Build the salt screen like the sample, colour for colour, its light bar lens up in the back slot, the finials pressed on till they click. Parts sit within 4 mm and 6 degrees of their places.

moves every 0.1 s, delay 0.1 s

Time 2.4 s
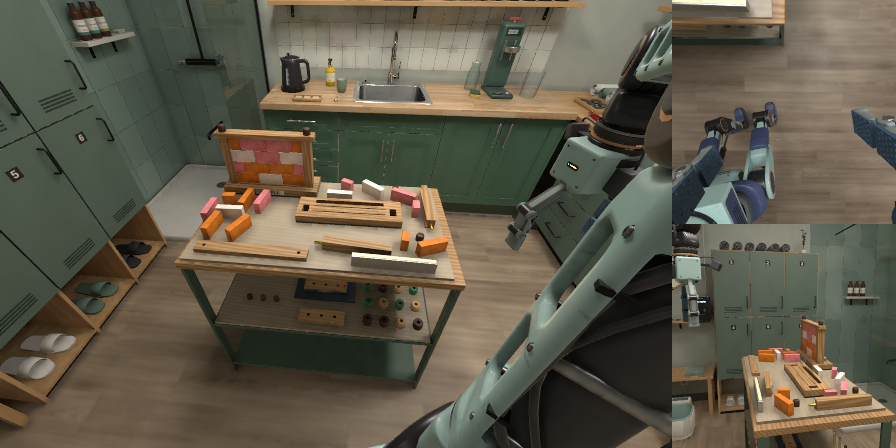C541 R595588340500600501599500516138e542504270

hold
B503501498
B512503492
B525506485
B537508478
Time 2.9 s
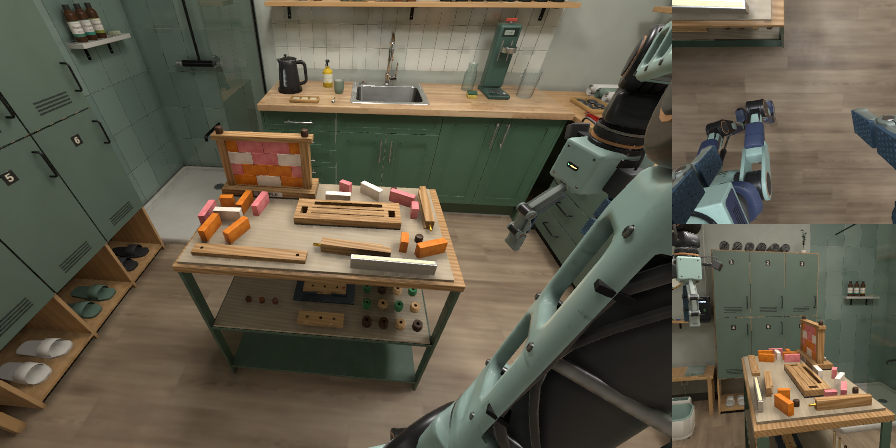C540 R595588340500600501599500516138e543504270

B547510472
B554511467
B560513464
B562513463
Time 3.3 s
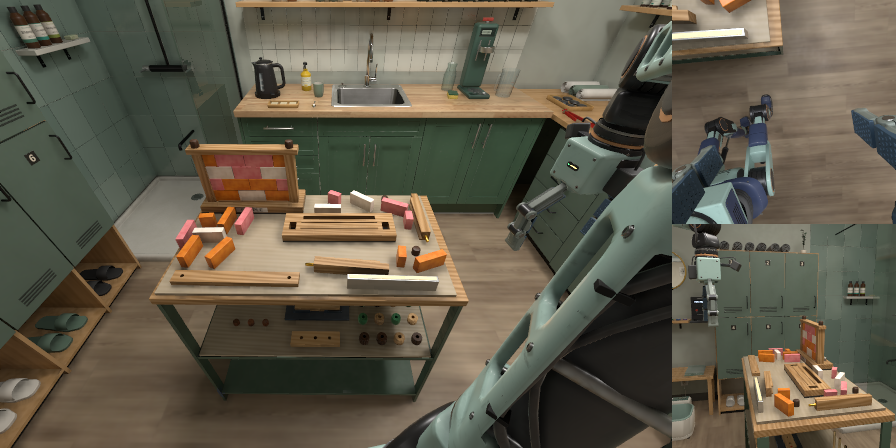C541 R595588340500600501599500516138e543504268

B561513463
B559512464
B553511468
B545509472
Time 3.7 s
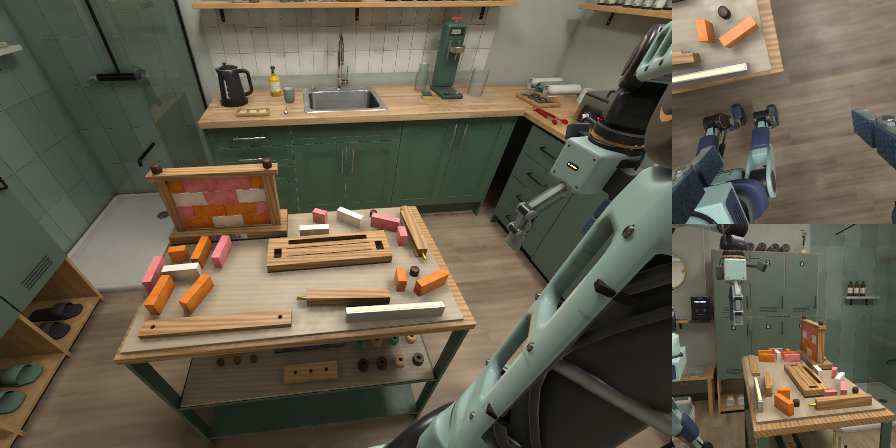C541 R595588339500600500599500516138e544504267

B536508477
B524505485
B512503492
hold
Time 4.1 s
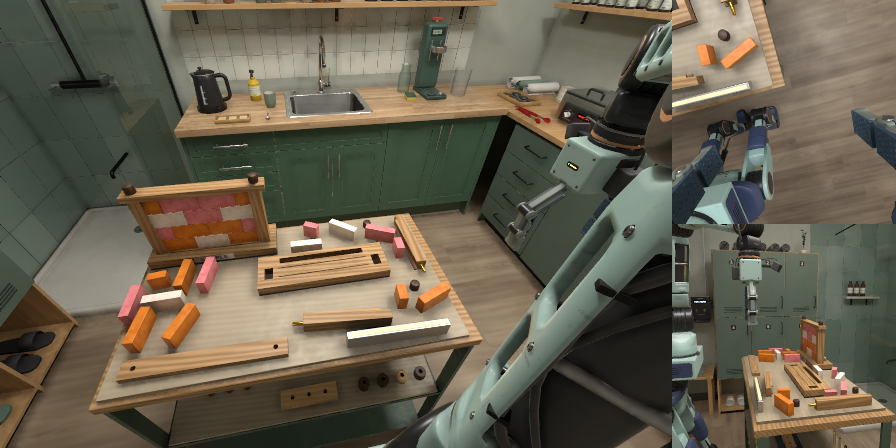C541 R596588339500600500599500516138e543504269

hold
hold
hold
hold
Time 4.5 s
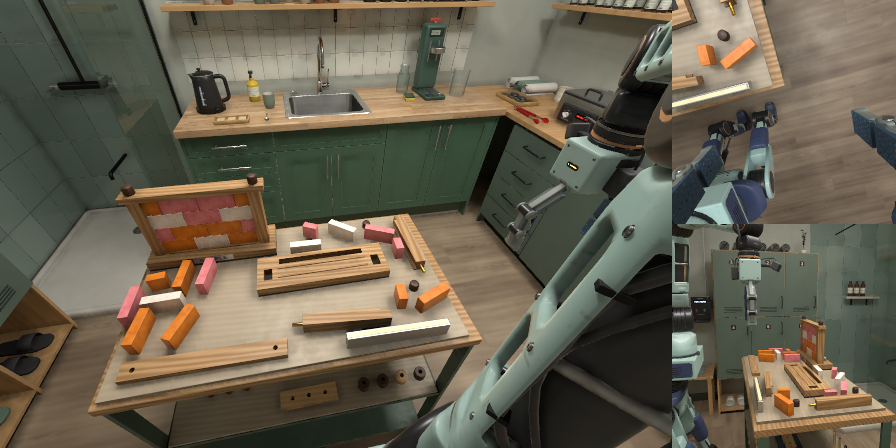C541 R595588340500600500599500516138e542504270

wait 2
B502506500
B505514501
B507519502
B507518501
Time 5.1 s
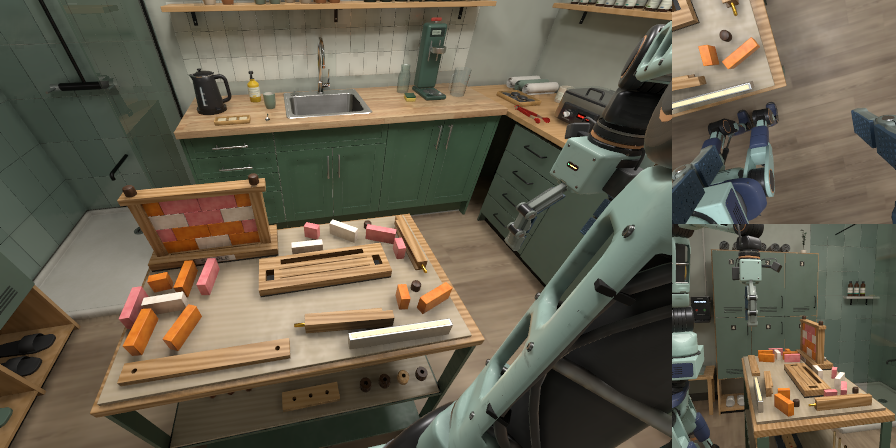C541 R595588340500600501599500516138e542504271

B505511501
hold
hold
hold
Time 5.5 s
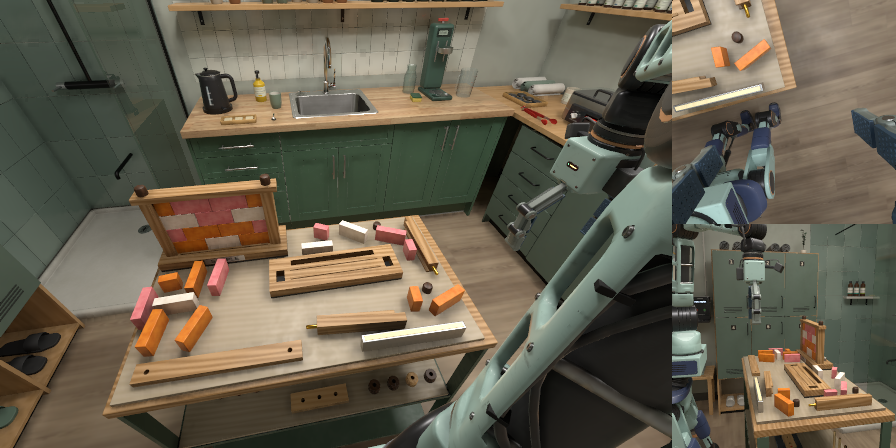C541 R595588340501600500599499516138e543504270

hold
hold
hold
R491507501500497499460
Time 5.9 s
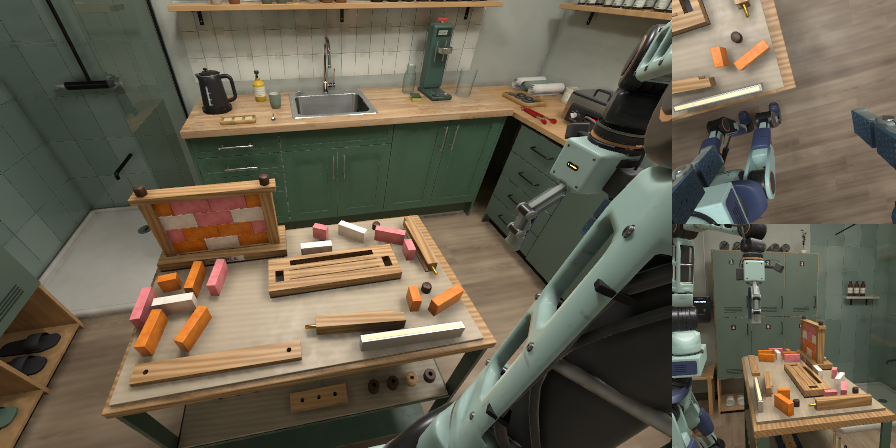C541 R595588340500600500599500516138e542504270

R482514502500494497460
R474519502500490493460
R471522502500486491460
R469522503499485491460
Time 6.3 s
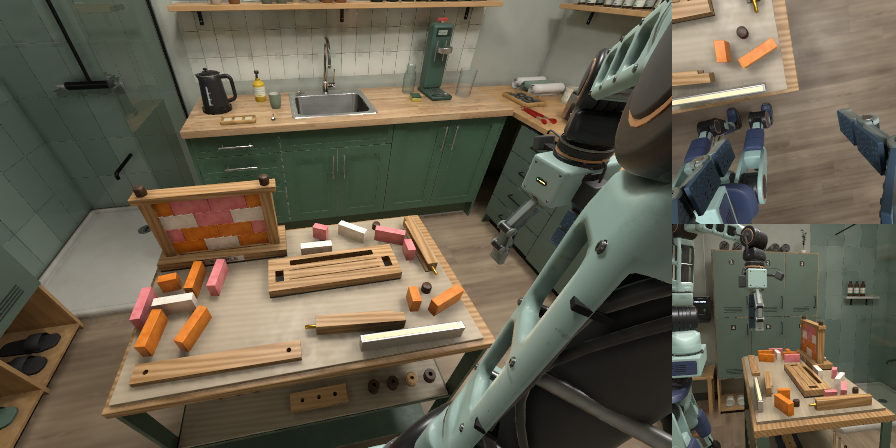C541 R587595340507600501596493527109e537503269

R470522503499485491460
R470523503498485491465
R470523503498485491500
R469523504497484491500
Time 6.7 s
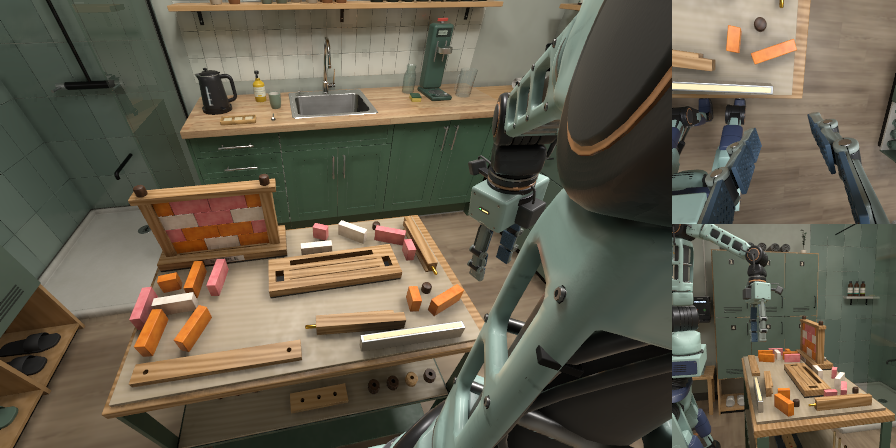C541 R574604342521598502585481549053e529502266

R469523503497484491500
R470523503496485491500
R470523503496486491500
R470523504495486491500
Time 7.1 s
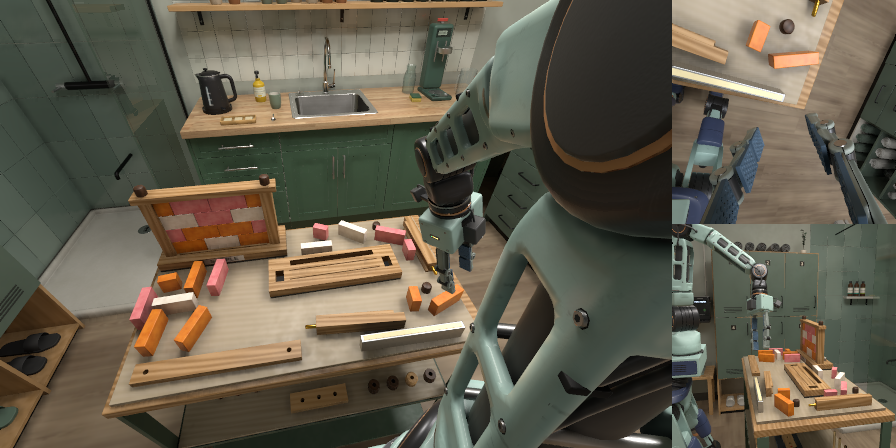C541 R561615343535594503568473568053e528502266

R469523503494485491500
R470523503494486491500
R470523504494486491500e521511542
R469523504493486491500e518515550
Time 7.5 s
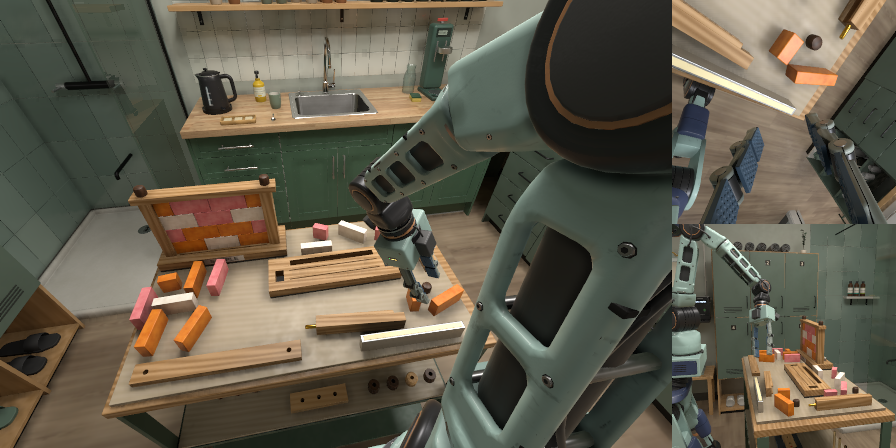C541 R547625345547588504548471583053e535504278

R470523503493487491500
R469523503492487491500
R469523503492487491500
R470523503491488490500
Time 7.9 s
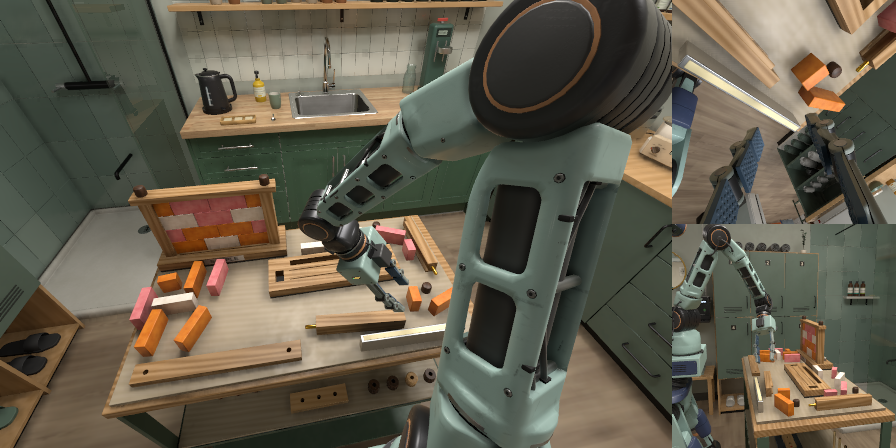C541 R534635346558581504526476594053e539513301

R470523503491488490500
R469523504491488491500
R470523503490489491500e471538539
R470523503490489491500e469540534
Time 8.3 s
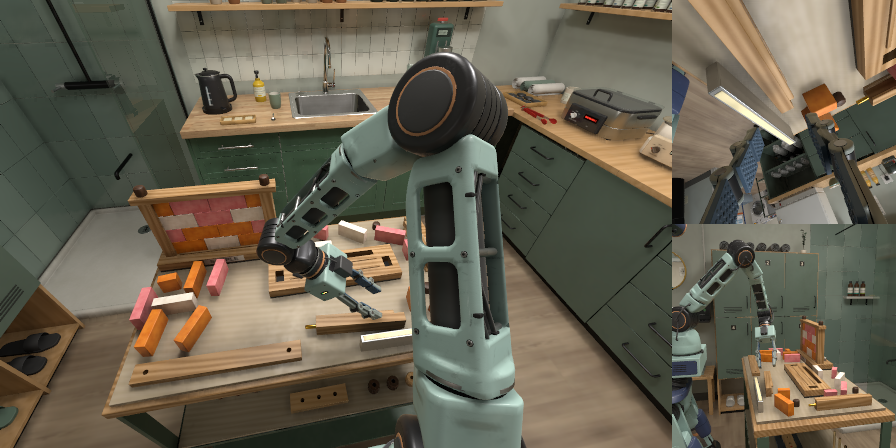C541 R520645347569572505506487599053e529527322

R472521503491490491500e466537526
R477517502494493494500e474528517
R484512501497496497500
R493506501
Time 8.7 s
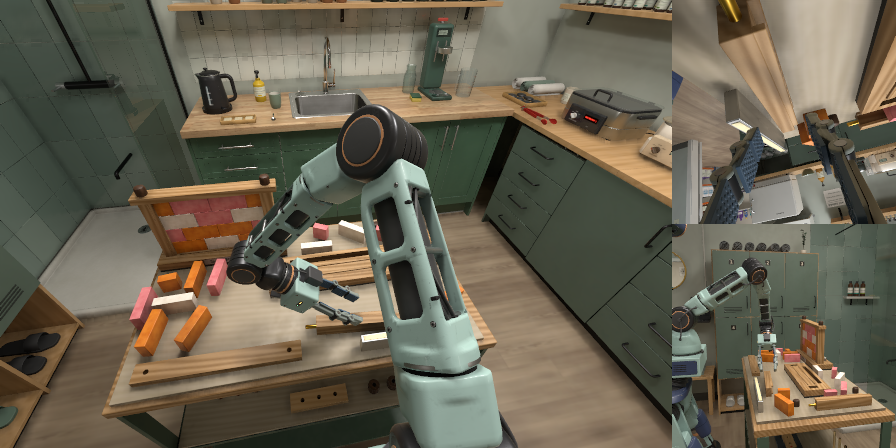C541 R509654348576564506493499600053e515544335

hold
R500500500500500501500
hold
R500501500
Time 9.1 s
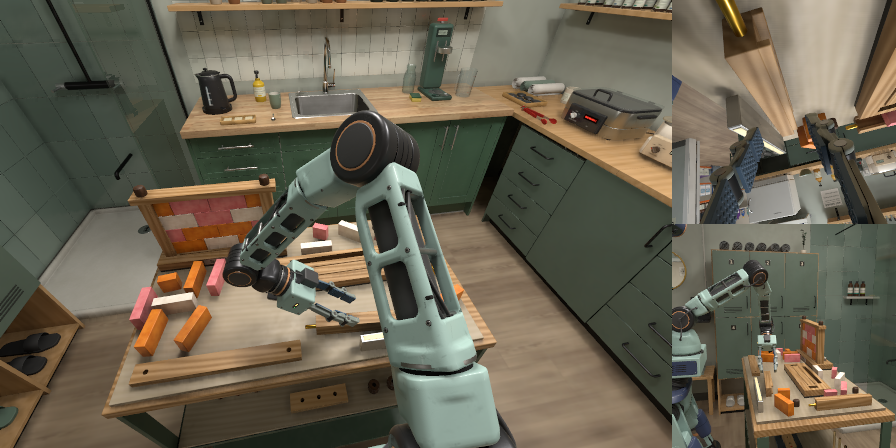C541 R508654349576564506493500600053e514545335

R499508498
R499517497
R499522498
R499522499
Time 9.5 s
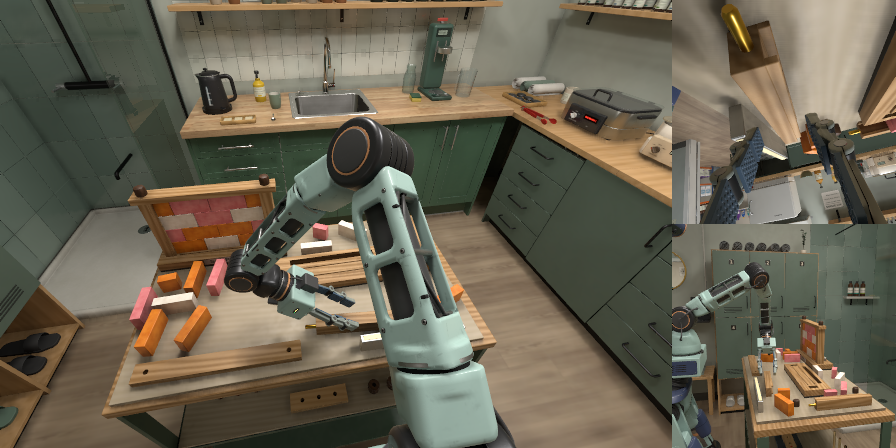C541 R508659348576564506493500600053e513547336

R500518500
R500511500500500501500
R500505500
hold
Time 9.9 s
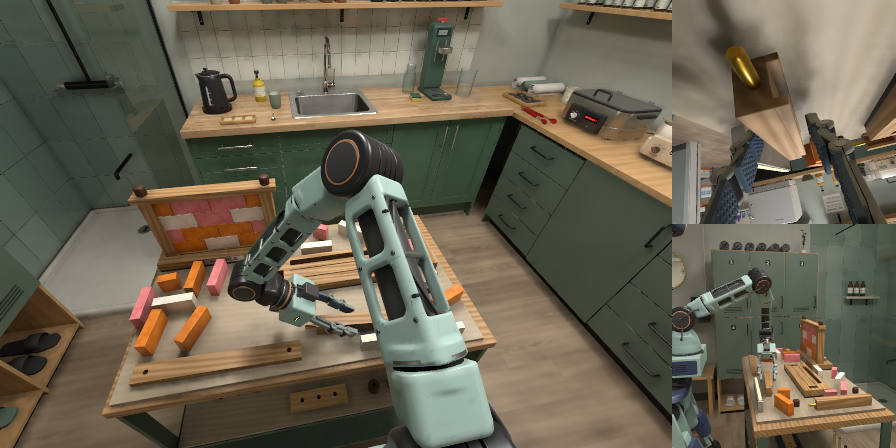C541 R508666348576565506493500600053e511553339

hold
R500500500500500500471
hold
hold
hold
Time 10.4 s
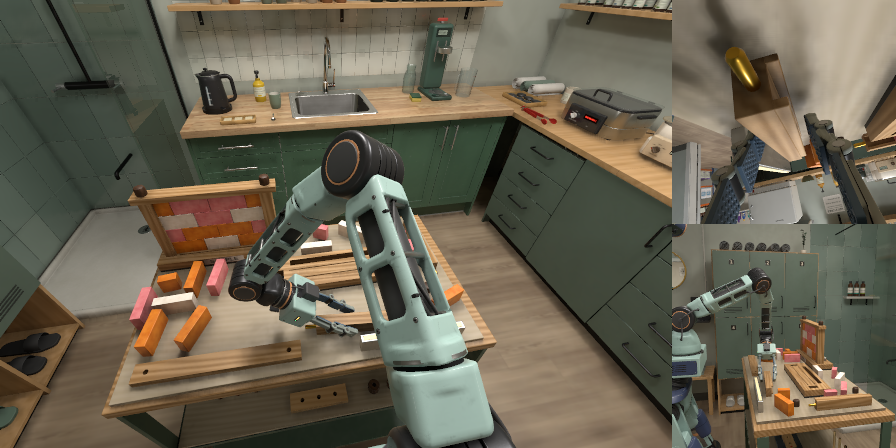C541 R508666348576565506493500600040e511553339

hold
hold
R500498500
R499488500501501501500
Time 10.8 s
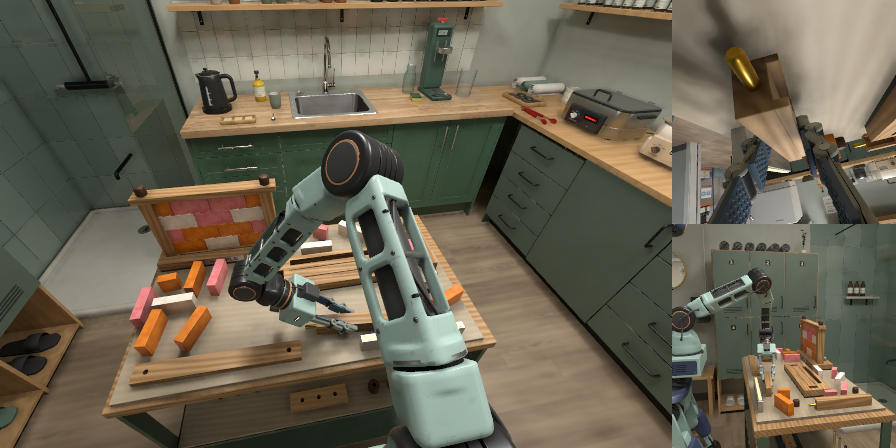C541 R508666348576565506493500600032e511553339

R499478500504502502500e510481492
R498473501508503505500
R498474503512505508500
R496475504514507509500
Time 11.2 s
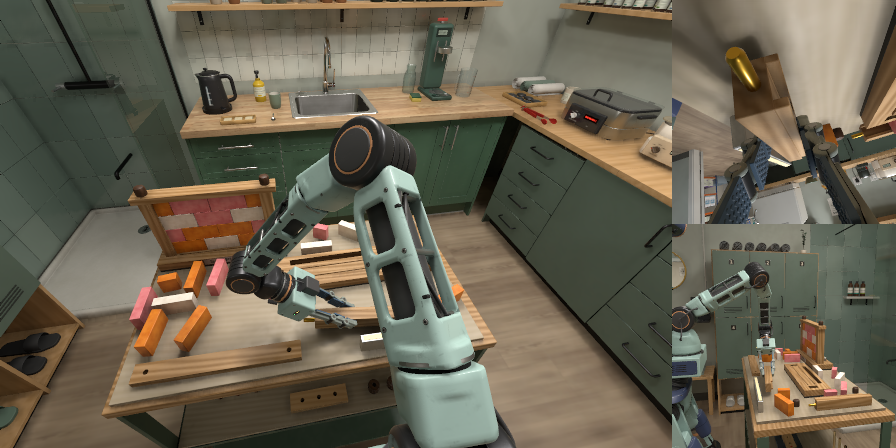C541 R507658348573568508495493600032e515545335

R495477504514507509500
R494478505514507510500
R493479505513507510500
R492480506512507510500e513477479
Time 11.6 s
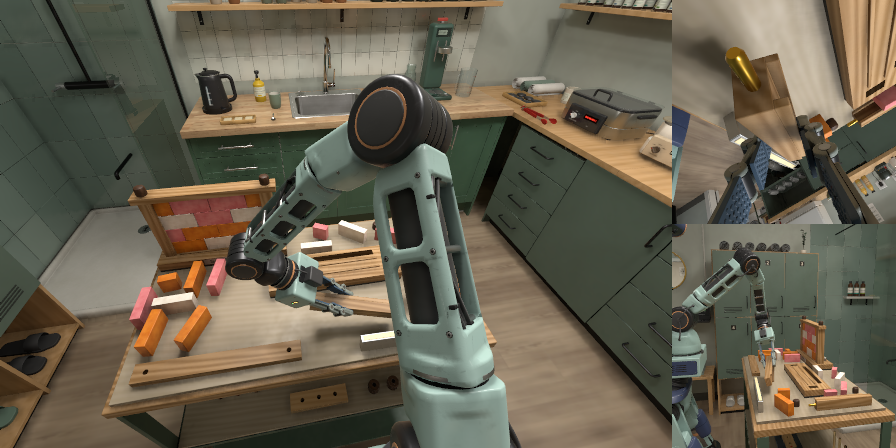C541 R505648350563576517508472596032e520531325

R491480507512507511500e513479479
R491481509512508511500
R490481509512508511500
R488481509511508512500
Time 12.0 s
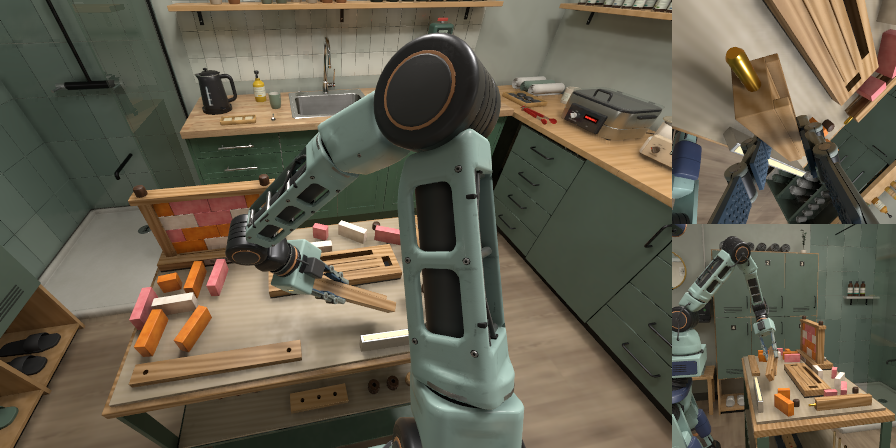C541 R501639353553581524524458587032e525522316

R488482509510508512500
R488483510510509513500
R488484511510508513500
R487484511510508513500
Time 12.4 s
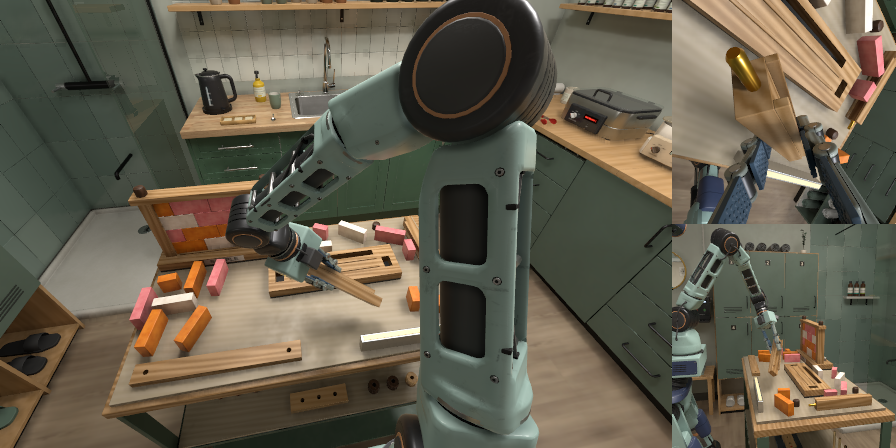C541 R496632357540586532543451576032e528515305

R486484511509509513500
R486485512508509514500
R485486513508509514500
R485487512507508514500
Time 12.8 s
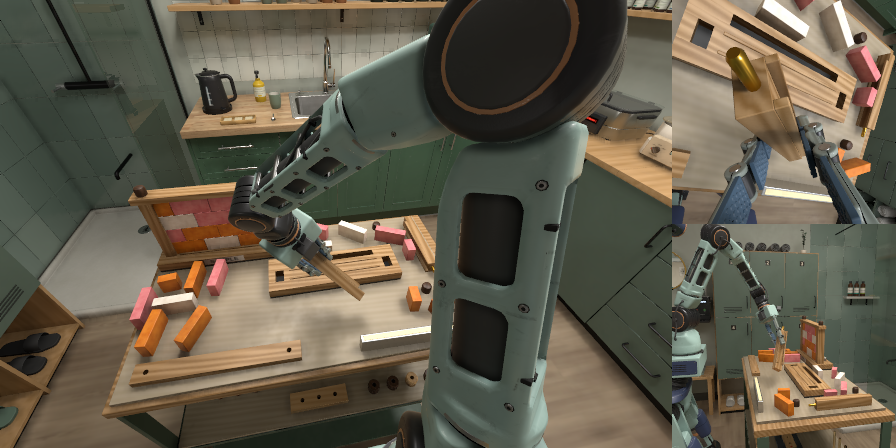C541 R491625362527588539563453562032e530510296

R484489513507509515500
R484491513506509515500
R483492514506509515500e504499496
R482494514505509515500e504500499
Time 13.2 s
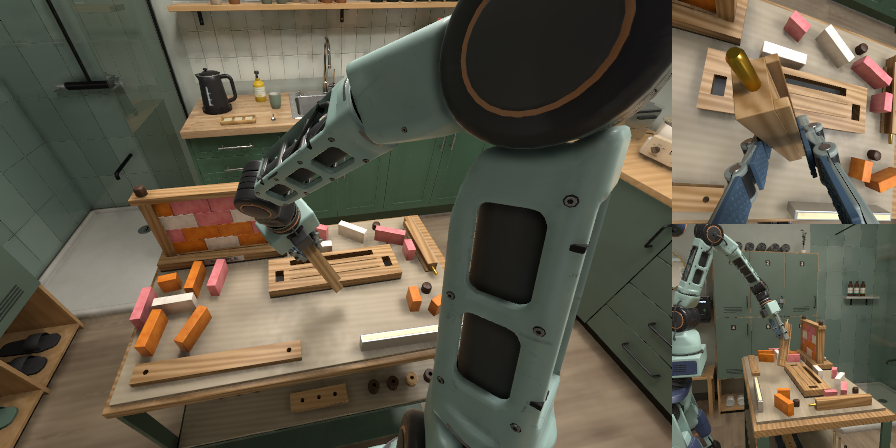C541 R483620369512588546581465546032e531508291

R482496514504508515500
R482498515504508516500
R482500515504509516500
R482502514503509516500
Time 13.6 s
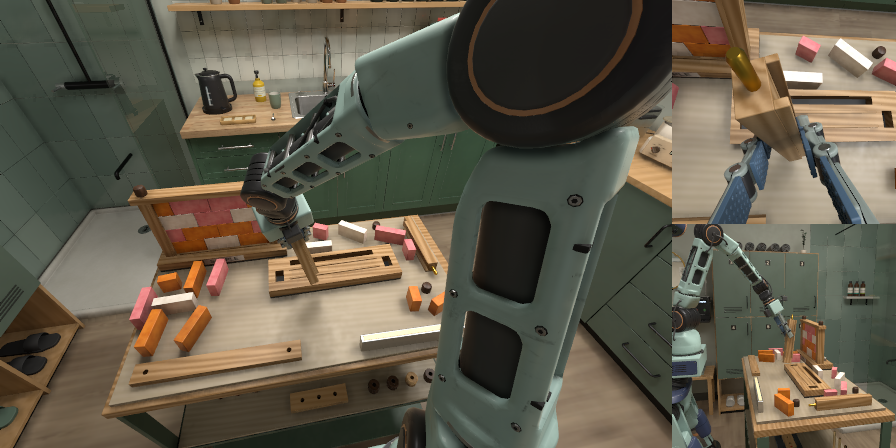C541 R475618375497586551593483533032e531508292

R482504514503508516500
R484507514502507515500
R486510512501507514500
R490512508501505510500
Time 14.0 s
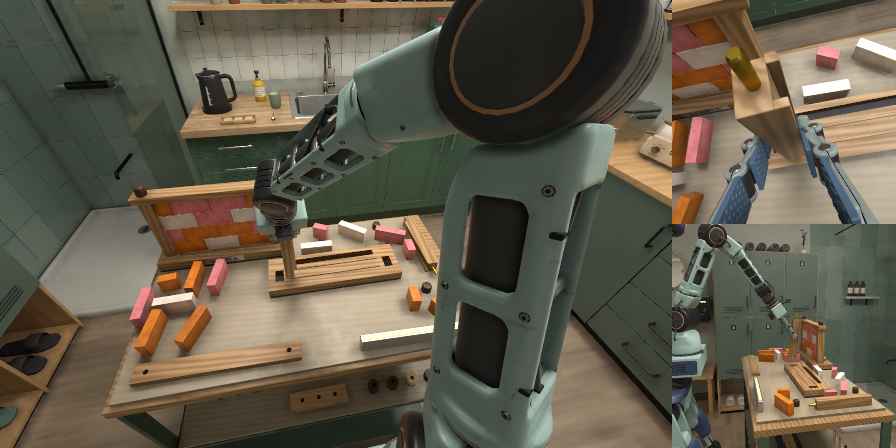C541 R468620381486583554597502522032e530509295

R494512503501503506500
R498507500500501503500
R500502500
R501500500
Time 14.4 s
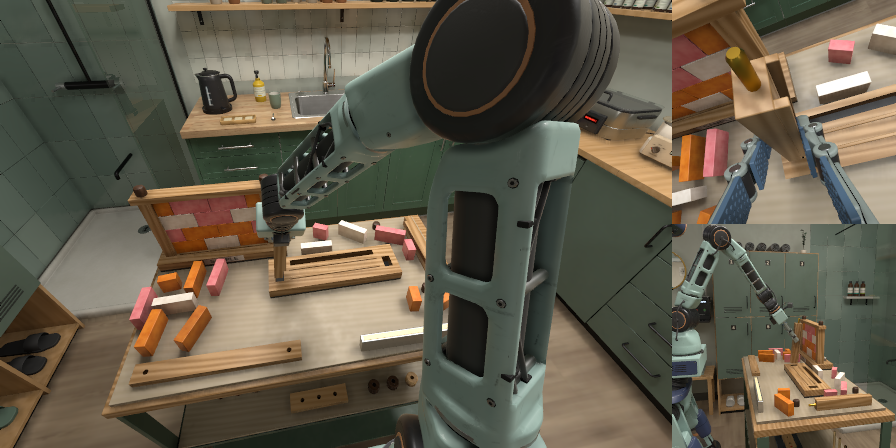C541 R465625383480581556598513517032e528511298

hold
hold
R500502499
R499504499501501500500
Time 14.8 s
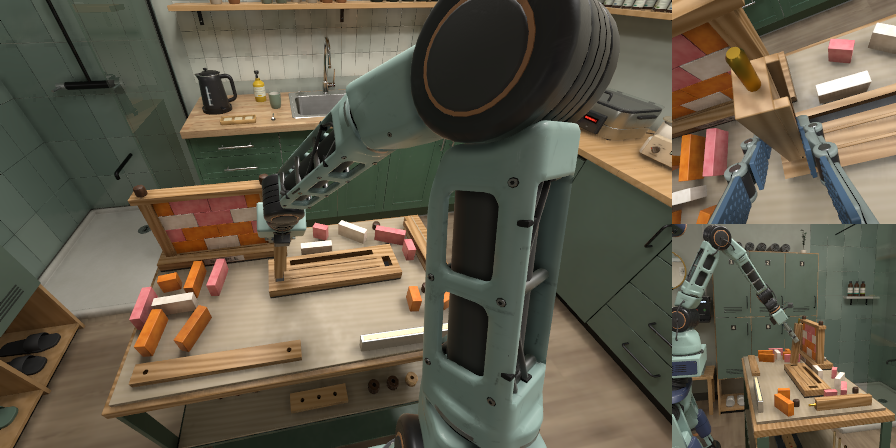C541 R465625383480581555598513517032e528511299

R499505499
R499505499
R500505500
R501504501
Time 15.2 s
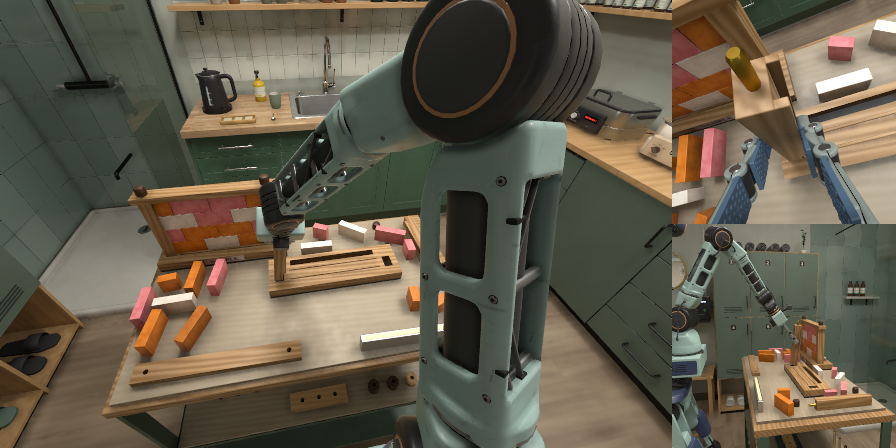C541 R465628383480580556598513517032e527512300

R502502502
R503500503
R504500504
R502501502501500499500
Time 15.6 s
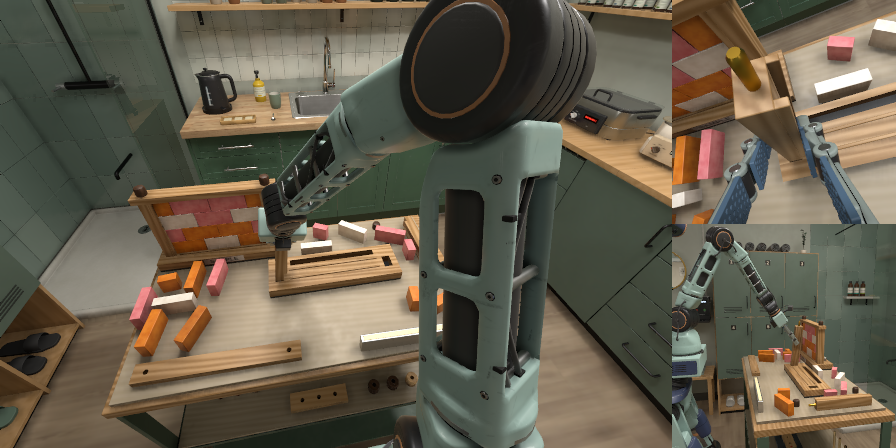C541 R466629384480580556598513517032e527512301

R500502500502501497500
R498503498503501496500
R497504498503500496500
R498504498503500496500
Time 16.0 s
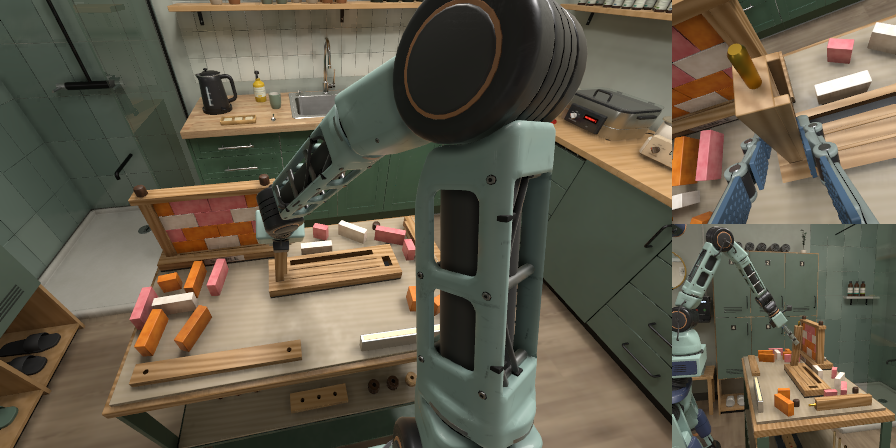C541 R465629383482579558598510517032e526512301

R498502497503501496500
R498502497503501497500
R498503497502500497500
R498503497502500497500
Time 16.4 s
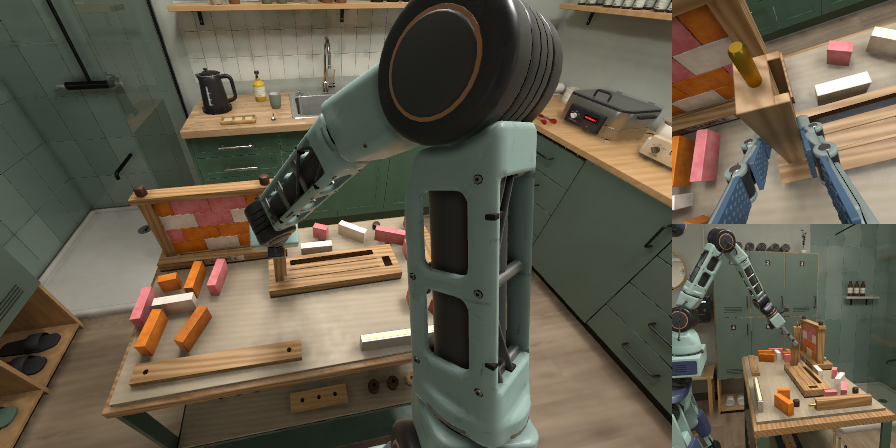C541 R463630382485578561598506517032e523513302

R498503497502500497500
R498503497502500497500
R498504497
R498505497
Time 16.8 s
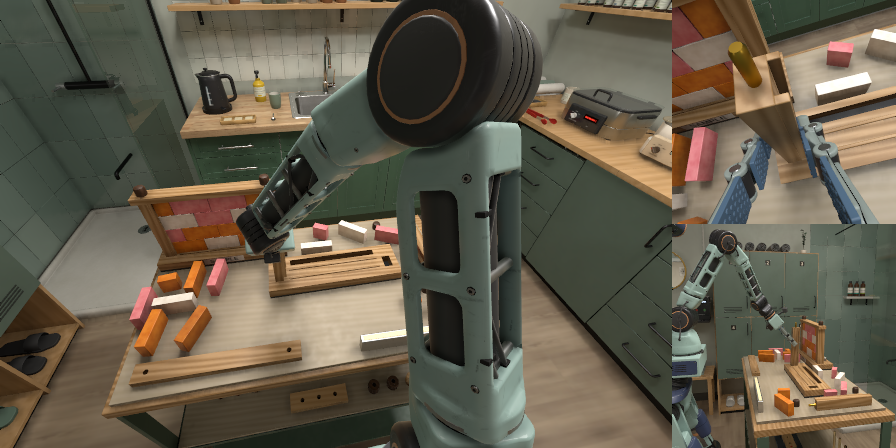C541 R462632380487576563599502517032e521514304

R498505497500500499500
R498505497500500499500
R499505498
R500505499
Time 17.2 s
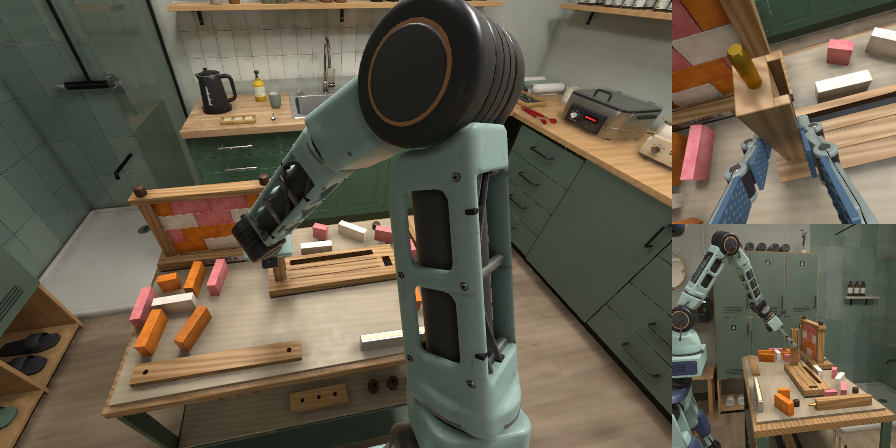C541 R462634380489576564599501517032e520515306

R500503500
hold
R500501500
hold
R500502500500500500513
hold
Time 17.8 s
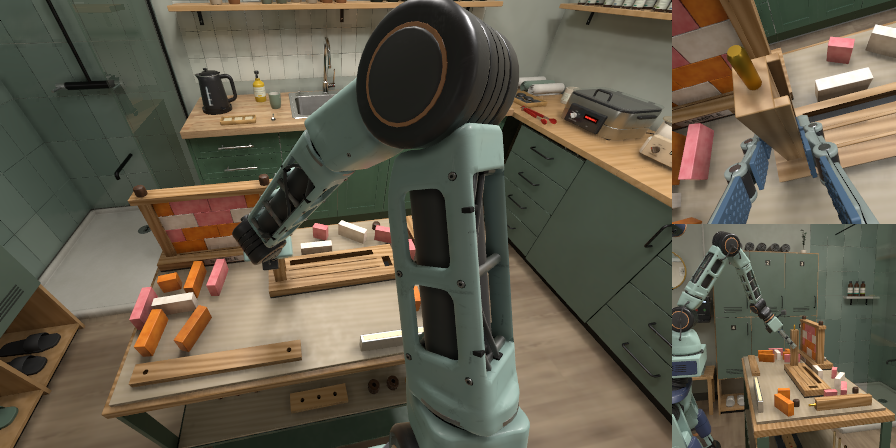C541 R461635380488576564599501517032e520516306

hold
R500500500
R500499499
R501499490
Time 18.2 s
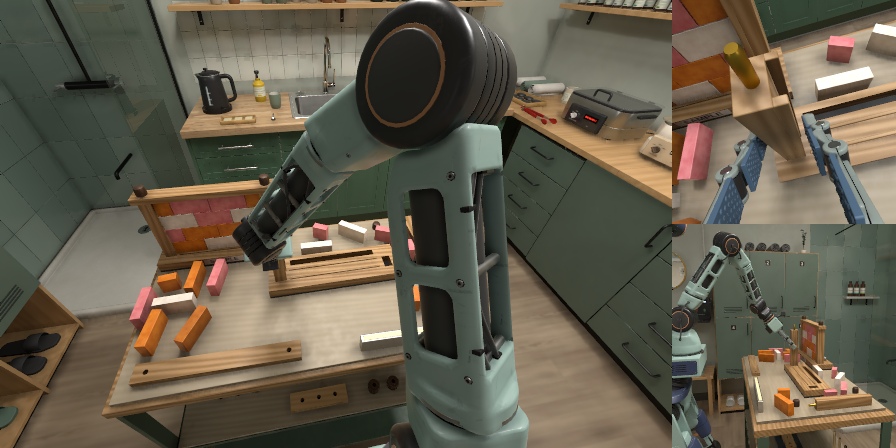C541 R462636380488576564599501517045e520516306

R504500479
R511499469497504502500
R519498464494509506500
R526496469492512508500
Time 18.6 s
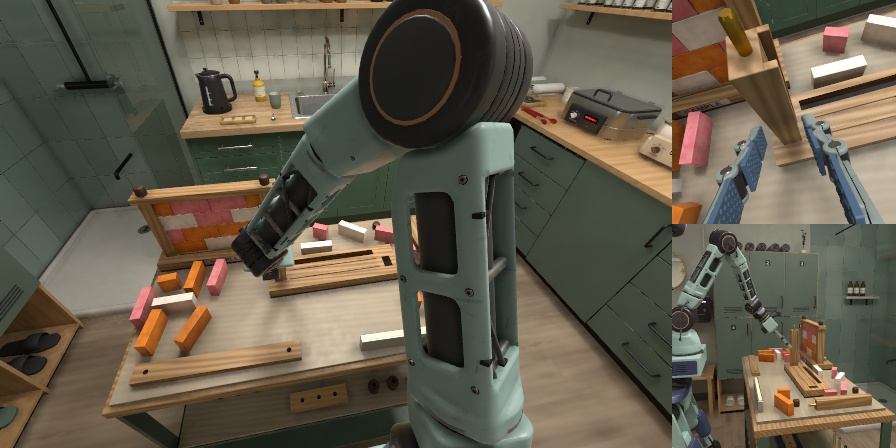C541 R465635370489577562599504513045e521511298

R530496477491514508500
R532496484490515508500
R533496487490515508500
R533495489490515508500
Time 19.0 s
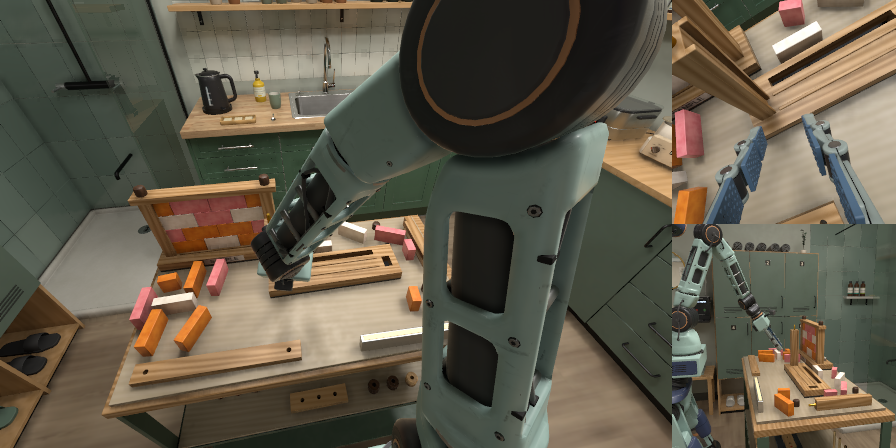C541 R476634360491583555599515494045e524507287

R534496490490516507500
R534497491491516507500
R534500490491516506500
R533503489491516506500
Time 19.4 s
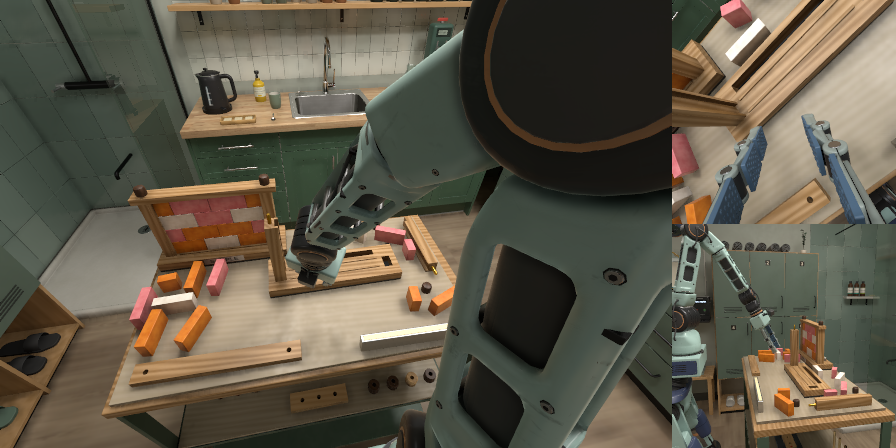C541 R491632356492589545592524469045e527504275

R533505489490516506500
R532506490491516505500
R532508490491517504500
R532509489491517503500
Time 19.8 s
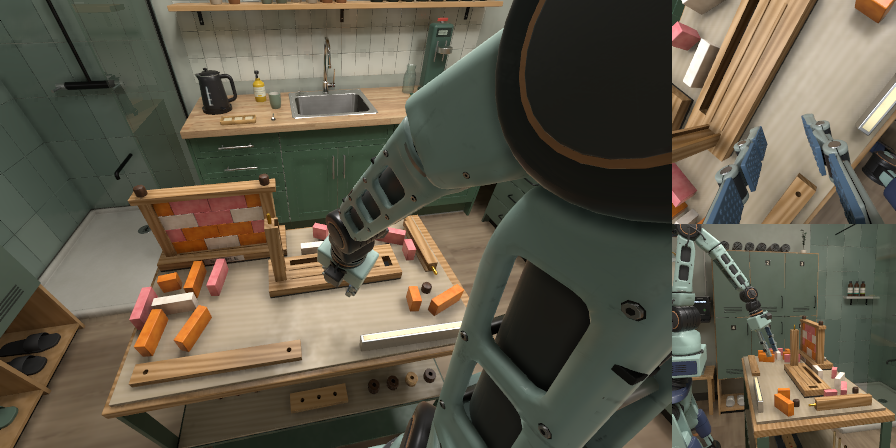C541 R505633352494593535579526445045e529503271

R532510489491517503500
R532511490491517503500
R532512491491517502500e516503513
R533513490492518501500e518503514
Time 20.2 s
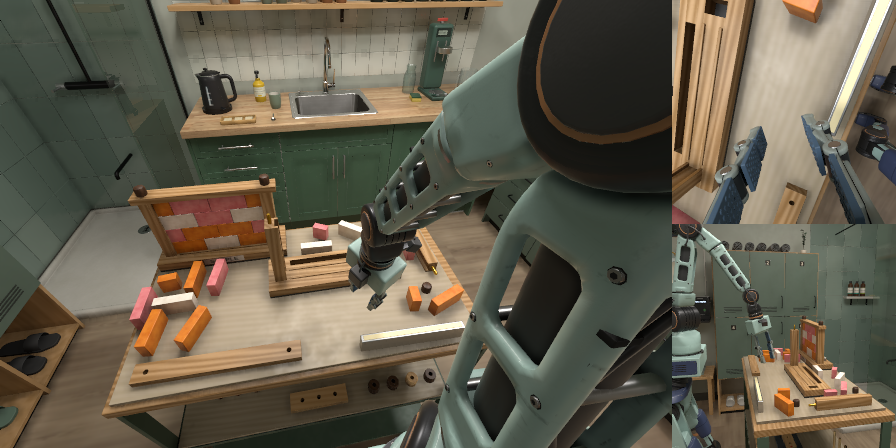C541 R519638347496597524561521424045e533503274

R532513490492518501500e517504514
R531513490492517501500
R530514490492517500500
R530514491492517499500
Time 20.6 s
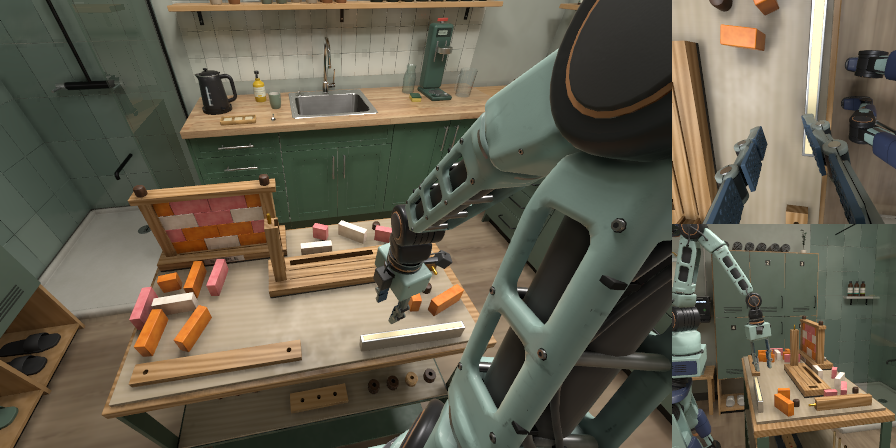C541 R535645343498599511535511407045e542506282

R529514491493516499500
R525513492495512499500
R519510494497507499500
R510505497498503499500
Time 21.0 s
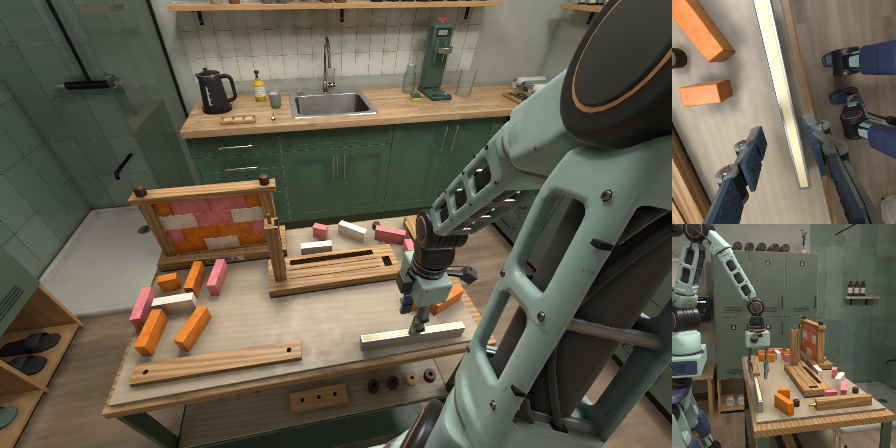C541 R545650339500600502516502401045e547508287

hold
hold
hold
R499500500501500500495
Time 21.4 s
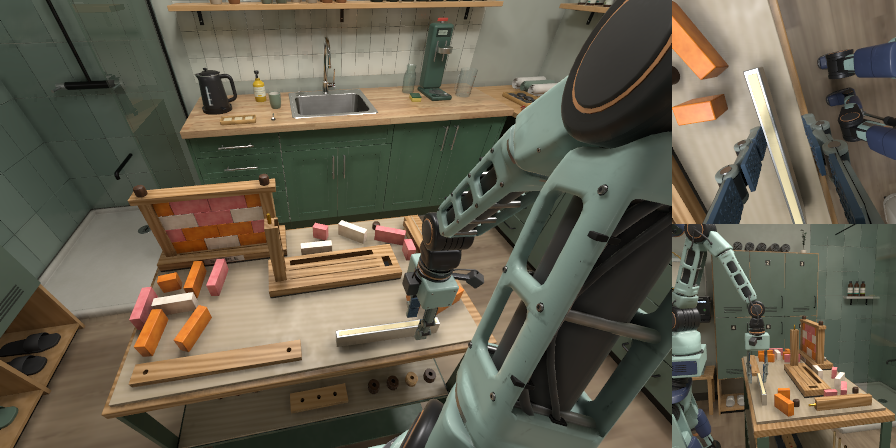C541 R548651338500600500514500401045e548509288

R492500502
R484500503
R475500505
R471500506
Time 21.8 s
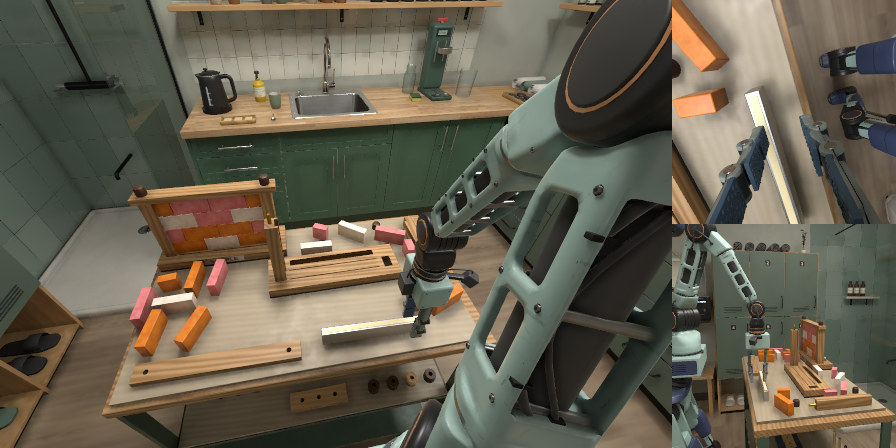C541 R544651339500600501514501401040e547509289

R476500506
R485500504
R493500502
hold
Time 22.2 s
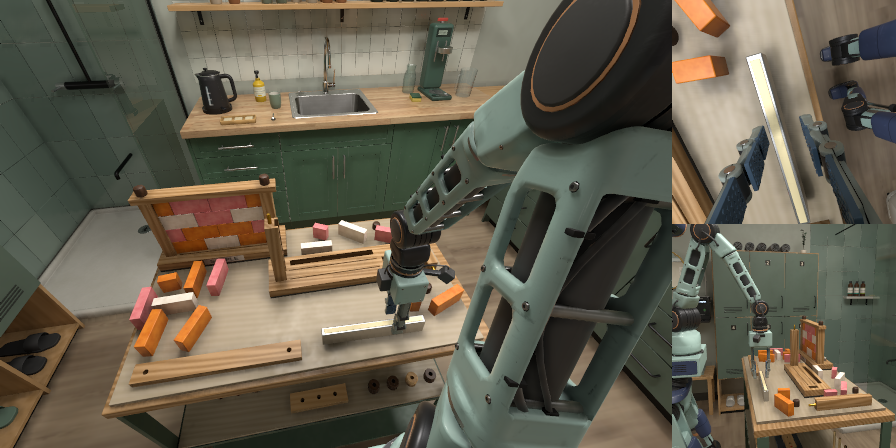C541 R534651341501600501514501401040e543509292

hold
hold
R490500502500501501500
R481500503
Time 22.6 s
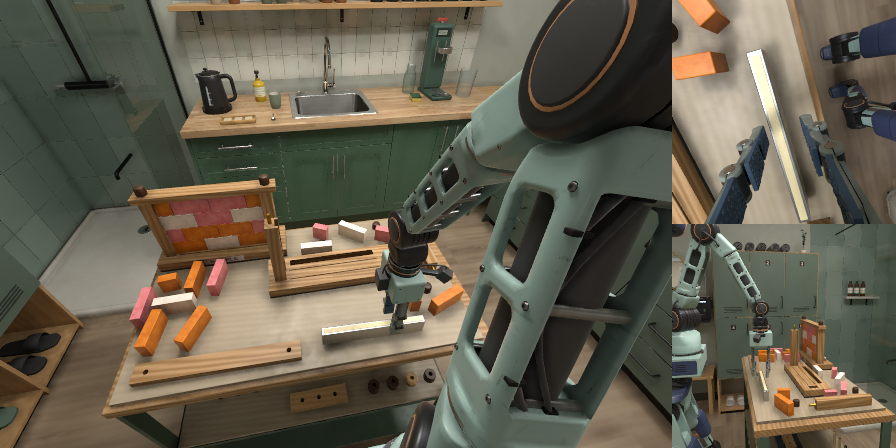C541 R534651342500600501514501401040e543509292

R479500504
R483500503
R490500502
hold
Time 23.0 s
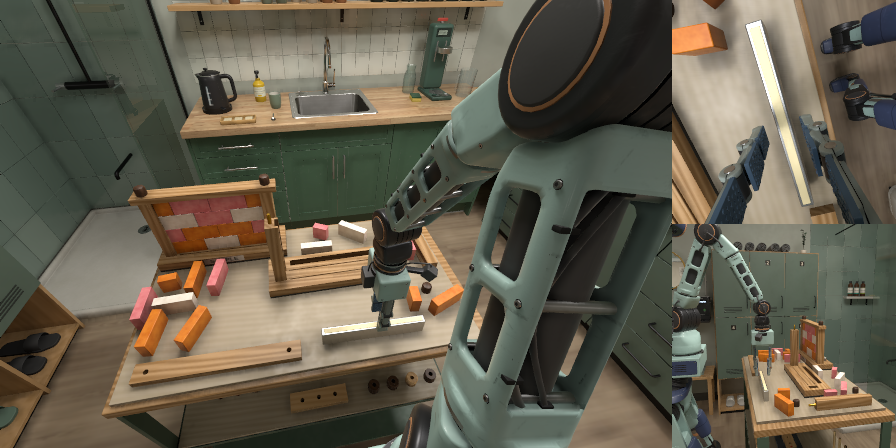C541 R526651343500600501513501401040e540509294

hold
hold
R498507499
R497514498500499500500
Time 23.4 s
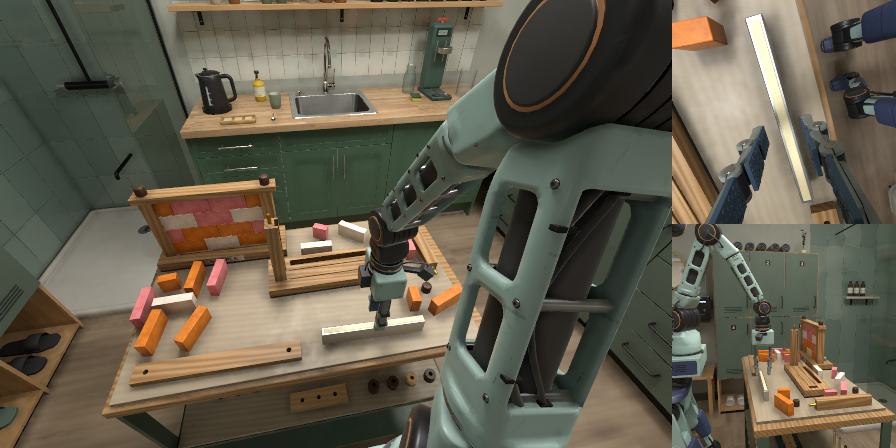C541 R525651343499600501513501401040e540510294

R498518499
R499517500e504508516
R500513500
R501508500
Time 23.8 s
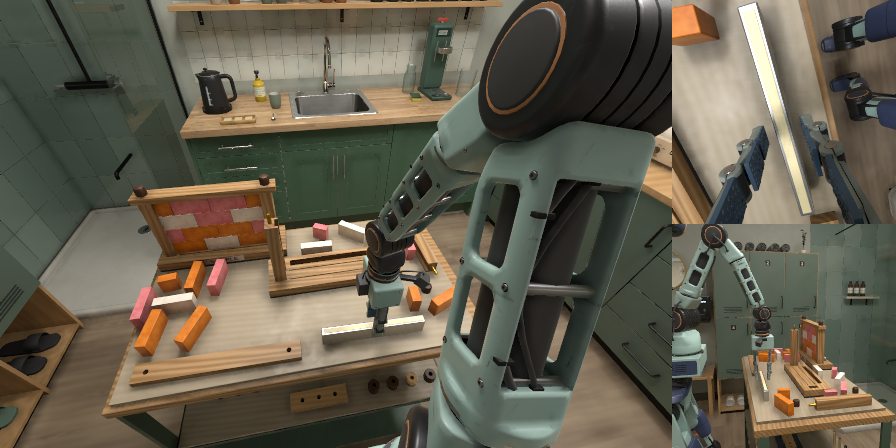C541 R524658343499600501513501401040e541513300

R500504500
hold
R500500500
hold
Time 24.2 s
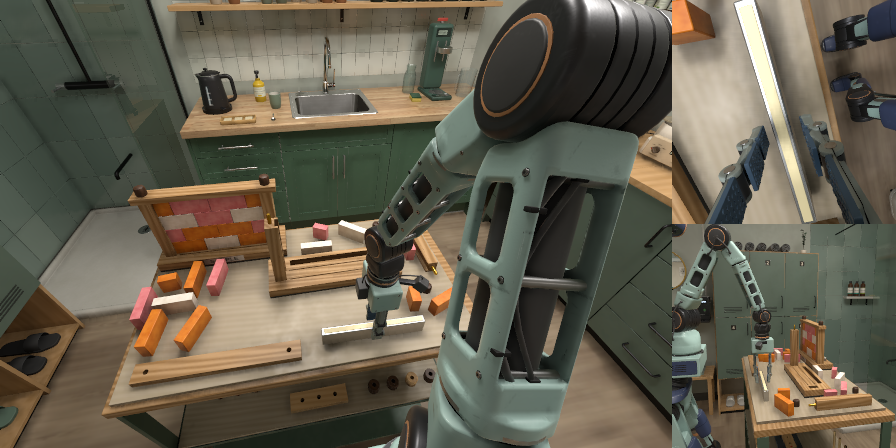C541 R524660343499600501513501401040e541514302

R500500500500500500471
hold
hold
hold
hold
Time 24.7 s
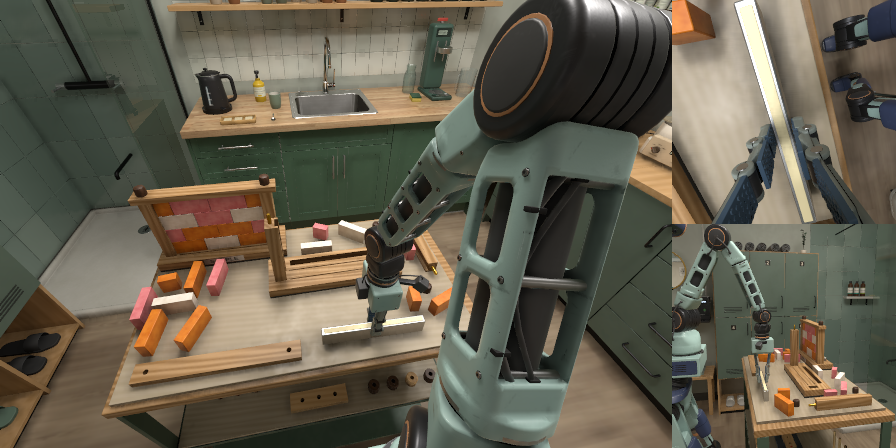C541 R524660343499600501514501401020e541514302

hold
R500498500
R500489500
R501477502
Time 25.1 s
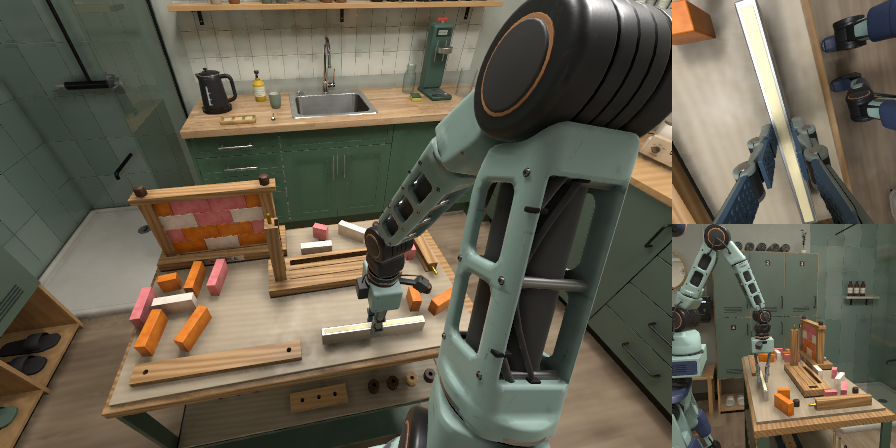C541 R524660343499600501513501401019e541514302

R503466510499500500500
R505461519498500500500
R509467531497500501500
R511478541497499501500
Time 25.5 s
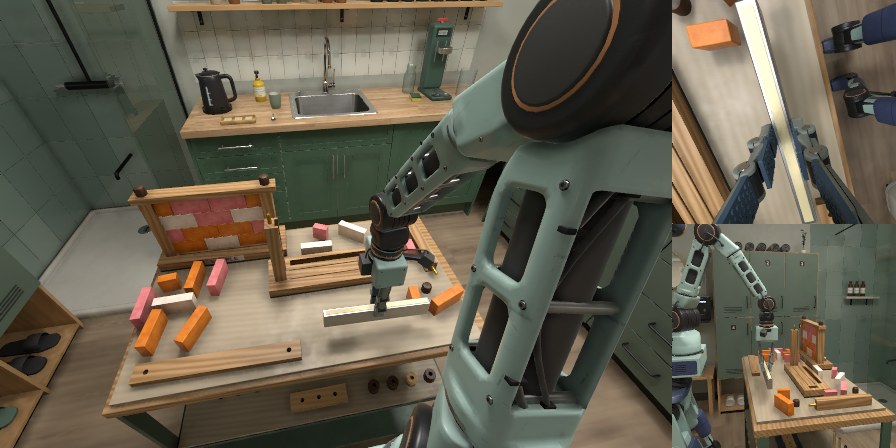C541 R526645349499600499514499401019e541509293

R513489547498499500500e515515527
R512496549498499499500
R506499548499500500500
R498500549499500500500
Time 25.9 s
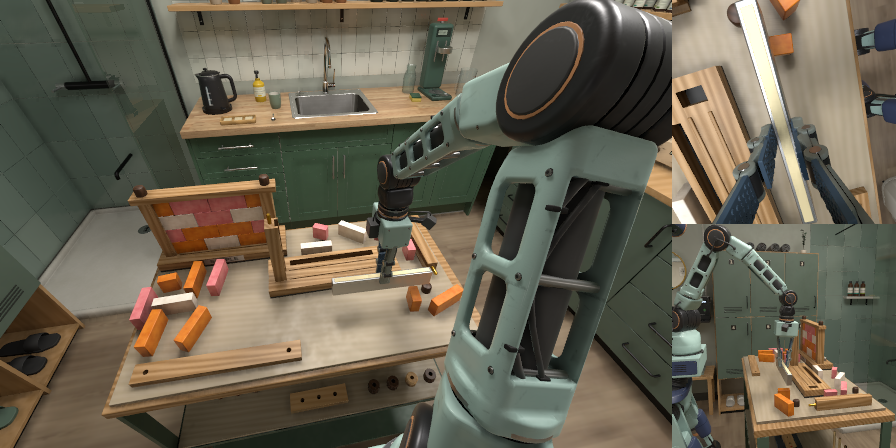C541 R531641369499600494515494401019e547516304

R487500547499499500500
R477501544499499500500
R467501537499499500500e488526531
R461500530499500500500e484524528
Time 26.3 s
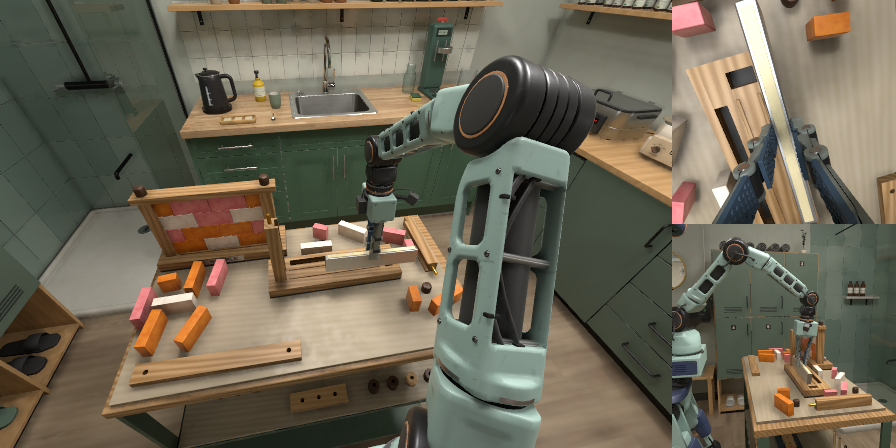C541 R524641388499600490516491402019e546527319

R457500526499500500500e479523525
R456501523499499500500
R459507520498499501500
R464512517
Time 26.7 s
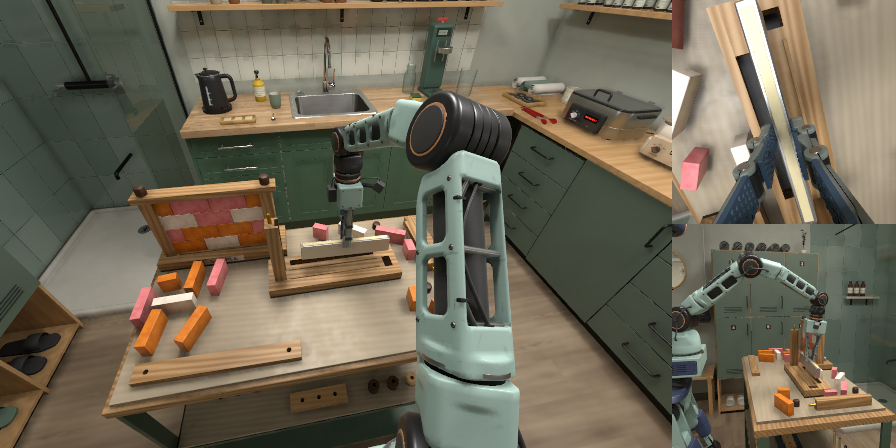C541 R504643401499599487516487402019e535541334

R478514511
R490511505500500500500
R498506501
hold
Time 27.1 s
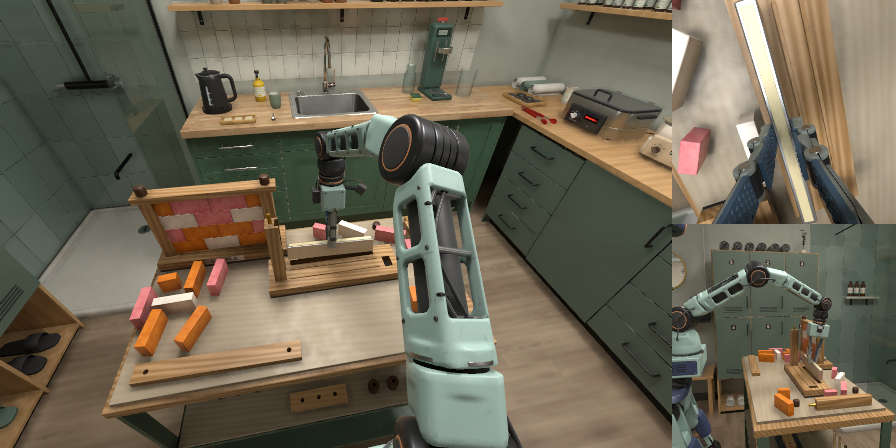C541 R497647404499599486516486402019e531547338

hold
hold
hold
R501502500500500501500
R502504500
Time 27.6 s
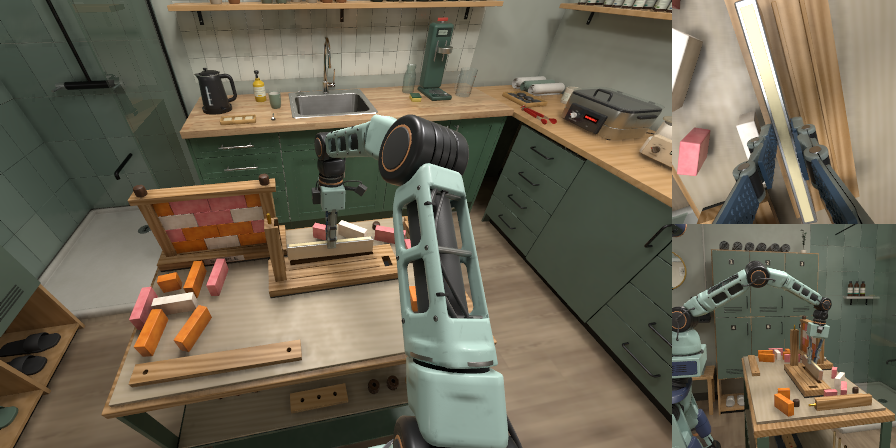C541 R497648404498599486517487402019e531547338

R502505500499500502500
R501504500
R501503500
R500502500501500500500
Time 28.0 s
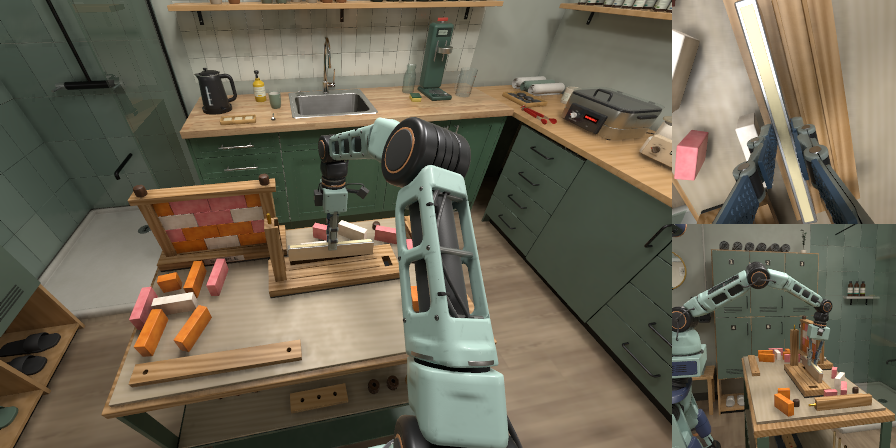C541 R498650404496599485517486402019e532548338

R500502500
R501502500503500501500
R502503499505500502500
R503503497506500502500
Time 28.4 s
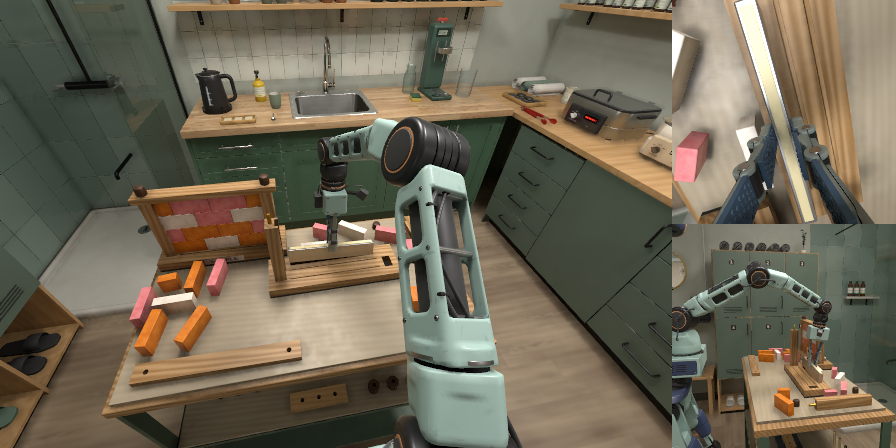C541 R498651404496599489517489402020e533546337

R502503497506500501500
R502503497505500501500
R501504498503500500500
R500504499502500499500
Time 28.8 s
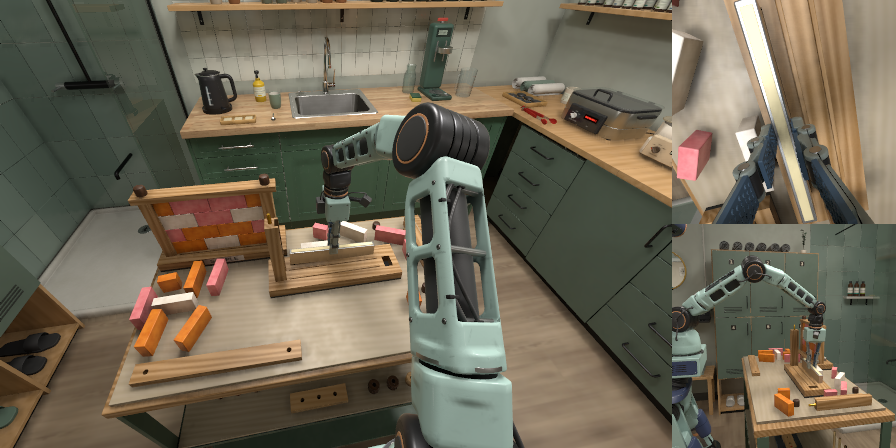C541 R499653403494600496517497401019e535541334

R500505499
R500505499501500499500
R500505499501500499500
R500505500
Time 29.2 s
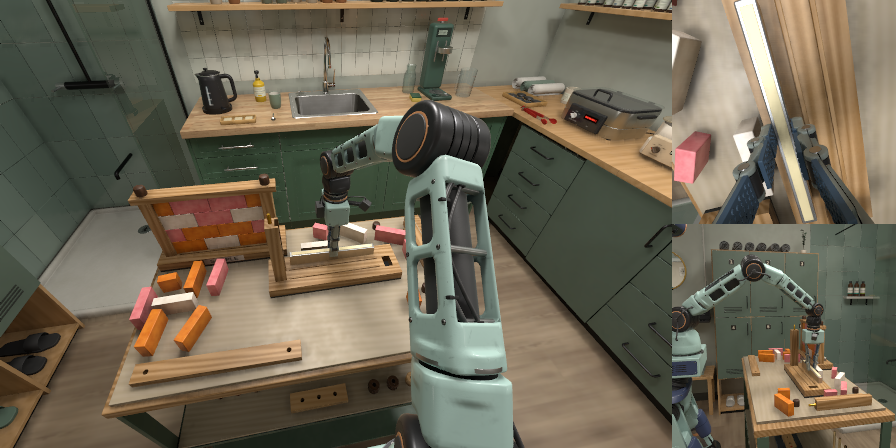C541 R499655402495600499517500401019e534541334

R500505500500500499500
R500505500e501503503
R500504500e501503502
Re501501501
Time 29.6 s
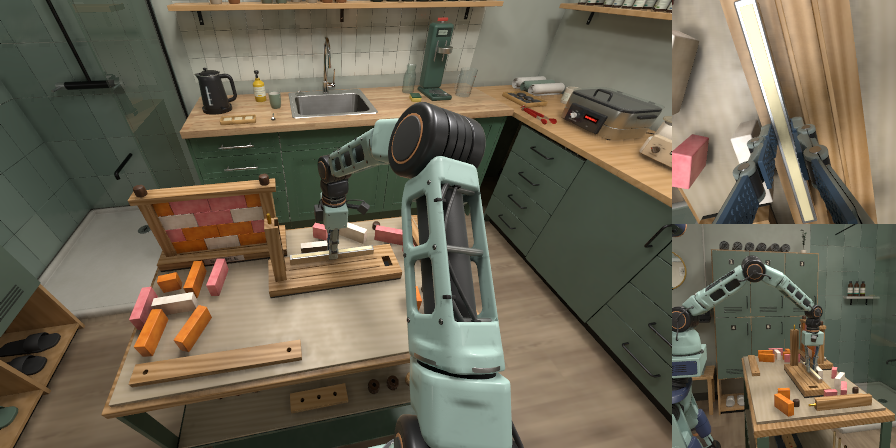C541 R499658402497600499517500401019e533542335

hold
R500500500500500500500
hold
hold
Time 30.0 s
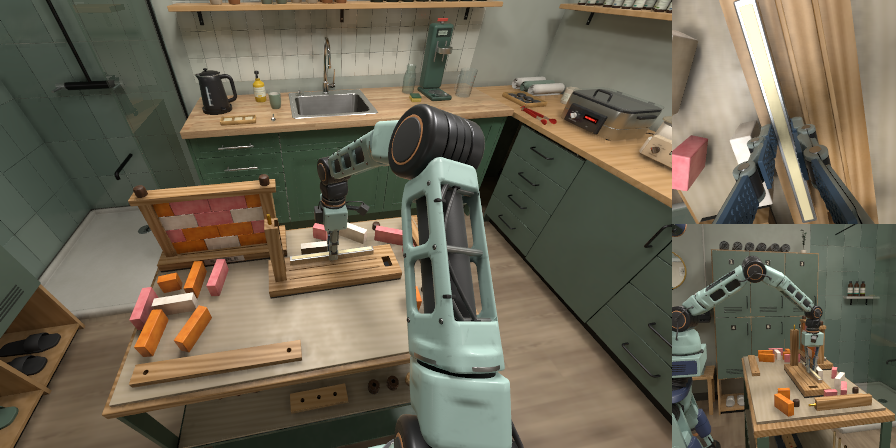C541 R498659402497600500517500401019e533542335

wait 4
R500500500500500500512
hold
hold
hold
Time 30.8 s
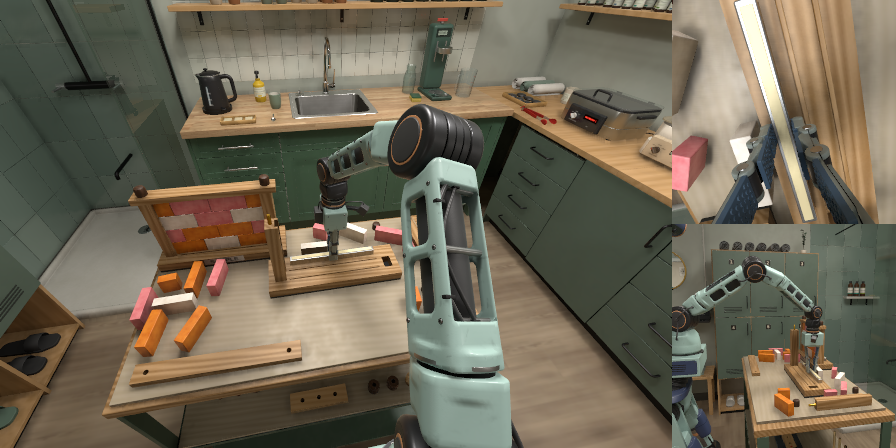C541 R498659402497600500517500401025e533542335

R500498500
R501488499
R504478498500499501500
R516475493499497502500
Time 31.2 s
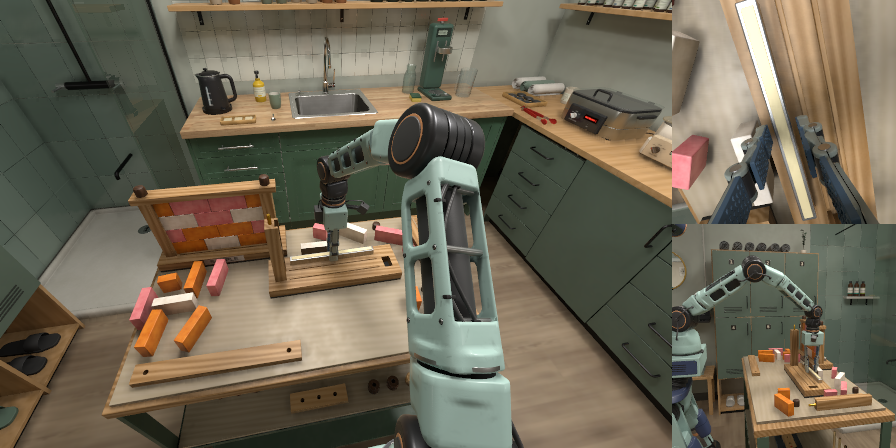C541 R499657402497600500517500401032e533541334

R530478487498496503500
R540487483498495503500
R545495481498494504500
R546500480498494504500e536492484
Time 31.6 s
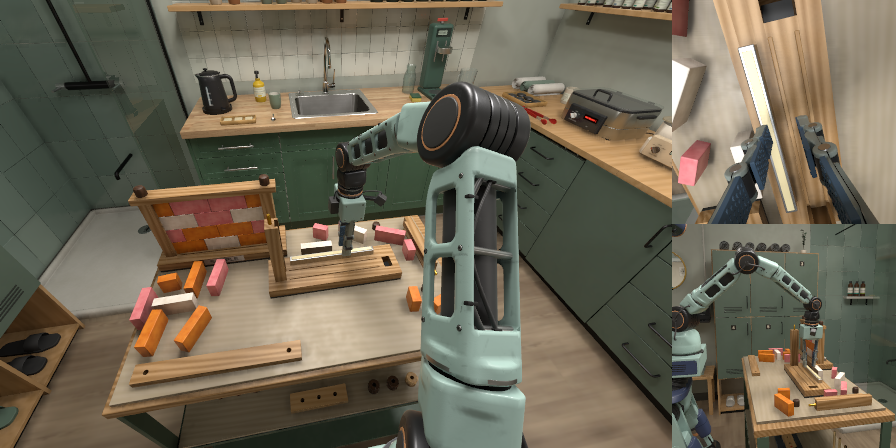C541 R510648397494600498522499403032e541534328

R547503479498494504500
R547503479498494504500
R547503480498494504500
R548503480498494504500
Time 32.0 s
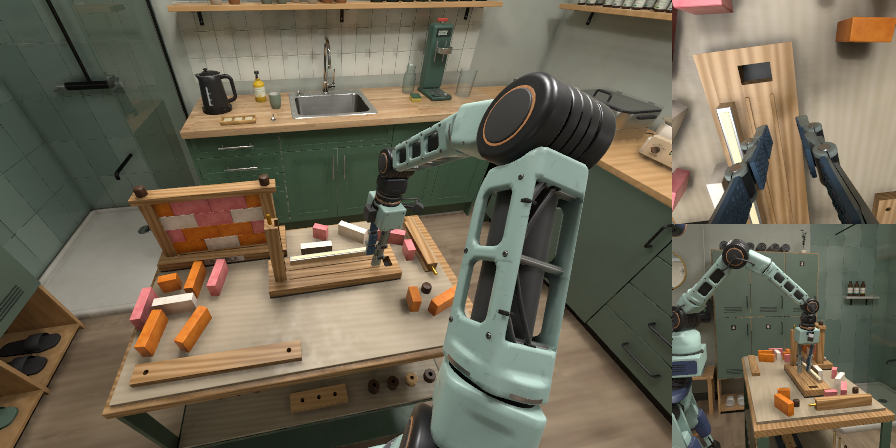C541 R533648387487599495532499405032e559530318

R548503479498494504500e531503485
R547503480498494504500e530504485
R546503480498494504500e528505485
R547503480498494504500e527506485
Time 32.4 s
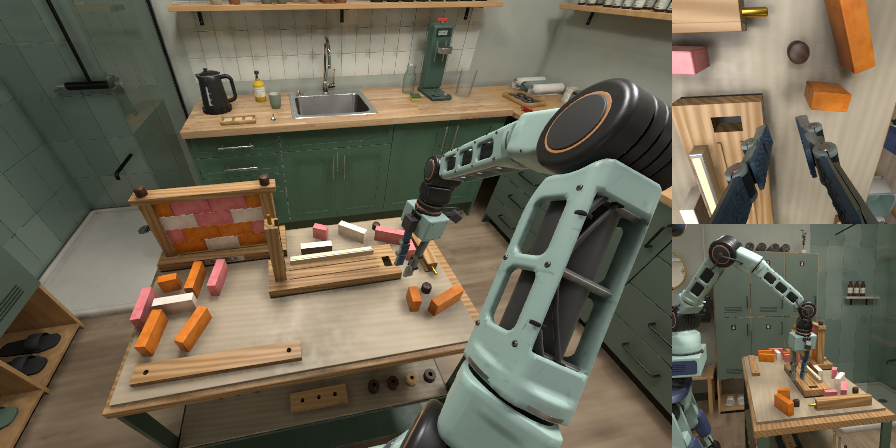C541 R551650379483598492540499408032e569531313

R546503480498495504500e525507485
R545503481499495504500e524508486
R540503483499495503500e521508487
R531502487
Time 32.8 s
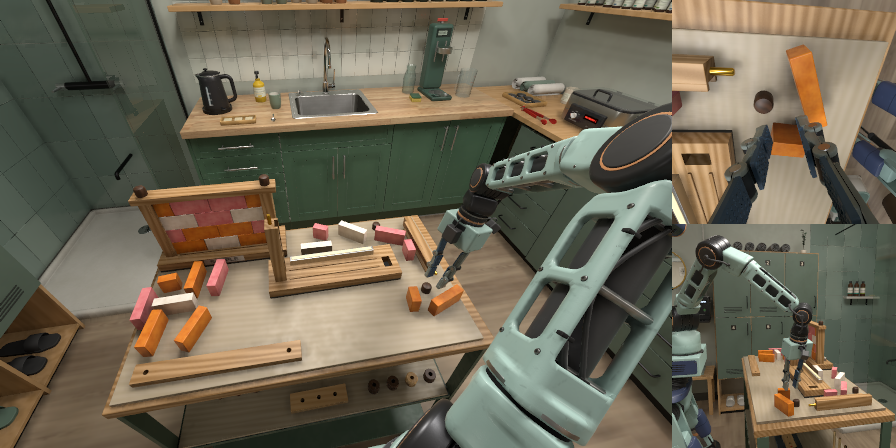C541 R573651370477596488548501412032e583535304

R519501492499498501500
R508500496500499500500
hold
R500500500
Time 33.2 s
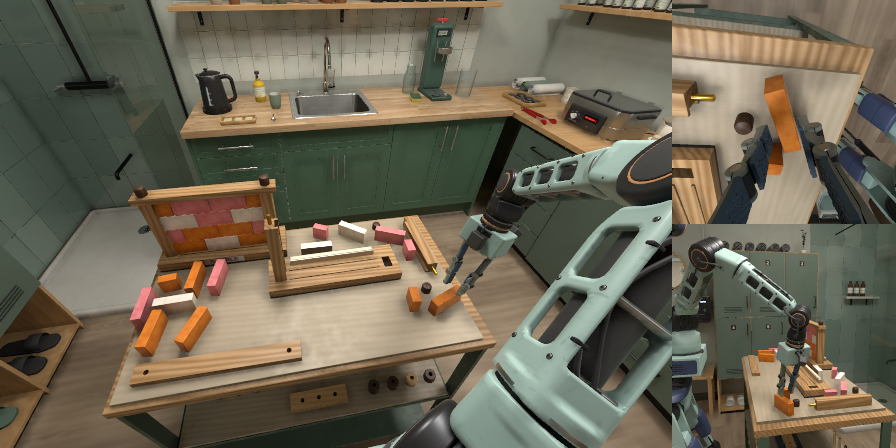C541 R580652366476596487550501414032e585536303

hold
R500501501499500500513
R500503501
R500507502
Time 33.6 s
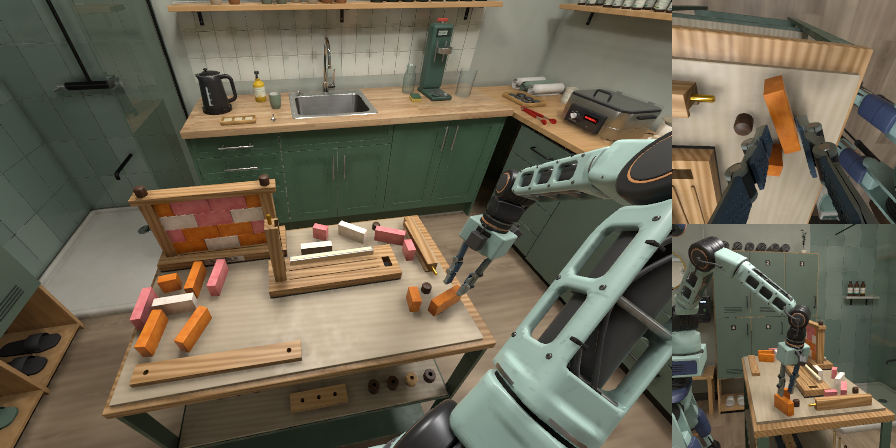C541 R580652367476596487550501414032e585536303

R500512501500500499500
R500515501
R499517500
R500517500
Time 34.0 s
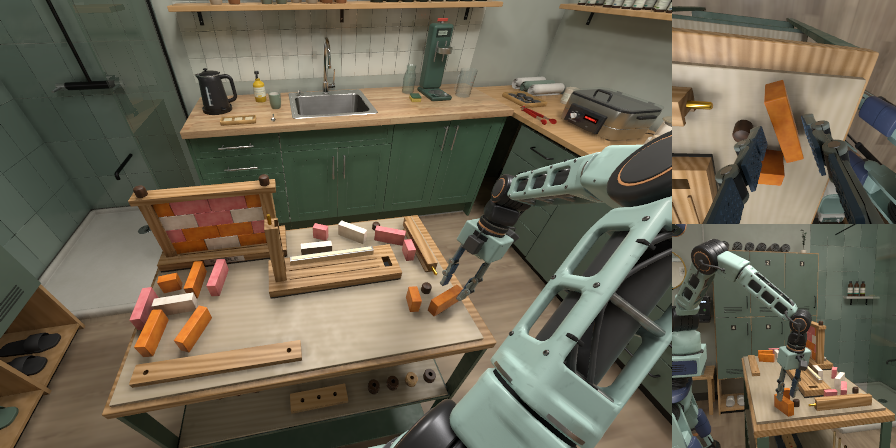C541 R581656367477596486550500414045e586539306

R500514500
R500509500
R500505500
hold
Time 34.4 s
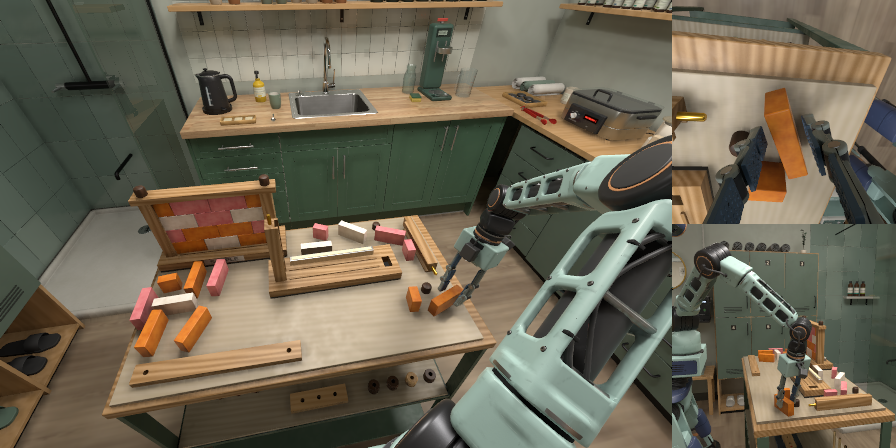C541 R580662367477596486550500414045e587541307

hold
R500499500500501500471
hold
R500500500500500500500
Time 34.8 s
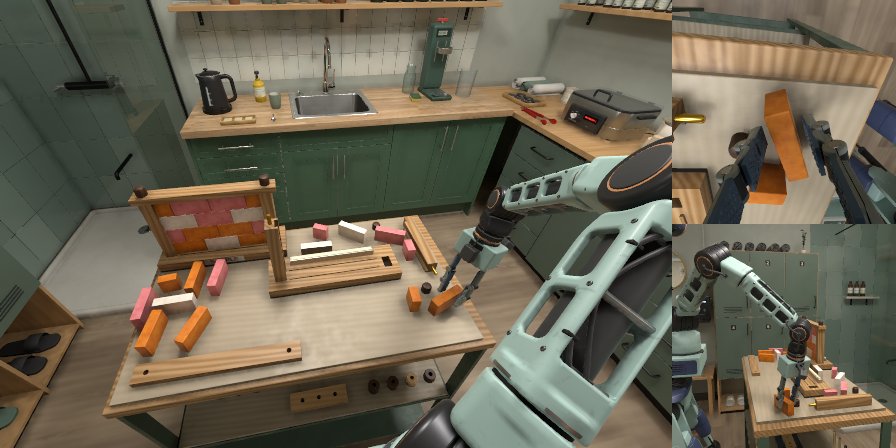C541 R580663367477596486550500413042e587542308

hold
hold
hold
hold
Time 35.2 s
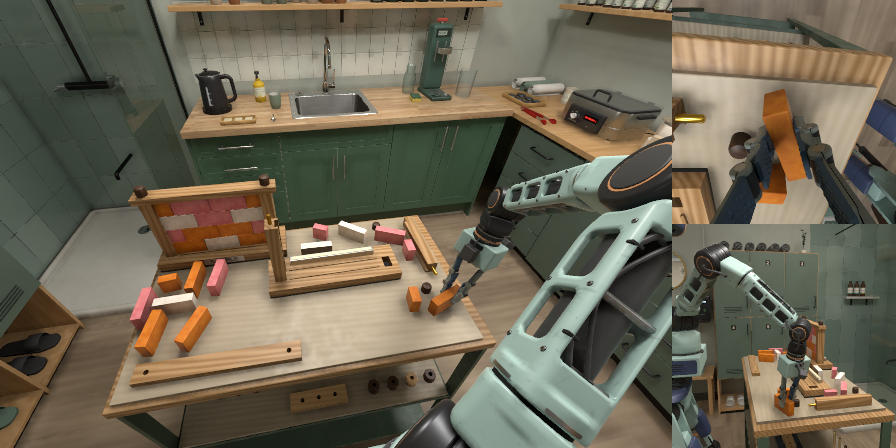C541 R580663367476596486550500413025e587542308

R500493500
R500483500
R497469503500502500500e494486490
R492457507500505500500e490481489
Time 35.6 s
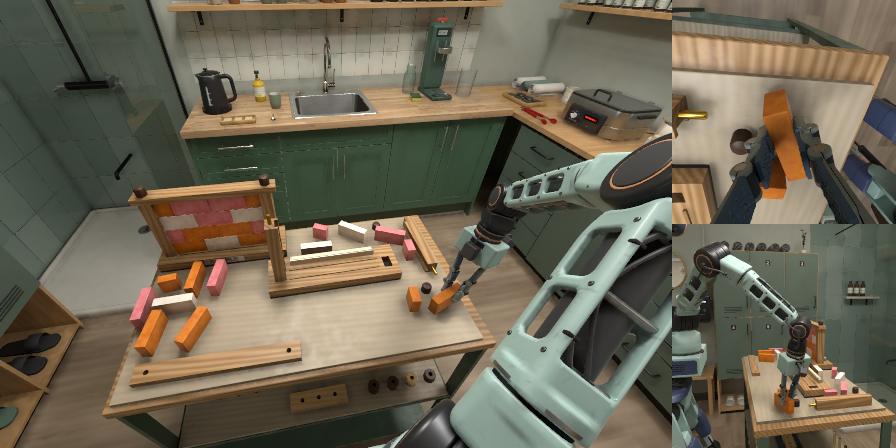C541 R580659367477596487550500413024e586540306

R484453513500506500500
R476459519500506500500
R470468524500507500500
R465476526500507500500
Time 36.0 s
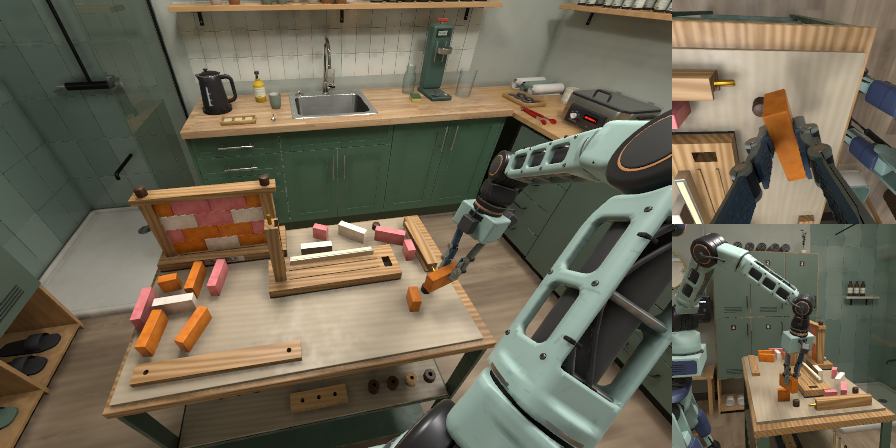C541 R574641372476596489543500410024e579532304

R459483524500507500500
R455491520500506500500e485499512
R452497516500506501500
R451501512500507501500
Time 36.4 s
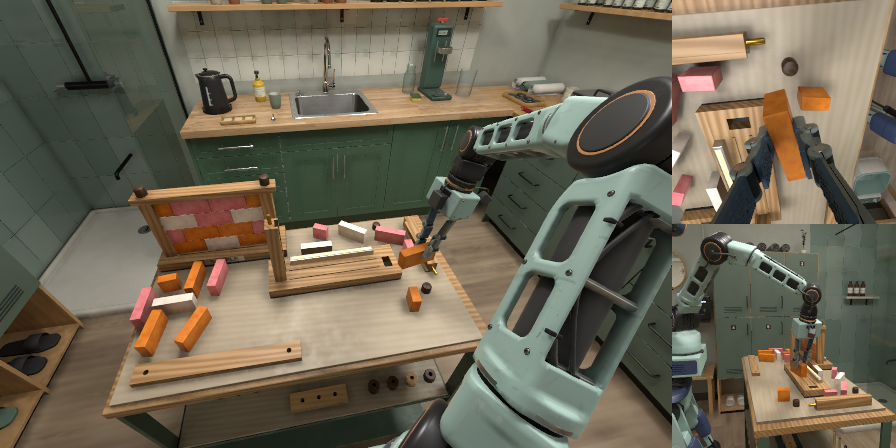C541 R557634383476597491533500406024e572529309

R451505508501507501500
R450508505501507500500
R450510502500507500500
R450511501500506501500e483500509
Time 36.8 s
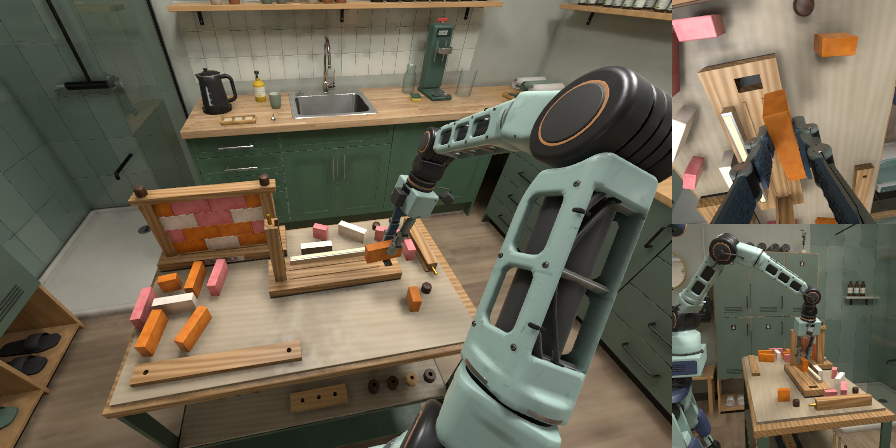C541 R532637387474596494522500402024e560528315

R451512500500506501500e484501509
R451513499500507501500e482501510
R451513499501507501500e480501510
R451513499501507501500e478503511
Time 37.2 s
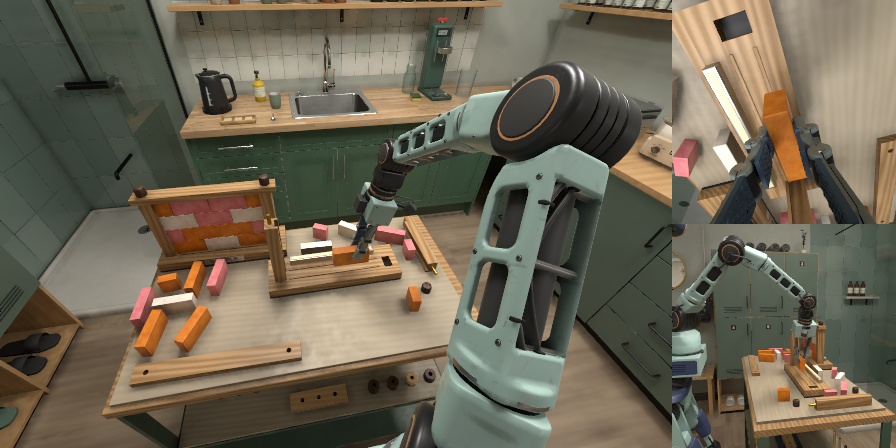C541 R513642387473596496513500401024e555528318

R453513498500506501500e477504512
R454513499500506501500e477505512
R463510499500505500500e481505509
R475506499e486504506
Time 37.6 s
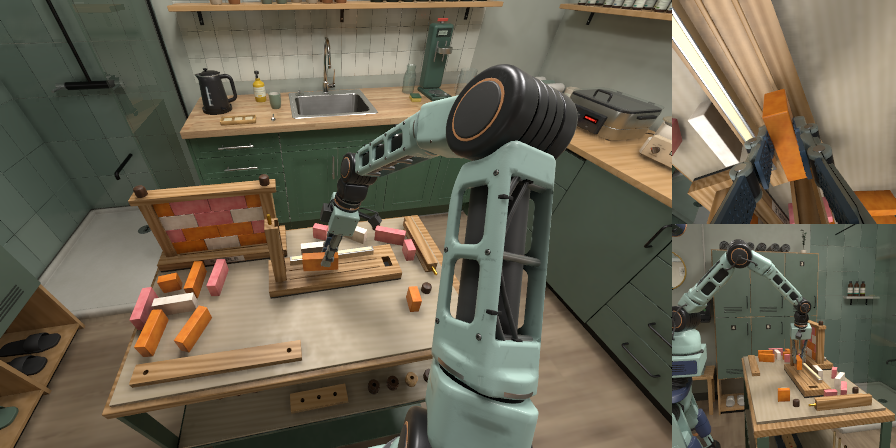C541 R492648387472596499504500400024e545530323

R487502499
R496500500
R500499500500500501500
hold
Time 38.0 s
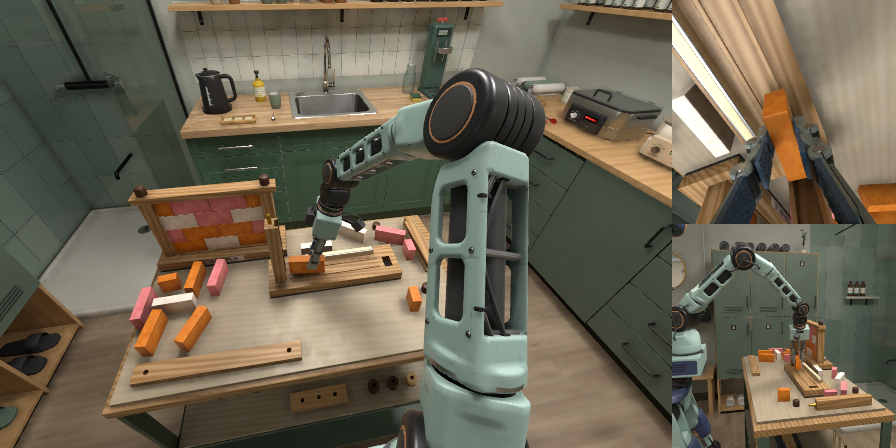C541 R485650386473596500502500400024e540531325

hold
R499500499
R497502499
R496503499
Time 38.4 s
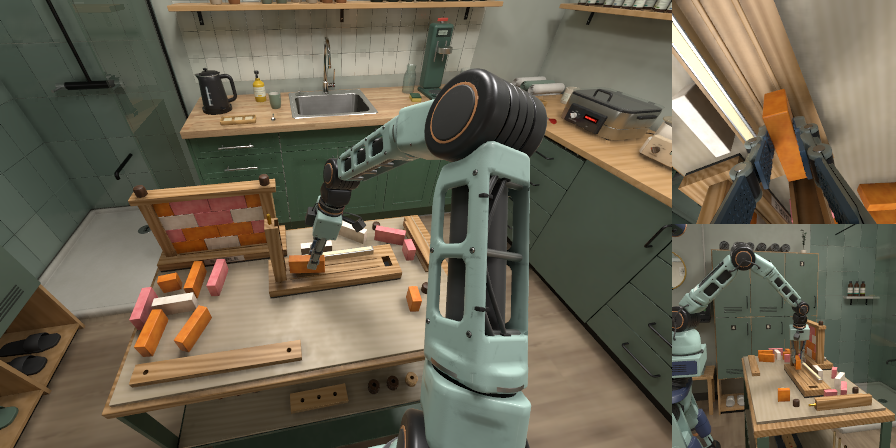C541 R485650386472596500501500400024e540531325

R496503499501500500500
R497503499
R497502499
R497501499
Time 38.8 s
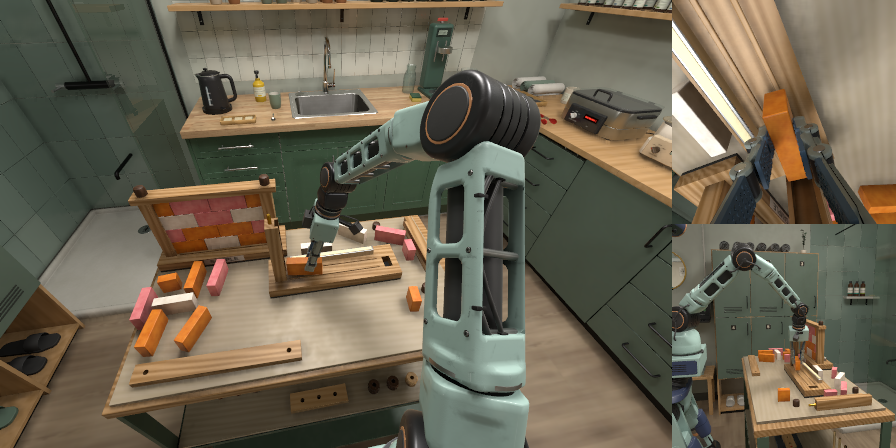C541 R483651386472596501502501400024e540531325

R497500498
R498500497
R498499499500497500500
R497499502500494501500
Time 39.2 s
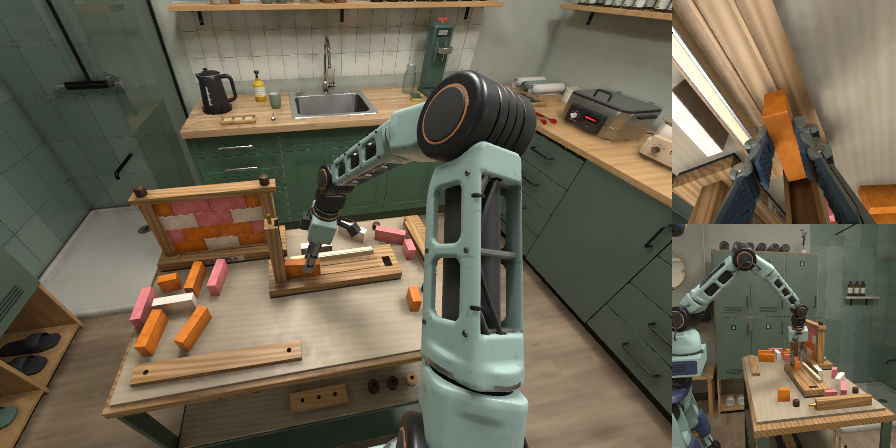C541 R482652385472596501501501400024e539531326

R496500503500493501500
R497500503500493500500
R496499504500493500500
R496501503500495500500
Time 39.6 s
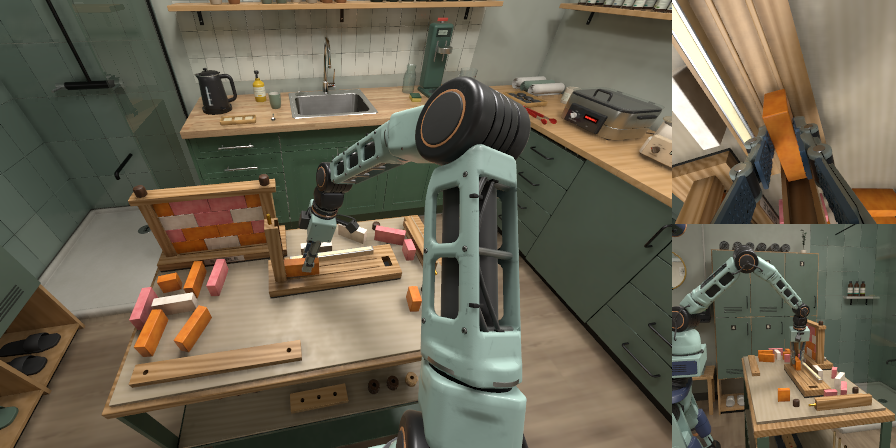C541 R481652387472596497512501401024e539535328

R498503502
R500504500
R500506500
R500500501
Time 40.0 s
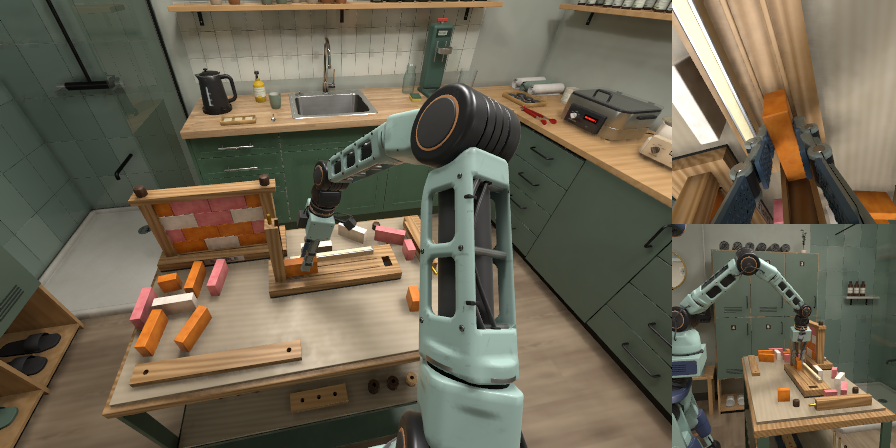C541 R480653388472596497516501401024e538535330

hold
R500500500
hold
hold
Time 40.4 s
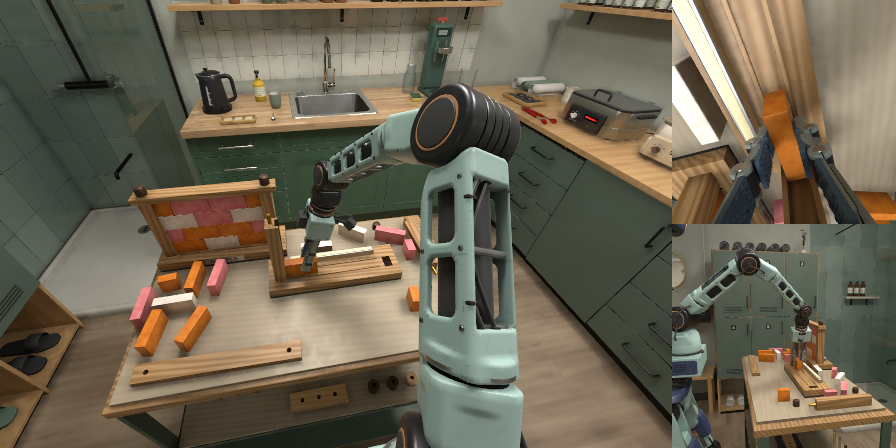C541 R480653387472596497515501401024e538535329

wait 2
R500498500500499500500
R500497500
R500497500500499500500
hold
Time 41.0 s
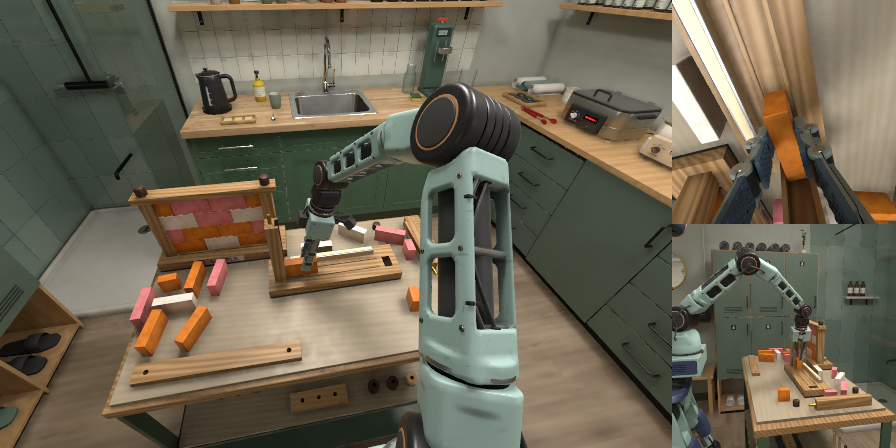C541 R480652387473596496516501401024e538535329

hold
hold
R500501499
R500503499501500500500
R501504500501500499500
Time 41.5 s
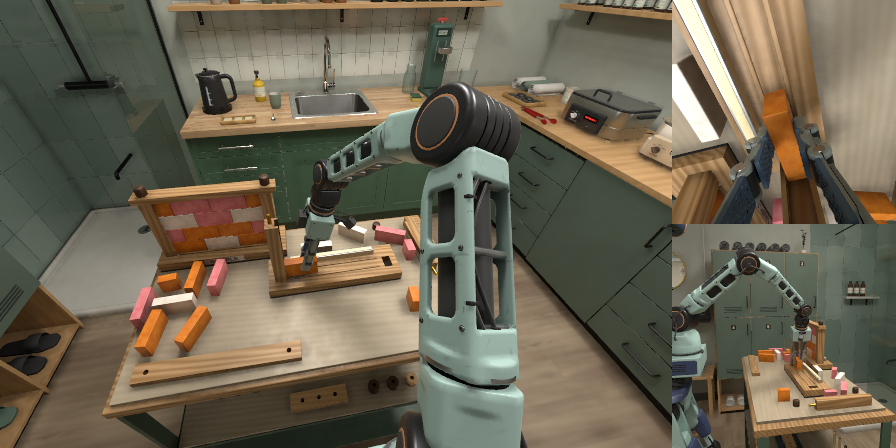C541 R480653387473596497517501401024e538535329

R501503500501500499500
R500502500
hold
hold
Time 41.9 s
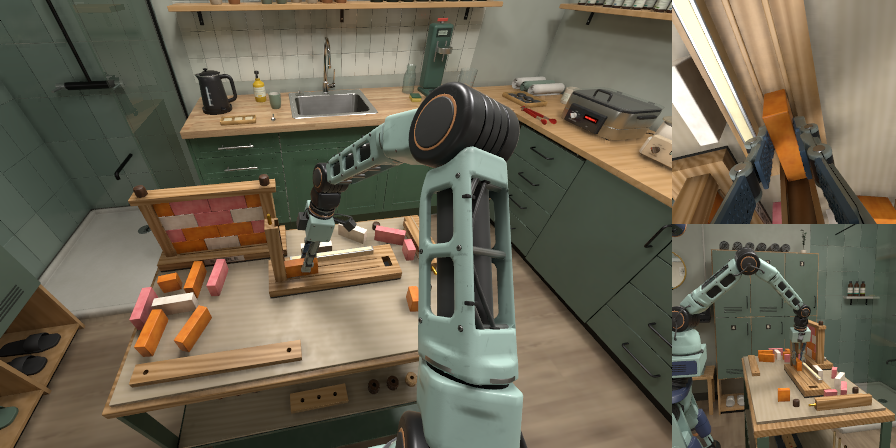C541 R480654387473596498517502401024e538535329

R500499500500500500500
hold
hold
hold
R500500500500500500512
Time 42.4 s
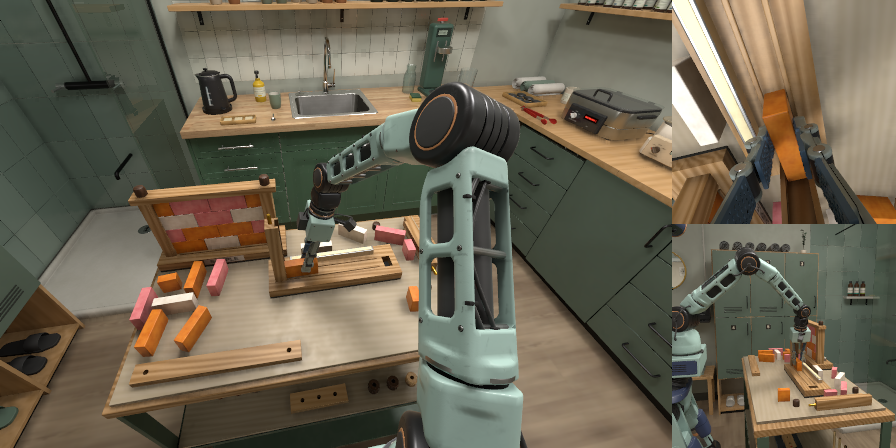C541 R480654387473596498517502401024e538535329

hold
hold
hold
R501498500
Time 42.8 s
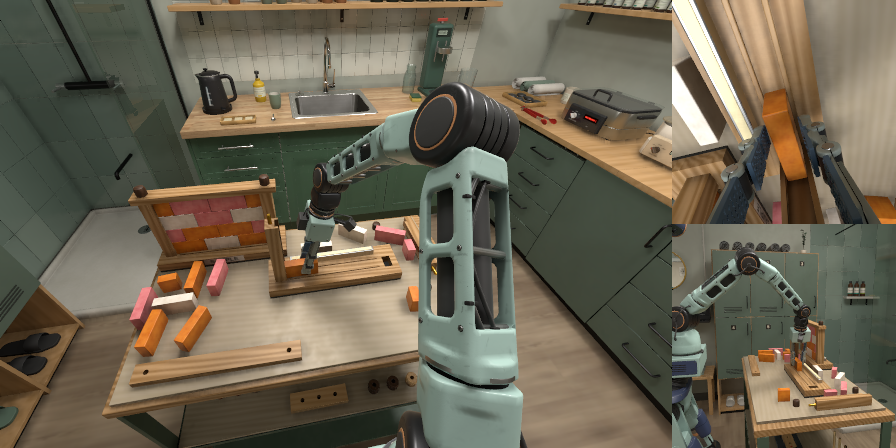C541 R480654387473596498517502401037e538535329

R503489500501500499500
R507479501501502499500
R516472502503506500500
R525473503505511501500
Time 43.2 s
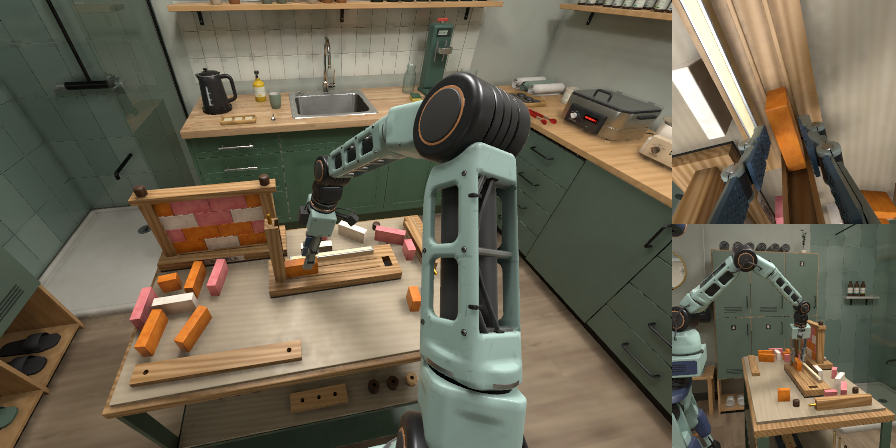C541 R482647388474597500514503401037e538532326

R530483504506514501500
R531494505507516502500
R531501505507517503500
R533503505507517503500
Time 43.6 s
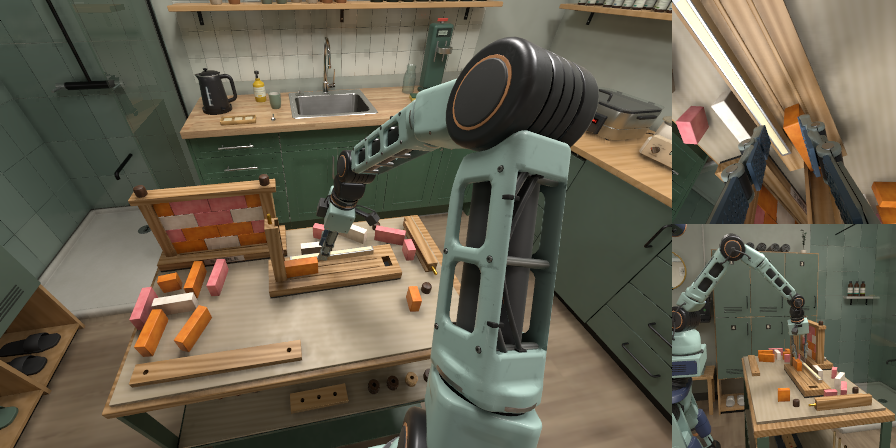C541 R495641389473595515492513401037e542523316

R532504505507516503500
R532505505508517504500
R532506505508517505500
R531506504507516505500
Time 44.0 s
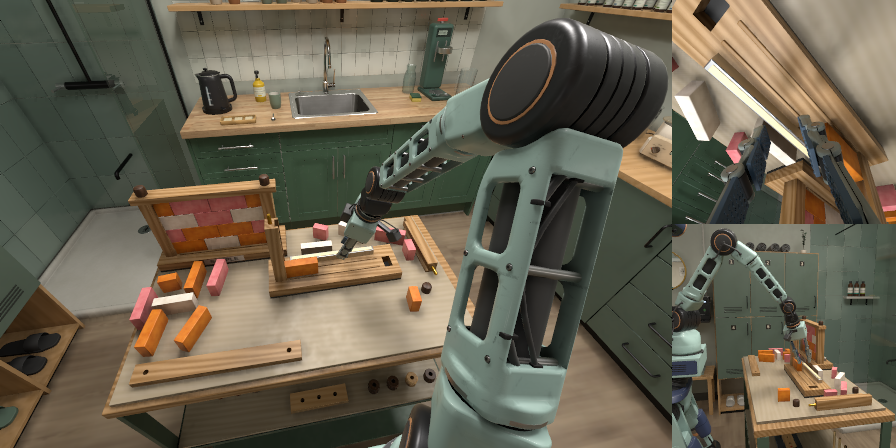C541 R509643391474591533467523409037e547519309

R531506505507515506500
R532506505508515506500
R532505504508515507500
R530506504507515508500
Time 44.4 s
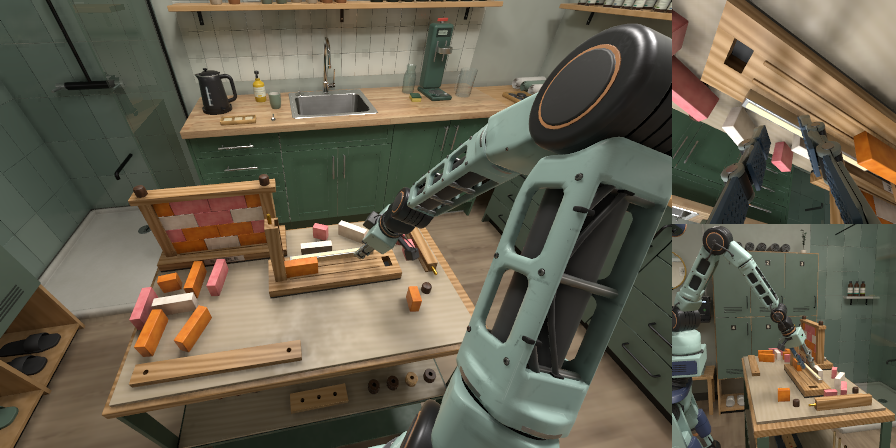C541 R523646393475584549445529422037e557520306

R532506505508515509500
R531506505508514509500e543520491
R531505505508513509500
R530505505508513510500
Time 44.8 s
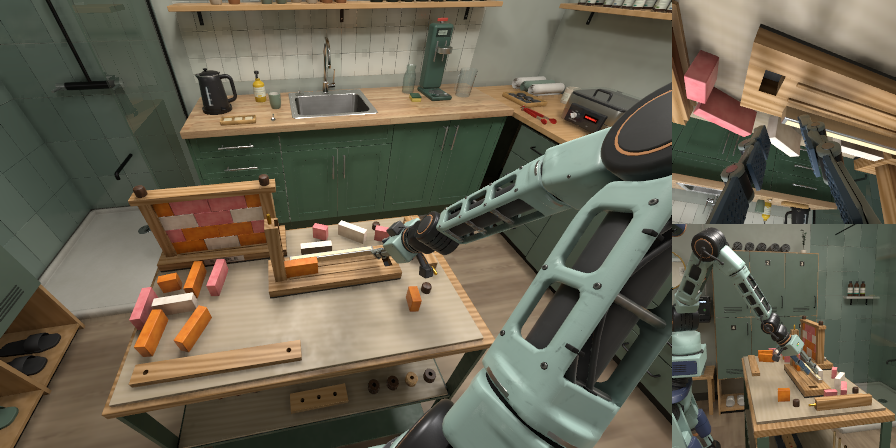C541 R537648395477574563425528440037e575527302

R532506505508513511500
R532506504508513511500
R531505504509512511500
R531505504509512511500
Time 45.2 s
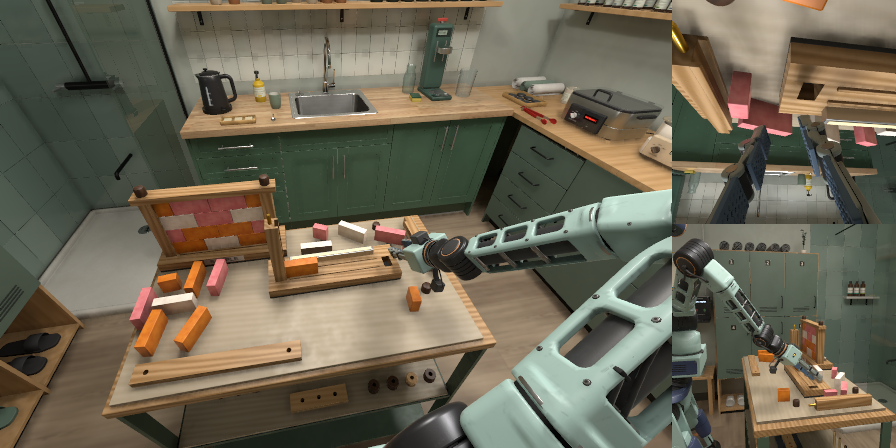C541 R551650397480562576411521459037e594540295

R532505505509511512500
R531506505509510512500e534551469
R531506504508510512500
R529505504508509511500
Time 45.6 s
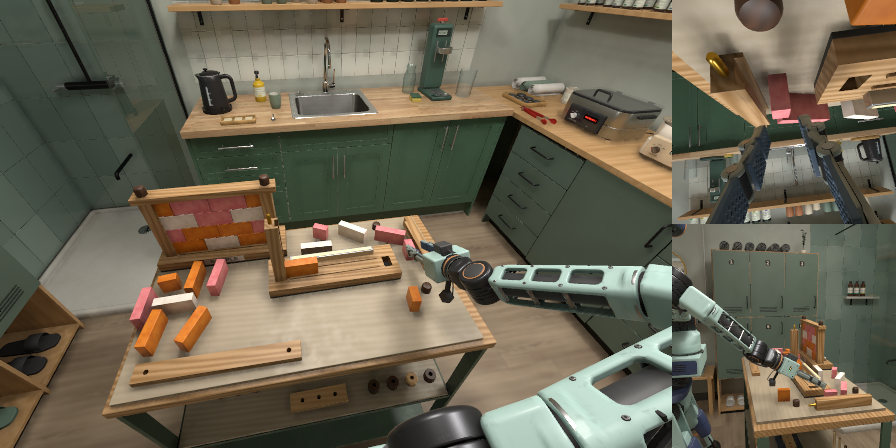C541 R565653399483548586403509476037e611561282

R524504503506506508500
R518504502503503505500
R508502502
R502501500
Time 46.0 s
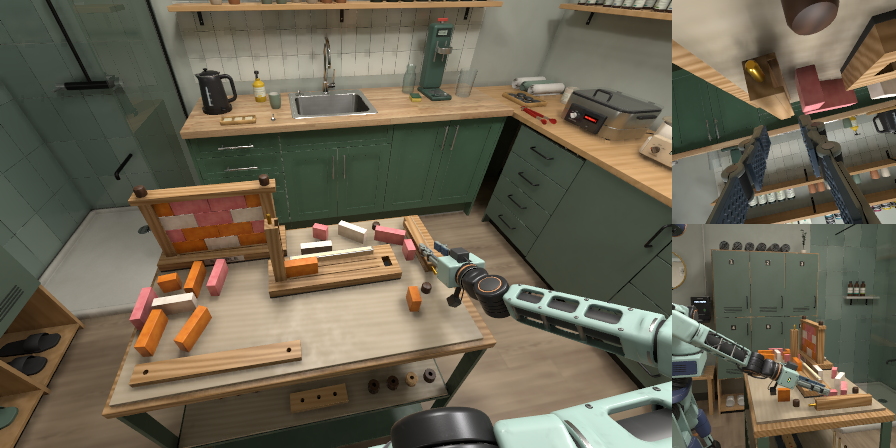C541 R574654400485540590401500484037e618578272

hold
hold
R500504501501500500516
R500508501
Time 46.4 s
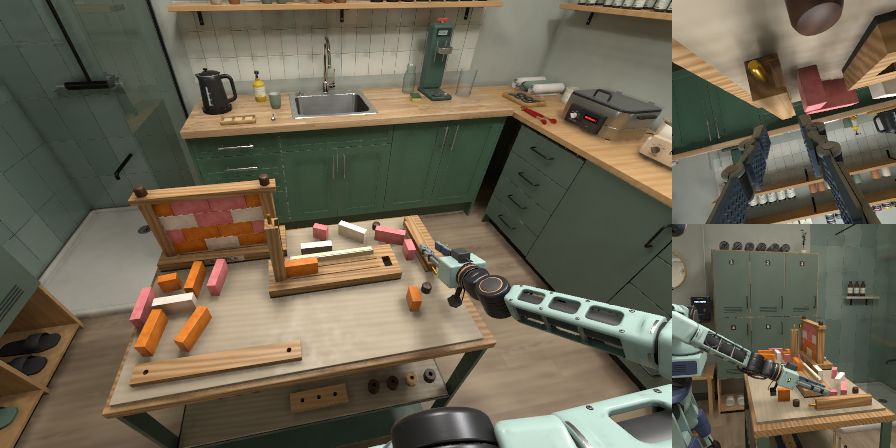C541 R574655400485540590401500484037e618579271

R501512501
R501515501
R500518500
R499519500
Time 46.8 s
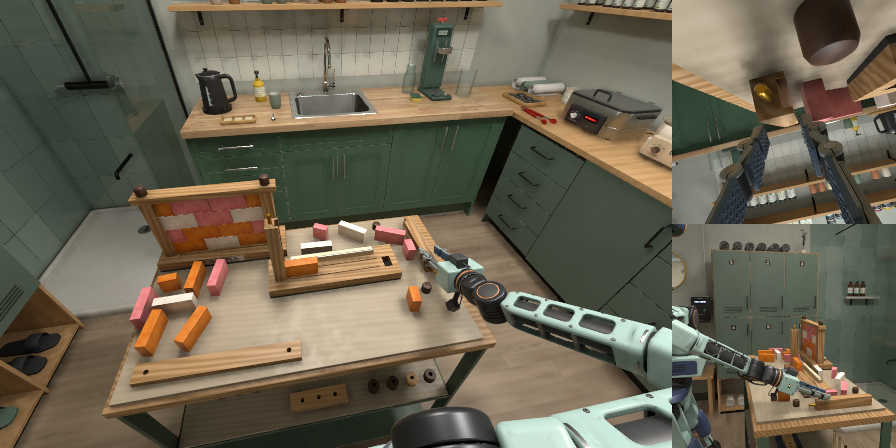C541 R575660401485540591401500484043e619585271

R500516500
R500512500
hold
hold
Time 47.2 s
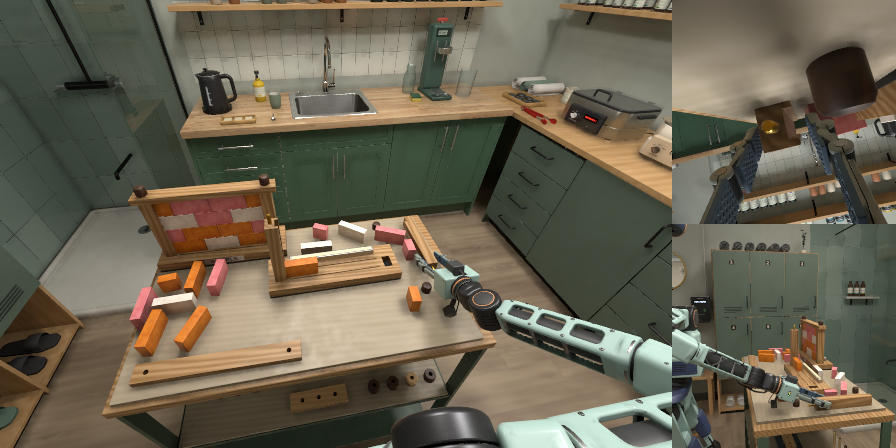C541 R574667401485540591401500484053e619592271

R500500500
hold
R500500500500500500471
hold
hold
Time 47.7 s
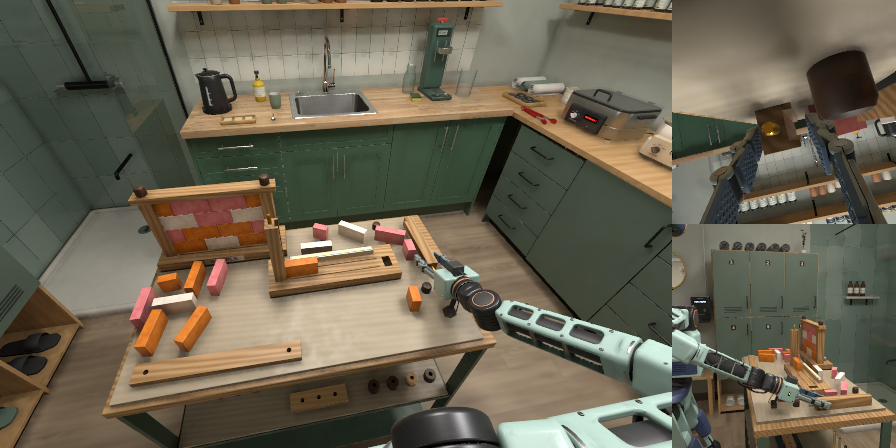C541 R574667401485540591401500484050e619592271

hold
hold
hold
R500498500
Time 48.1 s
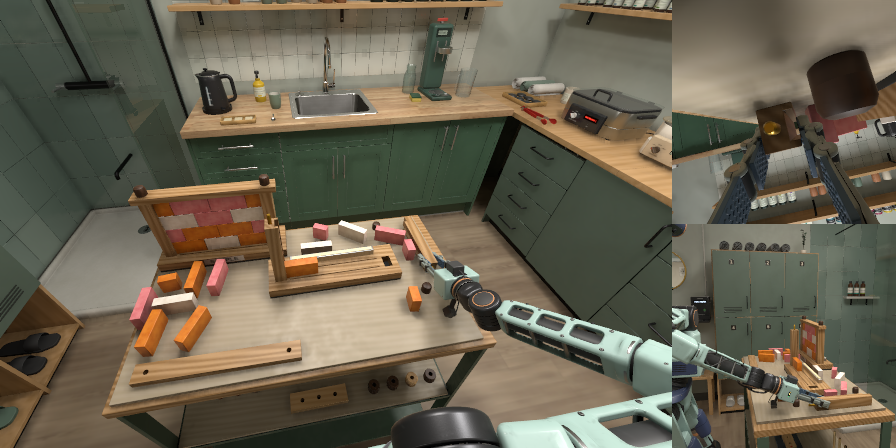C541 R574667401485540591401500484032e619592271

R502488500498500500500
R505476501496500499500
R510467501491501497500e488432515
R514464502485501496500e476412519
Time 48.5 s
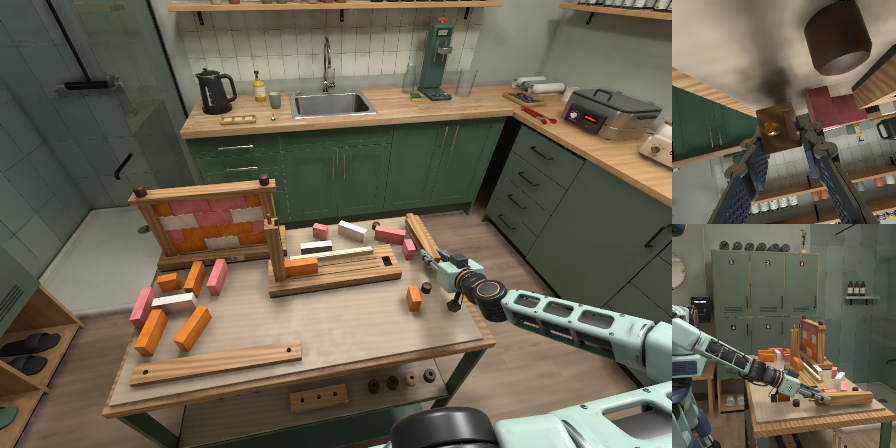C541 R576660401486544588401500484032e618583273

R514463502482501495500e461406524
R512464502483501495500e447411526
R508464501483502495500
R503463501483502495500
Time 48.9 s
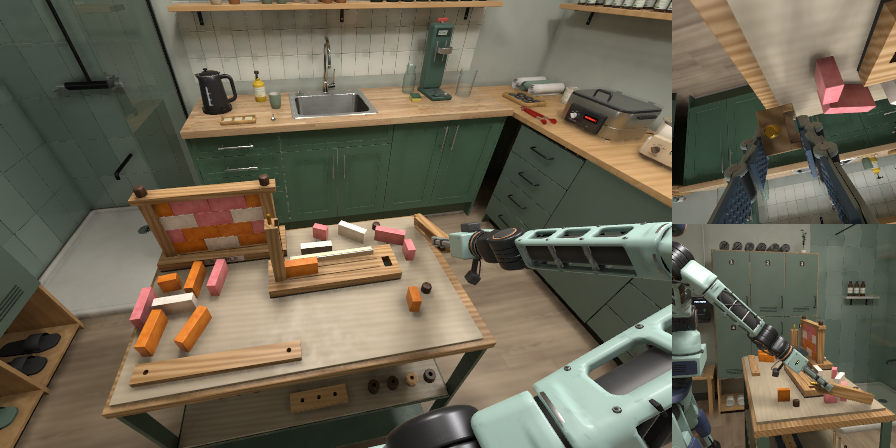C541 R581645401491566574401503485032e602545283

R497462501484502495500
R493464501485502495500
R489466500485502495500
R484468499484501495500
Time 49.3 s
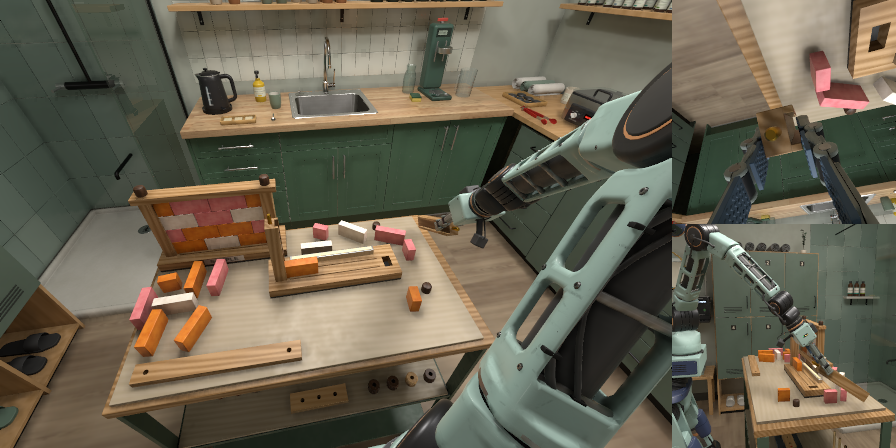C541 R579629402496583556401505486032e567518295

R480468497483501495500
R477471496482502495500
R474473496481502495500
R471476496481501495500e483506517
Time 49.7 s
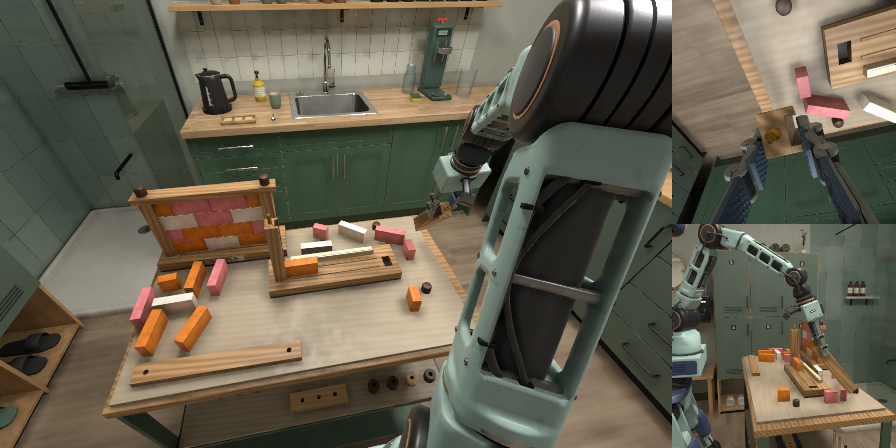C541 R569616400503595532401507486032e546513300

R469479496481501495500e486509521
R467484496482501495500e486514526
R465488496482501495500
R462494496481501495500
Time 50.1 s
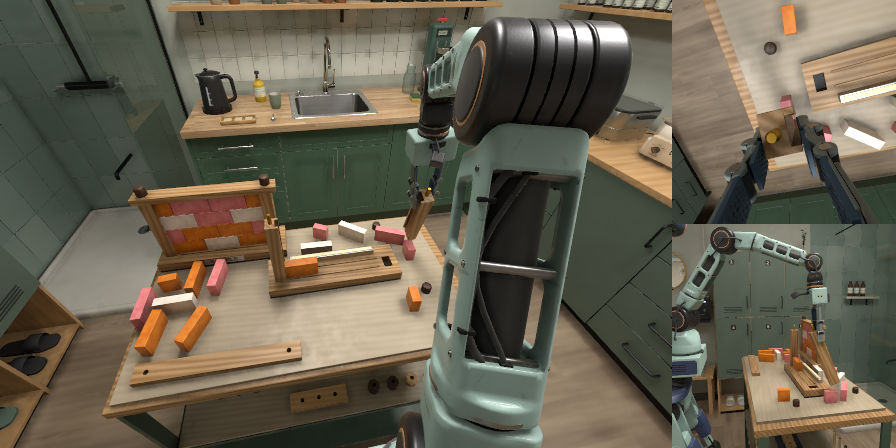C541 R554607399510599505402510485032e539517309

R461500496481501496500
R464509496482501496500e474532537
R469514496484501497500e470532532
R479515498490501498500e479524521
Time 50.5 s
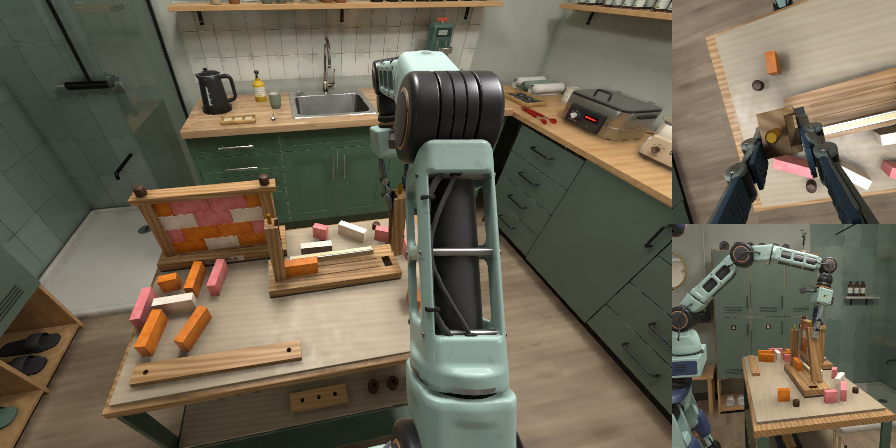C541 R537609397516595474402512484032e526533327

R491512499496500499500e490513510
R498506498499500500500e497504503
R499502499500500500500
R500500500
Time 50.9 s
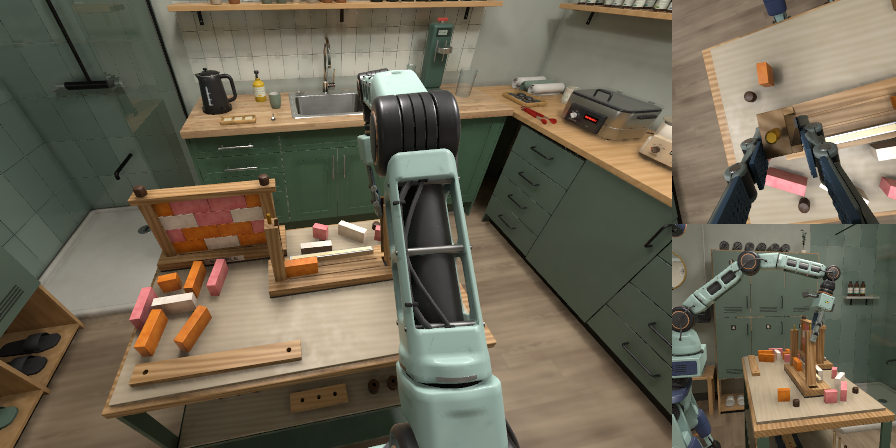C541 R534612396517594470402512484032e523536330

hold
R501498500
R502493500
R506488501500500502500
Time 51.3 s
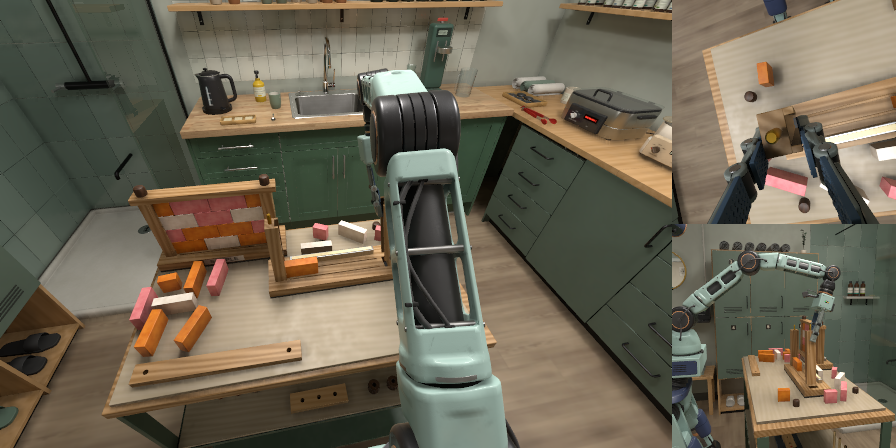C541 R534612396517594470402512484032e523536330

R513491502501499507500
R518498502502499512500
R519503502502499514500
R517506502503499513500
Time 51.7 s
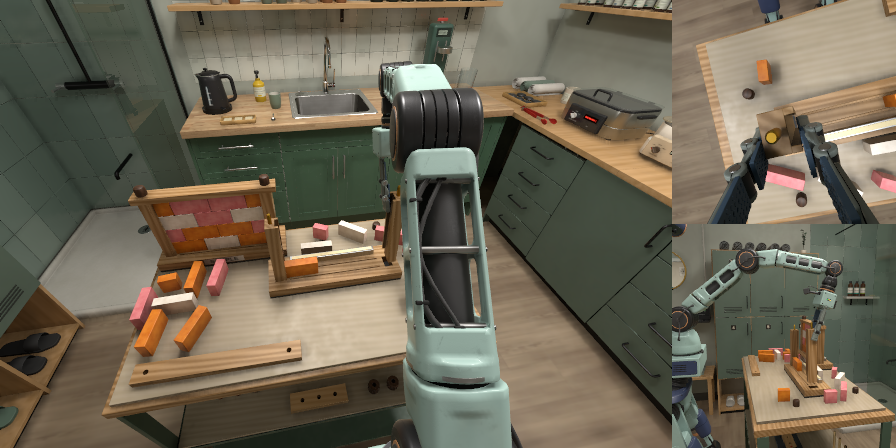C541 R540609397505596472402500483032e529535329

R513507502502500509500
R509505501501500505500
R504503501
hold
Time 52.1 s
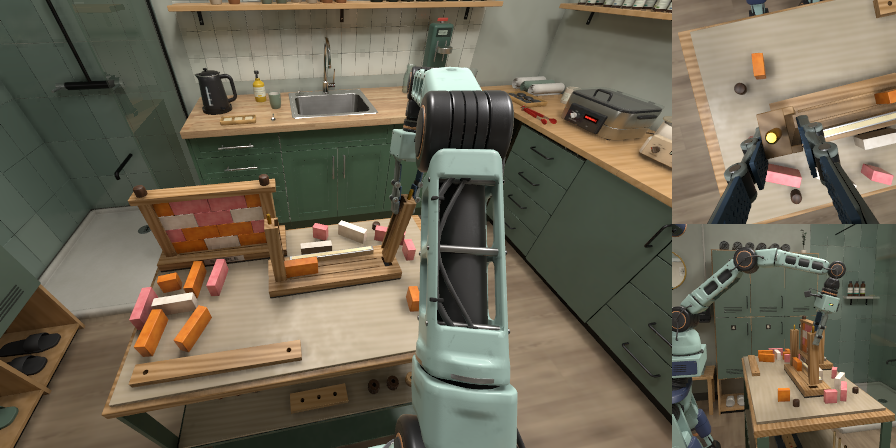C541 R545612398493597475402488482032e537535329

R500499500500500500500
hold
R501500500
R500502500500500501500
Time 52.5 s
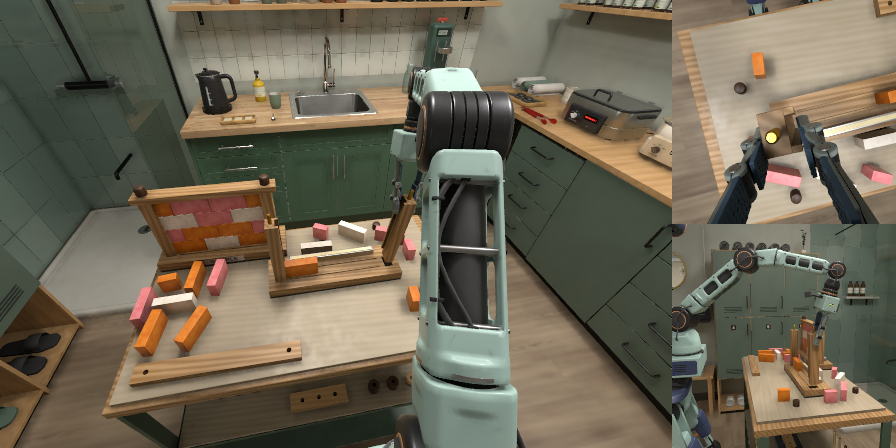C541 R545612398493597475402488482032e537535329

R500505499
R500506499
R500505500
R500504500
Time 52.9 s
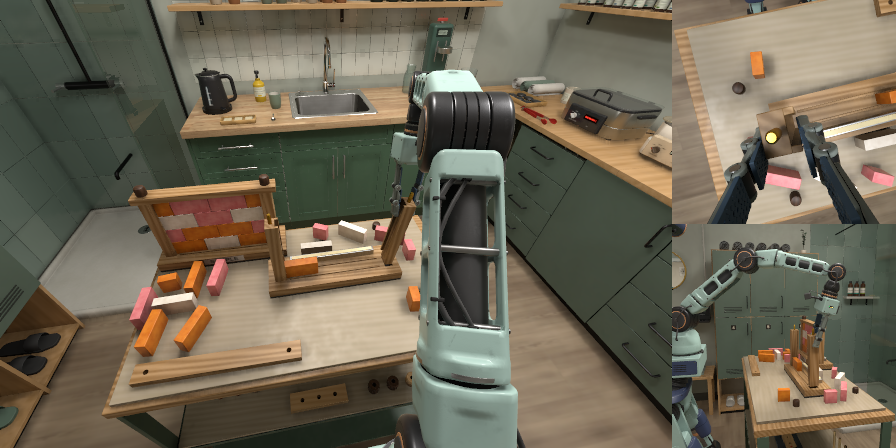C541 R545614398492596475402487482032e538535329

R501504499
R503502498
R504500497
R505499496501500501500
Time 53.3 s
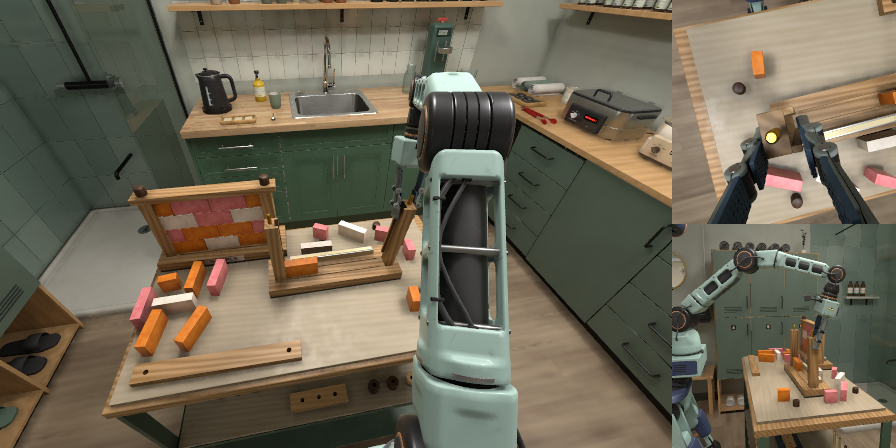C541 R546616397492597475402487482032e538535329

R503500497500500500500
R499501500499500498500
R496502502498500496500
R495502502498500496500
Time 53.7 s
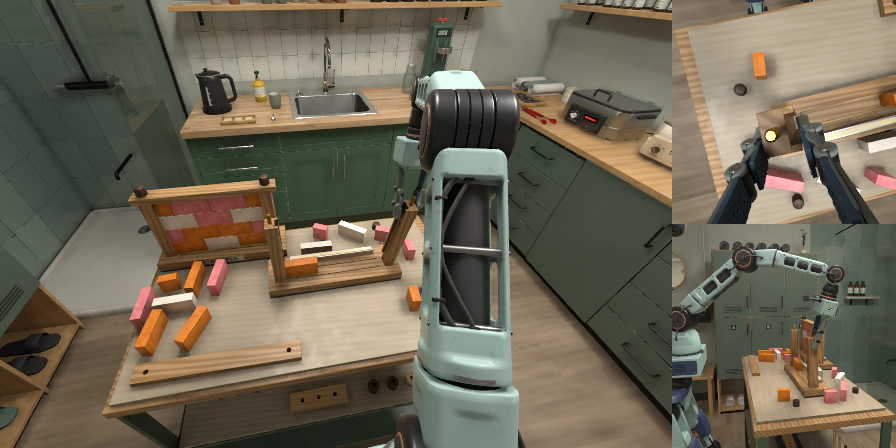C541 R546616397493596475402488482032e538534328

R496501502499500497500
R496501502499500497500
R495501502499500496500
R496502502
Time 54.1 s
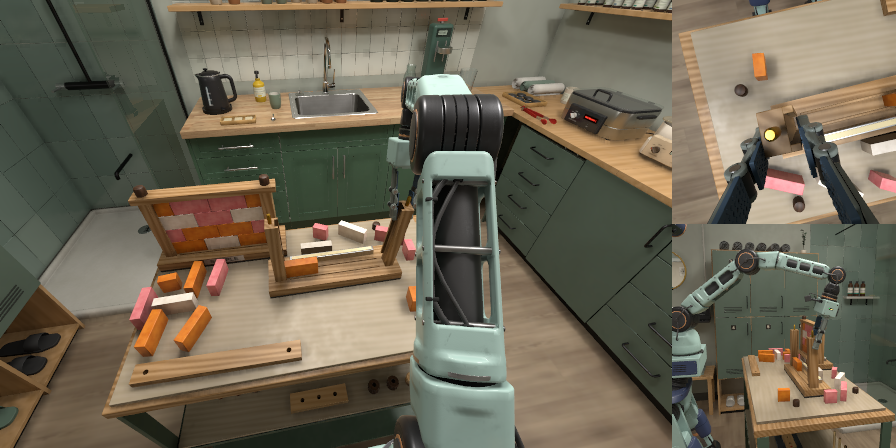C541 R544617398498596472402492482032e535537331

R496502502499500497500
R496502502499500497500
R495502503
R496502502500500498500
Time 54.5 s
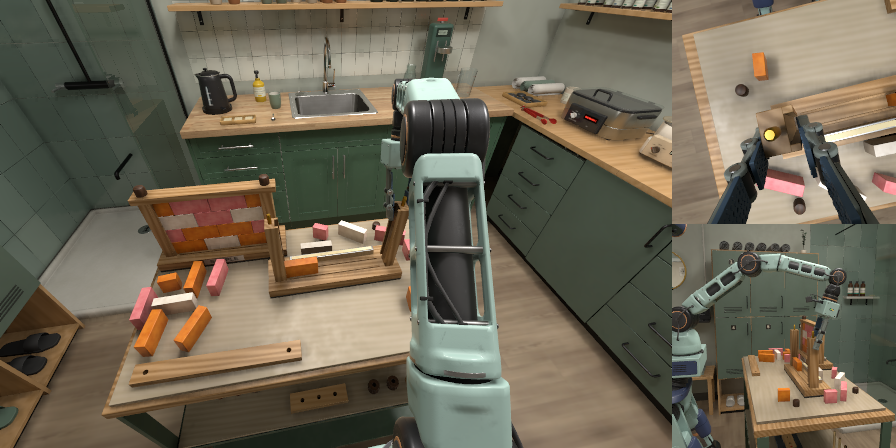C541 R542618398501596471402495482032e533538332

R496502502500500498500
R496502502500500498500
R496503502
R496504502500500499500
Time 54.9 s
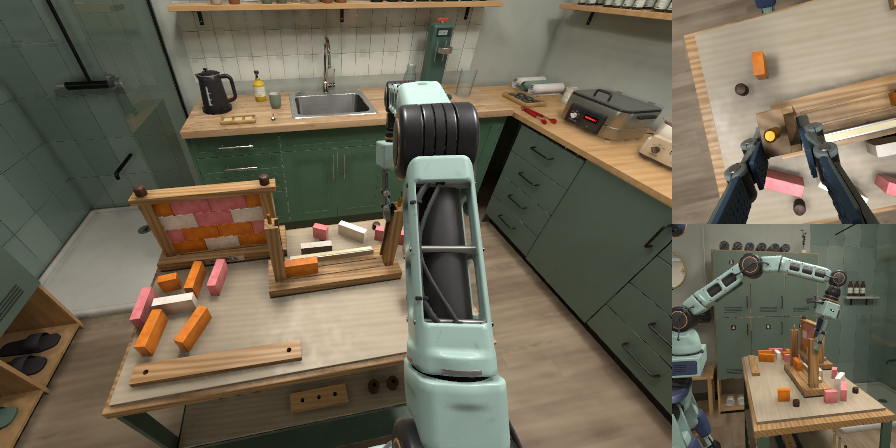C541 R540619399504595471402498482032e531540333

R496504502
R497504502
R499505501
R499505500
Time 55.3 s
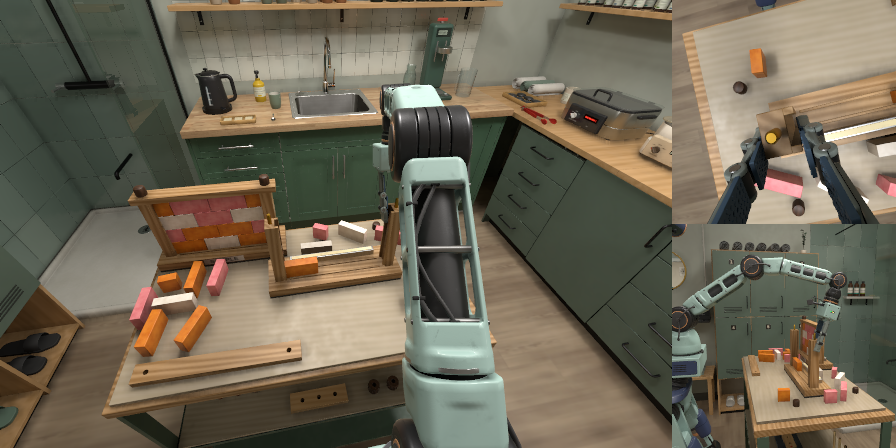C541 R539621400505595470402499482032e530541334

R499504500
R499502500
R500501500499500501500
hold
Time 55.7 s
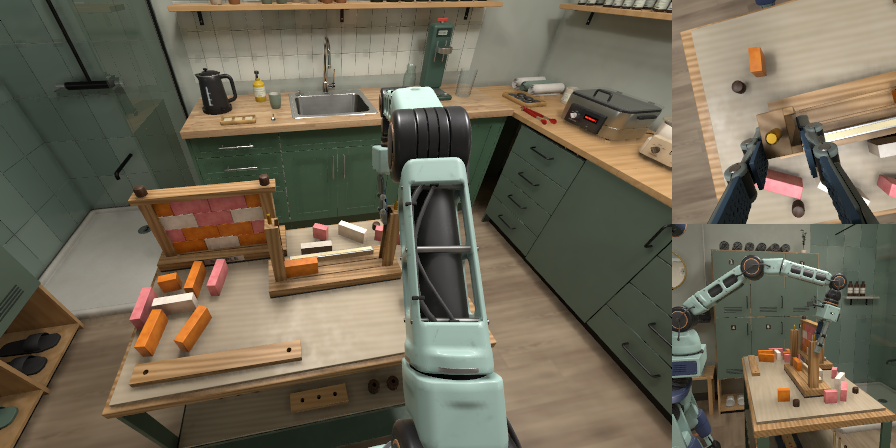C541 R539622400505595470402499482032e530541334

hold
R500500500500500500500
hold
hold
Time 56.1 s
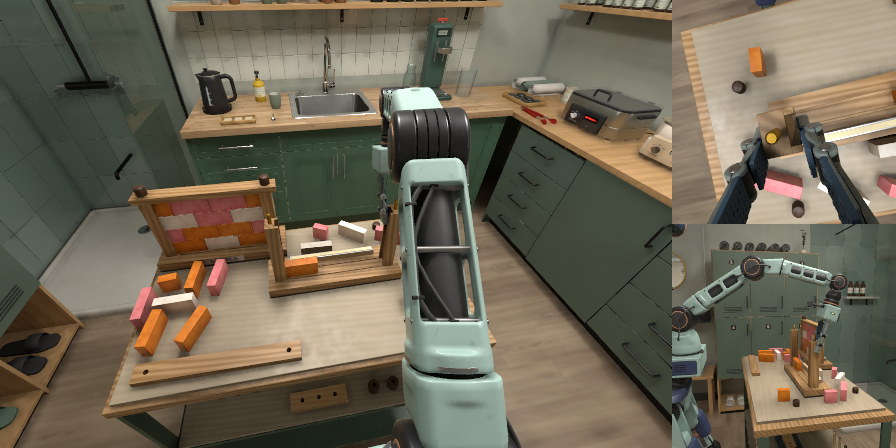C541 R539622400505595470402499482032e530542334

hold
hold
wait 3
R500500500500500500513
hold
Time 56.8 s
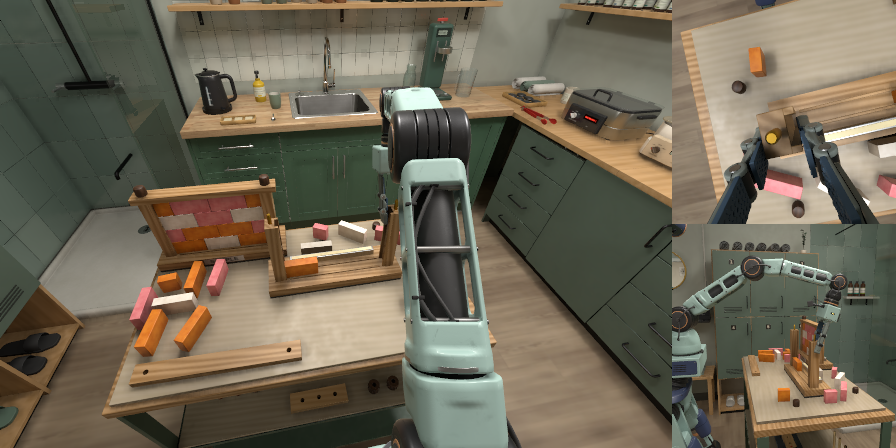C541 R539622400505595470402499482032e530542335

hold
hold
R499500502
R497501512
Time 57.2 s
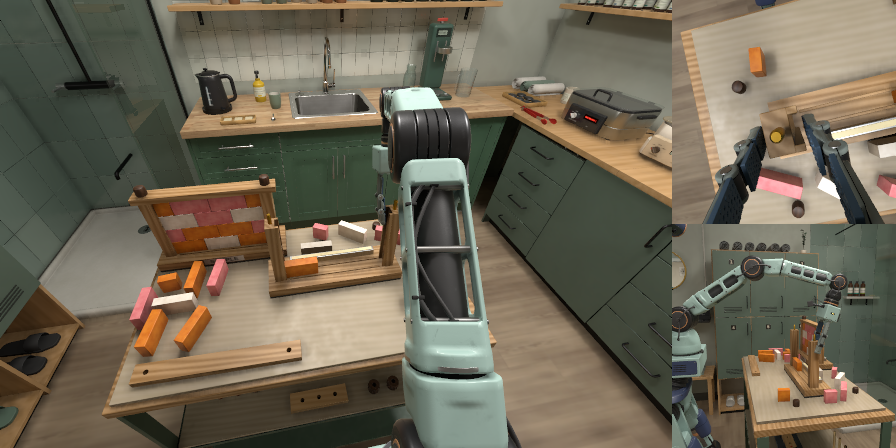C541 R539622400505595470402499482045e530542335

R495502523500499500500
R490503526500493502500
R486503522500487504500
R485502511501484506500
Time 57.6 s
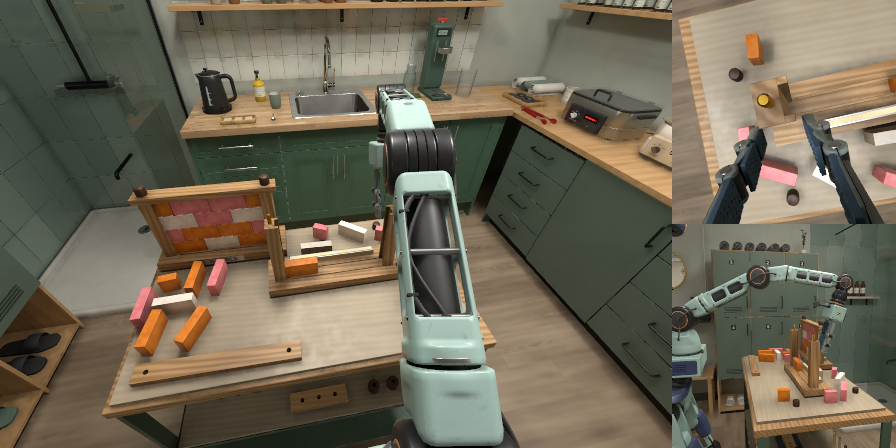C541 R536623409505595470403497475045e529557343

R486503500501483506500
R488502494501482506500
R488502493501482506500
R489502492501482506500
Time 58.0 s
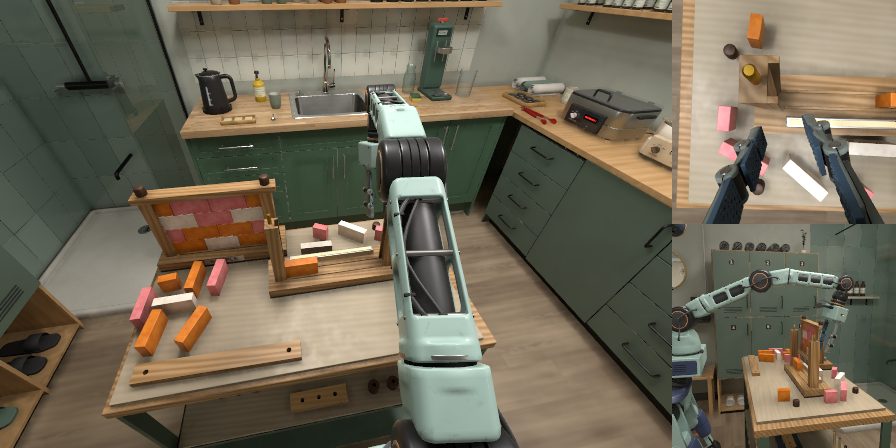C541 R531624410504596472412491454045e528553341

R490502491502482505500
R490502491502482505500
R490502491501482505500
R491502491501482505500
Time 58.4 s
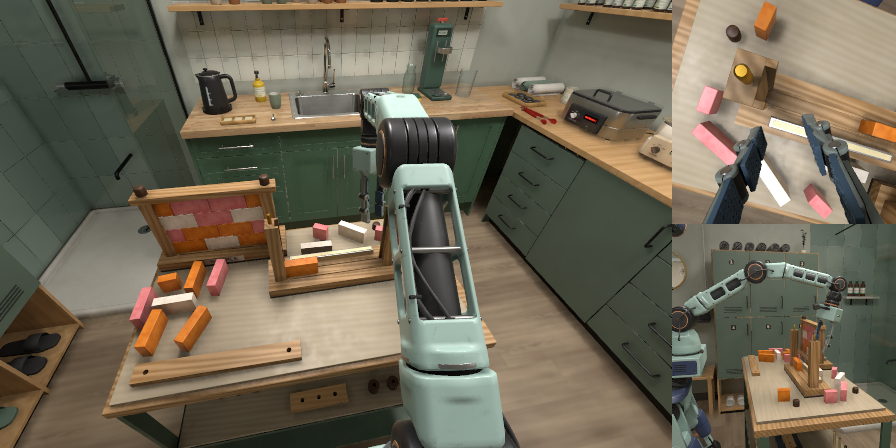C541 R526625406504597476429486431045e527544336

R491502490501482505500
R491502490501482505500
R491502491501482505500
R491502491501482504500
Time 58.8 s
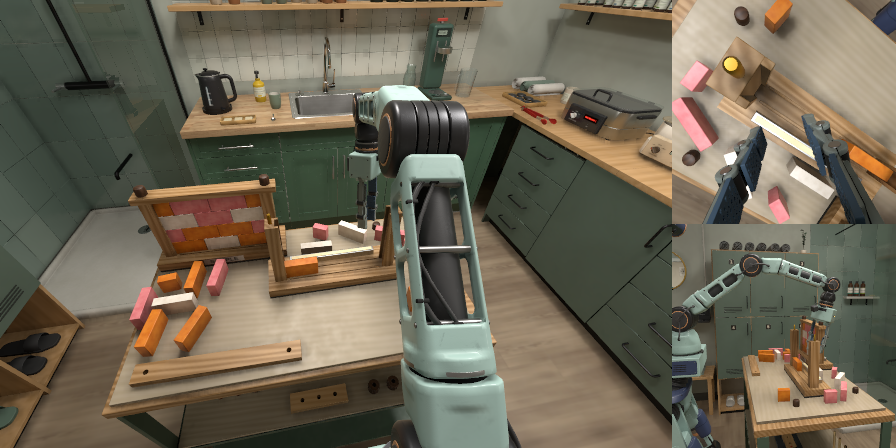C541 R522626401503598479455482412045e527537331

R490501490501482504500
R490502490501482504500
R491502490501482504500e506491492
R492502490501482504500
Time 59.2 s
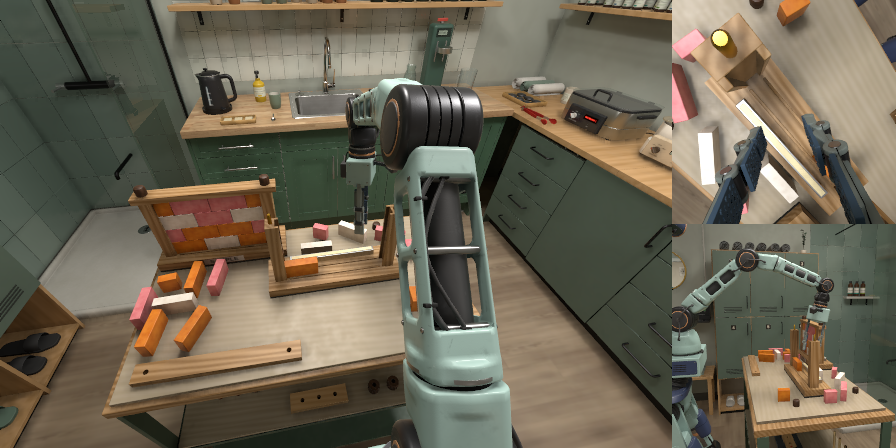C541 R518627398503598481479482404045e527533328

R491502490501482504500
R490502491501482504500
R490502491501481503500
R492502490501481503500
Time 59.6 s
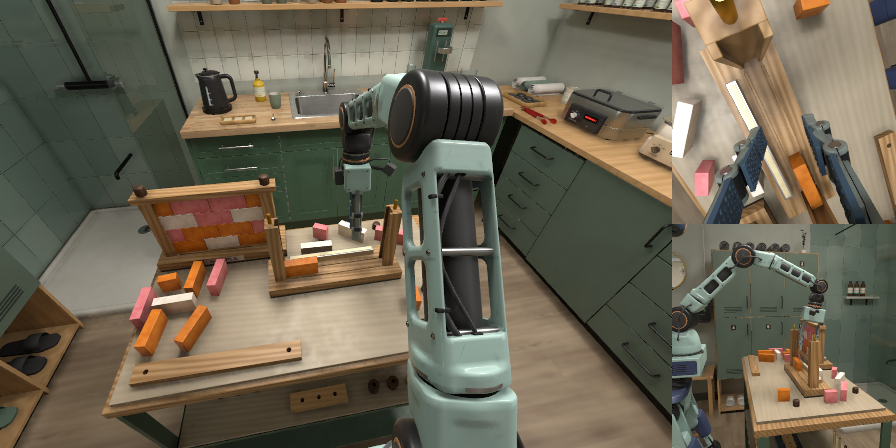C541 R514627394502599484507484402045e529529324

R491502490501482503500
R491502490502482503500
R490502490502482503500
R491502490501482503500
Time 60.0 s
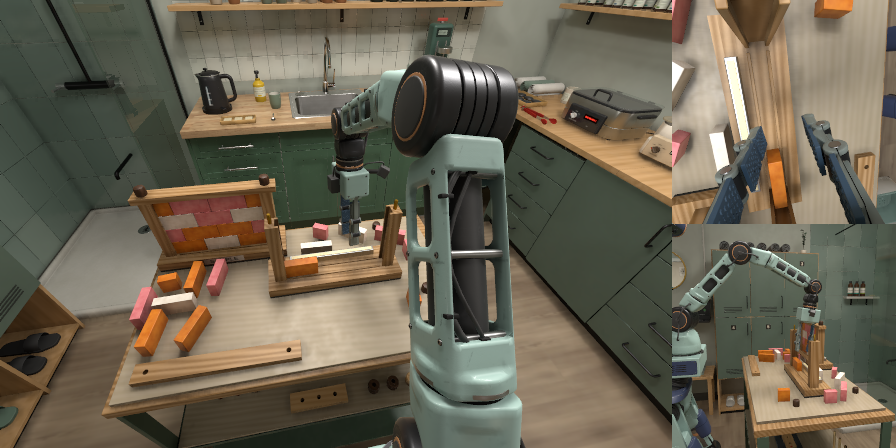C541 R510628389502599487535487407045e529525320

R491502491501481503500
R491502491501481503500
R490502490501482502500
R490502490501482502500
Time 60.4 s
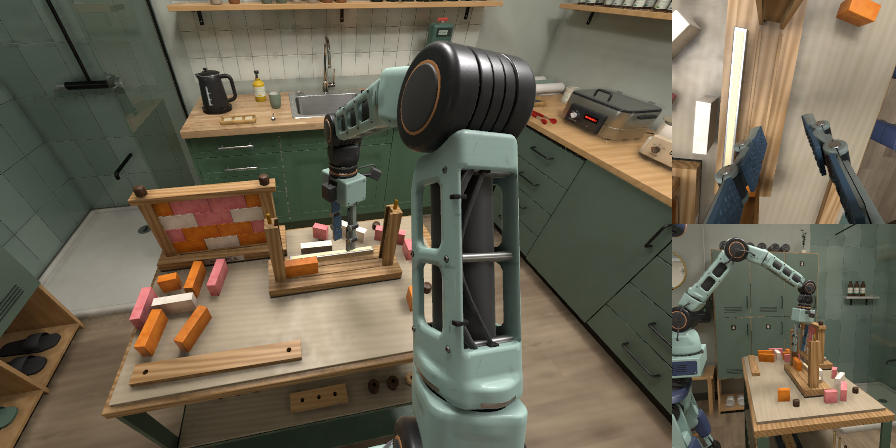C541 R505629385502599490563491423045e530522316

R490502491502481502500
R491502491502481502500
R490502491501482502500
R490503491501482502500
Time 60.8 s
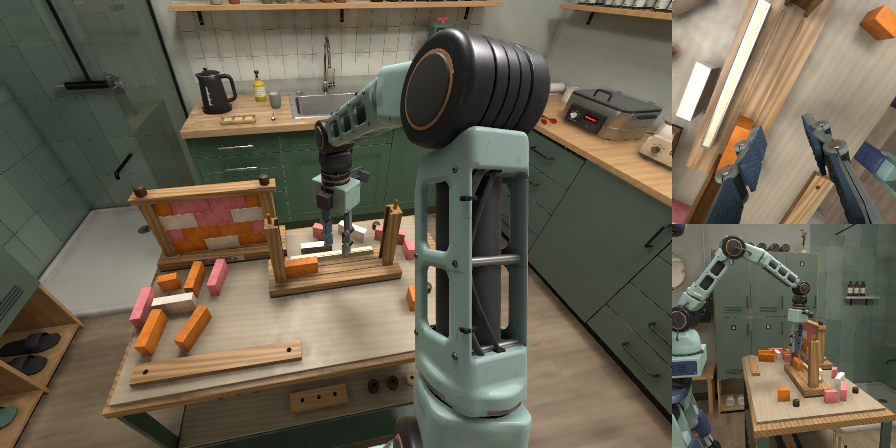C541 R501630381502600493580494440045e530520314

R490502491502481502500e504496496
R490502491502481501500e504496496
R490502491502482501500
R489502492501482501500
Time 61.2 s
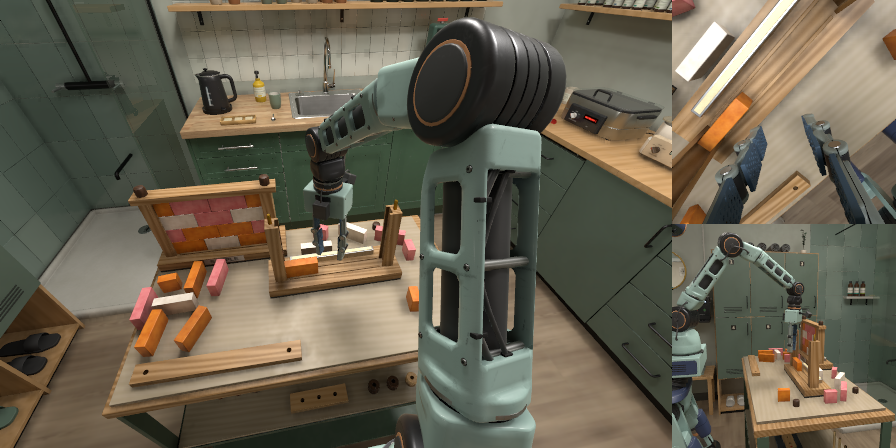C541 R497631377501600496594497466045e531519312

R489502491501481501500
R486503490502481501500
R481504486502483501500
R470506480501488500500
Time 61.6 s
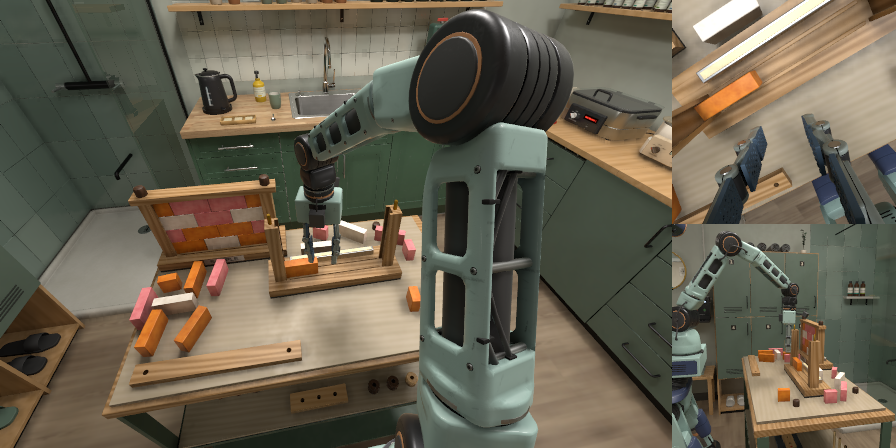C541 R492633373501600499600499493045e531517310

R459508475500494500500
R454509473
R452509474
R452509476
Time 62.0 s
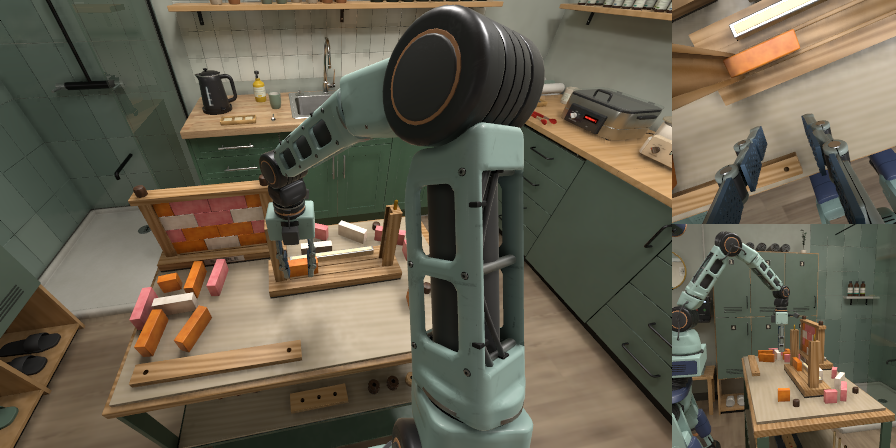C541 R473636362501600500600499505045e522517309

R451510477e477508506
R451510479e476511508
R449509480e473512507
R449509481e471513506
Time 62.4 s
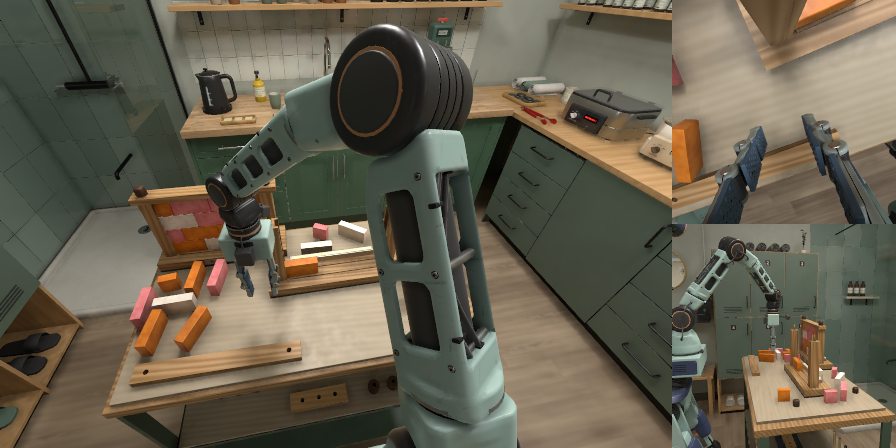C541 R451640352501600499600499504045e510522313

R449509482e469515506
R449509484e467517505
R448510485e466519504
R448510485e466521502
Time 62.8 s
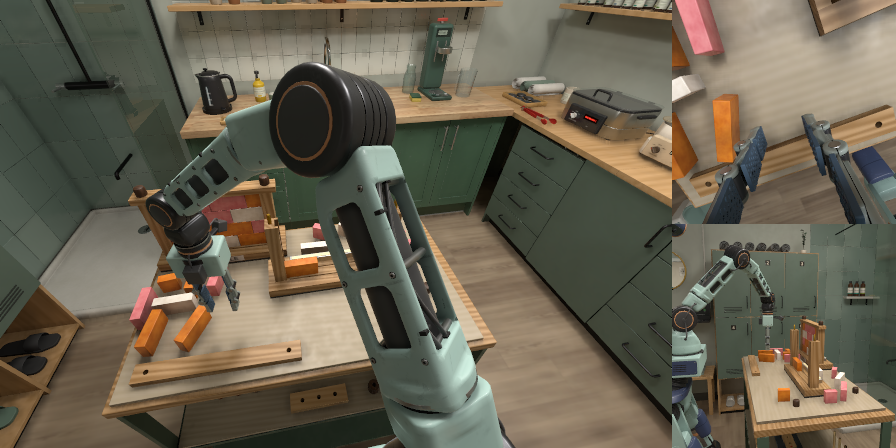C541 R432644345501600499600499504045e499527315

R448509486e465524500
R448509487e465526498
R448509488501500501500e464528497
R449509489
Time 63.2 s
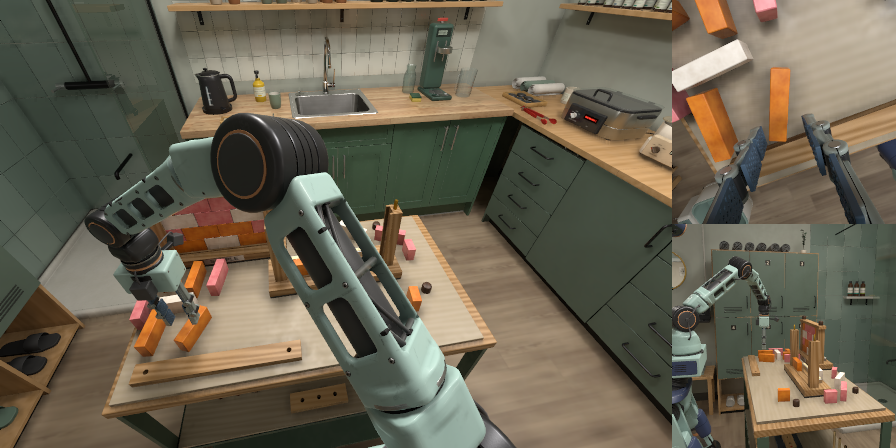C541 R406648338501600499600499504045e479542315

R454508490
R466506492
R479504495
R490501499
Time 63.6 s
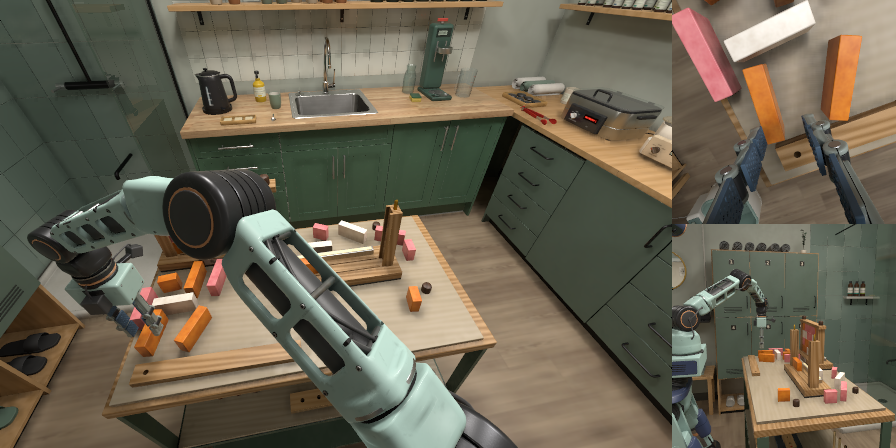C541 R390651335501600499600499504045e469551312

hold
hold
hold
hold
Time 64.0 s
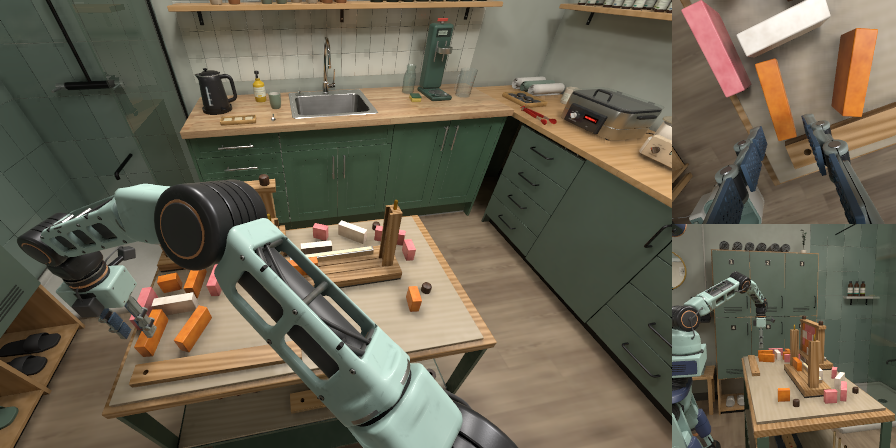C541 R387652334500600500600500504045e467553312

R500509500
R500517500500500501500
R500522499
R500520500
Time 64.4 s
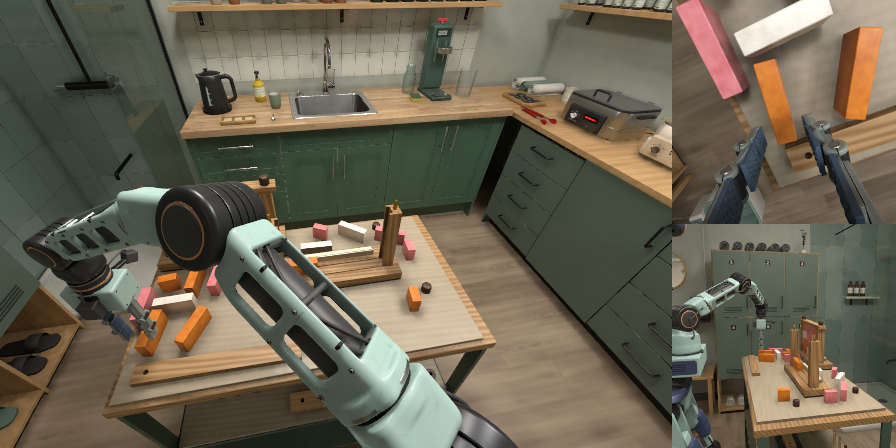C541 R387655334500600500600500504045e466554312

R499516500
R499511500
R500505500
hold
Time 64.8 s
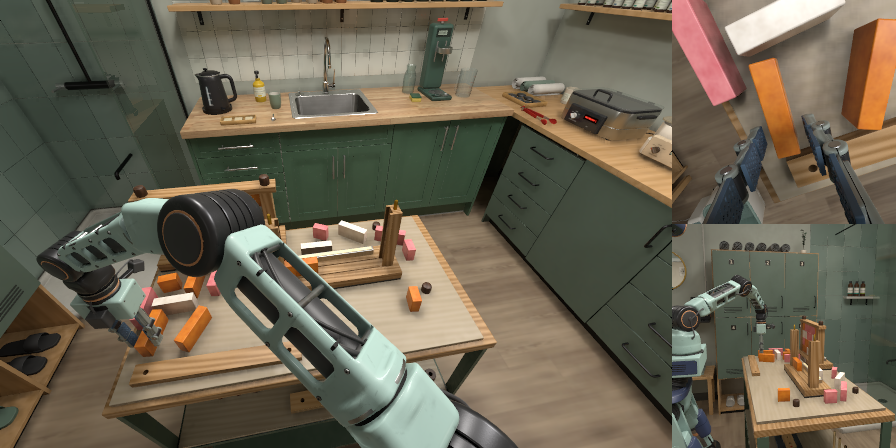C541 R387662334499600499600501504045e465558313

hold
R500500500
R500500500500500500471
hold
hold
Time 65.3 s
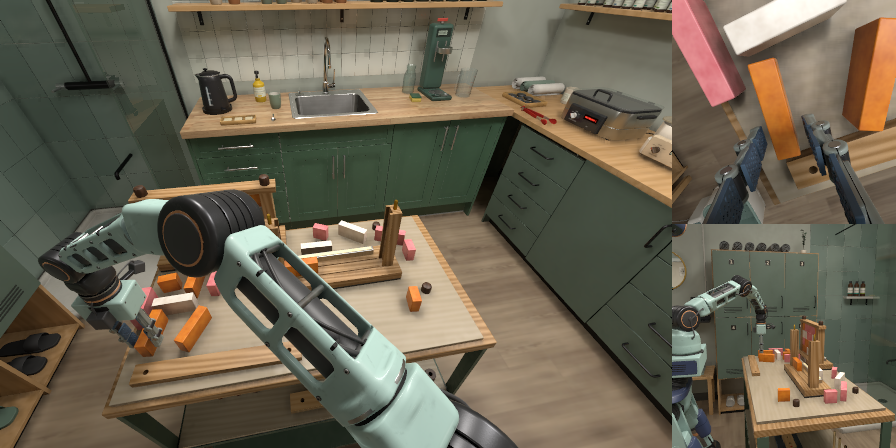C541 R387663334499600500600501504045e465558313

hold
hold
hold
R500498500
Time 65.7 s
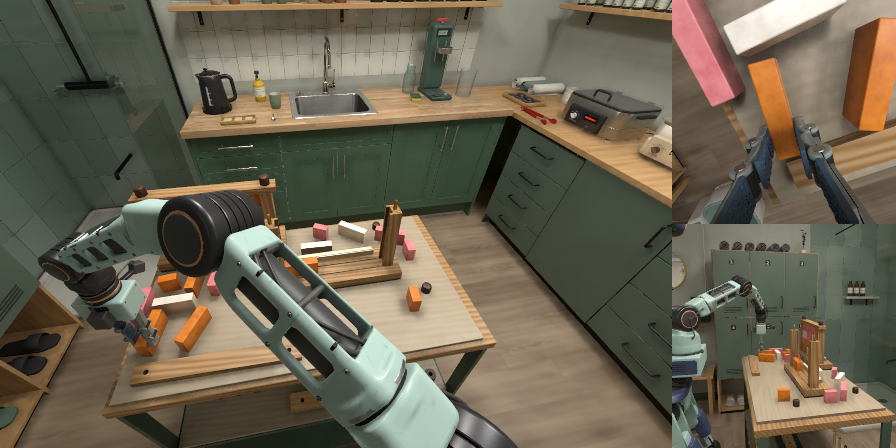C541 R387663334499600500600501504025e465558313

R502488499
R505476497501502500500
R515464495501507500500
R526460496500512500500e526461497
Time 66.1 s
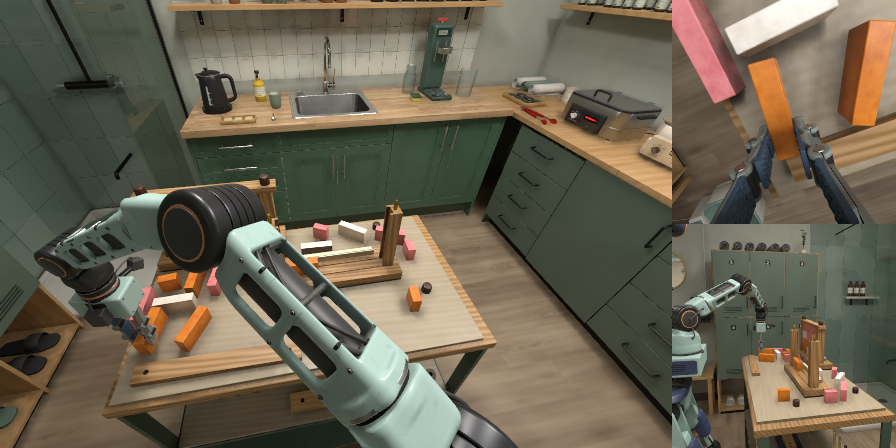C541 R389656333499600500600501502024e469550311

R540469503500514500500e533462501
R549483510500514499500
R553492515499514499500
R553495516499514499500
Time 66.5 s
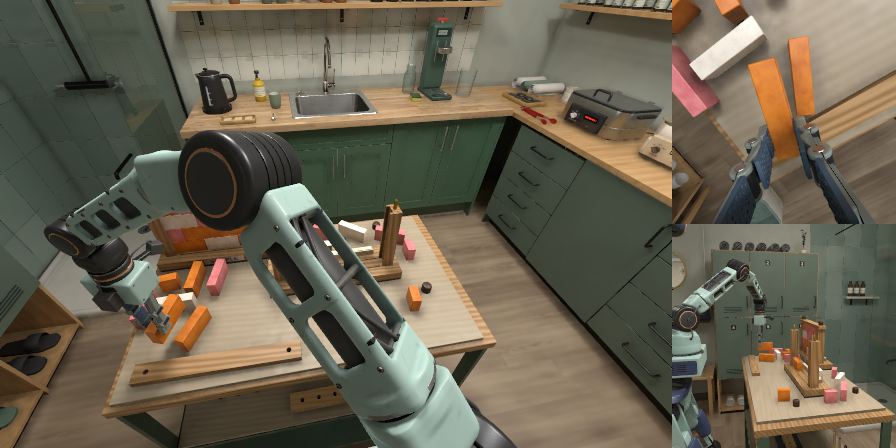C541 R406645335499600500598501481024e484534311

R554497517500514499500
R554497517500514499500
R554497517500514499500
R554497517500514499500
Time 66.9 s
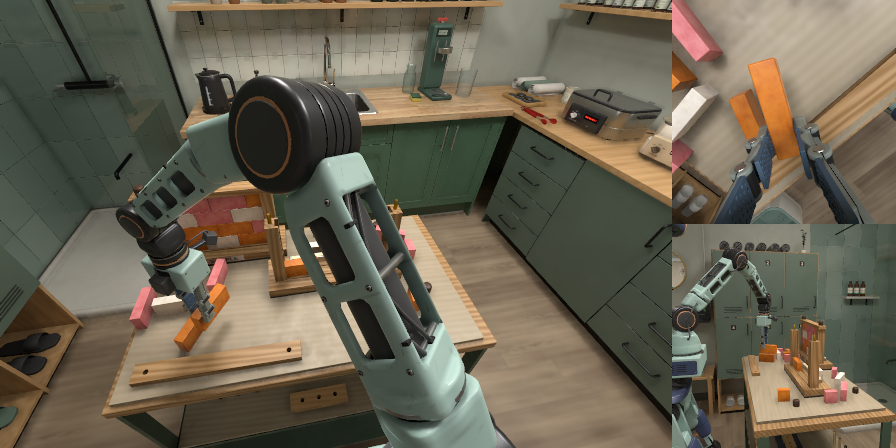C541 R427644342499600500593501463024e494526310

R554497517500514499500e529485496
R552497517500514500500e528487497
R552498518500514499500e525489495
R552498519500514499500
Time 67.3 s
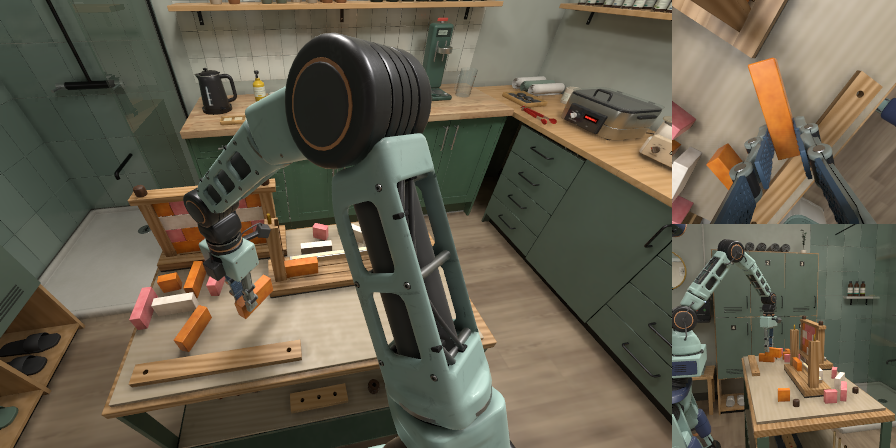C541 R450643349499600500583501444024e507520308

R552498521501514499500
R551499522501514499500
R551501523500514499500
R549501526500514500500
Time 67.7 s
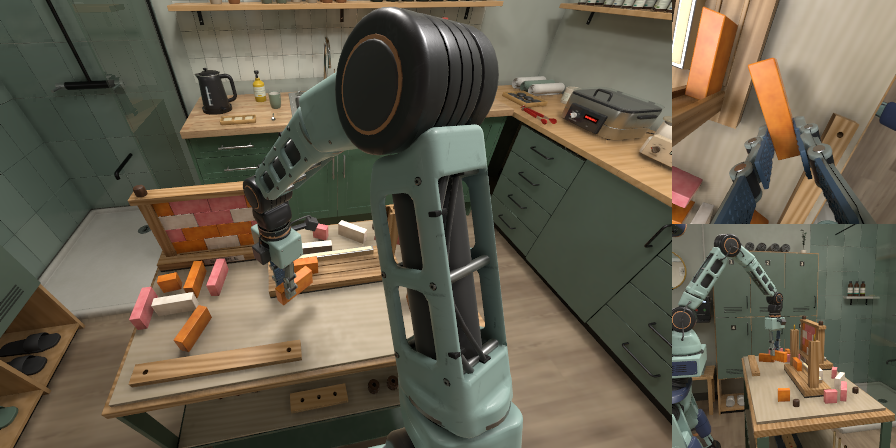C541 R473643358499600500569501428024e517516306

R548502528500514500500
R546504530500514499500
R544506532500513499500e515509516
R542507535501514499500e515512519
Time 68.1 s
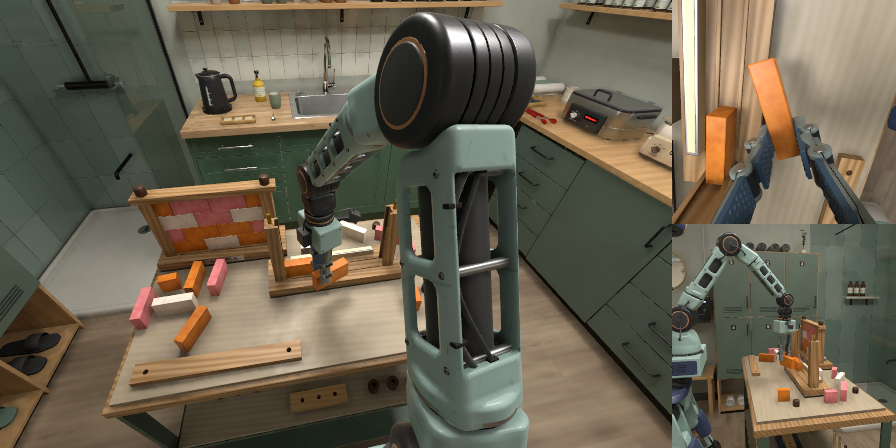C541 R494644370499600500552500415024e524518310

R538508538501514499500
R531509537501512499500
R521508529501508499500
R512505519501504500500
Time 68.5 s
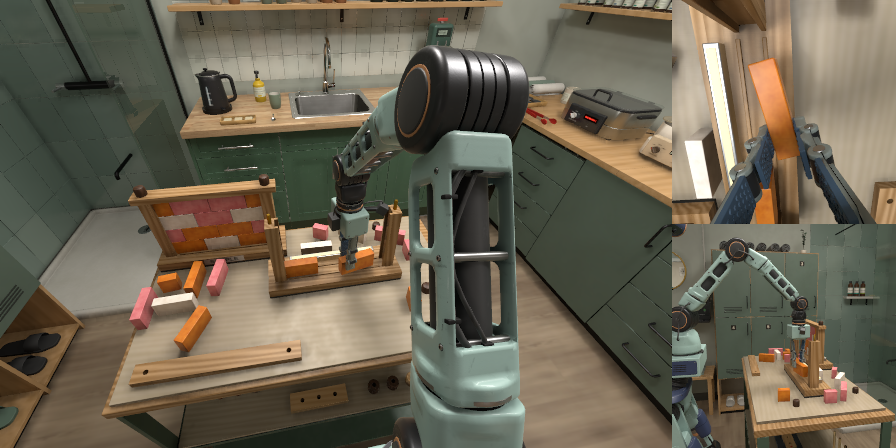C541 R510648386500600500535500406024e529524319

R504501508
hold
hold
R500499500500500499500
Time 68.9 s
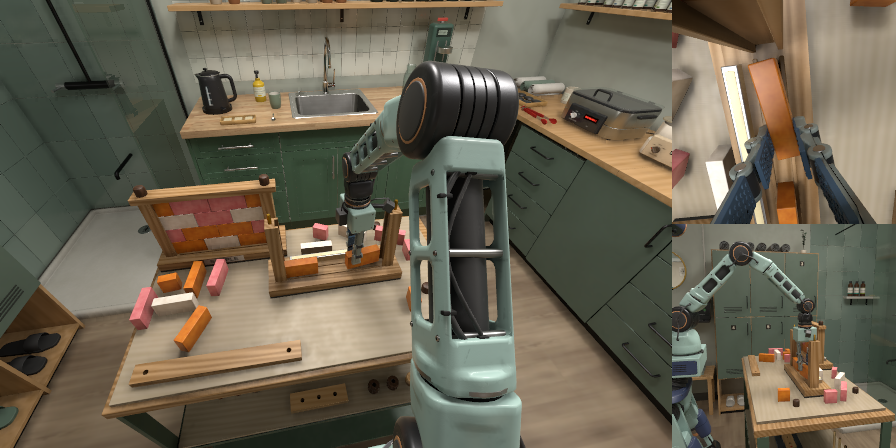C541 R514650391499600500531500405024e531527322

hold
R501500500
R502502500
R504503501
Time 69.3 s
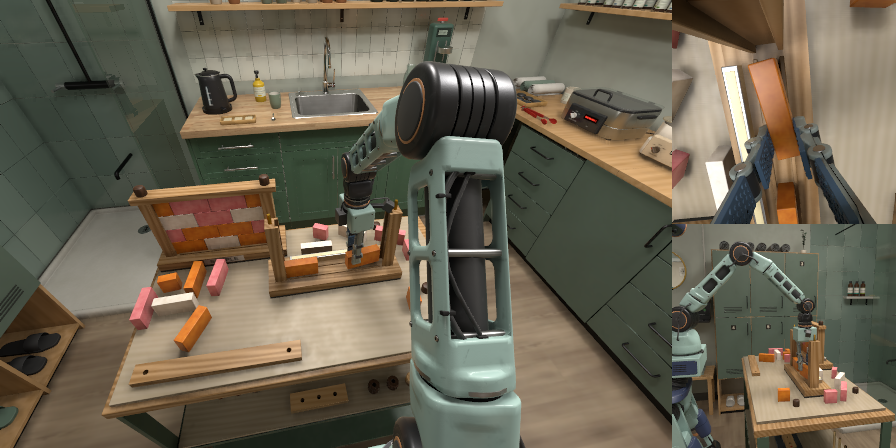C541 R514650391500600500531500405024e530527322

R504503501
R504502501
R504502501
R503501501
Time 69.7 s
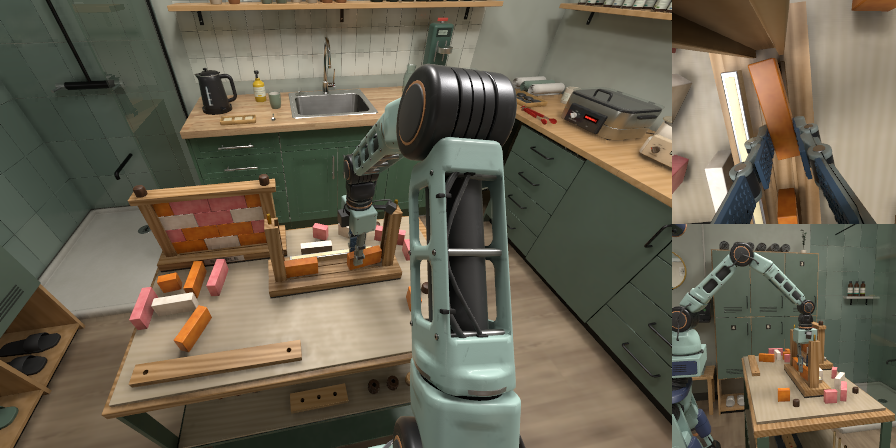C541 R516652391500600500531500405024e531528323

R503500499
R502499498500502499500
R502499500500504499500
R501499503500506500500
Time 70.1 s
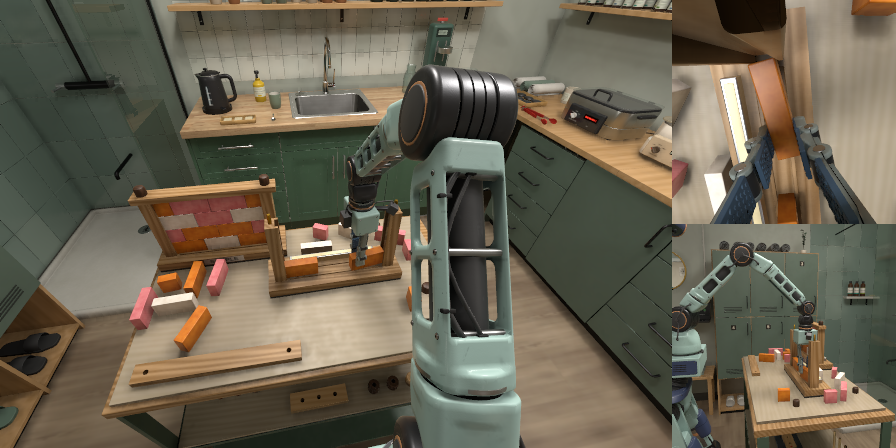C541 R517652391500600500530500405024e531528323

R502500505500507500500
R503500505500506500500
R502500505500506500500
R502500505501505500500
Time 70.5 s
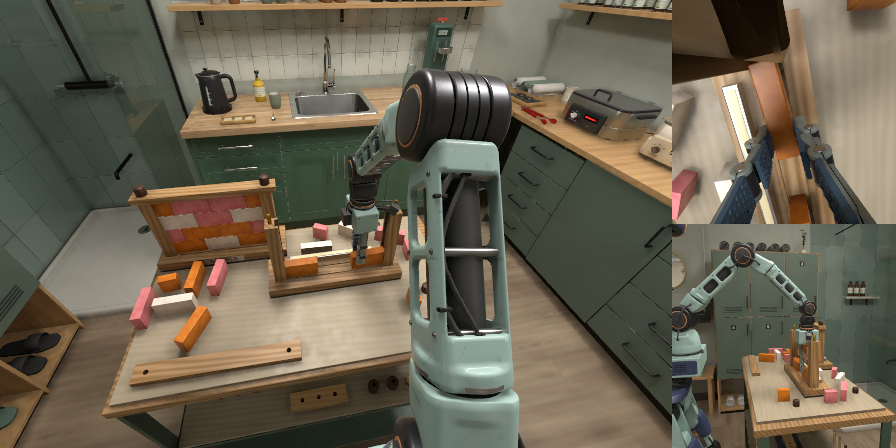C541 R518652393500600500520500402024e531530325

R501502503501503499500
R500504500
R500505500
hold
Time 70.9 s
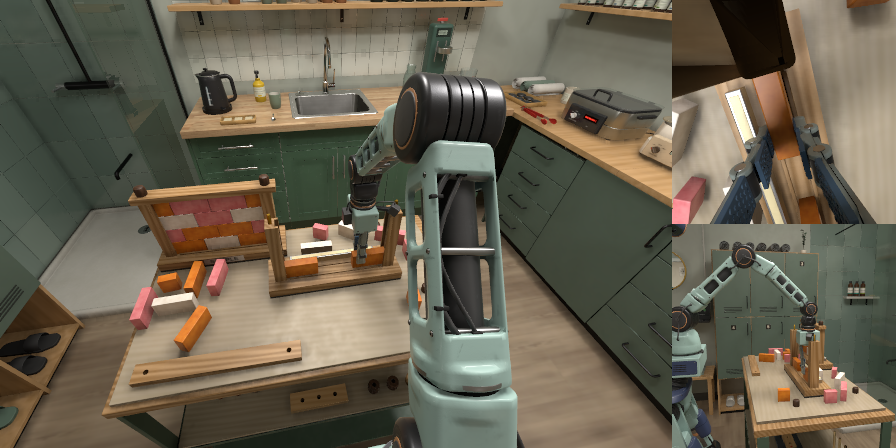C541 R518654394501600500516500401024e530530325

R500500500500500500500
hold
hold
R500501500500500500512
hold
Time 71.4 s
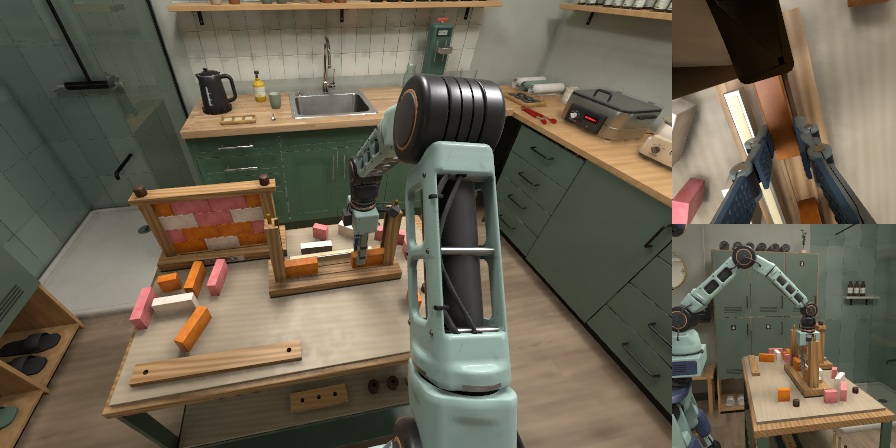C541 R518654394500600500517500401024e530530325

hold
hold
R500497500
R500488500
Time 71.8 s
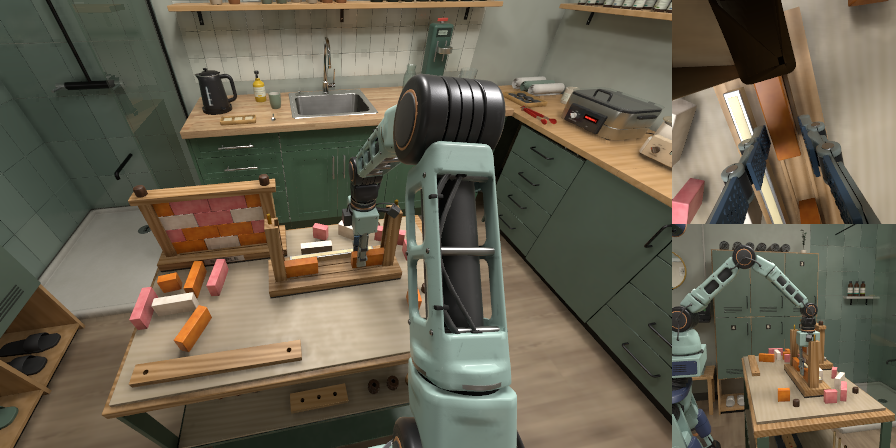C541 R518654394500600500517500401037e531531326

R498478501
R492472504500500501500
R484475509499500502500
R472487516499501504500
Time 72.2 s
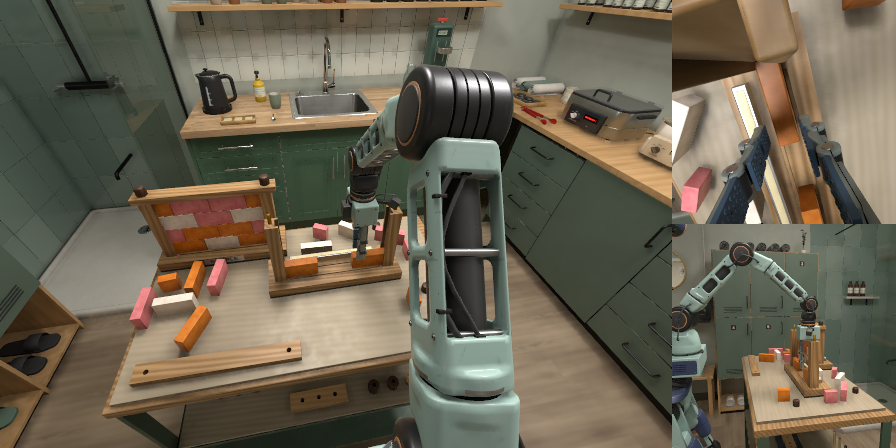C541 R517646395499600501516501401037e530527323

R462499521499501505500
R459507523499501505500e492523521
R460511523499501505500
R462512523500502505500
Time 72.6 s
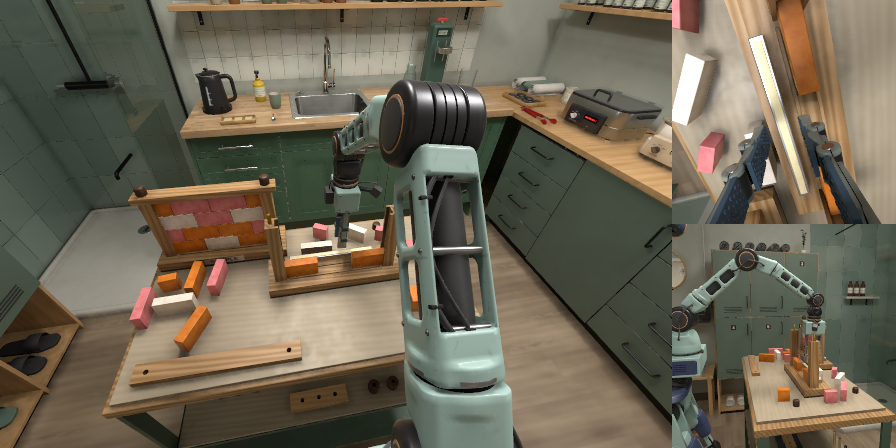C541 R500644405492600499515500401037e526537331

R464511521500501505500
R474507514
R486504509501500502500
R494501504
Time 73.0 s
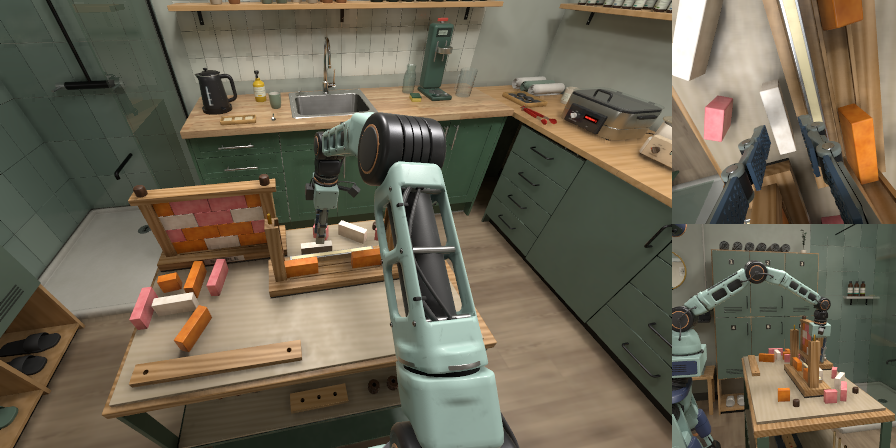C541 R487648412487599498514500401037e521545336

hold
hold
R500508499500501500508
R500517499
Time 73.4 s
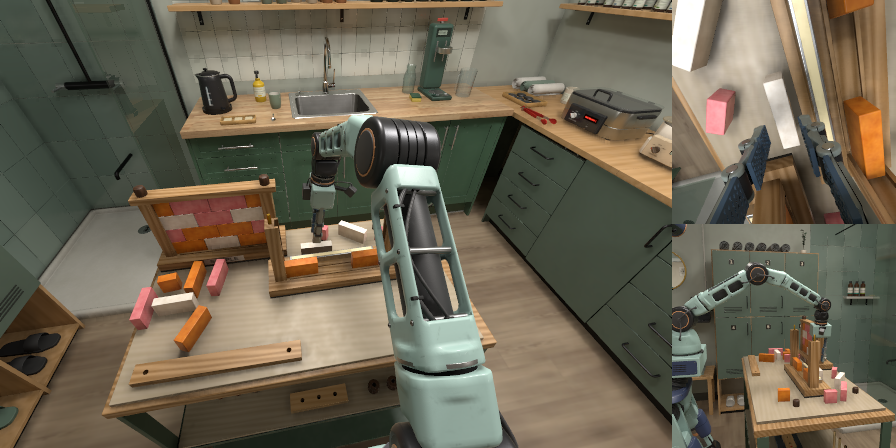C541 R486649413486599499514501401037e521546337

R500522500
R500520500
R500516500
R500510500
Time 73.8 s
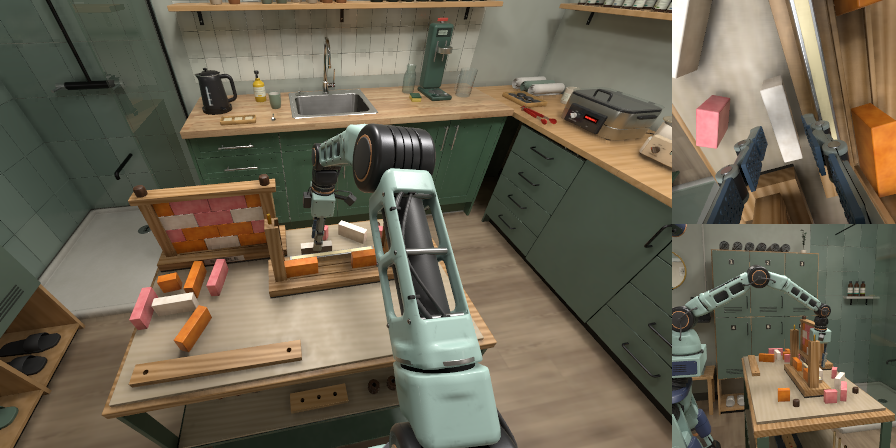C541 R486657413486599498513500401045e521549339

R500505500
hold
hold
hold
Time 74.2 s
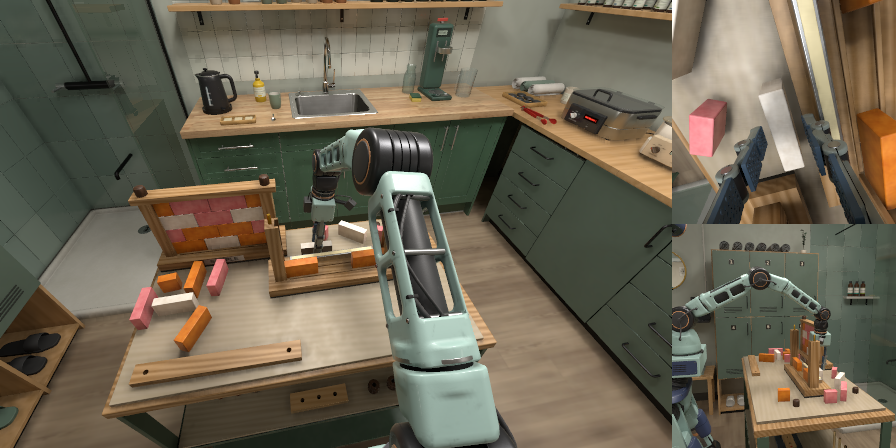C541 R486660413486599498513500401045e520550339

R500500500500500501471
hold
hold
hold
hold
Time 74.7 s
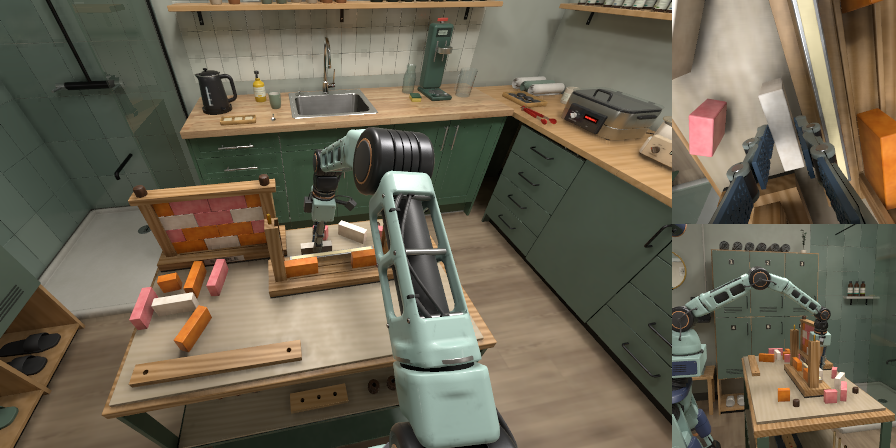C541 R486659413485599499513500401025e521550339

hold
R501494500
R501484501
R504471504
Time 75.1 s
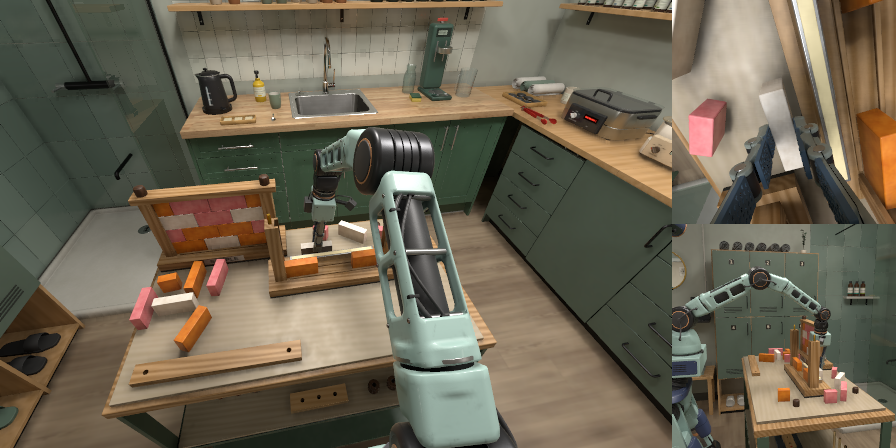C541 R486659412486599498513500401024e521550339

R509461506500499501500
R514459498
R517463483500499502500
R519468469500499502500
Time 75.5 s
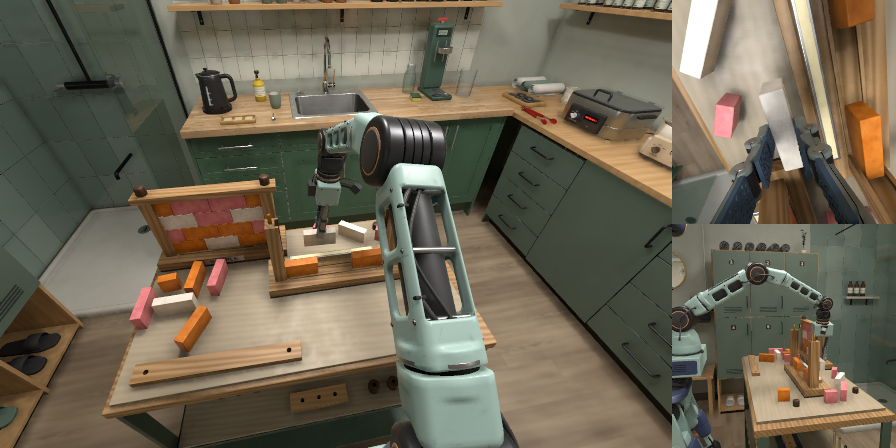C541 R490645413485599498514500401024e523544335

R520473462500499502500e521463469
R518482462499498501500e518469471
R516491464499498501500
R511500474499499501500
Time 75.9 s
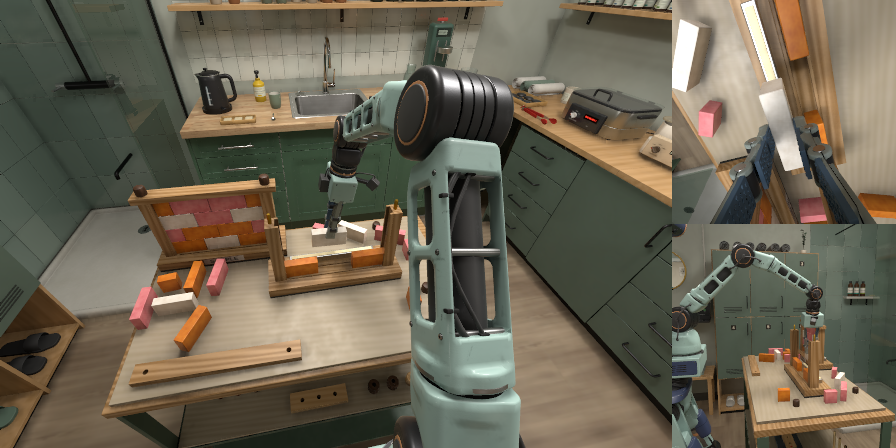C541 R498633399482598499516502401024e531527322

R506506486
R502506496
R500503500499500500500
hold
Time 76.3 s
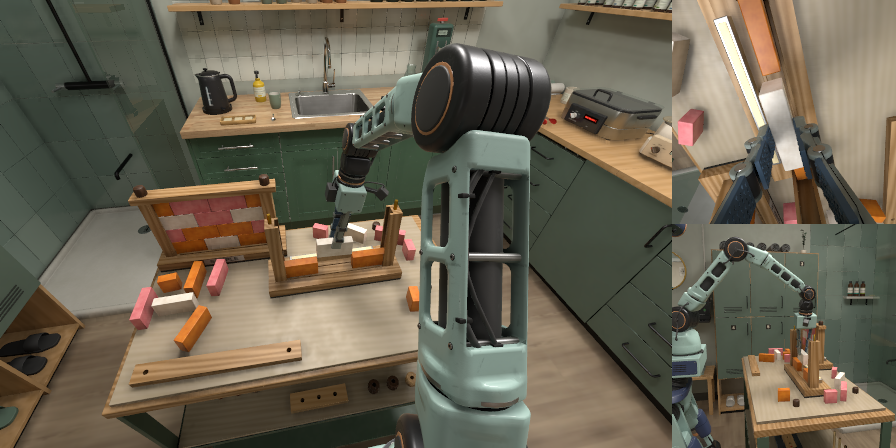C541 R501635391481598498517501401024e534523318

hold
R500500500
R500502500
R501504500
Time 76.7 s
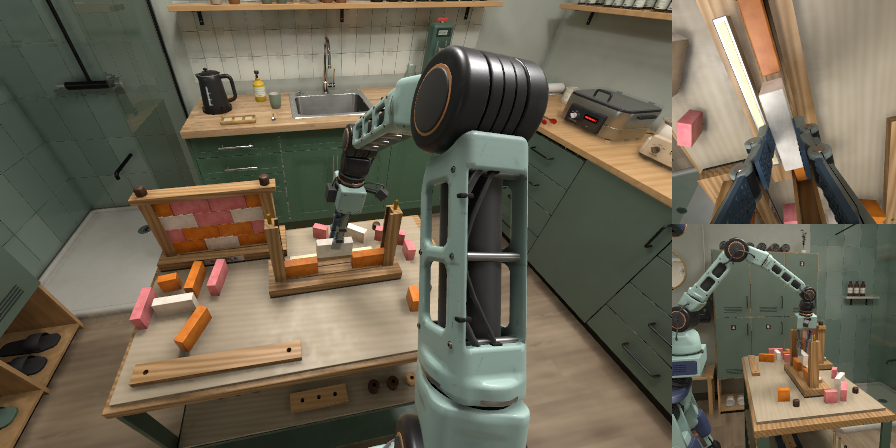C541 R501635391481598498516501401024e534524318

R501505500
R500505500
R500504499
R500503499
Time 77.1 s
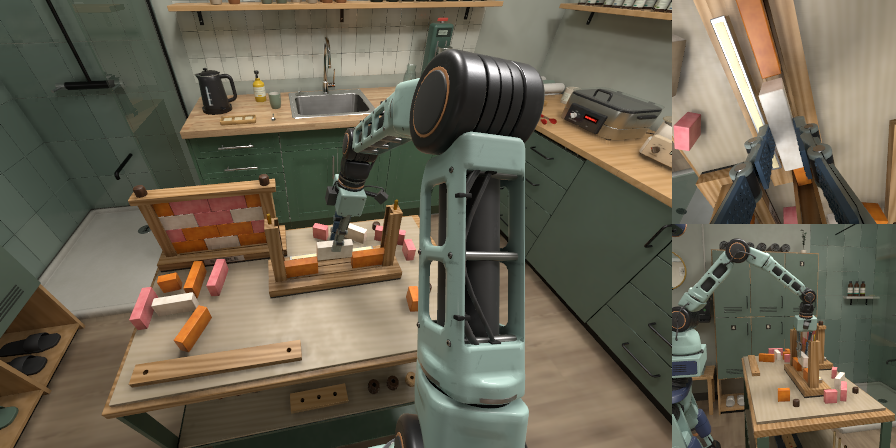C541 R501638391481598498517501401024e534525319

R502502500
R503502501
R502503500
R500504500500500499500
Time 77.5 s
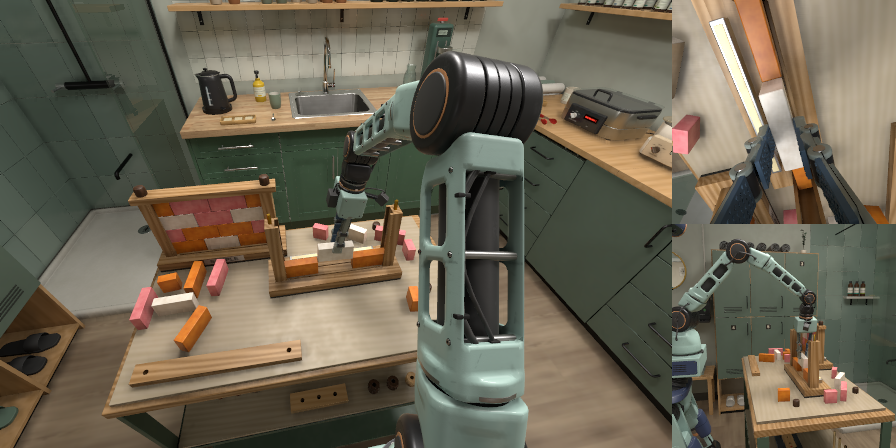C541 R502639391481598498516501401024e534525320

R499505500500500498500
R498505500
R499505499501500499500
R499505499501500499500
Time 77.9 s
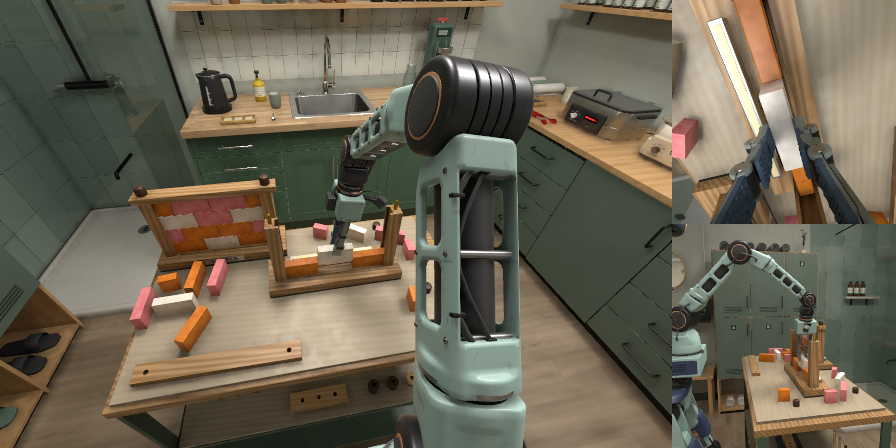C541 R501642391483598498516500401024e533526321

R499504499500500498500
R499504500
R500505501
R500505500
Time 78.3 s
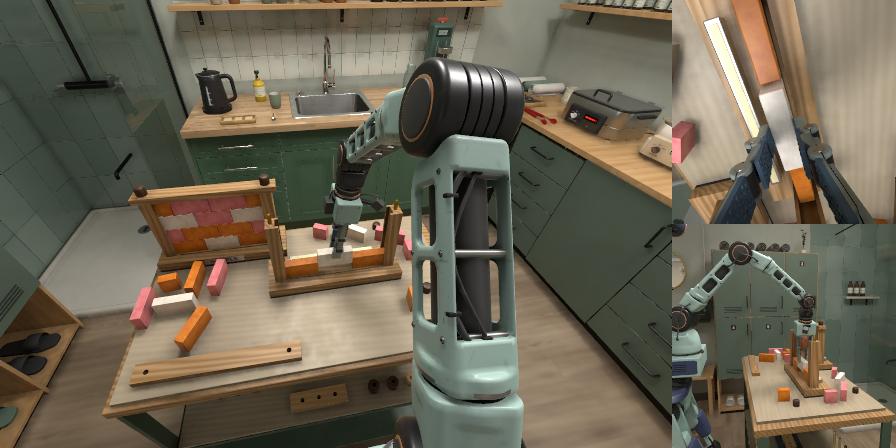C541 R501644391485599498516500401024e531527321

R500505500
R500505499
R500505500500500499500
R500504500
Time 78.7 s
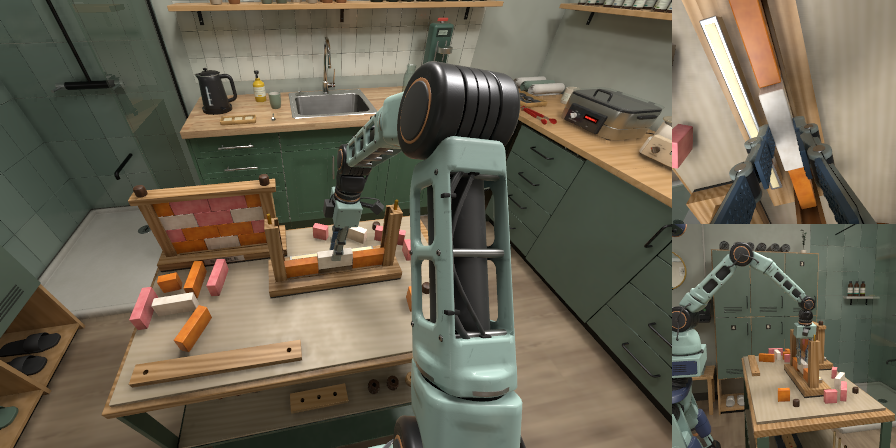C541 R501647391485599498516500401024e531528323

R499504500
R500505499501500500500
R500505500
R500504500
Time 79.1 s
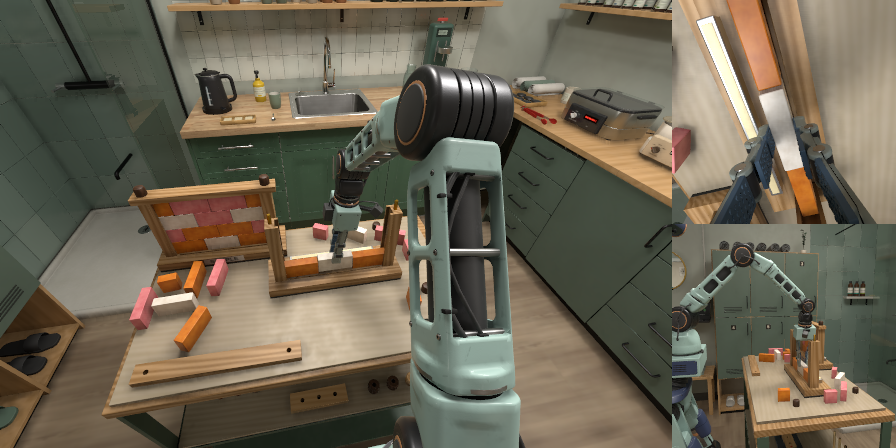C541 R501649391486599499516501401024e531528323

R500505500
R500504500
R500502499
hold
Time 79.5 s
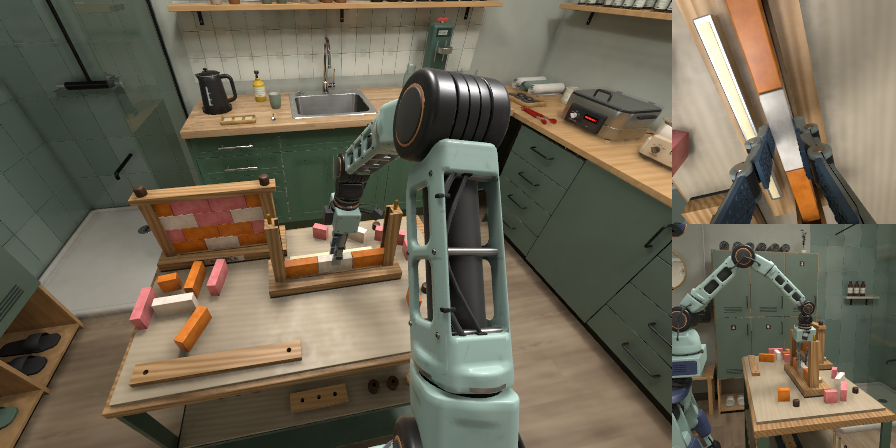C541 R501651391486599499516501401024e531529324

hold
R500502500499500500520
hold
hold
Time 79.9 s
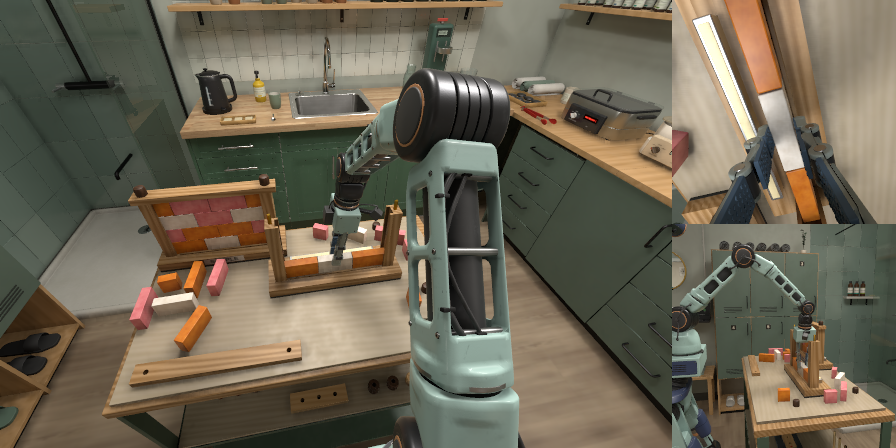C541 R501651391486599498516501401030e531529324

hold
hold
hold
R500497500
R500488500
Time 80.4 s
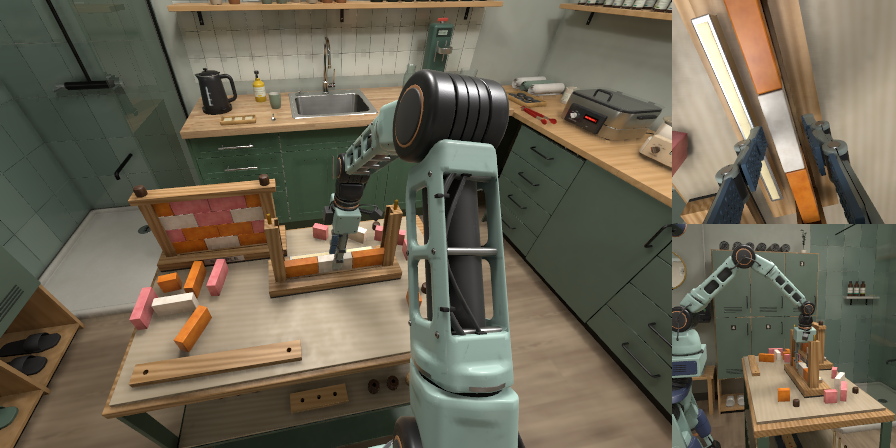C541 R501651391486599498516500401045e531530325

R499480502501501500500
R497477511501504502500
R495482521501508504500
R493493532501511506500
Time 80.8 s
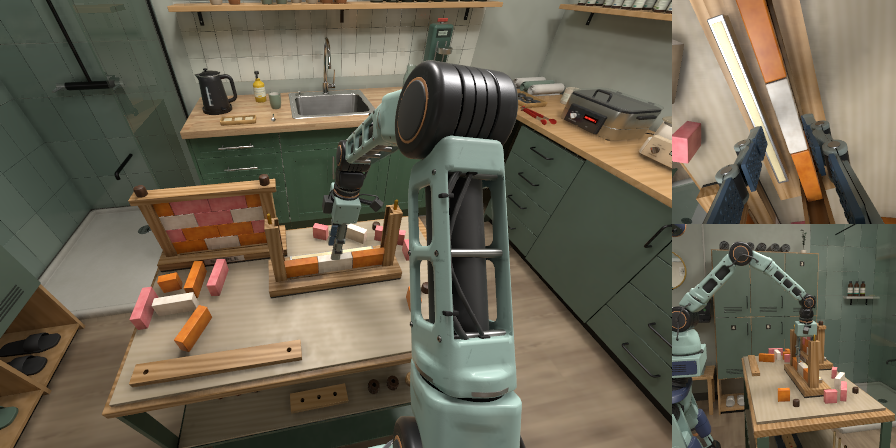C541 R500643395484599500512502401045e531527323

R491503537501513507500
R490508540501514508500e506524521
R490511540502514508500e506526521
R491512539502515508500
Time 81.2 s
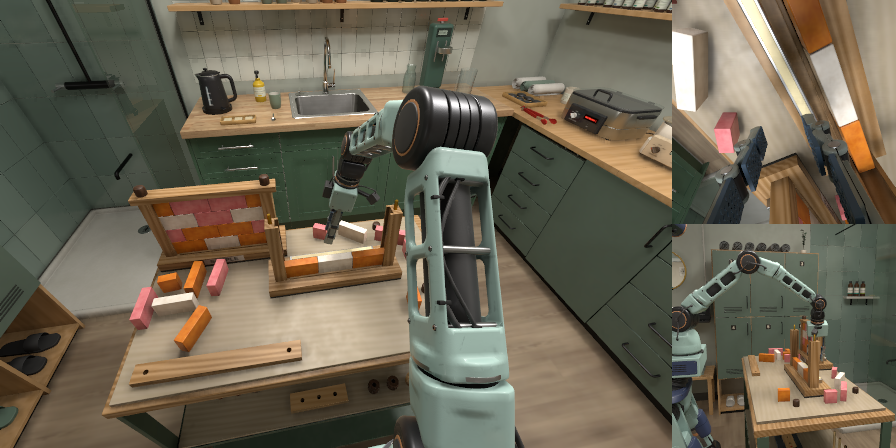C541 R496644410474596505492503400045e532535329

R491512539501514508500
R491512538500513509500
R492512535500512508500
R494509527501508505500
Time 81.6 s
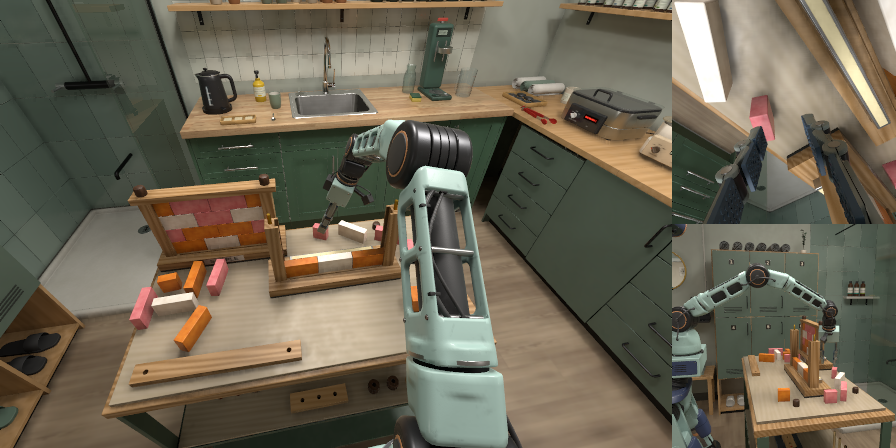C541 R493649427464593511472501404045e533548338

R495505517501504503500
R497502508
hold
hold
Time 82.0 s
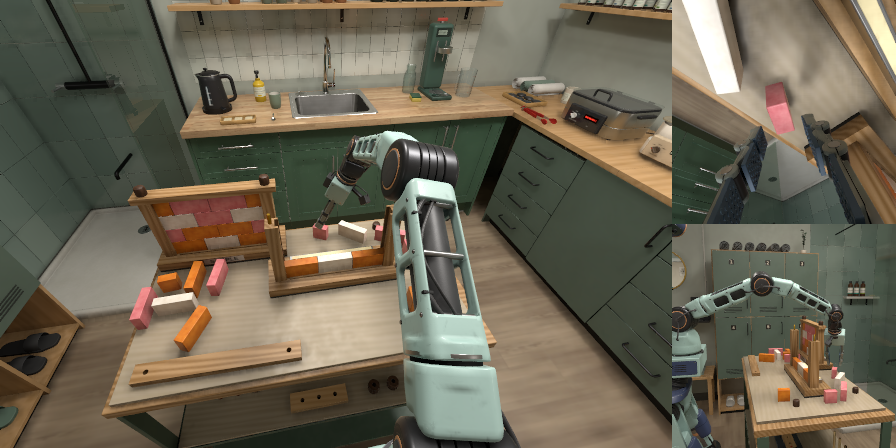C541 R491652433461591513467500406045e532556343

R500501500
R500508501501500500500
R500516501501499499500
R500520501
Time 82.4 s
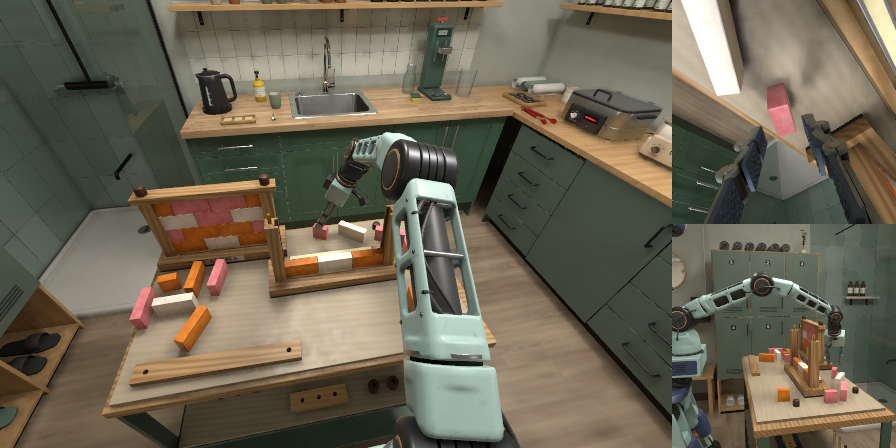C541 R491654433461591514467501406045e532557343

R500520500
R500516500
R500510500
R500505500
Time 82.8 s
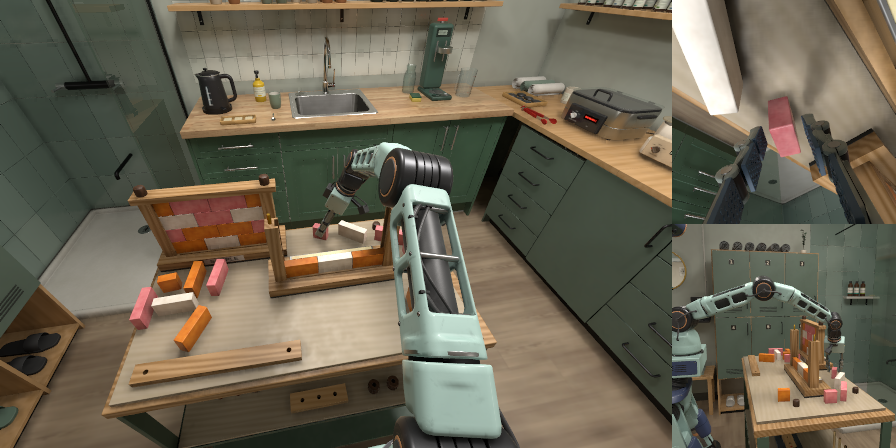C541 R491662433462591514468501405045e532561345

hold
hold
R500500500500500500471
hold
hold
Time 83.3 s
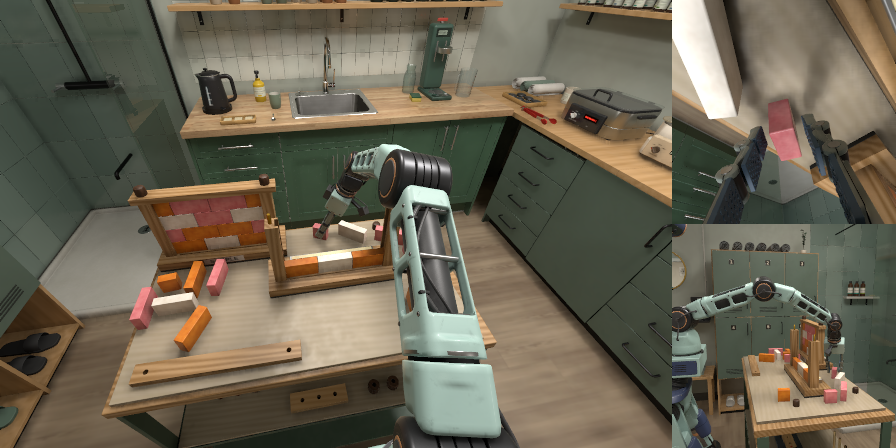C541 R491662433462591514468501405044e532562345

hold
hold
hold
R500498500
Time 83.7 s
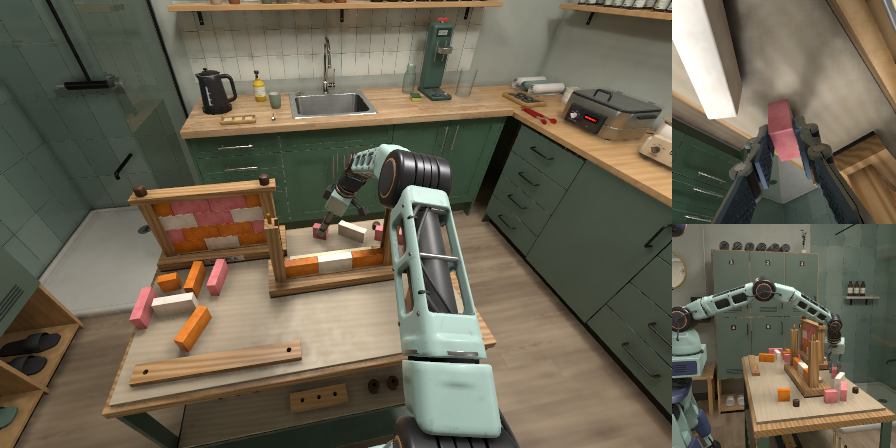C541 R491662433462591514468501405024e532562345

R500491499
R500481495500499500500
R499475483500496500500
R497471470500493500500
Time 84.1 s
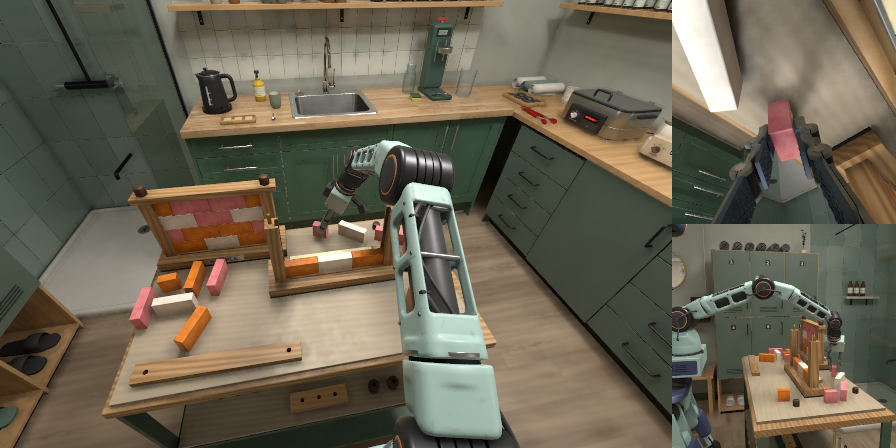C541 R491658432462591514468501405024e532559343

R496471462499491500500
R496472458499491500500e510464478
R495475458499491500500e510467477
R493476457499490500500
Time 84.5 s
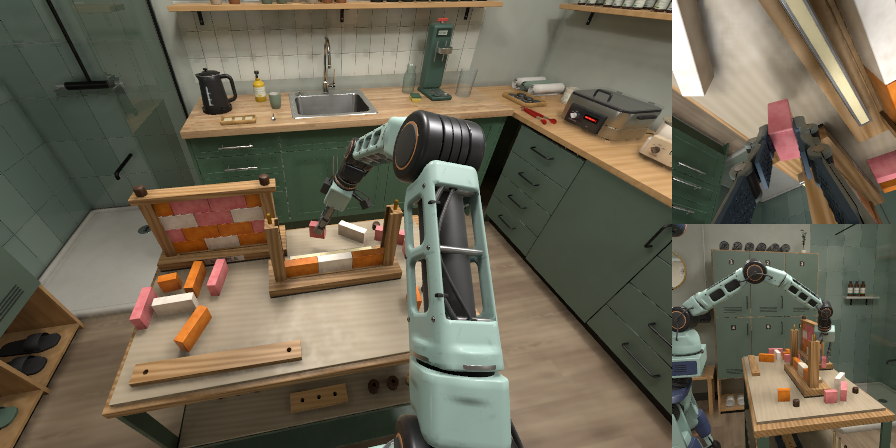C541 R489646418461591510479502402024e535542335

R489479456498490500500
R486484456498490500500
R482491457499490501500
R480497462499492501500
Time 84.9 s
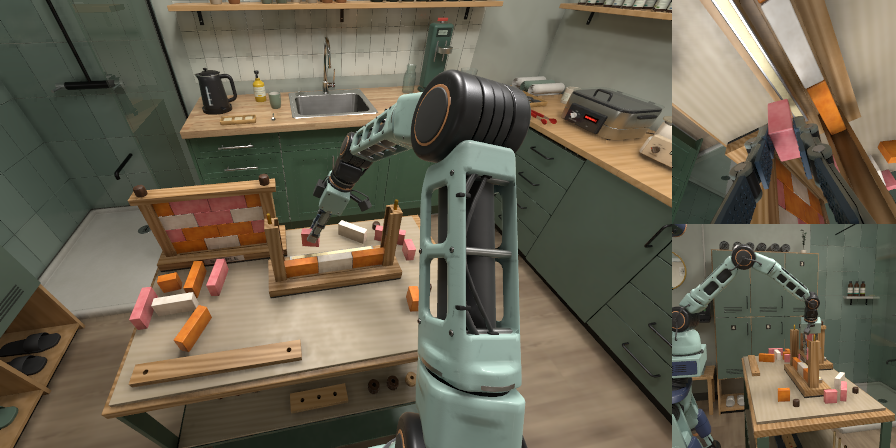C541 R485638399460592504493501400024e536529324

R483501473499495500500
R487502484499497500500
R494502493
hold
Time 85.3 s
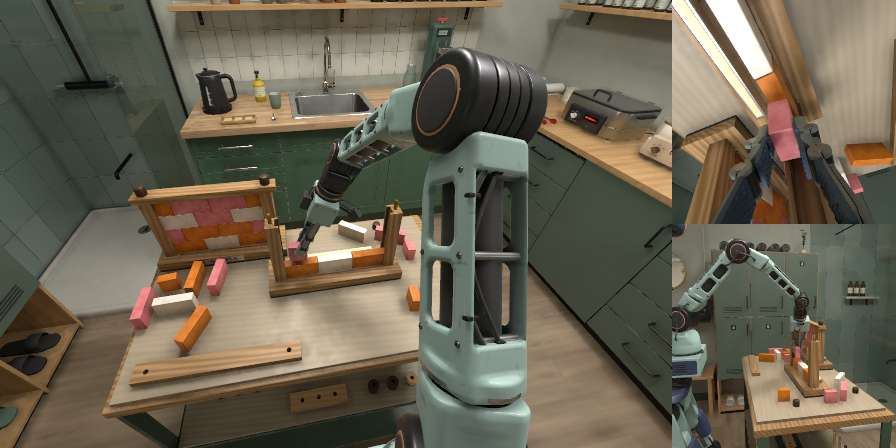C541 R477638386459591499502500400024e534525319

R500499500
hold
hold
hold
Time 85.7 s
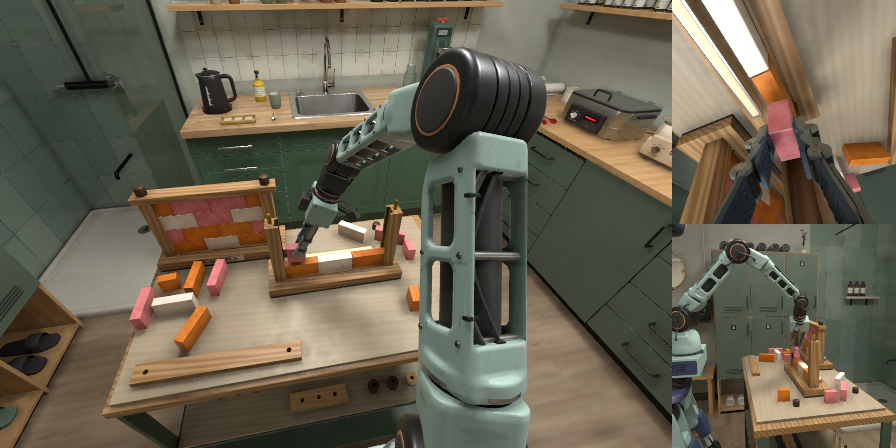C541 R477638386459591499502500400024e534525319

R500501500
R498502500
R496504499
R496504499
R497504499
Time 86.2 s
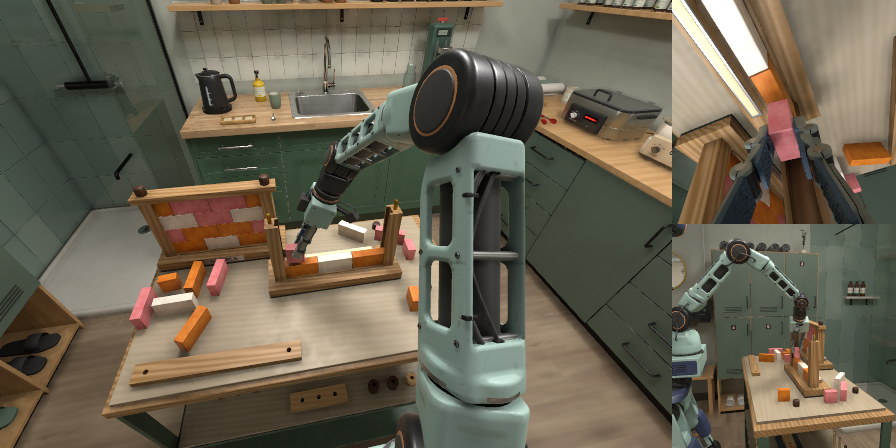C541 R476639386459591499502500400024e534525320

R497502499501501500500
R497501499
R497501498500500500500
R498501498500498500500
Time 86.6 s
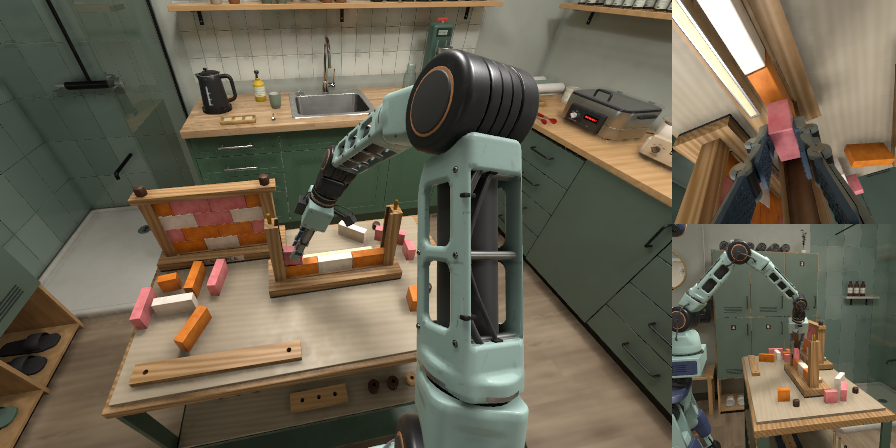C541 R475640385459591500501501400024e533525320

R498501499500496500500
R496500501500493500500
R495501502500491500500
R495501503500491500500
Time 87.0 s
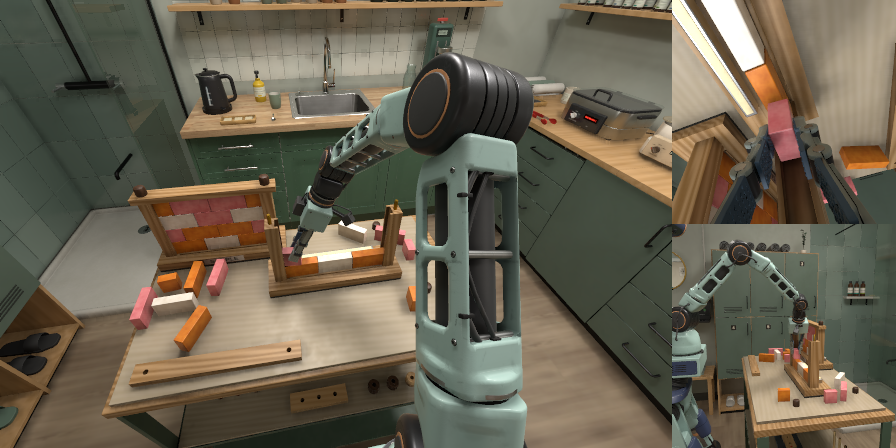C541 R473640385459591498507501400024e533526321

R497501502500494500500
R499502501
R500502500
hold
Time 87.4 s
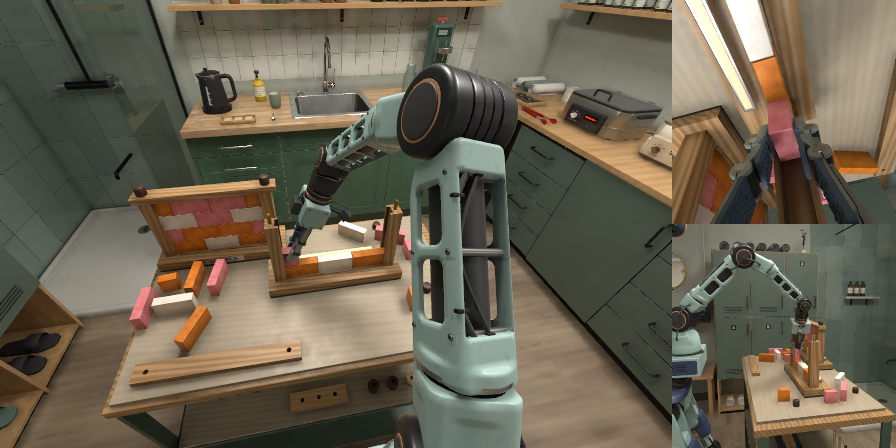C541 R472641386460592494516501401024e532529324

hold
R500501500500500500521
hold
hold
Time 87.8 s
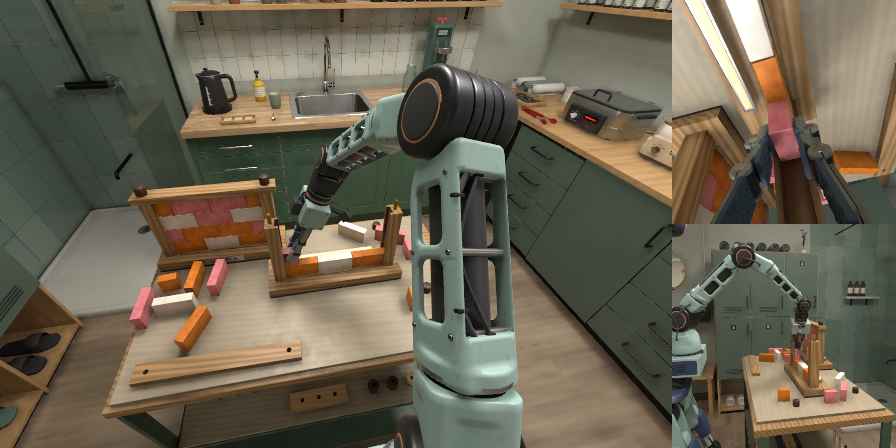C541 R472641386460591494516501401027e532529324

hold
R500496500
R500486500
R504477501500499500500
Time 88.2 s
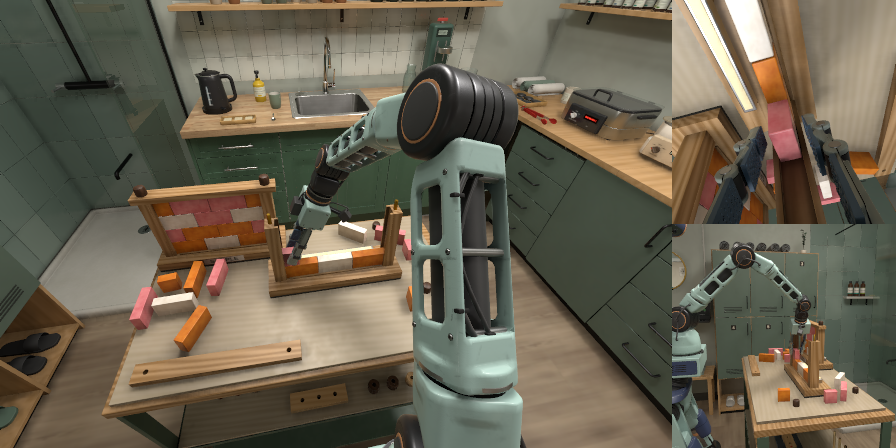C541 R472641386460591494516501401045e532529324

R516476503502496499500
R528480507505492498500e514492491
R535486513507488497500
R537492520507485497500
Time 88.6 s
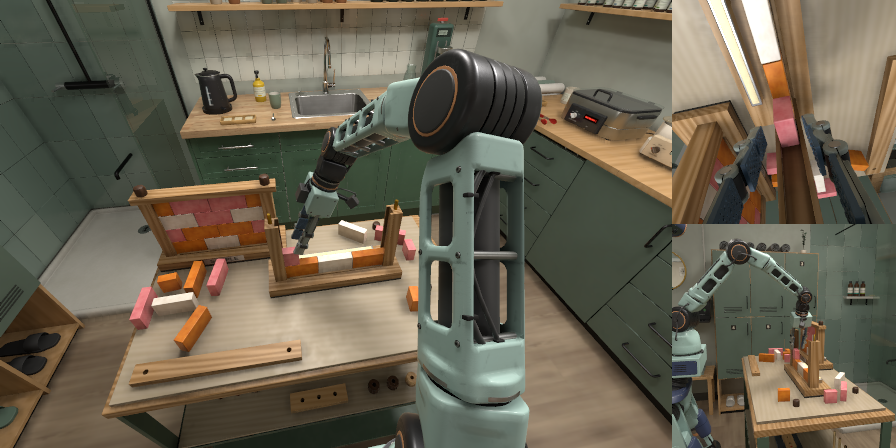C541 R478632388462592495522504403045e535525320

R535495527508484497500
R534497531508484496500
R531498533508484496500
R530499535508484495500
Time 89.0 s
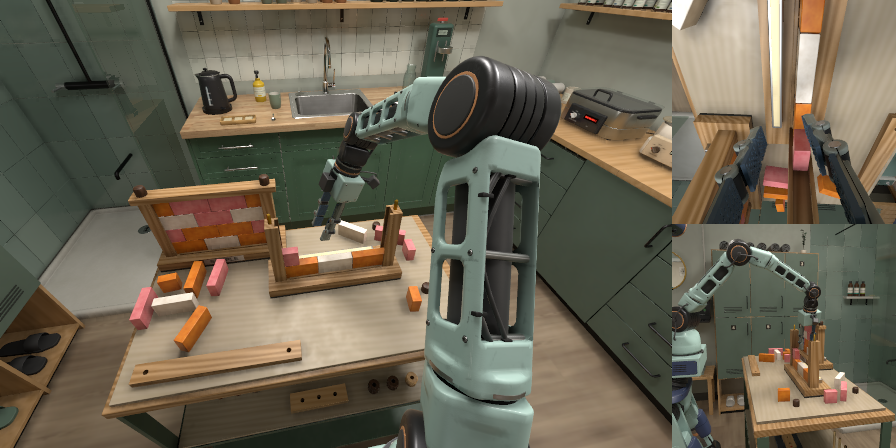C541 R494629398467594498544514411045e540528322

R530498534507484495500
R531498531507484495500
R535498528507484495500
R539498522507484495500
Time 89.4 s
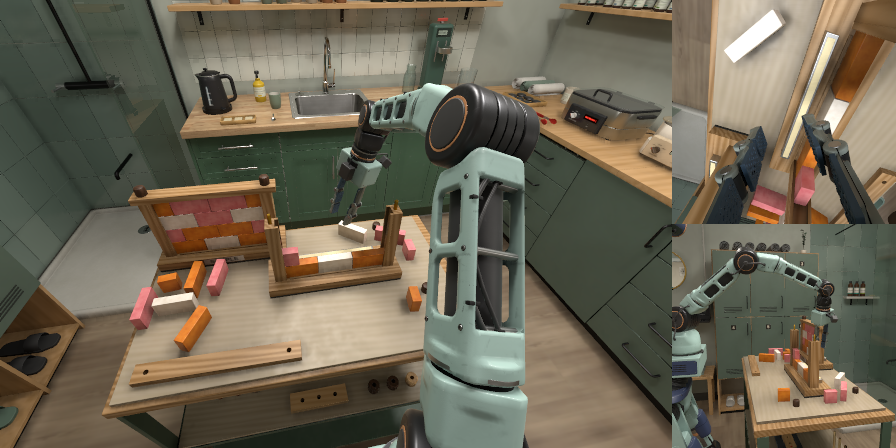C541 R507628412474597501566518427045e543536329

R542498515507484495500
R544497508507483495500
R544497500506483495500e520497492
R544498494505484495500e521493488
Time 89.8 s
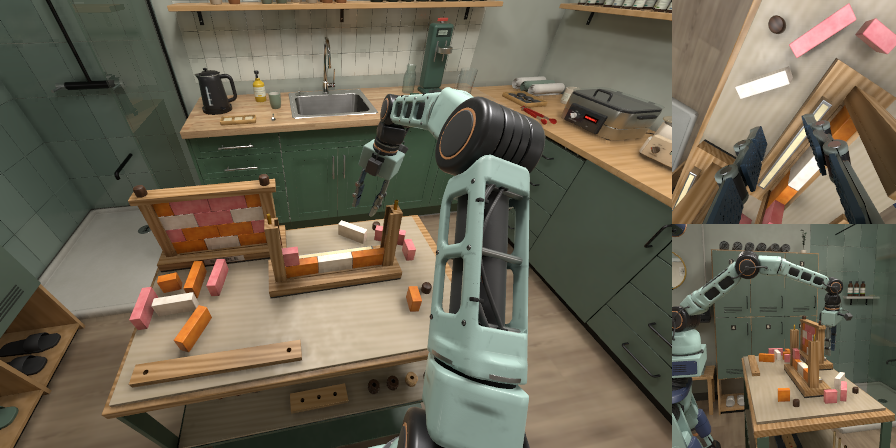C541 R528627419481598506585519451045e551539329

R544500489505484494500e519489485
R541503486505484494500e518488483
R540510485504483494500
R538517487504483494500
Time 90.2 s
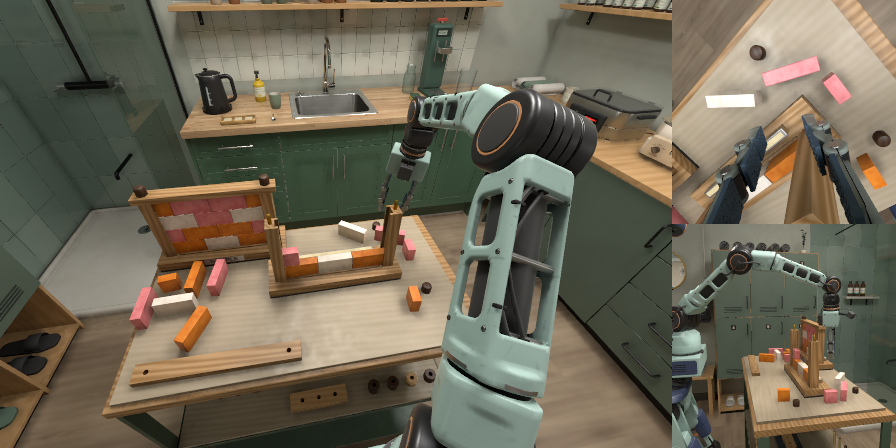C541 R544627415487599509595515471045e557535324

R531527489504484494500
R524535491503484493500
R516539494503484493500
R508537497502486494500
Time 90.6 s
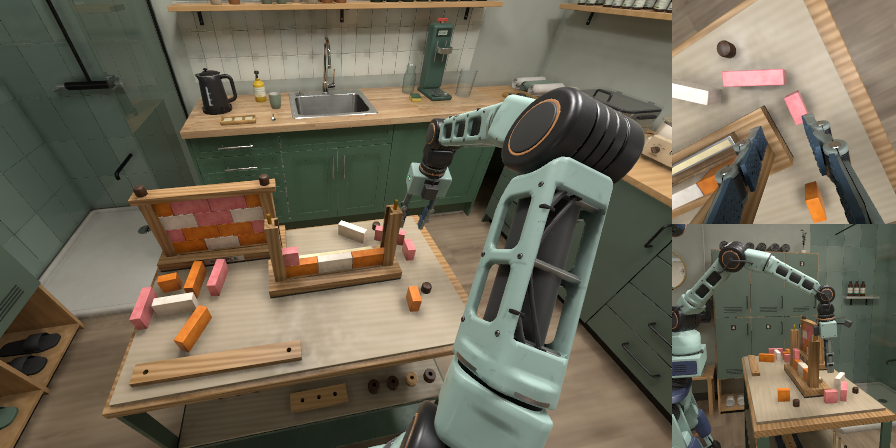C541 R558638410494599512600507497045e563535321

R504529498501491496500
R502518500501496498500
R500508500
hold
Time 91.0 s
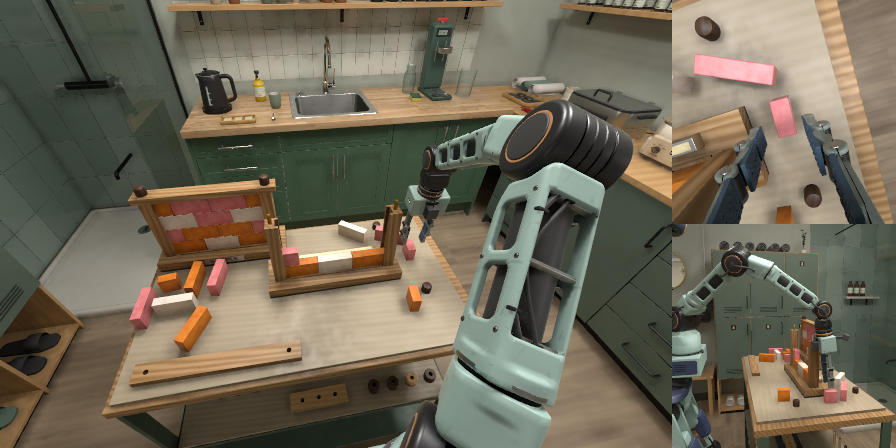C541 R561651409498599514599501511045e565538323

hold
hold
R501508501500501500500
R501517501501502500500
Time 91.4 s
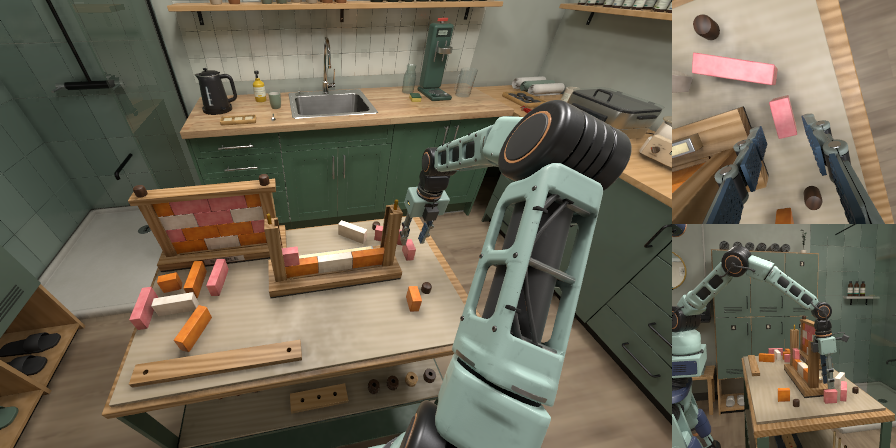C541 R561651409498599514599500511045e565539324

R500522501
R500521500
R500516500
R500510500
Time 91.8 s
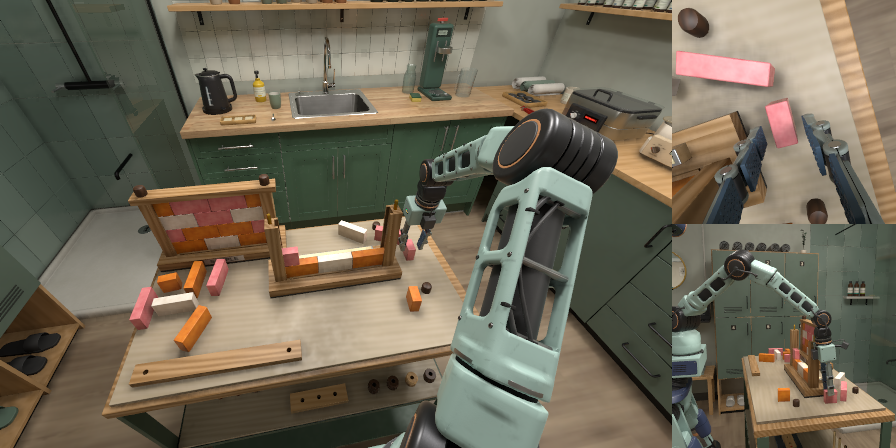C541 R561659410498599515600500510045e565542326

R500505499
hold
hold
hold
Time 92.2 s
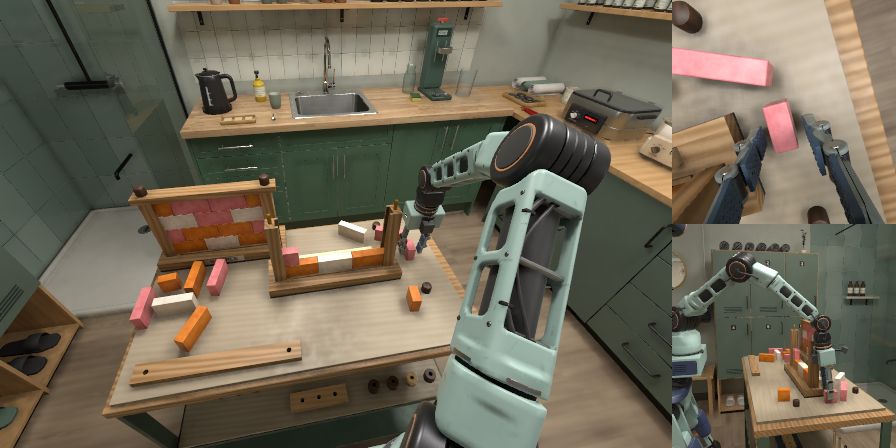C541 R561662410498599515600500510045e565543327

R500500501500500500471
hold
R500500500
hold
hold
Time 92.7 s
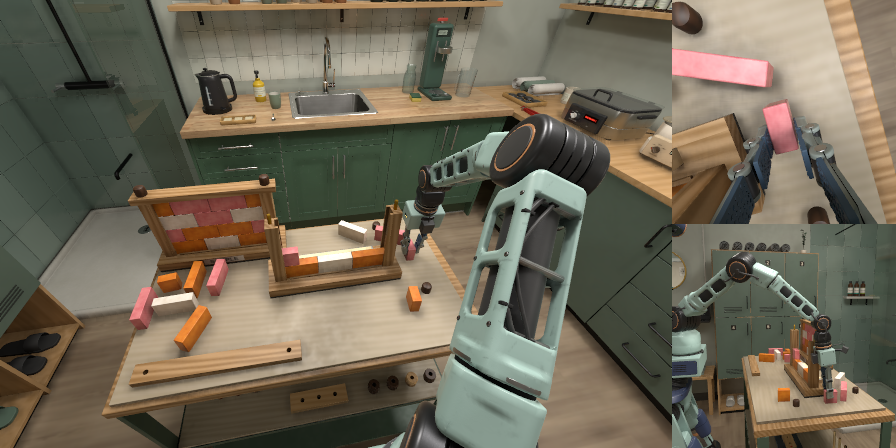C541 R561662410498599515600500510025e565543327

hold
R500493500500501500500e502498497
R500482500e501493494
R500468500499505500500e496485491
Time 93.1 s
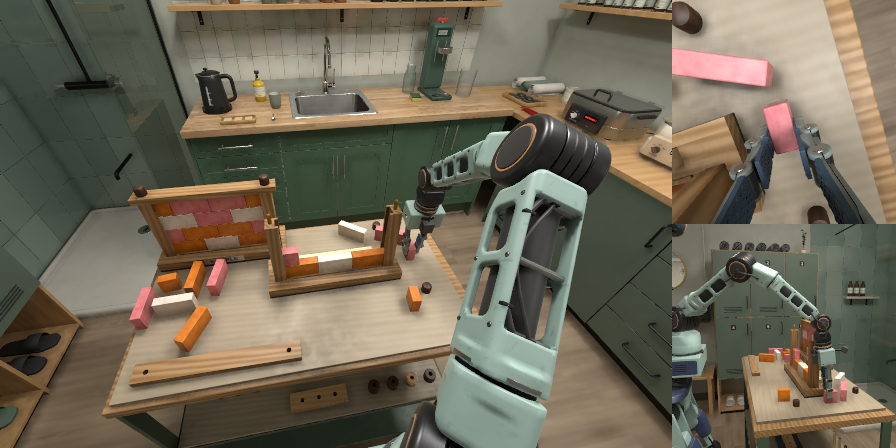C541 R561660410498599515600500509024e565542325

R499455500499511500500e491479489
R498447501499516500500
R497447501499517500500
R495447503499518501500
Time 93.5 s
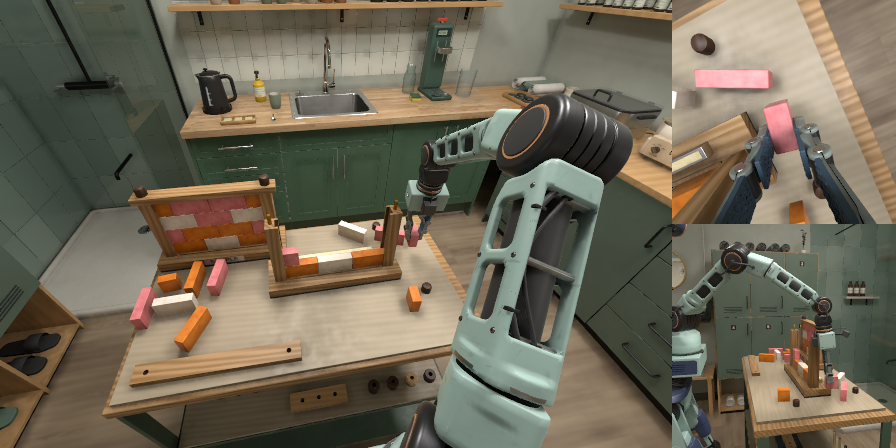C541 R560641410501599514600501491024e560533320

R492448505498518500500
R487450508499518500500
R481454512499517500500
R473465517499517500500
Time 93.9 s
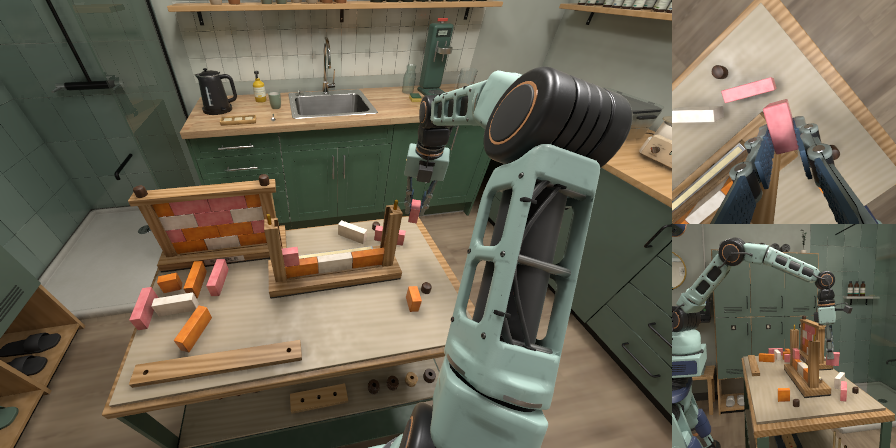C541 R556619412503599511594501465024e552528319

R464482522500517499500
R457500524500518499500
R455512521500518499500
R456521512501517500500
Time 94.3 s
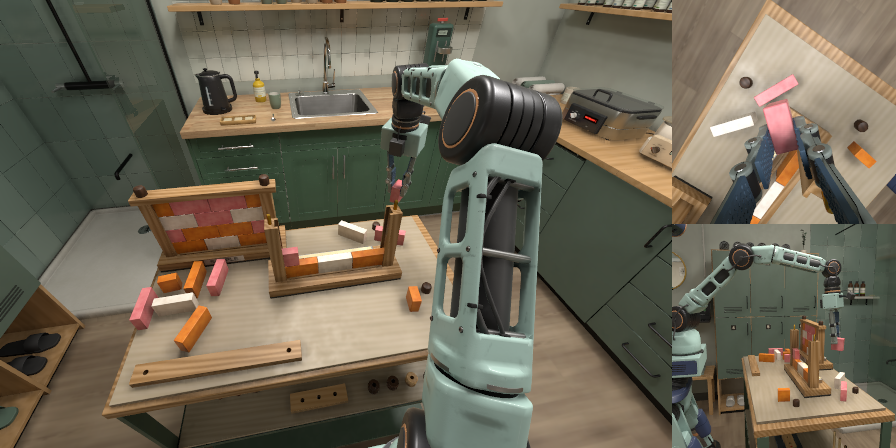C541 R540613421507599509581500441024e540536329

R456524501501517500500e479508508
R460524487501517500500e483497498
R465525473501518500500e485485488
R476522462501518499500
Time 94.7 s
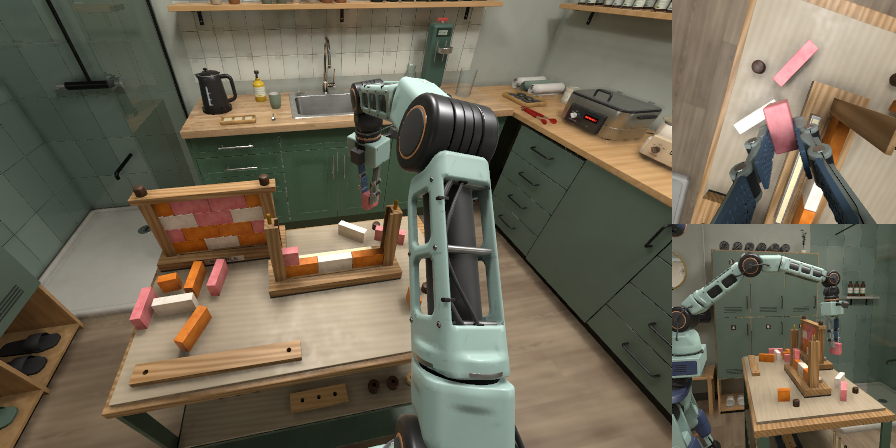C541 R523622421509599507565500424024e533537331

R486522455500518499500
R498522456500517500500
R512521461500516500500
R519517469500513499500
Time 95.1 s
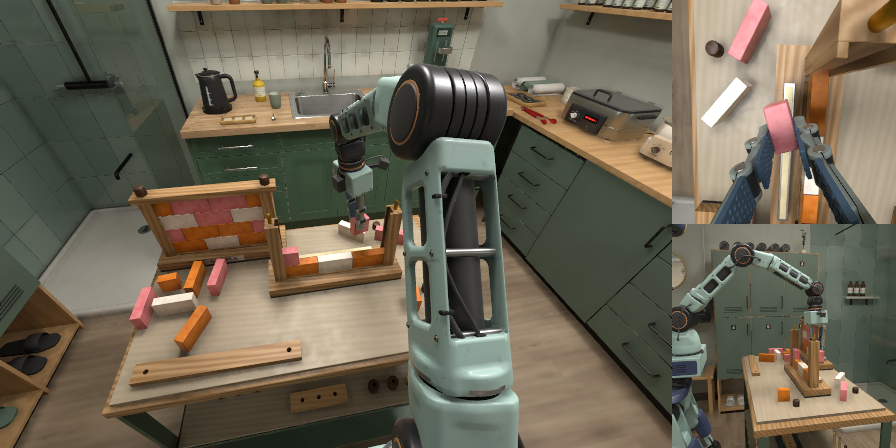C541 R517632404512599506543501410024e529527322

R518511481500508499500
R511505491
R505501497499501500500
hold
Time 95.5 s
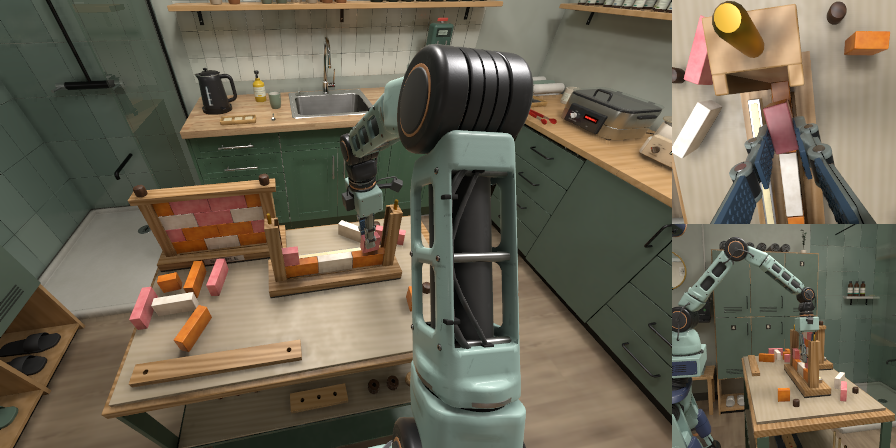C541 R523638394513599505531501405024e530523317

hold
hold
R501501500
R502502501
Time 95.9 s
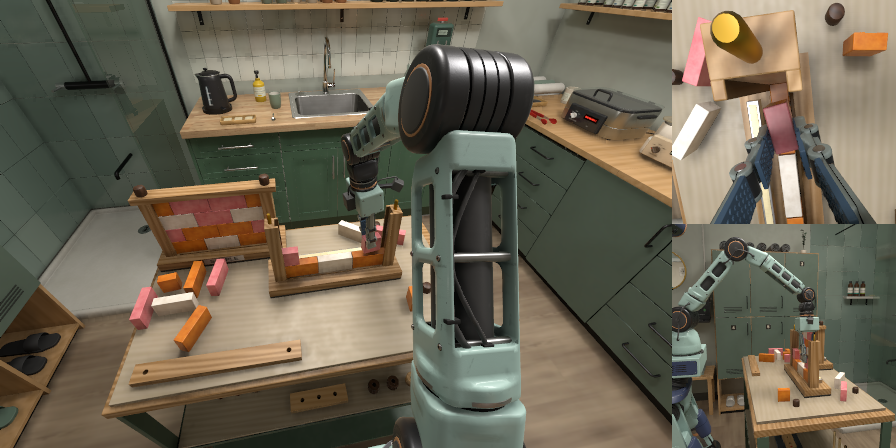C541 R524638394513599504531500405024e530523318

R504503501
R504504501
R504504500
R504504500
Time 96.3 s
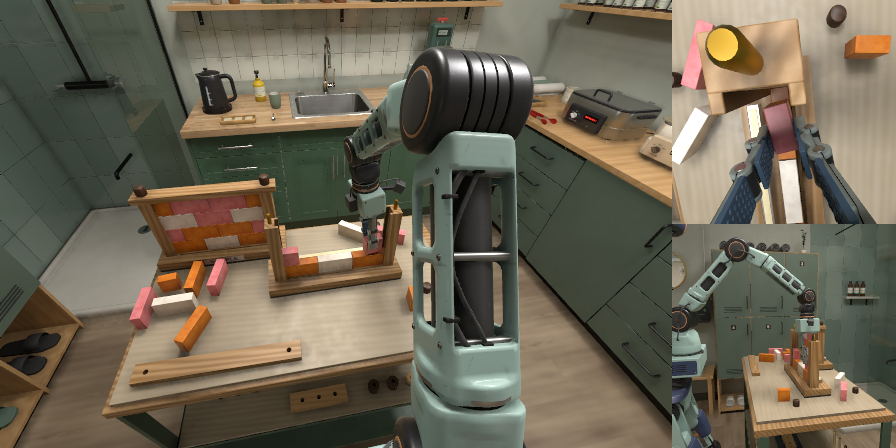C541 R525639395513599504531500405024e530524318

R504503501
R503502501
R503500499
R503500498500501499500
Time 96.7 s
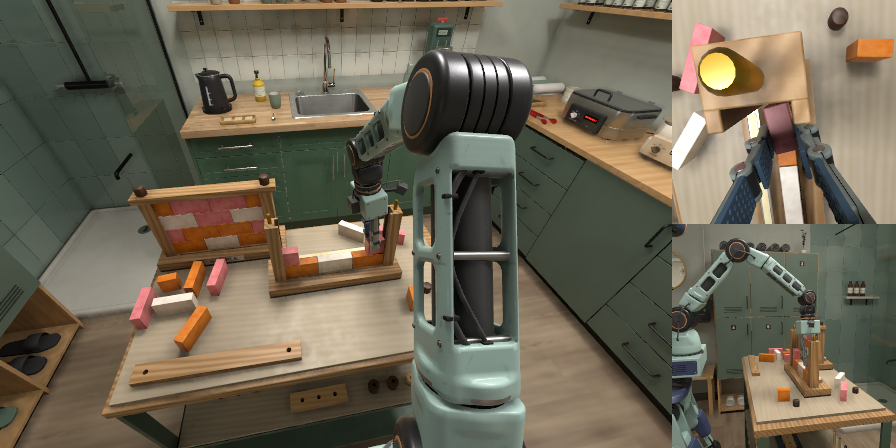C541 R527641395513599504531500405024e531524319

R503500499500504500500
R503501502500507500500
R504501504500509500500
R503501504500509500500
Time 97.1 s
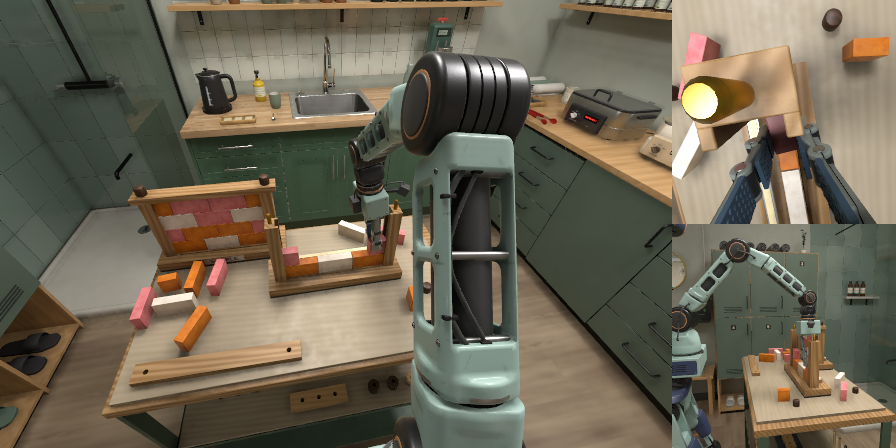C541 R528641395514599503524500403024e531524319

R502501503500506500500
R501502501
R500502500
hold
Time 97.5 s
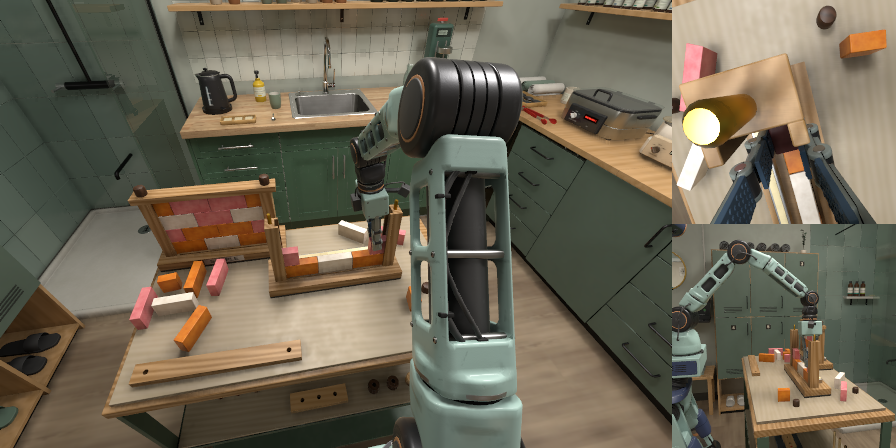C541 R529641396514599502517500401024e530526321

hold
R500500500500500500500
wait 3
R500500500500500500513
hold
hold
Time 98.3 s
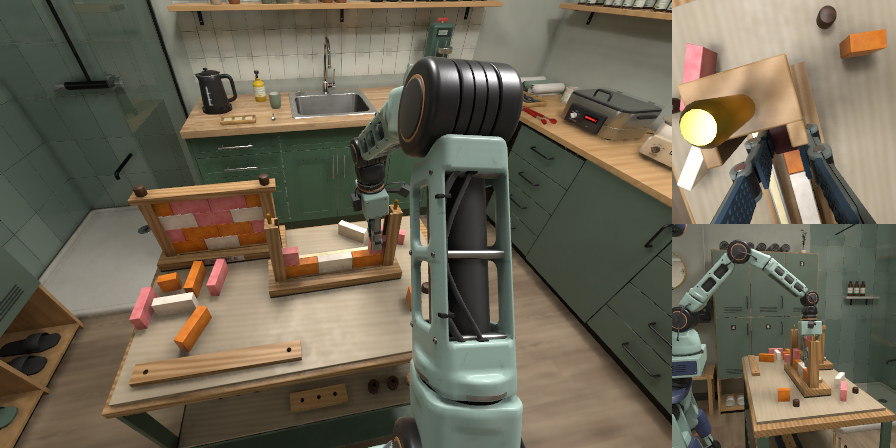C541 R529641396514599502516500401028e530526321

hold
R500498500
R500488500
R498479499500498500500
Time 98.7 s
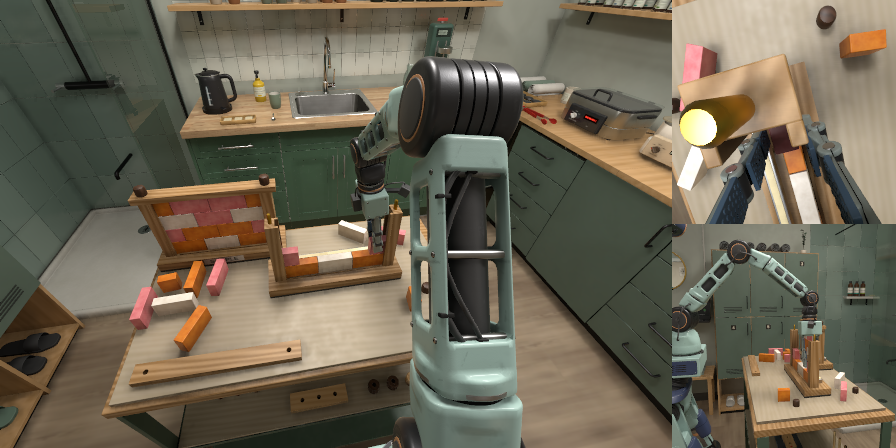C541 R529641396514599502516500401037e530525320

R491478494500493500500
R483483490501488501500
R480492489501484501500
R481499489501482501500
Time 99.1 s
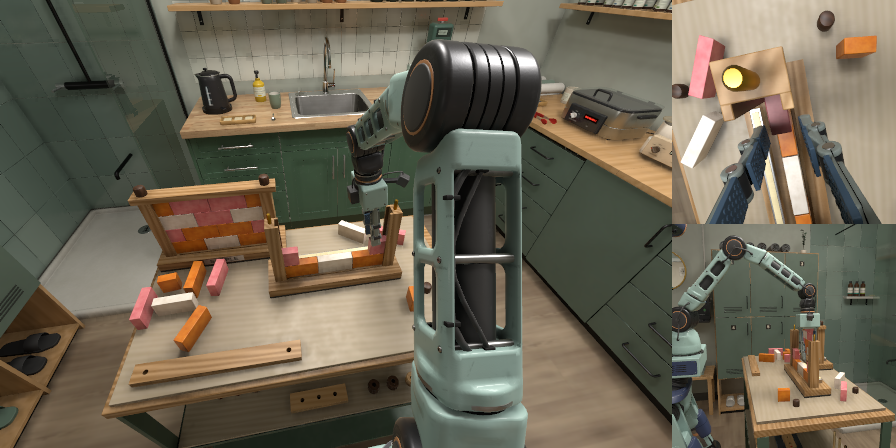C541 R525633394513599505526501404037e530521315

R481502489500482501500
R481502489501482501500
R481502488501482501500
R481502488501481500500
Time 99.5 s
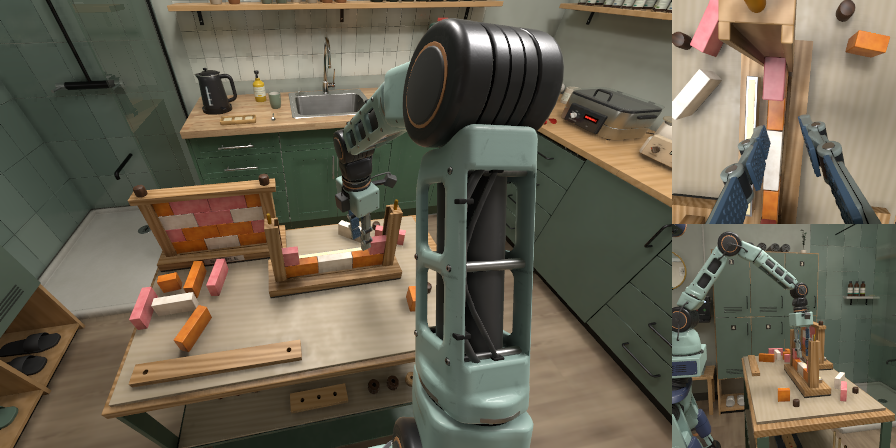C541 R516633389510599509551503414038e529518310

R481502489501481500500
R481502490502482500500
R481502489502482500500
R481502488502482500500
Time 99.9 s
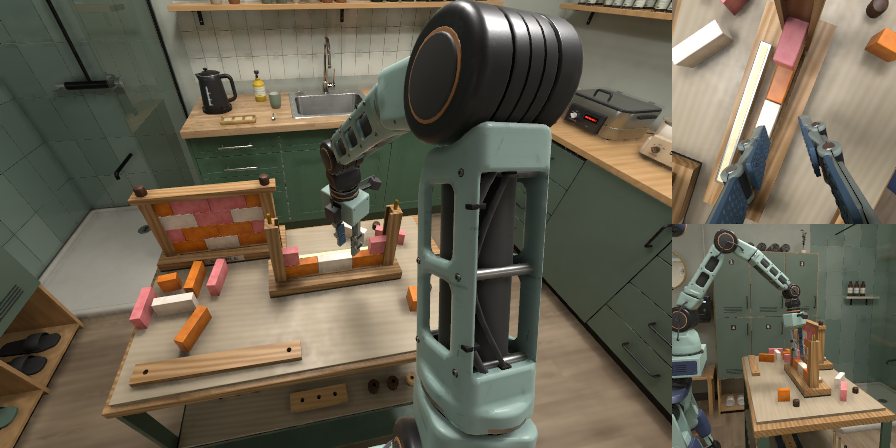C541 R508634384507599514573505432037e528515306

R481502489502482499500
R481502489502482499500
R480502489502482499500
R481502490502482499500
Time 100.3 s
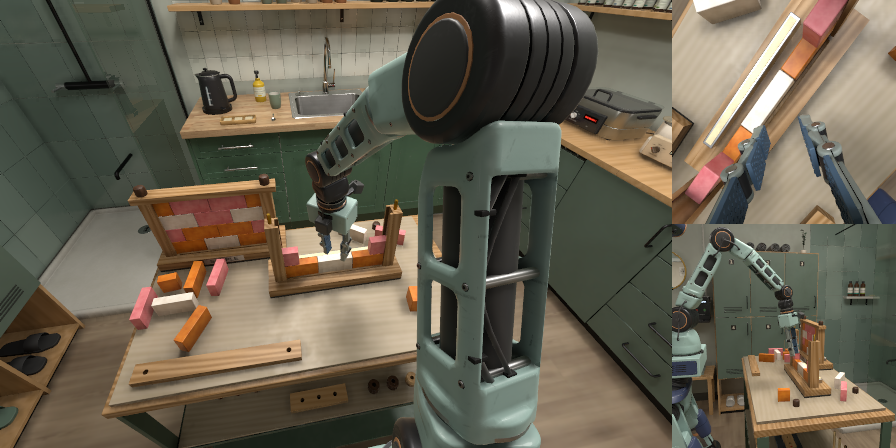C541 R500635379504598519589505455037e527513303

R481502490502482499500e501498496
R481502490503482498500e500498496
R481502491503482498500
R478503490503482498500
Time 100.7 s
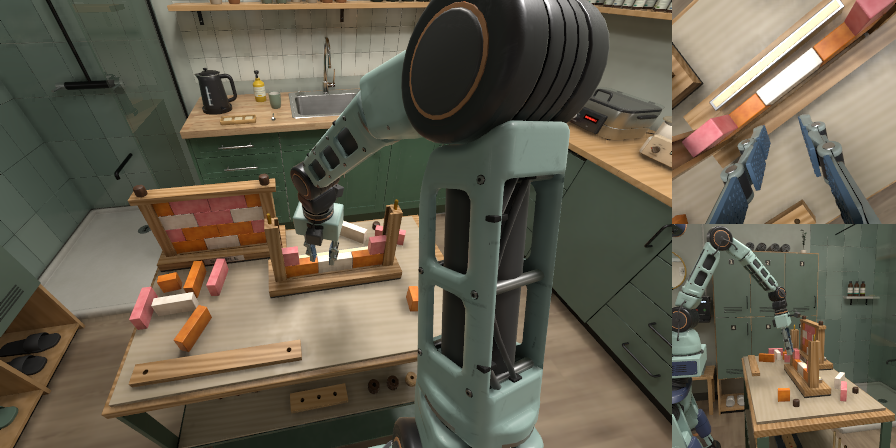C541 R491635375500597524598504481037e527512300

R471503489503484498500
R464503487503487498500
R456505487501493499500
R450506489
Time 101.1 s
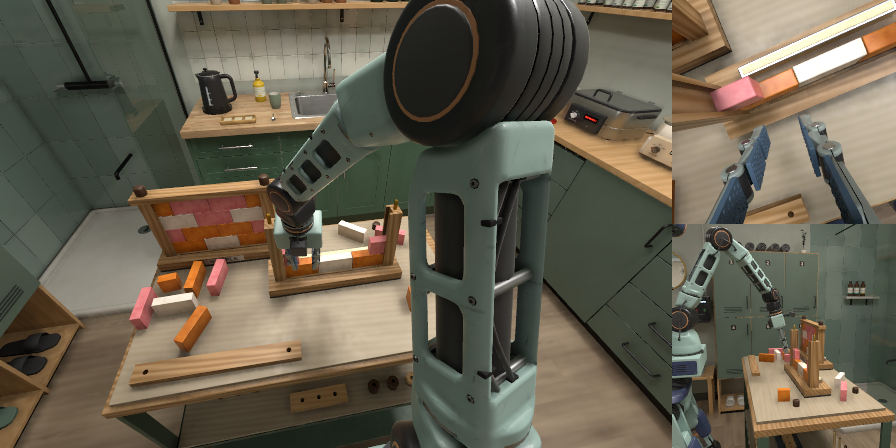C541 R479637370497596528600501505037e523512300

R447506492
R447505496
R447505500
R447506503e472520518
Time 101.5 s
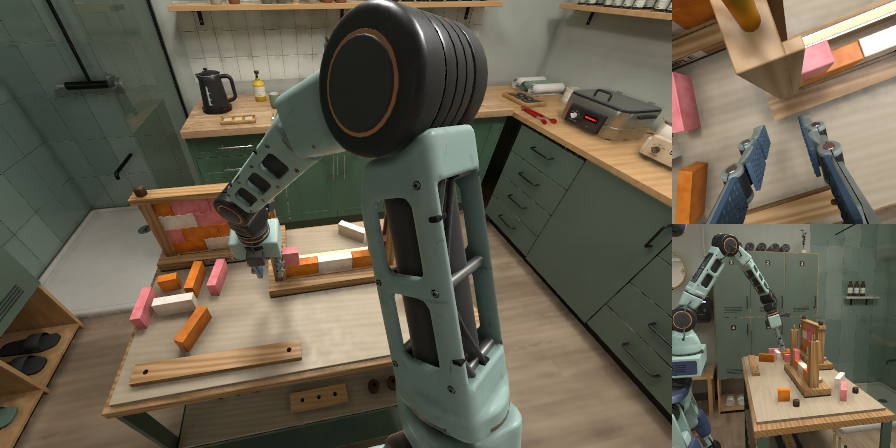C541 R454639367497596527600501507037e508518307

R447506507e472523519
R448505510e470525517
R449505512e469527515
R449505513e468530514
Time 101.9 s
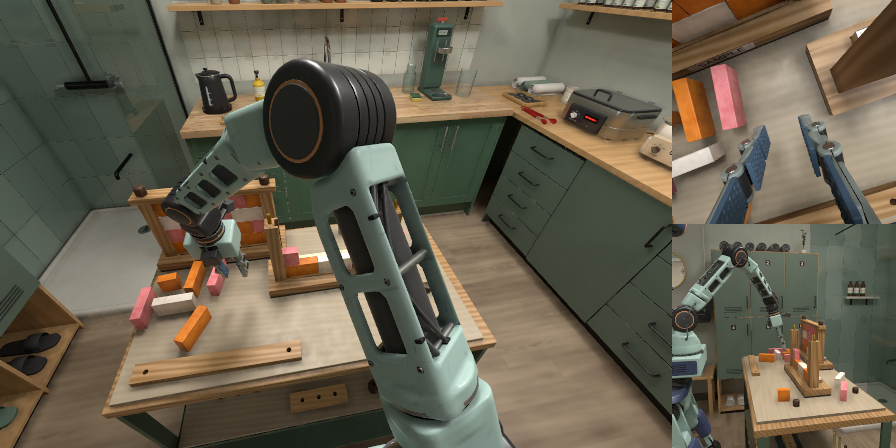C541 R433641369498596527600501507037e498526313

R448506513e467533512
R449507513e466536510
R452511512e466539508
R459515511e470539505
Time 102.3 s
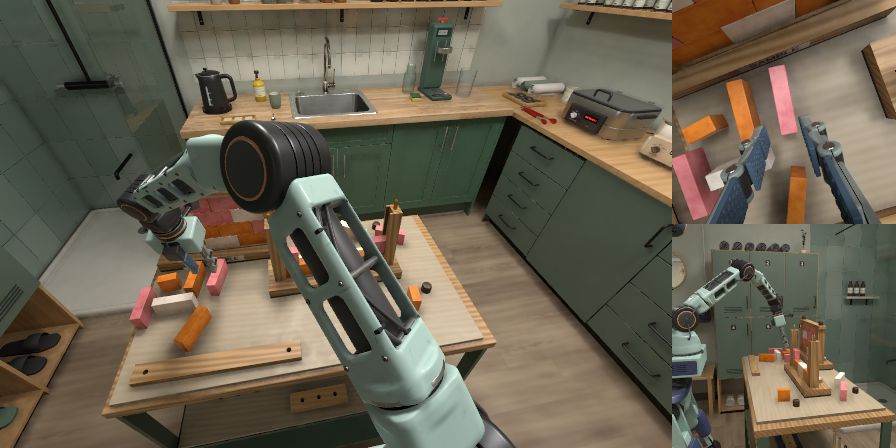C541 R408645376498596527600501506037e480546319

R474517507
R488514504
R497507502
hold
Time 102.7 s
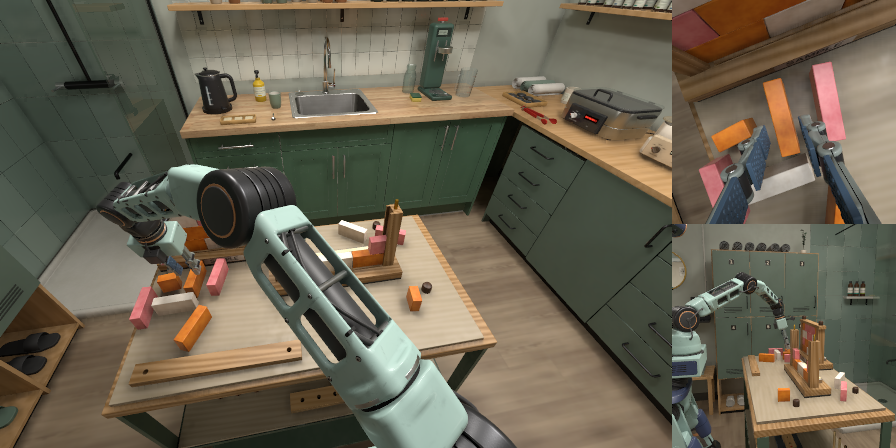C541 R399651378498596527600501506037e474554320

hold
R500501500
R500508500501500500500
R500516500
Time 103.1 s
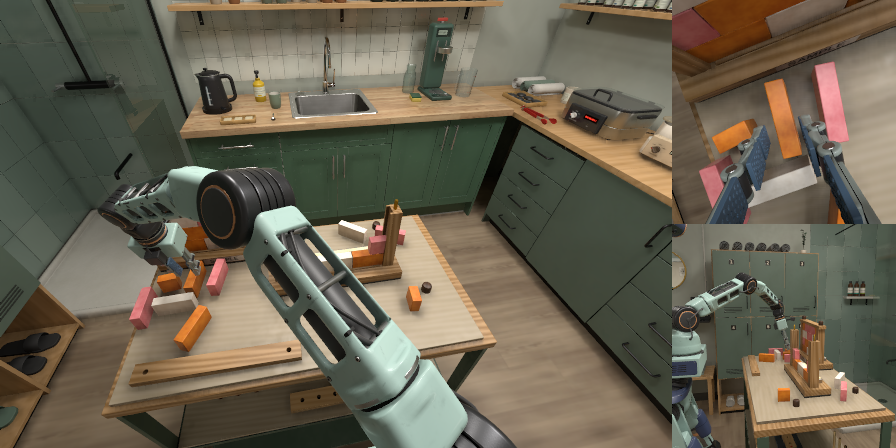C541 R399651378497596527600501507037e474554320

R500520500
R500520500
R500515500
R500510500
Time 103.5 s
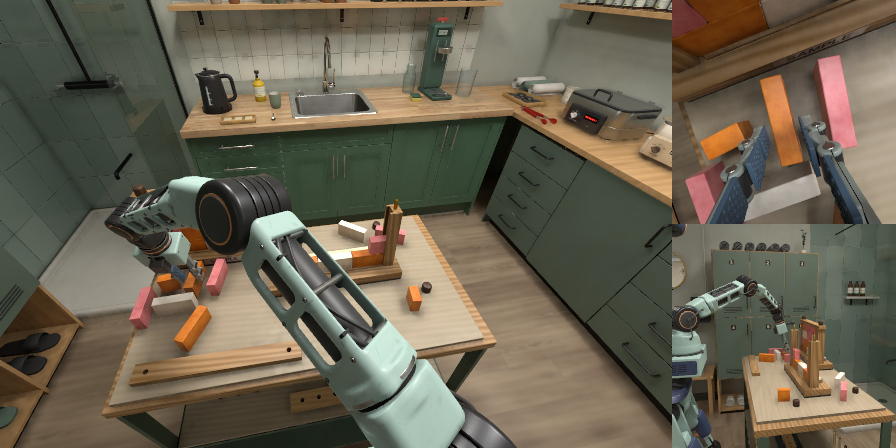C541 R399659378497596528600501507037e472558321

R500505500
hold
hold
hold
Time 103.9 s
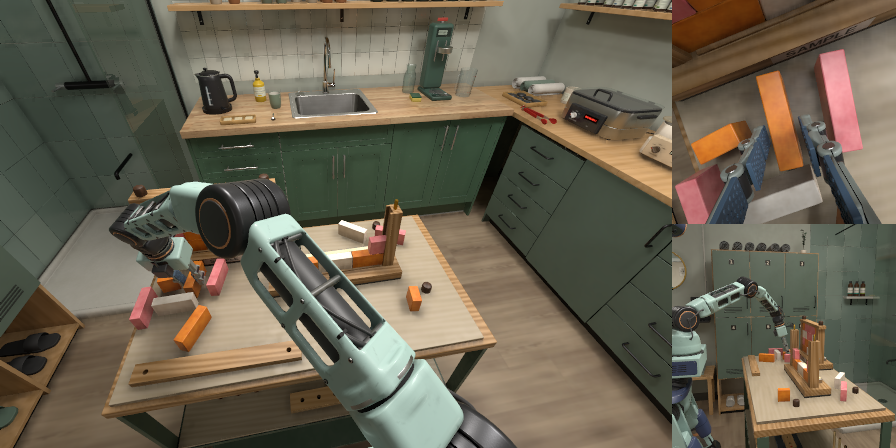C541 R399662378497596528600501507037e472559321

R500499500500500500479
hold
hold
hold
hold
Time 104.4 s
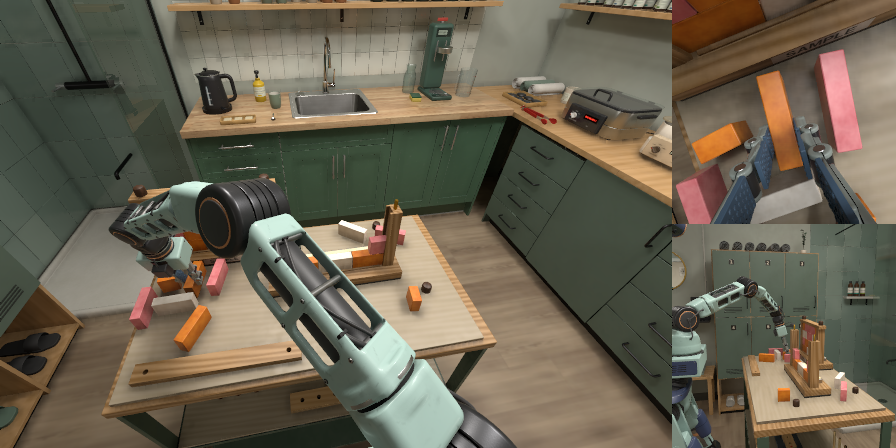C541 R399662378497596528600501507025e472559321

hold
R500494500
R500482500500501500500
R500465501500504500500
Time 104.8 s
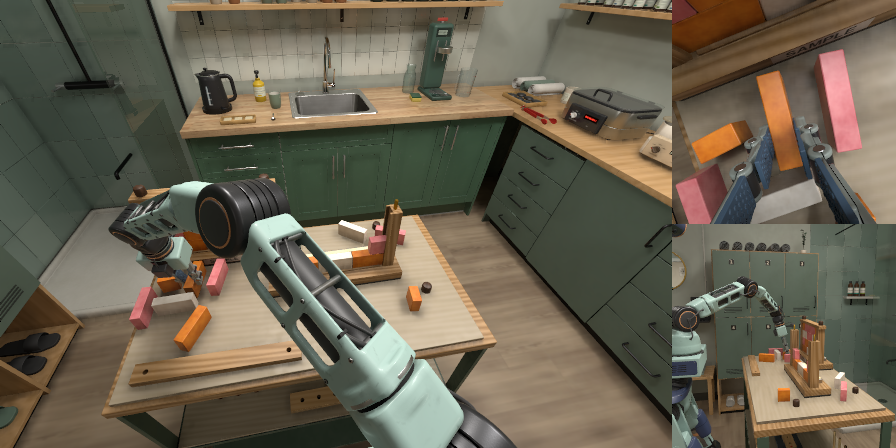C541 R399661378497596528600501507024e472558321

R502451501499509500500
R503444500498512501500
R505444500498512501500
R508445501498512500500e505487496
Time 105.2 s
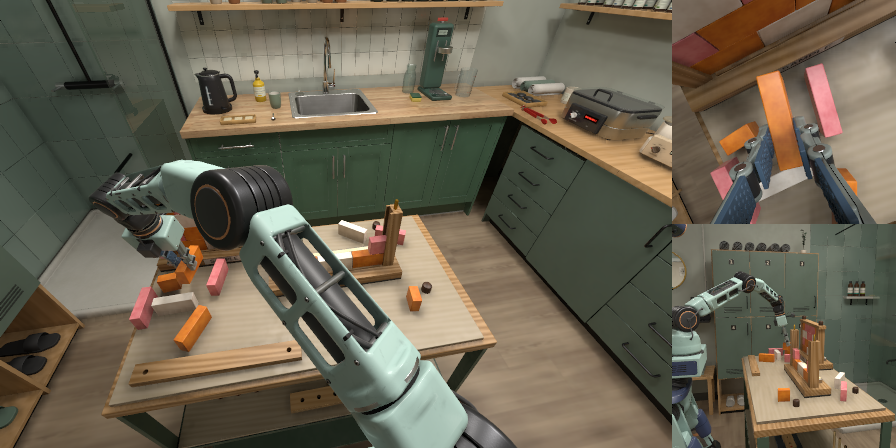C541 R400643378500596526600502495024e474552318

R511446501499513500500e505488497
R515447502499513500500
R519447503499513500500
R524450504499513500500
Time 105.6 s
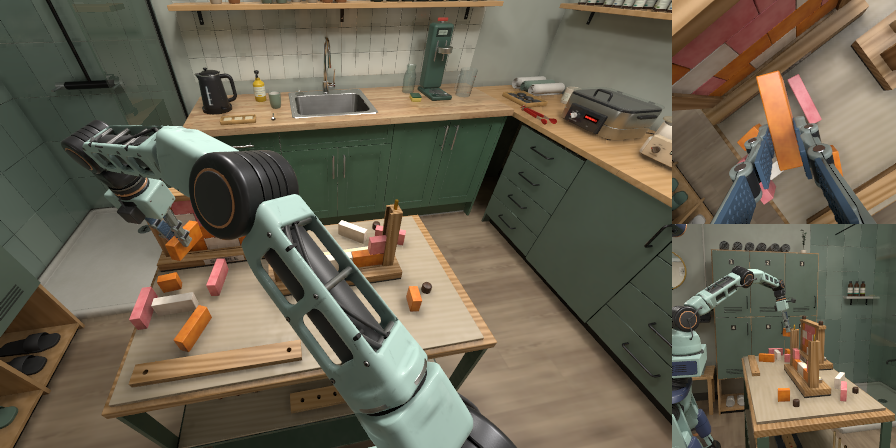C541 R405616379504597523597502474024e477544315

R531454504499513500500
R538460505499513500500
R544467506499513500500
R548475507499513499500
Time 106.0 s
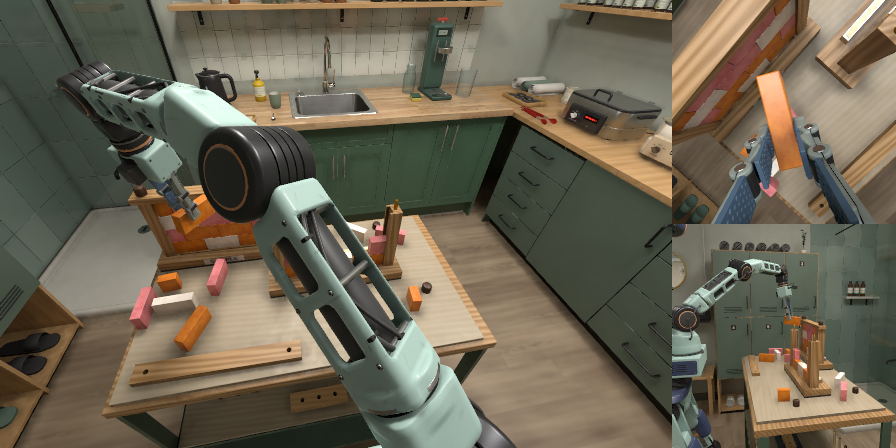C541 R417600380507598521591502458024e483537314

R552481507499513499500
R553486507499513499500
R555489507500513499500
R554493507500513499500
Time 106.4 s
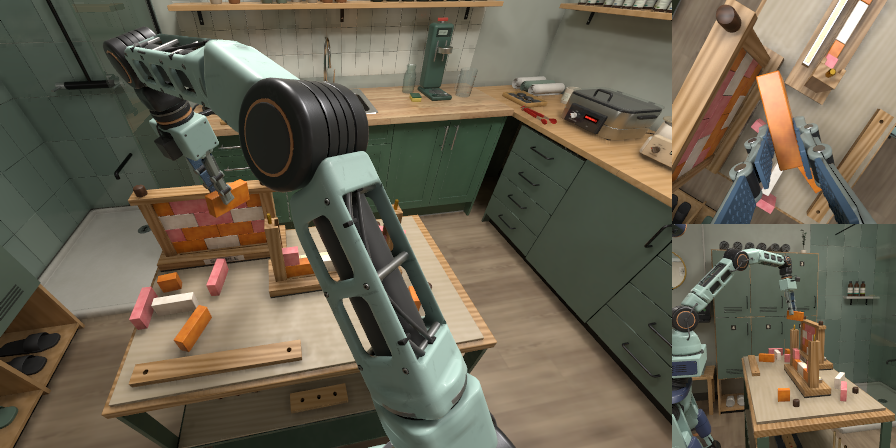C541 R439591383511598517581501441024e496527312

R554496507500513499500e528485495
R555499507499513499500
R555503507500513498500
R554507507500513498500
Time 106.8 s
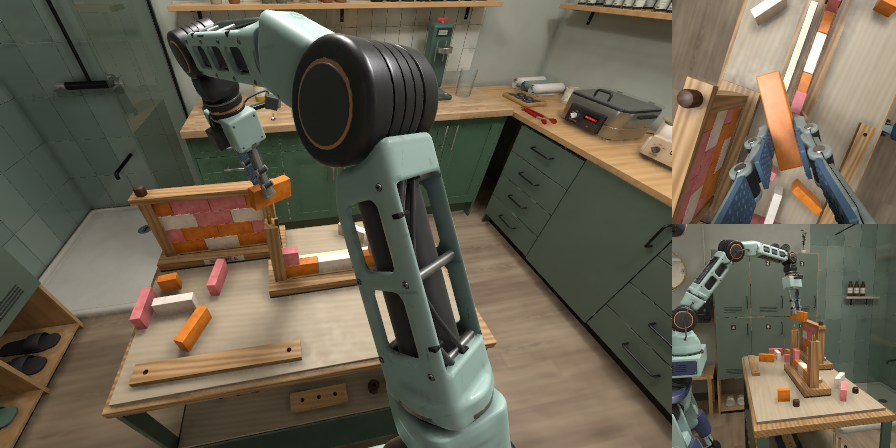C541 R463589386515598514568500426024e508520308

R553510507500513498500
R550517507501512499500
R547525506501512498500
R541533505501513498500
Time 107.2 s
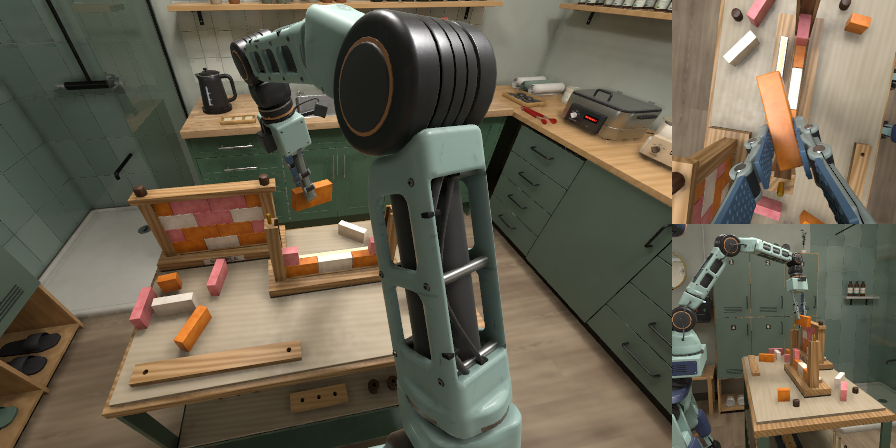C541 R488596390520597511550500414024e517516306

R533541505501513498500
R526547503501513498500
R519550502501513498500
R513551501501512498500e497514519
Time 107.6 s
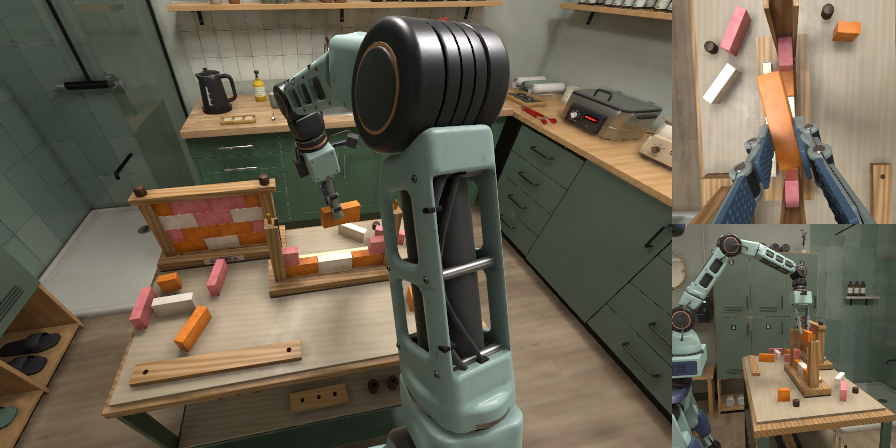C541 R501612391524597508535499406024e518518309

R507549501501511498500e496515520
R504541500501509499500
R502528500501505499500
R501514499
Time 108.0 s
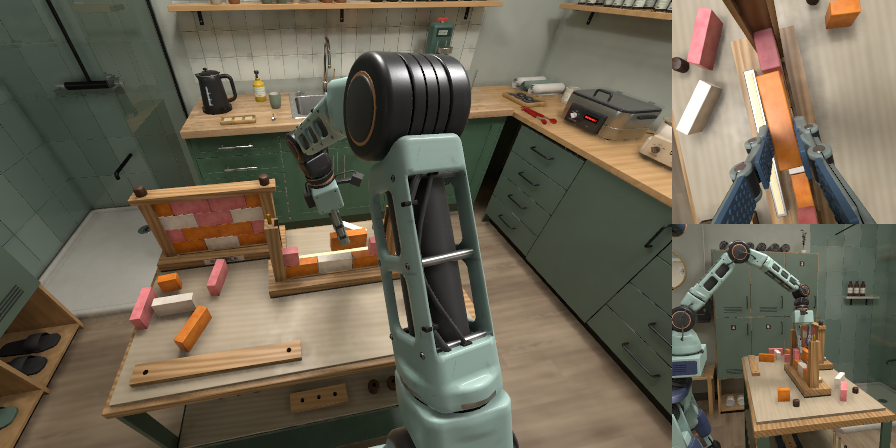C541 R505634392527596505518500402024e516524317

hold
hold
R500499500
hold
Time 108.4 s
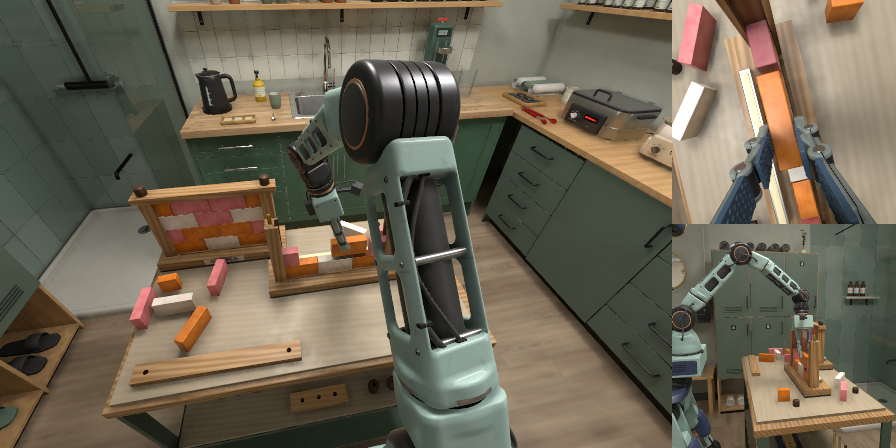C541 R505638392527596505517500401024e516525319

R500500500
R502501500
R503503500
R504504500501500499500
R504504501
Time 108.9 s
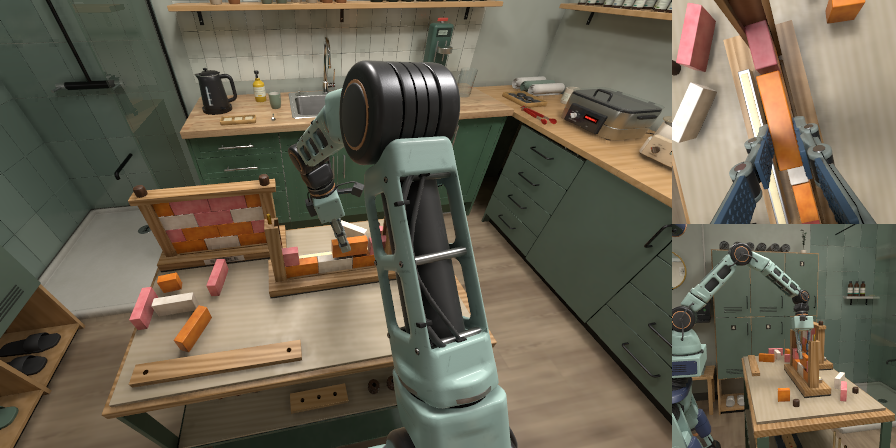C541 R507639392528596505517500401024e515526319

R503503501
R504503501
R503503500
R501503500
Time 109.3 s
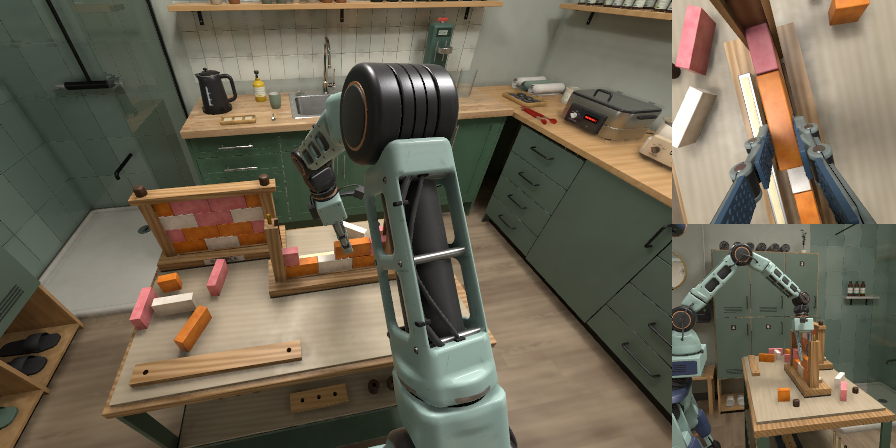C541 R508641392528596506517501401024e516526320

R500501500
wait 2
R500499500
hold
R500499500500500500500
hold
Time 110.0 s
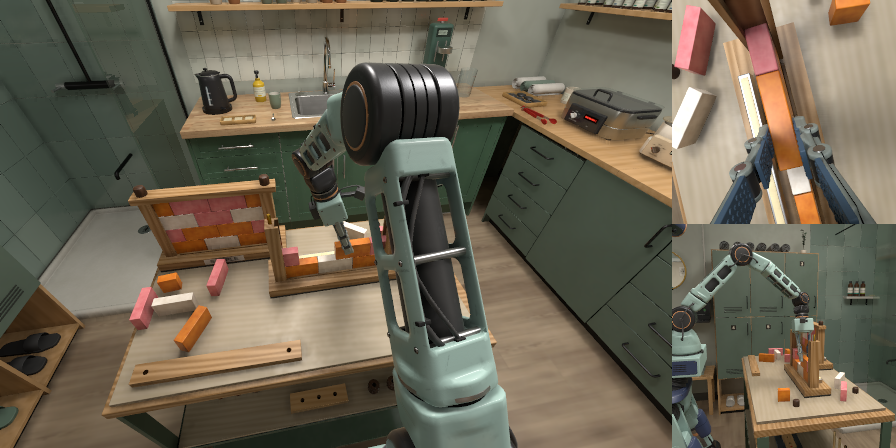C541 R508641392528596506517501401024e516526320

R500500500500500500520
hold
hold
hold
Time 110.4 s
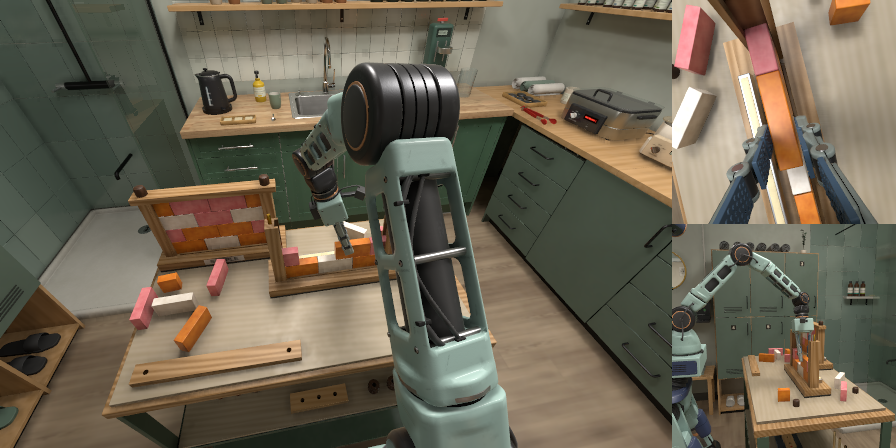C541 R508641392528596506517501401034e516526320

hold
hold
R499497500
R496488499
R491478496500499500500
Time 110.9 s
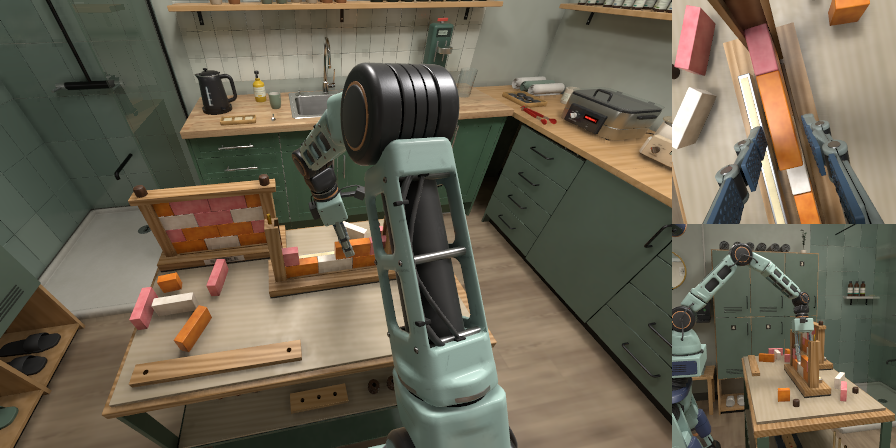C541 R508641392528596506517501401045e516526320

R483472488498496501500
R476474478496492502500
R472487467495488503500
R470500459494486503500
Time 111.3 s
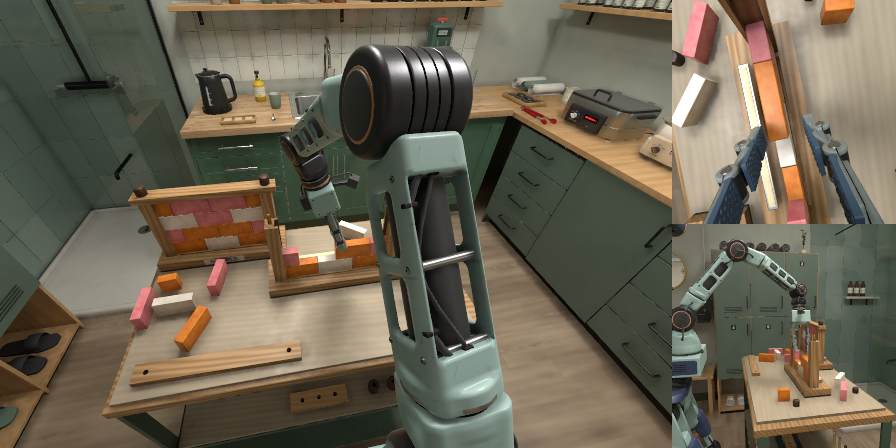C541 R500629386525597505526498403045e515520311

R469508457493486504500
R469511458493486504500
R467512460493485504500
R464512462494485505500
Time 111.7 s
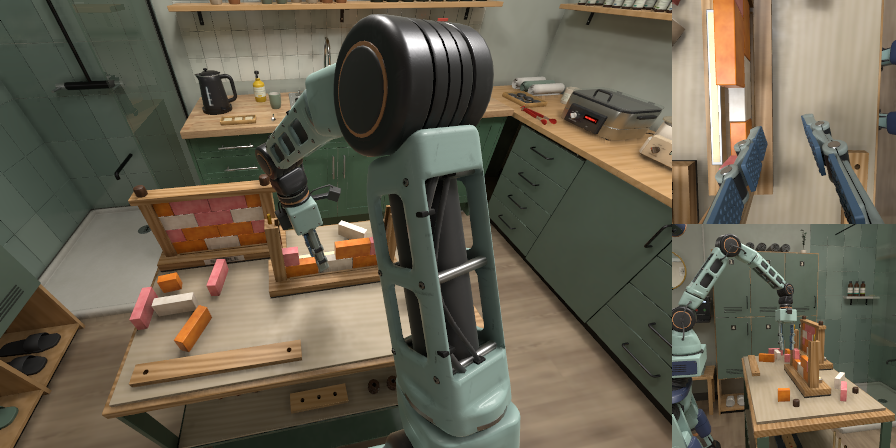C541 R488632369520598501544492410045e515517306

R460512467494485505500e496501501
R457512471494485505500
R454513477495485505500
R451513480495485506500
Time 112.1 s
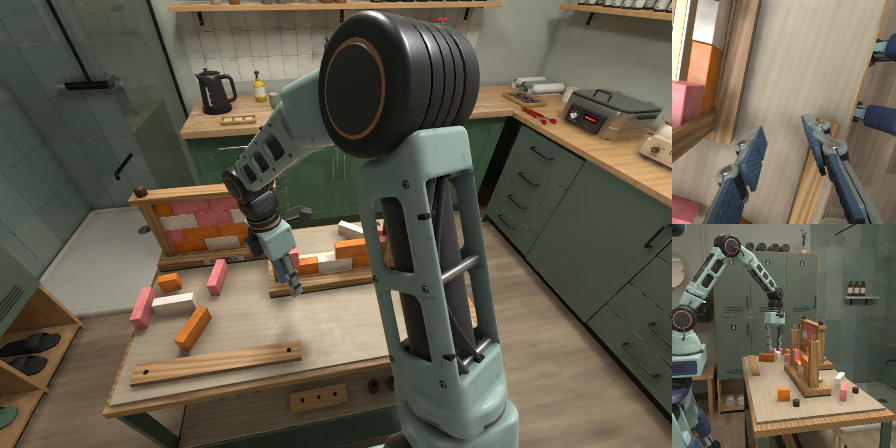C541 R471638355514599497564489424045e512517306

R451512485495486506500
R450512488496486506500
R448513490496485506500
R449512492497485507500e482523518
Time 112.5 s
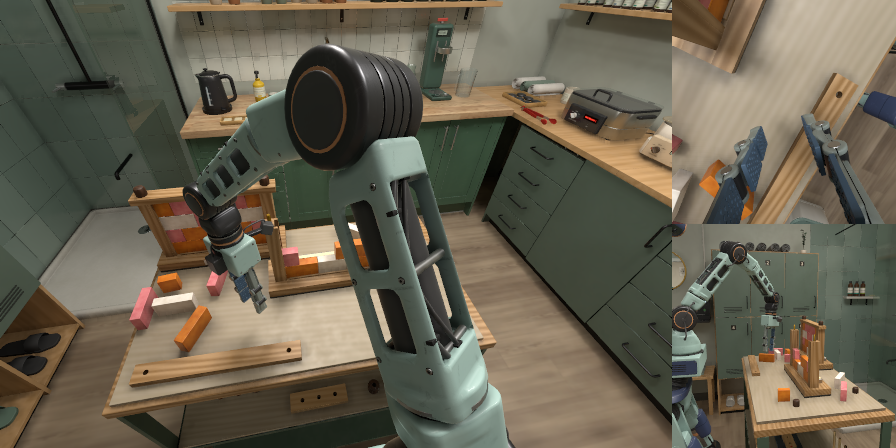C541 R449643347507599493580490441045e504523312

R448512495497485507500e481525518
R449511497497485507500e479527516
R449511498498486507500e478528514
R456510499499488506500
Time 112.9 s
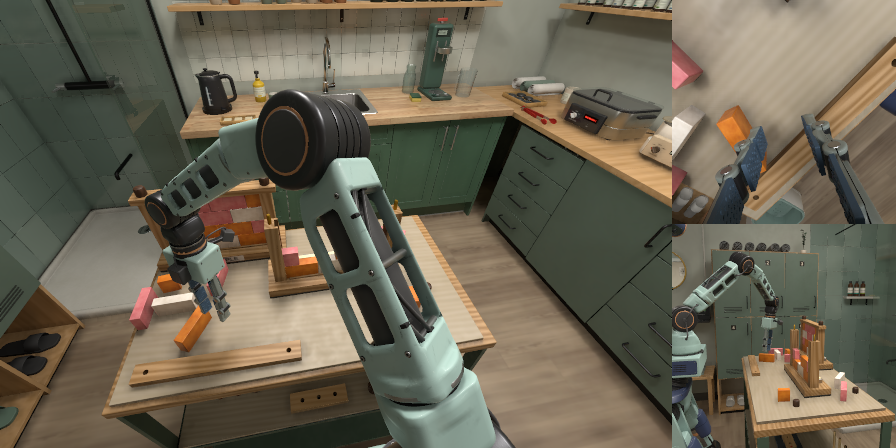C541 R426648345500599488592495461045e494534319

R468507500499492504500
R481504500
R492502500500499502500
R498500500
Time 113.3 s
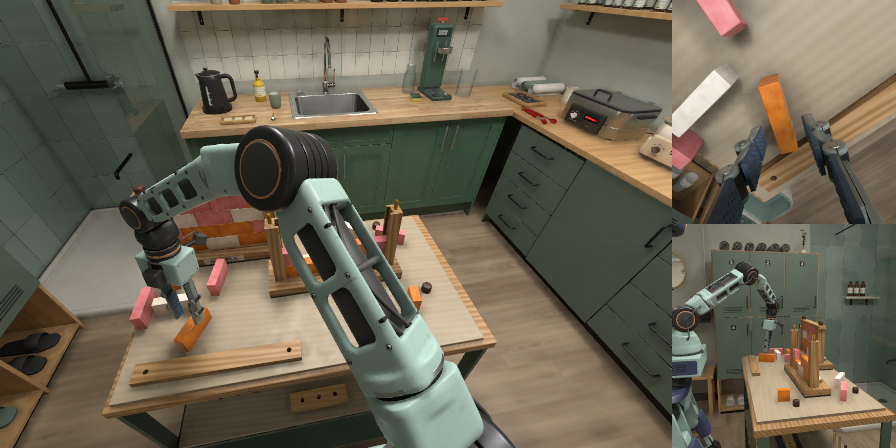C541 R411651344496599486596500473045e487544323

hold
hold
R501509500
R501517500501500500500
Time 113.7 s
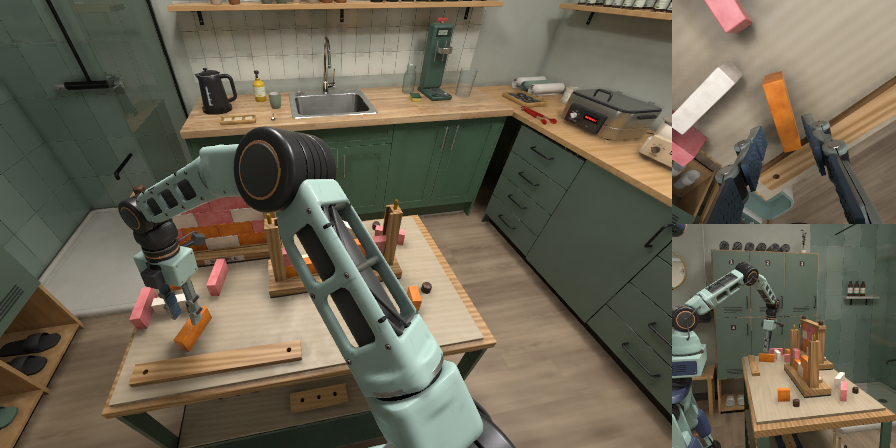C541 R411651344496599486596501473045e487543323

R500522499
R499521499
R500516500
R501511501
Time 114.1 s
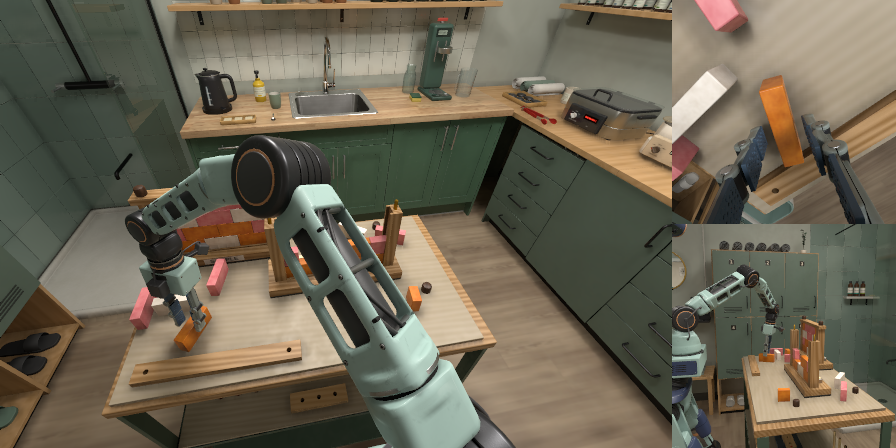C541 R411659344496599487596501473045e485547324

hold
R500501500
hold
hold
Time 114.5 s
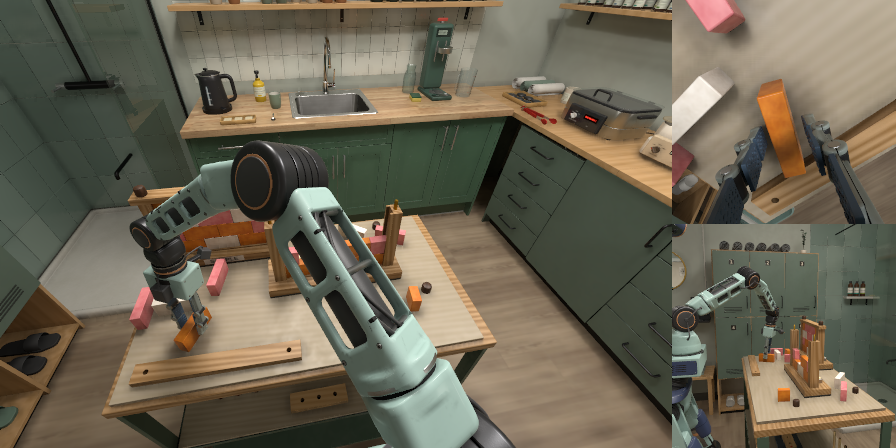C541 R411662344496599487596501473045e484548324

R500500500500500500471
hold
hold
hold
hold
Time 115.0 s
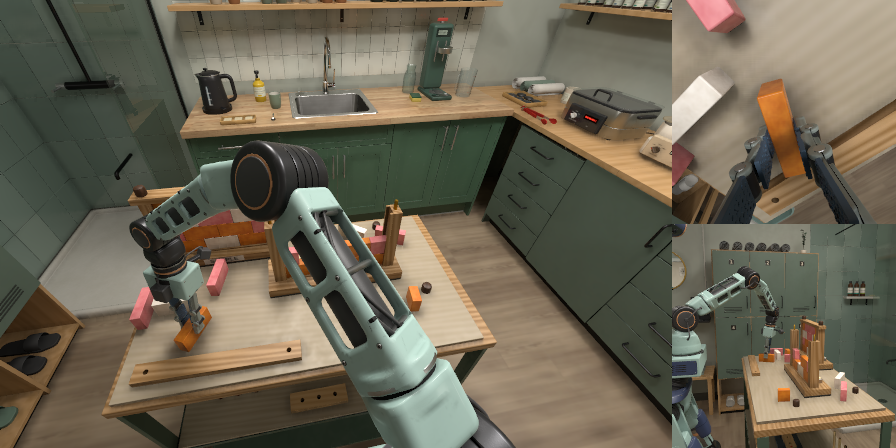C541 R411662344496599487596501473025e484548324

hold
R500493500500501500500
R501482500500502500500
R507468500500505500500
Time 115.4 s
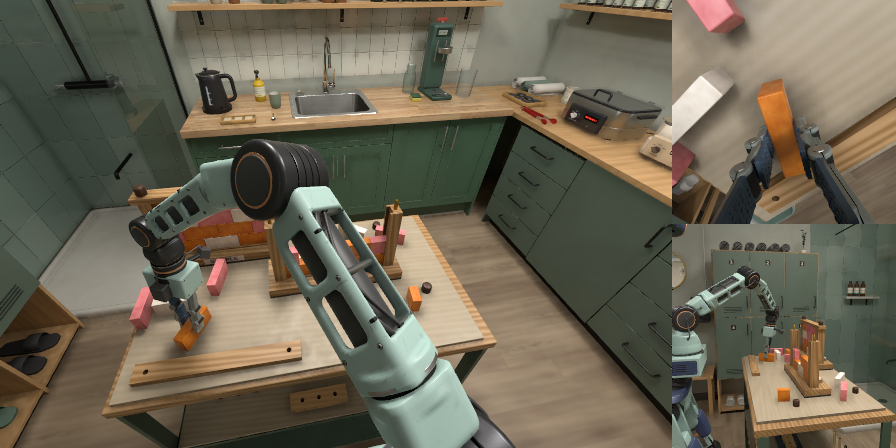C541 R411660344495599487596501472024e485547324

R518457499500511500500
R530455499501515500500e532461486
R541463499500516500500e537462485
R548473500500516500500e537464482
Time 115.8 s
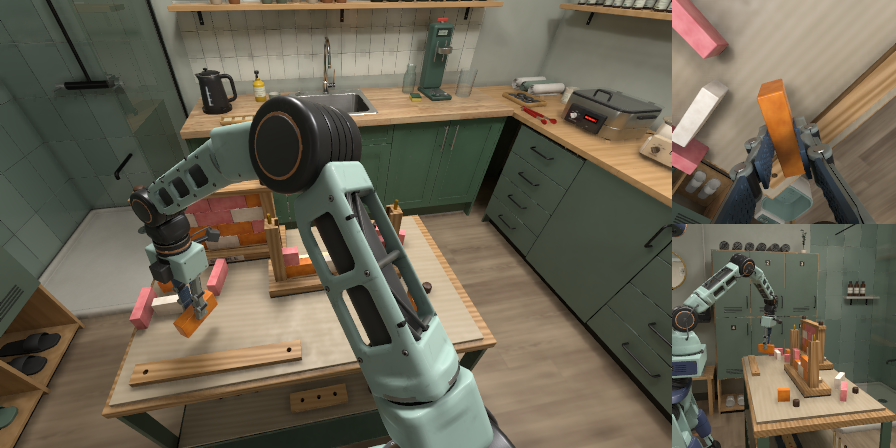C541 R421643344493599489590502456024e494534319

R552480499499516500500
R554484500499517499500
R554486504499517499500
R552486511499516500500
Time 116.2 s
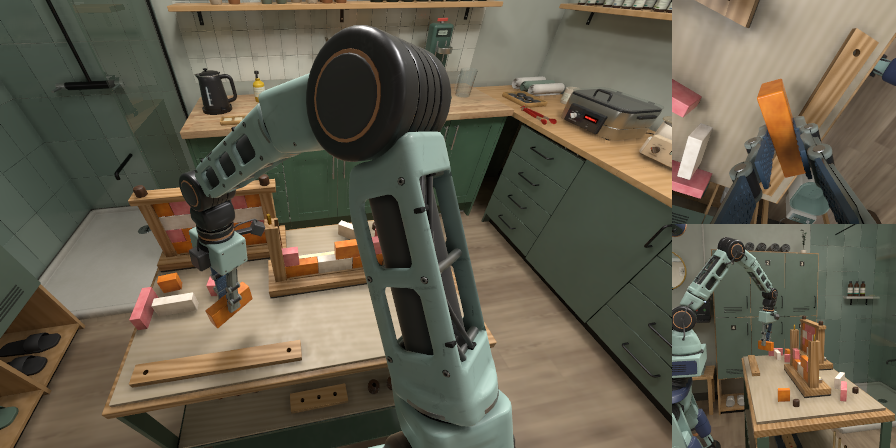C541 R444635344490599491576502435024e510520310

R551486518499516500500
R548485526500517500500
R543485532499517500500
R537486538499516500500
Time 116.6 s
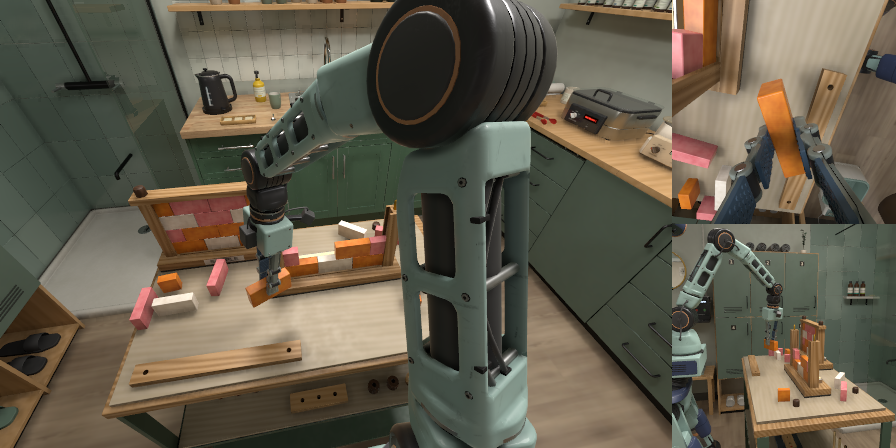C541 R465629353487599493557502418024e521513301

R532487544499516501500
R529488546499516501500e512508516
R528487548500517501500e511510518
R525491546500516501500
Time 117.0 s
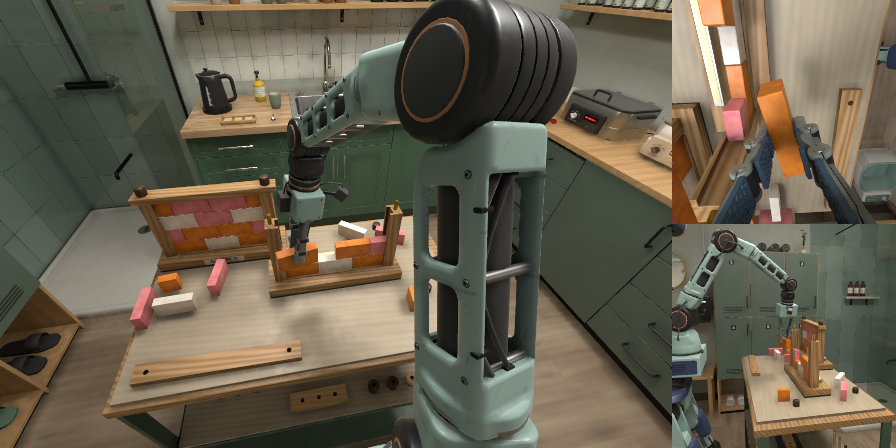C541 R481623374483598495533501405024e528516307

R523498544499514501500
R518505534499511501500
R509510518500506500500
R503508505
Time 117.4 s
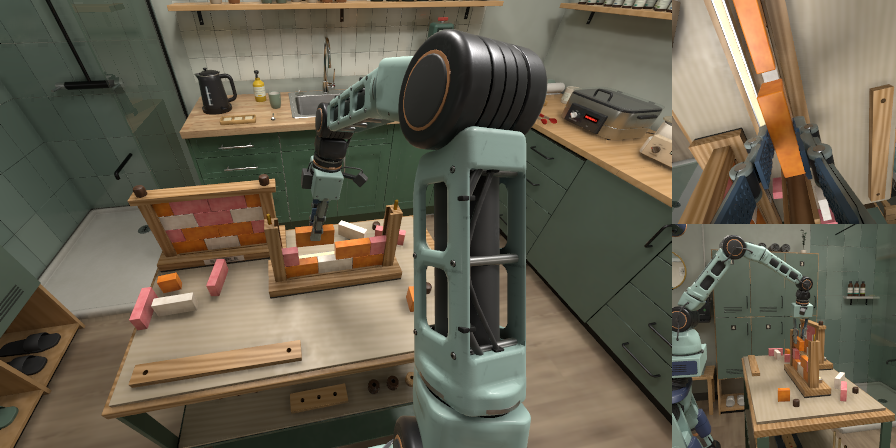C541 R488624388481598496517499401024e530521314

hold
R500500500501500500500
hold
hold
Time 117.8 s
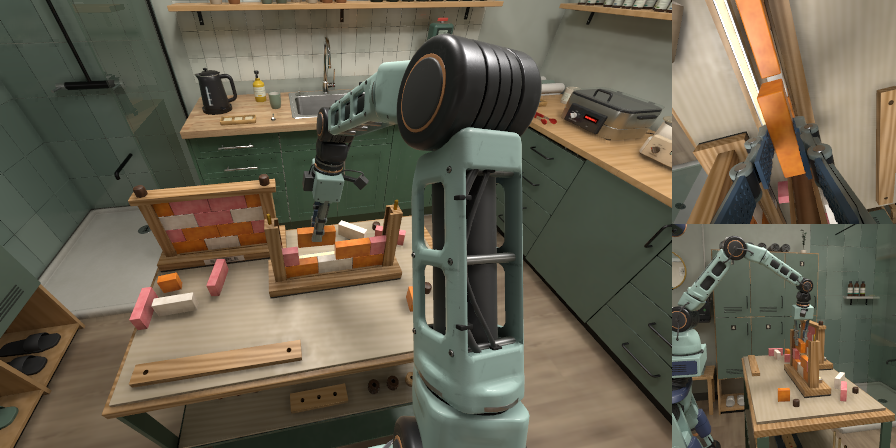C541 R489626389482598497516500401024e530521315

R500500499
R499503499500500501500
R499504499
R500505500
R500504500
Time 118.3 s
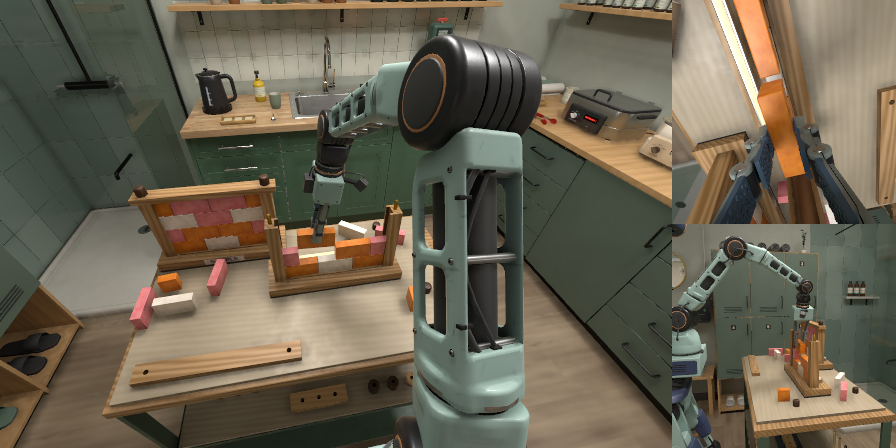C541 R488627389481598497516501401024e530522316

R500504500
R501503500
R503502500
R502503500
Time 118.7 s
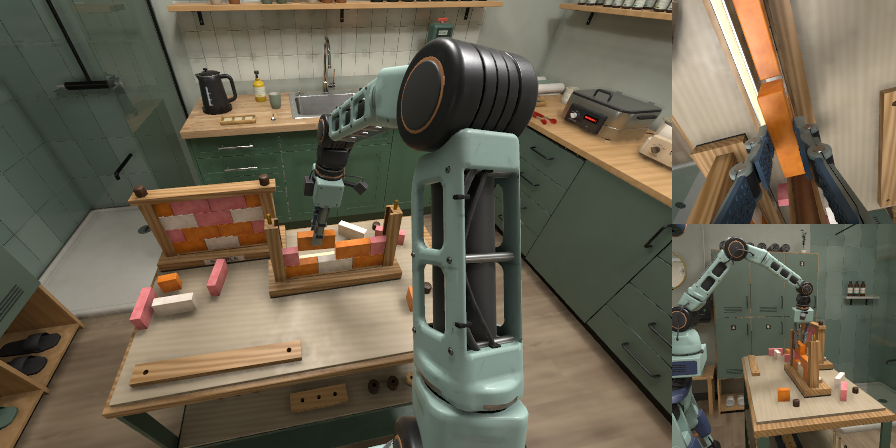C541 R488629389481598497516501401024e530522316

R500504499500500499500
R499505499
R499504500501500499500
R499505500501500499500
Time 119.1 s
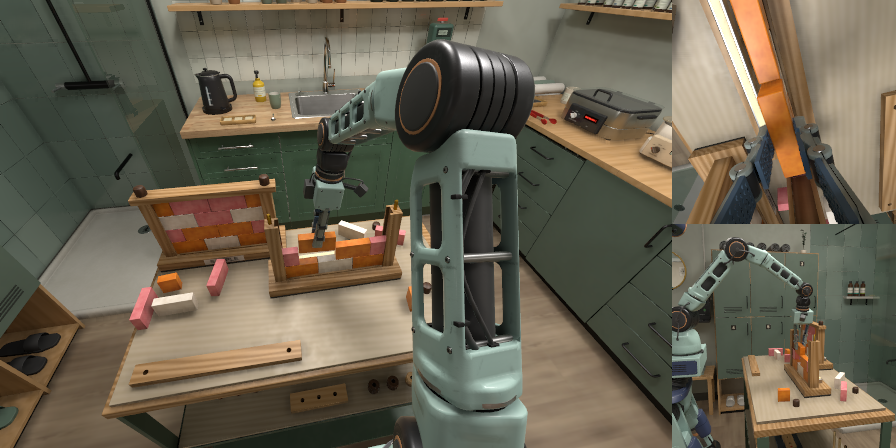C541 R489631389482598497516500401024e530523317

R499504500500500498500
R499504500
R500505500500500499500
R500505499
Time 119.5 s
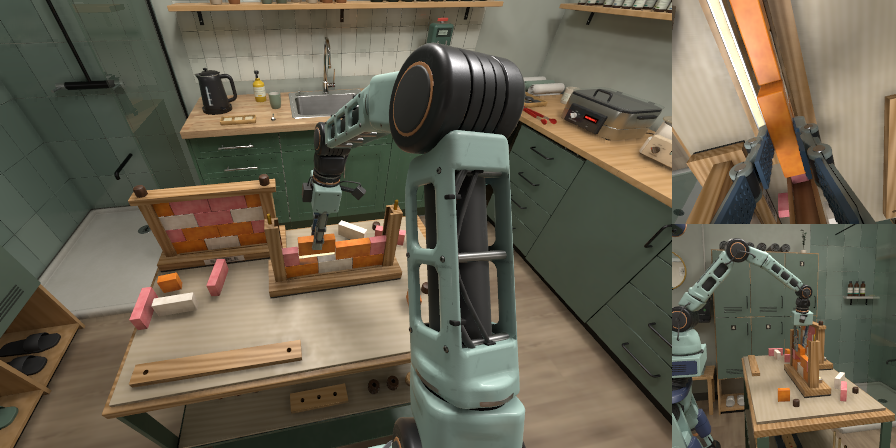C541 R488633389484599498516500401024e528523318

R500505500
R500505500
R500505500
R500504500500500499500
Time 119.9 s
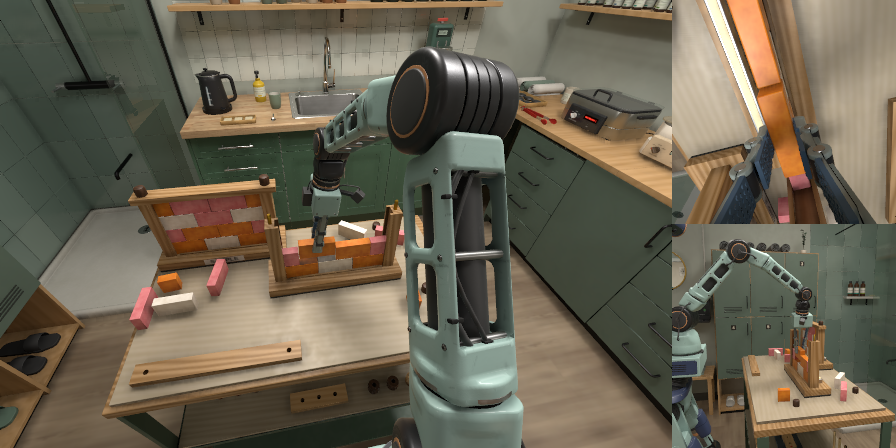C541 R488636389484599498516500401024e528524319

R500505500
R500505500
R500505499
R500504500
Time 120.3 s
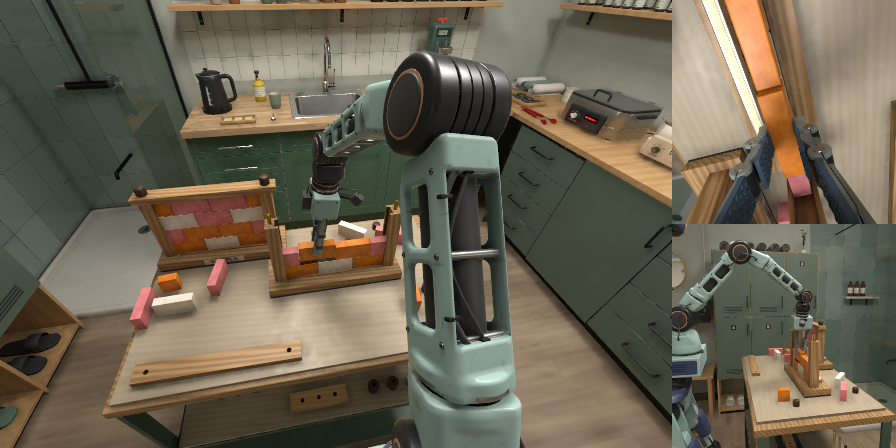C541 R488639389485599498516500401024e527525320

R500505500
R500505500
R500504499
hold
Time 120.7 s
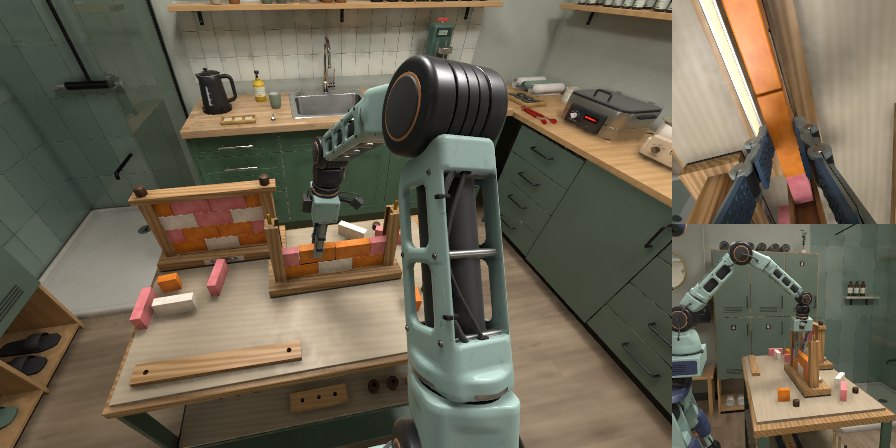C541 R488641389485599498516500401024e527526321

hold
R500500500500500500500
hold
R500501500500500500520
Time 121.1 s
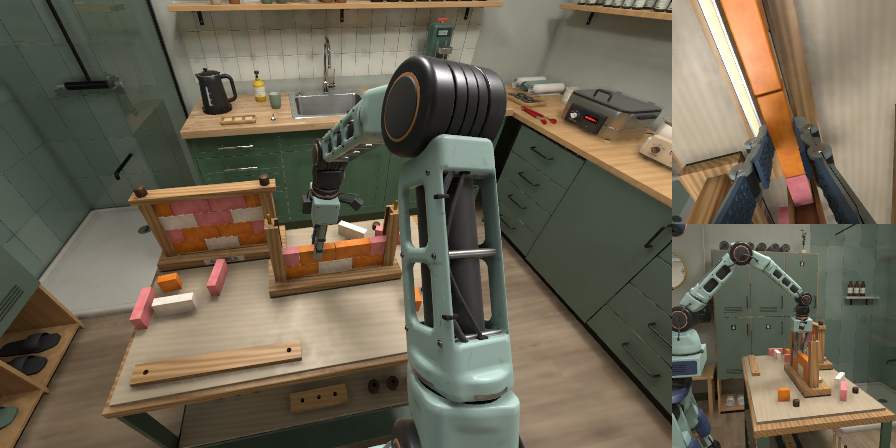C541 R488641389486599498516500401024e527526321

hold
hold
hold
hold
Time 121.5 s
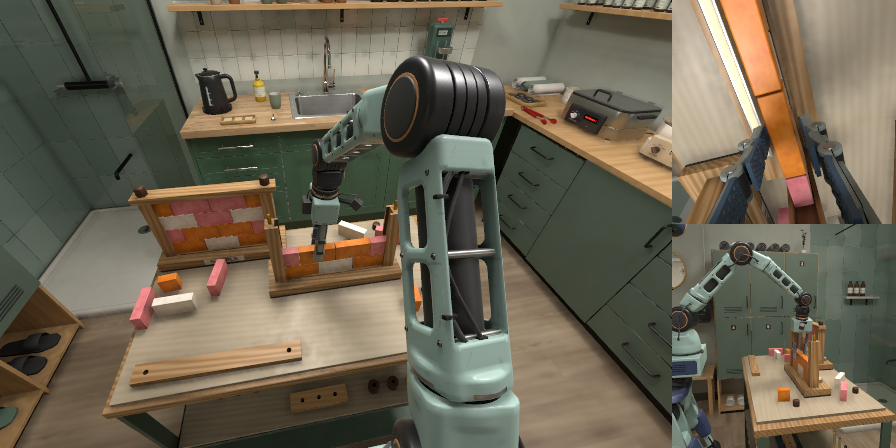C541 R488642389486599498516500401044e527526321

hold
R500496500
R500486500
R500472500e504491490
R499458499e504487485
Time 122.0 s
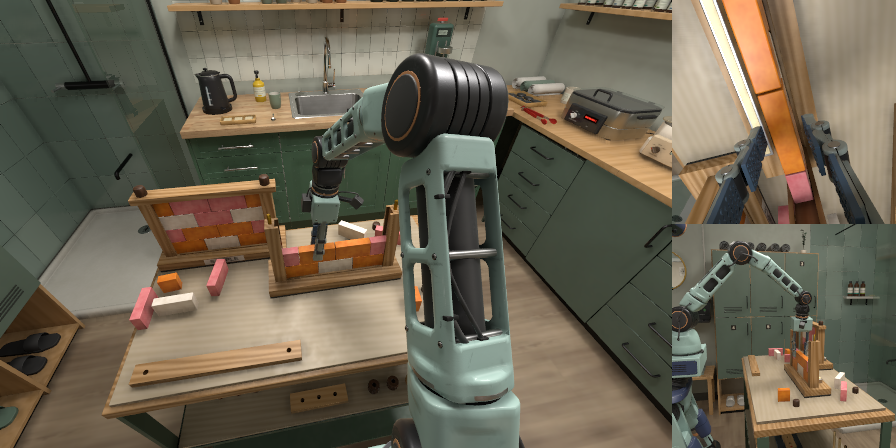C541 R488639389486599498516501401045e527525320

R498449498e502485481
R494446494
R489450489
R481455481500499500500
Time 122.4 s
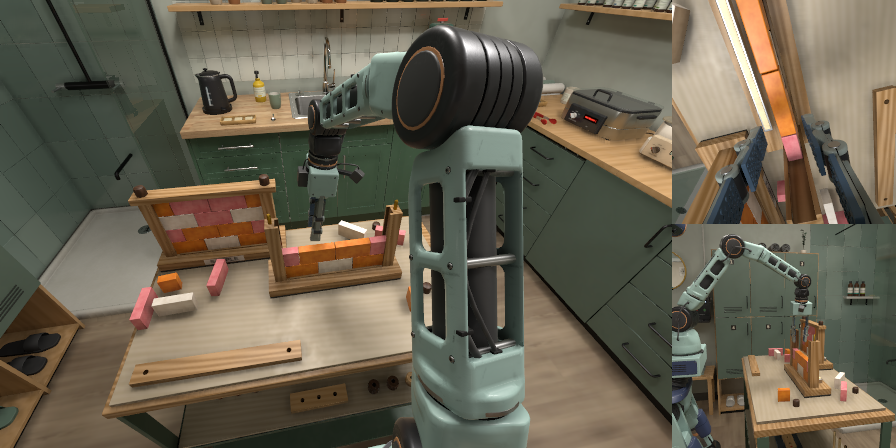C541 R487619388486599498516501401045e528519312

R474465474
R468483467
R463500464
R462513464
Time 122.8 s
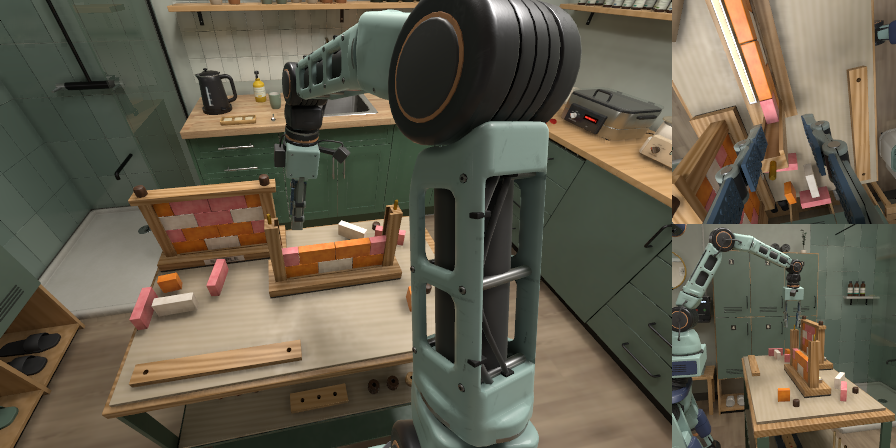C541 R476604377485599499517501402045e524513302

R463519466
R462523469
R459524473
R457525478
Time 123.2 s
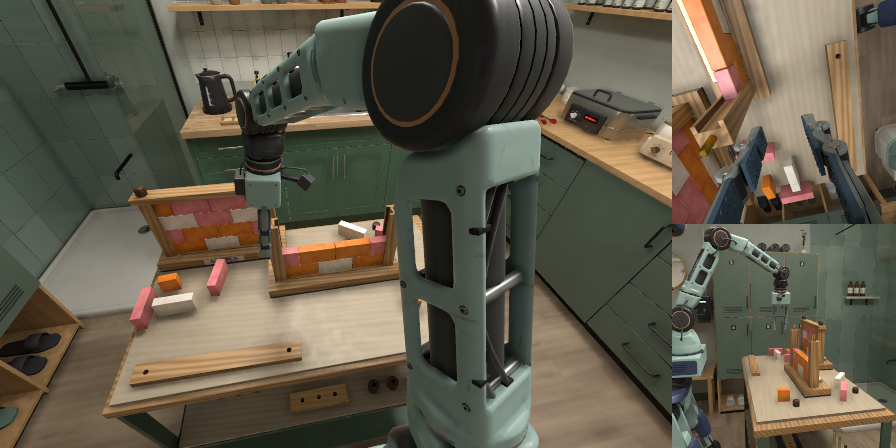C541 R459611362486599499517501401045e519511297

R455525483
R454525489500499500500e478516520
R452525494
R452525500
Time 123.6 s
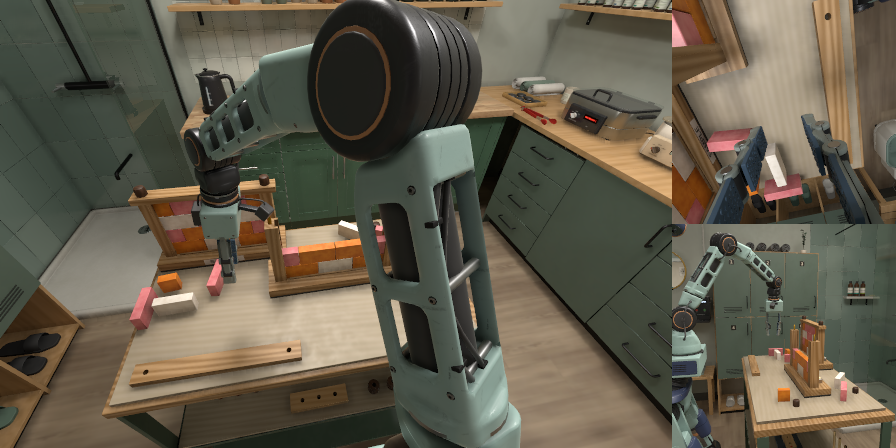C541 R440622354486599498518501402045e510516303

R451524503500500501500
R451523507
R451523511
R451523512
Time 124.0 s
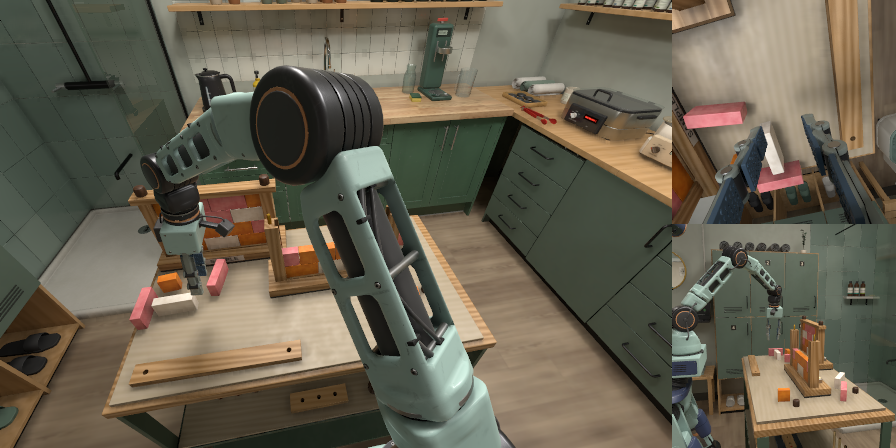C541 R419633355486599497518500402045e495528312

R453525511
R457527510501499501500
R465528509
R479524507
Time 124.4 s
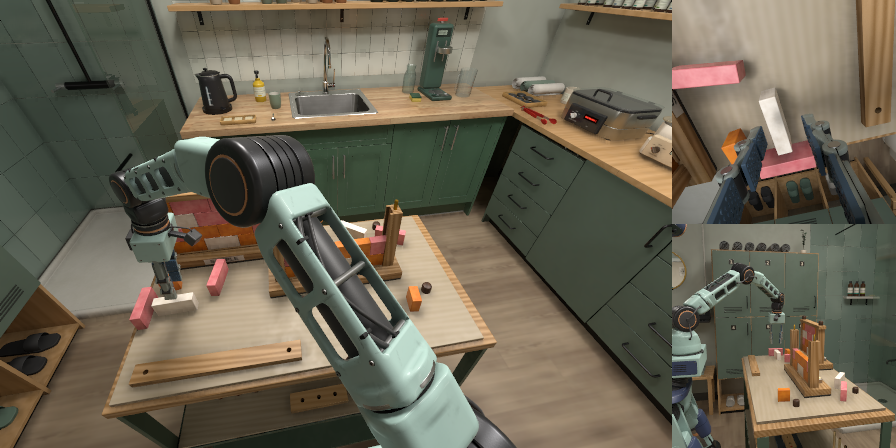C541 R399644360486599497519500402045e479545318

R491516504
R498506502
hold
hold
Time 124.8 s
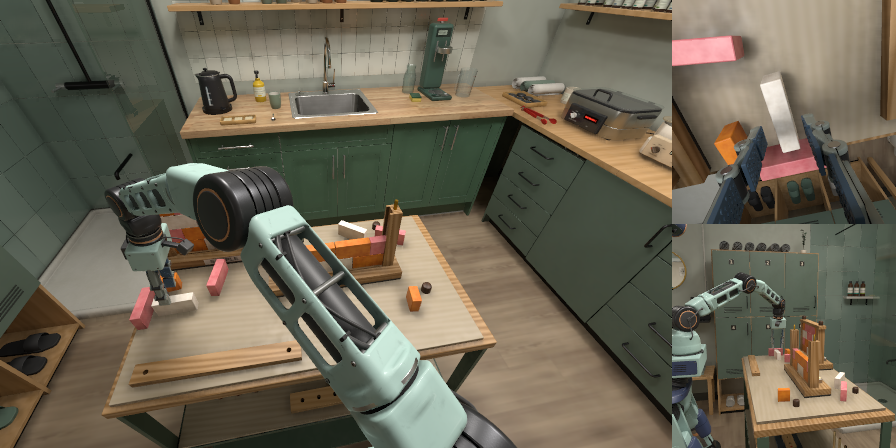C541 R393651361486599497519500402045e474553319

hold
R501509501
R501518501
R501523501
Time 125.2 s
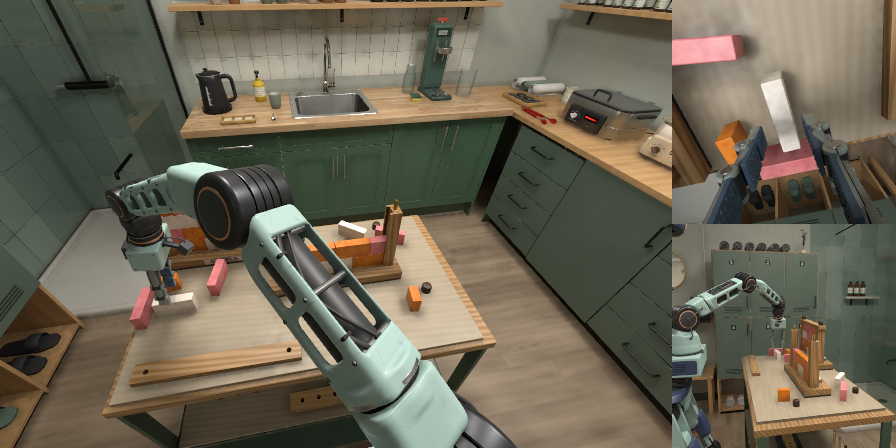C541 R393652362485599498519501402045e473554319

R500521500
R500516500
R500510500e501506505
R500505500e502504505
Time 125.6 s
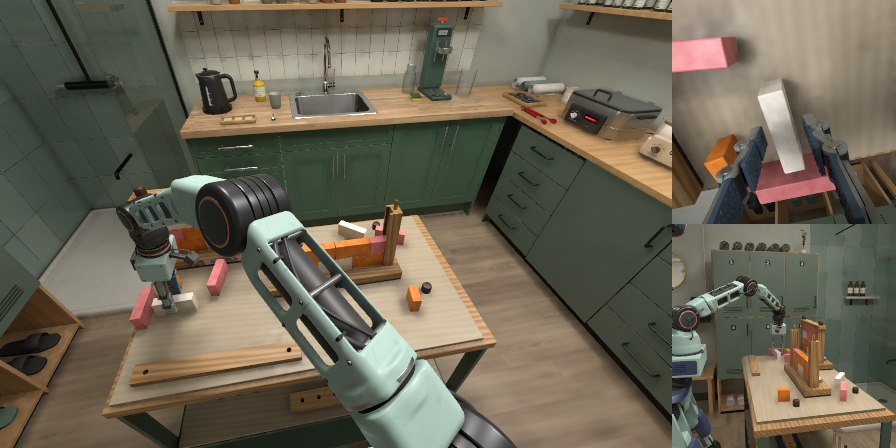C541 R393662362486599498519500402045e472558321

Re501501502
hold
hold
R500500500500500500472
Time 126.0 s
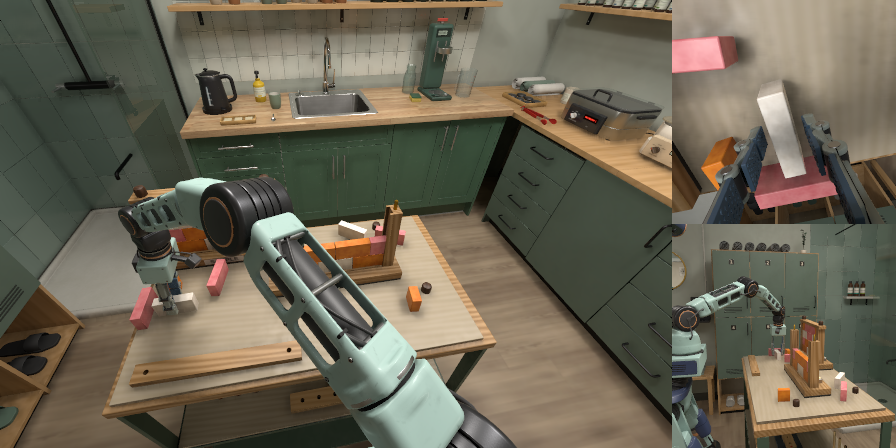C541 R393663362485599498519500402045e473559322

hold
hold
hold
hold
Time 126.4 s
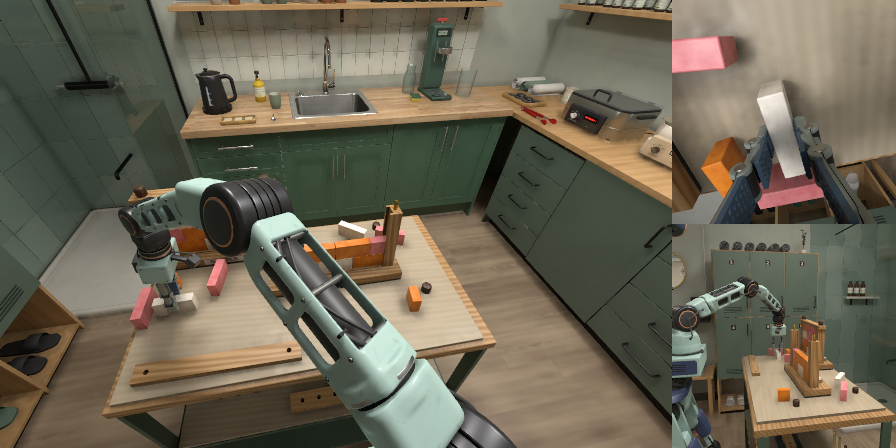C541 R393663362485599498519500402025e473559322

hold
R501493500
R503482500
R511472497
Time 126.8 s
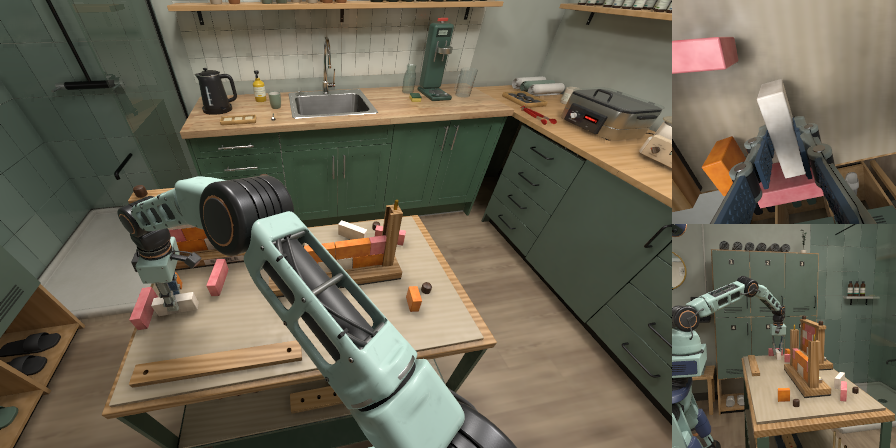C541 R394659362485599498519501402024e474557321

R526468491500501500500
R539470486499502500500
R546476484499502500500
R549482484499502499500
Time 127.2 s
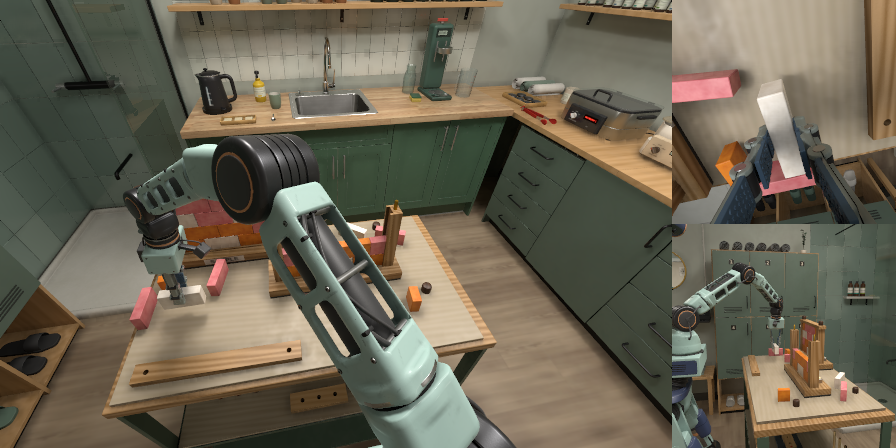C541 R406649357485599498517501401024e482543319

R549485483499502499500
R549486485499502499500
R551485487499502499500
R551485491500502499500e535475484
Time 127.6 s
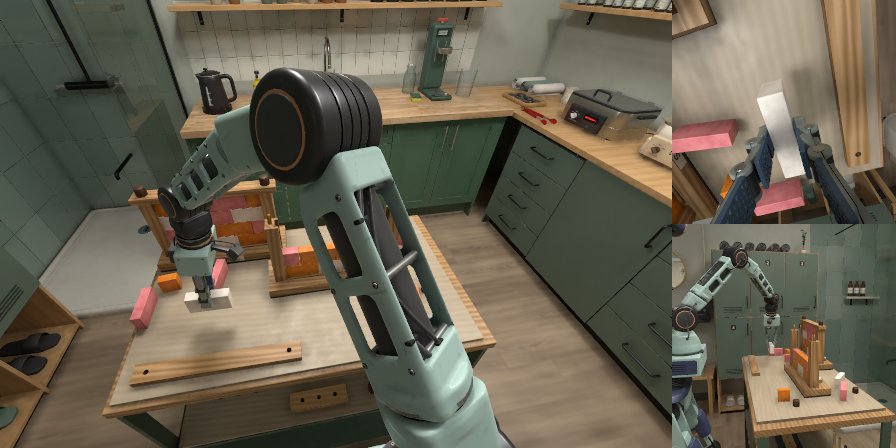C541 R427642351485599499514501401024e497526312

R551485496500502499500e534478484
R551484502499502500500
R551483508499502500500
R549483515499502499500
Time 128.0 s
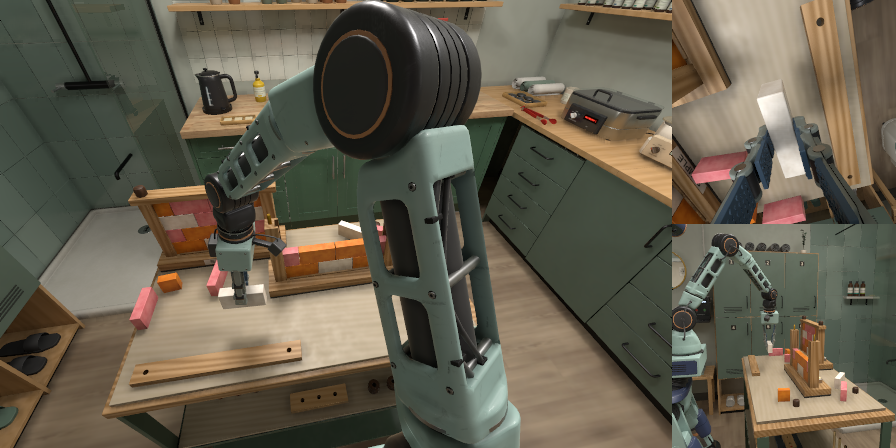C541 R450636349484599499510501401024e512516304

R547484521499503499500
R544484527
R542485530500502499500
R539486535500502499500
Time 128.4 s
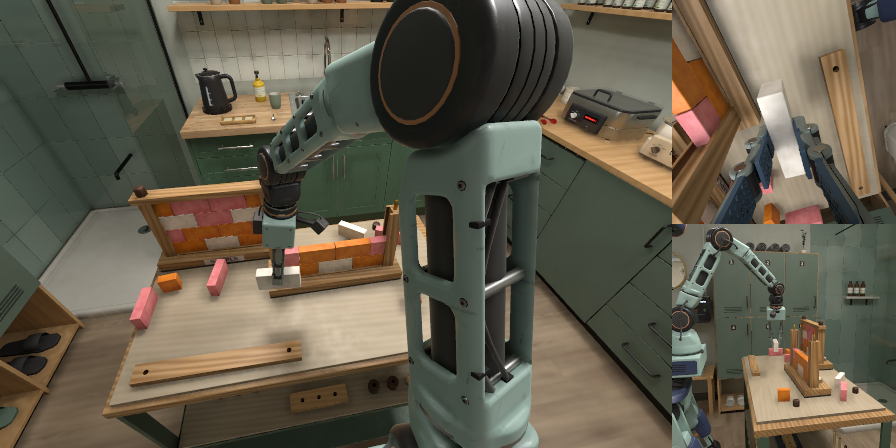C541 R470629359485599499507500400024e521512299

R535487539501502500500
R526491543501502500500
R512496544500503500500e505516528
R500501538
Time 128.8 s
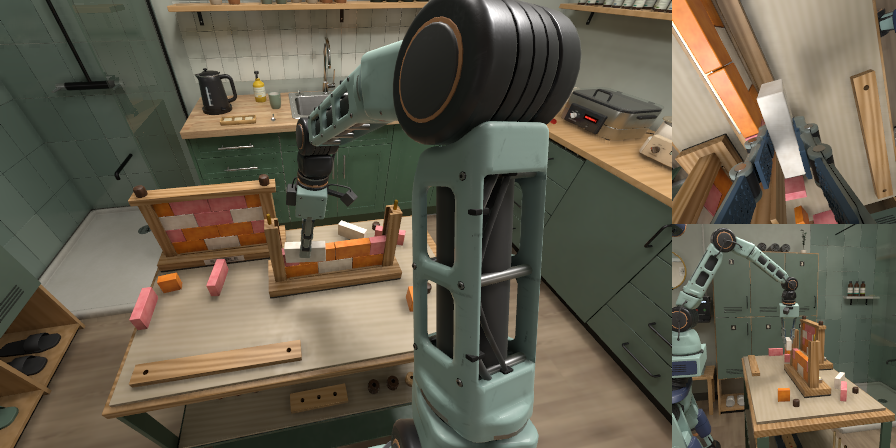C541 R483624376485599499504500400024e526514304

R493503525
R492502512
hold
hold
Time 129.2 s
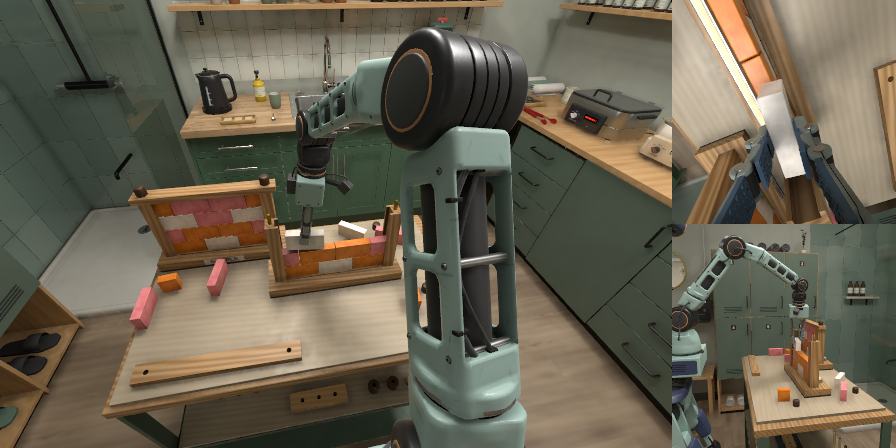C541 R481625386485599499503500400024e526520314

R500499500
hold
hold
R499500499
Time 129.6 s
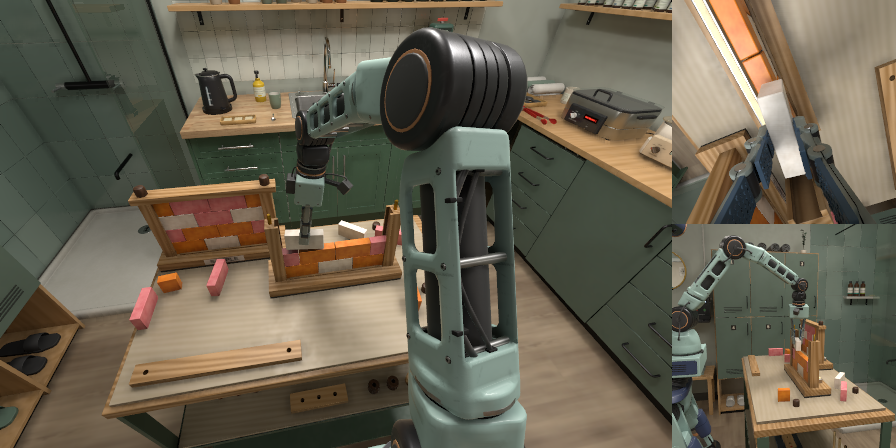C541 R481625386485599500503500400024e525520314

R498502499
R496503499501501500500
R496503500
R496503500
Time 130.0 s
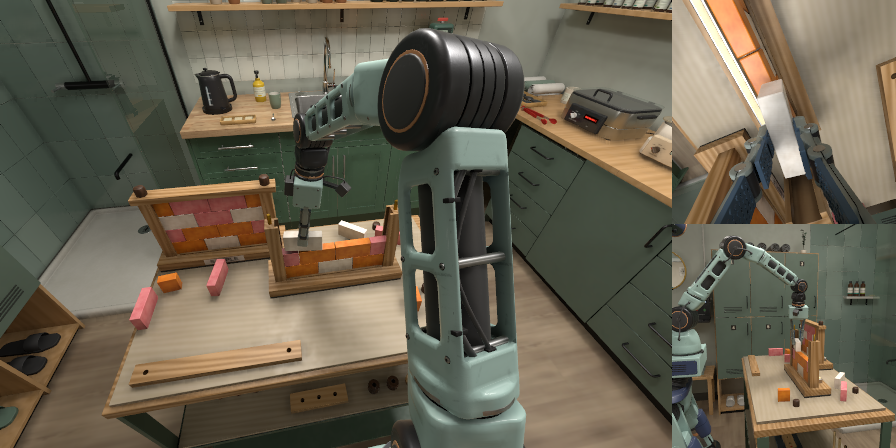C541 R480627386485599500502501400024e525520314

R496503499
R497501499
R498500498
R498500498
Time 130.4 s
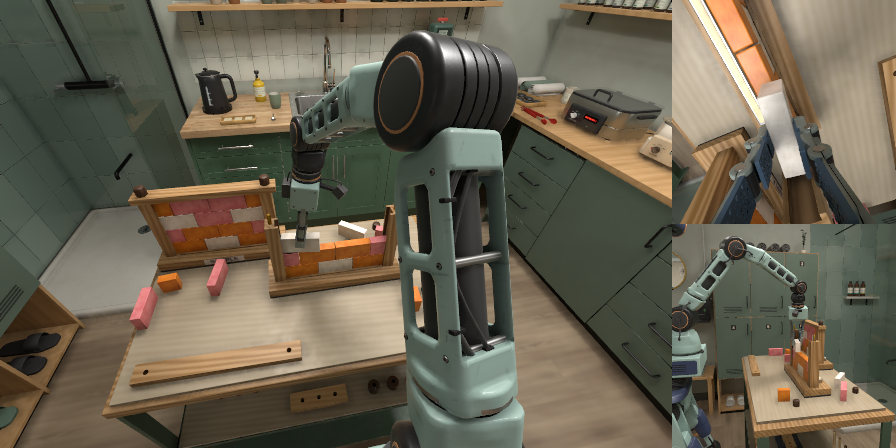C541 R478628385485599501502501400024e524521314

R498500498500497500500
R497500501500494500500
R496500503500492500500
R495500504500492500500
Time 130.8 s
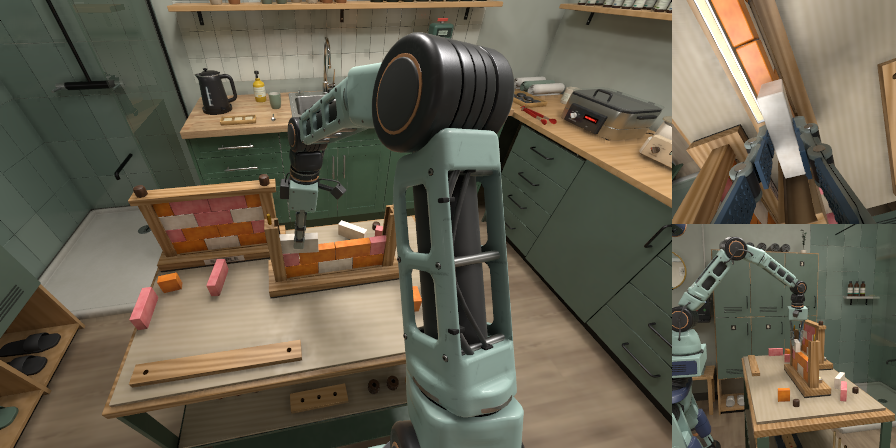C541 R477628386485599499509501400024e524522315

R496500503500493500500
R498501502500495500500
R499502501
hold
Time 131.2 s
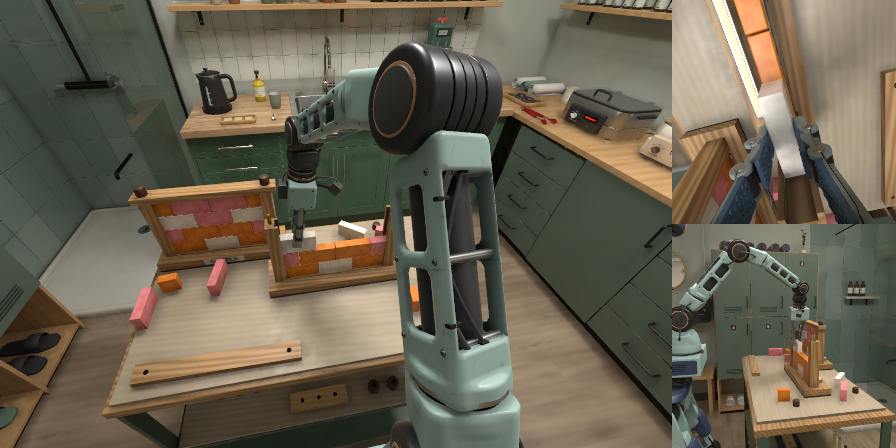C541 R476629387486599498517501401024e523523317

hold
R500501499500500500520
hold
hold
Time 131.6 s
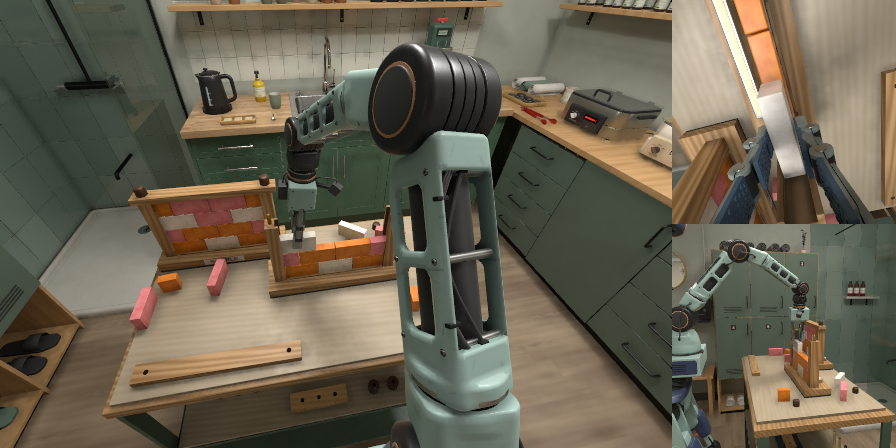C541 R476629386486599498517501401031e523523317

hold
R500498500
R500489500
R501479502500501500500
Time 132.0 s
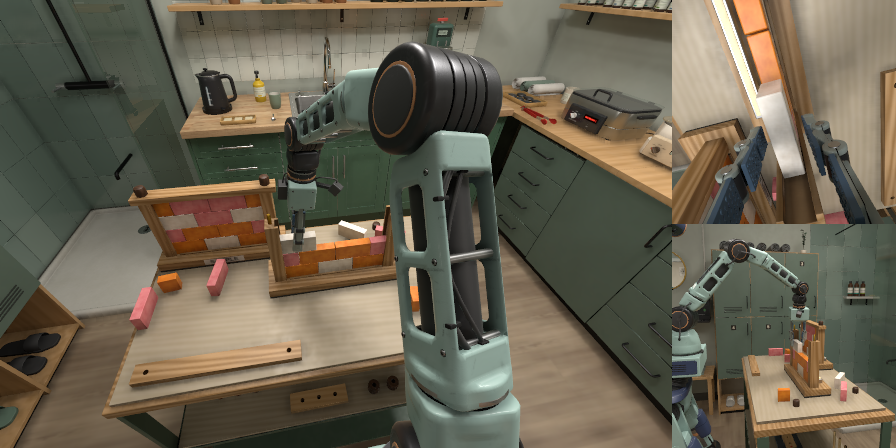C541 R476629386486599498517501401045e523523317

R507475508500503500500
R515478517500505500500
R524487527500509499500
R530495535500512499500
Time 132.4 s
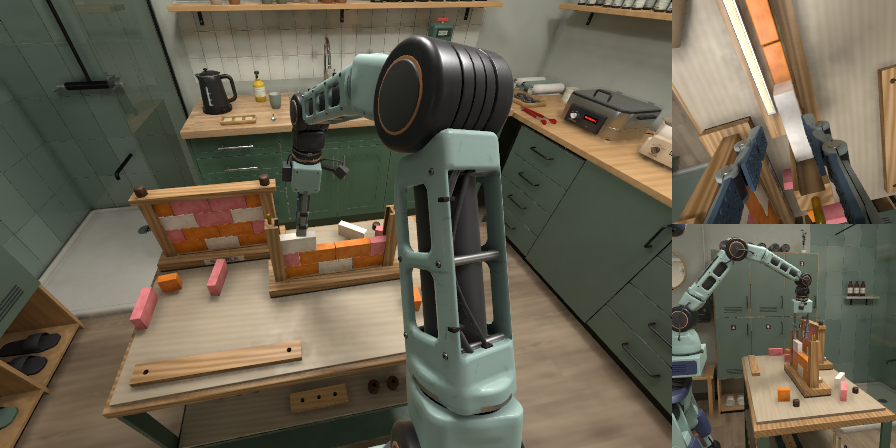C541 R482618394486599500508501400045e525522317

R532502539500514500500e509518521
R533507540500514500500e510521523
R533515538500515500500
R530521536500515500500
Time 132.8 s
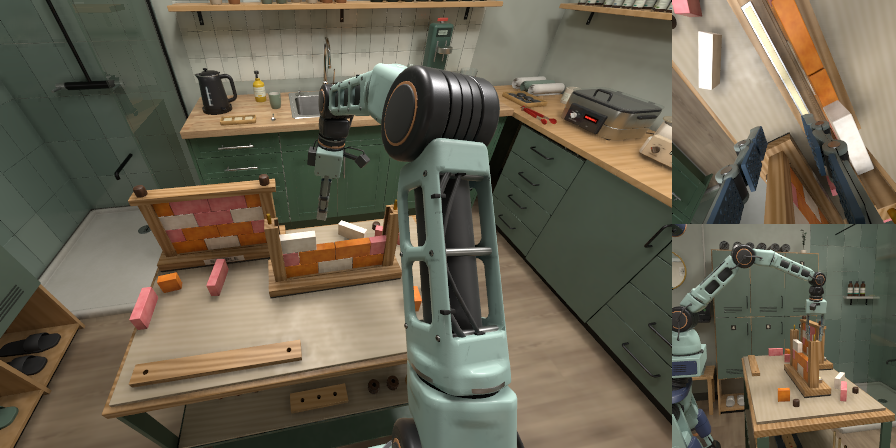C541 R494620408486599502490500400045e527529324

R528527534501514499500
R527531532501514499500
R525534530501514500500
R524535529501514500500
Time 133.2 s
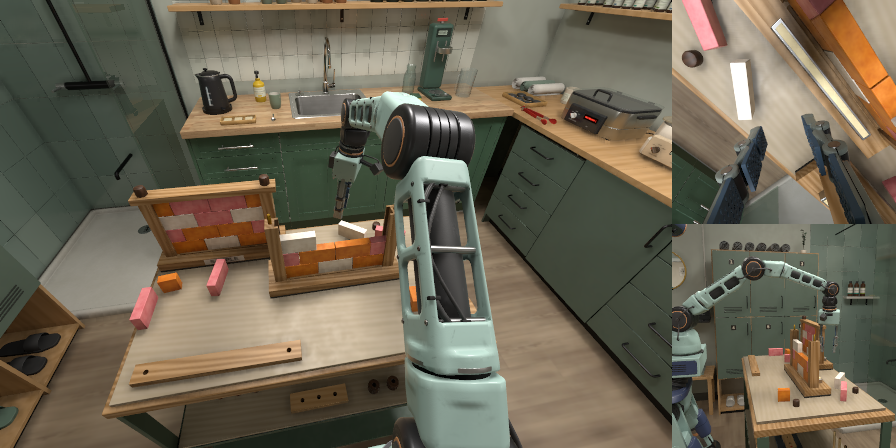C541 R507632423487599504469500405045e530541334

R522537526501514500500
R517537521501513500500
R511529513501508500500
R505520506501504500500
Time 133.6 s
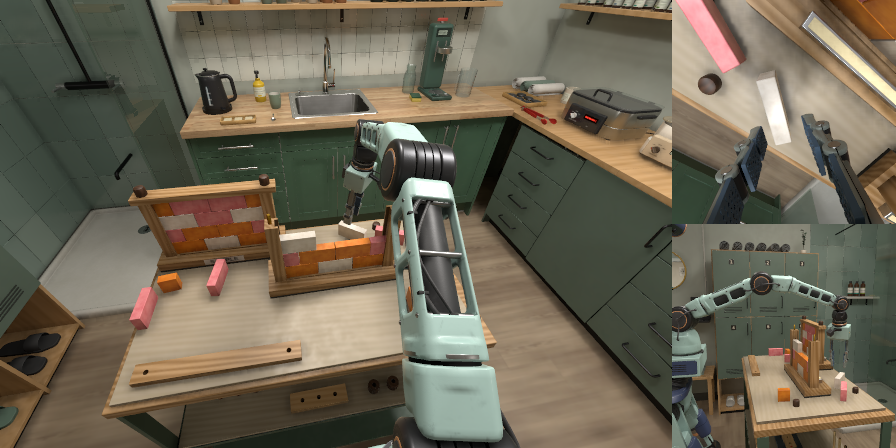C541 R515648432488599506451500413045e531556342

R502509502
hold
R500499500501500500500
hold
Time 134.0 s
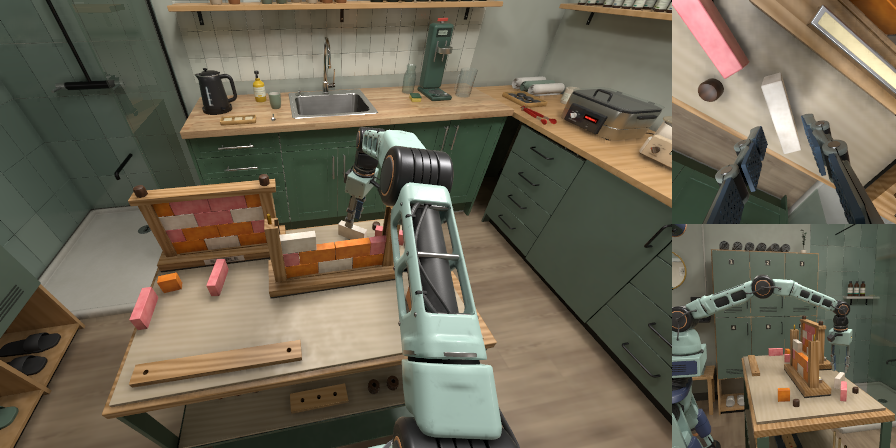C541 R516652434488599507449500414045e532559344

hold
R499509501
R499517501500499500500
R499522500
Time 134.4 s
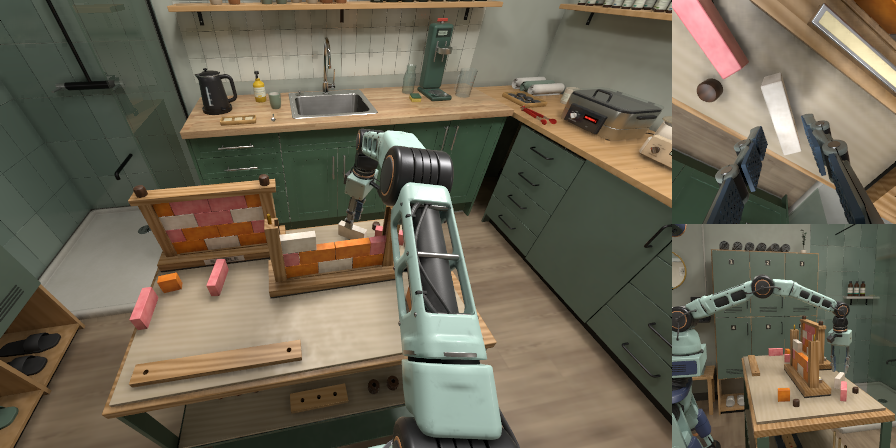C541 R516654434488599508449500414045e532559344

R500521500
R500517500
R500510501
R500505500
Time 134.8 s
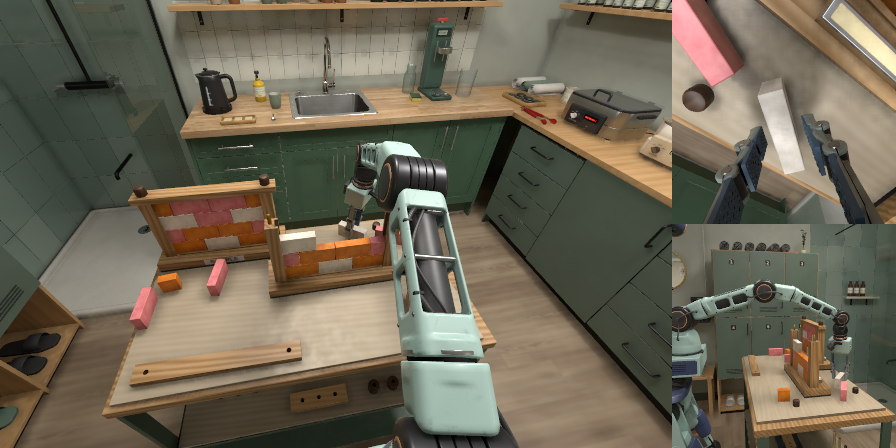C541 R516662434488599508450500413045e531564345

hold
hold
hold
R500499500500500500471
hold
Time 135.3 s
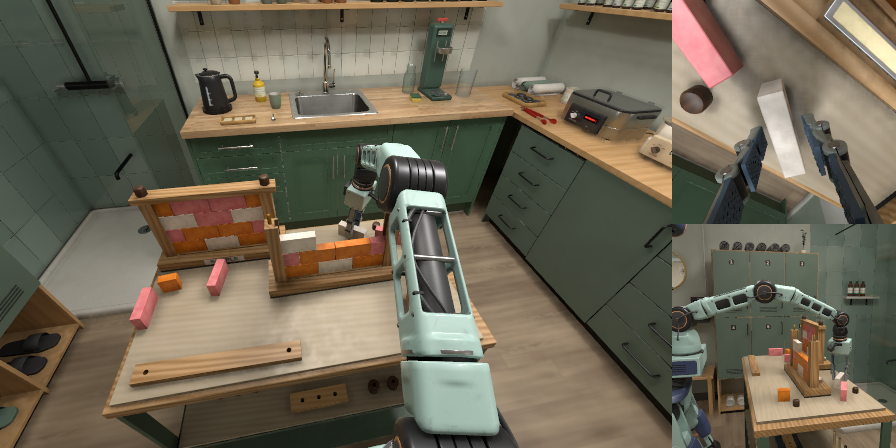C541 R516663434488599508450501413042e531564346

R500500500
hold
hold
hold
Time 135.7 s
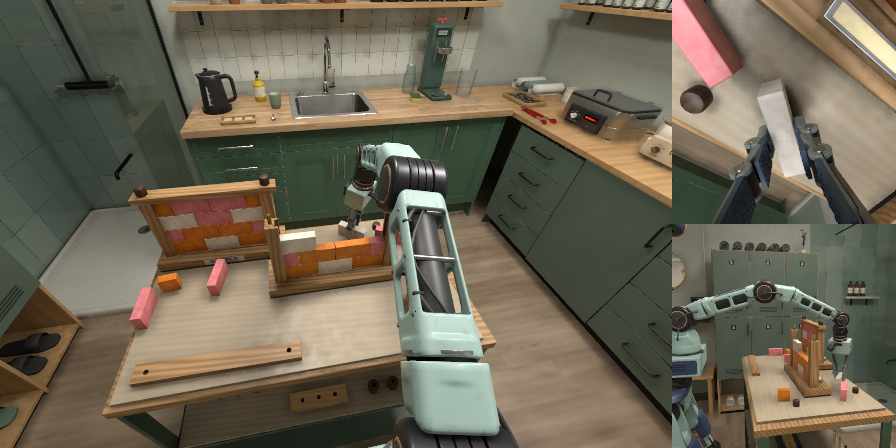C541 R516662434488599508450501413025e531564346

R500499499
R500489499500499500500
R500477497500497500500
R499465491500491500500e506477491
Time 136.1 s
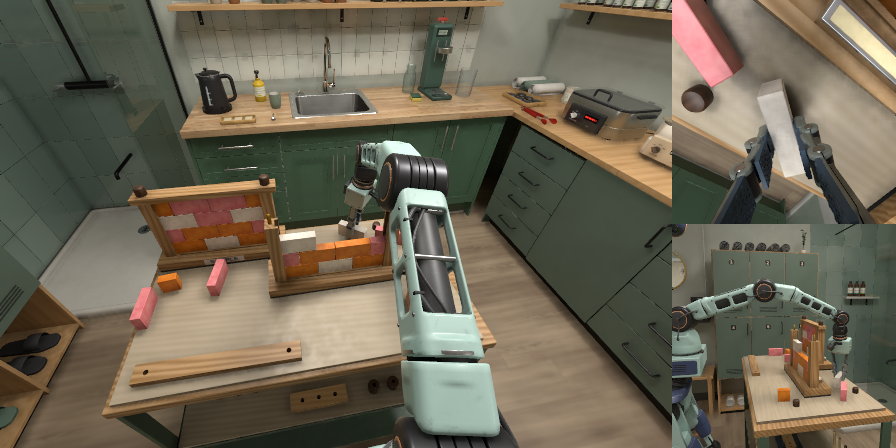C541 R516660433488599507451500413024e531563345

R498460483500486500500e508469487
R498461477500483499500e506466485
R496463473499482499500
R496466471499482500500
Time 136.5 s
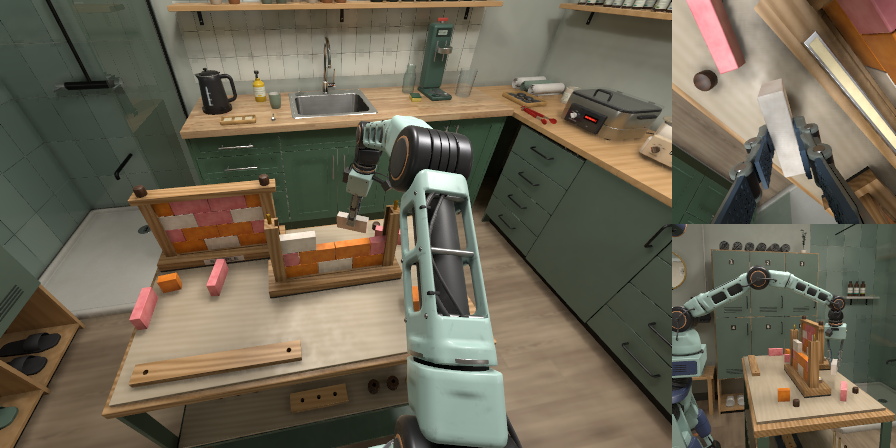C541 R515642424487599505474501403024e534546337

R496468471499482500500
R497469469499482500500
R498470468499482500500
R501472467499482501500
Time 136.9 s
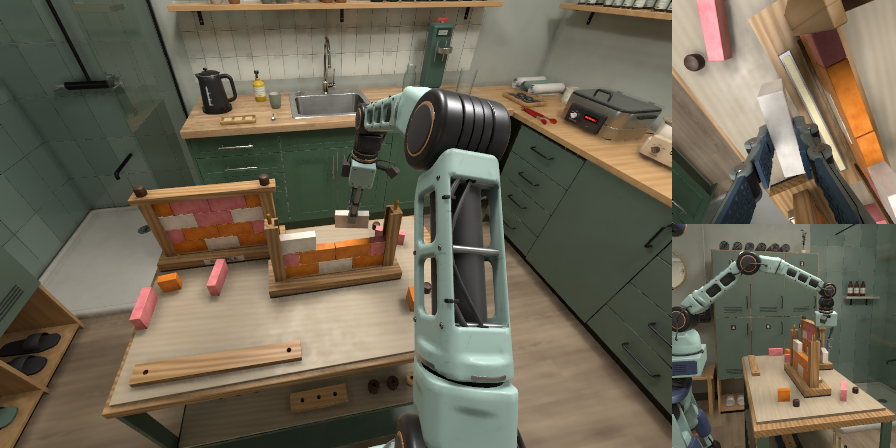C541 R513629411487599501501501400024e537533327

R505476465499482501500
R511488466499483501500
R515499469499485501500
R516506479499490500500
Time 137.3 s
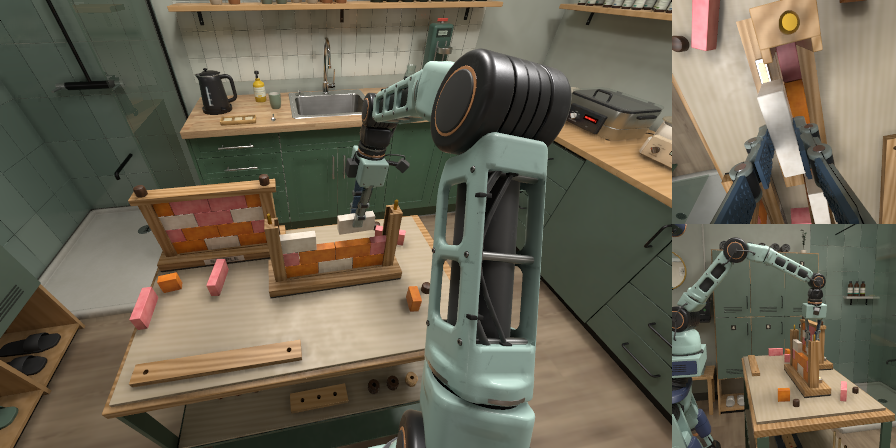C541 R516623398486599498523501403024e539525319

R513508489499494500500e510498496
R506505496
R502502499
hold
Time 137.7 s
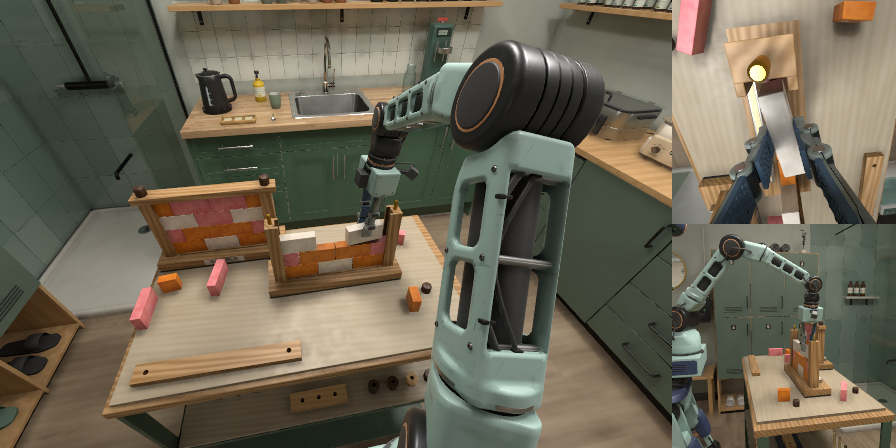C541 R520626393486599496531500405024e543523316

hold
R501499500
R502500500
R504502500501500500500
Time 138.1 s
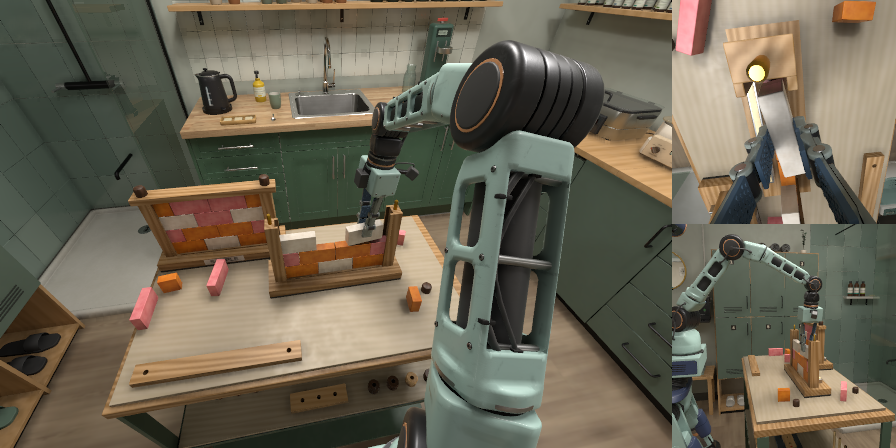C541 R521626393486599496531500405024e543523316

R505503501
R505503501
R504503501
R503502500
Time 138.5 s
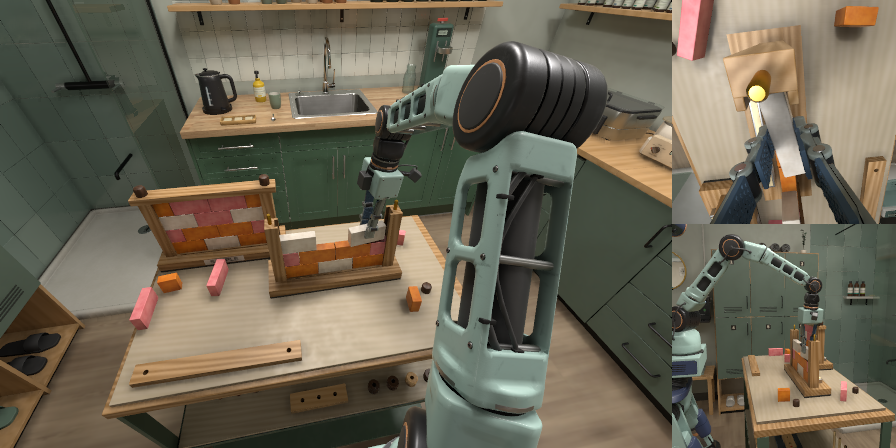C541 R523627394486599497531501405024e544523316

R503500500
R503500499
R503500498501501500500
R503500500501504500500
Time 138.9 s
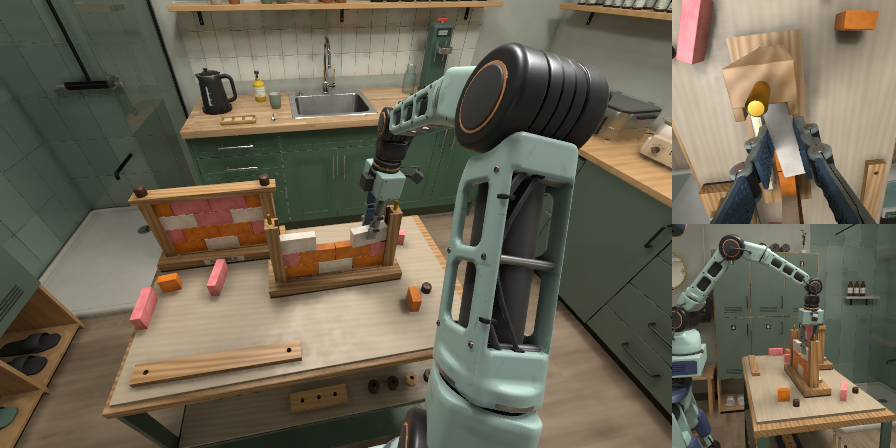C541 R524628393486599497531501405024e544523316

R503500503500507500500
R503501505499508500500
R503501505500508500500
R502500504500506500500
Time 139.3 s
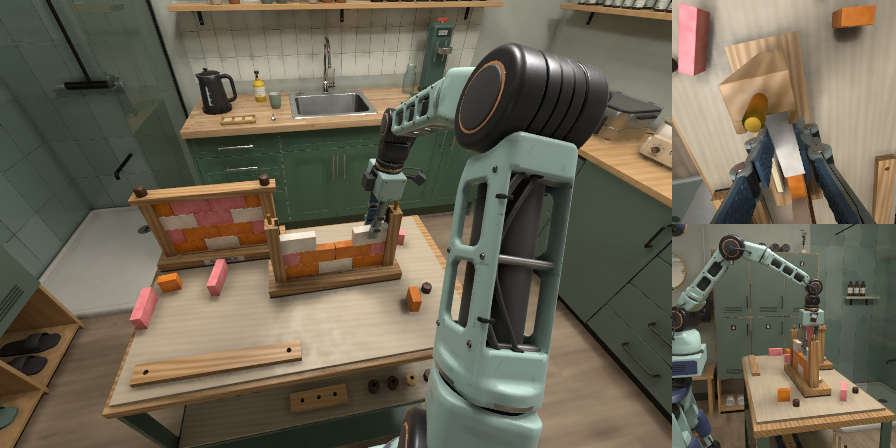C541 R525629395486599498521501402024e544523316

R501501501500503500500
R500502500
hold
hold
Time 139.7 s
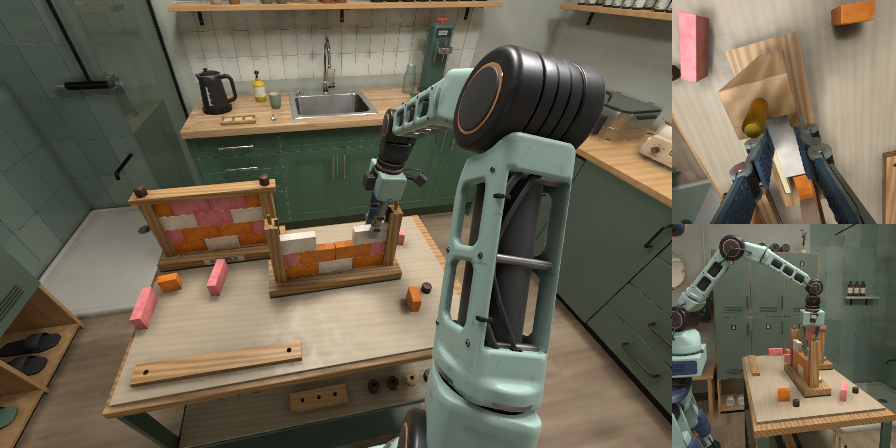C541 R526629396486599499517501401024e544524317

R500502500500500499520
hold
R500501500500500500500
hold
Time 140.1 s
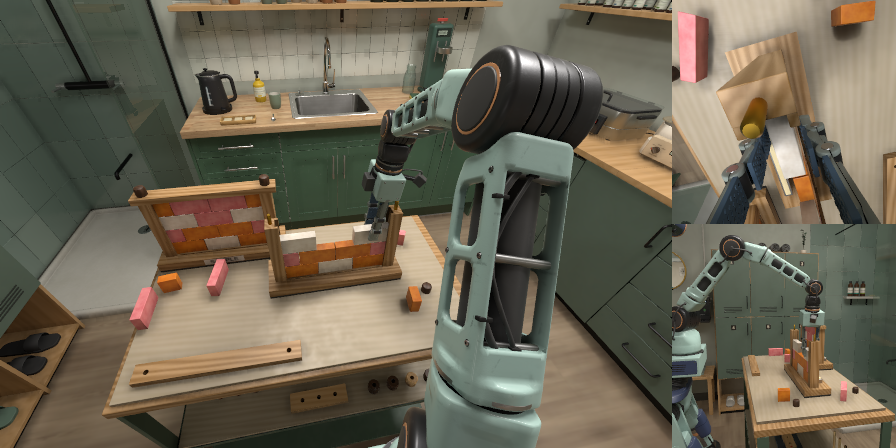C541 R526630395487599499517501401042e544524317

hold
hold
R500494500
R500483500
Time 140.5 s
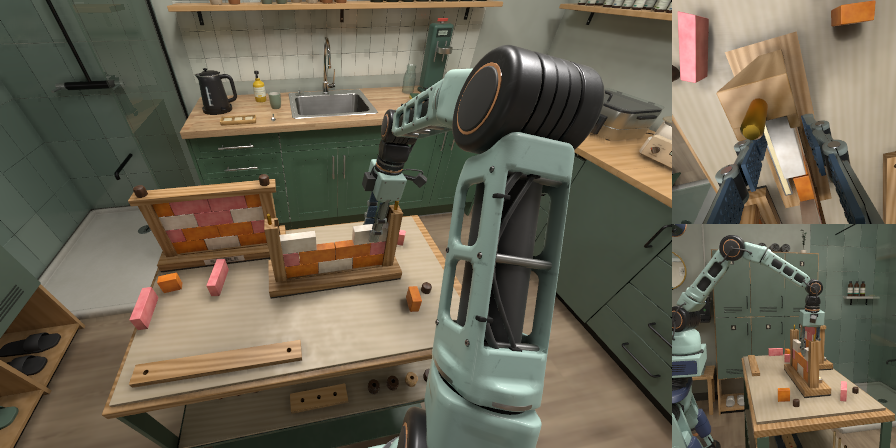C541 R526629395486599499517501401045e544524317

R498474504500501500500
R496470511500502500500
R492478523500505500500
R487495536500508500500
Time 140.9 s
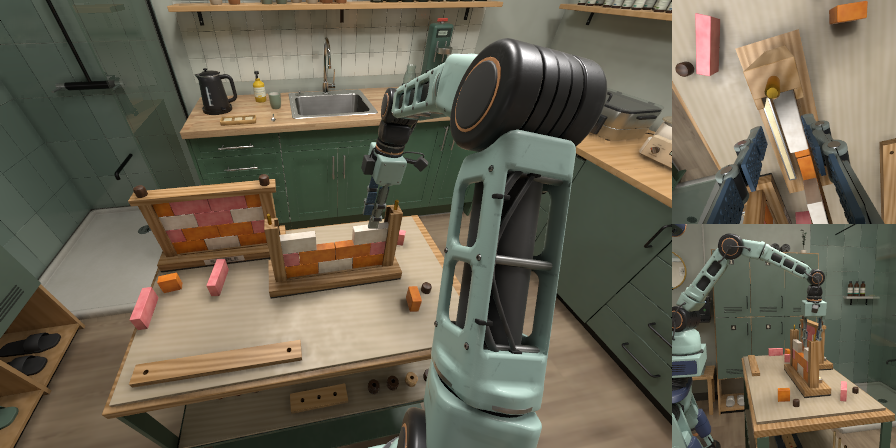C541 R524618399486599500515502401045e543522315

R484509545500509500500
R486517548500509500500
R498520545500510500500e494544536
R513523539501510500500e501542530
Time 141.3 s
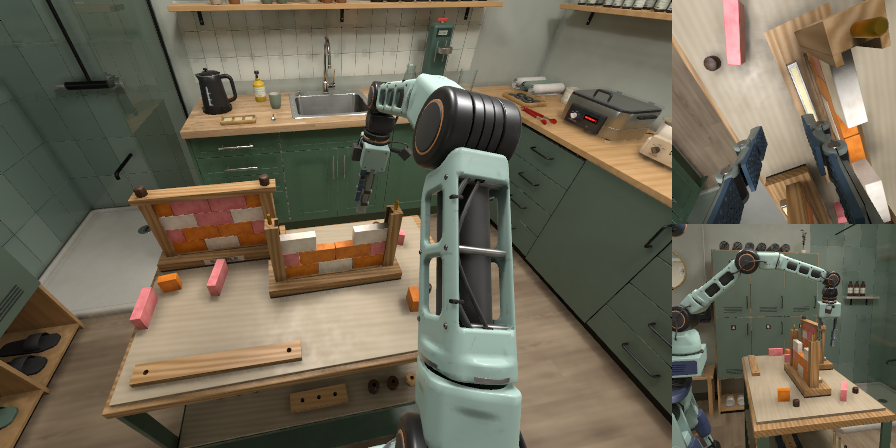C541 R519622417486599500501500400045e538535329

R529524529501510500500e508534521
R541522517501510500500e516522511
R545522508501510500500
R544525504501510500500
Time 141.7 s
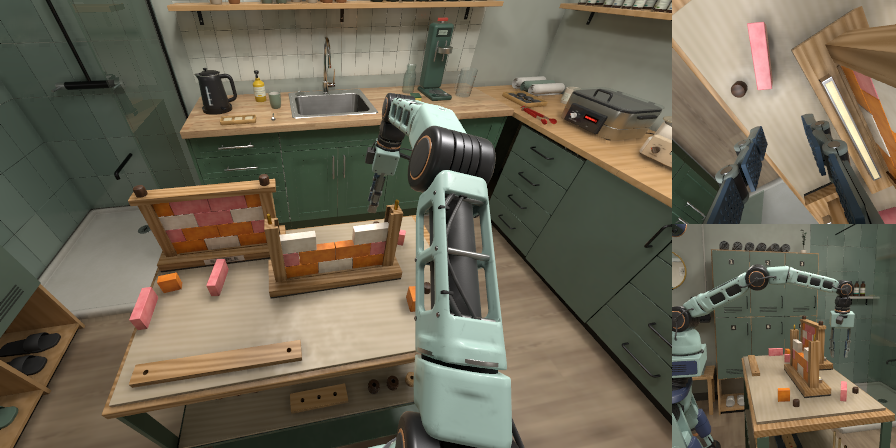C541 R535633428486599502484500401045e543552339

R537531503501509500500
R528538502500509500500
R517536501500507500500
R508527500
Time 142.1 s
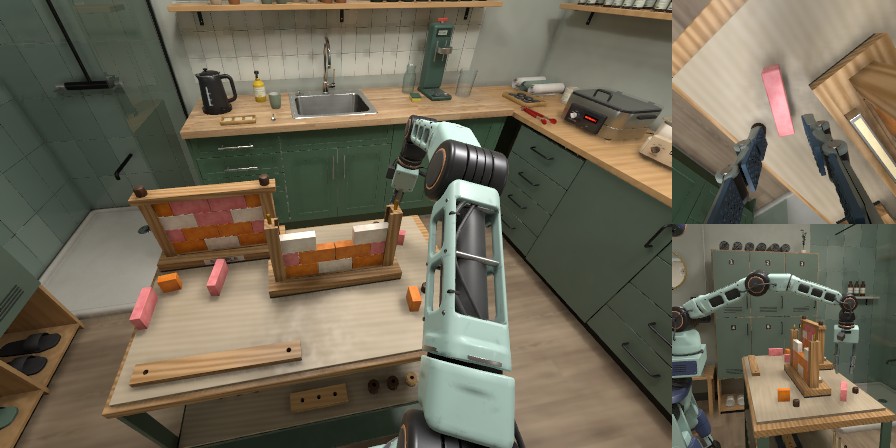C541 R547646429486599504473500404045e548556341

R503514500501502499500
R500505500
hold
hold
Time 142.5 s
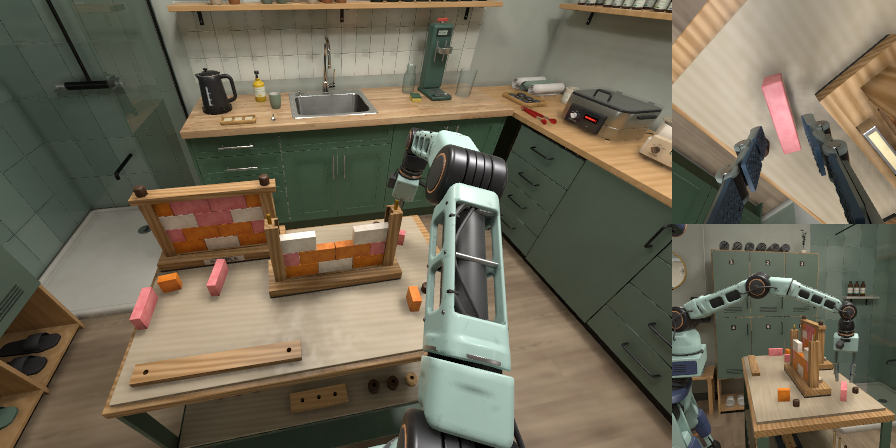C541 R548651429487599505470501405045e550559341

hold
R500509500
R500517501499499501500
R500522501
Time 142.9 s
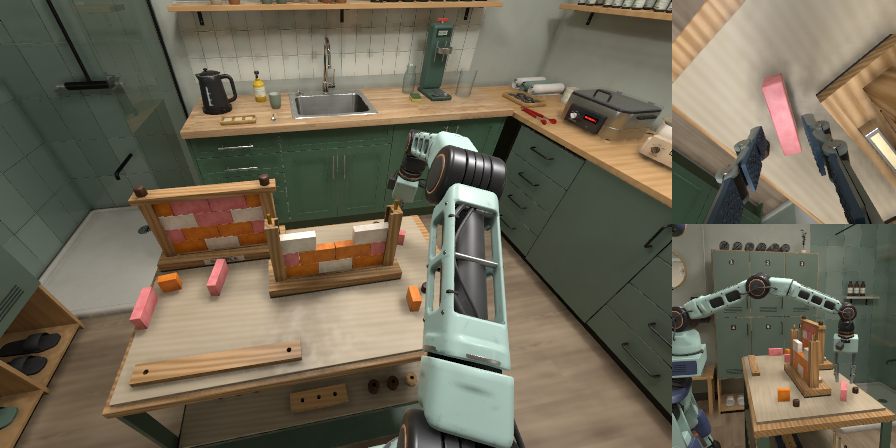C541 R548655429487599505471500404045e550561342

R500521500
R500516500
R500510500
R500505500
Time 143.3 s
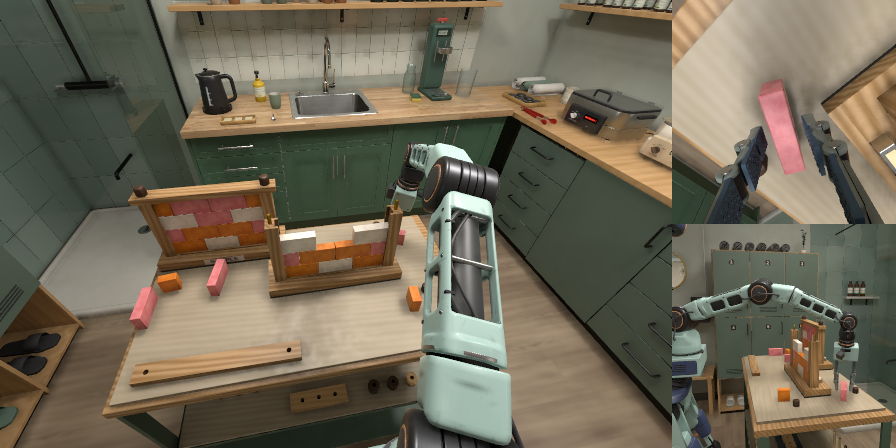C541 R548662429486599504471500404045e550564343

hold
hold
hold
R500500500500500500472
hold
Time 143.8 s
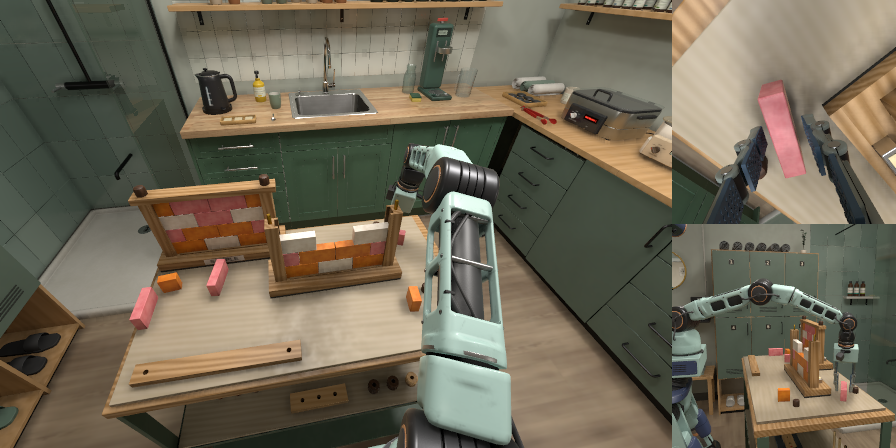C541 R548662429486599504471500404045e550565343

hold
hold
hold
hold
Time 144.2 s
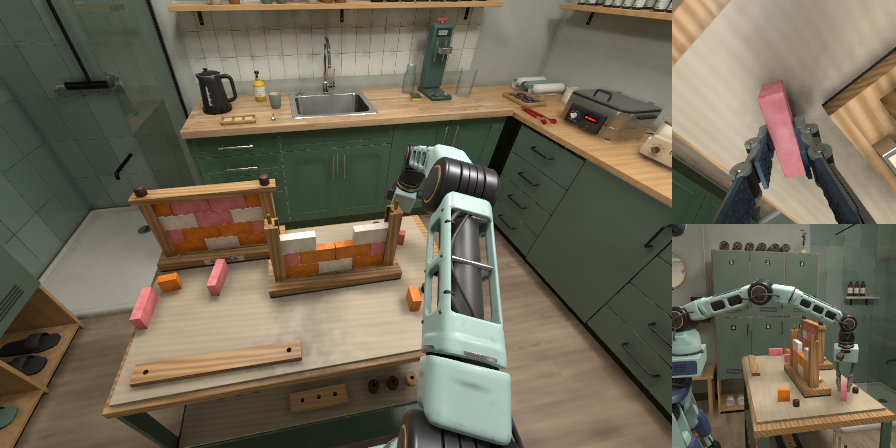C541 R548662429486599504471500404025e550565343

R500498500
R498490500
R494480501
R480472501500497500500
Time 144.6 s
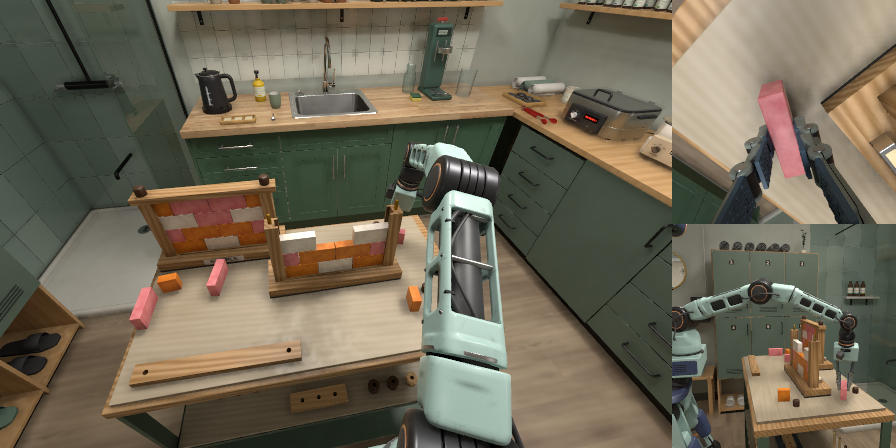C541 R547660429486599504471500404024e550564343

R466469502500494501500
R457470502500492501500
R456472502500492501500
R456471500500492501500e483492499
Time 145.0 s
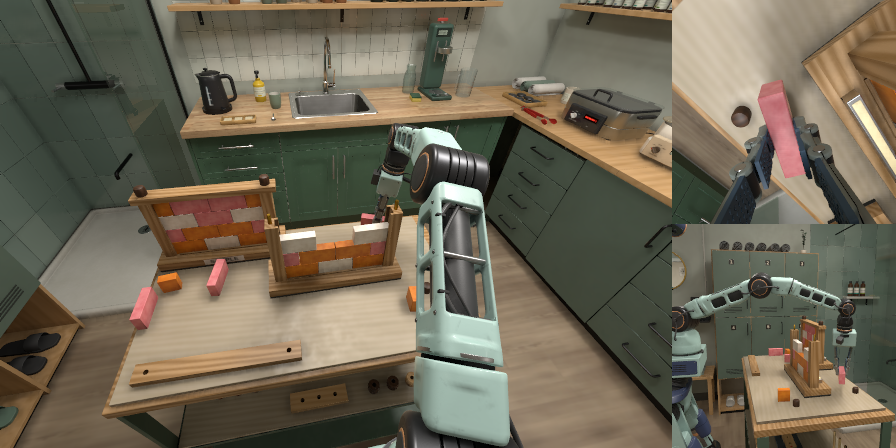C541 R530646430485599503481500402024e541558342

R457470497500492501500
R461469491500492501500
R463466484500492501500
R469466475500492501500
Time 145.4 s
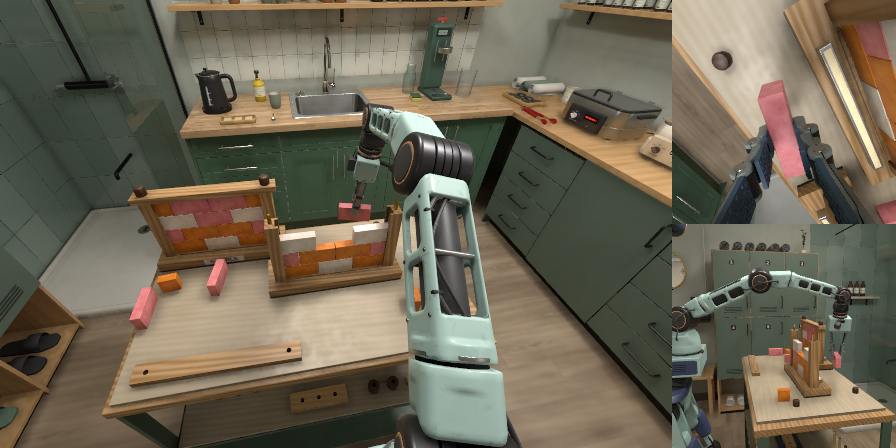C541 R515635428484599501492500400024e536553341

R476467468500492502500
R482468463500492502500
R488470459500493501500
R492471456499493501500
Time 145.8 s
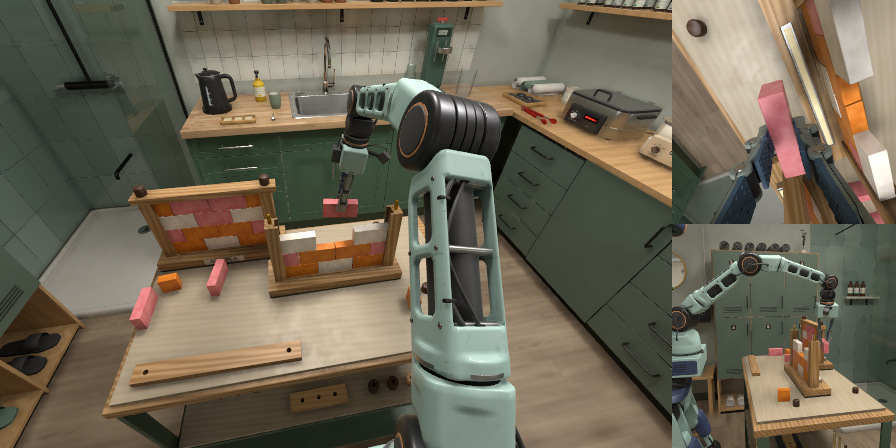C541 R504619411482598500505501400024e534532327

R494474457499492502500e507468467
R494481459499493501500e507474469
R495490464499495501500
R497499478499496501500
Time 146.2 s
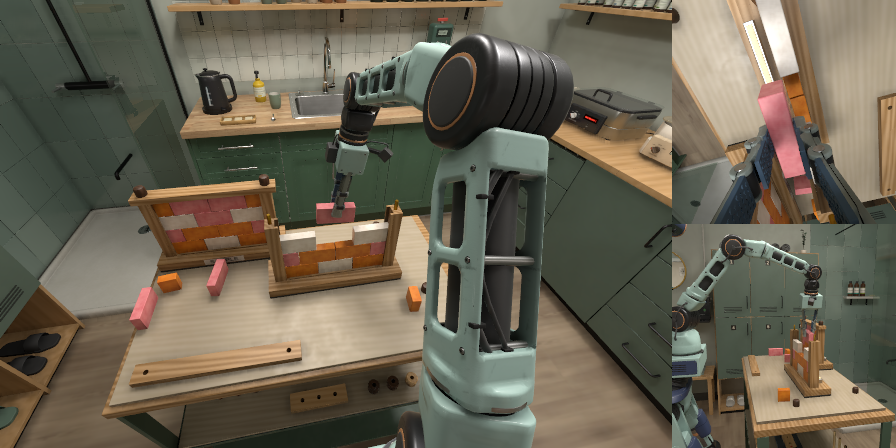C541 R501611395481598499514501401024e536521315

R500505491
R500505499
R500502500
hold
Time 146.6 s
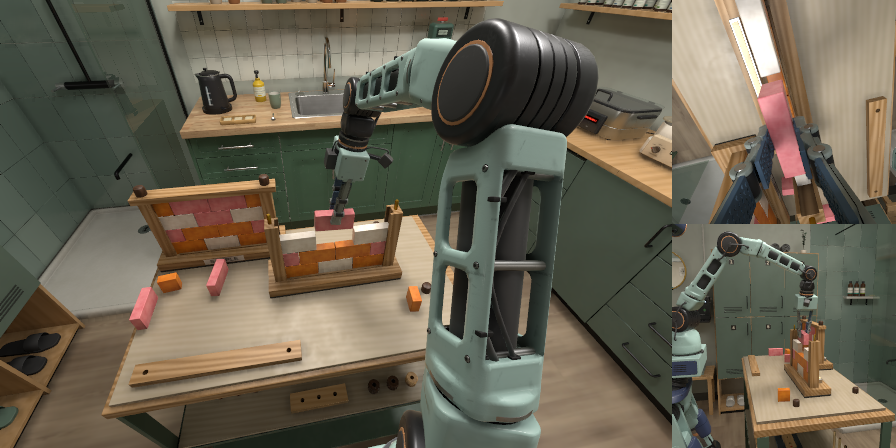C541 R501613391480598497516501401024e536519311

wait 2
R500502500
R501504499
R501505499
R501504500
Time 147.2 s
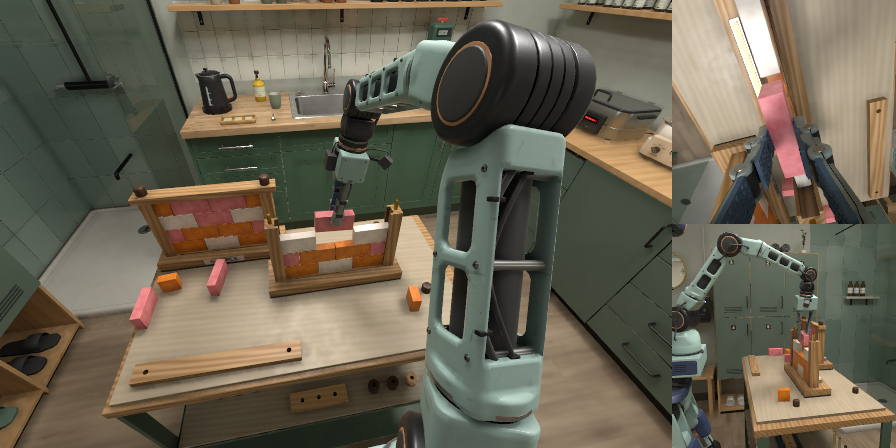C541 R501614391480598497516501401024e537519312

R500504500500499499500
R500503500
R501502500
R503503500
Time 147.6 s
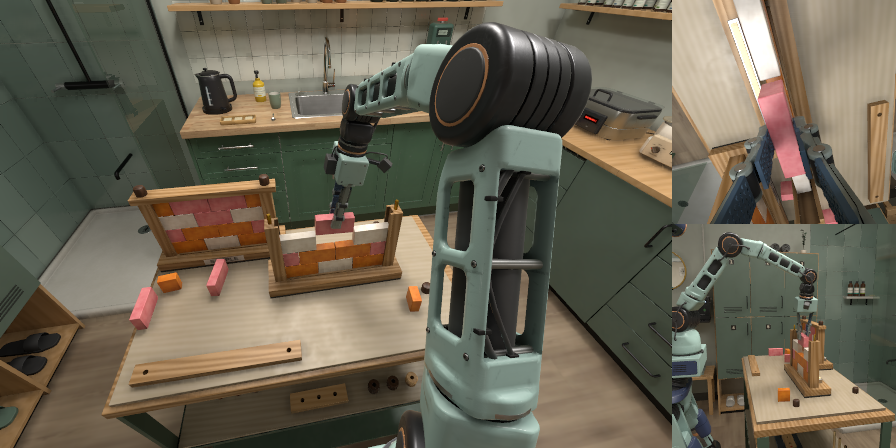C541 R501616391481598497517500402024e536519312

R502504500
R500505500501500499500
R499505500
R499504500500500498500
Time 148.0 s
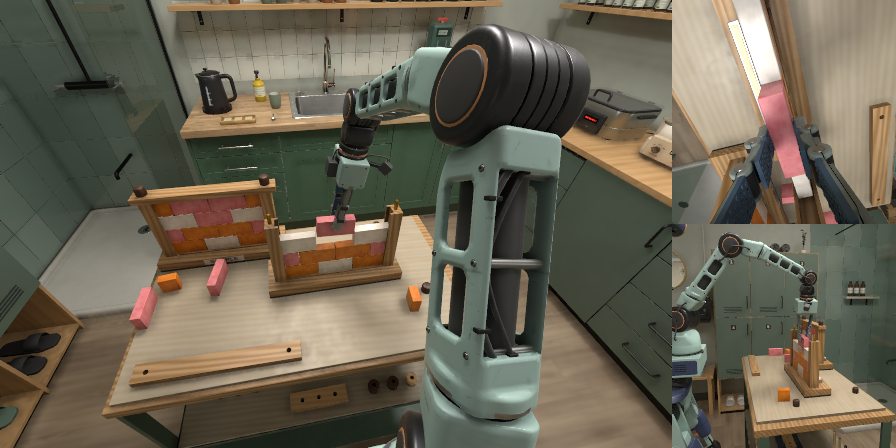C541 R502618391482598498517501402024e536520313

R500504500
R499505500500500499500
R499505499501500499500
R499504499
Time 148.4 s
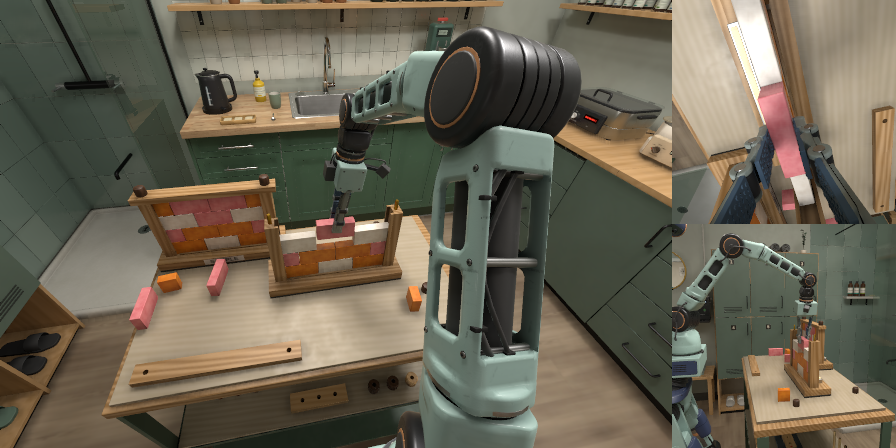C541 R501621391484599498517501402024e535520314

R500504500
R500505500
R500505500500500499500
R500505499
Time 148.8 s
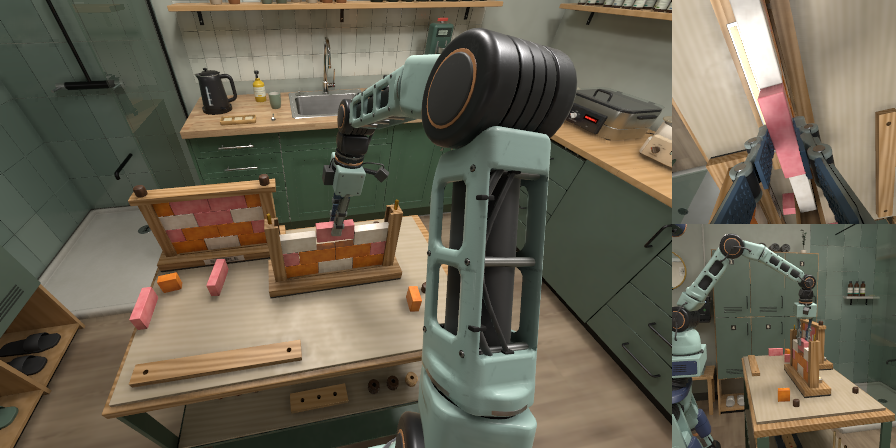C541 R501623391484599498517501402024e535521314

R500505499
R500505500
R500504501
R499504500
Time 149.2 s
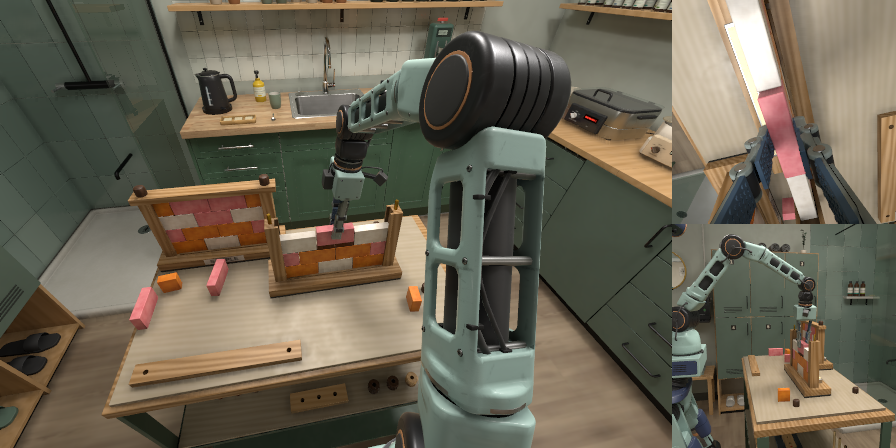C541 R501626391485599498517501402024e535521315

R500505499
R500505499
R500505500
R500504500
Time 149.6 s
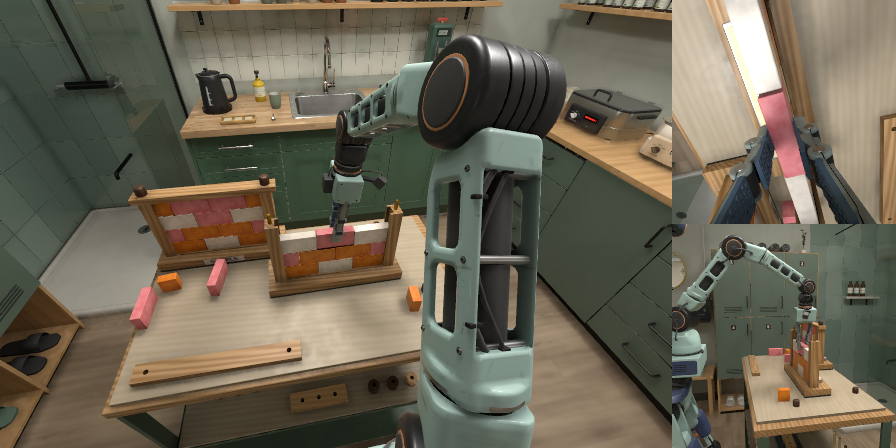C541 R501628391485599498517501402024e535522316

hold
hold
R500501500500500500520
hold
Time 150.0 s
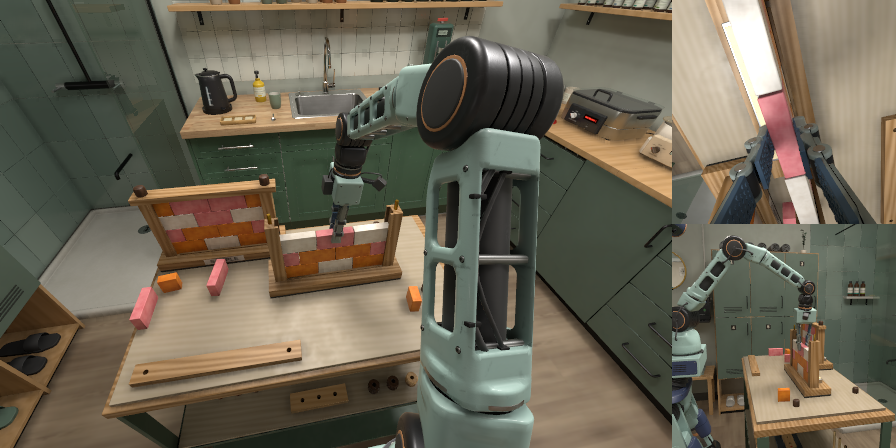C541 R501629391485599499517501402024e535522316

hold
hold
hold
hold
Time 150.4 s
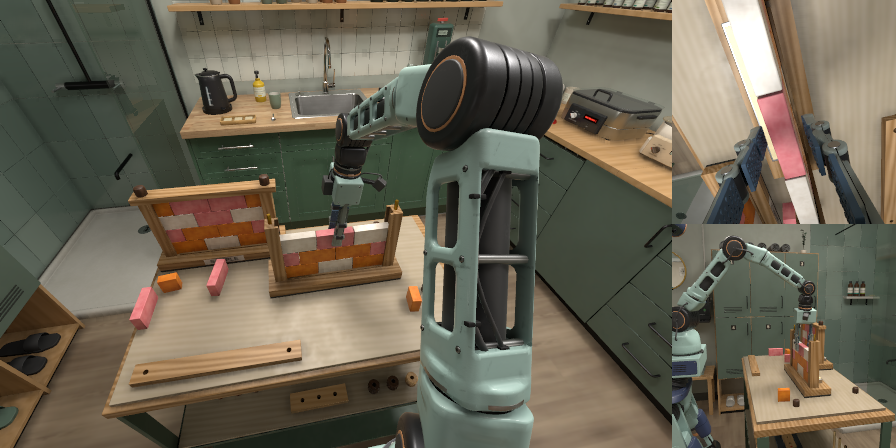C541 R501629391486599498517501402045e535522316

R500495500
R500483500
R499469500
R498455500499500502500
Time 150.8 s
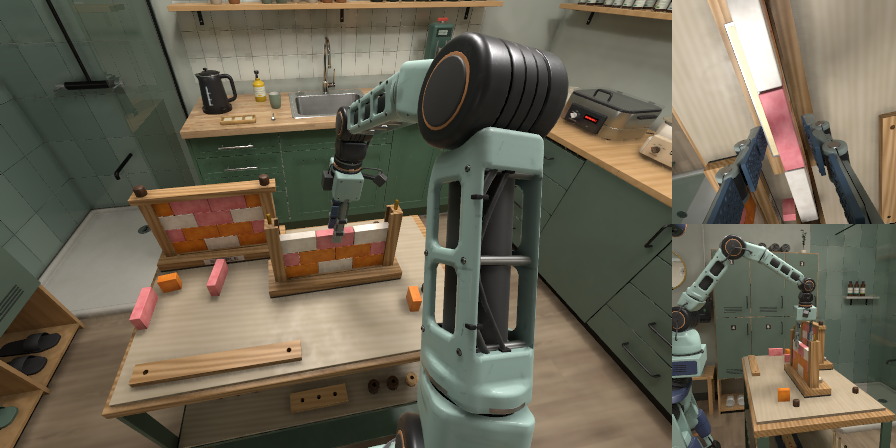C541 R501622391485599499517501401045e534520314

R495447499499499503500
R490446499498499504500
R481450498498499505500e500497496
R471456498498498505500
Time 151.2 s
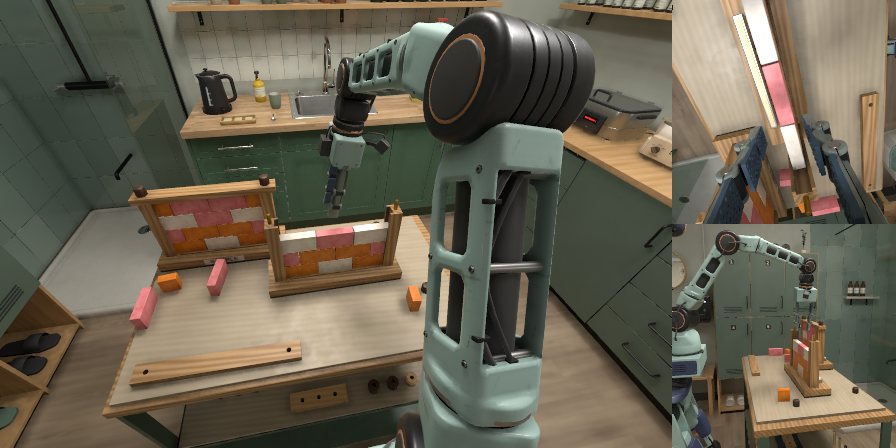C541 R497602391481598497518500402045e534517310

R462467497498499505500
R451483496498499505500
R446499495498499505500
R446511495499499505500
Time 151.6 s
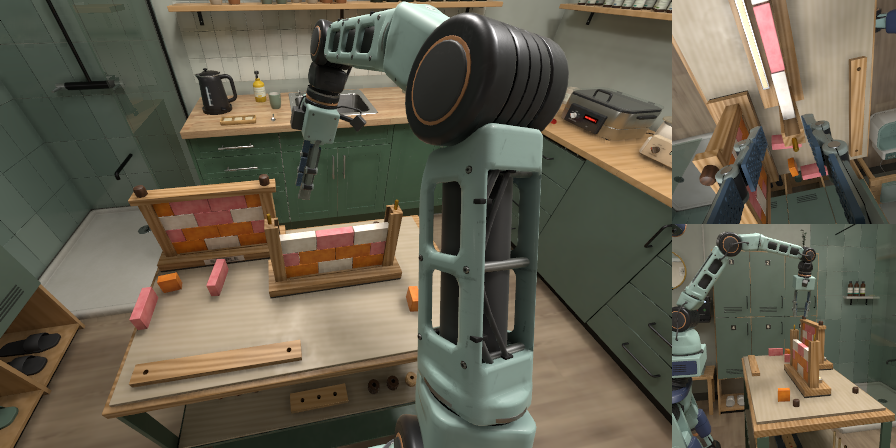C541 R480590389474596494520499402045e530518311

R448518495499499505500
R450522496499499505500
R450525496499499506500
R451527496499499506500e488514516
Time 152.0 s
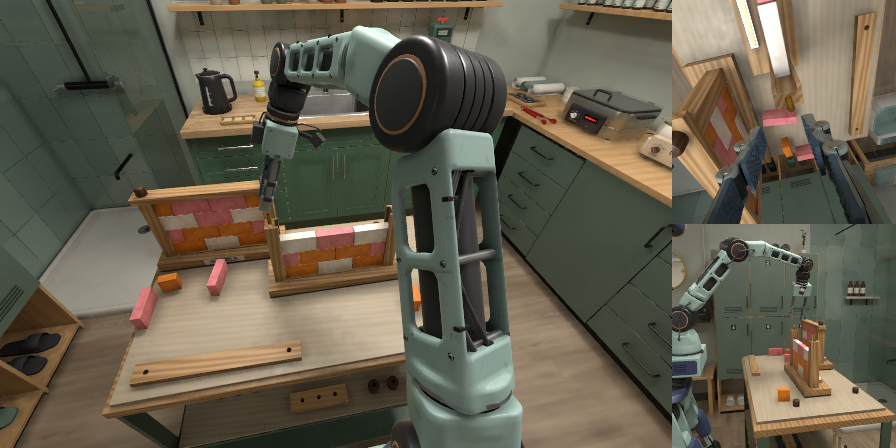C541 R457598387467594492522499402045e523522316

R453528496499499506500e488516516
R454529496499499506500e485517516
R454531496500499505500e483519515
R455531496500499505500
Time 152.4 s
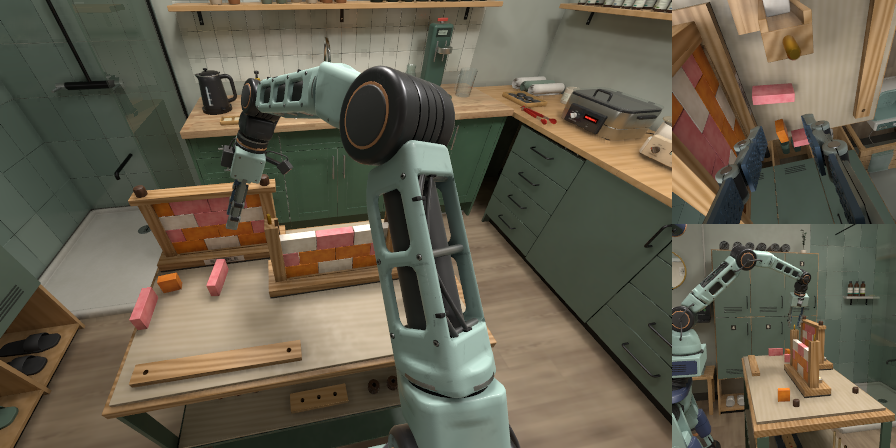C541 R436611385460591489524499403045e517529323

R455532496499499506500
R456533496499499506500
R456534496500499505500
R457534496500499505500
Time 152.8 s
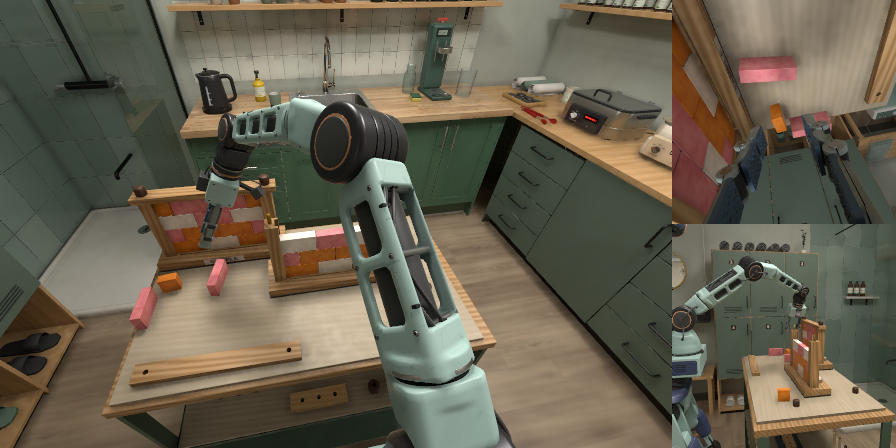C541 R417625383454588487526499403045e508539330

R457535496499499506500
R457536497499500506500
R458535497500500505500
R460534497500499505500
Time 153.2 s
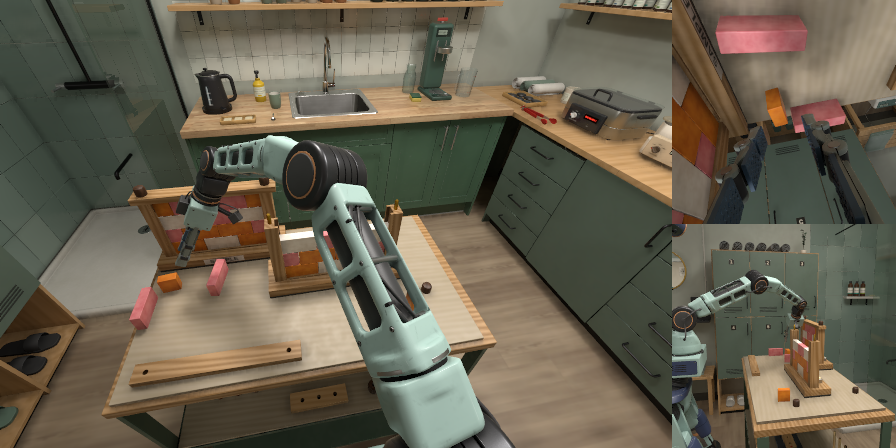C541 R398640382448584484527499404045e497554335

R467528497500499505500
R477520499
R487510500
R495504500
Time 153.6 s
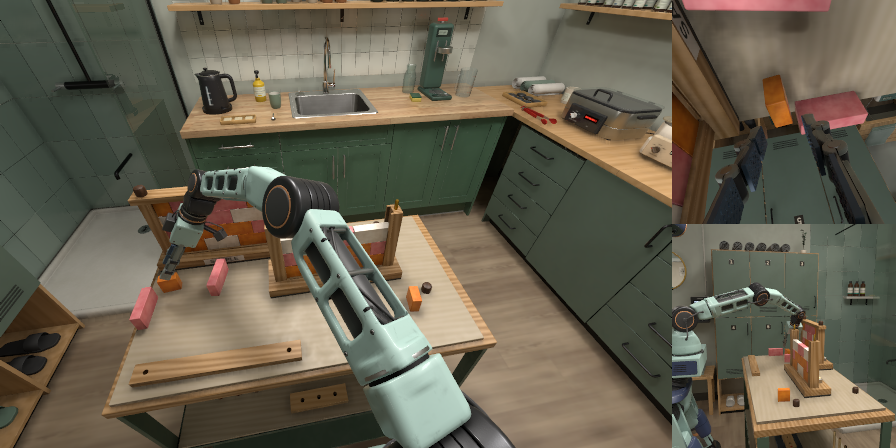C541 R385651381444581483528500404045e488568336

hold
hold
hold
R499508500500500501500
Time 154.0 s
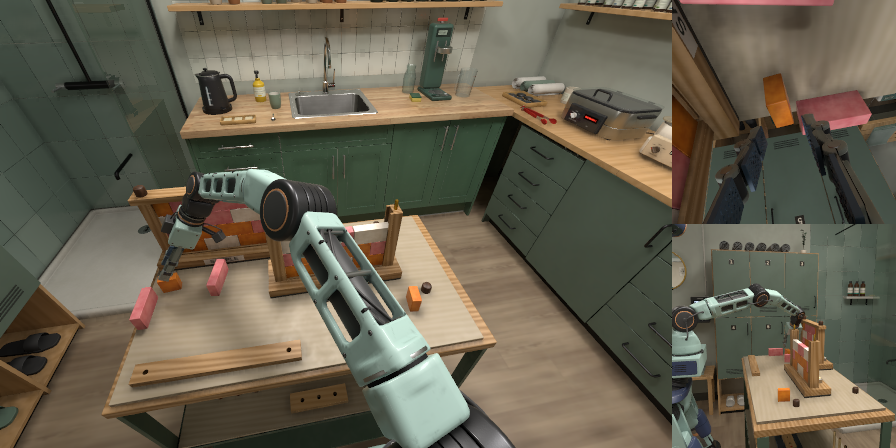C541 R385652381444581484528500404045e487569336

R499517500
R500522500
R500521500
R500516500
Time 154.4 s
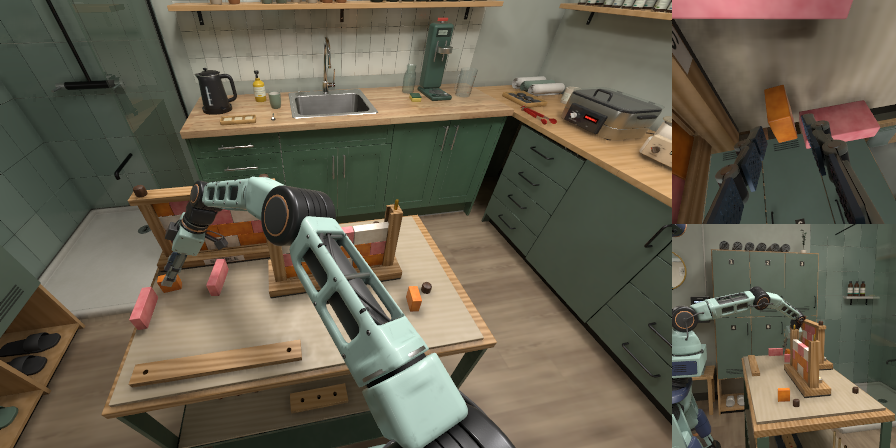C541 R385659381443581484528500404045e487572337

R500510500
R500504501
hold
hold
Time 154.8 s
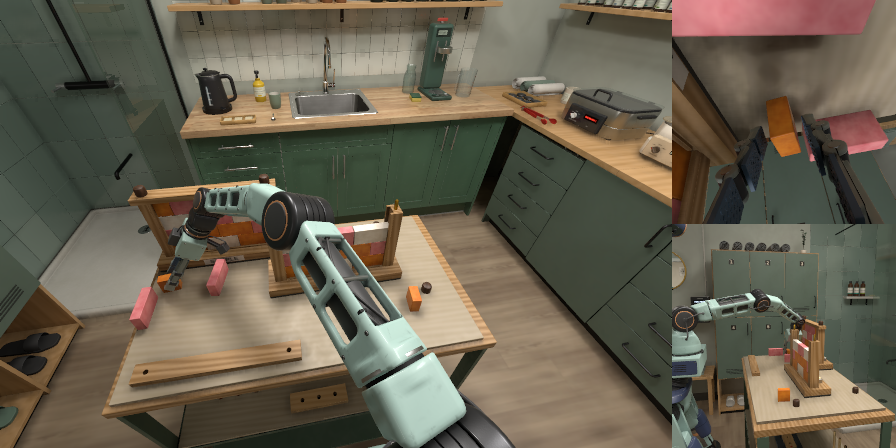C541 R385662381443580484528500404045e486575337

hold
R500500500500500500471
hold
hold
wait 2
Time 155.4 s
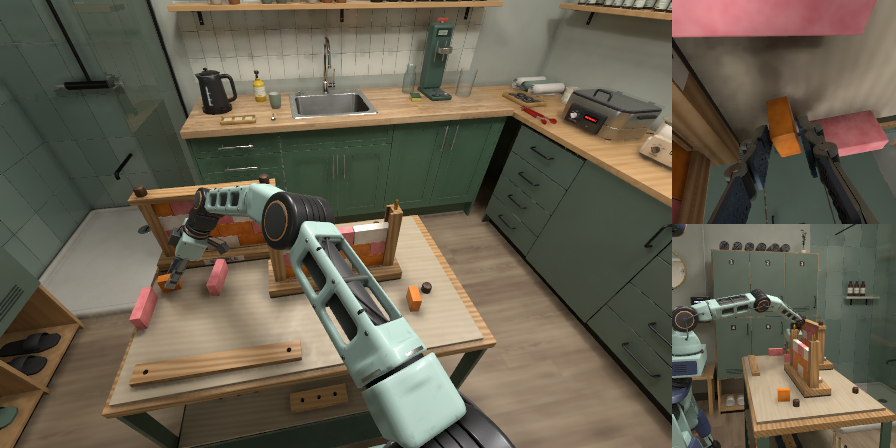C541 R385662381443580484528500404026e486576337

hold
R502495499
R504485497
R513474494500501500500e519470502
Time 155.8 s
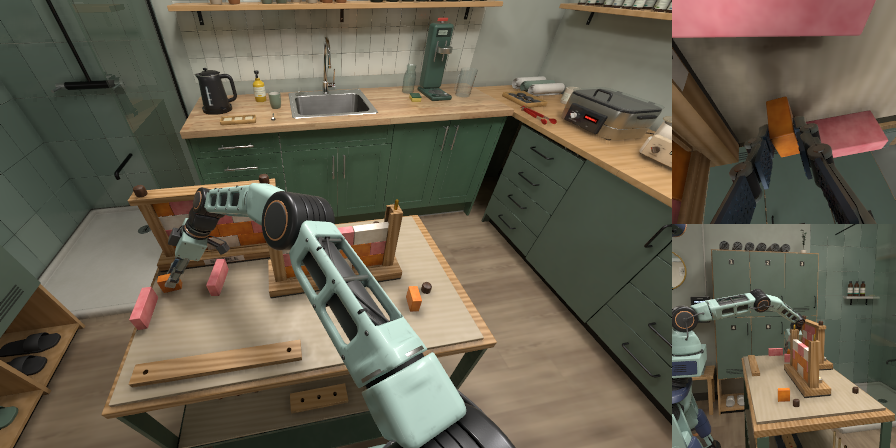C541 R385662381443581484528500404024e487575337

R526468487500502500500
R536468481499503500500
R540473477499503500500
R541478476499502500500
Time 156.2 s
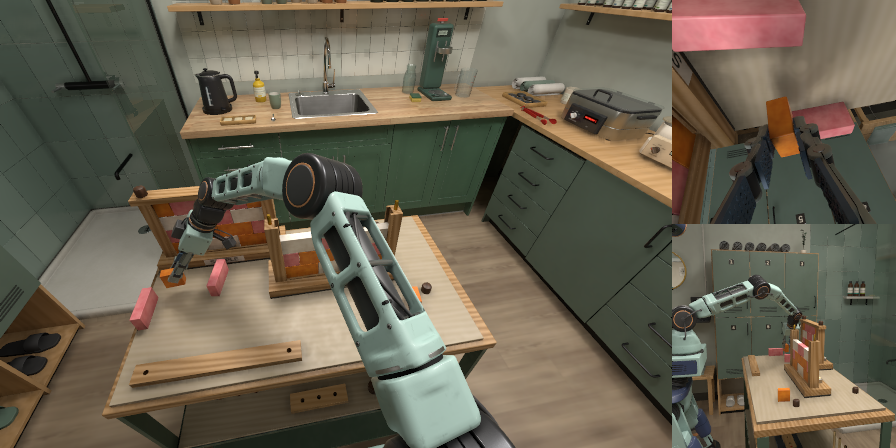C541 R395650376442580486524501403024e498557337

R543481476499502499500
R544481475499503499500
R544482476499503499500
R544481477499502500500
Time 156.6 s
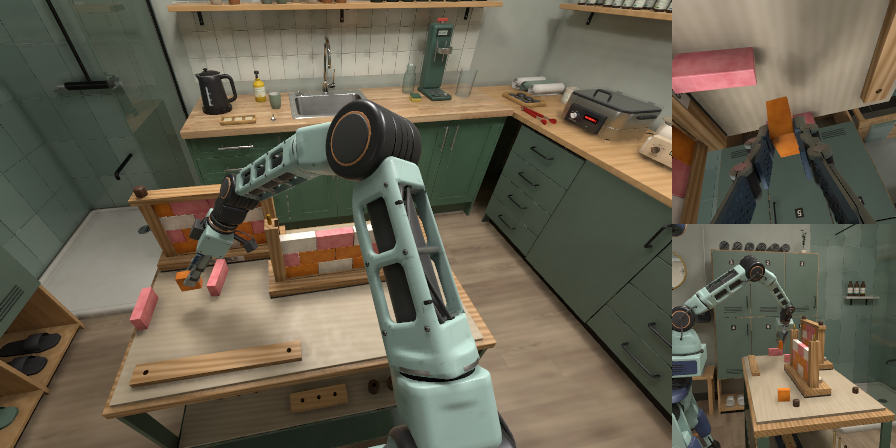C541 R413641365442581489520501402024e515538330

R545481480499502500500e537474478
R546481485499502499500e537477476
R547480490499502500500e534479475
R547479496498503500500e531481474
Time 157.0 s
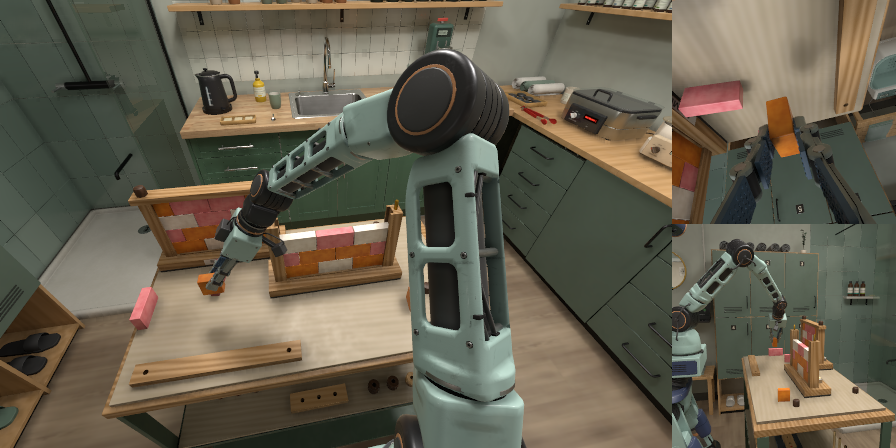C541 R433633357442581492515501401024e531525320

R547479502499503500500
R547479509499502500500
R546479515499502500500
R544480520499503500500
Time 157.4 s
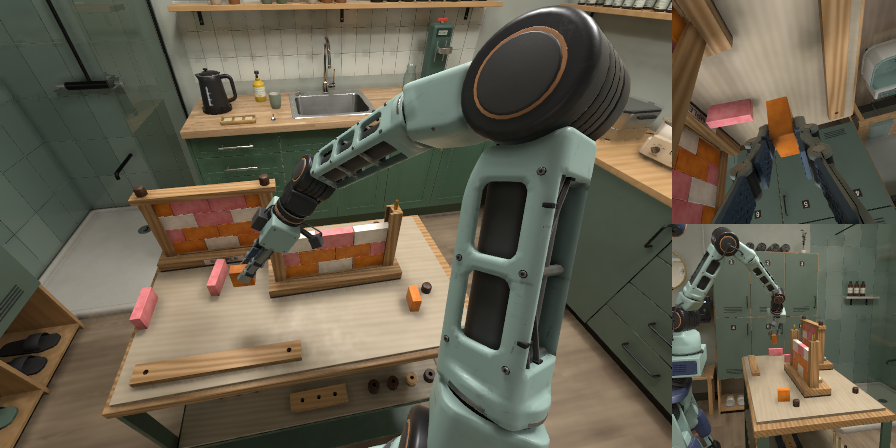C541 R454624357442581494510501401024e543517308

R542481525500503500500
R540481529500503501500e516502496
R537483533499503501500
R529487537500503500500
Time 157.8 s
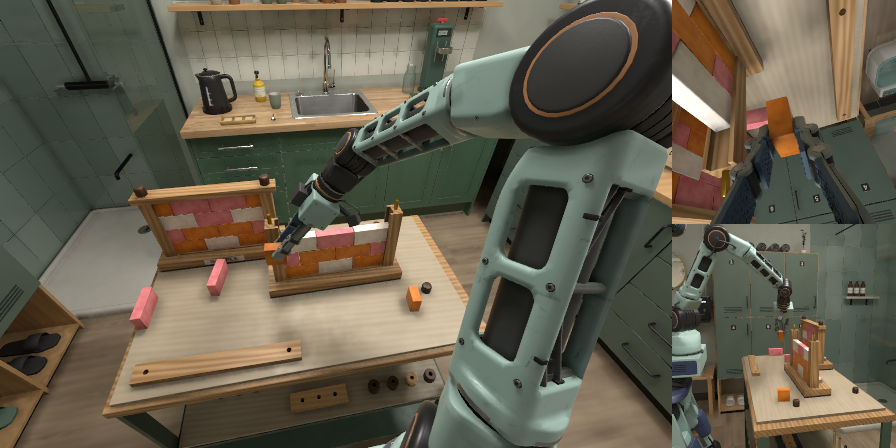C541 R472616367441581497506500400024e550515302

R515493540500503500500
R502498535
R494502524
R492502513501501500500
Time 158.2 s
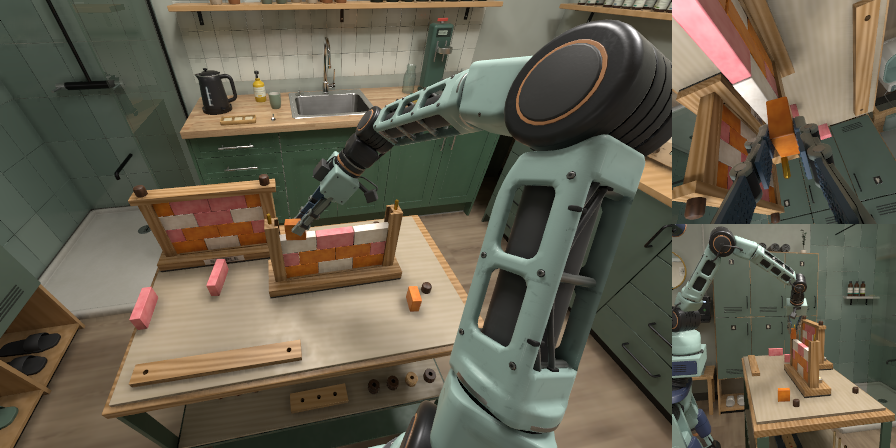C541 R480613384441580498503499400024e552522311

hold
hold
hold
hold
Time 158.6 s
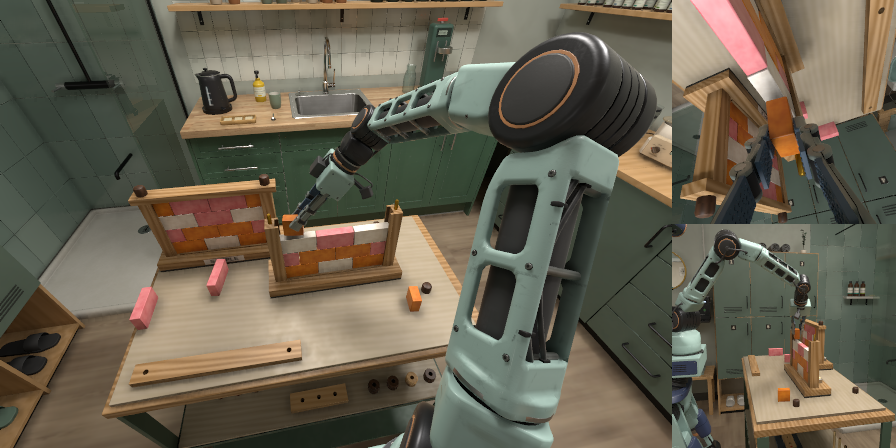C541 R478613386441581499502500400024e551522312

R499500500
R498502499
R497503499
R496504499500500501500
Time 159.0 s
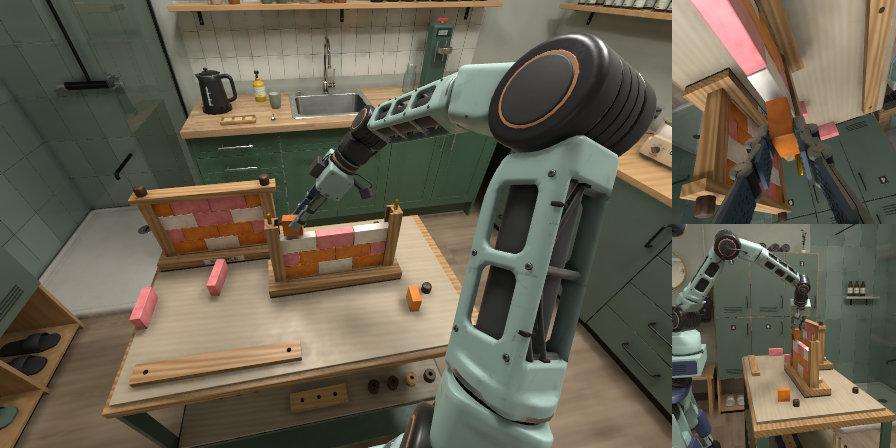C541 R478613386441581499502500400024e551522312

R496504500
R496503500
R497502499
R497501499
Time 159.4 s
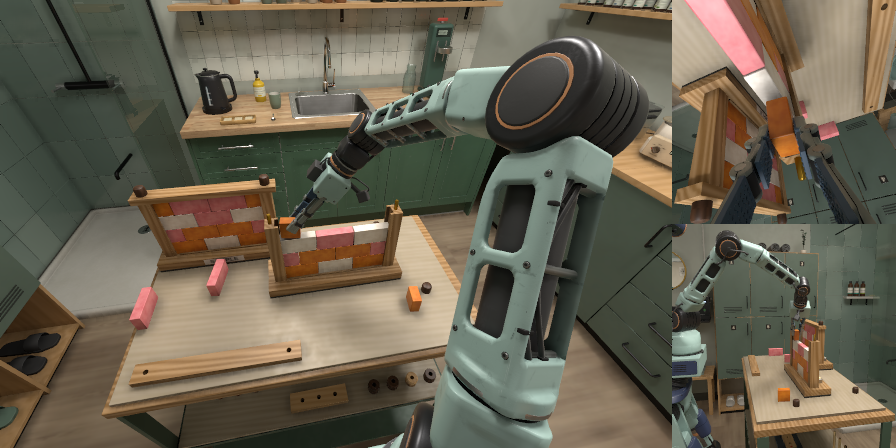C541 R476615386440580499502500400024e551523313

R498500498500499500500
R498500498500498500500
R497501500500495501500
R496501501500492501500
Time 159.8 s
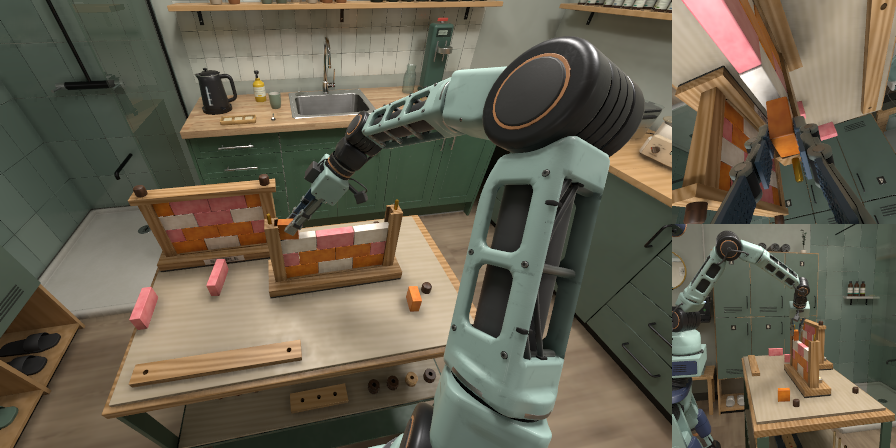C541 R475616385440580498503500400024e551523314

R496501503500491500500
R496501503500492500500
R497502502500495500500
R499502500
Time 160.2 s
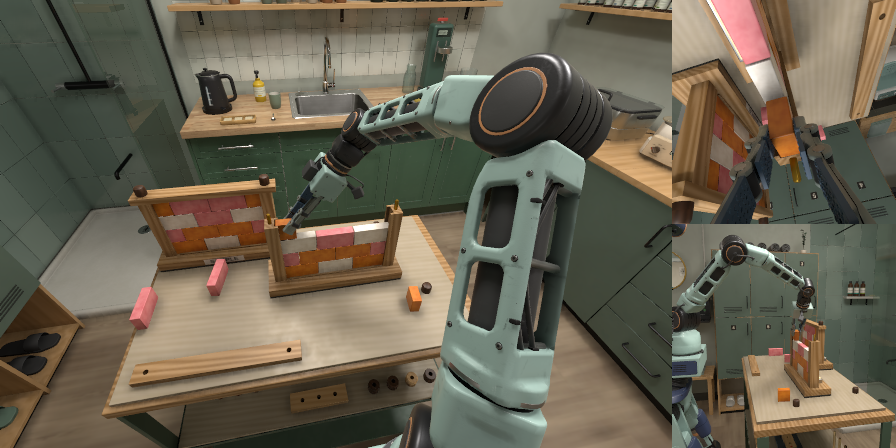C541 R473616386441580490516500401024e550528319

R500501499
hold
R500501500
hold
R500502500500500500521
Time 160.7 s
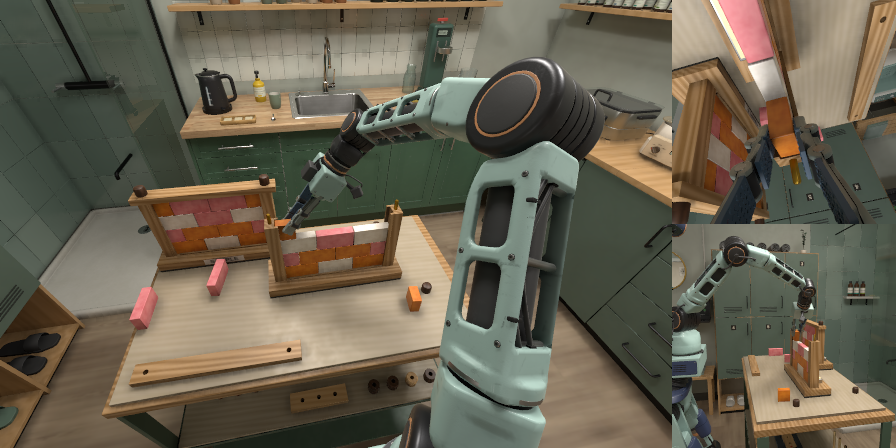C541 R473616386441580490517500401024e550528319

hold
hold
hold
hold
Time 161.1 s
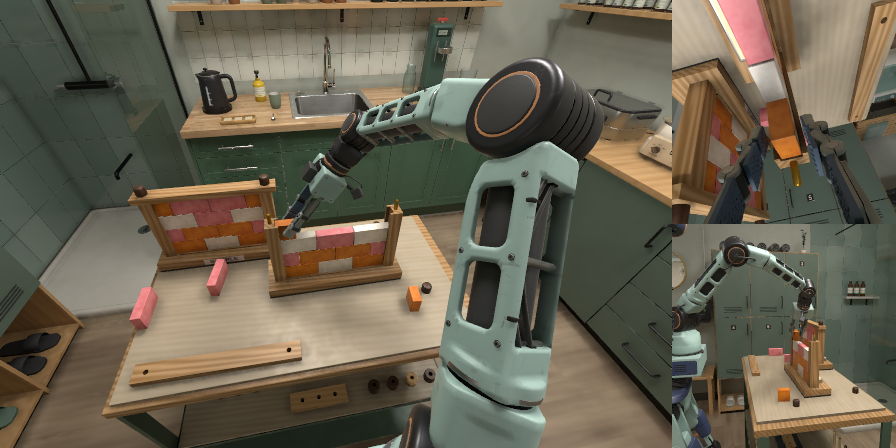C541 R473617386441580490517500401046e550528319

hold
R501498500
R506491501e505499498
R514482502
R525475503503496498500
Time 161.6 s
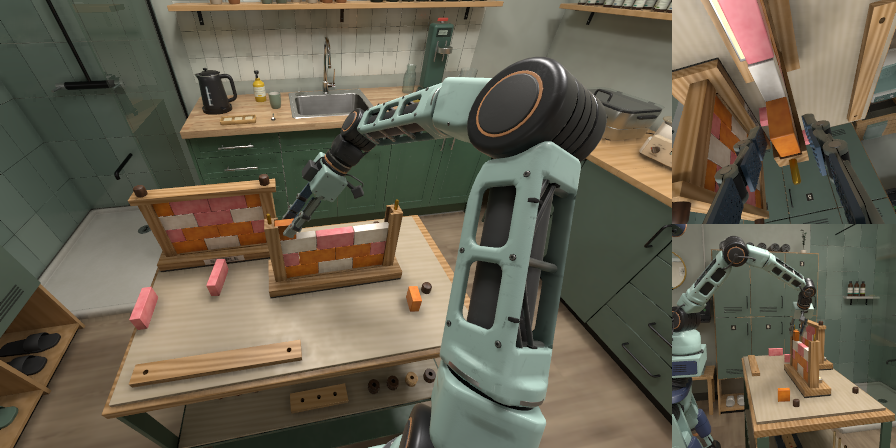C541 R474615386441580490517500401045e551528319

R533473502506492497500
R536483498508488495500
R538496495510486494500
R537507493510485494500
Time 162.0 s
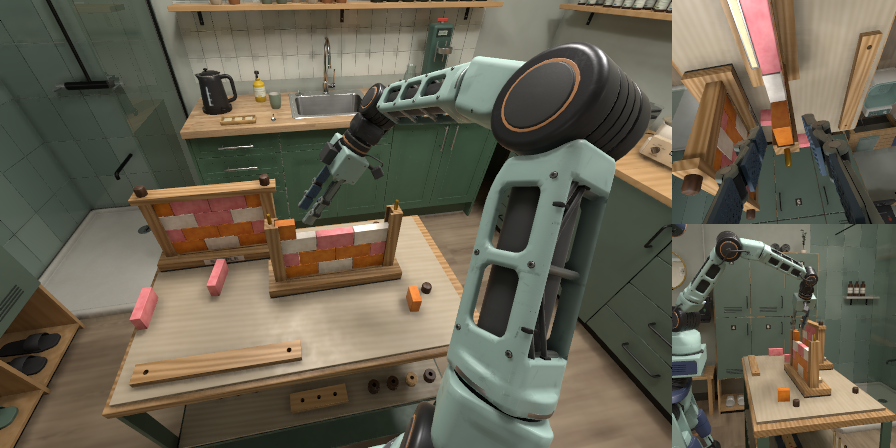C541 R489606386447584491530509405045e554523311

R535512491510485494500
R534516491509484494500e511497490
R533519490509484493500e511499491
R531521490508484493500
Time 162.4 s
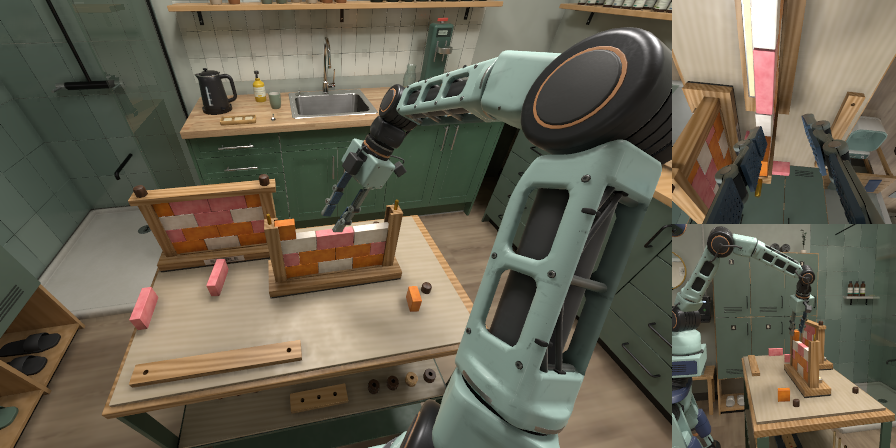C541 R504611382456590493552519417045e559521307

R530522489508484493500
R529522489507484493500
R530523489507483493500
R529523490507483493500
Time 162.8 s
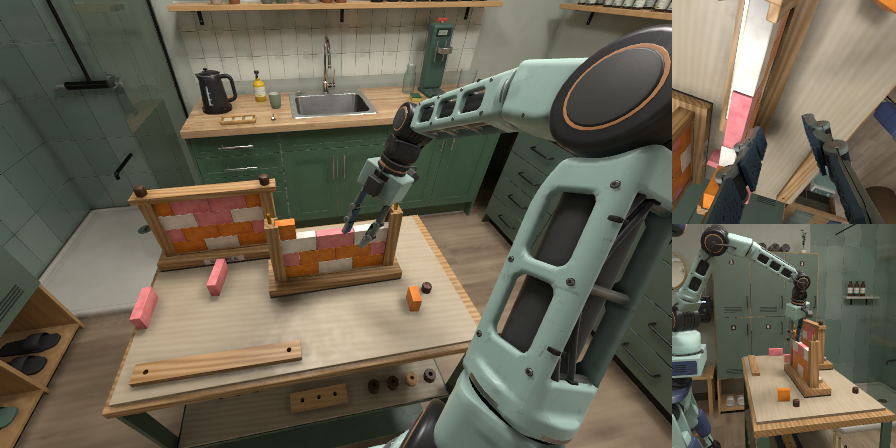C541 R517621378467594495572521434045e561520303

R529524490506484493500
R529524489505484493500
R529523489505483493500
R529523489505483492500e508501497
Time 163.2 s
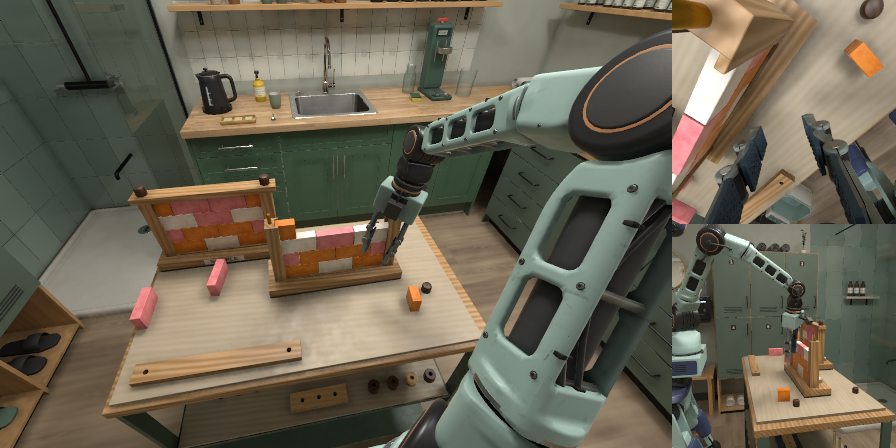C541 R528630374477597496587519454045e563520301

R528523490504483492500
R528524490504483492500
R529524489503483493500
R529522489502484493500
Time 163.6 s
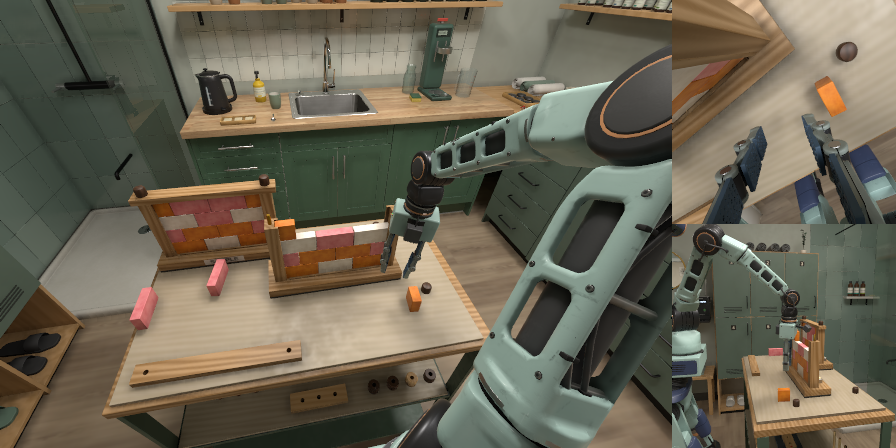C541 R541641369489599499597511479045e567521300

R527521490502485493500
R521517492502489494500
R515513494501494497500
R509507497500497498500
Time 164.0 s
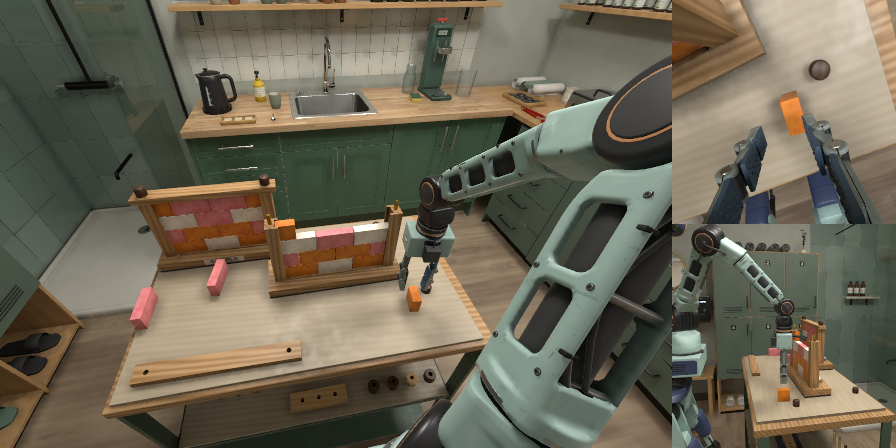C541 R552650365498600500600502501045e569522300

hold
hold
R500508500500501500500
R500517500
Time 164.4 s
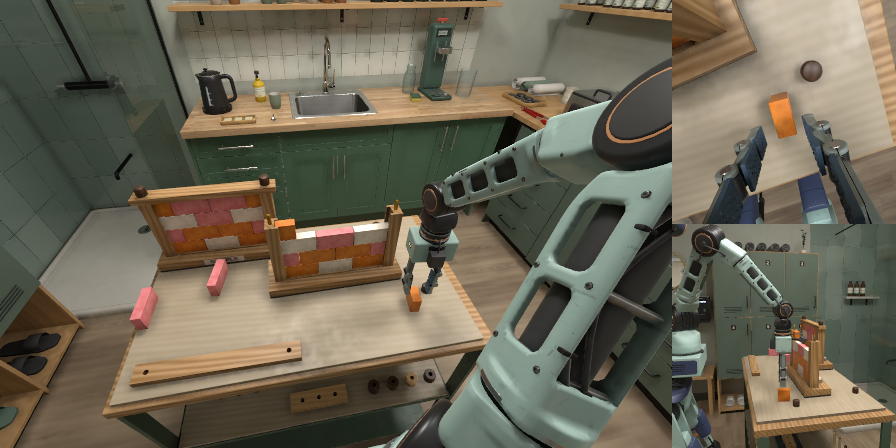C541 R555652364500600500600500504045e569523301

R499521500
R500520500e506511510
R500516500
R500510500
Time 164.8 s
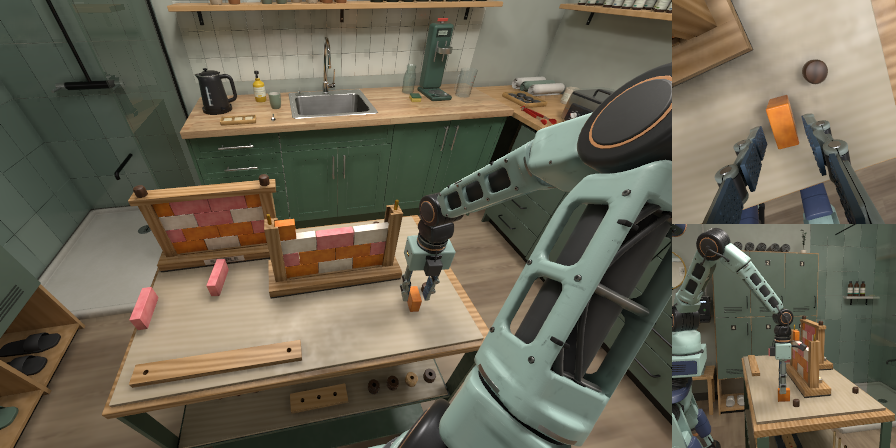C541 R555660364500600500600500503045e571526305

hold
R500501500
hold
hold
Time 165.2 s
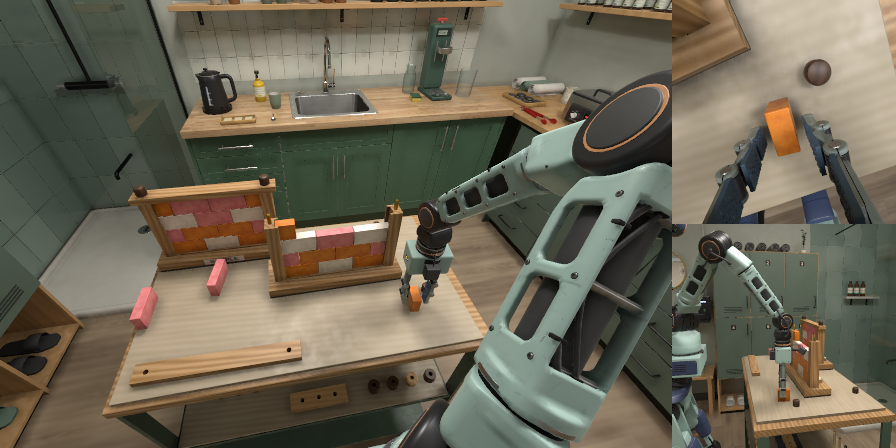C541 R554662364500600500600500503045e571528307

R500500500500500500471
hold
hold
hold
hold
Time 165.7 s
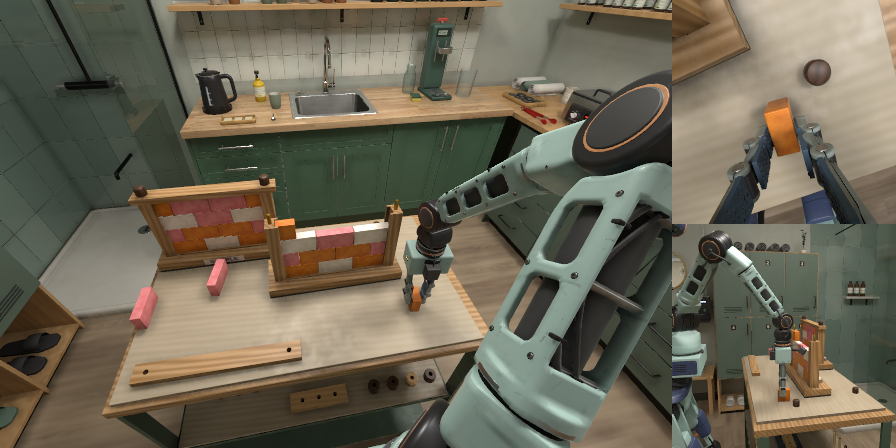C541 R555662364500600500600500503025e571528307

hold
R500498500
R499489501500502500500
R496478502500504500500
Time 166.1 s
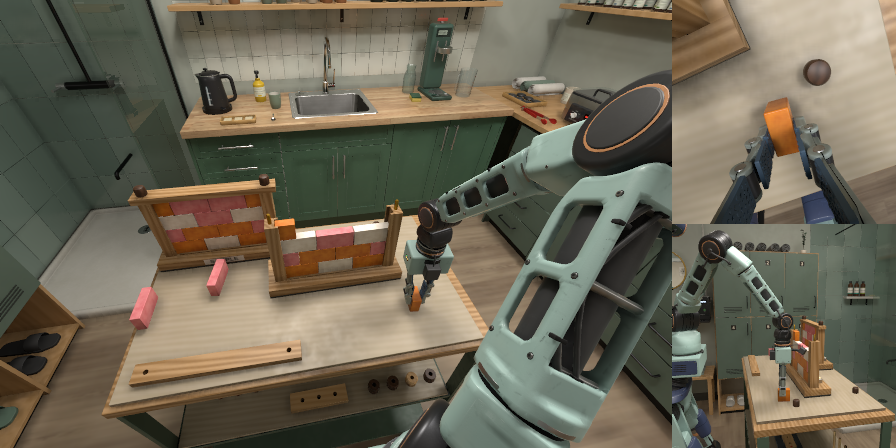C541 R554662364500600500600500503024e571527305

R491471505500510500500
R486470509500515500500
R484471511500518500500
R483472511500518500500
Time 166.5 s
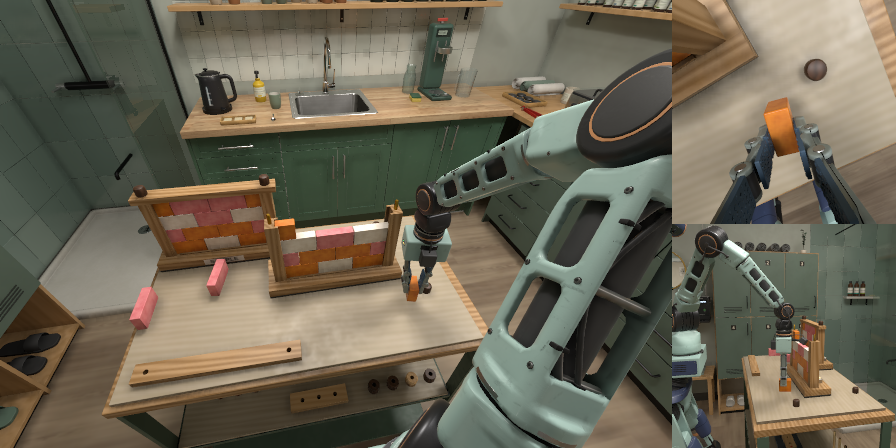C541 R551651366500600501599500489024e566522303

R483473510500518500500
R483473511500518500500e487492496
R484474510500518501500
R484474510500518501500
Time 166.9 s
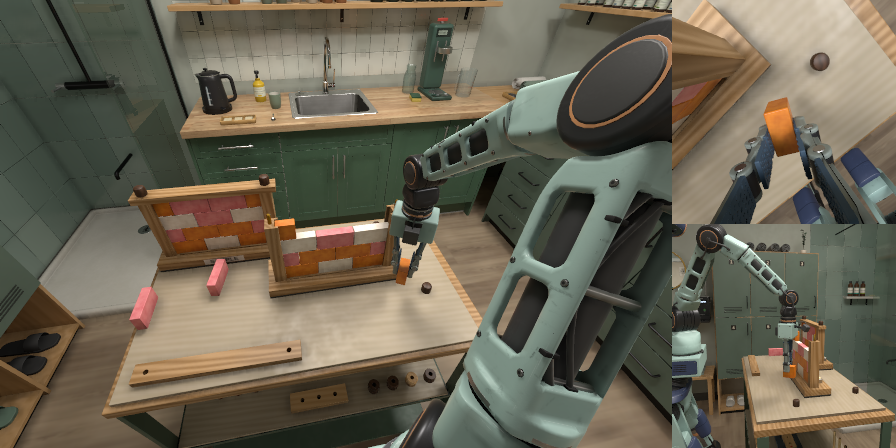C541 R544639371500600500593500462024e559518301

R484474510500518500500
R483474511500518500500
R484474511500518500500
R484474512500518500500
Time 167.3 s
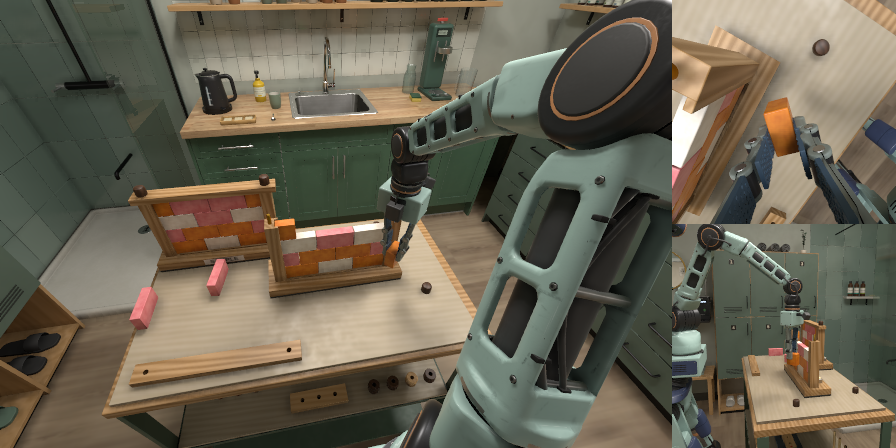C541 R536628375500600500579501438024e553515300

R484475513500518500500
R484475515500518500500
R485477517501518500500
R486480519501518500500
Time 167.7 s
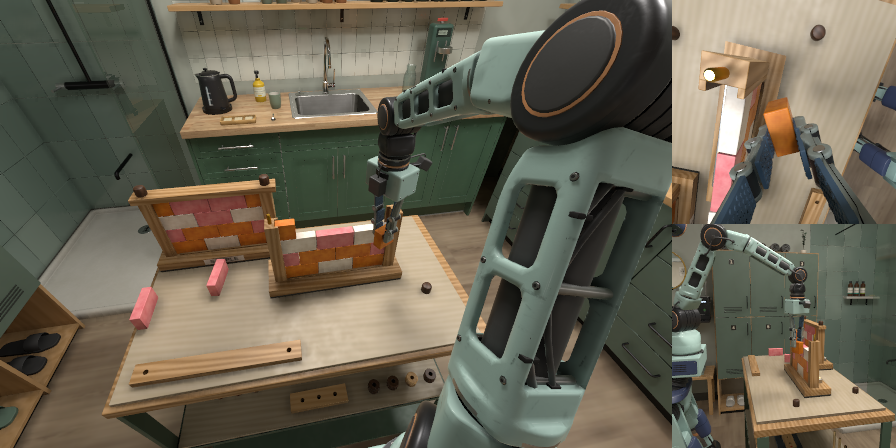C541 R529617381500600500559501419024e548514301

R489487523500517500500e497509518
R493495526500516500500e500513523
R499504522500511500500
R502507515501506500500
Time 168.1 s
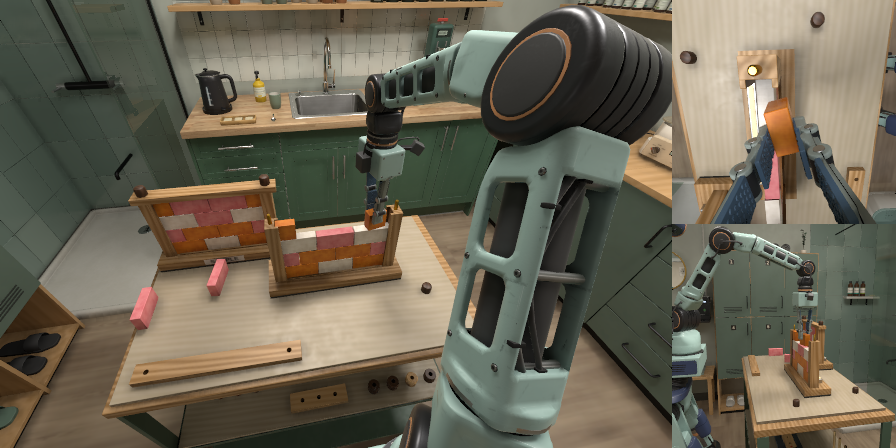C541 R525611391500600500536500407024e546518308

R503505507
hold
hold
hold
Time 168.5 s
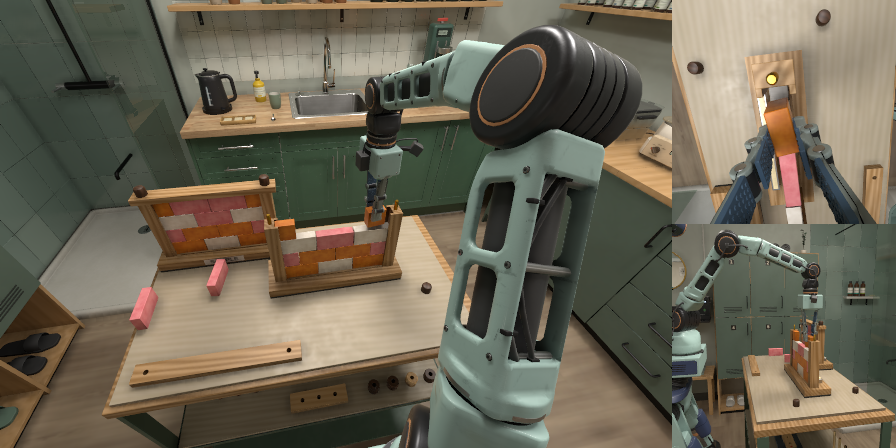C541 R525613395500600501531501405024e546520312

hold
R501501500
R503503501499500500500
R504504501
R504504501500500501500
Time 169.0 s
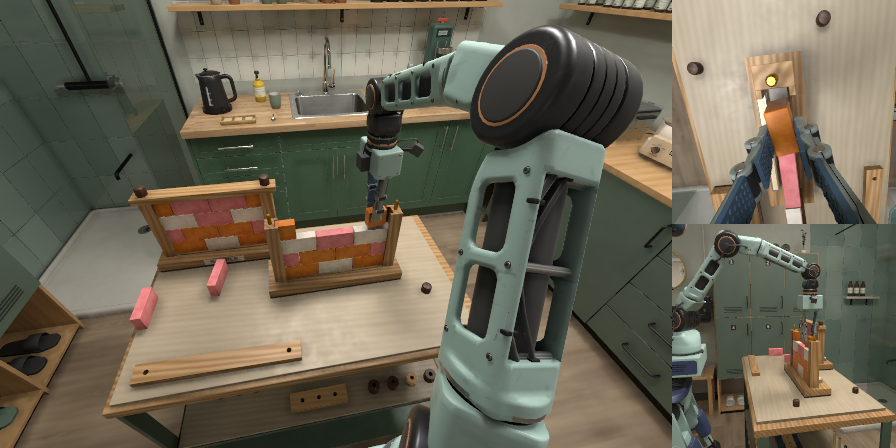C541 R526614395500600501531501405024e546521312

R503503500
R503501500
R503501499
R503501498500501500500
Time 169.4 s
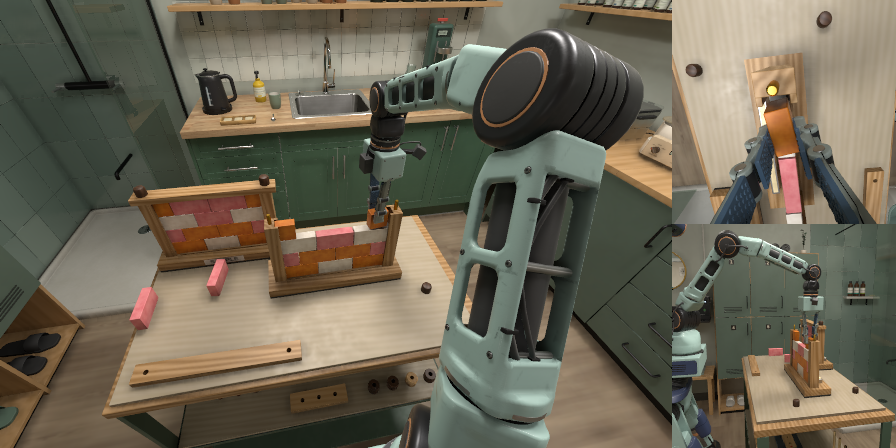C541 R527615395499600501531501405024e547521312

R503500499500504500500
R504500502499507500500
R504501504499509500500
R504502504500509500500
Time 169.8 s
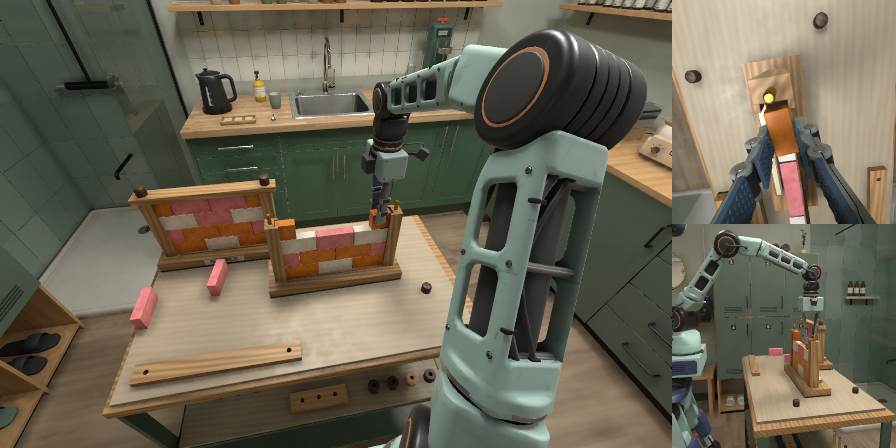C541 R529615395499600500526501403024e547521312

R502501502501506499500
R500502501
hold
hold
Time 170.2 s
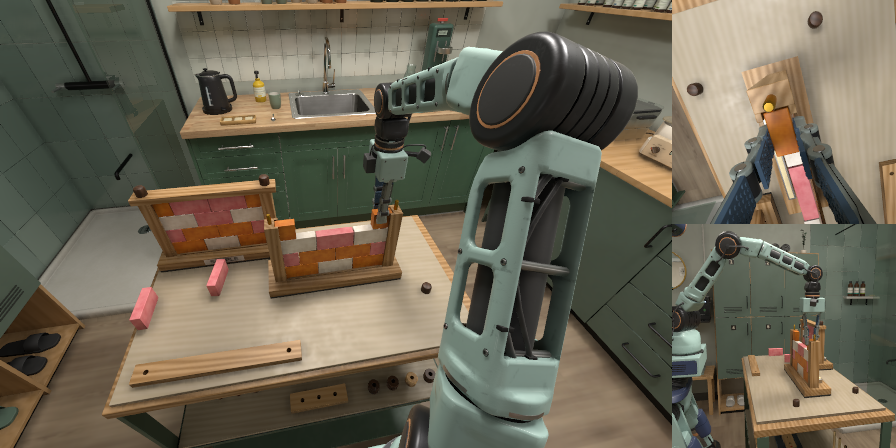C541 R530616396499600501517501401024e547522313

R500500500500500501521
hold
hold
R500501500
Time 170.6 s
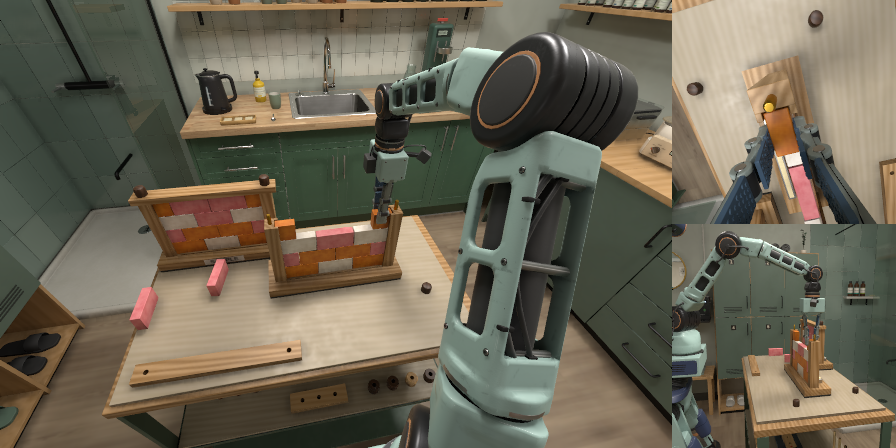C541 R530617396499600501517501401024e547522313

hold
hold
hold
hold
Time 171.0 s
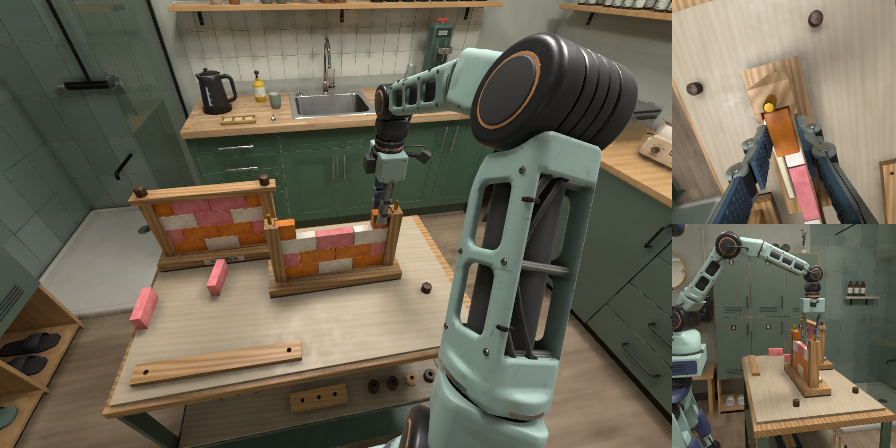C541 R530617396499600501517501401036e547522313

R500499500
R500490500
R499477500
R492465499500496500500
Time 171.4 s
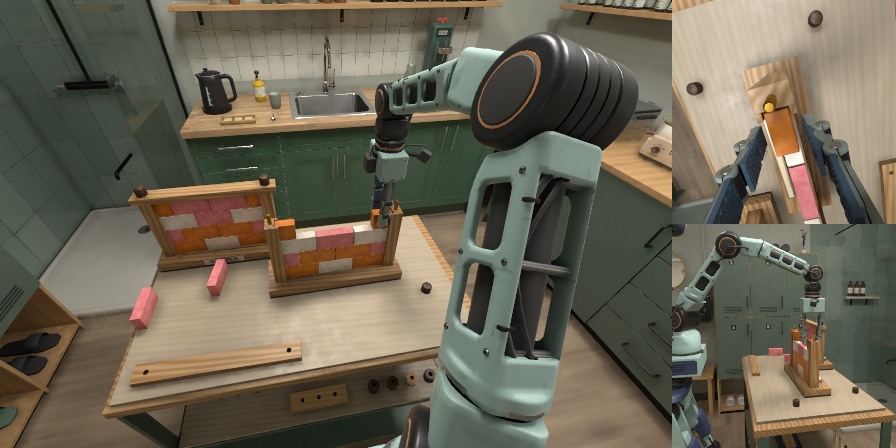C541 R530615396499600500517501401045e547521313

R483458498500492499500
R469462497501489499500
R457473495502487500500e488496496
R450484494501485500500e487499500
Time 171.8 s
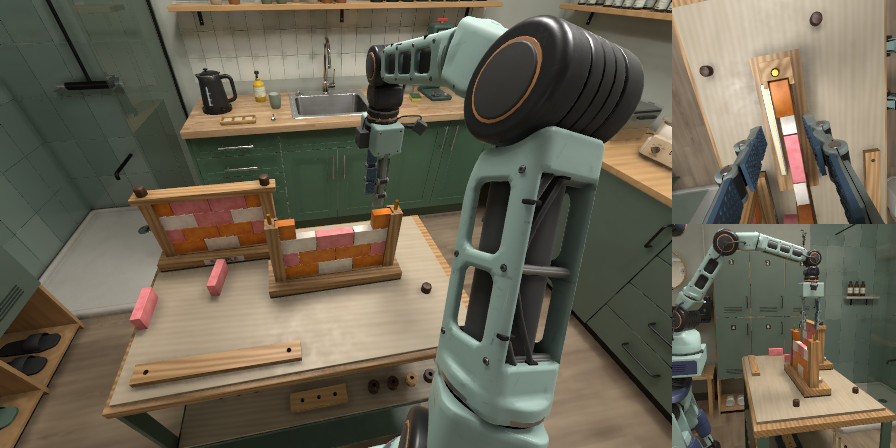C541 R522599396499600501527502404045e543518310

R446491494501485499500e484500504
R445496495501486500500
R446499495501486500500
R446501494502486500500
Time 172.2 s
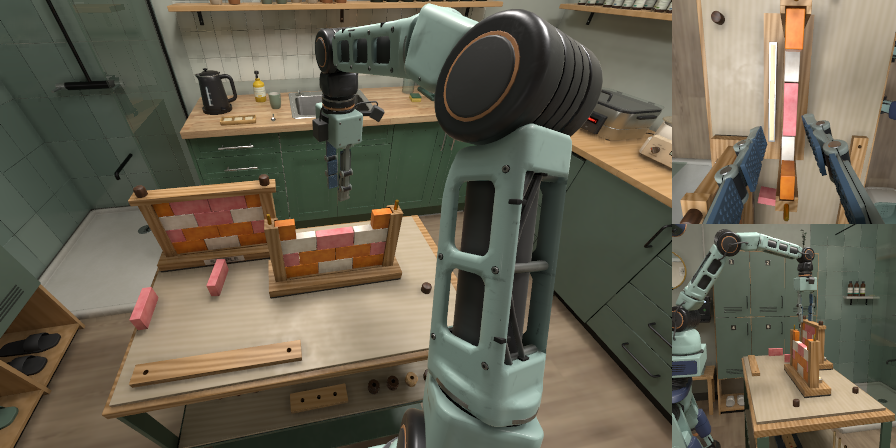C541 R500594393499600503547503412045e536518311

R444501494502485500500
R444502494502485500500
R446504495502486499500e478512513
R446505495502486499500
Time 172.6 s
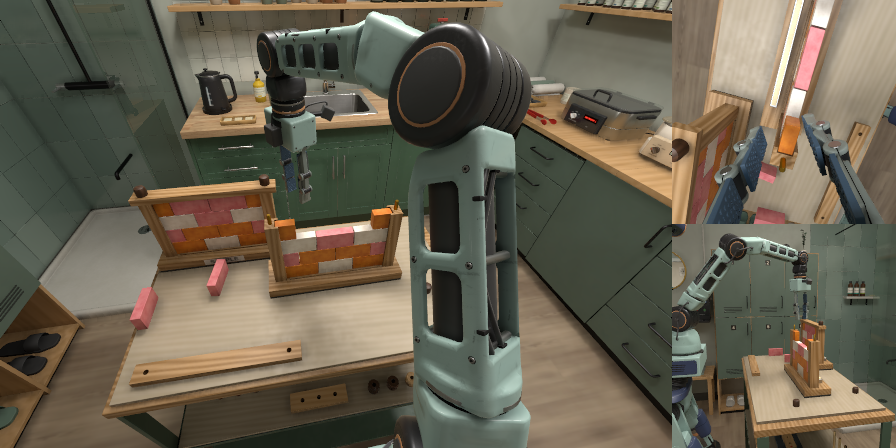C541 R475594390499600505566505425045e526521315

R446507494501485500500
R446510494501485500500
R448515495502486499500
R449520495502486499500
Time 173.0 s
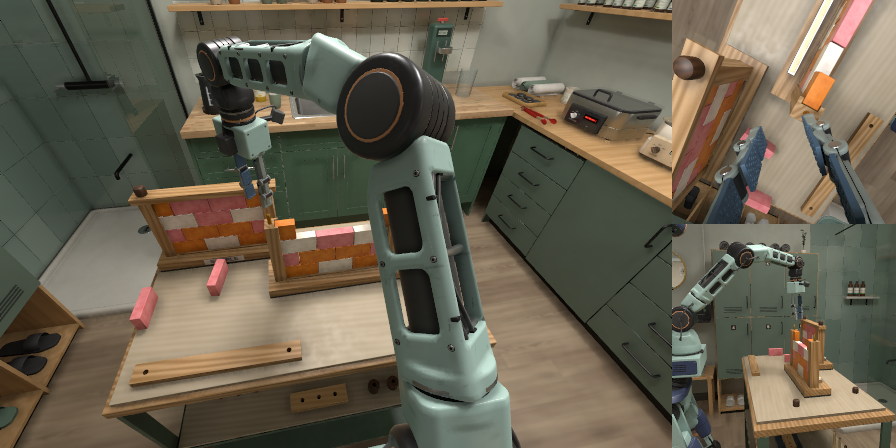C541 R452597388499600507580505441045e514527321

R451525495502485499500
R456531495502485499500e473523510
R460536496502486500500
R465542497502486500500
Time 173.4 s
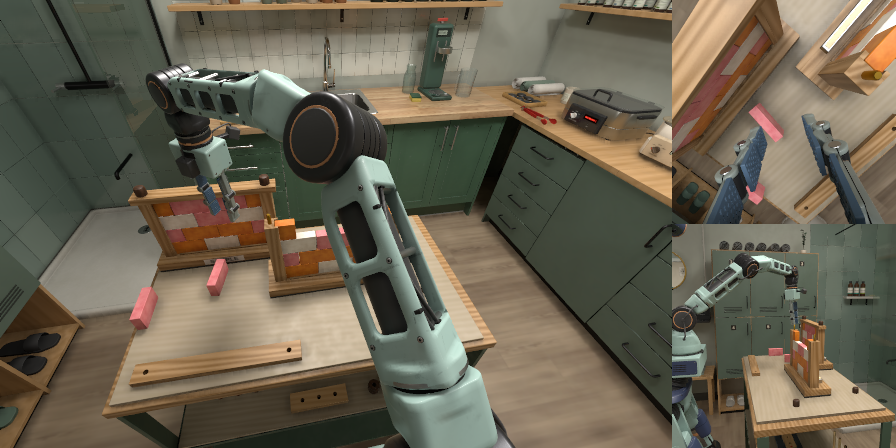C541 R429610386500600510593503462045e498540326

R470546497502485499500
R477549497502486499500
R483551498502486499500
R489551499502486499500e493521509
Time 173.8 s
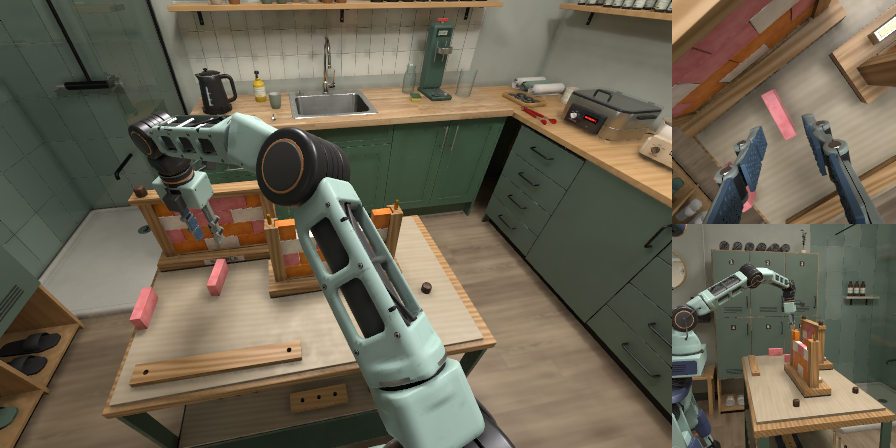C541 R418628385500599512598502480045e491548328

R493549500501487499500e496522510
R496539500501491499500
R498525500501495500500
R500512499
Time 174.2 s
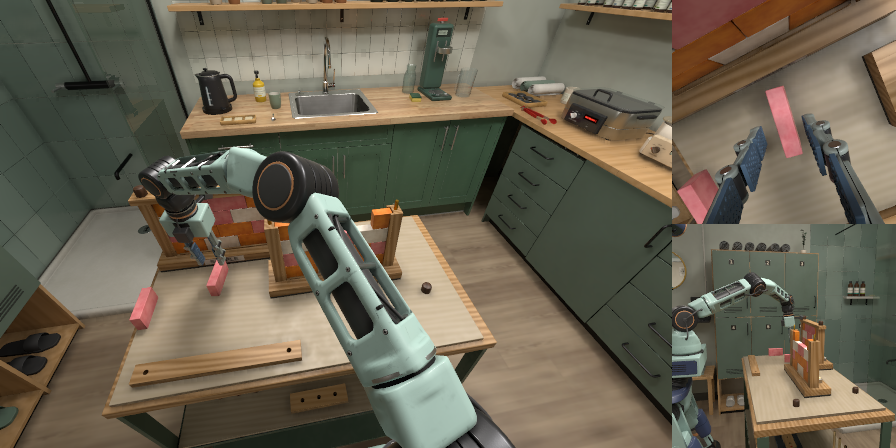C541 R414648384500599513600500498045e488557331

hold
hold
hold
R500509500
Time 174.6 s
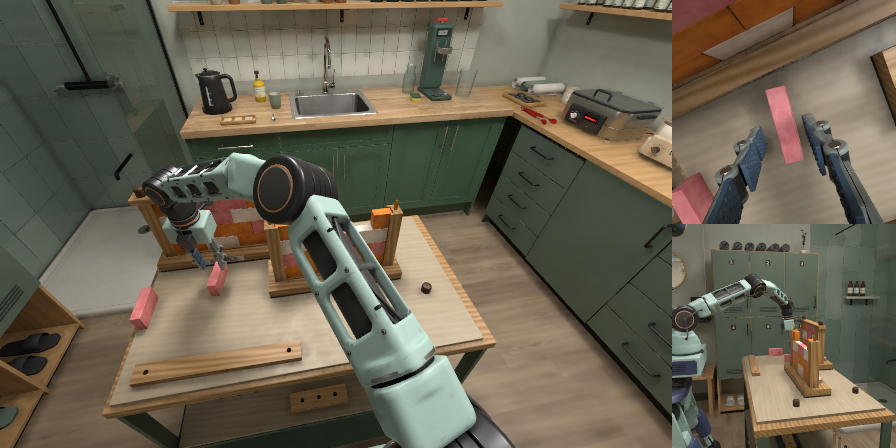C541 R414651384499599514600501500045e488558332

R500517501
R500522501
R500521500
R500516499
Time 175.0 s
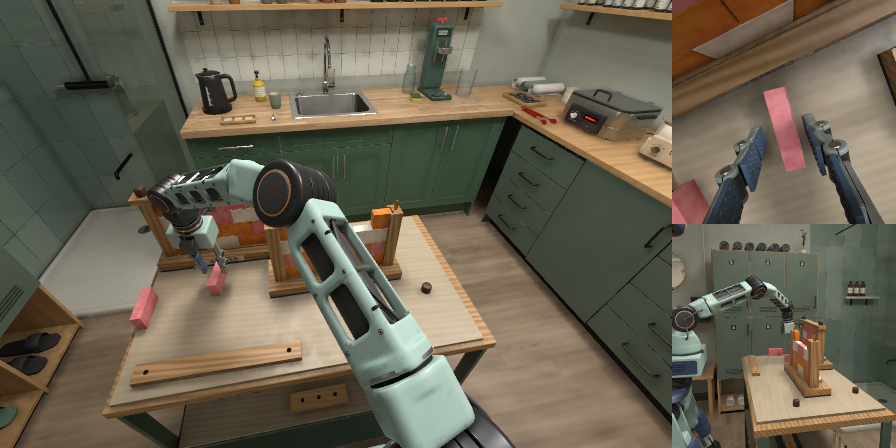C541 R414658385499599514600501500045e487561333

R500511500
R500505500
hold
hold
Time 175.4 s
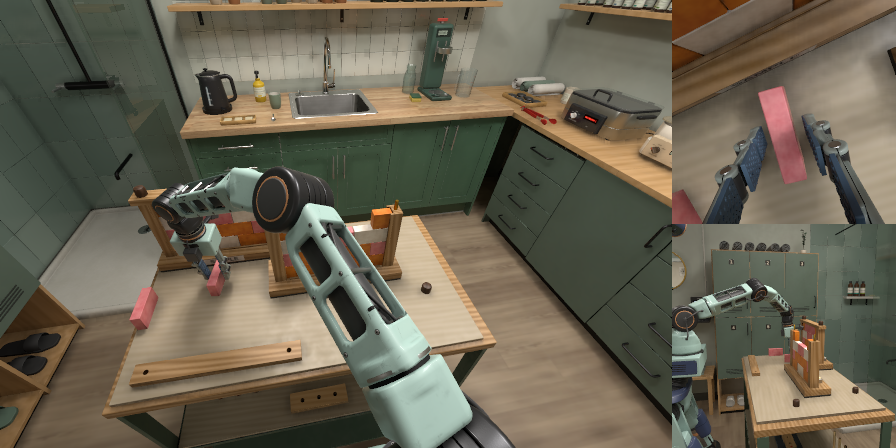C541 R414663384499599514600501500045e486563333

hold
hold
R500500500500500500471
hold
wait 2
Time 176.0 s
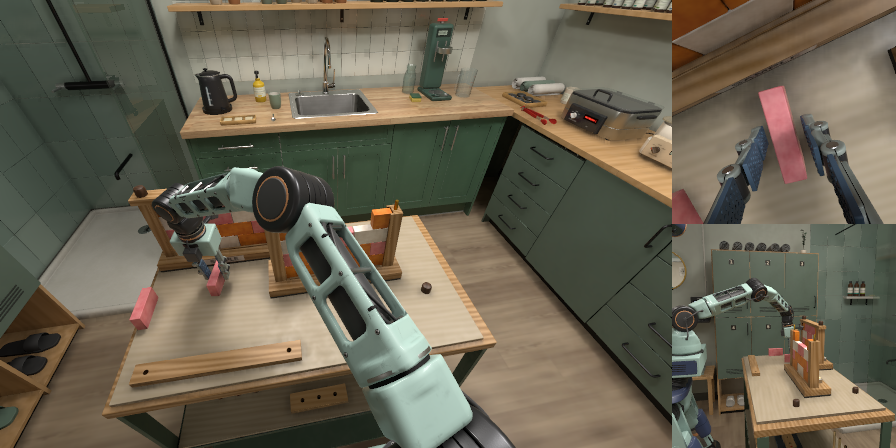C541 R414662384499599514600501500032e486563333

hold
hold
R500494500
R500483500500501500500
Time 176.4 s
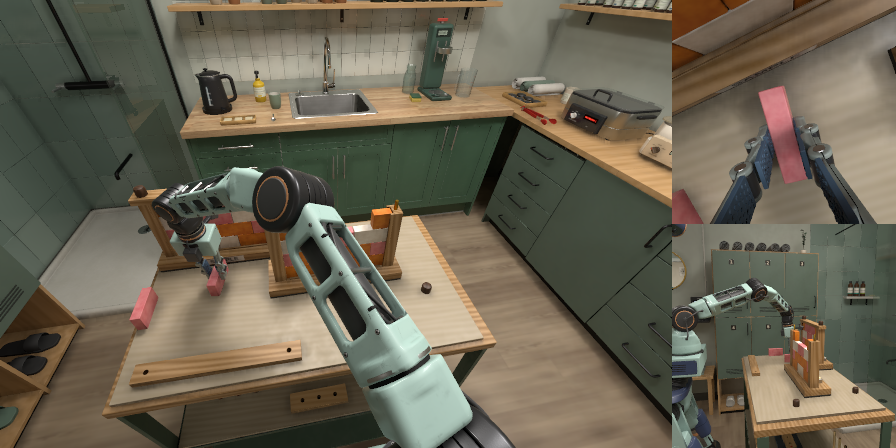C541 R414662384499599514600501500025e486563333

R501467500500504500500
R502453500499510500500e505484495
R504446501499514500500
R508447502499515500500
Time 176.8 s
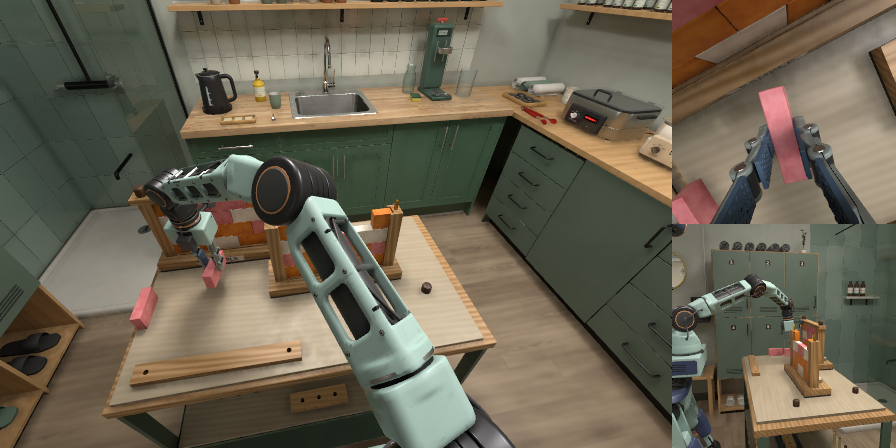C541 R414650384500599513600501493024e488557332

R510447502499515501500
R514447502499515500500
R519449503499516500500
R523452504499516500500
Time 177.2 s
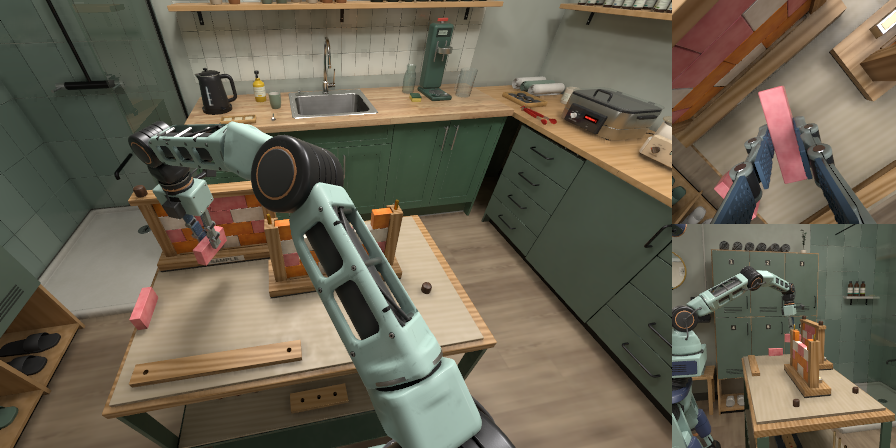C541 R419627385502599512596501470024e490548328

R528454505500515500500
R532458505500515500500
R537463506499515499500e520484497
R541467507499515499500e522485498
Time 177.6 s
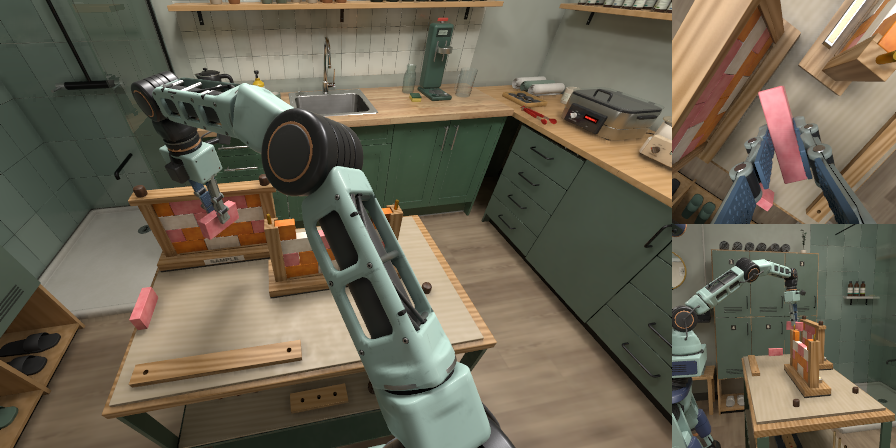C541 R431607387504599510586502449024e496539324

R543470508500515499500
R546472507500515499500
R547476508500515500500
R549480509500516499500
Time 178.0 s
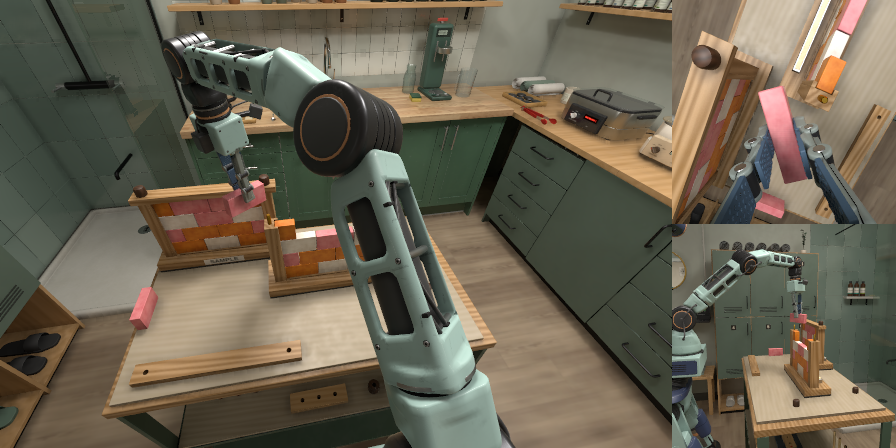C541 R449594390507599508572501431024e506531322

R551484509500516499500
R551488508500515499500e525490495
R551495507500515499500
R552505506500515499500
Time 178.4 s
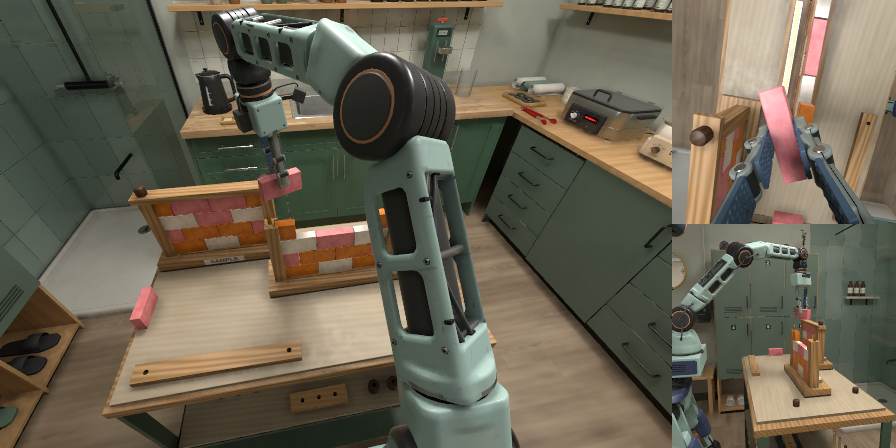C541 R471587394509599506554501416024e517525319

R543519501500515499500
R530534495500515499500
R517544490501515498500
R504545486501514498500
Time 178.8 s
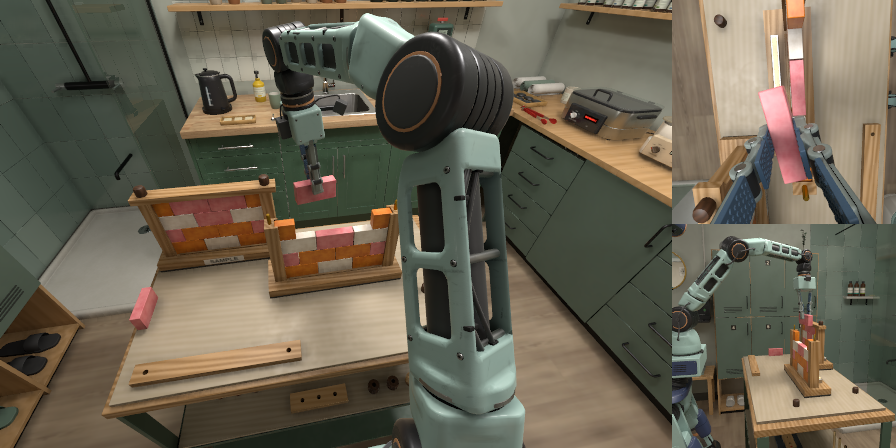C541 R489595394511599504533500406024e525521315

R498538487500511499500e501500501
R496526491500506500500e501502503
R498514495
hold
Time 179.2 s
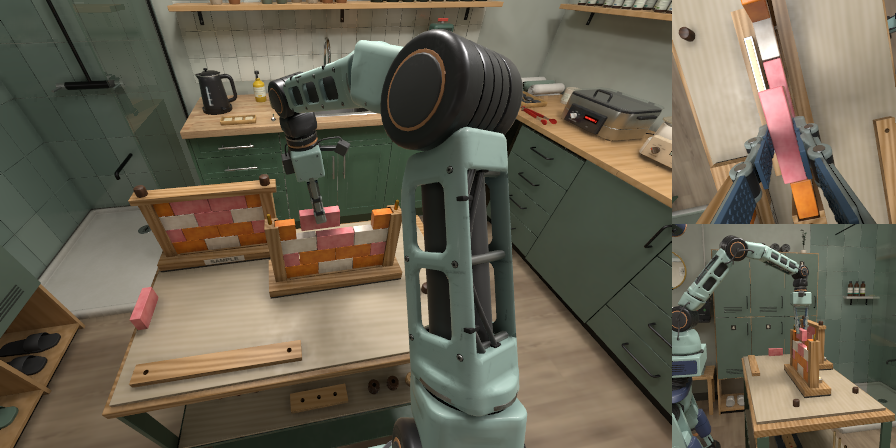C541 R490612390513599503517500402024e526521315

R499499499500500500500
hold
hold
R499500500
R498502500
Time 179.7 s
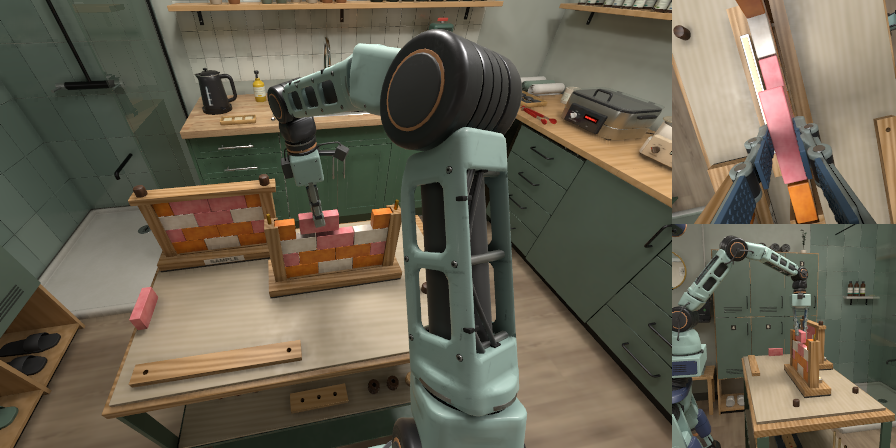C541 R490613389513599503517500402024e526521315

R497503500
R496504499500501500500
R496503499
R497503499
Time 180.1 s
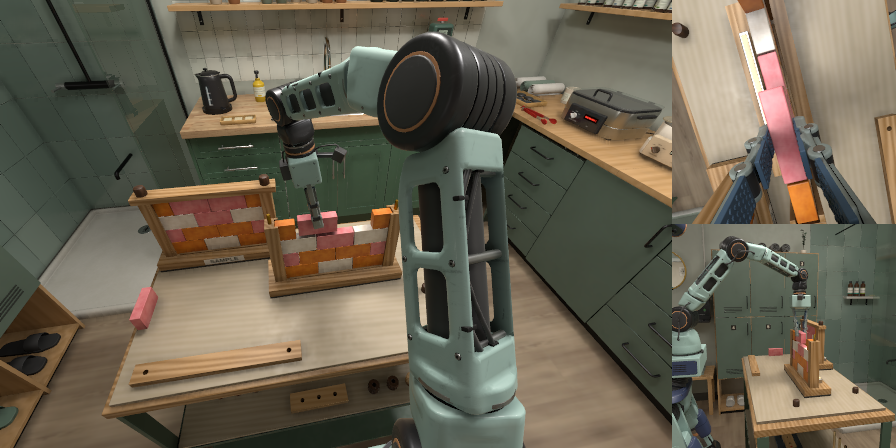C541 R489614389513599503517500401024e525522316

R497503500
R498504500
hold
R500500499
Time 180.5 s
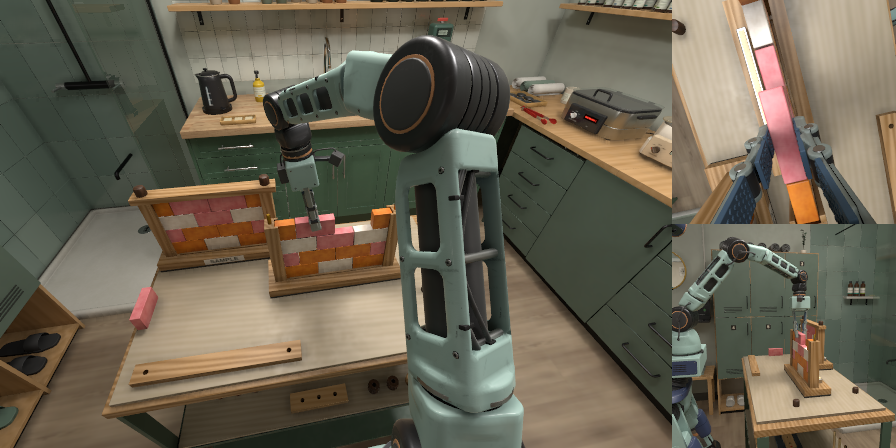C541 R487616389513599503517500401024e525522317

hold
hold
R500501499500500500520
hold
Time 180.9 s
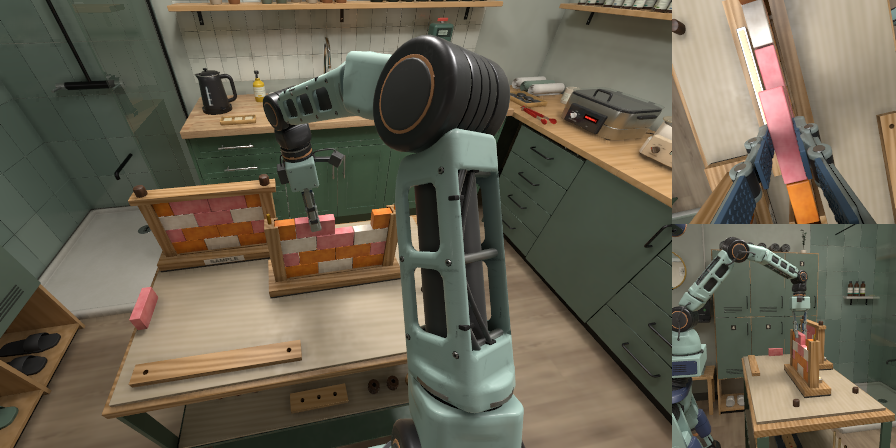C541 R487616389513599503516501401024e525522316

hold
hold
hold
hold
R500496501
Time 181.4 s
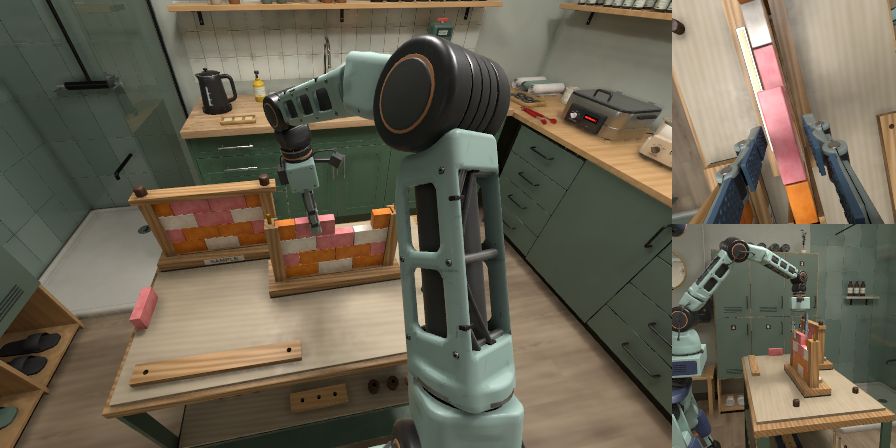C541 R487617389513599503517501401045e525522316

R500485500
R497473499500498500500
R490462497501493500500
R479461495501489501500
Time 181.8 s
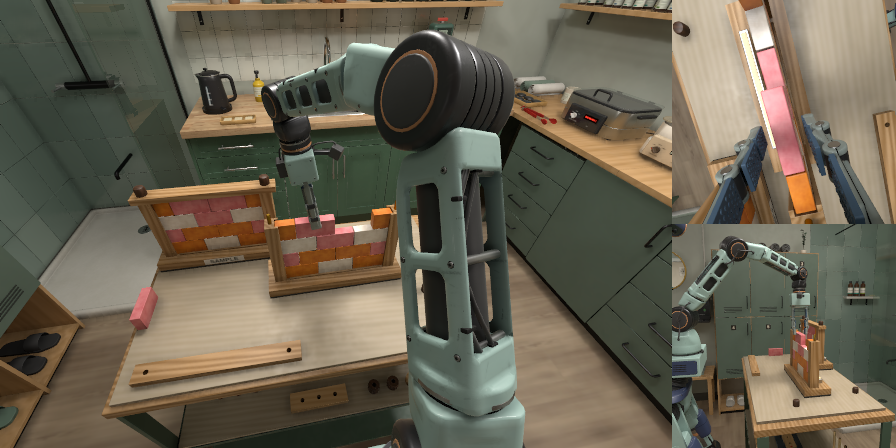C541 R486608388513599503519501402045e524520313

R465471491502485501500
R455487488502483501500e489499497
R450499486502482501500e487502501
R450506486503482500500e485504502
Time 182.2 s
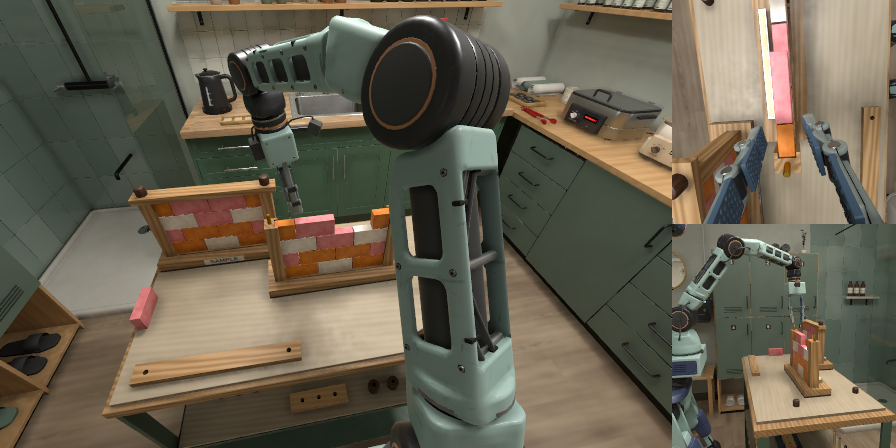C541 R473598385510599508538504408045e521519311

R450511486503482500500
R451515487503483500500
R452518488503483501500
R453520487503482500500
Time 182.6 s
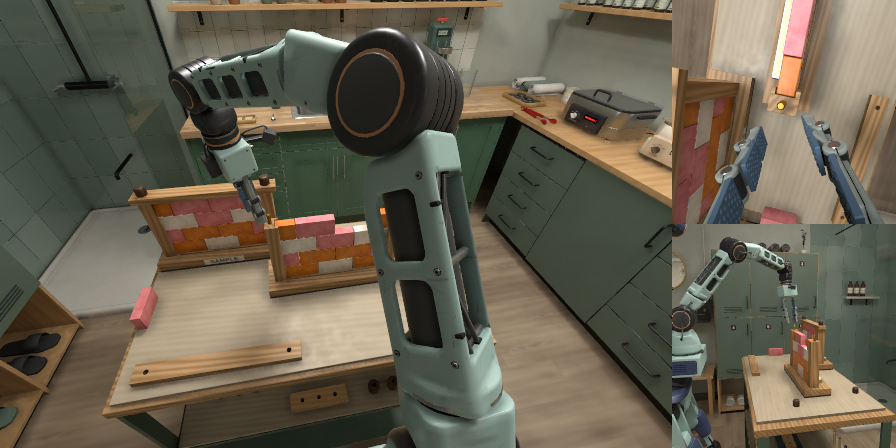C541 R449603378507598516563508423045e511522313

R454522487503482500500
R454524487504482500500
R456524488504483499500e478515507
R456525488504482499500
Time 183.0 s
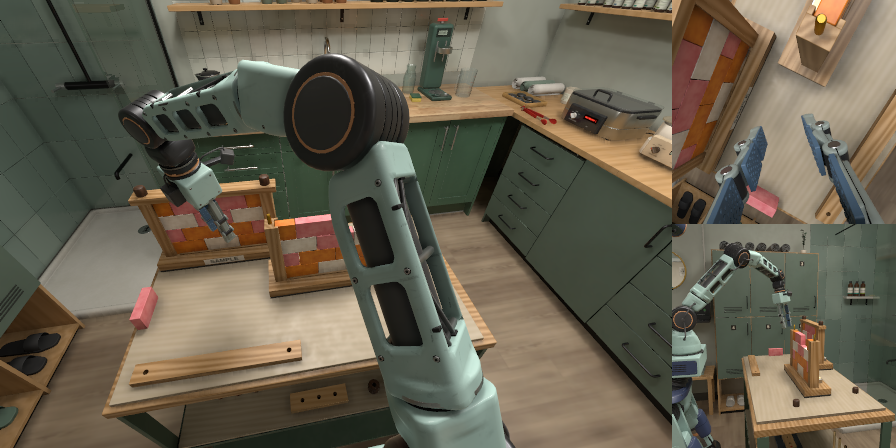C541 R431612373504598521580510440045e503526315

R456527489504482499500
R456528488504482499500
R457528488505483498500
R457529489505483498500
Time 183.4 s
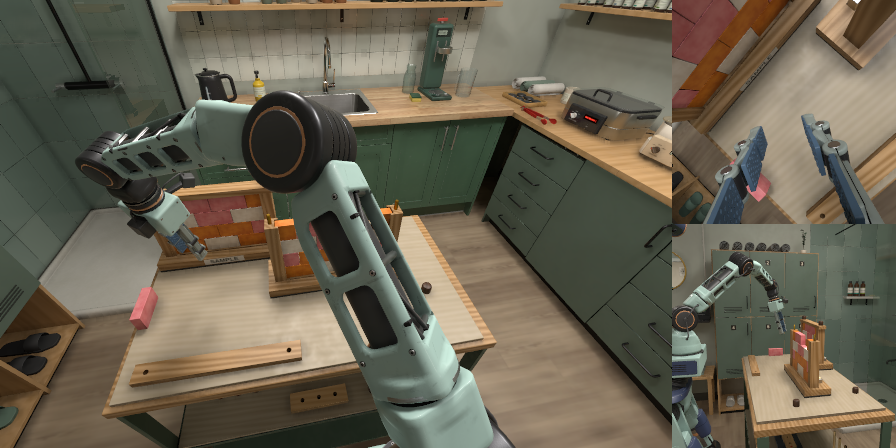C541 R412623368500596527593510464045e491534317

R458529489505483498500
R459530489505483497500e470528498
R459530488505483497500e470530497
R459530489505484497500e471531493
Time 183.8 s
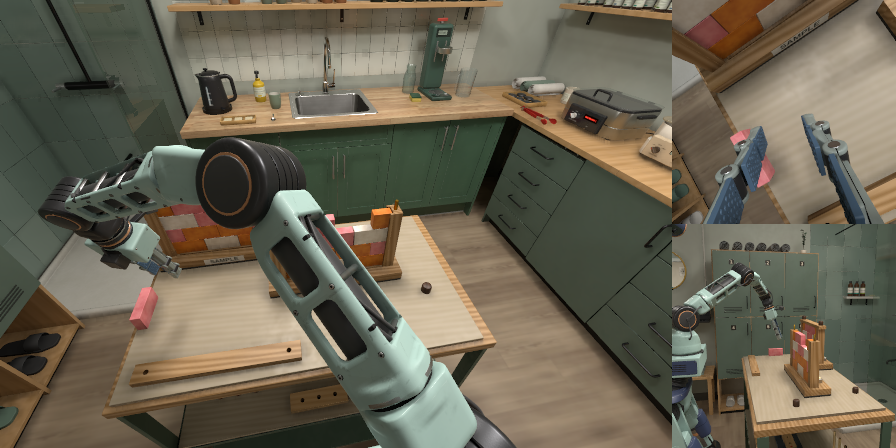C541 R391638363497594534600506493045e474549316

R461529489505484497500
R466525491505487498500
R477518494503492499500
R487510497502496500500
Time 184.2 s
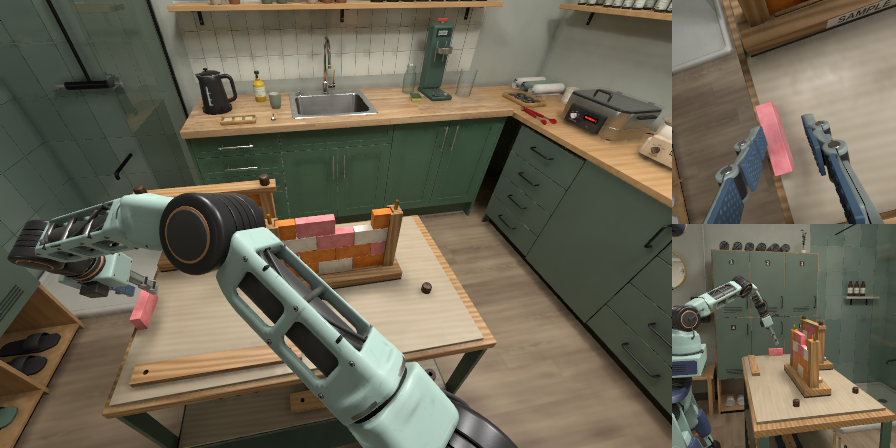C541 R377649359494592539599502513045e464560313

R494504499
hold
hold
hold
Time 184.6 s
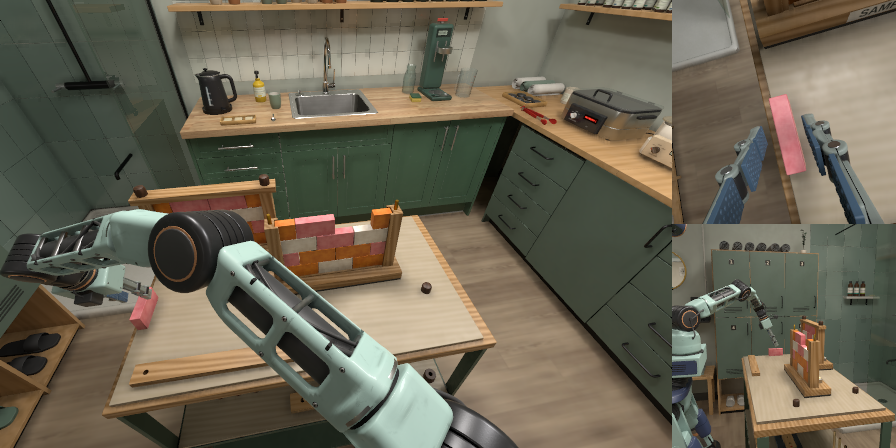C541 R373652358492591540599501516045e461563311

hold
R500508500
R500517500
R500522500
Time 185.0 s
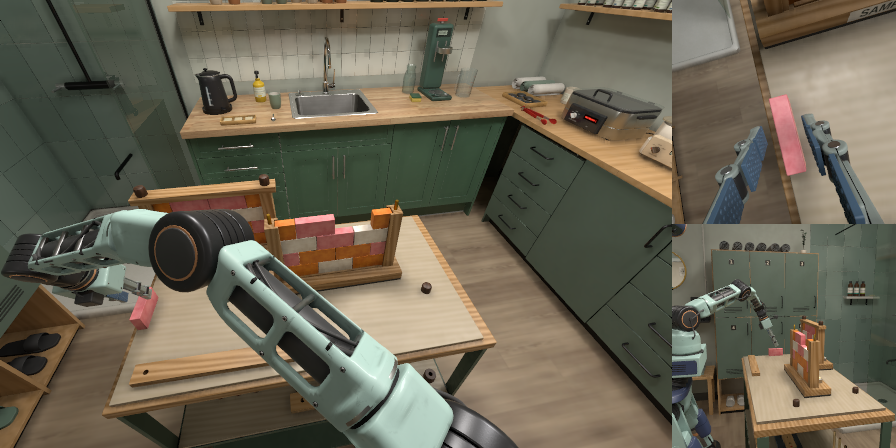C541 R373654358492591540599501516045e460565311

R500521500
R500516500
R500510500
R500505500
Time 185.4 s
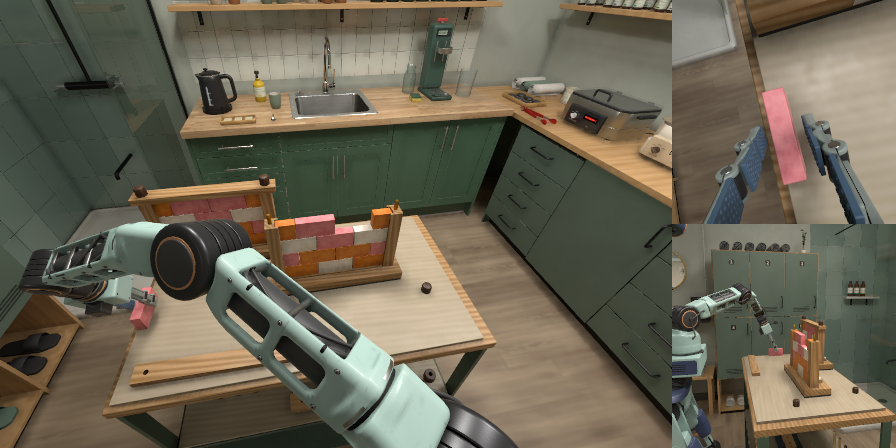C541 R373661358492591540599501516045e460568312

hold
hold
hold
R500499500500500499471
hold
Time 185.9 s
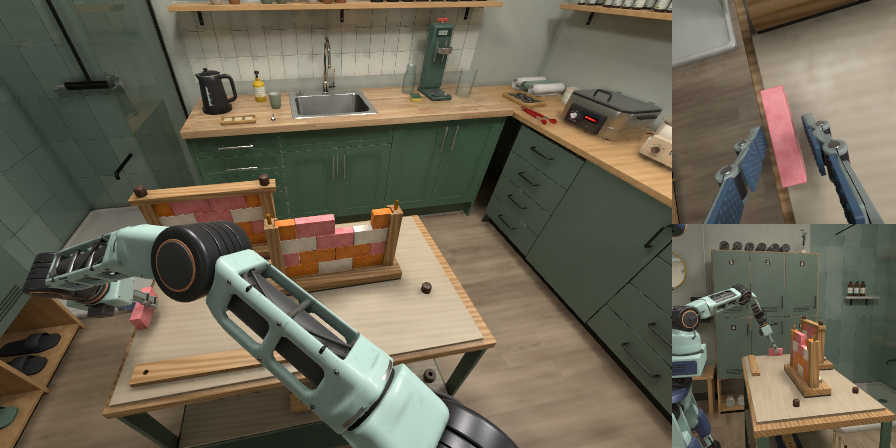C541 R373663358492591540599501516045e459569311

hold
hold
hold
hold
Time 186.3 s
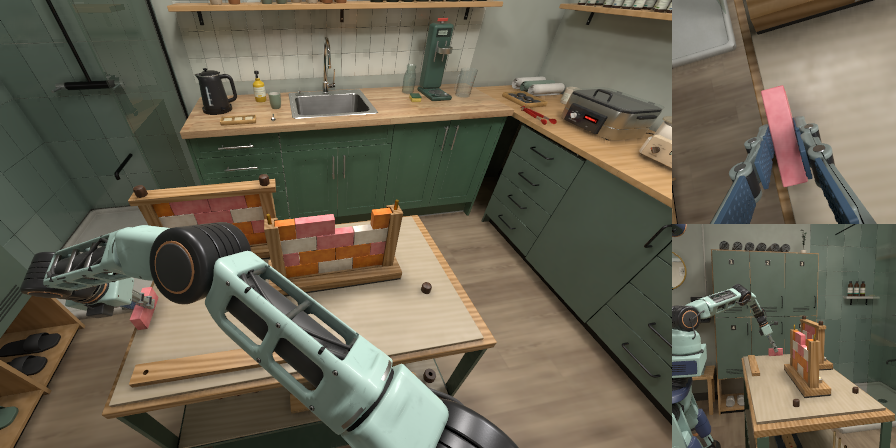C541 R373662358493591540599500516025e459569311

R501494500
R502483500499501501500
R510470499498505501500e512479504
R525463497497509501500e521467508
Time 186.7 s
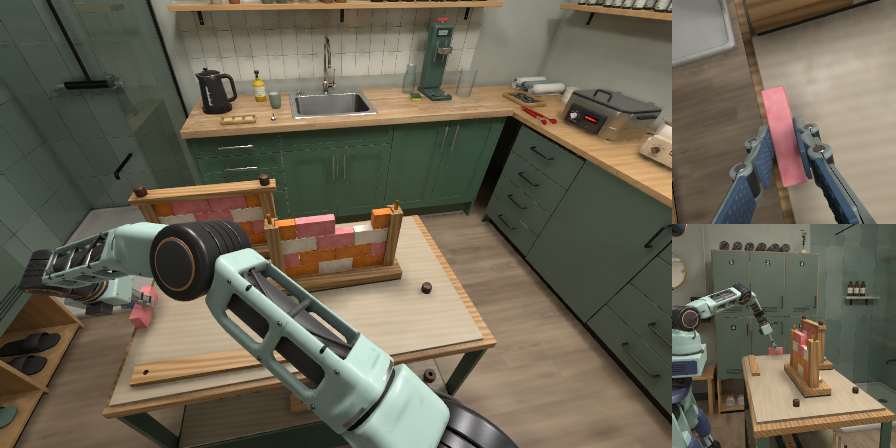C541 R374660358493591540599501516024e460567311

R538464496497513501500
R546469495496515501500
R549475494496515501500
R551477494497515500500
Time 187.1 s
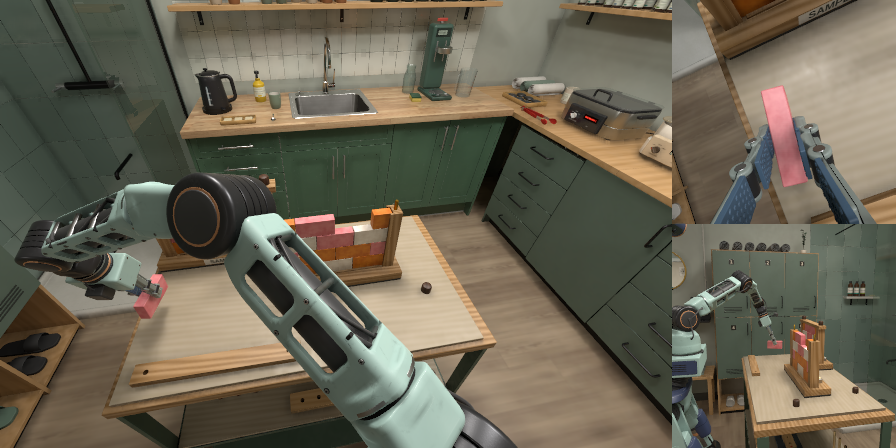C541 R388645356497593536600504499024e471550314

R552477494497515500500e534466499
R551478495497515500500
R551477496496515500500
R551477497497515500500
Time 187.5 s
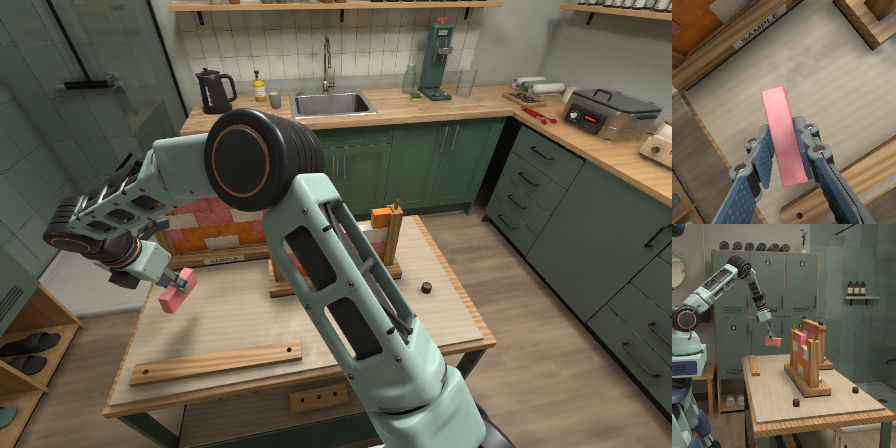C541 R410636353503595532597505477024e486534313

R550477499498516499500
R551477502498516499500
R549477504497515499500e530480490
R550477507498515499500e530482489
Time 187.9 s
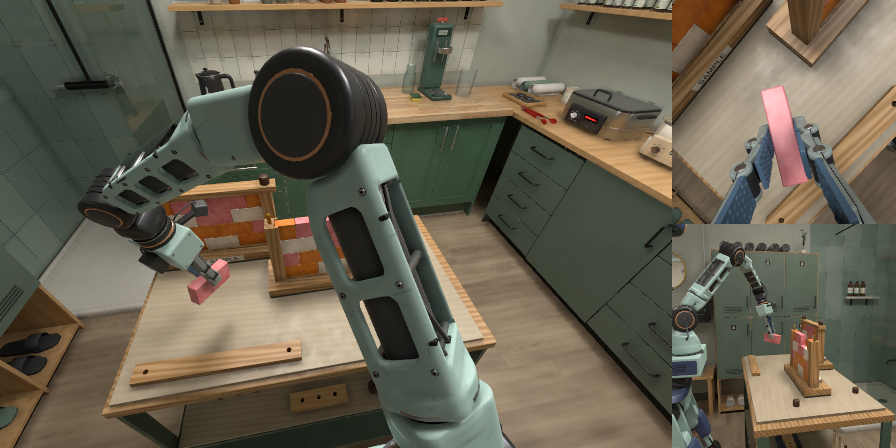C541 R431626353509596528590504456024e500522307

R549476511499515499500
R548476513499515499500
R548476516499516499500
R547477518499516498500
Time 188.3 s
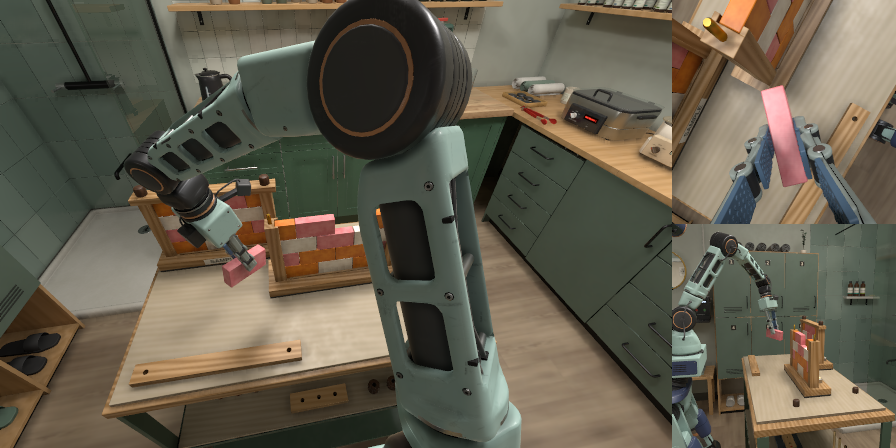C541 R452616357515596523578502437024e512514301

R545477521499515498500
R543477523500514498500
R543477526501515498500
R542477527501515498500e511501506
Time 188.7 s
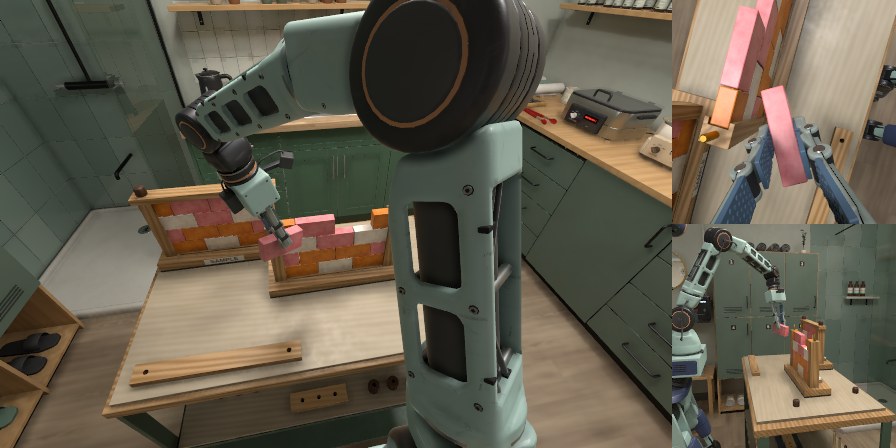C541 R472606366522596517562500421024e519511297

R541479528501514498500
R542480530501515497500
R541482529501515497500
R541486530501514497500
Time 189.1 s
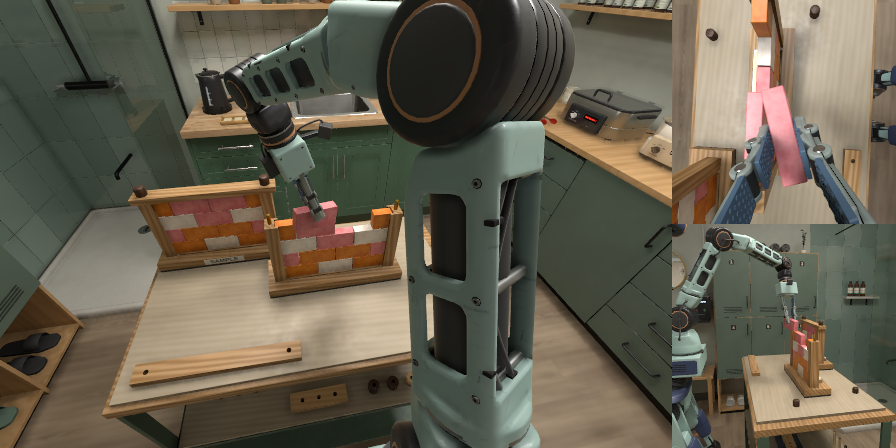C541 R493596380528595511539499408024e523513302

R540495529502514497500
R536508526502513497500
R526515518502509498500
R514517510501505499500
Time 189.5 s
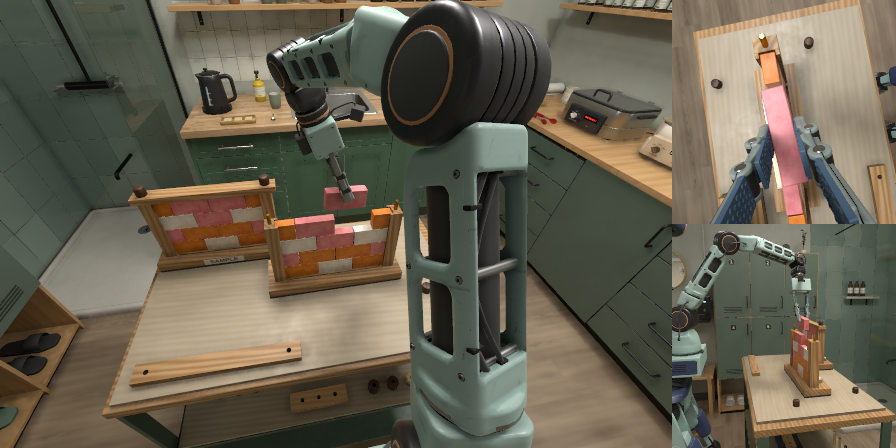C541 R508595390533594507522499402024e525516308

R504512502501502499500
R499505500
hold
hold
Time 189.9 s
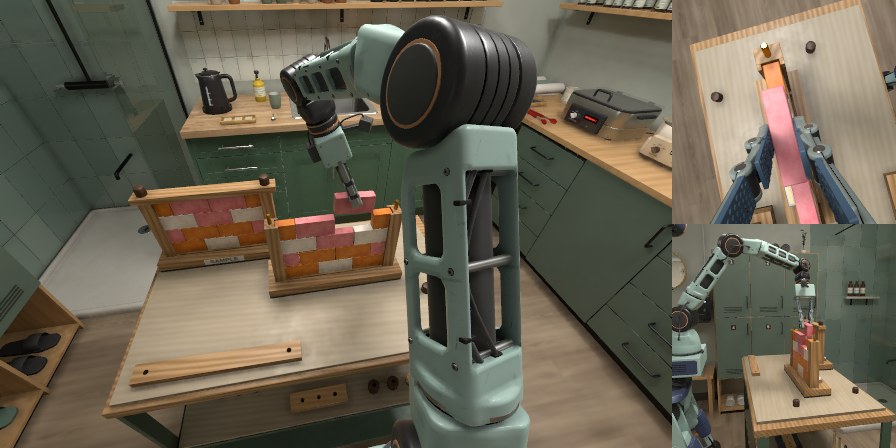C541 R512601393535593507517500401024e525518311

hold
R500500500
R500502499
R501505499500501499500
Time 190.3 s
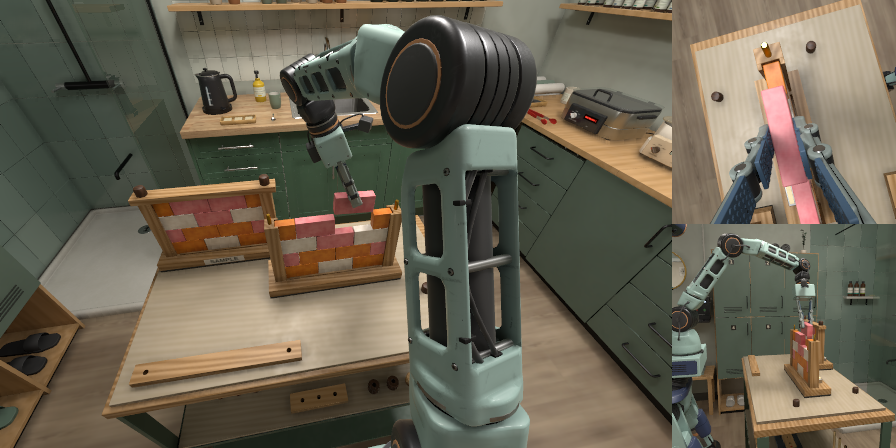C541 R512601393535594507517500402024e525518311

R501505500
R500504500
R500503500
R501503500
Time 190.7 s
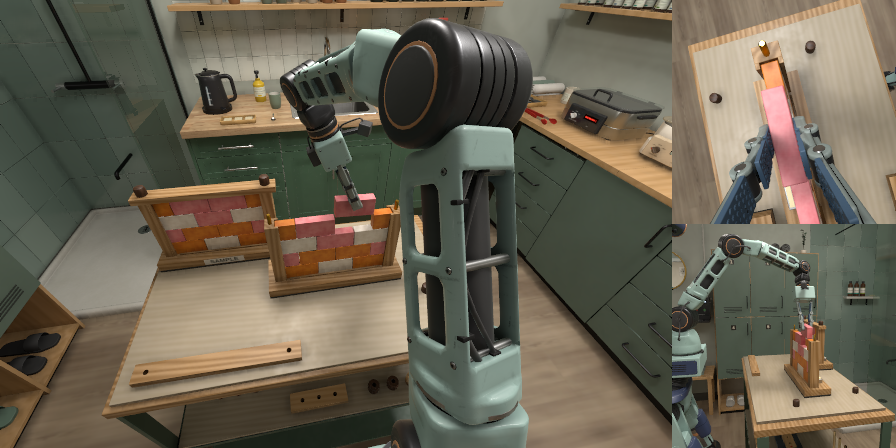C541 R512603393536593506516500401024e525519311

R502503500
R502503500500500499500
R501503499
R499504499500500499500
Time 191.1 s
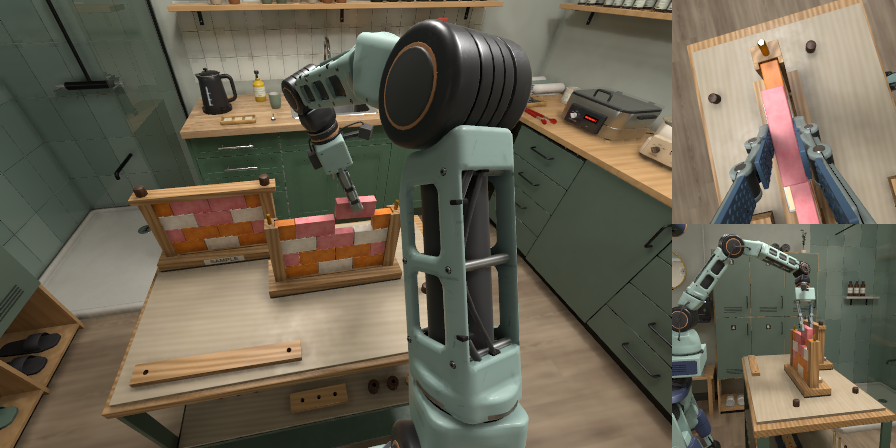C541 R513605393536593506516500401024e525519312

R499505500500500498500
R498505500
R498505500500500499500
R499504499501500499500
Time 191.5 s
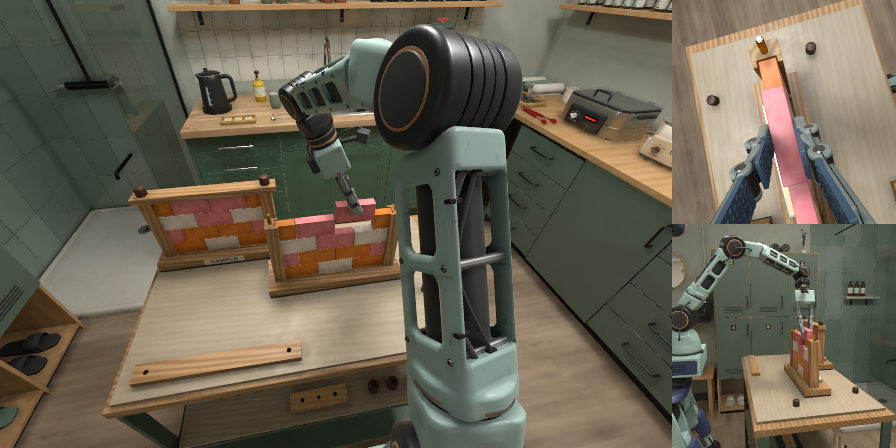C541 R512607393538592506516500401024e524520313

R500505500
R500505500500500499500
R500505500e502503504
R499505499
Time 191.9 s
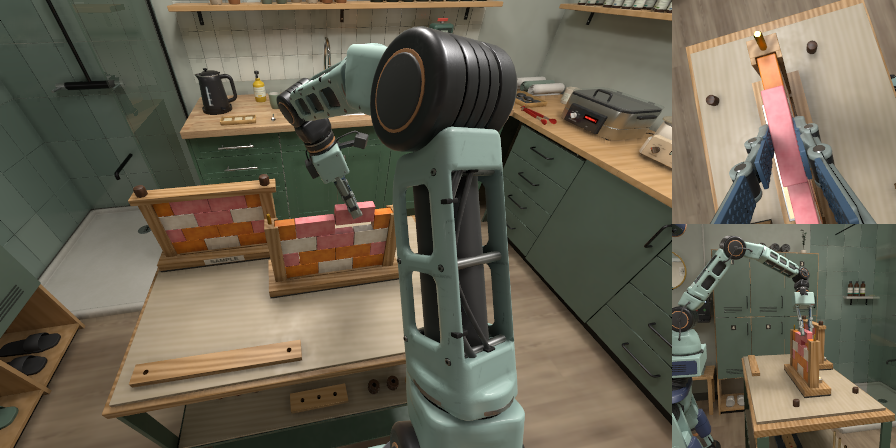C541 R512610393539592507516500401024e523520314

R500505499
R500504500
R500504500500500499500
R500505500
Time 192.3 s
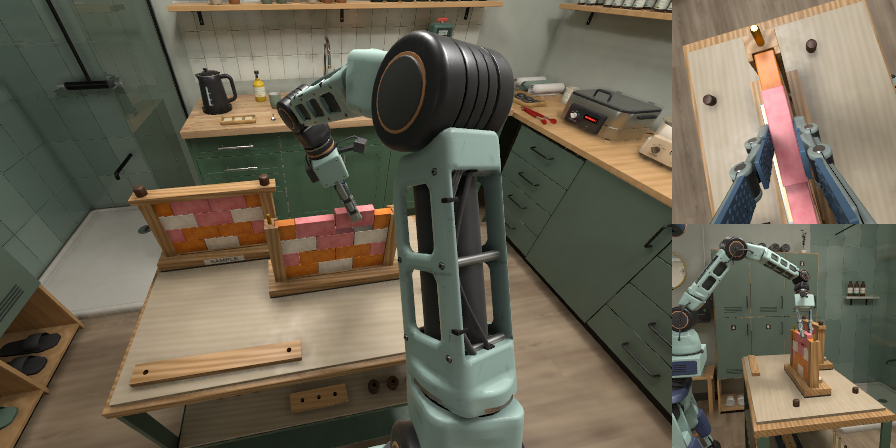C541 R512612393540592506516500401024e523521315

R499505500
R499505500
R500505499
R500505499
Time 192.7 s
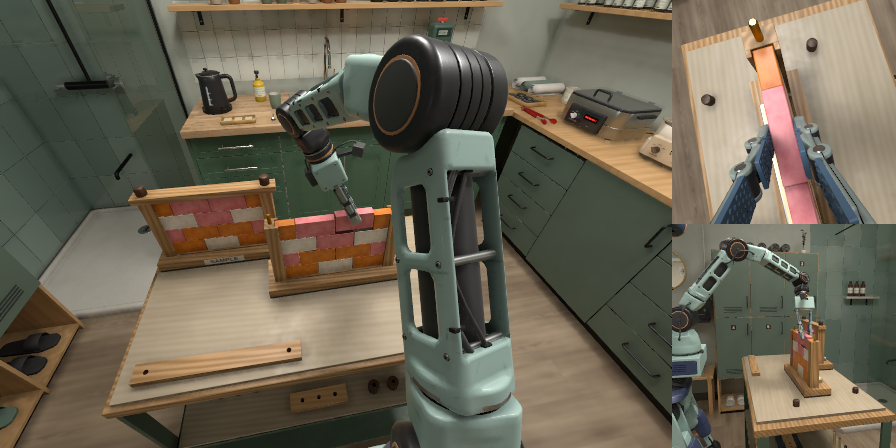C541 R512615393540591506516500401024e523522315

R500505500
R500503500
hold
hold
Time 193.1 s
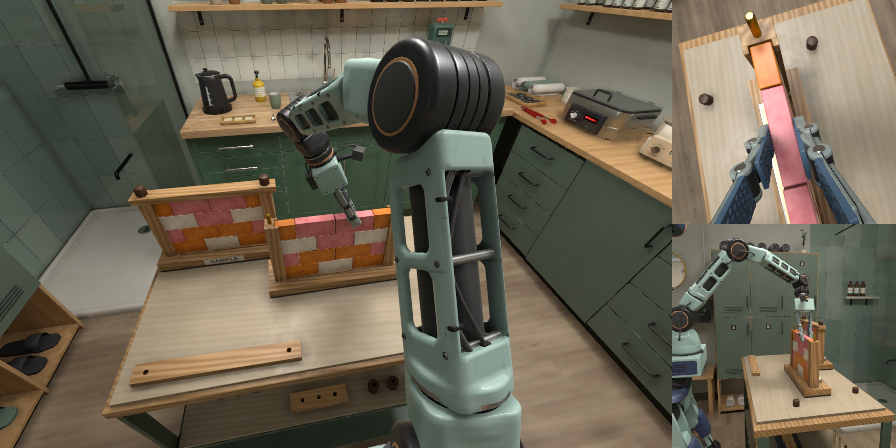C541 R512617393540591506516500401024e523522316

R500501500500500500540
hold
hold
hold
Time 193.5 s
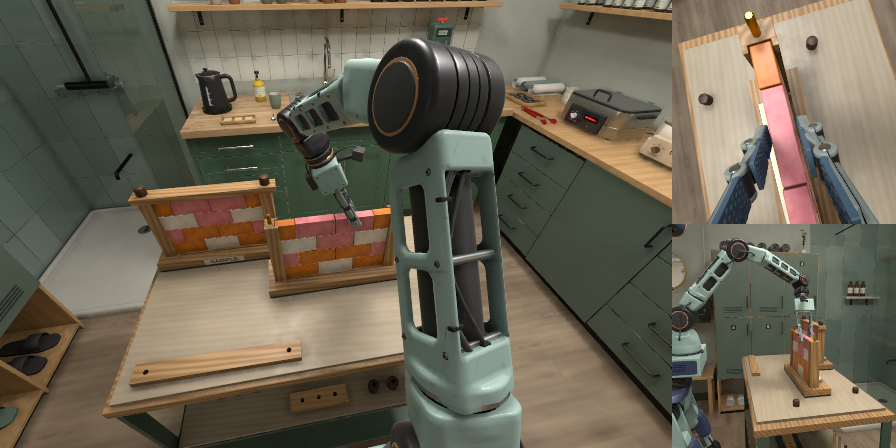C541 R512617393540591506516500401038e523522316

hold
hold
R498497500
R494487499
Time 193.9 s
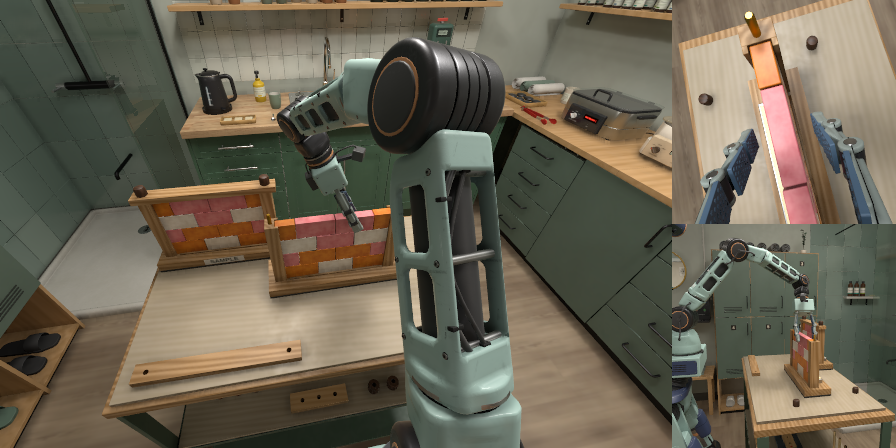C541 R512617393540591506516500401065e523522316

R488475498
R483462497
R479454496
R478451496
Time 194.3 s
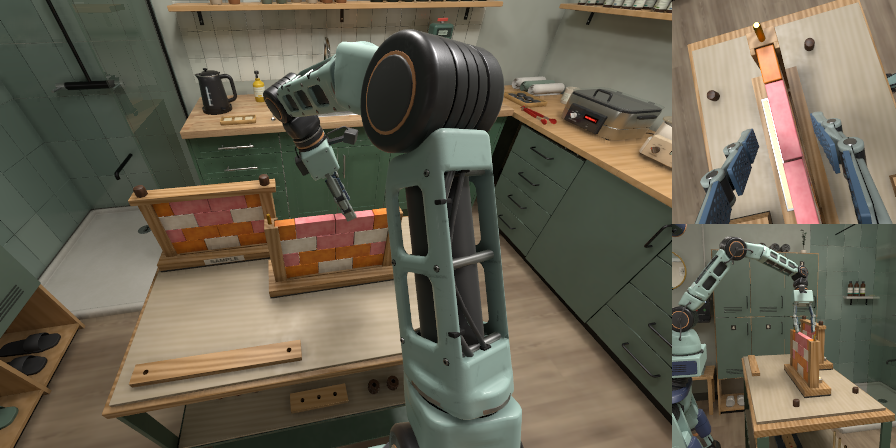C541 R506604392540591507516500401065e521520314

R478451496e492500498
R478451497
R479454496500500499500
R478458495
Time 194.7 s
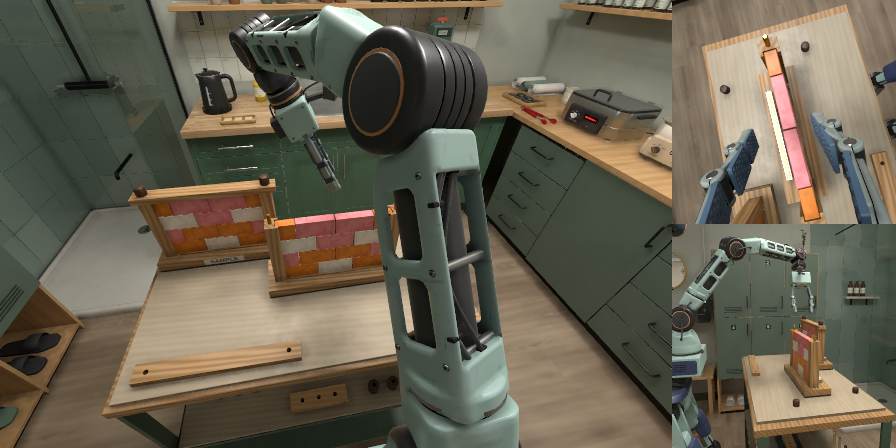C541 R495580390540591507517500401065e515520312

R477470491500500500500
R477498484499500502500
R477523477499500504500
R476535473499500505500
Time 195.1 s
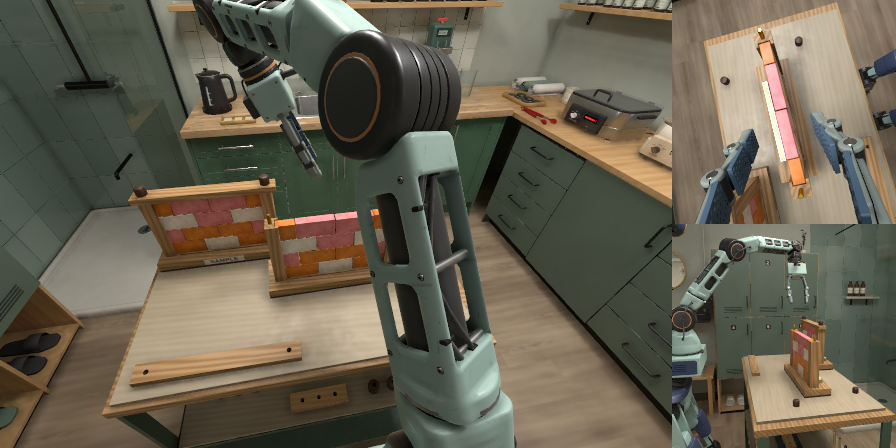C541 R485577383537593506517500401065e512519309

R475538471499501505500
R474538471499501506500e505493490
R474539471499500507500
R475538471499500506500
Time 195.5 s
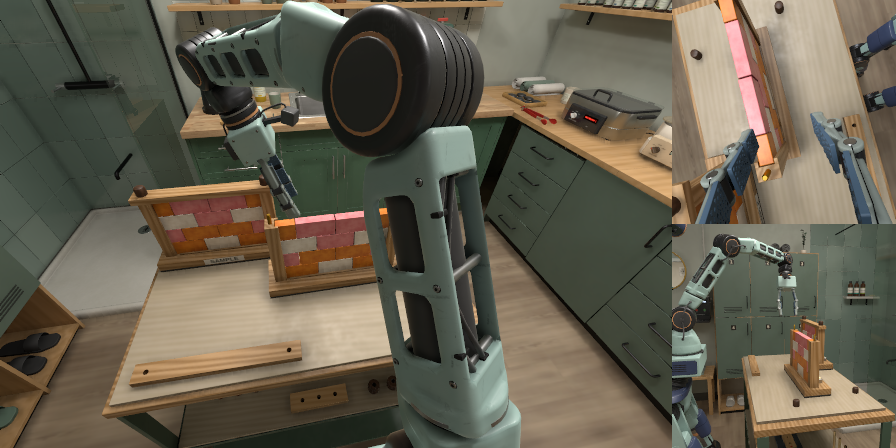C541 R474594371530595505516500401065e514516305

R475538471499501506500
R474538470499500507500
R475538471499500506500
R475537471499500506500
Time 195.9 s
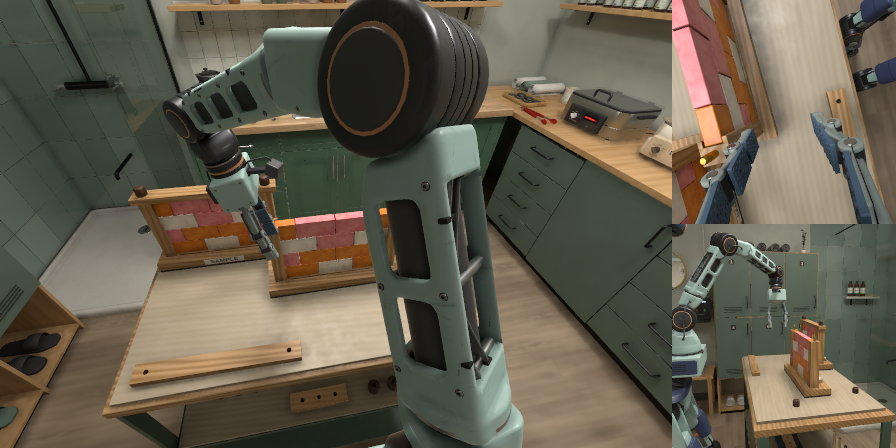C541 R464609359522597504516501401065e513515302

R474538471498500506500
R475538471498501506500e495504506
R475538471499501507500
R475538472499500507500
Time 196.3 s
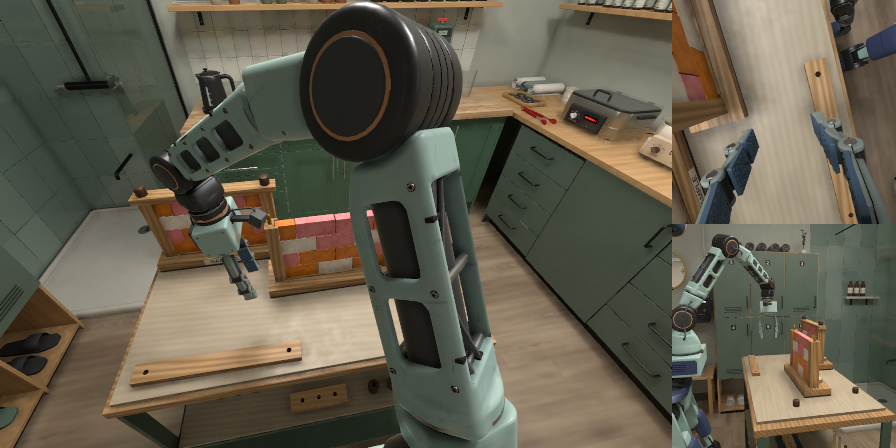C541 R453626347514599502515500401065e509516303

R475538471499500506500
R474539471499500506500
R475538471499500506500
R476535473499500506500
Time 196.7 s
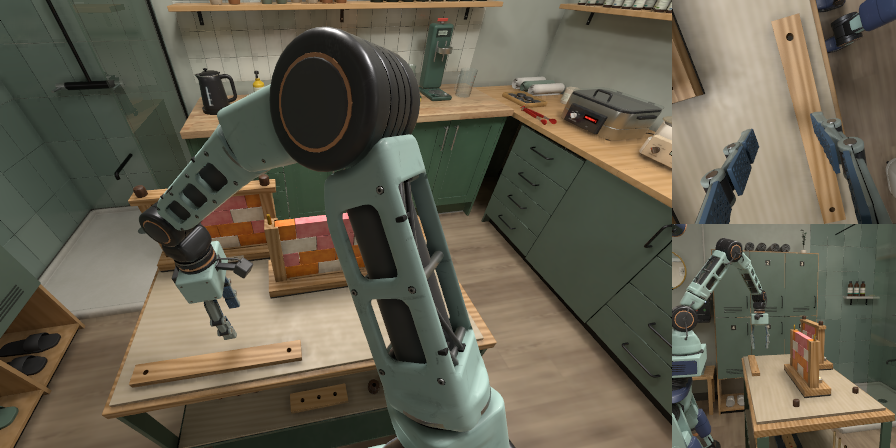C541 R441643334506600501515500401065e503519306

R478531475499500505500
R485523482499500504500
R491514490e489504497
R496505496e493501495
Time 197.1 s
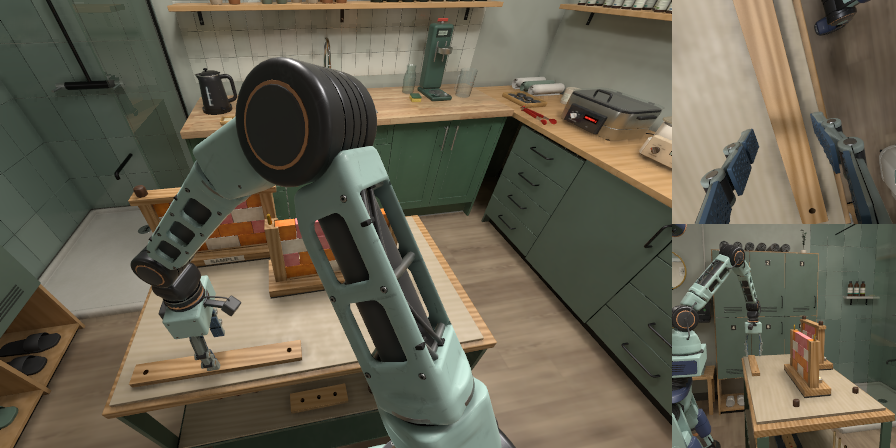C541 R434655325500600500515500401065e496524308

Re498499498
hold
hold
R501511500
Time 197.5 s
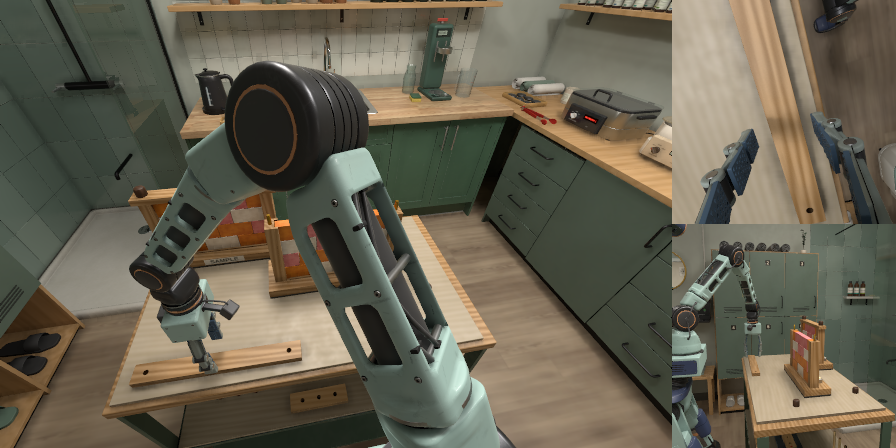C541 R433656324499600500515500401065e494524307

R501521500501500500500e486507498
R500526500e480509495
R499524500e482510497
R500519501e487509500
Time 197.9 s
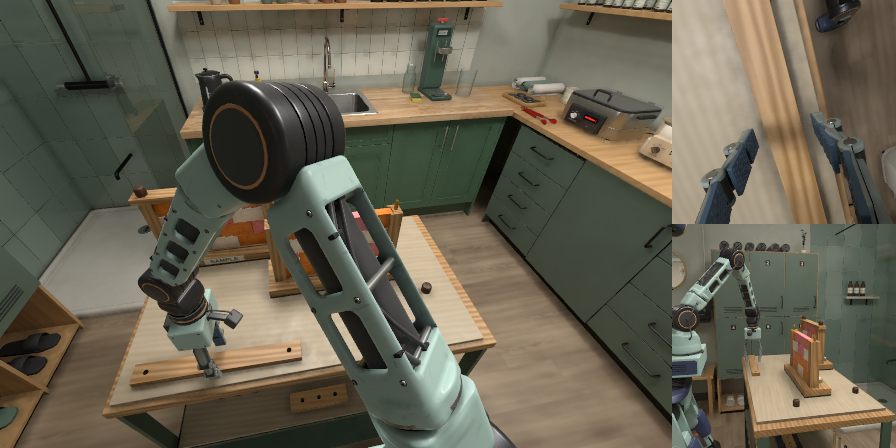C541 R433665324499600500515500401065e487528307

R501513500
R500506500
hold
hold
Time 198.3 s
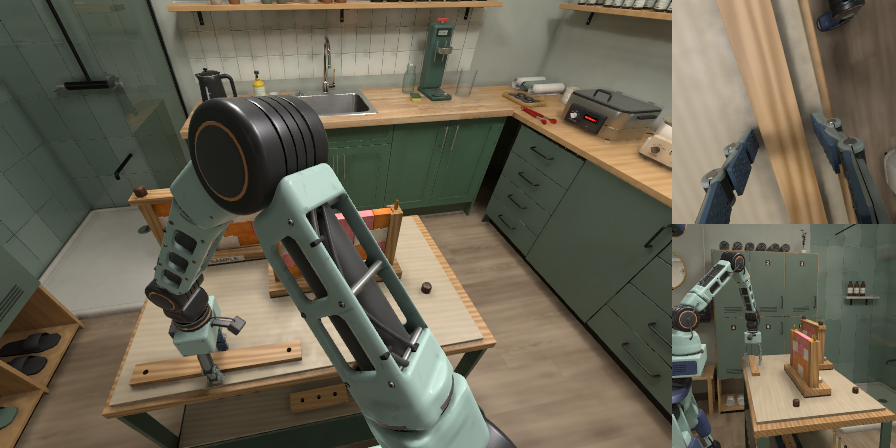C541 R433669324499600500515500401065e485530307

hold
R500500499500500500471
hold
R500500500
hold
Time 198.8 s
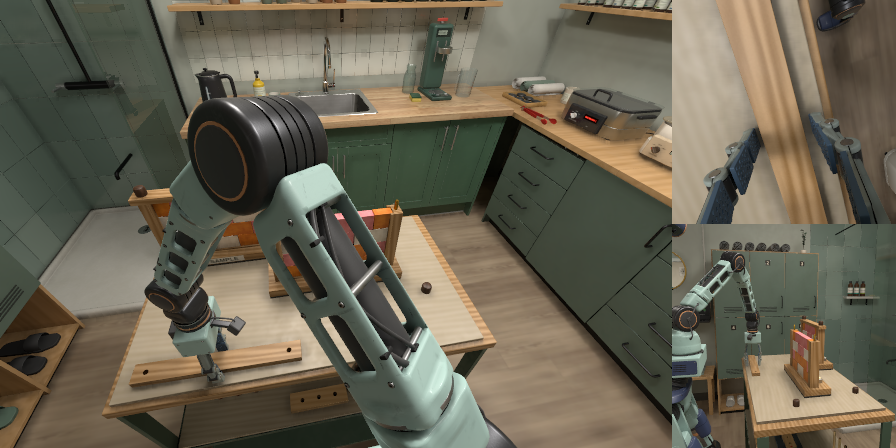C541 R433669324499600500515501401056e485530307

hold
hold
R501493500
R501482501500500500490
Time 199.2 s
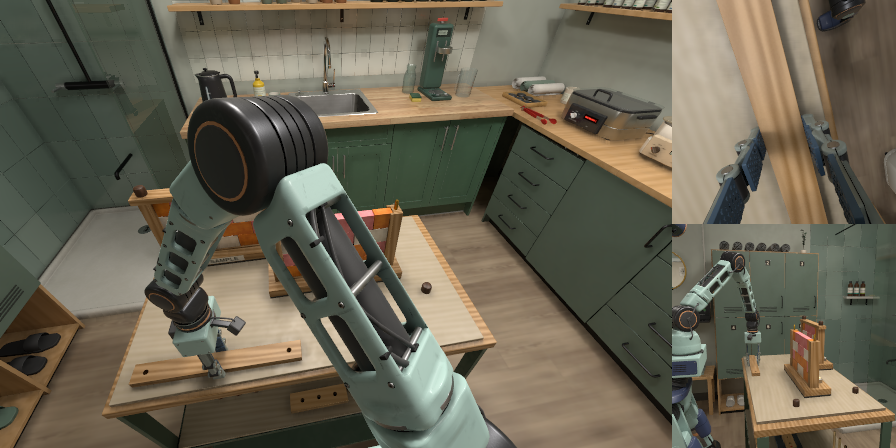C541 R433669324499600500515501401043e485530307

R505469506
R513457513
R519454519
R524456524
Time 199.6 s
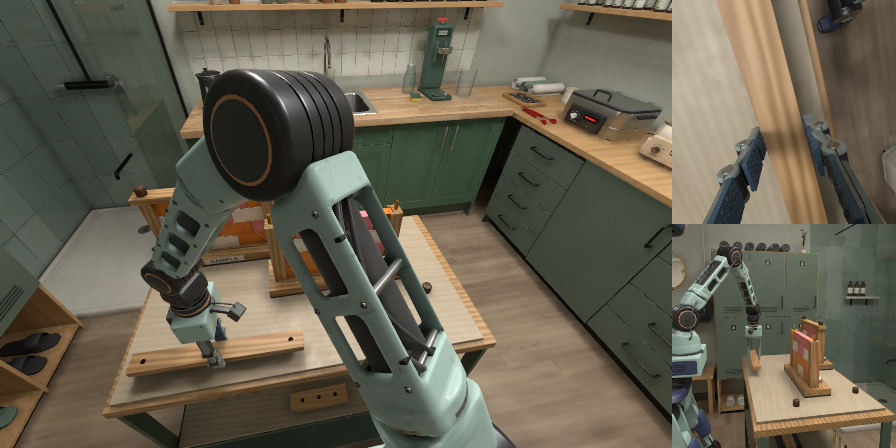C541 R436657327499600501515501401043e493523304

R526459526e532484494
R527460527
R527461528
R528462528
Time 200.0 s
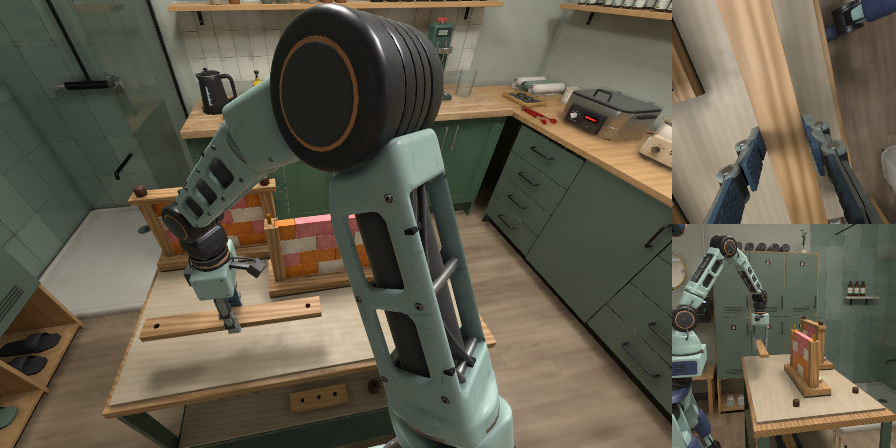C541 R447638338499600501515501401043e506515300

R529463528
R529464529
R530466530500499499500
R531468531
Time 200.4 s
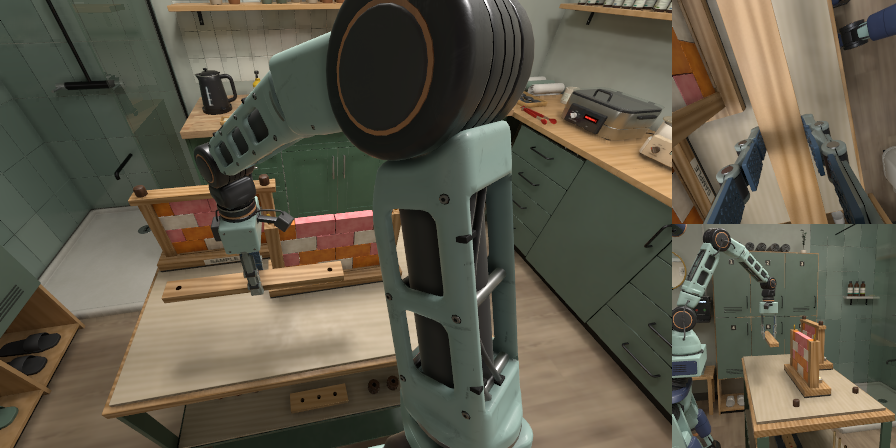C541 R461620352499600501515501401043e517510295

R532469533
R534471533
R535474534500500500500
R535477535
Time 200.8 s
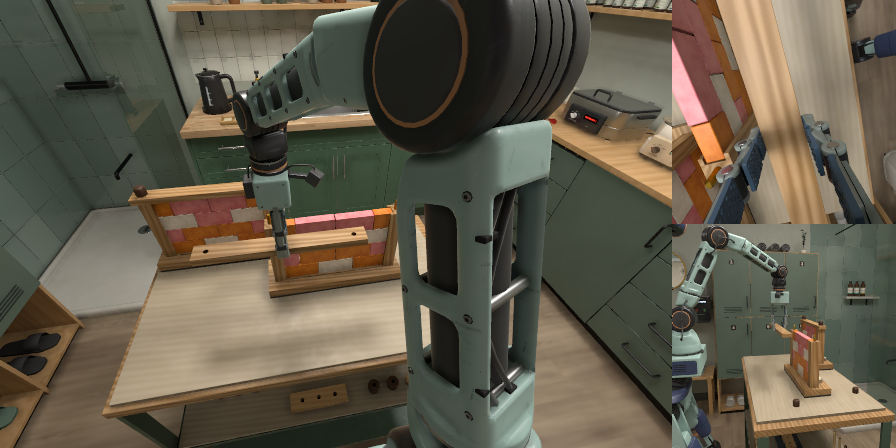C541 R474608364499600500516501401043e520510295

R535479536
R536480537
R536485535e512509519
R533493532
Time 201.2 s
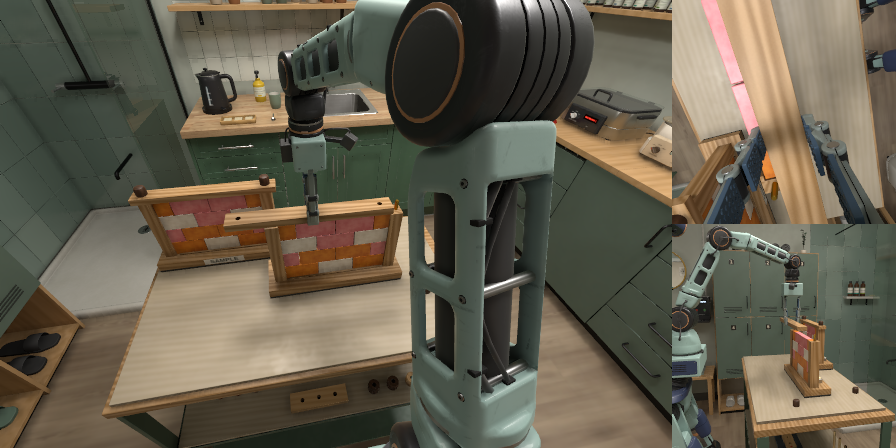C541 R489599380499600500516500401043e524512301

R526500526
R514507514
R504508505
hold
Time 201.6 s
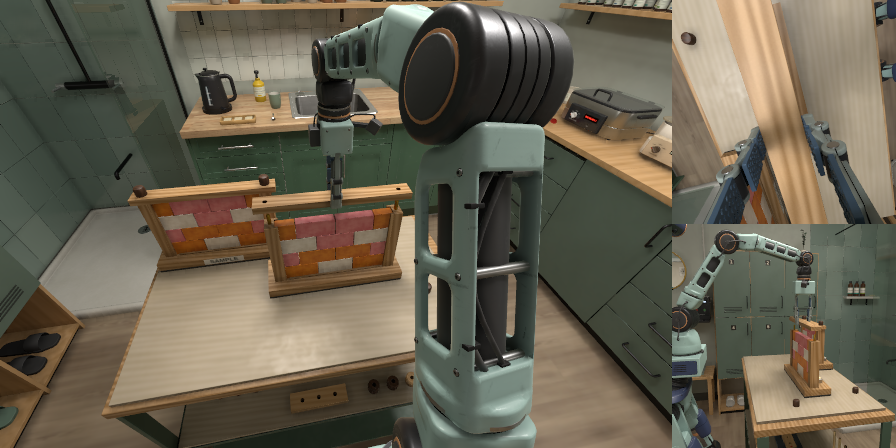C541 R500598390499600500516500401043e528516307

hold
R500499499
hold
R500501500
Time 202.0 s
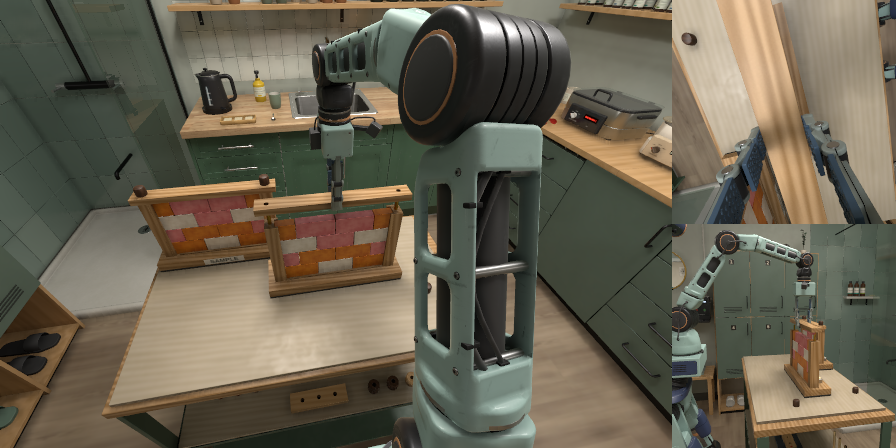C541 R500599391500600501516501401043e528516308

R500503500500499500500
R500505500
R500505499
R500505499
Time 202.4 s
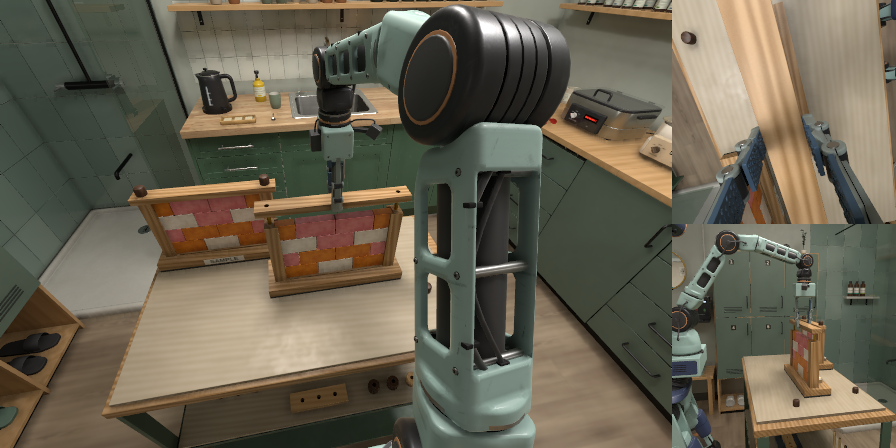C541 R500601391500600501517501401043e528516308

R500505500
R501505500
R501505500
R500505500
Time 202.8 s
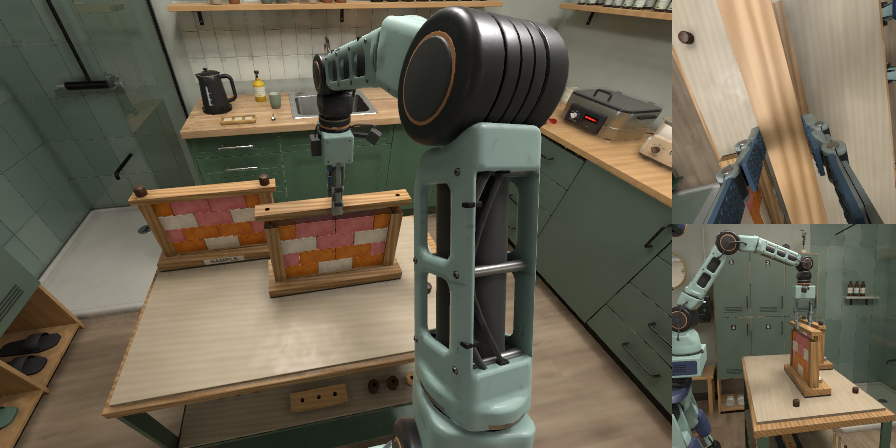C541 R501603391500600501517501401043e528516308

R500505500
R500505500
R500505500
R500505500
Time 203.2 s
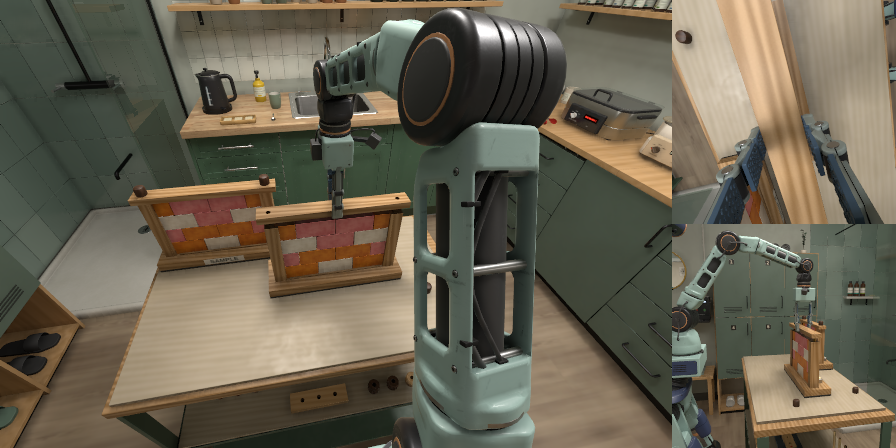C541 R501606391500600501517501401043e528517309

R500505500
R500505500
R500505500
R500505499
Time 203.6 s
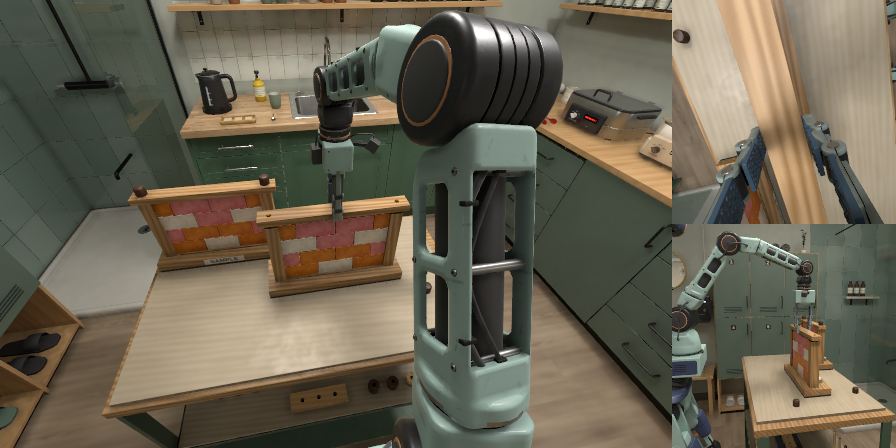C541 R501608391500600501517501401043e528517310

R500504499
hold
hold
R500501500500500500513
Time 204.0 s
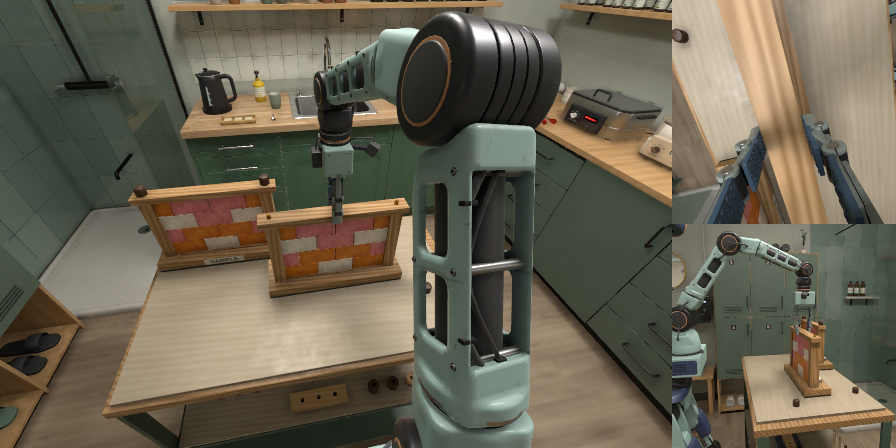C541 R501610391500600501517501401043e528517310

hold
hold
hold
R500497500
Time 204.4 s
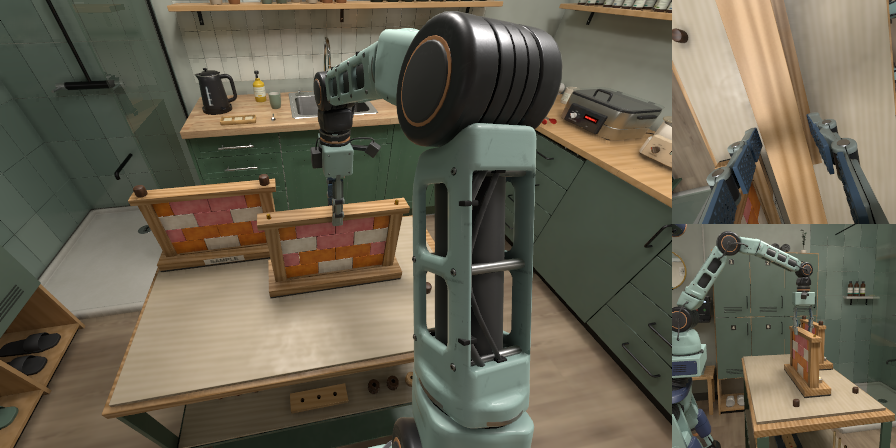C541 R501610391500600501517501401056e528517310

R500487500
R502475498
R508468490500498500500
R516469481500497500500
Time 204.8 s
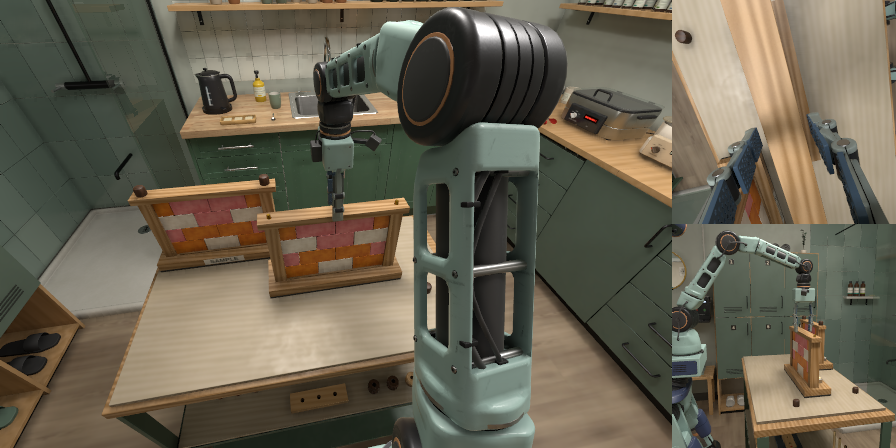C541 R501605390500600501517501401056e528516308

R524486470499496500500
R530507463499496500500
R532521463500496500500
R533526465500496500500
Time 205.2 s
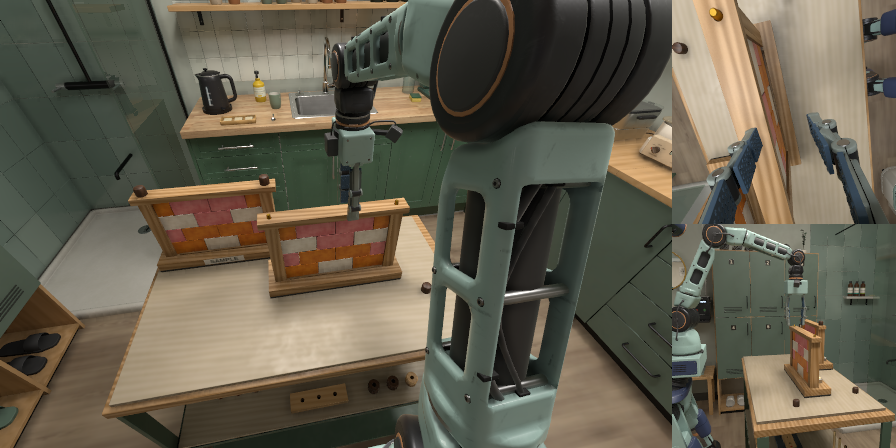C541 R512600377499600501523501403056e531508291

R535530470499496500500
R538532476499496500500
R541533486499496500500
R544533493499496499500
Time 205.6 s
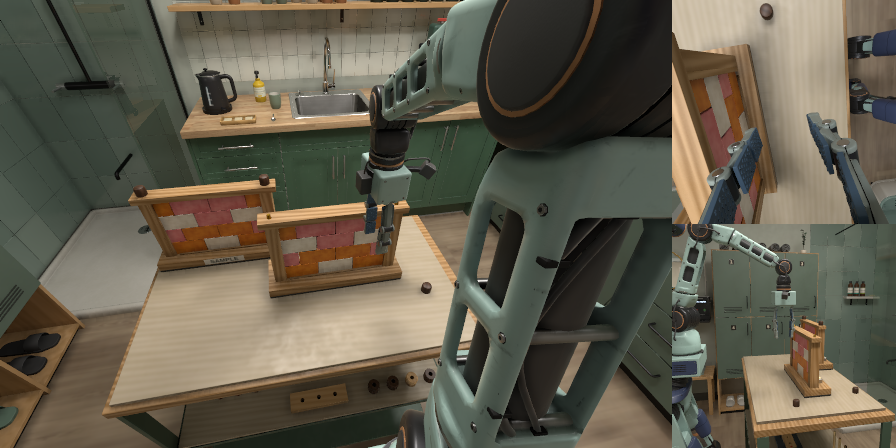C541 R528613365499600501529501404056e534506285

R544533503500496499500
R543532511500496500500e521510524
R543531517500496500500
R542531520500496499500
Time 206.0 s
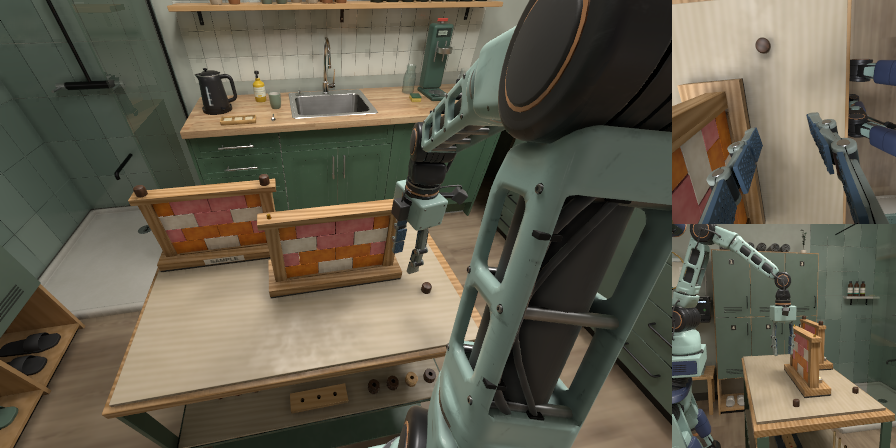C541 R545626366499600500534501406056e540509292

R537534519500496499500
R534538518501497499500
R527542515501497499500
R519541510501497499500
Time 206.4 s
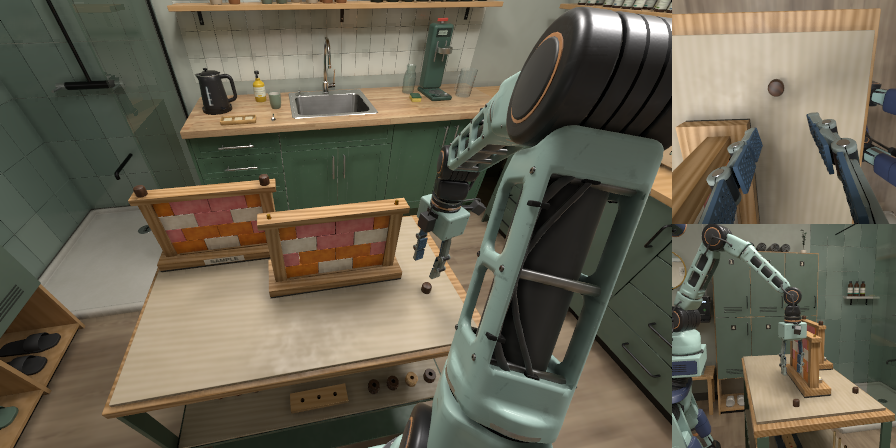C541 R562641374499600500540500408056e550517305

R510532506501497499500
R503520503
R500509501
hold
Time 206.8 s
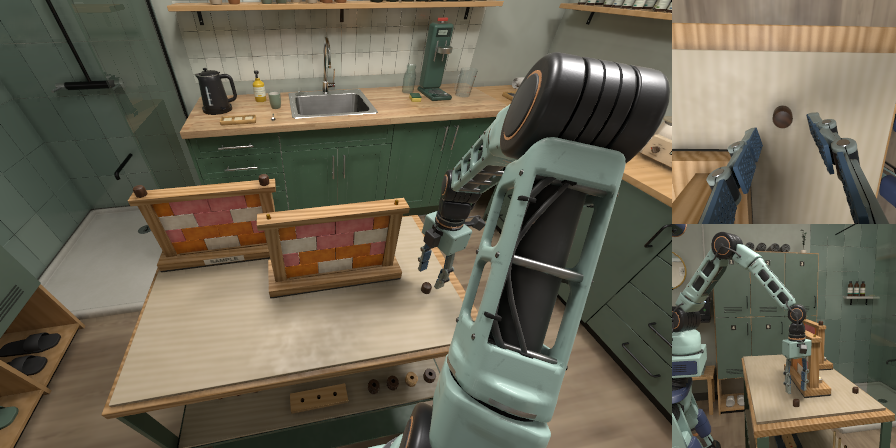C541 R567655377500600500543500410056e555525314

hold
hold
R500510501500500501492
R500520501
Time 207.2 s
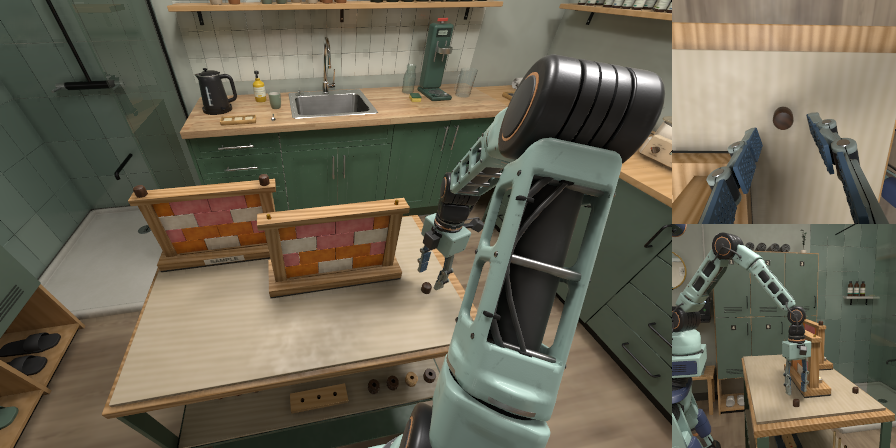C541 R567656377500600501543501410056e555526315

R501524501500501500500
R500523501
R500518500e506510508
R500512500
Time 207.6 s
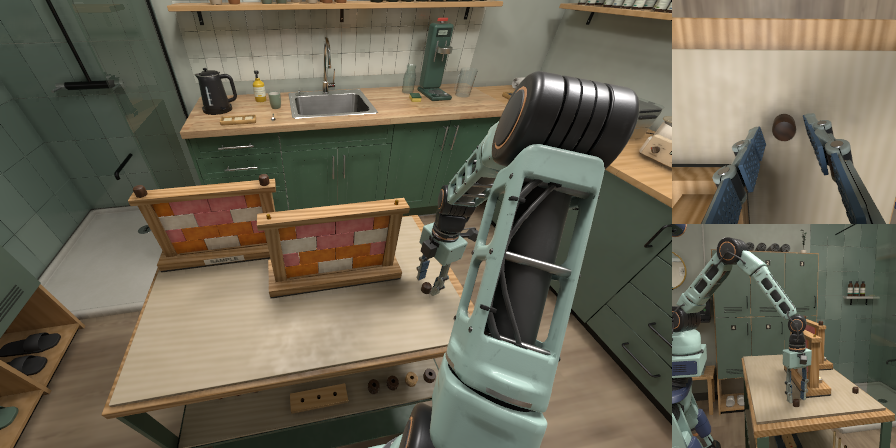C541 R567665377500600501542501409048e556530319

R500505500
hold
hold
hold
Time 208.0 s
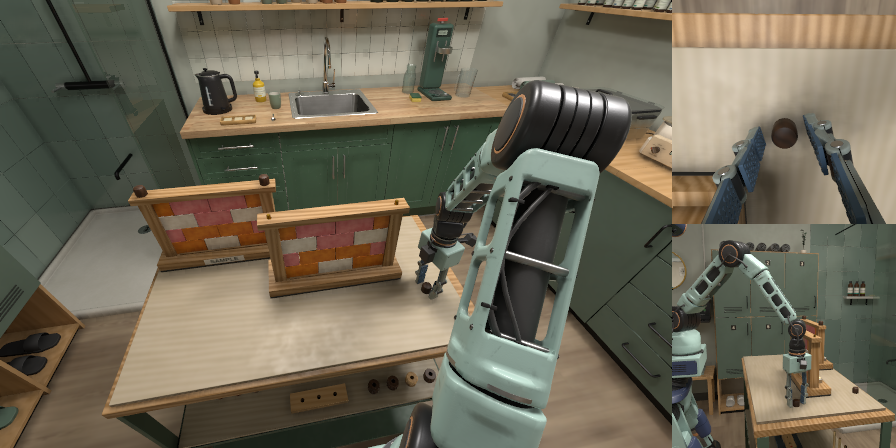C541 R567668377500600501542501409048e558532320

R500500500500500500471
hold
hold
hold
hold
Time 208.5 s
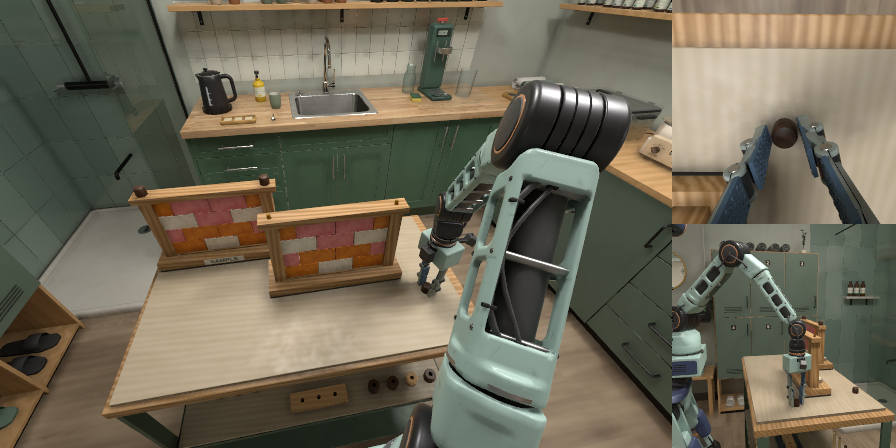C541 R567668377500600501542501409027e558532320

hold
R500493500
R500482500500499500490
R500467500500498500500
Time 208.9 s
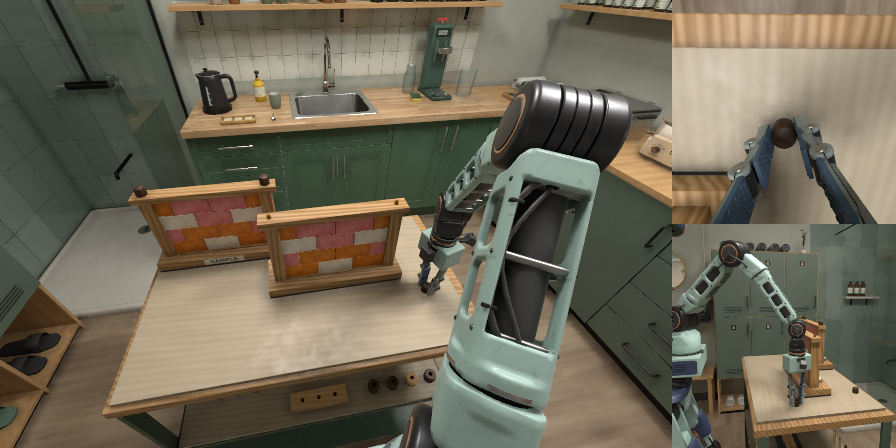C541 R567667377500600501542501409027e557531320

R500454500500497500500
R499445500500496500500
R498444501499495500500
R497444502499495500500
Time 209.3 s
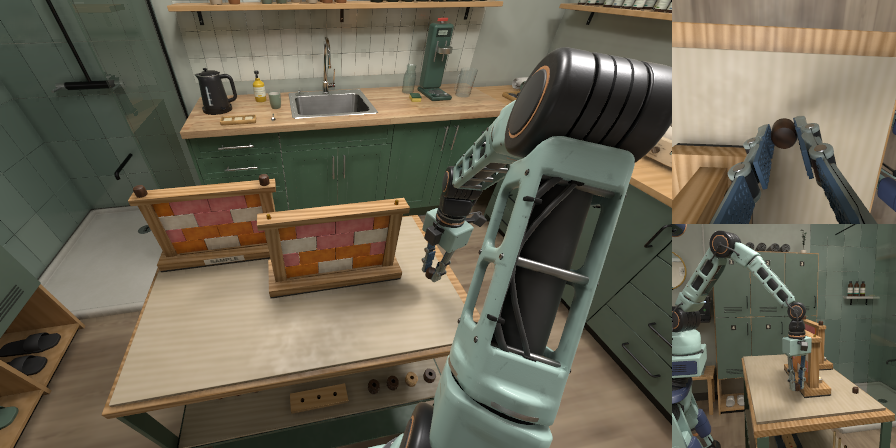C541 R567649377500600502546501411026e554522310

R495445504499495501500
R493445506500495501500
R490448508500496500500
R484449513499496500500e494495493
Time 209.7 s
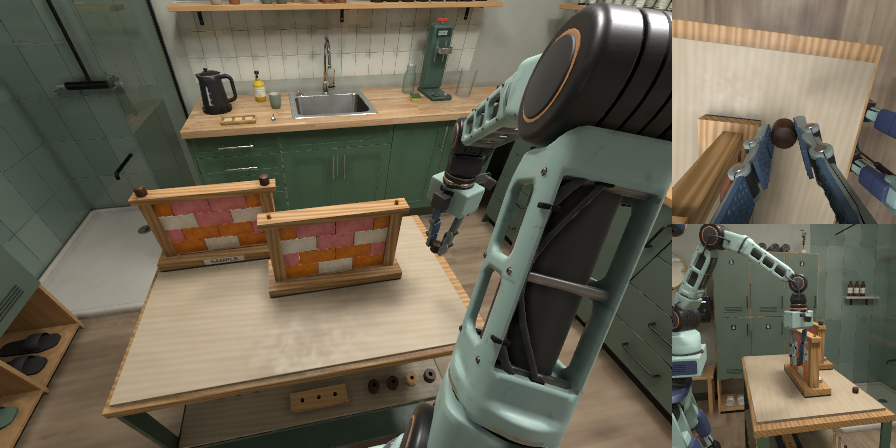C541 R565624379499600501553501415026e549515301

R478453517499495500500
R473459522500495500500
R466467527500495500500
R463478529500495500500
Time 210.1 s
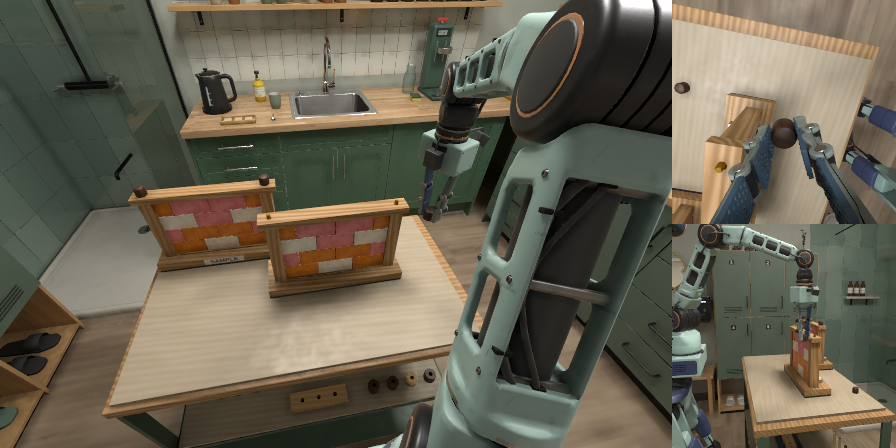C541 R556603386500600501559501419026e546513300

R464489528500496500500
R472498522
R485506512500499501500
R495508504
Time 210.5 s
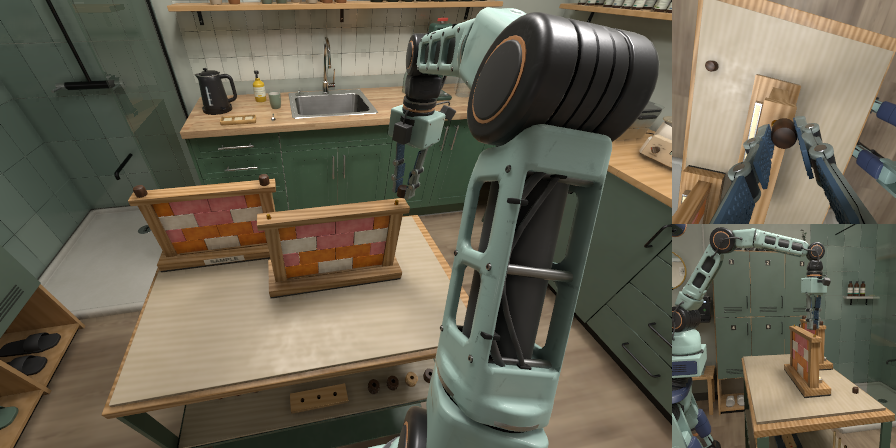C541 R542597397500600500563500422026e543518309

hold
R500501500
hold
hold
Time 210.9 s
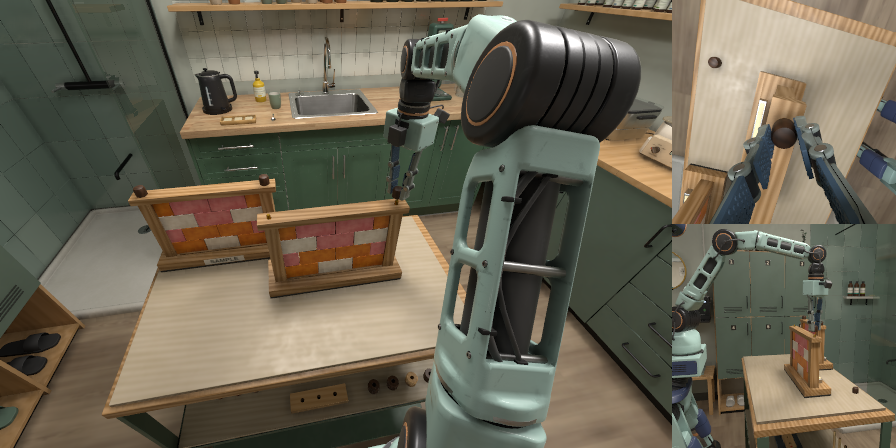C541 R540599398499600501563501423026e543519310

R500502500
R500504500
R500505500500500499500
R500506500
R500506500
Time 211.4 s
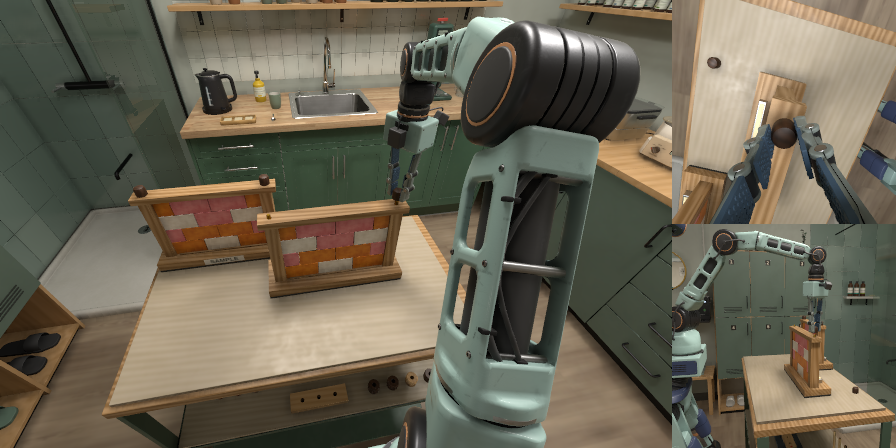C541 R540600398499600501563501423026e542519310

R500505500
R500505500
R500506500
R500506500
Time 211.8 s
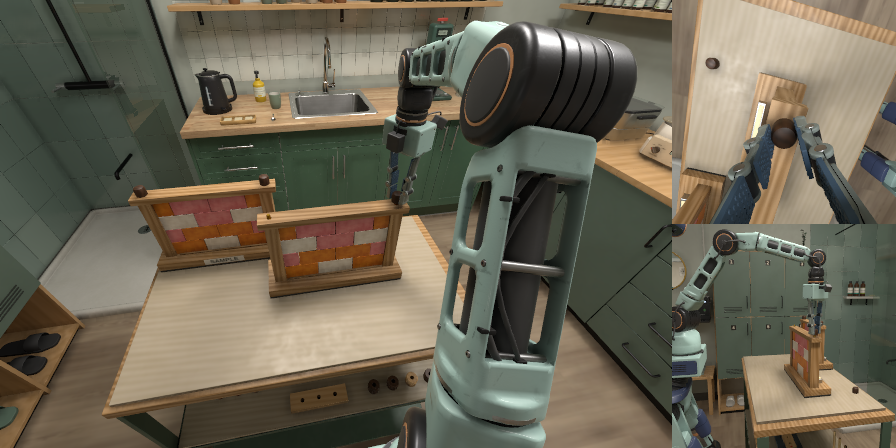C541 R540603398500600501563501423026e542519311

R500506500
R500505500
hold
R500502500
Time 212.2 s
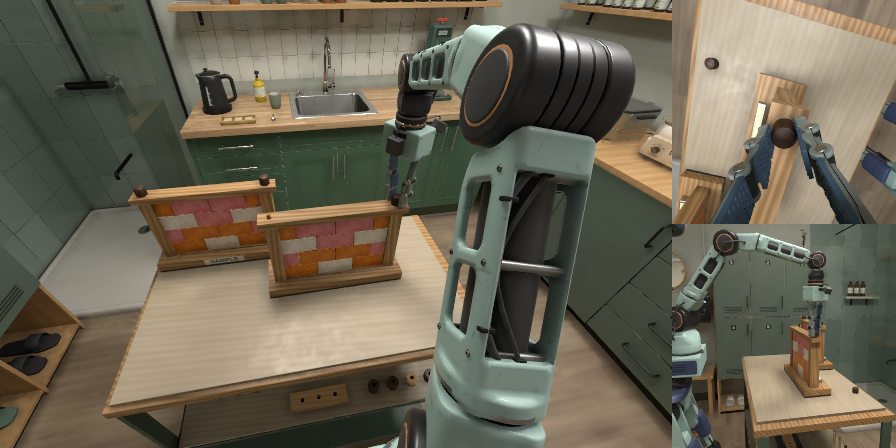C541 R540605398500600501563501423026e543519311

R500501500
hold
hold
R500501500500499500513
hold
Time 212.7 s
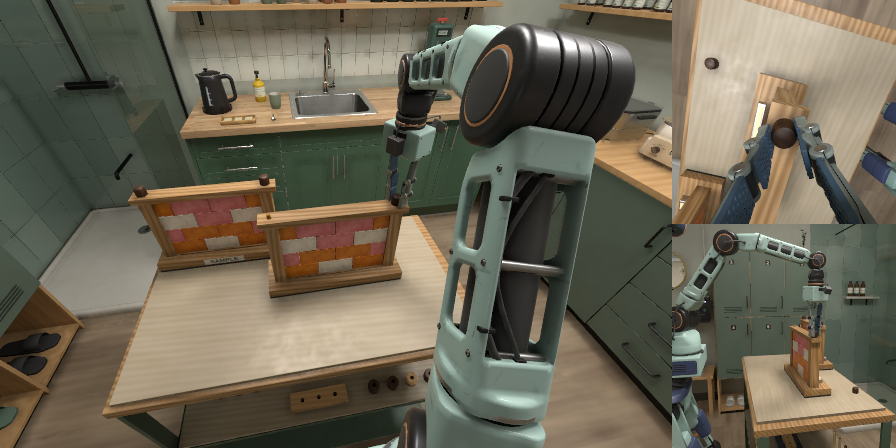C541 R540605398500600501563501423026e542519311

hold
R500500500
R500496500
R500485500
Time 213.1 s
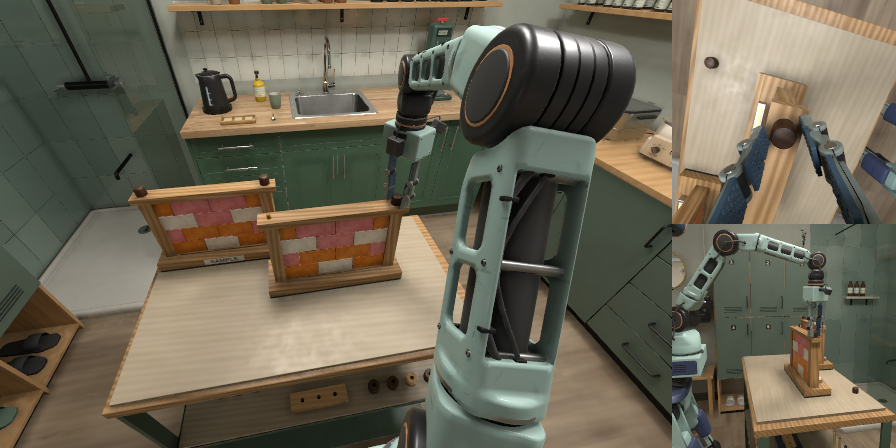C541 R540605398500600501564501423040e543519311

R500475504
R499471513501499499500
R498477526502497498500
R497492539503496497500
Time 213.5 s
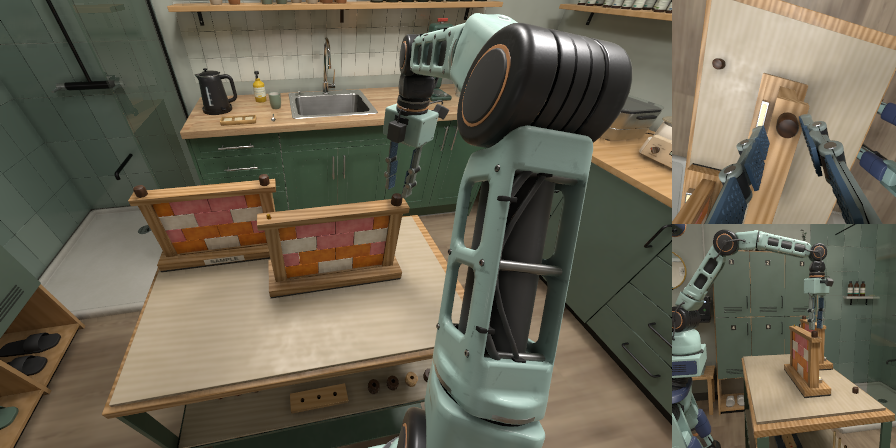C541 R540596401500600502565501424040e542520312

R496509546504496497500
R496522547504495497500
R497531544504495497500
R498537539505495497500
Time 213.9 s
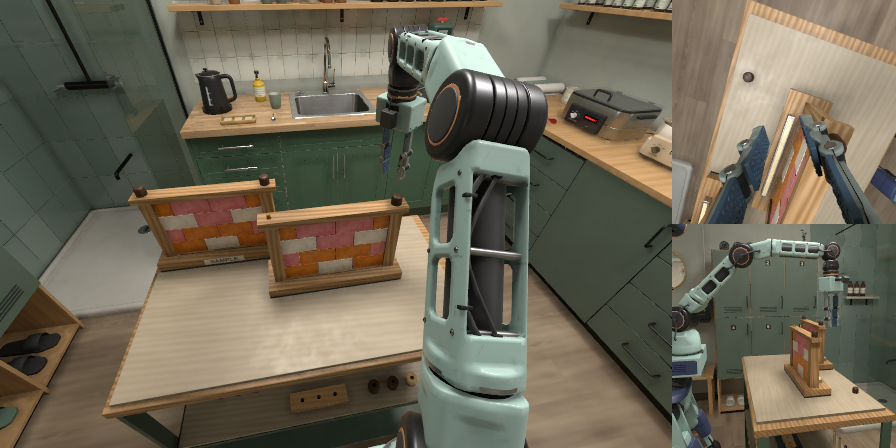C541 R539597418504600506569502428040e539532326

R498542535505495496500
R497544531505495496500
R498546528505495497500
R498548524504495497500e500525513
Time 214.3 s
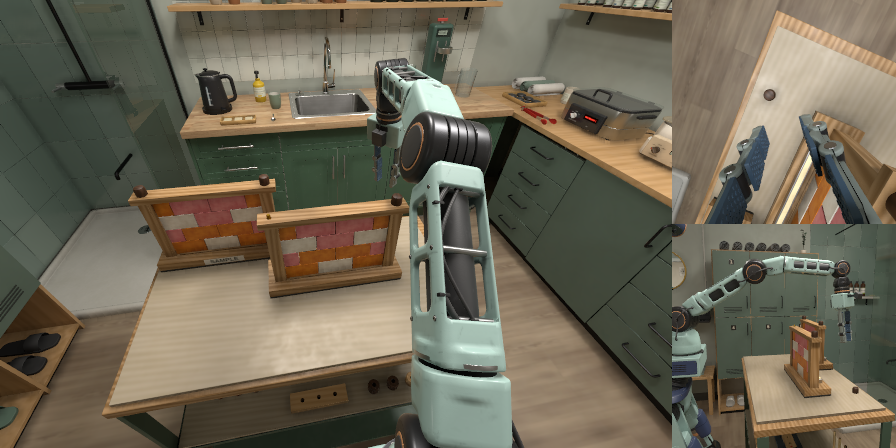C541 R538614433508599512574502433040e536546337

R499551519504495496500
R499551515505495496500
R499551511504495496500
R500550508504496497500
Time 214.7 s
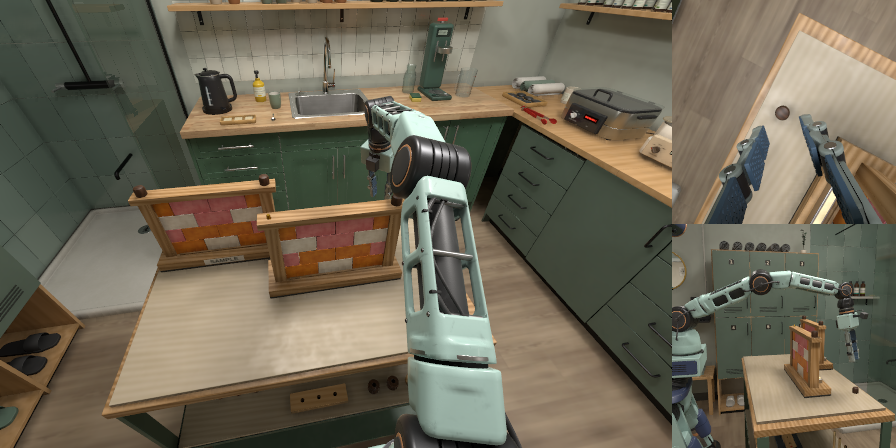C541 R537635442513597518579501439040e536556342

R500545505503497497500
R500531502502498498500
R499518500
R500508500501499500500
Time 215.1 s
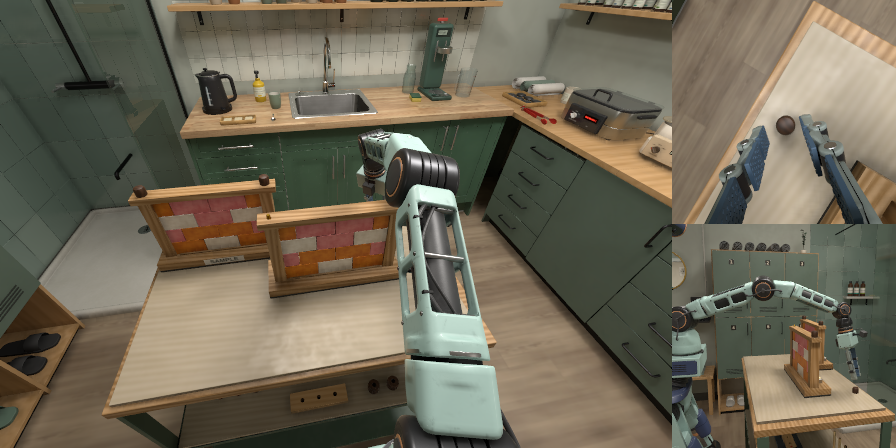C541 R537654444516596523582500443040e534562345

hold
hold
hold
R501509500500501501508
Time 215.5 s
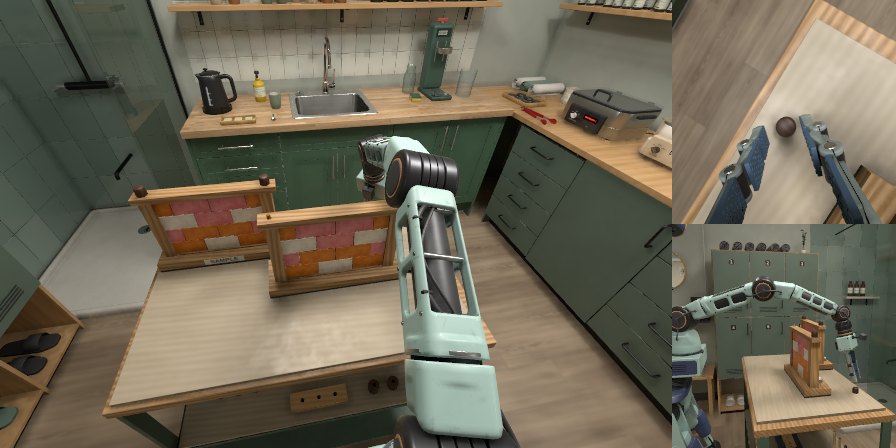C541 R537655444516596523582500443040e534562345

R501519500
R501525500
R499523500
R499517500
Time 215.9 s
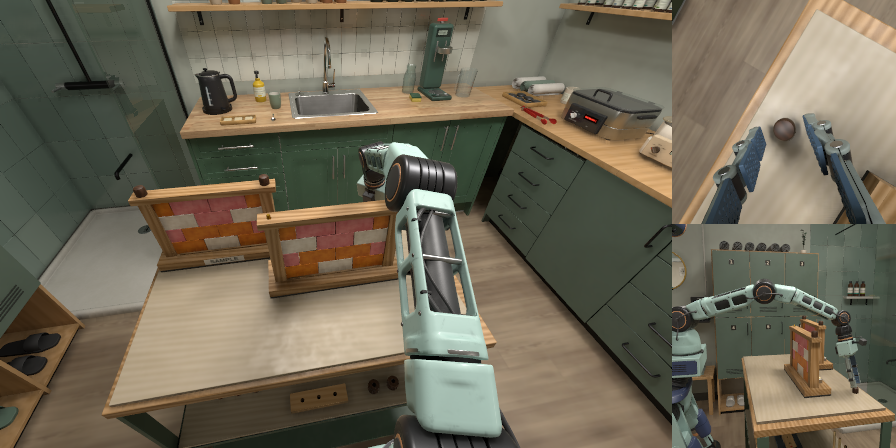C541 R537662444515596523582501443048e535565346

R500512500
hold
hold
R500500500
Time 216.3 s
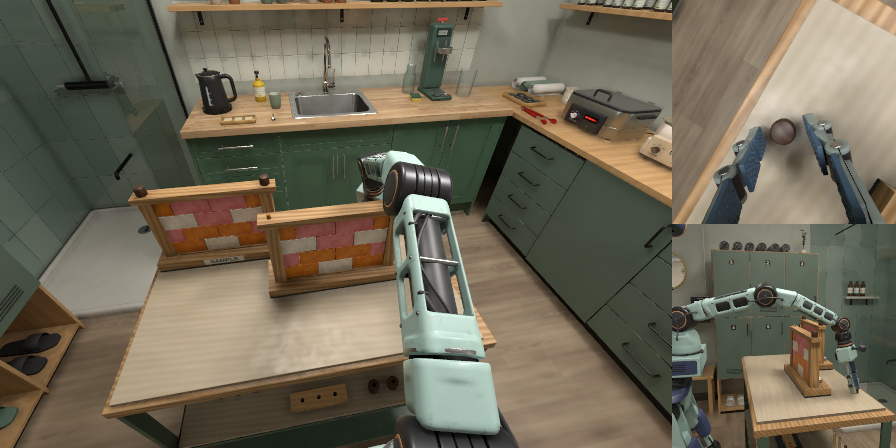C541 R537667444515596523582501443048e534568347

hold
R500500500500500500472
hold
hold
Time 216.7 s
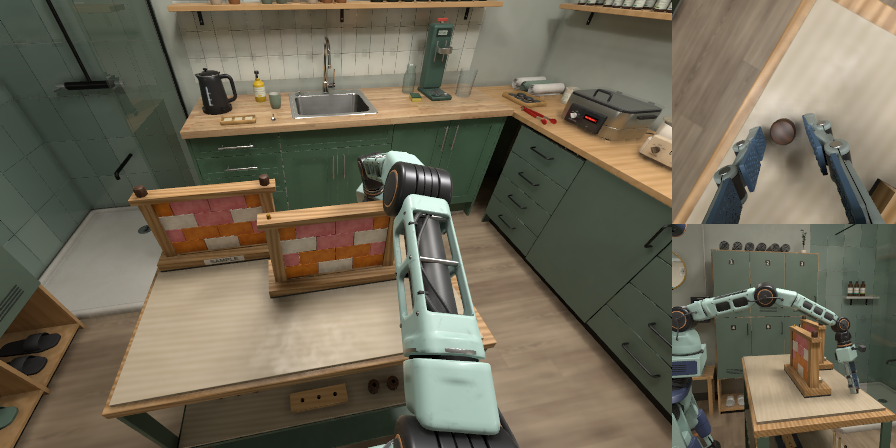C541 R537667444515596523582501443044e534568347

hold
hold
hold
R500498500
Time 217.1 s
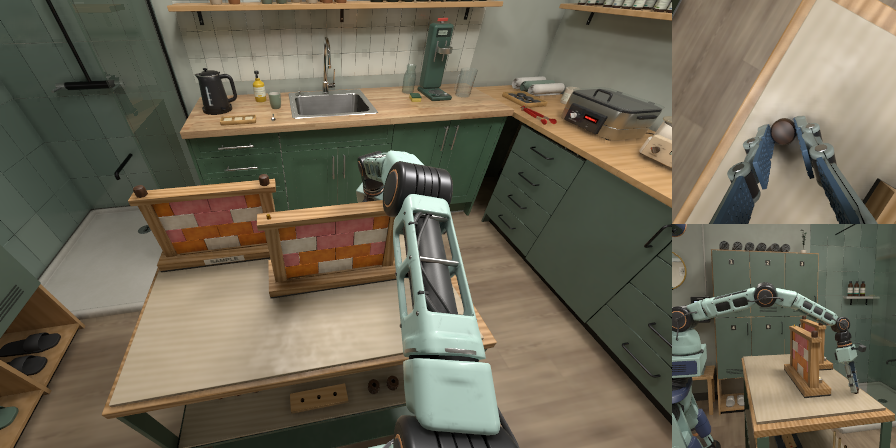C541 R537667444515596523582501443027e534568347

R500489500500500500490
R498476499500499500500
R494462495500498500500
R489455490499498500500
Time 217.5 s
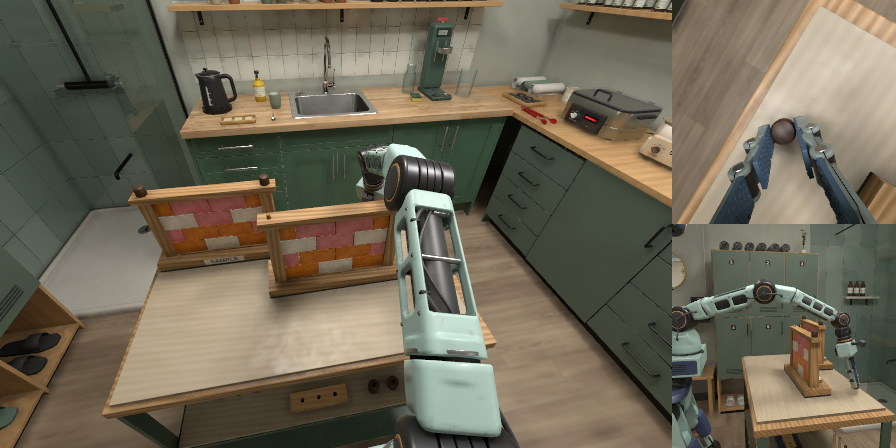C541 R537660444515596524582501443027e534564346

R483452486499497500500
R478455482499497500500e497464482
R475459480500497500500
R474461478499497500500
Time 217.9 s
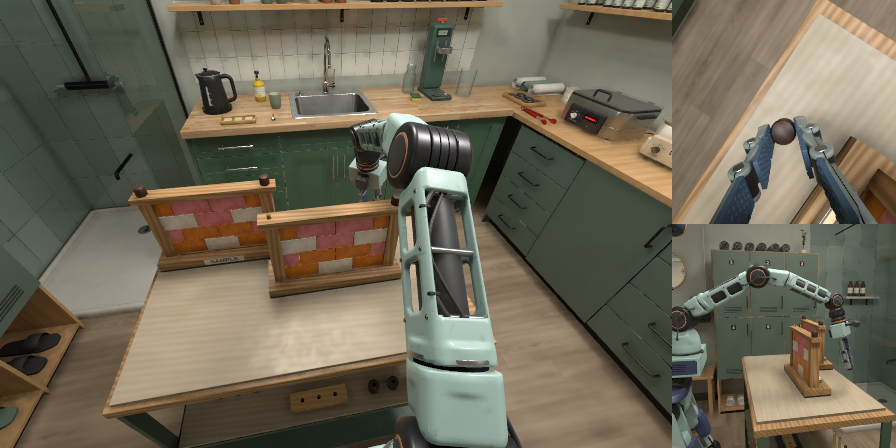C541 R527638436514596525585501448027e532545336

R471463477499497500500
R469464476499497500500
R468466475
R468467474499497500500
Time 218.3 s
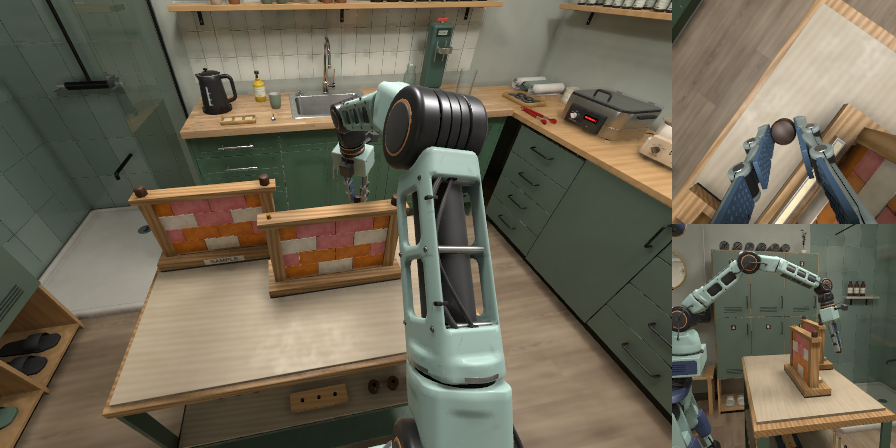C541 R514622426513596525587501451027e528532327

R467469473499497500500
R466471472500497501500
R465473472500497500500
R465474472499497500500
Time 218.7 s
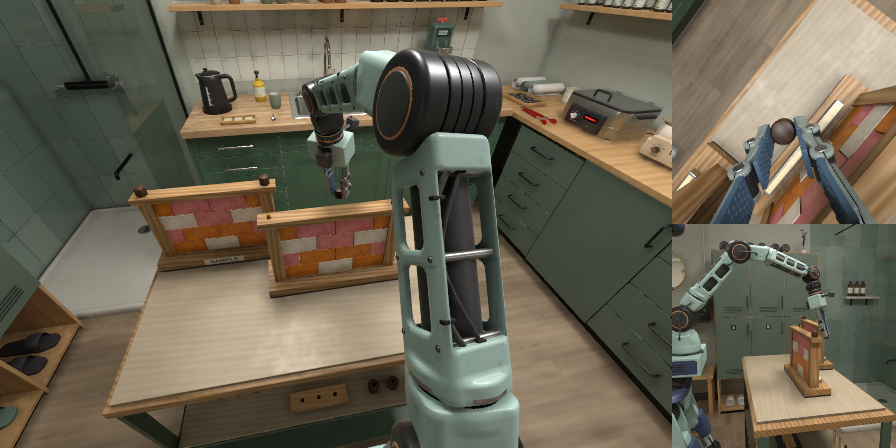C541 R499609414511596526590501455027e523522316

R463477471499497500500
R463480470499497500500e493489482
R462482469500497500500e493490483
R461484469500497500500
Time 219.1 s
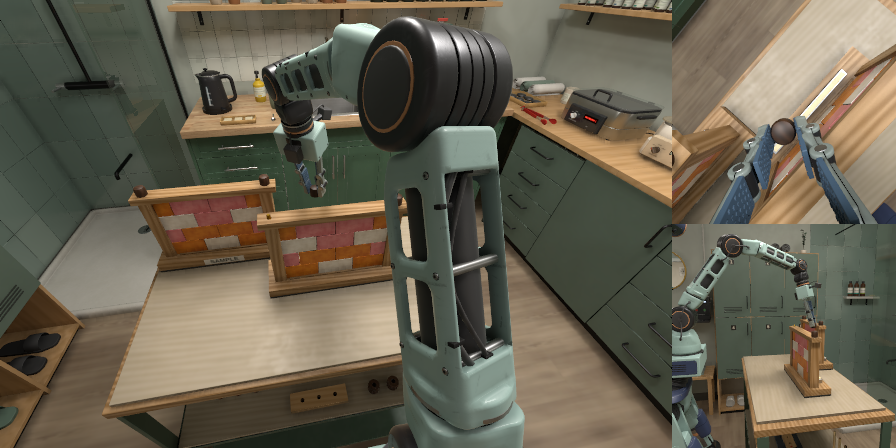C541 R485601402510596526591501459027e520518310

R461486468499497500500
R460488468499497500500
R463495470500497500500
R467501474
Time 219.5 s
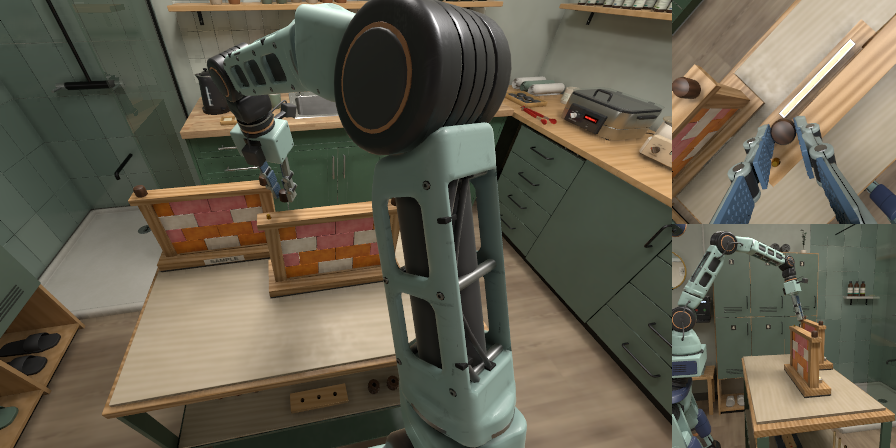C541 R466595387510596527593501464027e514514301

R479507483499499501500
R490510492499499501500
hold
R499503500
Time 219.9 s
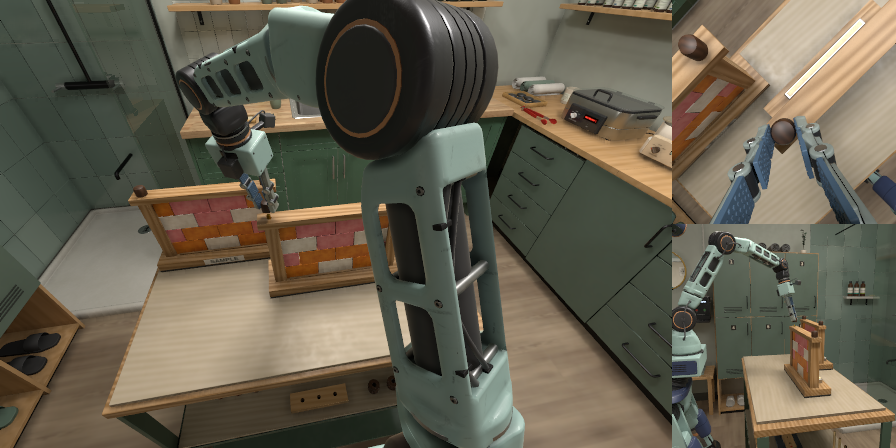C541 R460598382509596526594501465027e512514300

R500501500
hold
hold
R500502500
R500504500
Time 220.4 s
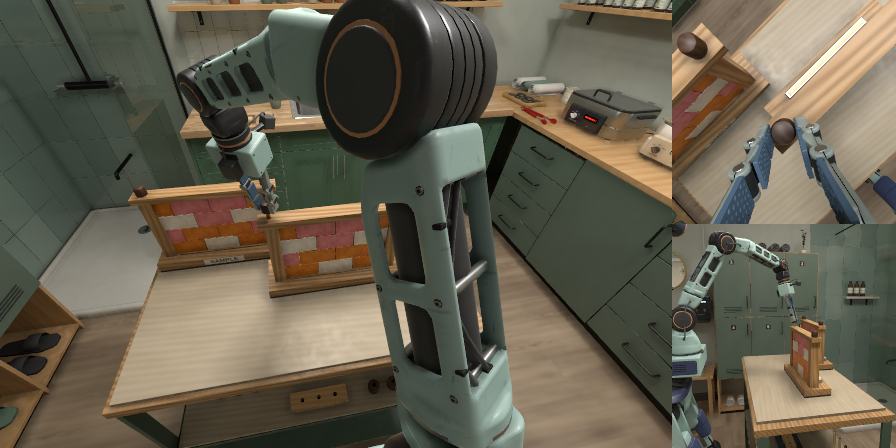C541 R460598382508596526594501465027e512514301

R500506500500500499500
R500506500
R500506500
R500505500
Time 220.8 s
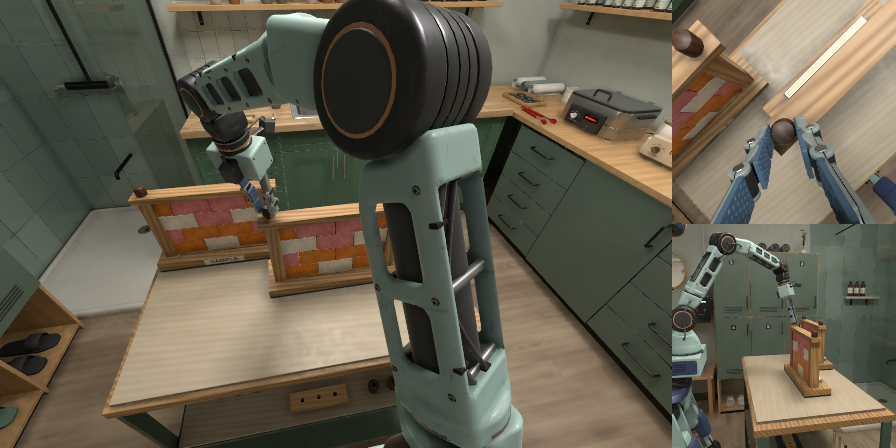C541 R460601382509596526594500465027e512514301

R500505500
R500506500
R501506500
R501506500
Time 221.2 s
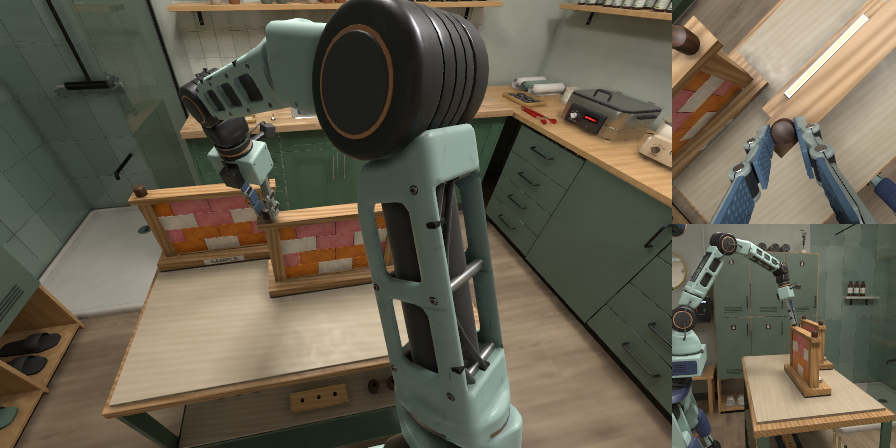C541 R460603382509596526594501465027e512514302

hold
R500502500
R500501500
hold
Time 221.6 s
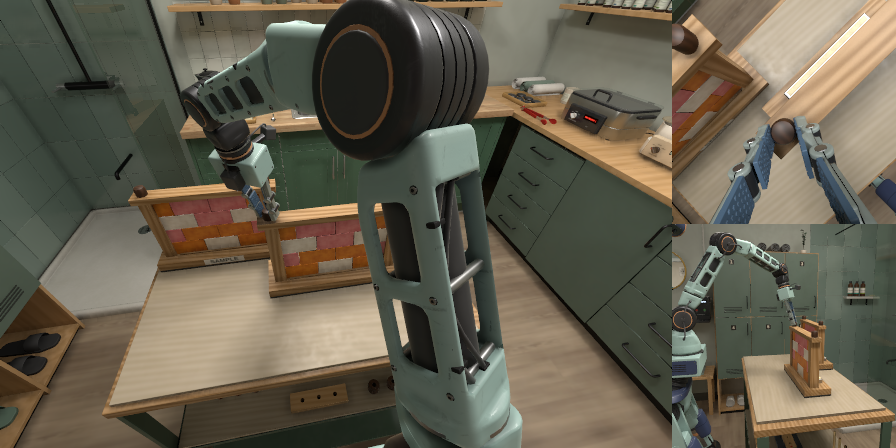C541 R460604382509596527594501465027e512514302

R501501500500500500500
hold
R500501500500500500513
hold
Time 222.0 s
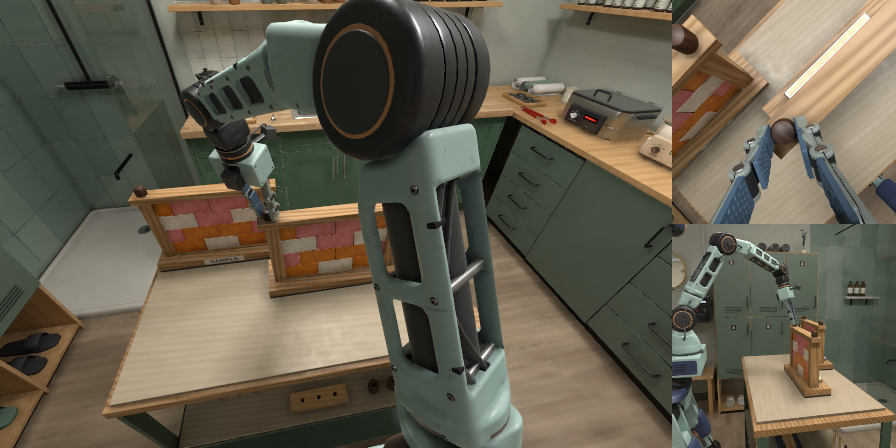C541 R460604382509596527594501465027e512514301

hold
hold
hold
R500493499
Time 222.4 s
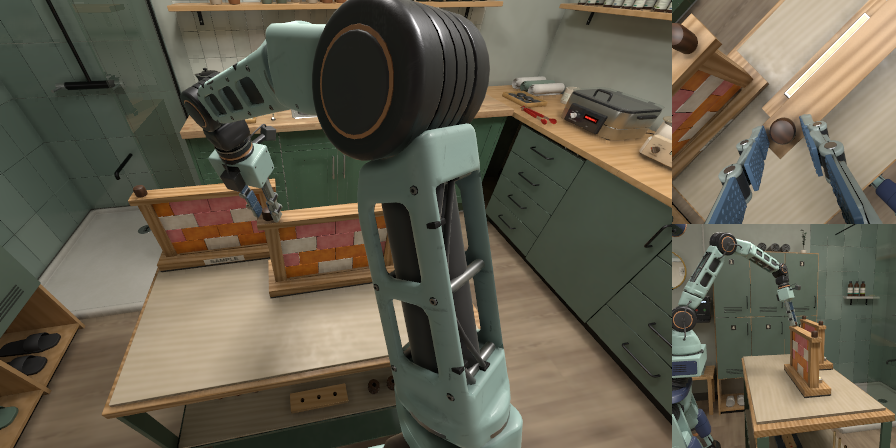C541 R460604382509596527594501465040e512514301

R499483496
R502471489
R508463482
R514459478
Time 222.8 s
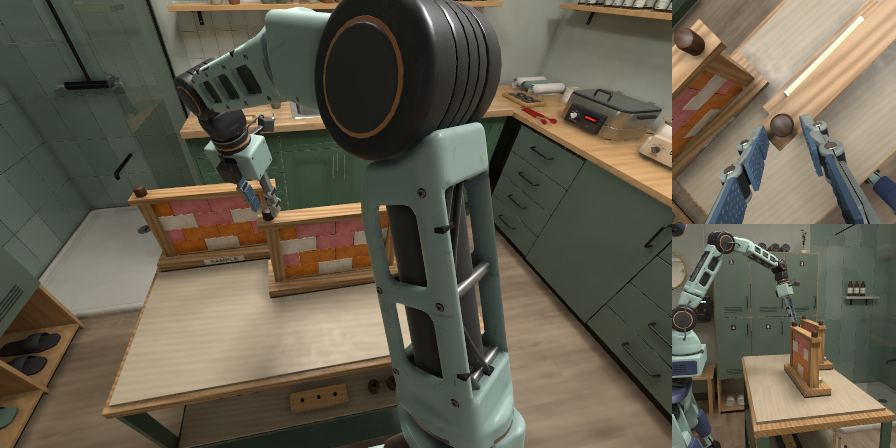C541 R461595379509596527594501465040e514511295

R516460477
R513468481
R509478487
R504489494
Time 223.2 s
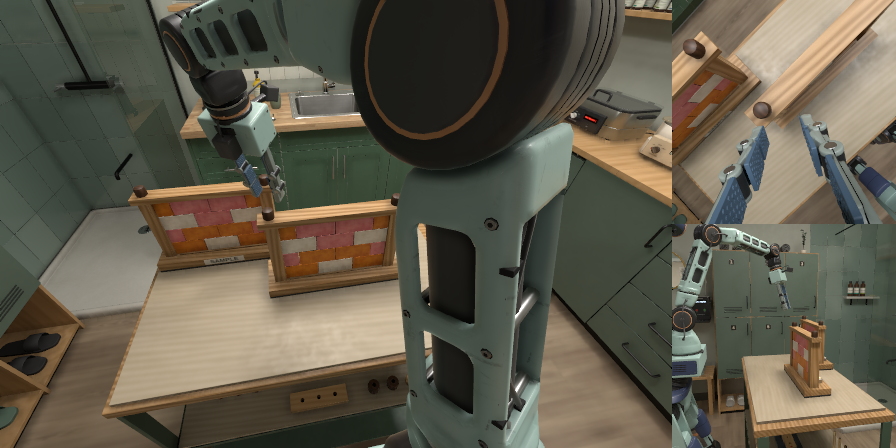C541 R466580371508596527594502465040e518507286

R501497498
hold
hold
hold
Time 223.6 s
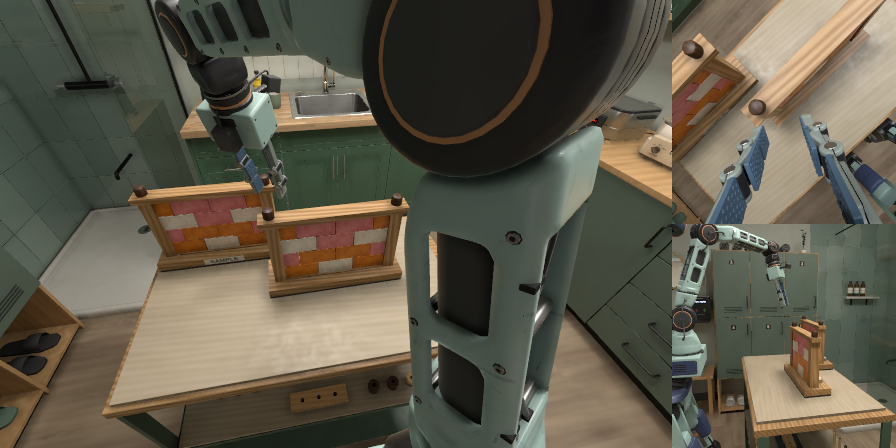C541 R467578369509596527594501465040e519506284

hold
hold
hold
hold
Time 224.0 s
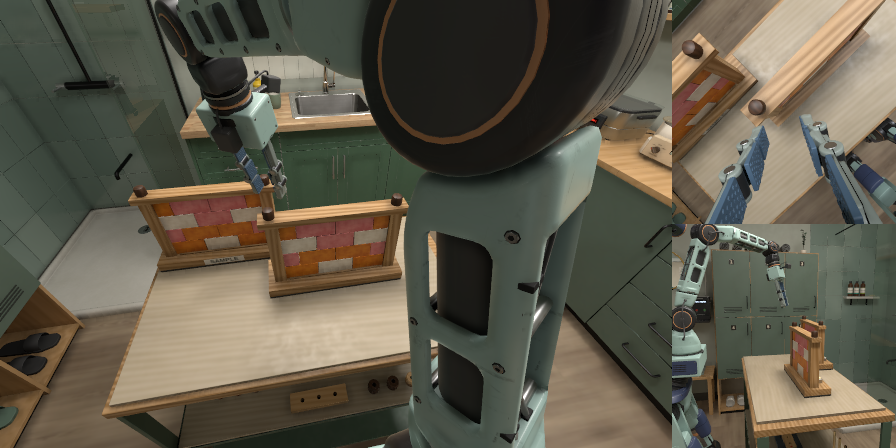C541 R467578369509596527594501465040e519506284

hold
hold
hold
hold
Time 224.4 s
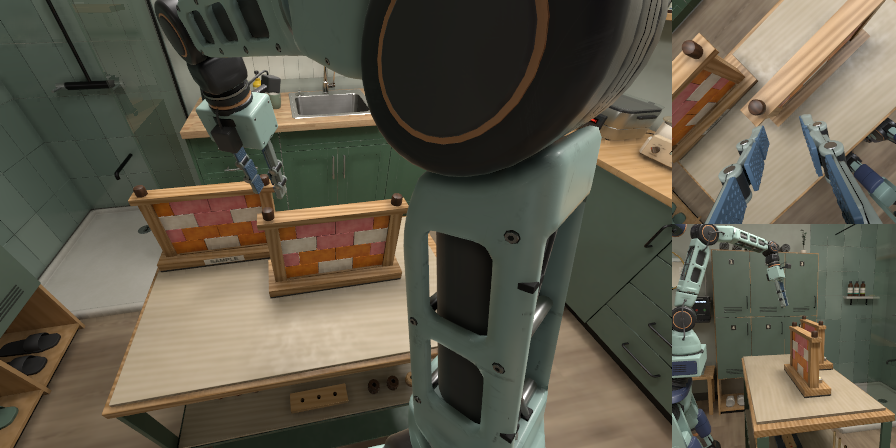C541 R467578369509596527594501465040e519506284

done
